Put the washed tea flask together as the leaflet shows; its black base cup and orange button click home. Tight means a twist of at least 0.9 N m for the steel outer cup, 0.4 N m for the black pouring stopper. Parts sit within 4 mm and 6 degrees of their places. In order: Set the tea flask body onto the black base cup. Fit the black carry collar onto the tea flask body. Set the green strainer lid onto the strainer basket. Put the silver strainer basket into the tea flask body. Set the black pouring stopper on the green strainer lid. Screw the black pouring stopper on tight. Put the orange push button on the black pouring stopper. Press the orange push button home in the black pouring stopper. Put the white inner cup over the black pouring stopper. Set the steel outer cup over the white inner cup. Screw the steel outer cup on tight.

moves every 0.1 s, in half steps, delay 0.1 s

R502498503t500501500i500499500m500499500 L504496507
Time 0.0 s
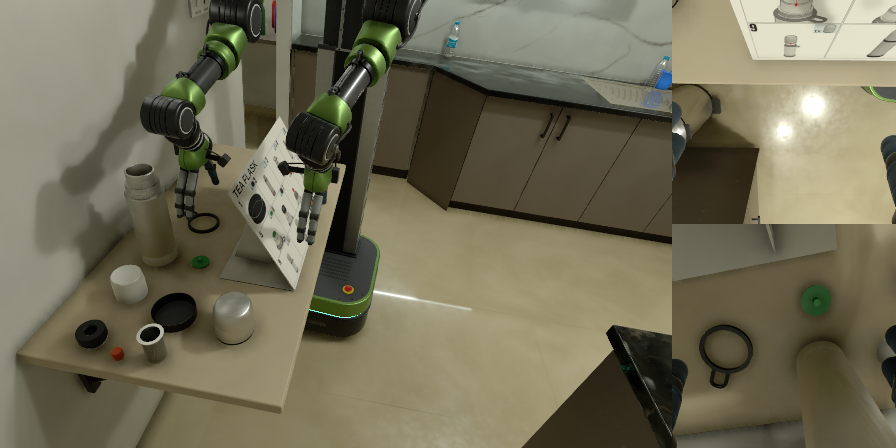C538 R433635443500600500477500403126t500425646i512574647m488574647e448549506 L502630424500600500523500597126t500575645i512426647m488426647e533532474

R504512511492504491500t500509500i500491500m500491500 L520500502500492500500e516518504
R508534525479512477500t500507502i500496501m500496501 L545506497500478500500e536536509
R511556545464520463500t500519505i500486504m500486504 L579514488498460501500e568572524
R511564561448528456500t500503499i500497499m500497499 L607518484496446505500
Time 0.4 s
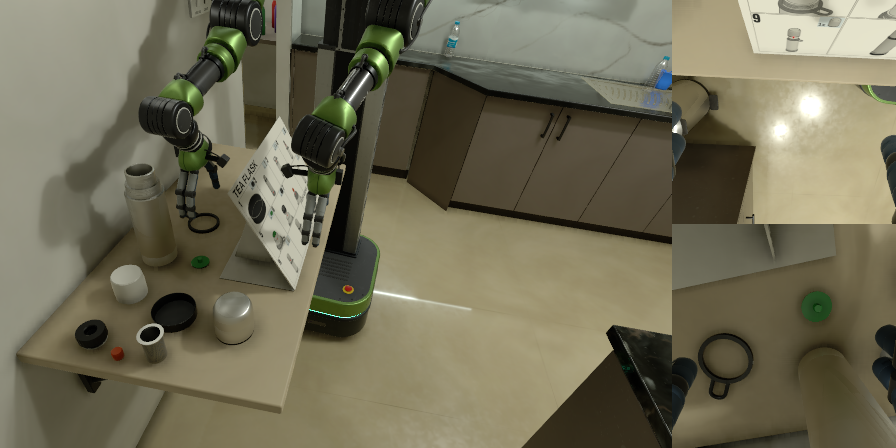C538 R434641447512599489471493405108t500439649i512564649m488564649e446555513 L508632422500600500510500599126t500575645i512426647m488426647e537537476

R507560570438536455500t500498497i500499498m500499498 L630518483492436507500
R501548576431542460500t500495496i500502497m500502497 L642514487486430508500
R494532571430550465500t500504500i500497500m500497500 L646508491482428509500
R488522566431556471500t500524502i500482502m500482502 L648502497478430511500
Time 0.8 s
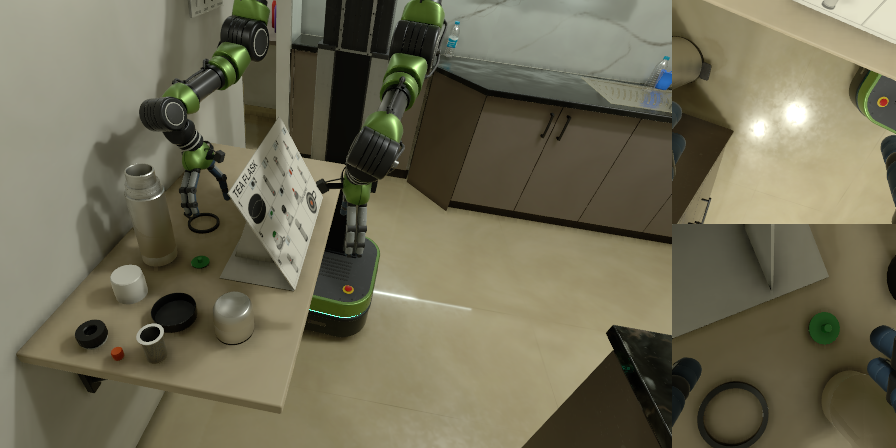C538 R434648455525586456450473418110t500436646i512563647m488563647e448570540 L527634420497600494478505597126t500575645i512426647m488426647e554554487

R481514554435562474500t500500499i500499500m500499500 L647494505474432511500
R474512542441568475500t500493499i500504499m500504499 L643488510471436510500
R468508528446572476500 L629486513470442509500
R464504517452576475500 L609486514474452507500
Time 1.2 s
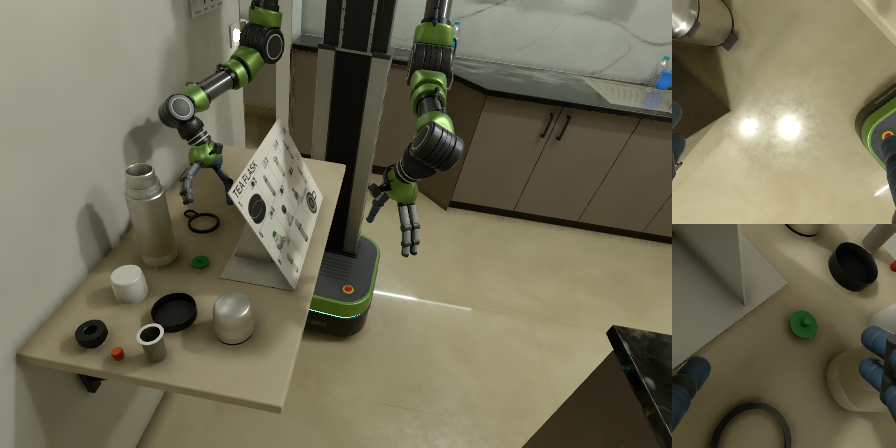C538 R430650462512560421419460457108t500437646i512562647m488562647e456575561 L551633420496597477442517580126t500575645i512426647m488426647e567566503

R462498507456576473500 L576488510481466504500
R460492496458578469500i500501500m500501500 L544492506
R458486488461578465500
R457480484461578463500 L505498501497498499500
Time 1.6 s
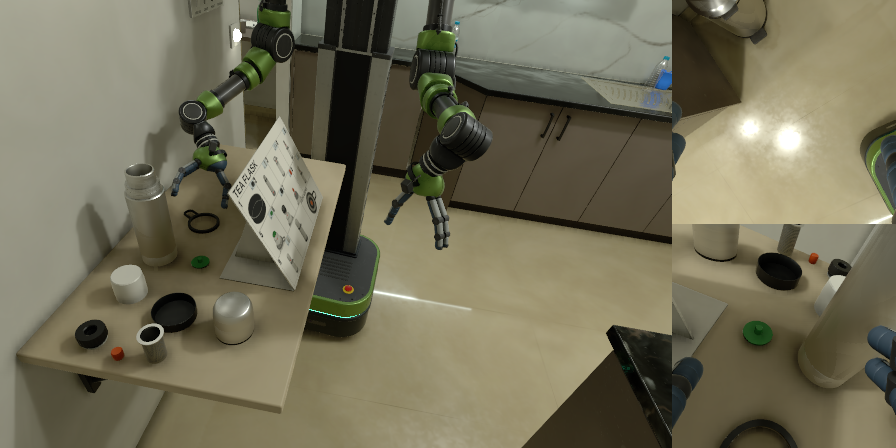C538 R423648460484541410405470503110t500436646i512563647m488563647e461576569 L559632421498596471433520572126t500575645i512426647m488426647e570569511

R458480485466574460500
R461484489470572457500
R463494485477558462500
R465504477485542472500
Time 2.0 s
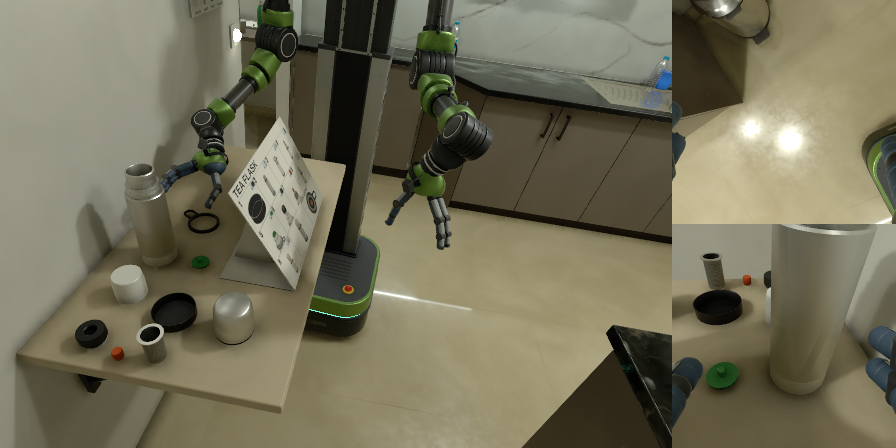C538 R417646458462534414408492538110t500436646i512563647m488563647e463576571 L559632421498595470433521571126t500575645i512426647m488426647e570570512

R473508474492524484500
L499500503
hold
R499500498
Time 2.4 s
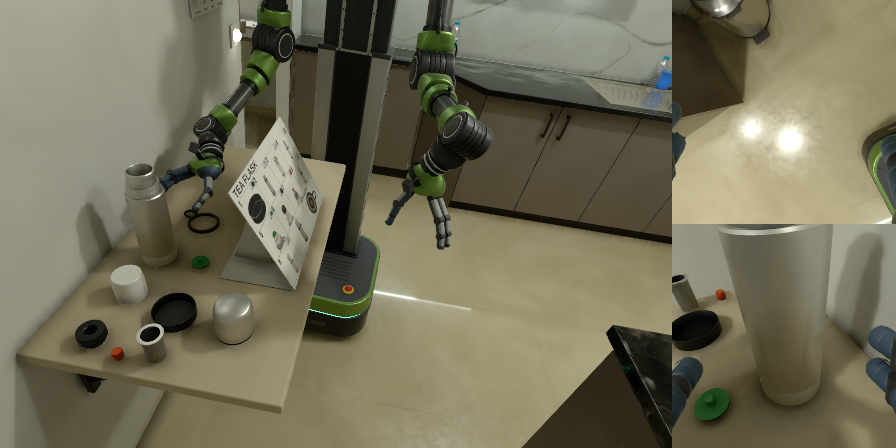C538 R414647455455535417412500547110t500436646i512563647m488563647e461576567 L559632421498595470433521571126t500575645i512426647m488426647e570570512

hold
hold
hold
hold
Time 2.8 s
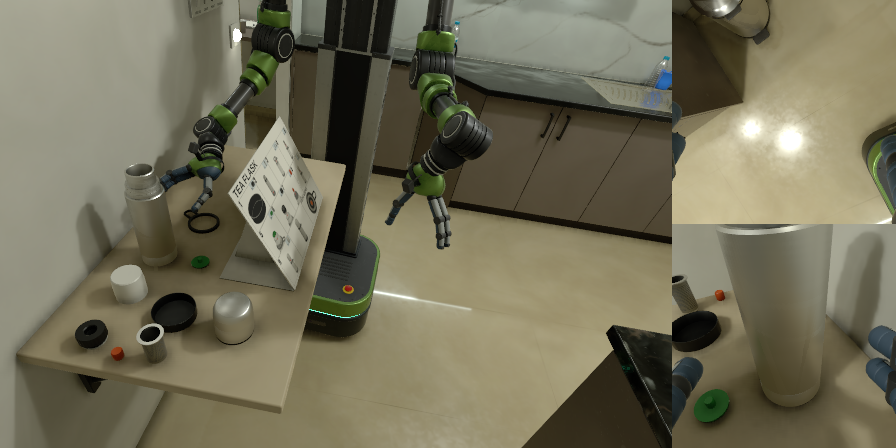C538 R414647455455534417412500547110t500436646i512563647m488563647e461576567 L559632421498595470433521571126t500575645i512426647m488426647e570570512

R492506486
R482512471
R475516459
R473516455
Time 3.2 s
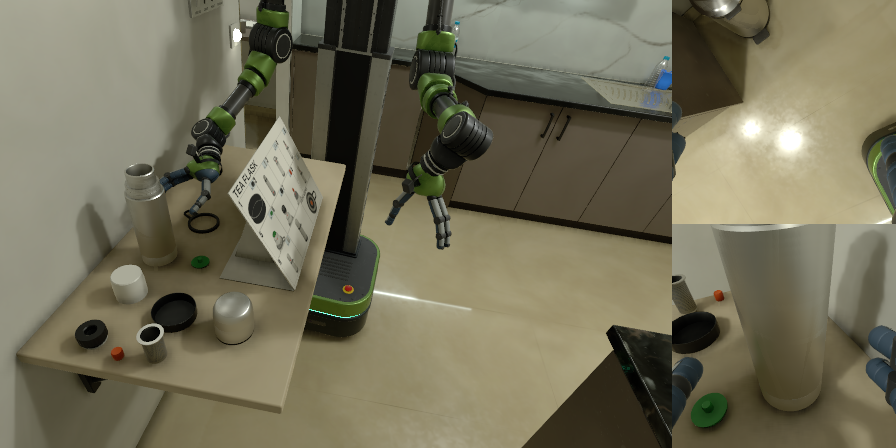C538 R412648451455534417412500547110t500436646i512563647m488563647e458575563 L559632421498595470433521571126t500575645i512426647m488426647e570570512

R474516457
R476514461
R479514461
R480514463
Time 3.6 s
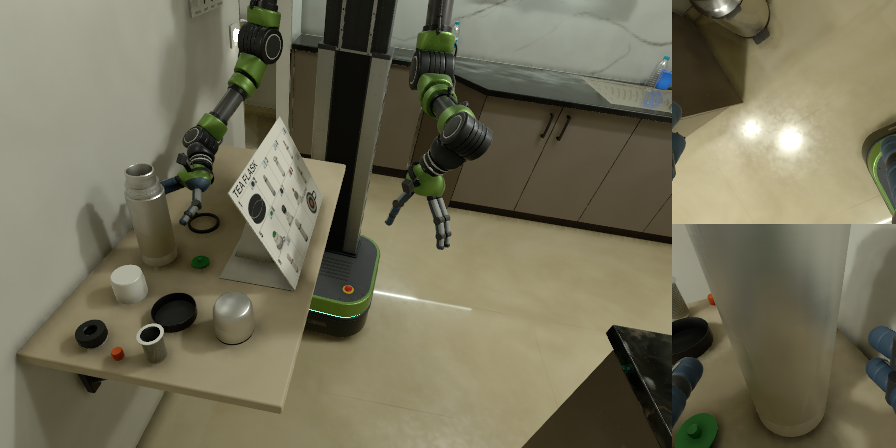C538 R407651444455534417412500547110t500436646i512563647m488563647e452574553 L559632421498595470433521571126t500575645i512426647m488426647e570570512

R480514463
R481514465
R486510476
R492504486
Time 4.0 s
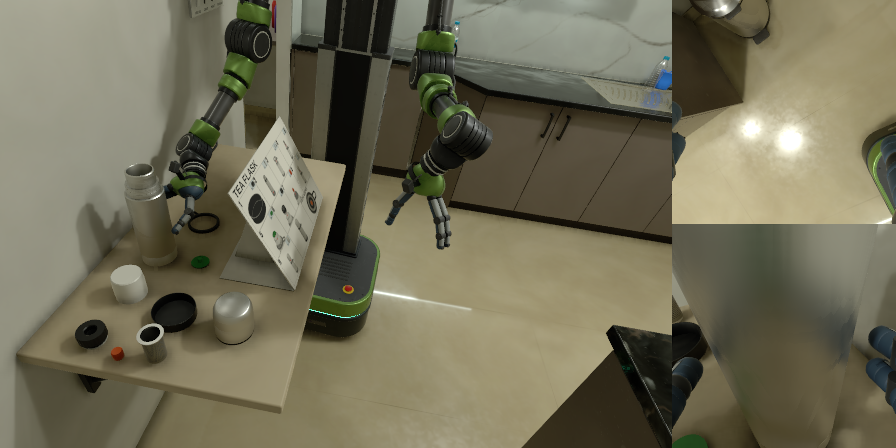C538 R405654438455534417412500547110t500436646i512563647m488563647e445570542 L559632421498595470433521571126t500575645i512426647m488426647e570570512

hold
hold
hold
hold
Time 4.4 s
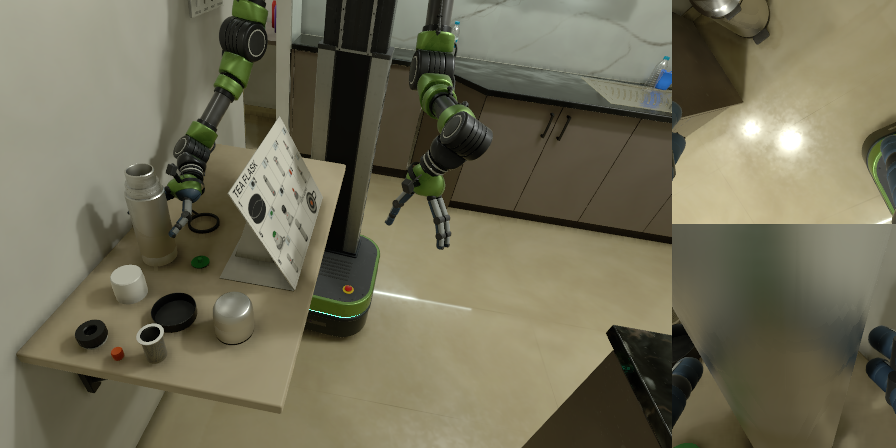C538 R404654438455534417412500547110t500436646i512563647m488563647e444569541 L559632421498595470433521571126t500575645i512426647m488426647e570570512

hold
hold
hold
R500496504
hold
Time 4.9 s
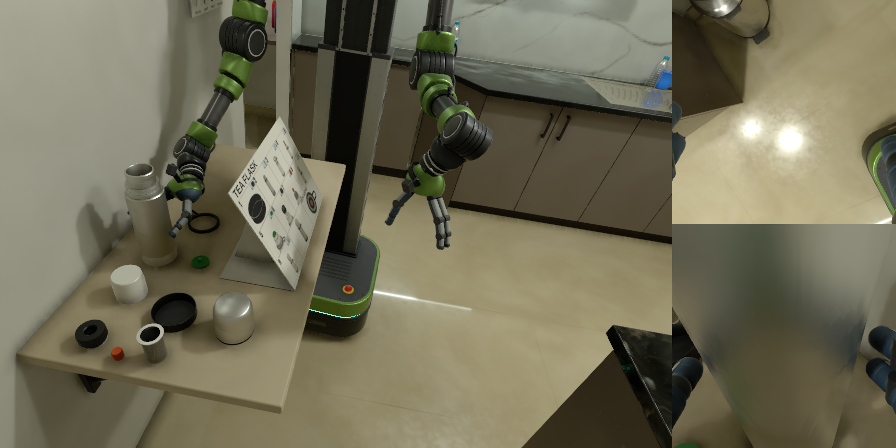C538 R404654438455534417412500547110t500436646i512563647m488563647e444569541 L559632421498595470433521571126t500575645i512426647m488426647e570570512

hold
hold
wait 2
R501496502 L501500502
Re504508507 L501504502
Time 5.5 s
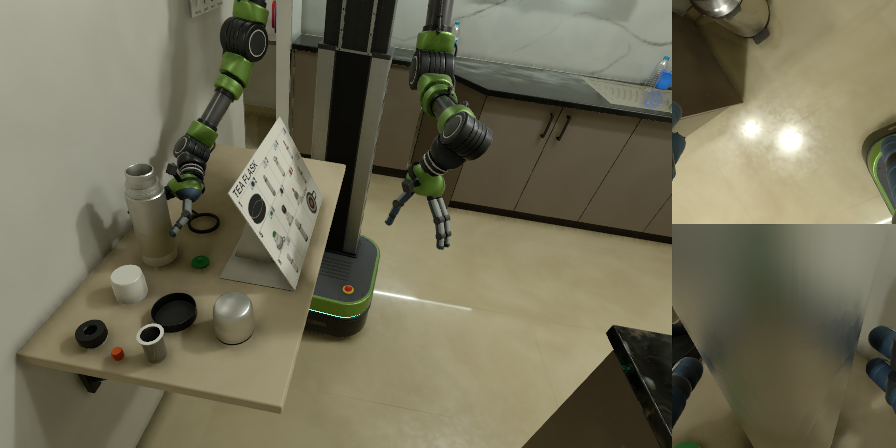C538 R404654438455535417412500547110t500436646i512563647m488563647e444569541 L559632421498595470433521571126t500575645i512426647m488426647e570570512

Re509518515 L501510502e500510496
Re514530524 L501516502e500518496
Re520538530 L501522502e501524497
Re522544533 L501528502e501530497
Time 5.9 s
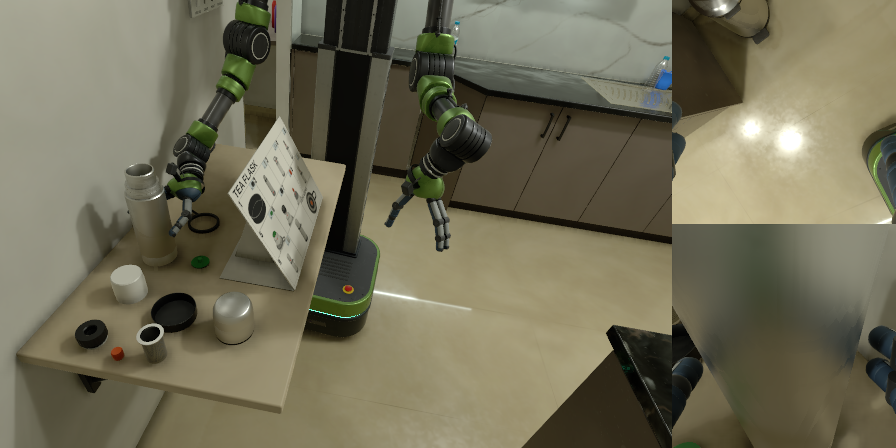C538 R404654438456535417412500547110t500436646i512563647m488563647e446573545 L559635421498595470433521571126t500575645i512426647m488426647e570572512

R501496502e523550535 L499534503e501536497
Re524554537 L499540503e501540497
Re524558537 L499544503e501546497
Re523562535 L501548502e501550497
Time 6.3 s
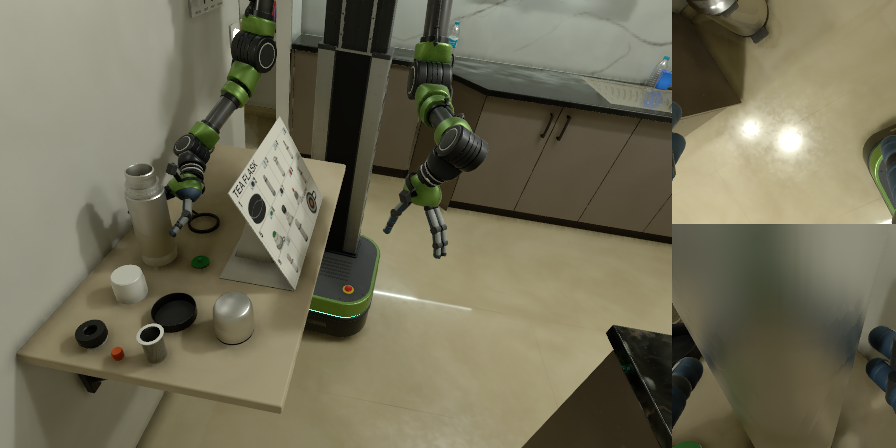C538 R405654438456535417412499547110t500436646i512563647m488563647e450581551 L559641421498595470433521571126t500575645i512426647m488426647e570578512

Re523564535 L501552502e501554497
Re521564532 L501554502e501556497
Re519564531 L501556502e501556497
Re516562527 L501558502e501556497
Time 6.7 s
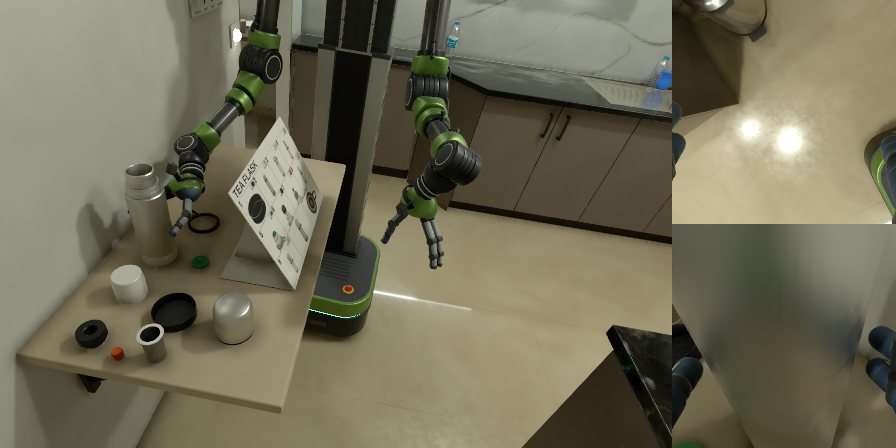C538 R405654438456535417412500547110t500436646i512563647m488563647e454591556 L559649421498595470433521571126t500575645i512426647m488426647e570587512

Re514562524 L501560502e501556497
Re513562522 L500562500e501556497
Re512562521 L500562500e501558497
Re511562519 L499560503e501558497
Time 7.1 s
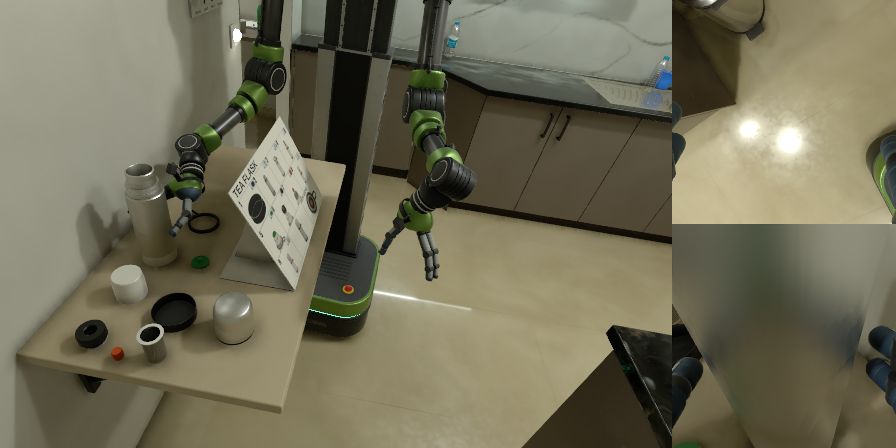C538 R405653438456535417412500547110t500436646i512563647m488563647e456601560 L559660421498595470433521571126t500575645i512426647m488426647e570595512

Re510560517 L499558503e499558498
Re508560514 L499556503e499558498
Re508560514 L501554502e499558498
Re507560512 L501550502e499558498
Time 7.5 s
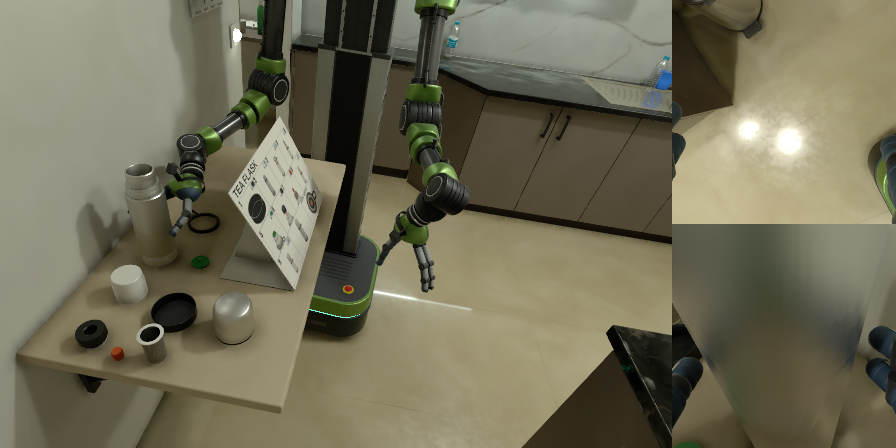C538 R405653438456535417412500547110t500436646i512563647m488563647e458610563 L559669421498595470433521571126t500575645i512426647m488426647e570605512

Re505558509 L501546502e499556498
Re504550507 L501540502e499550498
Re503542505 L501536502e499542498
R501500502e502534503 L501532502e499532498
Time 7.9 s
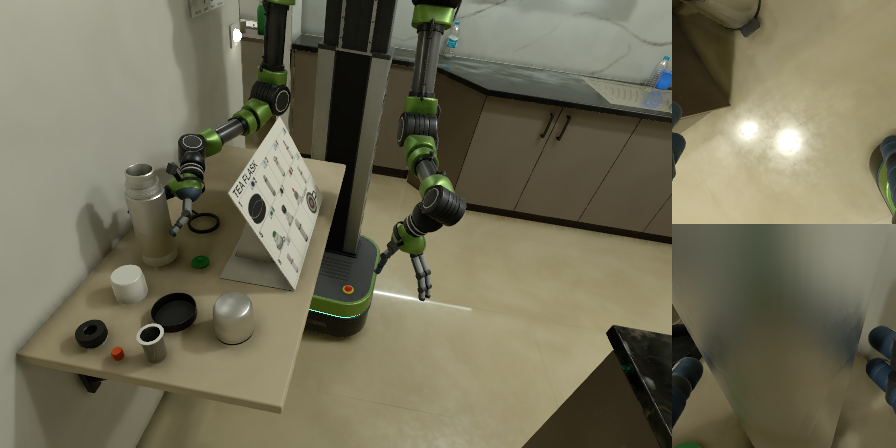C538 R405653438456535417412499547110t500436646i512563647m488563647e459619565 L559675421498595470433521571126t500575645i512426647m488426647e570613512

Re501528502 L499526503e499526498
L499522503e499520498
Le499514498
L501508502
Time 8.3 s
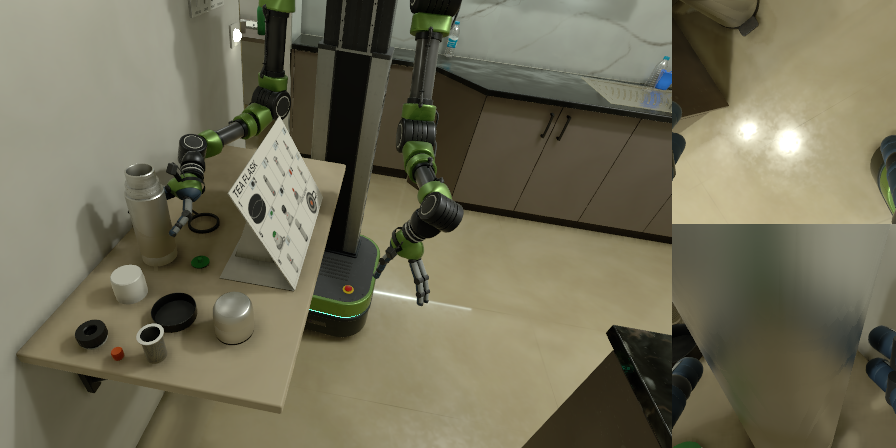C538 R405653438455535417412499547110t500436646i512563647m488563647e460622565 L559679421498595470433521571126t500575645i512426647m488426647e570617512

hold
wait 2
Rt500502500i500497500m500497500
Rt500504500i500495500m500495500
hold
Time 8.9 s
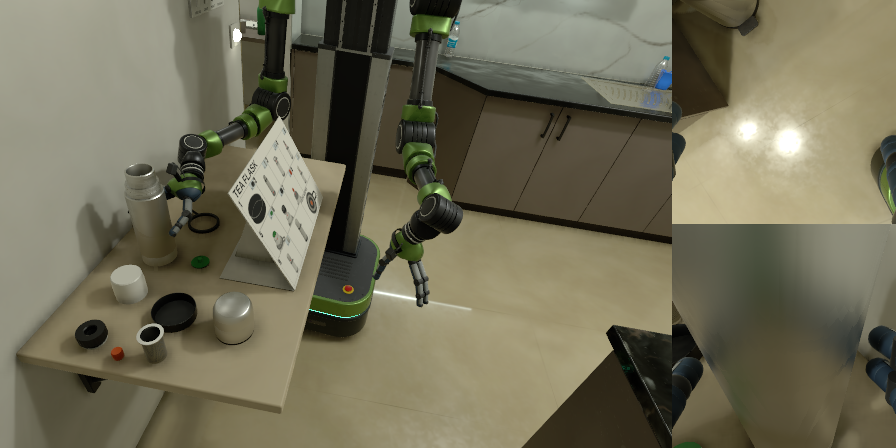C538 R405653438455534417412500547105t500438646i512560647m488560647e460623565 L559679421498595470433521571126t500575645i512426647m488426647e571617512

Rt500504500i500495500m500495500
Rt500503500i500495500m500495500
Rt500503500i500495500m500495500
Rt500504500i500495500m500495500
Ri500495500m500495500
Rt500504500i500495500m500495500
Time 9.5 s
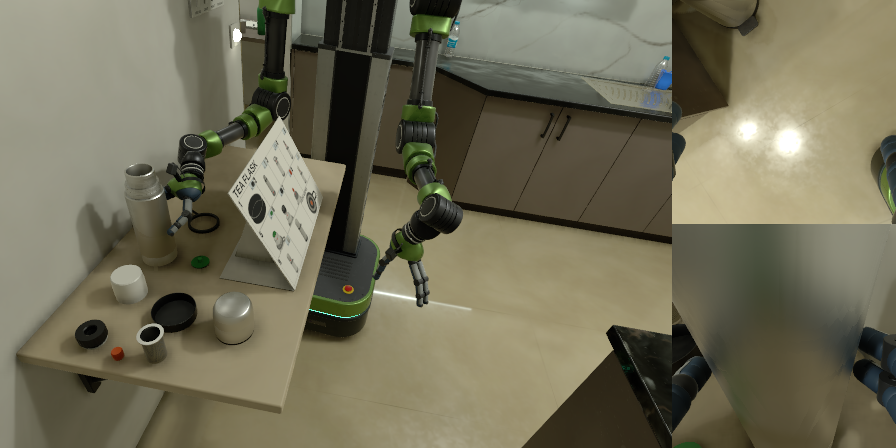C538 R405653438455534417412500547088t500445646i512550647m488550647e460623565 L559679421498595470433521571126t500575645i512426647m488426647e571617512

Rt500504500i500495500m500495500
Ri500495500m500495500
Rt500504500i500499500m500495500
Rt500504500m500500501
Rt500504500i500501500m500501500
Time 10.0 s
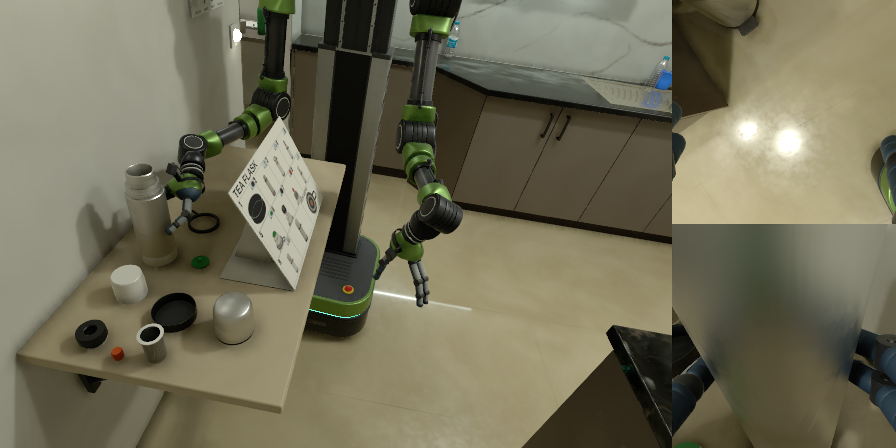C538 R405653438455534417412500547081t500450646i512549647m488548647e460623565 L559679421498595470433521571126t500575645i512426647m488426647e570617512

Rt500504500i500496500m500496500
Rt500520498i500483499m500482498
Rt500534494i500470496m500471496
Rt500540491i500467495m500467495
R499496503t500541489i500465493m500465493
R499480503
R501460502
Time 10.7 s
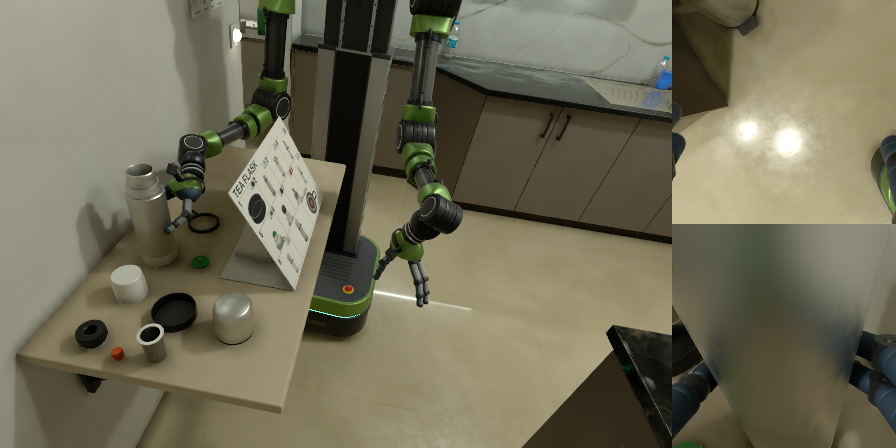C538 R405653438456535417412500547076t500453645i512546646m488546646e460623565 L559679421498595470433521571126t500575645i512426647m488426647e571617512

R506444494497496499500
R511436484497490499500
R526434461495480499500
R538432440493470497500
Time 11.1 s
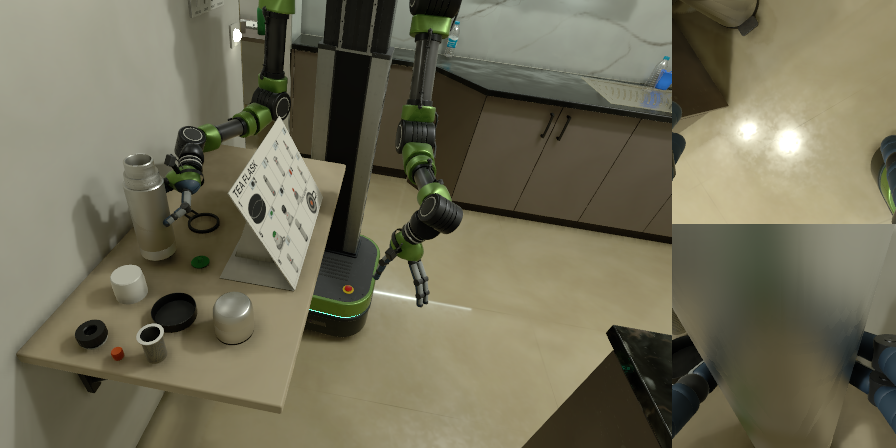C538 R406645436459534415410500544076t500453645i512546646m488546646e459623564 L559679421498595470433521571126t500575645i512426647m488426647e570617512

R551434418491460496500
R555436406491454496500
R554444395491450496500
R549458387493450497500
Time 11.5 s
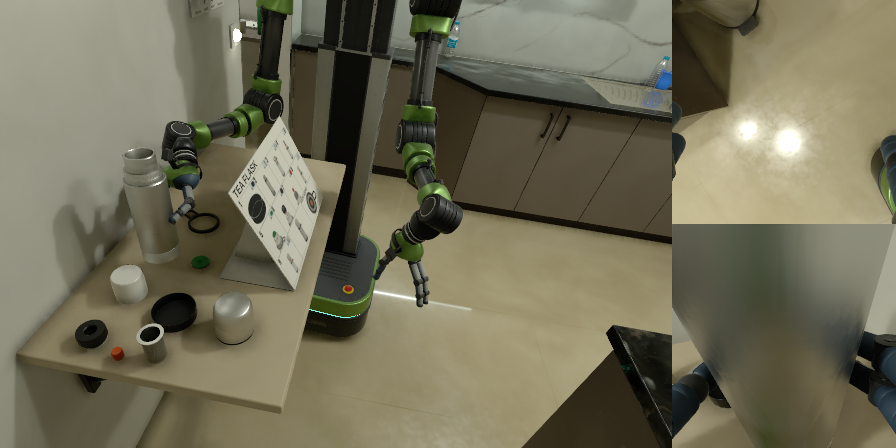C538 R415635422480531407403504522076t500453645i512546646m488546646e452621552 L559679421498595470433521571126t500575645i512426647m488426647e570617512

R535476379495456496500
R523496374498464497500
R505516376502474499500
R493530383505482504500
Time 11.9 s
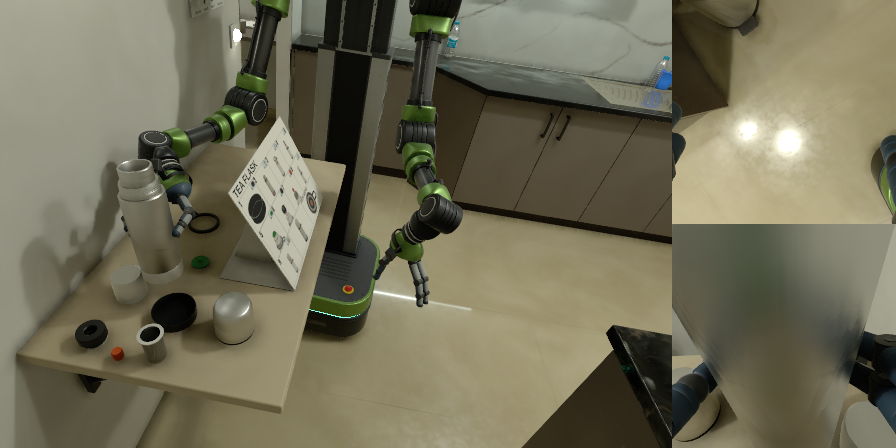C538 R419634402501529404400506501076t500453645i512546646m488546646e442613532 L559679421498595470433521571126t500575645i512426647m488426647e571617512

R483534403507490508500
R482532427509496511500
R486522457
hold
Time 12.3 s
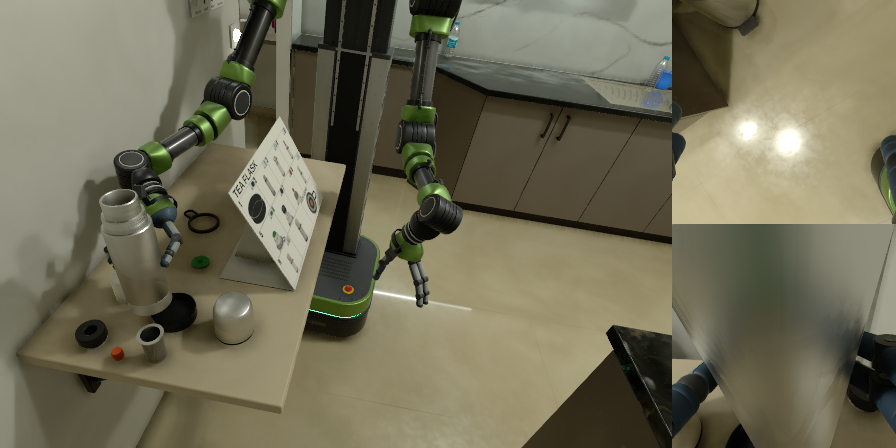C538 R417640388504533406400501497076t500453645i512546646m488546646e435601516 L559679421498595470433521571126t500575645i512426647m488426647e571617512

hold
R498498501501500502500
hold
hold
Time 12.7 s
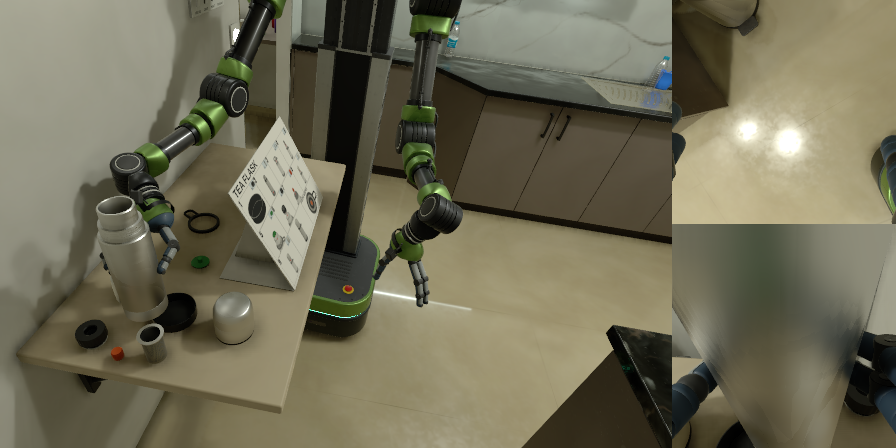C538 R416640387503534406400501497076t500453645i512546646m488546646e434599514 L559679421498595470433521571126t500575645i512426647m488426647e571617512

hold
R519500512
R538504521
R556510527
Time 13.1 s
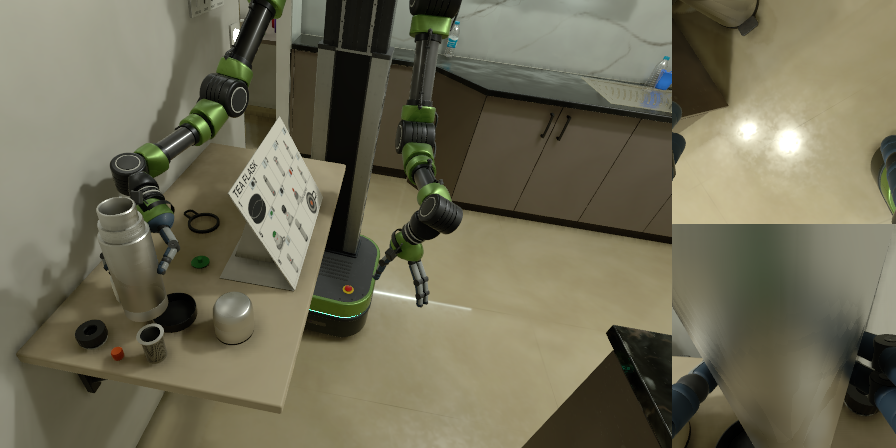C538 R418641388503534406400501497076t500453645i512546646m488546646e436601516 L559679421498595470433521571126t500575645i512426647m488426647e571617512

R559512528499500498500
R549516524
R537522520
R522526513
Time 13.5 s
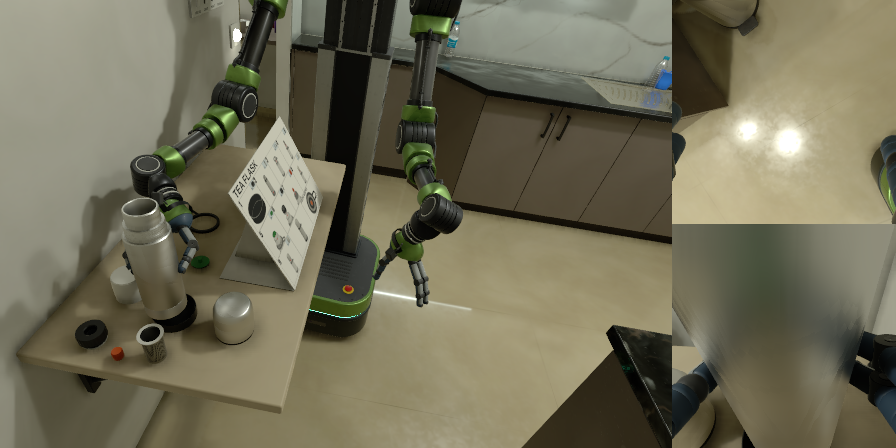C538 R426644392504534406400501497076t500453645i512546646m488546646e441606521 L559679421498595470433521571126t500575645i512426647m488426647e571617512

R511528507
R505528504
R502526503
R502526503
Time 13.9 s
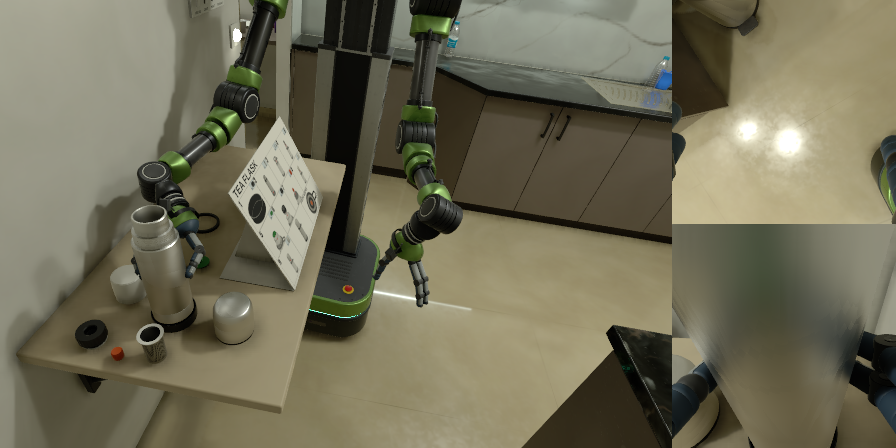C538 R427649392504534406400501497076t500453645i512546646m488546646e441606521 L559679421498595470433521571126t500575645i512426647m488426647e571617512

R500524504
R499524503
R499524503
R499524503
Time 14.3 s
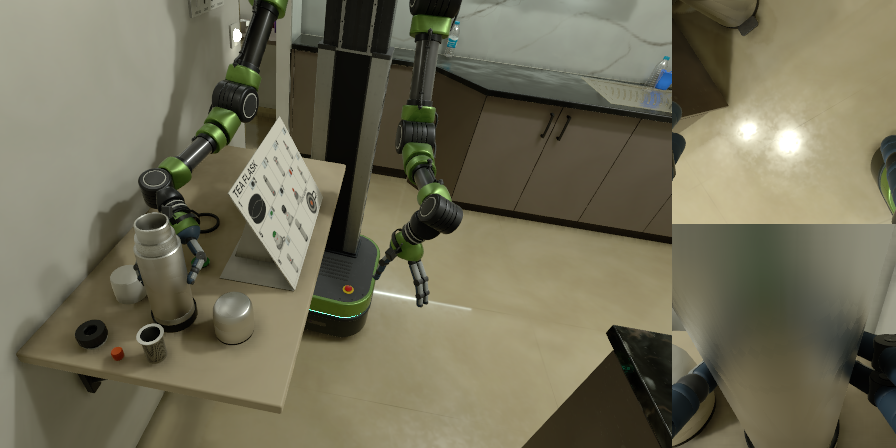C538 R427652392504533406400501496076t500453645i512546646m488546646e440605519 L559679421498595470433521571126t500575645i512426647m488426647e571617512

R500532504
hold
R501528506 L497500499
R500514507
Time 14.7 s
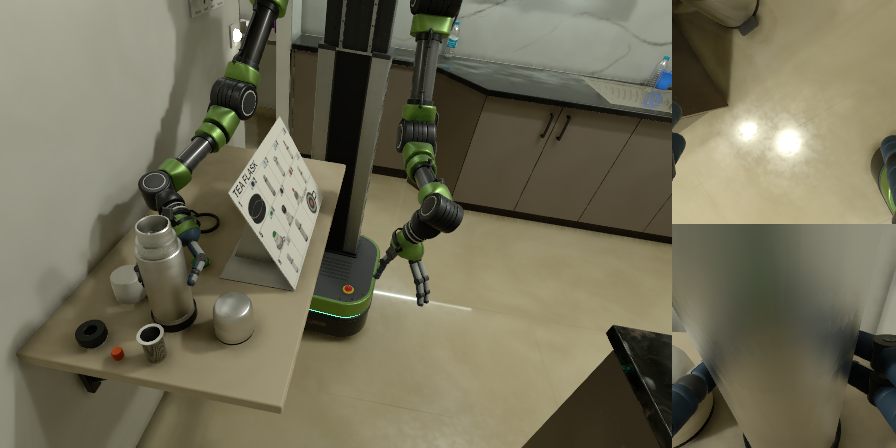C538 R428653392504532405400500496076t500452644i512545646m488545646e439603517 L559679422498595470433521571126t500575645i512426647m488426647e571617512

R500498507
R500482507
R500468507
R500468507
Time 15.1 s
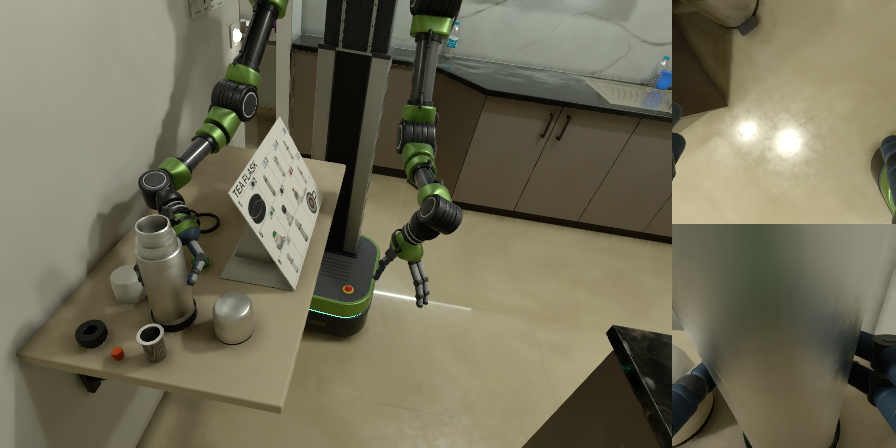C538 R427652392504534406400501496076t500452645i512546646m488545646e441605520 L559679421498595470433521571126t500575645i512426647m488426647e570617512

R500470504
hold
hold
hold
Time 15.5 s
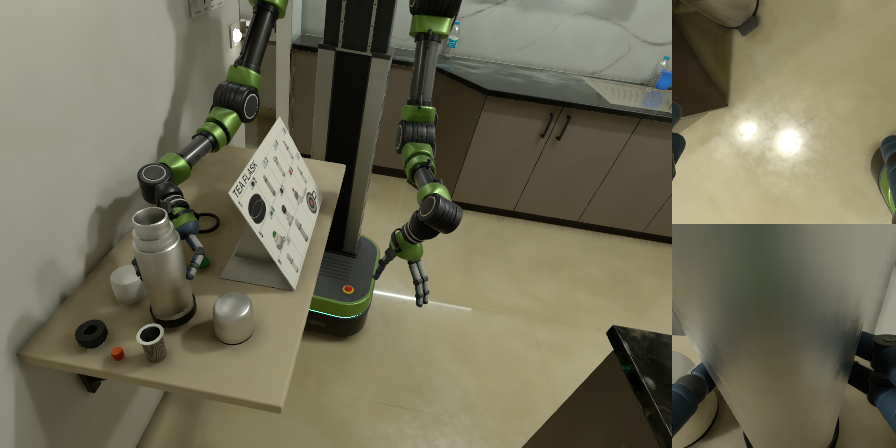C538 R427649392504534406400501497076t500452645i512546646m488545646e441606521 L559679421498595470433521571126t500575645i512426647m488426647e570617512

hold
hold
hold
R502504503
R502512503
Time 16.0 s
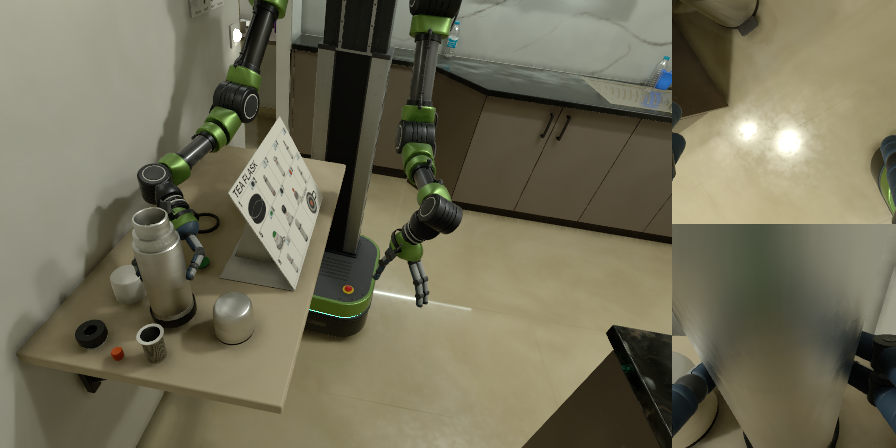C538 R427649392504534406400501497076t500452645i512546646m488545646e441606521 L559679421498595470433521571126t500575645i512426647m488426647e570617512

R502520503
R502520503
R500514504
hold
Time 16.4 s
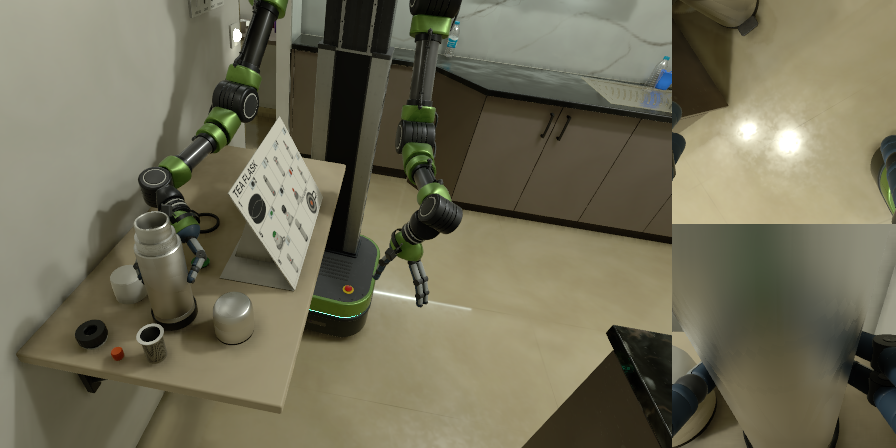C538 R427652392504534406400501496076t500452645i512546646m488545646e441605520 L559679421498595470433521571126t500575645i512426647m488426647e570617512

R500502504
hold
R499502503500500500500
hold
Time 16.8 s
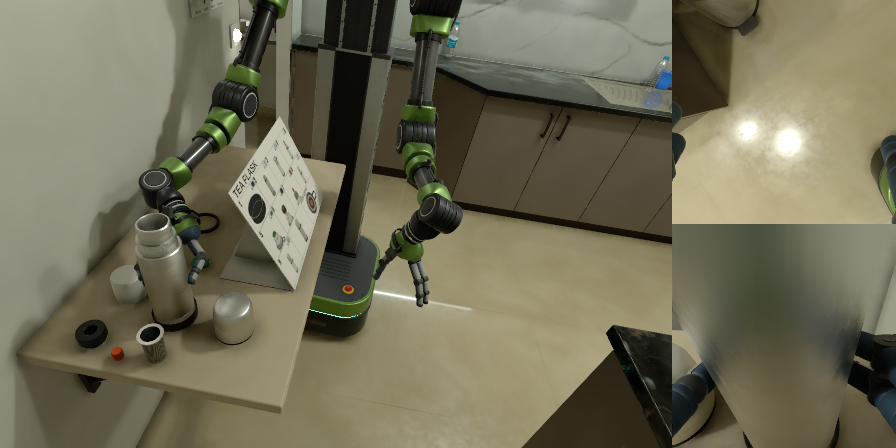C538 R428652392504534406400501496076t500452644i512546646m488545646e440605519 L559679421498595470433521571126t500575645i512426647m488426647e570617512

hold
R500502504t500532495i500474497m500474497
R500502507t500511500i500491500m500491500
Rt500499500i500501500m500501500
R500498512t500498500i500502500m500502500
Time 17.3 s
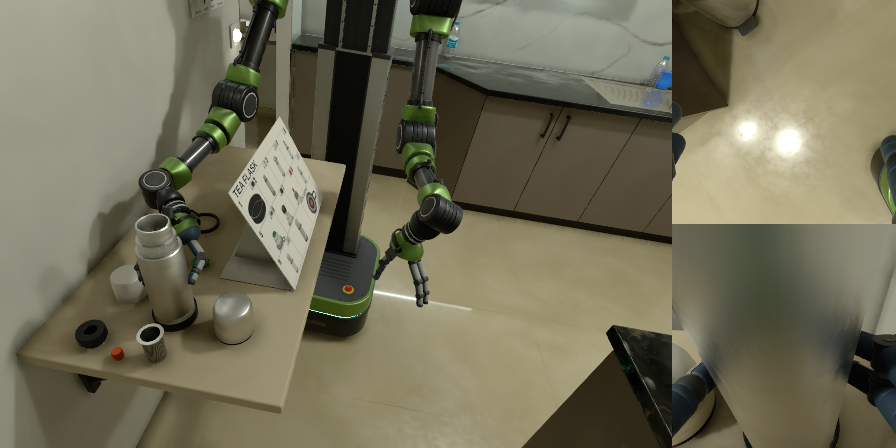C538 R428652392504533406400501496078t500450645i512546646m488546646e440605519 L559679421498595470433521571126t500575645i512426647m488426647e570617512

R499490533t500498500i500503500m500503500
R497480558t500497500i500504500m500504500
R497472576t500490500i500511500m500512500
R498468583498498504500t500489500i500512500m500512500
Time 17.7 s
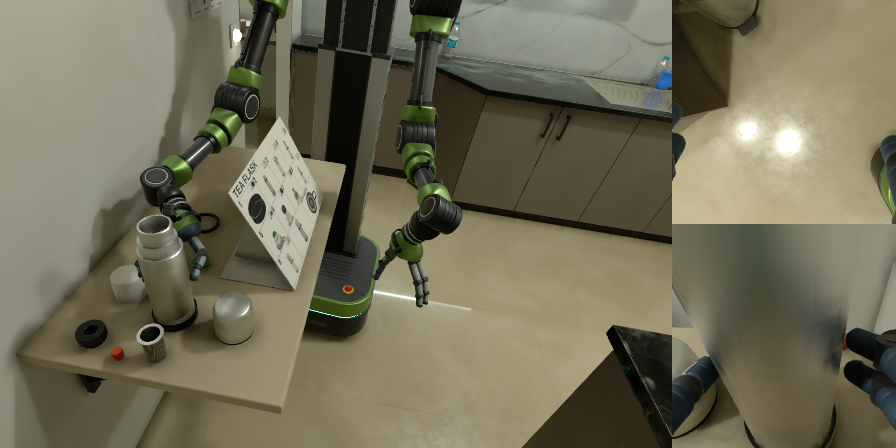C538 R427651397504534406400501497085t500447645i512550647m488549646e443610527 L559679421498595470433521571126t500575645i512426647m488426647e570617512

R494474571494492517500t500493501
R488484558488486535500i500504500
R485492544483478552500
R484498540479470566500
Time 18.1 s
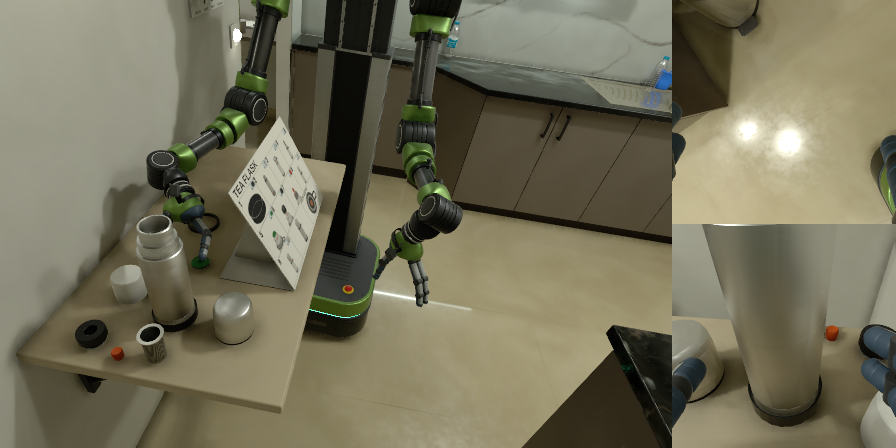C538 R426648408504531405401490492104t500438645i512560647m488560646e445615536 L559679421498595470433521571126t500575645i512426647m488426647e570617512

R487500540476464573500
R489502544478458576500
R492504549478456576500 L501498502
R496506551481452577500
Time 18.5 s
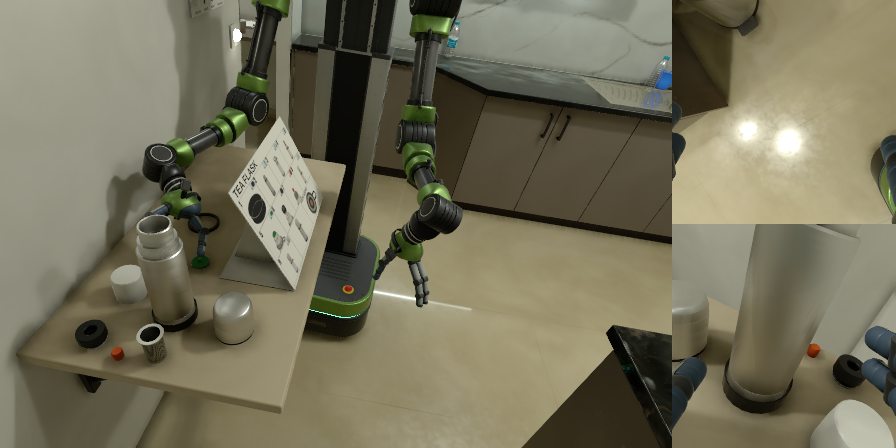C538 R424648415514521403418447476105t500438646i512560647m488560646e445616539 L559679421498595470433521571126t500575645i512426647m488426647e570617512

R500512554484450575500
R501514556486446574500
R502516557489442572500
R501514560490440569500
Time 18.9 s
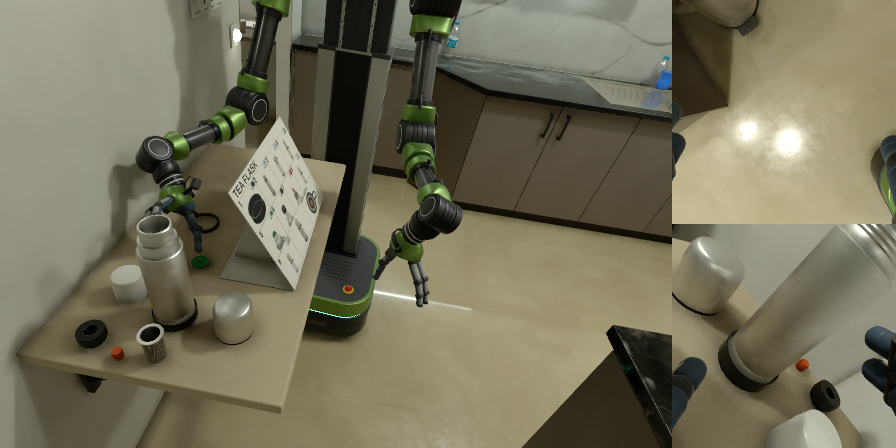C538 R424650424533523408455418464105t500438646i512560647m488560646e444617541 L559679421498595470433521571126t500575645i512426647m488426647e570617512

R501514560492438568500
R502514562494436567500
R499512561497434565500
R499510561499434564500
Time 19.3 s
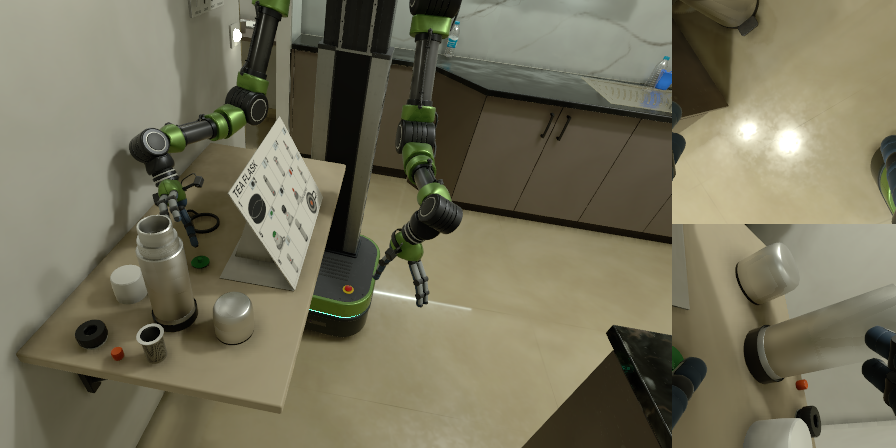C538 R425652432550532419494409460105t500438646i512560647m488560646e444617542 L559679421498595470433521571126t500575645i512426647m488426647e570617512

R498508559499432561500
R498506559499430561500
R499506557498428559500
R501506556498428559500
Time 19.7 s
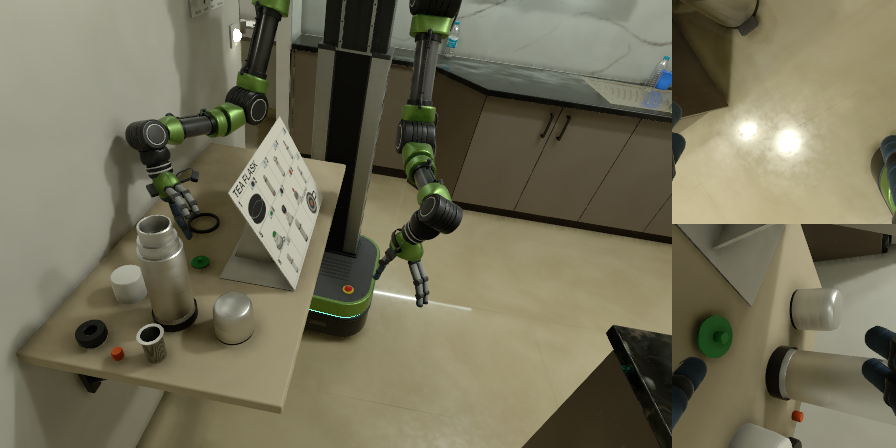C538 R425654442562551440539414467105t500438646i512560647m488560646e444617542 L559679421498595470433521571126t500575645i512426647m488426647e570617512

R504508554497428558500
R507510554496428556500
R507512554496426556500
R508516556495426554500
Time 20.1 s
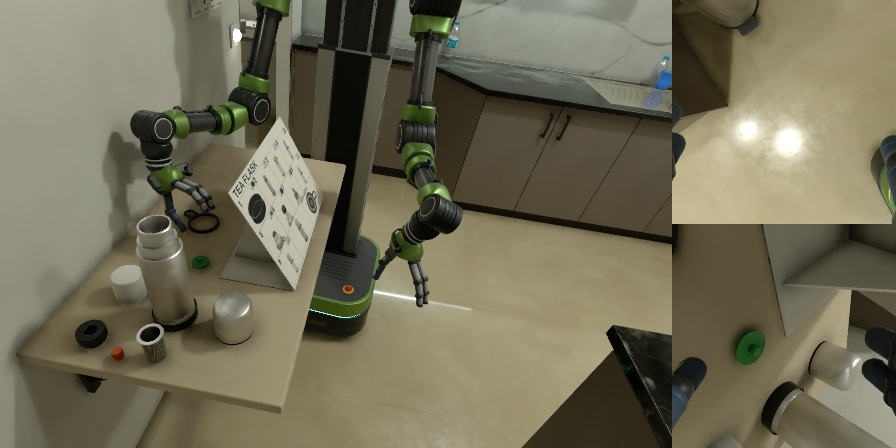C538 R425656450562570463572431490105t500438646i512561647m488560646e447618543 L559679421498595470433521571126t500575645i512426647m488426647e570617512

R507516554495426554500
R507520554495426554500
R502518555495426554500
R500516554498426555500
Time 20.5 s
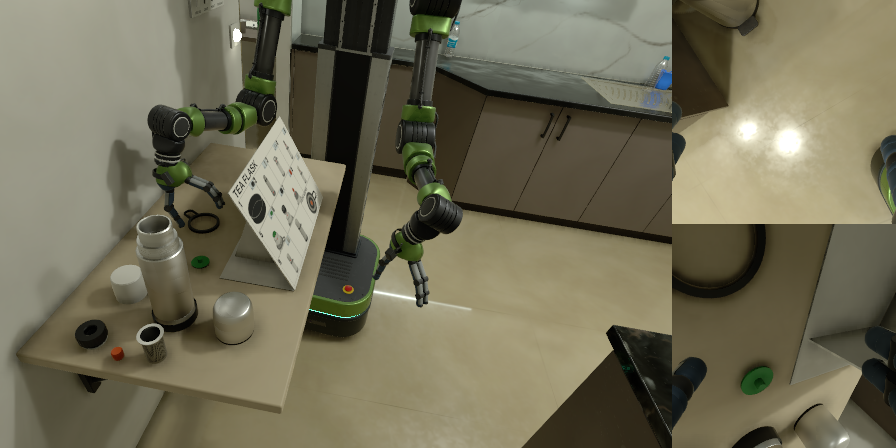C538 R426659459549586484586455524105t500438646i512561647m488560646e452620549 L559679421498595470433521571126t500575645i512426647m488426647e570617512

R496514551499428557500
R492510549499428557500
R490506546499430557500
R488504542500434554500
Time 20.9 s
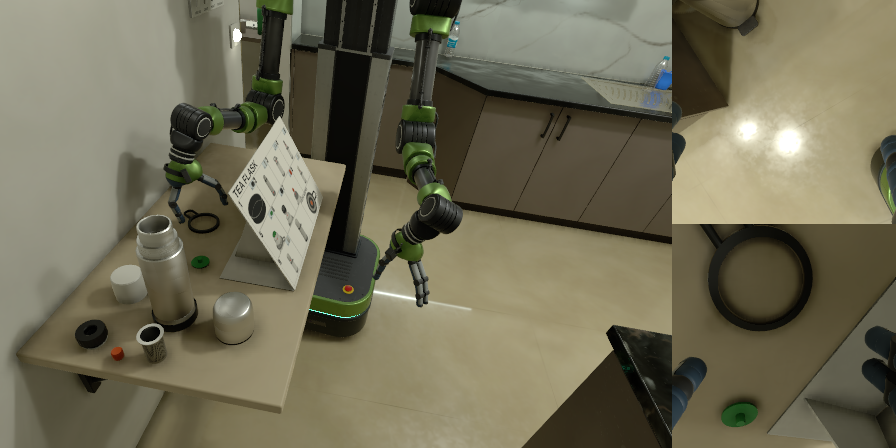C538 R424662468521598499577484562105t500438646i512560647m488560646e458622558 L559679421498595470433521571126t500575645i512426647m488426647e570617512

R492514533500450542500
R493526523499468529500
R496524512499484514500
hold
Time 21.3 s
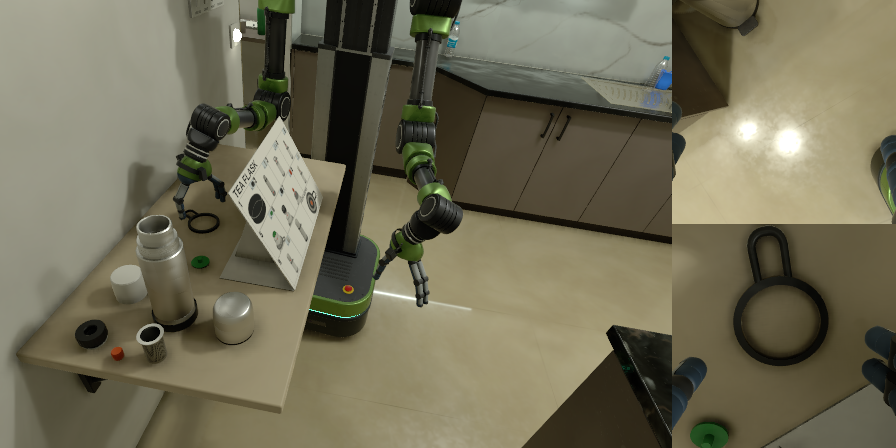C538 R422665472502600501564498577105t500438646i512561647m488560646e461623566 L559679421498595470433521571126t500575645i512426647m488426647e570617512

R499506503
hold
hold
hold
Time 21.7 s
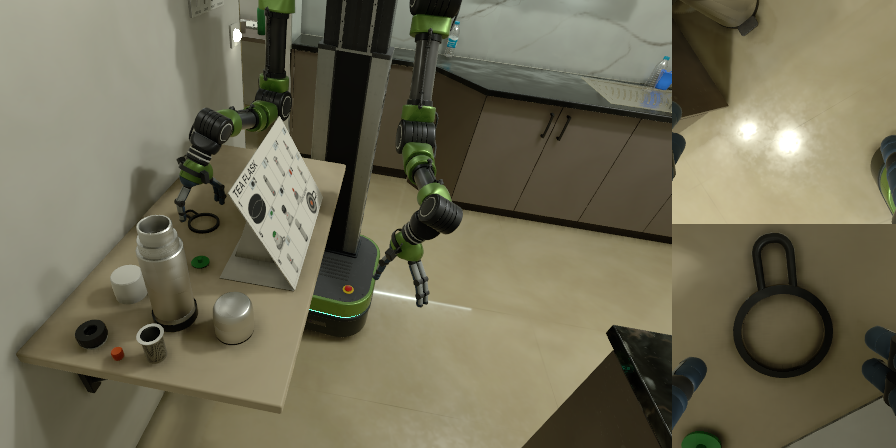C538 R422666472501600501562498578105t500438646i512561647m488560646e461623566 L559679421498595470433521571126t500575645i512426647m488426647e570617512

R499516503m500499500
R499532503t500505501i500496501m500495501
R499544503t500501500i500499500m500499500
R499548503t500507501i500495501m500495501
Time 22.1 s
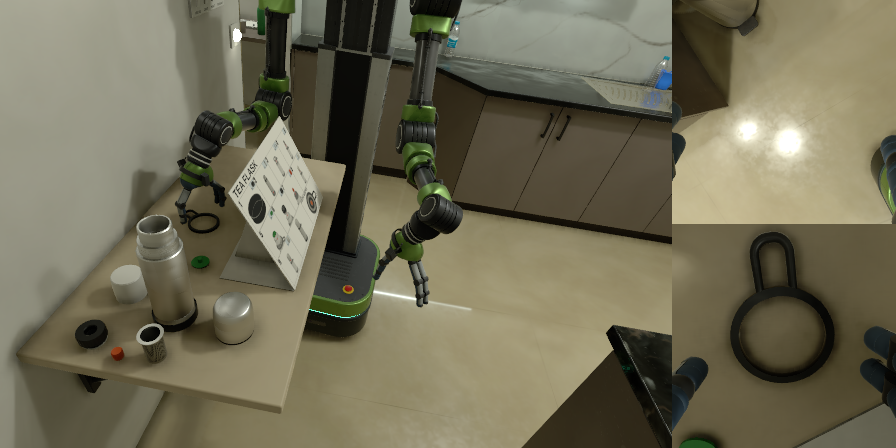C538 R422671472501600501562498578100t500441646i512559647m488558647e461623567 L559679421498595470433521571126t500575645i512426647m488426647e570617512

R499546503t500499500i500500499m500502500
R499544503m500502500
R501530502t500497499
R501518502
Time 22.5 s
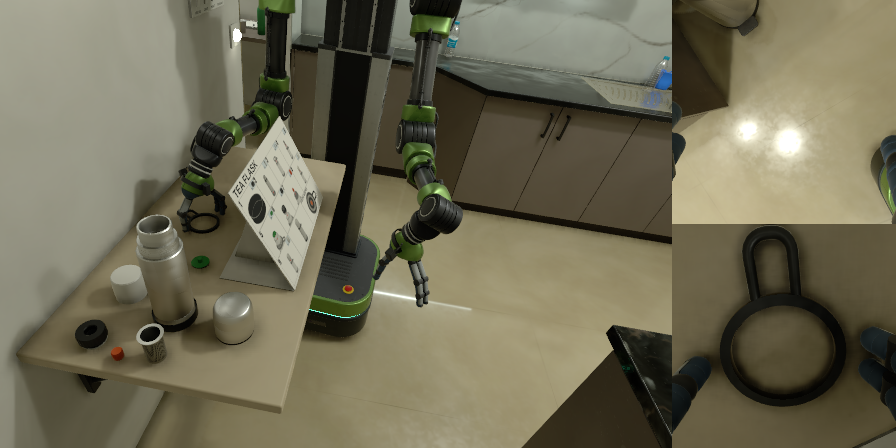C538 R422677472501600501562498578101t500440646i512558646m488559647e461623567 L559679421498595470433521571126t500575645i512426647m488426647e570617512

Ri500501500
hold
Rt500499500
hold
Rt500504500i500495500m500496500
Rt500505500i500494500
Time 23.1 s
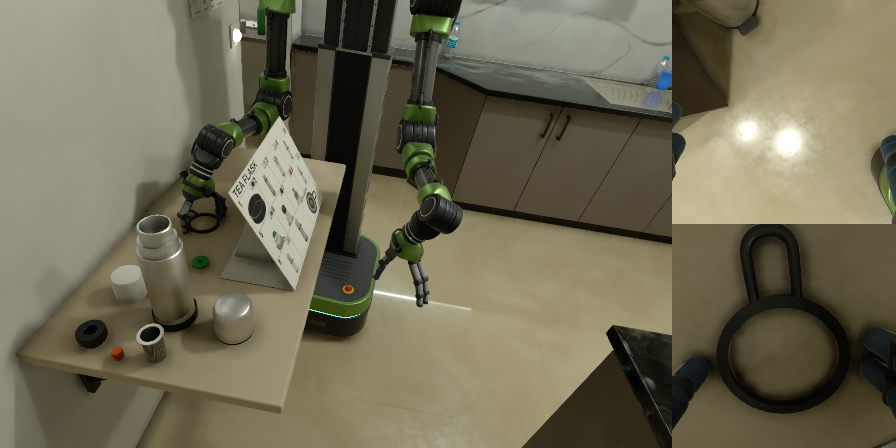C538 R422677472501600501562499578100t500441645i512557646m488558647e462623567 L559679421498595470433521571126t500575645i512426647m488426647e570617512

Ri500494500m500495500
Rt500506500i500494500m500495500
Rt500506500i500494500m500495500
Rt500506500i500494500m500494500
Rt500507500i500494500m500494500
Rt500507501i500494501m500494501
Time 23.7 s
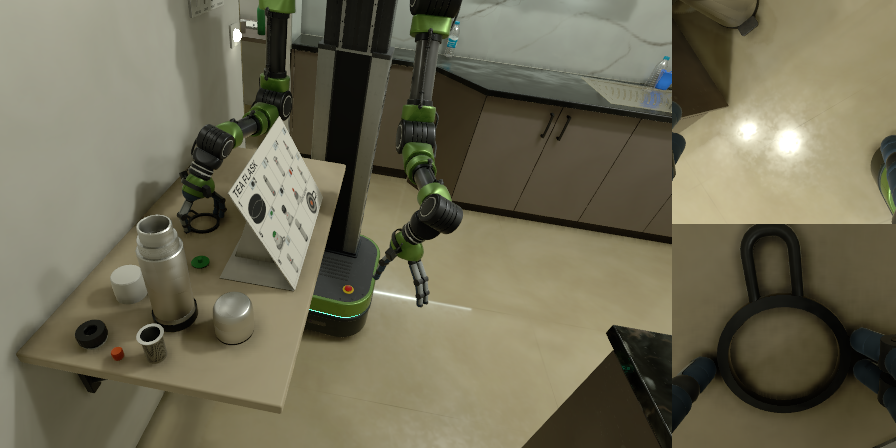C538 R422677472501600501562499578087t500447645i512549646m488552646e462623567 L559679421498595470433521571126t500575645i512426647m488426647e570617512

Rt500502501i500498501m500494501
hold
Ri500499500m500495500
Ri500499500m500500499
Rt500507500i500496500m500497500
Rt500512500i500492500m500493500
R499500503t500516500i500488500m500489500
R500482504
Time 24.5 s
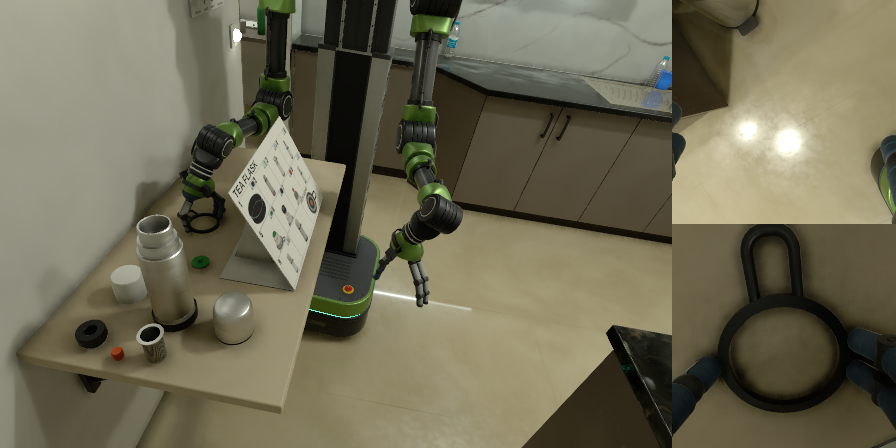C538 R422677472501600501562499578082t500450645i512548646m488549646e462623567 L559679421498595470433521571126t500575645i512426647m488426647e570617512

R499458503t500516500i500487500m500488500
R499430498499502498500
R496410489500504496500m500487500
R493392476500508488500
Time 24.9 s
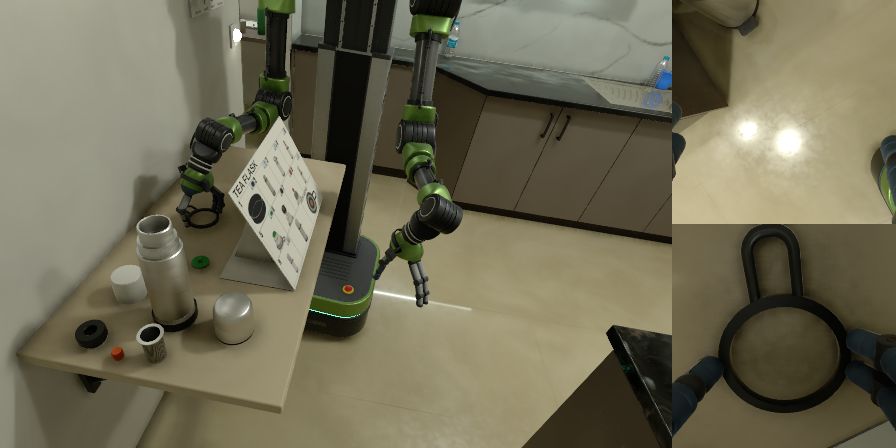C538 R422669472502600501563498578081t500450645i512548646m488548646e461623566 L559679421498595470433521571126t500575645i512426647m488426647e570617512

R486378462500514481500
R482372448500516477500
R478374441503518475500
R476378437508518474500
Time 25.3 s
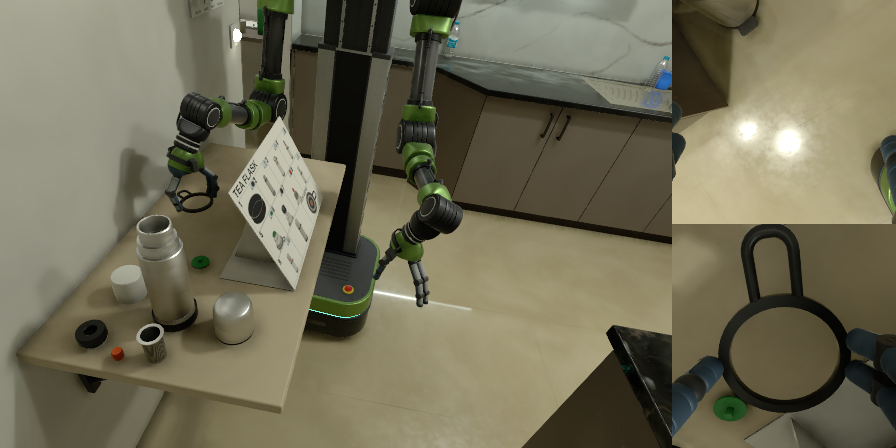C538 R420650465512599500568491573081t500450645i512548647m488548646e456621553 L559679421498595470433521571126t500575645i512426647m488426647e570617512

R475384436514518477500
R478384429519518481500
R479382422526518485500
R485382413529520490500
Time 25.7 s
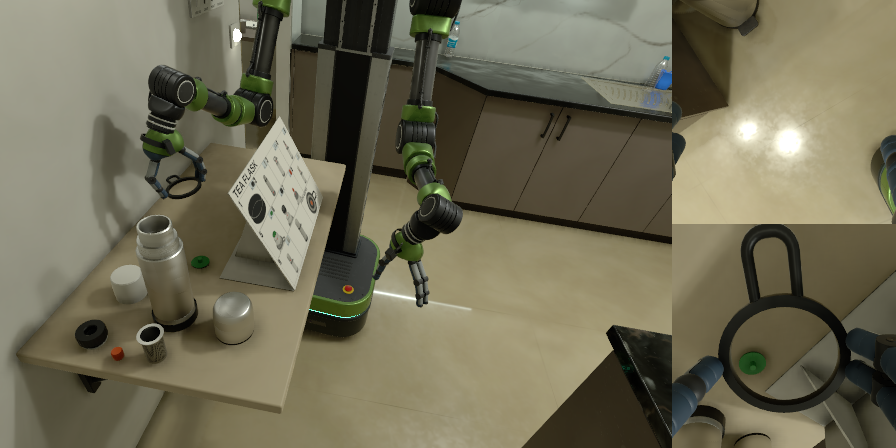C538 R416630452525596509574475563081t500450645i512548647m488548646e446614532 L559679421498595470433521571126t500575645i512426647m488426647e570617512

R490384406531520493500
R499392398528522500500
R507398391524522504500
R516412383516522511500
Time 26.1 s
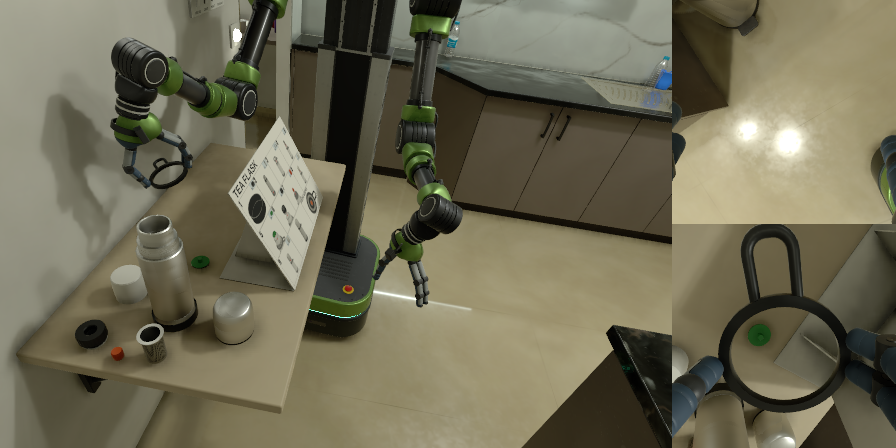C538 R415616438528594520579466551081t500450645i512548647m488548646e440597509 L559679421498595470433521571126t500575645i512426647m488426647e570617512

R521426375509520518500
R527442370498516524500
R531456365490512527500
R537470363481508527500
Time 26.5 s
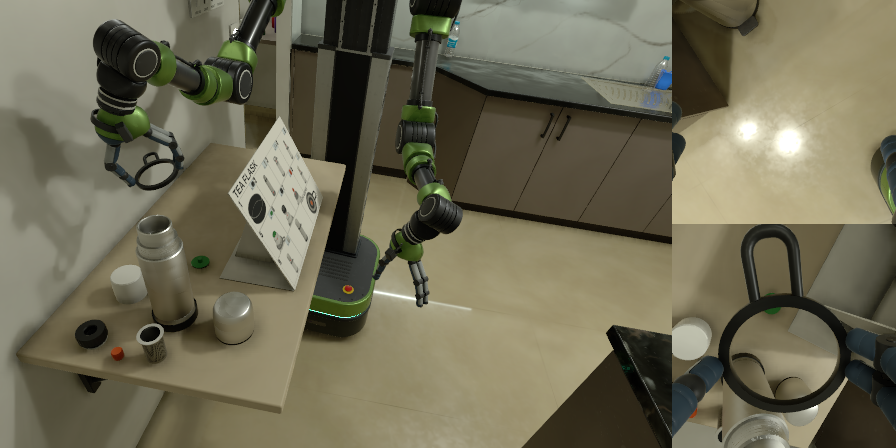C538 R419605415518596519588475541081t500450645i512548647m488548646e443579493 L559679421498595470433521571126t500575645i512426647m488426647e570617512

R542480365475504529500
R545490373472500526500
R548500385471496525500
R537516417476494519500
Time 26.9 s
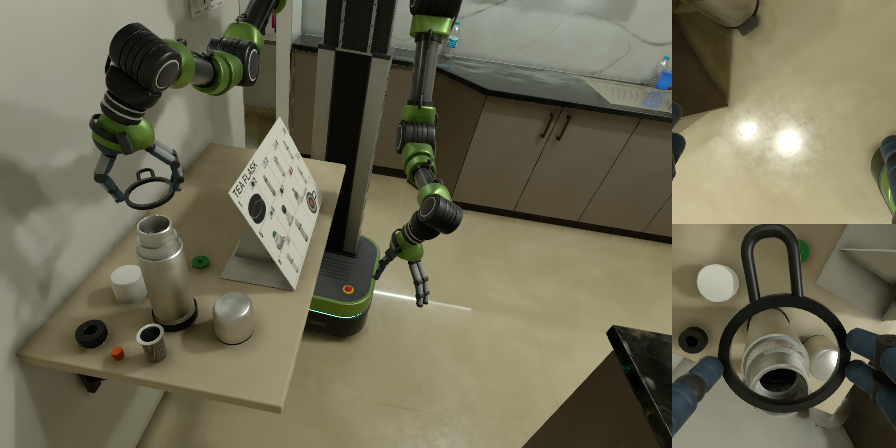C538 R425603397506600508590491543081t500450645i512548647m488548646e450565484 L559679421498595470433521571126t500575645i512426647m488426647e570617512

R526530450
R512530477
hold
hold
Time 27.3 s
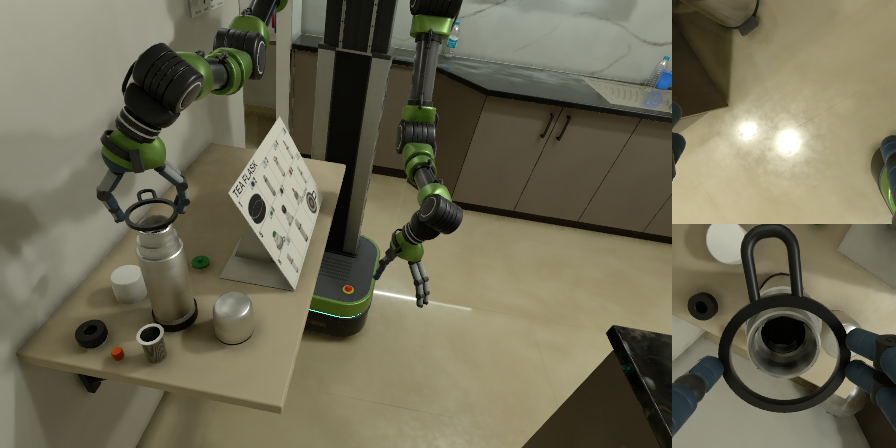C538 R428608390501600502589499545081t500450645i512548647m488548646e453563483 L559679421498595470433521571126t500575645i512426647m488426647e570617512

R499502503497500499500
R500500504
hold
hold
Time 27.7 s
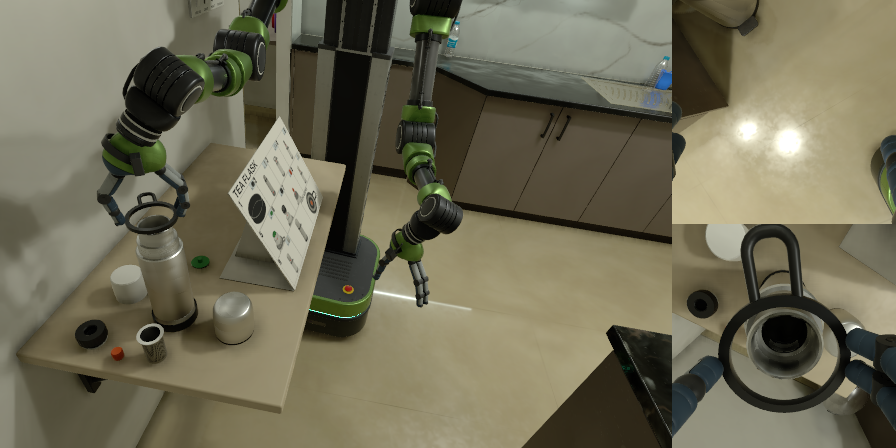C538 R428608390501600501589499545081t500450645i512548647m488548646e453564483 L559679421498595470433521571126t500575645i512426647m488426647e570617512

R500508504
R500516504
R500526504501500502500
R502530503
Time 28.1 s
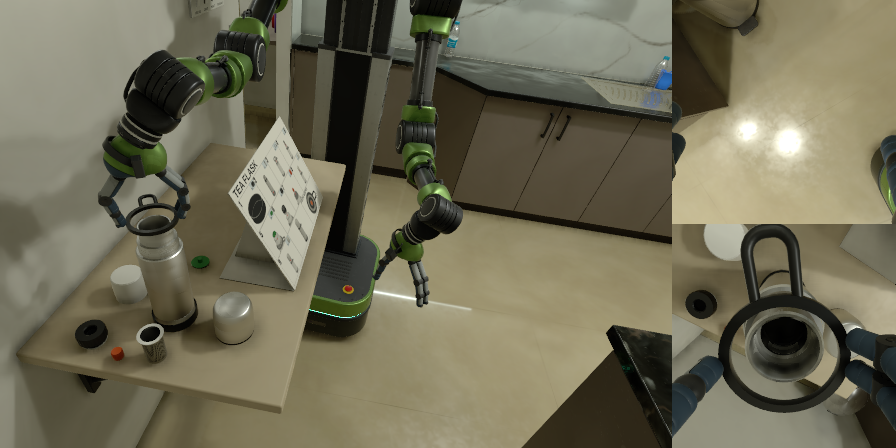C538 R428611390501600501589499545081t500450645i512548647m488548646e453564483 L559679421498595470433521571126t500575645i512426647m488426647e571617512

R502536503
R500542504
R500546504
R498548504
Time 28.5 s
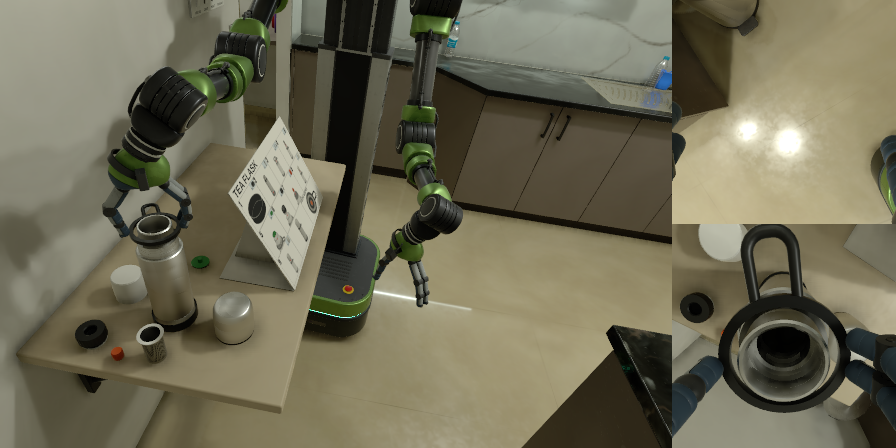C538 R428617390500600502589499545081t500450645i512548647m488548646e453565483 L559679421498595470433521571126t500575645i512426647m488426647e571617512

R499550505
R500548504
R500534504
R500518504
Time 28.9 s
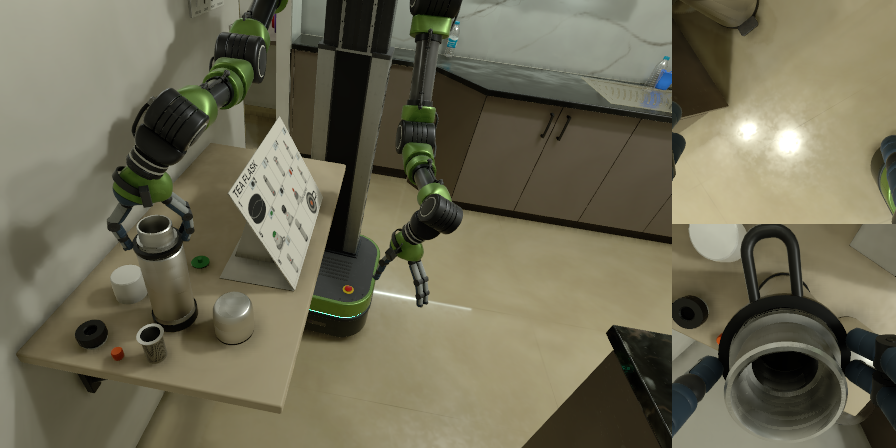C538 R428625390500600502589499545081t500450645i512548647m488548646e453565483 L559679421498595470433521571126t500575645i512426647m488426647e570617512

hold
hold
hold
Rt500507500i500493500m500494500
R500498504t500501500i500500501m500500501
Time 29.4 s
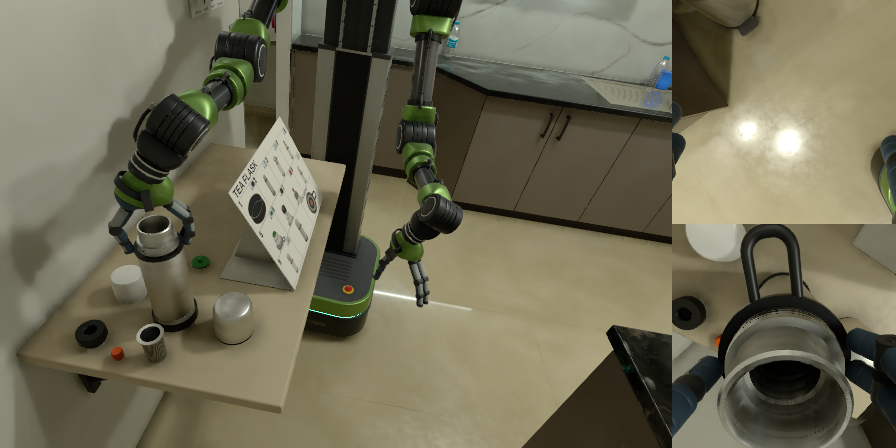C538 R428625390500600501589499545083t500449645i512550647m488550647e453565483 L559679421498595470433521571126t500575645i512426647m488426647e571617512

Rt500499500i500502500m500502500
R500496504t500498500i500503500m500503500
Rt500496500i500503500m500503500
Rt500495500i500505500m500504500
Ri500504500
Rt500498500i500502500
hold
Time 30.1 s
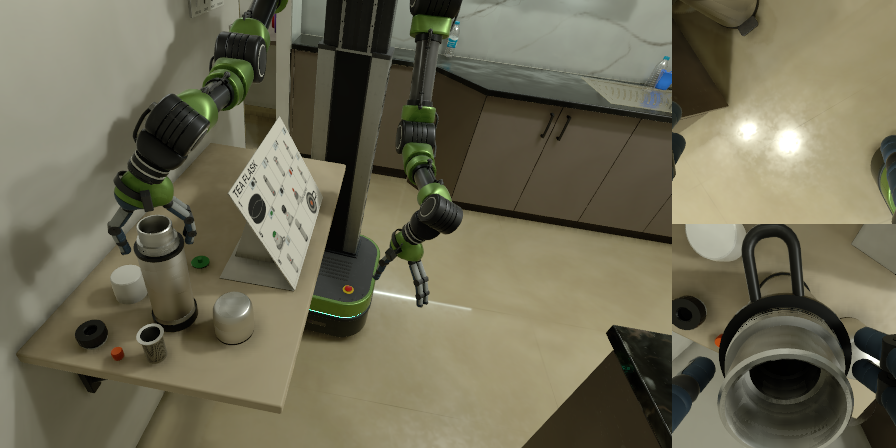C538 R428625390500600502589499545094t500444645i512555647m488554647e453565483 L559679421498595470433521571126t500575645i512426647m488426647e571617512

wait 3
R500496507
hold
hold
R500498507
hold
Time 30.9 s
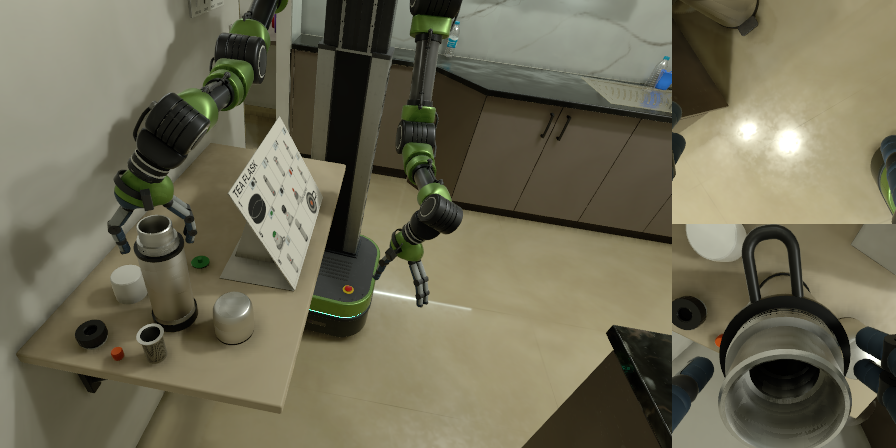C538 R428624390500600501589499545094t500444645i512555647m488554647e453566484 L559679421498595470433521571126t500575645i512426647m488426647e571617512

hold
hold
hold
R500490504e498484497 L499492503e500492496
R500478504e498472497 L499478503e500480496
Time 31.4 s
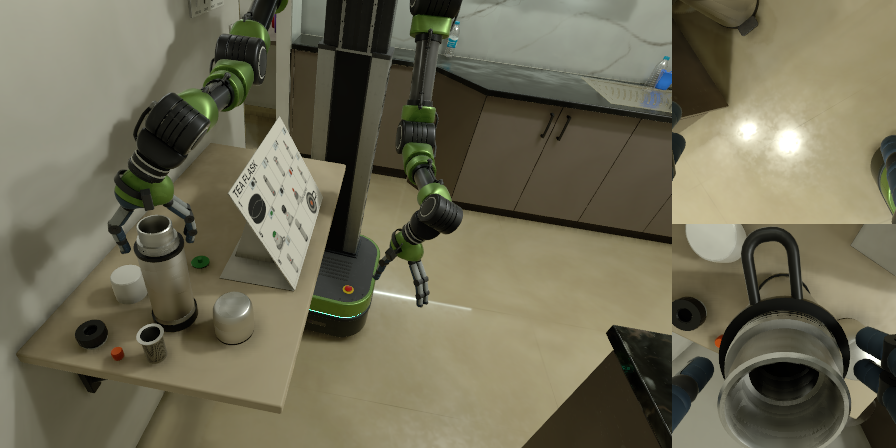C538 R428624390500600502589499545094t500444645i512555647m488554647e453566484 L559679421498595470433521571126t500575645i512426647m488426647e570617512

R500460504e498454497 L499462503e500462496
R499444505e498442497 L499444503e500448496
R499430505e498434497 L499430503e500440496
R499428505e498432497 L501428502e500438496
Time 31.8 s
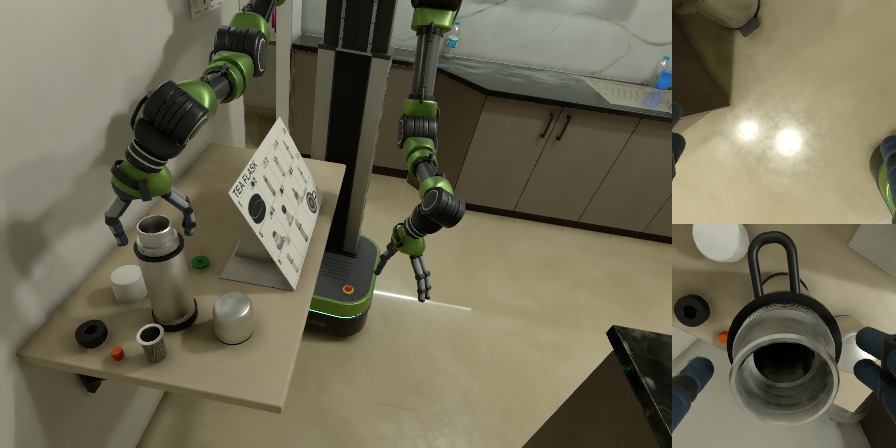C538 R428617390500600501589499545094t500444645i512555647m488554647e453560484 L559672421498595470433521571126t500575645i512426647m488426647e570611512

R500432504e498432497 L501432502e500438496
R500436504e500432496 L500436500e499440494
R500442504e500434496 L498442501e499440494
R500440504e500434496 L498440501e500440496
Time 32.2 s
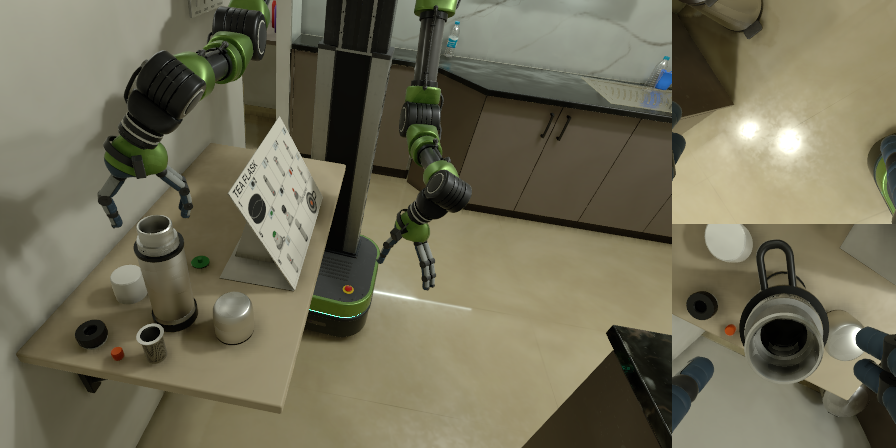C538 R428606390500600501589499545094t500444645i512555647m488554647e453550484 L559660421498595470433521571126t500575645i512426647m488426647e570601512

R500442504e498434497 L499442503e500440496
R499442505e498434497 L499442503e500440496
R499442505e498432497 L499444503e500440496
R499442505e498432497 L501442502e500440496
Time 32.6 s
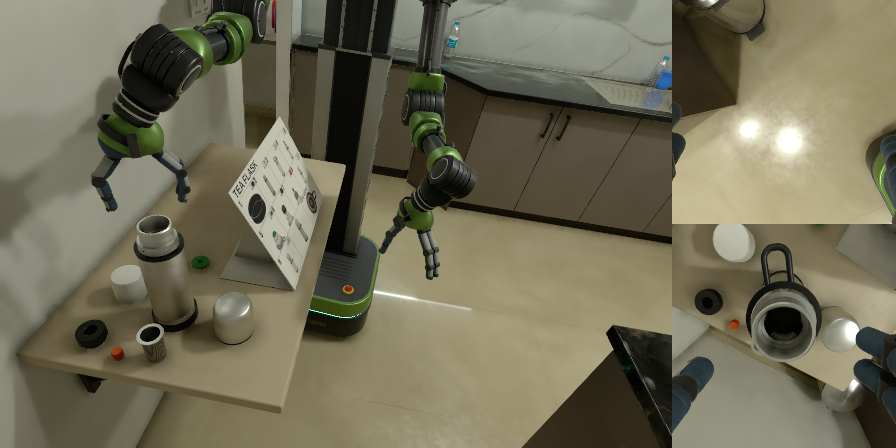C538 R428597390500600501589499545094t500444645i512555647m488554647e453541484 L559652421498595470433521571126t500575645i512426647m488426647e570593512

R500446504e500432496 L501448502e500440496
R500458504e500436496 L501458502e499446494
R500474504e500454496 L499474503e500462496
hold
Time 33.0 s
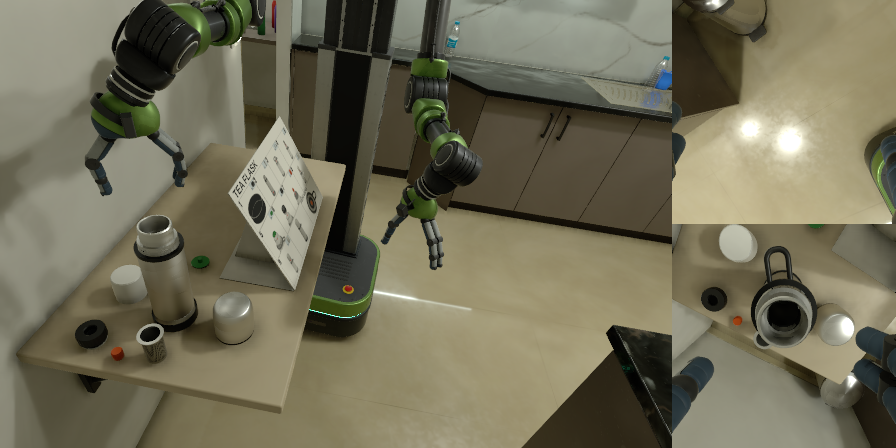C538 R428591390500600502589499545094t500444645i512555647m488554647e453533484 L559646421498595470433521571126t500575645i512426647m488426647e571584512

hold
hold
hold
R496514524504500502500t500509500i500492500m500492500
R491536543507498508500t500513500i500489500m500488500
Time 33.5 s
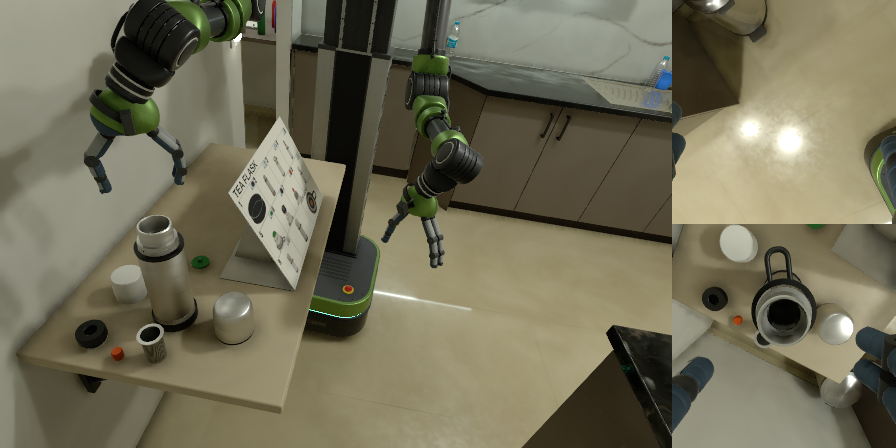C538 R428591390500600502589499545091t500445645i512553647m488553647e453533484 L559646421498595470433521571126t500575645i512426647m488426647e570584512

R485562568511496510500t500513500i500489500m500488500
R479580582509494511500t500512500i500488500m500488500
R477592593507494508500t500512500i500488500m500488500
R475598599504492502500t500512500i500488500m500488500
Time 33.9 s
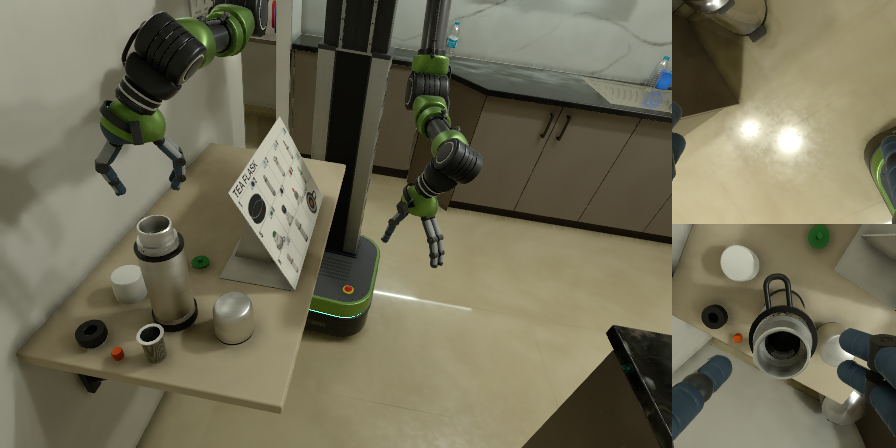C538 R426601399495600506588501547063t500460645i512541647m488540647e454548493 L559645421498595470433521571126t500575645i512426647m488426647e570584512

R476600601501490497500t500512500i500488500m500488500
R478602599498486492500t500512500i500488500m500488500
R486606597497480488500t500512500i500487500m500488500
R496610591496474486500t500502500i500498500m500498500
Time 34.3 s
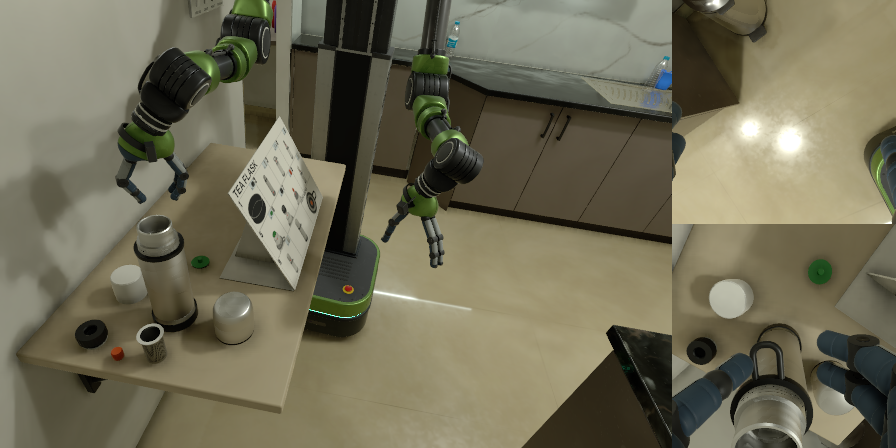C538 R422619416497600506585499553031t500476645i512524647m488524647e452566508 L559645421498595470433521571126t500575645i512426647m488426647e570584512

R509616581496462486500t500506499i500495499m500495499
R521622569497452488500t500501500i500498500m500498500
R530626554498444489500t500506499i500494499m500495499
R537628538499438494500t500502500i500497500m500498500
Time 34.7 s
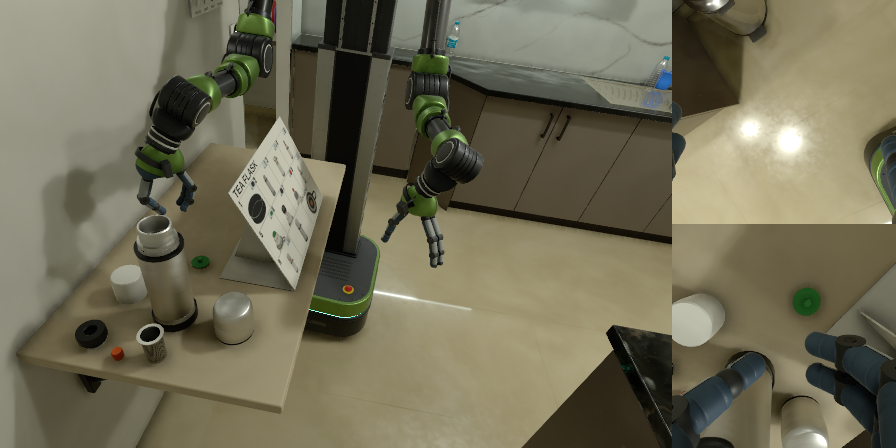C538 R424638427503600505570494571023t500480645i512520647m488520646e453576522 L559645421498595470433521571126t500575645i512426647m488426647e570583512

R540624525496438498500t500503499i500498499m500498499
R540616516496442500500t500507498i500495499m500494499
R532600511496458500500t500501500i500499500m500499500
R521580508496474500500t500504499i500496499m500497499
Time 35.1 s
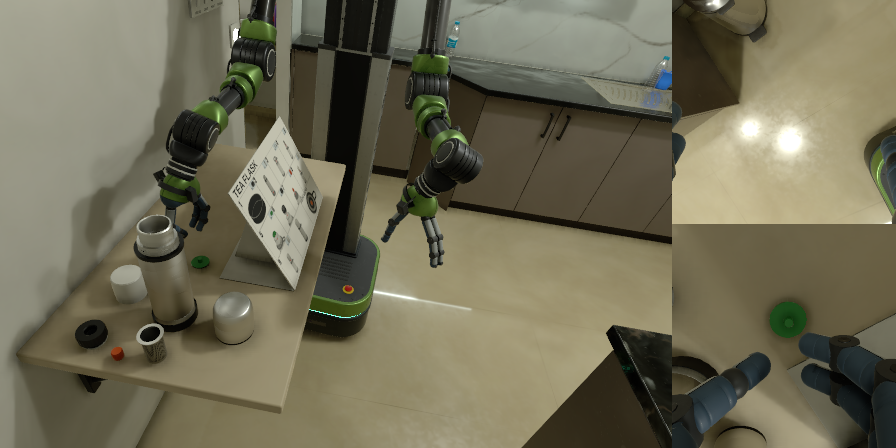C538 R430656431502600505545495589013t500485644i512516646m488516646e454578526 L559645421498595470433521571126t500575645i512426647m488426647e570583512

R510550505497488499500t500496502i500501501m500502501
R505526504
Ri500502501
hold
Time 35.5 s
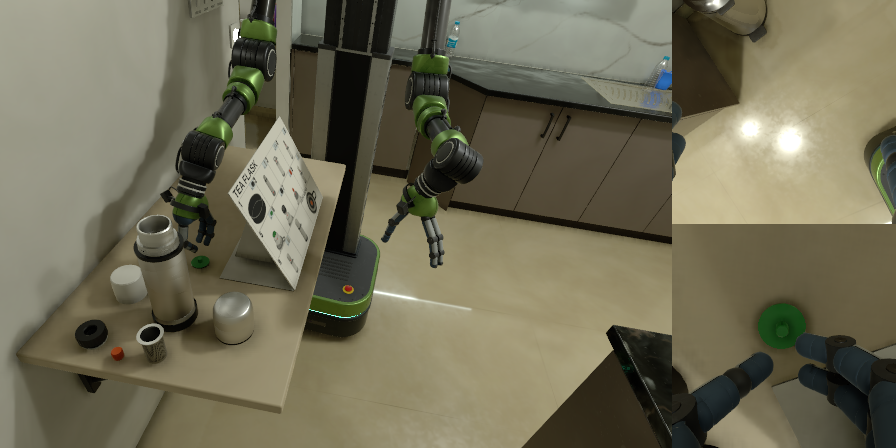C538 R431663431502600504540495592018t500482646i512517647m488517646e453578525 L559645421498595470433521571126t500575645i512426647m488426647e570583512

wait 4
R500498500
hold
hold
hold
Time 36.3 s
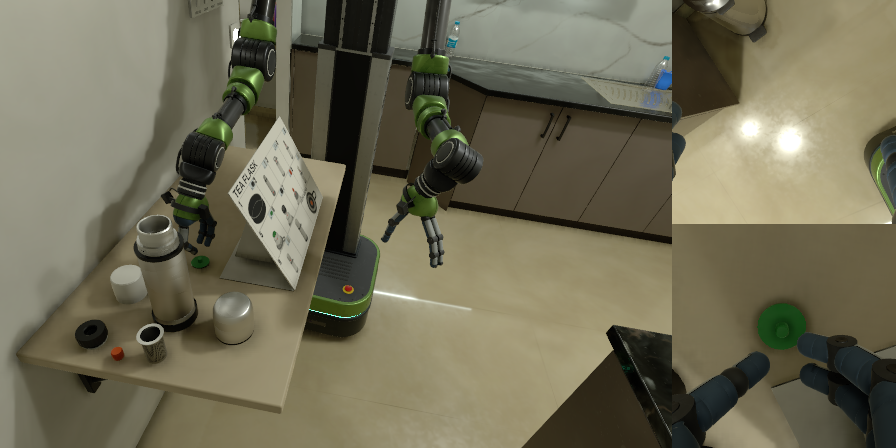C538 R431663431502600504540495592018t500482646i512517647m488517646e453577525 L559645421498595470433521571126t500575645i512426647m488426647e570583512

R500516500
R501532502
R501544502
R501546502
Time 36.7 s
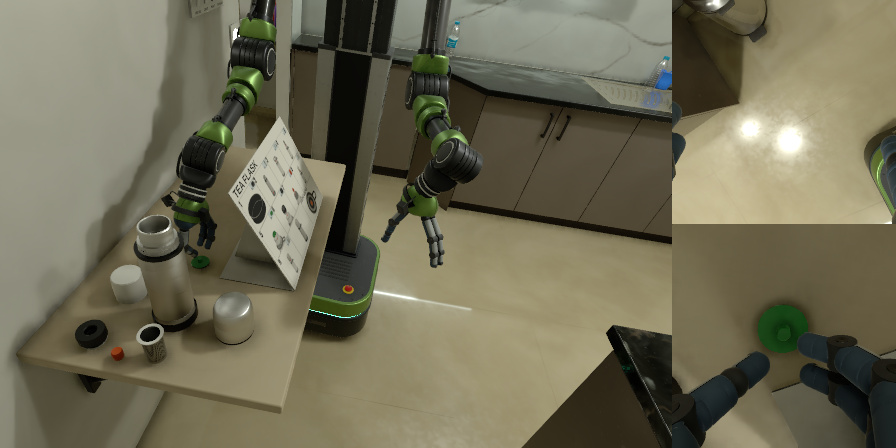C538 R432667431502600504540495592018t500482646i512517647m488518646e453576523 L559645421498595470433521571126t500575645i512426647m488426647e570583512

R501544502
R502540503
R502528503
hold
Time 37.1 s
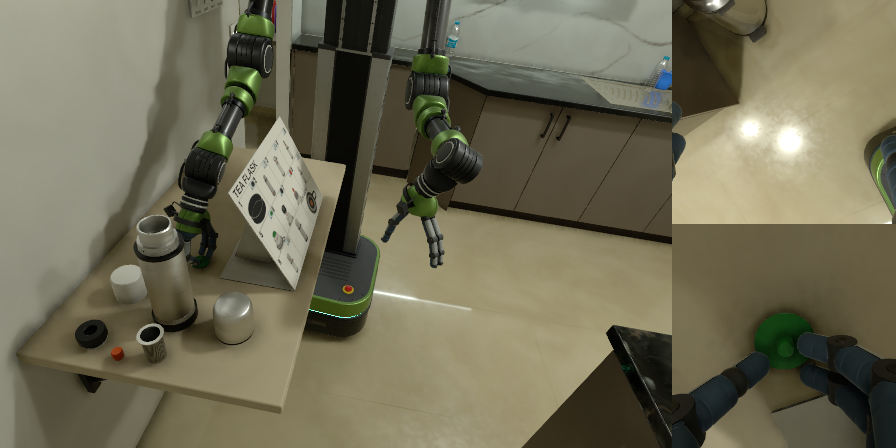C538 R432674430502600504540495592018t500482646i512517647m488518646e452573518 L559645421498595470433521571126t500575645i512426647m488426647e570583512

hold
hold
hold
Rt500499500
Rt500504500i500496500m500496500
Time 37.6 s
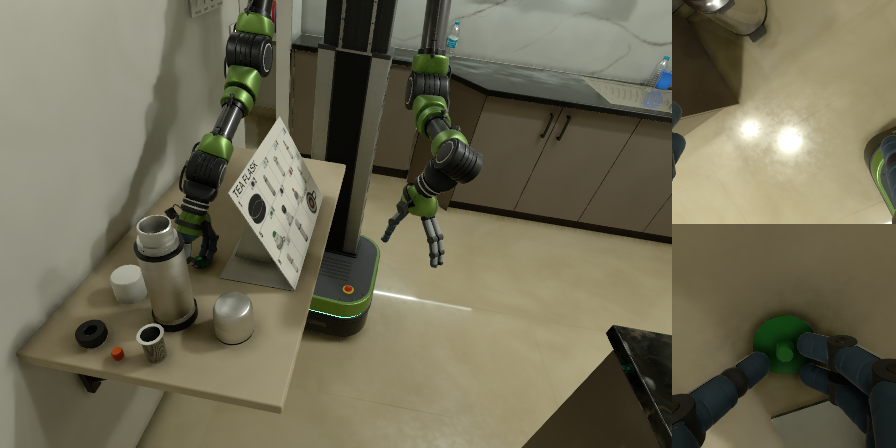C538 R432674430502600504540496592018t500482645i512517647m488518646e452572517 L559645421498595470433521571126t500575645i512426647m488426647e570583512

Rt500505500i500495500m500495500
Ri500495500
Rt500505500i500495500m500495500
Rt500505500i500500499m500495500
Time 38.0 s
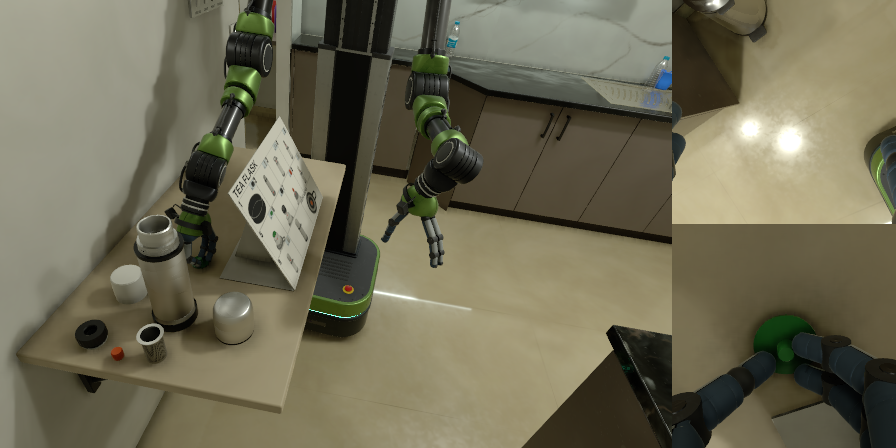C538 R432674430502600504540496592009t500487645i512514647m488513647e452572517 L559645421498595470433521571126t500575645i512426647m488426647e570583512

Rt500505500m500495500
Rt500505500i500501500m500495500
Rt500499500m500495500
Rt500501499i500498499m500499499
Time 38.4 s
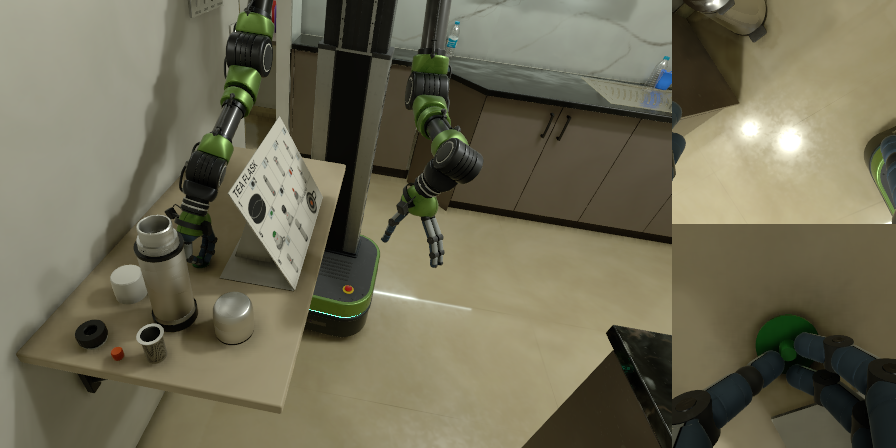C538 R432675430502600504540496592002t500491645i512516647m488506647e452572517 L559645421498595470433521571126t500575645i512426647m488426647e570583512

Rt500503498i500494497m500498498
Rt500507497i500492497m500497498
Rt500507497m500496498
R499494503 L498498504500498500500
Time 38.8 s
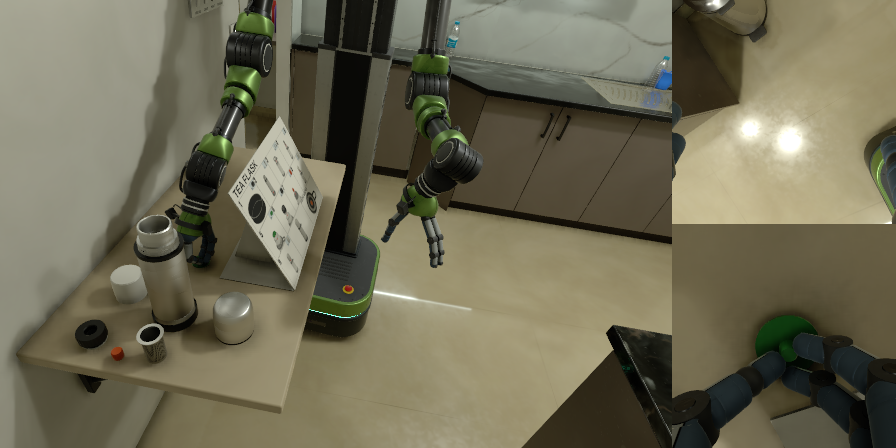C538 R432675431502600504540495592000t500493644i512515646m488504645e452572517 L559645421498595470433521571126t500575645i512426647m488426647e570583512

R499476503m500498499 L486500511502492496500
R499452503t500505498 L469504519504484495500
R500426507i500492497 L452506529507474491500
R499406514502502499500 L442506535507468489500
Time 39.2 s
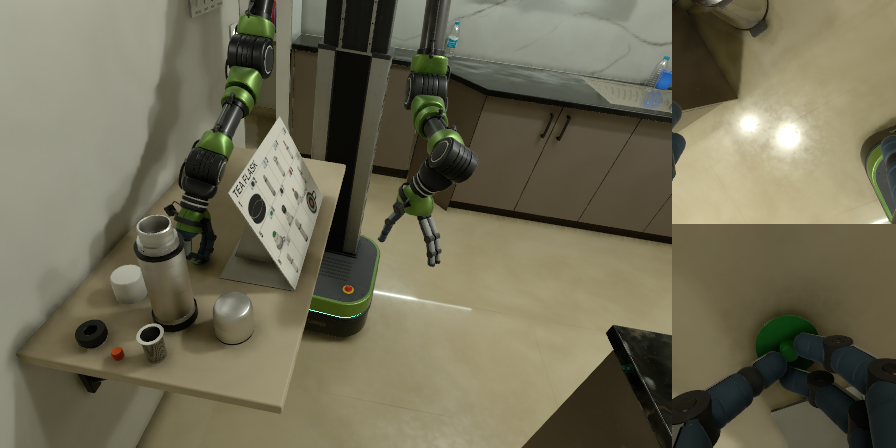C538 R432668431502600504540496592000t500493644i512515646m488504644e453575522 L554646424504596473428522566126t500575645i512426647m488426647e569584514

R500388531503504498500 L445506533507468489500
R500376547505508497500 L455506530505472492500
R500370563505512497500 L472504519502482496500
R502368573505516497500 L486500511
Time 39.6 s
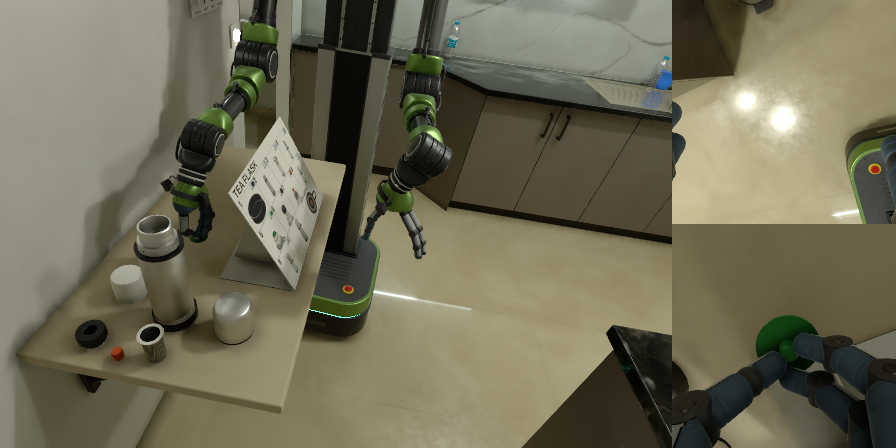C538 R432652436503600505543494590000t500493644i512515646m488504644e455581533 L548647428512596476420523556126t500575645i512426647m488426647e567585517

R504370584506518499500
R504372588504520500500
R503376594503522501500
R504378596502524499500
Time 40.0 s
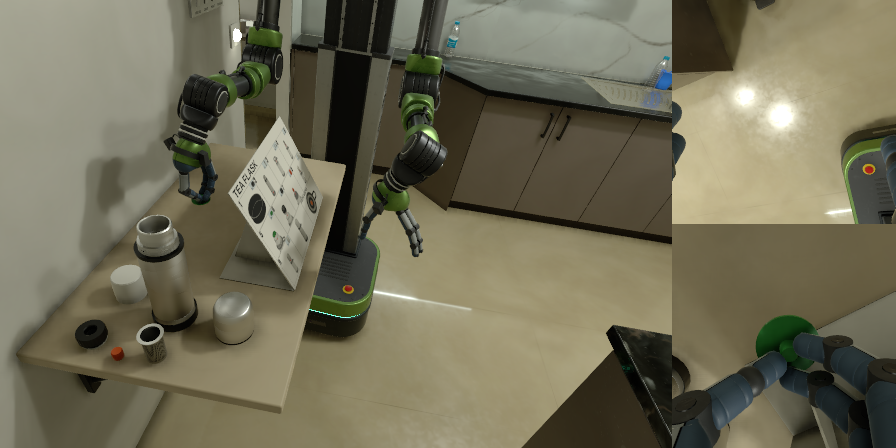C538 R432632449504600507552492585000t500493644i512515646m488504644e457586544 L547647428512596477420523555126t500575645i512426647m488426647e566585517

R503380598500526500500
R503380598501528502500
R504382600499528503500
R505382602499528503500
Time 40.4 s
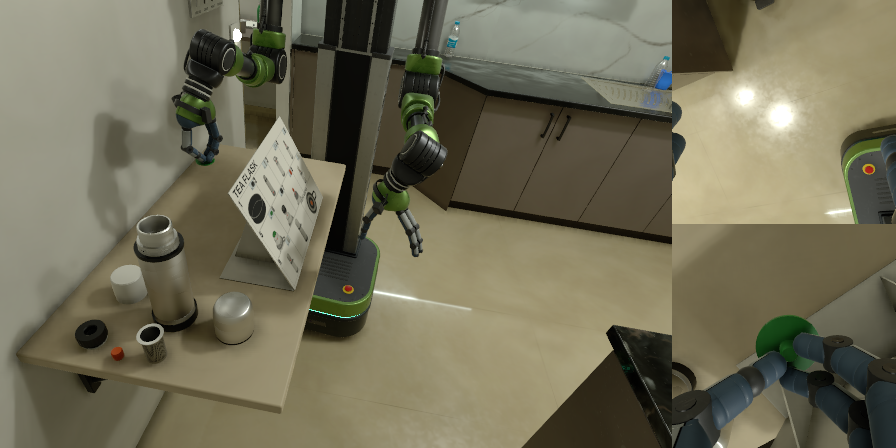C538 R433613464505600505563493577000t500493644i512515646m488504644e459588553 L547647428512596477420523555126t500575645i512426647m488426647e566585517

R505386602498528501500
R504388600498528501500
R504402588498526501500
R503420575498522501500
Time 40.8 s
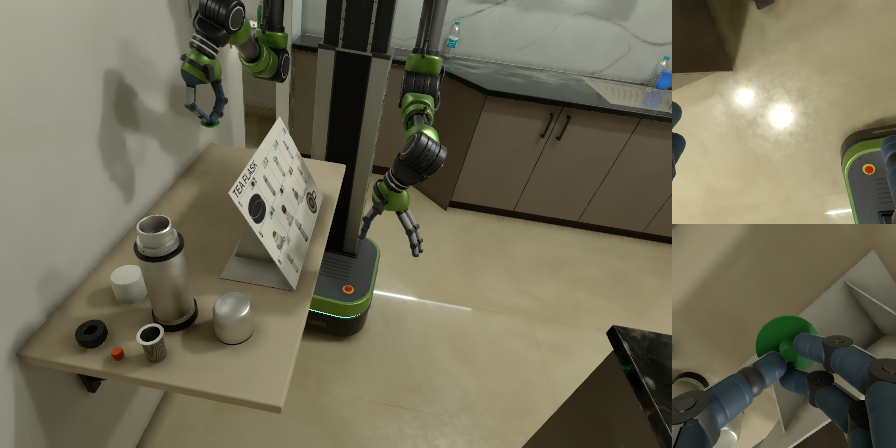C538 R433595479504600503574495567000t500493644i512515646m488504644e460589558 L547647428512596477420523555126t500575645i512426647m488426647e566585517

R502448550
hold
hold
hold
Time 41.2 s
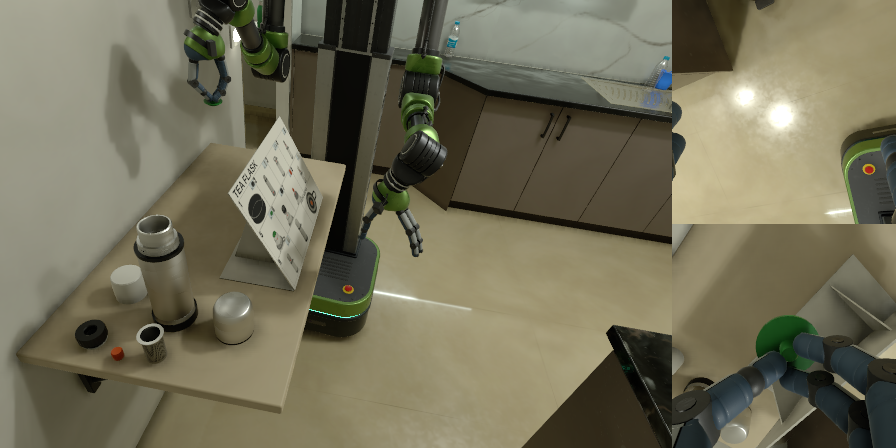C538 R433589485504600502578495563000t500493644i512515646m488503644e460589559 L547647428512596477420523555126t500575645i512426647m488426647e566585517

R501498502
R501498502
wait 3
L500498504
hold
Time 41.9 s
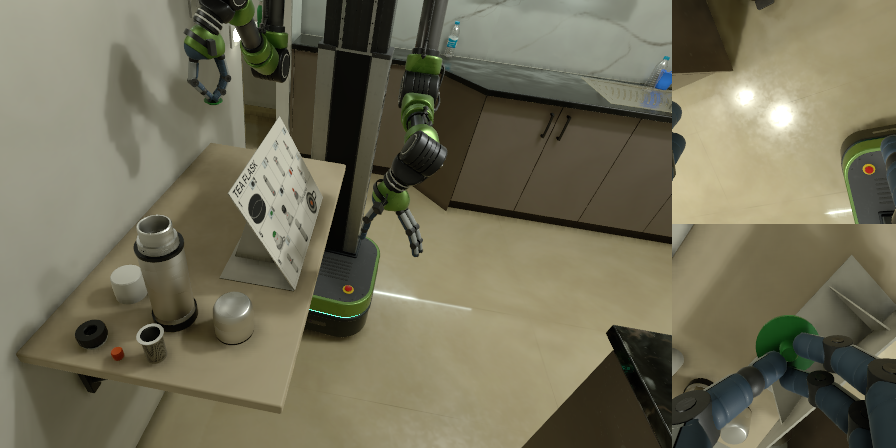C538 R434589485504600502578495563000t500493644i512515646m488503644e460589559 L547647428512596477420523555126t500575645i512426647m488426647e566585517

hold
hold
hold
B500503497
B498513490
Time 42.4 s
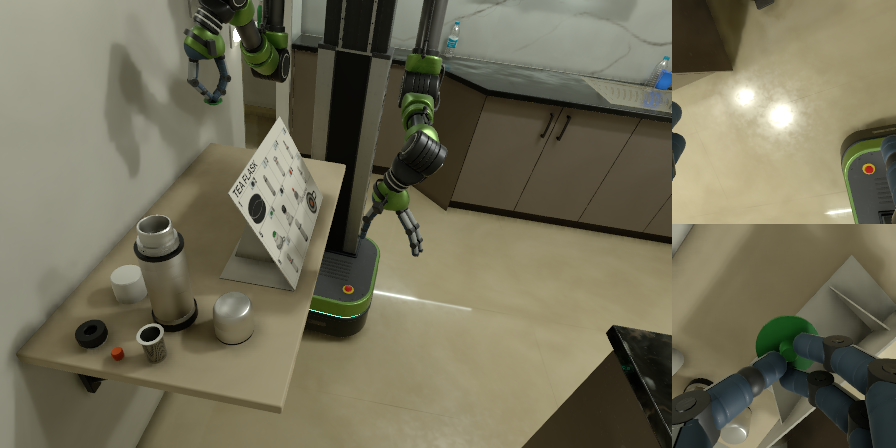C538 R433589485504600502578495562000t500493644i512515646m488503644e460589559 L547647428512596477420523555126t500575645i512426647m488426647e567585517

B497527479
Rt500504499i500491497 B496541469
B495552461
B495558457
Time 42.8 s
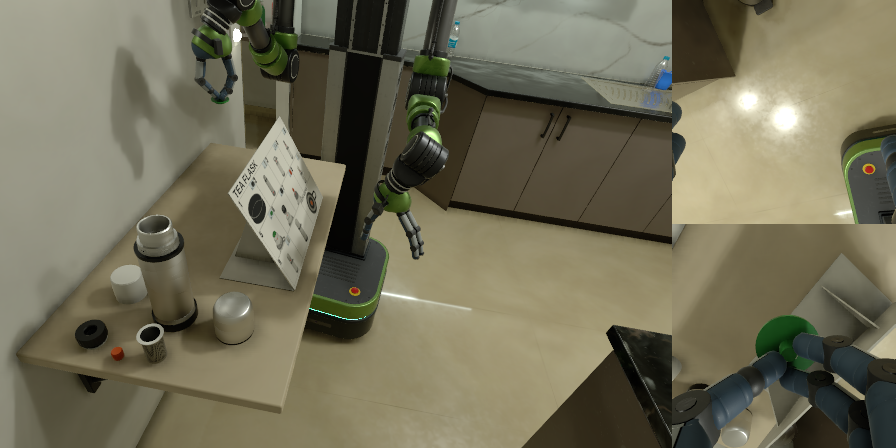C538 R443589492505600502584495555000t500492645i512514646m488503644e474589562 L551647424510596475426523563126t500575645i512426647m488426647e577585512

B495560455
B495557457
B495550461
B497540469
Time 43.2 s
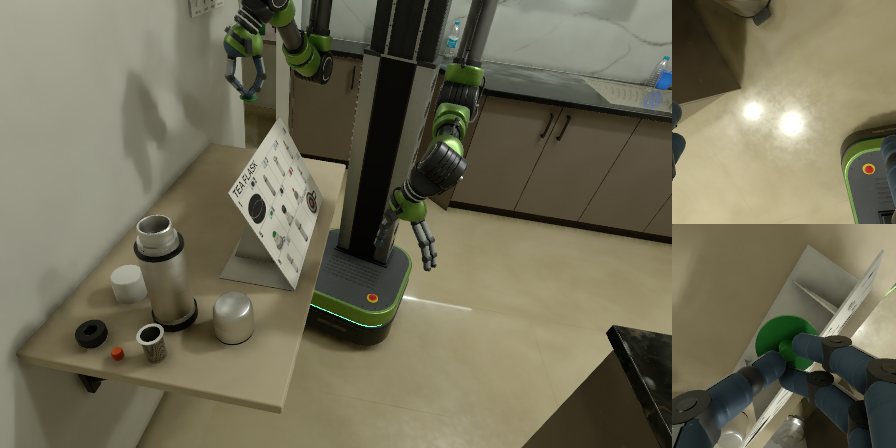C538 R456589497504600501589496545000t500492645i512514646m488503644e496589564 L555647418506597475433523570126t500575645i512426647m488426647e592585501

B498527478
B499513489
B501504496
B505504496
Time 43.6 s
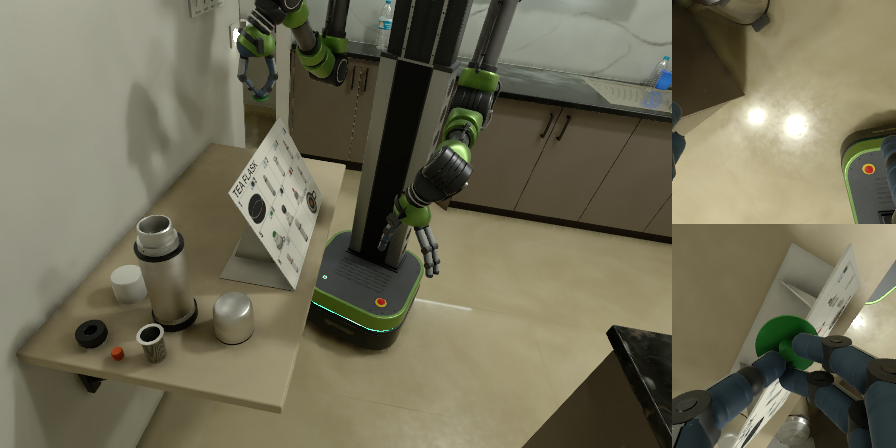C538 R459589499505600501591495541000t500492645i512514646m488503644e503589564 L555647415506596474436523573126t500575645i512426647m488426647e596585497

B511509491
B517514485
B522519481
B526523477
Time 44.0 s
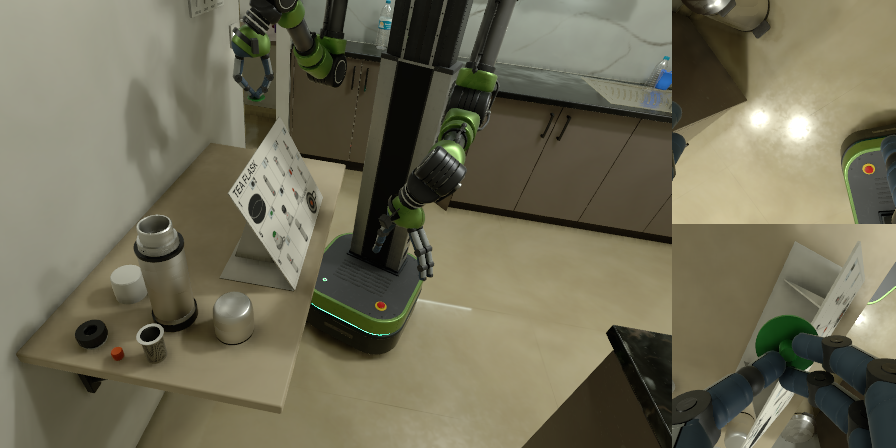C538 R458589494505600501593495537000t500492645i512514646m488503644e504589558 L550647407505596474439523576126t500575645i512426647m488426647e595585488

B531527473
B535529469
B539532465
B543535462
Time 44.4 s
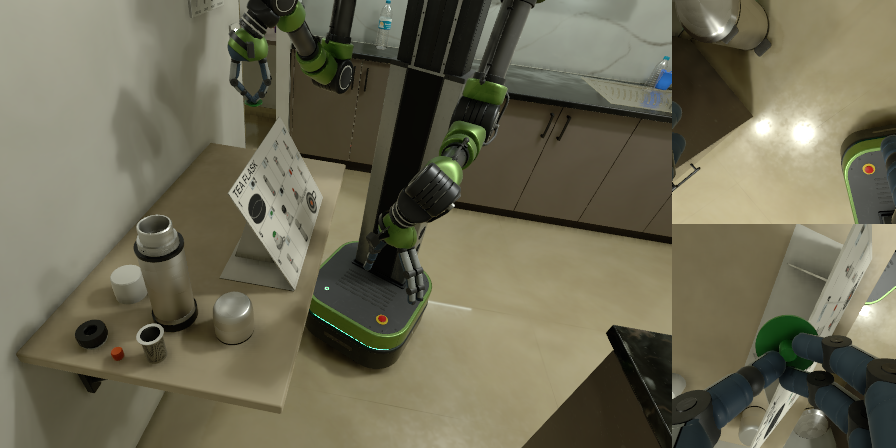C538 R456589485505600500596495528000t500492645i512514646m488503644e508589545 L539647390502596474447523581126t500575645i512426647m488426647e591585468

B547538459
B551540457
B553542454
B555544452
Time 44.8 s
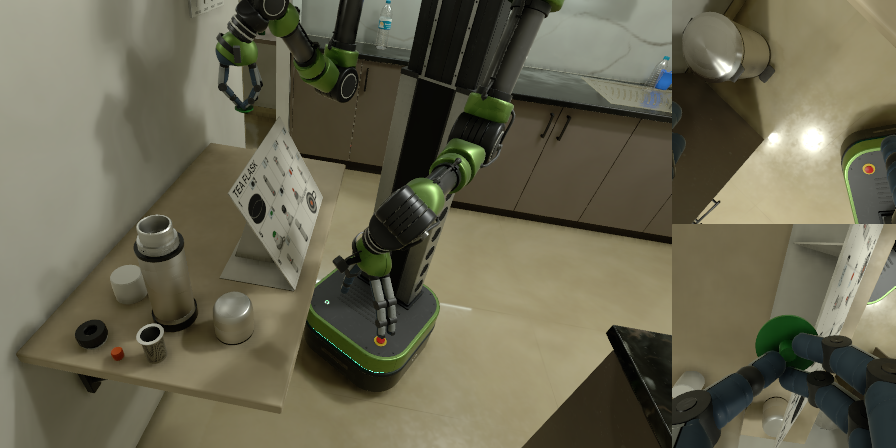C538 R452589475505600500598495517000t500492645i512514646m488503644e510589526 L524647370499596474456523587126t500575645i512426647m488426647e583585439

B557546451
B558547450
B559547449
B560547448
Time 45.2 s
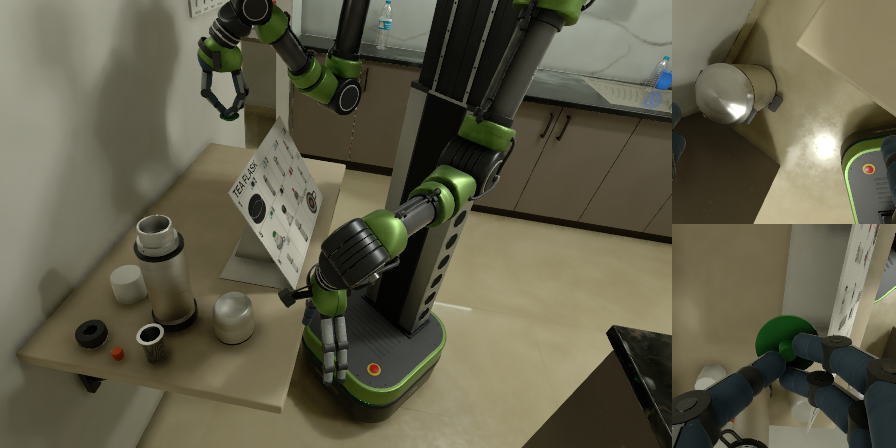C538 R444589460505600499600495501000t500492645i512514646m488503644e510589505 L498647345495596474471523593126t500575645i512426647m488426647e570585407

B560547449
B559546449
B557545450
B556545451
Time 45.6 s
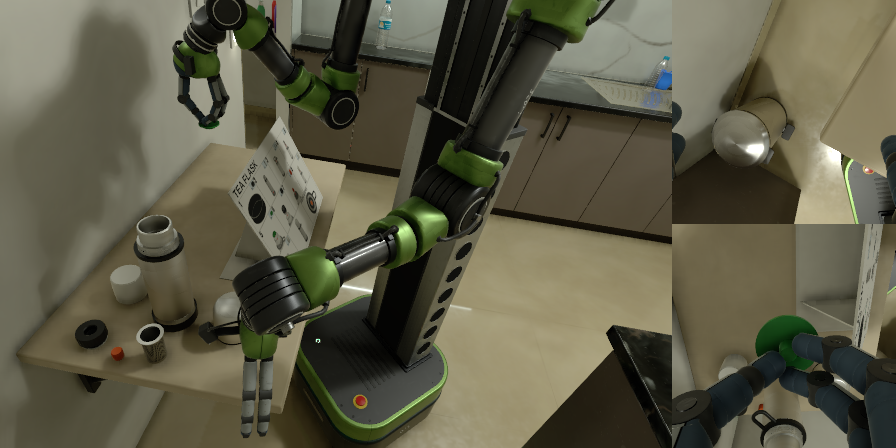C538 R436589450504600499599495488000t500492645i512514646m488503644e507589483 L474647329491597475483523596126t500575645i512426647m488426647e551585377

B554544454
B552541456
B548539458
B545536460
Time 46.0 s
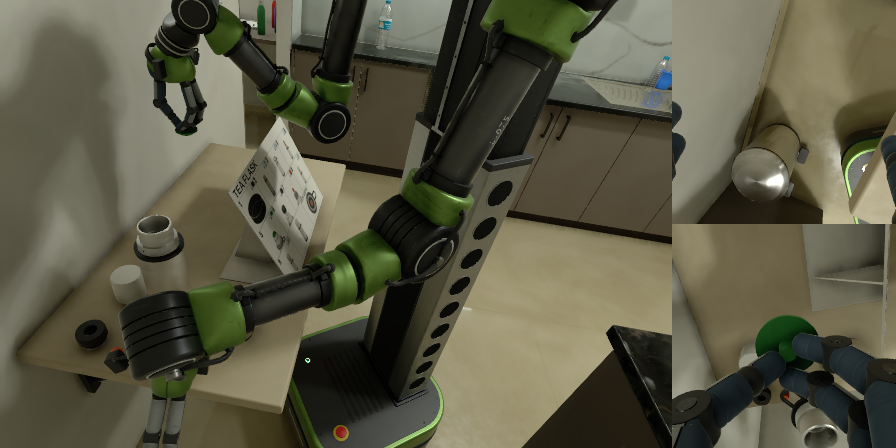C538 R425589439504600498596495474000t500492645i512514646m488503644e501589464 L446647314488597477498523597126t500575645i512426647m488426647e532585354

B541534463
B538531467
B533528471
B529523475
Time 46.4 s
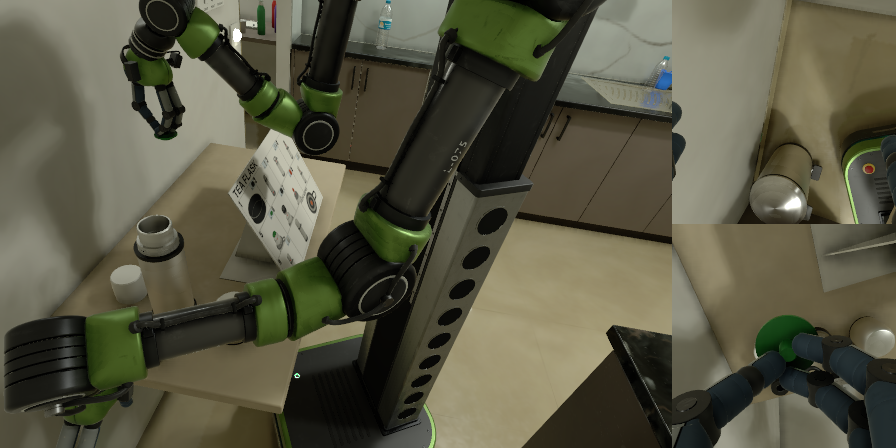C538 R418589434504600498593495465000t500492645i512514646m488503644e495589450 L427647307486597478507523597126t500575645i512426647m488426647e515585337

B523519479
B519516484
B513512488
B509507492
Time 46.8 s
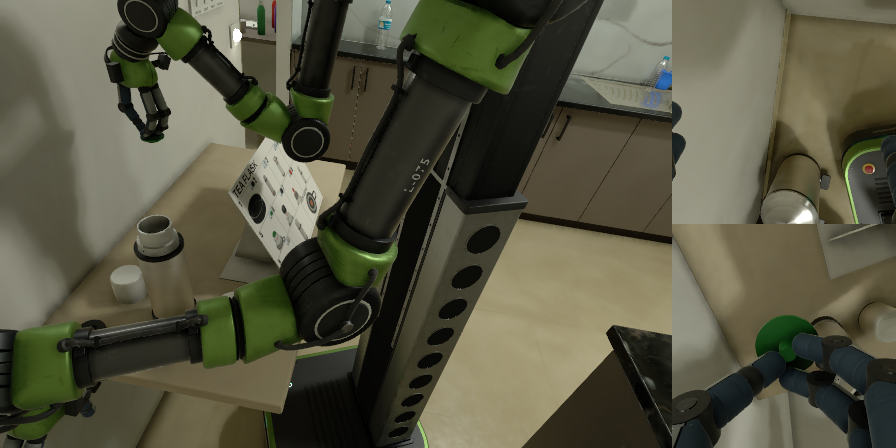C538 R414589431504600497592495461000t500492645i512514646m488503644e492589443 L417647304485597479511523597126t500575645i512426647m488426647e506585330

hold
hold
hold
L508498530498484500500t500491500i500509500m500509500
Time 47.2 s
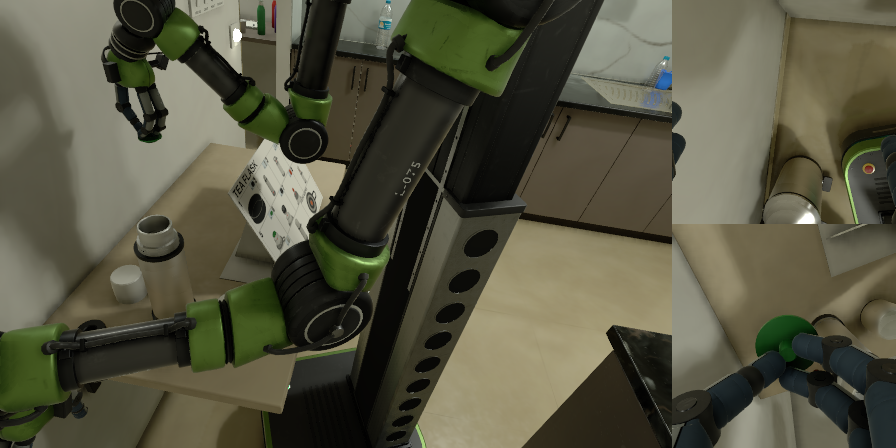C538 R414589432504600497592495460000t500492645i512514646m488503644e491589443 L417647305485596479511523597126t500575645i512426647m488426647e505585329

L513502555496464498500t500488500i500512500m500512500
L519504589496442498500t500489500i500511500m500511500
L522504611496428500500t500489500i500511500m500511500
L525504625498420502500t500489500i500511500m500511500
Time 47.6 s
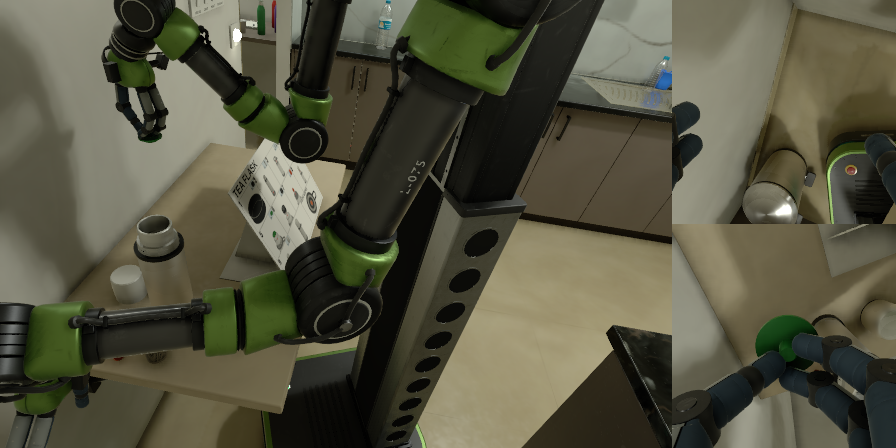C538 R413589431504600497592495460000t500492645i512514646m488503644e491589443 L419648318493596472482526595101t500560646i512442647m488442647e510587334

L525504631500416506500t500489500i500511500m500511500
L526502633506416508500t500489500i500511500m500511500
L524502635515416509500t500489500i500511500m500511500
L524500637523420509500t500489500i500510500m500510500
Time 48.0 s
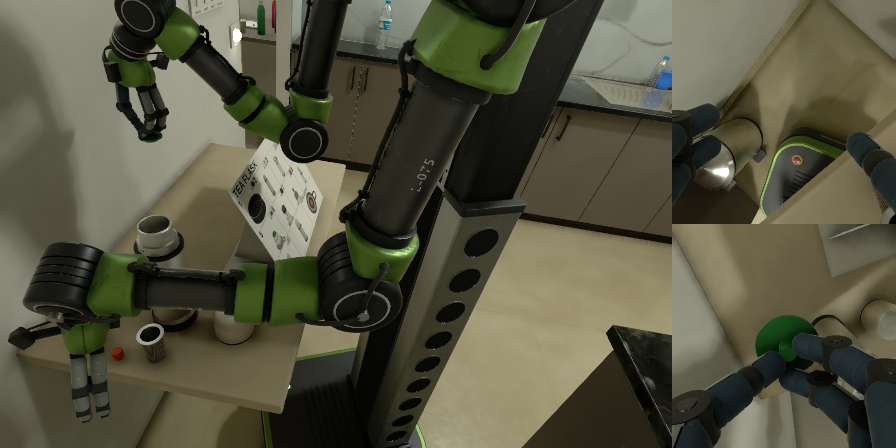C538 R414589432504600497592495460000t500492645i512514646m488503644e491589443 L422648336501596473446524581077t500548646i512454647m488454647e518589338

L524500639529424508500t500497500i500502500m500502500
L522496635533432510500t500498500i500502500m500502500
L521498625535440510500t500498500i500502500m500502500
L515512595529456508500t500494499i500505499m500505499
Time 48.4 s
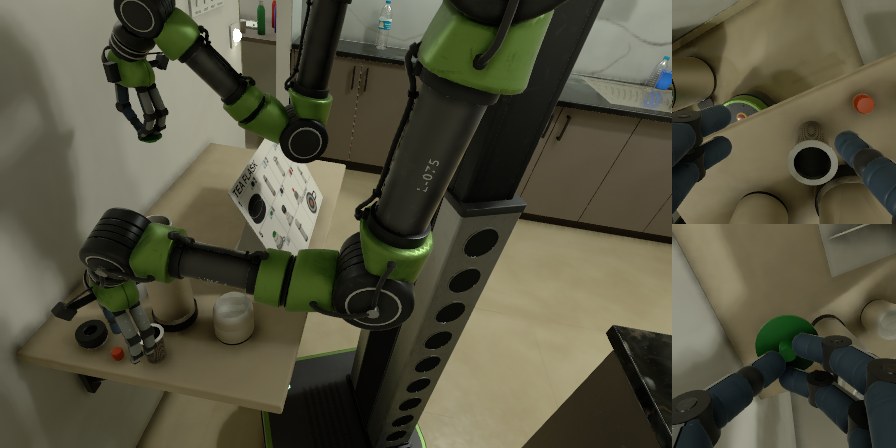C538 R414589432504600497592495460000t500492645i512514646m488503644e491589443 L426648357504599489418510557067t500543646i512458647m488458647e523589340

L511526561520472505500t500499500i500501500m500501500
L508526530t500495500i500504500m500504500
L503516512506494502500t500501500i500500501m500500501
L502506504i500501500m500501500
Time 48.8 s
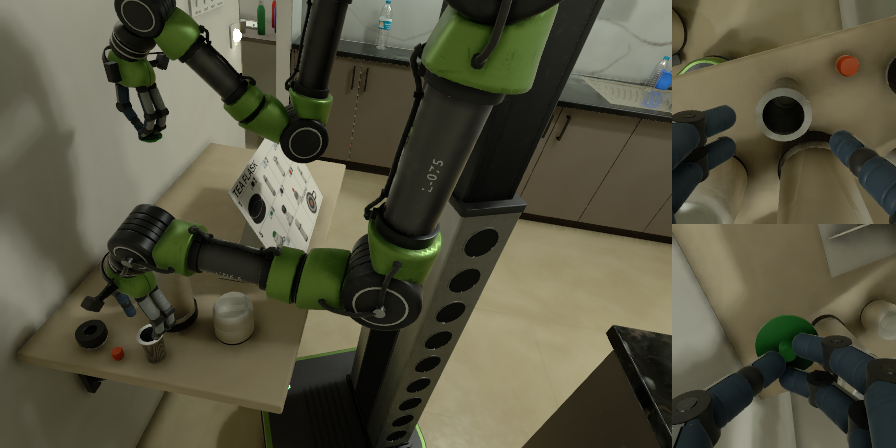C538 R414589432504600497592495460000t500492645i512514646m488503644e491589443 L427652365503600498412503547060t500538646i512461647m488461647e525589340

Li500499500m500499500
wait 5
L500500498
hold
hold
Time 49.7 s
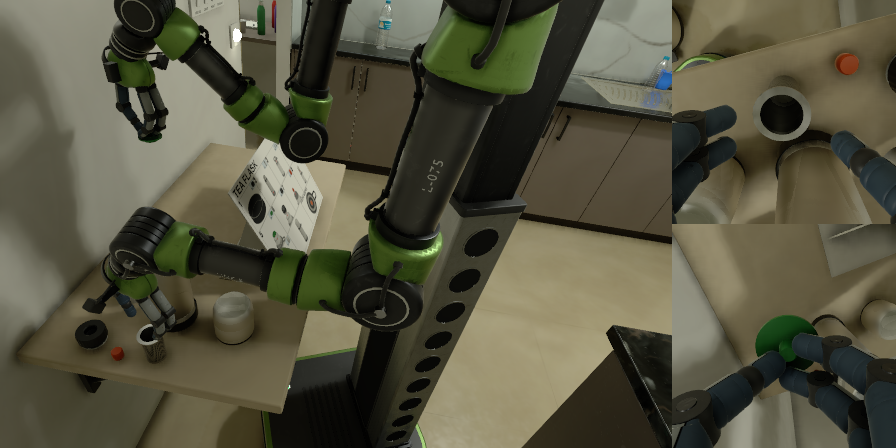C538 R414589432504600497592495460000t500492645i512514646m488503644e491589443 L427652365502600499412503547063t500540646i512461647m488461647e525589340

hold
L502514500
L502530498
L504544498
L504546498
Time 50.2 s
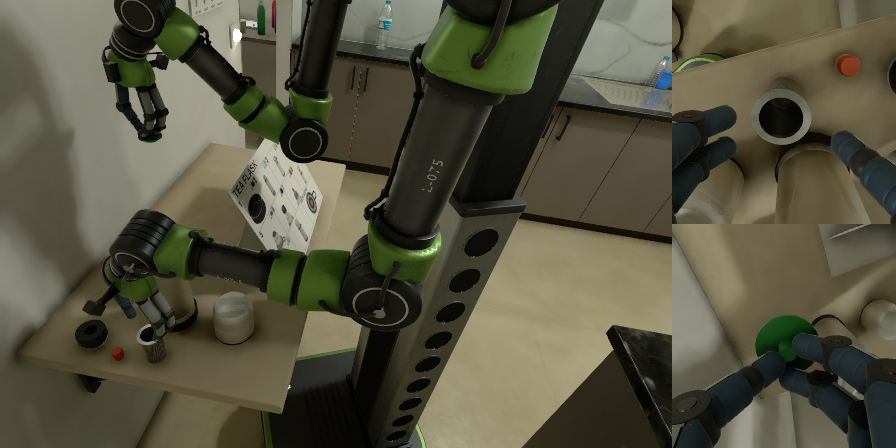C538 R414589432504600497592495460000t500492645i512514646m488503644e491589443 L427656365503600499412503547063t500540646i512461647m488461647e525589340

L504546498
L504542498
L502532498
hold
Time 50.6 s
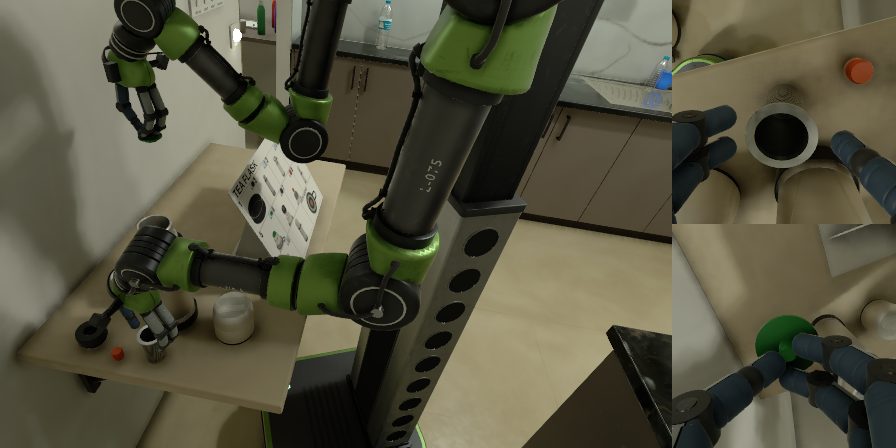C538 R414589432504600497592495460000t500492645i512514646m488503644e491589443 L427663364503600499412503547063t500540646i512461647m488461647e524589340

L502506500
hold
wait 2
Lt500496500i500504500m500504500
Lt500495500i500505500m500505500
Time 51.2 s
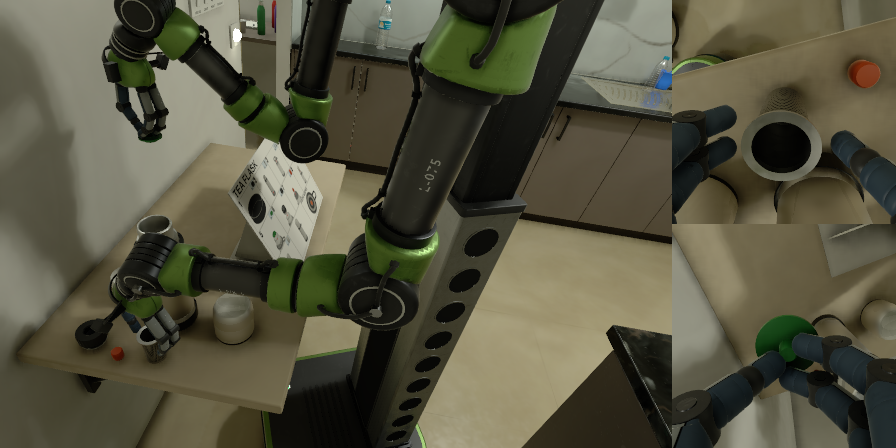C538 R414589432504600497592495460000t500492645i512514646m488503644e491589443 L427663364502600499412503547061t500540646i512461647m488461647e524589340

Lt500495500i500505500m500505500
Lt500495500i500505500m500505500
Lt500495500i500505500m500505500
Lt500495500i500505500m500505500
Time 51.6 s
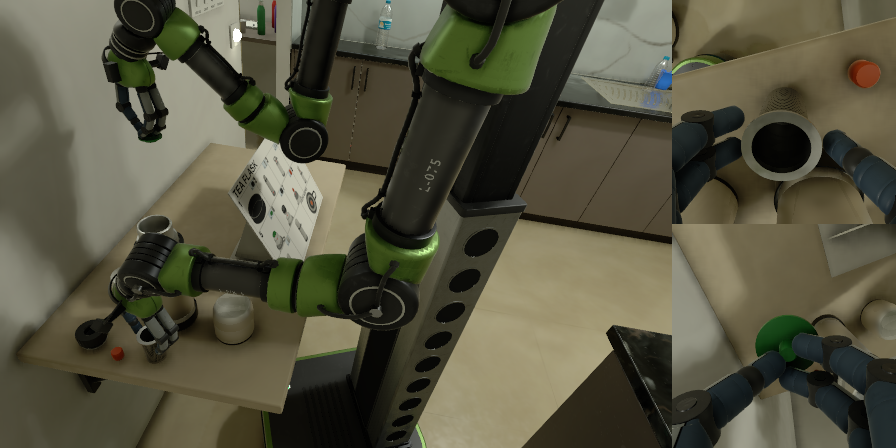C538 R414589432504600497592495460000t500492645i512514646m488503644e491589443 L427663364502600499412503547049t500533646i512467647m488467647e524589340

Lt500495500i500505500m500505500
Lt500495500i500506500m500506500
Lt500495500i500506500m500506500
Lt500495500i500506500m500506500
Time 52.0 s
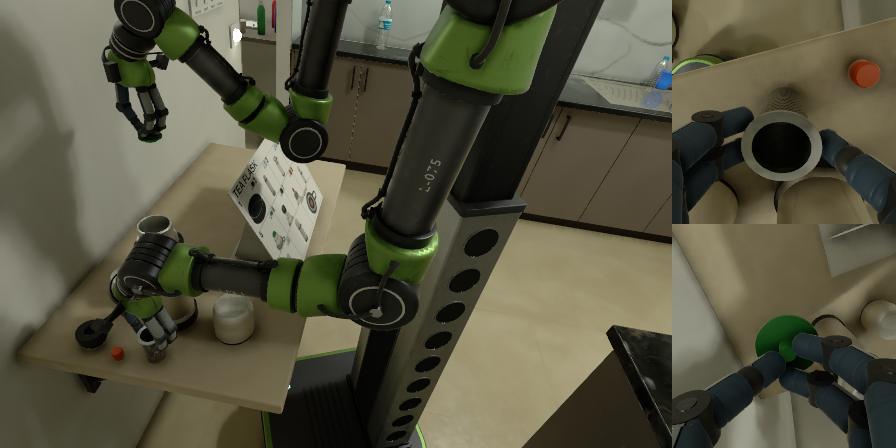C538 R414589432504600497592495460000t500492645i512514646m488503644e491589443 L427663364502600499412503547035t500527646i512474647m488475647e524589340

Lt500495500i500506500m500506500
Lt500499500i500501500m500506500
Lt500497499i500503499m500502499
Lt500493498i500505498m500504498
Lt500489497i500508498m500506498
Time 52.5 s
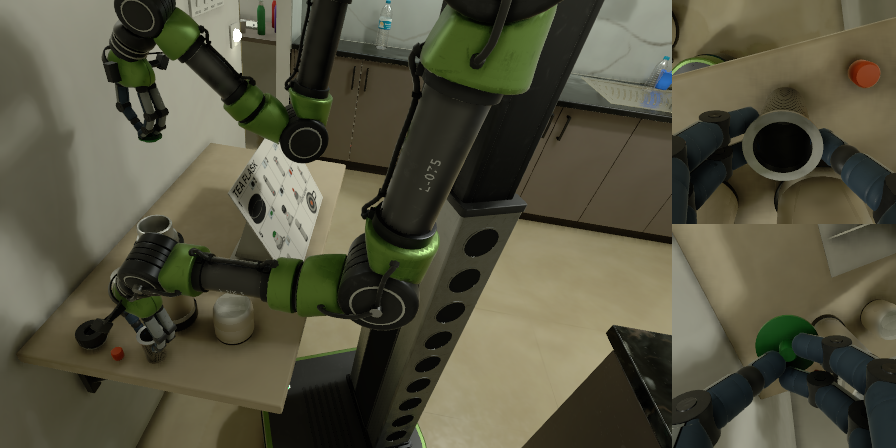C538 R414589432504600497592495460000t500492645i512514646m488503644e491589443 L427663364502600499412503547032t500526646i512476647m488477647e524589340

Lt500490497i500507498m500507498
L502496500i500508498
L502478500
L502456500
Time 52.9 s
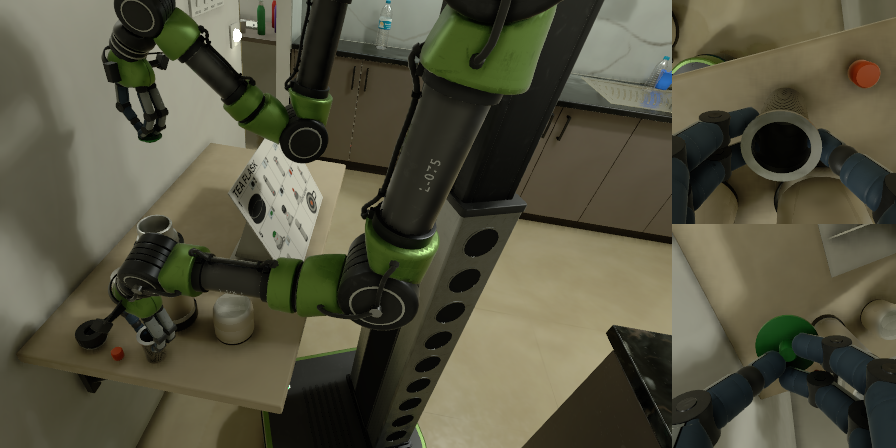C538 R414589432504600497592495460000t500492645i512514646m488503644e491589443 L427663364502600499412503547031t500524645i512476647m488477647e524589340

L502430498
L502412496
L500392492500500498500
L497374488
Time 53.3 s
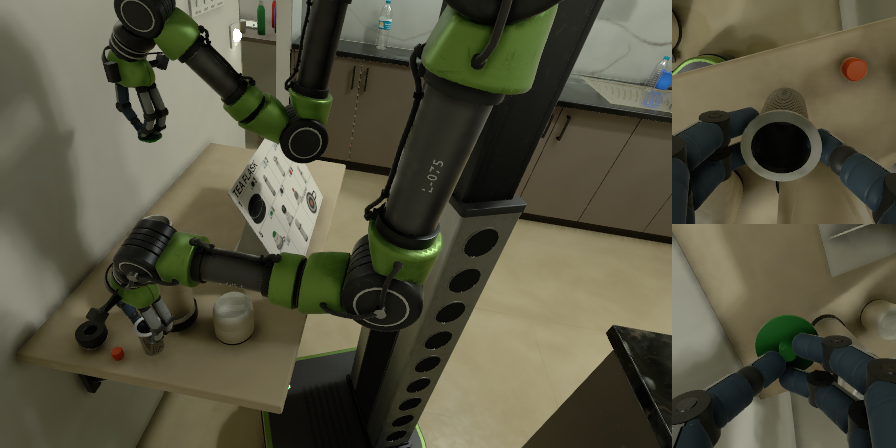C538 R414589432504600497592495460000t500492645i512514646m488503644e491589443 L427653364502600499412503547031t500524645i512476647m488477647e526589340

L495362486498498496500
L495356484498496496500
L497354486498498494500
L501354490498498494500
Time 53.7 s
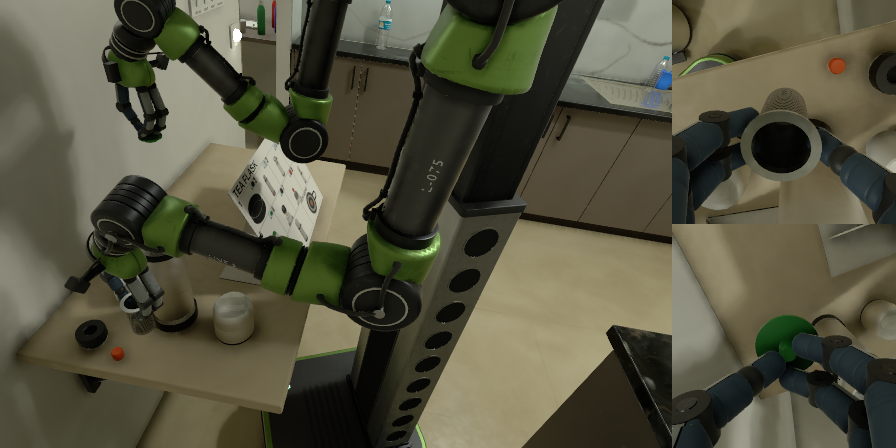C538 R414589432504600497592495460000t500492645i512514646m488503644e491589443 L426632362504600498411504546031t500524645i512476647m488477647e523589340

L506354500498502494500
L509356514498506494500
L512366539498516496500
L512378565500524498500
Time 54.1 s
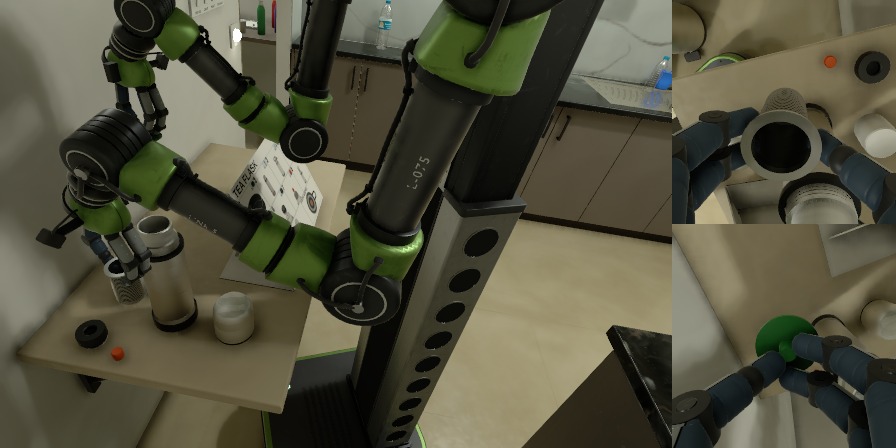C538 R414589432504600497592495460000t500492645i512514646m488503644e491589443 L426607363506600497413507548031t500524645i512476647m488477647e514588342

L509400594502534502500
L508422612502540504500
L509446622504542506500
L509466616504540506500
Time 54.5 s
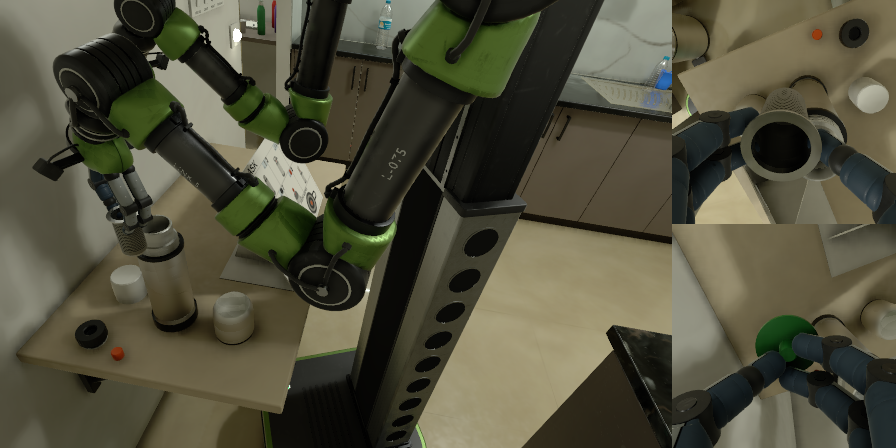C538 R414589432504600497592495460000t500492645i512514646m488503644e491589443 L427594376505600496422506562031t500524645i512476647m488477647e506586347

L509496588504530504500
L507518556
L505524526
L503516510502504500500
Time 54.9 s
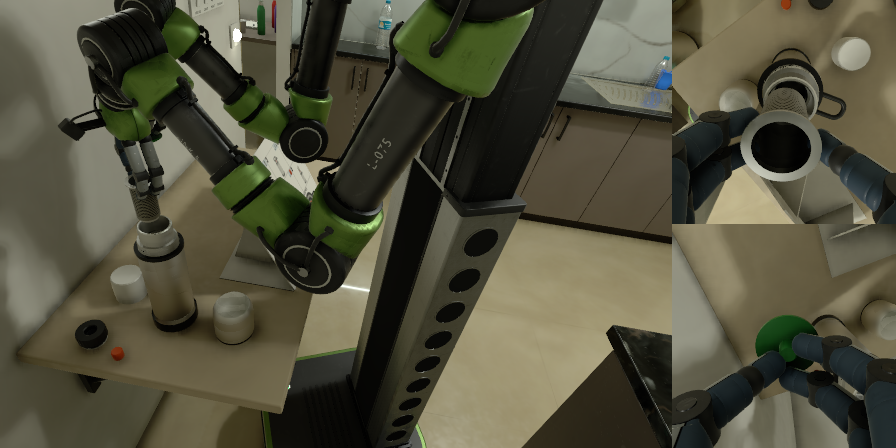C538 R414589432504600497592495460000t500492645i512514646m488503644e491589443 L428594390502600497433504574031t500524645i512476647m488477647e505585350

hold
hold
hold
hold
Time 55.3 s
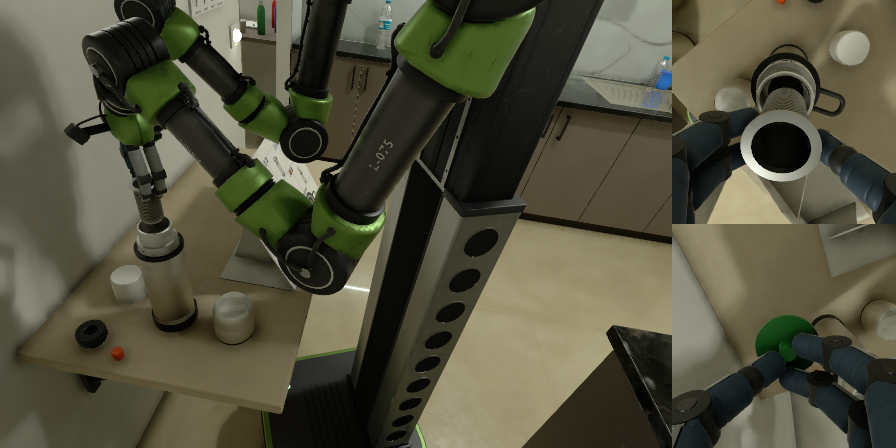C538 R414589432504600497592495460000t500492645i512514646m488503644e491589443 L428595391502600498433503574031t500524645i512476647m488477647e505585350

L504508500
L504516500
L504524500
L504528500
L504534500
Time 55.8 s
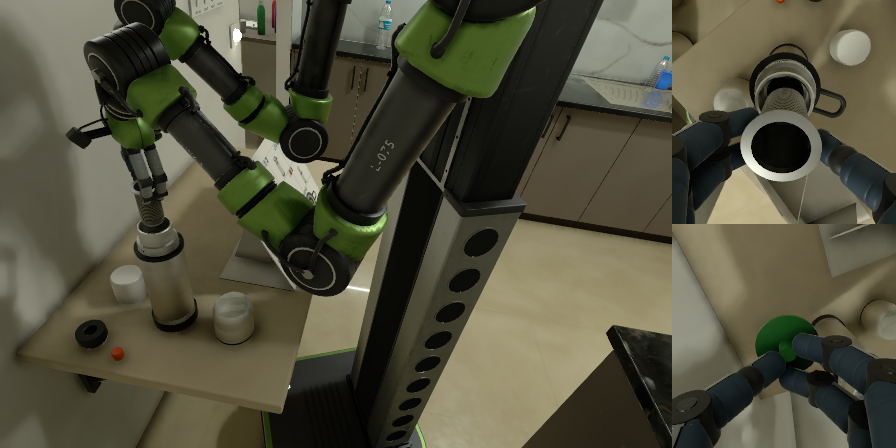C538 R414589432504600497592495460000t500492645i512514646m488503644e491589443 L428598391503600498433504574031t500524645i512476647m488477647e507586349

L502540500
L502544498
L502548498
L504548498
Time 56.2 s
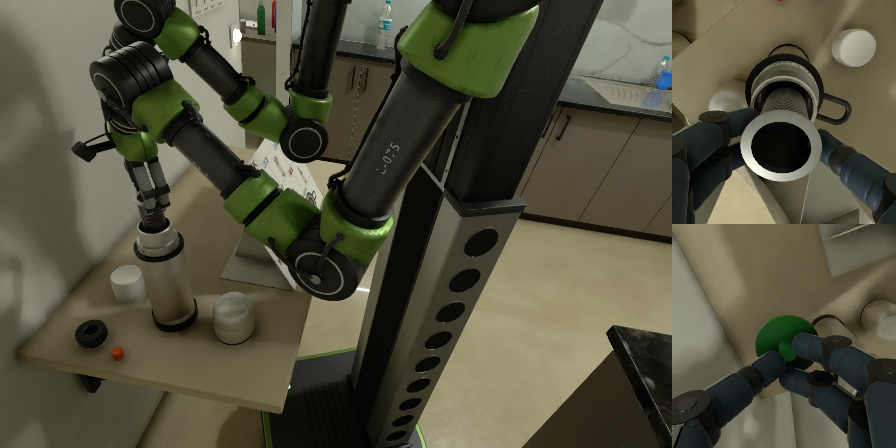C538 R414589432504600497592495460000t500492645i512514646m488503644e491589443 L428605391503600498433504574031t500524645i512476647m488477647e510587348

L504546500
L504534500
hold
hold
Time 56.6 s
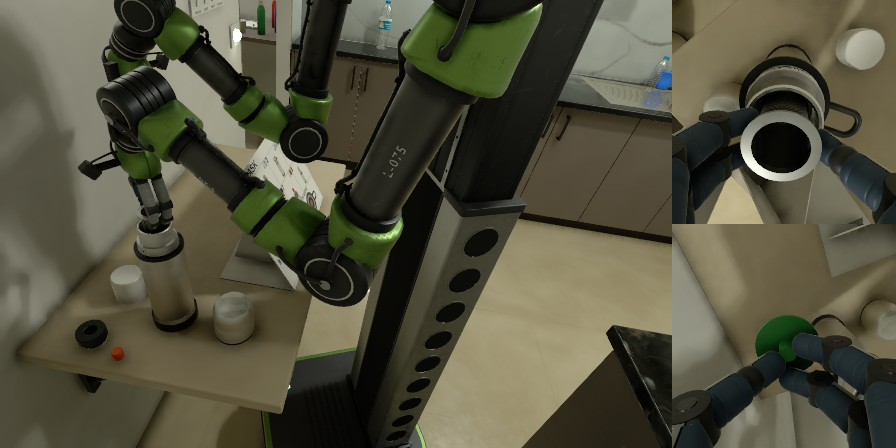C538 R414589432504600497592495460000t500492645i512514646m488503644e491589443 L428611391502600498433503574031t500524645i512476647m488477647e512587347

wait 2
L502498500t500496499i500504499m500504499
L502496500t500501500i500501500m500501500
Lt500502500i500499500m500498500
R504500496 L502492500t500502500i500497500m500497500
R509504477500498500500 L502474498t500503500i500496500m500496500
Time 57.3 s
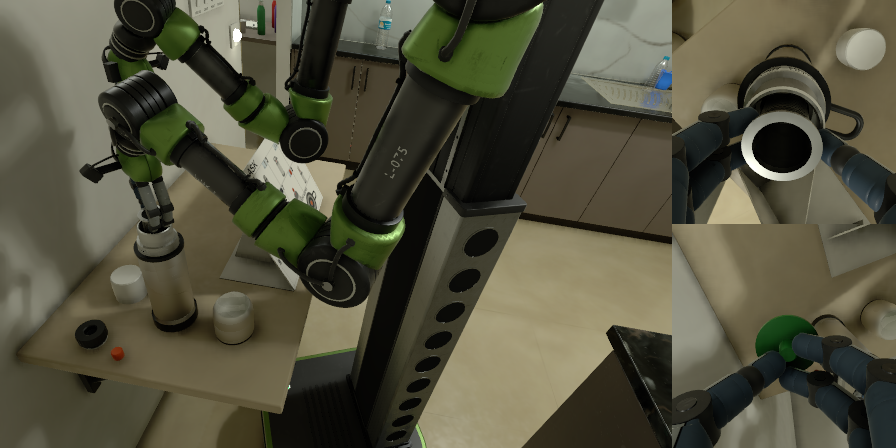C538 R414589432504600497592495460000t500492645i512514646m488503644e491589443 L428611391502600498433503574034t500527645i512475647m488475647e512587347

R513512453502496500500 L499458490500498500500t500507500i500492500m500492500
R520520423502494498500 L490470467504494500500t500509500i500491500m500491500
R526526398502492498500 L483494441508492502500
R531532382500492498500 L479520419512488501500
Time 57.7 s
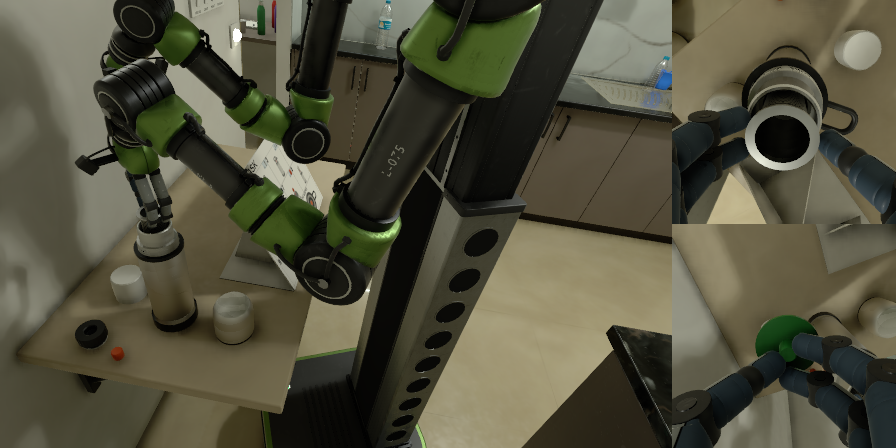C538 R415591424504600498592495462000t500492645i512514646m488503644e492589442 L427606389502600499432503573050t500534645i512467647m488467647e511587346

R535534374500492500500 L479536407514486503500
R541536373498492500500 L480548397516484503500
R545536377 L482560389518484505500
R548536387498494500500 L488574389518484507500
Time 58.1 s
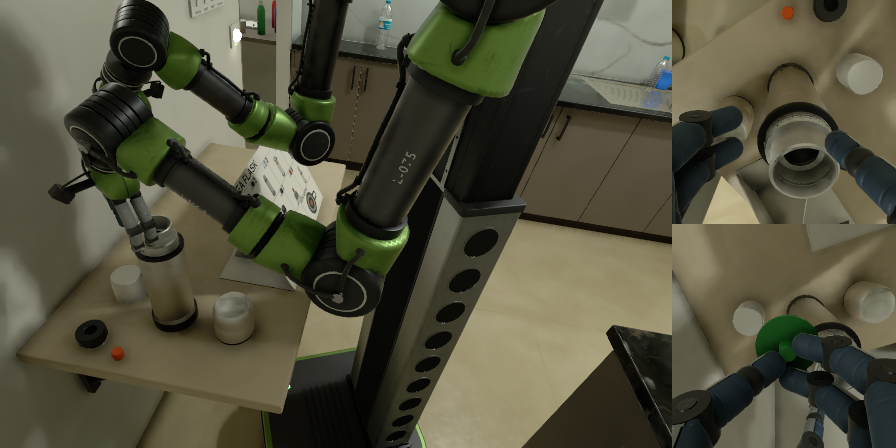C538 R420597405505600499594495466000t500492645i512514646m488503644e494589439 L424612374501600507427496568054t500536645i512465647m488465647e516588341

R547536403500494502500 L494588394517486509500
R536540432 L503602408515490509500
R524542461 L508608423511496509500
R511532483498500500500 L511600441507498510500
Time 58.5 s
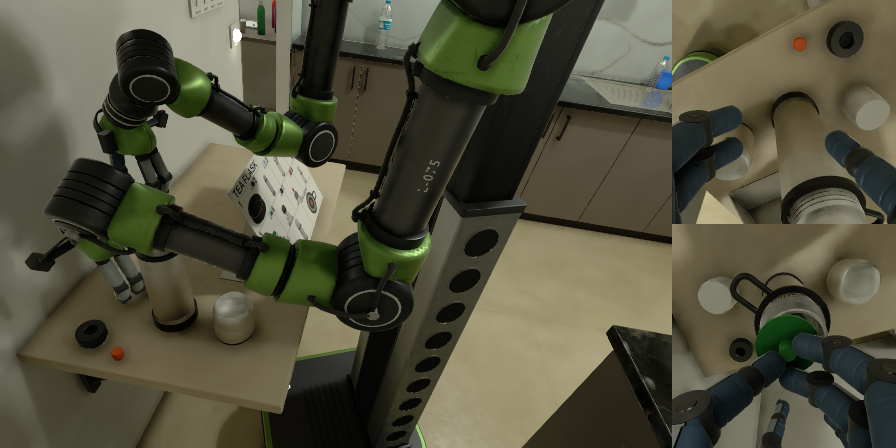C538 R427603391504600499595496469000t500492645i512514646m488503644e495589438 L422626358497599516423487562054t500536645i512464647m488465647e524589339

R506520496 L512582459502500508500
L509552475
hold
L504510496500500502500
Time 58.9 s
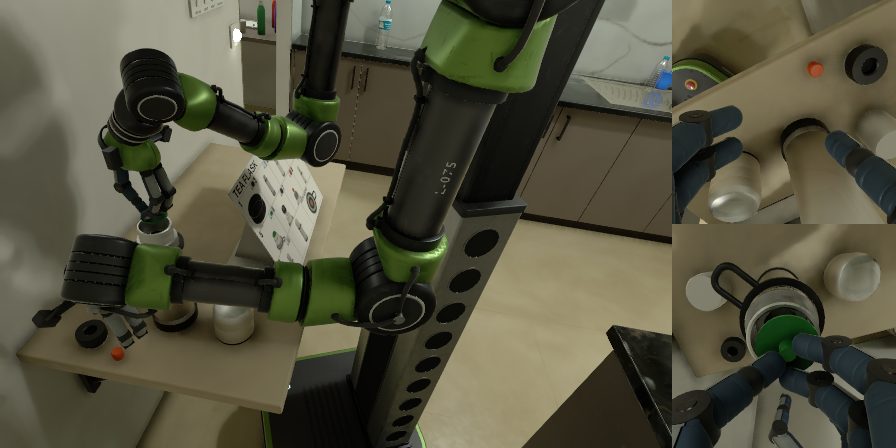C538 R428606389504600498595495469000t500492645i512514646m488503644e496589439 L424639352493598518423483562054t500536645i512464647m488465647e527589338

hold
hold
hold
R500506500
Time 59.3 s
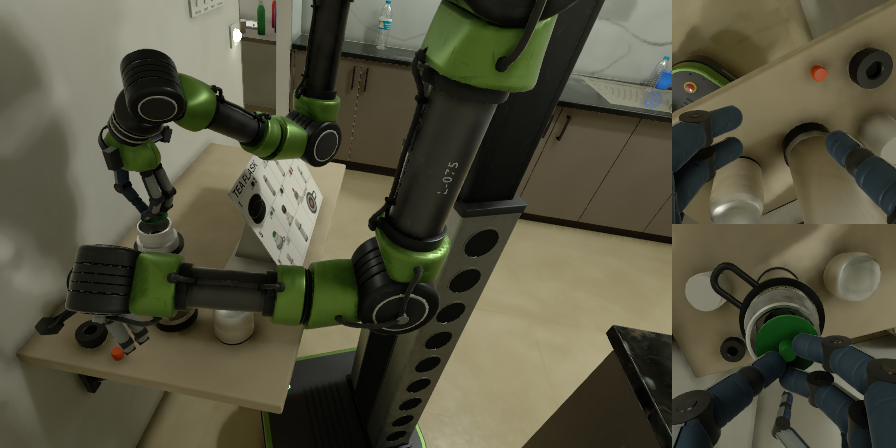C538 R428606389504600498595495469000t500492645i512514646m488503644e496589439 L424639351492598518423482562054t500536645i512464647m488465647e528589338

R498512498
R498518498
R498520500
R500522500
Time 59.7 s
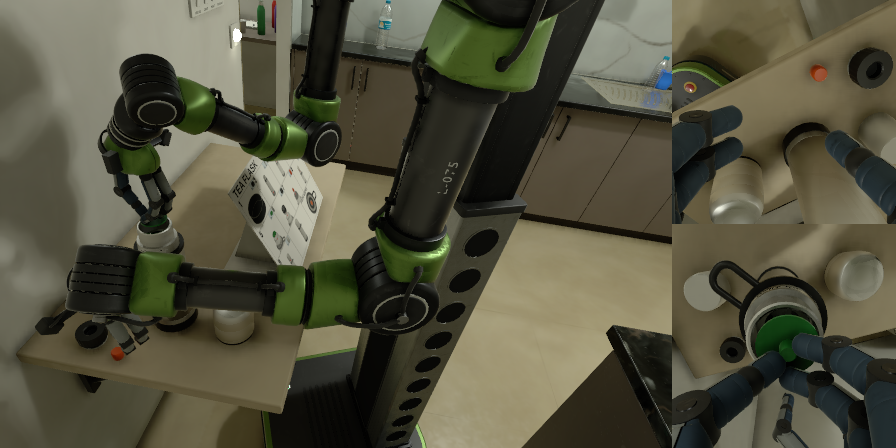C538 R427609389504600498595495469000t500492645i512514646m488503644e496589440 L424639351492598518423482562054t500536645i512464647m488465647e528589338

R500520502
R502514502
R502508502
hold
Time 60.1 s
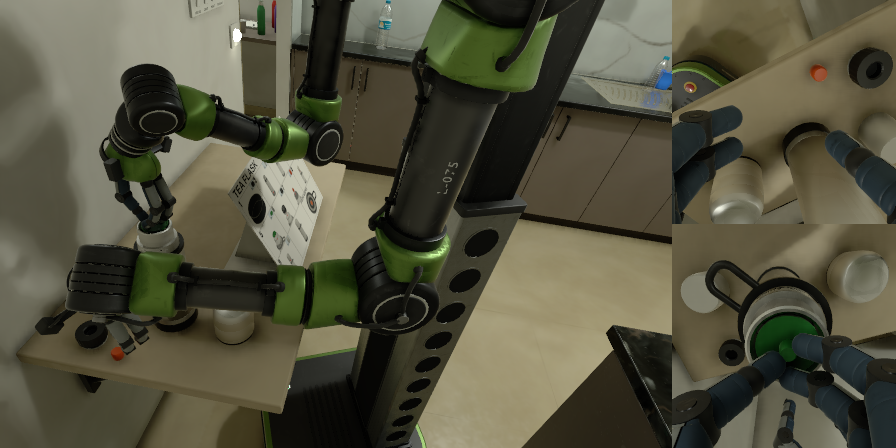C538 R427611389504600498595495469000t500492645i512514646m488503644e497589440 L424639351492598518423482562054t500536645i512464647m488465647e528589338

hold
hold
R502498500t500504499i500493498 L479510513496498496500t500504500i500496499m500496499
R502496500t500501500i500498499m500499500 L453524525489494491500t500507500i500494499m500493499
Rt500499500i500501500m500501500 L424542542483490487500i500494500m500494500
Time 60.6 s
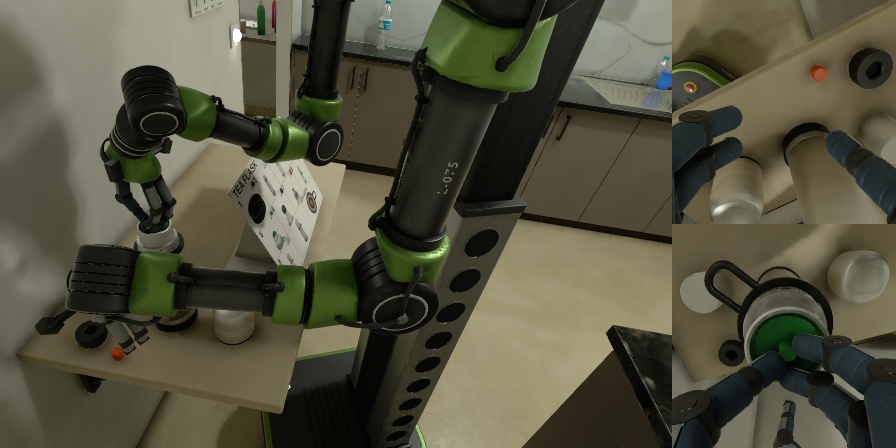C538 R427611389504600498595495469000t500492645i512514646m488503644e497589441 L421640353494598517423485561061t500539645i512462646m488462646e524589338

R502492500t500498500i500502500m500503500 L405556555479486485500
R502474502500498502500t500497500i500503500m500504500 L394562566479482487500
R508460500502494506500t500496500i500504500m500505501 L390562572481478489500m500499500
R528468498507482520500t500486500i500512500m500515502 L396556578484478495500
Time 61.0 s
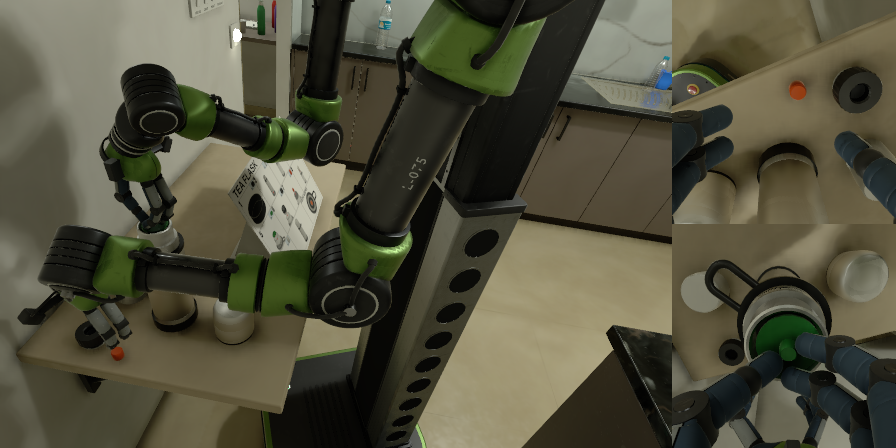C538 R427609389503600499595496470006t500489645i512518647m488507645e497589440 L406650361501600506417498555068t500543645i512458647m488458647e505586341

R548490495512466535500t500479500i500519500m500524502 L408550577486480499500
R566510496519452549500t500473500i500525500m500529501 L433550562490486501500
R574516498523442557500t500472500i500527500m500530500 L460548542
R576516498527436557500t500472500i500528500m500530500 L483536523496496502500
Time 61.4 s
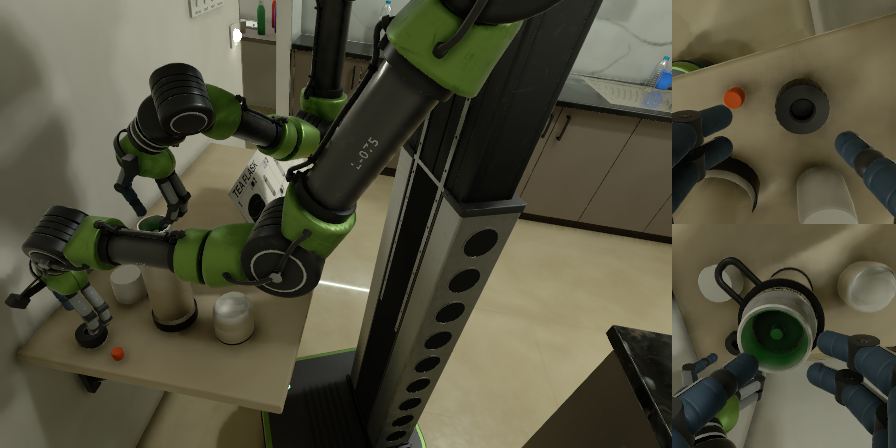C538 R434608389481598506598520491061t500461646i512542647m488536647e506589451 L393658371503600500412503548068t500543645i512458647m488458647e489580347

R574516498531432554500t500475500i500525500m500527500 L494522508
R568524496537432552500i500514499
R564536494545436548500i500504499
R556558491555442545500i500499499
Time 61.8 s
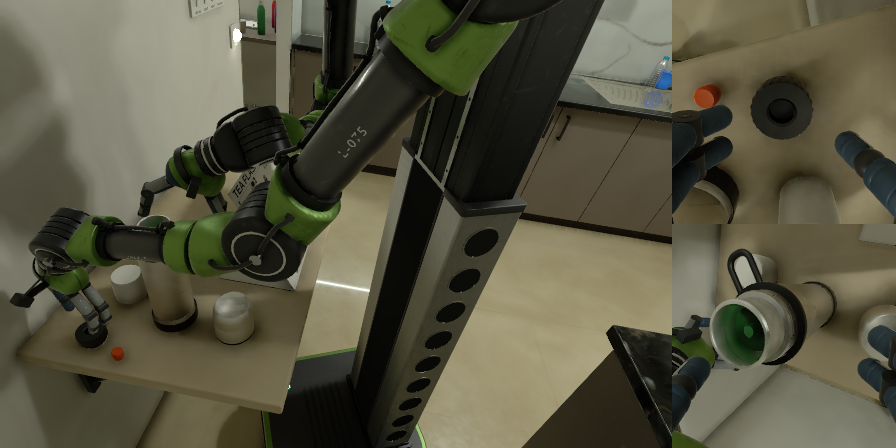C538 R443611388454588510587542526108t500438646i512565647m488561647e508586470 L392661372502600498412503547068t500543645i512458647m488458647e487578348

R547576487564448540500 L502498500
R537594480572456536500
R528606472578464532500
R520610465582470525500
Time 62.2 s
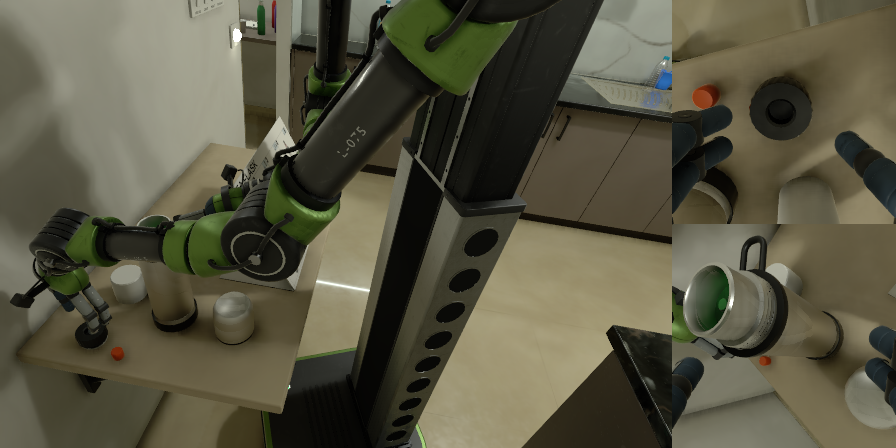C538 R450624386430567524562541566109t500436646i512563646m488562647e503586470 L392661373502600498412502547068t500543645i512458647m488458647e487579348

R514610463585476523500
R506600462583480517500
R500588466577484514500
R483568483557488509500
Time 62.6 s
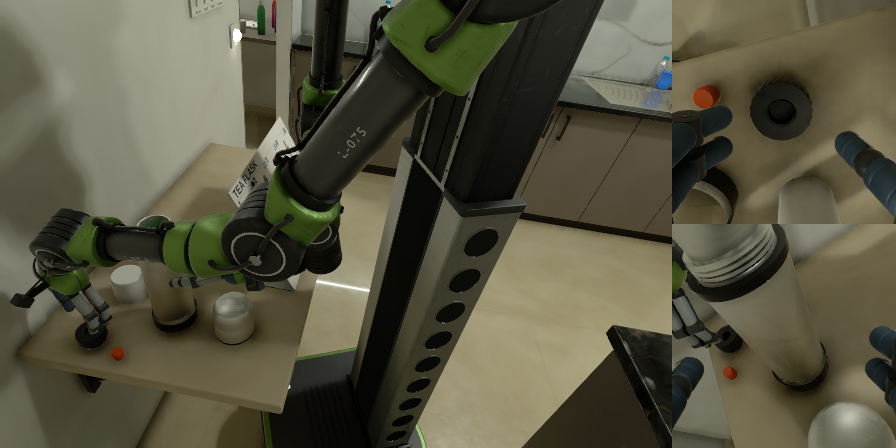C538 R451640381419543540550513586109t500436646i512563646m488562647e502589454 L392661372502600499412502547068t500543645i512458647m488458647e487579348

R470548500536494504500
R470528510
R480514509
hold
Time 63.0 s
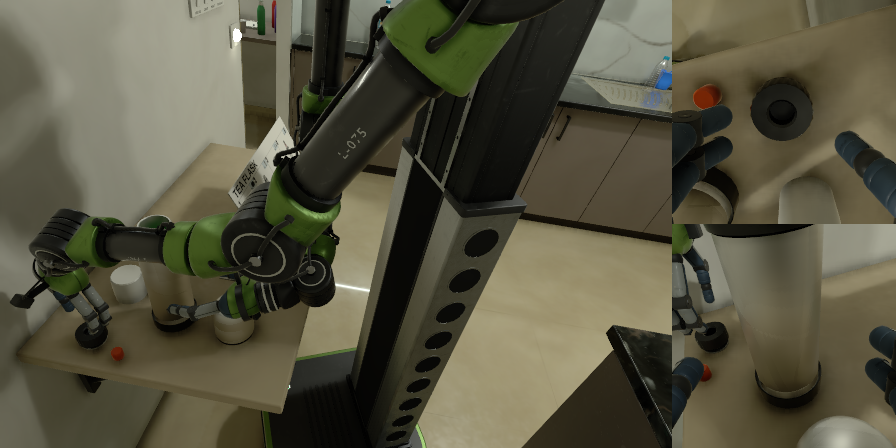C538 R447646381417534545548500588109t500436646i512563646m488562647e502589449 L392661372502600499412502547068t500543645i512458647m488458647e487579348

hold
R502500500
hold
R500500502 L502502500
R486506509 L502514498
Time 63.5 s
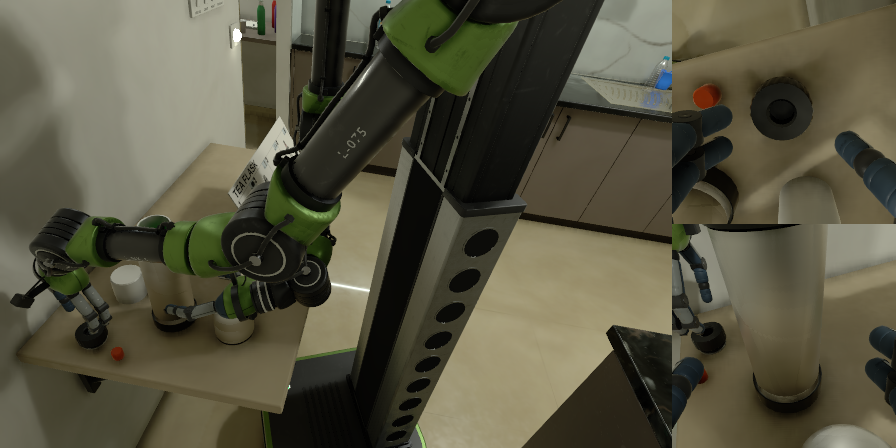C538 R446646381417535545547500588109t500436646i512563646m488562647e502589449 L392661372502600499412502547068t500543645i512458647m488458647e487579348

R469512518 L502530498
R457518524 L502542496
R451520527 L502546496
R450520529 L502546498
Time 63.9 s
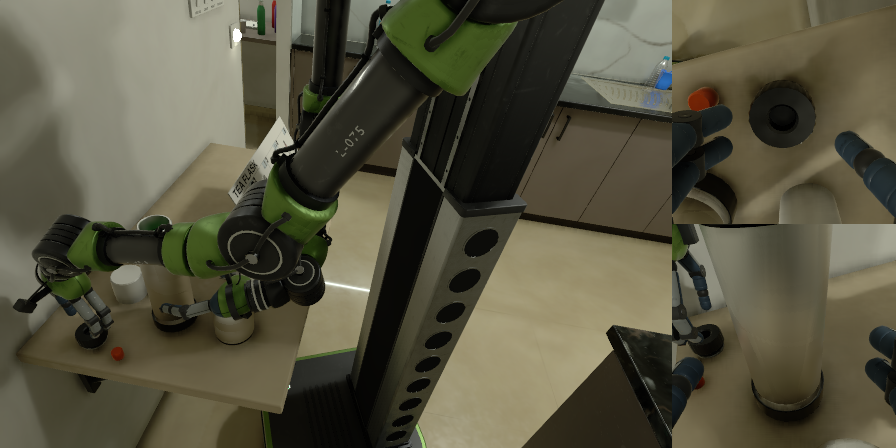C538 R442648384418535545548500588109t500436646i512563646m488562647e503589451 L392666372502600499412503547068t500543645i512458647m488458647e485577348

R450520529 L504542498
R450520529 L504530500
R454520529
R465514520
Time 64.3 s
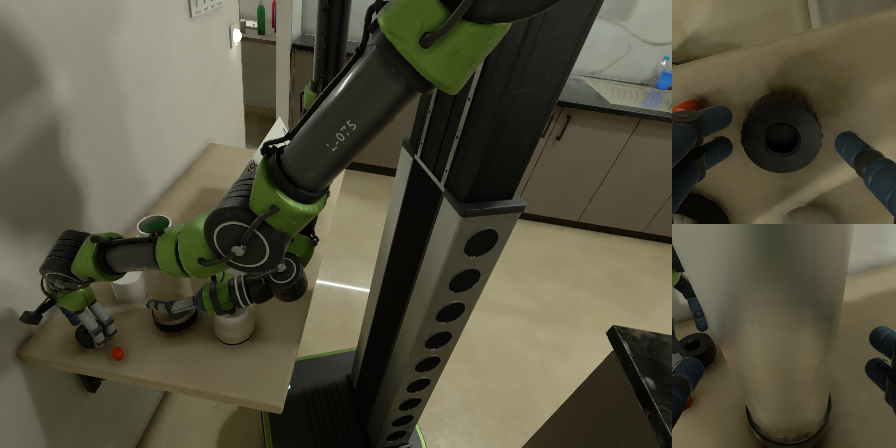C538 R433652388418535545548500588109t500436646i512563646m488562647e504589452 L393672372502600499412503547068t500543645i512458647m488458647e482575349

L502500500
hold
hold
hold
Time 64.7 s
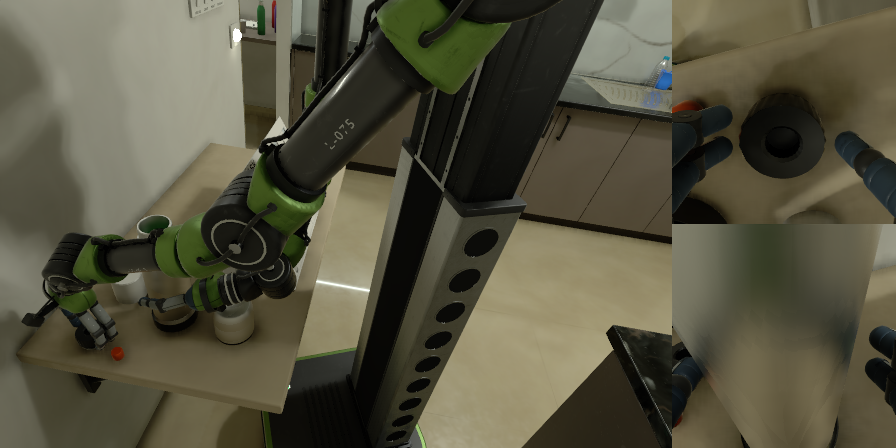C538 R430653390417535545547500588109t500436646i512563646m488562647e504589452 L393673372502600499412502547068t500543645i512458647m488458647e482575349

hold
hold
hold
R502500498
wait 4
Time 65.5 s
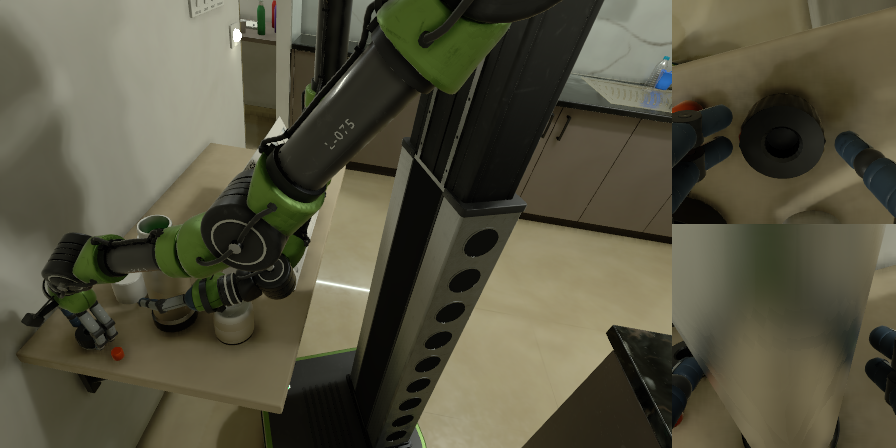C538 R430653390417535545547500588109t500436646i512563646m488562647e504589451 L393673372502600499412502547068t500543645i512458647m488458647e482575349

Rt500504499i500494500m500496499 Lt500495500i500505500m500505500
hold
Rt500504500i500494500m500495500 Lt500495500i500505500m500505500
Rt500505500i500494500m500494500 Lt500495500i500505500m500505500
Rt500506500i500494500m500494500 Lt500495500i500505500m500505500
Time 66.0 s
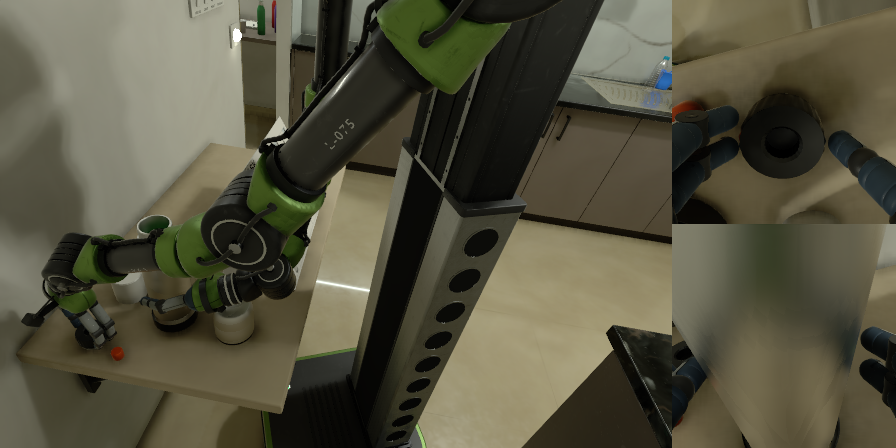C538 R430653390417535544547500588096t500442645i512555646m488555646e504589451 L393673372502600499412502547055t500537645i512464647m488464647e482575349

Ri500494500m500494500 Lt500495500i500505500m500505500
Rt500505500i500494500m500494500 Lt500495500i500505500m500505500
Rt500506500i500494500m500494500 Lt500495500i500506500m500505500
Ri500494500m500494500 Lt500499500i500501500m500501500
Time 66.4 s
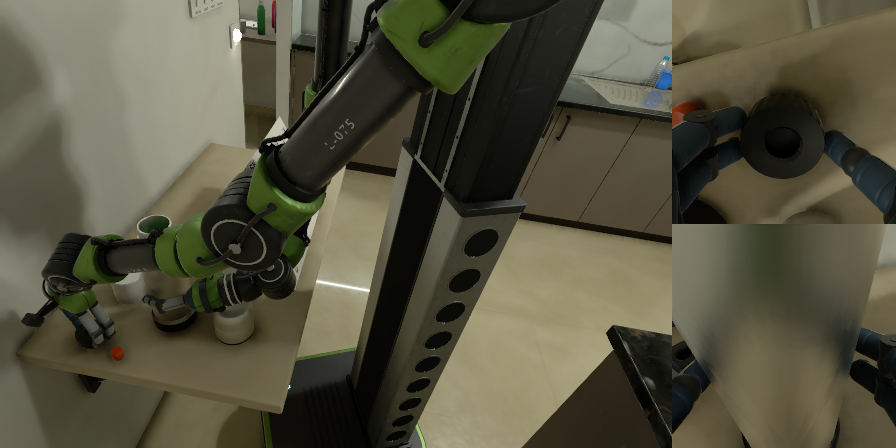C538 R430653390417535544547500588084t500448645i512549646m488549646e504589451 L393673372502600499412502547048t500533646i512468647m488468647e482575349

Rt500505500i500494500m500494500 Lt500486496i500511497m500511497
Rt500500501i500494500m500494500 Lt500472490i500522494m500521494
Rt500507500 Lt500462483i500530489m500530490
Rt500524498i500483499m500483499 Lt500464484
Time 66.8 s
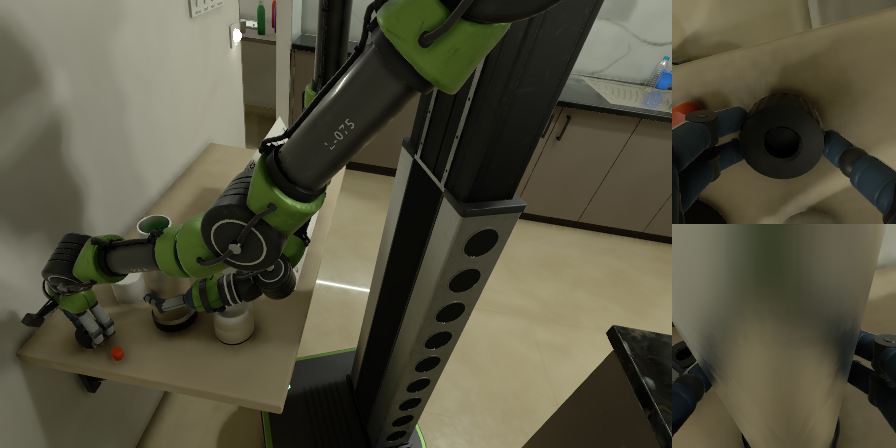C538 R430653390417535545547500588079t500449646i512546646m488546646e504589451 L393673372502600499412502547044t500530644i512468647m488469646e482575349

Rt500539492i500472496m500473496 Li500532489m500530490
Rt500543489i500468494m500468494 L502486500
Rt500543489i500466494m500466494 L502464500
R502498502 L502438500
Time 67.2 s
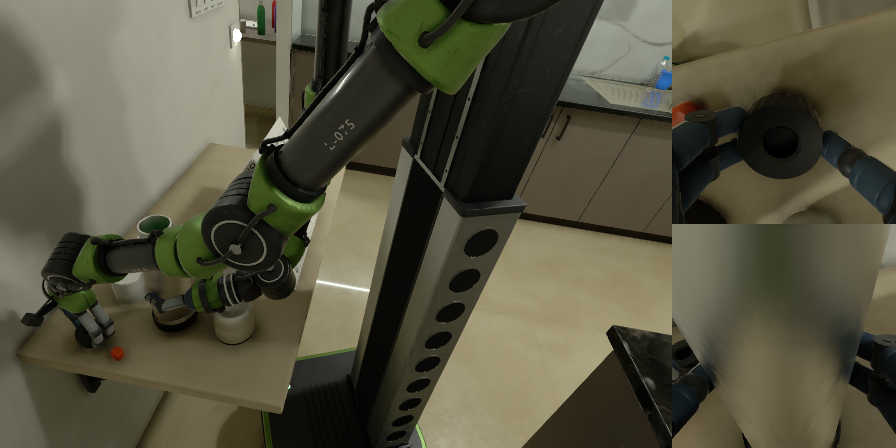C538 R430653389418535545547500588075t500453645i512546646m488545646e504589451 L392671372502600499412502547044t500530644i512468647m488469646e483576349

Rt500541490 L504414502
L502392502
L502372504
L502356506498500500500
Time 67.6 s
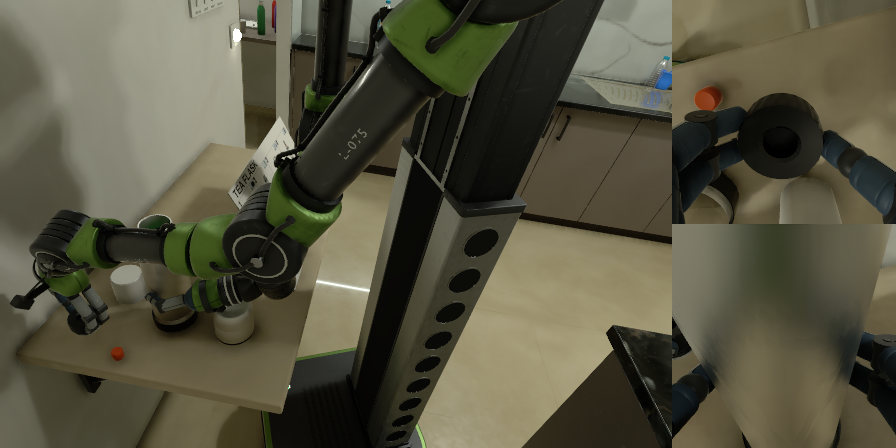C538 R430653390417535544547500588075t500453645i512546646m488545646e504589451 L392654372502600499412502547044t500530644i512468647m488469646e489580347

L500348506496500500500
L504346508494500498500
L509344510494500498500
L521346515494500498500
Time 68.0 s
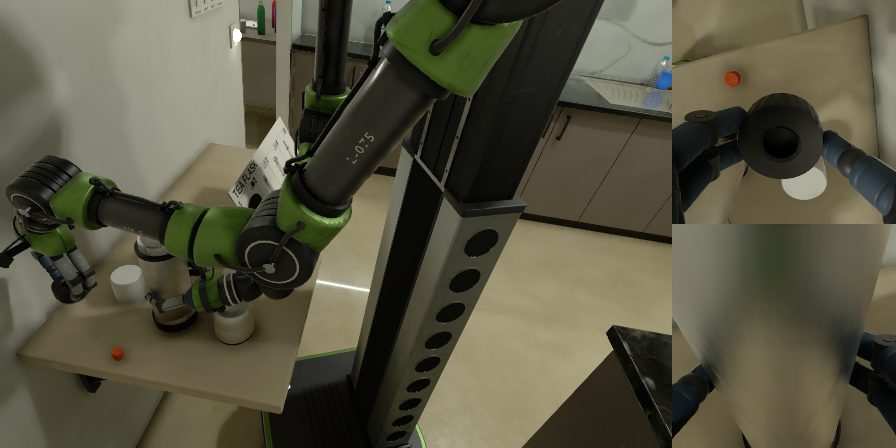C538 R430653390417535544547500588075t500453645i512546646m488545646e504589451 L393633373502600496412503547044t500530644i512468647m488469646e491581348

L535350520
L558364531496504498500
L581382544500512498500
L603404552502518498500
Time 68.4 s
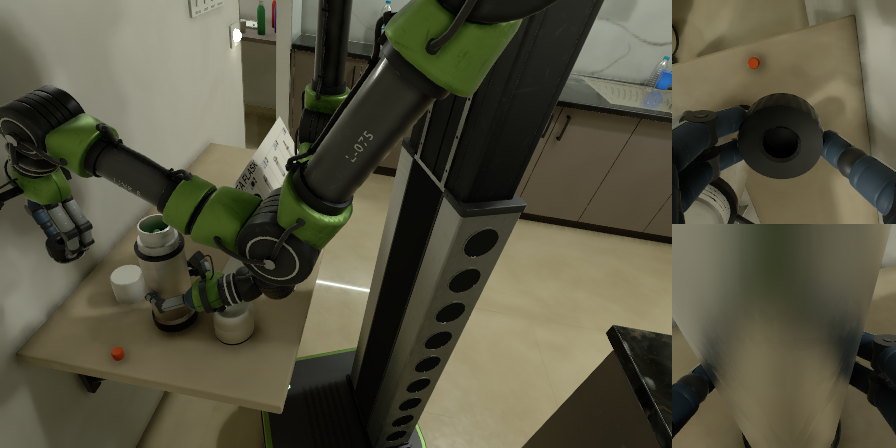C538 R430653390417535544547500588075t500453645i512546646m488545646e504589451 L401609378502600495413504550044t500530644i512468647m488469646e493581349

L620428559504526498500
L630448559504530498500
L631466557506532498500
L613488546506530498500
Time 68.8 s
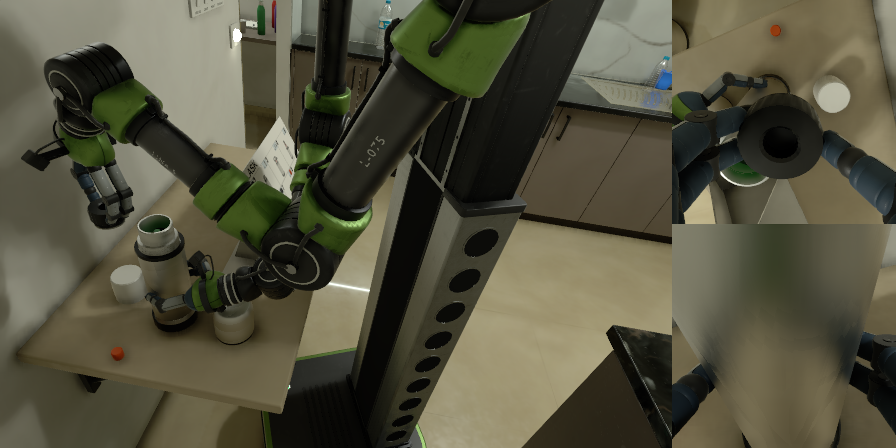C538 R430653390417535544547500588075t500453645i512546646m488545646e504589451 L420600387501600497422503562044t500530644i512468647m488469646e503585350

L580514532
L547528517504514498500
hold
hold
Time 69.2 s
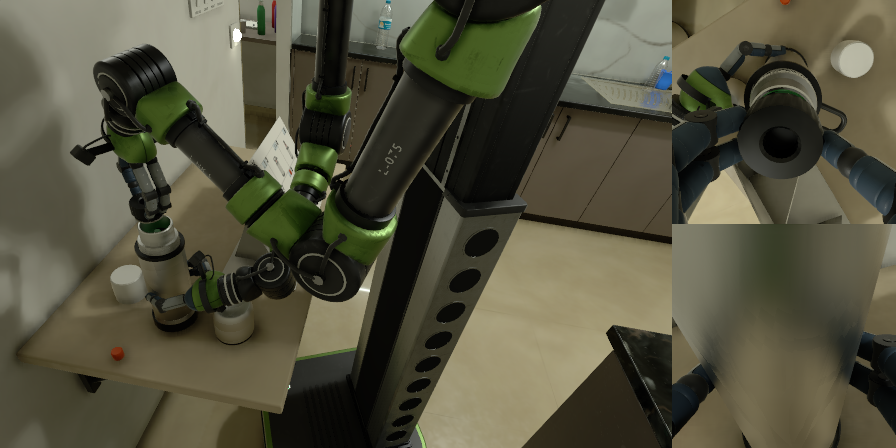C538 R430653390417535544547500588075t500453645i512546646m488545646e504589451 L428603390502600498427502568044t500530644i512468647m488469646e510587348

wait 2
L502500502
hold
L502504502
L502512504
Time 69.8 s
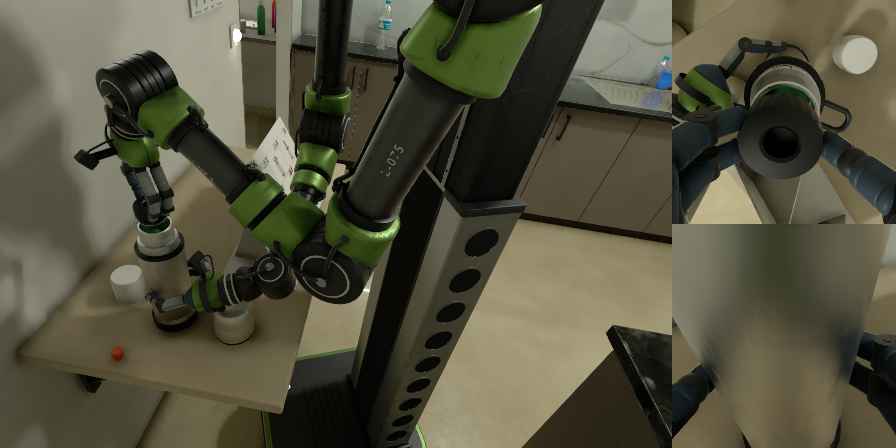C538 R430653390417535544547500588075t500453645i512546646m488545646e504589451 L428604390502600499427502568044t500530644i512468647m488469646e510587348

L502522504
L502526504
R502498500500496500500 L502524502500512500500
R502498502500488502500 L502516502500532502500
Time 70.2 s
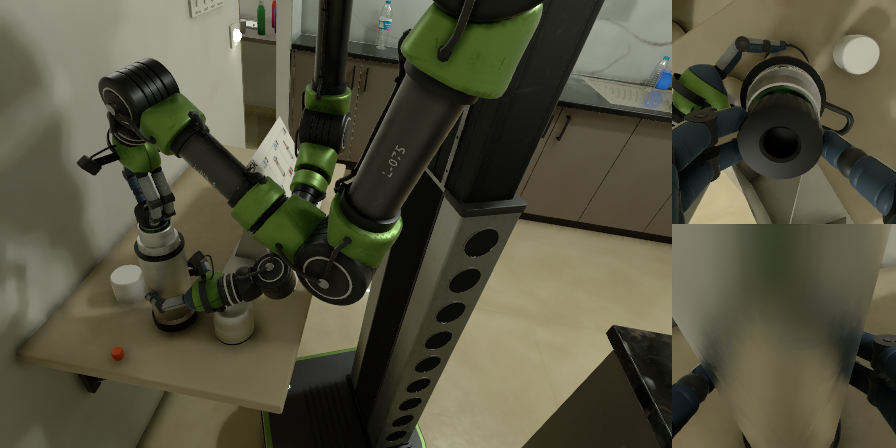C538 R430653390417535544547500588075t500453645i512546646m488545646e504589452 L428608391502600498429503570044t500530644i512468647m488469646e511587347

R502498504500478502500 L502508502500562502500
R502498504500470502500 L504502502500588500500
R504498504500464500500 L502500502500608500500
R502498504500460500500 L502500502502618500500t500466486i500533488
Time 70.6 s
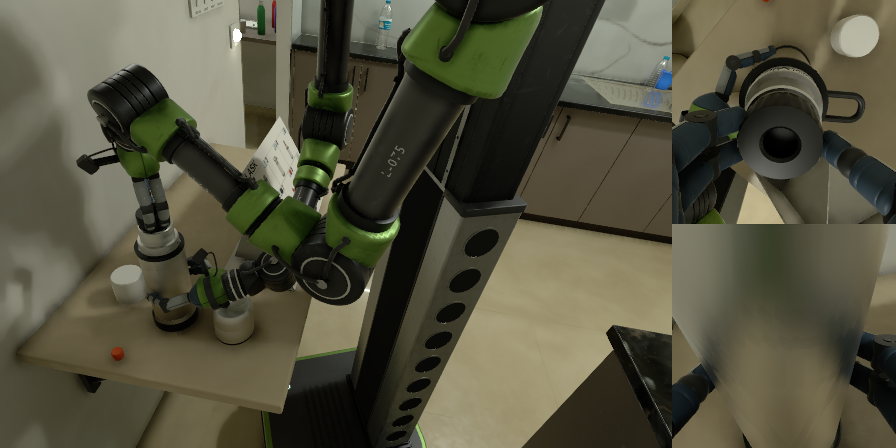C538 R430653390412534533535500594075t500453645i512546646m488545646e506588458 L428609391501600497460504592044t500530644i512468647m488469646e508586347

R502498504500462500500 L502500502502614500500
R502498504500466500500 L502500500502600500500
R504498502500474500500 L502500500502574500500
L502500500502544500500
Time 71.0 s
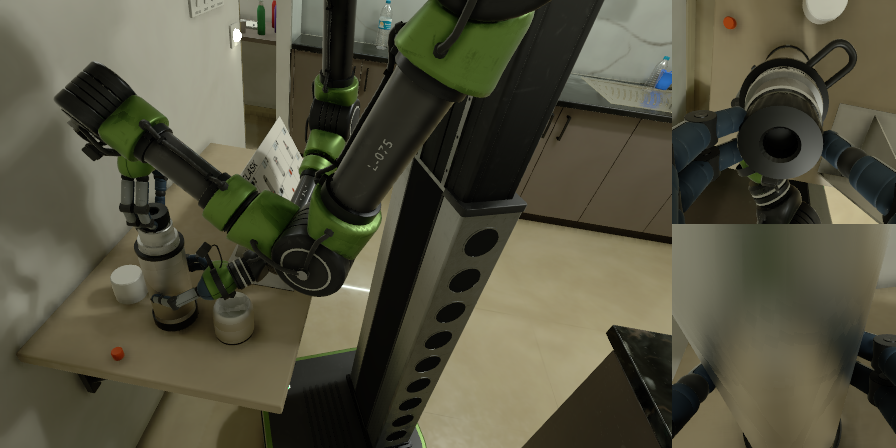C538 R430653391408535516517500599075t500453645i512546646m488546646e510587466 L428609391500600497518503598044t500530644i512468647m488469646e502584349

hold
L502500498502508500500
hold
hold
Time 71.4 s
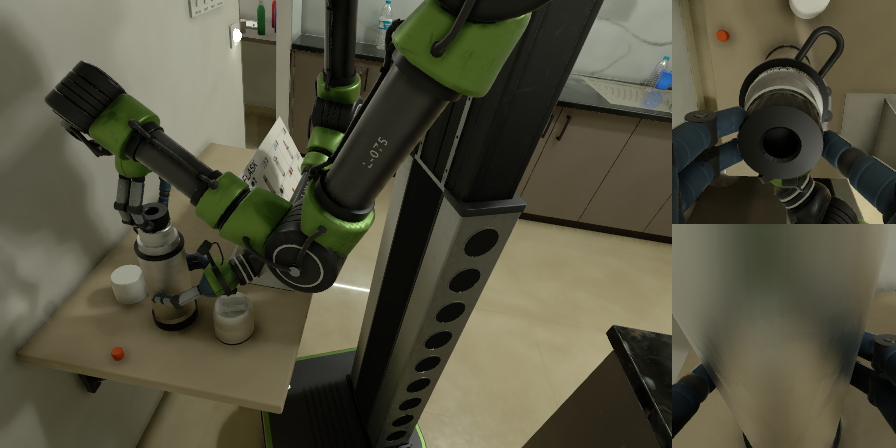C538 R430653391407535514515500599075t500453645i512546646m488546646e511587467 L428609391500600497524503597045t500530644i512468647m488469646e501584349

L502500500
Lt500482495i500517496m500516496
Lt500499500i500501500m500501500
L502500500502498500500t500501500i500499500m500499500
Lt500502500i500498500m500498500
R504498496498508500500 L502500498500488502500t500503500i500497500m500497500
R504498494498524500500 L504500498500472508500t500505500i500496500m500496500
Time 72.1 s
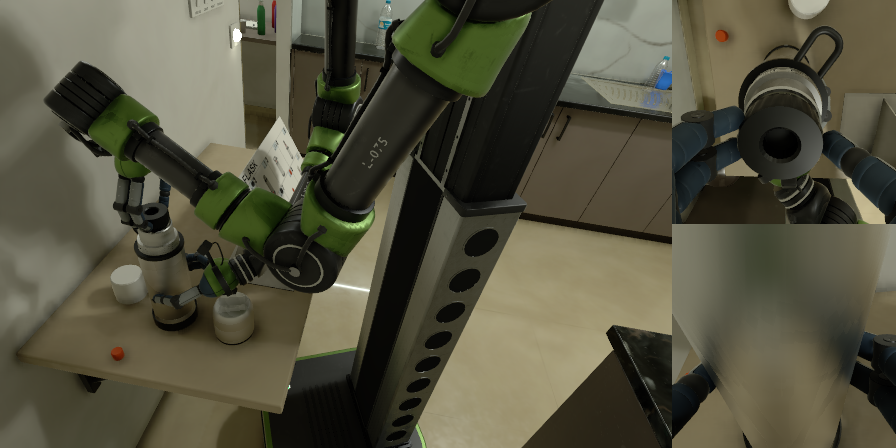C538 R430653390407535515516500599075t500453645i512546646m488546646e511587467 L428609391499600498521502598051t500534644i512465647m488466646e501584349

R501498490500546500500 L504498498501450512500t500506501m500495500
R499498488500568500500 L506498498501428518500t500504501i500498500m500497500
R499498486500582500500 L506496498499412522500
R499498486500590500500 L506496498497402524500
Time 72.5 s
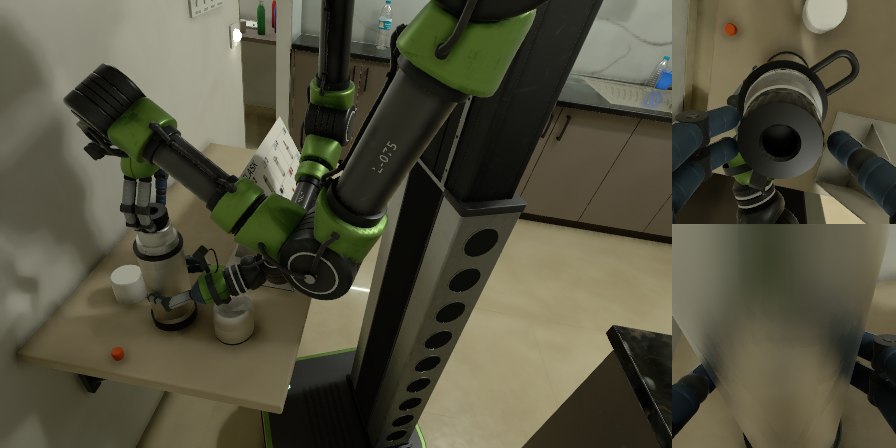C538 R429653390418534545548500588075t500453645i512546646m488546646e505589454 L428609391492600495483503598059t500538645i512463647m488462646e508586347

R499498488500594500500 L504496500493398524500
R497500488500596500500 L502496502491398523500
R495498490500590500500i500464493m500465493 L502496504489404521500
R496498492500578500500 L500496506489418517500
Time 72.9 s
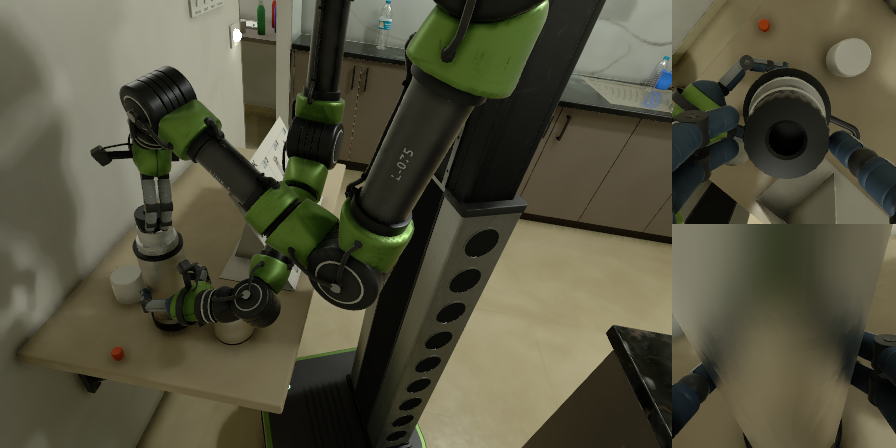C538 R429653389444534575580500560075t500453645i512546646m488546646e496587426 L429609391487598485439504579059t500539645i512463647m488462646e516588347

R498498496498558500500 L500496504493440512500
L500498504494464508500
R502498502500518500500
hold
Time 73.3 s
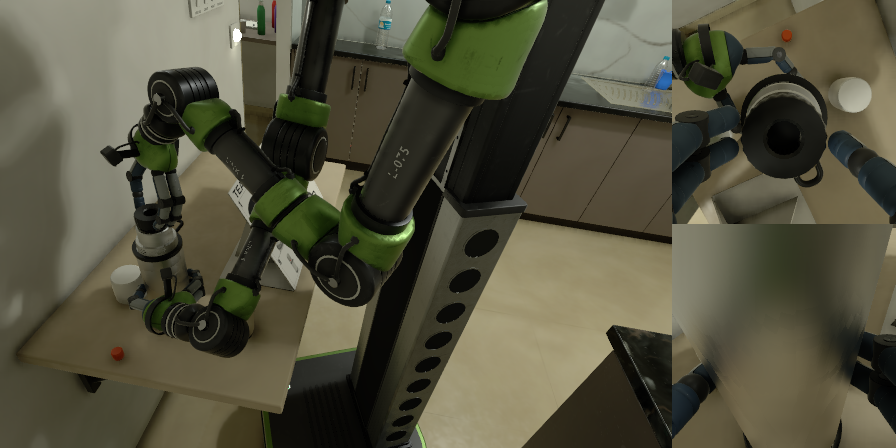C538 R428653389464534587592500539075t500453645i512546646m488546646e490582412 L428609391486597478420502560059t500539645i512463647m488462646e516588348

hold
R504498502
hold
Lt500495500i500505500m500505500
hold
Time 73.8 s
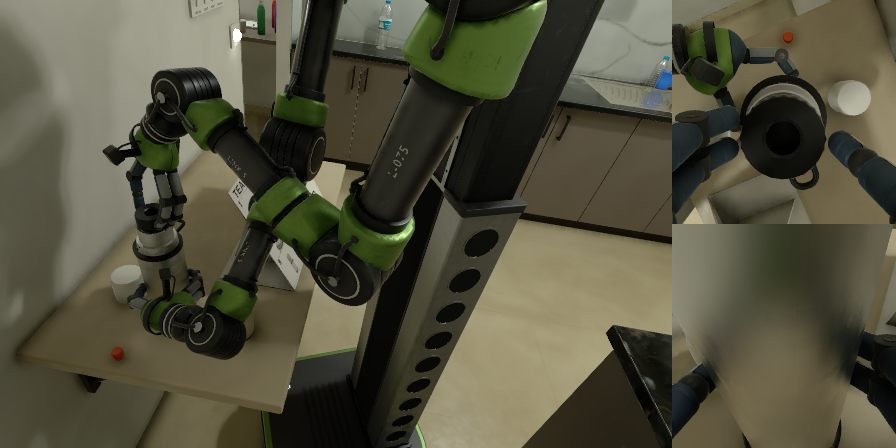C538 R429653389465534587593500538075t500453645i512546646m488546646e489582411 L428608391486596478420502560059t500538645i512463647m488462646e516588348

L502498500500502500500t500495500i500505500
Lt500495500i500505500m500505500
Lt500499500i500505500m500505500
L502500500500502500500i500501500m500501500
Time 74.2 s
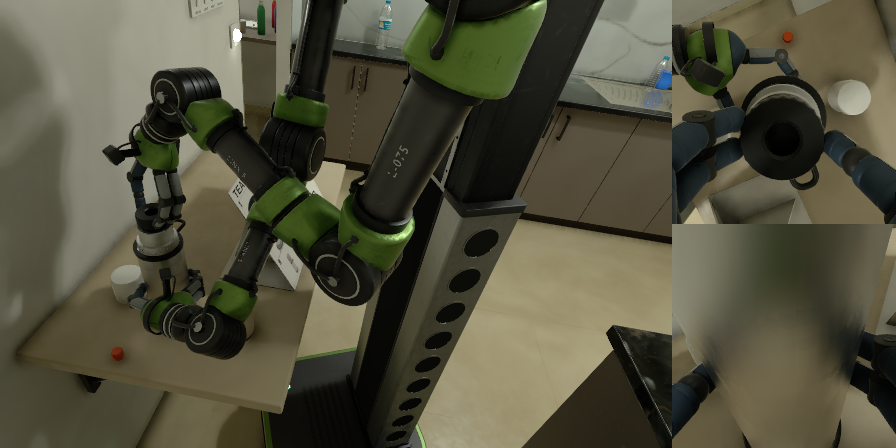C538 R429653389465534587593500538075t500453645i512546646m488546646e489582411 L428608391486597478420502560049t500534645i512467647m488467646e516588348

R504498502500492500500 L504500500500514500500t500485496i500511497m500510498
R506498502500476500500 L504500500500532500500t500470490i500521494m500520495
R508498504500454500500 L504500500500560500500t500462483i500529490m500529491
R510500507500432500500 L506500500500588500500t500464484i500529490
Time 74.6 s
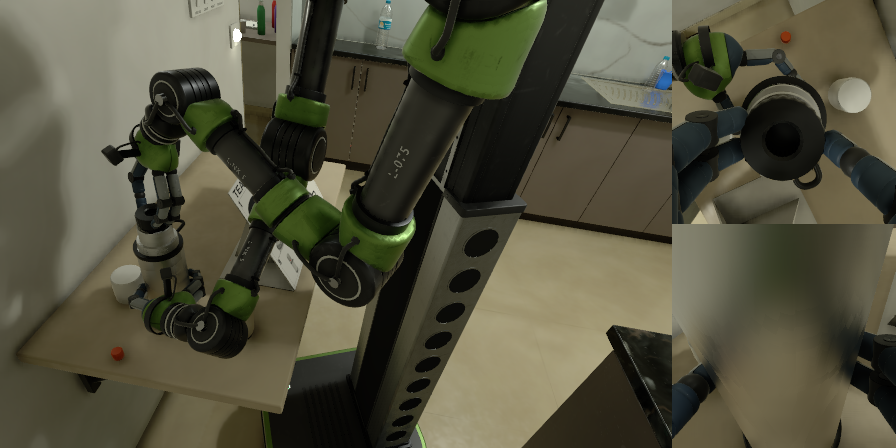C538 R429653389457534583589500546075t500453645i512546646m488546646e492584417 L428609391484597480429503571045t500531644i512469646m488468646e517588347

R511498511500416500500 L506500500500608500500t500464484i500531489m500530490
R511498513500408500500 L504500500502620502500i500531490
R507498516500406502500 L502498500502624502500t500465485
R505498516500404502500 L500498498502626502500
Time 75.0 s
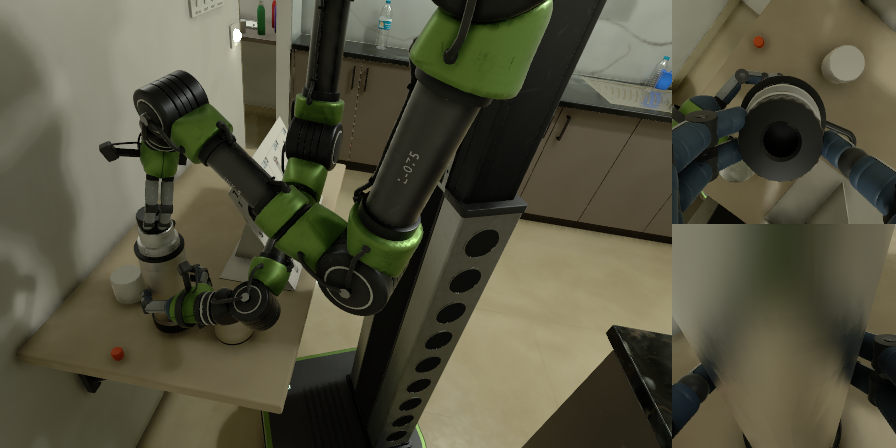C538 R430653389429535561565500576075t500453645i512546646m488546646e502589443 L429609390476597490473503596045t500530644i512469646m488468646e518588344

R505498516500410502500 L498498498502618502500
R507498514500422502500 L500498498502602500500
R509498512500442500500 L502498500502574500500
L502498500502544500500
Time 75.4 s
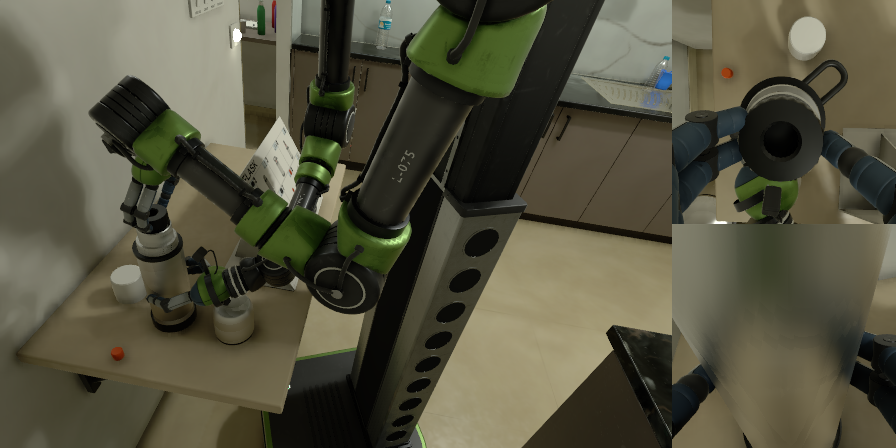C538 R429653390409535523525500597075t500453645i512546646m488546646e509587464 L428609390475597506533503594045t500530644i512469646m488469646e512587345

hold
R506498500
hold
R504498498500498502500
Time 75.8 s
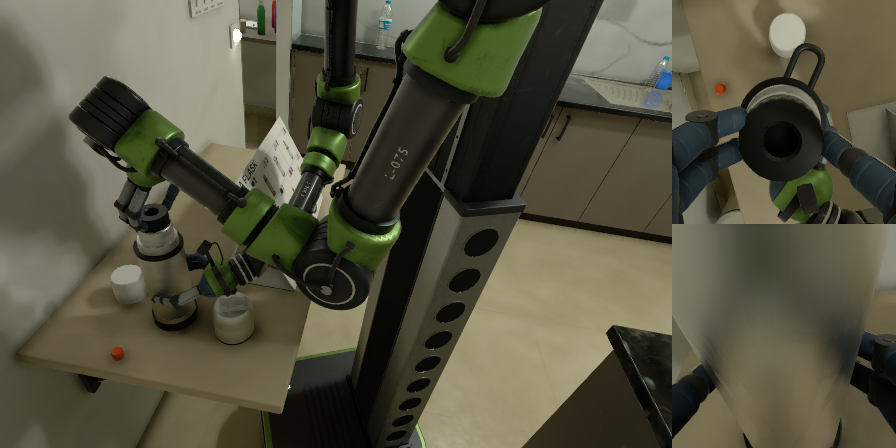C538 R430653390407535514515500599075t500453645i512546646m488546646e511587467 L429609391476597509546503589044t500530644i512469646m488469646e510587345

hold
hold
hold
Lt500481494i500516496m500516496
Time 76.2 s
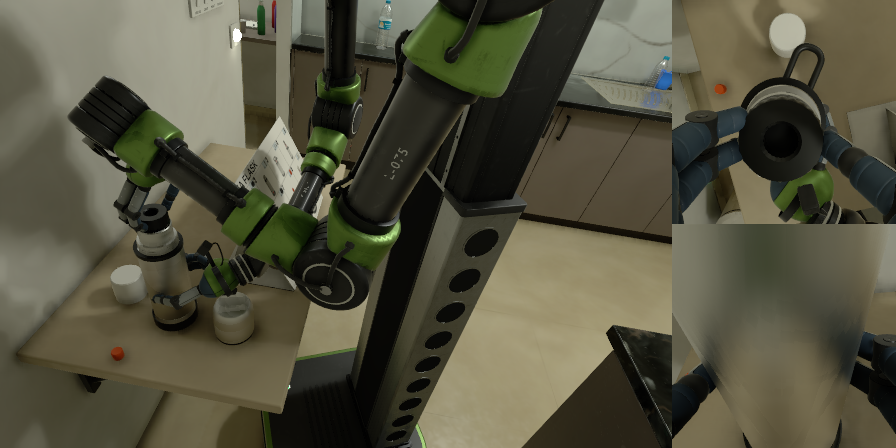C538 R430653390407534514515499599075t500453645i512546646m488546646e511587467 L429609391476597509546503589045t500530644i512469646m488468646e510587345

Lt500501500i500501500m500501500
Lt500501500i500499500m500499500
R504498498498502500500 L502498500502494500500t500502500i500497500m500497500
R504498496498516500500 L502498500502476500500t500502500i500496500m500496500
R502498494498534500500 L504498500500454500500t500503500i500496500m500496500
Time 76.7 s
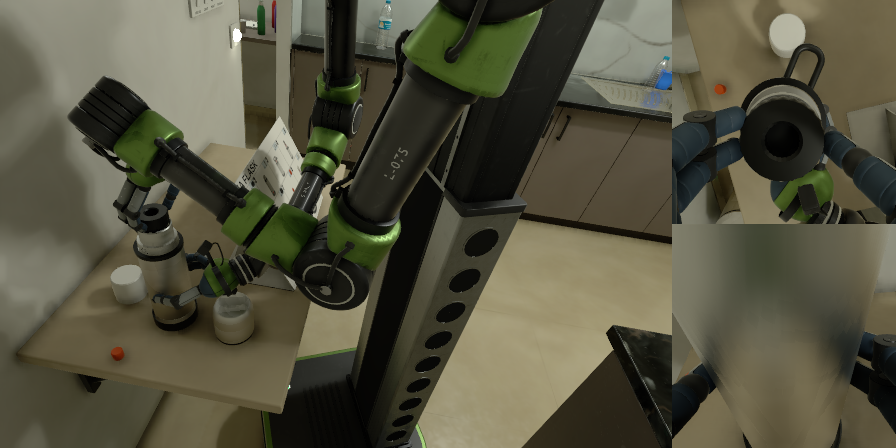C538 R430653390407535515516500599075t500453645i512546646m488546646e510587466 L428609391476597509543502590051t500534644i512466647m488466646e511587345

R499498490500556500500 L504500502500424500500
R499498488500574500500 L504500502500402500500m500499500
R499498486500586500500 L504500504500386502500t500502500
R497498486500592500500 L502498504500378502500t500502501i500499500
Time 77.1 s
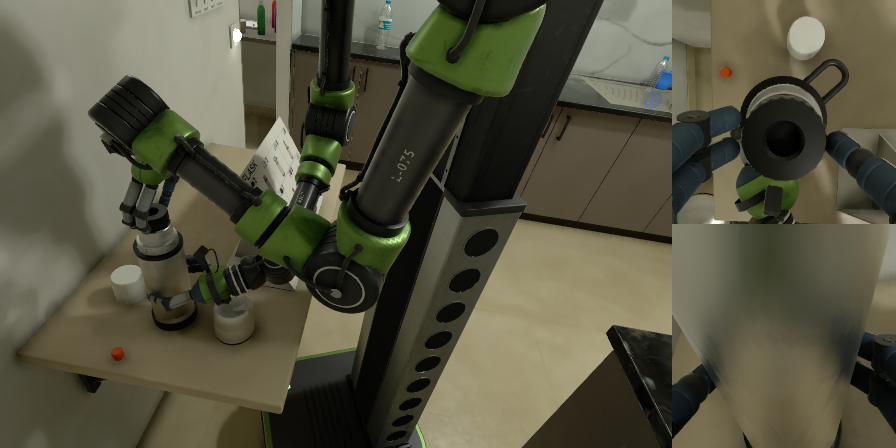C538 R429653390417534545548500588075t500453645i512546646m488546646e504589451 L429609391475597496498503600056t500536644i512463647m488463646e516588344

R497498486500596500500 L502498504500376502500m500499500
R493498488498594500500 L500496506502378504500
R494498492498584500500 L498496506502392504500
R494498494498568500500 L498496506502412504500
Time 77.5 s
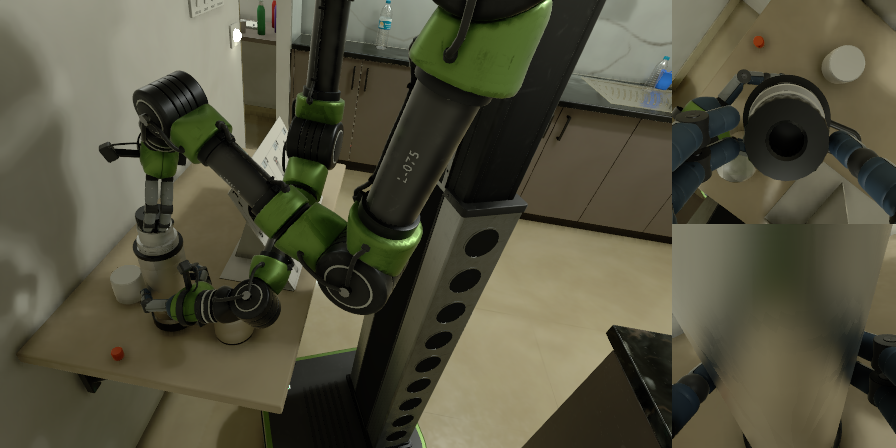C538 R429653389444534576580500560075t500453645i512546646m488546646e495586423 L429609391481597483443503582058t500538645i512463647m488463646e518588346

R498498498500546500500 L498498504500442502500
L500498504500468502500
hold
R502498502 L504498502
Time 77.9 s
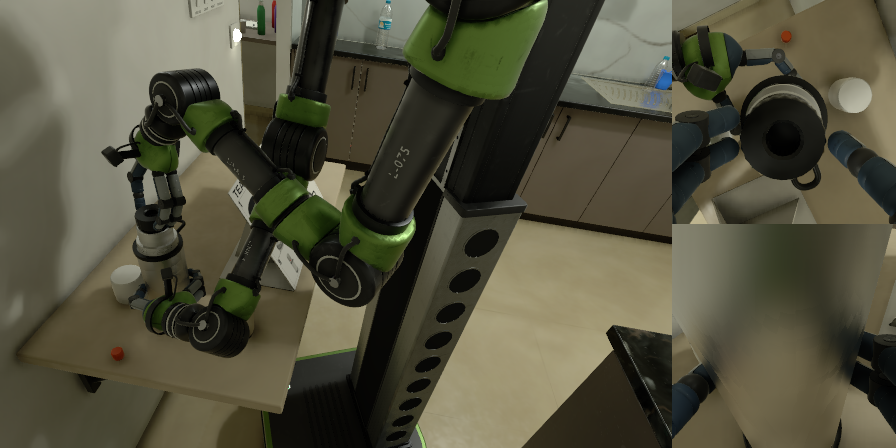C538 R429653389464534587592500538075t500453645i512546646m488546646e490582411 L428609391486597478420502560058t500538645i512463647m488463646e516588348

hold
hold
hold
hold
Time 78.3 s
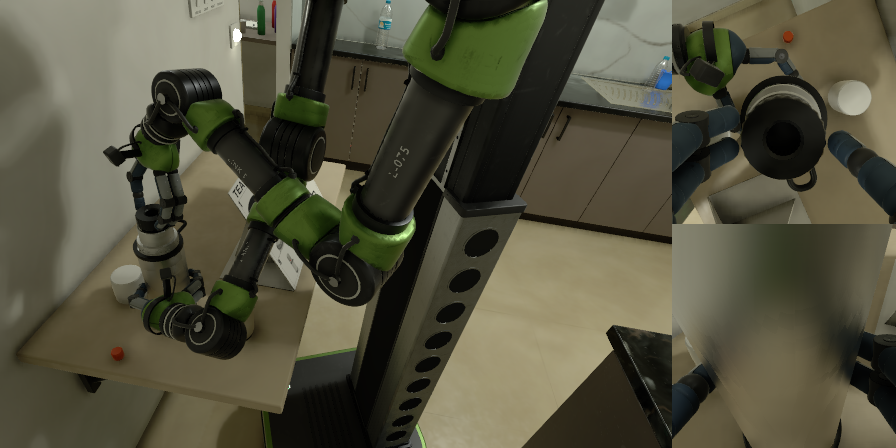C538 R429653389465534587593500537075t500453645i512546646m488546646e489582411 L428609391486597478420502560058t500538645i512463647m488463646e516588348

Lt500495500i500505500m500505500
L502500500500502500500
Lt500495500i500505500
Lt500500501i500505500m500504500
L502500500500502500500t500501500i500505500m500504501
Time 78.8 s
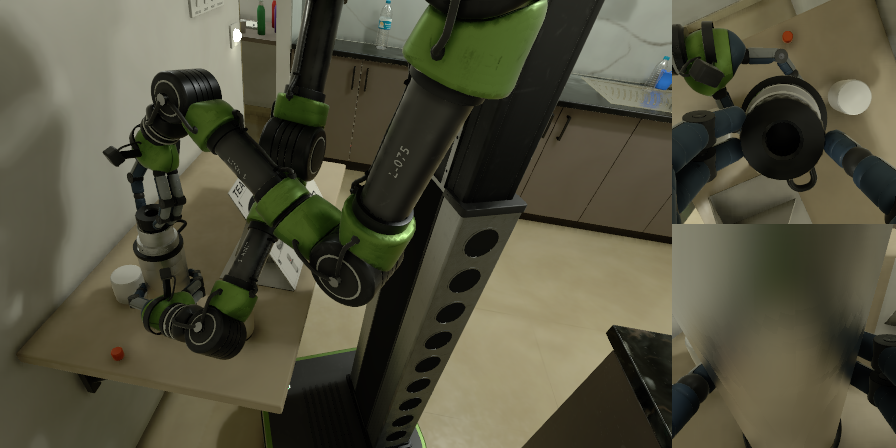C538 R429653389465534587593500537075t500453645i512546646m488546646e489582411 L428609391486597478420502560050t500535646i512467647m488467646e516588348

R502498500500496500500 L502500500500506500500i500499500m500504501
R504498502500482500500 L502500500500522500500t500498499i500501500m500500501
R506498502500464500500 L502500500500544500500t500483496i500511497m500510497
R510498505500442500500 L504500500500574500500t500470490i500523494m500521494
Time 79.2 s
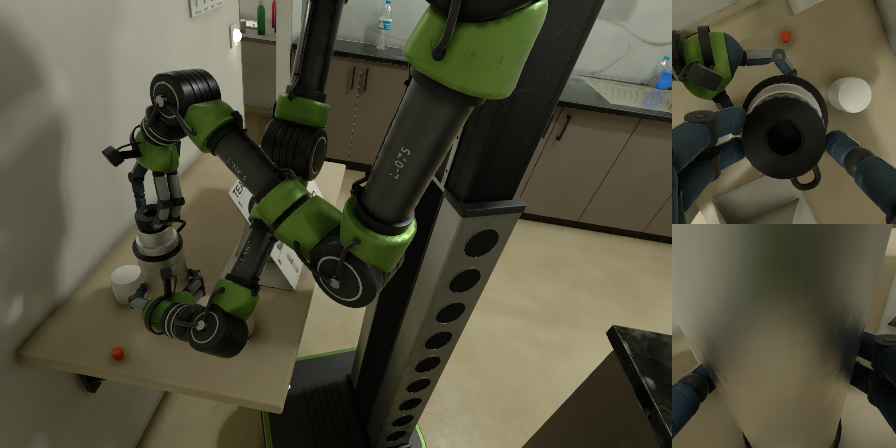C538 R428653389456535583588500547075t500453645i512546646m488546646e491584415 L428609391483597480429502571046t500533645i512469646m488470646e517588347

R514498507500424500500 L506500498500600500500t500462484i500531489m500529489
R515498511500414502500 L506500498500616500500t500464485m500528490
R513498513500408502500 L504498498500622502500t500464485i500532489m500529490
R511498515500406502500 L500498498502626502500
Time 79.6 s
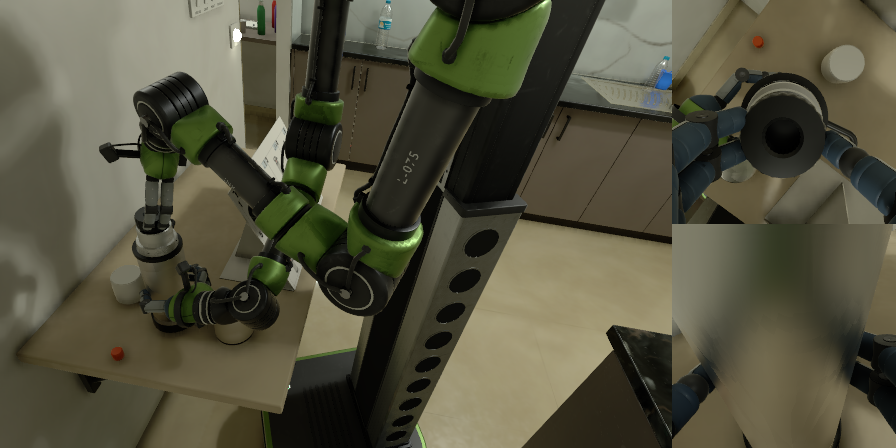C538 R429653389425535556560500580075t500453645i512546646m488546646e501589439 L429609390476597492481504598044t500531644i512469646m488471646e518588344

R509498516500406502500 L498498498502624502500
R509498514500416500500 L498498498502610500500
R511498509500430500500 L500498498502590500500
R510498505500454500500 L502498498502560500500
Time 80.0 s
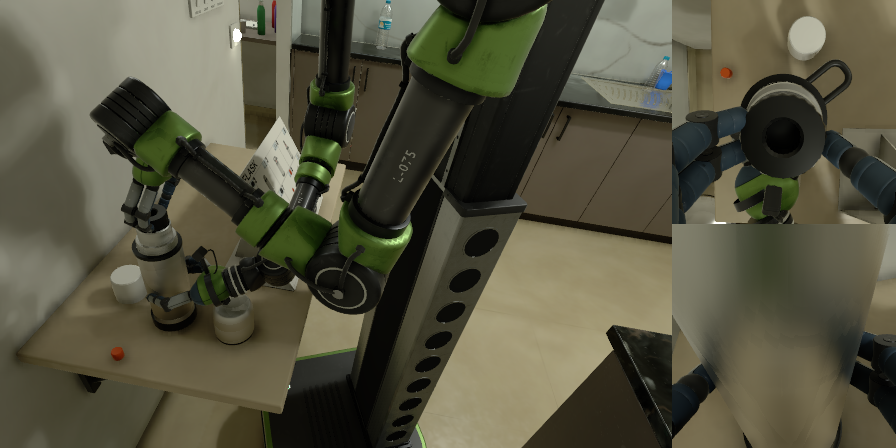C538 R429653390409535524525500597075t500453645i512546646m488546646e508588463 L429609391475597506533503594044t500531644i512469646m488471646e513588345

hold
R508498498 L502498498
hold
hold
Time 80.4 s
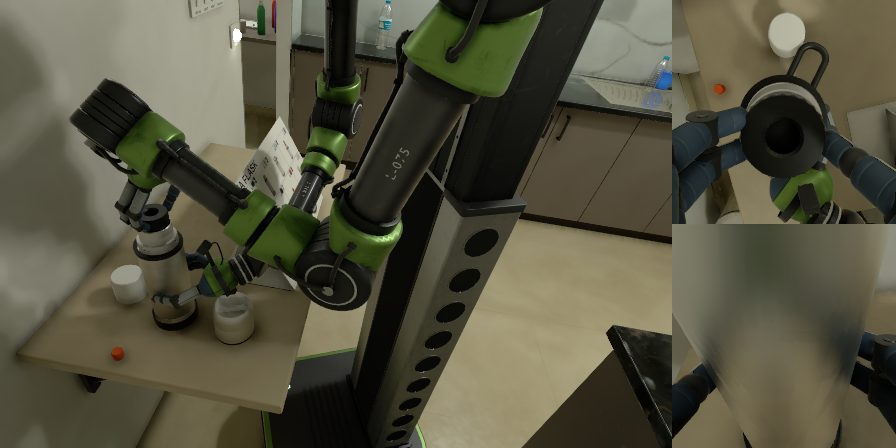C538 R430653391407535514515500599075t500453645i512546646m488546646e511587467 L429609390476597510546502589044t500531644i512469646m488471646e511587345

hold
Lt500472491i500525493m500522494
L500498500500498500500t500490498i500509499m500508499
Lt500501500i500499500m500499500
R506498496500500500500 L500498500500494500500t500502500i500498500m500498500
R504498494500514500500 L502500500500476500500t500502500i500497500m500497500
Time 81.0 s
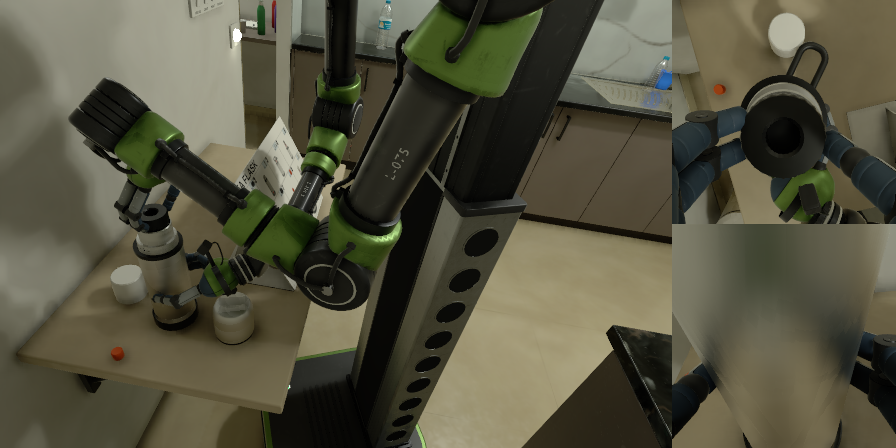C538 R430653391407535514515500599075t500453645i512546646m488546646e511587467 L429609391476597510545502589049t500534644i512467647m488469646e511587345

R502498492498532500500 L502500502500454500500t500503500i500496500m500496500
R501498488498556502500 L502500502500424500500t500504500i500496500m500494500
R499498488500576500500 L502498502500400500500t500505501
R499498486500588500500 L504498502500384500500t500502501
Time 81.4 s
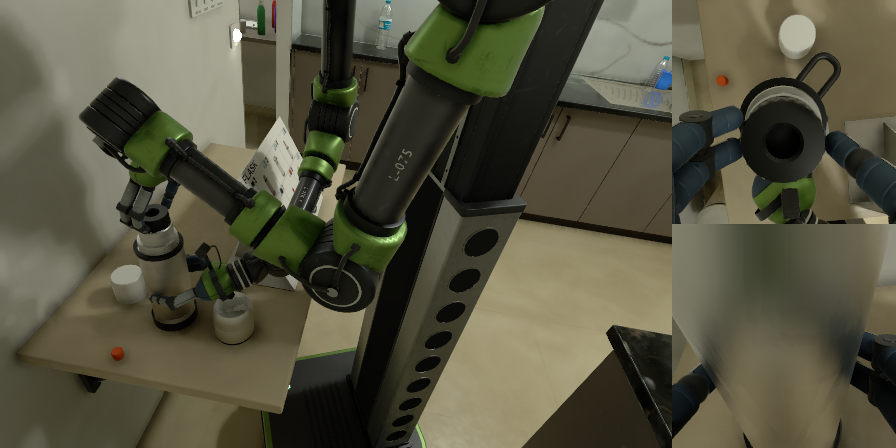C538 R429653390413534535538500593075t500453645i512546646m488546646e506589457 L428610391475597501514503599057t500538645i512463647m488464646e515588344

R499498486500592500500 L502498504502378502500m500499501
R497498488500594500500 L502498504502376504500
R495498490500592500500 L500498506502378504500
R496498492500584500500 L500496506502392504500
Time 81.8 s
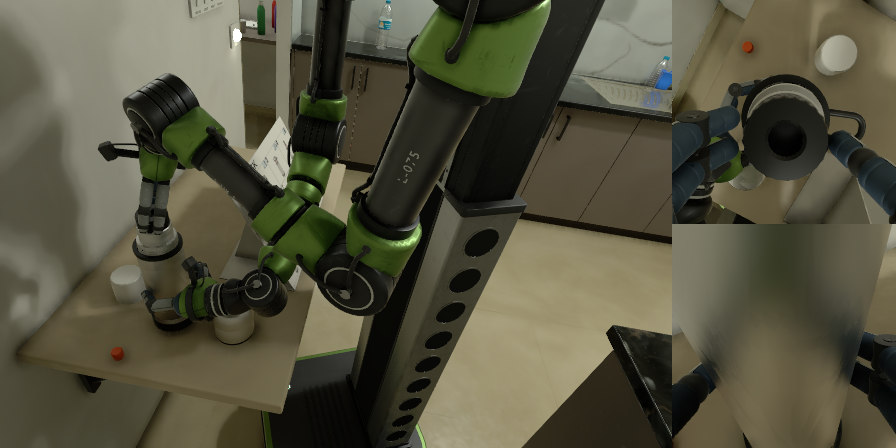C538 R429654389435534568572500569075t500453645i512546646m488546646e498588430 L429610390478597486457503590059t500538645i512463647m488462647e518588345

R496498494498568500500 L498496506500412502500
R498498498498546500500 L498498504500442502500
L500498504500468502500
hold
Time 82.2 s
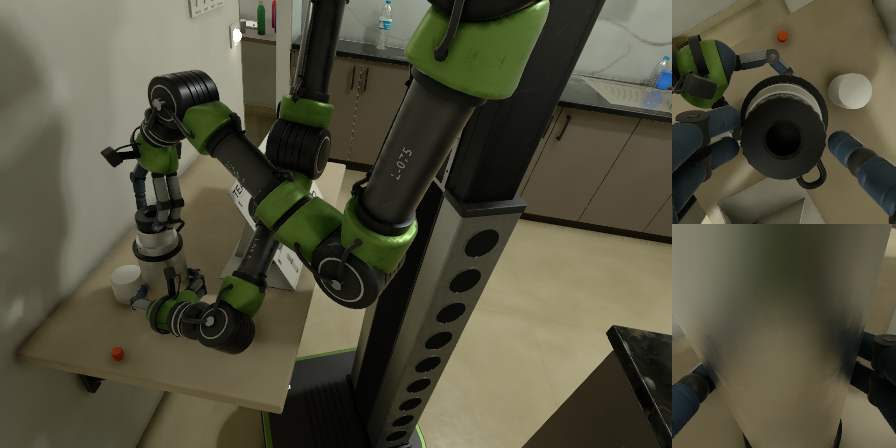C538 R429653389463534586592500540075t500453645i512546646m488546646e490583413 L428609391486597478421502561059t500538645i512463647m488462647e516588348

R502498502
hold
hold
R502498500 Lt500496500i500504500m500504500
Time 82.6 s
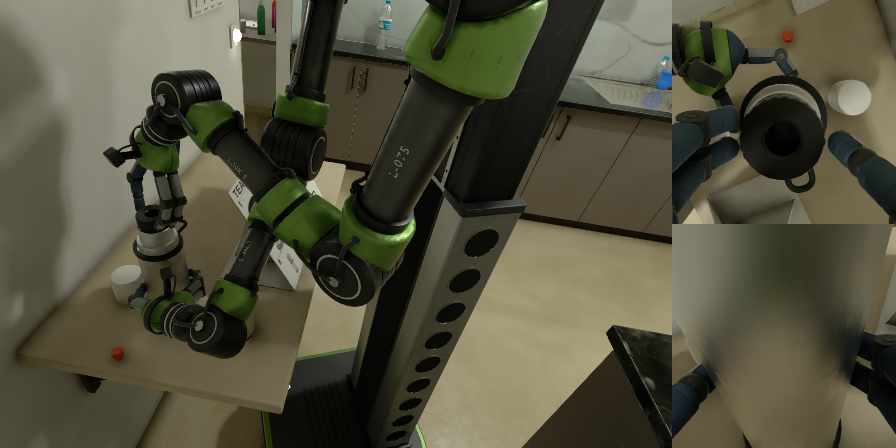C538 R429653389464535587593500538075t500453645i512546646m488546646e490582412 L428609391486597478420502560058t500538645i512463647m488463647e516588348

Lt500495500i500505500m500505500
L502500500500502500500t500495500i500505500m500505500
Lt500495500i500505500m500505500
Lt500495500i500505500m500505500
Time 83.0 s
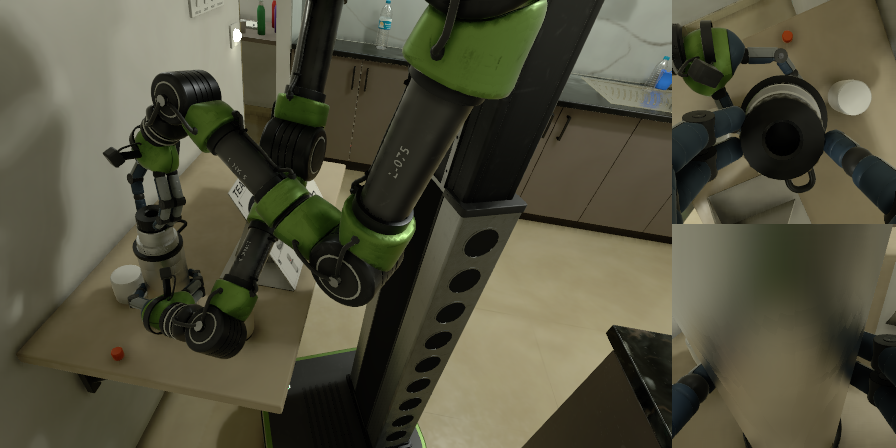C538 R429653389465535587593500538075t500453645i512546646m488546646e489582412 L428609391486597478420502560049t500533646i512467647m488467647e517588348

R502498500500498500500 L504498500500506500500t500494499i500505499m500505499
R504498502500484500500 L504498500500522500500t500479494i500516496m500516496
R506498502500466500500 L504500500500546500500t500466486i500526491m500526491
R510498505500442500500 L504500500500574500500t500463483i500530490m500529490
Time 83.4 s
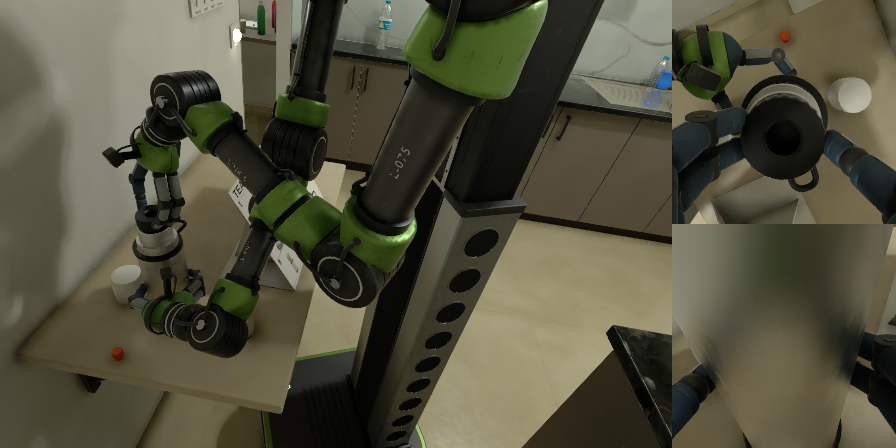C538 R429653389459535584590500543075t500453645i512546646m488546646e491584415 L428610391484597480426502567045t500531645i512469646m488469646e517588347

R513498509500424502500 L506500498500600500500t500463483i500531489m500530490
R511498511500412502500 L504500498500614500500t500464484
R511498513500408502500 L502500498500622502500
R509498514500406502500 L500500498502626502500
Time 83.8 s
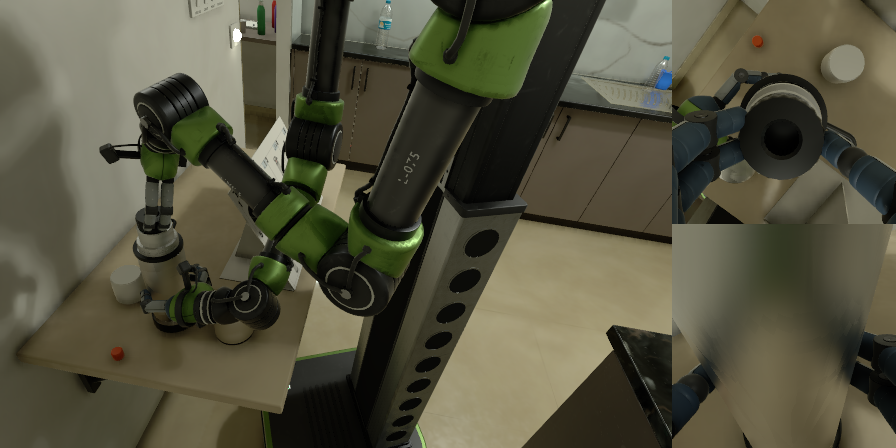C538 R429653389429535561565500576075t500453645i512546646m488546646e501589440 L429610390476597490473503596044t500530644i512469646m488470646e518588344

R507498514500408502500 L500500498502624502500
R507498514500418502500 L500498498502610500500
R509498512500432500500 L500498498502590500500
R508498508500454500500 L502498498502560500500
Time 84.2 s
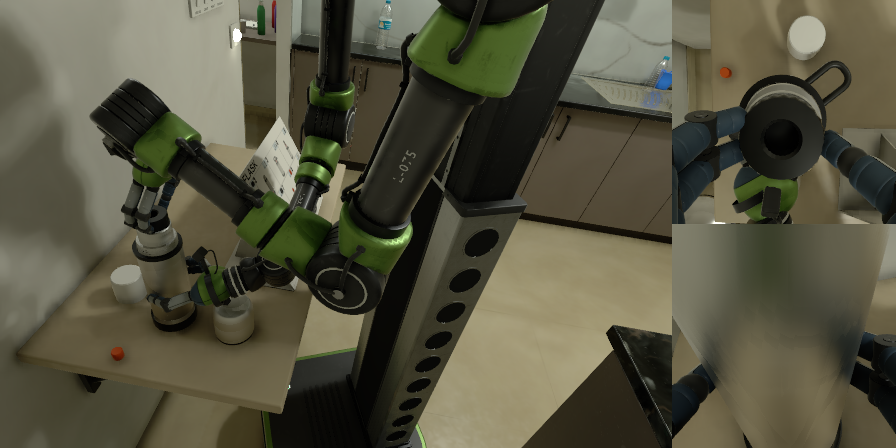C538 R429653390408535521522500598075t500453645i512546646m488546646e508588462 L429610391475597507537503593044t500530644i512469646m488470646e513588345

R508498504500474500500
L502498498
hold
hold
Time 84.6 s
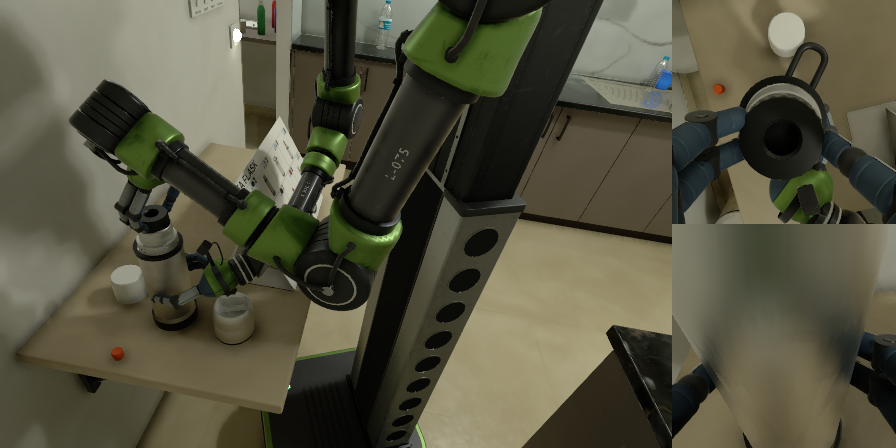C538 R430653391407535514515500599075t500453645i512546646m488546646e511587467 L429610391476597510546502589044t500530644i512469646m488470646e511587345

hold
Lt500472490i500524493m500523494
L502498500500498500500t500490498i500509499m500508499
Lt500501500i500499500m500499500
R504498498498502500500 L502500500500494500500t500502500i500498500m500498500
R504498494498516500500 L502500500500478502500t500502500i500497500m500497500
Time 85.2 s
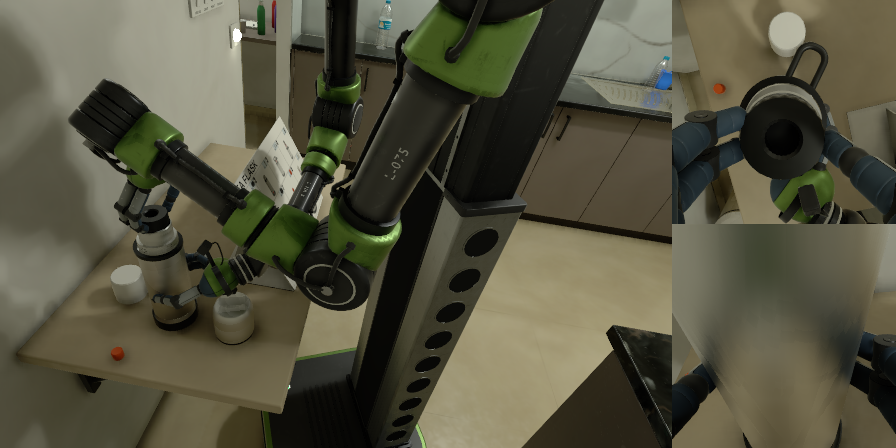C538 R430653391407535514515500599075t500453645i512546646m488546646e511587467 L429610391476597509545502589049t500533645i512467647m488468646e511587345

R502498492498534500500 L502500502500454502500t500503500i500496500m500496500
R499498490500558502500 L502498502500424500500t500505500m500495500
R499500488500576500500 L502498502500400500500t500505500m500497500
R499500488500586500500 L504498504502386500500t500503501m500498500
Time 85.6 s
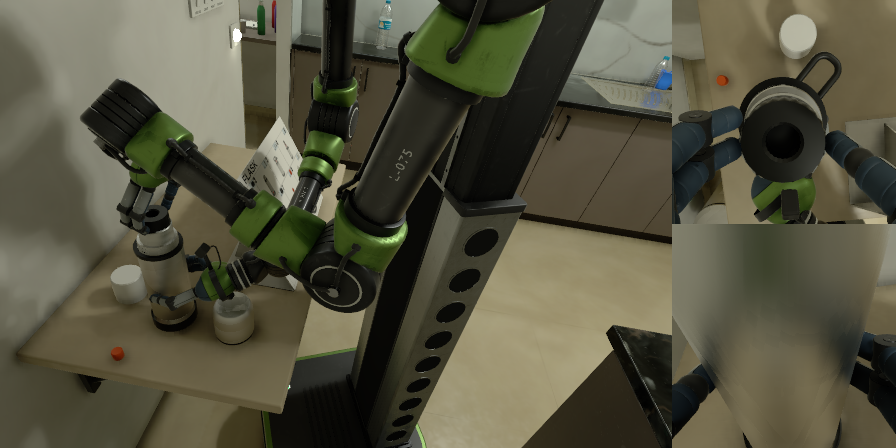C538 R429653390411534531533500594075t500453645i512546646m488546646e506589457 L428610391475597502521503598056t500537645i512464647m488464646e515588344

R499498486500592498500 L502498504502378502500i500499500
R499498488500594500500 L502498504502376504500
R495498488500594500500 L500498506500378504500
R496498492500584500500 L500498506500392504500
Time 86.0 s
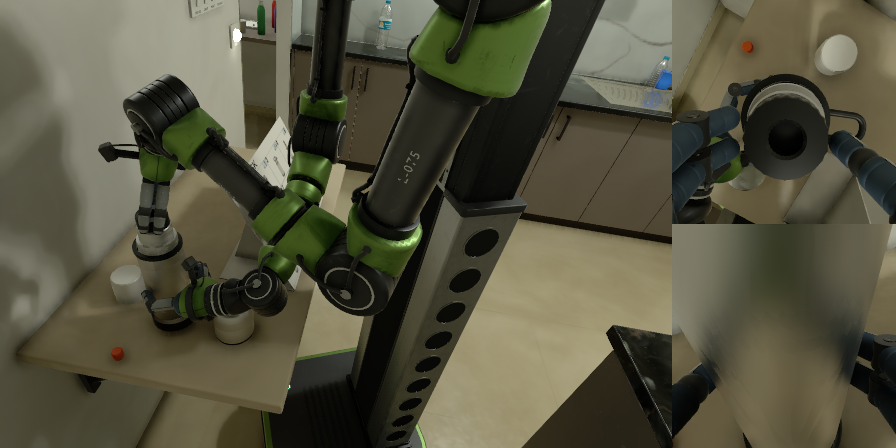C538 R429654389439534572576500564075t500453645i512546646m488546646e498588430 L429610391480597485450503587059t500539646i512463647m488463646e518588345

R496498494498568500500 L498498506500412502500
R498498498498546500500 L498496504502442502500
hold
hold
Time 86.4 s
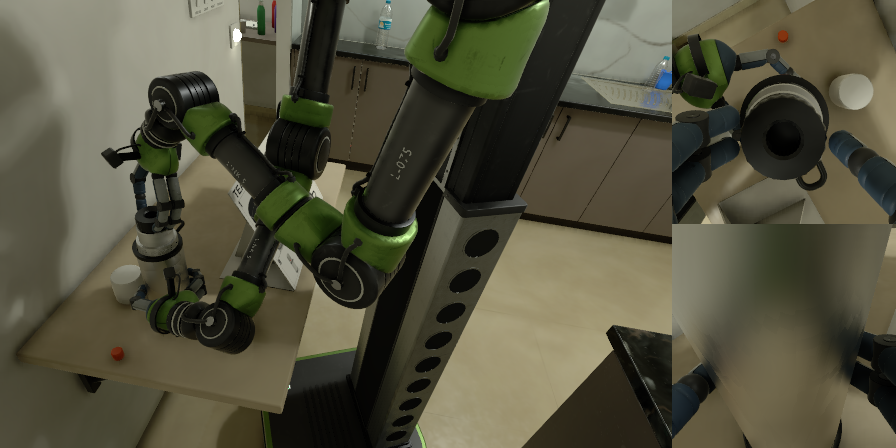C538 R429653389463534586592500539075t500453645i512546646m488546646e490583412 L428610391486597478421502561059t500539646i512463647m488463646e516588348

hold
hold
hold
R502498500 L502500500t500496500i500504500m500504500
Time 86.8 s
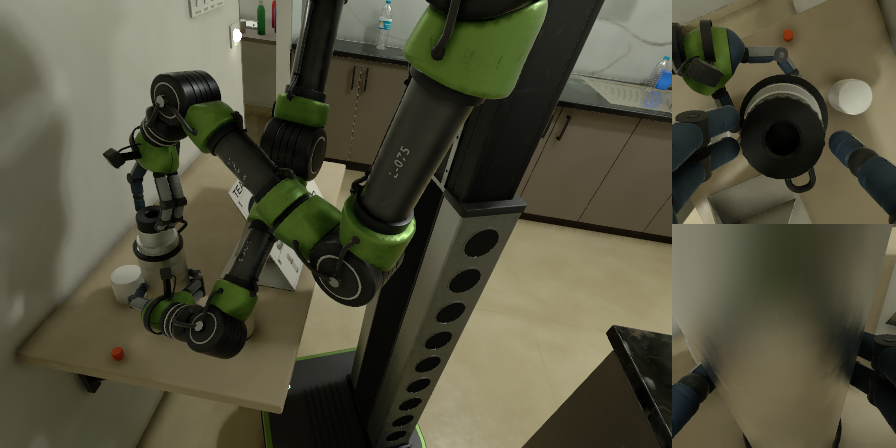C538 R429653389465535587593500538075t500453645i512546646m488546646e489582412 L428610391486597478420502560058t500538646i512463647m488463646e516588348

Lt500495500i500505500m500505500
Lt500495500i500505500
L504500500498502500500t500495500i500505500m500505500
Lt500495500i500505500m500505500
R502498500500498500500 L502498500500506500500t500499500i500500499m500505500
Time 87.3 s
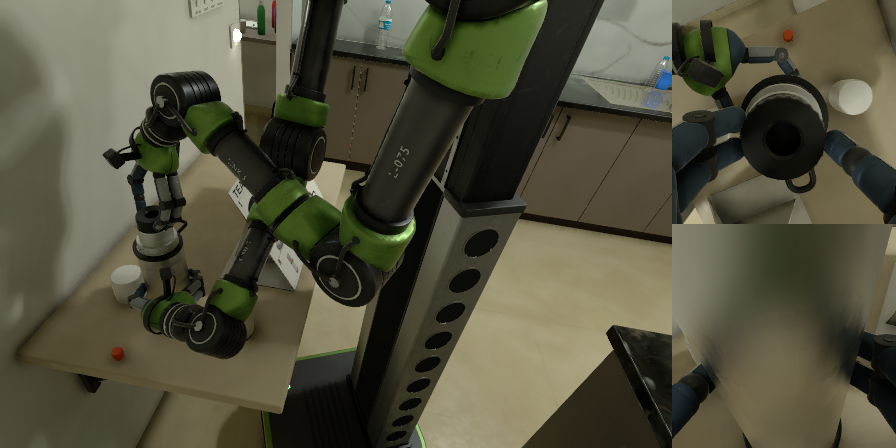C538 R429653389465535587593500538075t500453645i512546646m488546646e489582412 L428610391486597478420502560049t500534646i512467647m488468646e517588348

R504498502500484500500 L502500500500522500500t500492498i500506499m500505499
R506498502500466500500 L502500500500544500500t500477493i500517496m500515496
R510498505500442500500 L504500500500574500500t500464485i500528492m500526492
R512498507500424502500 L506500500500600500500t500463483i500530490m500529490
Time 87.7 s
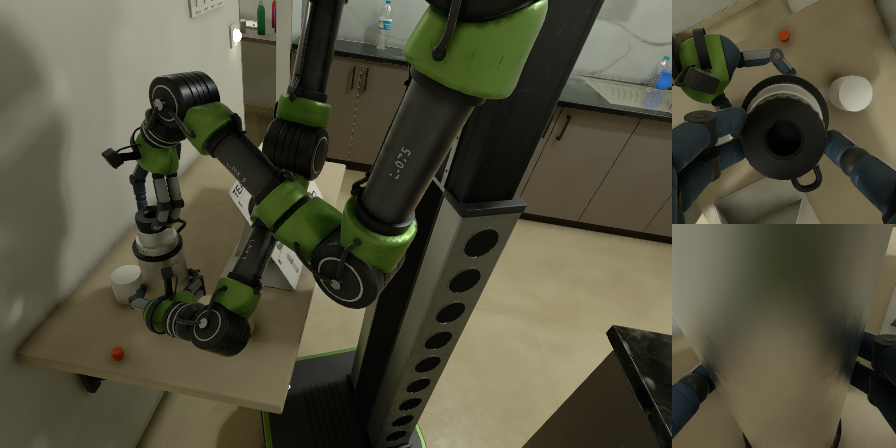C538 R429653389453535581587500550075t500453645i512546646m488546646e494585420 L428610391483597481433503574045t500531645i512468646m488470646e518588346

R513498511500412502500 L506500498500616500500t500463484i500532490m500530490
R511498513500408502500 L504500498502622502500t500464484i500532489
R509498514500406502500 L500500498502626502500
R507498516500408502500 L500500498502624502500
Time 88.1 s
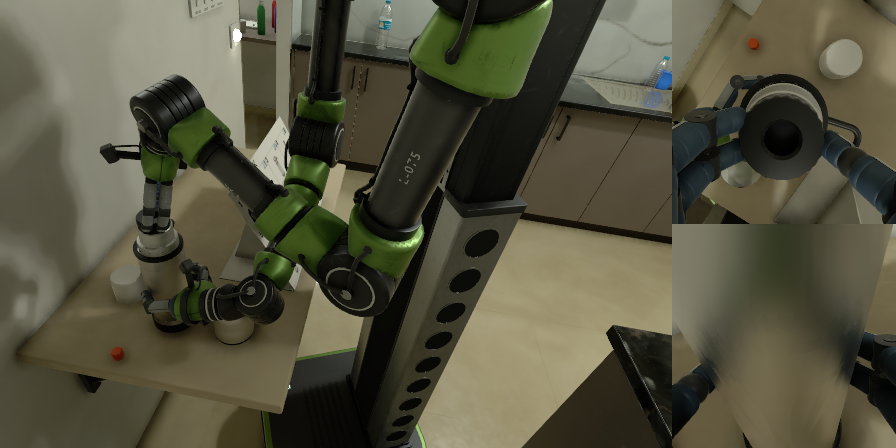C538 R430653389422535551555500584075t500453645i512546646m488546646e503589446 L429610390475597494489503599044t500530644i512468646m488470646e518588344

R507498514500418502500 L500498500502610502500
R509498512500432500500 L500498500502590500500
R508498508500454500500 L502498500502558500500
L502498498502532500500
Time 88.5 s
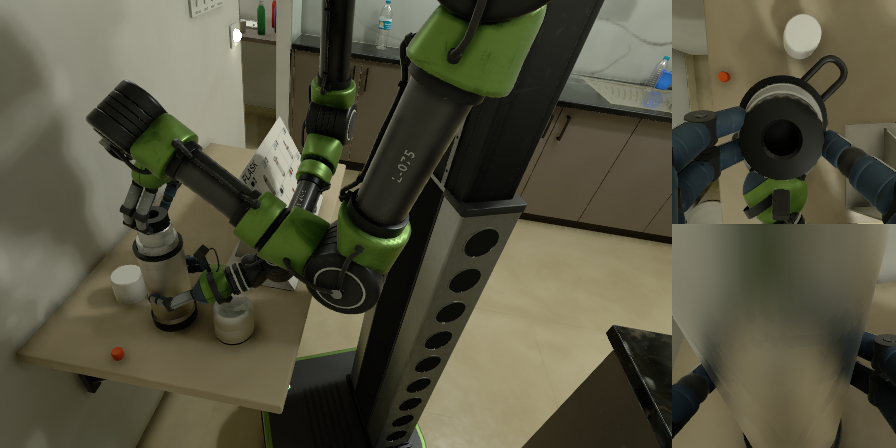C538 R429653391408535518519500598075t500453645i512546646m488546646e510587465 L429610391475597508541503591044t500530644i512468646m488470646e512587345

hold
L500498498
hold
hold
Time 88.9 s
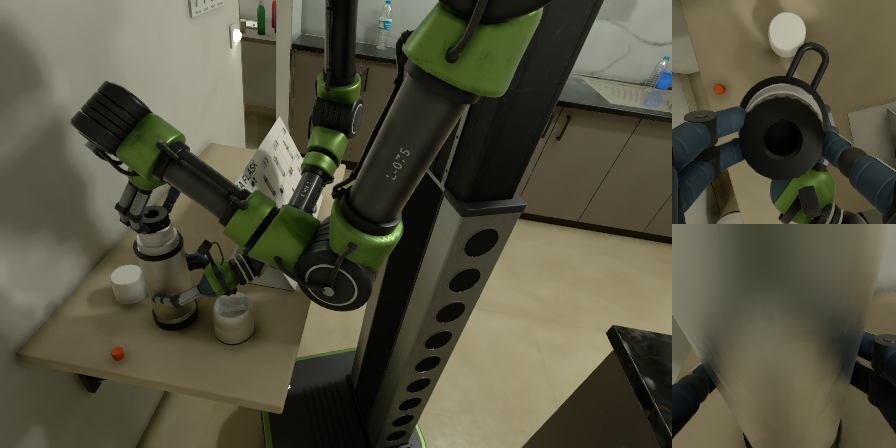C538 R430653391407535514515500599075t500453645i512546646m488546646e511587467 L429610391476597510546503589044t500530644i512468646m488470646e511587345

Lt500472490i500525493m500523493
Lt500490498i500509499m500508499
L502498500502498500500t500501500i500499500m500499500
R504498496500502500500 L502498500502494500500t500502500i500498500m500498500
R504498494498516500500 L502500500500476500500t500502500i500497500m500497500
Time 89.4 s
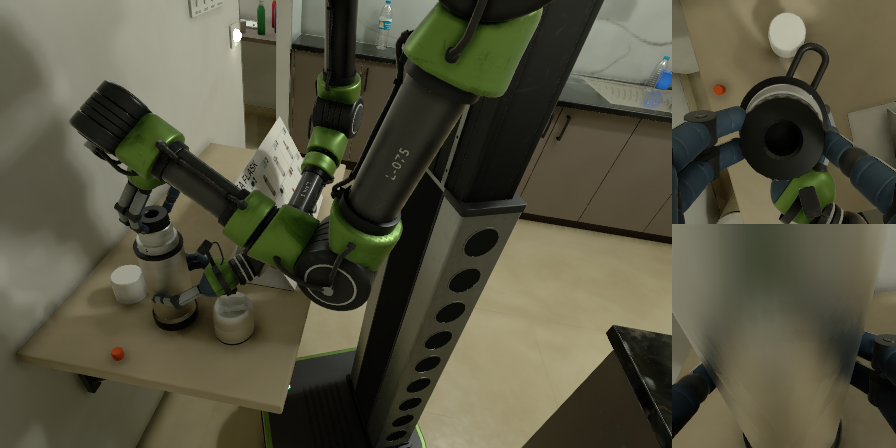C538 R430653391407535514515500599075t500453645i512546646m488546646e511587467 L429610391476597510545502589048t500532645i512467647m488468646e511587345

R502498492498534500500 L502500500500454500500t500503500i500496500m500496500
R499498490500558502500 L504500502500424500500t500505500m500495500
R499500488500576500500 L504498502500402500500t500505501
R499500488502586500500 L504498504500386500500m500498500
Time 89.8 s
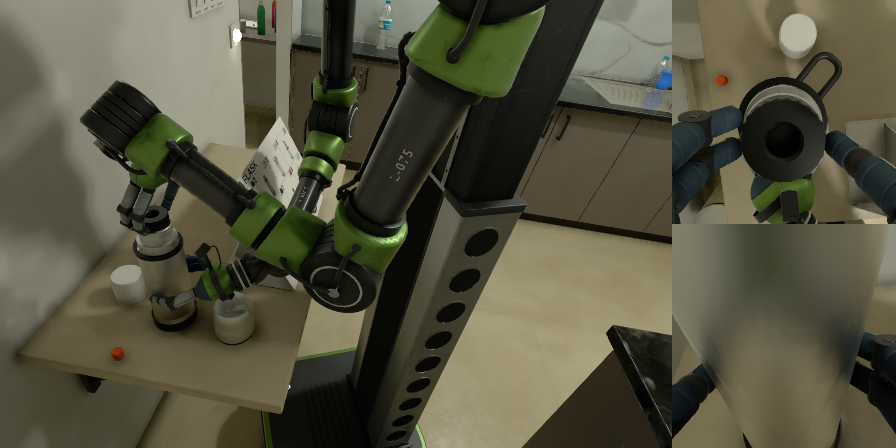C538 R429653390411534531533500594075t500453645i512546646m488546646e506589456 L428610391475597503521503598056t500537645i512463647m488464646e515588344

R499498488500592500500 L502498504500378502500
R497498488500594500500 L500498504502376504500t500499500
R495498490500594500500 L500498506502378504500t500499500
R496498492498584500500 L500498506502392504500
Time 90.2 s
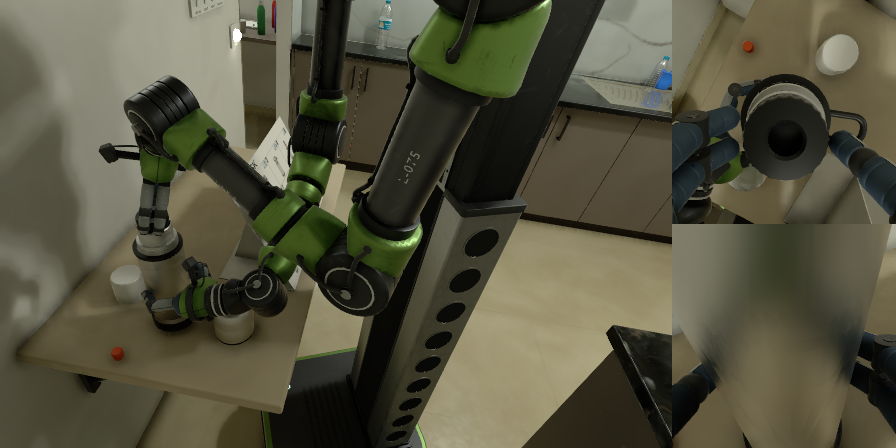C538 R429654389440534572577500564075t500453645i512546646m488546646e497588430 L429610391480597484450503587059t500539646i512463647m488463646e519588345

R496498494498568500500 L498498506502412502500
R498498498498546500500 L498496504500442502500
L500496504500468502500
hold
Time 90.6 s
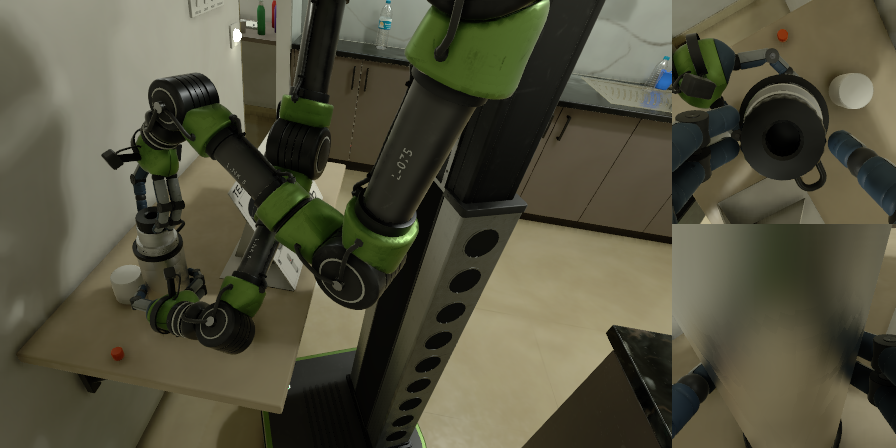C538 R429653389463534586592500539075t500453645i512546646m488546646e490582412 L428610391486597478421502561059t500538646i512463647m488463646e517588348

hold
hold
hold
L502500500t500496500i500504500m500504500
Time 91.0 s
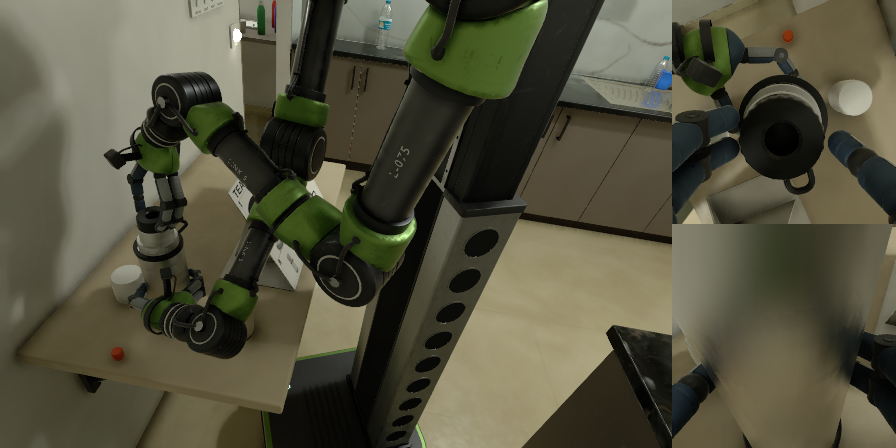C538 R429653389465535587593500538075t500453645i512546646m488546646e489582411 L428610391486597478420502560057t500538646i512463647m488463646e517588348

L502500500500502500500t500495500i500505500m500505500
R502498500 Lt500495500i500505500
Lt500495500i500505500m500505500
L502500500500502500500t500495500i500501500m500505500
R502498500500498500500 L502500500500506500500t500499500i500501500m500501500
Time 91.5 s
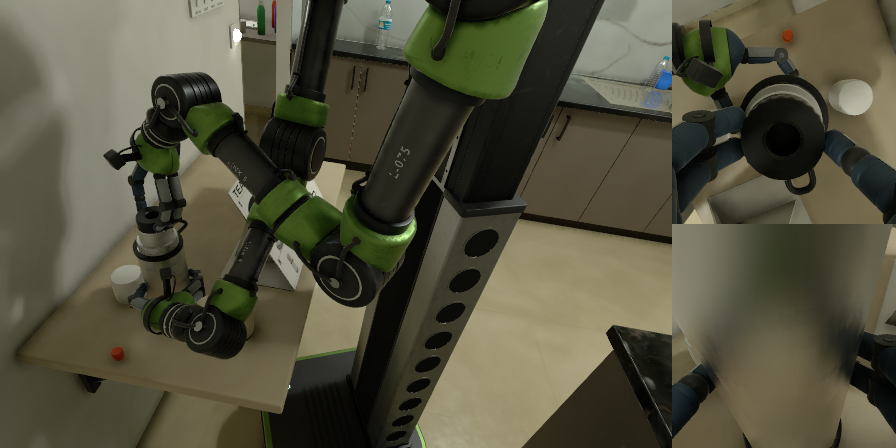C538 R429653389465535587593500537075t500453645i512546646m488546646e489582411 L428610391486597478420502560049t500533646i512467647m488468647e517588348

R504498502500486500500 L502500500500520500500t500485496i500512497m500510498
R506498502500470500500 L504500500500538500500t500471489i500524493m500521494
R508498504500448500500 L506500500500562500500t500462483i500531490m500530490
R510498507500434502500 L506500500500584500500t500464484
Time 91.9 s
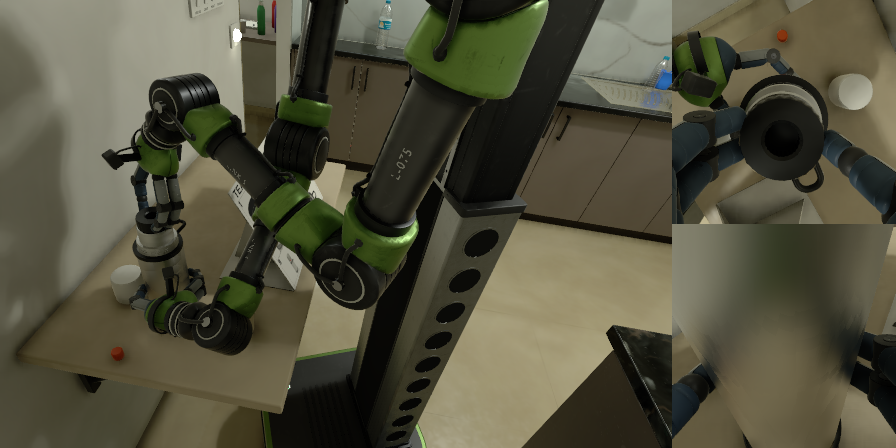C538 R429653389455535582588500548075t500453645i512546646m488546646e493585419 L428611391483597481431503572045t500530644i512467646m488469646e518588346

R511498509500422502500 L504498500500598500500i500532489m500530490
R509498512500420502500 L502498500500602502500
R507498512500428500500 L502498500500592502500
R507498510500440500500 L500498500502578502500
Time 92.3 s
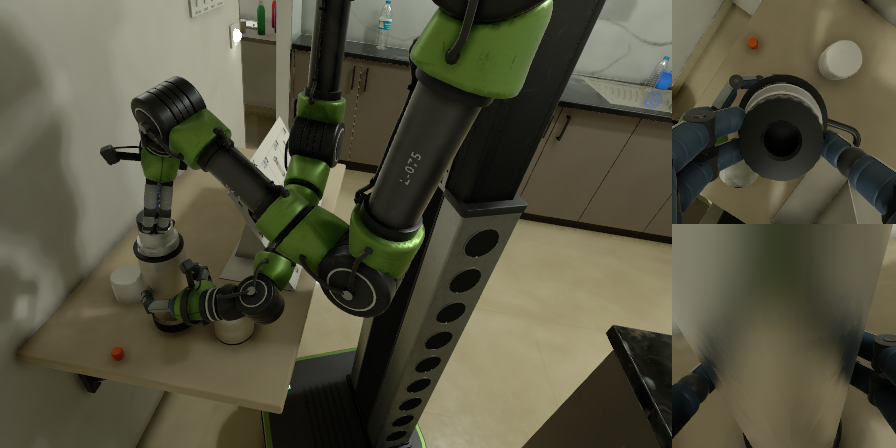C538 R429653389424535555559500581075t500453645i512546646m488546646e501589442 L429611391475597492481503598045t500530644i512468646m488469646e519589344

R506498506500460502500 L500498500502566500500
L502498498502560500500
R504498500 L502498496500556500500
L502498496500552502500
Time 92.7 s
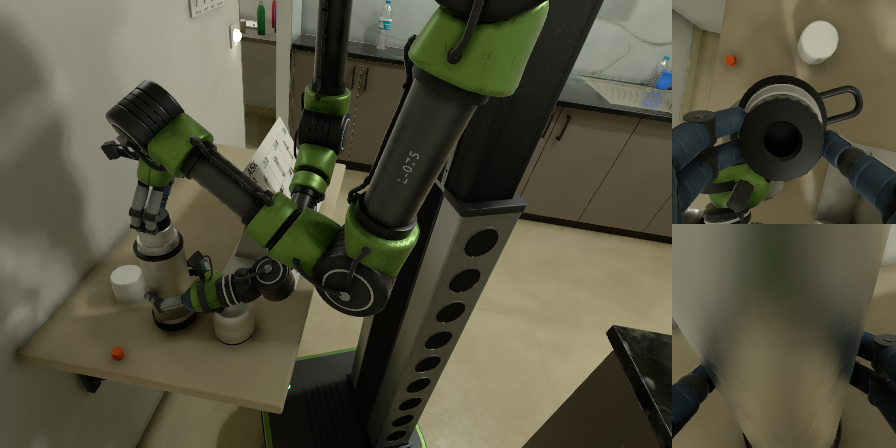C538 R430653390418534546549500587075t500453645i512546646m488546646e504589450 L429611391474597501512502599045t500530644i512468646m488469646e517588344

L500498498500540502500
L502498500
Rt500542491i500466493m500466493
hold
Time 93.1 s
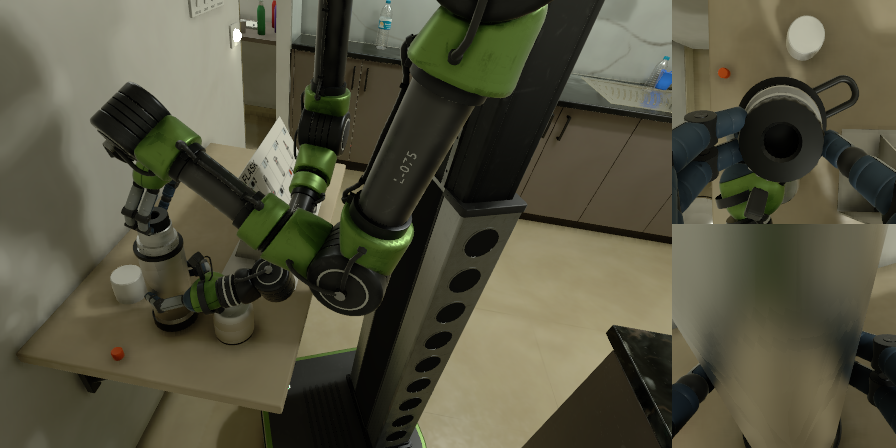C538 R430653390419534547550500586075t500452645i512545646m488545646e503589450 L429611391474597504522502598044t500530644i512469646m488469646e515588344

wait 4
L504496502500508500500
hold
hold
hold
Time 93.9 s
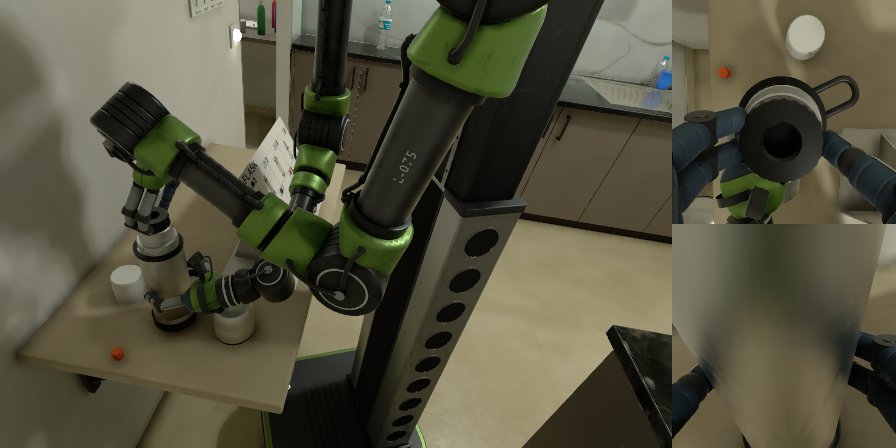C538 R430653390419534547550501586075t500452645i512545646m488544646e503589450 L429611391474597503522502598044t500530644i512469646m488469646e515588344

Lt500472490i500523494m500523494
L502496500t500490498i500508499m500508499
L502494500t500501500i500499500m500499500
L502490500t500502500i500498500m500498500
L502472500t500503500i500497500m500497500
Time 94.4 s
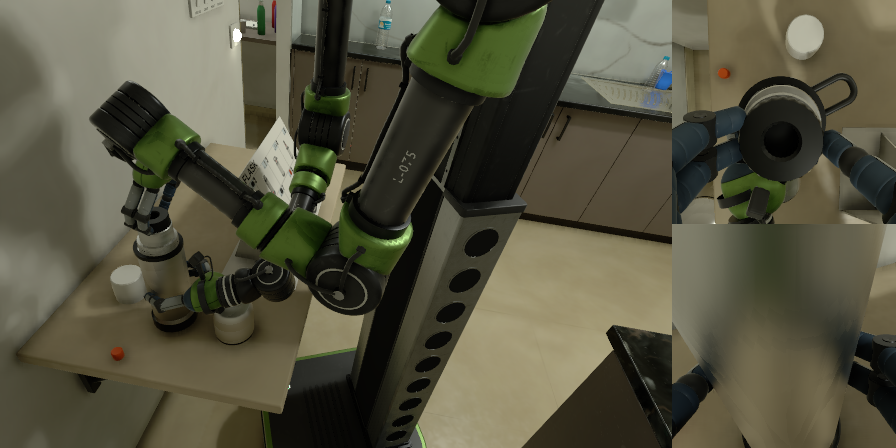C538 R430653390418534545548501587075t500452645i512545646m488544646e504589450 L429610391474597504524502597050t500533645i512466646m488466646e514588344

L496458500504500498500t500503500i500497500m500497500
L478466495512482491500t500507500i500494500m500494500
L455490491523464483500i500496500
L435518480530448472500m500497500
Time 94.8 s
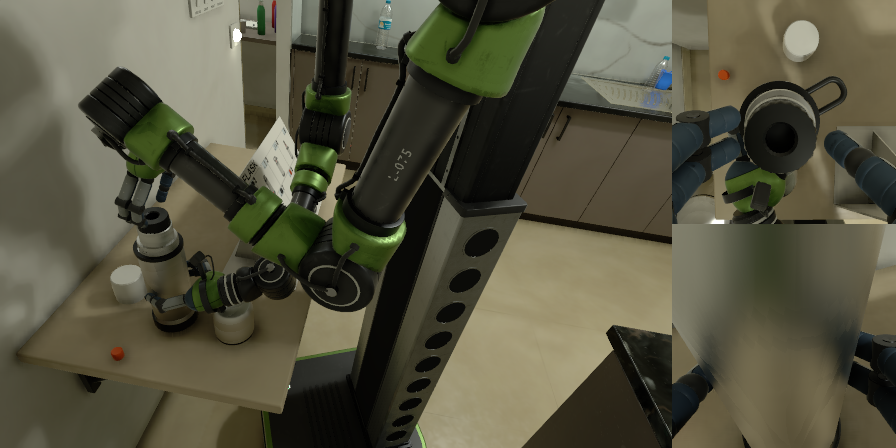C538 R430653390417534544547500588075t500452645i512545646m488544646e504589451 L425606390479597508514494599061t500539645i512461646m488461646e511587345

L420540468534440468500i500499500
L417564457526440466500
L423584446514448469500m500500501
R502498500500500500500 L441602441499466474500
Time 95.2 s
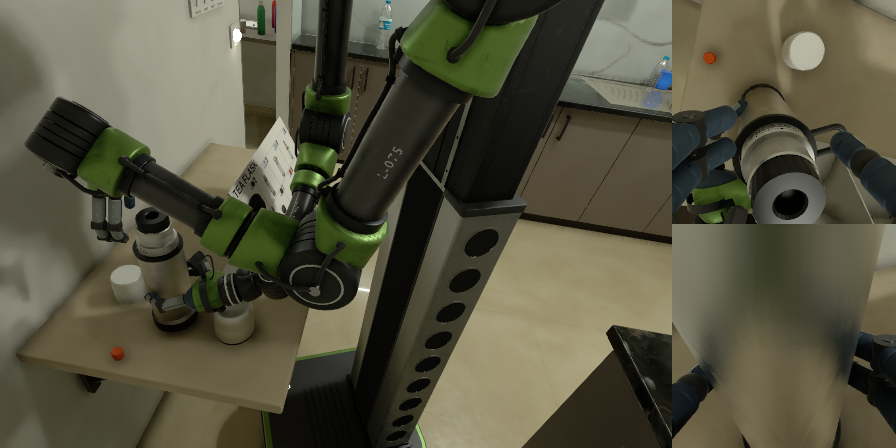C538 R430653390417534544547500588075t500452645i512545646m488544646e504589451 L414614385491598517485482597062t500540645i512461646m488460646e503585344

L458614438485484479500
L477622439475500485500
L491626440471512490500t500501501
L497628444474516495500
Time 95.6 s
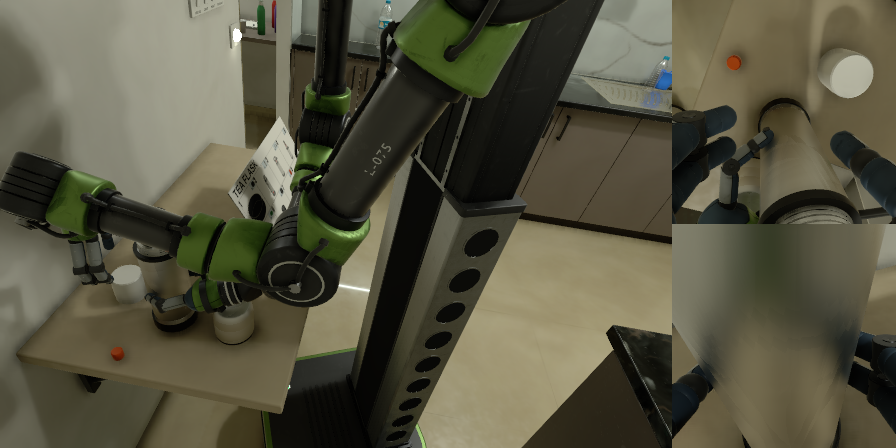C538 R430653390417535544547500588075t500452645i512545646m488544646e504589452 L408635374502600505480495598063t500541645i512461646m488461647e497583343

L501628446478518499500
L503624448484514501500
L505616454490510503500
L506600466
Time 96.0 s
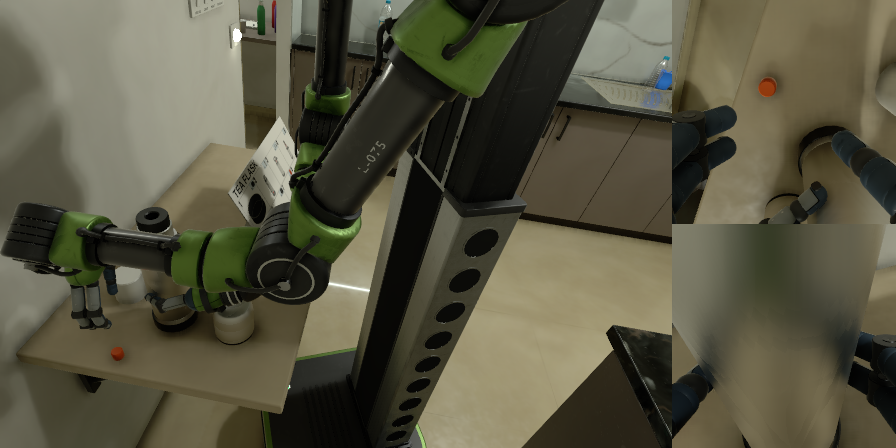C538 R430653390417535544547500588075t500452645i512545646m488544646e504589452 L408655366502600497487503599063t500541646i512461646m488461647e494582342

L505580478498504504500
L503552490
hold
hold
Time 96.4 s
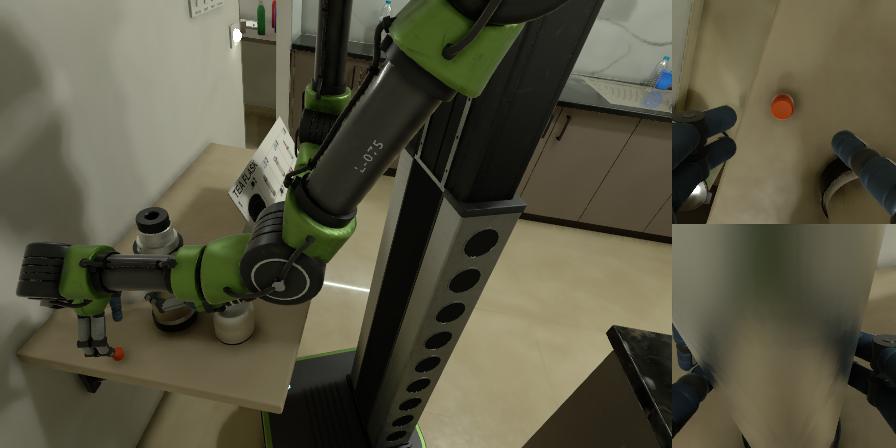C538 R430653390417535544547500588075t500452645i512545646m488544646e504589452 L408663364500600496488504599063t500541646i512461646m488461647e493582342

hold
hold
L502510500t500496500i500504501m500504500
L502520500t500488500i500512501m500512500
L502530500t500488500i500512500m500512500
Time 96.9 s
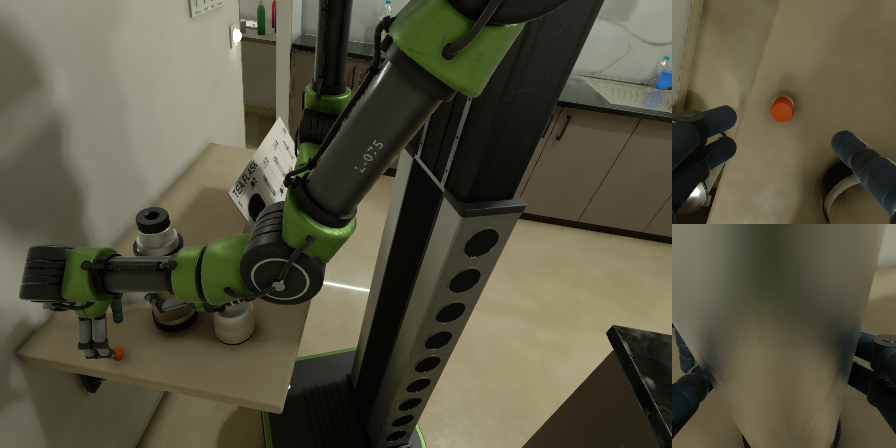C538 R430653390417535544547500588075t500452645i512545646m488544646e504589452 L409664364500600496488504599059t500539646i512463647m488462647e493582342

L502534498t500495500i500503500m500503500
L504534498t500489497i500509498m500509498
L502534498t500496500i500504500m500504500
L502534500t500489497i500509498m500509498
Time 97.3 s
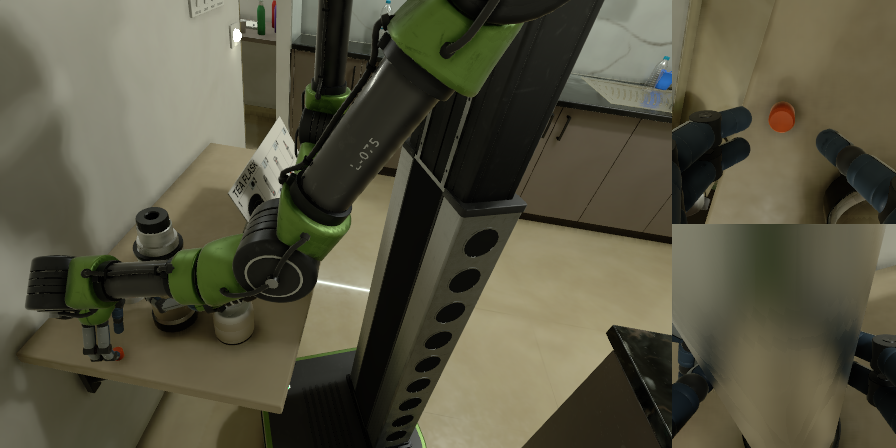C538 R430653390417535544547500588075t500452645i512545646m488544646e504589452 L409670364500600496488504599034t500525645i512475646m488474646e490581342

L502534500t500478492i500518495m500518495
L502524500t500502501i500499501m500500501
L502514500i500494502
Lt500515505i500490503m500491503
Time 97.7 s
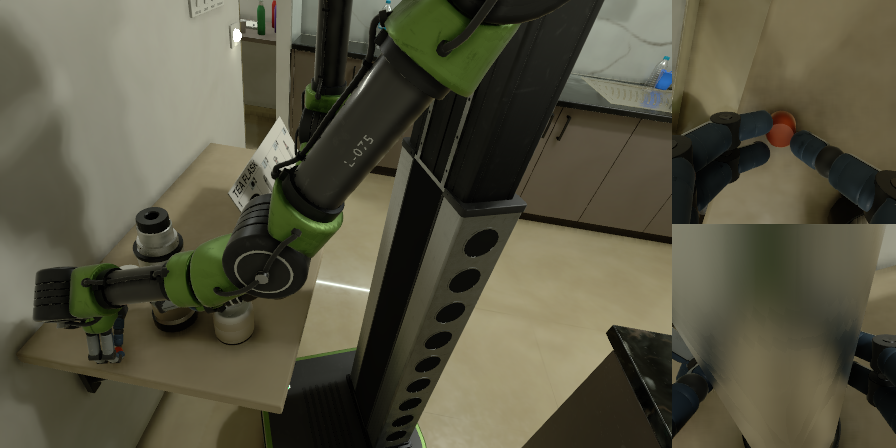C538 R430653390417535544547500588075t500452645i512545646m488544646e504589452 L409674364500600496488504599018t500516643i512482645m488482645e488579342

hold
Lt500502500m500498500
hold
Lt500495500i500505500m500505500
Lt500495500i500506500
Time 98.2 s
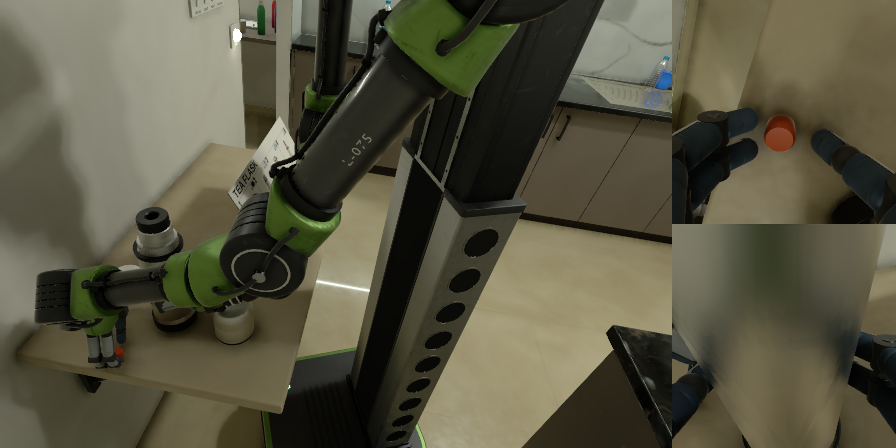C538 R430653390417535544547500588075t500452645i512545646m488544646e504589452 L409675363500600496488504599034t500526646i512475647m488475647e488579342

Lt500495500i500506500m500506500
Lt500495500i500506500m500506500
Lt500495500i500506500m500506500
Lt500495500i500506500m500506500
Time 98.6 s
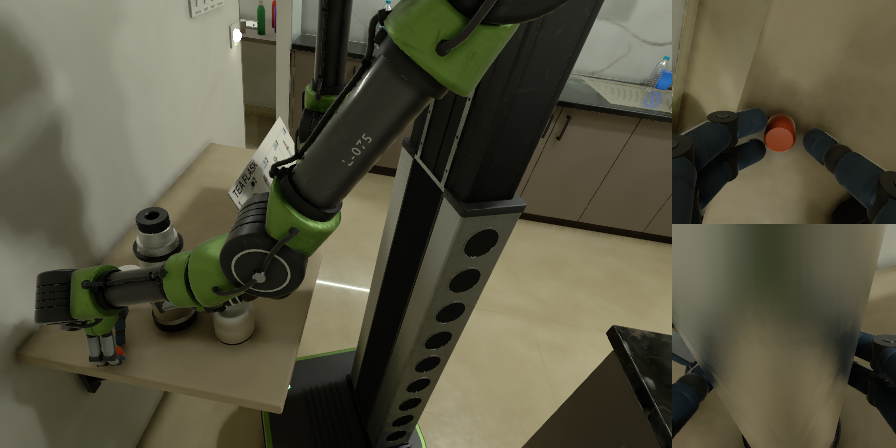C538 R430653390417535544547500588075t500452645i512545646m488544646e504589452 L409675363500600496488504599020t500520646i512482647m488483647e488579342

Lt500495500i500506500m500506500
Lt500499500i500506500m500506500
Lt500493497i500506497m500506497
Lt500479489i500516492m500516492
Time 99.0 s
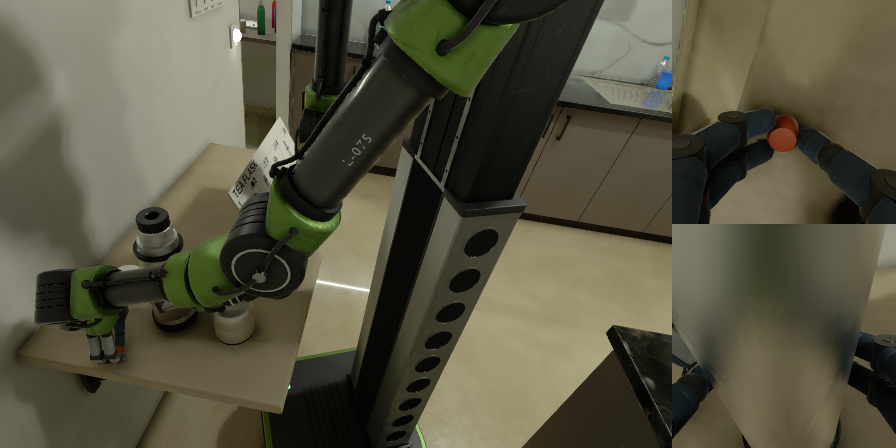C538 R430653390417535544547500588075t500452645i512545646m488544646e504589452 L409675363500600496488504599014t500518646i512487648m488487648e488579342

Lt500467480i500524487m500524487
Lt500466478i500527485m500527485
L502494500t500468480
L502476500t500469481
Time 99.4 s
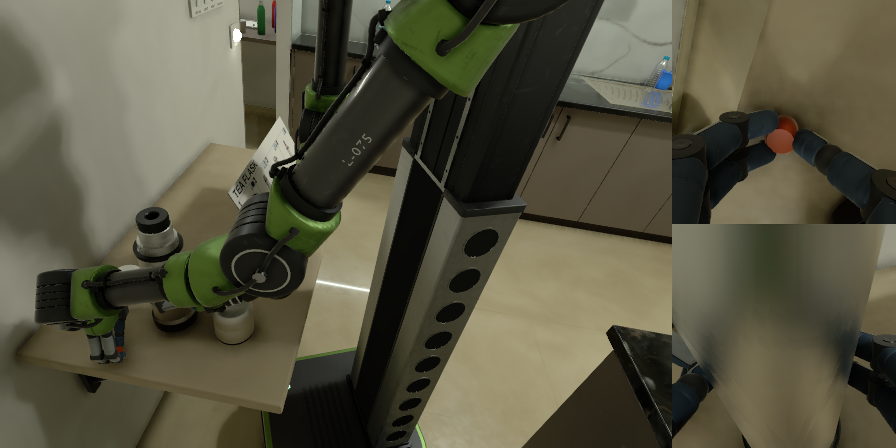C538 R430653390417535544547500588075t500452645i512545646m488544646e504589452 L409675364500600496488504599008t500513643i512488646m488488646e488579342

L502452500t500469482
L502424502500498498500
L504404504500494496500
L506384508502488492500
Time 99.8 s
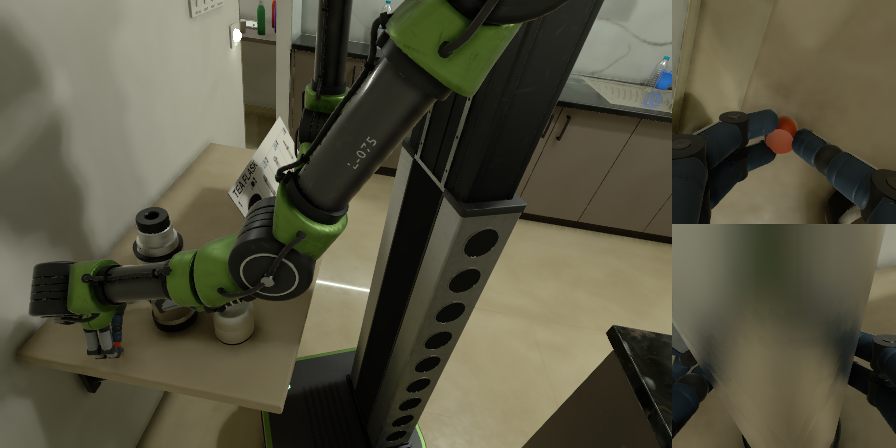C538 R430653390417535544547500588075t500452645i512545646m488544646e504589452 L409667364500600496488504599008t500513643i512488646m488488646e492581342

L511366511501480488500
L513354515503472484500
L515350519501468482500
L517350523501464480500
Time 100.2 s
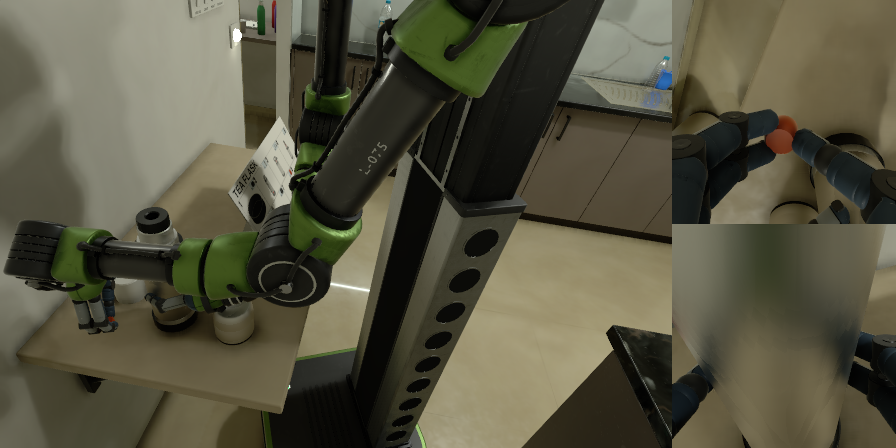C538 R430653390417535544547500588075t500452645i512545646m488544646e504589451 L410644366508600498475504597008t500513643i512488646m488488646e496583342

L518350529501460480500
L522350535501458482500
L526352539501460484500
L533356544501464486500
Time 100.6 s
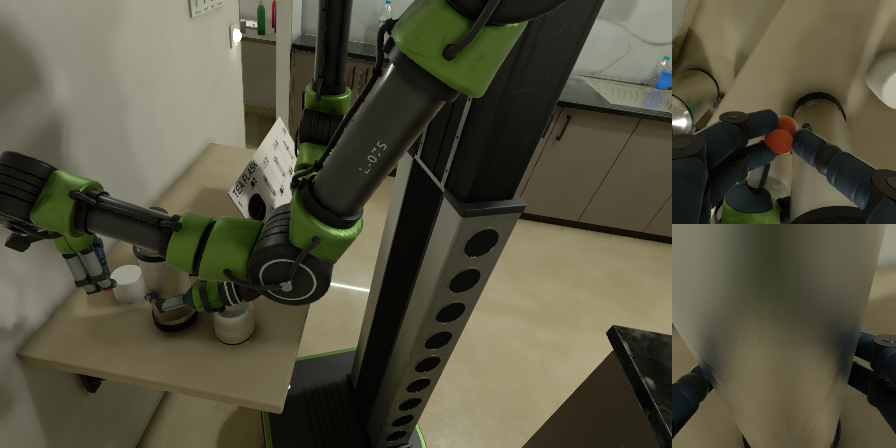C538 R430653390417535544547500588075t500452645i512545646m488544646e504589451 L413624370517599501458506590008t500513643i512488646m488488646e495582343

L537360550501472490500
L545366558500486498500
L554374563500504506500
L560398567497532516500t500470483i500528485m500528485
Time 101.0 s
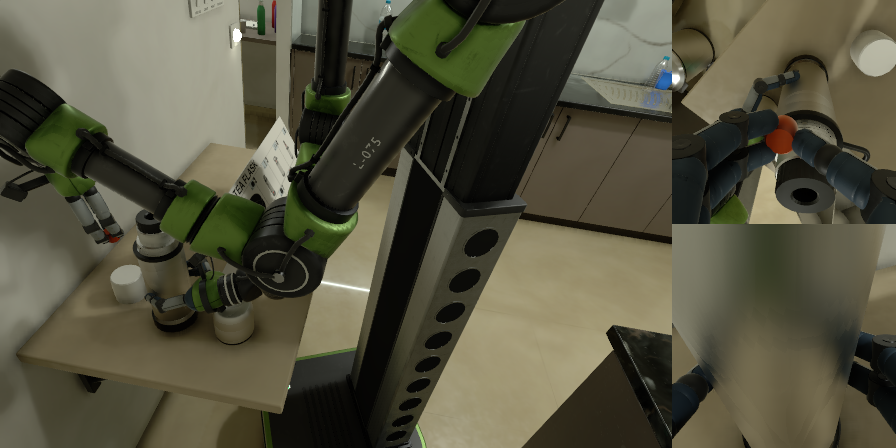C538 R430653390417535544547500588075t500452645i512545646m488544646e504589451 L419600379520598504447507584008t500513643i512488646m488488646e494582346

L562430565495558524500
L553478559496570528500
L541520550496570528500
L526548535497552520500
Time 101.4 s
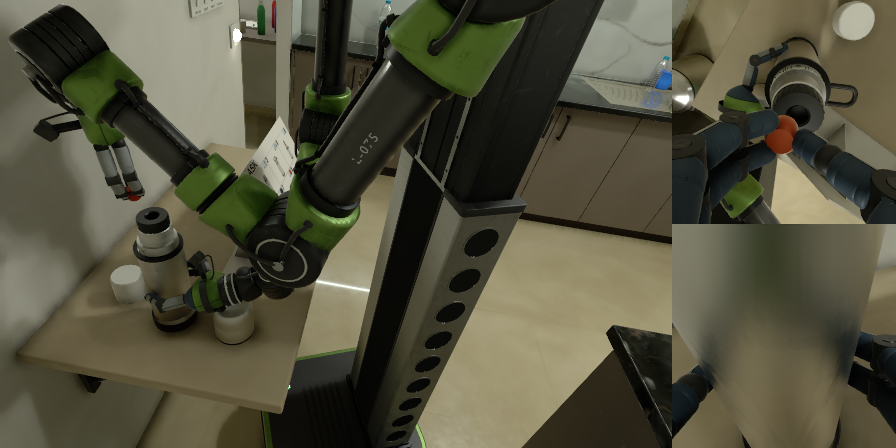C538 R430653390417535544547500588075t500452645i512545646m488544646e504589451 L427593389506600497475504597008t500514643i512488646m488488646e497583350

L513560517
L506546508
hold
hold
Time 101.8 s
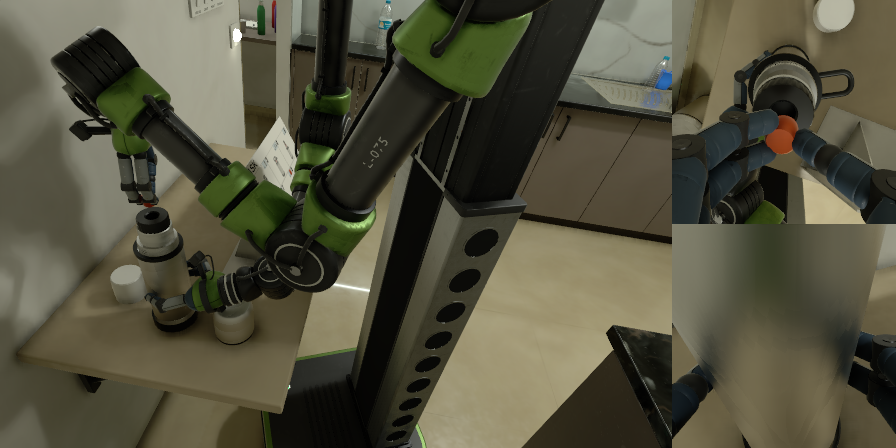C538 R430653390417535544547500588075t500452645i512545646m488544646e504589451 L428600391500600496488504599008t500514643i512488646m488488646e502584349

L502502500502500500500
hold
hold
hold
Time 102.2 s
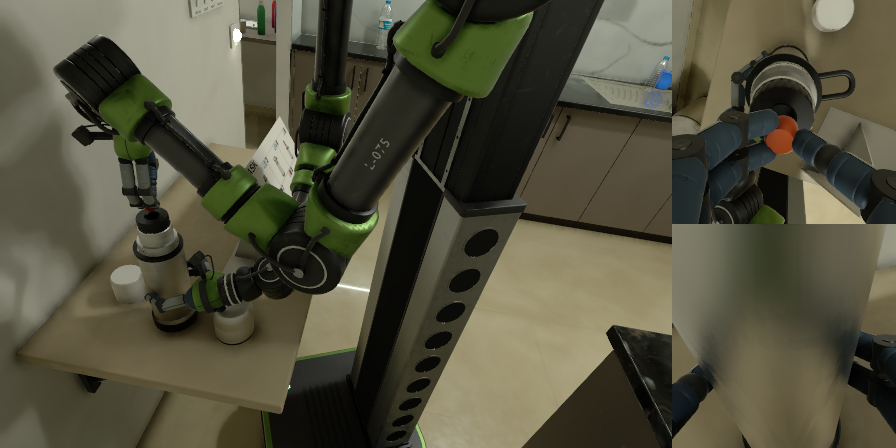C538 R430653390417535544547500588075t500452645i512545646m488544646e504589451 L428601391500600497488503599008t500514643i512488646m488488646e502584349

L502506500490500501500
L502512502482500501500
L502518502480500501500
L502522502
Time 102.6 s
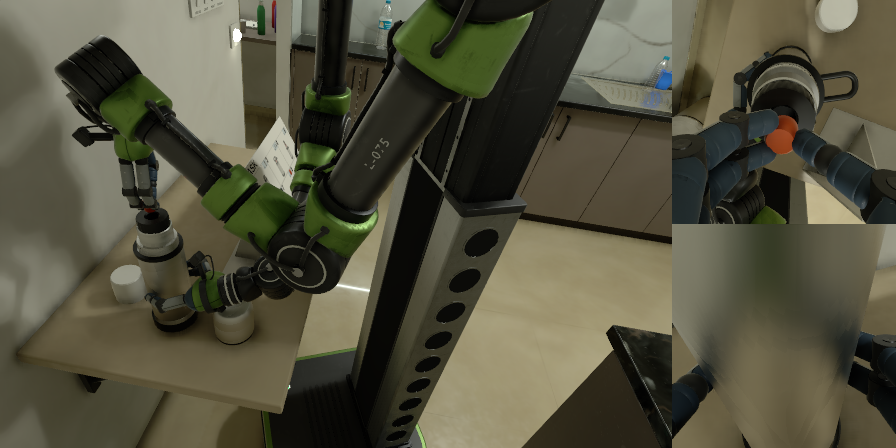C538 R430653390417535544547500588075t500452645i512545646m488544646e504589451 L428602391500600491488509599008t500514643i512488646m488488646e502584350

L502524500
L502524500
L504518500500500500500t500471484i500528484m500528484
hold
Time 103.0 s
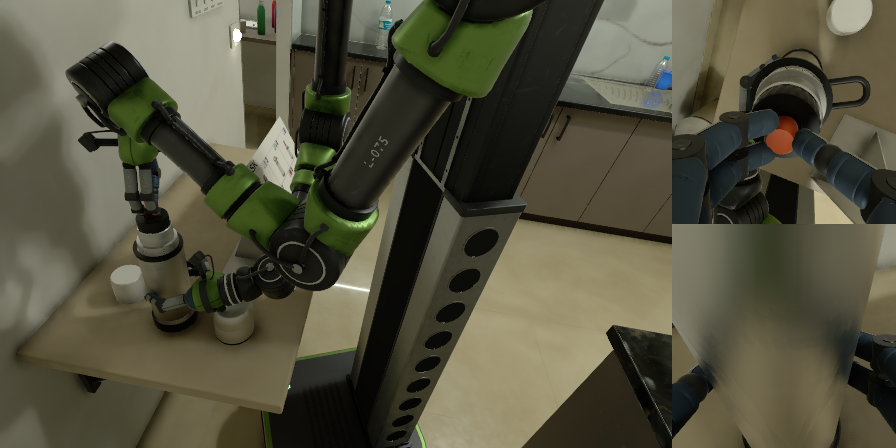C538 R430653390417535544547500588075t500452645i512545646m488544646e504589451 L428606391500599487488513598008t500514643i512488646m488488646e502584350

hold
L502506500
hold
hold
L502500500t500484493i500515493m500515493
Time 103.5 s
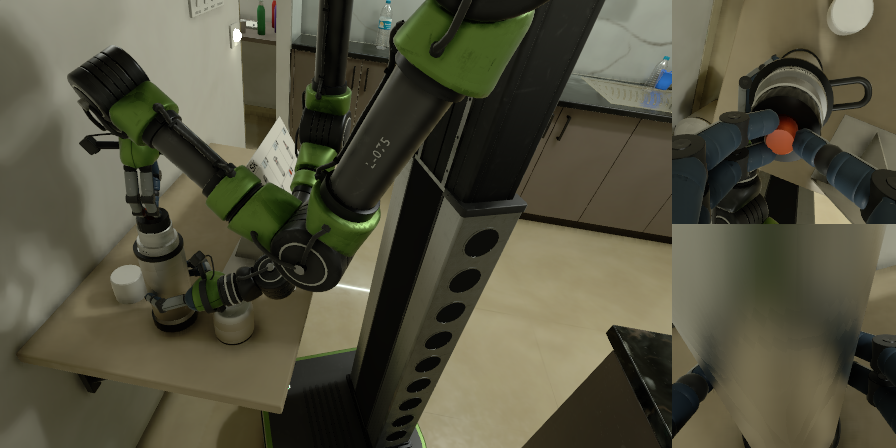C538 R430653390417535544547500588075t500452645i512545646m488544646e504589451 L428606391500599487488513598009t500514643i512488646m488488646e503584350

L502496500t500499500i500501500m500501500
L502494500t500502500i500499500m500499500
Lt500503500i500498500m500498500
Lt500503500i500497500m500497500
L504492500502500500500
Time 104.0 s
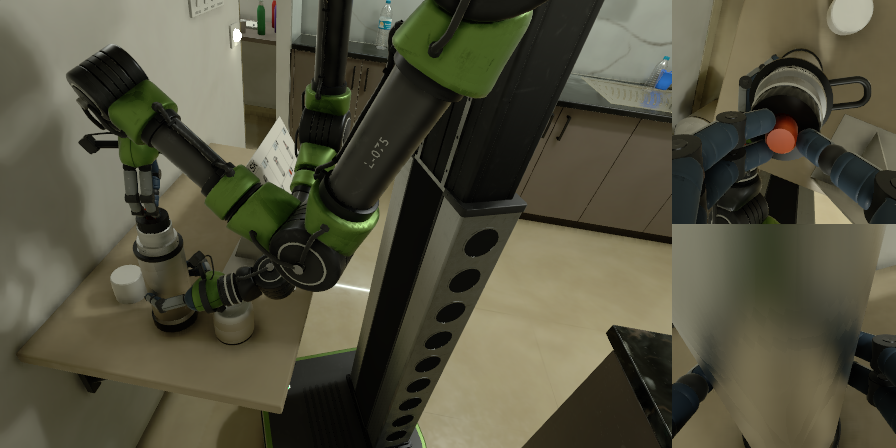C538 R430653390417535544547500588075t500452645i512545646m488544646e504589451 L428606391500599487488513598015t500517644i512485647m488485647e502584350

L504478500510500499500
L504464498518500501500t500499499
L502466498518500501500t500499500i500497500m500497500
Lt500501501
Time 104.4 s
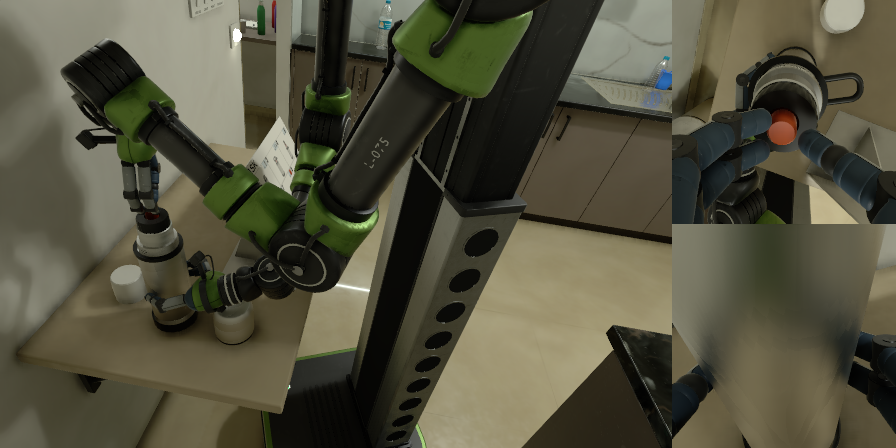C538 R430653390417535544547500588075t500452645i512545646m488544646e504589451 L428602391500600494488506599018t500518644i512483647m488483647e502584349

Lt500502502m500497500
L502496500t500503501
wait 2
Lt500496501i500505500m500505500
L502500502
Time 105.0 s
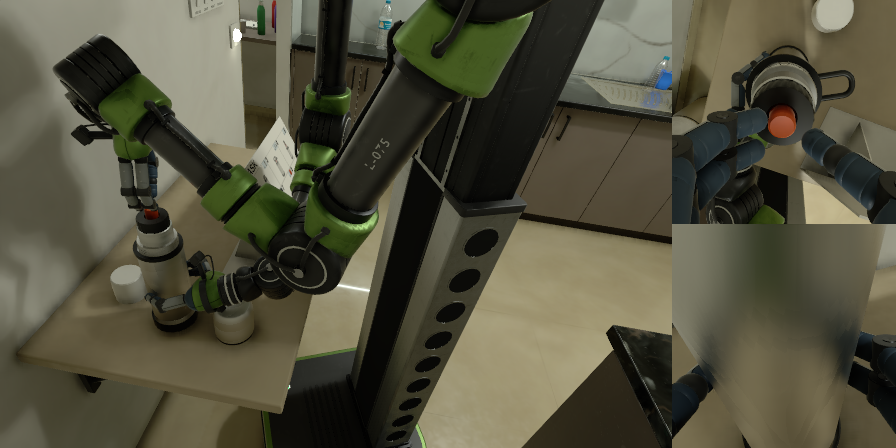C538 R430653390417535544547500588075t500452645i512545646m488544646e504589451 L428601391500600496488504599022t500520645i512481647m488481647e502584349

Lt500496500i500506500m500505500
L502502504t500494500i500506500m500505500
Lt500494500i500505500m500505500
Lt500499500i500501500m500501500
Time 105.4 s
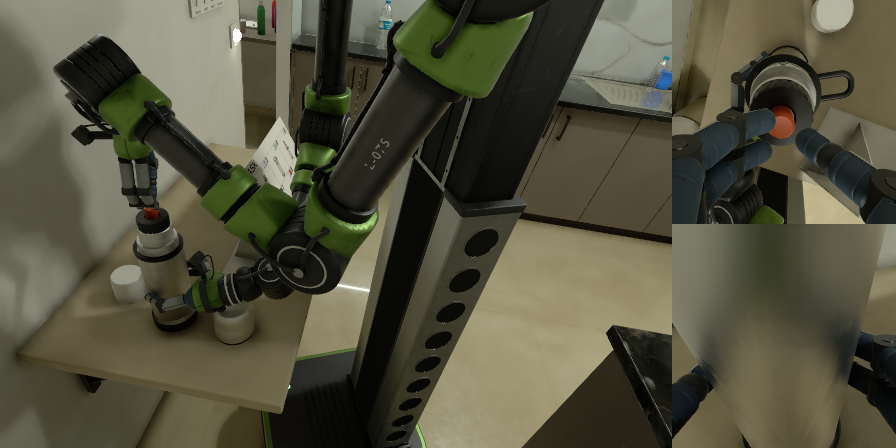C538 R430653390417535544547500588075t500452645i512545646m488544646e504589451 L428601391500600496488504599010t500514646i512488647m488487647e502584349

Lt500491496i500508497m500508497
L502500500t500498499i500501499m500501499
L502506500t500491497i500507498m500506498
L502514500t500487494i500510496m500510496
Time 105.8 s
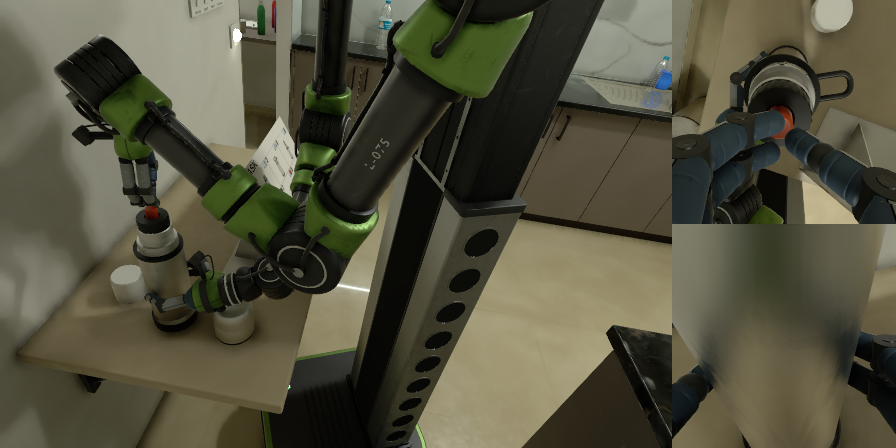C538 R430653390417535544547500588075t500452645i512545646m488544646e504589451 L428601391500600496488504599000t500508644i512492645m488491645e502584349

L502520500t500484492i500513495m500513495
L502524500t500507503i500495502m500496502
Rt500543489 L502524500
L504526498
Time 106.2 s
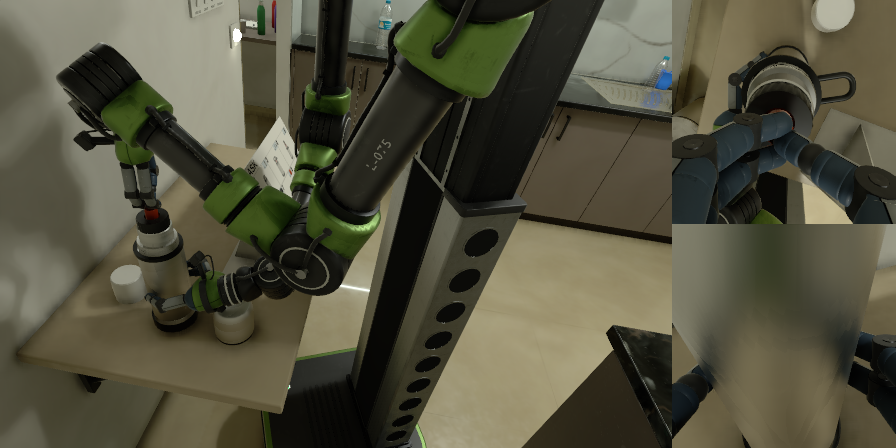C538 R430653390417535544547500588075t500452645i512545646m488544646e504589451 L428603392500600497488503599000t500505643i512497644m488496644e503585349

L504532496i500493503m500493504
L504538496t500506503i500492503m500492504
L504538496t500507504i500490504m500491505
L502536496t500508504i500489505m500489506
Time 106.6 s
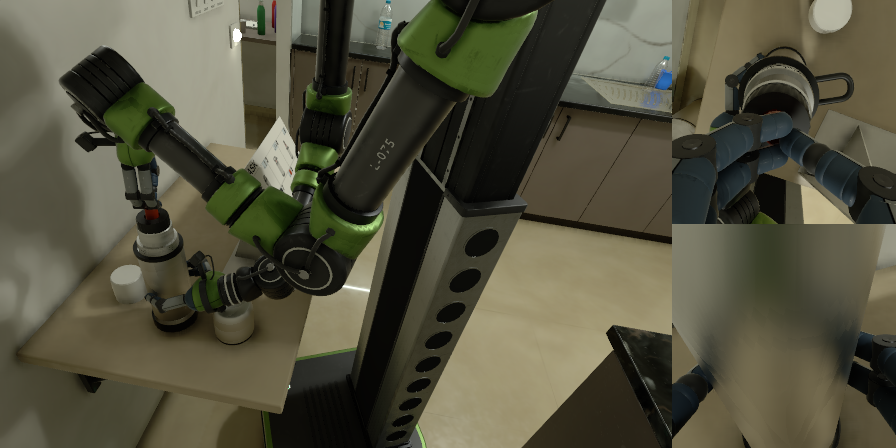C538 R430653390417534544547500588075t500452645i512545646m488544646e504589451 L428604392499600497488503599000t500506643i512496643m488496643e503585349

L502524496t500509504i500488505m500488506
L502508496t500510505i500487506m500487507
L502490496t500511505i500485506m500486507
L502472496t500507503i500484506m500485507
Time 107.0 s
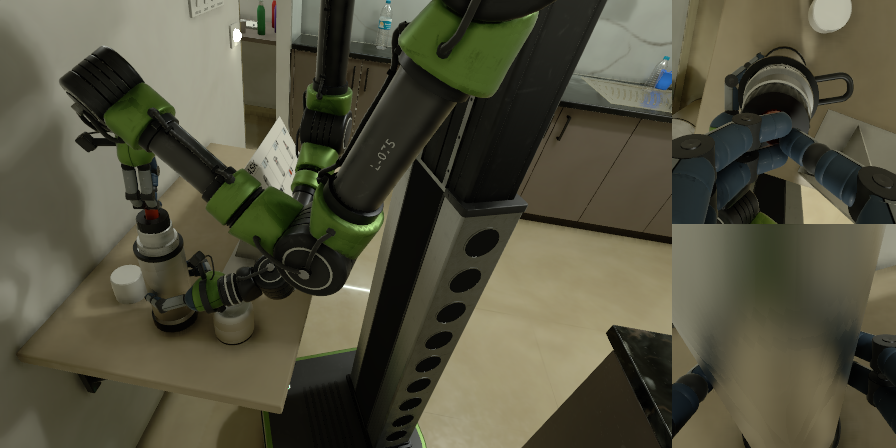C538 R430653390417534544547500588075t500452645i512545646m488544646e504589451 L428603392500600497488503599002t500514647i512494645m488494645e503585349

L504456496t500498499i500485506m500485506
L504446496t500496498m500488504
L506454498t500496498i500503499m500501499
L504470500i500509497m500508497
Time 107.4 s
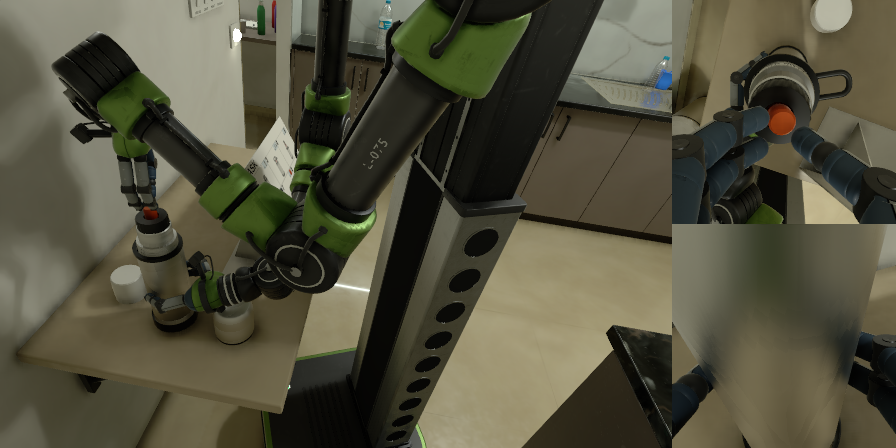C538 R430653390417535544547500588075t500452645i512545646m488544646e504589452 L428598391500600496488504599015t500512646i512480650m488481651e500584350

Lm500509497
Li500506498m500506498
hold
hold
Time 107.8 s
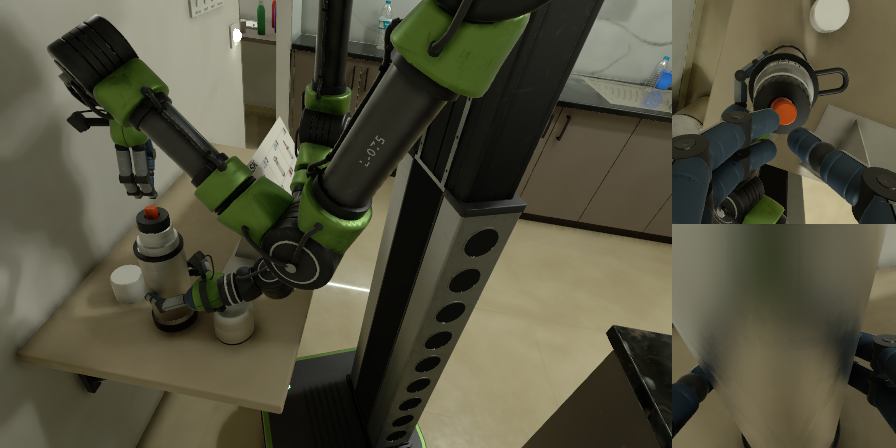C538 R430653390417535544547500588075t500452645i512545646m488545646e504589452 L428595391500600496488504599004t500511645i512490647m488490647e500584350

L502512500m500501499
L502522502
L504532502
L504532502
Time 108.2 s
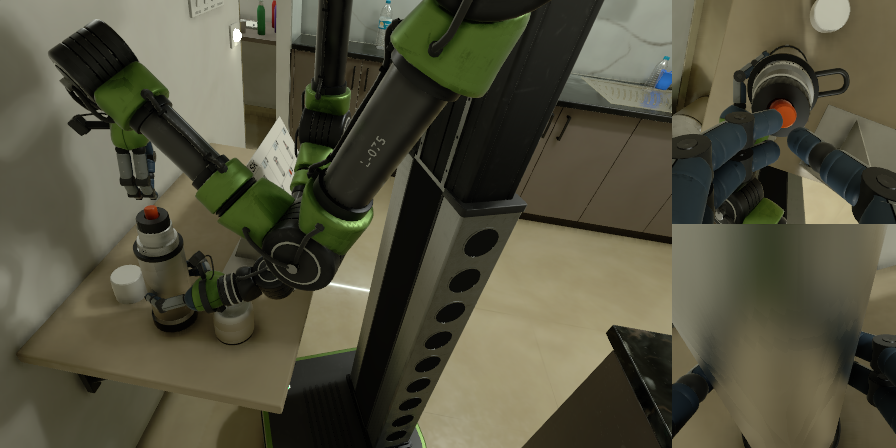C538 R430653390417535544547500588075t500452645i512545646m488545646e504589451 L428599391500600496488504599003t500511645i512490647m488491646e501584350

L504532500
L502528500500500500500
L502528500
L502528500
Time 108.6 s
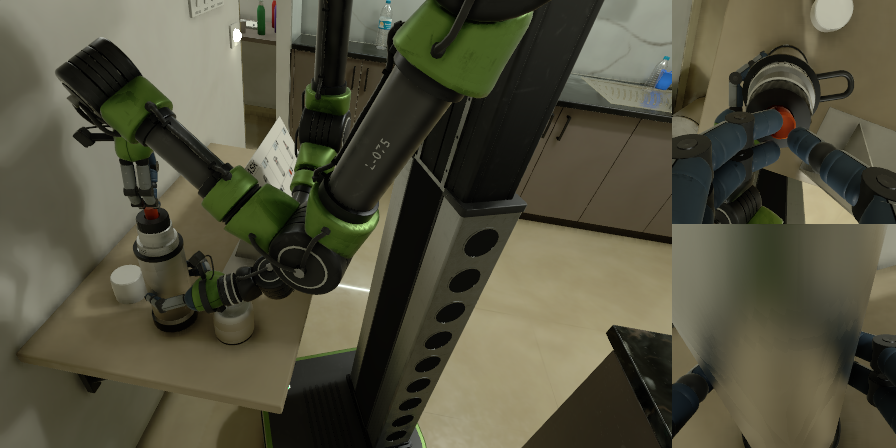C538 R430653390417535544547500588075t500452645i512545646m488545646e504589451 L428603392500600496488504599003t500511645i512491646m488491646e503585349

L502530500
L504534500i500498501
L504542500i500498502
L504548500t500497499i500500501m500503499
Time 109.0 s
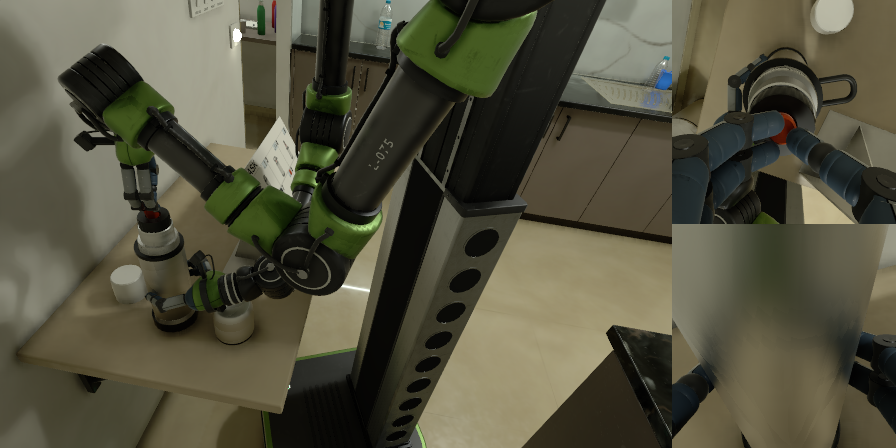C538 R430653390417534544547501588075t500452645i512545646m488545646e504589451 L428604391499600496487503599003t500510644i512491644m488490646e503585349

L504548500t500491496i500506499m500509497
L504544500t500484492i500513496m500516493
R498500502 L498500502500500500500t500476486i500520493m500523489
R498500502
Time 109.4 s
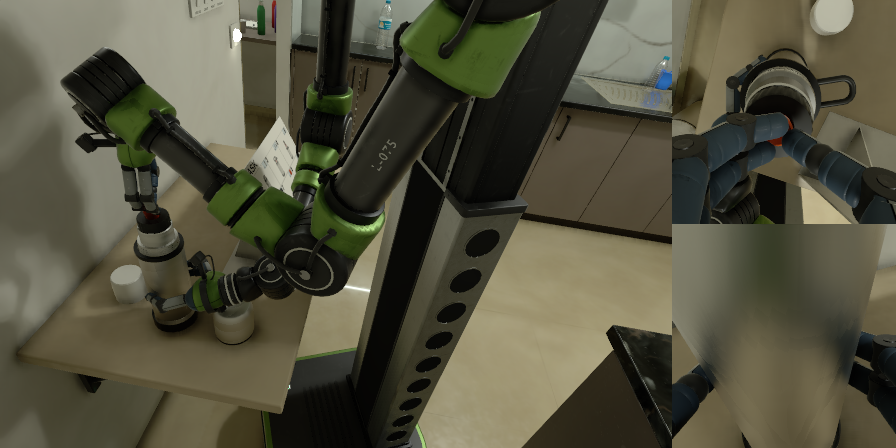C538 R430653390417534544547500588075t500452645i512545646m488545646e504589451 L428605392499600496488503599000t500506642i512499641m488488647e503585349

Lt500479488i500510496
Lm500525488
hold
L502494498t500482490i500507496m500523489
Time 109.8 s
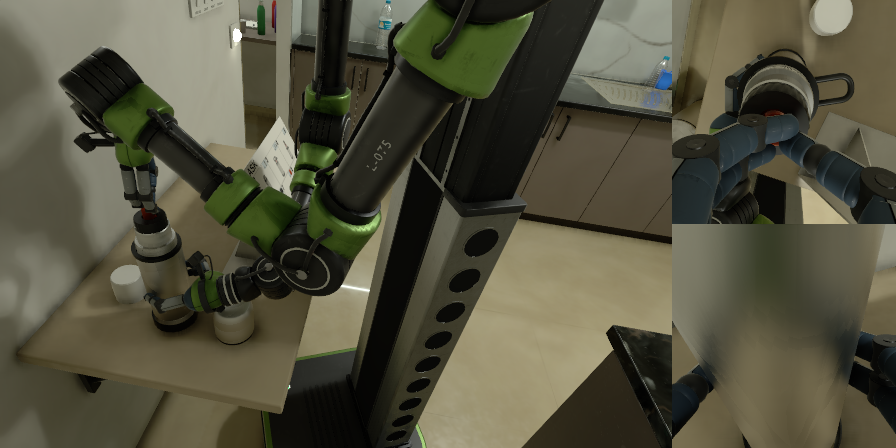C538 R429653390417534544547500588075t500452645i512545646m488545646e504589451 L428604392499600497487503599000t500506642i512500641m488488647e503585349

L504480496500500500500t500484491i500505497m500521490
L504464494t500485493i500504498m500519491
L504450494500500498500t500488494i500504498m500510495
L506448494t500493497i500503499m500504498
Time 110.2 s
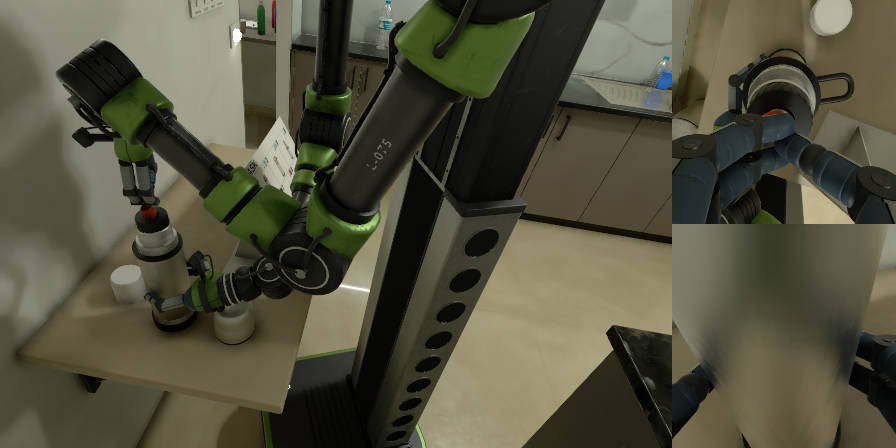C538 R429653390417534544547500588075t500452645i512545646m488545646e504589451 L428599391499600497487503599000t500503641i512498642m488498643e502584349

L506462496t500508504i500493504m500493503
L504478498t500508504i500493504m500493503
hold
hold
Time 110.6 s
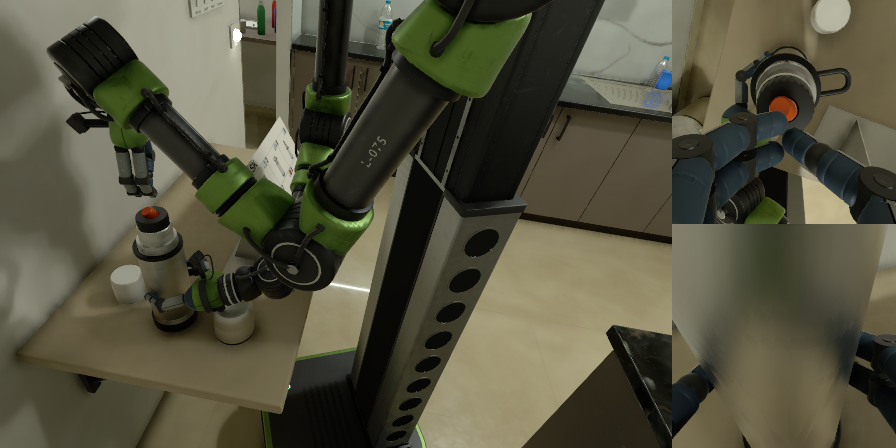C538 R429653390417534544547500588075t500452645i512545646m488545646e504589452 L428595391500600497487503599001t500510645i512492646m488492646e500584350

hold
L502500500500502500500t500502500i500498500m500498500
L502502500500506500500t500510500i500490500m500490500
L502504500500510500500t500516500i500483500m500483500
L500508500498512500500
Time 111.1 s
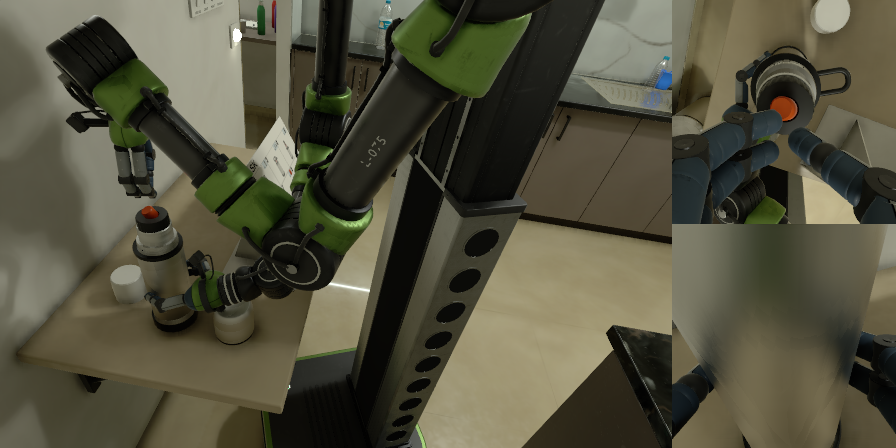C538 R429653390417534544547500588075t500452645i512545646m488545646e504589452 L428595391500600497489503599013t500516645i512486646m488486646e500584350

L500510500498514500500
L500510500498514498500
L500510500498516500500m500499500
L500514500
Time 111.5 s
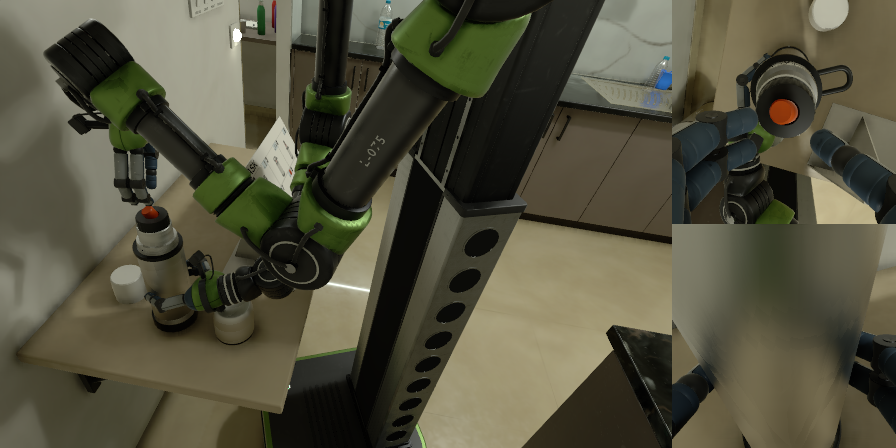C538 R429653390417534544547500588075t500452645i512545646m488545646e504589452 L428597391500600496497504600036t500527645i512474646m488474646e499583350

L502520500
L502524500
L502526500
L502526500
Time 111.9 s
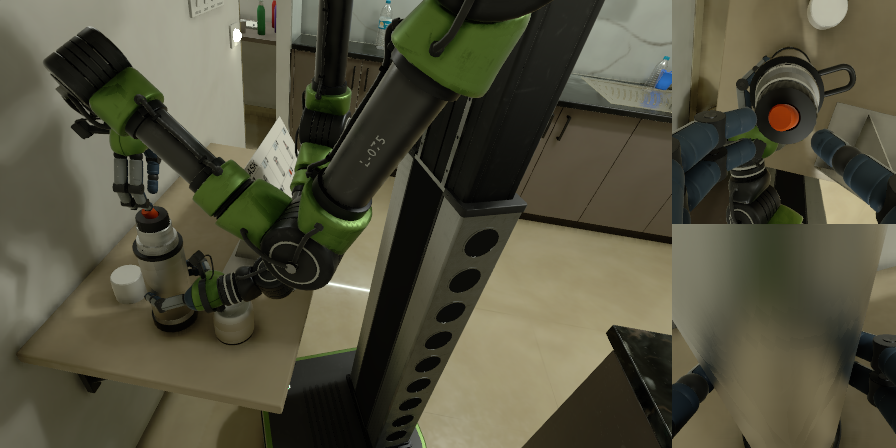C538 R429653390417534544547500588075t500452645i512545646m488545646e504589452 L428600390499600495500505600036t500527645i512474646m488474646e500584350

L502526500
L502526500
L502524500
L502518500
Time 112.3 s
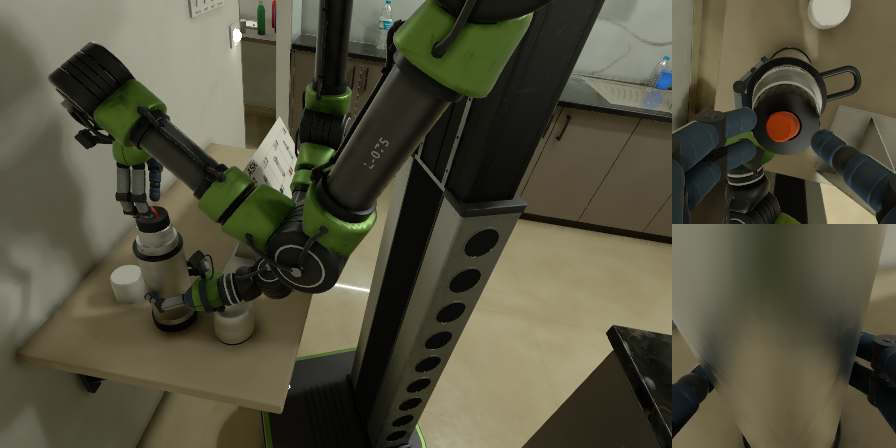C538 R429653390417534544547500588075t500452645i512545646m488545646e504589452 L428605390499600495500505600036t500527645i512474646m488474646e502584349

hold
hold
hold
hold
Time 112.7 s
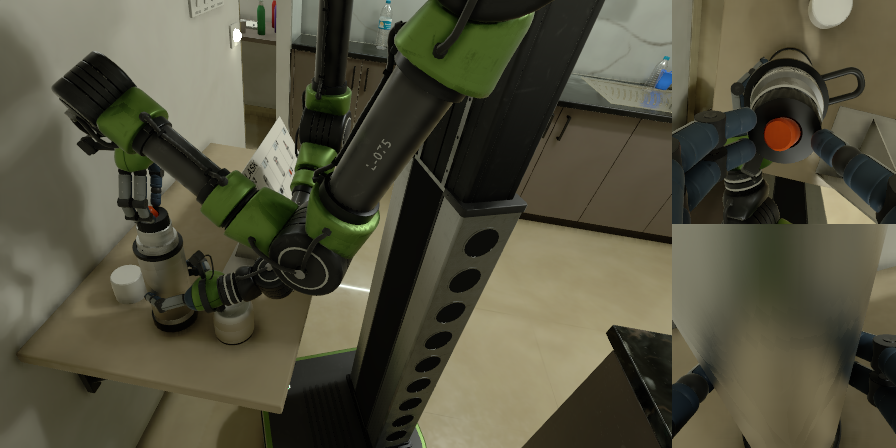C538 R429653390417534544547500588075t500452645i512545646m488545646e504589452 L428606390499600495500505600036t500527645i512474646m488474646e502585349

L502500502t500496500i500504500m500505500
hold
L504500504t500496500i500504500
Lt500496500i500504500m500504500
Lt500496500i500504500m500504500
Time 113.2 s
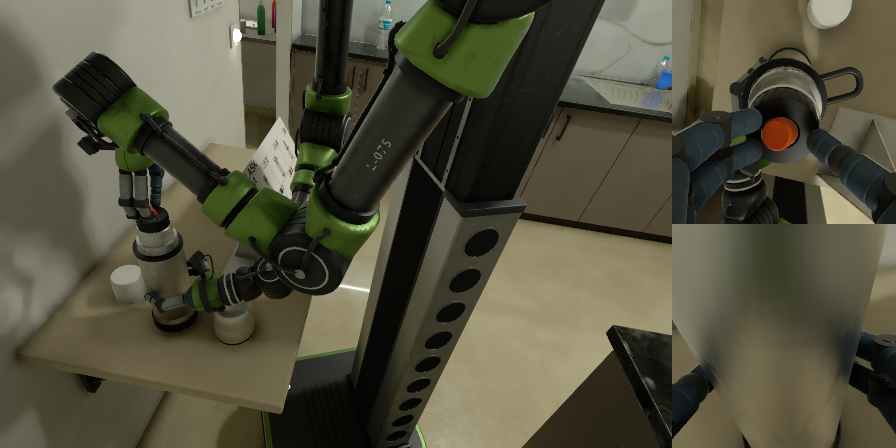C538 R429653390417534544547500588075t500452645i512545646m488545646e504589451 L428606391499600495500505600027t500523645i512478646m488480646e502585349

L502502502t500499500i500504500m500504500
Lt500501500i500499500m500504500
Li500499500m500504500
Lm500504500
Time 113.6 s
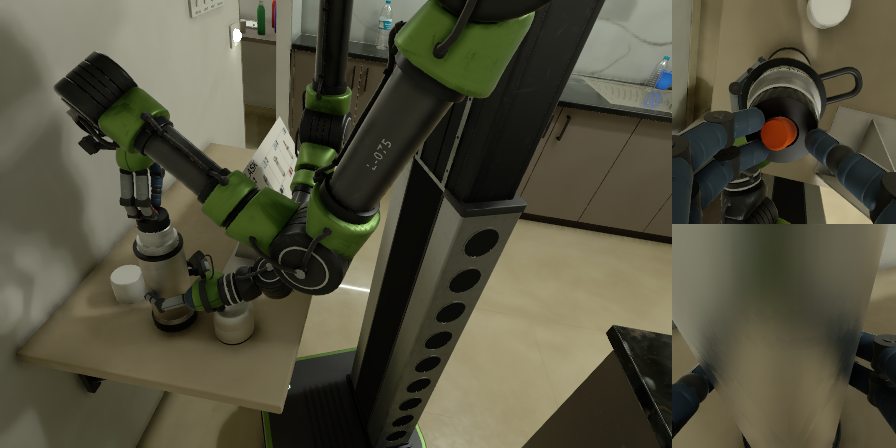C538 R429653390417534544547501588075t500453645i512545646m488545646e504589452 L428606391499600495500505600025t500524645i512478647m488484647e502585349

Lm500505500
hold
Lm500505500
Lm500506500
hold
Lm500506500
L502504500500500500500t500499500m500507499
Lm500507499
L502502500t500499500m500508499
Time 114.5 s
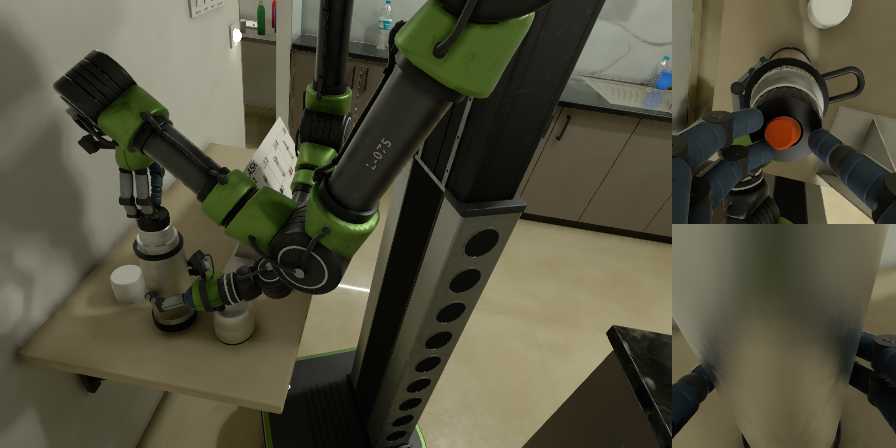C538 R429653390417534544547501588075t500453645i512545646m488545646e504589452 L428606391500600495500505600025t500525646i512478647m488488648e502584349

L502500500i500501500m500503499
L502498502t500493498i500505499m500506497
L502498502t500488496i500508497m500510495
L502496502t500488496i500508498m500510496
Lt500488496i500508498m500510496
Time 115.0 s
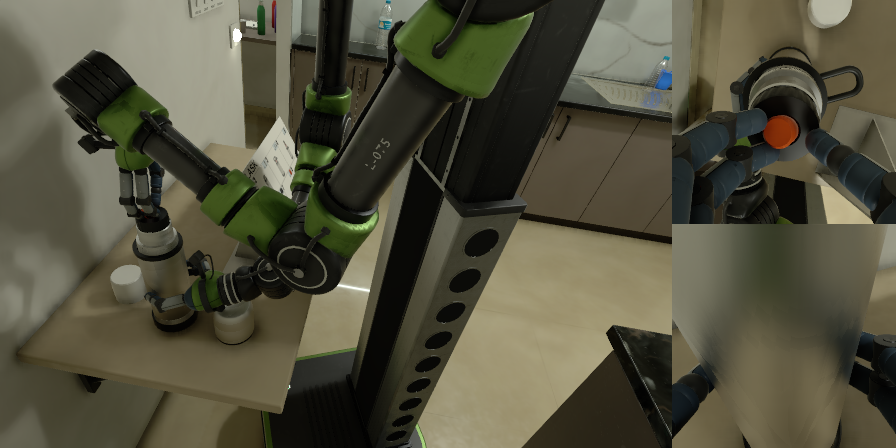C538 R429653390417534544547501588075t500453645i512545646m488545646e504589452 L428606391500600495500505600012t500517643i512483645m488494645e502584349

hold
Lt500497500i500505499m500505499
hold
L502498500
Lt500495498i500506498m500505498
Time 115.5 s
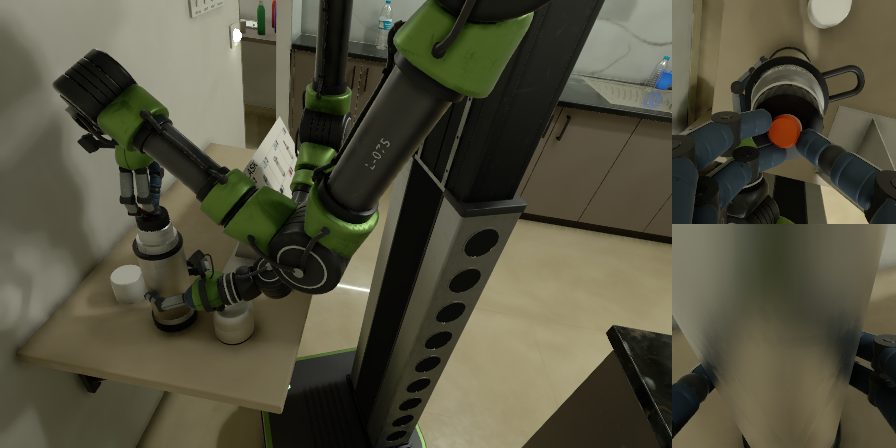C538 R429653390417534544547501588075t500453645i512545646m488545646e504589452 L428605391500600495500505600010t500516644i512484646m488495646e502584349

hold
hold
L504498500498500504500t500495499m500506498
L504498502494500506500
L506498502493500512500
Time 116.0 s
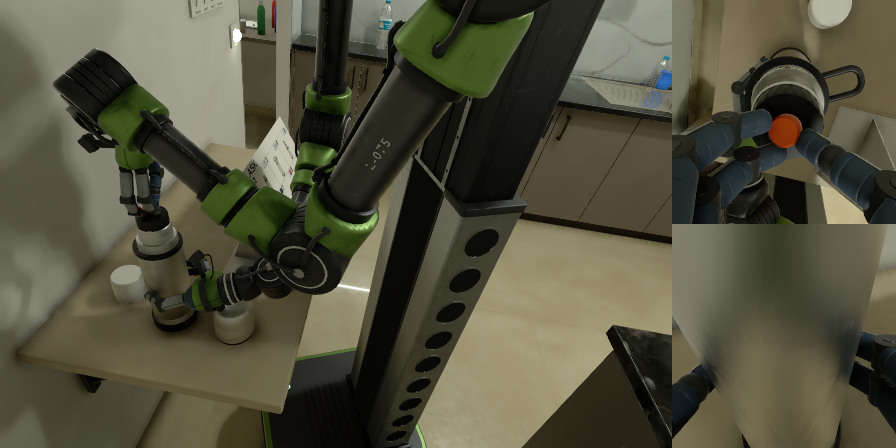C538 R429653390417534544547501588075t500453645i512545646m488545646e504589452 L428605391498600494500506600009t500516644i512484646m488496646e502585349

L506498502491500515500
L508498502489500517500
L506498502489500519500
L508500502487500519500
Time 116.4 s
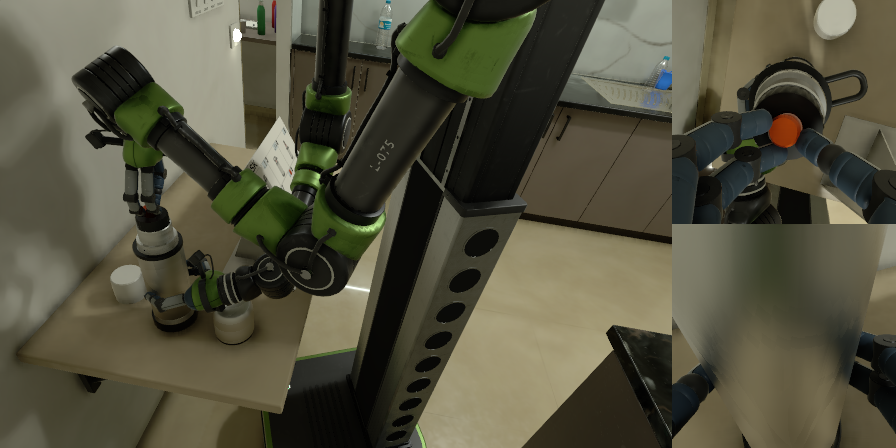C538 R429653390417534544547501588075t500453645i512545646m488545646e504589452 L429605391490599489499511599009t500516644i512484646m488496646e506585349

L508502502487500519500t500493498i500508498m500506498
L508502502487500519500t500492497i500509498m500506497
L506502502489500519500t500491496i500510497m500507497
L506502502489500517500
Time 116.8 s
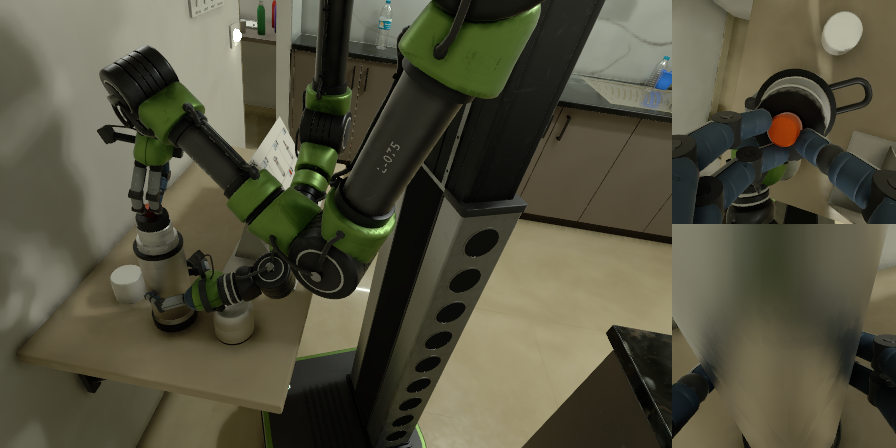C538 R429653390417534544547501588075t500453645i512545646m488545646e504589452 L429605391480596482498518598008t500515644i512483646m488497646e510587349

L504502502491500515500t500491497i500511497m500508497
Li500511496
L504500500
hold
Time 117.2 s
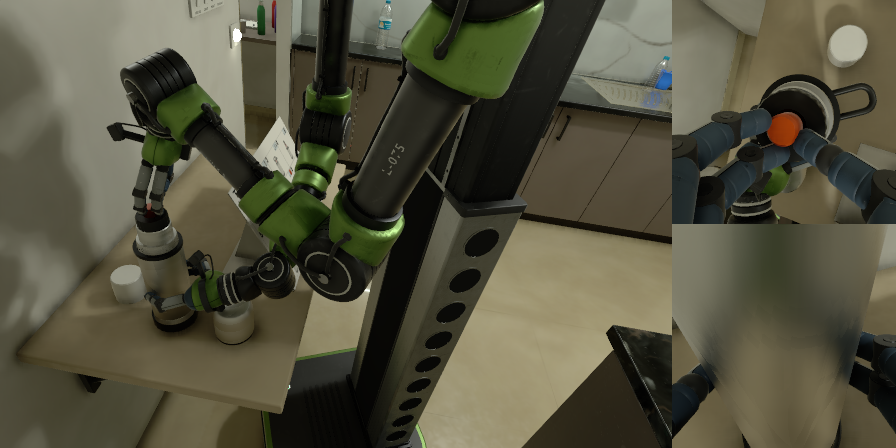C538 R429653390417534544547500588075t500453645i512545646m488545646e504589452 L430605391474594478497522597006t500514644i512483646m488500645e512587349

Lt500491497i500513496m500504498
Lt500495498i500511496m500499500
Lm500498501
Lt500496499i500509497
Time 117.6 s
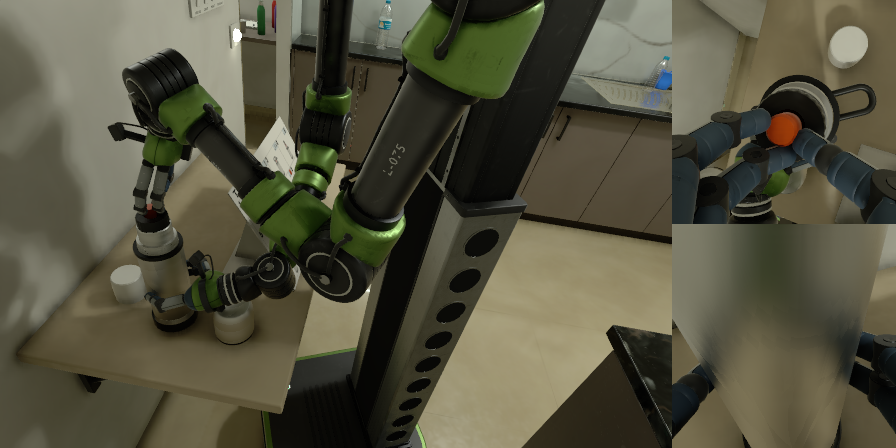C538 R429653390417534544547500588075t500453645i512545646m488545646e504589451 L430605391474594478497522597005t500514644i512483647m488501644e512587349

Lt500498499i500503499m500499500
Lt500501500i500499500
Lt500502500i500498500m500498500
Lt500503500i500497500m500496500
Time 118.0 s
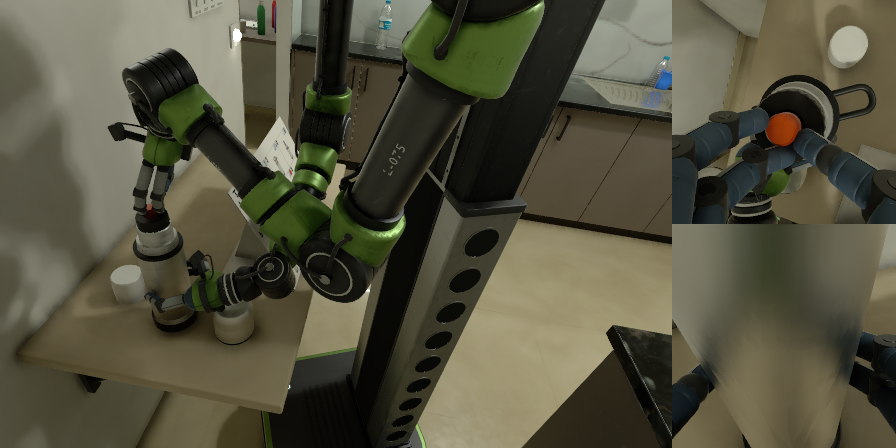C538 R429653390417534544547500588075t500453645i512545646m488545646e504589451 L430605391474594478497522597008t500516644i512480647m488501644e512587349

Lt500504500i500496500m500495500
Lt500509501i500493500m500479502
Lt500511501i500493499m500473502
Lt500513502i500497500m500480502
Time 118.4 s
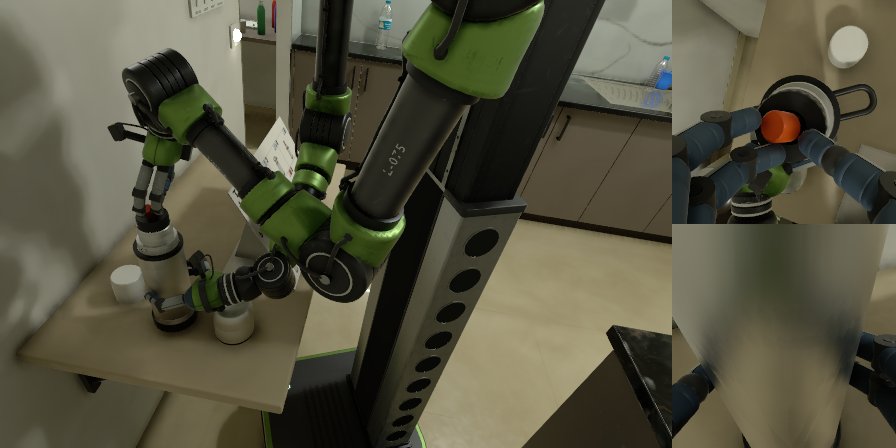C538 R429653390417534544547501588075t500453645i512545646m488545646e504589452 L430605391474594478497522598028t500522644i512473647m488480646e512587349

Lt500512502i500502500m500492501
Lt500511502i500504500
hold
Lt500509502m500501500
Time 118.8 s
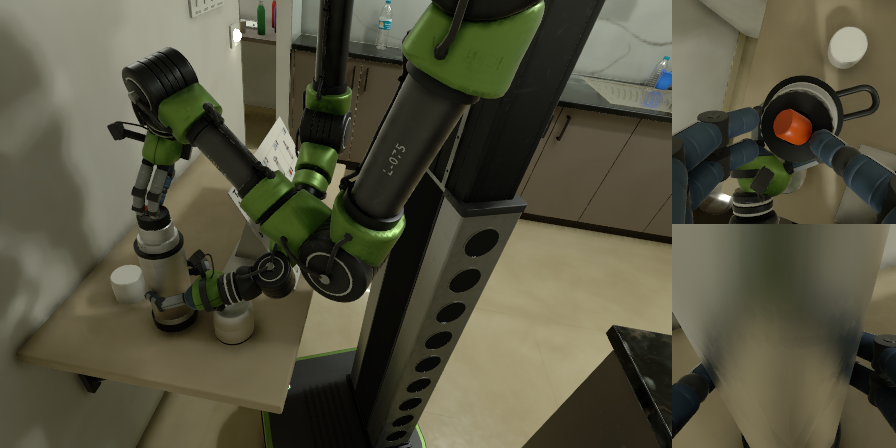C538 R429653390417534544547501588075t500453645i512546646m488545646e504589452 L430605391474594478497522598033t500527644i512476647m488476646e512587349

L500504500502498498500t500509502
L500502500504496494500
L498500500507490488500t500508502
L496498500511486483500t500508502
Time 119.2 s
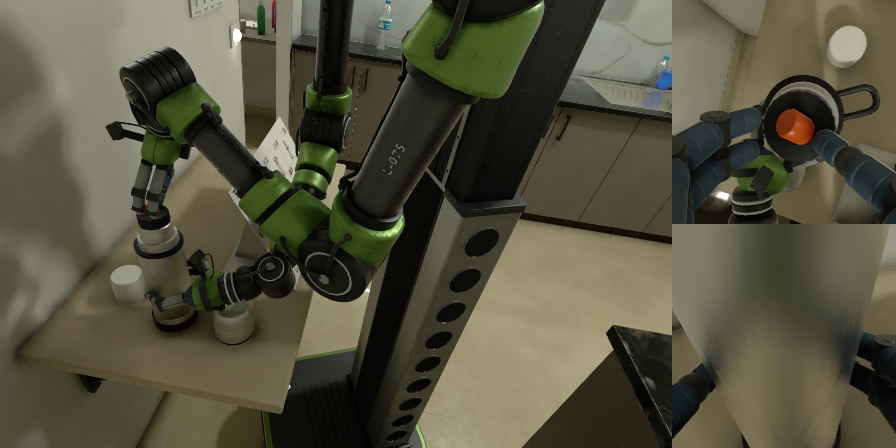C538 R429653390417534544547502588075t500453645i512546646m488545646e504589452 L429604391478595480495519598036t500529645i512477647m488477646e511587349

L494498500513482477500t500507502
L492496500515478475500
L492494500517478475500t500494500
L494494500517480477500t500490499
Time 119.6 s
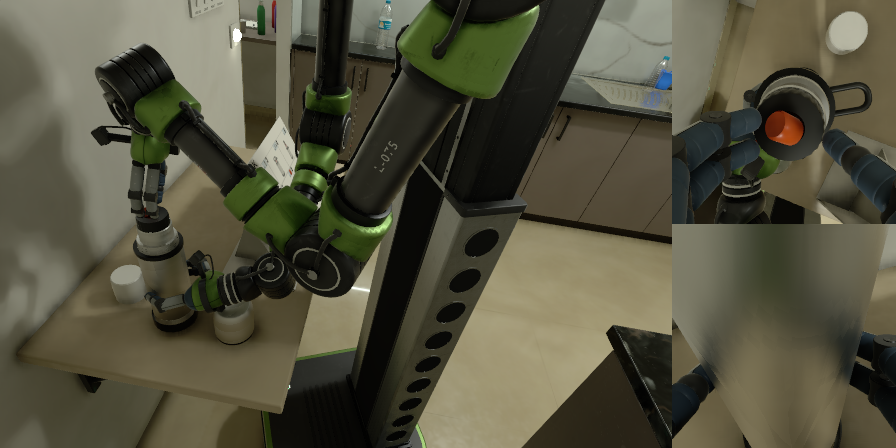C538 R429653390417534544547500588075t500453645i512546646m488545646e504589452 L428604391491598485487514598040t500534647i512477647m488477646e506586350

L496496500513484481500
L498496498509488485500t500494499
L498498500506492492500
L500498500
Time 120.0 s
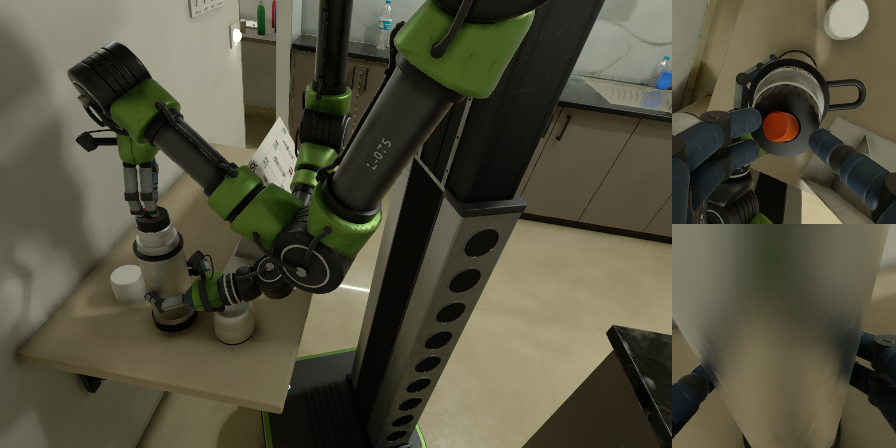C538 R429653390417534544547500588075t500453645i512546646m488545646e504589451 L428604391501600491480509598031t500525646i512477647m488477646e503585350

hold
hold
L500498496508508496500
L500500494514516491500
L495500490519522489500
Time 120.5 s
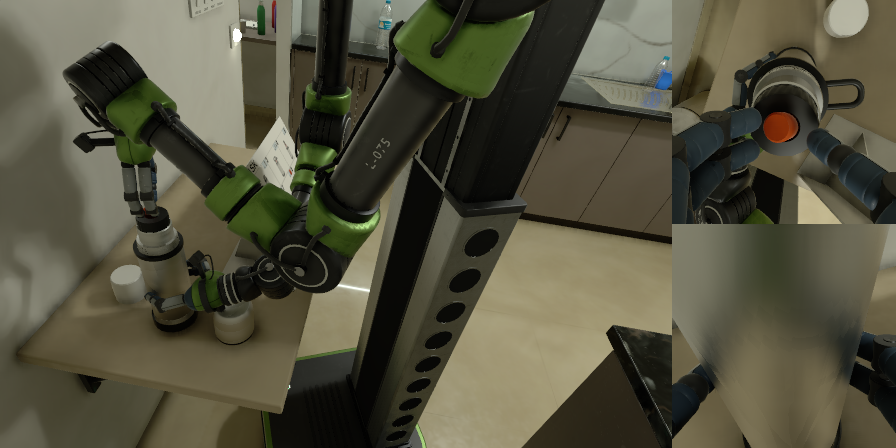C538 R429653390417534544547500588075t500453645i512546646m488545646e504589451 L428604391502600493481507598030t500524646i512477647m488477646e502584349

L495502490521526489500
L496502492519522489500
L498504494514516491500
L500504498508510496500
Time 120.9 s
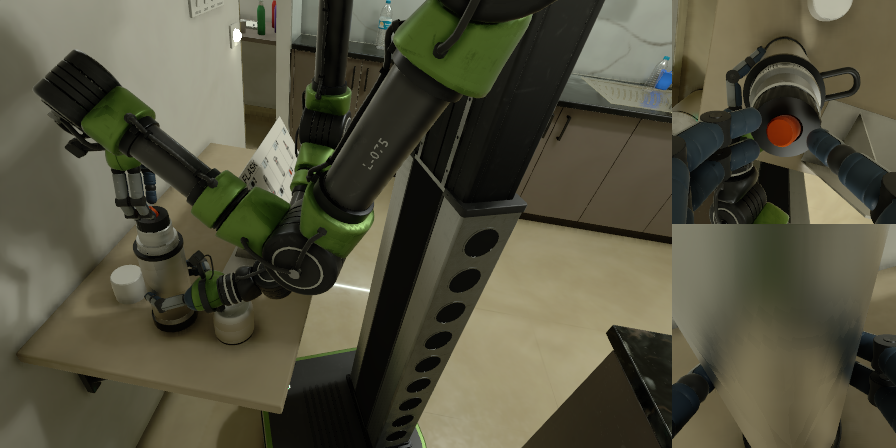C538 R429653390417534544547500588075t500453645i512546646m488545646e504589452 L427604390508600503494497600030t500524646i512477647m488477646e499584348

hold
L502502500
hold
hold
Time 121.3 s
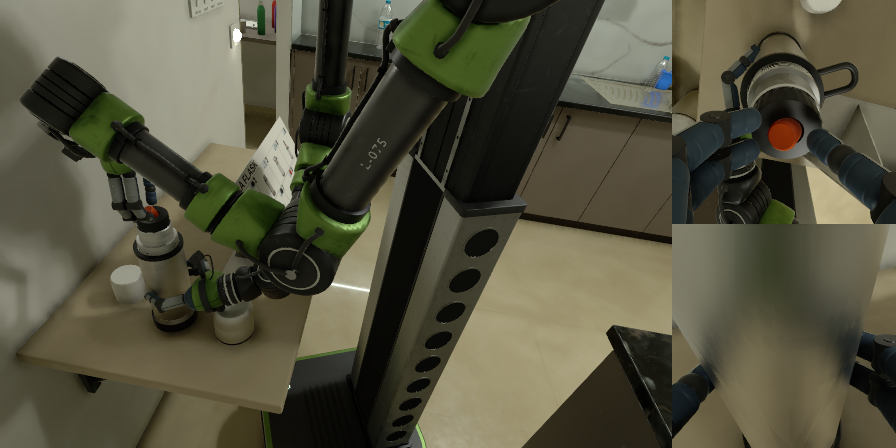C538 R429653390417534544547500588075t500453645i512546646m488545646e504589452 L427605389510599505497495600030t500524646i512477647m488477646e499584348

hold
Lt500494500i500505500m500504500
hold
Lt500494500i500505500m500504500
Lt500494500i500505500m500504500
Lt500494500i500505500m500504500
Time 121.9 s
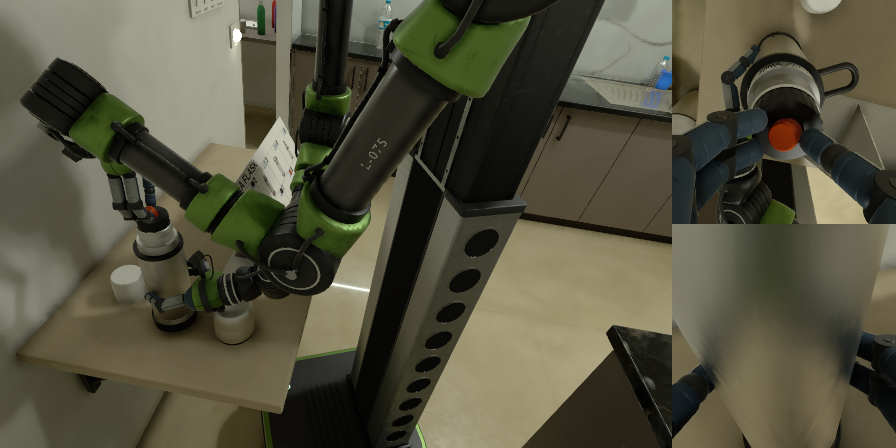C538 R429653390417534544547500588075t500453645i512546646m488545646e504589451 L427605389510599505497495600018t500517646i512482647m488481646e499584348

Lt500499499i500505500m500504500
L502500500t500501499i500505500m500504500
Li500505500m500505500
Li500502500m500505500
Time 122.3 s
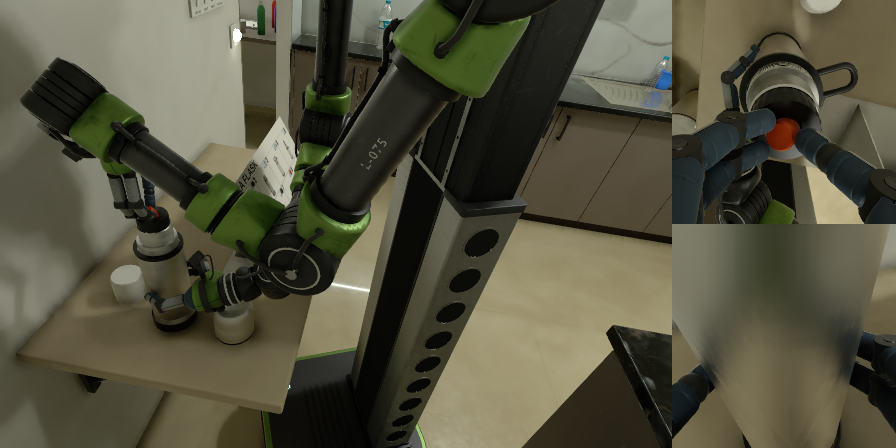C538 R429653390417534544547500588075t500453645i512546646m488545646e504589451 L427605390510599505497495600014t500517645i512487647m488485647e499584348

Lt500496499i500502499m500501499
Lt500490496i500506497m500504497
Lt500484494i500510496m500509496
Lt500484493i500511495m500511495
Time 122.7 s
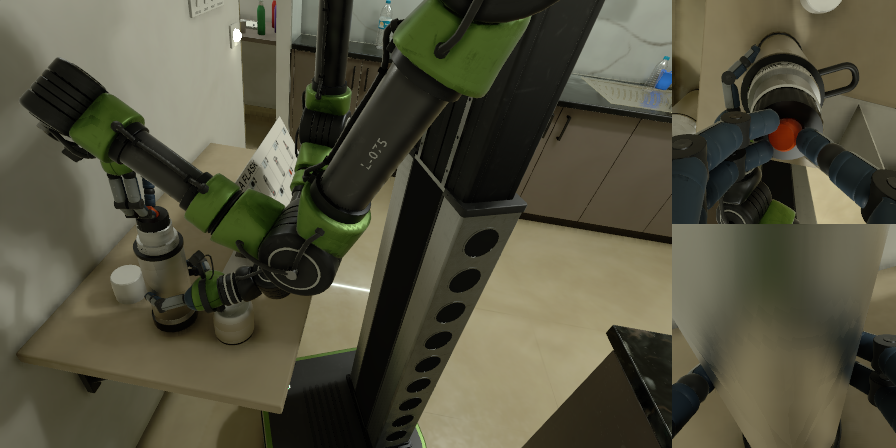C538 R429653390417534544547500588075t500453645i512546646m488545646e504589452 L427605389510599505497495600010t500514644i512490646m488486646e499584348

Lt500490496i500509496m500510497
Lt500497499i500506497m500506498
Lt500501501i500504499m500504499
hold
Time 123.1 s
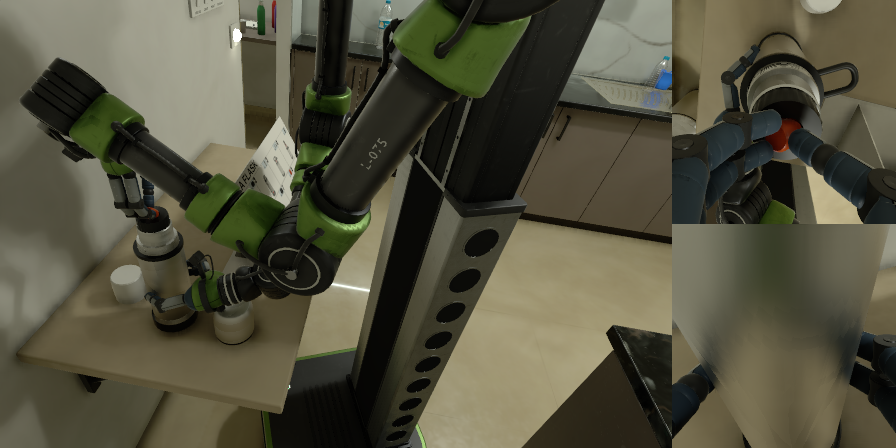C538 R429653390417534544547500588075t500453645i512546646m488545646e504589451 L427605389510599505497495600008t500513644i512490646m488486646e499584348

hold
Li500501499m500502499
Li500499500m500499500
Lt500501499i500498500m500498500
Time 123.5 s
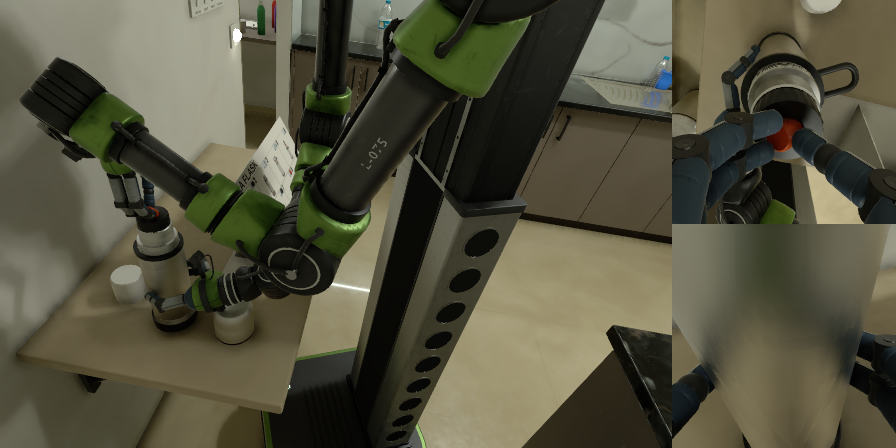C538 R429653390417534544547500588075t500453645i512546646m488545646e504589452 L427605389510599505497495600009t500514644i512490646m488486646e499584348

Lt500502499i500497500m500497500
Lt500504500i500495500m500496500
Lt500509501i500488500m500491500
Lt500510501i500488500m500490500
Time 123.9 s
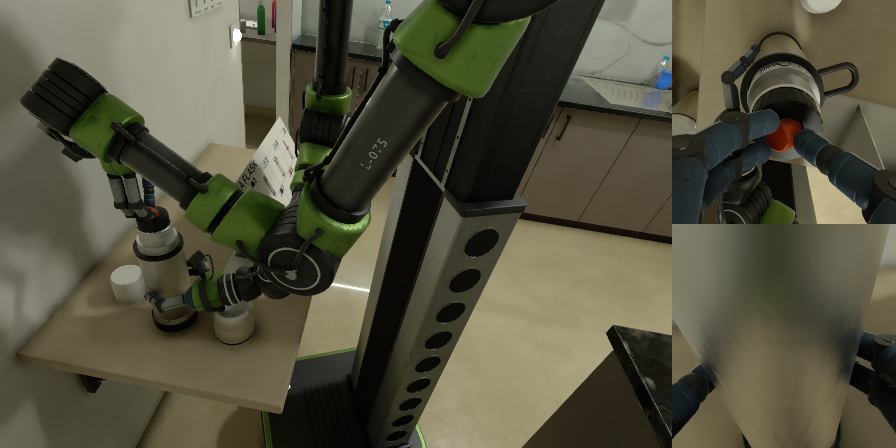C538 R429653390417534544547500588075t500453645i512546646m488545646e504589451 L427605389510599505497495600015t500516644i512486646m488483646e499584348

Lm500494500
Lt500504501m500497501
hold
hold
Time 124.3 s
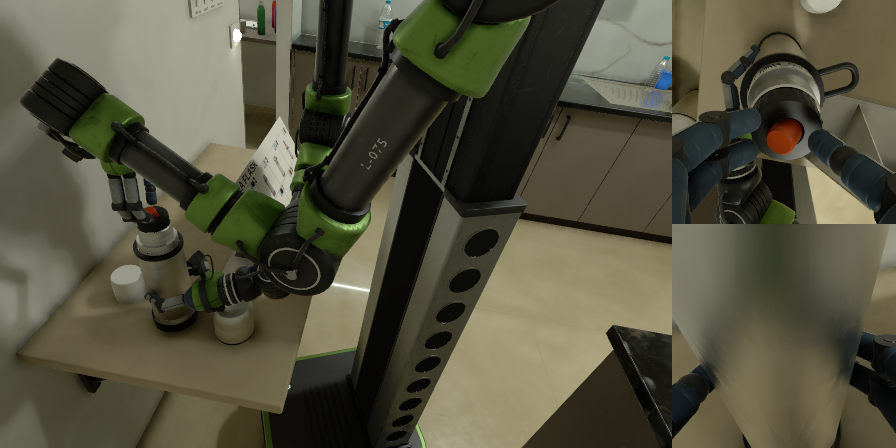C538 R429653390417534544547500588075t500453645i512546646m488545646e504589452 L427605389510599505497495600034t500526645i512475646m488475647e499584348

hold
hold
L502498500
L502496500
L502492500
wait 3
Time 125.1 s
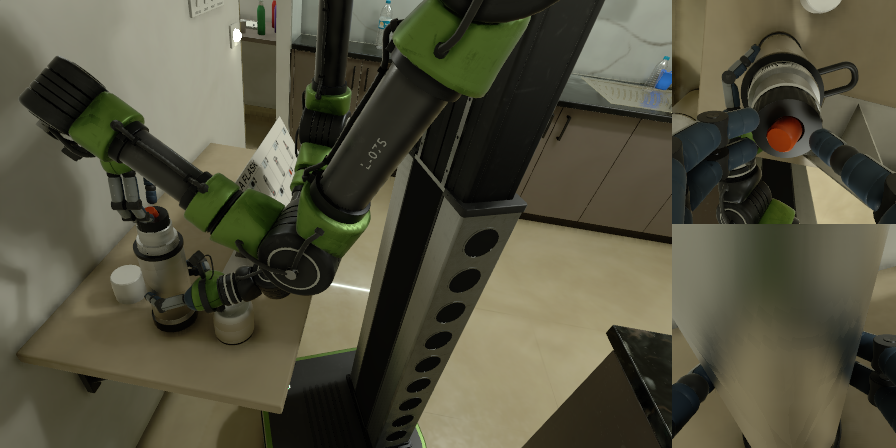C538 R429653390417534544547500588075t500453645i512546646m488545646e504589452 L427604389510599505497495600034t500526645i512475646m488475647e499583348

hold
L502486500500496498500t500502500i500498501m500498500
L502476500500488496500
R502502502500504500500 L500476500498476492500t500502500i500498500
R502502502500510500500 L500484500495462488500
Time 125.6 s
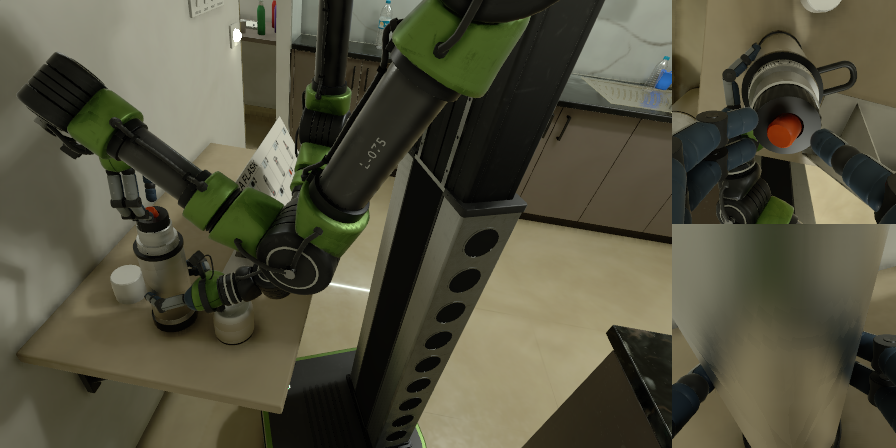C538 R429653390417534544547500588075t500453645i512546646m488545646e504589451 L427602389511599505494495600036t500527646i512474647m488473647e498583348

R500502500500518500500 L500494500493452486500
R500502500500524500500 L500498498493448486500
R498502498500532500500 L500500498493446486500
R498504498500540500500 L500500496493446484500
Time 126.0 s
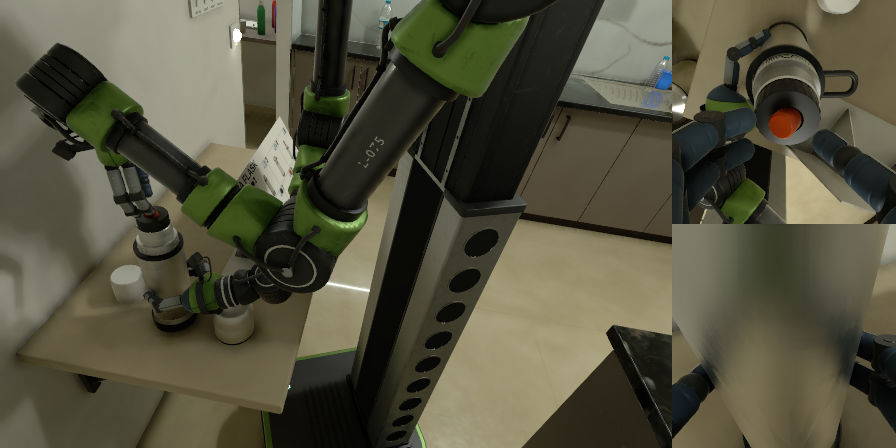C538 R429653390421534551555501584075t500453645i512546646m488545646e502589446 L427601389517598505470500595038t500528646i512473646m488473647e498583348

R498502496500544498500 L498500498493446484500
R498502496500546498500 L498502498493446484500
R496502498498546498500 L498502498493446484500
R496502498498546500500 L500502498493450486500
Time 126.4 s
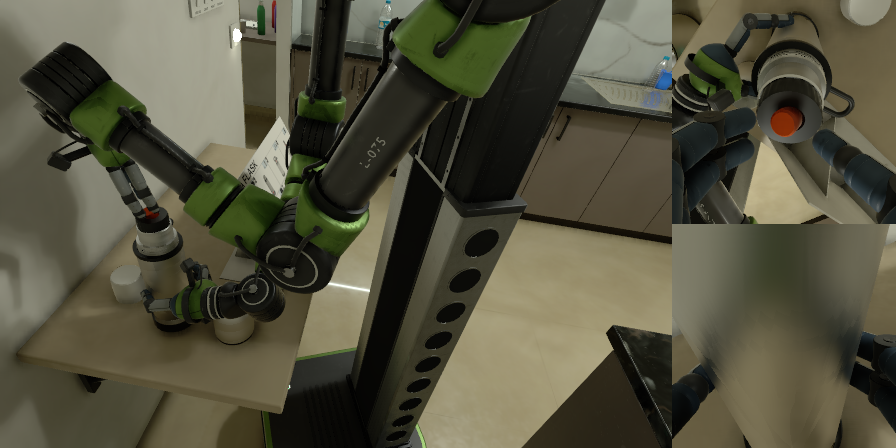C538 R429653389437534569574500567075t500453645i512546646m488545646e498588432 L426601389524597508441508580038t500528646i512473646m488473647e498583348

R498502500500544500500 L500500498495464490500
R498502500500538500500
R498502500500530500500 L502500500498492498500
R500502500500522500500
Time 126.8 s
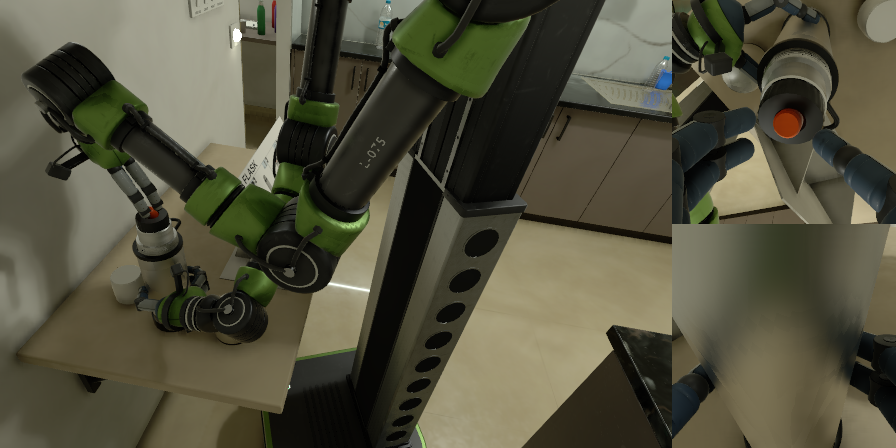C538 R429653389452534581586500551075t500453645i512546646m488545646e494586420 L426601388527596510429512570038t500528646i512473646m488473647e498583348

R500502502498514500500
hold
hold
R502502504500502500500
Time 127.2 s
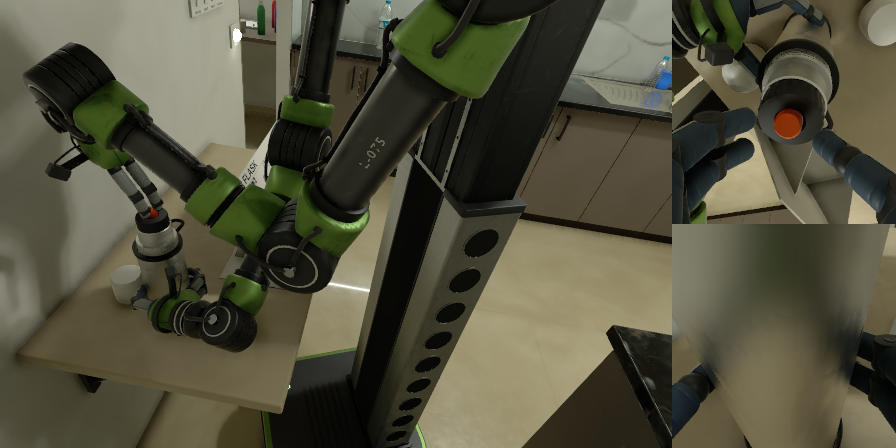C538 R429653389457535583589500546075t500453645i512546646m488545646e492584417 L426602388527596510429513569038t500528646i512473646m488473647e498583348

hold
hold
L500506504t500496500i500504500m500504500
L500514506t500495499m500504499
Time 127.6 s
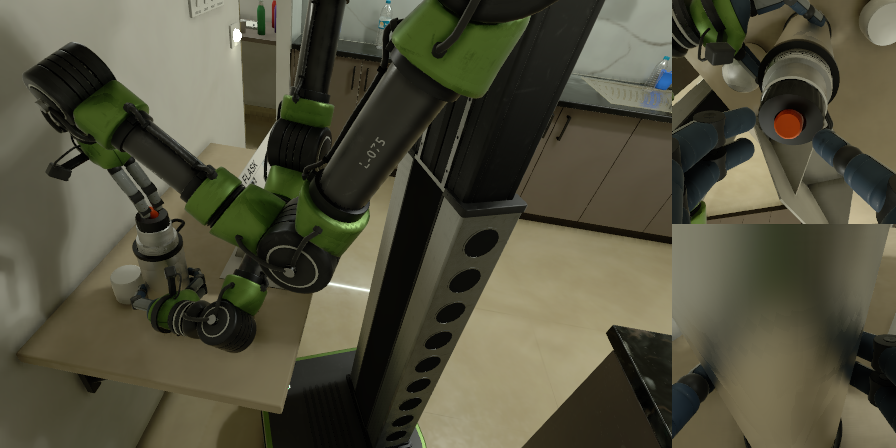C538 R429653389457534584589500545075t500453645i512546646m488545646e492584417 L426602388527596510429513569036t500527646i512474646m488474647e498583348

L500520506502498502500t500497500i500502500m500503500
L502522506t500494498i500504499m500505499
L502516504t500487496i500510497m500510497
Lt500501500i500500501m500500501
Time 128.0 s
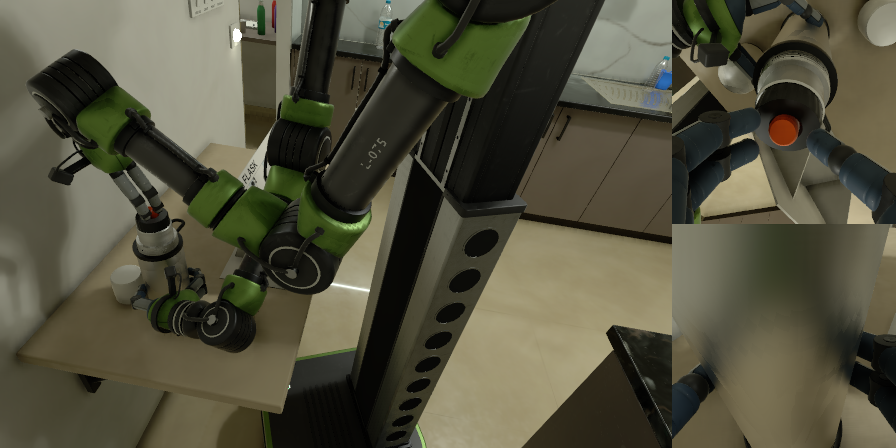C538 R429653389457534584589500545075t500453645i512546646m488545646e492584417 L426605389526596511429512569026t500522644i512478646m488478646e500584348

Lt500505502i500497501m500497501
hold
hold
R502502502 Lt500503501
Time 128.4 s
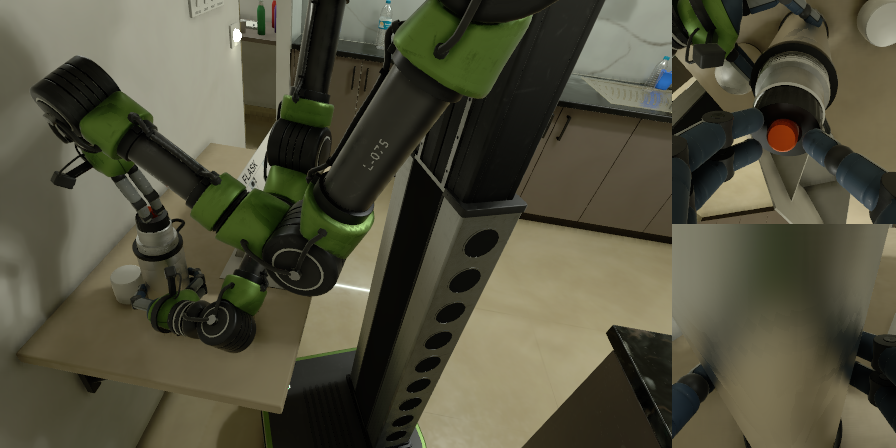C538 R429653389457534584589500545075t500453645i512546646m488545646e492584417 L426605389526596511429511569028t500522645i512477646m488477647e500584348

Lt500498501i500504500m500504500
Lt500496501m500505500
Li500504500m500505500
Lt500495500i500505500m500505500
Lt500494500m500505500
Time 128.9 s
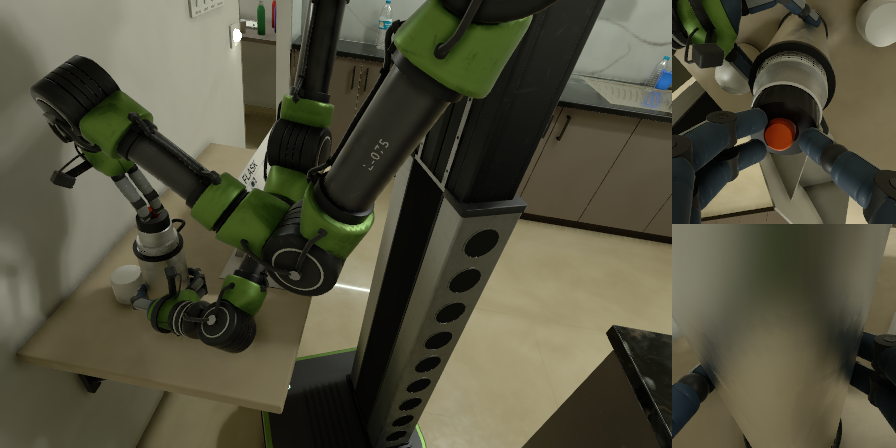C538 R429653389457534584589500545075t500453645i512546646m488545646e492584416 L426605389526596511428511569019t500518646i512482646m488483647e500584348

Li500505500m500505500
Lt500495500i500505500m500502500
Lt500499500i500501500
Lt500491496i500505498m500507497
Lt500484492i500511495m500513495
Lt500479489i500516493m500518493
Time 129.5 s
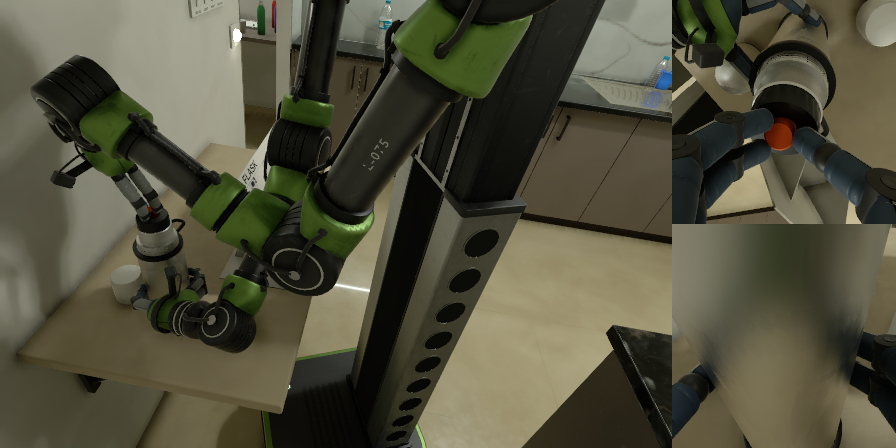C538 R429653389457534584589500545075t500453645i512546646m488545646e492584416 L426605389526596511429511569011t500513645i512485646m488485646e500584348

Lm500517493
hold
hold
L502498502496500504500
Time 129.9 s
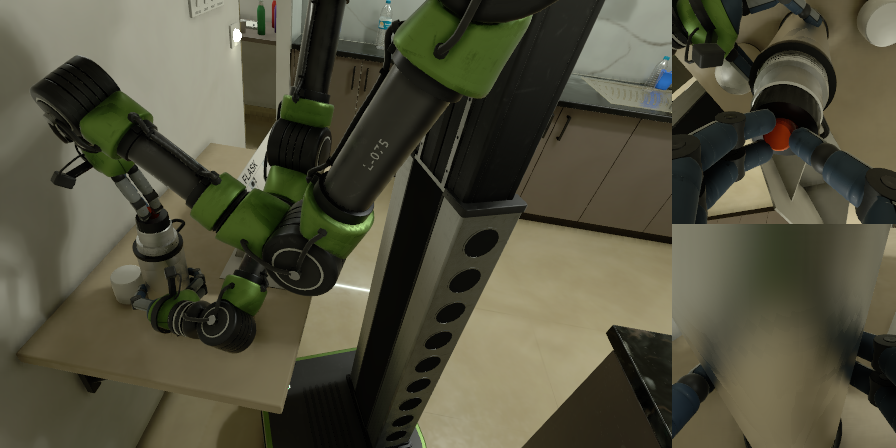C538 R429653389457534584589500545075t500453645i512546646m488545646e492584417 L426605389526596511429512569008t500512644i512487645m488486646e500584348

L502496504490500507500
L504494506483500511500t500483492i500512495m500518492
L504494508477500515500
L506494508473500518500
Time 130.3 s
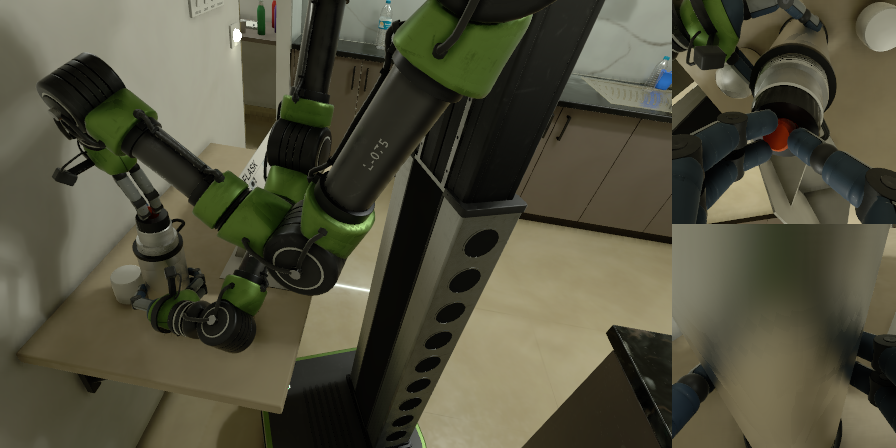C538 R429653389457534584589500545075t500453645i512546646m488545646e492584417 L426605390521598504428513568008t500511644i512487645m488485647e501584349

L506494508471500520500
L506494508469500520500
L507496510469500522500
L505498510469500520500
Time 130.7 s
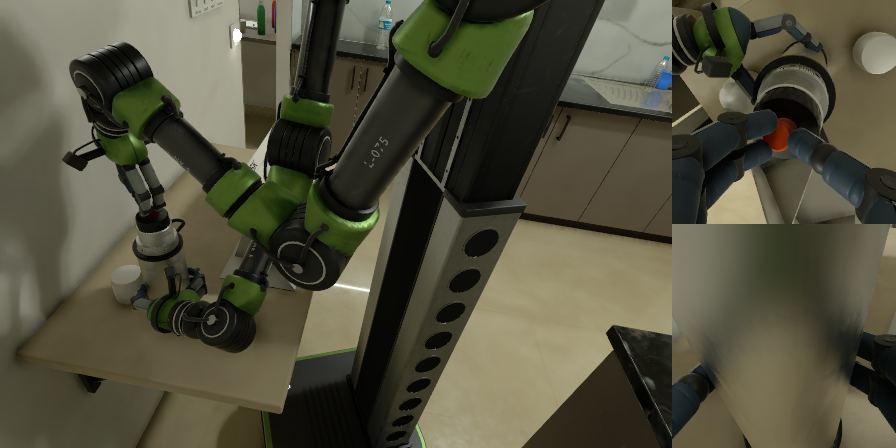C538 R429653389457534584589500545075t500453645i512546646m488545646e492584417 L427604390513599490427516566008t500511644i512487645m488485647e503584352

L505500510469500520500
L504502508473500518500
L504502508477500515500
L504502504485500511500
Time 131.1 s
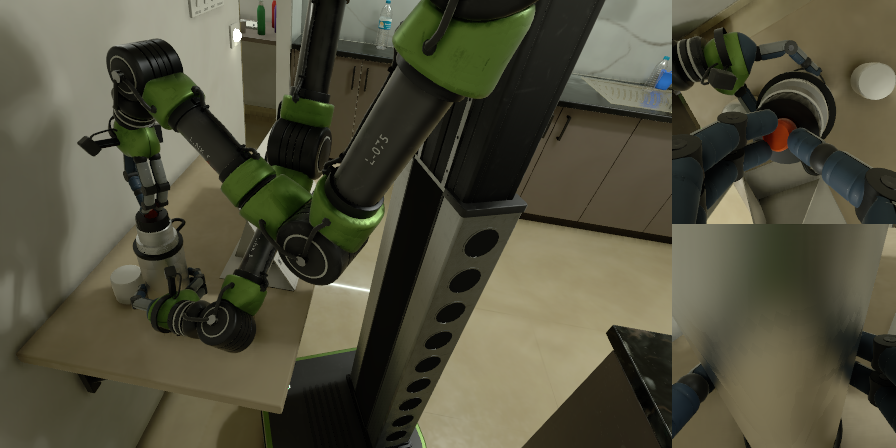C538 R429653389457534584589500545075t500453645i512546646m488545646e492584417 L427604391502597474425519563008t500511644i512487645m488485647e505585354

hold
hold
hold
hold
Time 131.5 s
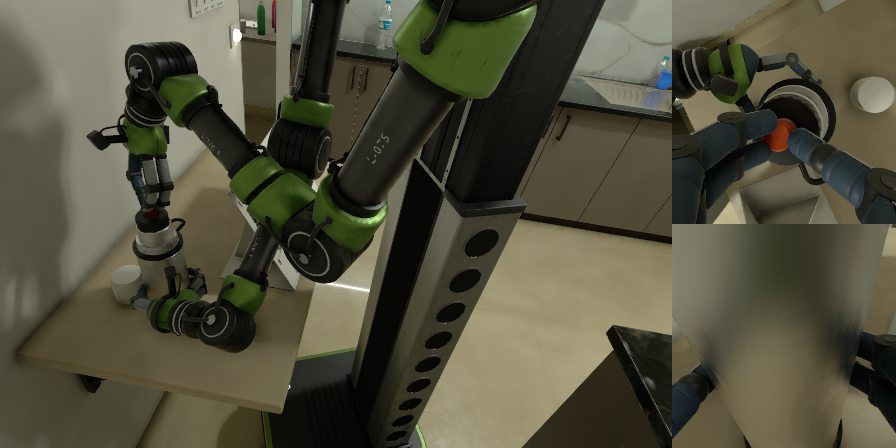C538 R429653389457534584589500545075t500453645i512546646m488545646e492584416 L427604391499595469424519562008t500511644i512487645m488485647e506585355

L500502504494500498500
L500502504490500495500
L498502506486500493500t500484493i500513495m500519492
L498504506486500493500
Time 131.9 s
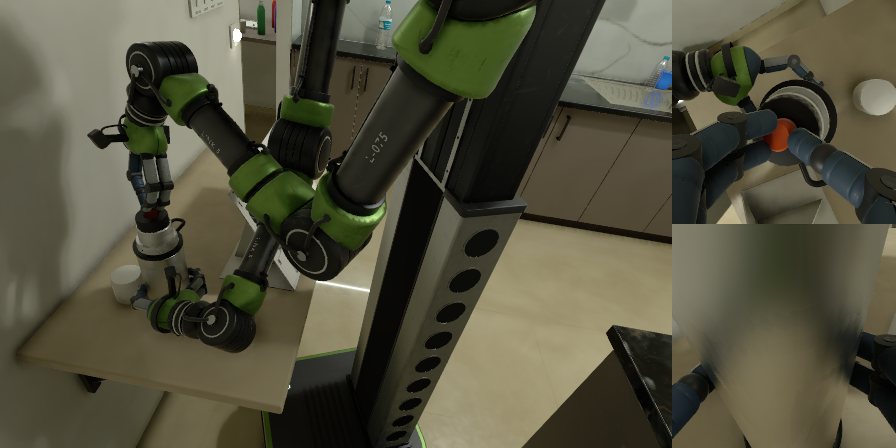C538 R429653389457534584589500545075t500453645i512546646m488545646e492584417 L427604392501593464425524561008t500511644i512487645m488485647e505584356

L500506504488500495500
L500508502
R502502502 L502508502
L502510500
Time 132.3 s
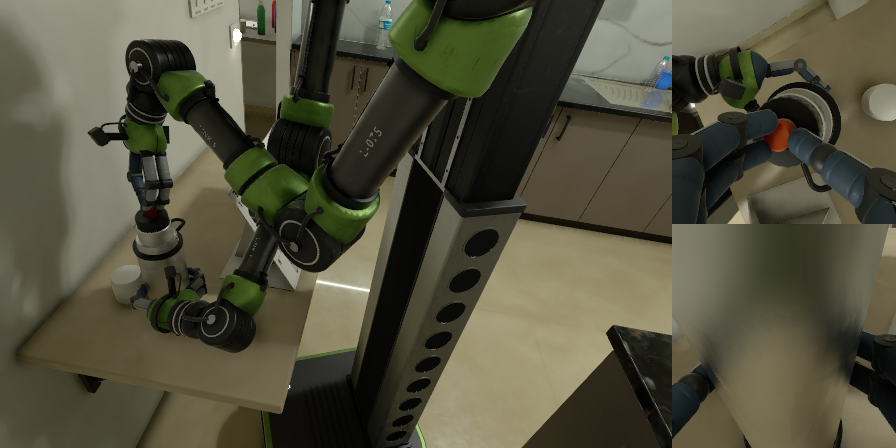C538 R429653389457534584589500545075t500453645i512546646m488545646e492584416 L427605392503592460425528560008t500511644i512487646m488485647e503583358

hold
L502508500
Lm500520491
hold
hold
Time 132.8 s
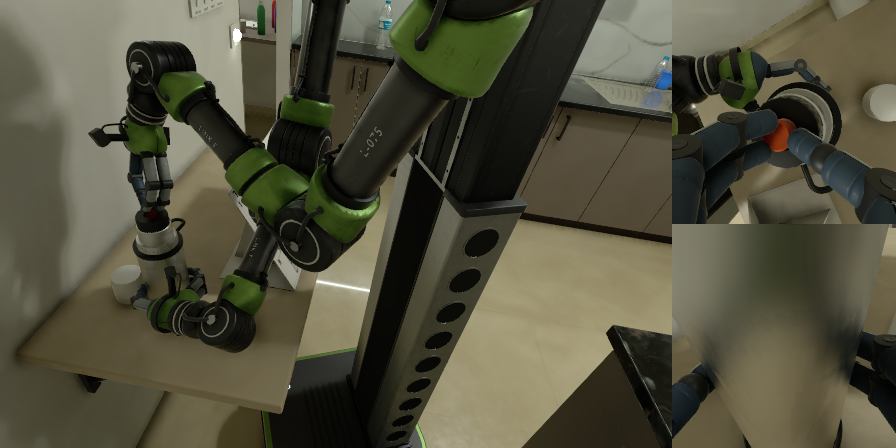C538 R429653389457534584589500545075t500453645i512546646m488545646e492584416 L427605392503592460425528560008t500511644i512487646m488485647e503583358

L502504498t500488495i500510496m500516493
Lt500491497i500508497m500513494
L502502498t500493498i500506498m500512495
Lt500495499i500505498m500511496
Lt500495499i500504499m500510497
Lt500496499i500503499
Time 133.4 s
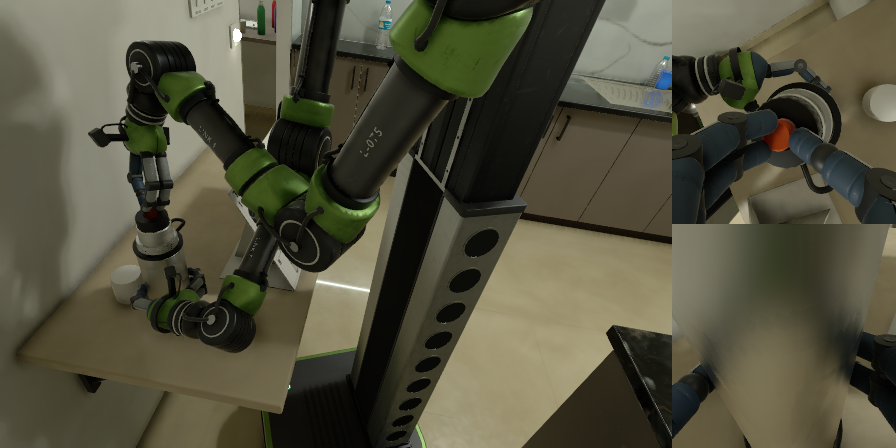C538 R429653389457534584589500545075t500453645i512546646m488545646e492584416 L427605392503592460425528560009t500512645i512487646m488485646e503583358

Li500502499m500509497
hold
Lt500497499m500507497
Lt500499500i500501500m500502499
Lt500501500i500499500m500499500
Lt500502500i500498500m500498500
Lt500504500i500496500m500497500
Lt500505500i500495500m500496500
Lt500513501i500489501m500492500
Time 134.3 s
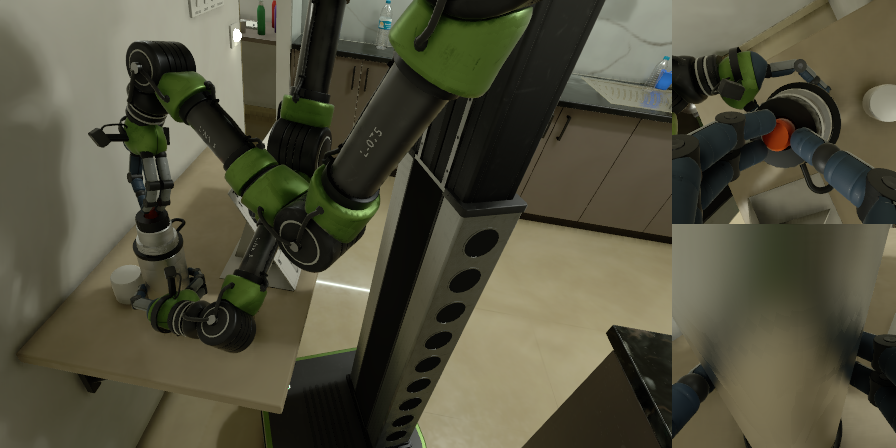C538 R429653389457534584589500545075t500453645i512546646m488545646e492584416 L427605392503592460425528560013t500514644i512485645m488481647e503583358

Lt500515501i500489501m500495500
Lt500516502i500495501
Lt500514502
Lt500513502
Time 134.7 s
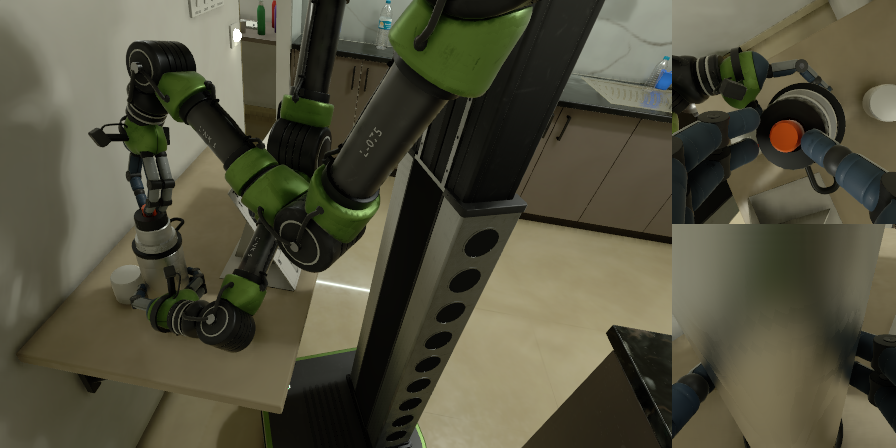C538 R428653389457534584589500545075t500453645i512546646m488545646e492584417 L427605392503592460425528560029t500522644i512476647m488476647e503583358

Lt500512502
Lt500512502
hold
L502504500t500511503
L502502500t500511503
hold
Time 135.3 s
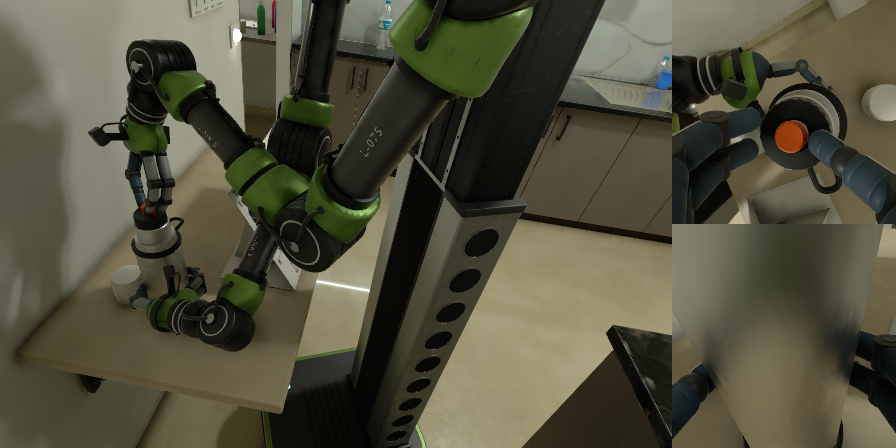C538 R428653390457534584589500545075t500453645i512546646m488545646e492584417 L427604392502592460425528560032t500525645i512476647m488476647e503583358

hold
hold
L502504498
L504504496t500509502
L506504494t500508502
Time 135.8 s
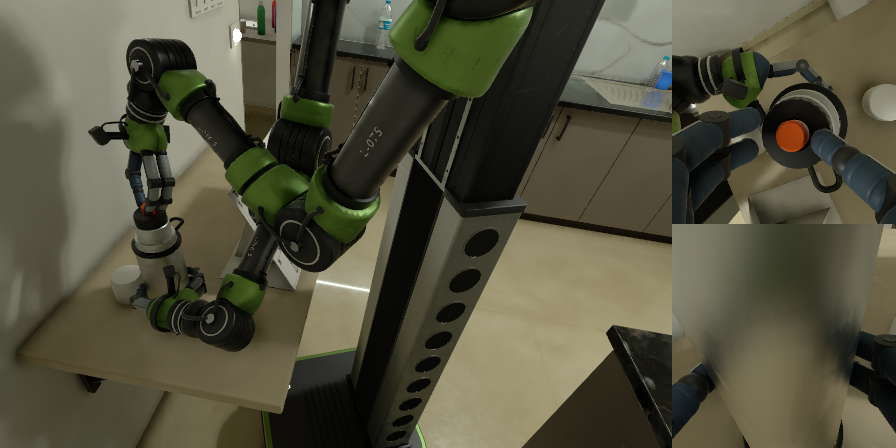C538 R428653389457534584589500545075t500453645i512546646m488545646e492584417 L427604392502592460425528560034t500527645i512476647m488476647e503583358

L508502494
L508502494t500507502
L508500494t500506502
L506498496t500505502
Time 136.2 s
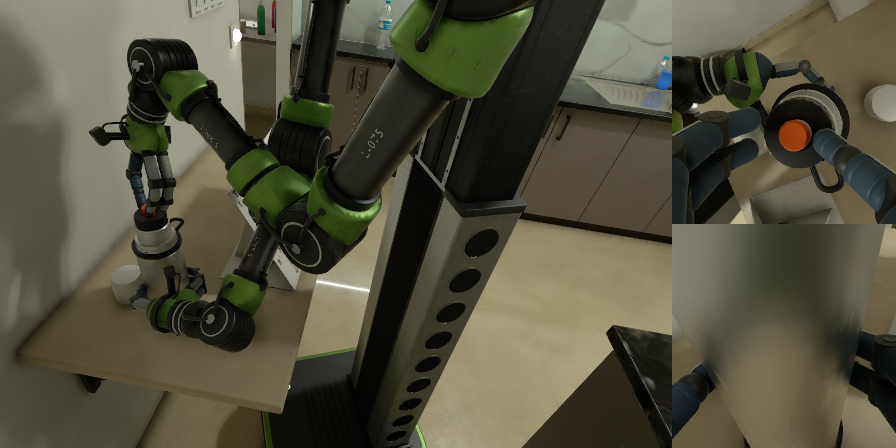C538 R429653389457534584589500545075t500453645i512546646m488545646e492584417 L428604391502592461425528560036t500529647i512476647m488476647e504584357

L504494496502500498500t500503501
L502488498506502498500
L500484498512504497500t500501500
L498484500522506497500t500497499
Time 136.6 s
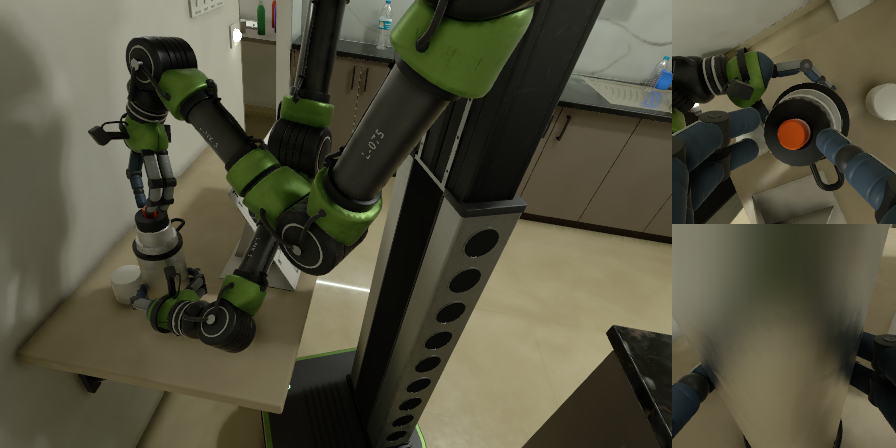C538 R429653389457534584589500545075t500453645i512546646m488545646e492584417 L428602390503593464426526562038t500531647i512476647m488476647e504584357

L498490500530508496500t500495498
L498494498534510496500t500495498
L498496498536512496500
L500498498536512496500
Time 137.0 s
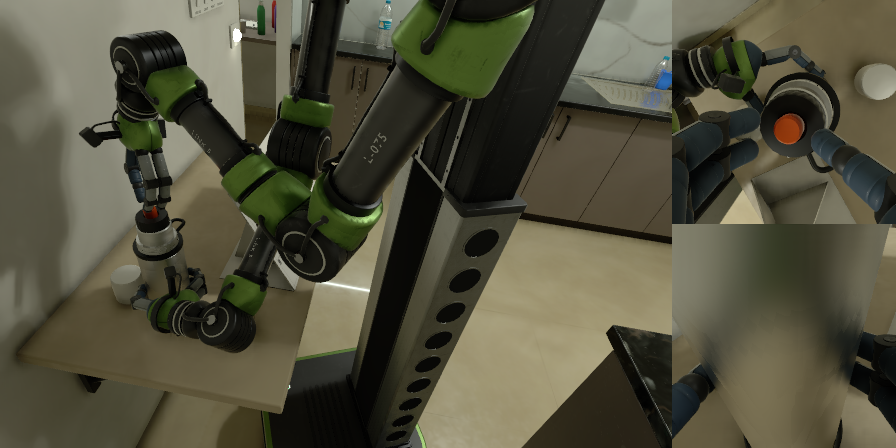C538 R429653389457534584589500545075t500453645i512546646m488545646e492584416 L428601391503598478430518569033t500526645i512476647m488476647e504585353

L500498498536512496500t500499500
L500498500526508499500
L500498500516504499500
hold
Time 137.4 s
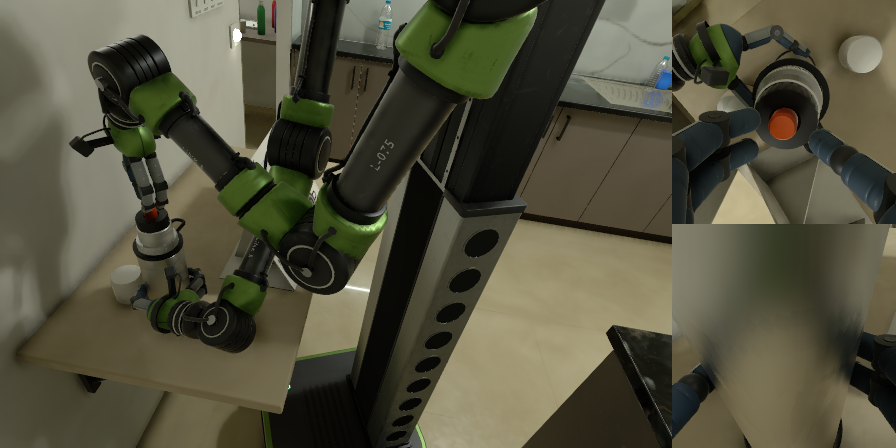C538 R429653389457534584589500545075t500453645i512546646m488545646e492584416 L427601391504600494433507574032t500525645i512476647m488476647e506585350

hold
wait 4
L502502502
hold
hold
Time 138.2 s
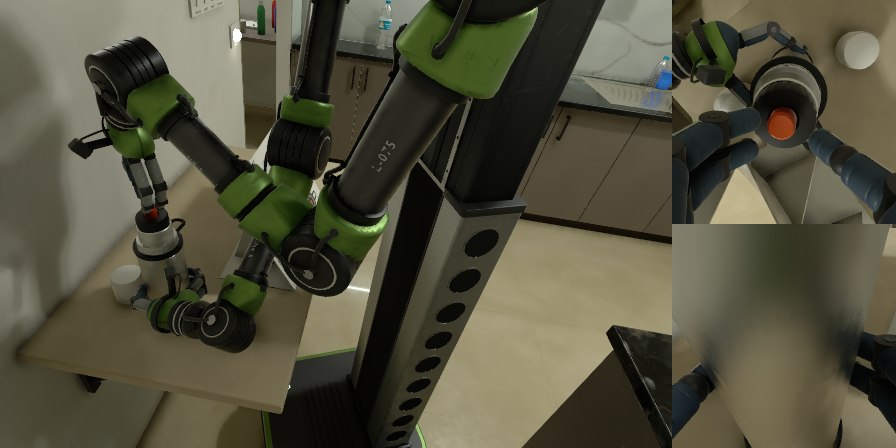C538 R429653389457534584589500545075t500453645i512546646m488545646e492584416 L427601391504600495433507574032t500525645i512476647m488476647e506586350

hold
hold
L500504500t500499500i500501500m500501500
L500510500498500498500t500494499i500505499m500505499
L500514500t500499500i500501500m500502500
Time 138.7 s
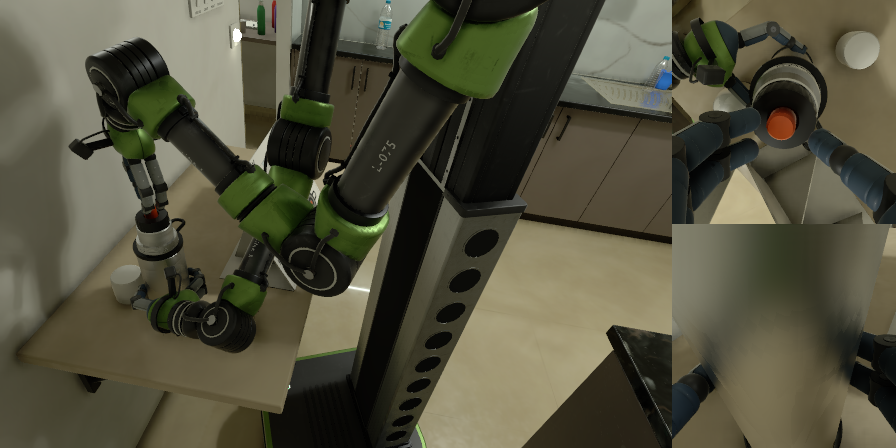C538 R429653389457534584589500545075t500453645i512546646m488545646e492584416 L427602391505600495434507574029t500524645i512477646m488477647e506586350

L500514500498500498500t500494498i500505498m500506498
Lt500501500i500499500m500499500
L502506500t500495499i500504499m500504499
Lt500491497i500507498m500507498
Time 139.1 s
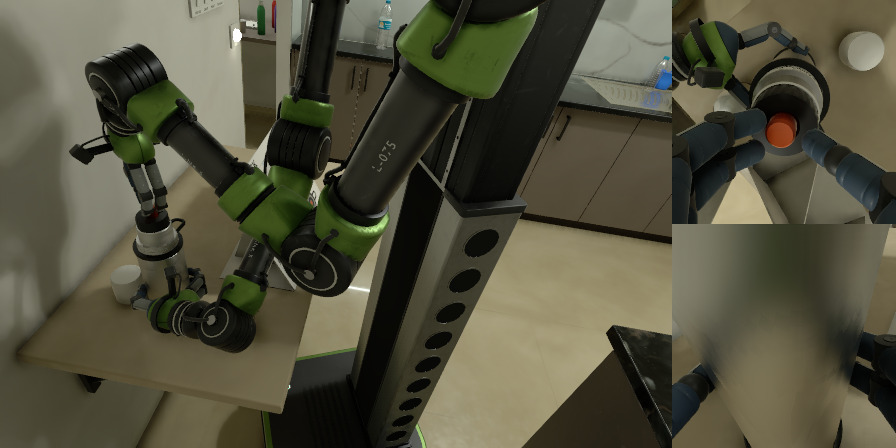C538 R429653389457534584589500545075t500453645i512546646m488545646e492584416 L427604391505600494434508574021t500519644i512481645m488481646e506586350

Lt500487495i500510497m500510497
Lt500504502i500497502m500497502
Lt500509504
Li500498503
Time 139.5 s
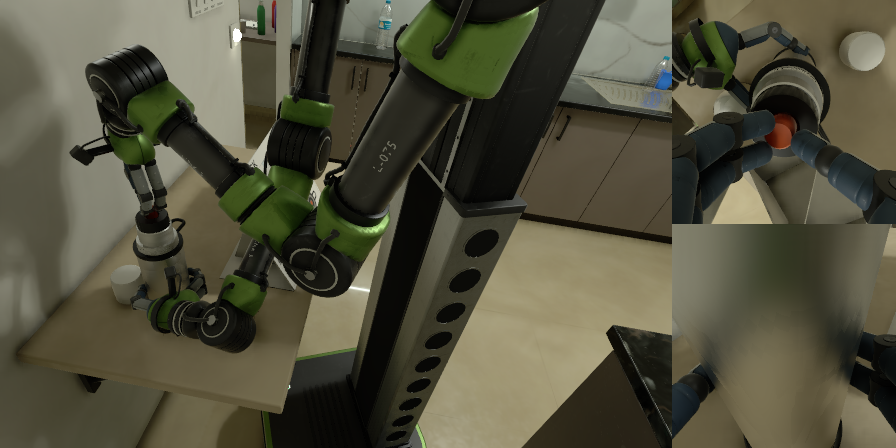C538 R429653389457534584589500545075t500453645i512546646m488545646e492584416 L427604391505600494434508574019t500518644i512482646m488482646e506586349

Lt500503501i500504500m500498500
hold
Li500506500
Li500502500
Lt500494498i500503498m500504499
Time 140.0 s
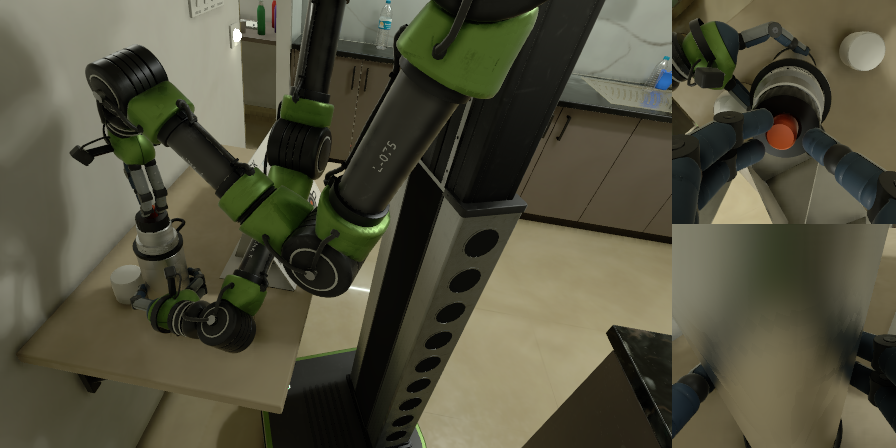C538 R429653389457534584589500545075t500453645i512546646m488545646e492584417 L427604390505600494434508574021t500521645i512486647m488480646e506586349

Lt500489496i500507497m500508498
Lt500485494i500510495m500511496
Lt500492497i500507497m500507498
Lt500495499i500507498m500504499
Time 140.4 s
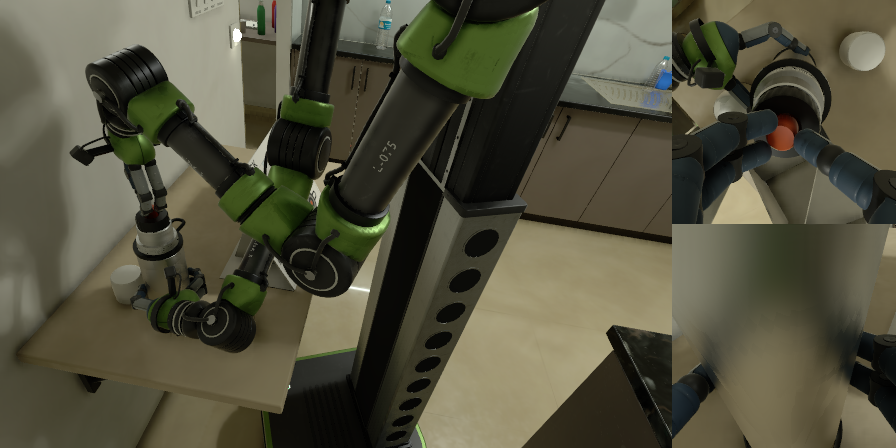C538 R429653389457534584589500545075t500453645i512546646m488545646e492584417 L427604390505600494434508574010t500514643i512488645m488486645e506586349

Lt500500501i500503500m500500501
Lt500500501m500499501
L502500502
Lt500498500i500504499m500501500
Lm500502500
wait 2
L502504502
L500506500t500497499
L500508500
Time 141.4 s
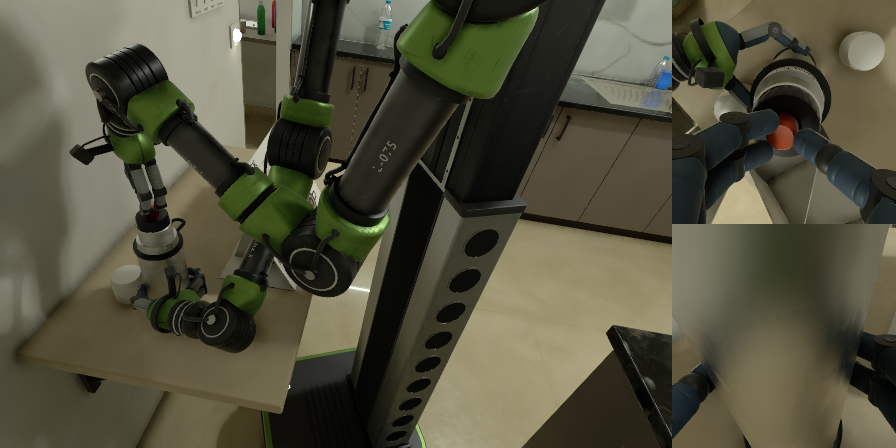C538 R429653389457534584589500545075t500453645i512546646m488545646e492584417 L427604391505600494434508574011t500515645i512488646m488486646e506586349

L502510500
L502512500t500498499
hold
L502510502
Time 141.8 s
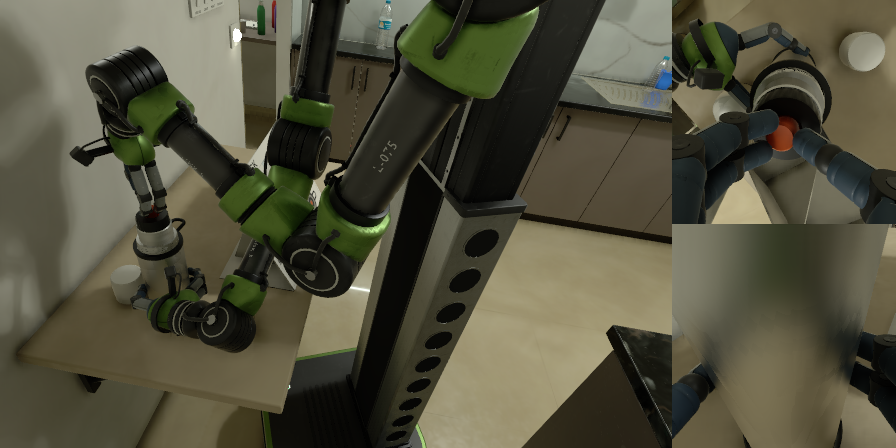C538 R429653389457534584589500545075t500453645i512546646m488545646e492584417 L427605390505600494434508574010t500514644i512488646m488486646e507586349

hold
Lt500497500i500505499m500503499
hold
Lt500495499i500506498m500504499
hold
L502510500t500494498i500507498m500505499
L502512500t500493497i500508497m500506498
L502514502
L502516502t500492497i500509497m500507498
L504518502t500491497i500509497m500507498
hold
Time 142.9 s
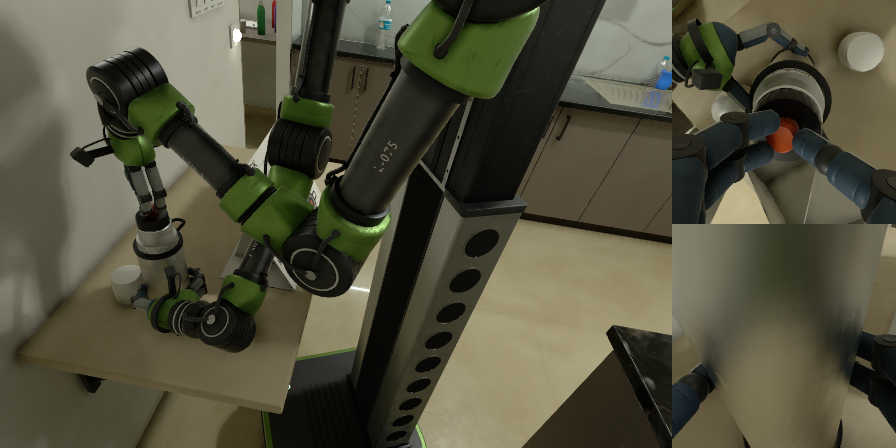C538 R429653389457534584589500545075t500453645i512546646m488545646e492584417 L427605391505600494434508574009t500514644i512489645m488487645e506586349

Lt500489495i500510496m500508497
hold
Lt500488495i500511496m500510497
hold
Lt500486495i500513496m500511497
L502516500498500498500
L502516502496500498500t500485494i500514495m500512496
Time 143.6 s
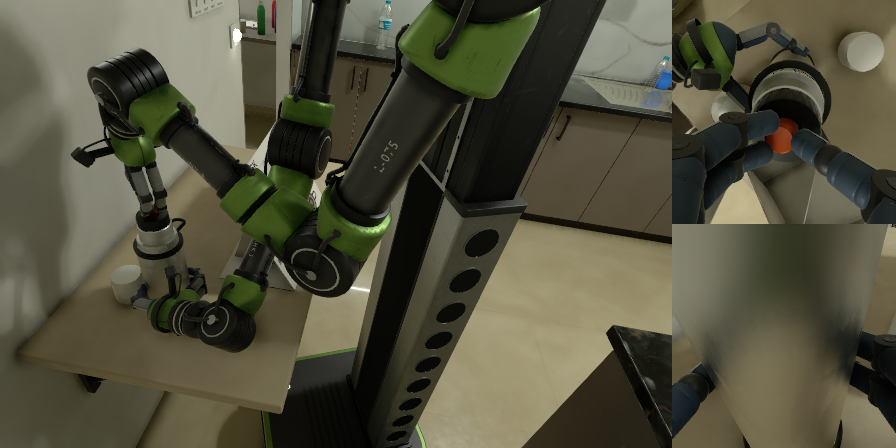C538 R429653389457534584589500545075t500453645i512546646m488545646e492584417 L427605391505600494434508574009t500513643i512488645m488486645e506586349

L502516502494500496500
L504516504492500496500t500484493i500515494m500514495
L504516502490500497500
hold
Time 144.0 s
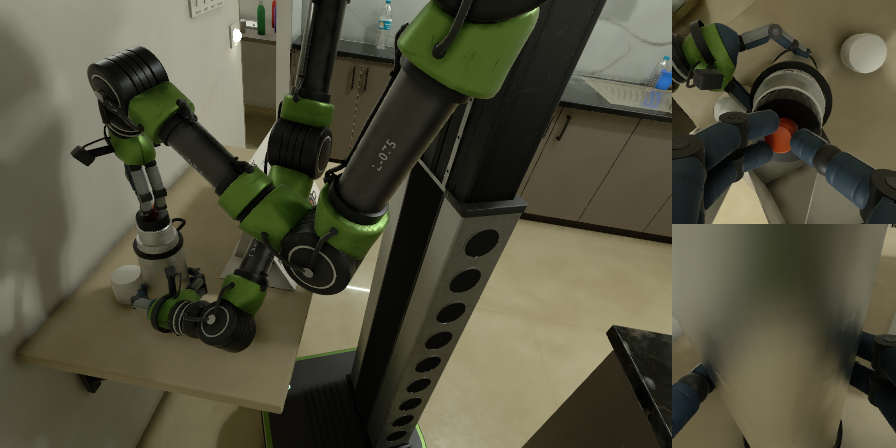C538 R429653389457534584589500545075t500453645i512546646m488545646e492584417 L427605391506599490434512574008t500512643i512488645m488486645e505585351

hold
hold
hold
L502516502498500498500
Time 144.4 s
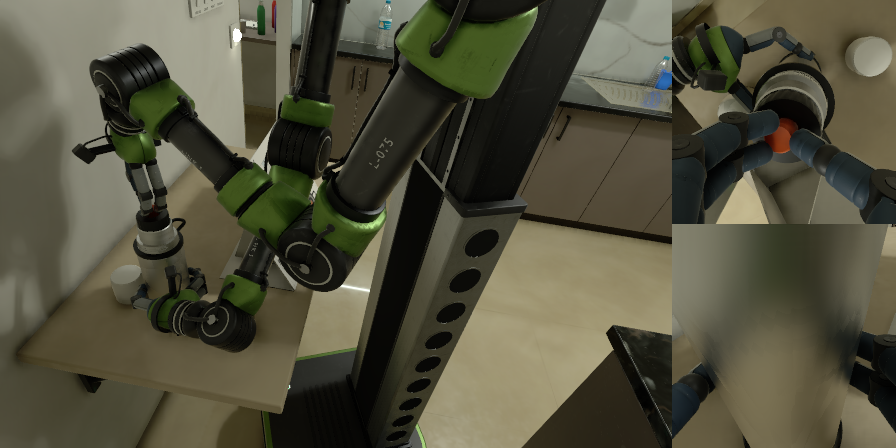C538 R429653389457534584589501545075t500453645i512546646m488545646e492584417 L427605391506599488434513574008t500512643i512488645m488486645e505585351

L502516502496500498500
L502516504
L502516504496500498500
hold
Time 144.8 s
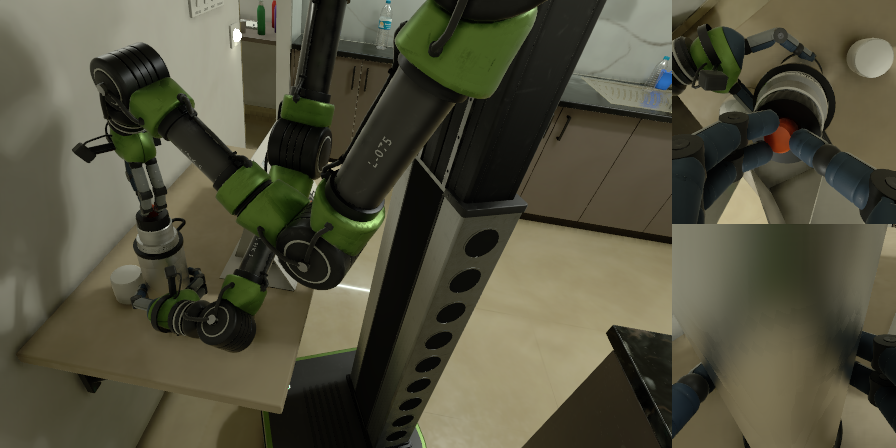C538 R429653389457534584589500545075t500453645i512546646m488545646e492584417 L427605392507599486434515573008t500512643i512488645m488486645e504585352

hold
hold
L504518502498500498500t500482492i500518493m500517494
L502520502496500496500t500479489i500521491m500519492
Lm500520492
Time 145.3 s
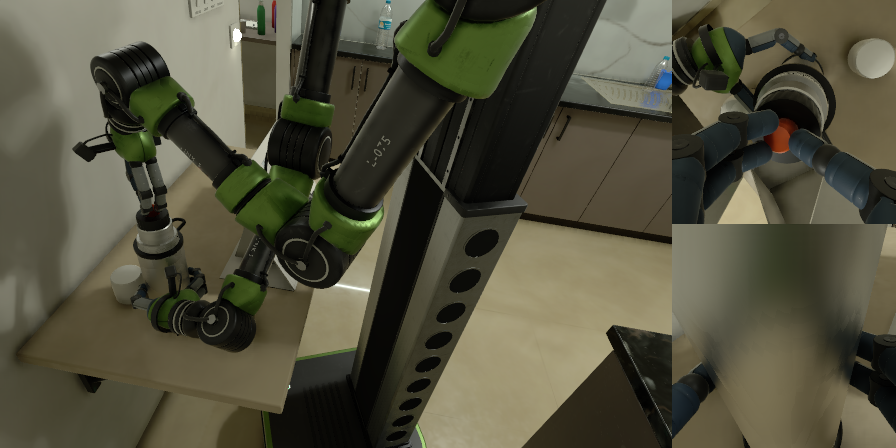C538 R429653389457534584589501545075t500453645i512546646m488545646e492584417 L427605392507599485434516573008t500511642i512488646m488485645e503584352

L502522500i500522490
L504522500
hold
hold
L502522502492502494500
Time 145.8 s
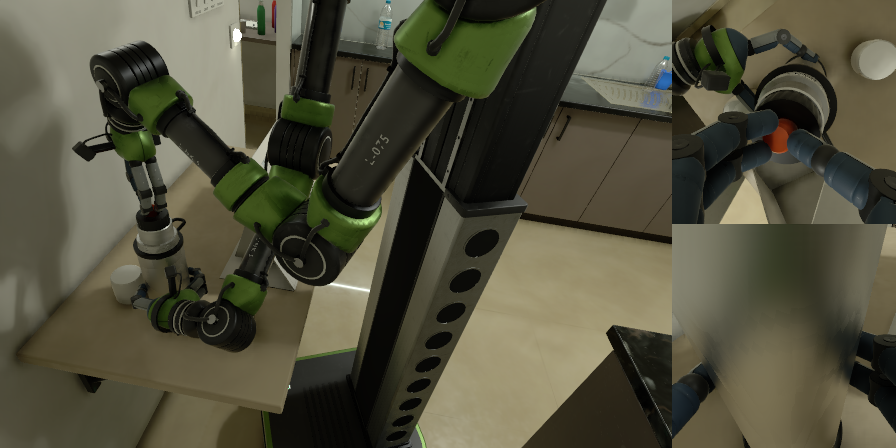C538 R429653389457534584589501545075t500453645i512546646m488545646e492584417 L427605392508598484434518573007t500511642i512488645m488485645e503584353

L502522502485502489500
L502522504485500489500
L502522502
hold
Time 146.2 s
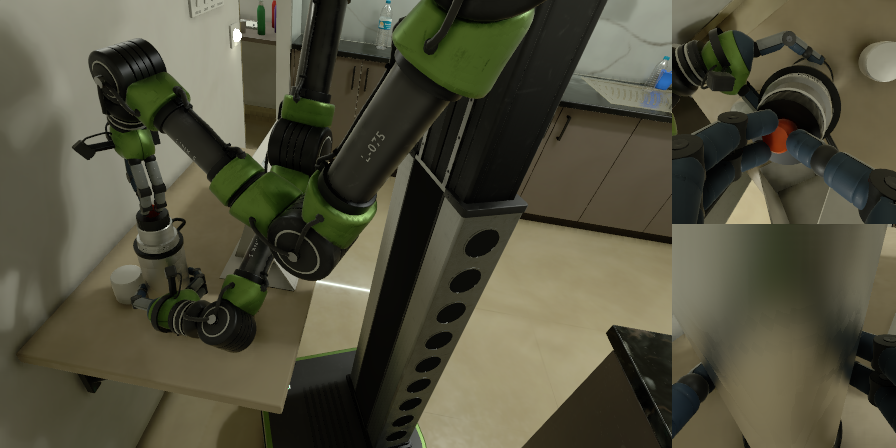C538 R429653389457534584589501545075t500453645i512546646m488545646e492584417 L427606392513597477435525571007t500510641i512487646m488484645e500583355

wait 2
L504522500
L504524500
L502526502
L502528500
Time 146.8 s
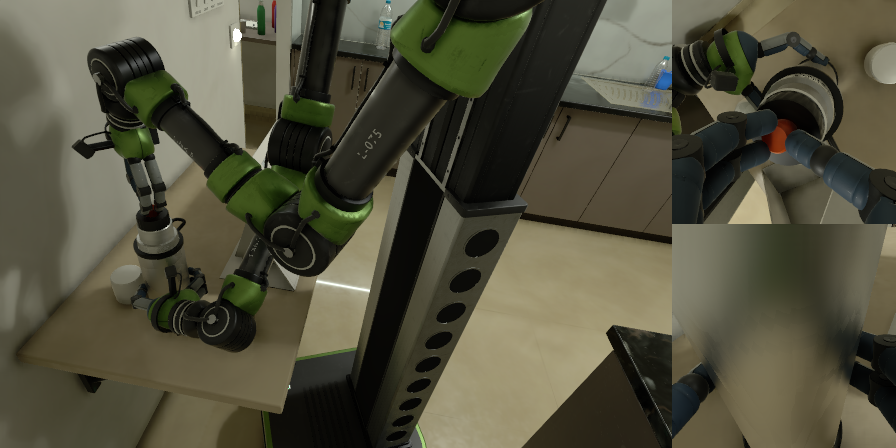C538 R429653389457534584589501545075t500453645i512546646m488545646e492584417 L426606392513596476435526571007t500509641i512487646m488484646e500583355

L504528500
L504528500
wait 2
L504522500
L504516500
L504512498
L504508498
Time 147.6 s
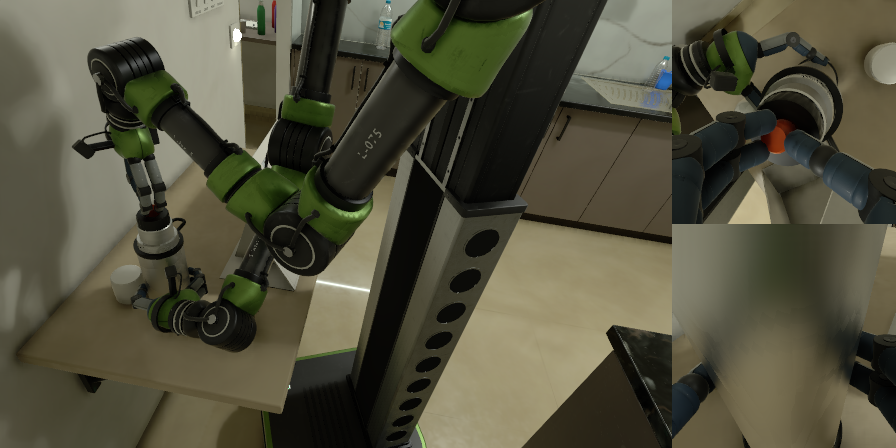C538 R429653389457534584589501545075t500453645i512546646m488545646e492584417 L426606392513596476435527571007t500509641i512487646m488484646e499583355

hold
L504508500
hold
hold
L504506500t500486494i500518493m500517494
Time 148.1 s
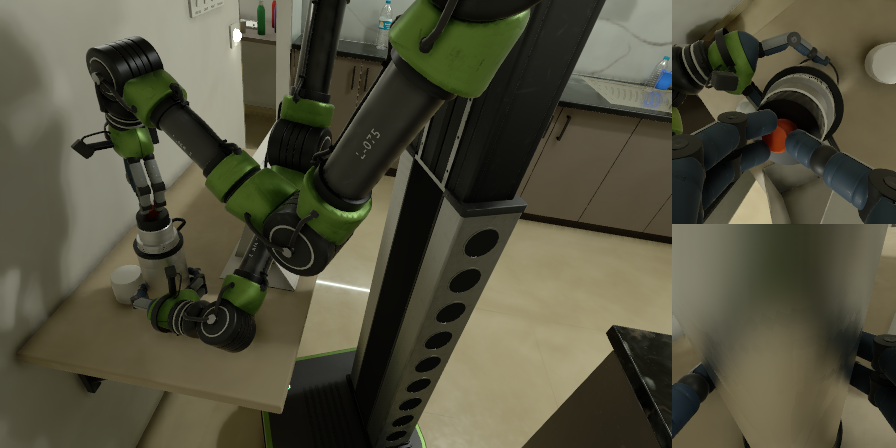C538 R429653389457534584589501545075t500453645i512546646m488545646e492584417 L427605392513596476435527571007t500510641i512488646m488484646e499583355

L504502500t500489496i500515495m500514495
Lt500492497i500512496m500512496
Lt500495499i500508498m500508498
Lt500499500i500504499m500505499
Lt500501501i500502499m500503499
Lm500503499
hold
Lt500499500
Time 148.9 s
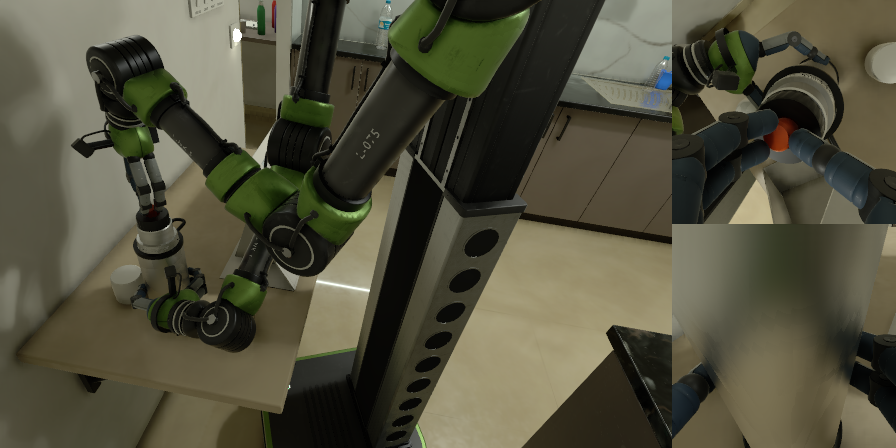C538 R429653389457534584589501545075t500453645i512546646m488545646e492584417 L427605392513596477435526571011t500512643i512486646m488482647e500583355

Li500502500m500502500
Lt500499500i500501500m500501500
Lt500501500i500499500m500499500
L504504500t500503500i500498500m500498500
Lt500504500i500497500m500497500
Lt500505500i500496500m500496500
L502502502t500509502i500489501m500492500
Lt500509502i500488501m500492500
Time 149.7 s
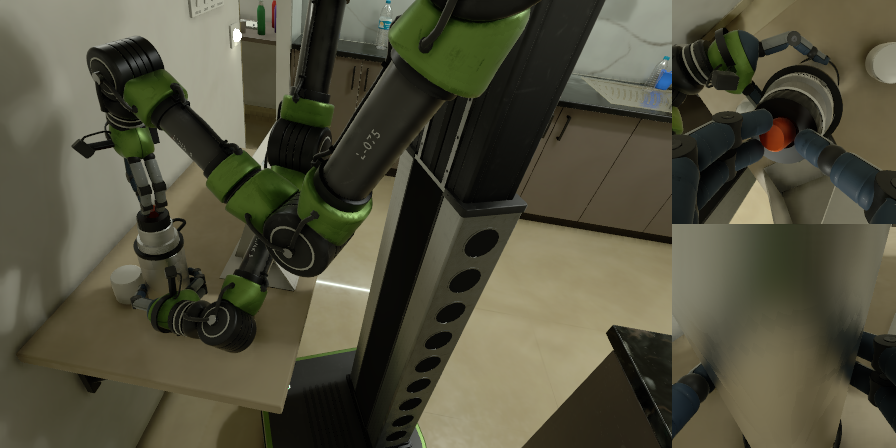C538 R429653389457534584589501545075t500453645i512546646m488545646e492584417 L427605392513596477435526571021t500518643i512482646m488478647e500583355

Lt500508502i500488501
Lt500509502i500496500m500499500
Lt500509502i500501500m500502500
L502502500t500509502
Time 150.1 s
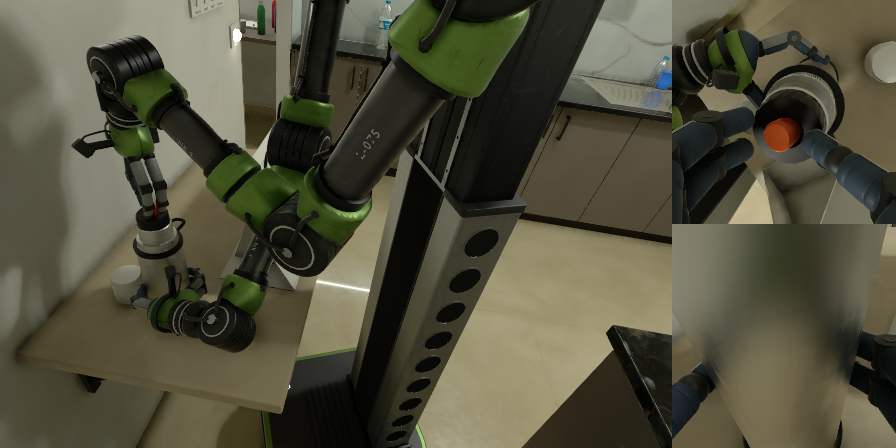C538 R429653389457534584589501545075t500453645i512546646m488545646e492584417 L427605392513596477435526571031t500522644i512474647m488474647e500583355

L502500500t500510502
L502496500
L502492500t500510502
L504484498502502502500t500508502
L508476494506502504500t500503501
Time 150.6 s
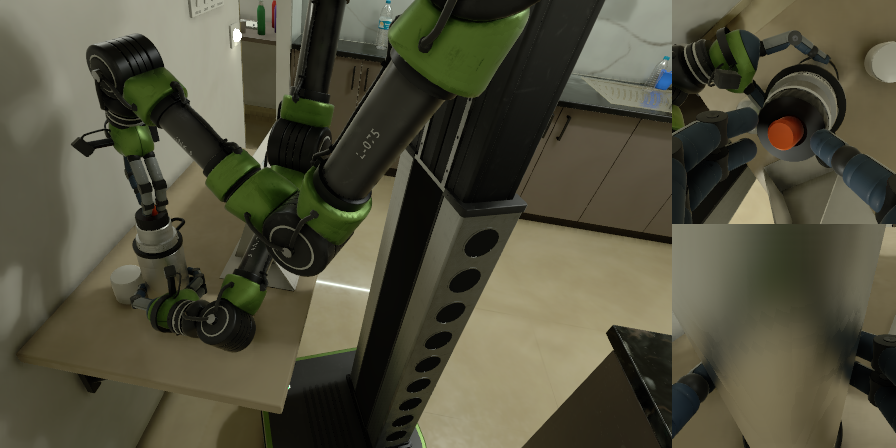C538 R429653389457534584589500545075t500453645i512546646m488545646e492584417 L427604392513596477435526571040t500532646i512475647m488475647e500583355

L513478487517504509500t500496500
L521484481527506515500t500494499
L527492474535508518500
L528496472535508520500
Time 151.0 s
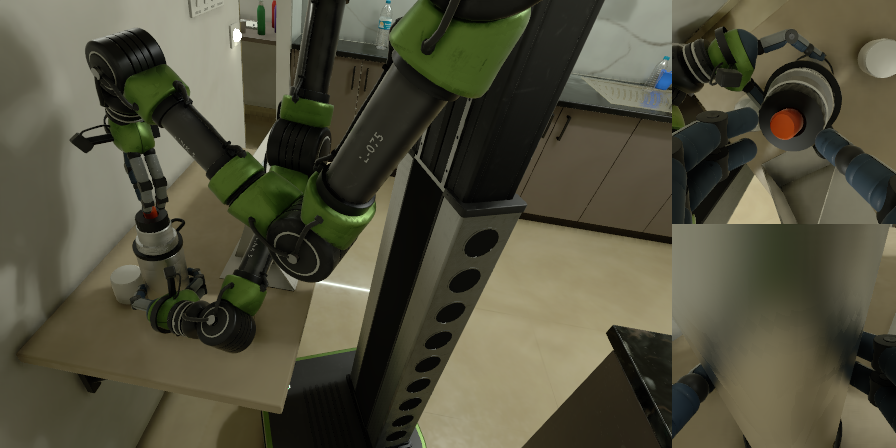C538 R429653389457534584589500545075t500453645i512546646m488545646e492584416 L428601390508599486436516575036t500528646i512475647m488475647e505585351

L523496479527506515500
hold
L506498498506502504500
hold
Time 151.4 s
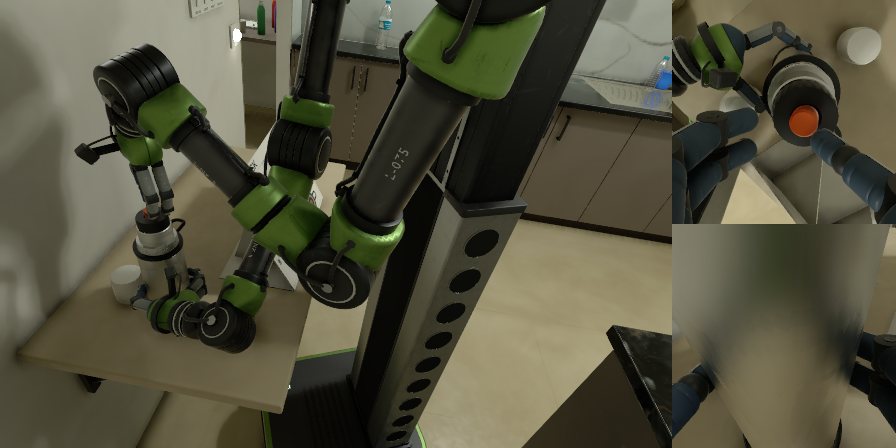C538 R429653389457534584589500545075t500453645i512546646m488545646e492584416 L432601387500600499437501578035t500527646i512475647m488475647e512587346

L500500502
hold
L502500500
L504500496
L504500494
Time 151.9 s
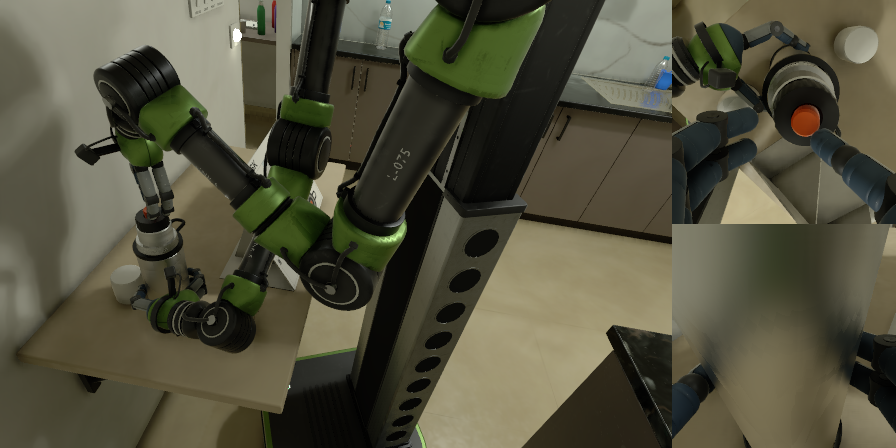C538 R429653389457534584589500545075t500453645i512546646m488545646e492584416 L431601387500600500438500578035t500527646i512475647m488475647e512587346

L504502492
L504504492
L504506494
L502508496
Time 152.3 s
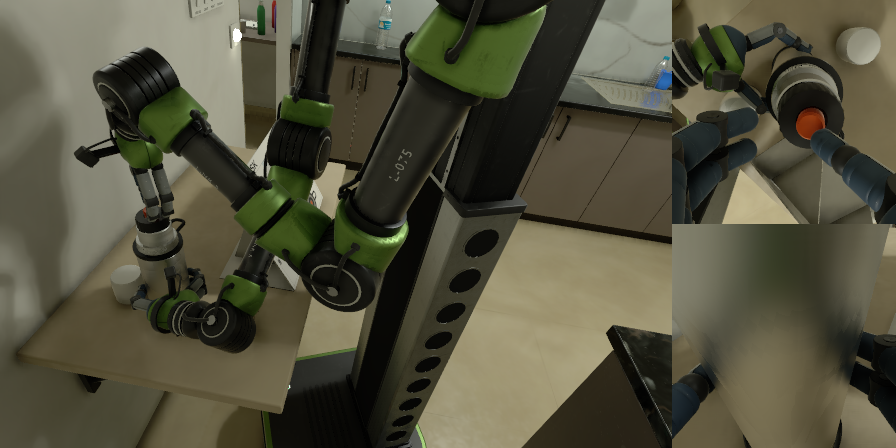C538 R429653389457534584589500545075t500453645i512546646m488545646e492584416 L432601385500600500437500578035t500527646i512475647m488475647e513588345

Rm500465494 L502510500
L500512502
L502514502
L500516502
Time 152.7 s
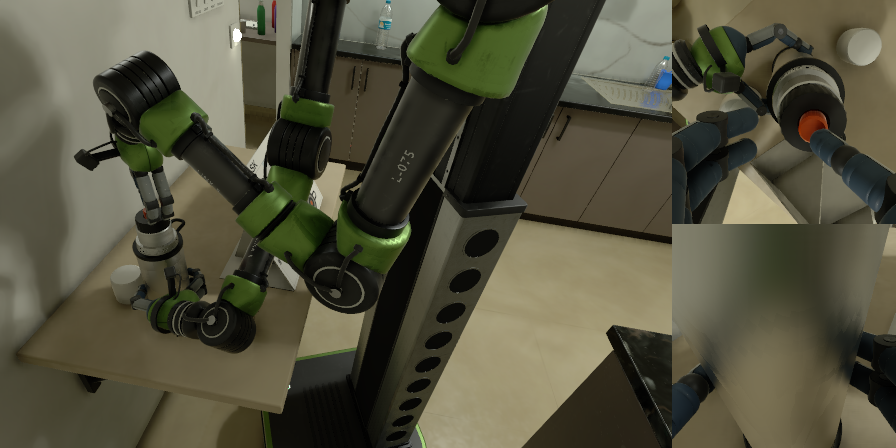C538 R429653389457534584589500545075t500453645i512546646m488545646e492584416 L432602386499600501438499578034t500526645i512475647m488475647e514588345

L500516502
L500516502
hold
hold
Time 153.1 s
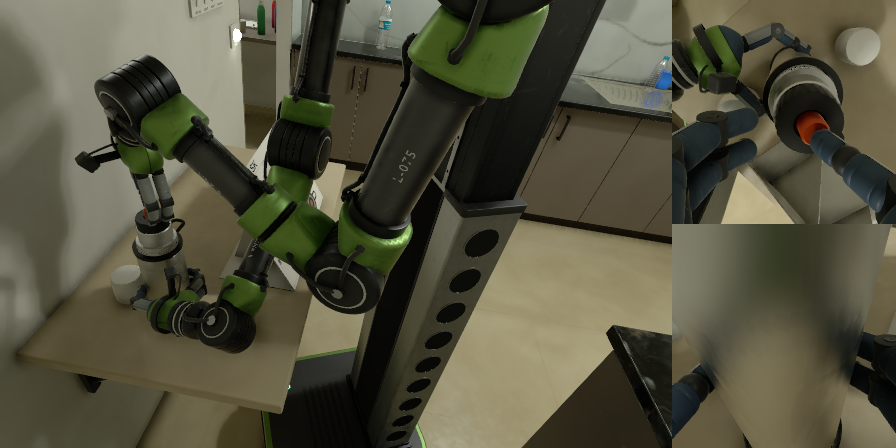C538 R429653389457534584589500545075t500453645i512546646m488545646e492584416 L431603386499600501438499578035t500527645i512475647m488475647e514588345

L504512500t500500501
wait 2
L504510498
L504508498t500499501
L504506498
L504504498t500499501
L504502498
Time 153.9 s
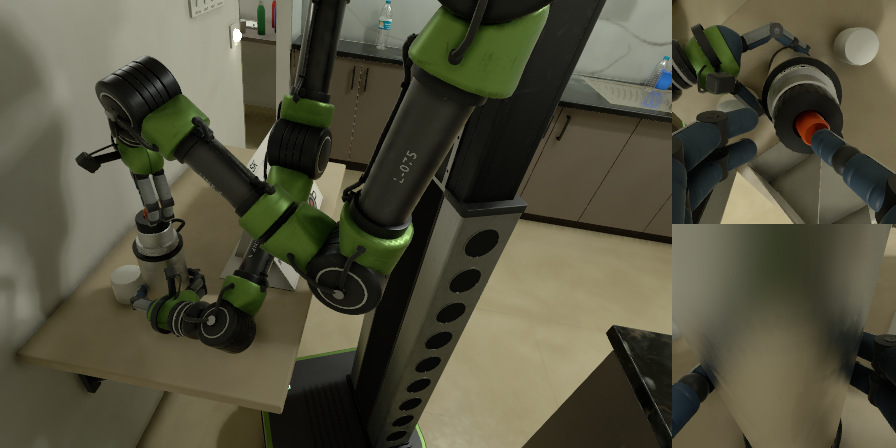C538 R429653389457534584589500545075t500453645i512546646m488546646e492584416 L432603386499600501438498578035t500527646i512475647m488475647e514588345

hold
L502498500t500498500
L502494500t500497500
L502486500
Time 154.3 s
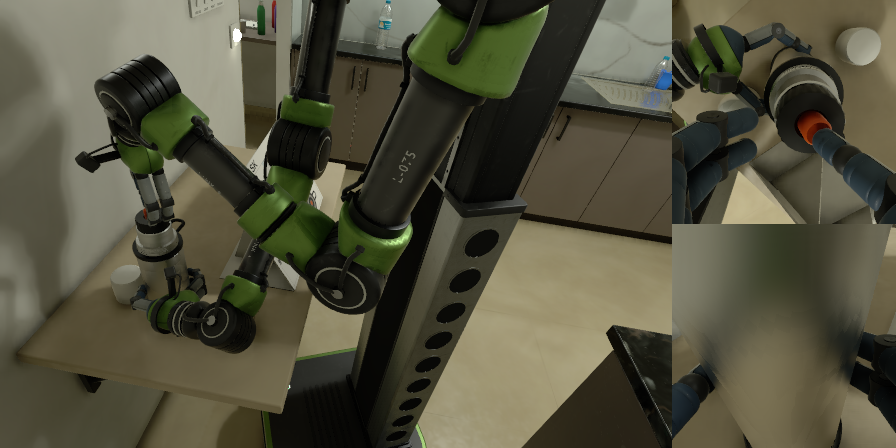C538 R429653389457534584589500545075t500453645i512546646m488546646e492584416 L432603386499600501438499578036t500528646i512475647m488475647e514588345

L502478502t500497500
L502480502t500499499
Lt500501499
hold
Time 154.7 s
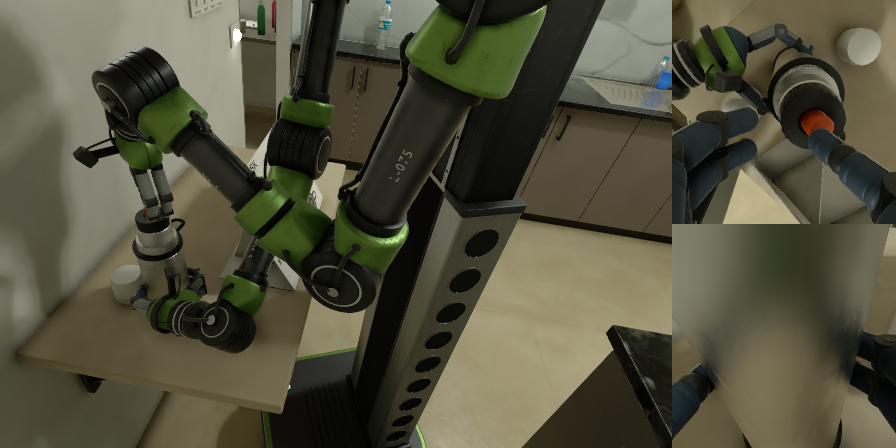C538 R429653389457534584589500545075t500453645i512546646m488546646e492584416 L432600385500600500438500578033t500525646i512475647m488475647e513588345

hold
hold
hold
hold
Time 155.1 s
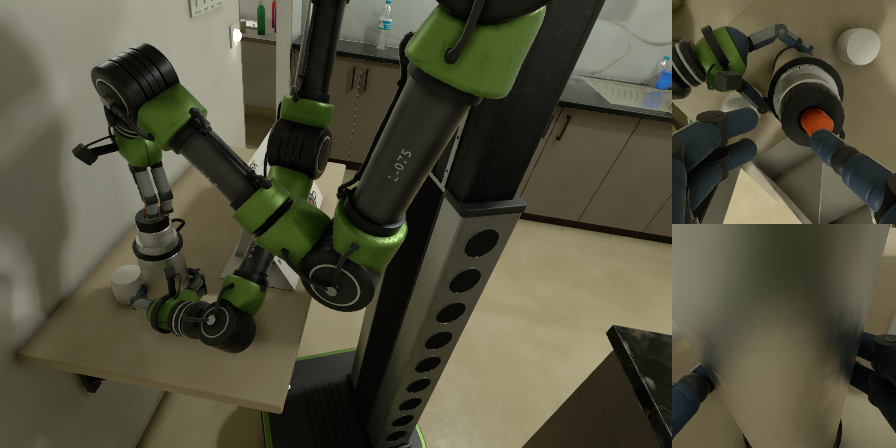C538 R429653389457534584589500545075t500453645i512546646m488546646e492584416 L432600385500600500438500578034t500526645i512475647m488475647e513587345

L500500504500514500500t500509500i500492500m500492500
L496500508500528500500t500517500i500483500m500483500
R502502504500496500500 L495500510500540500500t500524500i500476500m500476500
R502502504500492500500 L493500512500546500500t500526500i500473500m500473500
R504502506500484500500 L493500512500548500500t500522500i500478500m500478500
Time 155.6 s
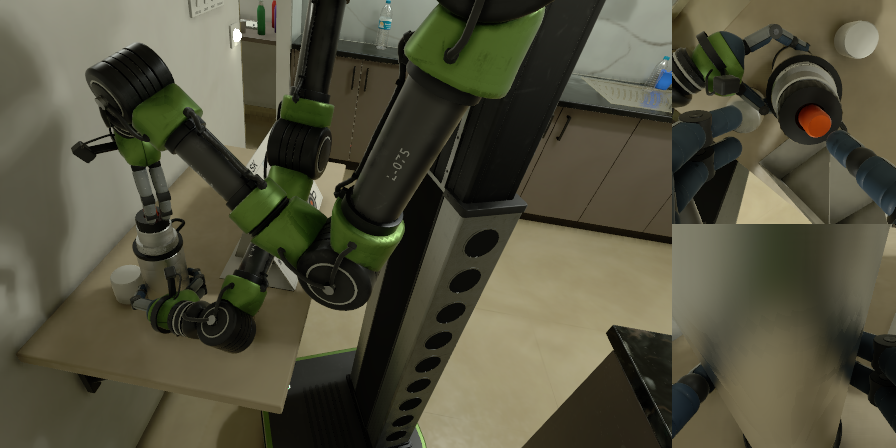C538 R429653389456534583588500547075t500453645i512546646m488546646e492585417 L431600387500600500452500588081t500550646i512452647m488452647e510587346

R504502506500476500500 L493502510500548500500i500486499
R506502508500466500500 L493502510500548500500
R506504508500460500500 L493500512500548500500
R506504508500456500500 L493500512500548500500
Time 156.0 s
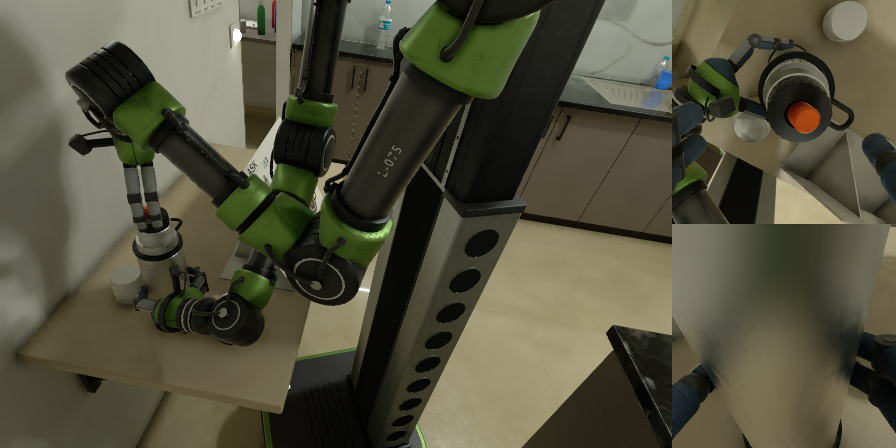C538 R429653389444534576581500559075t500453645i512546646m488546646e496587426 L430600388500600500476500597107t500563646i512438647m488439647e506586347

R506502508500454500500 L493500512502548500500
R507502510500454500500 L493502510502548500500
R507502510500454500500 L495502510500546500500
R507502510500454500500 L496500508500534500500
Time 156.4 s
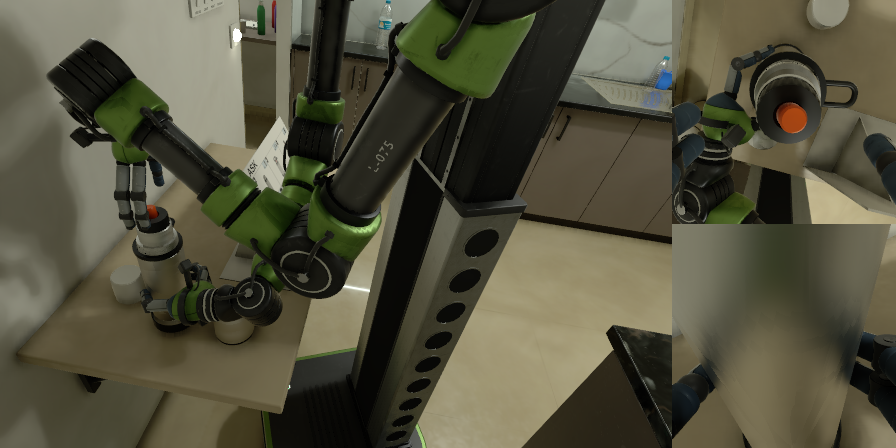C538 R429653389430534562566500575075t500453645i512546646m488545646e501589440 L428601390500600500499500600108t500563646i512438646m488439647e501584348

R505502510500454500500
R505502510500458500500
R504502508500462500500 L502500500
R504502508500470500500 L502510500
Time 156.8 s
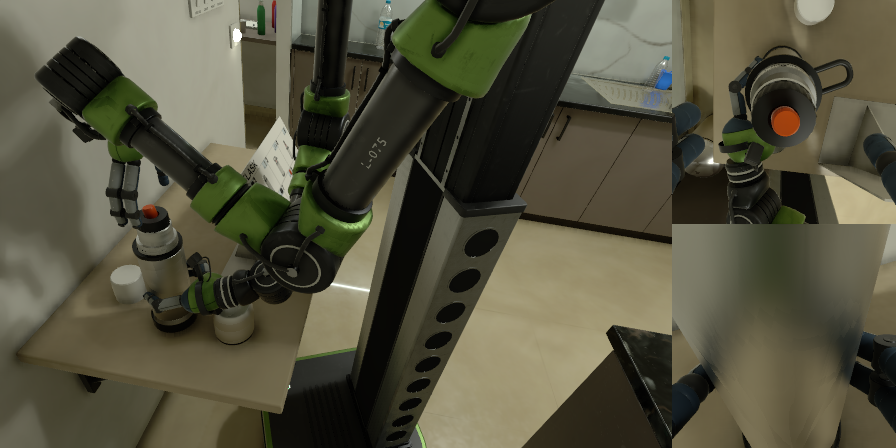C538 R429653390417535544547501588075t500453645i512546646m488545646e504589453 L428601390500600500511500599108t500563646i512438646m488439647e499584349

R504502506500478500500 L502518500
L502528500
L502530500
L502530500
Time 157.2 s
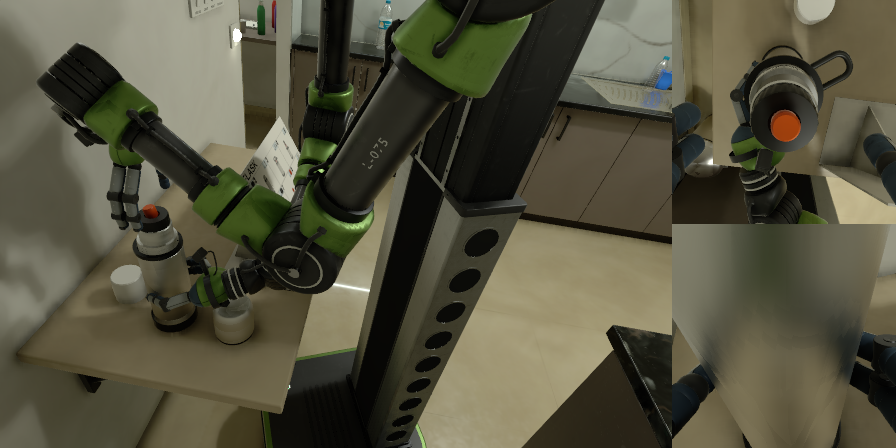C538 R430653390413535534537501593075t500453645i512546646m488545646e506589457 L428604390500600500511500599108t500563646i512438646m488439647e501584348

L502528500
L502522500
hold
hold
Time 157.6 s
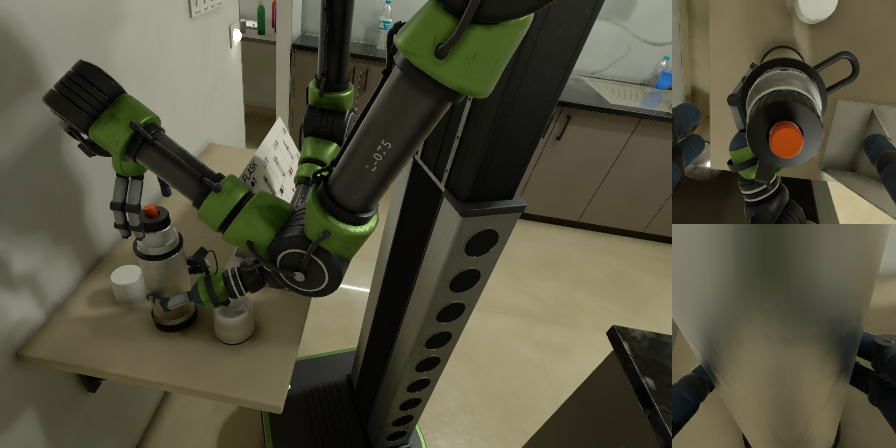C538 R430653390412534534536501593075t500453645i512546646m488545646e506589457 L428608390500600500510500599108t500563646i512438646m488439647e502585348

hold
hold
L502518502
L502536502
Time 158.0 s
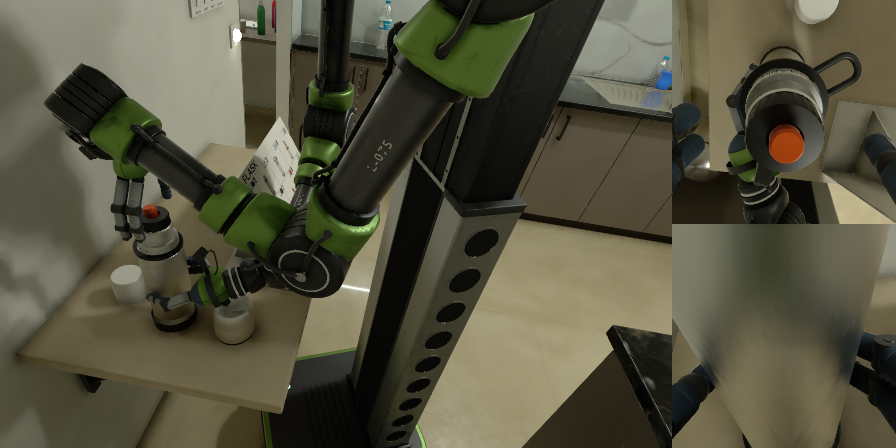C538 R430653390412534534536501593075t500453645i512546646m488545646e506589457 L428609390500600500510500599108t500563646i512438646m488439647e502585348

L504554502
L504558502
L502558502
L502556500
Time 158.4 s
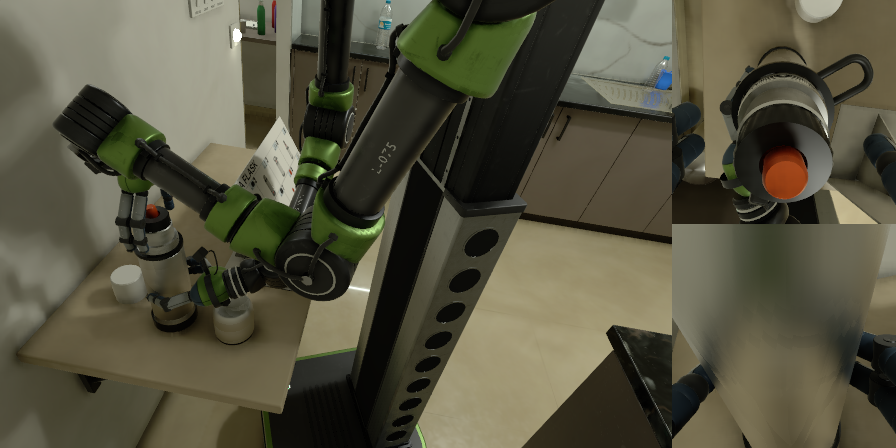C538 R430653390412534534536501593075t500453645i512546646m488545646e506589457 L428617391500600500510500599108t500563646i512438646m488439647e505586347

L502550500
L502542500
L502534500
L502528500
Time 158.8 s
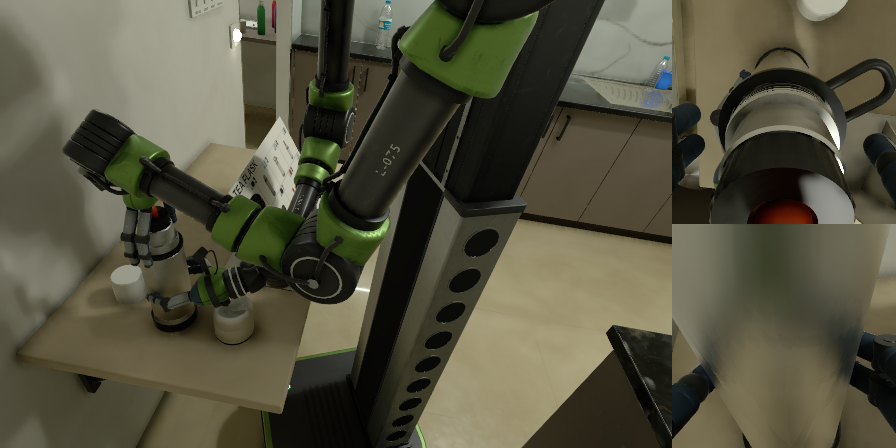C538 R430653390412534534536501593075t500453645i512546646m488545646e506589458 L428625391500600500510500599108t500563646i512438646m488439647e507586347

hold
L502510500
hold
hold
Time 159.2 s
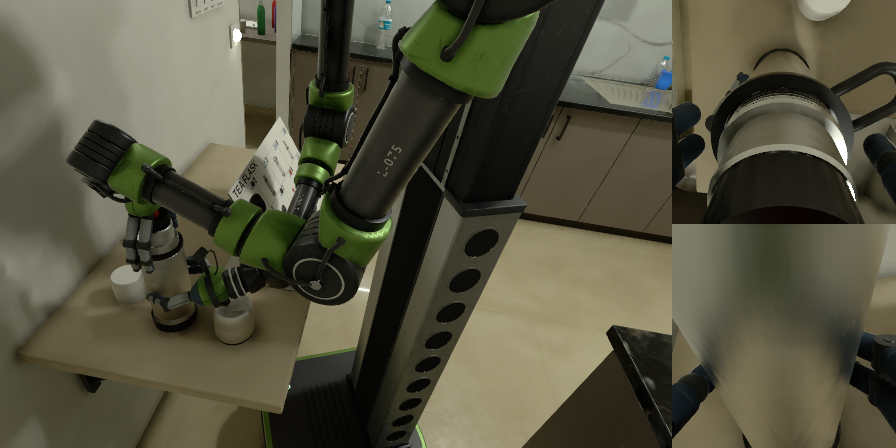C538 R430653390412534534536501593075t500453645i512546646m488545646e506589458 L428627391500600500510500599108t500563646i512438646m488439647e507586346

hold
L502504500
L502508500
hold
hold
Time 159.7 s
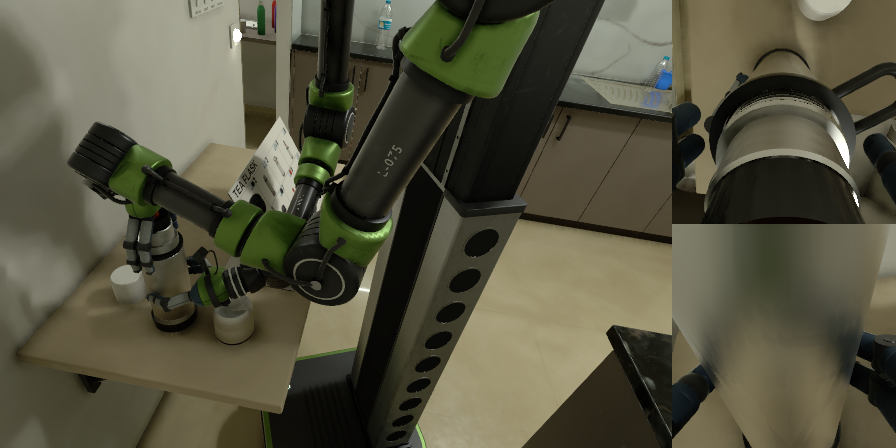C538 R430653390412534534536501593075t500453645i512546646m488545646e506589458 L428628391500600500510500599108t500563646i512438646m488439647e507586346

hold
L502508500
L502512500
L502512500
hold
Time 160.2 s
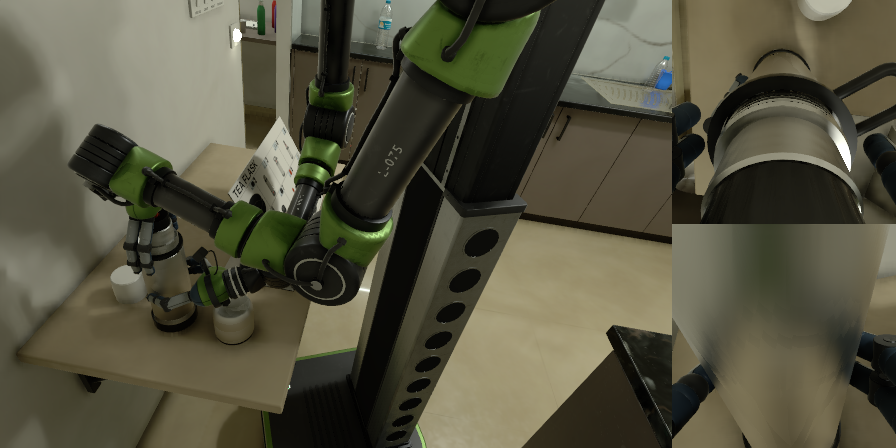C538 R430653390412534534536501593075t500453645i512546646m488545646e506589457 L428628391500600500510500599108t500563646i512438646m488439647e507586346

L502510500
hold
hold
L502514500
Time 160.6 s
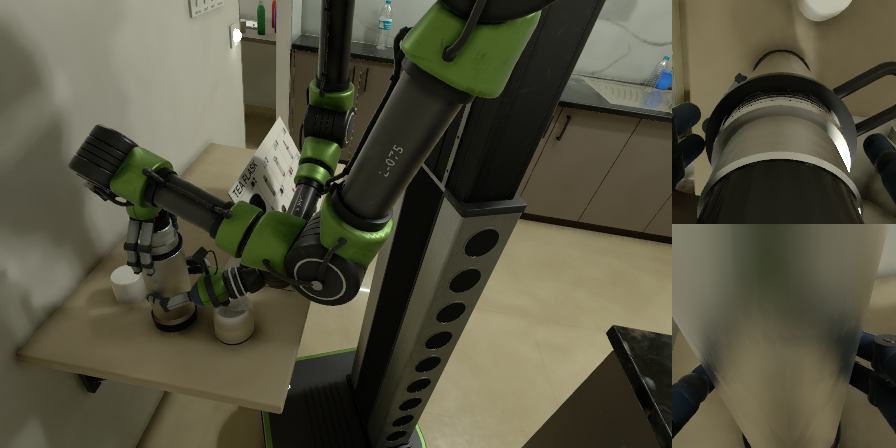C538 R429653390412534534536501593075t500453645i512546646m488545646e506589457 L428629391499600500510500599108t500563646i512438646m488439647e507586346

L502516500
L502516500
R504502504
hold
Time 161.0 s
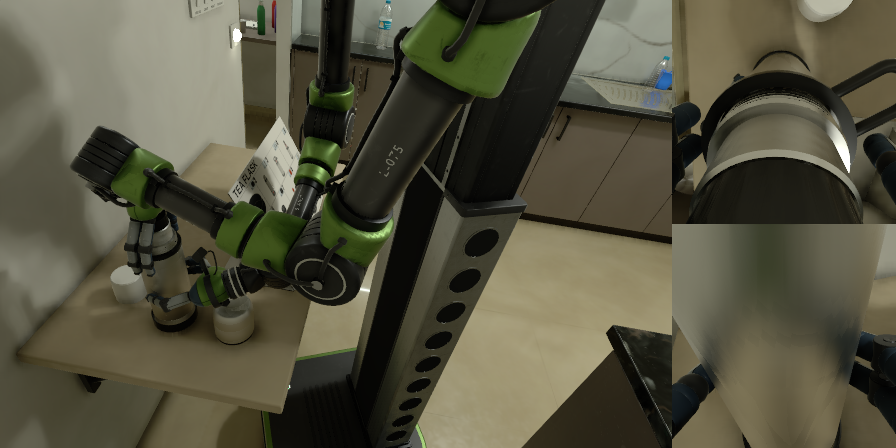C538 R429653390412534534536500593075t500453645i512545646m488545646e506589457 L428629391499600500510500599108t500563646i512438646m488439647e507586346

Lm500499499
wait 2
L504518498
L504522498
hold
Li500500501
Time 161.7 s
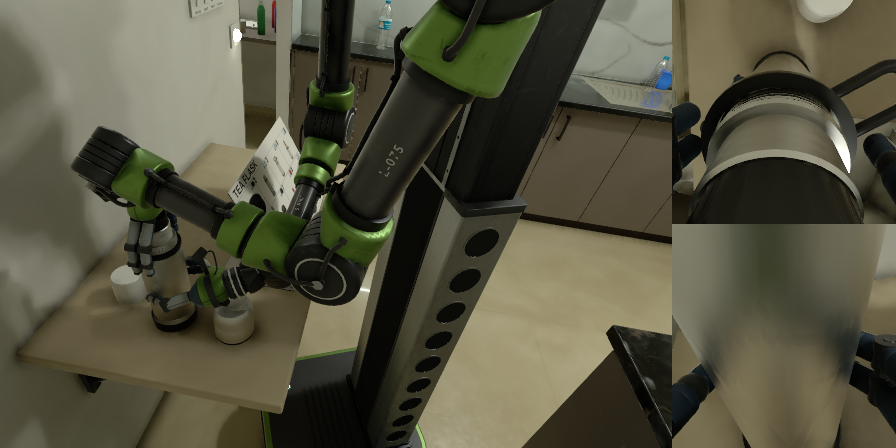C538 R429653390412534534536500593075t500453645i512545646m488545646e506589457 L428630391499600500510500599108t500563646i512438646m488438646e507586346

R504502502500500500500 Lm500500501
hold
Li500501500
hold
L504522498t500496500i500502500m500503500
L504526498t500494501i500503501m500504501
L504530498
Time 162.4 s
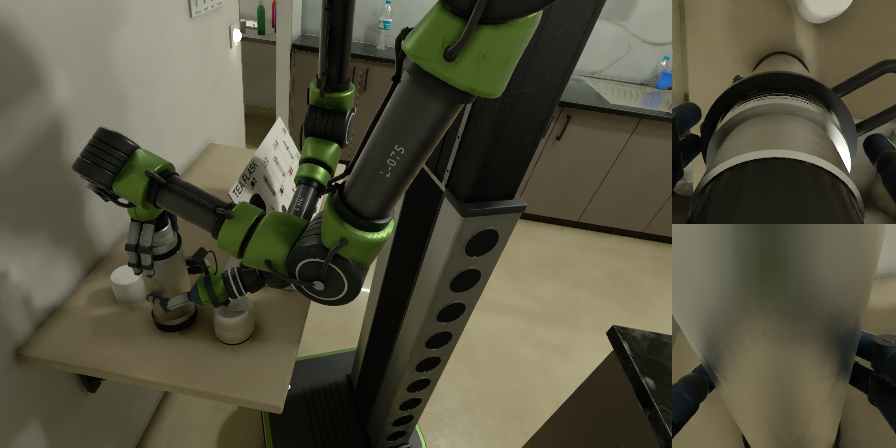C538 R429653390412534534536500593075t500453645i512546646m488545646e506589457 L428630391498600500510500599103t500560646i512439647m488440647e508586346

hold
Lm500501500
hold
Lt500501500i500499500m500499500
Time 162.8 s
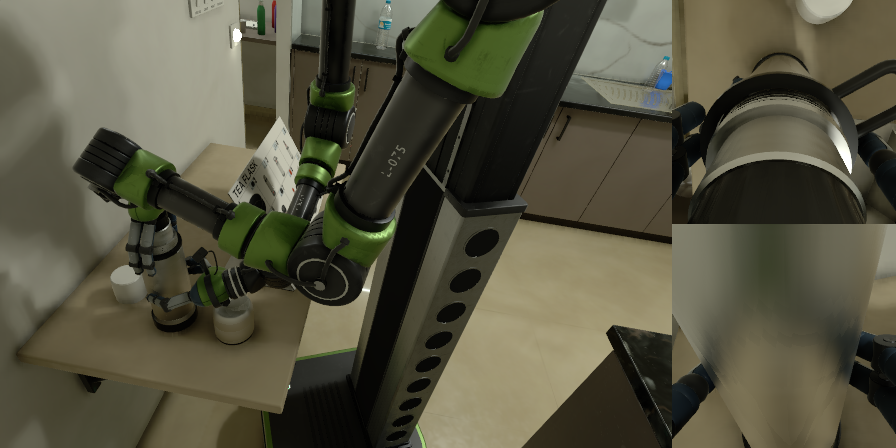C538 R429653390412534534536500593075t500453645i512546646m488545646e506589457 L428630391498600500511500599099t500557647i512441648m488442648e508586346

L502524498t500503499i500498499m500498499
Lm500497499
Lt500503499i500498499
L500514500t500502500i500498500
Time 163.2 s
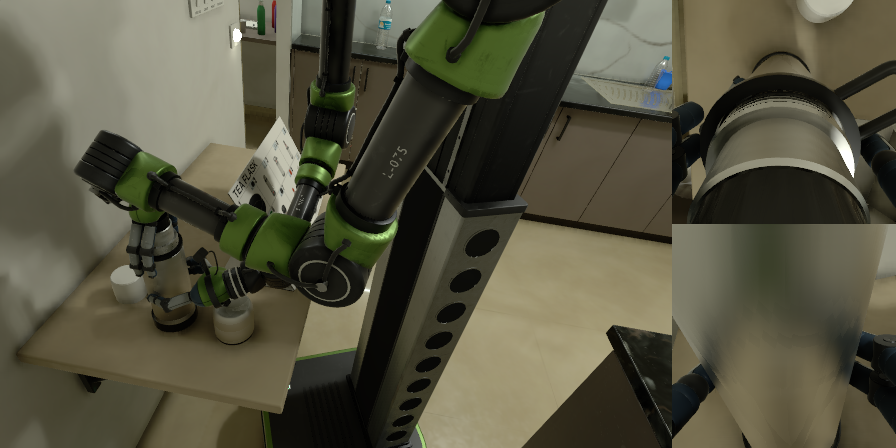C538 R430654390412534534536500593075t500453645i512546646m488545646e506589457 L428630391498600501511500599105t500561646i512439647m488440647e508586346

L500504500
L500490500t500501500m500499500
L500476500
L500458500t500499500i500501500m500501500
L502440500t500496501i500503501m500503501
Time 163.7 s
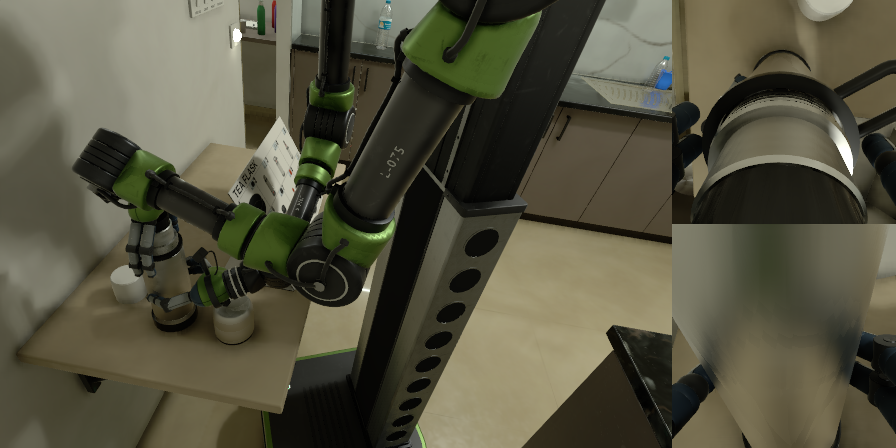C538 R429654390412535534536500593075t500453645i512546646m488545646e506589458 L428629391499600500511500599107t500562646i512437647m488439647e507586346

L504430500t500501500i500501500m500499500
R502500502 L504426500i500500499
L502424500i500499499
L500422500
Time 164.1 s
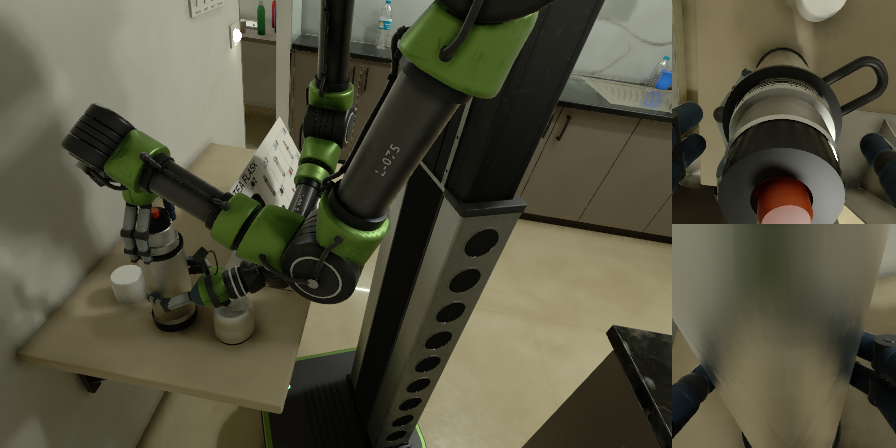C538 R430654390412535534536500593075t500453645i512546646m488545646e506589458 L428618391500600500510500599106t500562646i512439647m488439647e505586347

L500424500
L502430500
L502448500
hold
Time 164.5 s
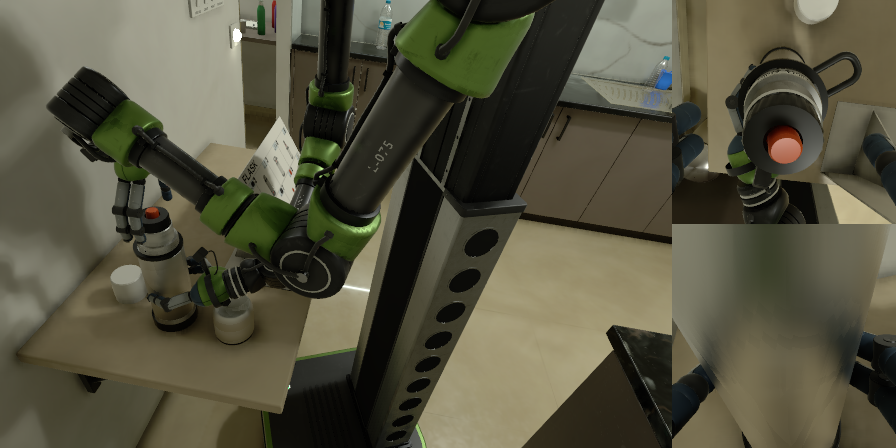C538 R430654390413535534536500593075t500453645i512546646m488545646e506589458 L428607391500600500510500599107t500563646i512438647m488438647e502584348

hold
hold
hold
hold
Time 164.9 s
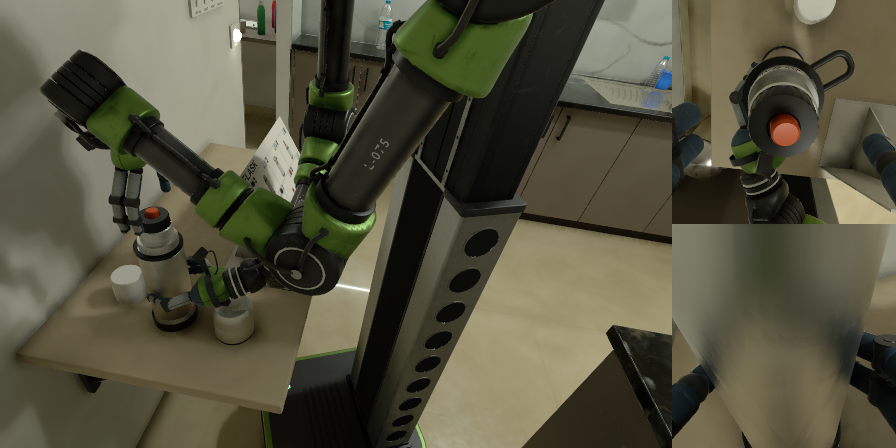C538 R430654390412535534536500593075t500453645i512546646m488545646e506589458 L428604391500600500510500599107t500563646i512438647m488438647e501584348

L502486500t500493500i500508500m500507500
L502476498t500489500i500512500m500511500
L502474494t500489500i500512500m500511500
L501482488t500489500i500512500m500511500
L501492484t500489500i500512500m500511500
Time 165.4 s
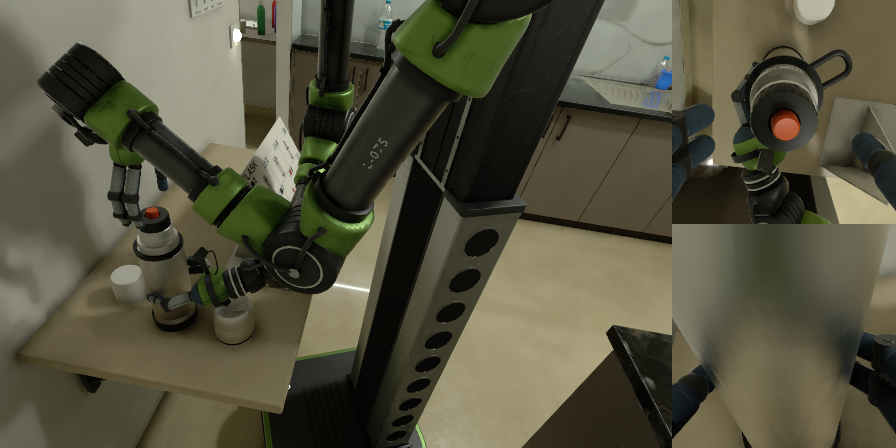C538 R430654390412535534536500593075t500453645i512546646m488545646e506589458 L428601390500600500511500599083t500550646i512451647m488450647e500584349

L501498482t500489500i500512500m500511500
L501500482t500489500i500512500m500511500
L501500484t500489500i500512500m500512500
L501500484t500488500i500512500m500512500
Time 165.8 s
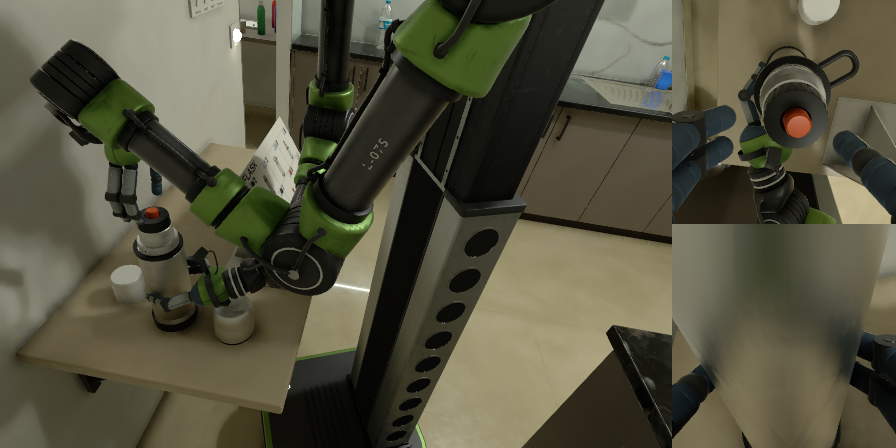C538 R430654390412535534536500593075t500453645i512546646m488545646e506589458 L428601387500600500510500599055t500537646i512466647m488463647e500584348

L501502484t500489500i500505500m500511500
L501502482t500494500i500505500m500506500
L501502484t500498499i500502499m500502499
L501500488t500492498i500508499m500506499
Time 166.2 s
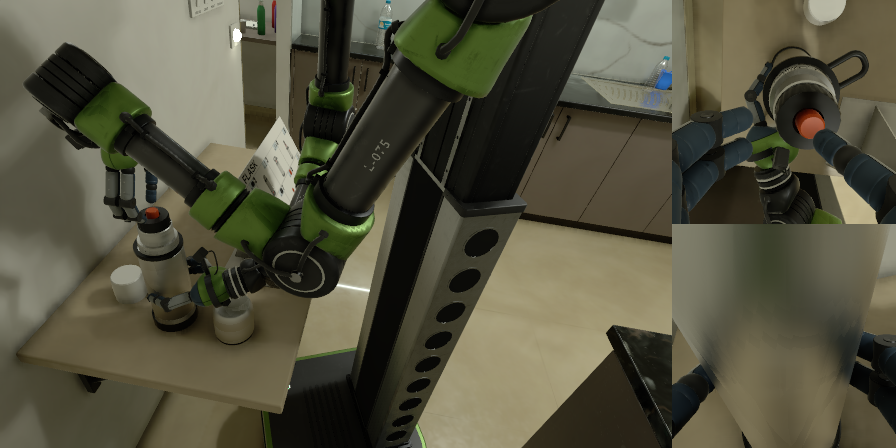C538 R430654390412535534536500593075t500453645i512546646m488545646e506589458 L427601384500600500511500599037t500527646i512473647m488473647e500584347

Lt500499500i500502500m500502500
Lt500494498i500503499m500505499
Lt500503500i500499500m500499500
hold
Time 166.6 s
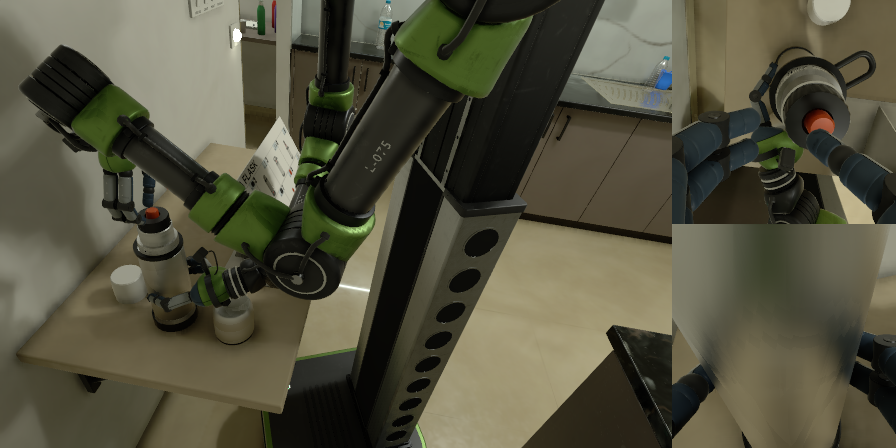C538 R430654390412535534536500593075t500453645i512546646m488545646e506589458 L427601384500600500511500599029t500523644i512477646m488477646e500584346

Lt500503501i500498501
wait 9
L502504500
L502508500
L502512498
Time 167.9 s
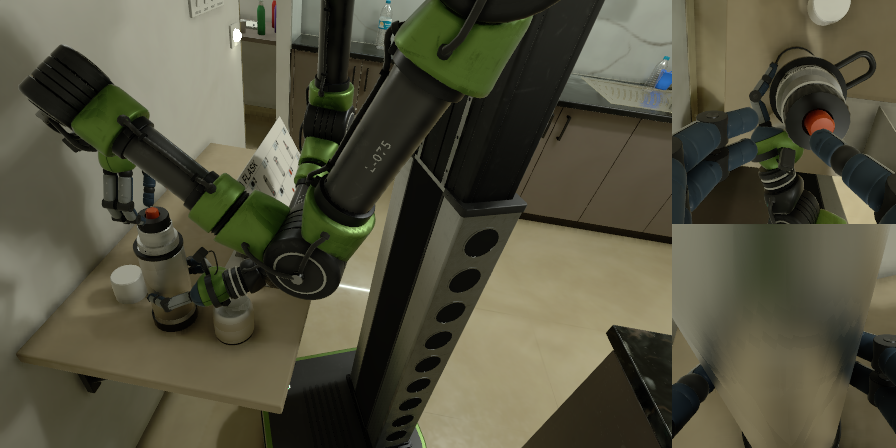C538 R430654390412535534536500593075t500453645i512546646m488545646e506589458 L427602384500600500510500599034t500526645i512475647m488475646e501584346

L502512498
L502512498
L502510498
L502510498
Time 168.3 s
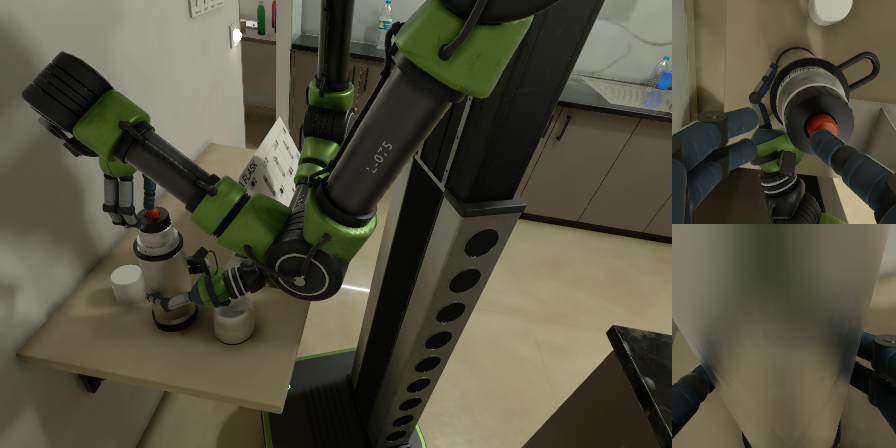C538 R430654390412535534536500593075t500453645i512546646m488545646e506589458 L427604383500600500510500599034t500526645i512475647m488475646e501585346

L502510498
L502512498
L502514496t500501501
L502514496
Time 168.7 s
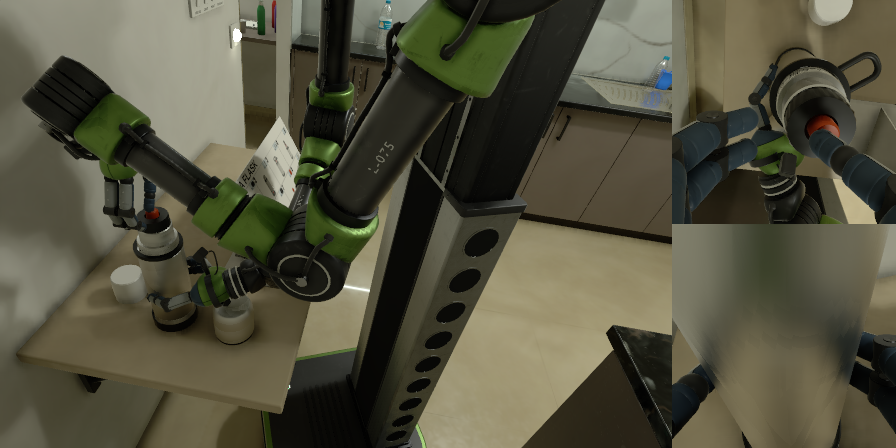C538 R430654390412535534536500593075t500453645i512546646m488545646e506589457 L427604383500600501511499599033t500525645i512475647m488475646e502585346

hold
hold
L502508500
L502504500t500503502
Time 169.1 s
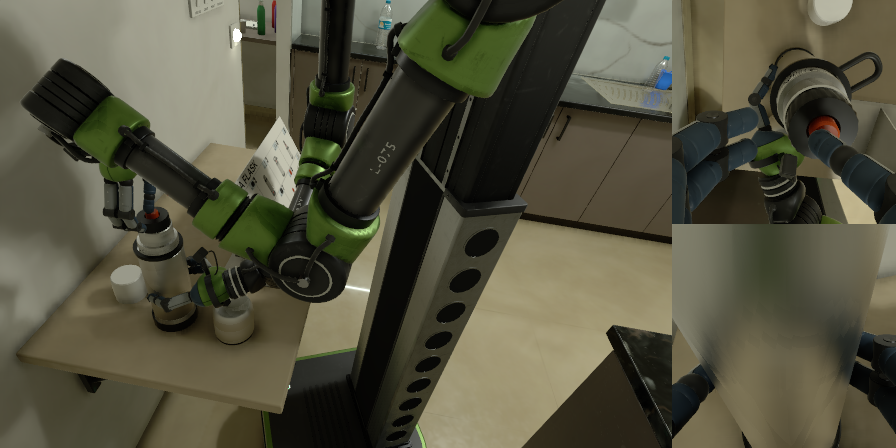C538 R430654390412534534536500593075t500453645i512546646m488545646e506589457 L427604383500600502511499599033t500525645i512475647m488475646e502585346

L502502500
L502498502
L502494502
L502490504
L502484508
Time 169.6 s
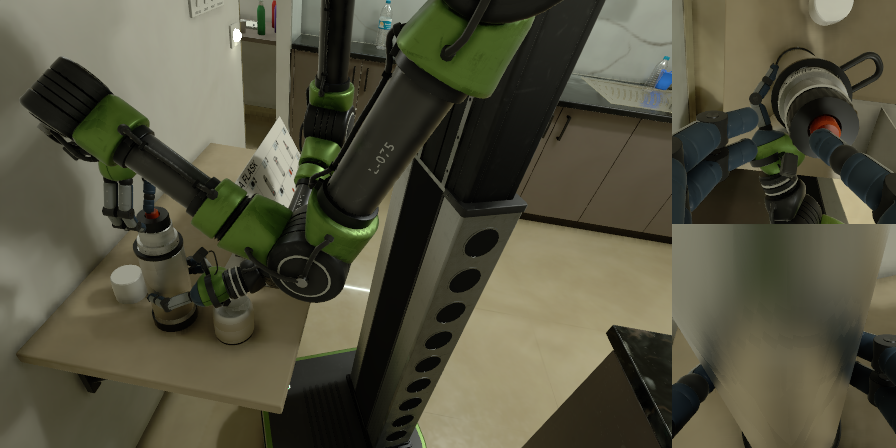C538 R430654390413535534536500593075t500453645i512546646m488545646e506589458 L427604383500600501511499599034t500526646i512475647m488475646e501585346

L505480516t500500499
L505484524t500499499
L506490532
L506496538
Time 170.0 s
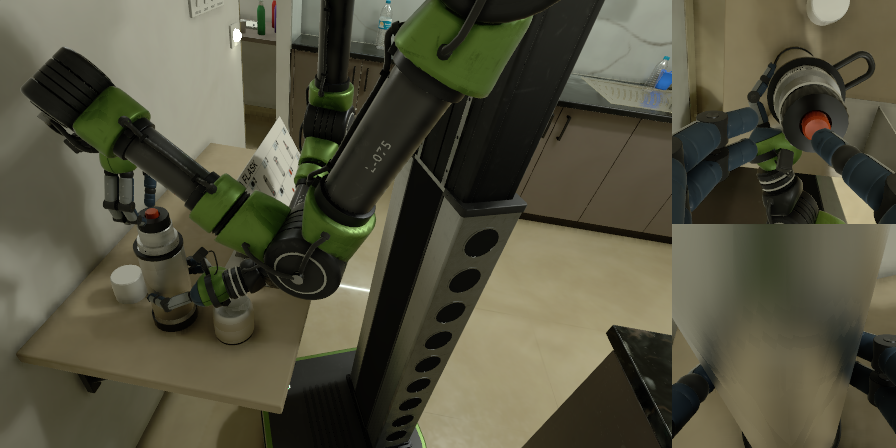C538 R430654390413535534536500593075t500453645i512546646m488545646e506589458 L428601386500600500510500599035t500527646i512475647m488475646e500584347

L506498538
L506498528
hold
hold
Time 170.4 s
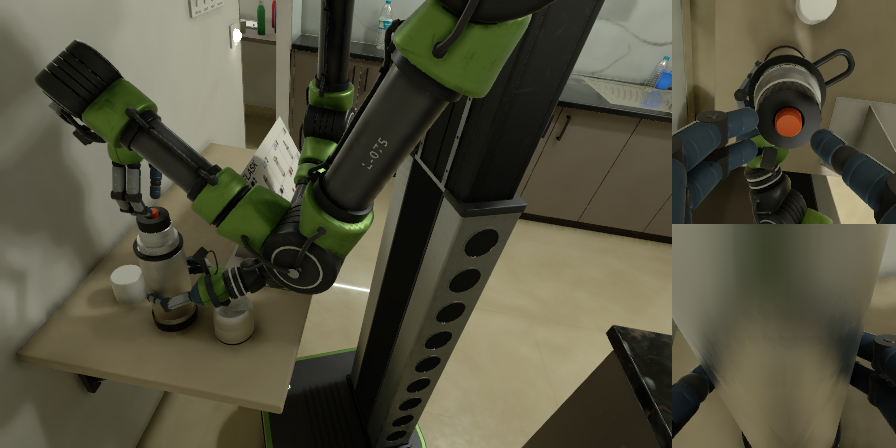C538 R430654390413535534536500593075t500453645i512546646m488545646e506589458 L428601391500600500511500599035t500527646i512475647m488475646e500584349

L502500502
hold
hold
L502508502496500500500t500498500i500501500m500501500
L504516502494500500500t500494498i500504499m500503499
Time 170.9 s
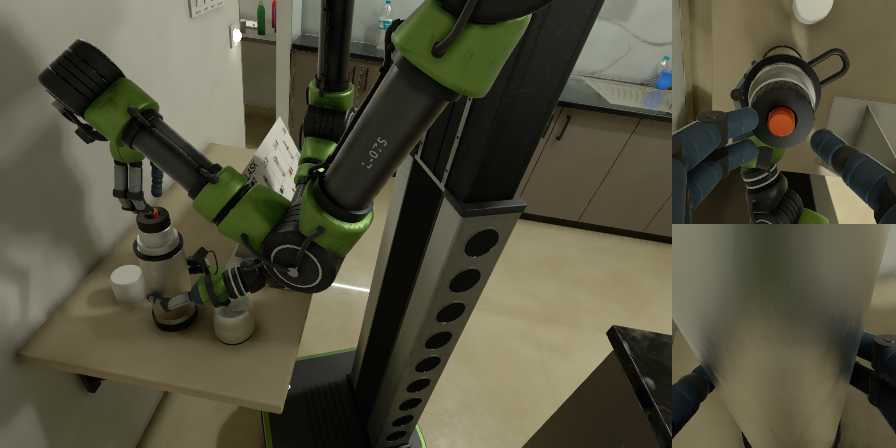C538 R430654390413535534536500593075t500453645i512546646m488545646e506589458 L428602391500600499510501599033t500526646i512475647m488475646e500584349

L504524504490500501500t500498500i500501500m500501500
L504524504490502503500t500496499i500503499m500503500
L502518504t500500501i500501500m500500501
Lt500496499i500503499m500503499
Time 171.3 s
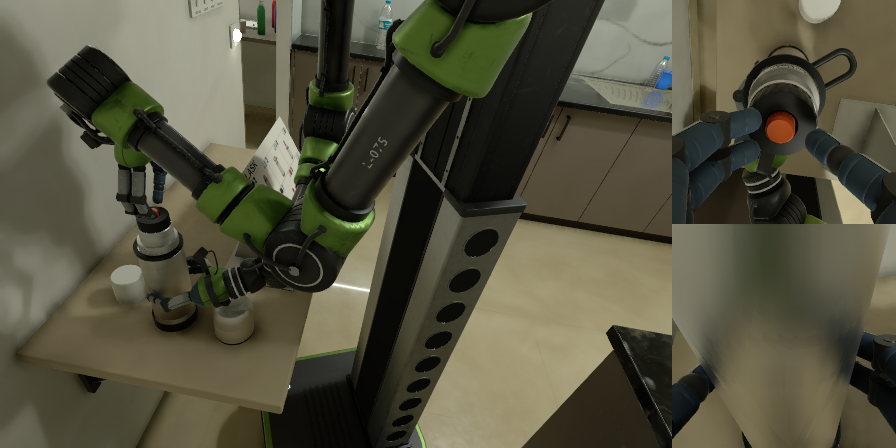C538 R430654390413535534536500593075t500453645i512546646m488545646e506589458 L428605391499600495511505599028t500522645i512478646m488477646e501584350

L502504500498500500500t500502501i500500501m500500501
hold
Lm500499501
Lt500501500
hold
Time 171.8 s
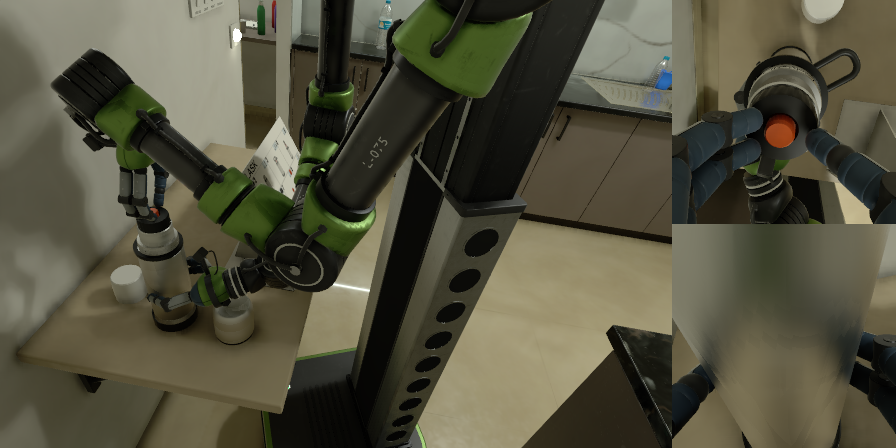C538 R430654390413535534536500593075t500453645i512546646m488545646e506589458 L428606391499600494511506599029t500524646i512477647m488477647e501584350

hold
hold
L502496500
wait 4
Lt500495500i500506500m500506500
hold
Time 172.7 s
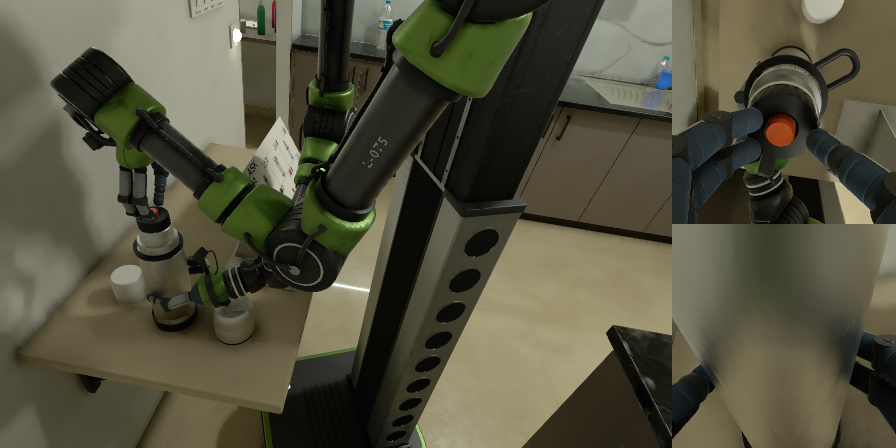C538 R430654390413535534536500593075t500453645i512546646m488545646e506589458 L428605391499600494511506599027t500523646i512478647m488478647e501584350

Lt500495500i500506500m500506500
L502500500t500495500i500506500m500506500
Lt500495500i500506500m500506500
Lt500495500i500506500m500506500
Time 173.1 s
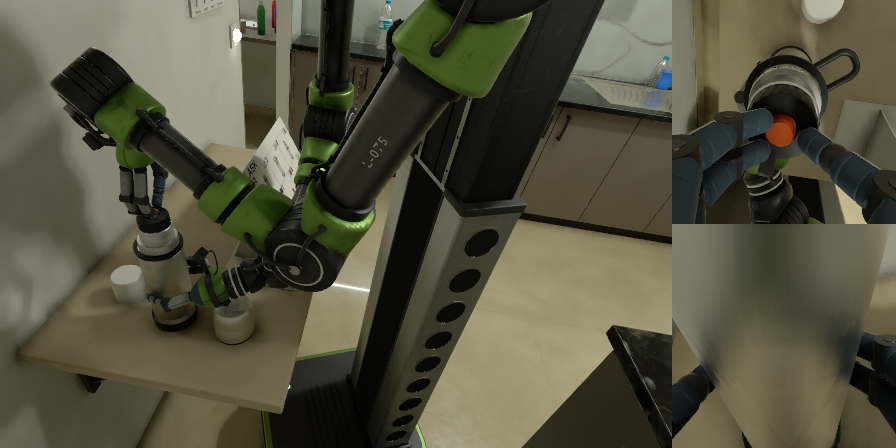C538 R430654390413535534536500593075t500453645i512546646m488545646e506589458 L428605391499600494511506599014t500516646i512485647m488486647e501584350

Lt500495500i500501499m500502499
Lt500498499i500503499m500503499
Lt500495498i500506498m500505498
Li500507498m500506498
Lt500495498
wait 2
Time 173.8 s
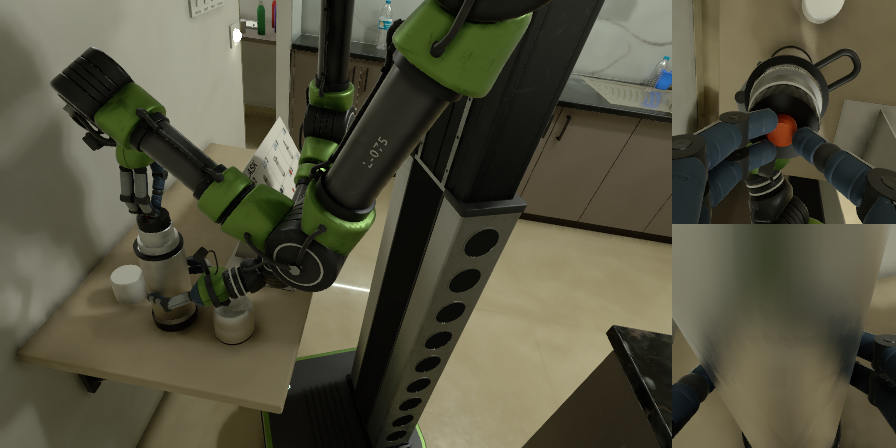C538 R430654390413535534536500593075t500453645i512546646m488545646e506589458 L428605391499600494511506599008t500514645i512487647m488489647e501584350

L500498500t500495498
L500496500
L502494500
L502494500
Lm500504498
Lt500496499i500505498m500505498
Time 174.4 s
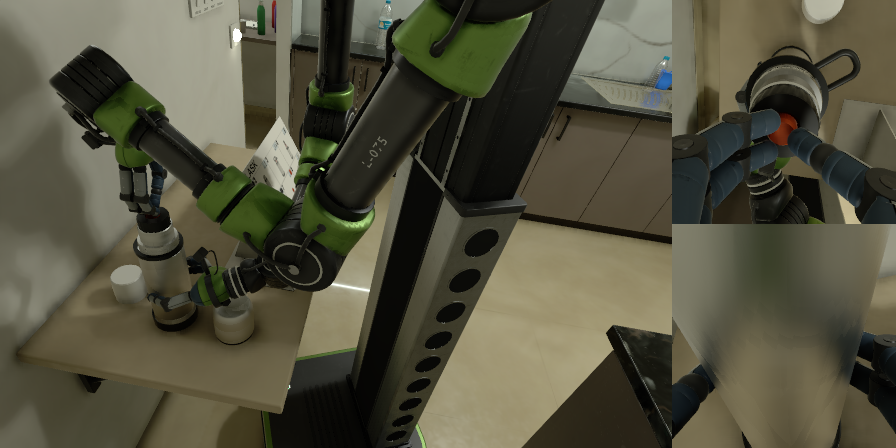C538 R430654390413535534536500593075t500453645i512546646m488546646e506589458 L428605391499600494511506599003t500510644i512490646m488490646e500584350

Li500505498m500505498
Lt500497499
Lm500505498
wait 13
Lt500498499i500504498m500504498
L502496502t500503500i500499499m500499499
Lt500509501i500493500m500493500
Lt500511502i500490501m500490501
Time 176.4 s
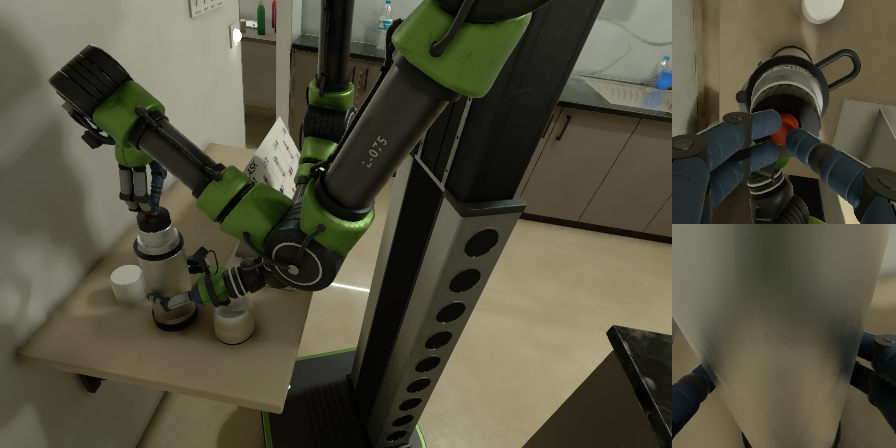C538 R430654390413534534536500593075t500453645i512546646m488546646e506589458 L428604392499600494511506599011t500515644i512486646m488486646e500584350

hold
hold
Li500498500
Lt500501500
L502492498
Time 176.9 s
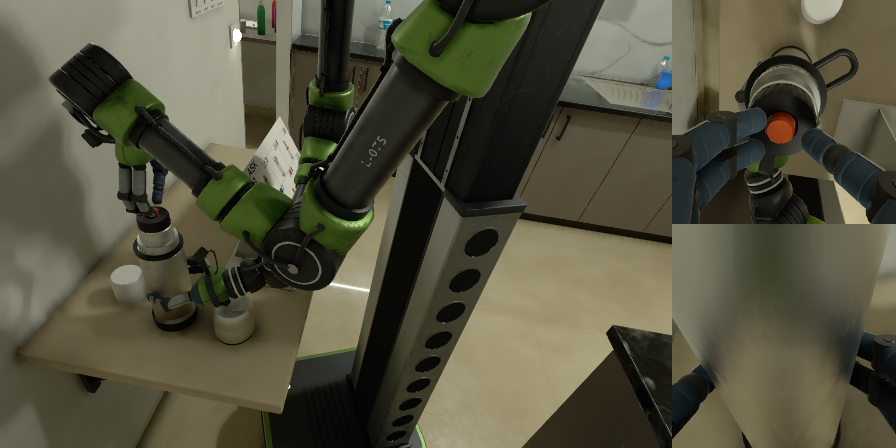C538 R430654390413535534536500593075t500453645i512546646m488546646e506589458 L428604392499600494511506599024t500521646i512480647m488480647e500584350

L502476498
L502458498
L502448500
L502452500
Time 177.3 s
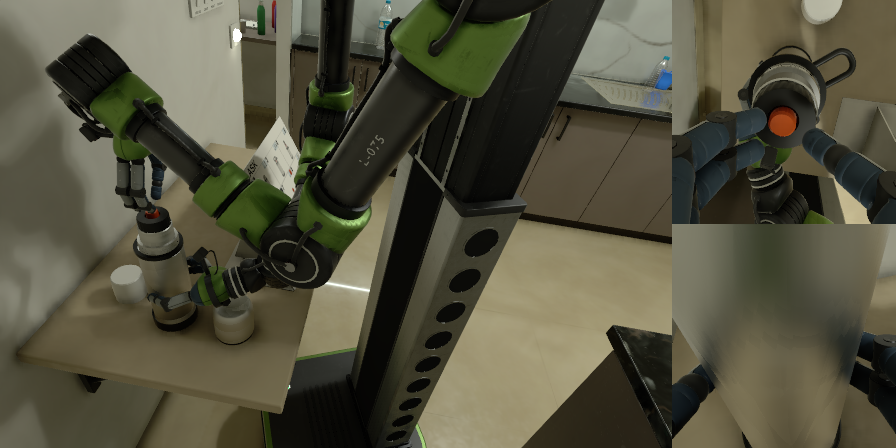C538 R430654390413535534536500593075t500453645i512546646m488546646e506589458 L428600391499600494511506599024t500521646i512480647m488480647e498583351

L502468500
hold
hold
hold
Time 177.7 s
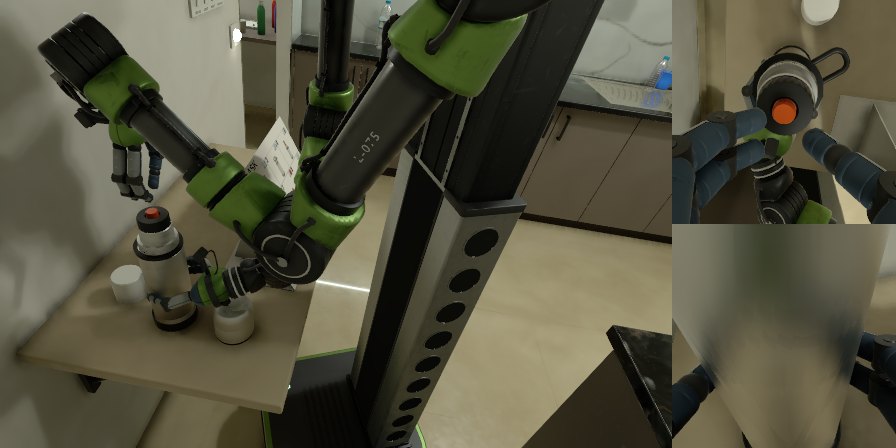C538 R430654390413535534536500593075t500453645i512546646m488546646e506589458 L428596391499600494511506599024t500521646i512480647m488480647e497582351

hold
R502488500 L502498500
R502478500
R502476500
hold
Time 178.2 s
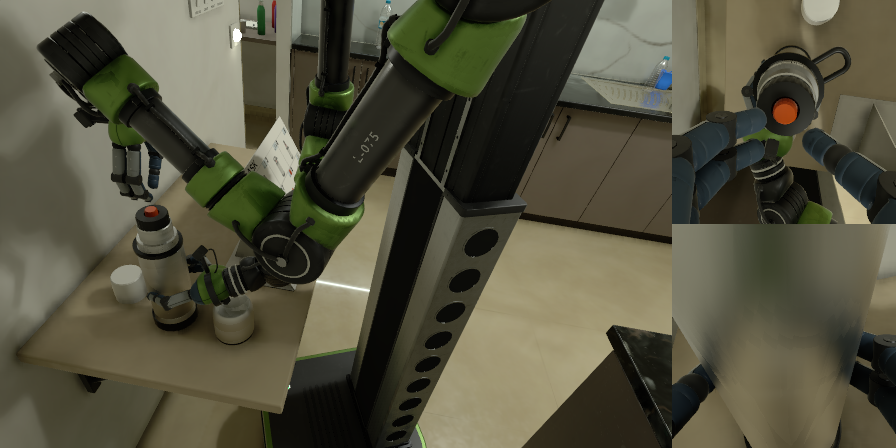C538 R429651390413535534536500593075t500453645i512546646m488546646e506588459 L428596391499600494511506599024t500521646i512480647m488480647e497582351

R502488498
hold
hold
hold
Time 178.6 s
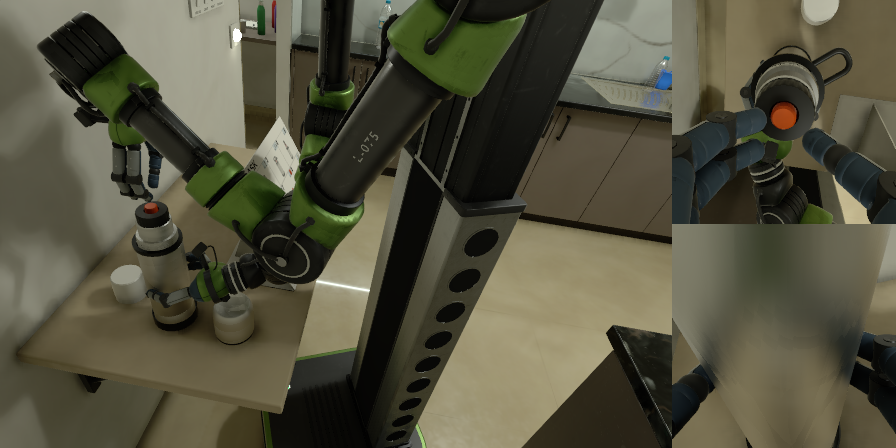C538 R429651390413535534536500593075t500453645i512546646m488546646e506588459 L428596391499600494511506599024t500521646i512480647m488480647e497582351

R502504500
R502512500
R504518500
R504522500
R504522500
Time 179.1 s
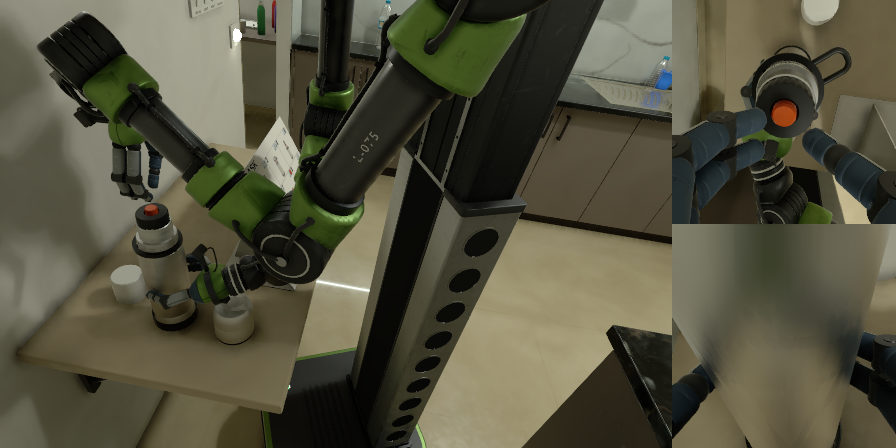C538 R429653390413535534536500593075t500453645i512546646m488546646e506588458 L428596391499600494511506599024t500521646i512480647m488480647e497582351

R502522500
R502528500
R502534502
R502534502
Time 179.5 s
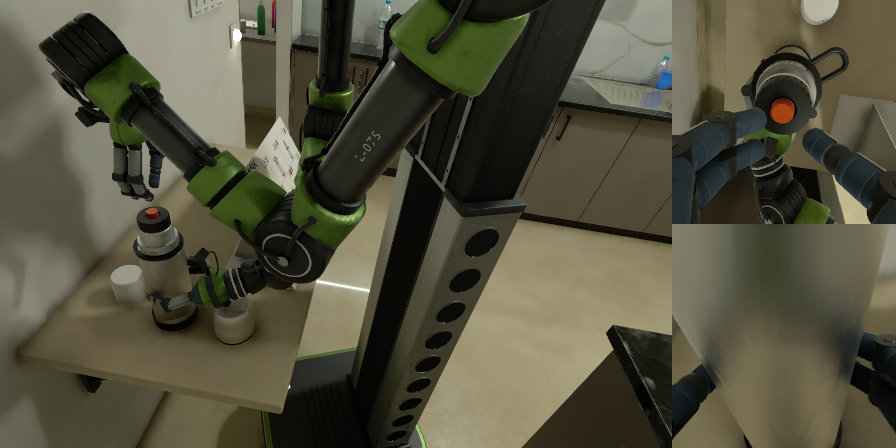C538 R429654390412533534536500593075t500454645i512546646m488546646e505589456 L429595392499600494511506599024t500521646i512480647m488480647e497582351

R502530502
R502516502
R502500502
R502484502
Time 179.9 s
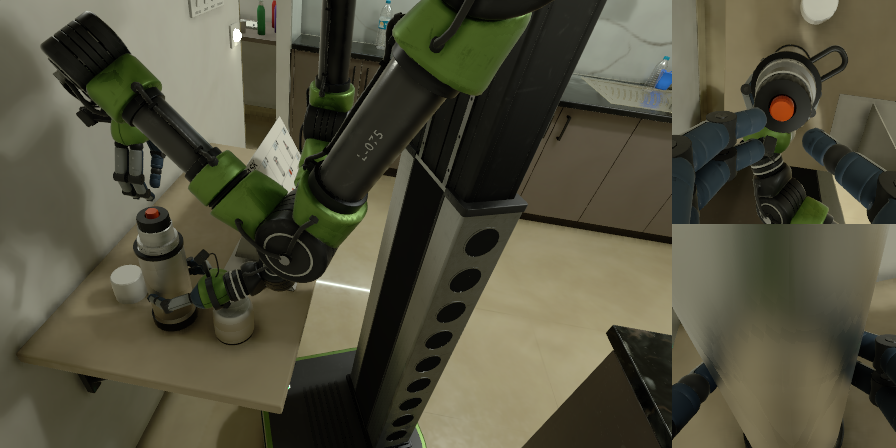C538 R429654390412533534536500593075t500454645i512547646m488546646e505589456 L429596392499600494511506599024t500521646i512480647m488480647e497582351

R502472502 L500498498
R502470502
hold
hold
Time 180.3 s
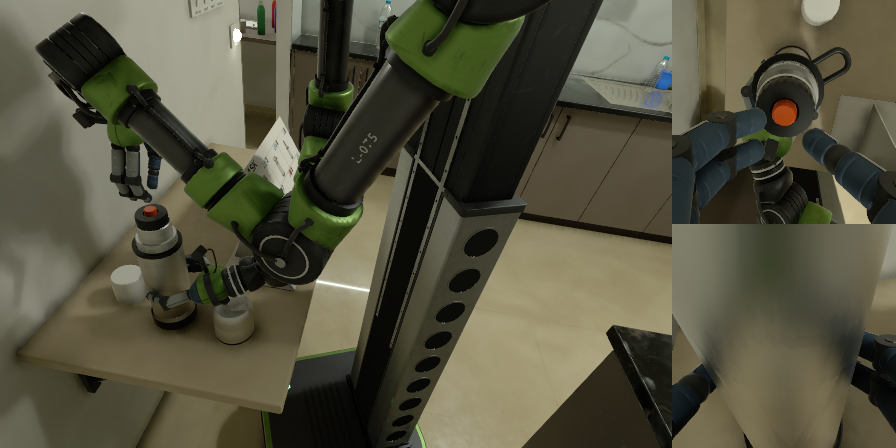C538 R429651390413535534536500593075t500454645i512546646m488546646e506588459 L428596391499600494511506599024t500521646i512480647m488480647e497582351

hold
hold
hold
R502506500
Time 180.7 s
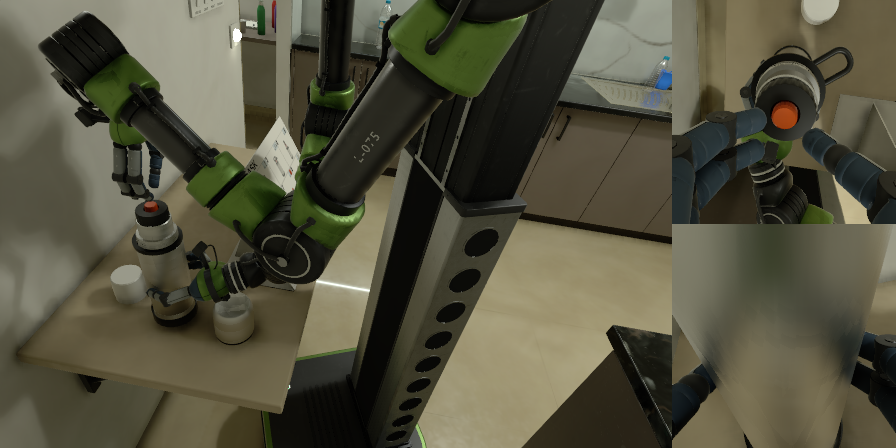C538 R429650390413535534536500593075t500454645i512546646m488546646e506588460 L428596391499600494511506599024t500521646i512480647m488480647e497582351

R502514502
R502522504
R502524504
hold
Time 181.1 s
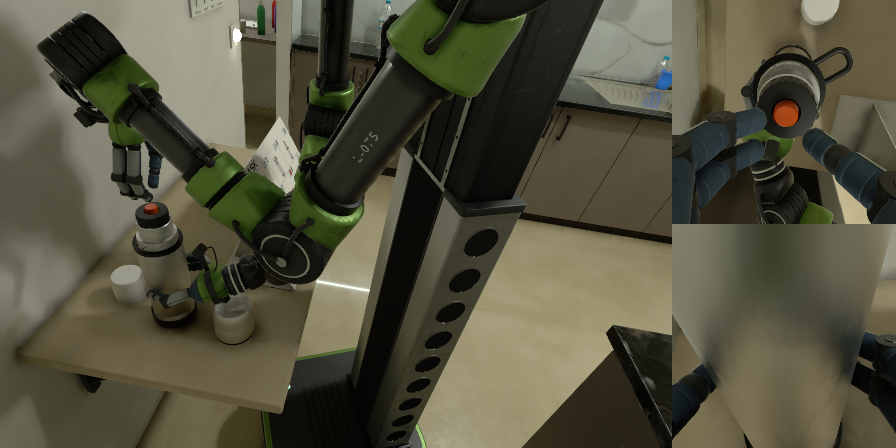C538 R429653391413535534536500593075t500454645i512546646m488546646e506588458 L428596391499600494511506599024t500521646i512480647m488480647e497582351

R502508502
hold
R502504502498500498500
hold
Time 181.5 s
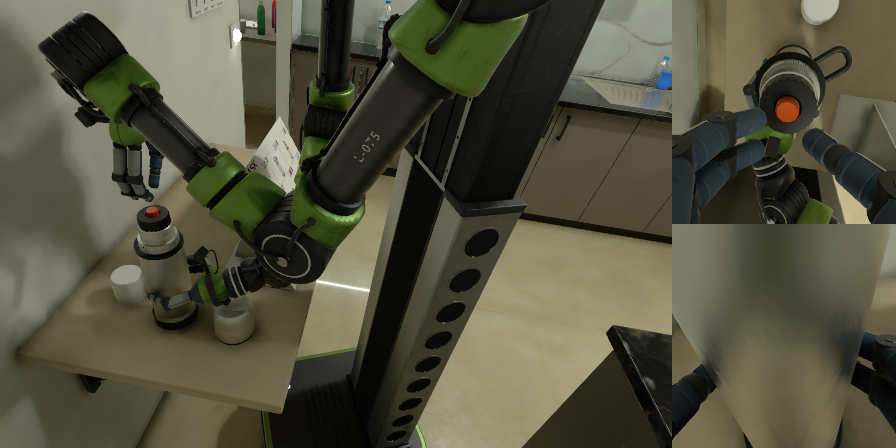C538 R429654391412534534536501593075t500454645i512546646m488546646e506588458 L428596391499600494511506599024t500521646i512480647m488480647e497582351

hold
R502506502t500531494i500473497m500473497 L501502482504496498500
Rt500511499i500491500m500491500 L502508462508490498500
R504506500t500499500i500501500m500501500 L502524432514482495500
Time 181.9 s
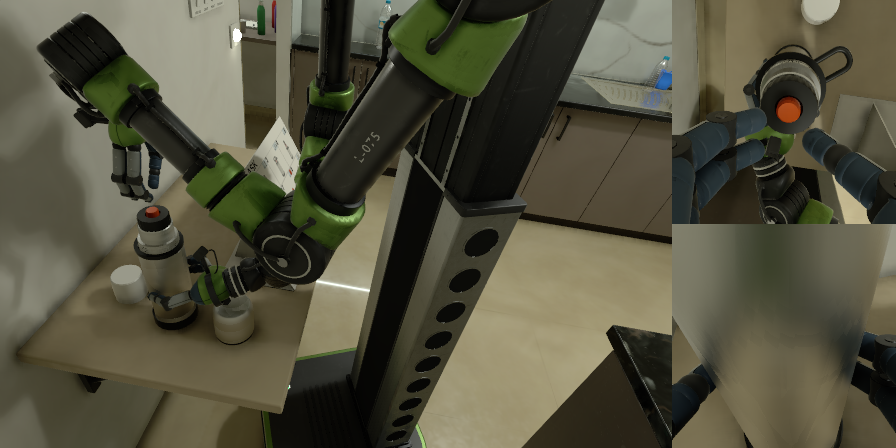C538 R429654391412535534536501593077t500452645i512547646m488547646e506588458 L428596388500600496508504600024t500521646i512480647m488480647e497583350

R510502497t500498500i500502500m500502500 L505538412520476493500
R530494490t500498500i500503500m500503500 L510550397524472491500
R553482481t500497500i500504500m500504500 L518556391526468491500
R573472472t500488500i500511500m500511500 L524564390526466493500
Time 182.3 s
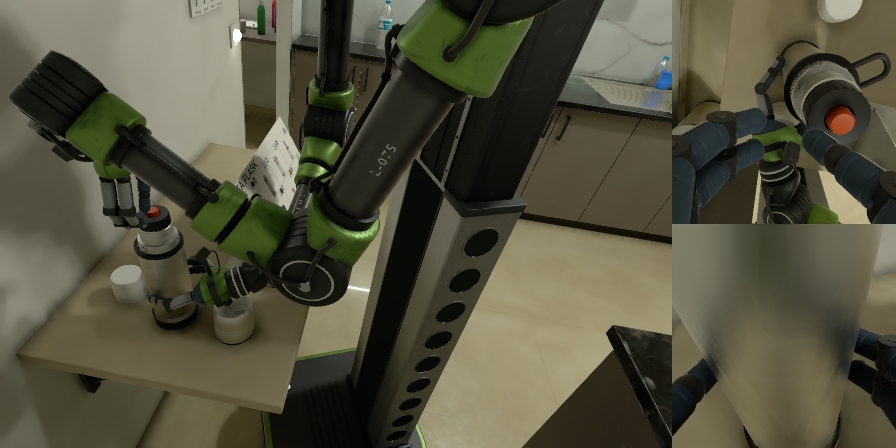C538 R432653390413535534536501593083t500450645i512550646m488550646e505588459 L429603375504600507496493600024t500521646i512480647m488480647e505586342

R579466472498502498500t500487500i500511500m500511500 L528570392528464494500
R559460475482510493500t500491500 L526574398526466495500
R533454482461522488500i500503500 L525576406524468497500
R511446485443532481500m500501500 L520568425520474499500
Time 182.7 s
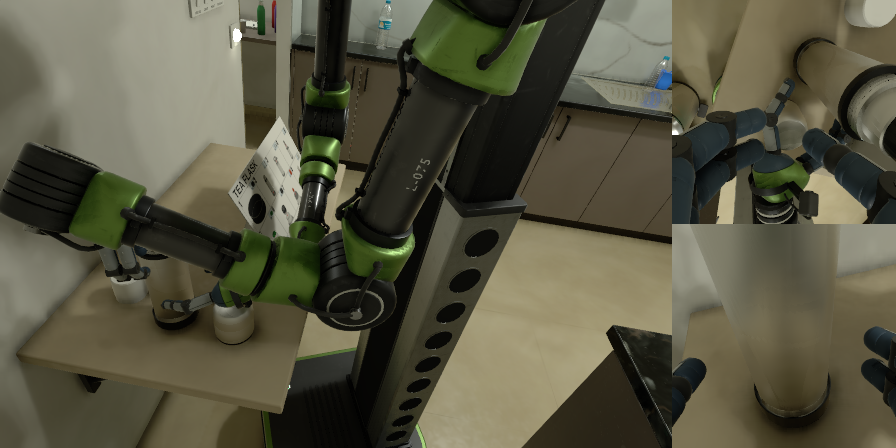C538 R442647385416542534542510590105t500438645i512560646m488560646e503588460 L433615358504597524475477594024t500521646i512480647m488480647e517588337

R499440488431540478500t500500501 L517558443514480499500
R497434486424542474500 L512536465508486500500
R497432486422544474500
R497432486423542476500 L504506494
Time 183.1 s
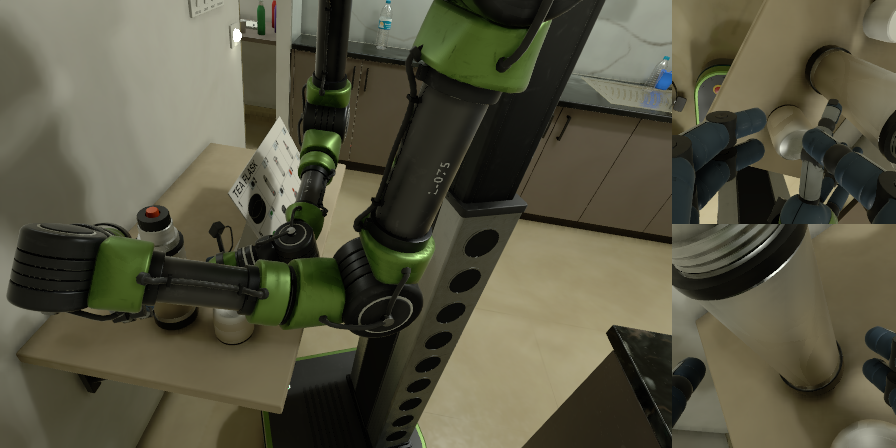C538 R442639383429564531561532572105t500438646i512560646m488560646e505588462 L435621352503595530468473591024t500521646i512480647m488480647e522589337

R497434486425540478500
R495432488427540478500
R495428486427542478500
R493424486425544478500
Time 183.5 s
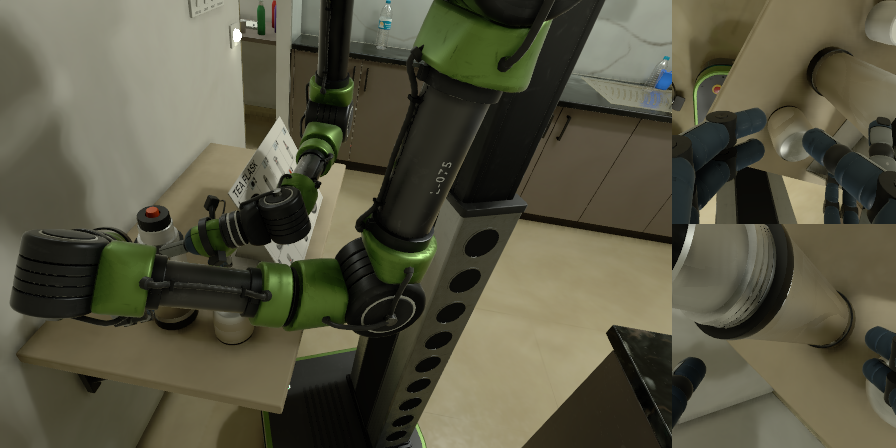C538 R442627380446583513581547535105t500438646i512560646m488560646e506588463 L435622352503595530468473591024t500521646i512480647m488480647e522589337

R493422486425544478500
R489424489425542478500
R487424491427542480500
R486424493429544480500
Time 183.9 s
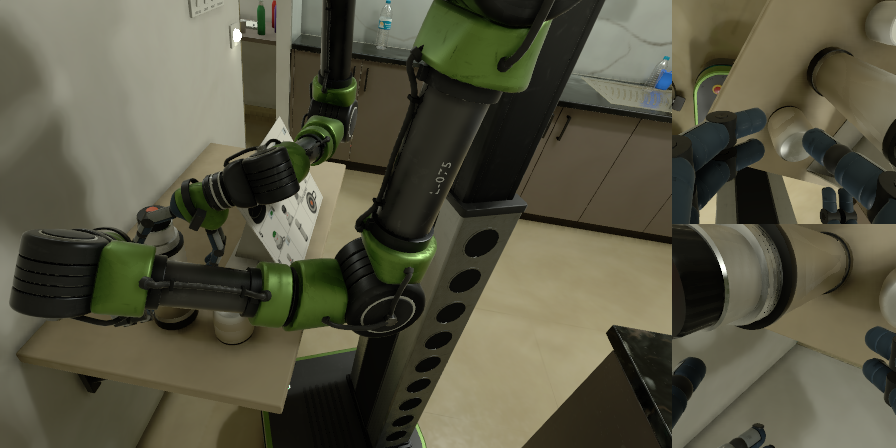C538 R440617378456589491589545501105t500438646i512560646m488560646e508587464 L435622352503595530468473591024t500521646i512480647m488480647e522589337

R484424495429546480500
R478426499427548478500
R472430502427550478500
R464436506427554476500
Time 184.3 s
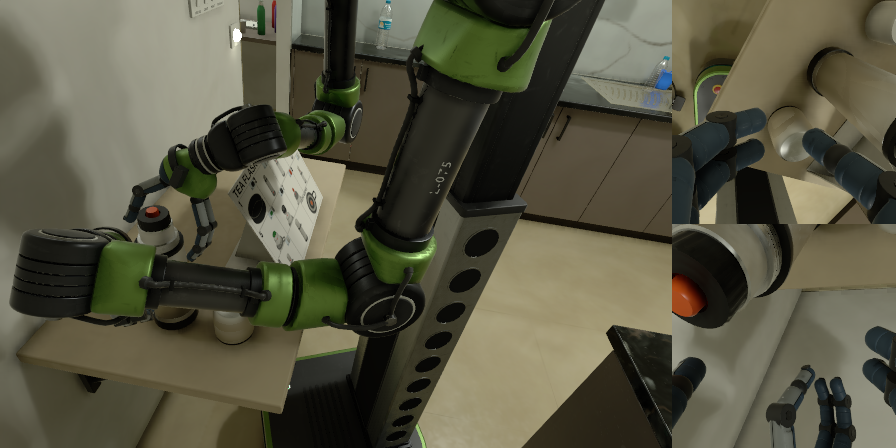C538 R437606377461586467589527463105t500438646i512560646m488560646e511587463 L435622352503595530468473591024t500521646i512480647m488480647e522589337

R460442508429556476500
R455452511431558476500
R449462513435560476500
R443474517439560475500
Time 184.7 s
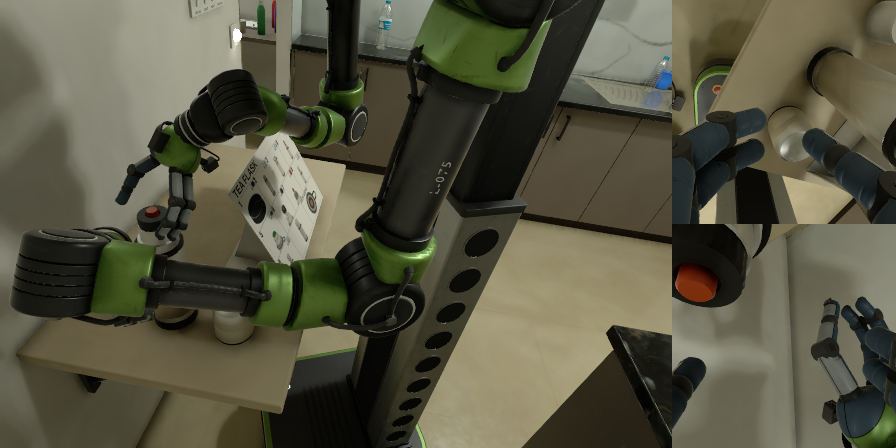C538 R429597378458573447571491431105t500438646i512560646m488560646e512588460 L435622352503595530468473591024t500521646i512480647m488480647e522589337

R437484520440562473500
R433496524440564473500
R427506524440568471500
R425516528442570471500
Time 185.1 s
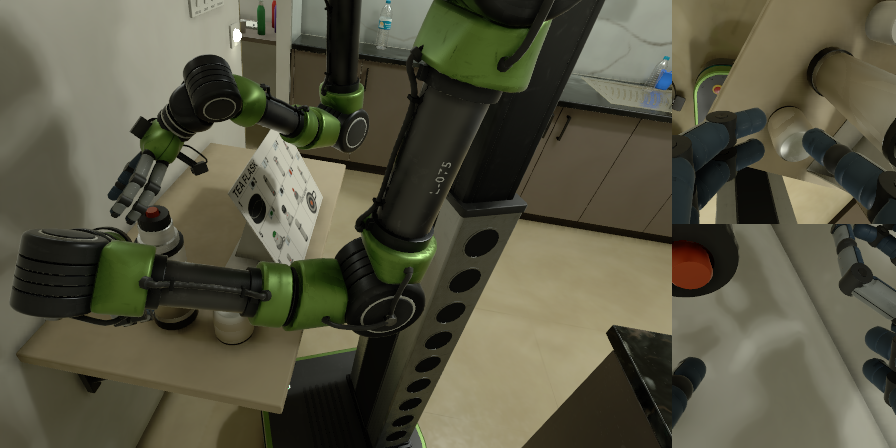C538 R420596381450563441545461420105t500438646i512560646m488560646e512588455 L435622352503595530468473591024t500521646i512480647m488480647e522589337

R424526530444570469500
R424534534446572467500
R424542536448572467500
R426548538450574465500
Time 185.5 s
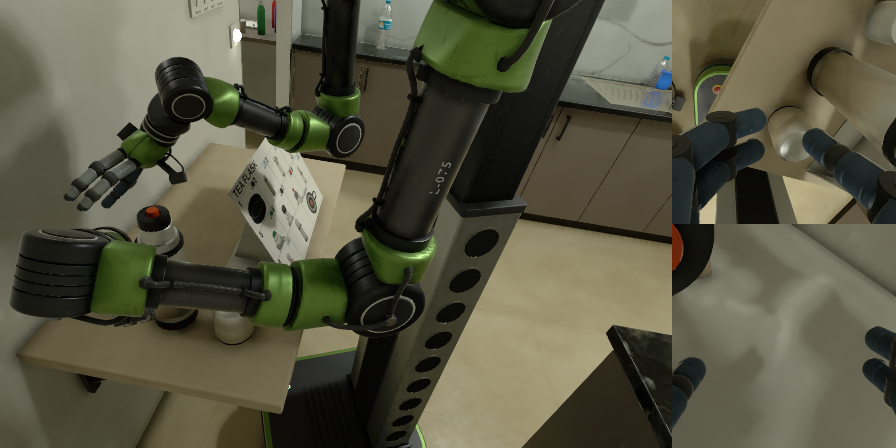C538 R407601385438556445505433426105t500438646i512560646m488560646e508589450 L435622352503595530468473591024t500521646i512480647m488480647e522589337

R430554538454574465500
R434560538456574462500
R440564537458574462500
R446568539458576460500
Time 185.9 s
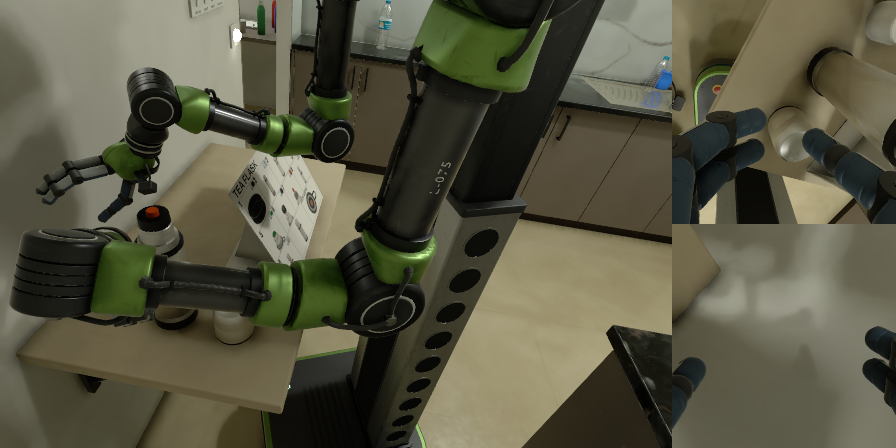C538 R396610391429557458465420451105t500438646i512560646m488560646e502589445 L435622352503596530468473591024t500521646i512480647m488480647e522589337

R454570539460576460500
R462572538464578458500
R470574536465576456500
R478576533469576454500
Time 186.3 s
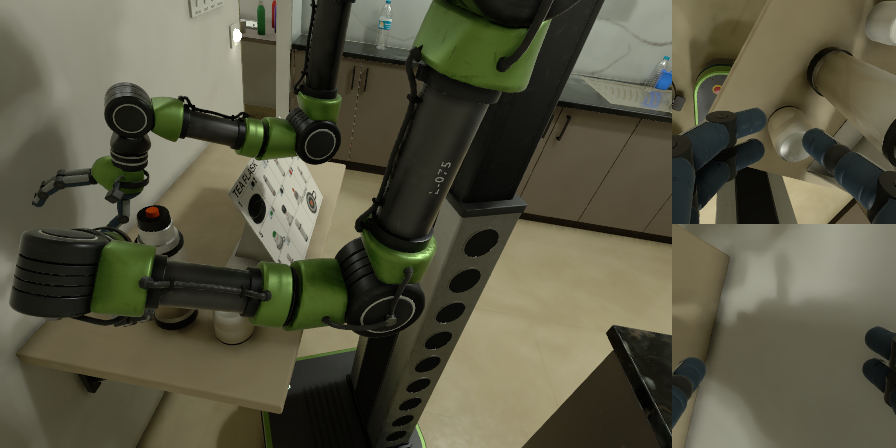C538 R389621397429566475435425489105t500438646i512560646m488560646e495589442 L435622352503596530468473591024t500521646i512480647m488480647e522589337

R488576531471576452500
R496576528473576449500
R505572526475576447500
R513570523479576445500
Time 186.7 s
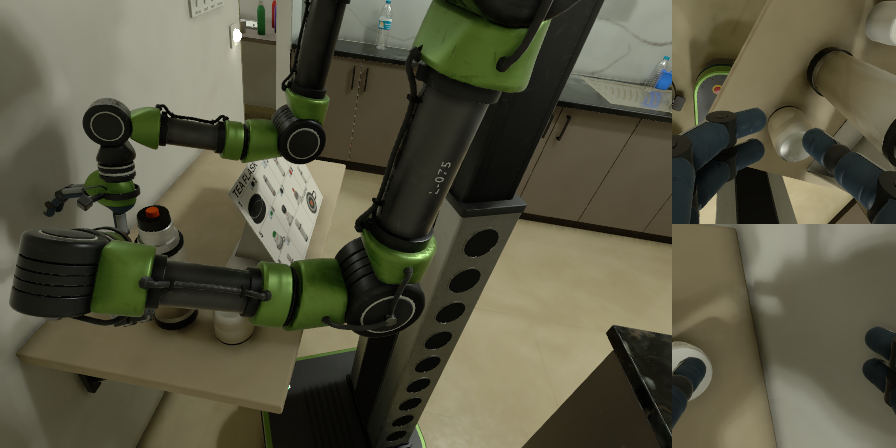C538 R387635403444583492421449534105t500438646i512560646m488560646e487588440 L435622352503596530468473591024t500521646i512480647m488480647e522589337

R521566519481574443500
R529562512483572441500
R537558508485570439500
R542554502488568437500
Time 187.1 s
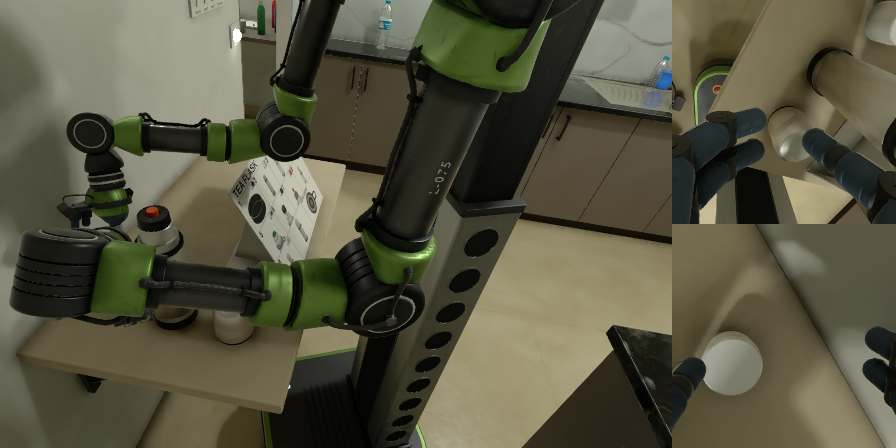C538 R391645405468595501427475564105t500438646i512560646m488560646e480586439 L435622352503596530468473591024t500521646i512480647m488480647e522589337

R544550498491564438500
R536552498493548452500
R526554497496532468500
R516540499
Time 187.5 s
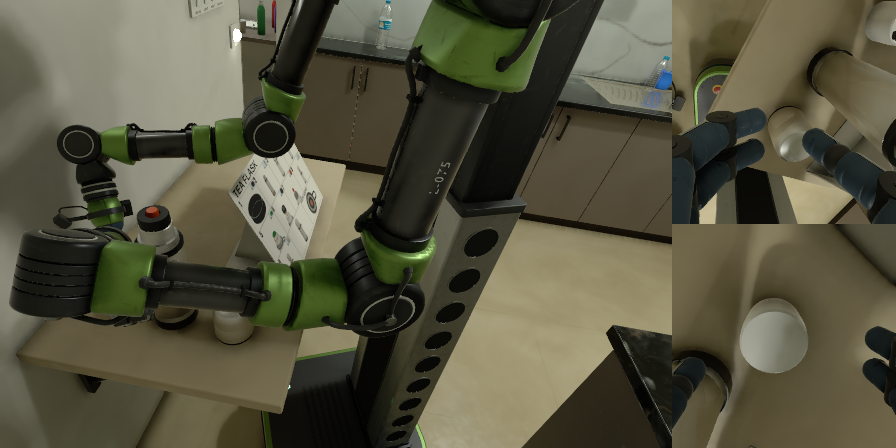C538 R397653405496600502445496583105t500438646i512560646m488560646e473585439 L435622352503596530468473591024t500521646i512480647m488480647e522589337

R510524499
R504508502500502498500
hold
hold
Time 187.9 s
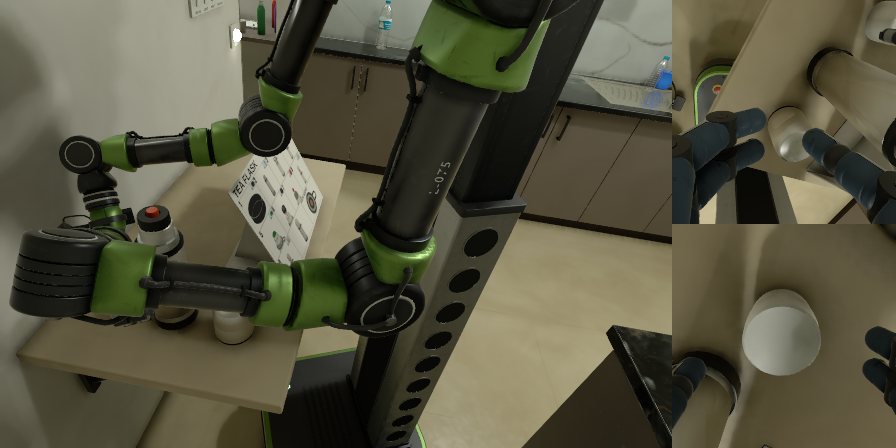C538 R399656405500600502448498585105t500438646i512560646m488560646e472584438 L435622352503595530468473591024t500521646i512480647m488480647e522589337

hold
R500514500t500504500i500494501m500495501
R500530500t500511500i500493501m500489501
R500542502m500490500
R500546502t500504500i500495500m500496500
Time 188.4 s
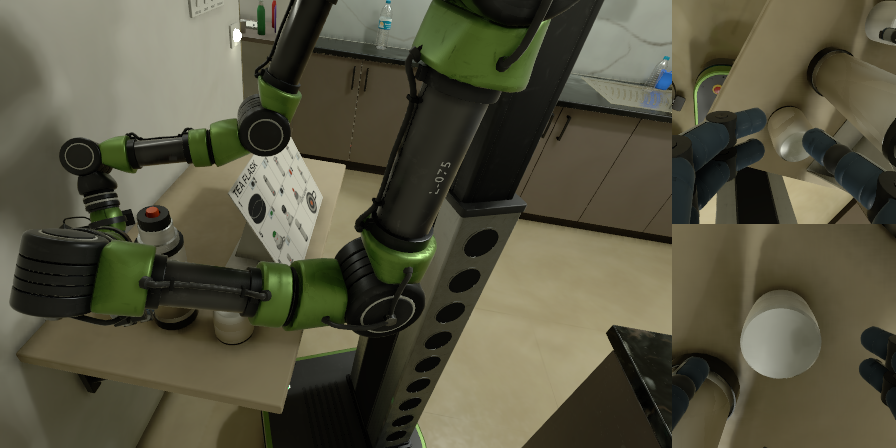C538 R398659405500600502447498585093t500445646i512555647m488554647e471584438 L435622352503595530468473591024t500521646i512480647m488480647e522589337

R502546502t500503500i500496500m500497500
R502544502i500496500
R502532502t500509500i500495500m500493500
Rt500501500i500498500m500499500
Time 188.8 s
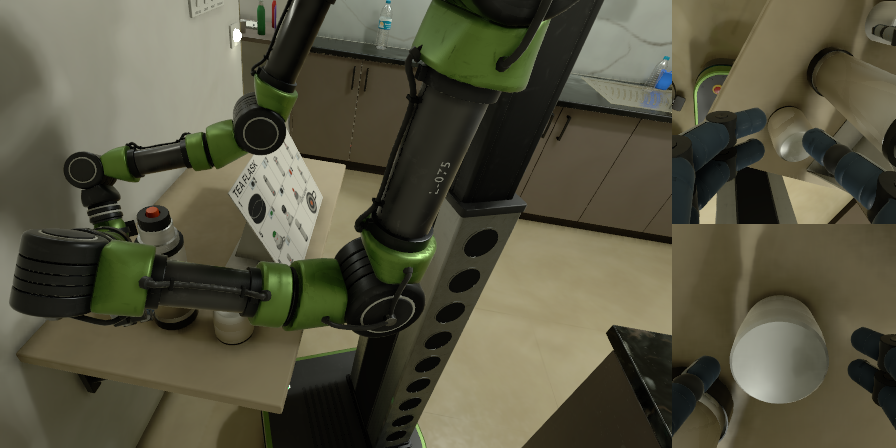C538 R398667405500600502447498585082t500450646i512550647m488549647e469583438 L435622352503596530468473591024t500521646i512480647m488480647e522589337

R502506500
hold
hold
hold
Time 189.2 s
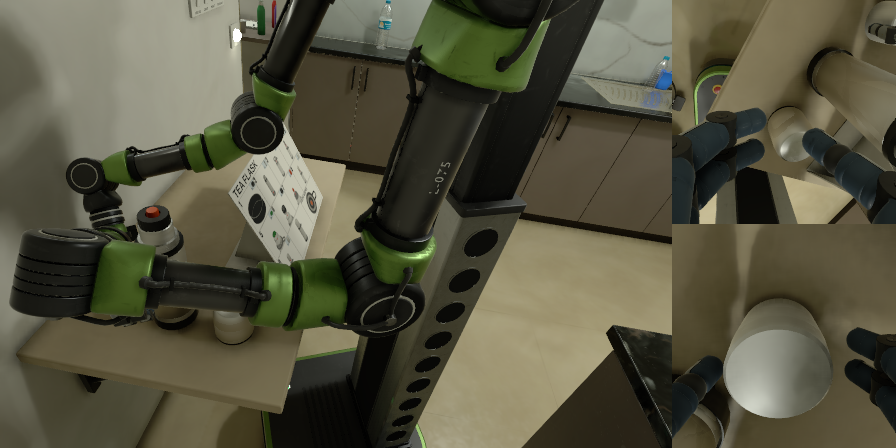C538 R398668405499600502447498585081t500450646i512548647m488548647e469583438 L435622352503595530468473591024t500521646i512480647m488480647e522589337

Rt500504500i500496500m500497500
Rm500496500
Rt500504500i500495500
Rt500504500i500495500m500496500
Rt500504500i500495500m500496500
Rt500505500i500495500m500496500
Rt500505500i500495500m500496500
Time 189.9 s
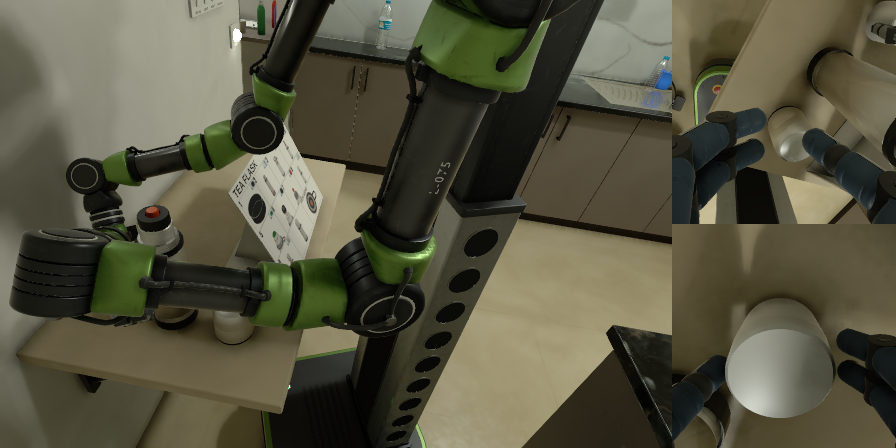C538 R398668405499600502447498585066t500458646i512540647m488542647e469583438 L435622352503595530468473591024t500521646i512480647m488480647e522589337

Rt500505500i500495500m500495500
Rt500505500i500495500m500495500
Rt500499500i500500499m500495500
Rt500501500i500499500m500499500
Rt500505499i500496499m500497499
Rt500511498i500493499m500495499
Rt500513498i500491499m500492499
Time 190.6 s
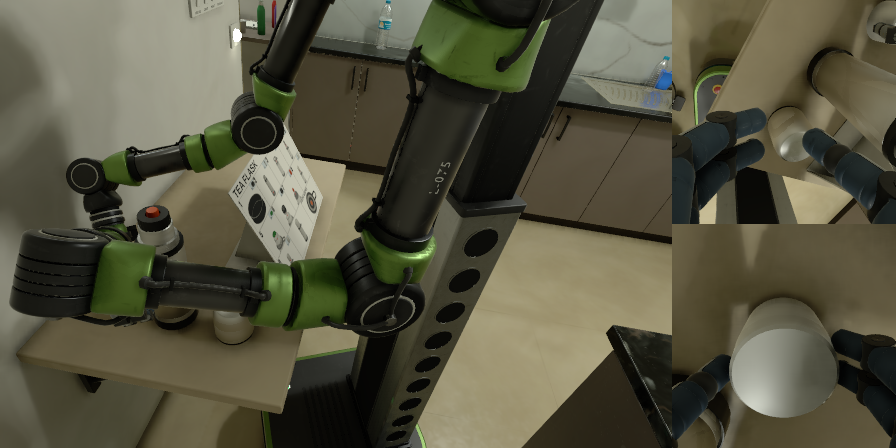C538 R398668405499600502447498585061t500460646i512538646m488538647e469583438 L435622352503595530468473591024t500521646i512480647m488480647e522589337

R502494500
R502476500i500490499m500490499
R502450500
R502424502500504500500
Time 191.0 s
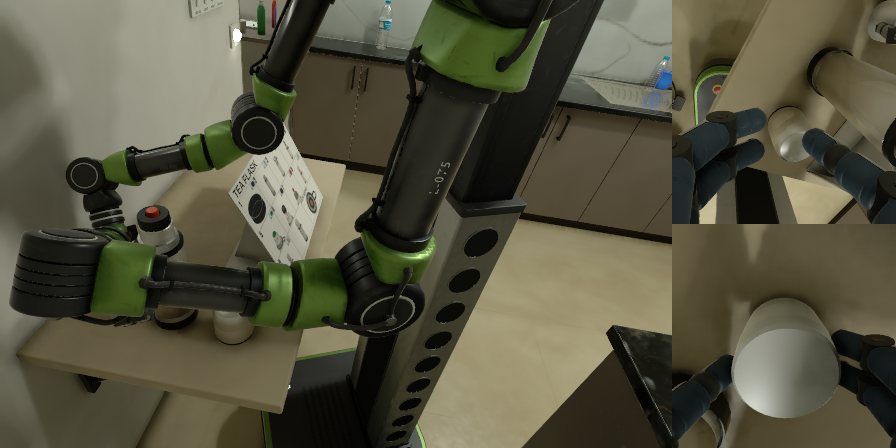C538 R398666405499600502447498585059t500462645i512538646m488538647e470583438 L435622352503595530468473591024t500521646i512480647m488480647e522589337

R502402502500508500500
R502380504500516502500
R500362504500520504500
R502350504500522508500
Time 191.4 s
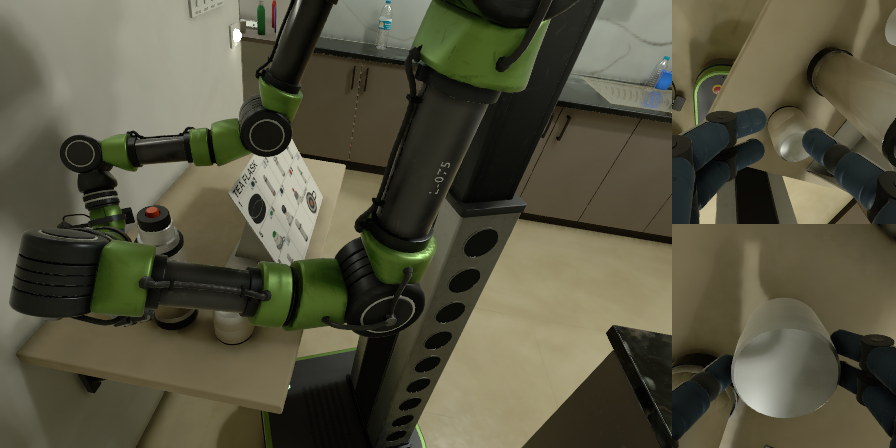C538 R398648405498600502453498588059t500462645i512538646m488537647e475585439 L435622352503595530468473591024t500521646i512480647m488480647e522589337

R502346504501520512500
R506344506503518516500
R510344505505518520500
R520344503505520520500
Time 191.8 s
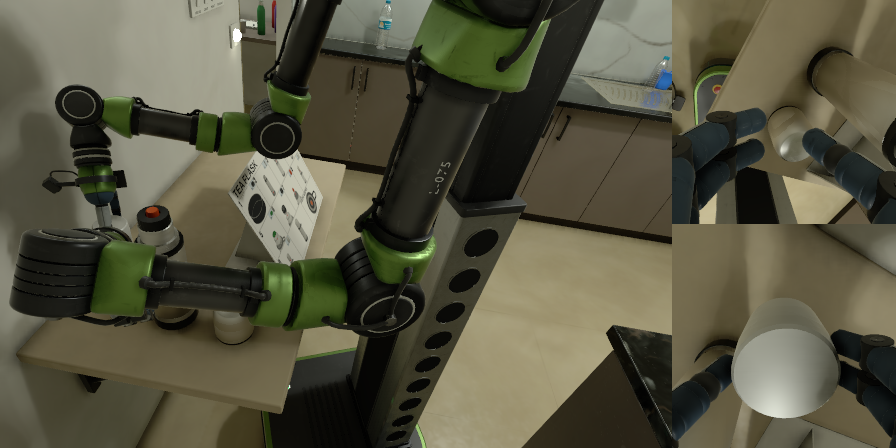C538 R398627406492600503462495592059t500462645i512538646m488537647e479586440 L435622352503595530468473591024t500521646i512480647m488480647e522589337

R534348498505526520500
R555356489503538514500
R575370478502550506500
R596390461496562496500
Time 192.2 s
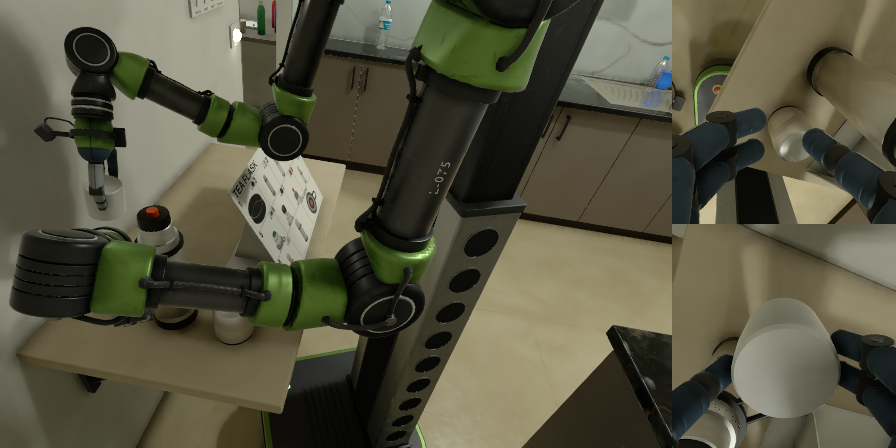C538 R405601405483598508481489598059t500462645i512538646m488537647e483587440 L435622352503595530468473591024t500521646i512480647m488480647e522589337

R609412448491570486500
R613436438485572481500
R607456436481568477500
R581488447483552479500
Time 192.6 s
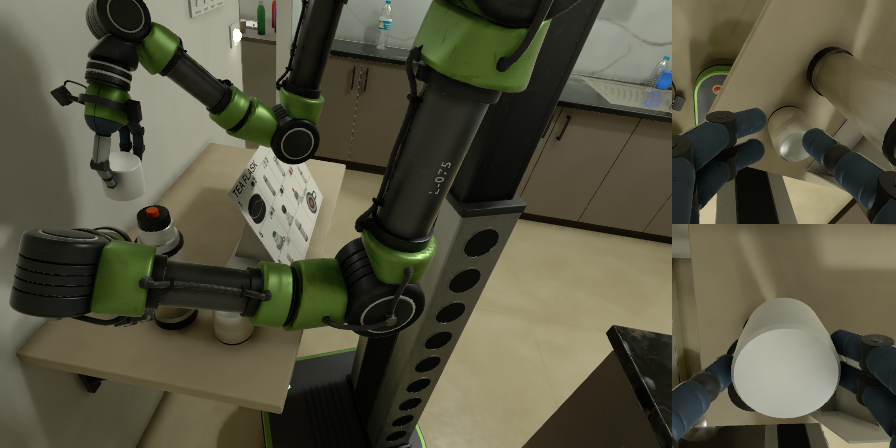C538 R421590396494600507517494598059t500462645i512538646m488537647e488588439 L435622352503595530468473591024t500521646i512480647m488480647e522589337

R552512465487534485500
R527520482
hold
hold
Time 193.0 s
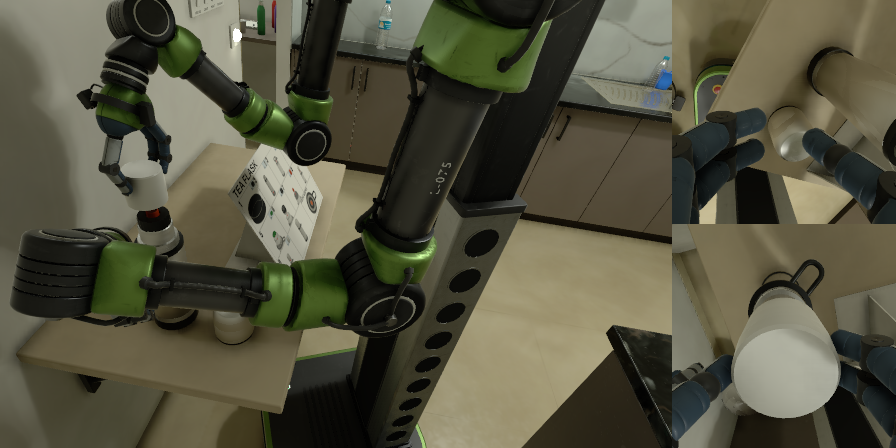C538 R428591392501600502531498595059t500462645i512538646m488537647e492589440 L435622352503595530468473591024t500521646i512480647m488480647e522589337

R502502500
hold
hold
hold
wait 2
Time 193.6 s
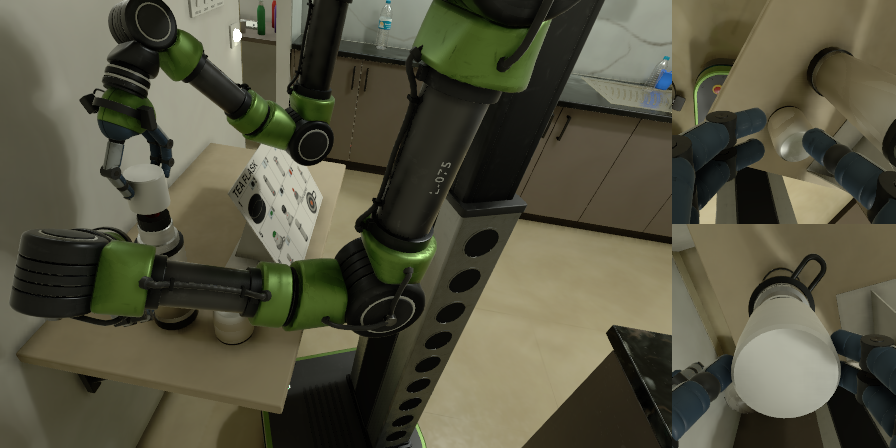C538 R428592392501600502531498595059t500462645i512538646m488537647e493589440 L435622352503595530468473591024t500521646i512480647m488480647e522589337

R504498502
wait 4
R502510500
R502520500
R502530500
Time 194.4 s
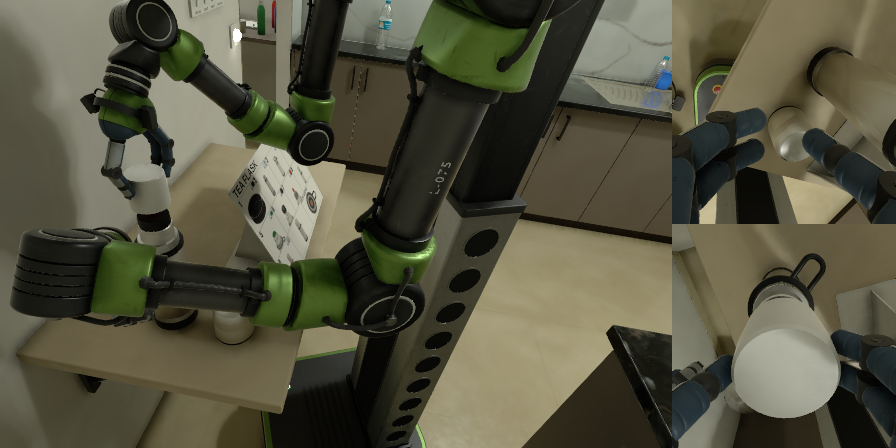C538 R428593392501600501531498595059t500462645i512538646m488537647e493589441 L435622352503595530468473591024t500521646i512480647m488480647e522589337

R502532502
R502540502
R502546502
R502550500
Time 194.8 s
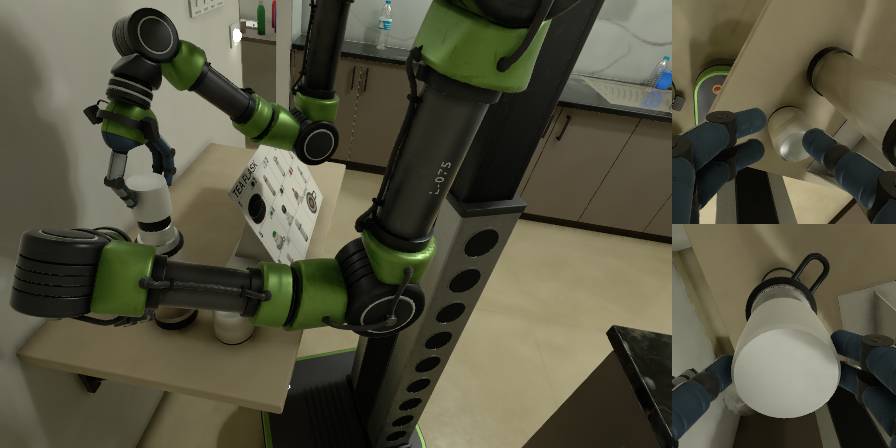C538 R428598392501600502531498595059t500462645i512538646m488537647e497589442 L435622352503595530468473591024t500521646i512480647m488480647e522589337

R502554502
R502554500
R504554502
R502546502
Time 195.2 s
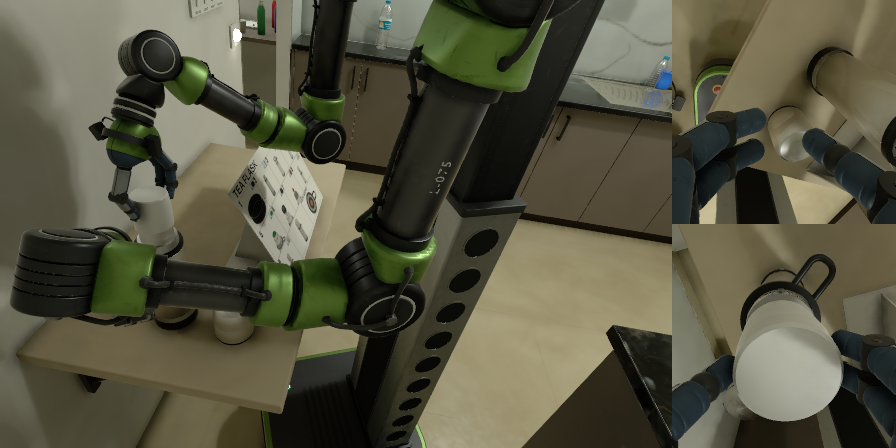C538 R428606392501600501531498595059t500462645i512538647m488538647e501589445 L435622352503596530468473591024t500521646i512480647m488480647e522589337

R502522500
hold
hold
hold
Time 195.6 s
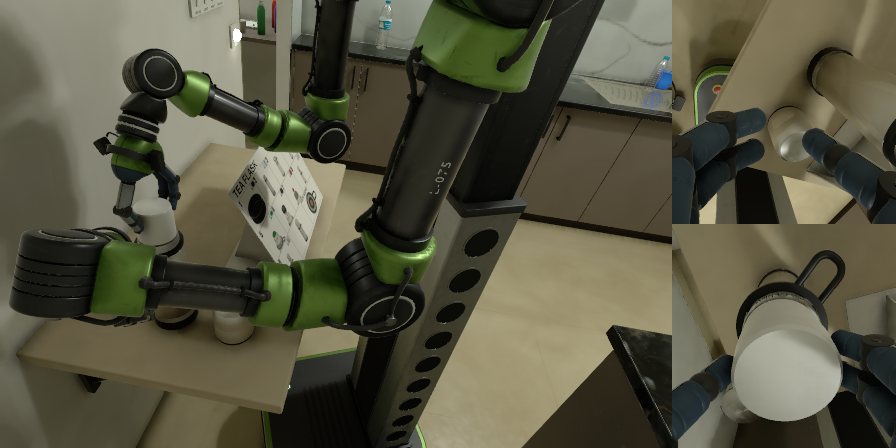C538 R428610392501600502531498595059t500461645i512538646m488538647e502589445 L435622352503595530468473591024t500521646i512480647m488480647e522589337

hold
R500500502t500509499i500492499m500493499 L519508515494498500500t500504500i500496500m500496500
R502498502t500503500i500497500m500498500 L538520532486496501500t500512500i500488500m500488500
Rt500499500i500501500m500501500 L563534555476494499500t500520500i500480500m500480500
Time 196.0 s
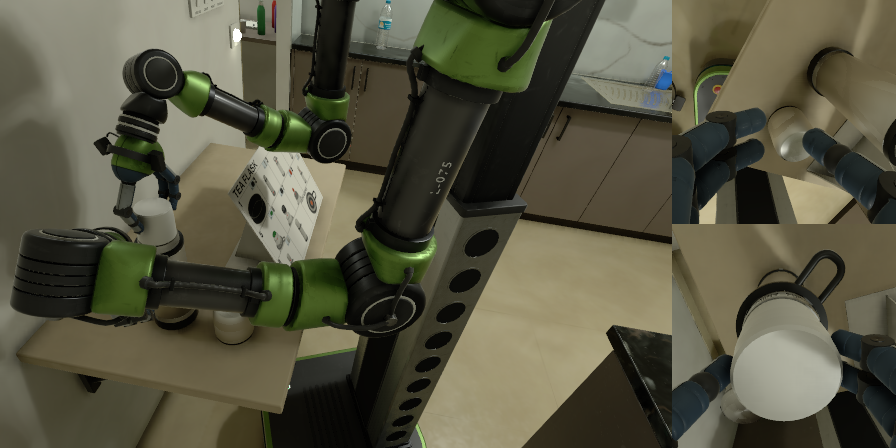C538 R428610392501600502531498595060t500461645i512538646m488538647e502589445 L436622352503596528467474591028t500523646i512478647m488478647e525589338

R502492502t500498500i500502500m500502500 L580544572470492502500t500525500i500475500m500475500
R502470502t500497500i500503500m500503500 L587554583470490502500t500527500i500473500m500473500
R500448504t500496500i500504500m500504500 L585560589472490502500
R491442519502486508500t500495500i500505500m500505500 L577566594474488499500i500489499m500489499
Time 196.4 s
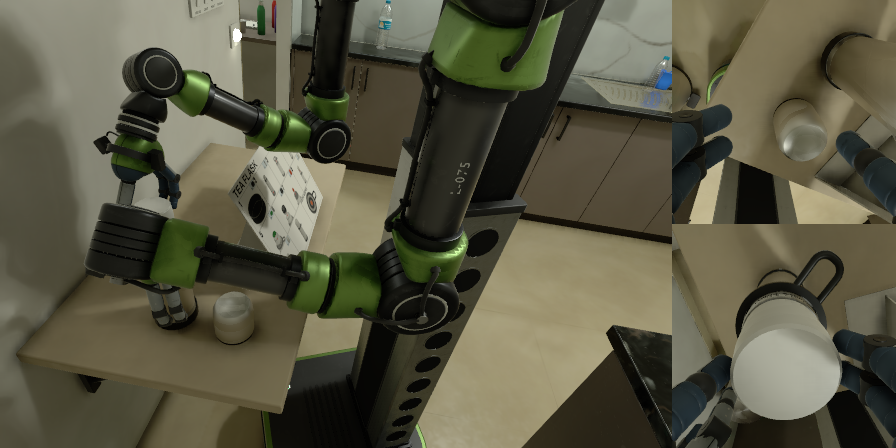C538 R428608392501600502531498595065t500458645i512541646m488540647e501589445 L447629363502599513463488592086t500552646i512449648m488450648e540589338

R478450539507470518500t500497500 L570568596478488499500
R463464562512450529500 L561570595482488501500
R454472577514436537500 L555568587488490503500
R451480583514428543500 L542564566
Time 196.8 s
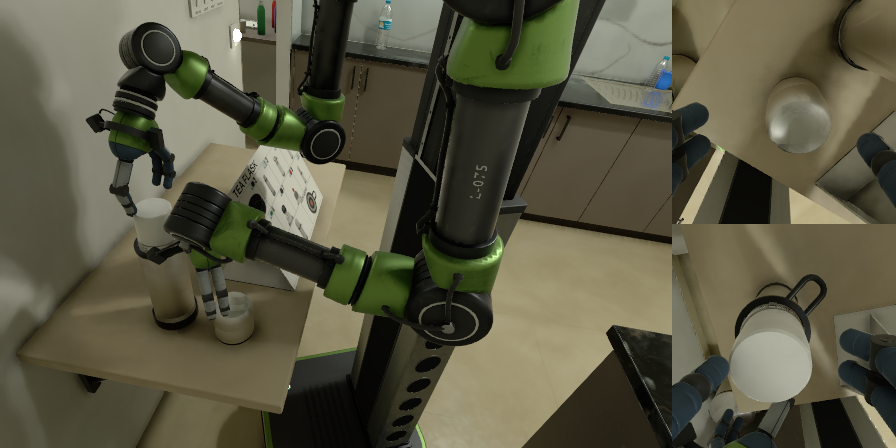C538 R424601398491599504515497599073t500454645i512545646m488544647e499589444 L458640378502600501457500590099t500558646i512443647m488443647e546588333

R453486583515424545500 L528558540496496502500
R456496579517424545500 L515542519
R460504574516424543500
R466520570518426541500
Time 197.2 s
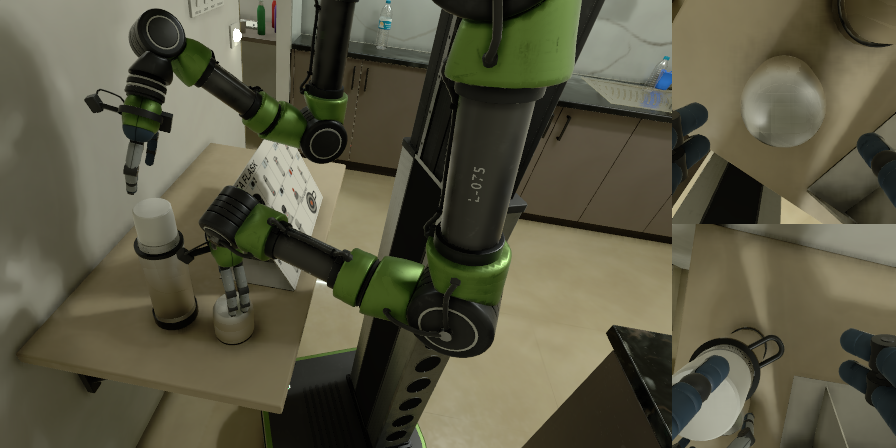C538 R415599412463593502473487595073t500454645i512545646m488544647e502589445 L462649384501600498455502589099t500559646i512443647m488443647e546588330

R472534568518430539500
R478552567518432537500
R482564567520434533500
R482572565524436531500
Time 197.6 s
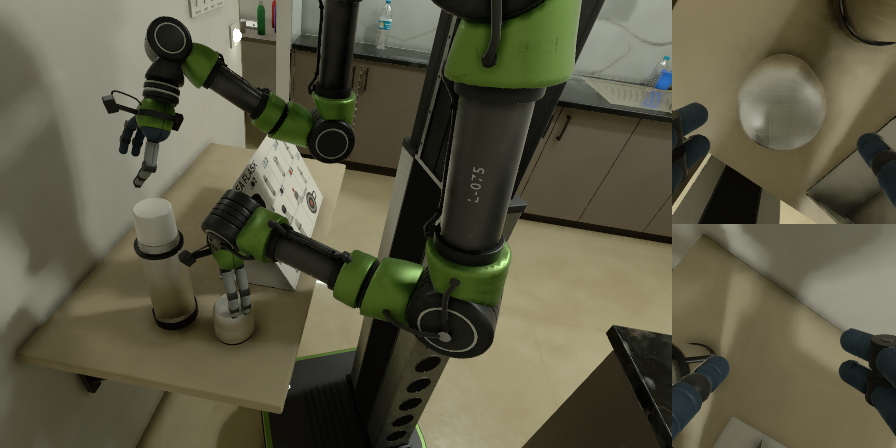C538 R410604421447585495447472580073t500454645i512545646m488544647e509589446 L462650384501600498455502589099t500559646i512443647m488443647e546588330

R484576563526436529500
R483578561526434527500
R485578559527432524500
R485578559527430522500
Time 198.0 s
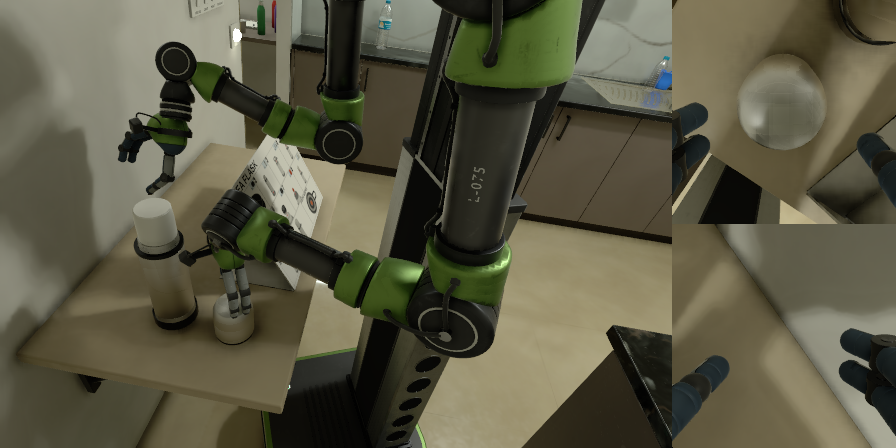C538 R407616431438577485429454553073t500454645i512545646m488544647e512589445 L462649384501600498455502589099t500559646i512443647m488443647e546588330

R487578557525430521500
R489574551523436521500
R490566543519444517500
R494546528513462513500
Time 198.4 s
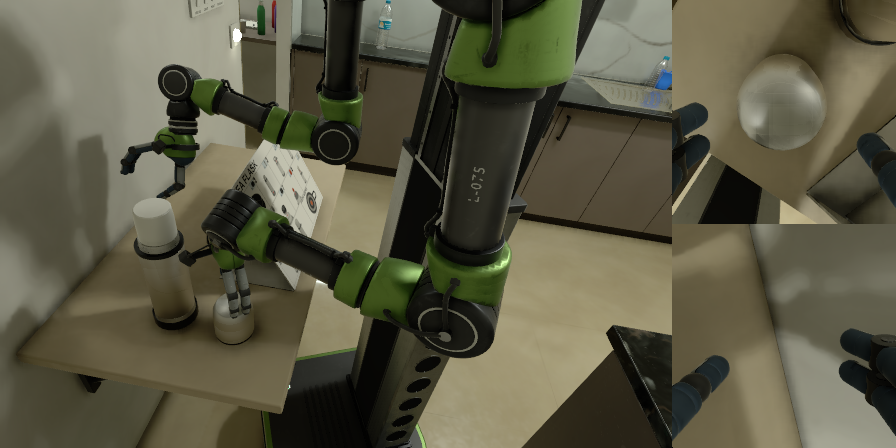C538 R404628440437573472422440519073t500454645i512545646m488544647e510589444 L462649384501600498455502589099t500559646i512443647m488443647e546588330

hold
R500508506
hold
hold
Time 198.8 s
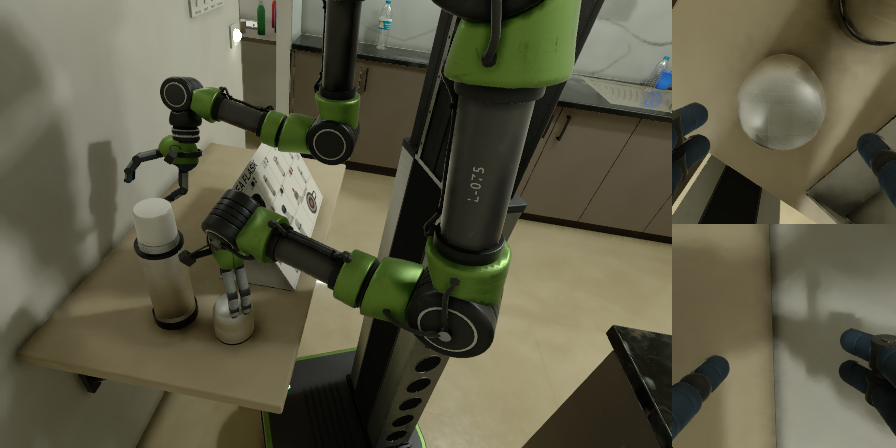C538 R403633442438571467423436506073t500454645i512545646m488544647e509589444 L462649384501600498455502589099t500559646i512443647m488443647e546588330

hold
L502516498
L502532494
L502546494
L502548494
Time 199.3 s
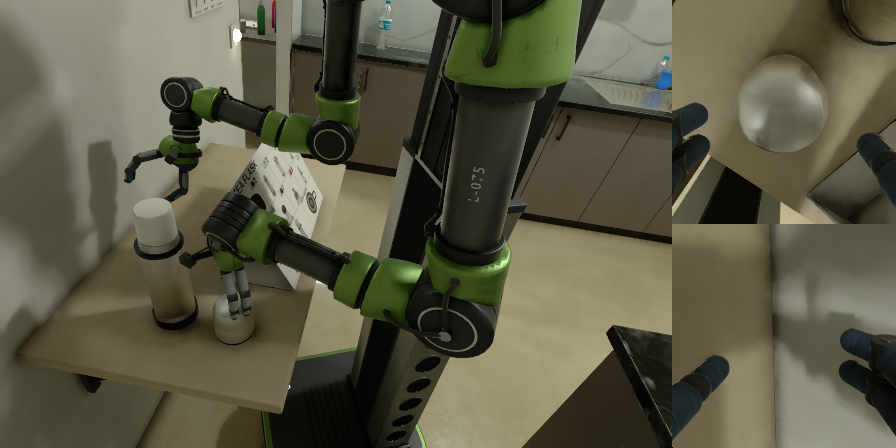C538 R404633442438571467423436506073t500454645i512545646m488544647e509589444 L462652384501600498455502589099t500559646i512443647m488443647e546588331

L502548496
L502546498
L502544498
L502542500
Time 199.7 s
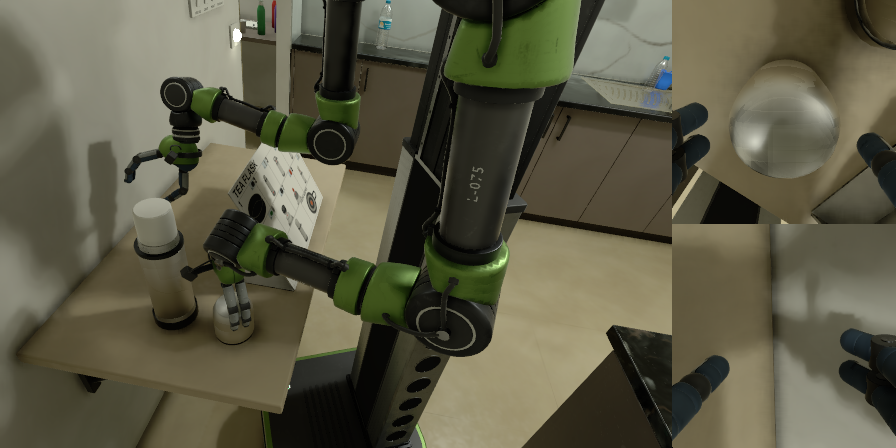C538 R404633442438571467423436506073t500454645i512545646m488544647e509589444 L462661383501600498455502589099t500559646i512443647m488443647e545588331

L502530500
hold
L502506500
hold
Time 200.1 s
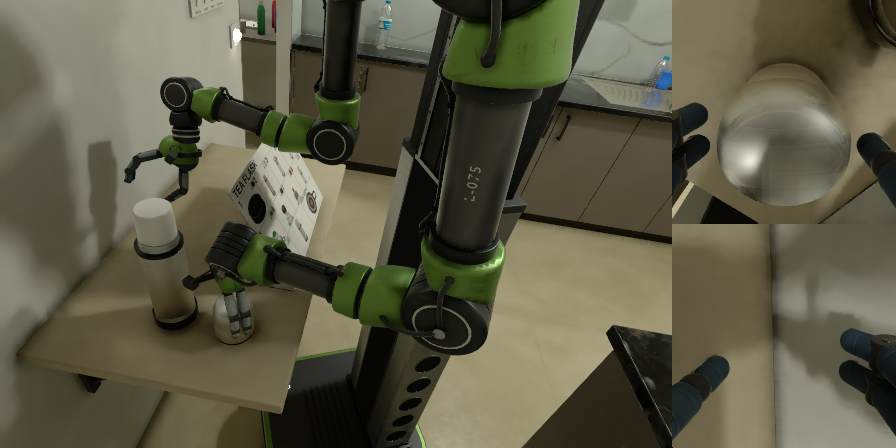C538 R404633442438571467423436506073t500454645i512545646m488544647e509589444 L462664383501600498455502589099t500559646i512443647m488443647e545588331

hold
hold
Rt500492500i500508500m500508500 Lt500496500i500505500m500505500
Rt500483500i500516500m500517500
Rt500483500i500517500m500517500 Lt500496500i500505500m500505500
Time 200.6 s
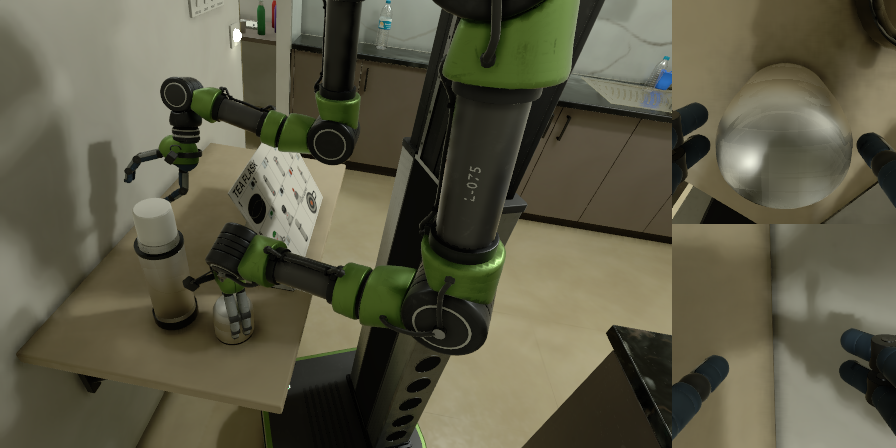C538 R404633442438571467423436506088t500447646i512552647m488552647e509589444 L462665383501600498455502589093t500556646i512446647m488446646e545588331

Ri500511500 Lt500496500i500505500m500505500
Lt500496500i500505500m500505500
Lt500496500i500505500m500505500
Lt500496500i500505500m500505500
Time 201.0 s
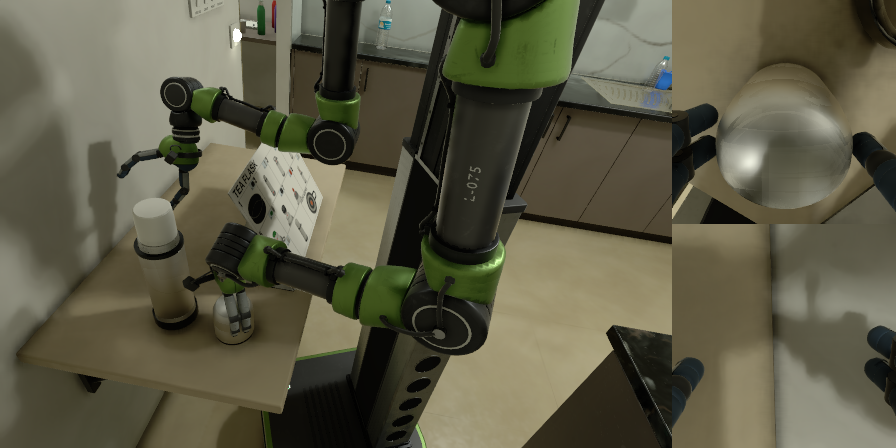C538 R404633442438571467423436506109t500436646i512563647m488562647e509589444 L462665383501600498455502589082t500551646i512452646m488452646e545588331

Lt500496500i500505500m500505500
Lt500496500i500505500m500505500
Lt500500499i500501500m500501500
Lt500489500i500508500m500508500
Lt500478498i500516499m500516499
Lt500470495i500523497m500522497
Lm500522497
L502488500t500470495i500525497m500525497
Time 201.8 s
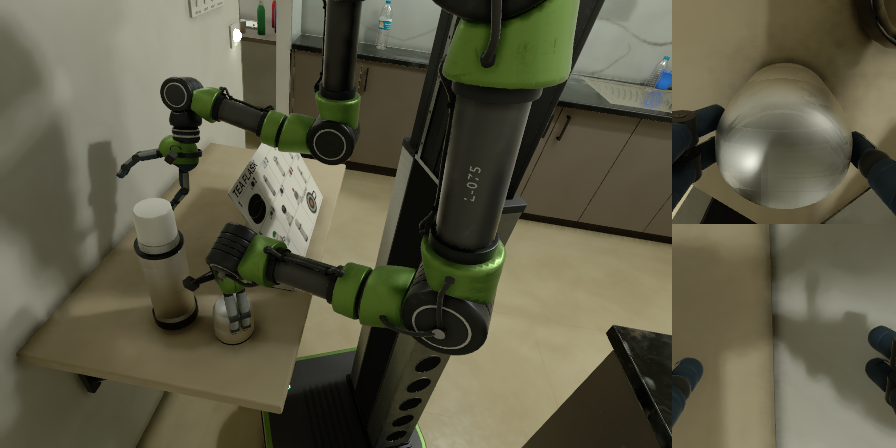C538 R404633442438571467423436506109t500436646i512563647m488563647e509589444 L462665383501600498455502589074t500546645i512455646m488455646e545588331

L502466500t500471495
L504442500
L504420500
L506400500
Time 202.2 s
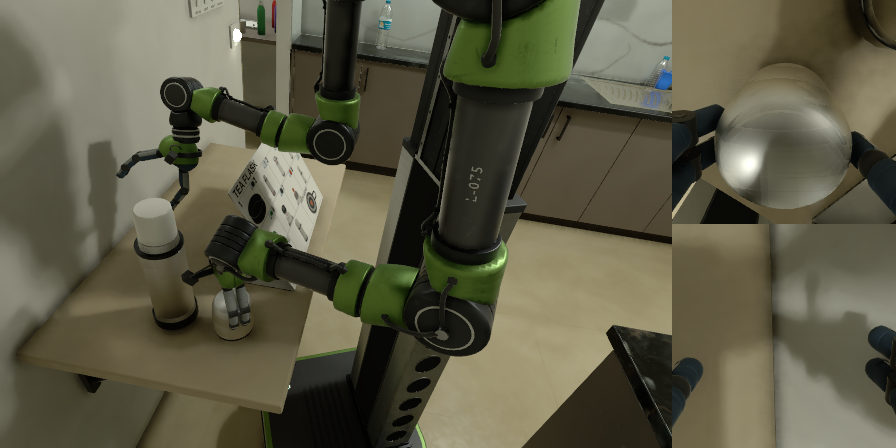C538 R403633442438571467423436506109t500436646i512563647m488563647e509589444 L462658383501600498455502589074t500546645i512455647m488455647e546588331

L508380500500502498500
L508366500498506496500
L508358504496510496500
L504354506494516496500
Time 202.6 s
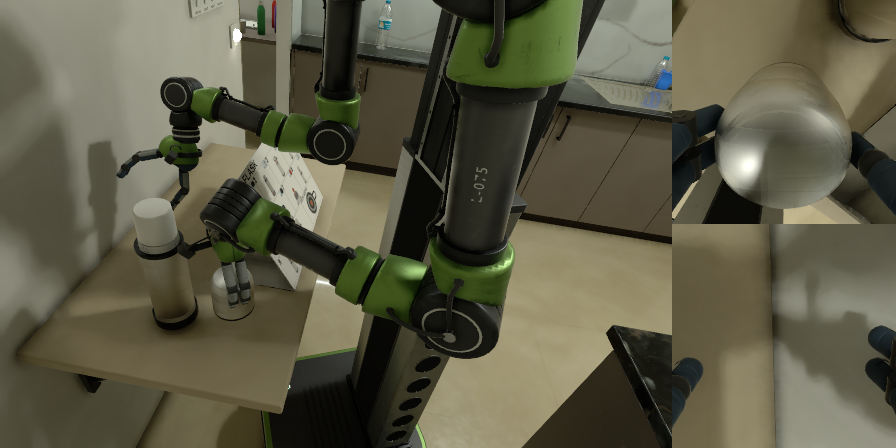C538 R404633442438571467423436506109t500436646i512563647m488563647e509589444 L463638384502600498457503590074t500546645i512455647m488455647e547588330

L499352510492520498500
R512492495508490502500 L493352512490524501500
R529480486522474505500 L489354513488526503500
R551466475537454508500 L481356515486526505500
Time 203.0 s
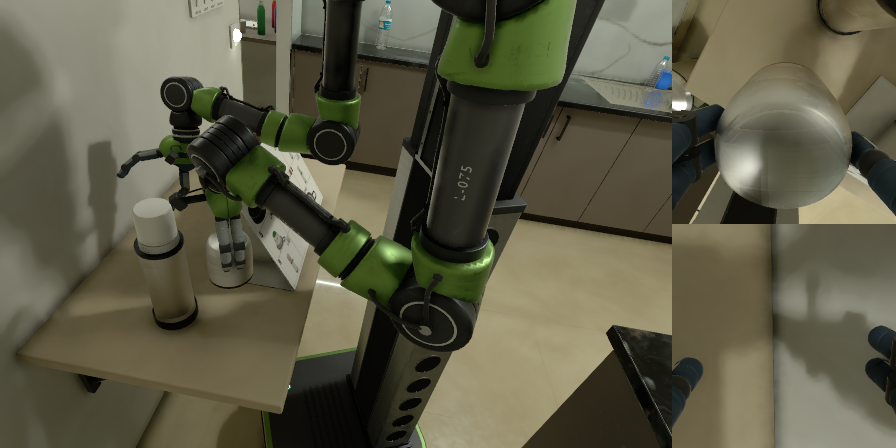C538 R406631442439572467424435497109t500436646i512563647m488563647e510589444 L462613385500600492470508595074t500546645i512455647m488455647e538589334

R568454464549440509500 L473356516486522505500
R578450460555432509500 L457364516488510507500
R582448457559428509500 L437374518492492504500
R580452459559426509500 L413396519500472504500
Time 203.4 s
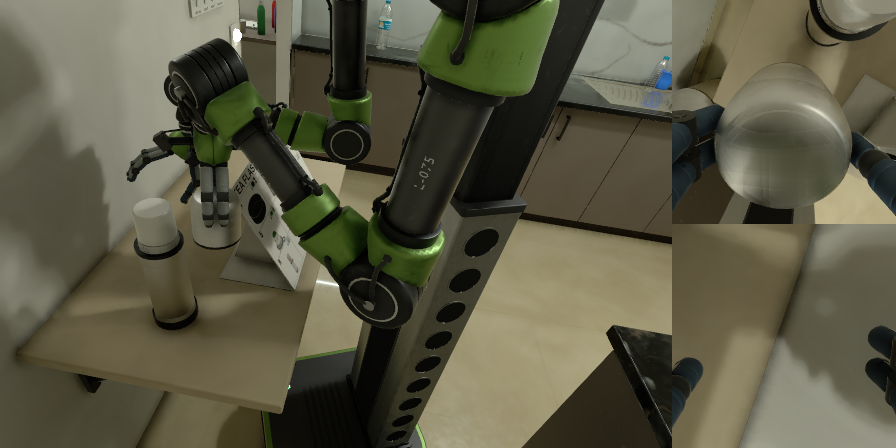C538 R416625436446578468434438458109t500436646i512563647m488563647e518588445 L456594388497599487475512596074t500546645i512455647m488455647e521589344

R580456461559424511500 L391420520508450502500
R576462464557424511500 L377448517516438501500
R574468464557424513500 L375470513520432499500
R570474464555424511500 L394494506520442501500
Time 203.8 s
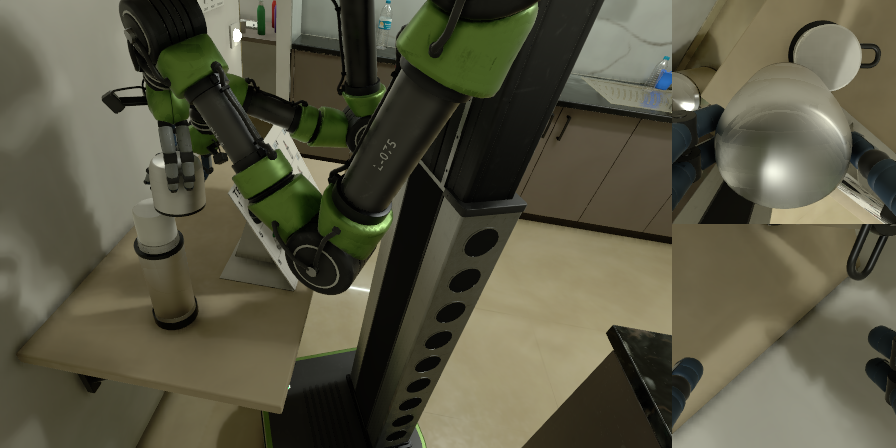C538 R428619430454585473463454419109t500436645i512563647m488563647e527586452 L438584391500600492449507585074t500546645i512455647m488455647e504585351

R566480462555424511500 L428518502514458501500
R562484460555424509500 L462528500508476502500
R558488459555424509500 L486524499
R556492457554422507500
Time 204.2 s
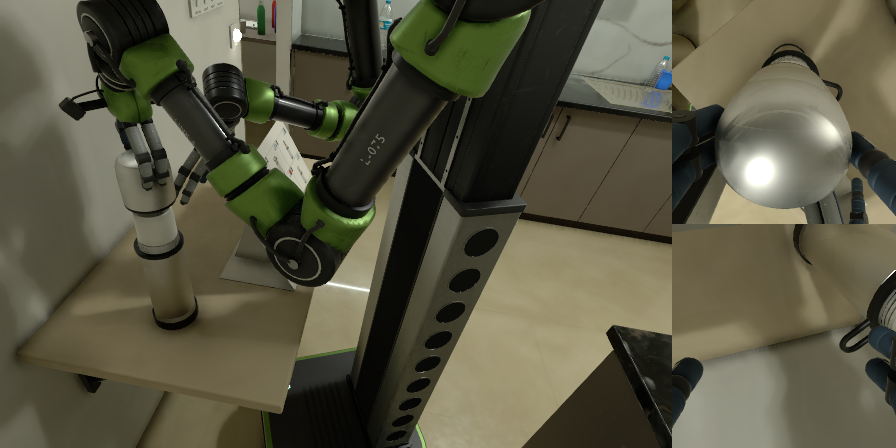C538 R439616424459590483507485401109t500436645i512563647m488563647e530583465 L428587391501600498433502575074t500546645i512455647m488455647e501584351

R554496455556422505500
R549500453556424503500
R547504451558424503500
R545510449558424503500
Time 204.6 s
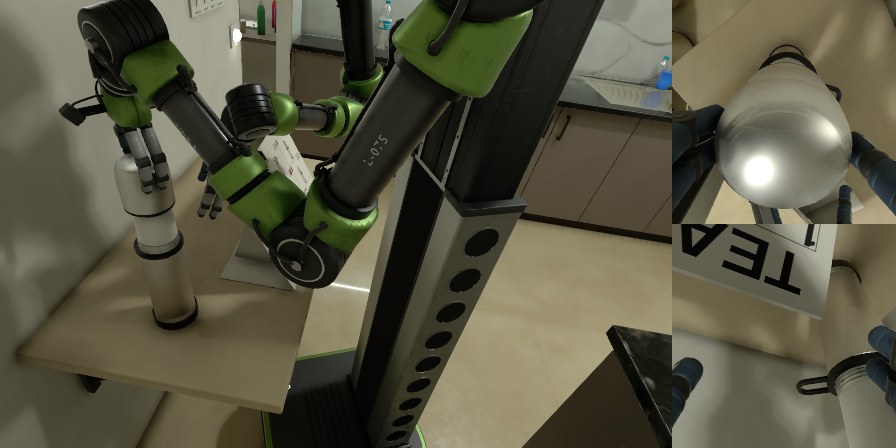C538 R446617417462593495547515413109t500436645i512563647m488563647e523582475 L428588391501600499433502574074t500546645i512455647m488455647e502584351

R543514449558424503500
R541518450558426503500
R539520450558426505500
R539522452558426507500
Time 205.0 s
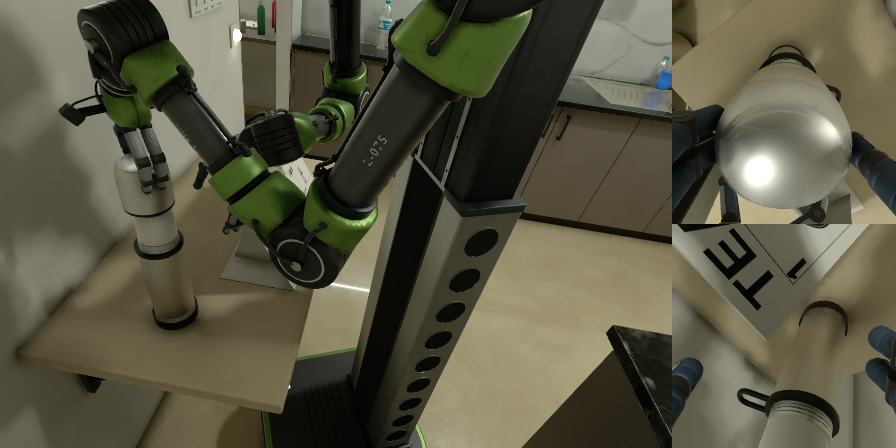C538 R451619411460592508573536442109t500436645i512563647m488563647e512583478 L428588391501600499433502575074t500546645i512455647m488455647e502584351

R537524452560426507500
R535528454561428509500
R533530454561430511500
R532534456563432512500
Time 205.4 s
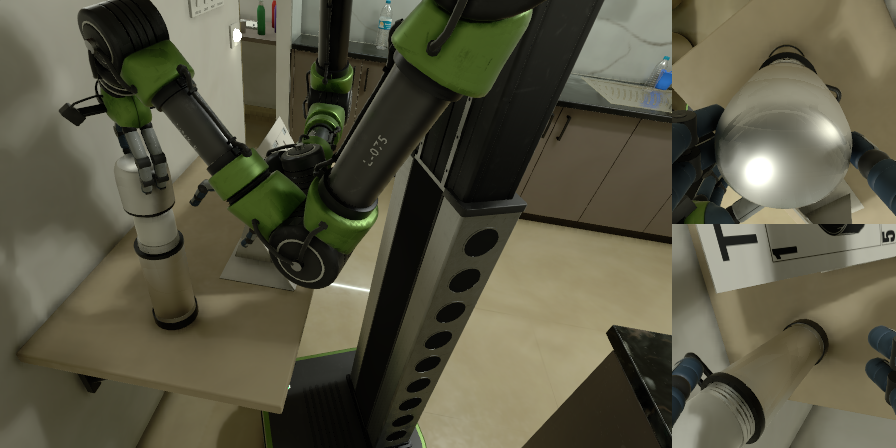C538 R456623404451585520585552489109t500436645i512563647m488563647e504584477 L428588391501600499433502575074t500546645i512455647m488455647e502584351

R526536458565432514500
R516540459569436514500 L502498500
R506544460571438514500
R498548460573442512500
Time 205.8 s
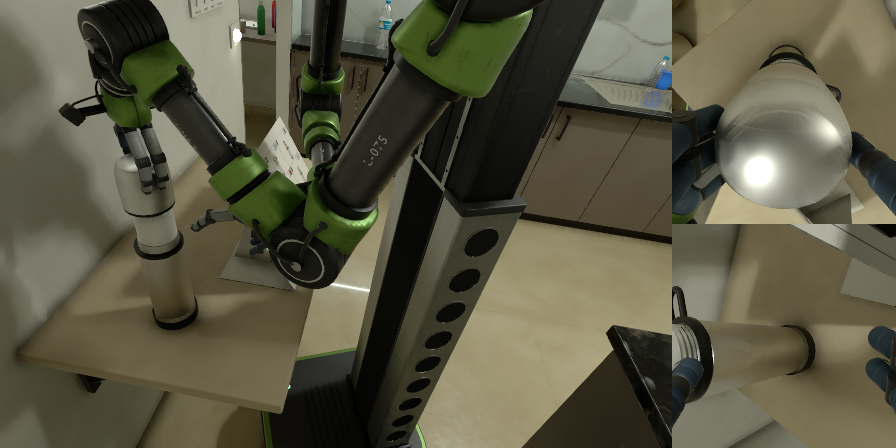C538 R459629398436571529576553538109t500436645i512563647m488563647e499585473 L428588391501600499433502575074t500546645i512455647m488455647e502584351

R492552458575444512500
R486554459577446512500
R482556457579446512500
R478554457577448512500
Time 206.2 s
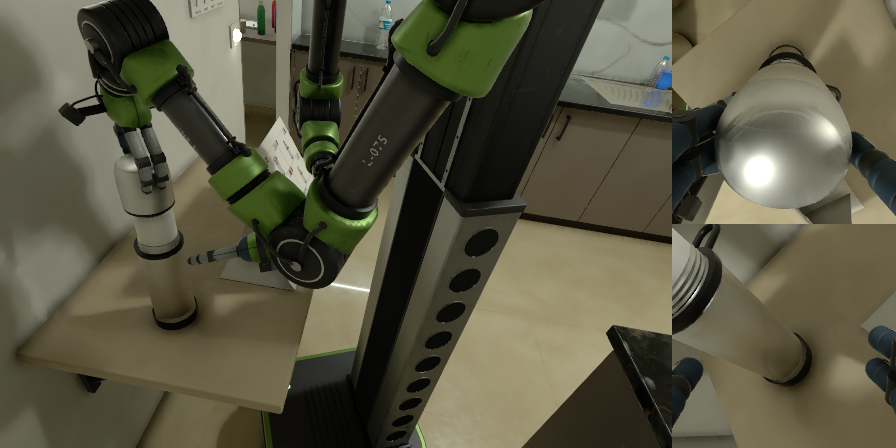C538 R456638391421551534553529580109t500436645i512563647m488563647e499587467 L428588391501600499433502575074t500546645i512455647m488455647e502584351

R476556457575450512500
R470550466563458510500
R459544484542470508500
R458532496522484503500
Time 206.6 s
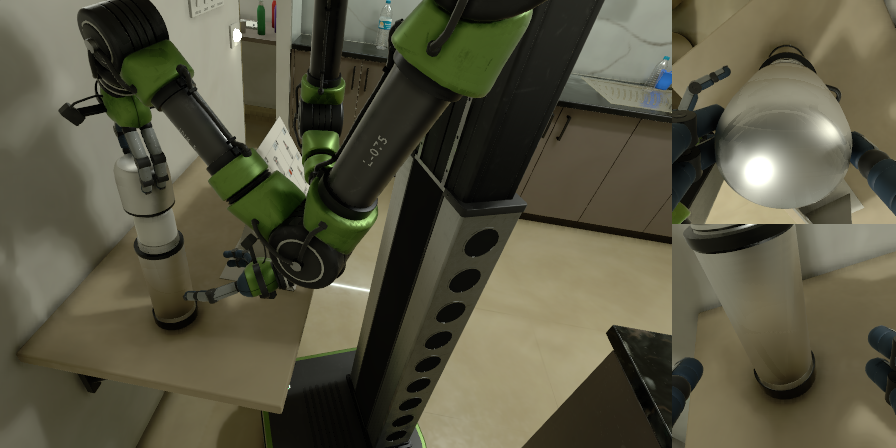C538 R451644386412536530534504594109t500436645i512563647m488563647e501588462 L428588391501600499433502575074t500546645i512455647m488455647e502584351

R470520504510492501500
hold
hold
hold
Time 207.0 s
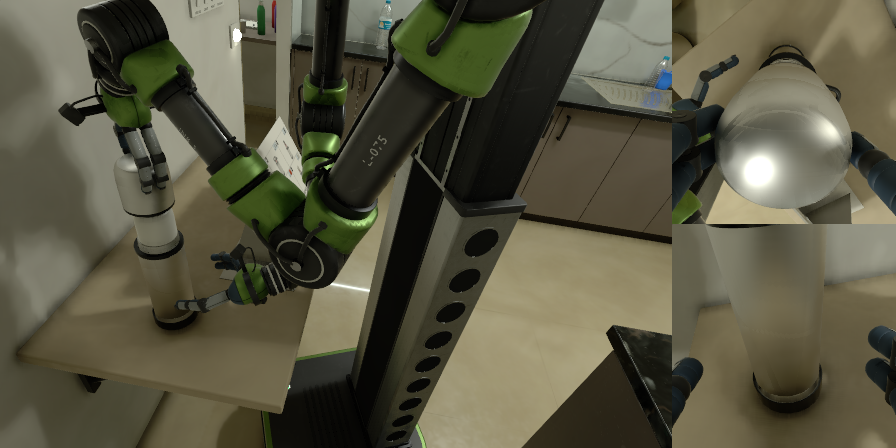C538 R447647386411534529531500595109t500436645i512563647m488563647e502588463 L428588391501600499433502575074t500546645i512455647m488455647e502584351

hold
R484504507
R467512512
R451518517
R447520519
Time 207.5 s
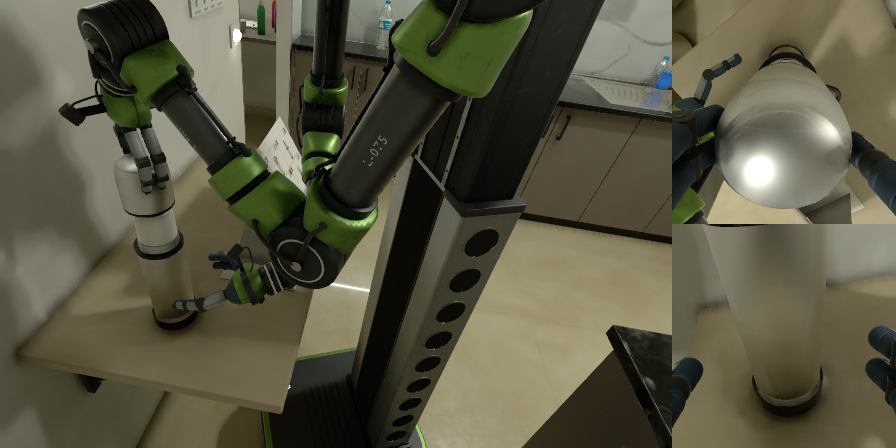C538 R444648387411534529531500595109t500436645i512563647m488563647e503588463 L428588391501600499433502575074t500546645i512455647m488455647e502584351

R445520519
R445520519
R447520517
R449520517500500500500
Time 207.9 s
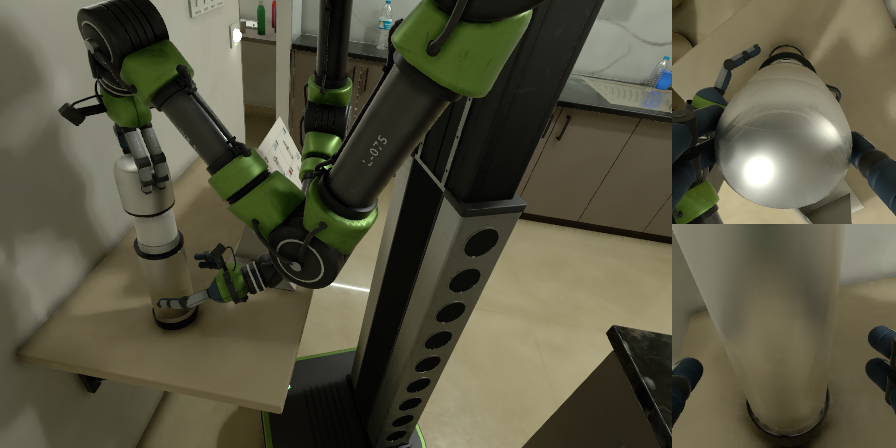C538 R434652390411534529531500595109t500436645i512563647m488563647e506588462 L428588391501600499433502575074t500546645i512455647m488455647e502584351

R465514512
R480508507
hold
hold
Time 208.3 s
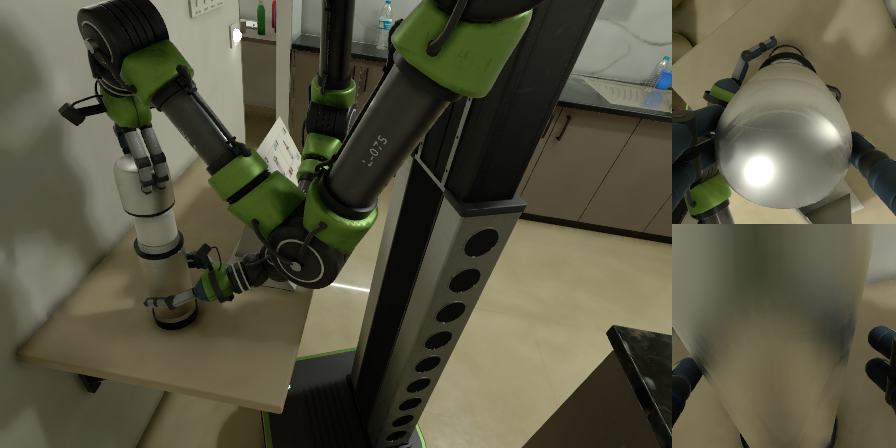C538 R430654392411534529531500595109t500436645i512563647m488563647e507588461 L428588391501600499433502575074t500546645i512455647m488455647e502584351

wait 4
R502498498
hold
hold
Rt500505500i500496500m500495500
hold
Rt500505500i500496500
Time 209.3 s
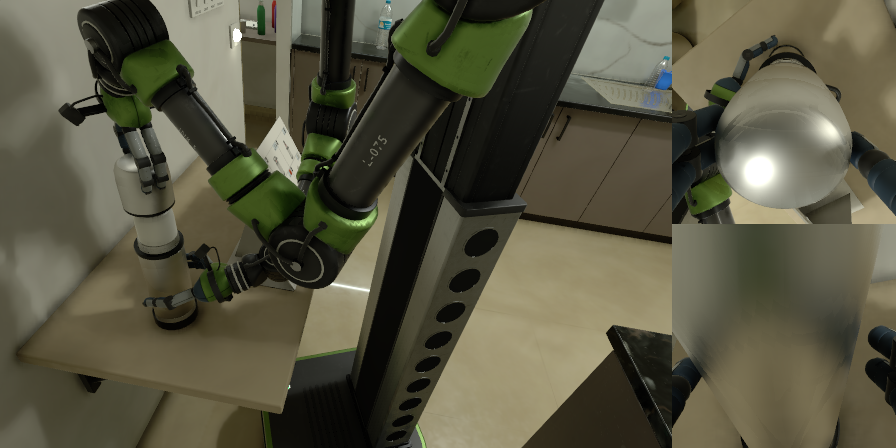C538 R429654392411534529531500595105t500438646i512561647m488560647e507588461 L428588391501600499433502575074t500546645i512455647m488455647e502584351

Rt500505500i500495500m500495500
Rt500505500m500495500
Rt500505500i500495500m500495500
Rt500505500i500495500m500495500
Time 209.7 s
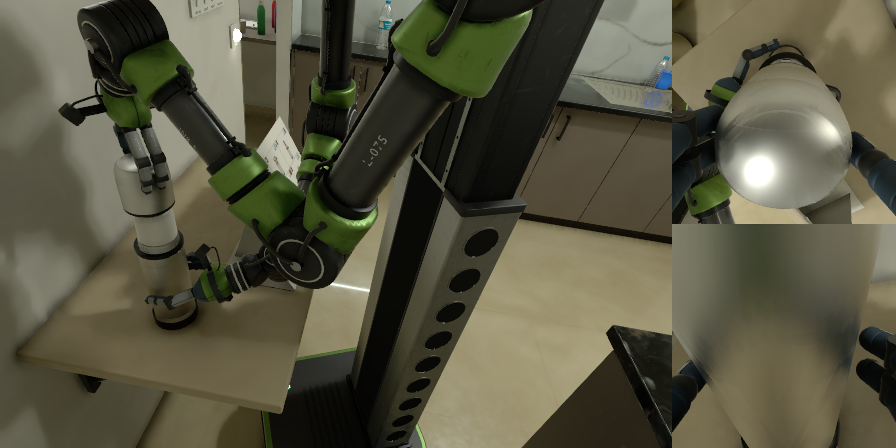C538 R429654392411534529531500595093t500444645i512556647m488555647e507588461 L428588391501600499433502575074t500546645i512455647m488455647e502584351

Rt500505500i500495500m500495500
Rt500505500i500495500m500495500
Rt500501500i500495500m500495500
Ri500495500m500495500
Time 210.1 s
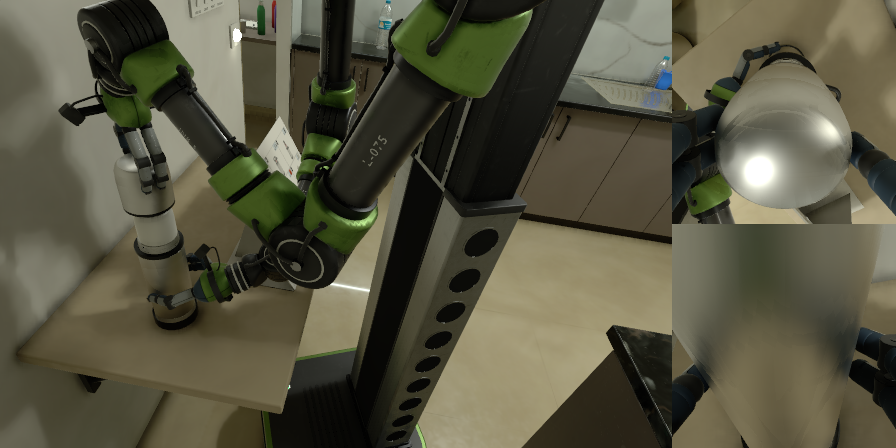C538 R429654392411534529531500595083t500449645i512550647m488549647e507588461 L428588391501600499433502575074t500546645i512455647m488455647e502584351

Rt500499500i500495500m500495500
Ri500495500m500495500
Ri500495500m500501500
Rt500509500i500495500m500495500
Rt500525498i500484499m500483499
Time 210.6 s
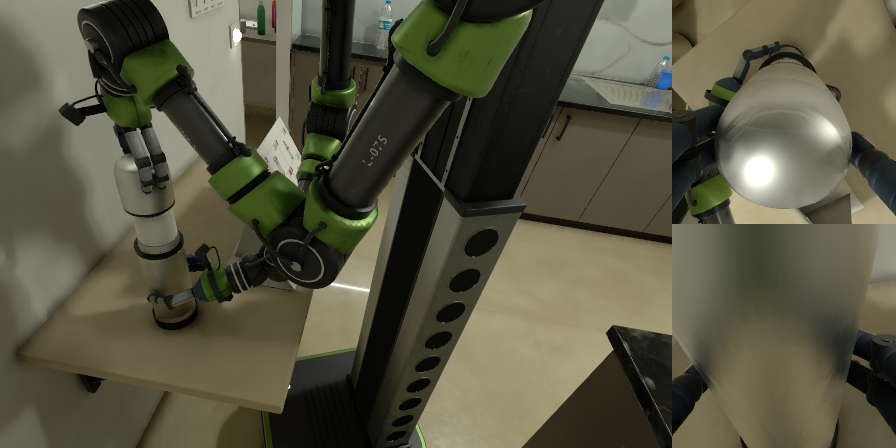C538 R429654392411534529531500595080t500448645i512545647m488545647e507588461 L428588391501600499433502575074t500546645i512455647m488455647e502584351

Rt500539493i500472496m500471496
Rt500542491i500468494m500468494
Rt500543490i500466493m500466493
Rt500542490m500465493
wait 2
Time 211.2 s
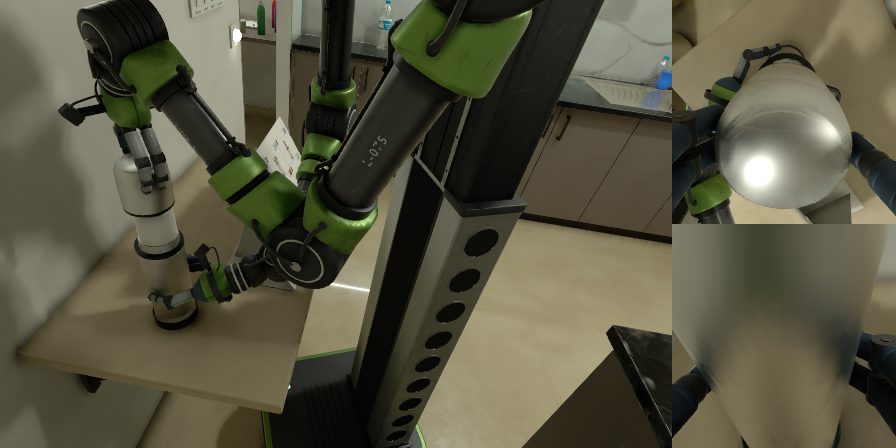C538 R429654392411535529531500595075t500452645i512545647m488544647e507588461 L428588391501600499433502575074t500546645i512455647m488455647e502584351

L502508500t500462492i500532494m500532494
L502518502498500498500t500460491i500534493m500534493
L504526502t500459490
L504532502
L504538500
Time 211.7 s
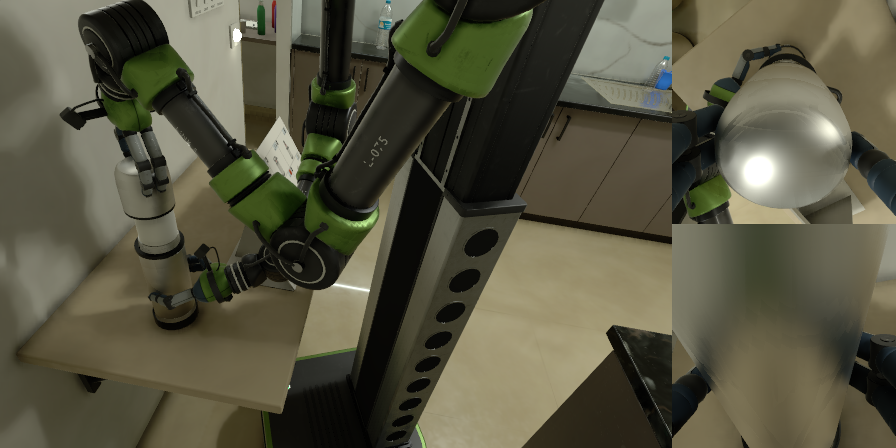C538 R429654392411535529531500595075t500452645i512545647m488544647e507588461 L428591391502600498433503575074t500546645i512455646m488455646e503585351

L502544500
L502548500
L502550500
L504550500
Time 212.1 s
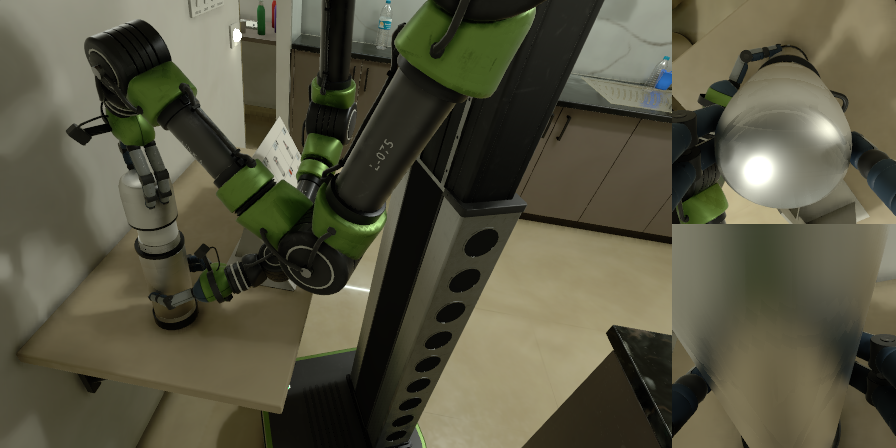C538 R429654392411535529531500595075t500452645i512545647m488544647e507588461 L428599391502600498433503574074t500546645i512455646m488455646e507586349

L504550500
L504550500
L502548500500504502500
R502498502500496500500 L502534500500520502500
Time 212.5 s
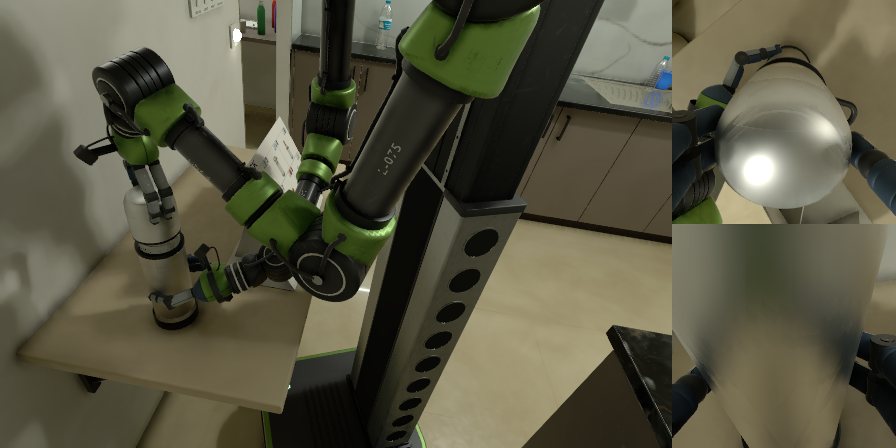C538 R429654392411535529531500595075t500452645i512545647m488544647e507588461 L428606391502600498433503575074t500546645i512455646m488455646e510587348

R502498502500494500500 L502520500500542502500
R502498502500488500500 L504508500500570500500
R502498502500486500500 L502502498500590500500
R504498504500482502500 L502502498500604500500
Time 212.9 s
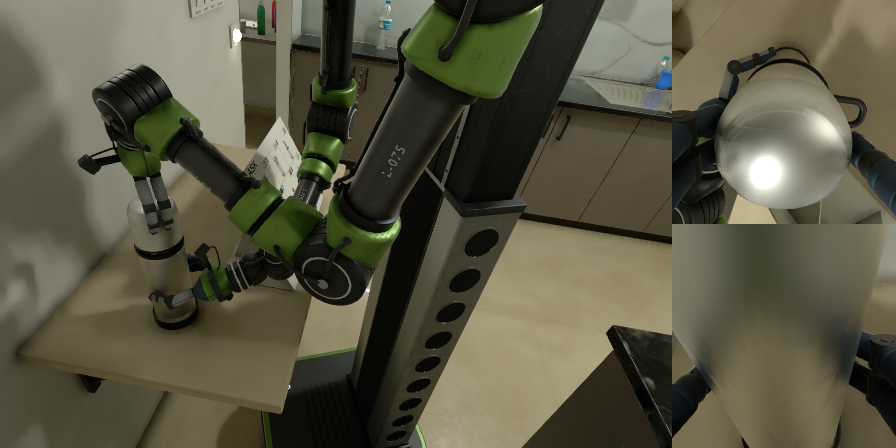C538 R429654392410535525527500596075t500452645i512544647m488544647e508588463 L428609391501600497458503591074t500546645i512455646m488456646e509587347

R504498504500482502500 L502502498500608500500
R504498504500482502500 L502502498500598500500
R504498504500486500500 L502502498500582500500
R504498502500490500500 L502502498500554500500
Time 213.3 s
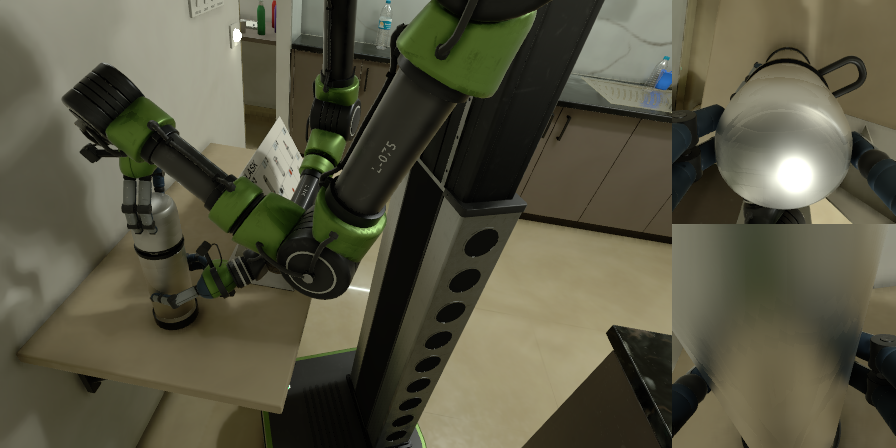C538 R429654392408535519520500598075t500452645i512544647m488544647e510587466 L428609392499600497505503600074t500546645i512455646m488456646e503585348

hold
hold
hold
hold
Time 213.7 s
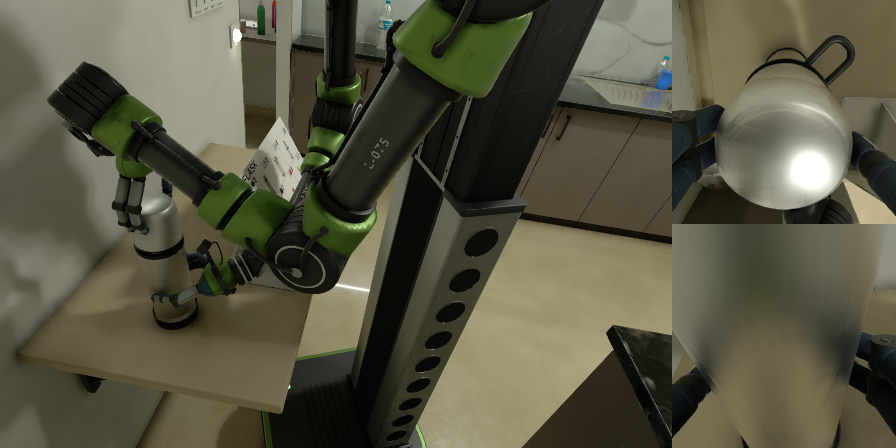C538 R429654392408535516518500598075t500452645i512544647m488544647e511587467 L428609392498600498522502598074t500546645i512455646m488456646e501584349

hold
Lt500478498i500518498m500518498
Lt500501500i500500501m500501500
Lt500501500i500499500m500499500
R504498500500500500500 L502502498500496500500t500502500i500497500m500497500
R504498498500514500500 L504502498500482502500t500502500i500496500m500496500
R502498496500530502500 L504500498500464508500t500505500i500494500m500494500
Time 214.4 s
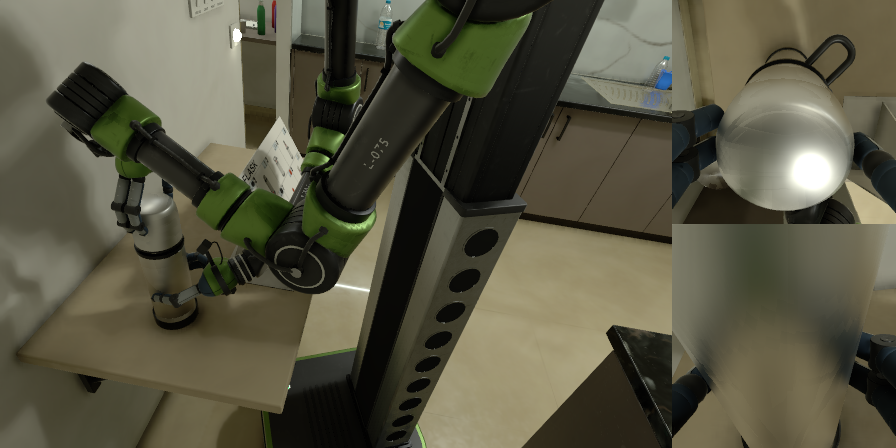C538 R429654392408535517519500598075t500452645i512544647m488544647e510587466 L428609391498600498520502598081t500550645i512452647m488453646e501584349

R502498492500552502500 L504498498501440514500i500496500
R499498490500570500500 L506496500499420520500t500503501
R499498486500582500500 L504496500499408522500t500500501
R499498486500588500500 L504496500497402524500
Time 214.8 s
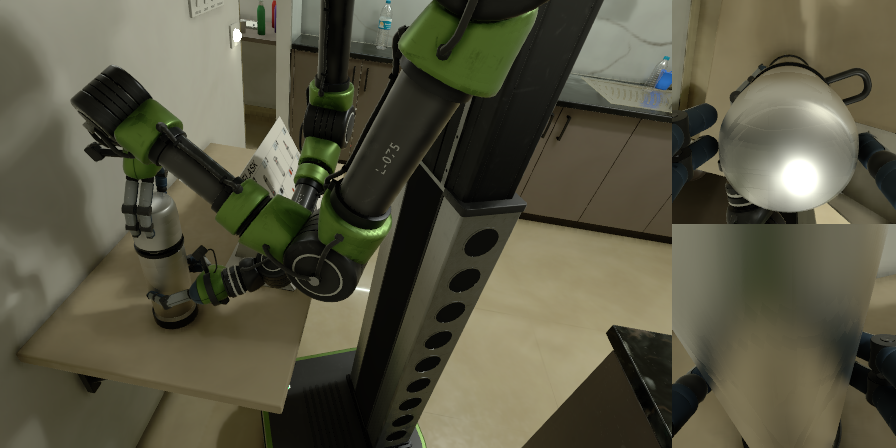C538 R429654392420534550553500585075t500452645i512545647m488545647e504589452 L428609391491599494476503597089t500554646i512449647m488448646e510587347

R497500486500590500500 L504496502493400524500
R495500488500588500500 L502496502491402523500
R496498492498578500500 L502496504491414519500
R496498494498566500500 L500496504491430517500
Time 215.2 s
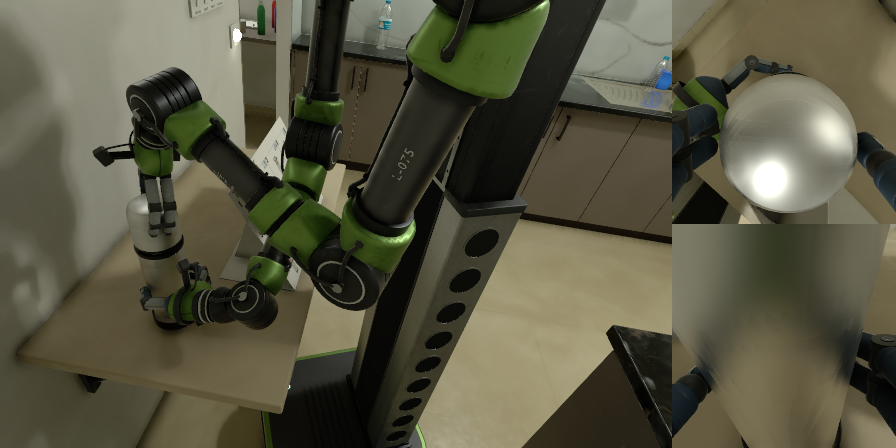C538 R429654391446534577582500558075t500452645i512545647m488545647e496587426 L428609391486598485435502576088t500553646i512449647m488448646e516588347

R498498498500544500500 L500498504493454510500
hold
hold
L504498502
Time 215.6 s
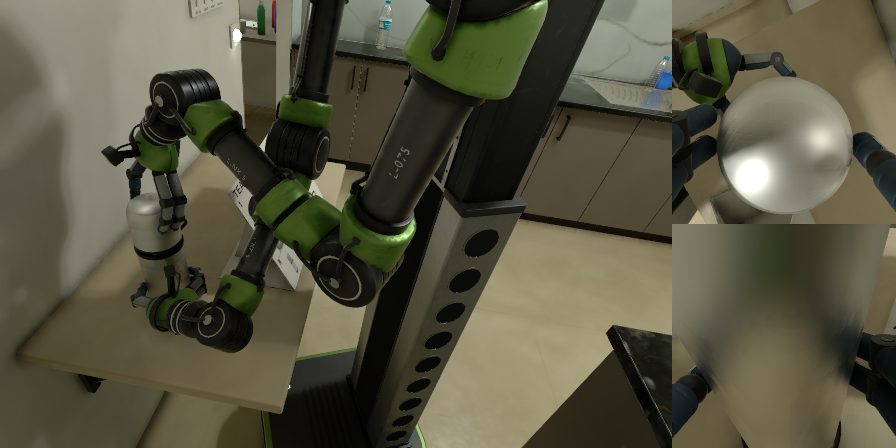C538 R429654391461534585591500542075t500452645i512545647m488545647e491584416 L428609391485597479422501562088t500553646i512449647m488448646e517588348

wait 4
R500498502
hold
hold
Lt500496500i500505500m500506500
hold
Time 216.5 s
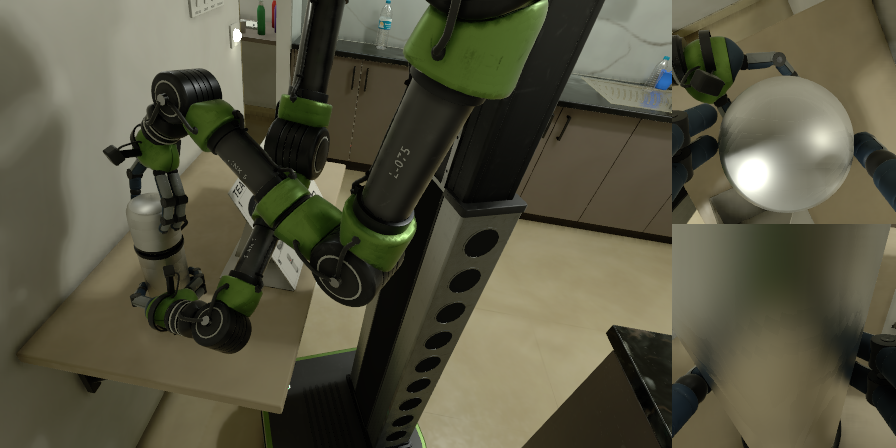C538 R429654391461534586591500541075t500452645i512545647m488545647e491584415 L428609391485596478421502562087t500553646i512449647m488449646e517588348

L502500502500502500500t500496500i500505500
Lt500501500i500505500m500505500
Li500505500m500505500
R502498504500498500500 L502498500500506500500i500505500m500501500
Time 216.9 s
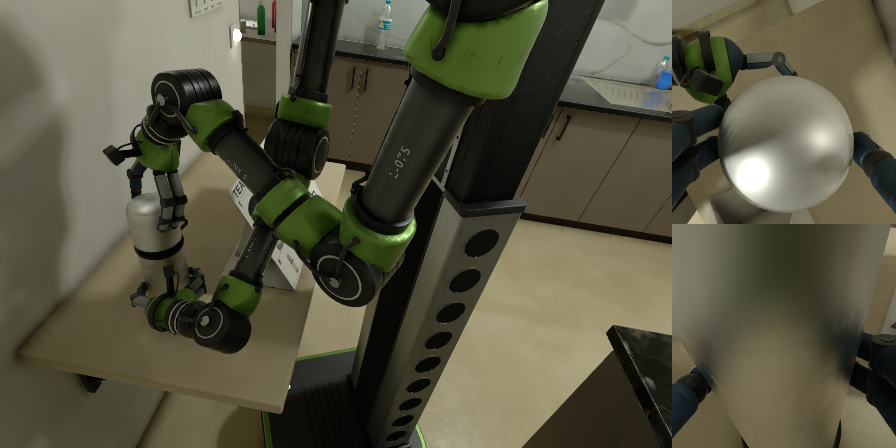C538 R429654391462534586591500541075t500452645i512545647m488545647e491584415 L428609391485597479422502562079t500552646i512455647m488455646e517588348

R504498504500484500500 L502498500500522500500i500505500
R506500504500468500500 L502500500500544500500i500501500m500501500
R508500506500446502500 L504500500500572500500t500484499i500511499m500513499
R510500507498428502500 L504500500500596500500t500468496i500523497m500524497
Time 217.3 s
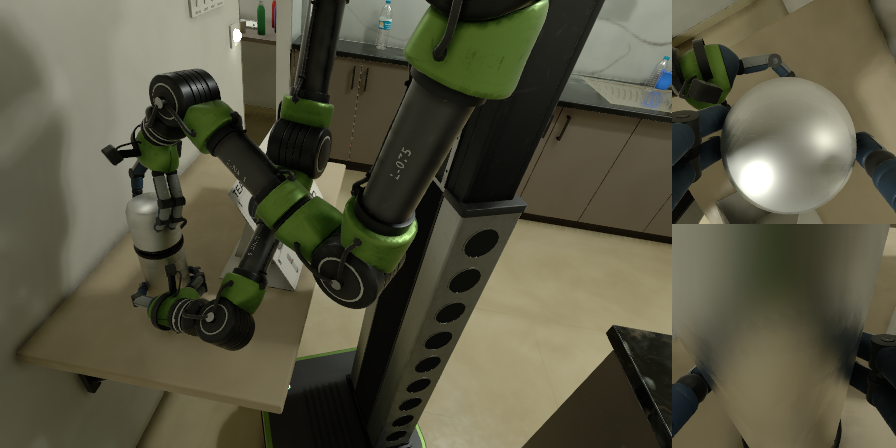C538 R429654391451535580585500552075t500452645i512545647m488545647e495586423 L428609391482597482435502576077t500551646i512458646m488456646e518588346

R513498509500416500500 L504500498500612500500t500458491i500532494m500532494
R511498509500412500500 L504500496502620502500t500460491i500531493
R507498512500410502500 L502500496502622502500t500458490i500534492m500535492
R505498514500412502500 L500500498502622502500t500459490
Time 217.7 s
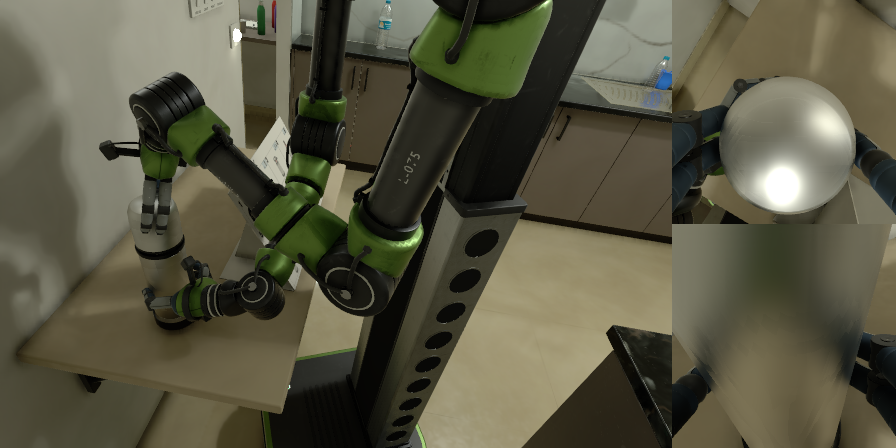C538 R429654391422535551555501584075t500452645i512544647m488545647e503589448 L429609391474597495490502599074t500548645i512459646m488457646e518588344

R505498514500420502500 L500500500502608500500
R507500514500434502500 L500500500502588500500
R507500510500456500500 L502500500502558500500
hold
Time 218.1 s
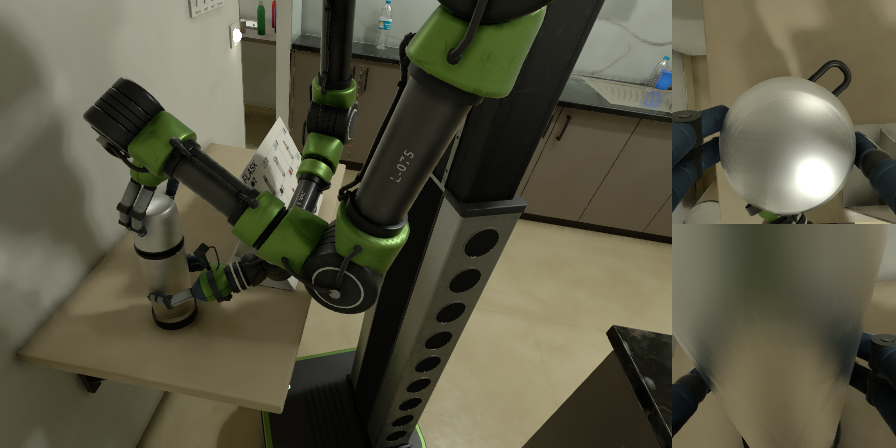C538 R429654392408535519521501598075t500452645i512544647m488544647e510587465 L428609391475596509540502592073t500548645i512459646m488457646e511587345

hold
hold
hold
L502498500
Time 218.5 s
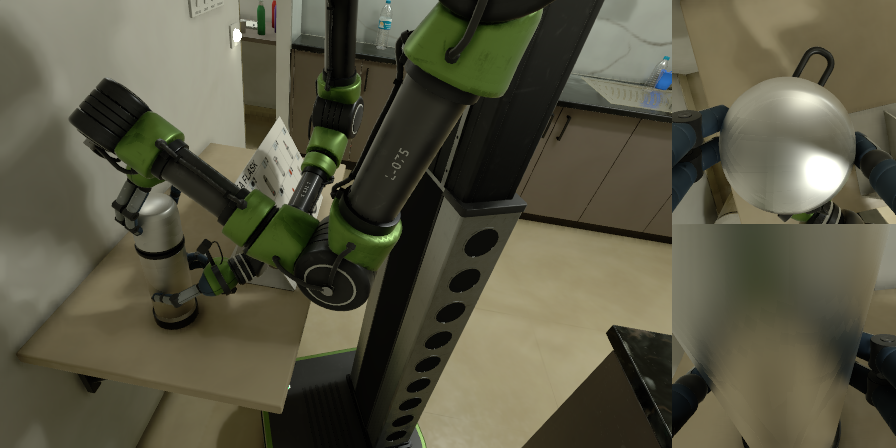C538 R429654392408535515517500599075t500452645i512544647m488544647e511586467 L428609391476596510545502589073t500548645i512459646m488457646e510587345

Lt500468495i500526496m500527496
Lt500489500i500509500m500509500
Lt500501500i500499500m500499500
Lt500502500i500498500m500498500
R504498502500502502500 L502500500502494500500t500502500i500497500m500497500
R502498500500514502500 L502500500502478500500t500503500i500496500m500496500
R502500498500532500500 L502500502500454500500t500505500i500492500m500493500
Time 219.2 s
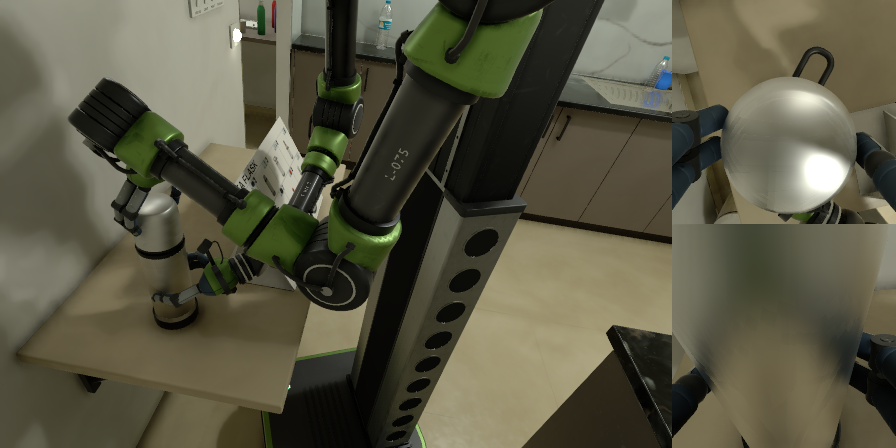C538 R429654392408535516517500599075t500452645i512544647m488544647e511587467 L428609391476596510544501590080t500552645i512456647m488454646e511587345

R500498492500554500500 L504498502500426500500
R499498488500572500500 L504498504500402500500t500502500
R499498486500582500500 L504498502500388500500t500498500m500499500
R499498486500588500500 L502498504502382502500t500497500
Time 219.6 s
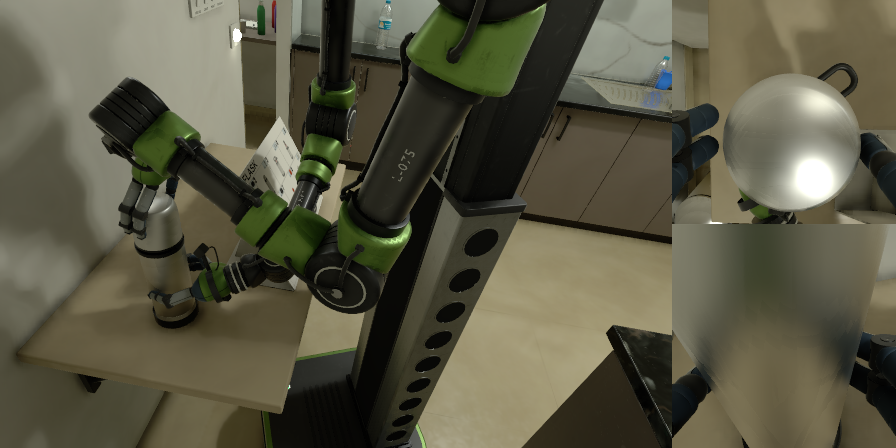C538 R429654392418534545548500588075t500452645i512545647m488545647e504589452 L428609391475597497498502600090t500556645i512449647m488448646e517588344

R497500486500590500500 L500498504502380502500
R497500488500588500500 L500498506502380504500
R496498492498578500500 L500496506500394502500
R496498496498566500500 L498496506500414504500
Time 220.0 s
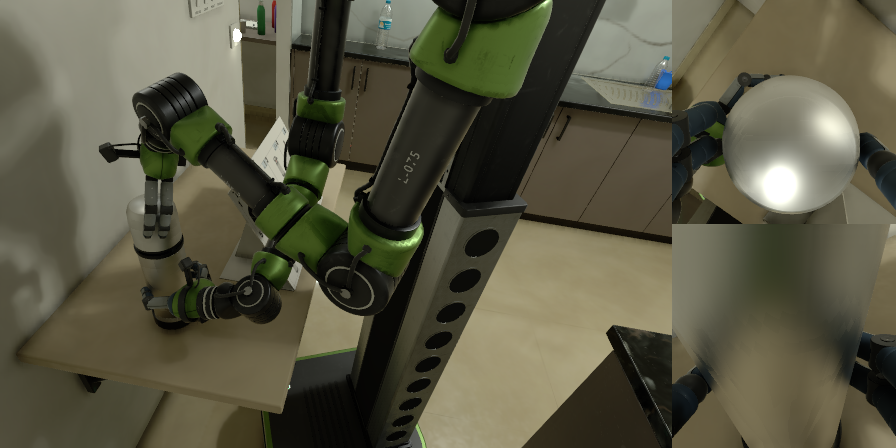C538 R429654391442534574579500562075t500452645i512545647m488545647e496587427 L429609391480597484445502583088t500554645i512449647m488448646e518588346

R498498498500544500500 L498496504500444502500
R500498500500526500500 L500498504500468502500
R502498500
hold
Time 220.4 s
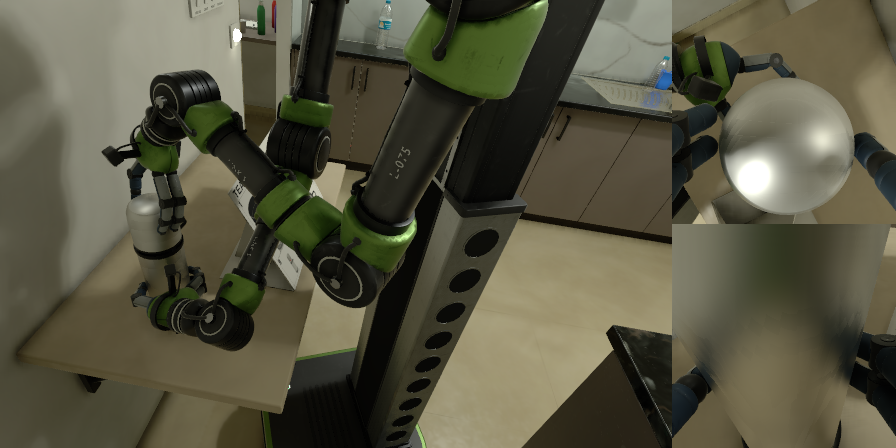C538 R429654391461534585591500542075t500452645i512545647m488545647e491584416 L428609391485597479422501562088t500553645i512449647m488448646e517588348

hold
hold
L502500500500502500500t500495500i500504500m500505500
Lt500494500i500505500m500506500
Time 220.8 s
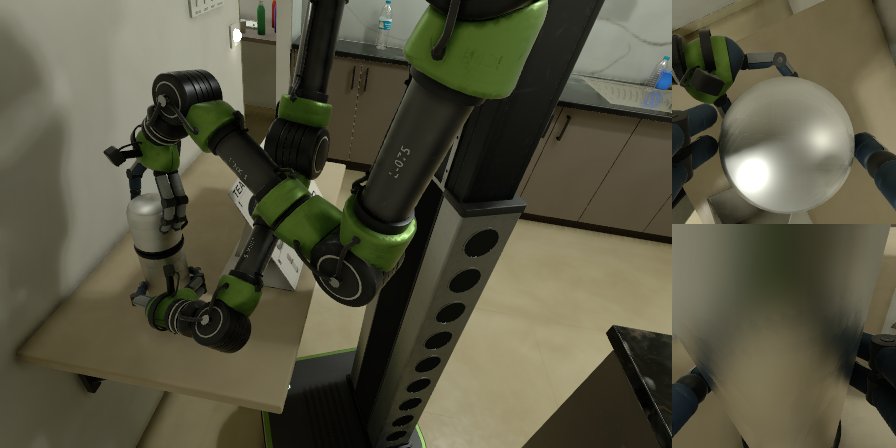C538 R429654391462535586591500541075t500452645i512545647m488545647e491584416 L428609392485596478421501561086t500552645i512449647m488449646e517588348

Lt500494500i500505500
L502498500500502500500t500499500i500505500m500506500
Li500505500m500506500
R502498500500498500500 L502498500500506500500i500505500m500501500
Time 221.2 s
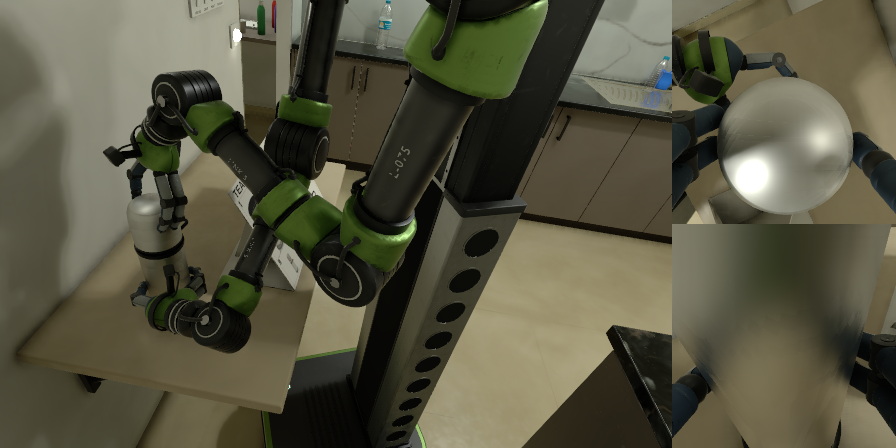C538 R429654391462535586591500541075t500452645i512545647m488545647e491584415 L428609391485596479422501562078t500550645i512456647m488454646e517588348

R504498502500484500500 L504498500500522500500i500505500
R506498504500466500500 L504500500500544500500t500492500i500505500m500506500
R508500506500444502500 L506500498500572500500t500476498i500516499m500518499
R510500507500428502500 L506500498500596500500t500461492i500527495m500529496
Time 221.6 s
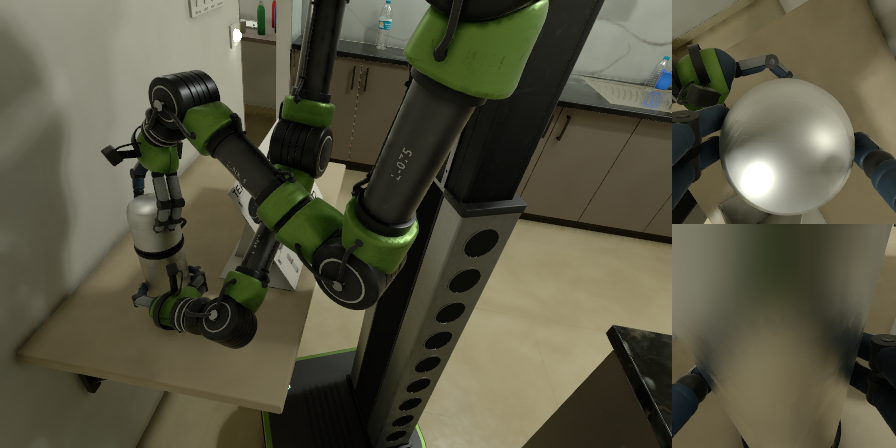C538 R429654391451535580585500552075t500452645i512545647m488545646e495586424 L428609391481597482435502576075t500549645i512457647m488456646e518588346

R509498510500418502500 L504500498500612500500t500458489i500531493m500532494
R507498514500412500500 L502502498500620500500t500457489i500533493m500534493
R503500516500410500500 L500502500502624500500
R505500518500410502500 L500502498502622500500
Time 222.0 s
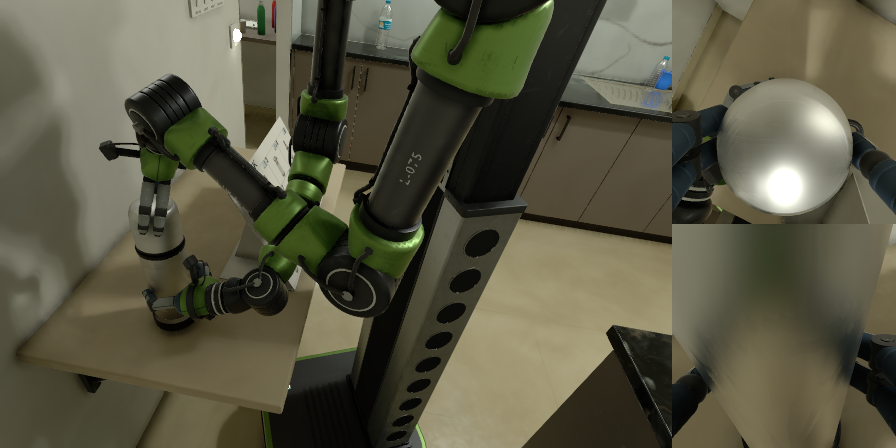C538 R429654391419535546550501587075t500452645i512544646m488545646e503589448 L428609391474597497498502600073t500547645i512458647m488456646e517588344

R505498516500420502500 L502500498502608500500
R505500514502434502500 L502500498502588500500
R505500512502456500500 L502500498502558500500
hold
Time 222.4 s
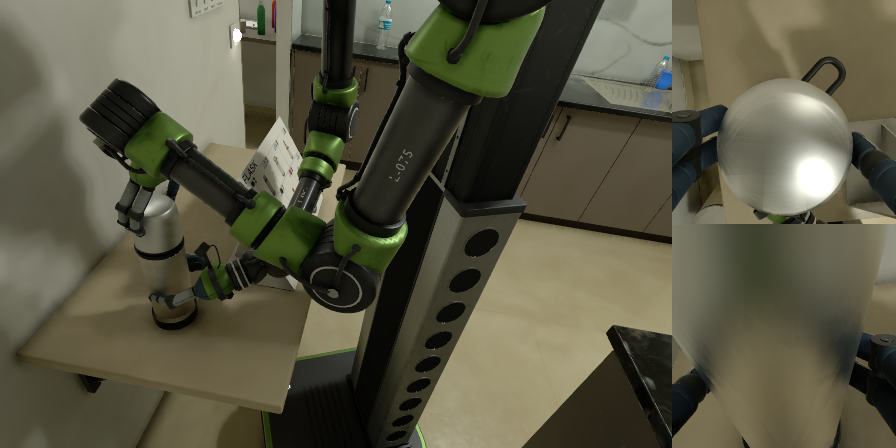C538 R429654392408535518519500598075t500452645i512544646m488544647e510587465 L428609391475596510542502591073t500547645i512458647m488456646e511587345

hold
R504500504
hold
hold
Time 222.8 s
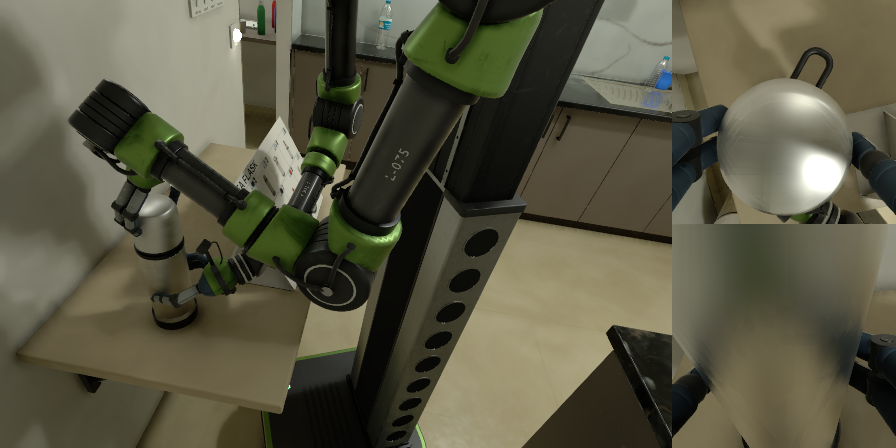C538 R429654392408535515516500599075t500452645i512544646m488544647e511587467 L428609391476596511545501589073t500547645i512457647m488456646e511587345

Lt500468494i500525496m500526496
Lt500489500i500509500m500509500
Lt500501500i500499500m500499500
R504500504498502502500 L504500500500494500500t500502500i500498500m500498500
R504500502498516502500 L504500500500478500500t500502500i500496500m500497500
R502500498500532500500 L504500502500456500500t500502500i500496500m500496500
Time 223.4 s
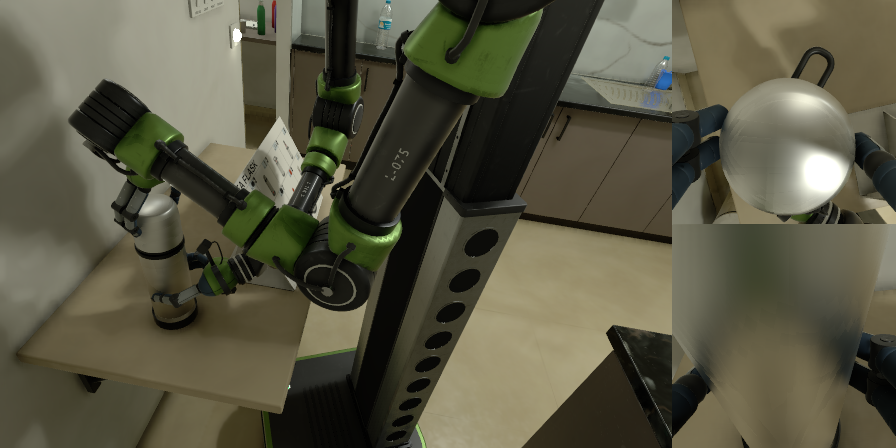C538 R429654392408534517518501598075t500452645i512544647m488544647e511587466 L428610391476597510542501591079t500551645i512455647m488454646e511587345

R502500494500554500500 L502498502500426500500t500504500i500492500m500494500
R501498490500570500500 L502498504500402500500t500503501i500494500
R501498488500582500500 L502498504502388500500
R499498486500588500500 L502498504502382502500t500499501
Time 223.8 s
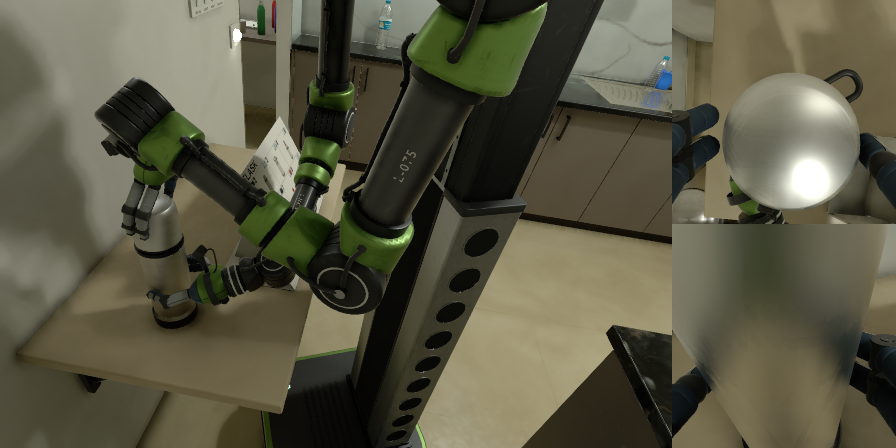C538 R429654392420534550553500585075t500452645i512544647m488545647e504589452 L428610391475597495490502599089t500555645i512449647m488448646e517588344

R497500486500590500500 L500498504502378504500
R495500488500588500500 L500498506500380504500
R496498492498580500500 L500498506500394504500
R496498496498566500500 L498498506502414502500
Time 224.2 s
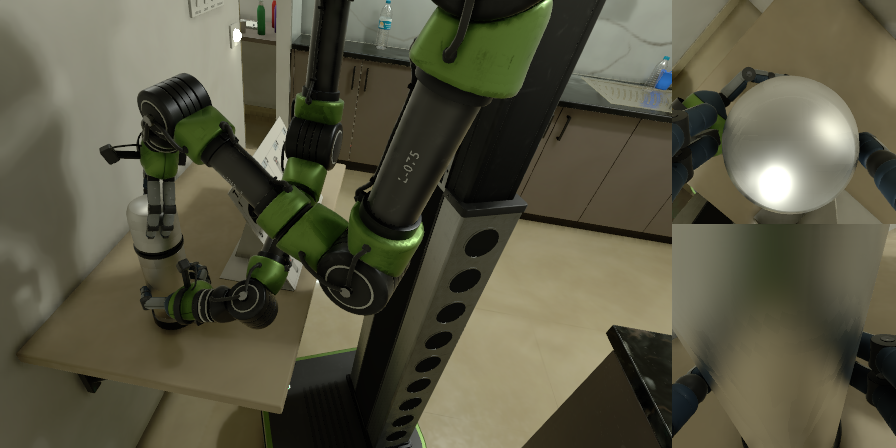C538 R429654391446534577582500558075t500452645i512545647m488545647e496587427 L429610391481597482439502579088t500554646i512448647m488448646e518588346

R498498498500544500500 L498498504502444502500
hold
R502498500500512500500 L504498502
hold
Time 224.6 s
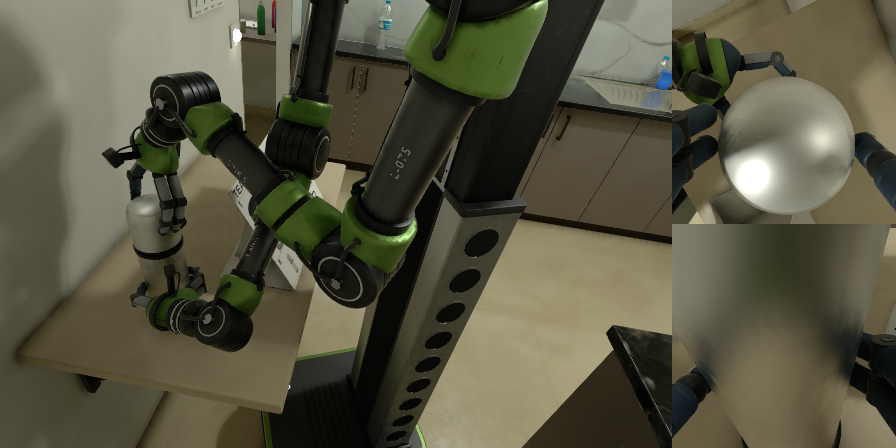C538 R428654391461534585591500541075t500452645i512544647m488544647e491584416 L428610391485597479422501562088t500554646i512448647m488448646e517588348

L504498502498498500500
hold
hold
L502500500500500500500
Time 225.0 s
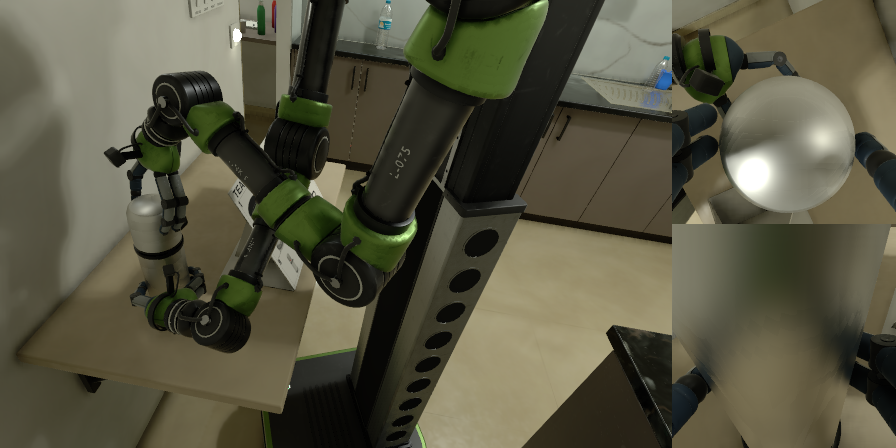C538 R428654391462535586591500541075t500452645i512545647m488545647e491584415 L428610392485596478421501562088t500554646i512448647m488448646e517588348

Lt500496500i500504500m500505500
hold
L502498500t500496500i500504500m500505500
L502498500500502500500t500501500i500505500m500505500
Lt500501500m500505500
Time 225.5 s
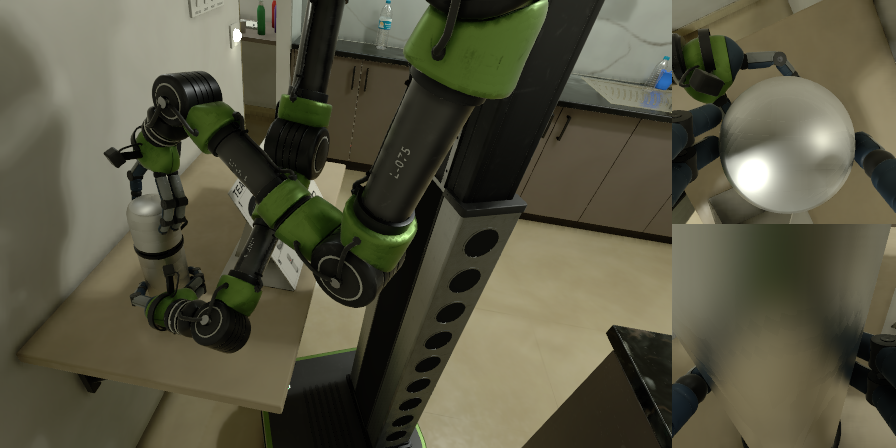C538 R429654391462535586591500541075t500452645i512545647m488545647e491584415 L428610391485597479421501562081t500551646i512452647m488453646e517588348

Li500505500m500505500
R502498502500498500500 L502500500500506500500i500505500m500501500
R504498502500484502500 L502500500500522500500i500505500
R506498504500466502500 L502500500500544500500i500500499m500501500
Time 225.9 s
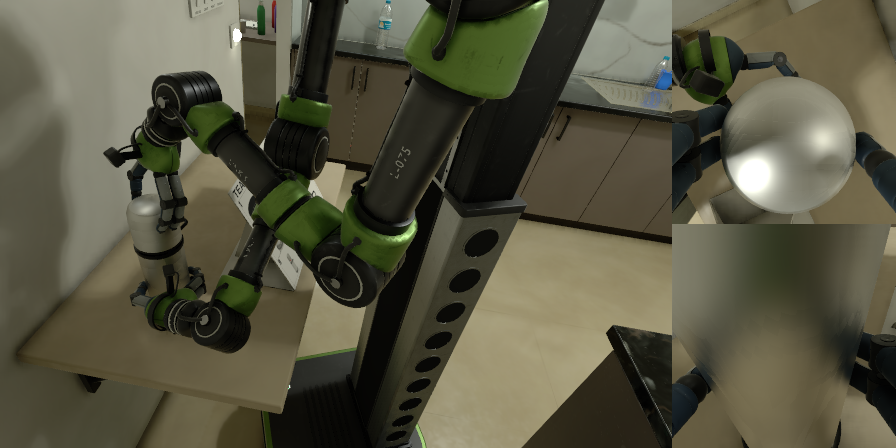C538 R429654391461535585591500542075t500452645i512544647m488545647e491584417 L428610391484597479424502565079t500552646i512457647m488455646e517588347

R508500504500444500500 L504500500500572500500t500484499i500510499m500512499
R510498507500428500500 L504500500500596500500t500468496i500522497m500524497
R513498509500418500500 L504500498500612502500t500458491i500532494m500533494
R511498511500412502500 L504500498502620502500
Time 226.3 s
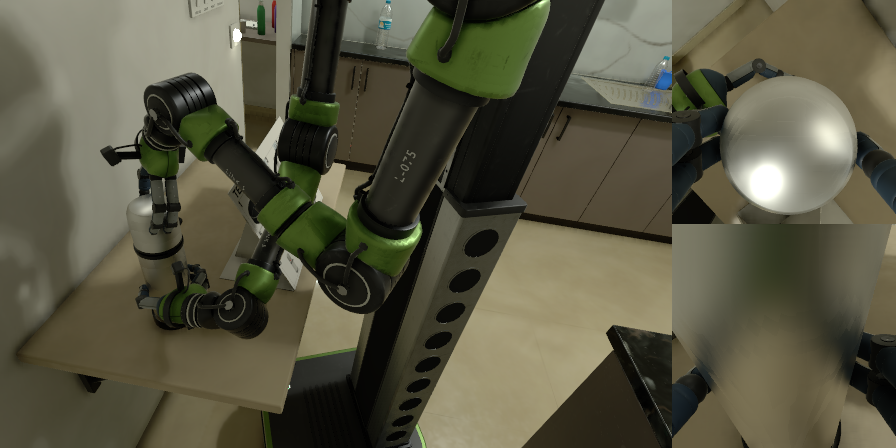C538 R429654391436535568573500569075t500452645i512544647m488545646e499589435 L429610391478597487458502591074t500549645i512458646m488457646e519589345

R507498512500410502500 L502500498502624502500t500458490i500534492m500535492
R505498514500412502500 L500498498502622500500
R505498514500422502500 L500498498502608500500
R507500512500436502500 L500498500502588500500
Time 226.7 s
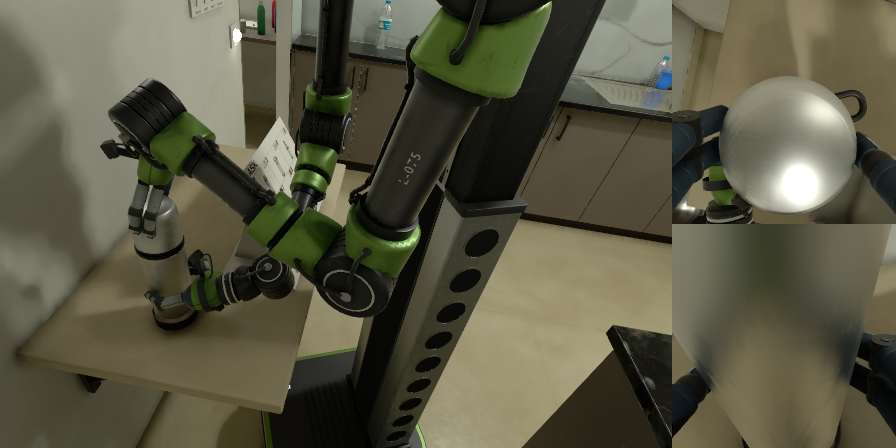C538 R429654391412535532535501594075t500452645i512544647m488544647e507588459 L428610391474597504521502598074t500548645i512458646m488457646e514588344

R507500510500456500500 L502498500502558500500
hold
hold
hold
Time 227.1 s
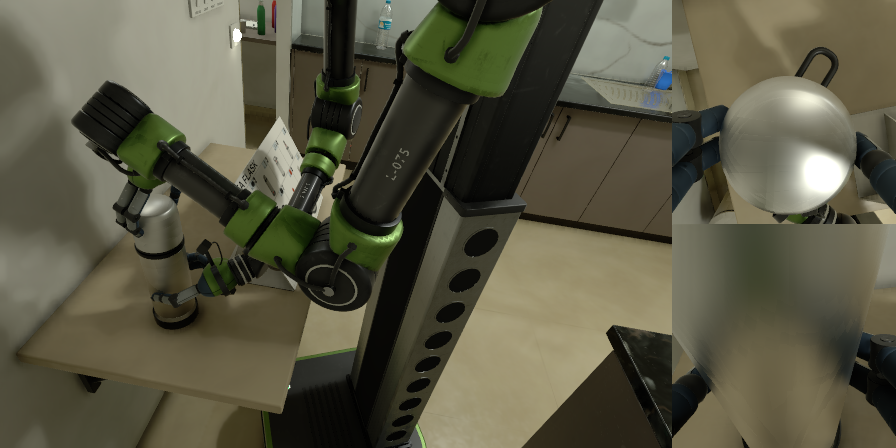C538 R429654392408535516517500598075t500452645i512544647m488544647e511586467 L428610391476597510544502590074t500548645i512458646m488457646e511587345

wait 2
Lt500468495i500526496m500527496
L502498500t500489500i500509500m500509500
Lt500501500i500499500m500499500
R504498500500502502500 L502498500502494500500t500502500i500498500m500498500
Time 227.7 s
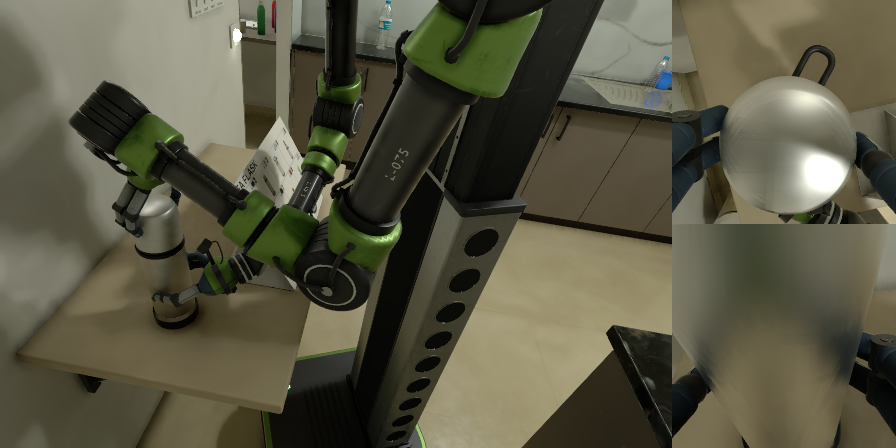C538 R429654392408535515516500599075t500452645i512544647m488544647e511586467 L428610391476597510545502589075t500550645i512458647m488456646e511587345

R502498498500516502500 L502498500502478500500t500502500i500497500m500497500
R502498496500532502500 L504498500500454500500t500503500i500496500m500496500
R500498492500554500500 L504500502500426500500t500505500i500490500m500493500
R499500490500572500500 L504500502500402500500i500493500
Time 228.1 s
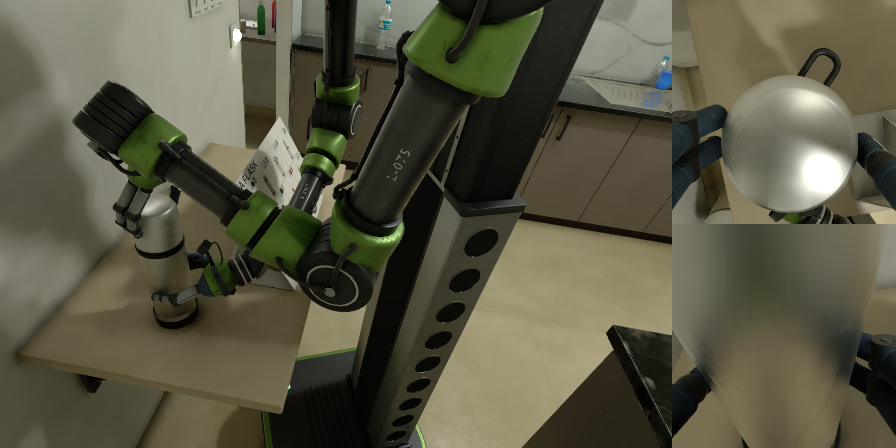C538 R429654392410534527529500596075t500452645i512545647m488545647e508588462 L428610391475597505527502596085t500554645i512452647m488451646e513588345

R499498488500582500500 L504500504500388502500t500501500
R499498486500588500500 L502498504502382502500t500498500m500499500
R497500488500590500500 L500496504502380502500t500497500
R495500488500588500500 L498496506502382502500
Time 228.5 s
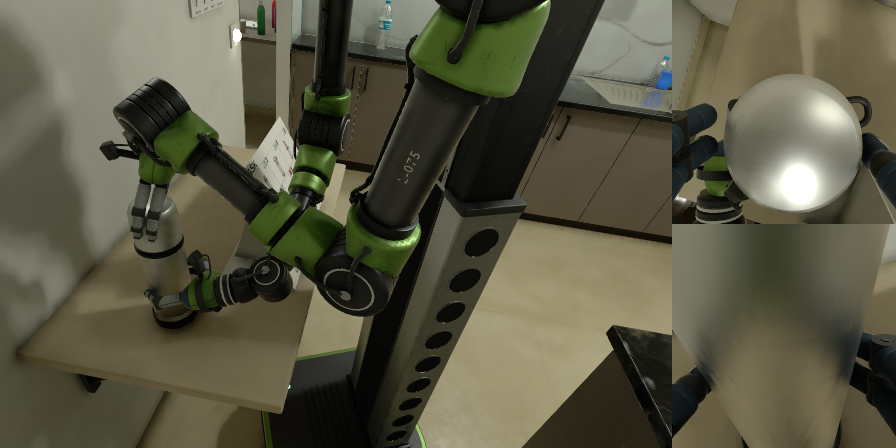C538 R429654392427534559563500578075t500452645i512545647m488545647e500589439 L429610391476597491474502597090t500555645i512448647m488448646e519588345

R496498492498578500500 L500498506500394504500
R496498494498566500500 L498498506500412504500
R498498498500544500500 L500498504500442504500
R500498500500526500500
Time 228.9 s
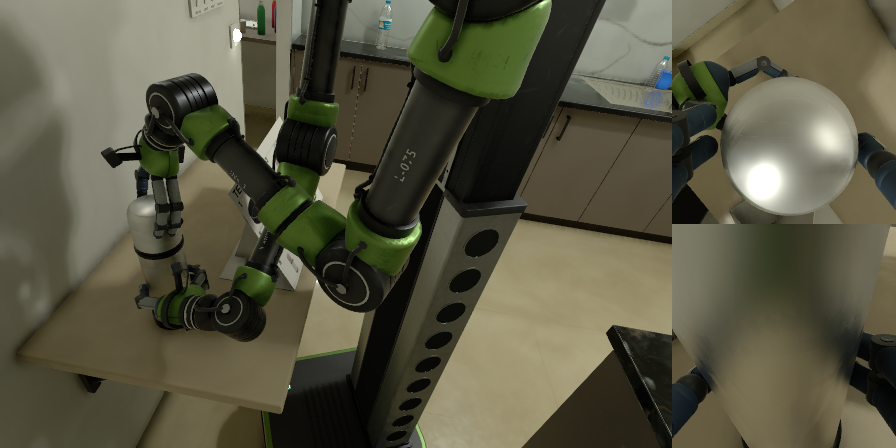C538 R429654391457534584589500545075t500452645i512545647m488545647e492585418 L428610391484597479425501566088t500553645i512448647m488448646e517588347

hold
hold
hold
hold
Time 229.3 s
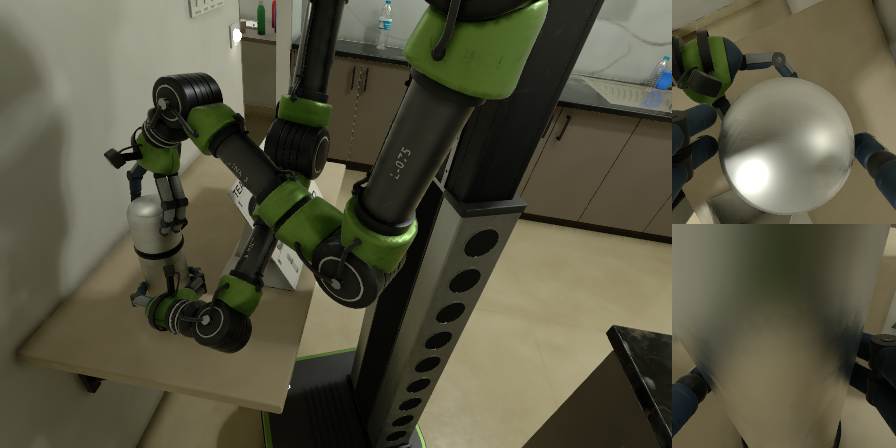C538 R429654391461535586591500541075t500452645i512544647m488544647e491584416 L428610391484596479421501562088t500553645i512448647m488448646e517588348

Lt500495500i500504500m500505500
Lt500494500i500505500
L502498500500502500500t500494500i500505500m500505500
Lt500499500i500505500m500505500
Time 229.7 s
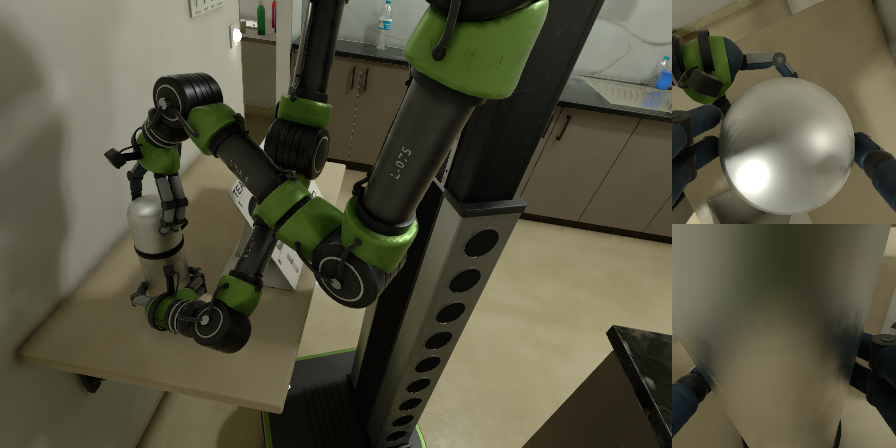C538 R429654391462535586591500541075t500452645i512545647m488545647e491584416 L428610391484596479422501562079t500549645i512453647m488453646e517588348

Li500505500m500505500
R500500502500498500500 L502500502500504500500i500505500m500501500
R502500502500486500500 L502500502500514500500i500505500m500499500
R504500502500472500500 L502500500500528500500t500498500i500501500m500501500
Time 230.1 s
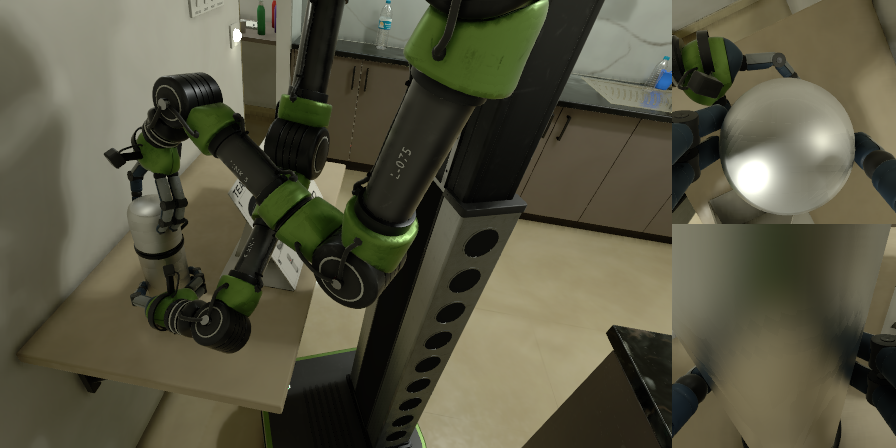C538 R429654391461535585591500542075t500452645i512545647m488545646e491584416 L428610391484596479423501564078t500550645i512456647m488454646e517588347

R506500504500454500500 L504500500500546500500t500483499i500511499m500513499
R508500506500440500500 L504500500500562500500t500467495i500523497m500524497
R509500510500430502500 L504500500500572500500t500457489i500532493m500532494
R507498512500424502500 L504500500500576500500t500459490i500532493m500532494
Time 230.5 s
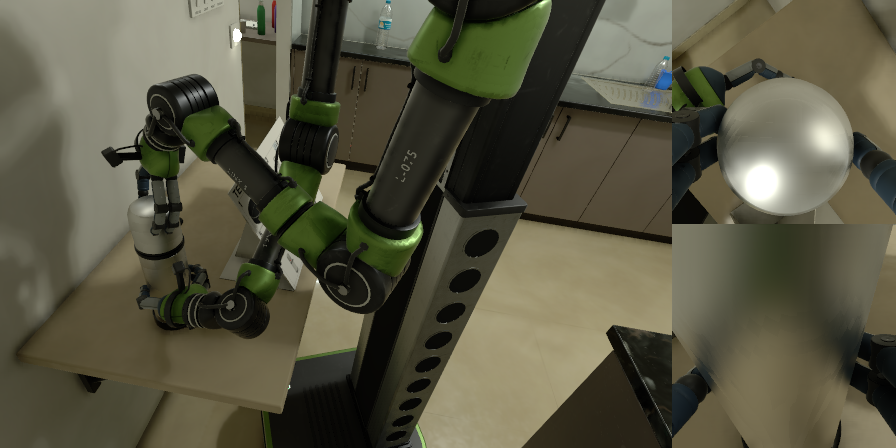C538 R429654391436535569573500568075t500452645i512544647m488545646e498588432 L428610391478596485448502585074t500547644i512457646m488455646e519588345

R507498512500422502500 L502500500500578500500t500458489i500534492m500534493
R505498514500424502500 L502500500500578500500m500535493
R505500512500434502500 L502500500500568500500
R505498512500446500500 L502500500502558500500
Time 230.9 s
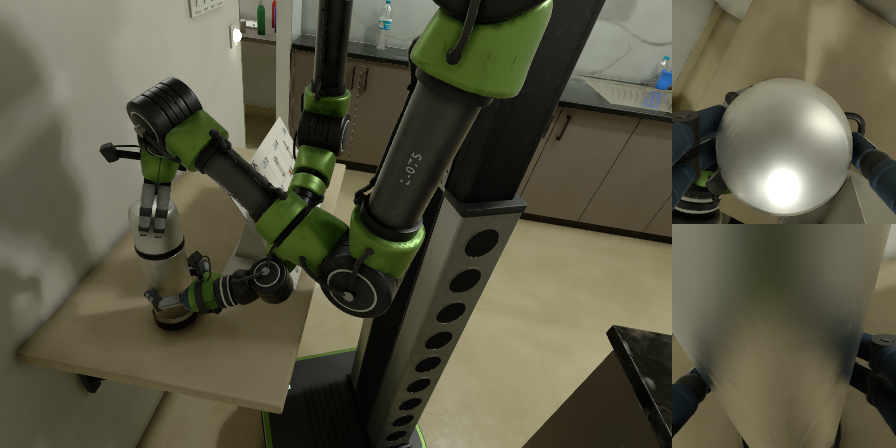C538 R429654391417535543546501589075t500452645i512544647m488544646e504589453 L428610391474596494481502598073t500547644i512457646m488455646e519589344

R504498508500464500500 L504500498500554500500
R504498506500478500500 L504498496500554500500
L502498496500552500500
L502498496500548500500
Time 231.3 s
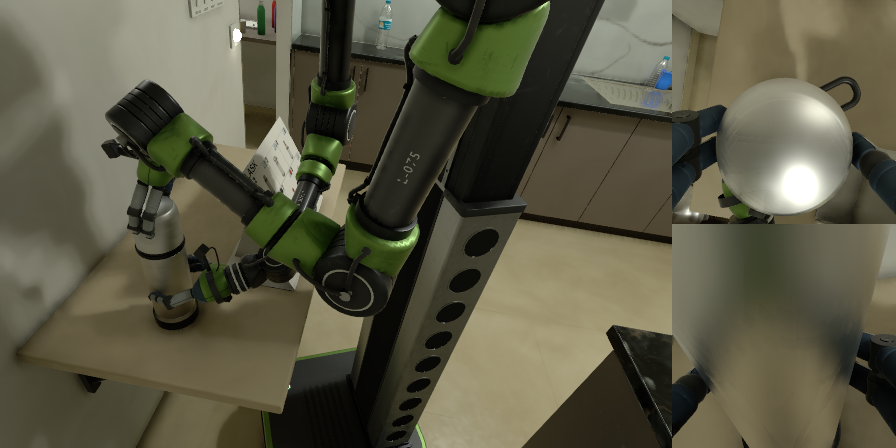C538 R429654392411535530532500595075t500452645i512544647m488544647e507588461 L428610391474596502514501599073t500547644i512457646m488455646e516588344

R502500502500498502500 L500498498500534500500
R502500504
hold
hold
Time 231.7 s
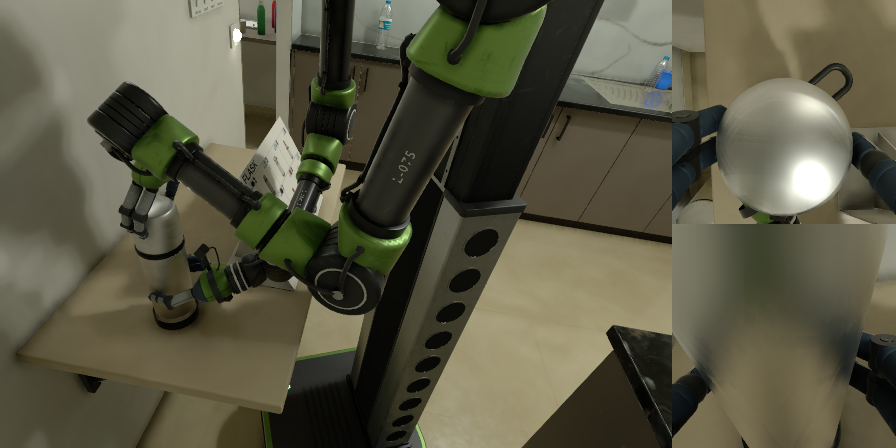C538 R429654392411535529531500595075t500452645i512544647m488544647e507588461 L428610391474596505525501597073t500547644i512457646m488455646e514588344

hold
L502498498500520500500
L502498498500538500500
L502498498500538500500
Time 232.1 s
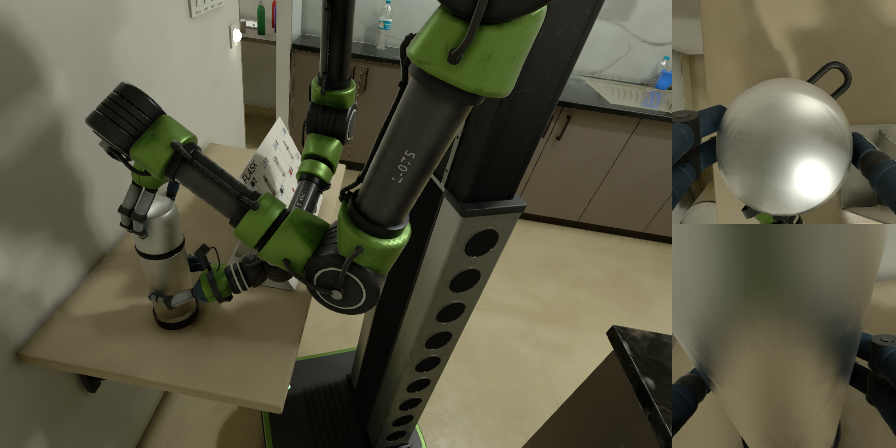C538 R429654392411535529531500595075t500452645i512544647m488544647e507588461 L429610391475596508536501593073t500547644i512457646m488455646e513588345

L502498498500526500500
hold
L502498498
hold
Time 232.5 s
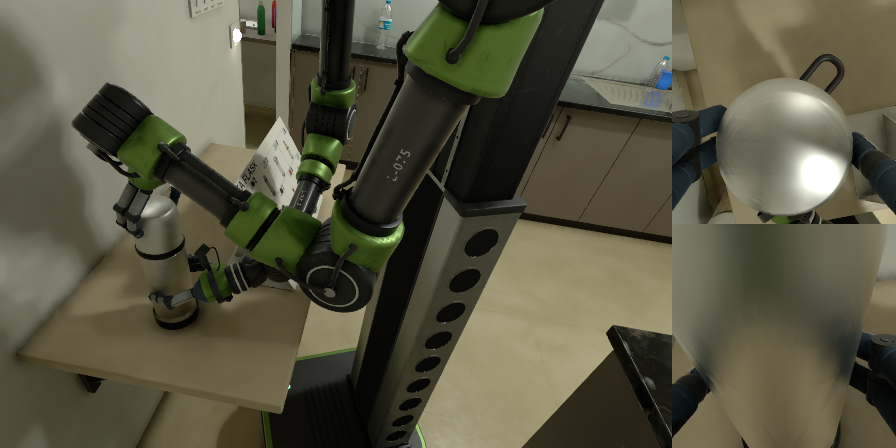C538 R430654392411535530532500595075t500452645i512544646m488544646e507588461 L429610391476596510543501590073t500547644i512457646m488455646e511587345

hold
L500500498500522500500
L500500498500540500500
L500498498500540500500
L500498498500528500500
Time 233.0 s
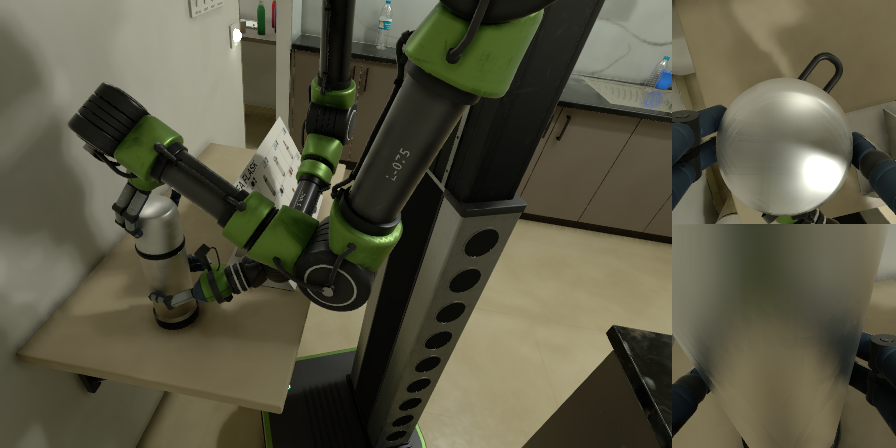C538 R430654392411535530532500595075t500452645i512544646m488544646e507588461 L428610391477596513552501585073t500547644i512457646m488455646e509587345

L502498498
hold
hold
hold
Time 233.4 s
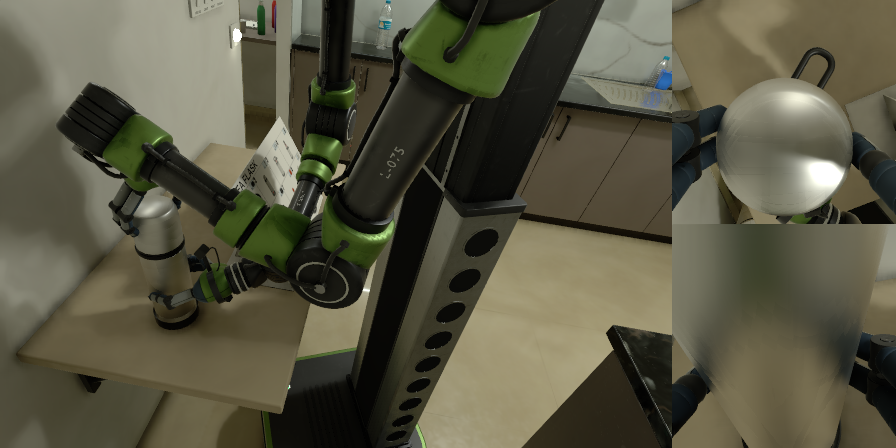C538 R430654392411535530532500595075t500452645i512544646m488544646e507588461 L428610391478596515559501581073t500547644i512457646m488455646e508587345

R500498504498482500500 L502498498498508500500
R502498506498468500500 L502500498498514500500
R502500508498468500500
hold
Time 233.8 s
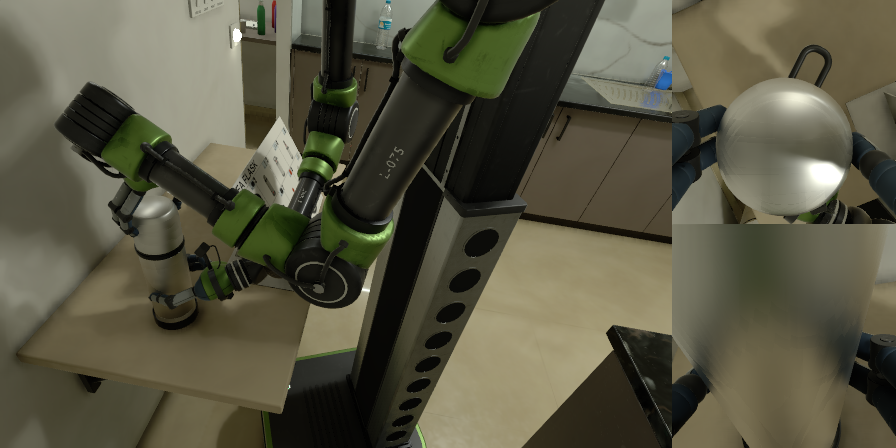C538 R429654392409535522524500597075t500451645i512543646m488544646e509587465 L428610391478596515561501579073t500547644i512457646m488455646e507586345

R504500504500486502500t500544490i500468493m500467493
L502500498
hold
L502500498500508500500
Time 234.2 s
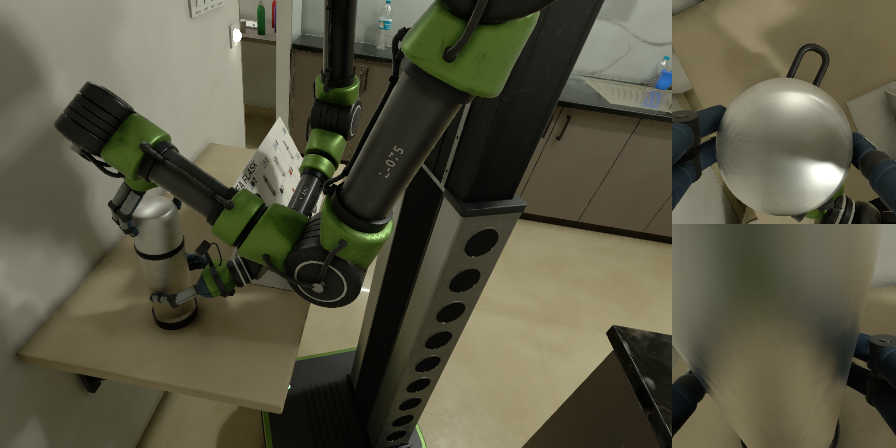C538 R429654392408535520522500598075t500450645i512542646m488543645e510587465 L428610391478596515561501579073t500547644i512457646m488455646e507586345

Lt500468494i500526496m500526496
L502500500t500489500i500509500m500509500
L502500500500506500500t500501500i500499500m500499500
Lt500502500i500498500m500498500
L502500500500500500500t500502500i500497500m500497500
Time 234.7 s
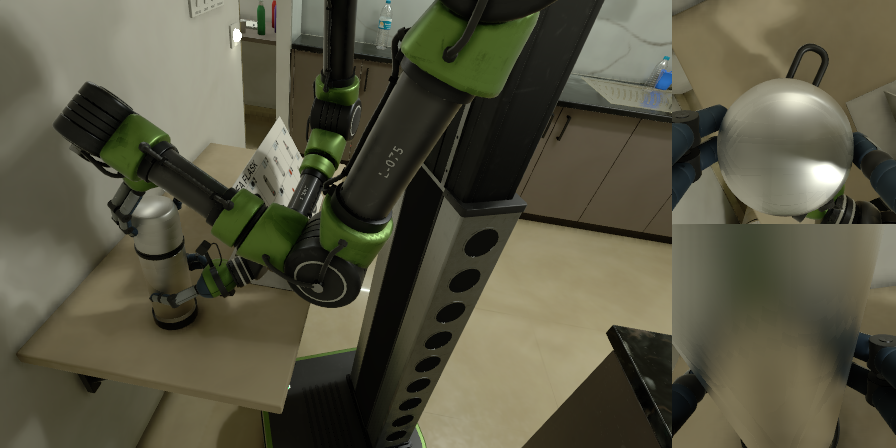C538 R429654392408535519520501598075t500450645i512542646m488543645e510587466 L428610391479596516562501579078t500550644i512456646m488454646e507586346

R504500504 L502500500500478500500t500503500i500496500m500496500
L504498502500448500500t500504500i500493500m500494500
L504498504498412500500t500504501m500496500
L504498504500388500500t500501501
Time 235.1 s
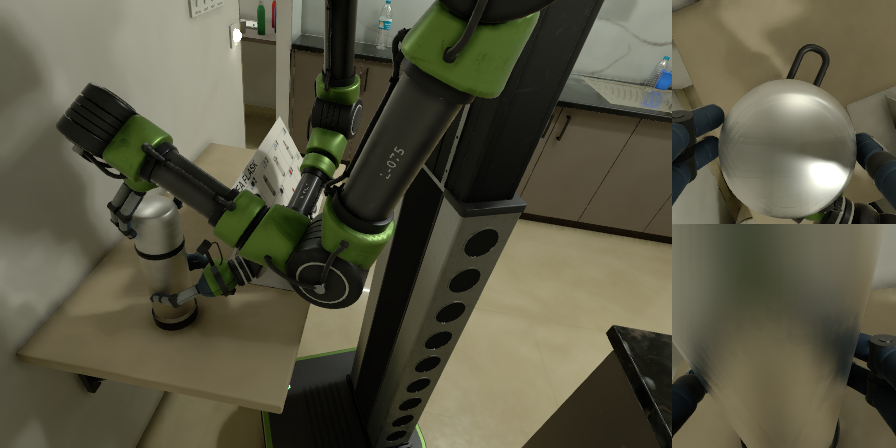C538 R429654392408535517518501598075t500450645i512543646m488543645e510587467 L428611391476597510544501590088t500554645i512450646m488449646e511587345

L504498504500386502500
L504496504502400502500
L502496504502434502500t500499500
L502498504502464502500
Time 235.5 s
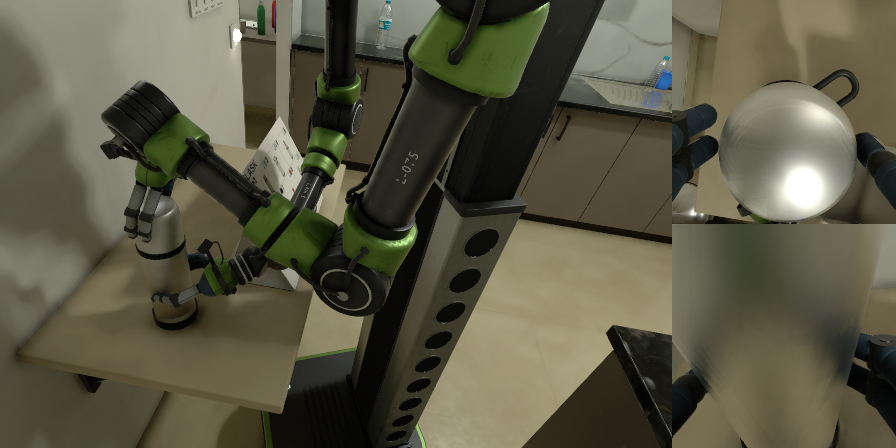C538 R429654392408535516518501598075t500450645i512543646m488543645e511587467 L428611391475597496490502599088t500554645i512448646m488448646e518588344

L502498502
hold
hold
hold
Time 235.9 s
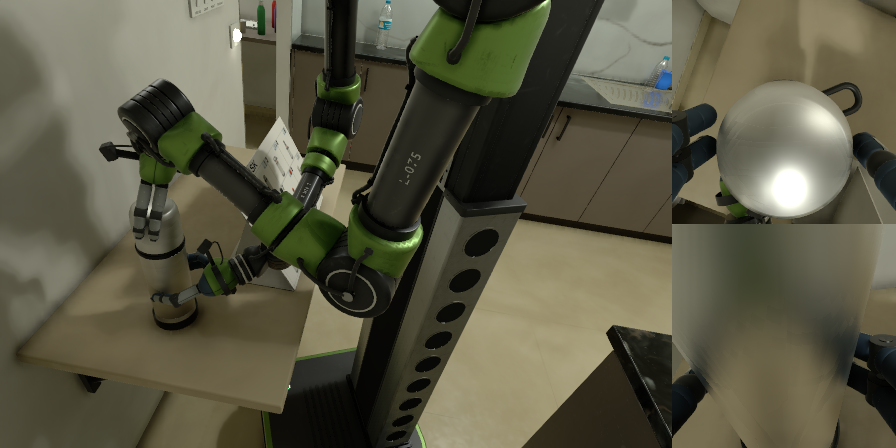C538 R429654392408535516518501598075t500450645i512543646m488543645e511587467 L428610391474597495483501599088t500553645i512448646m488448646e519589344

hold
hold
Lt500495500i500506500m500506500
hold
L502500500500502500500t500495500m500506500
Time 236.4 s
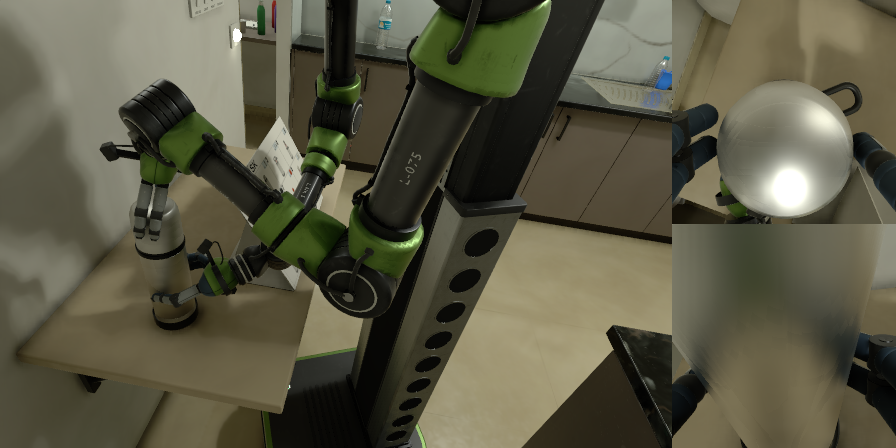C538 R429654392408535516518501598075t500450645i512543646m488543645e511587467 L428610391474597495484501599080t500550645i512453646m488453646e519589344

Lt500499500i500505500m500506500
Li500505500m500501500
L502498500500506500500i500505500
L502498500500526500500t500493500i500505500m500505500
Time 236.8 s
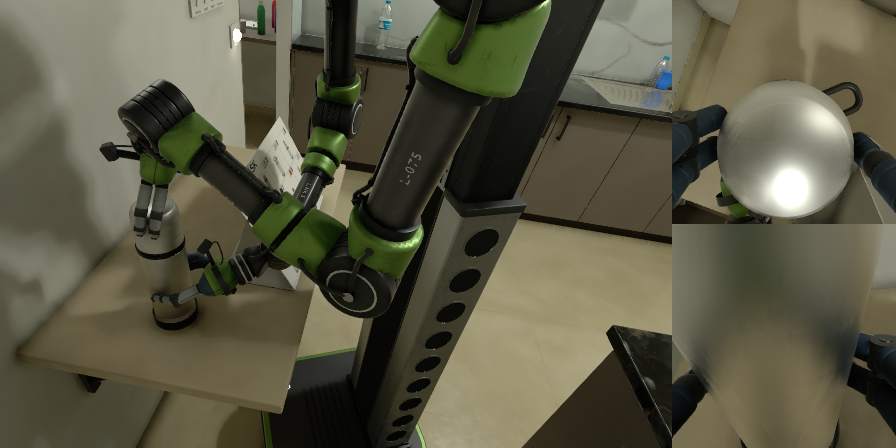C538 R429654392408535516518501598075t500451645i512543646m488543645e511587467 L428611391474597495485501599079t500550645i512456646m488453646e519589344

L502498498500544500500t500476498i500516499m500518499
L502498498500542500500t500462493i500527496m500529496
Lt500458490i500531494m500534494
Lt500458489i500531493m500536493
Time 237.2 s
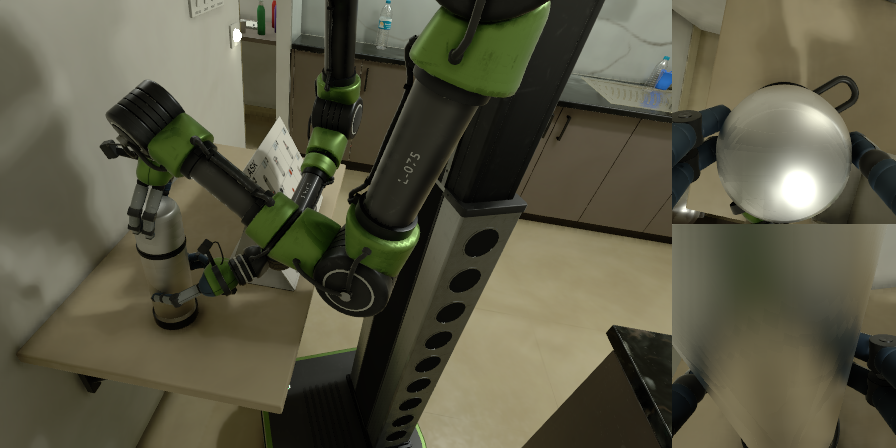C538 R430654392408535518519501598075t500451645i512543646m488543645e510587466 L428610391474597500503501600073t500547645i512458647m488454646e517588344

L504500500
Li500531493
hold
L504500500500508500500
L504500500500518500500
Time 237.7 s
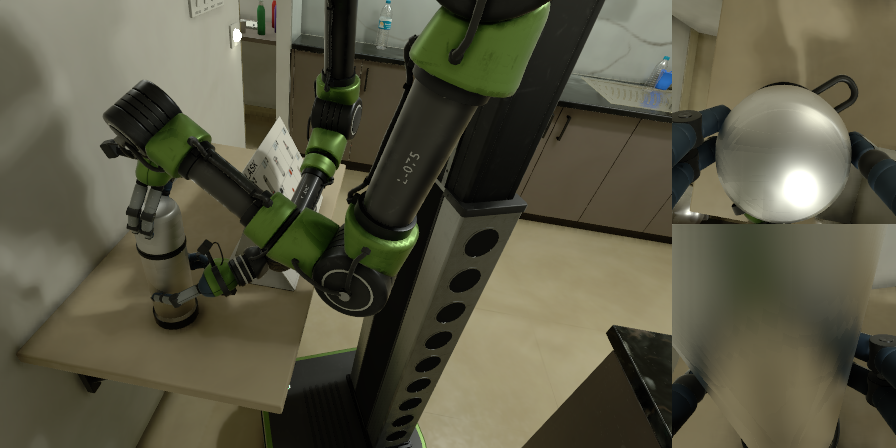C538 R430654392408535519520501598075t500451645i512543646m488543645e510587466 L428610391474597500504501600073t500546645i512459646m488454646e517588344

L502500500500526500500
L502500500500526500500
hold
hold
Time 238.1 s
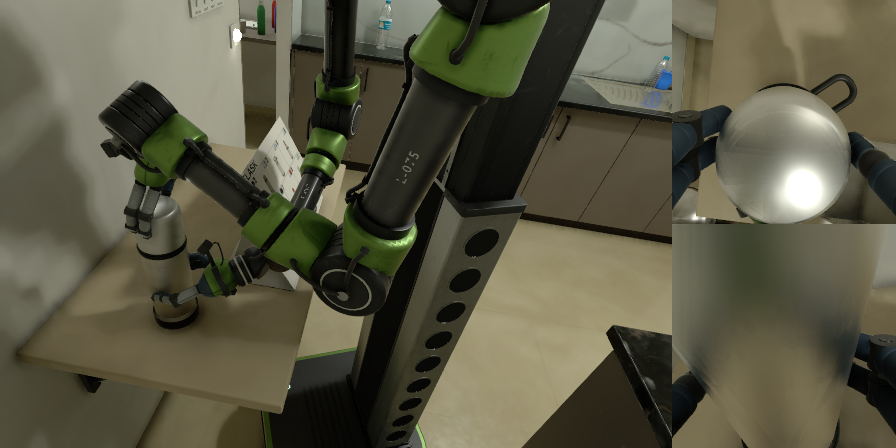C538 R430654392408535520521500598075t500451645i512542646m488543645e510587466 L428610391474597502511501599072t500546645i512459646m488455646e516588344

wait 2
Rt500534495i500477496m500475497 Lt500468494i500523496m500527496
R502500500t500512500i500492500m500491500 L504498498t500489500i500508500m500510500
R504498500t500499500i500501500m500501500 Lt500501500i500499500m500499500
R508498498t500498500i500502500m500502500 L504492500t500502500i500498500m500498500
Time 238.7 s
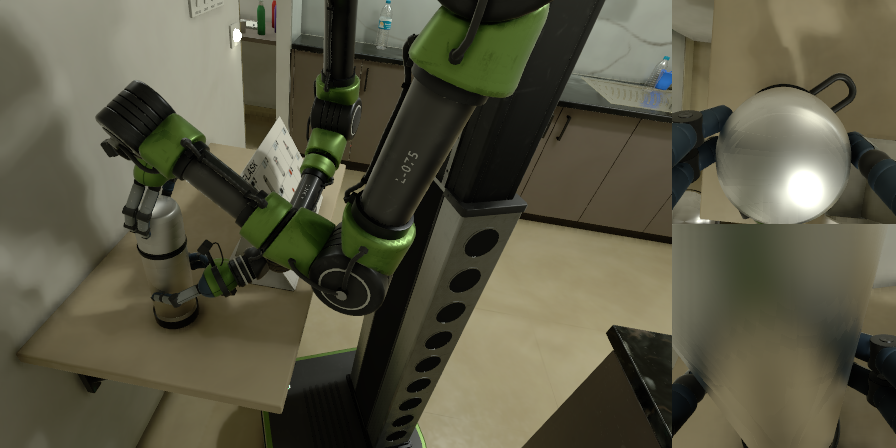C538 R430654392408535519521500598078t500449645i512544646m488544645e510587466 L428610391474597502513501599074t500548645i512459646m488454646e515588344

R528490494t500497500i500503500m500503500 L504472500t500503500i500497500m500497500
R550482491t500497500i500503500m500503500 L504450498t500503500i500496500m500496500
R569474488t500489500i500515501m500513501 L508438492500504502500t500508500i500489500m500492500
R577470486i500516500m500514501 L513440479502504502500t500506500m500494500
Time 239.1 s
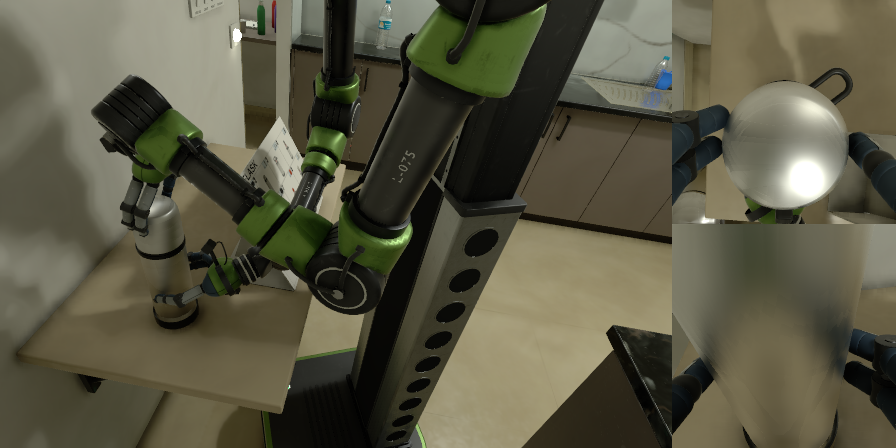C538 R435652391408534517518501598089t500444645i512550646m488550646e508586470 L429605391474597503516501599084t500552645i512453647m488449646e513588345

R577466486494502492500t500494500i500511500 L525456452506506502500t500503500m500497500
R579464488487506485500t500499500 L542474424510508501500
R588456491476510467500 L556488401512510505500
R600448494469516454500t500501500 L568498390512510507500
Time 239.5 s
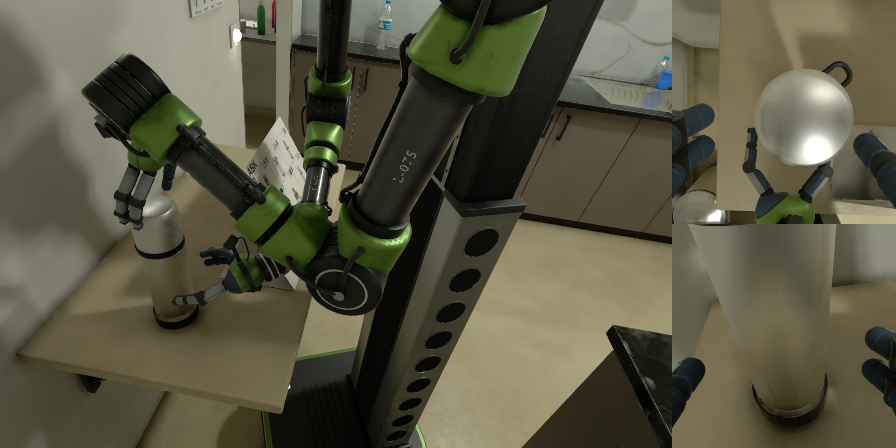C538 R446647389410539516519504598106t500438645i512561646m488560646e503585474 L432599384473596507519498598092t500556645i512446646m488446646e518589342

R606442502467520440500 L574510388509508512500
R607440510466524432500 L574522390505504514500
R600442526468524428500 L570538396499502516500
R592444539468524426500 L563548404493500516500
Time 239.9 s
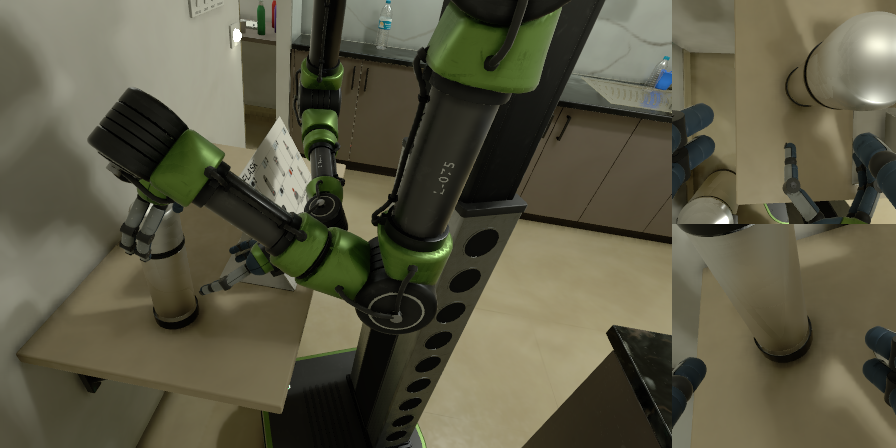C538 R462639390428568515532513594105t500438645i512561646m488561646e498582482 L443601366468594514524494597092t500556645i512446646m488446646e536589339

R585448557470522426500 L550548421491498515500
R580452568470520428500 L539542440489498511500
R568458568474516437500 L524528463
R555466559481514449500
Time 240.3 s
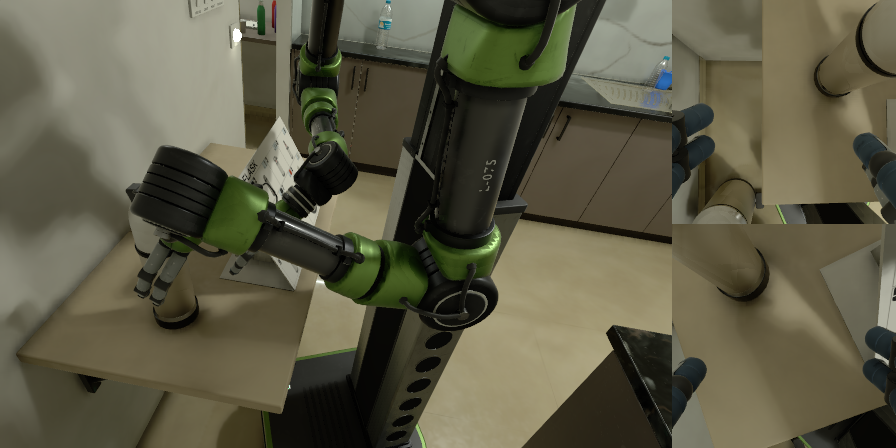C538 R476632398462592508548512587105t500438645i512561646m488561646e498574496 L450608354461591510523500597092t500556645i512446646m488446646e549587341

R536476538488510469500 L506506492498500502500
hold
hold
hold
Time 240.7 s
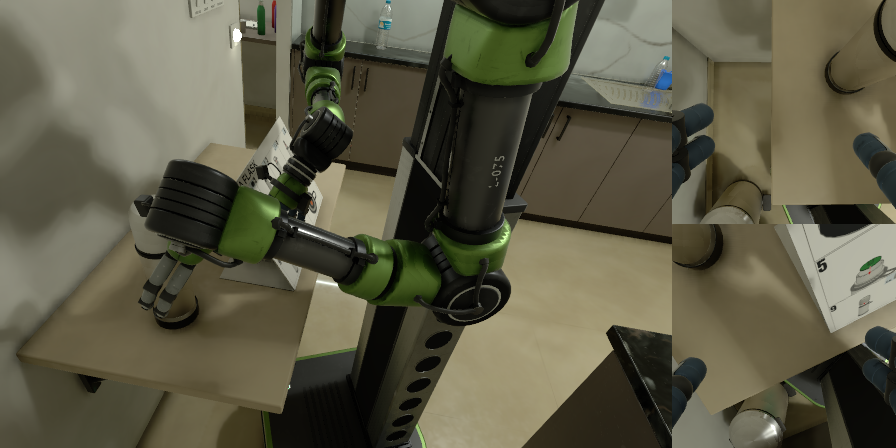C538 R482628404479598503554509584105t500438645i512561646m488561646e500570503 L451609352460591508523501597092t500556645i512446646m488446646e550587341

R502500502
hold
R502500502500500500500
hold
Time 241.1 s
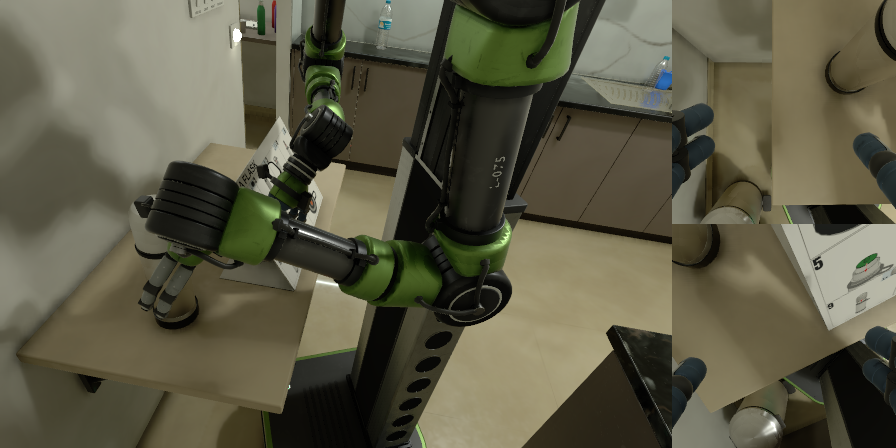C538 R482628405479598503555509583105t500438645i512561646m488561646e499570503 L451609352460591509523501597092t500556645i512446646m488446646e550587341

hold
hold
R500500498
hold
hold
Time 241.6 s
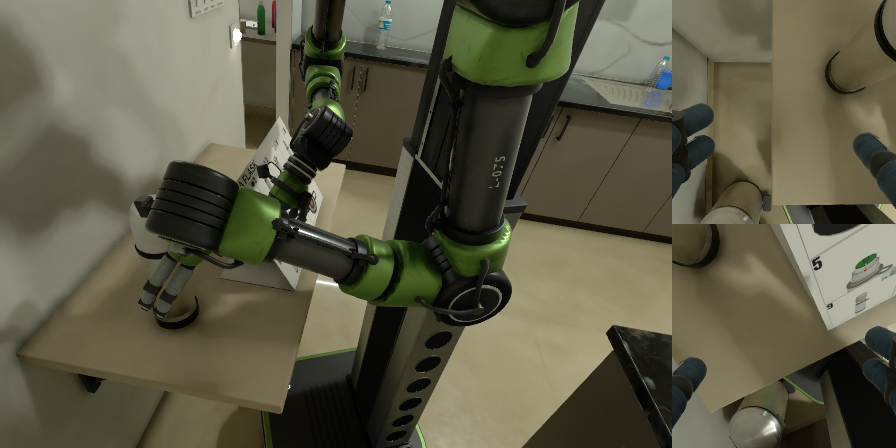C538 R482628405479598503555509583105t500438645i512561646m488561646e500570503 L451609352460591509523501597092t500556645i512446646m488446646e550587341

hold
hold
hold
hold
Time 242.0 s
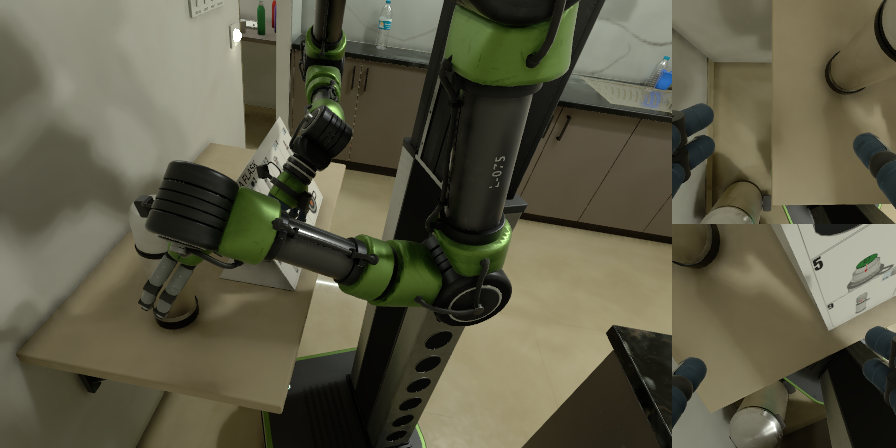C538 R482629405479598503555509583105t500438645i512561646m488561646e500570503 L451609352460591509523501597092t500556645i512446646m488446646e550587341

hold
hold
hold
hold
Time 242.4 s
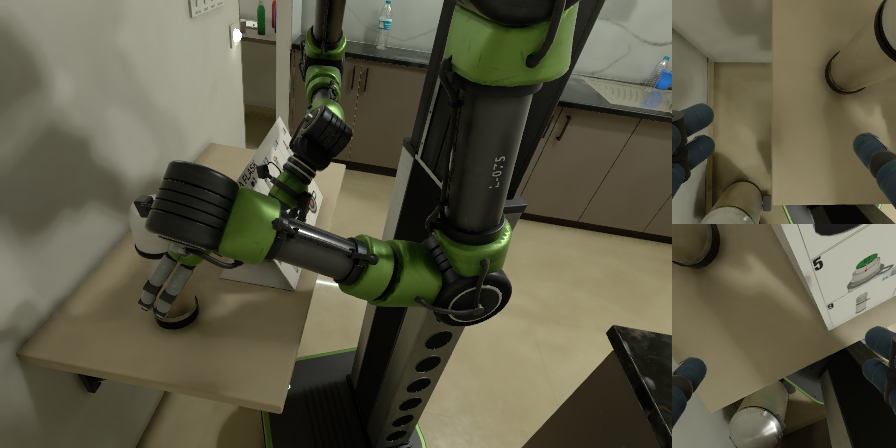C538 R482629405479598503555509583105t500438645i512561646m488561646e500570503 L451609352460591509523501597092t500556645i512446646m488446646e550587341

done
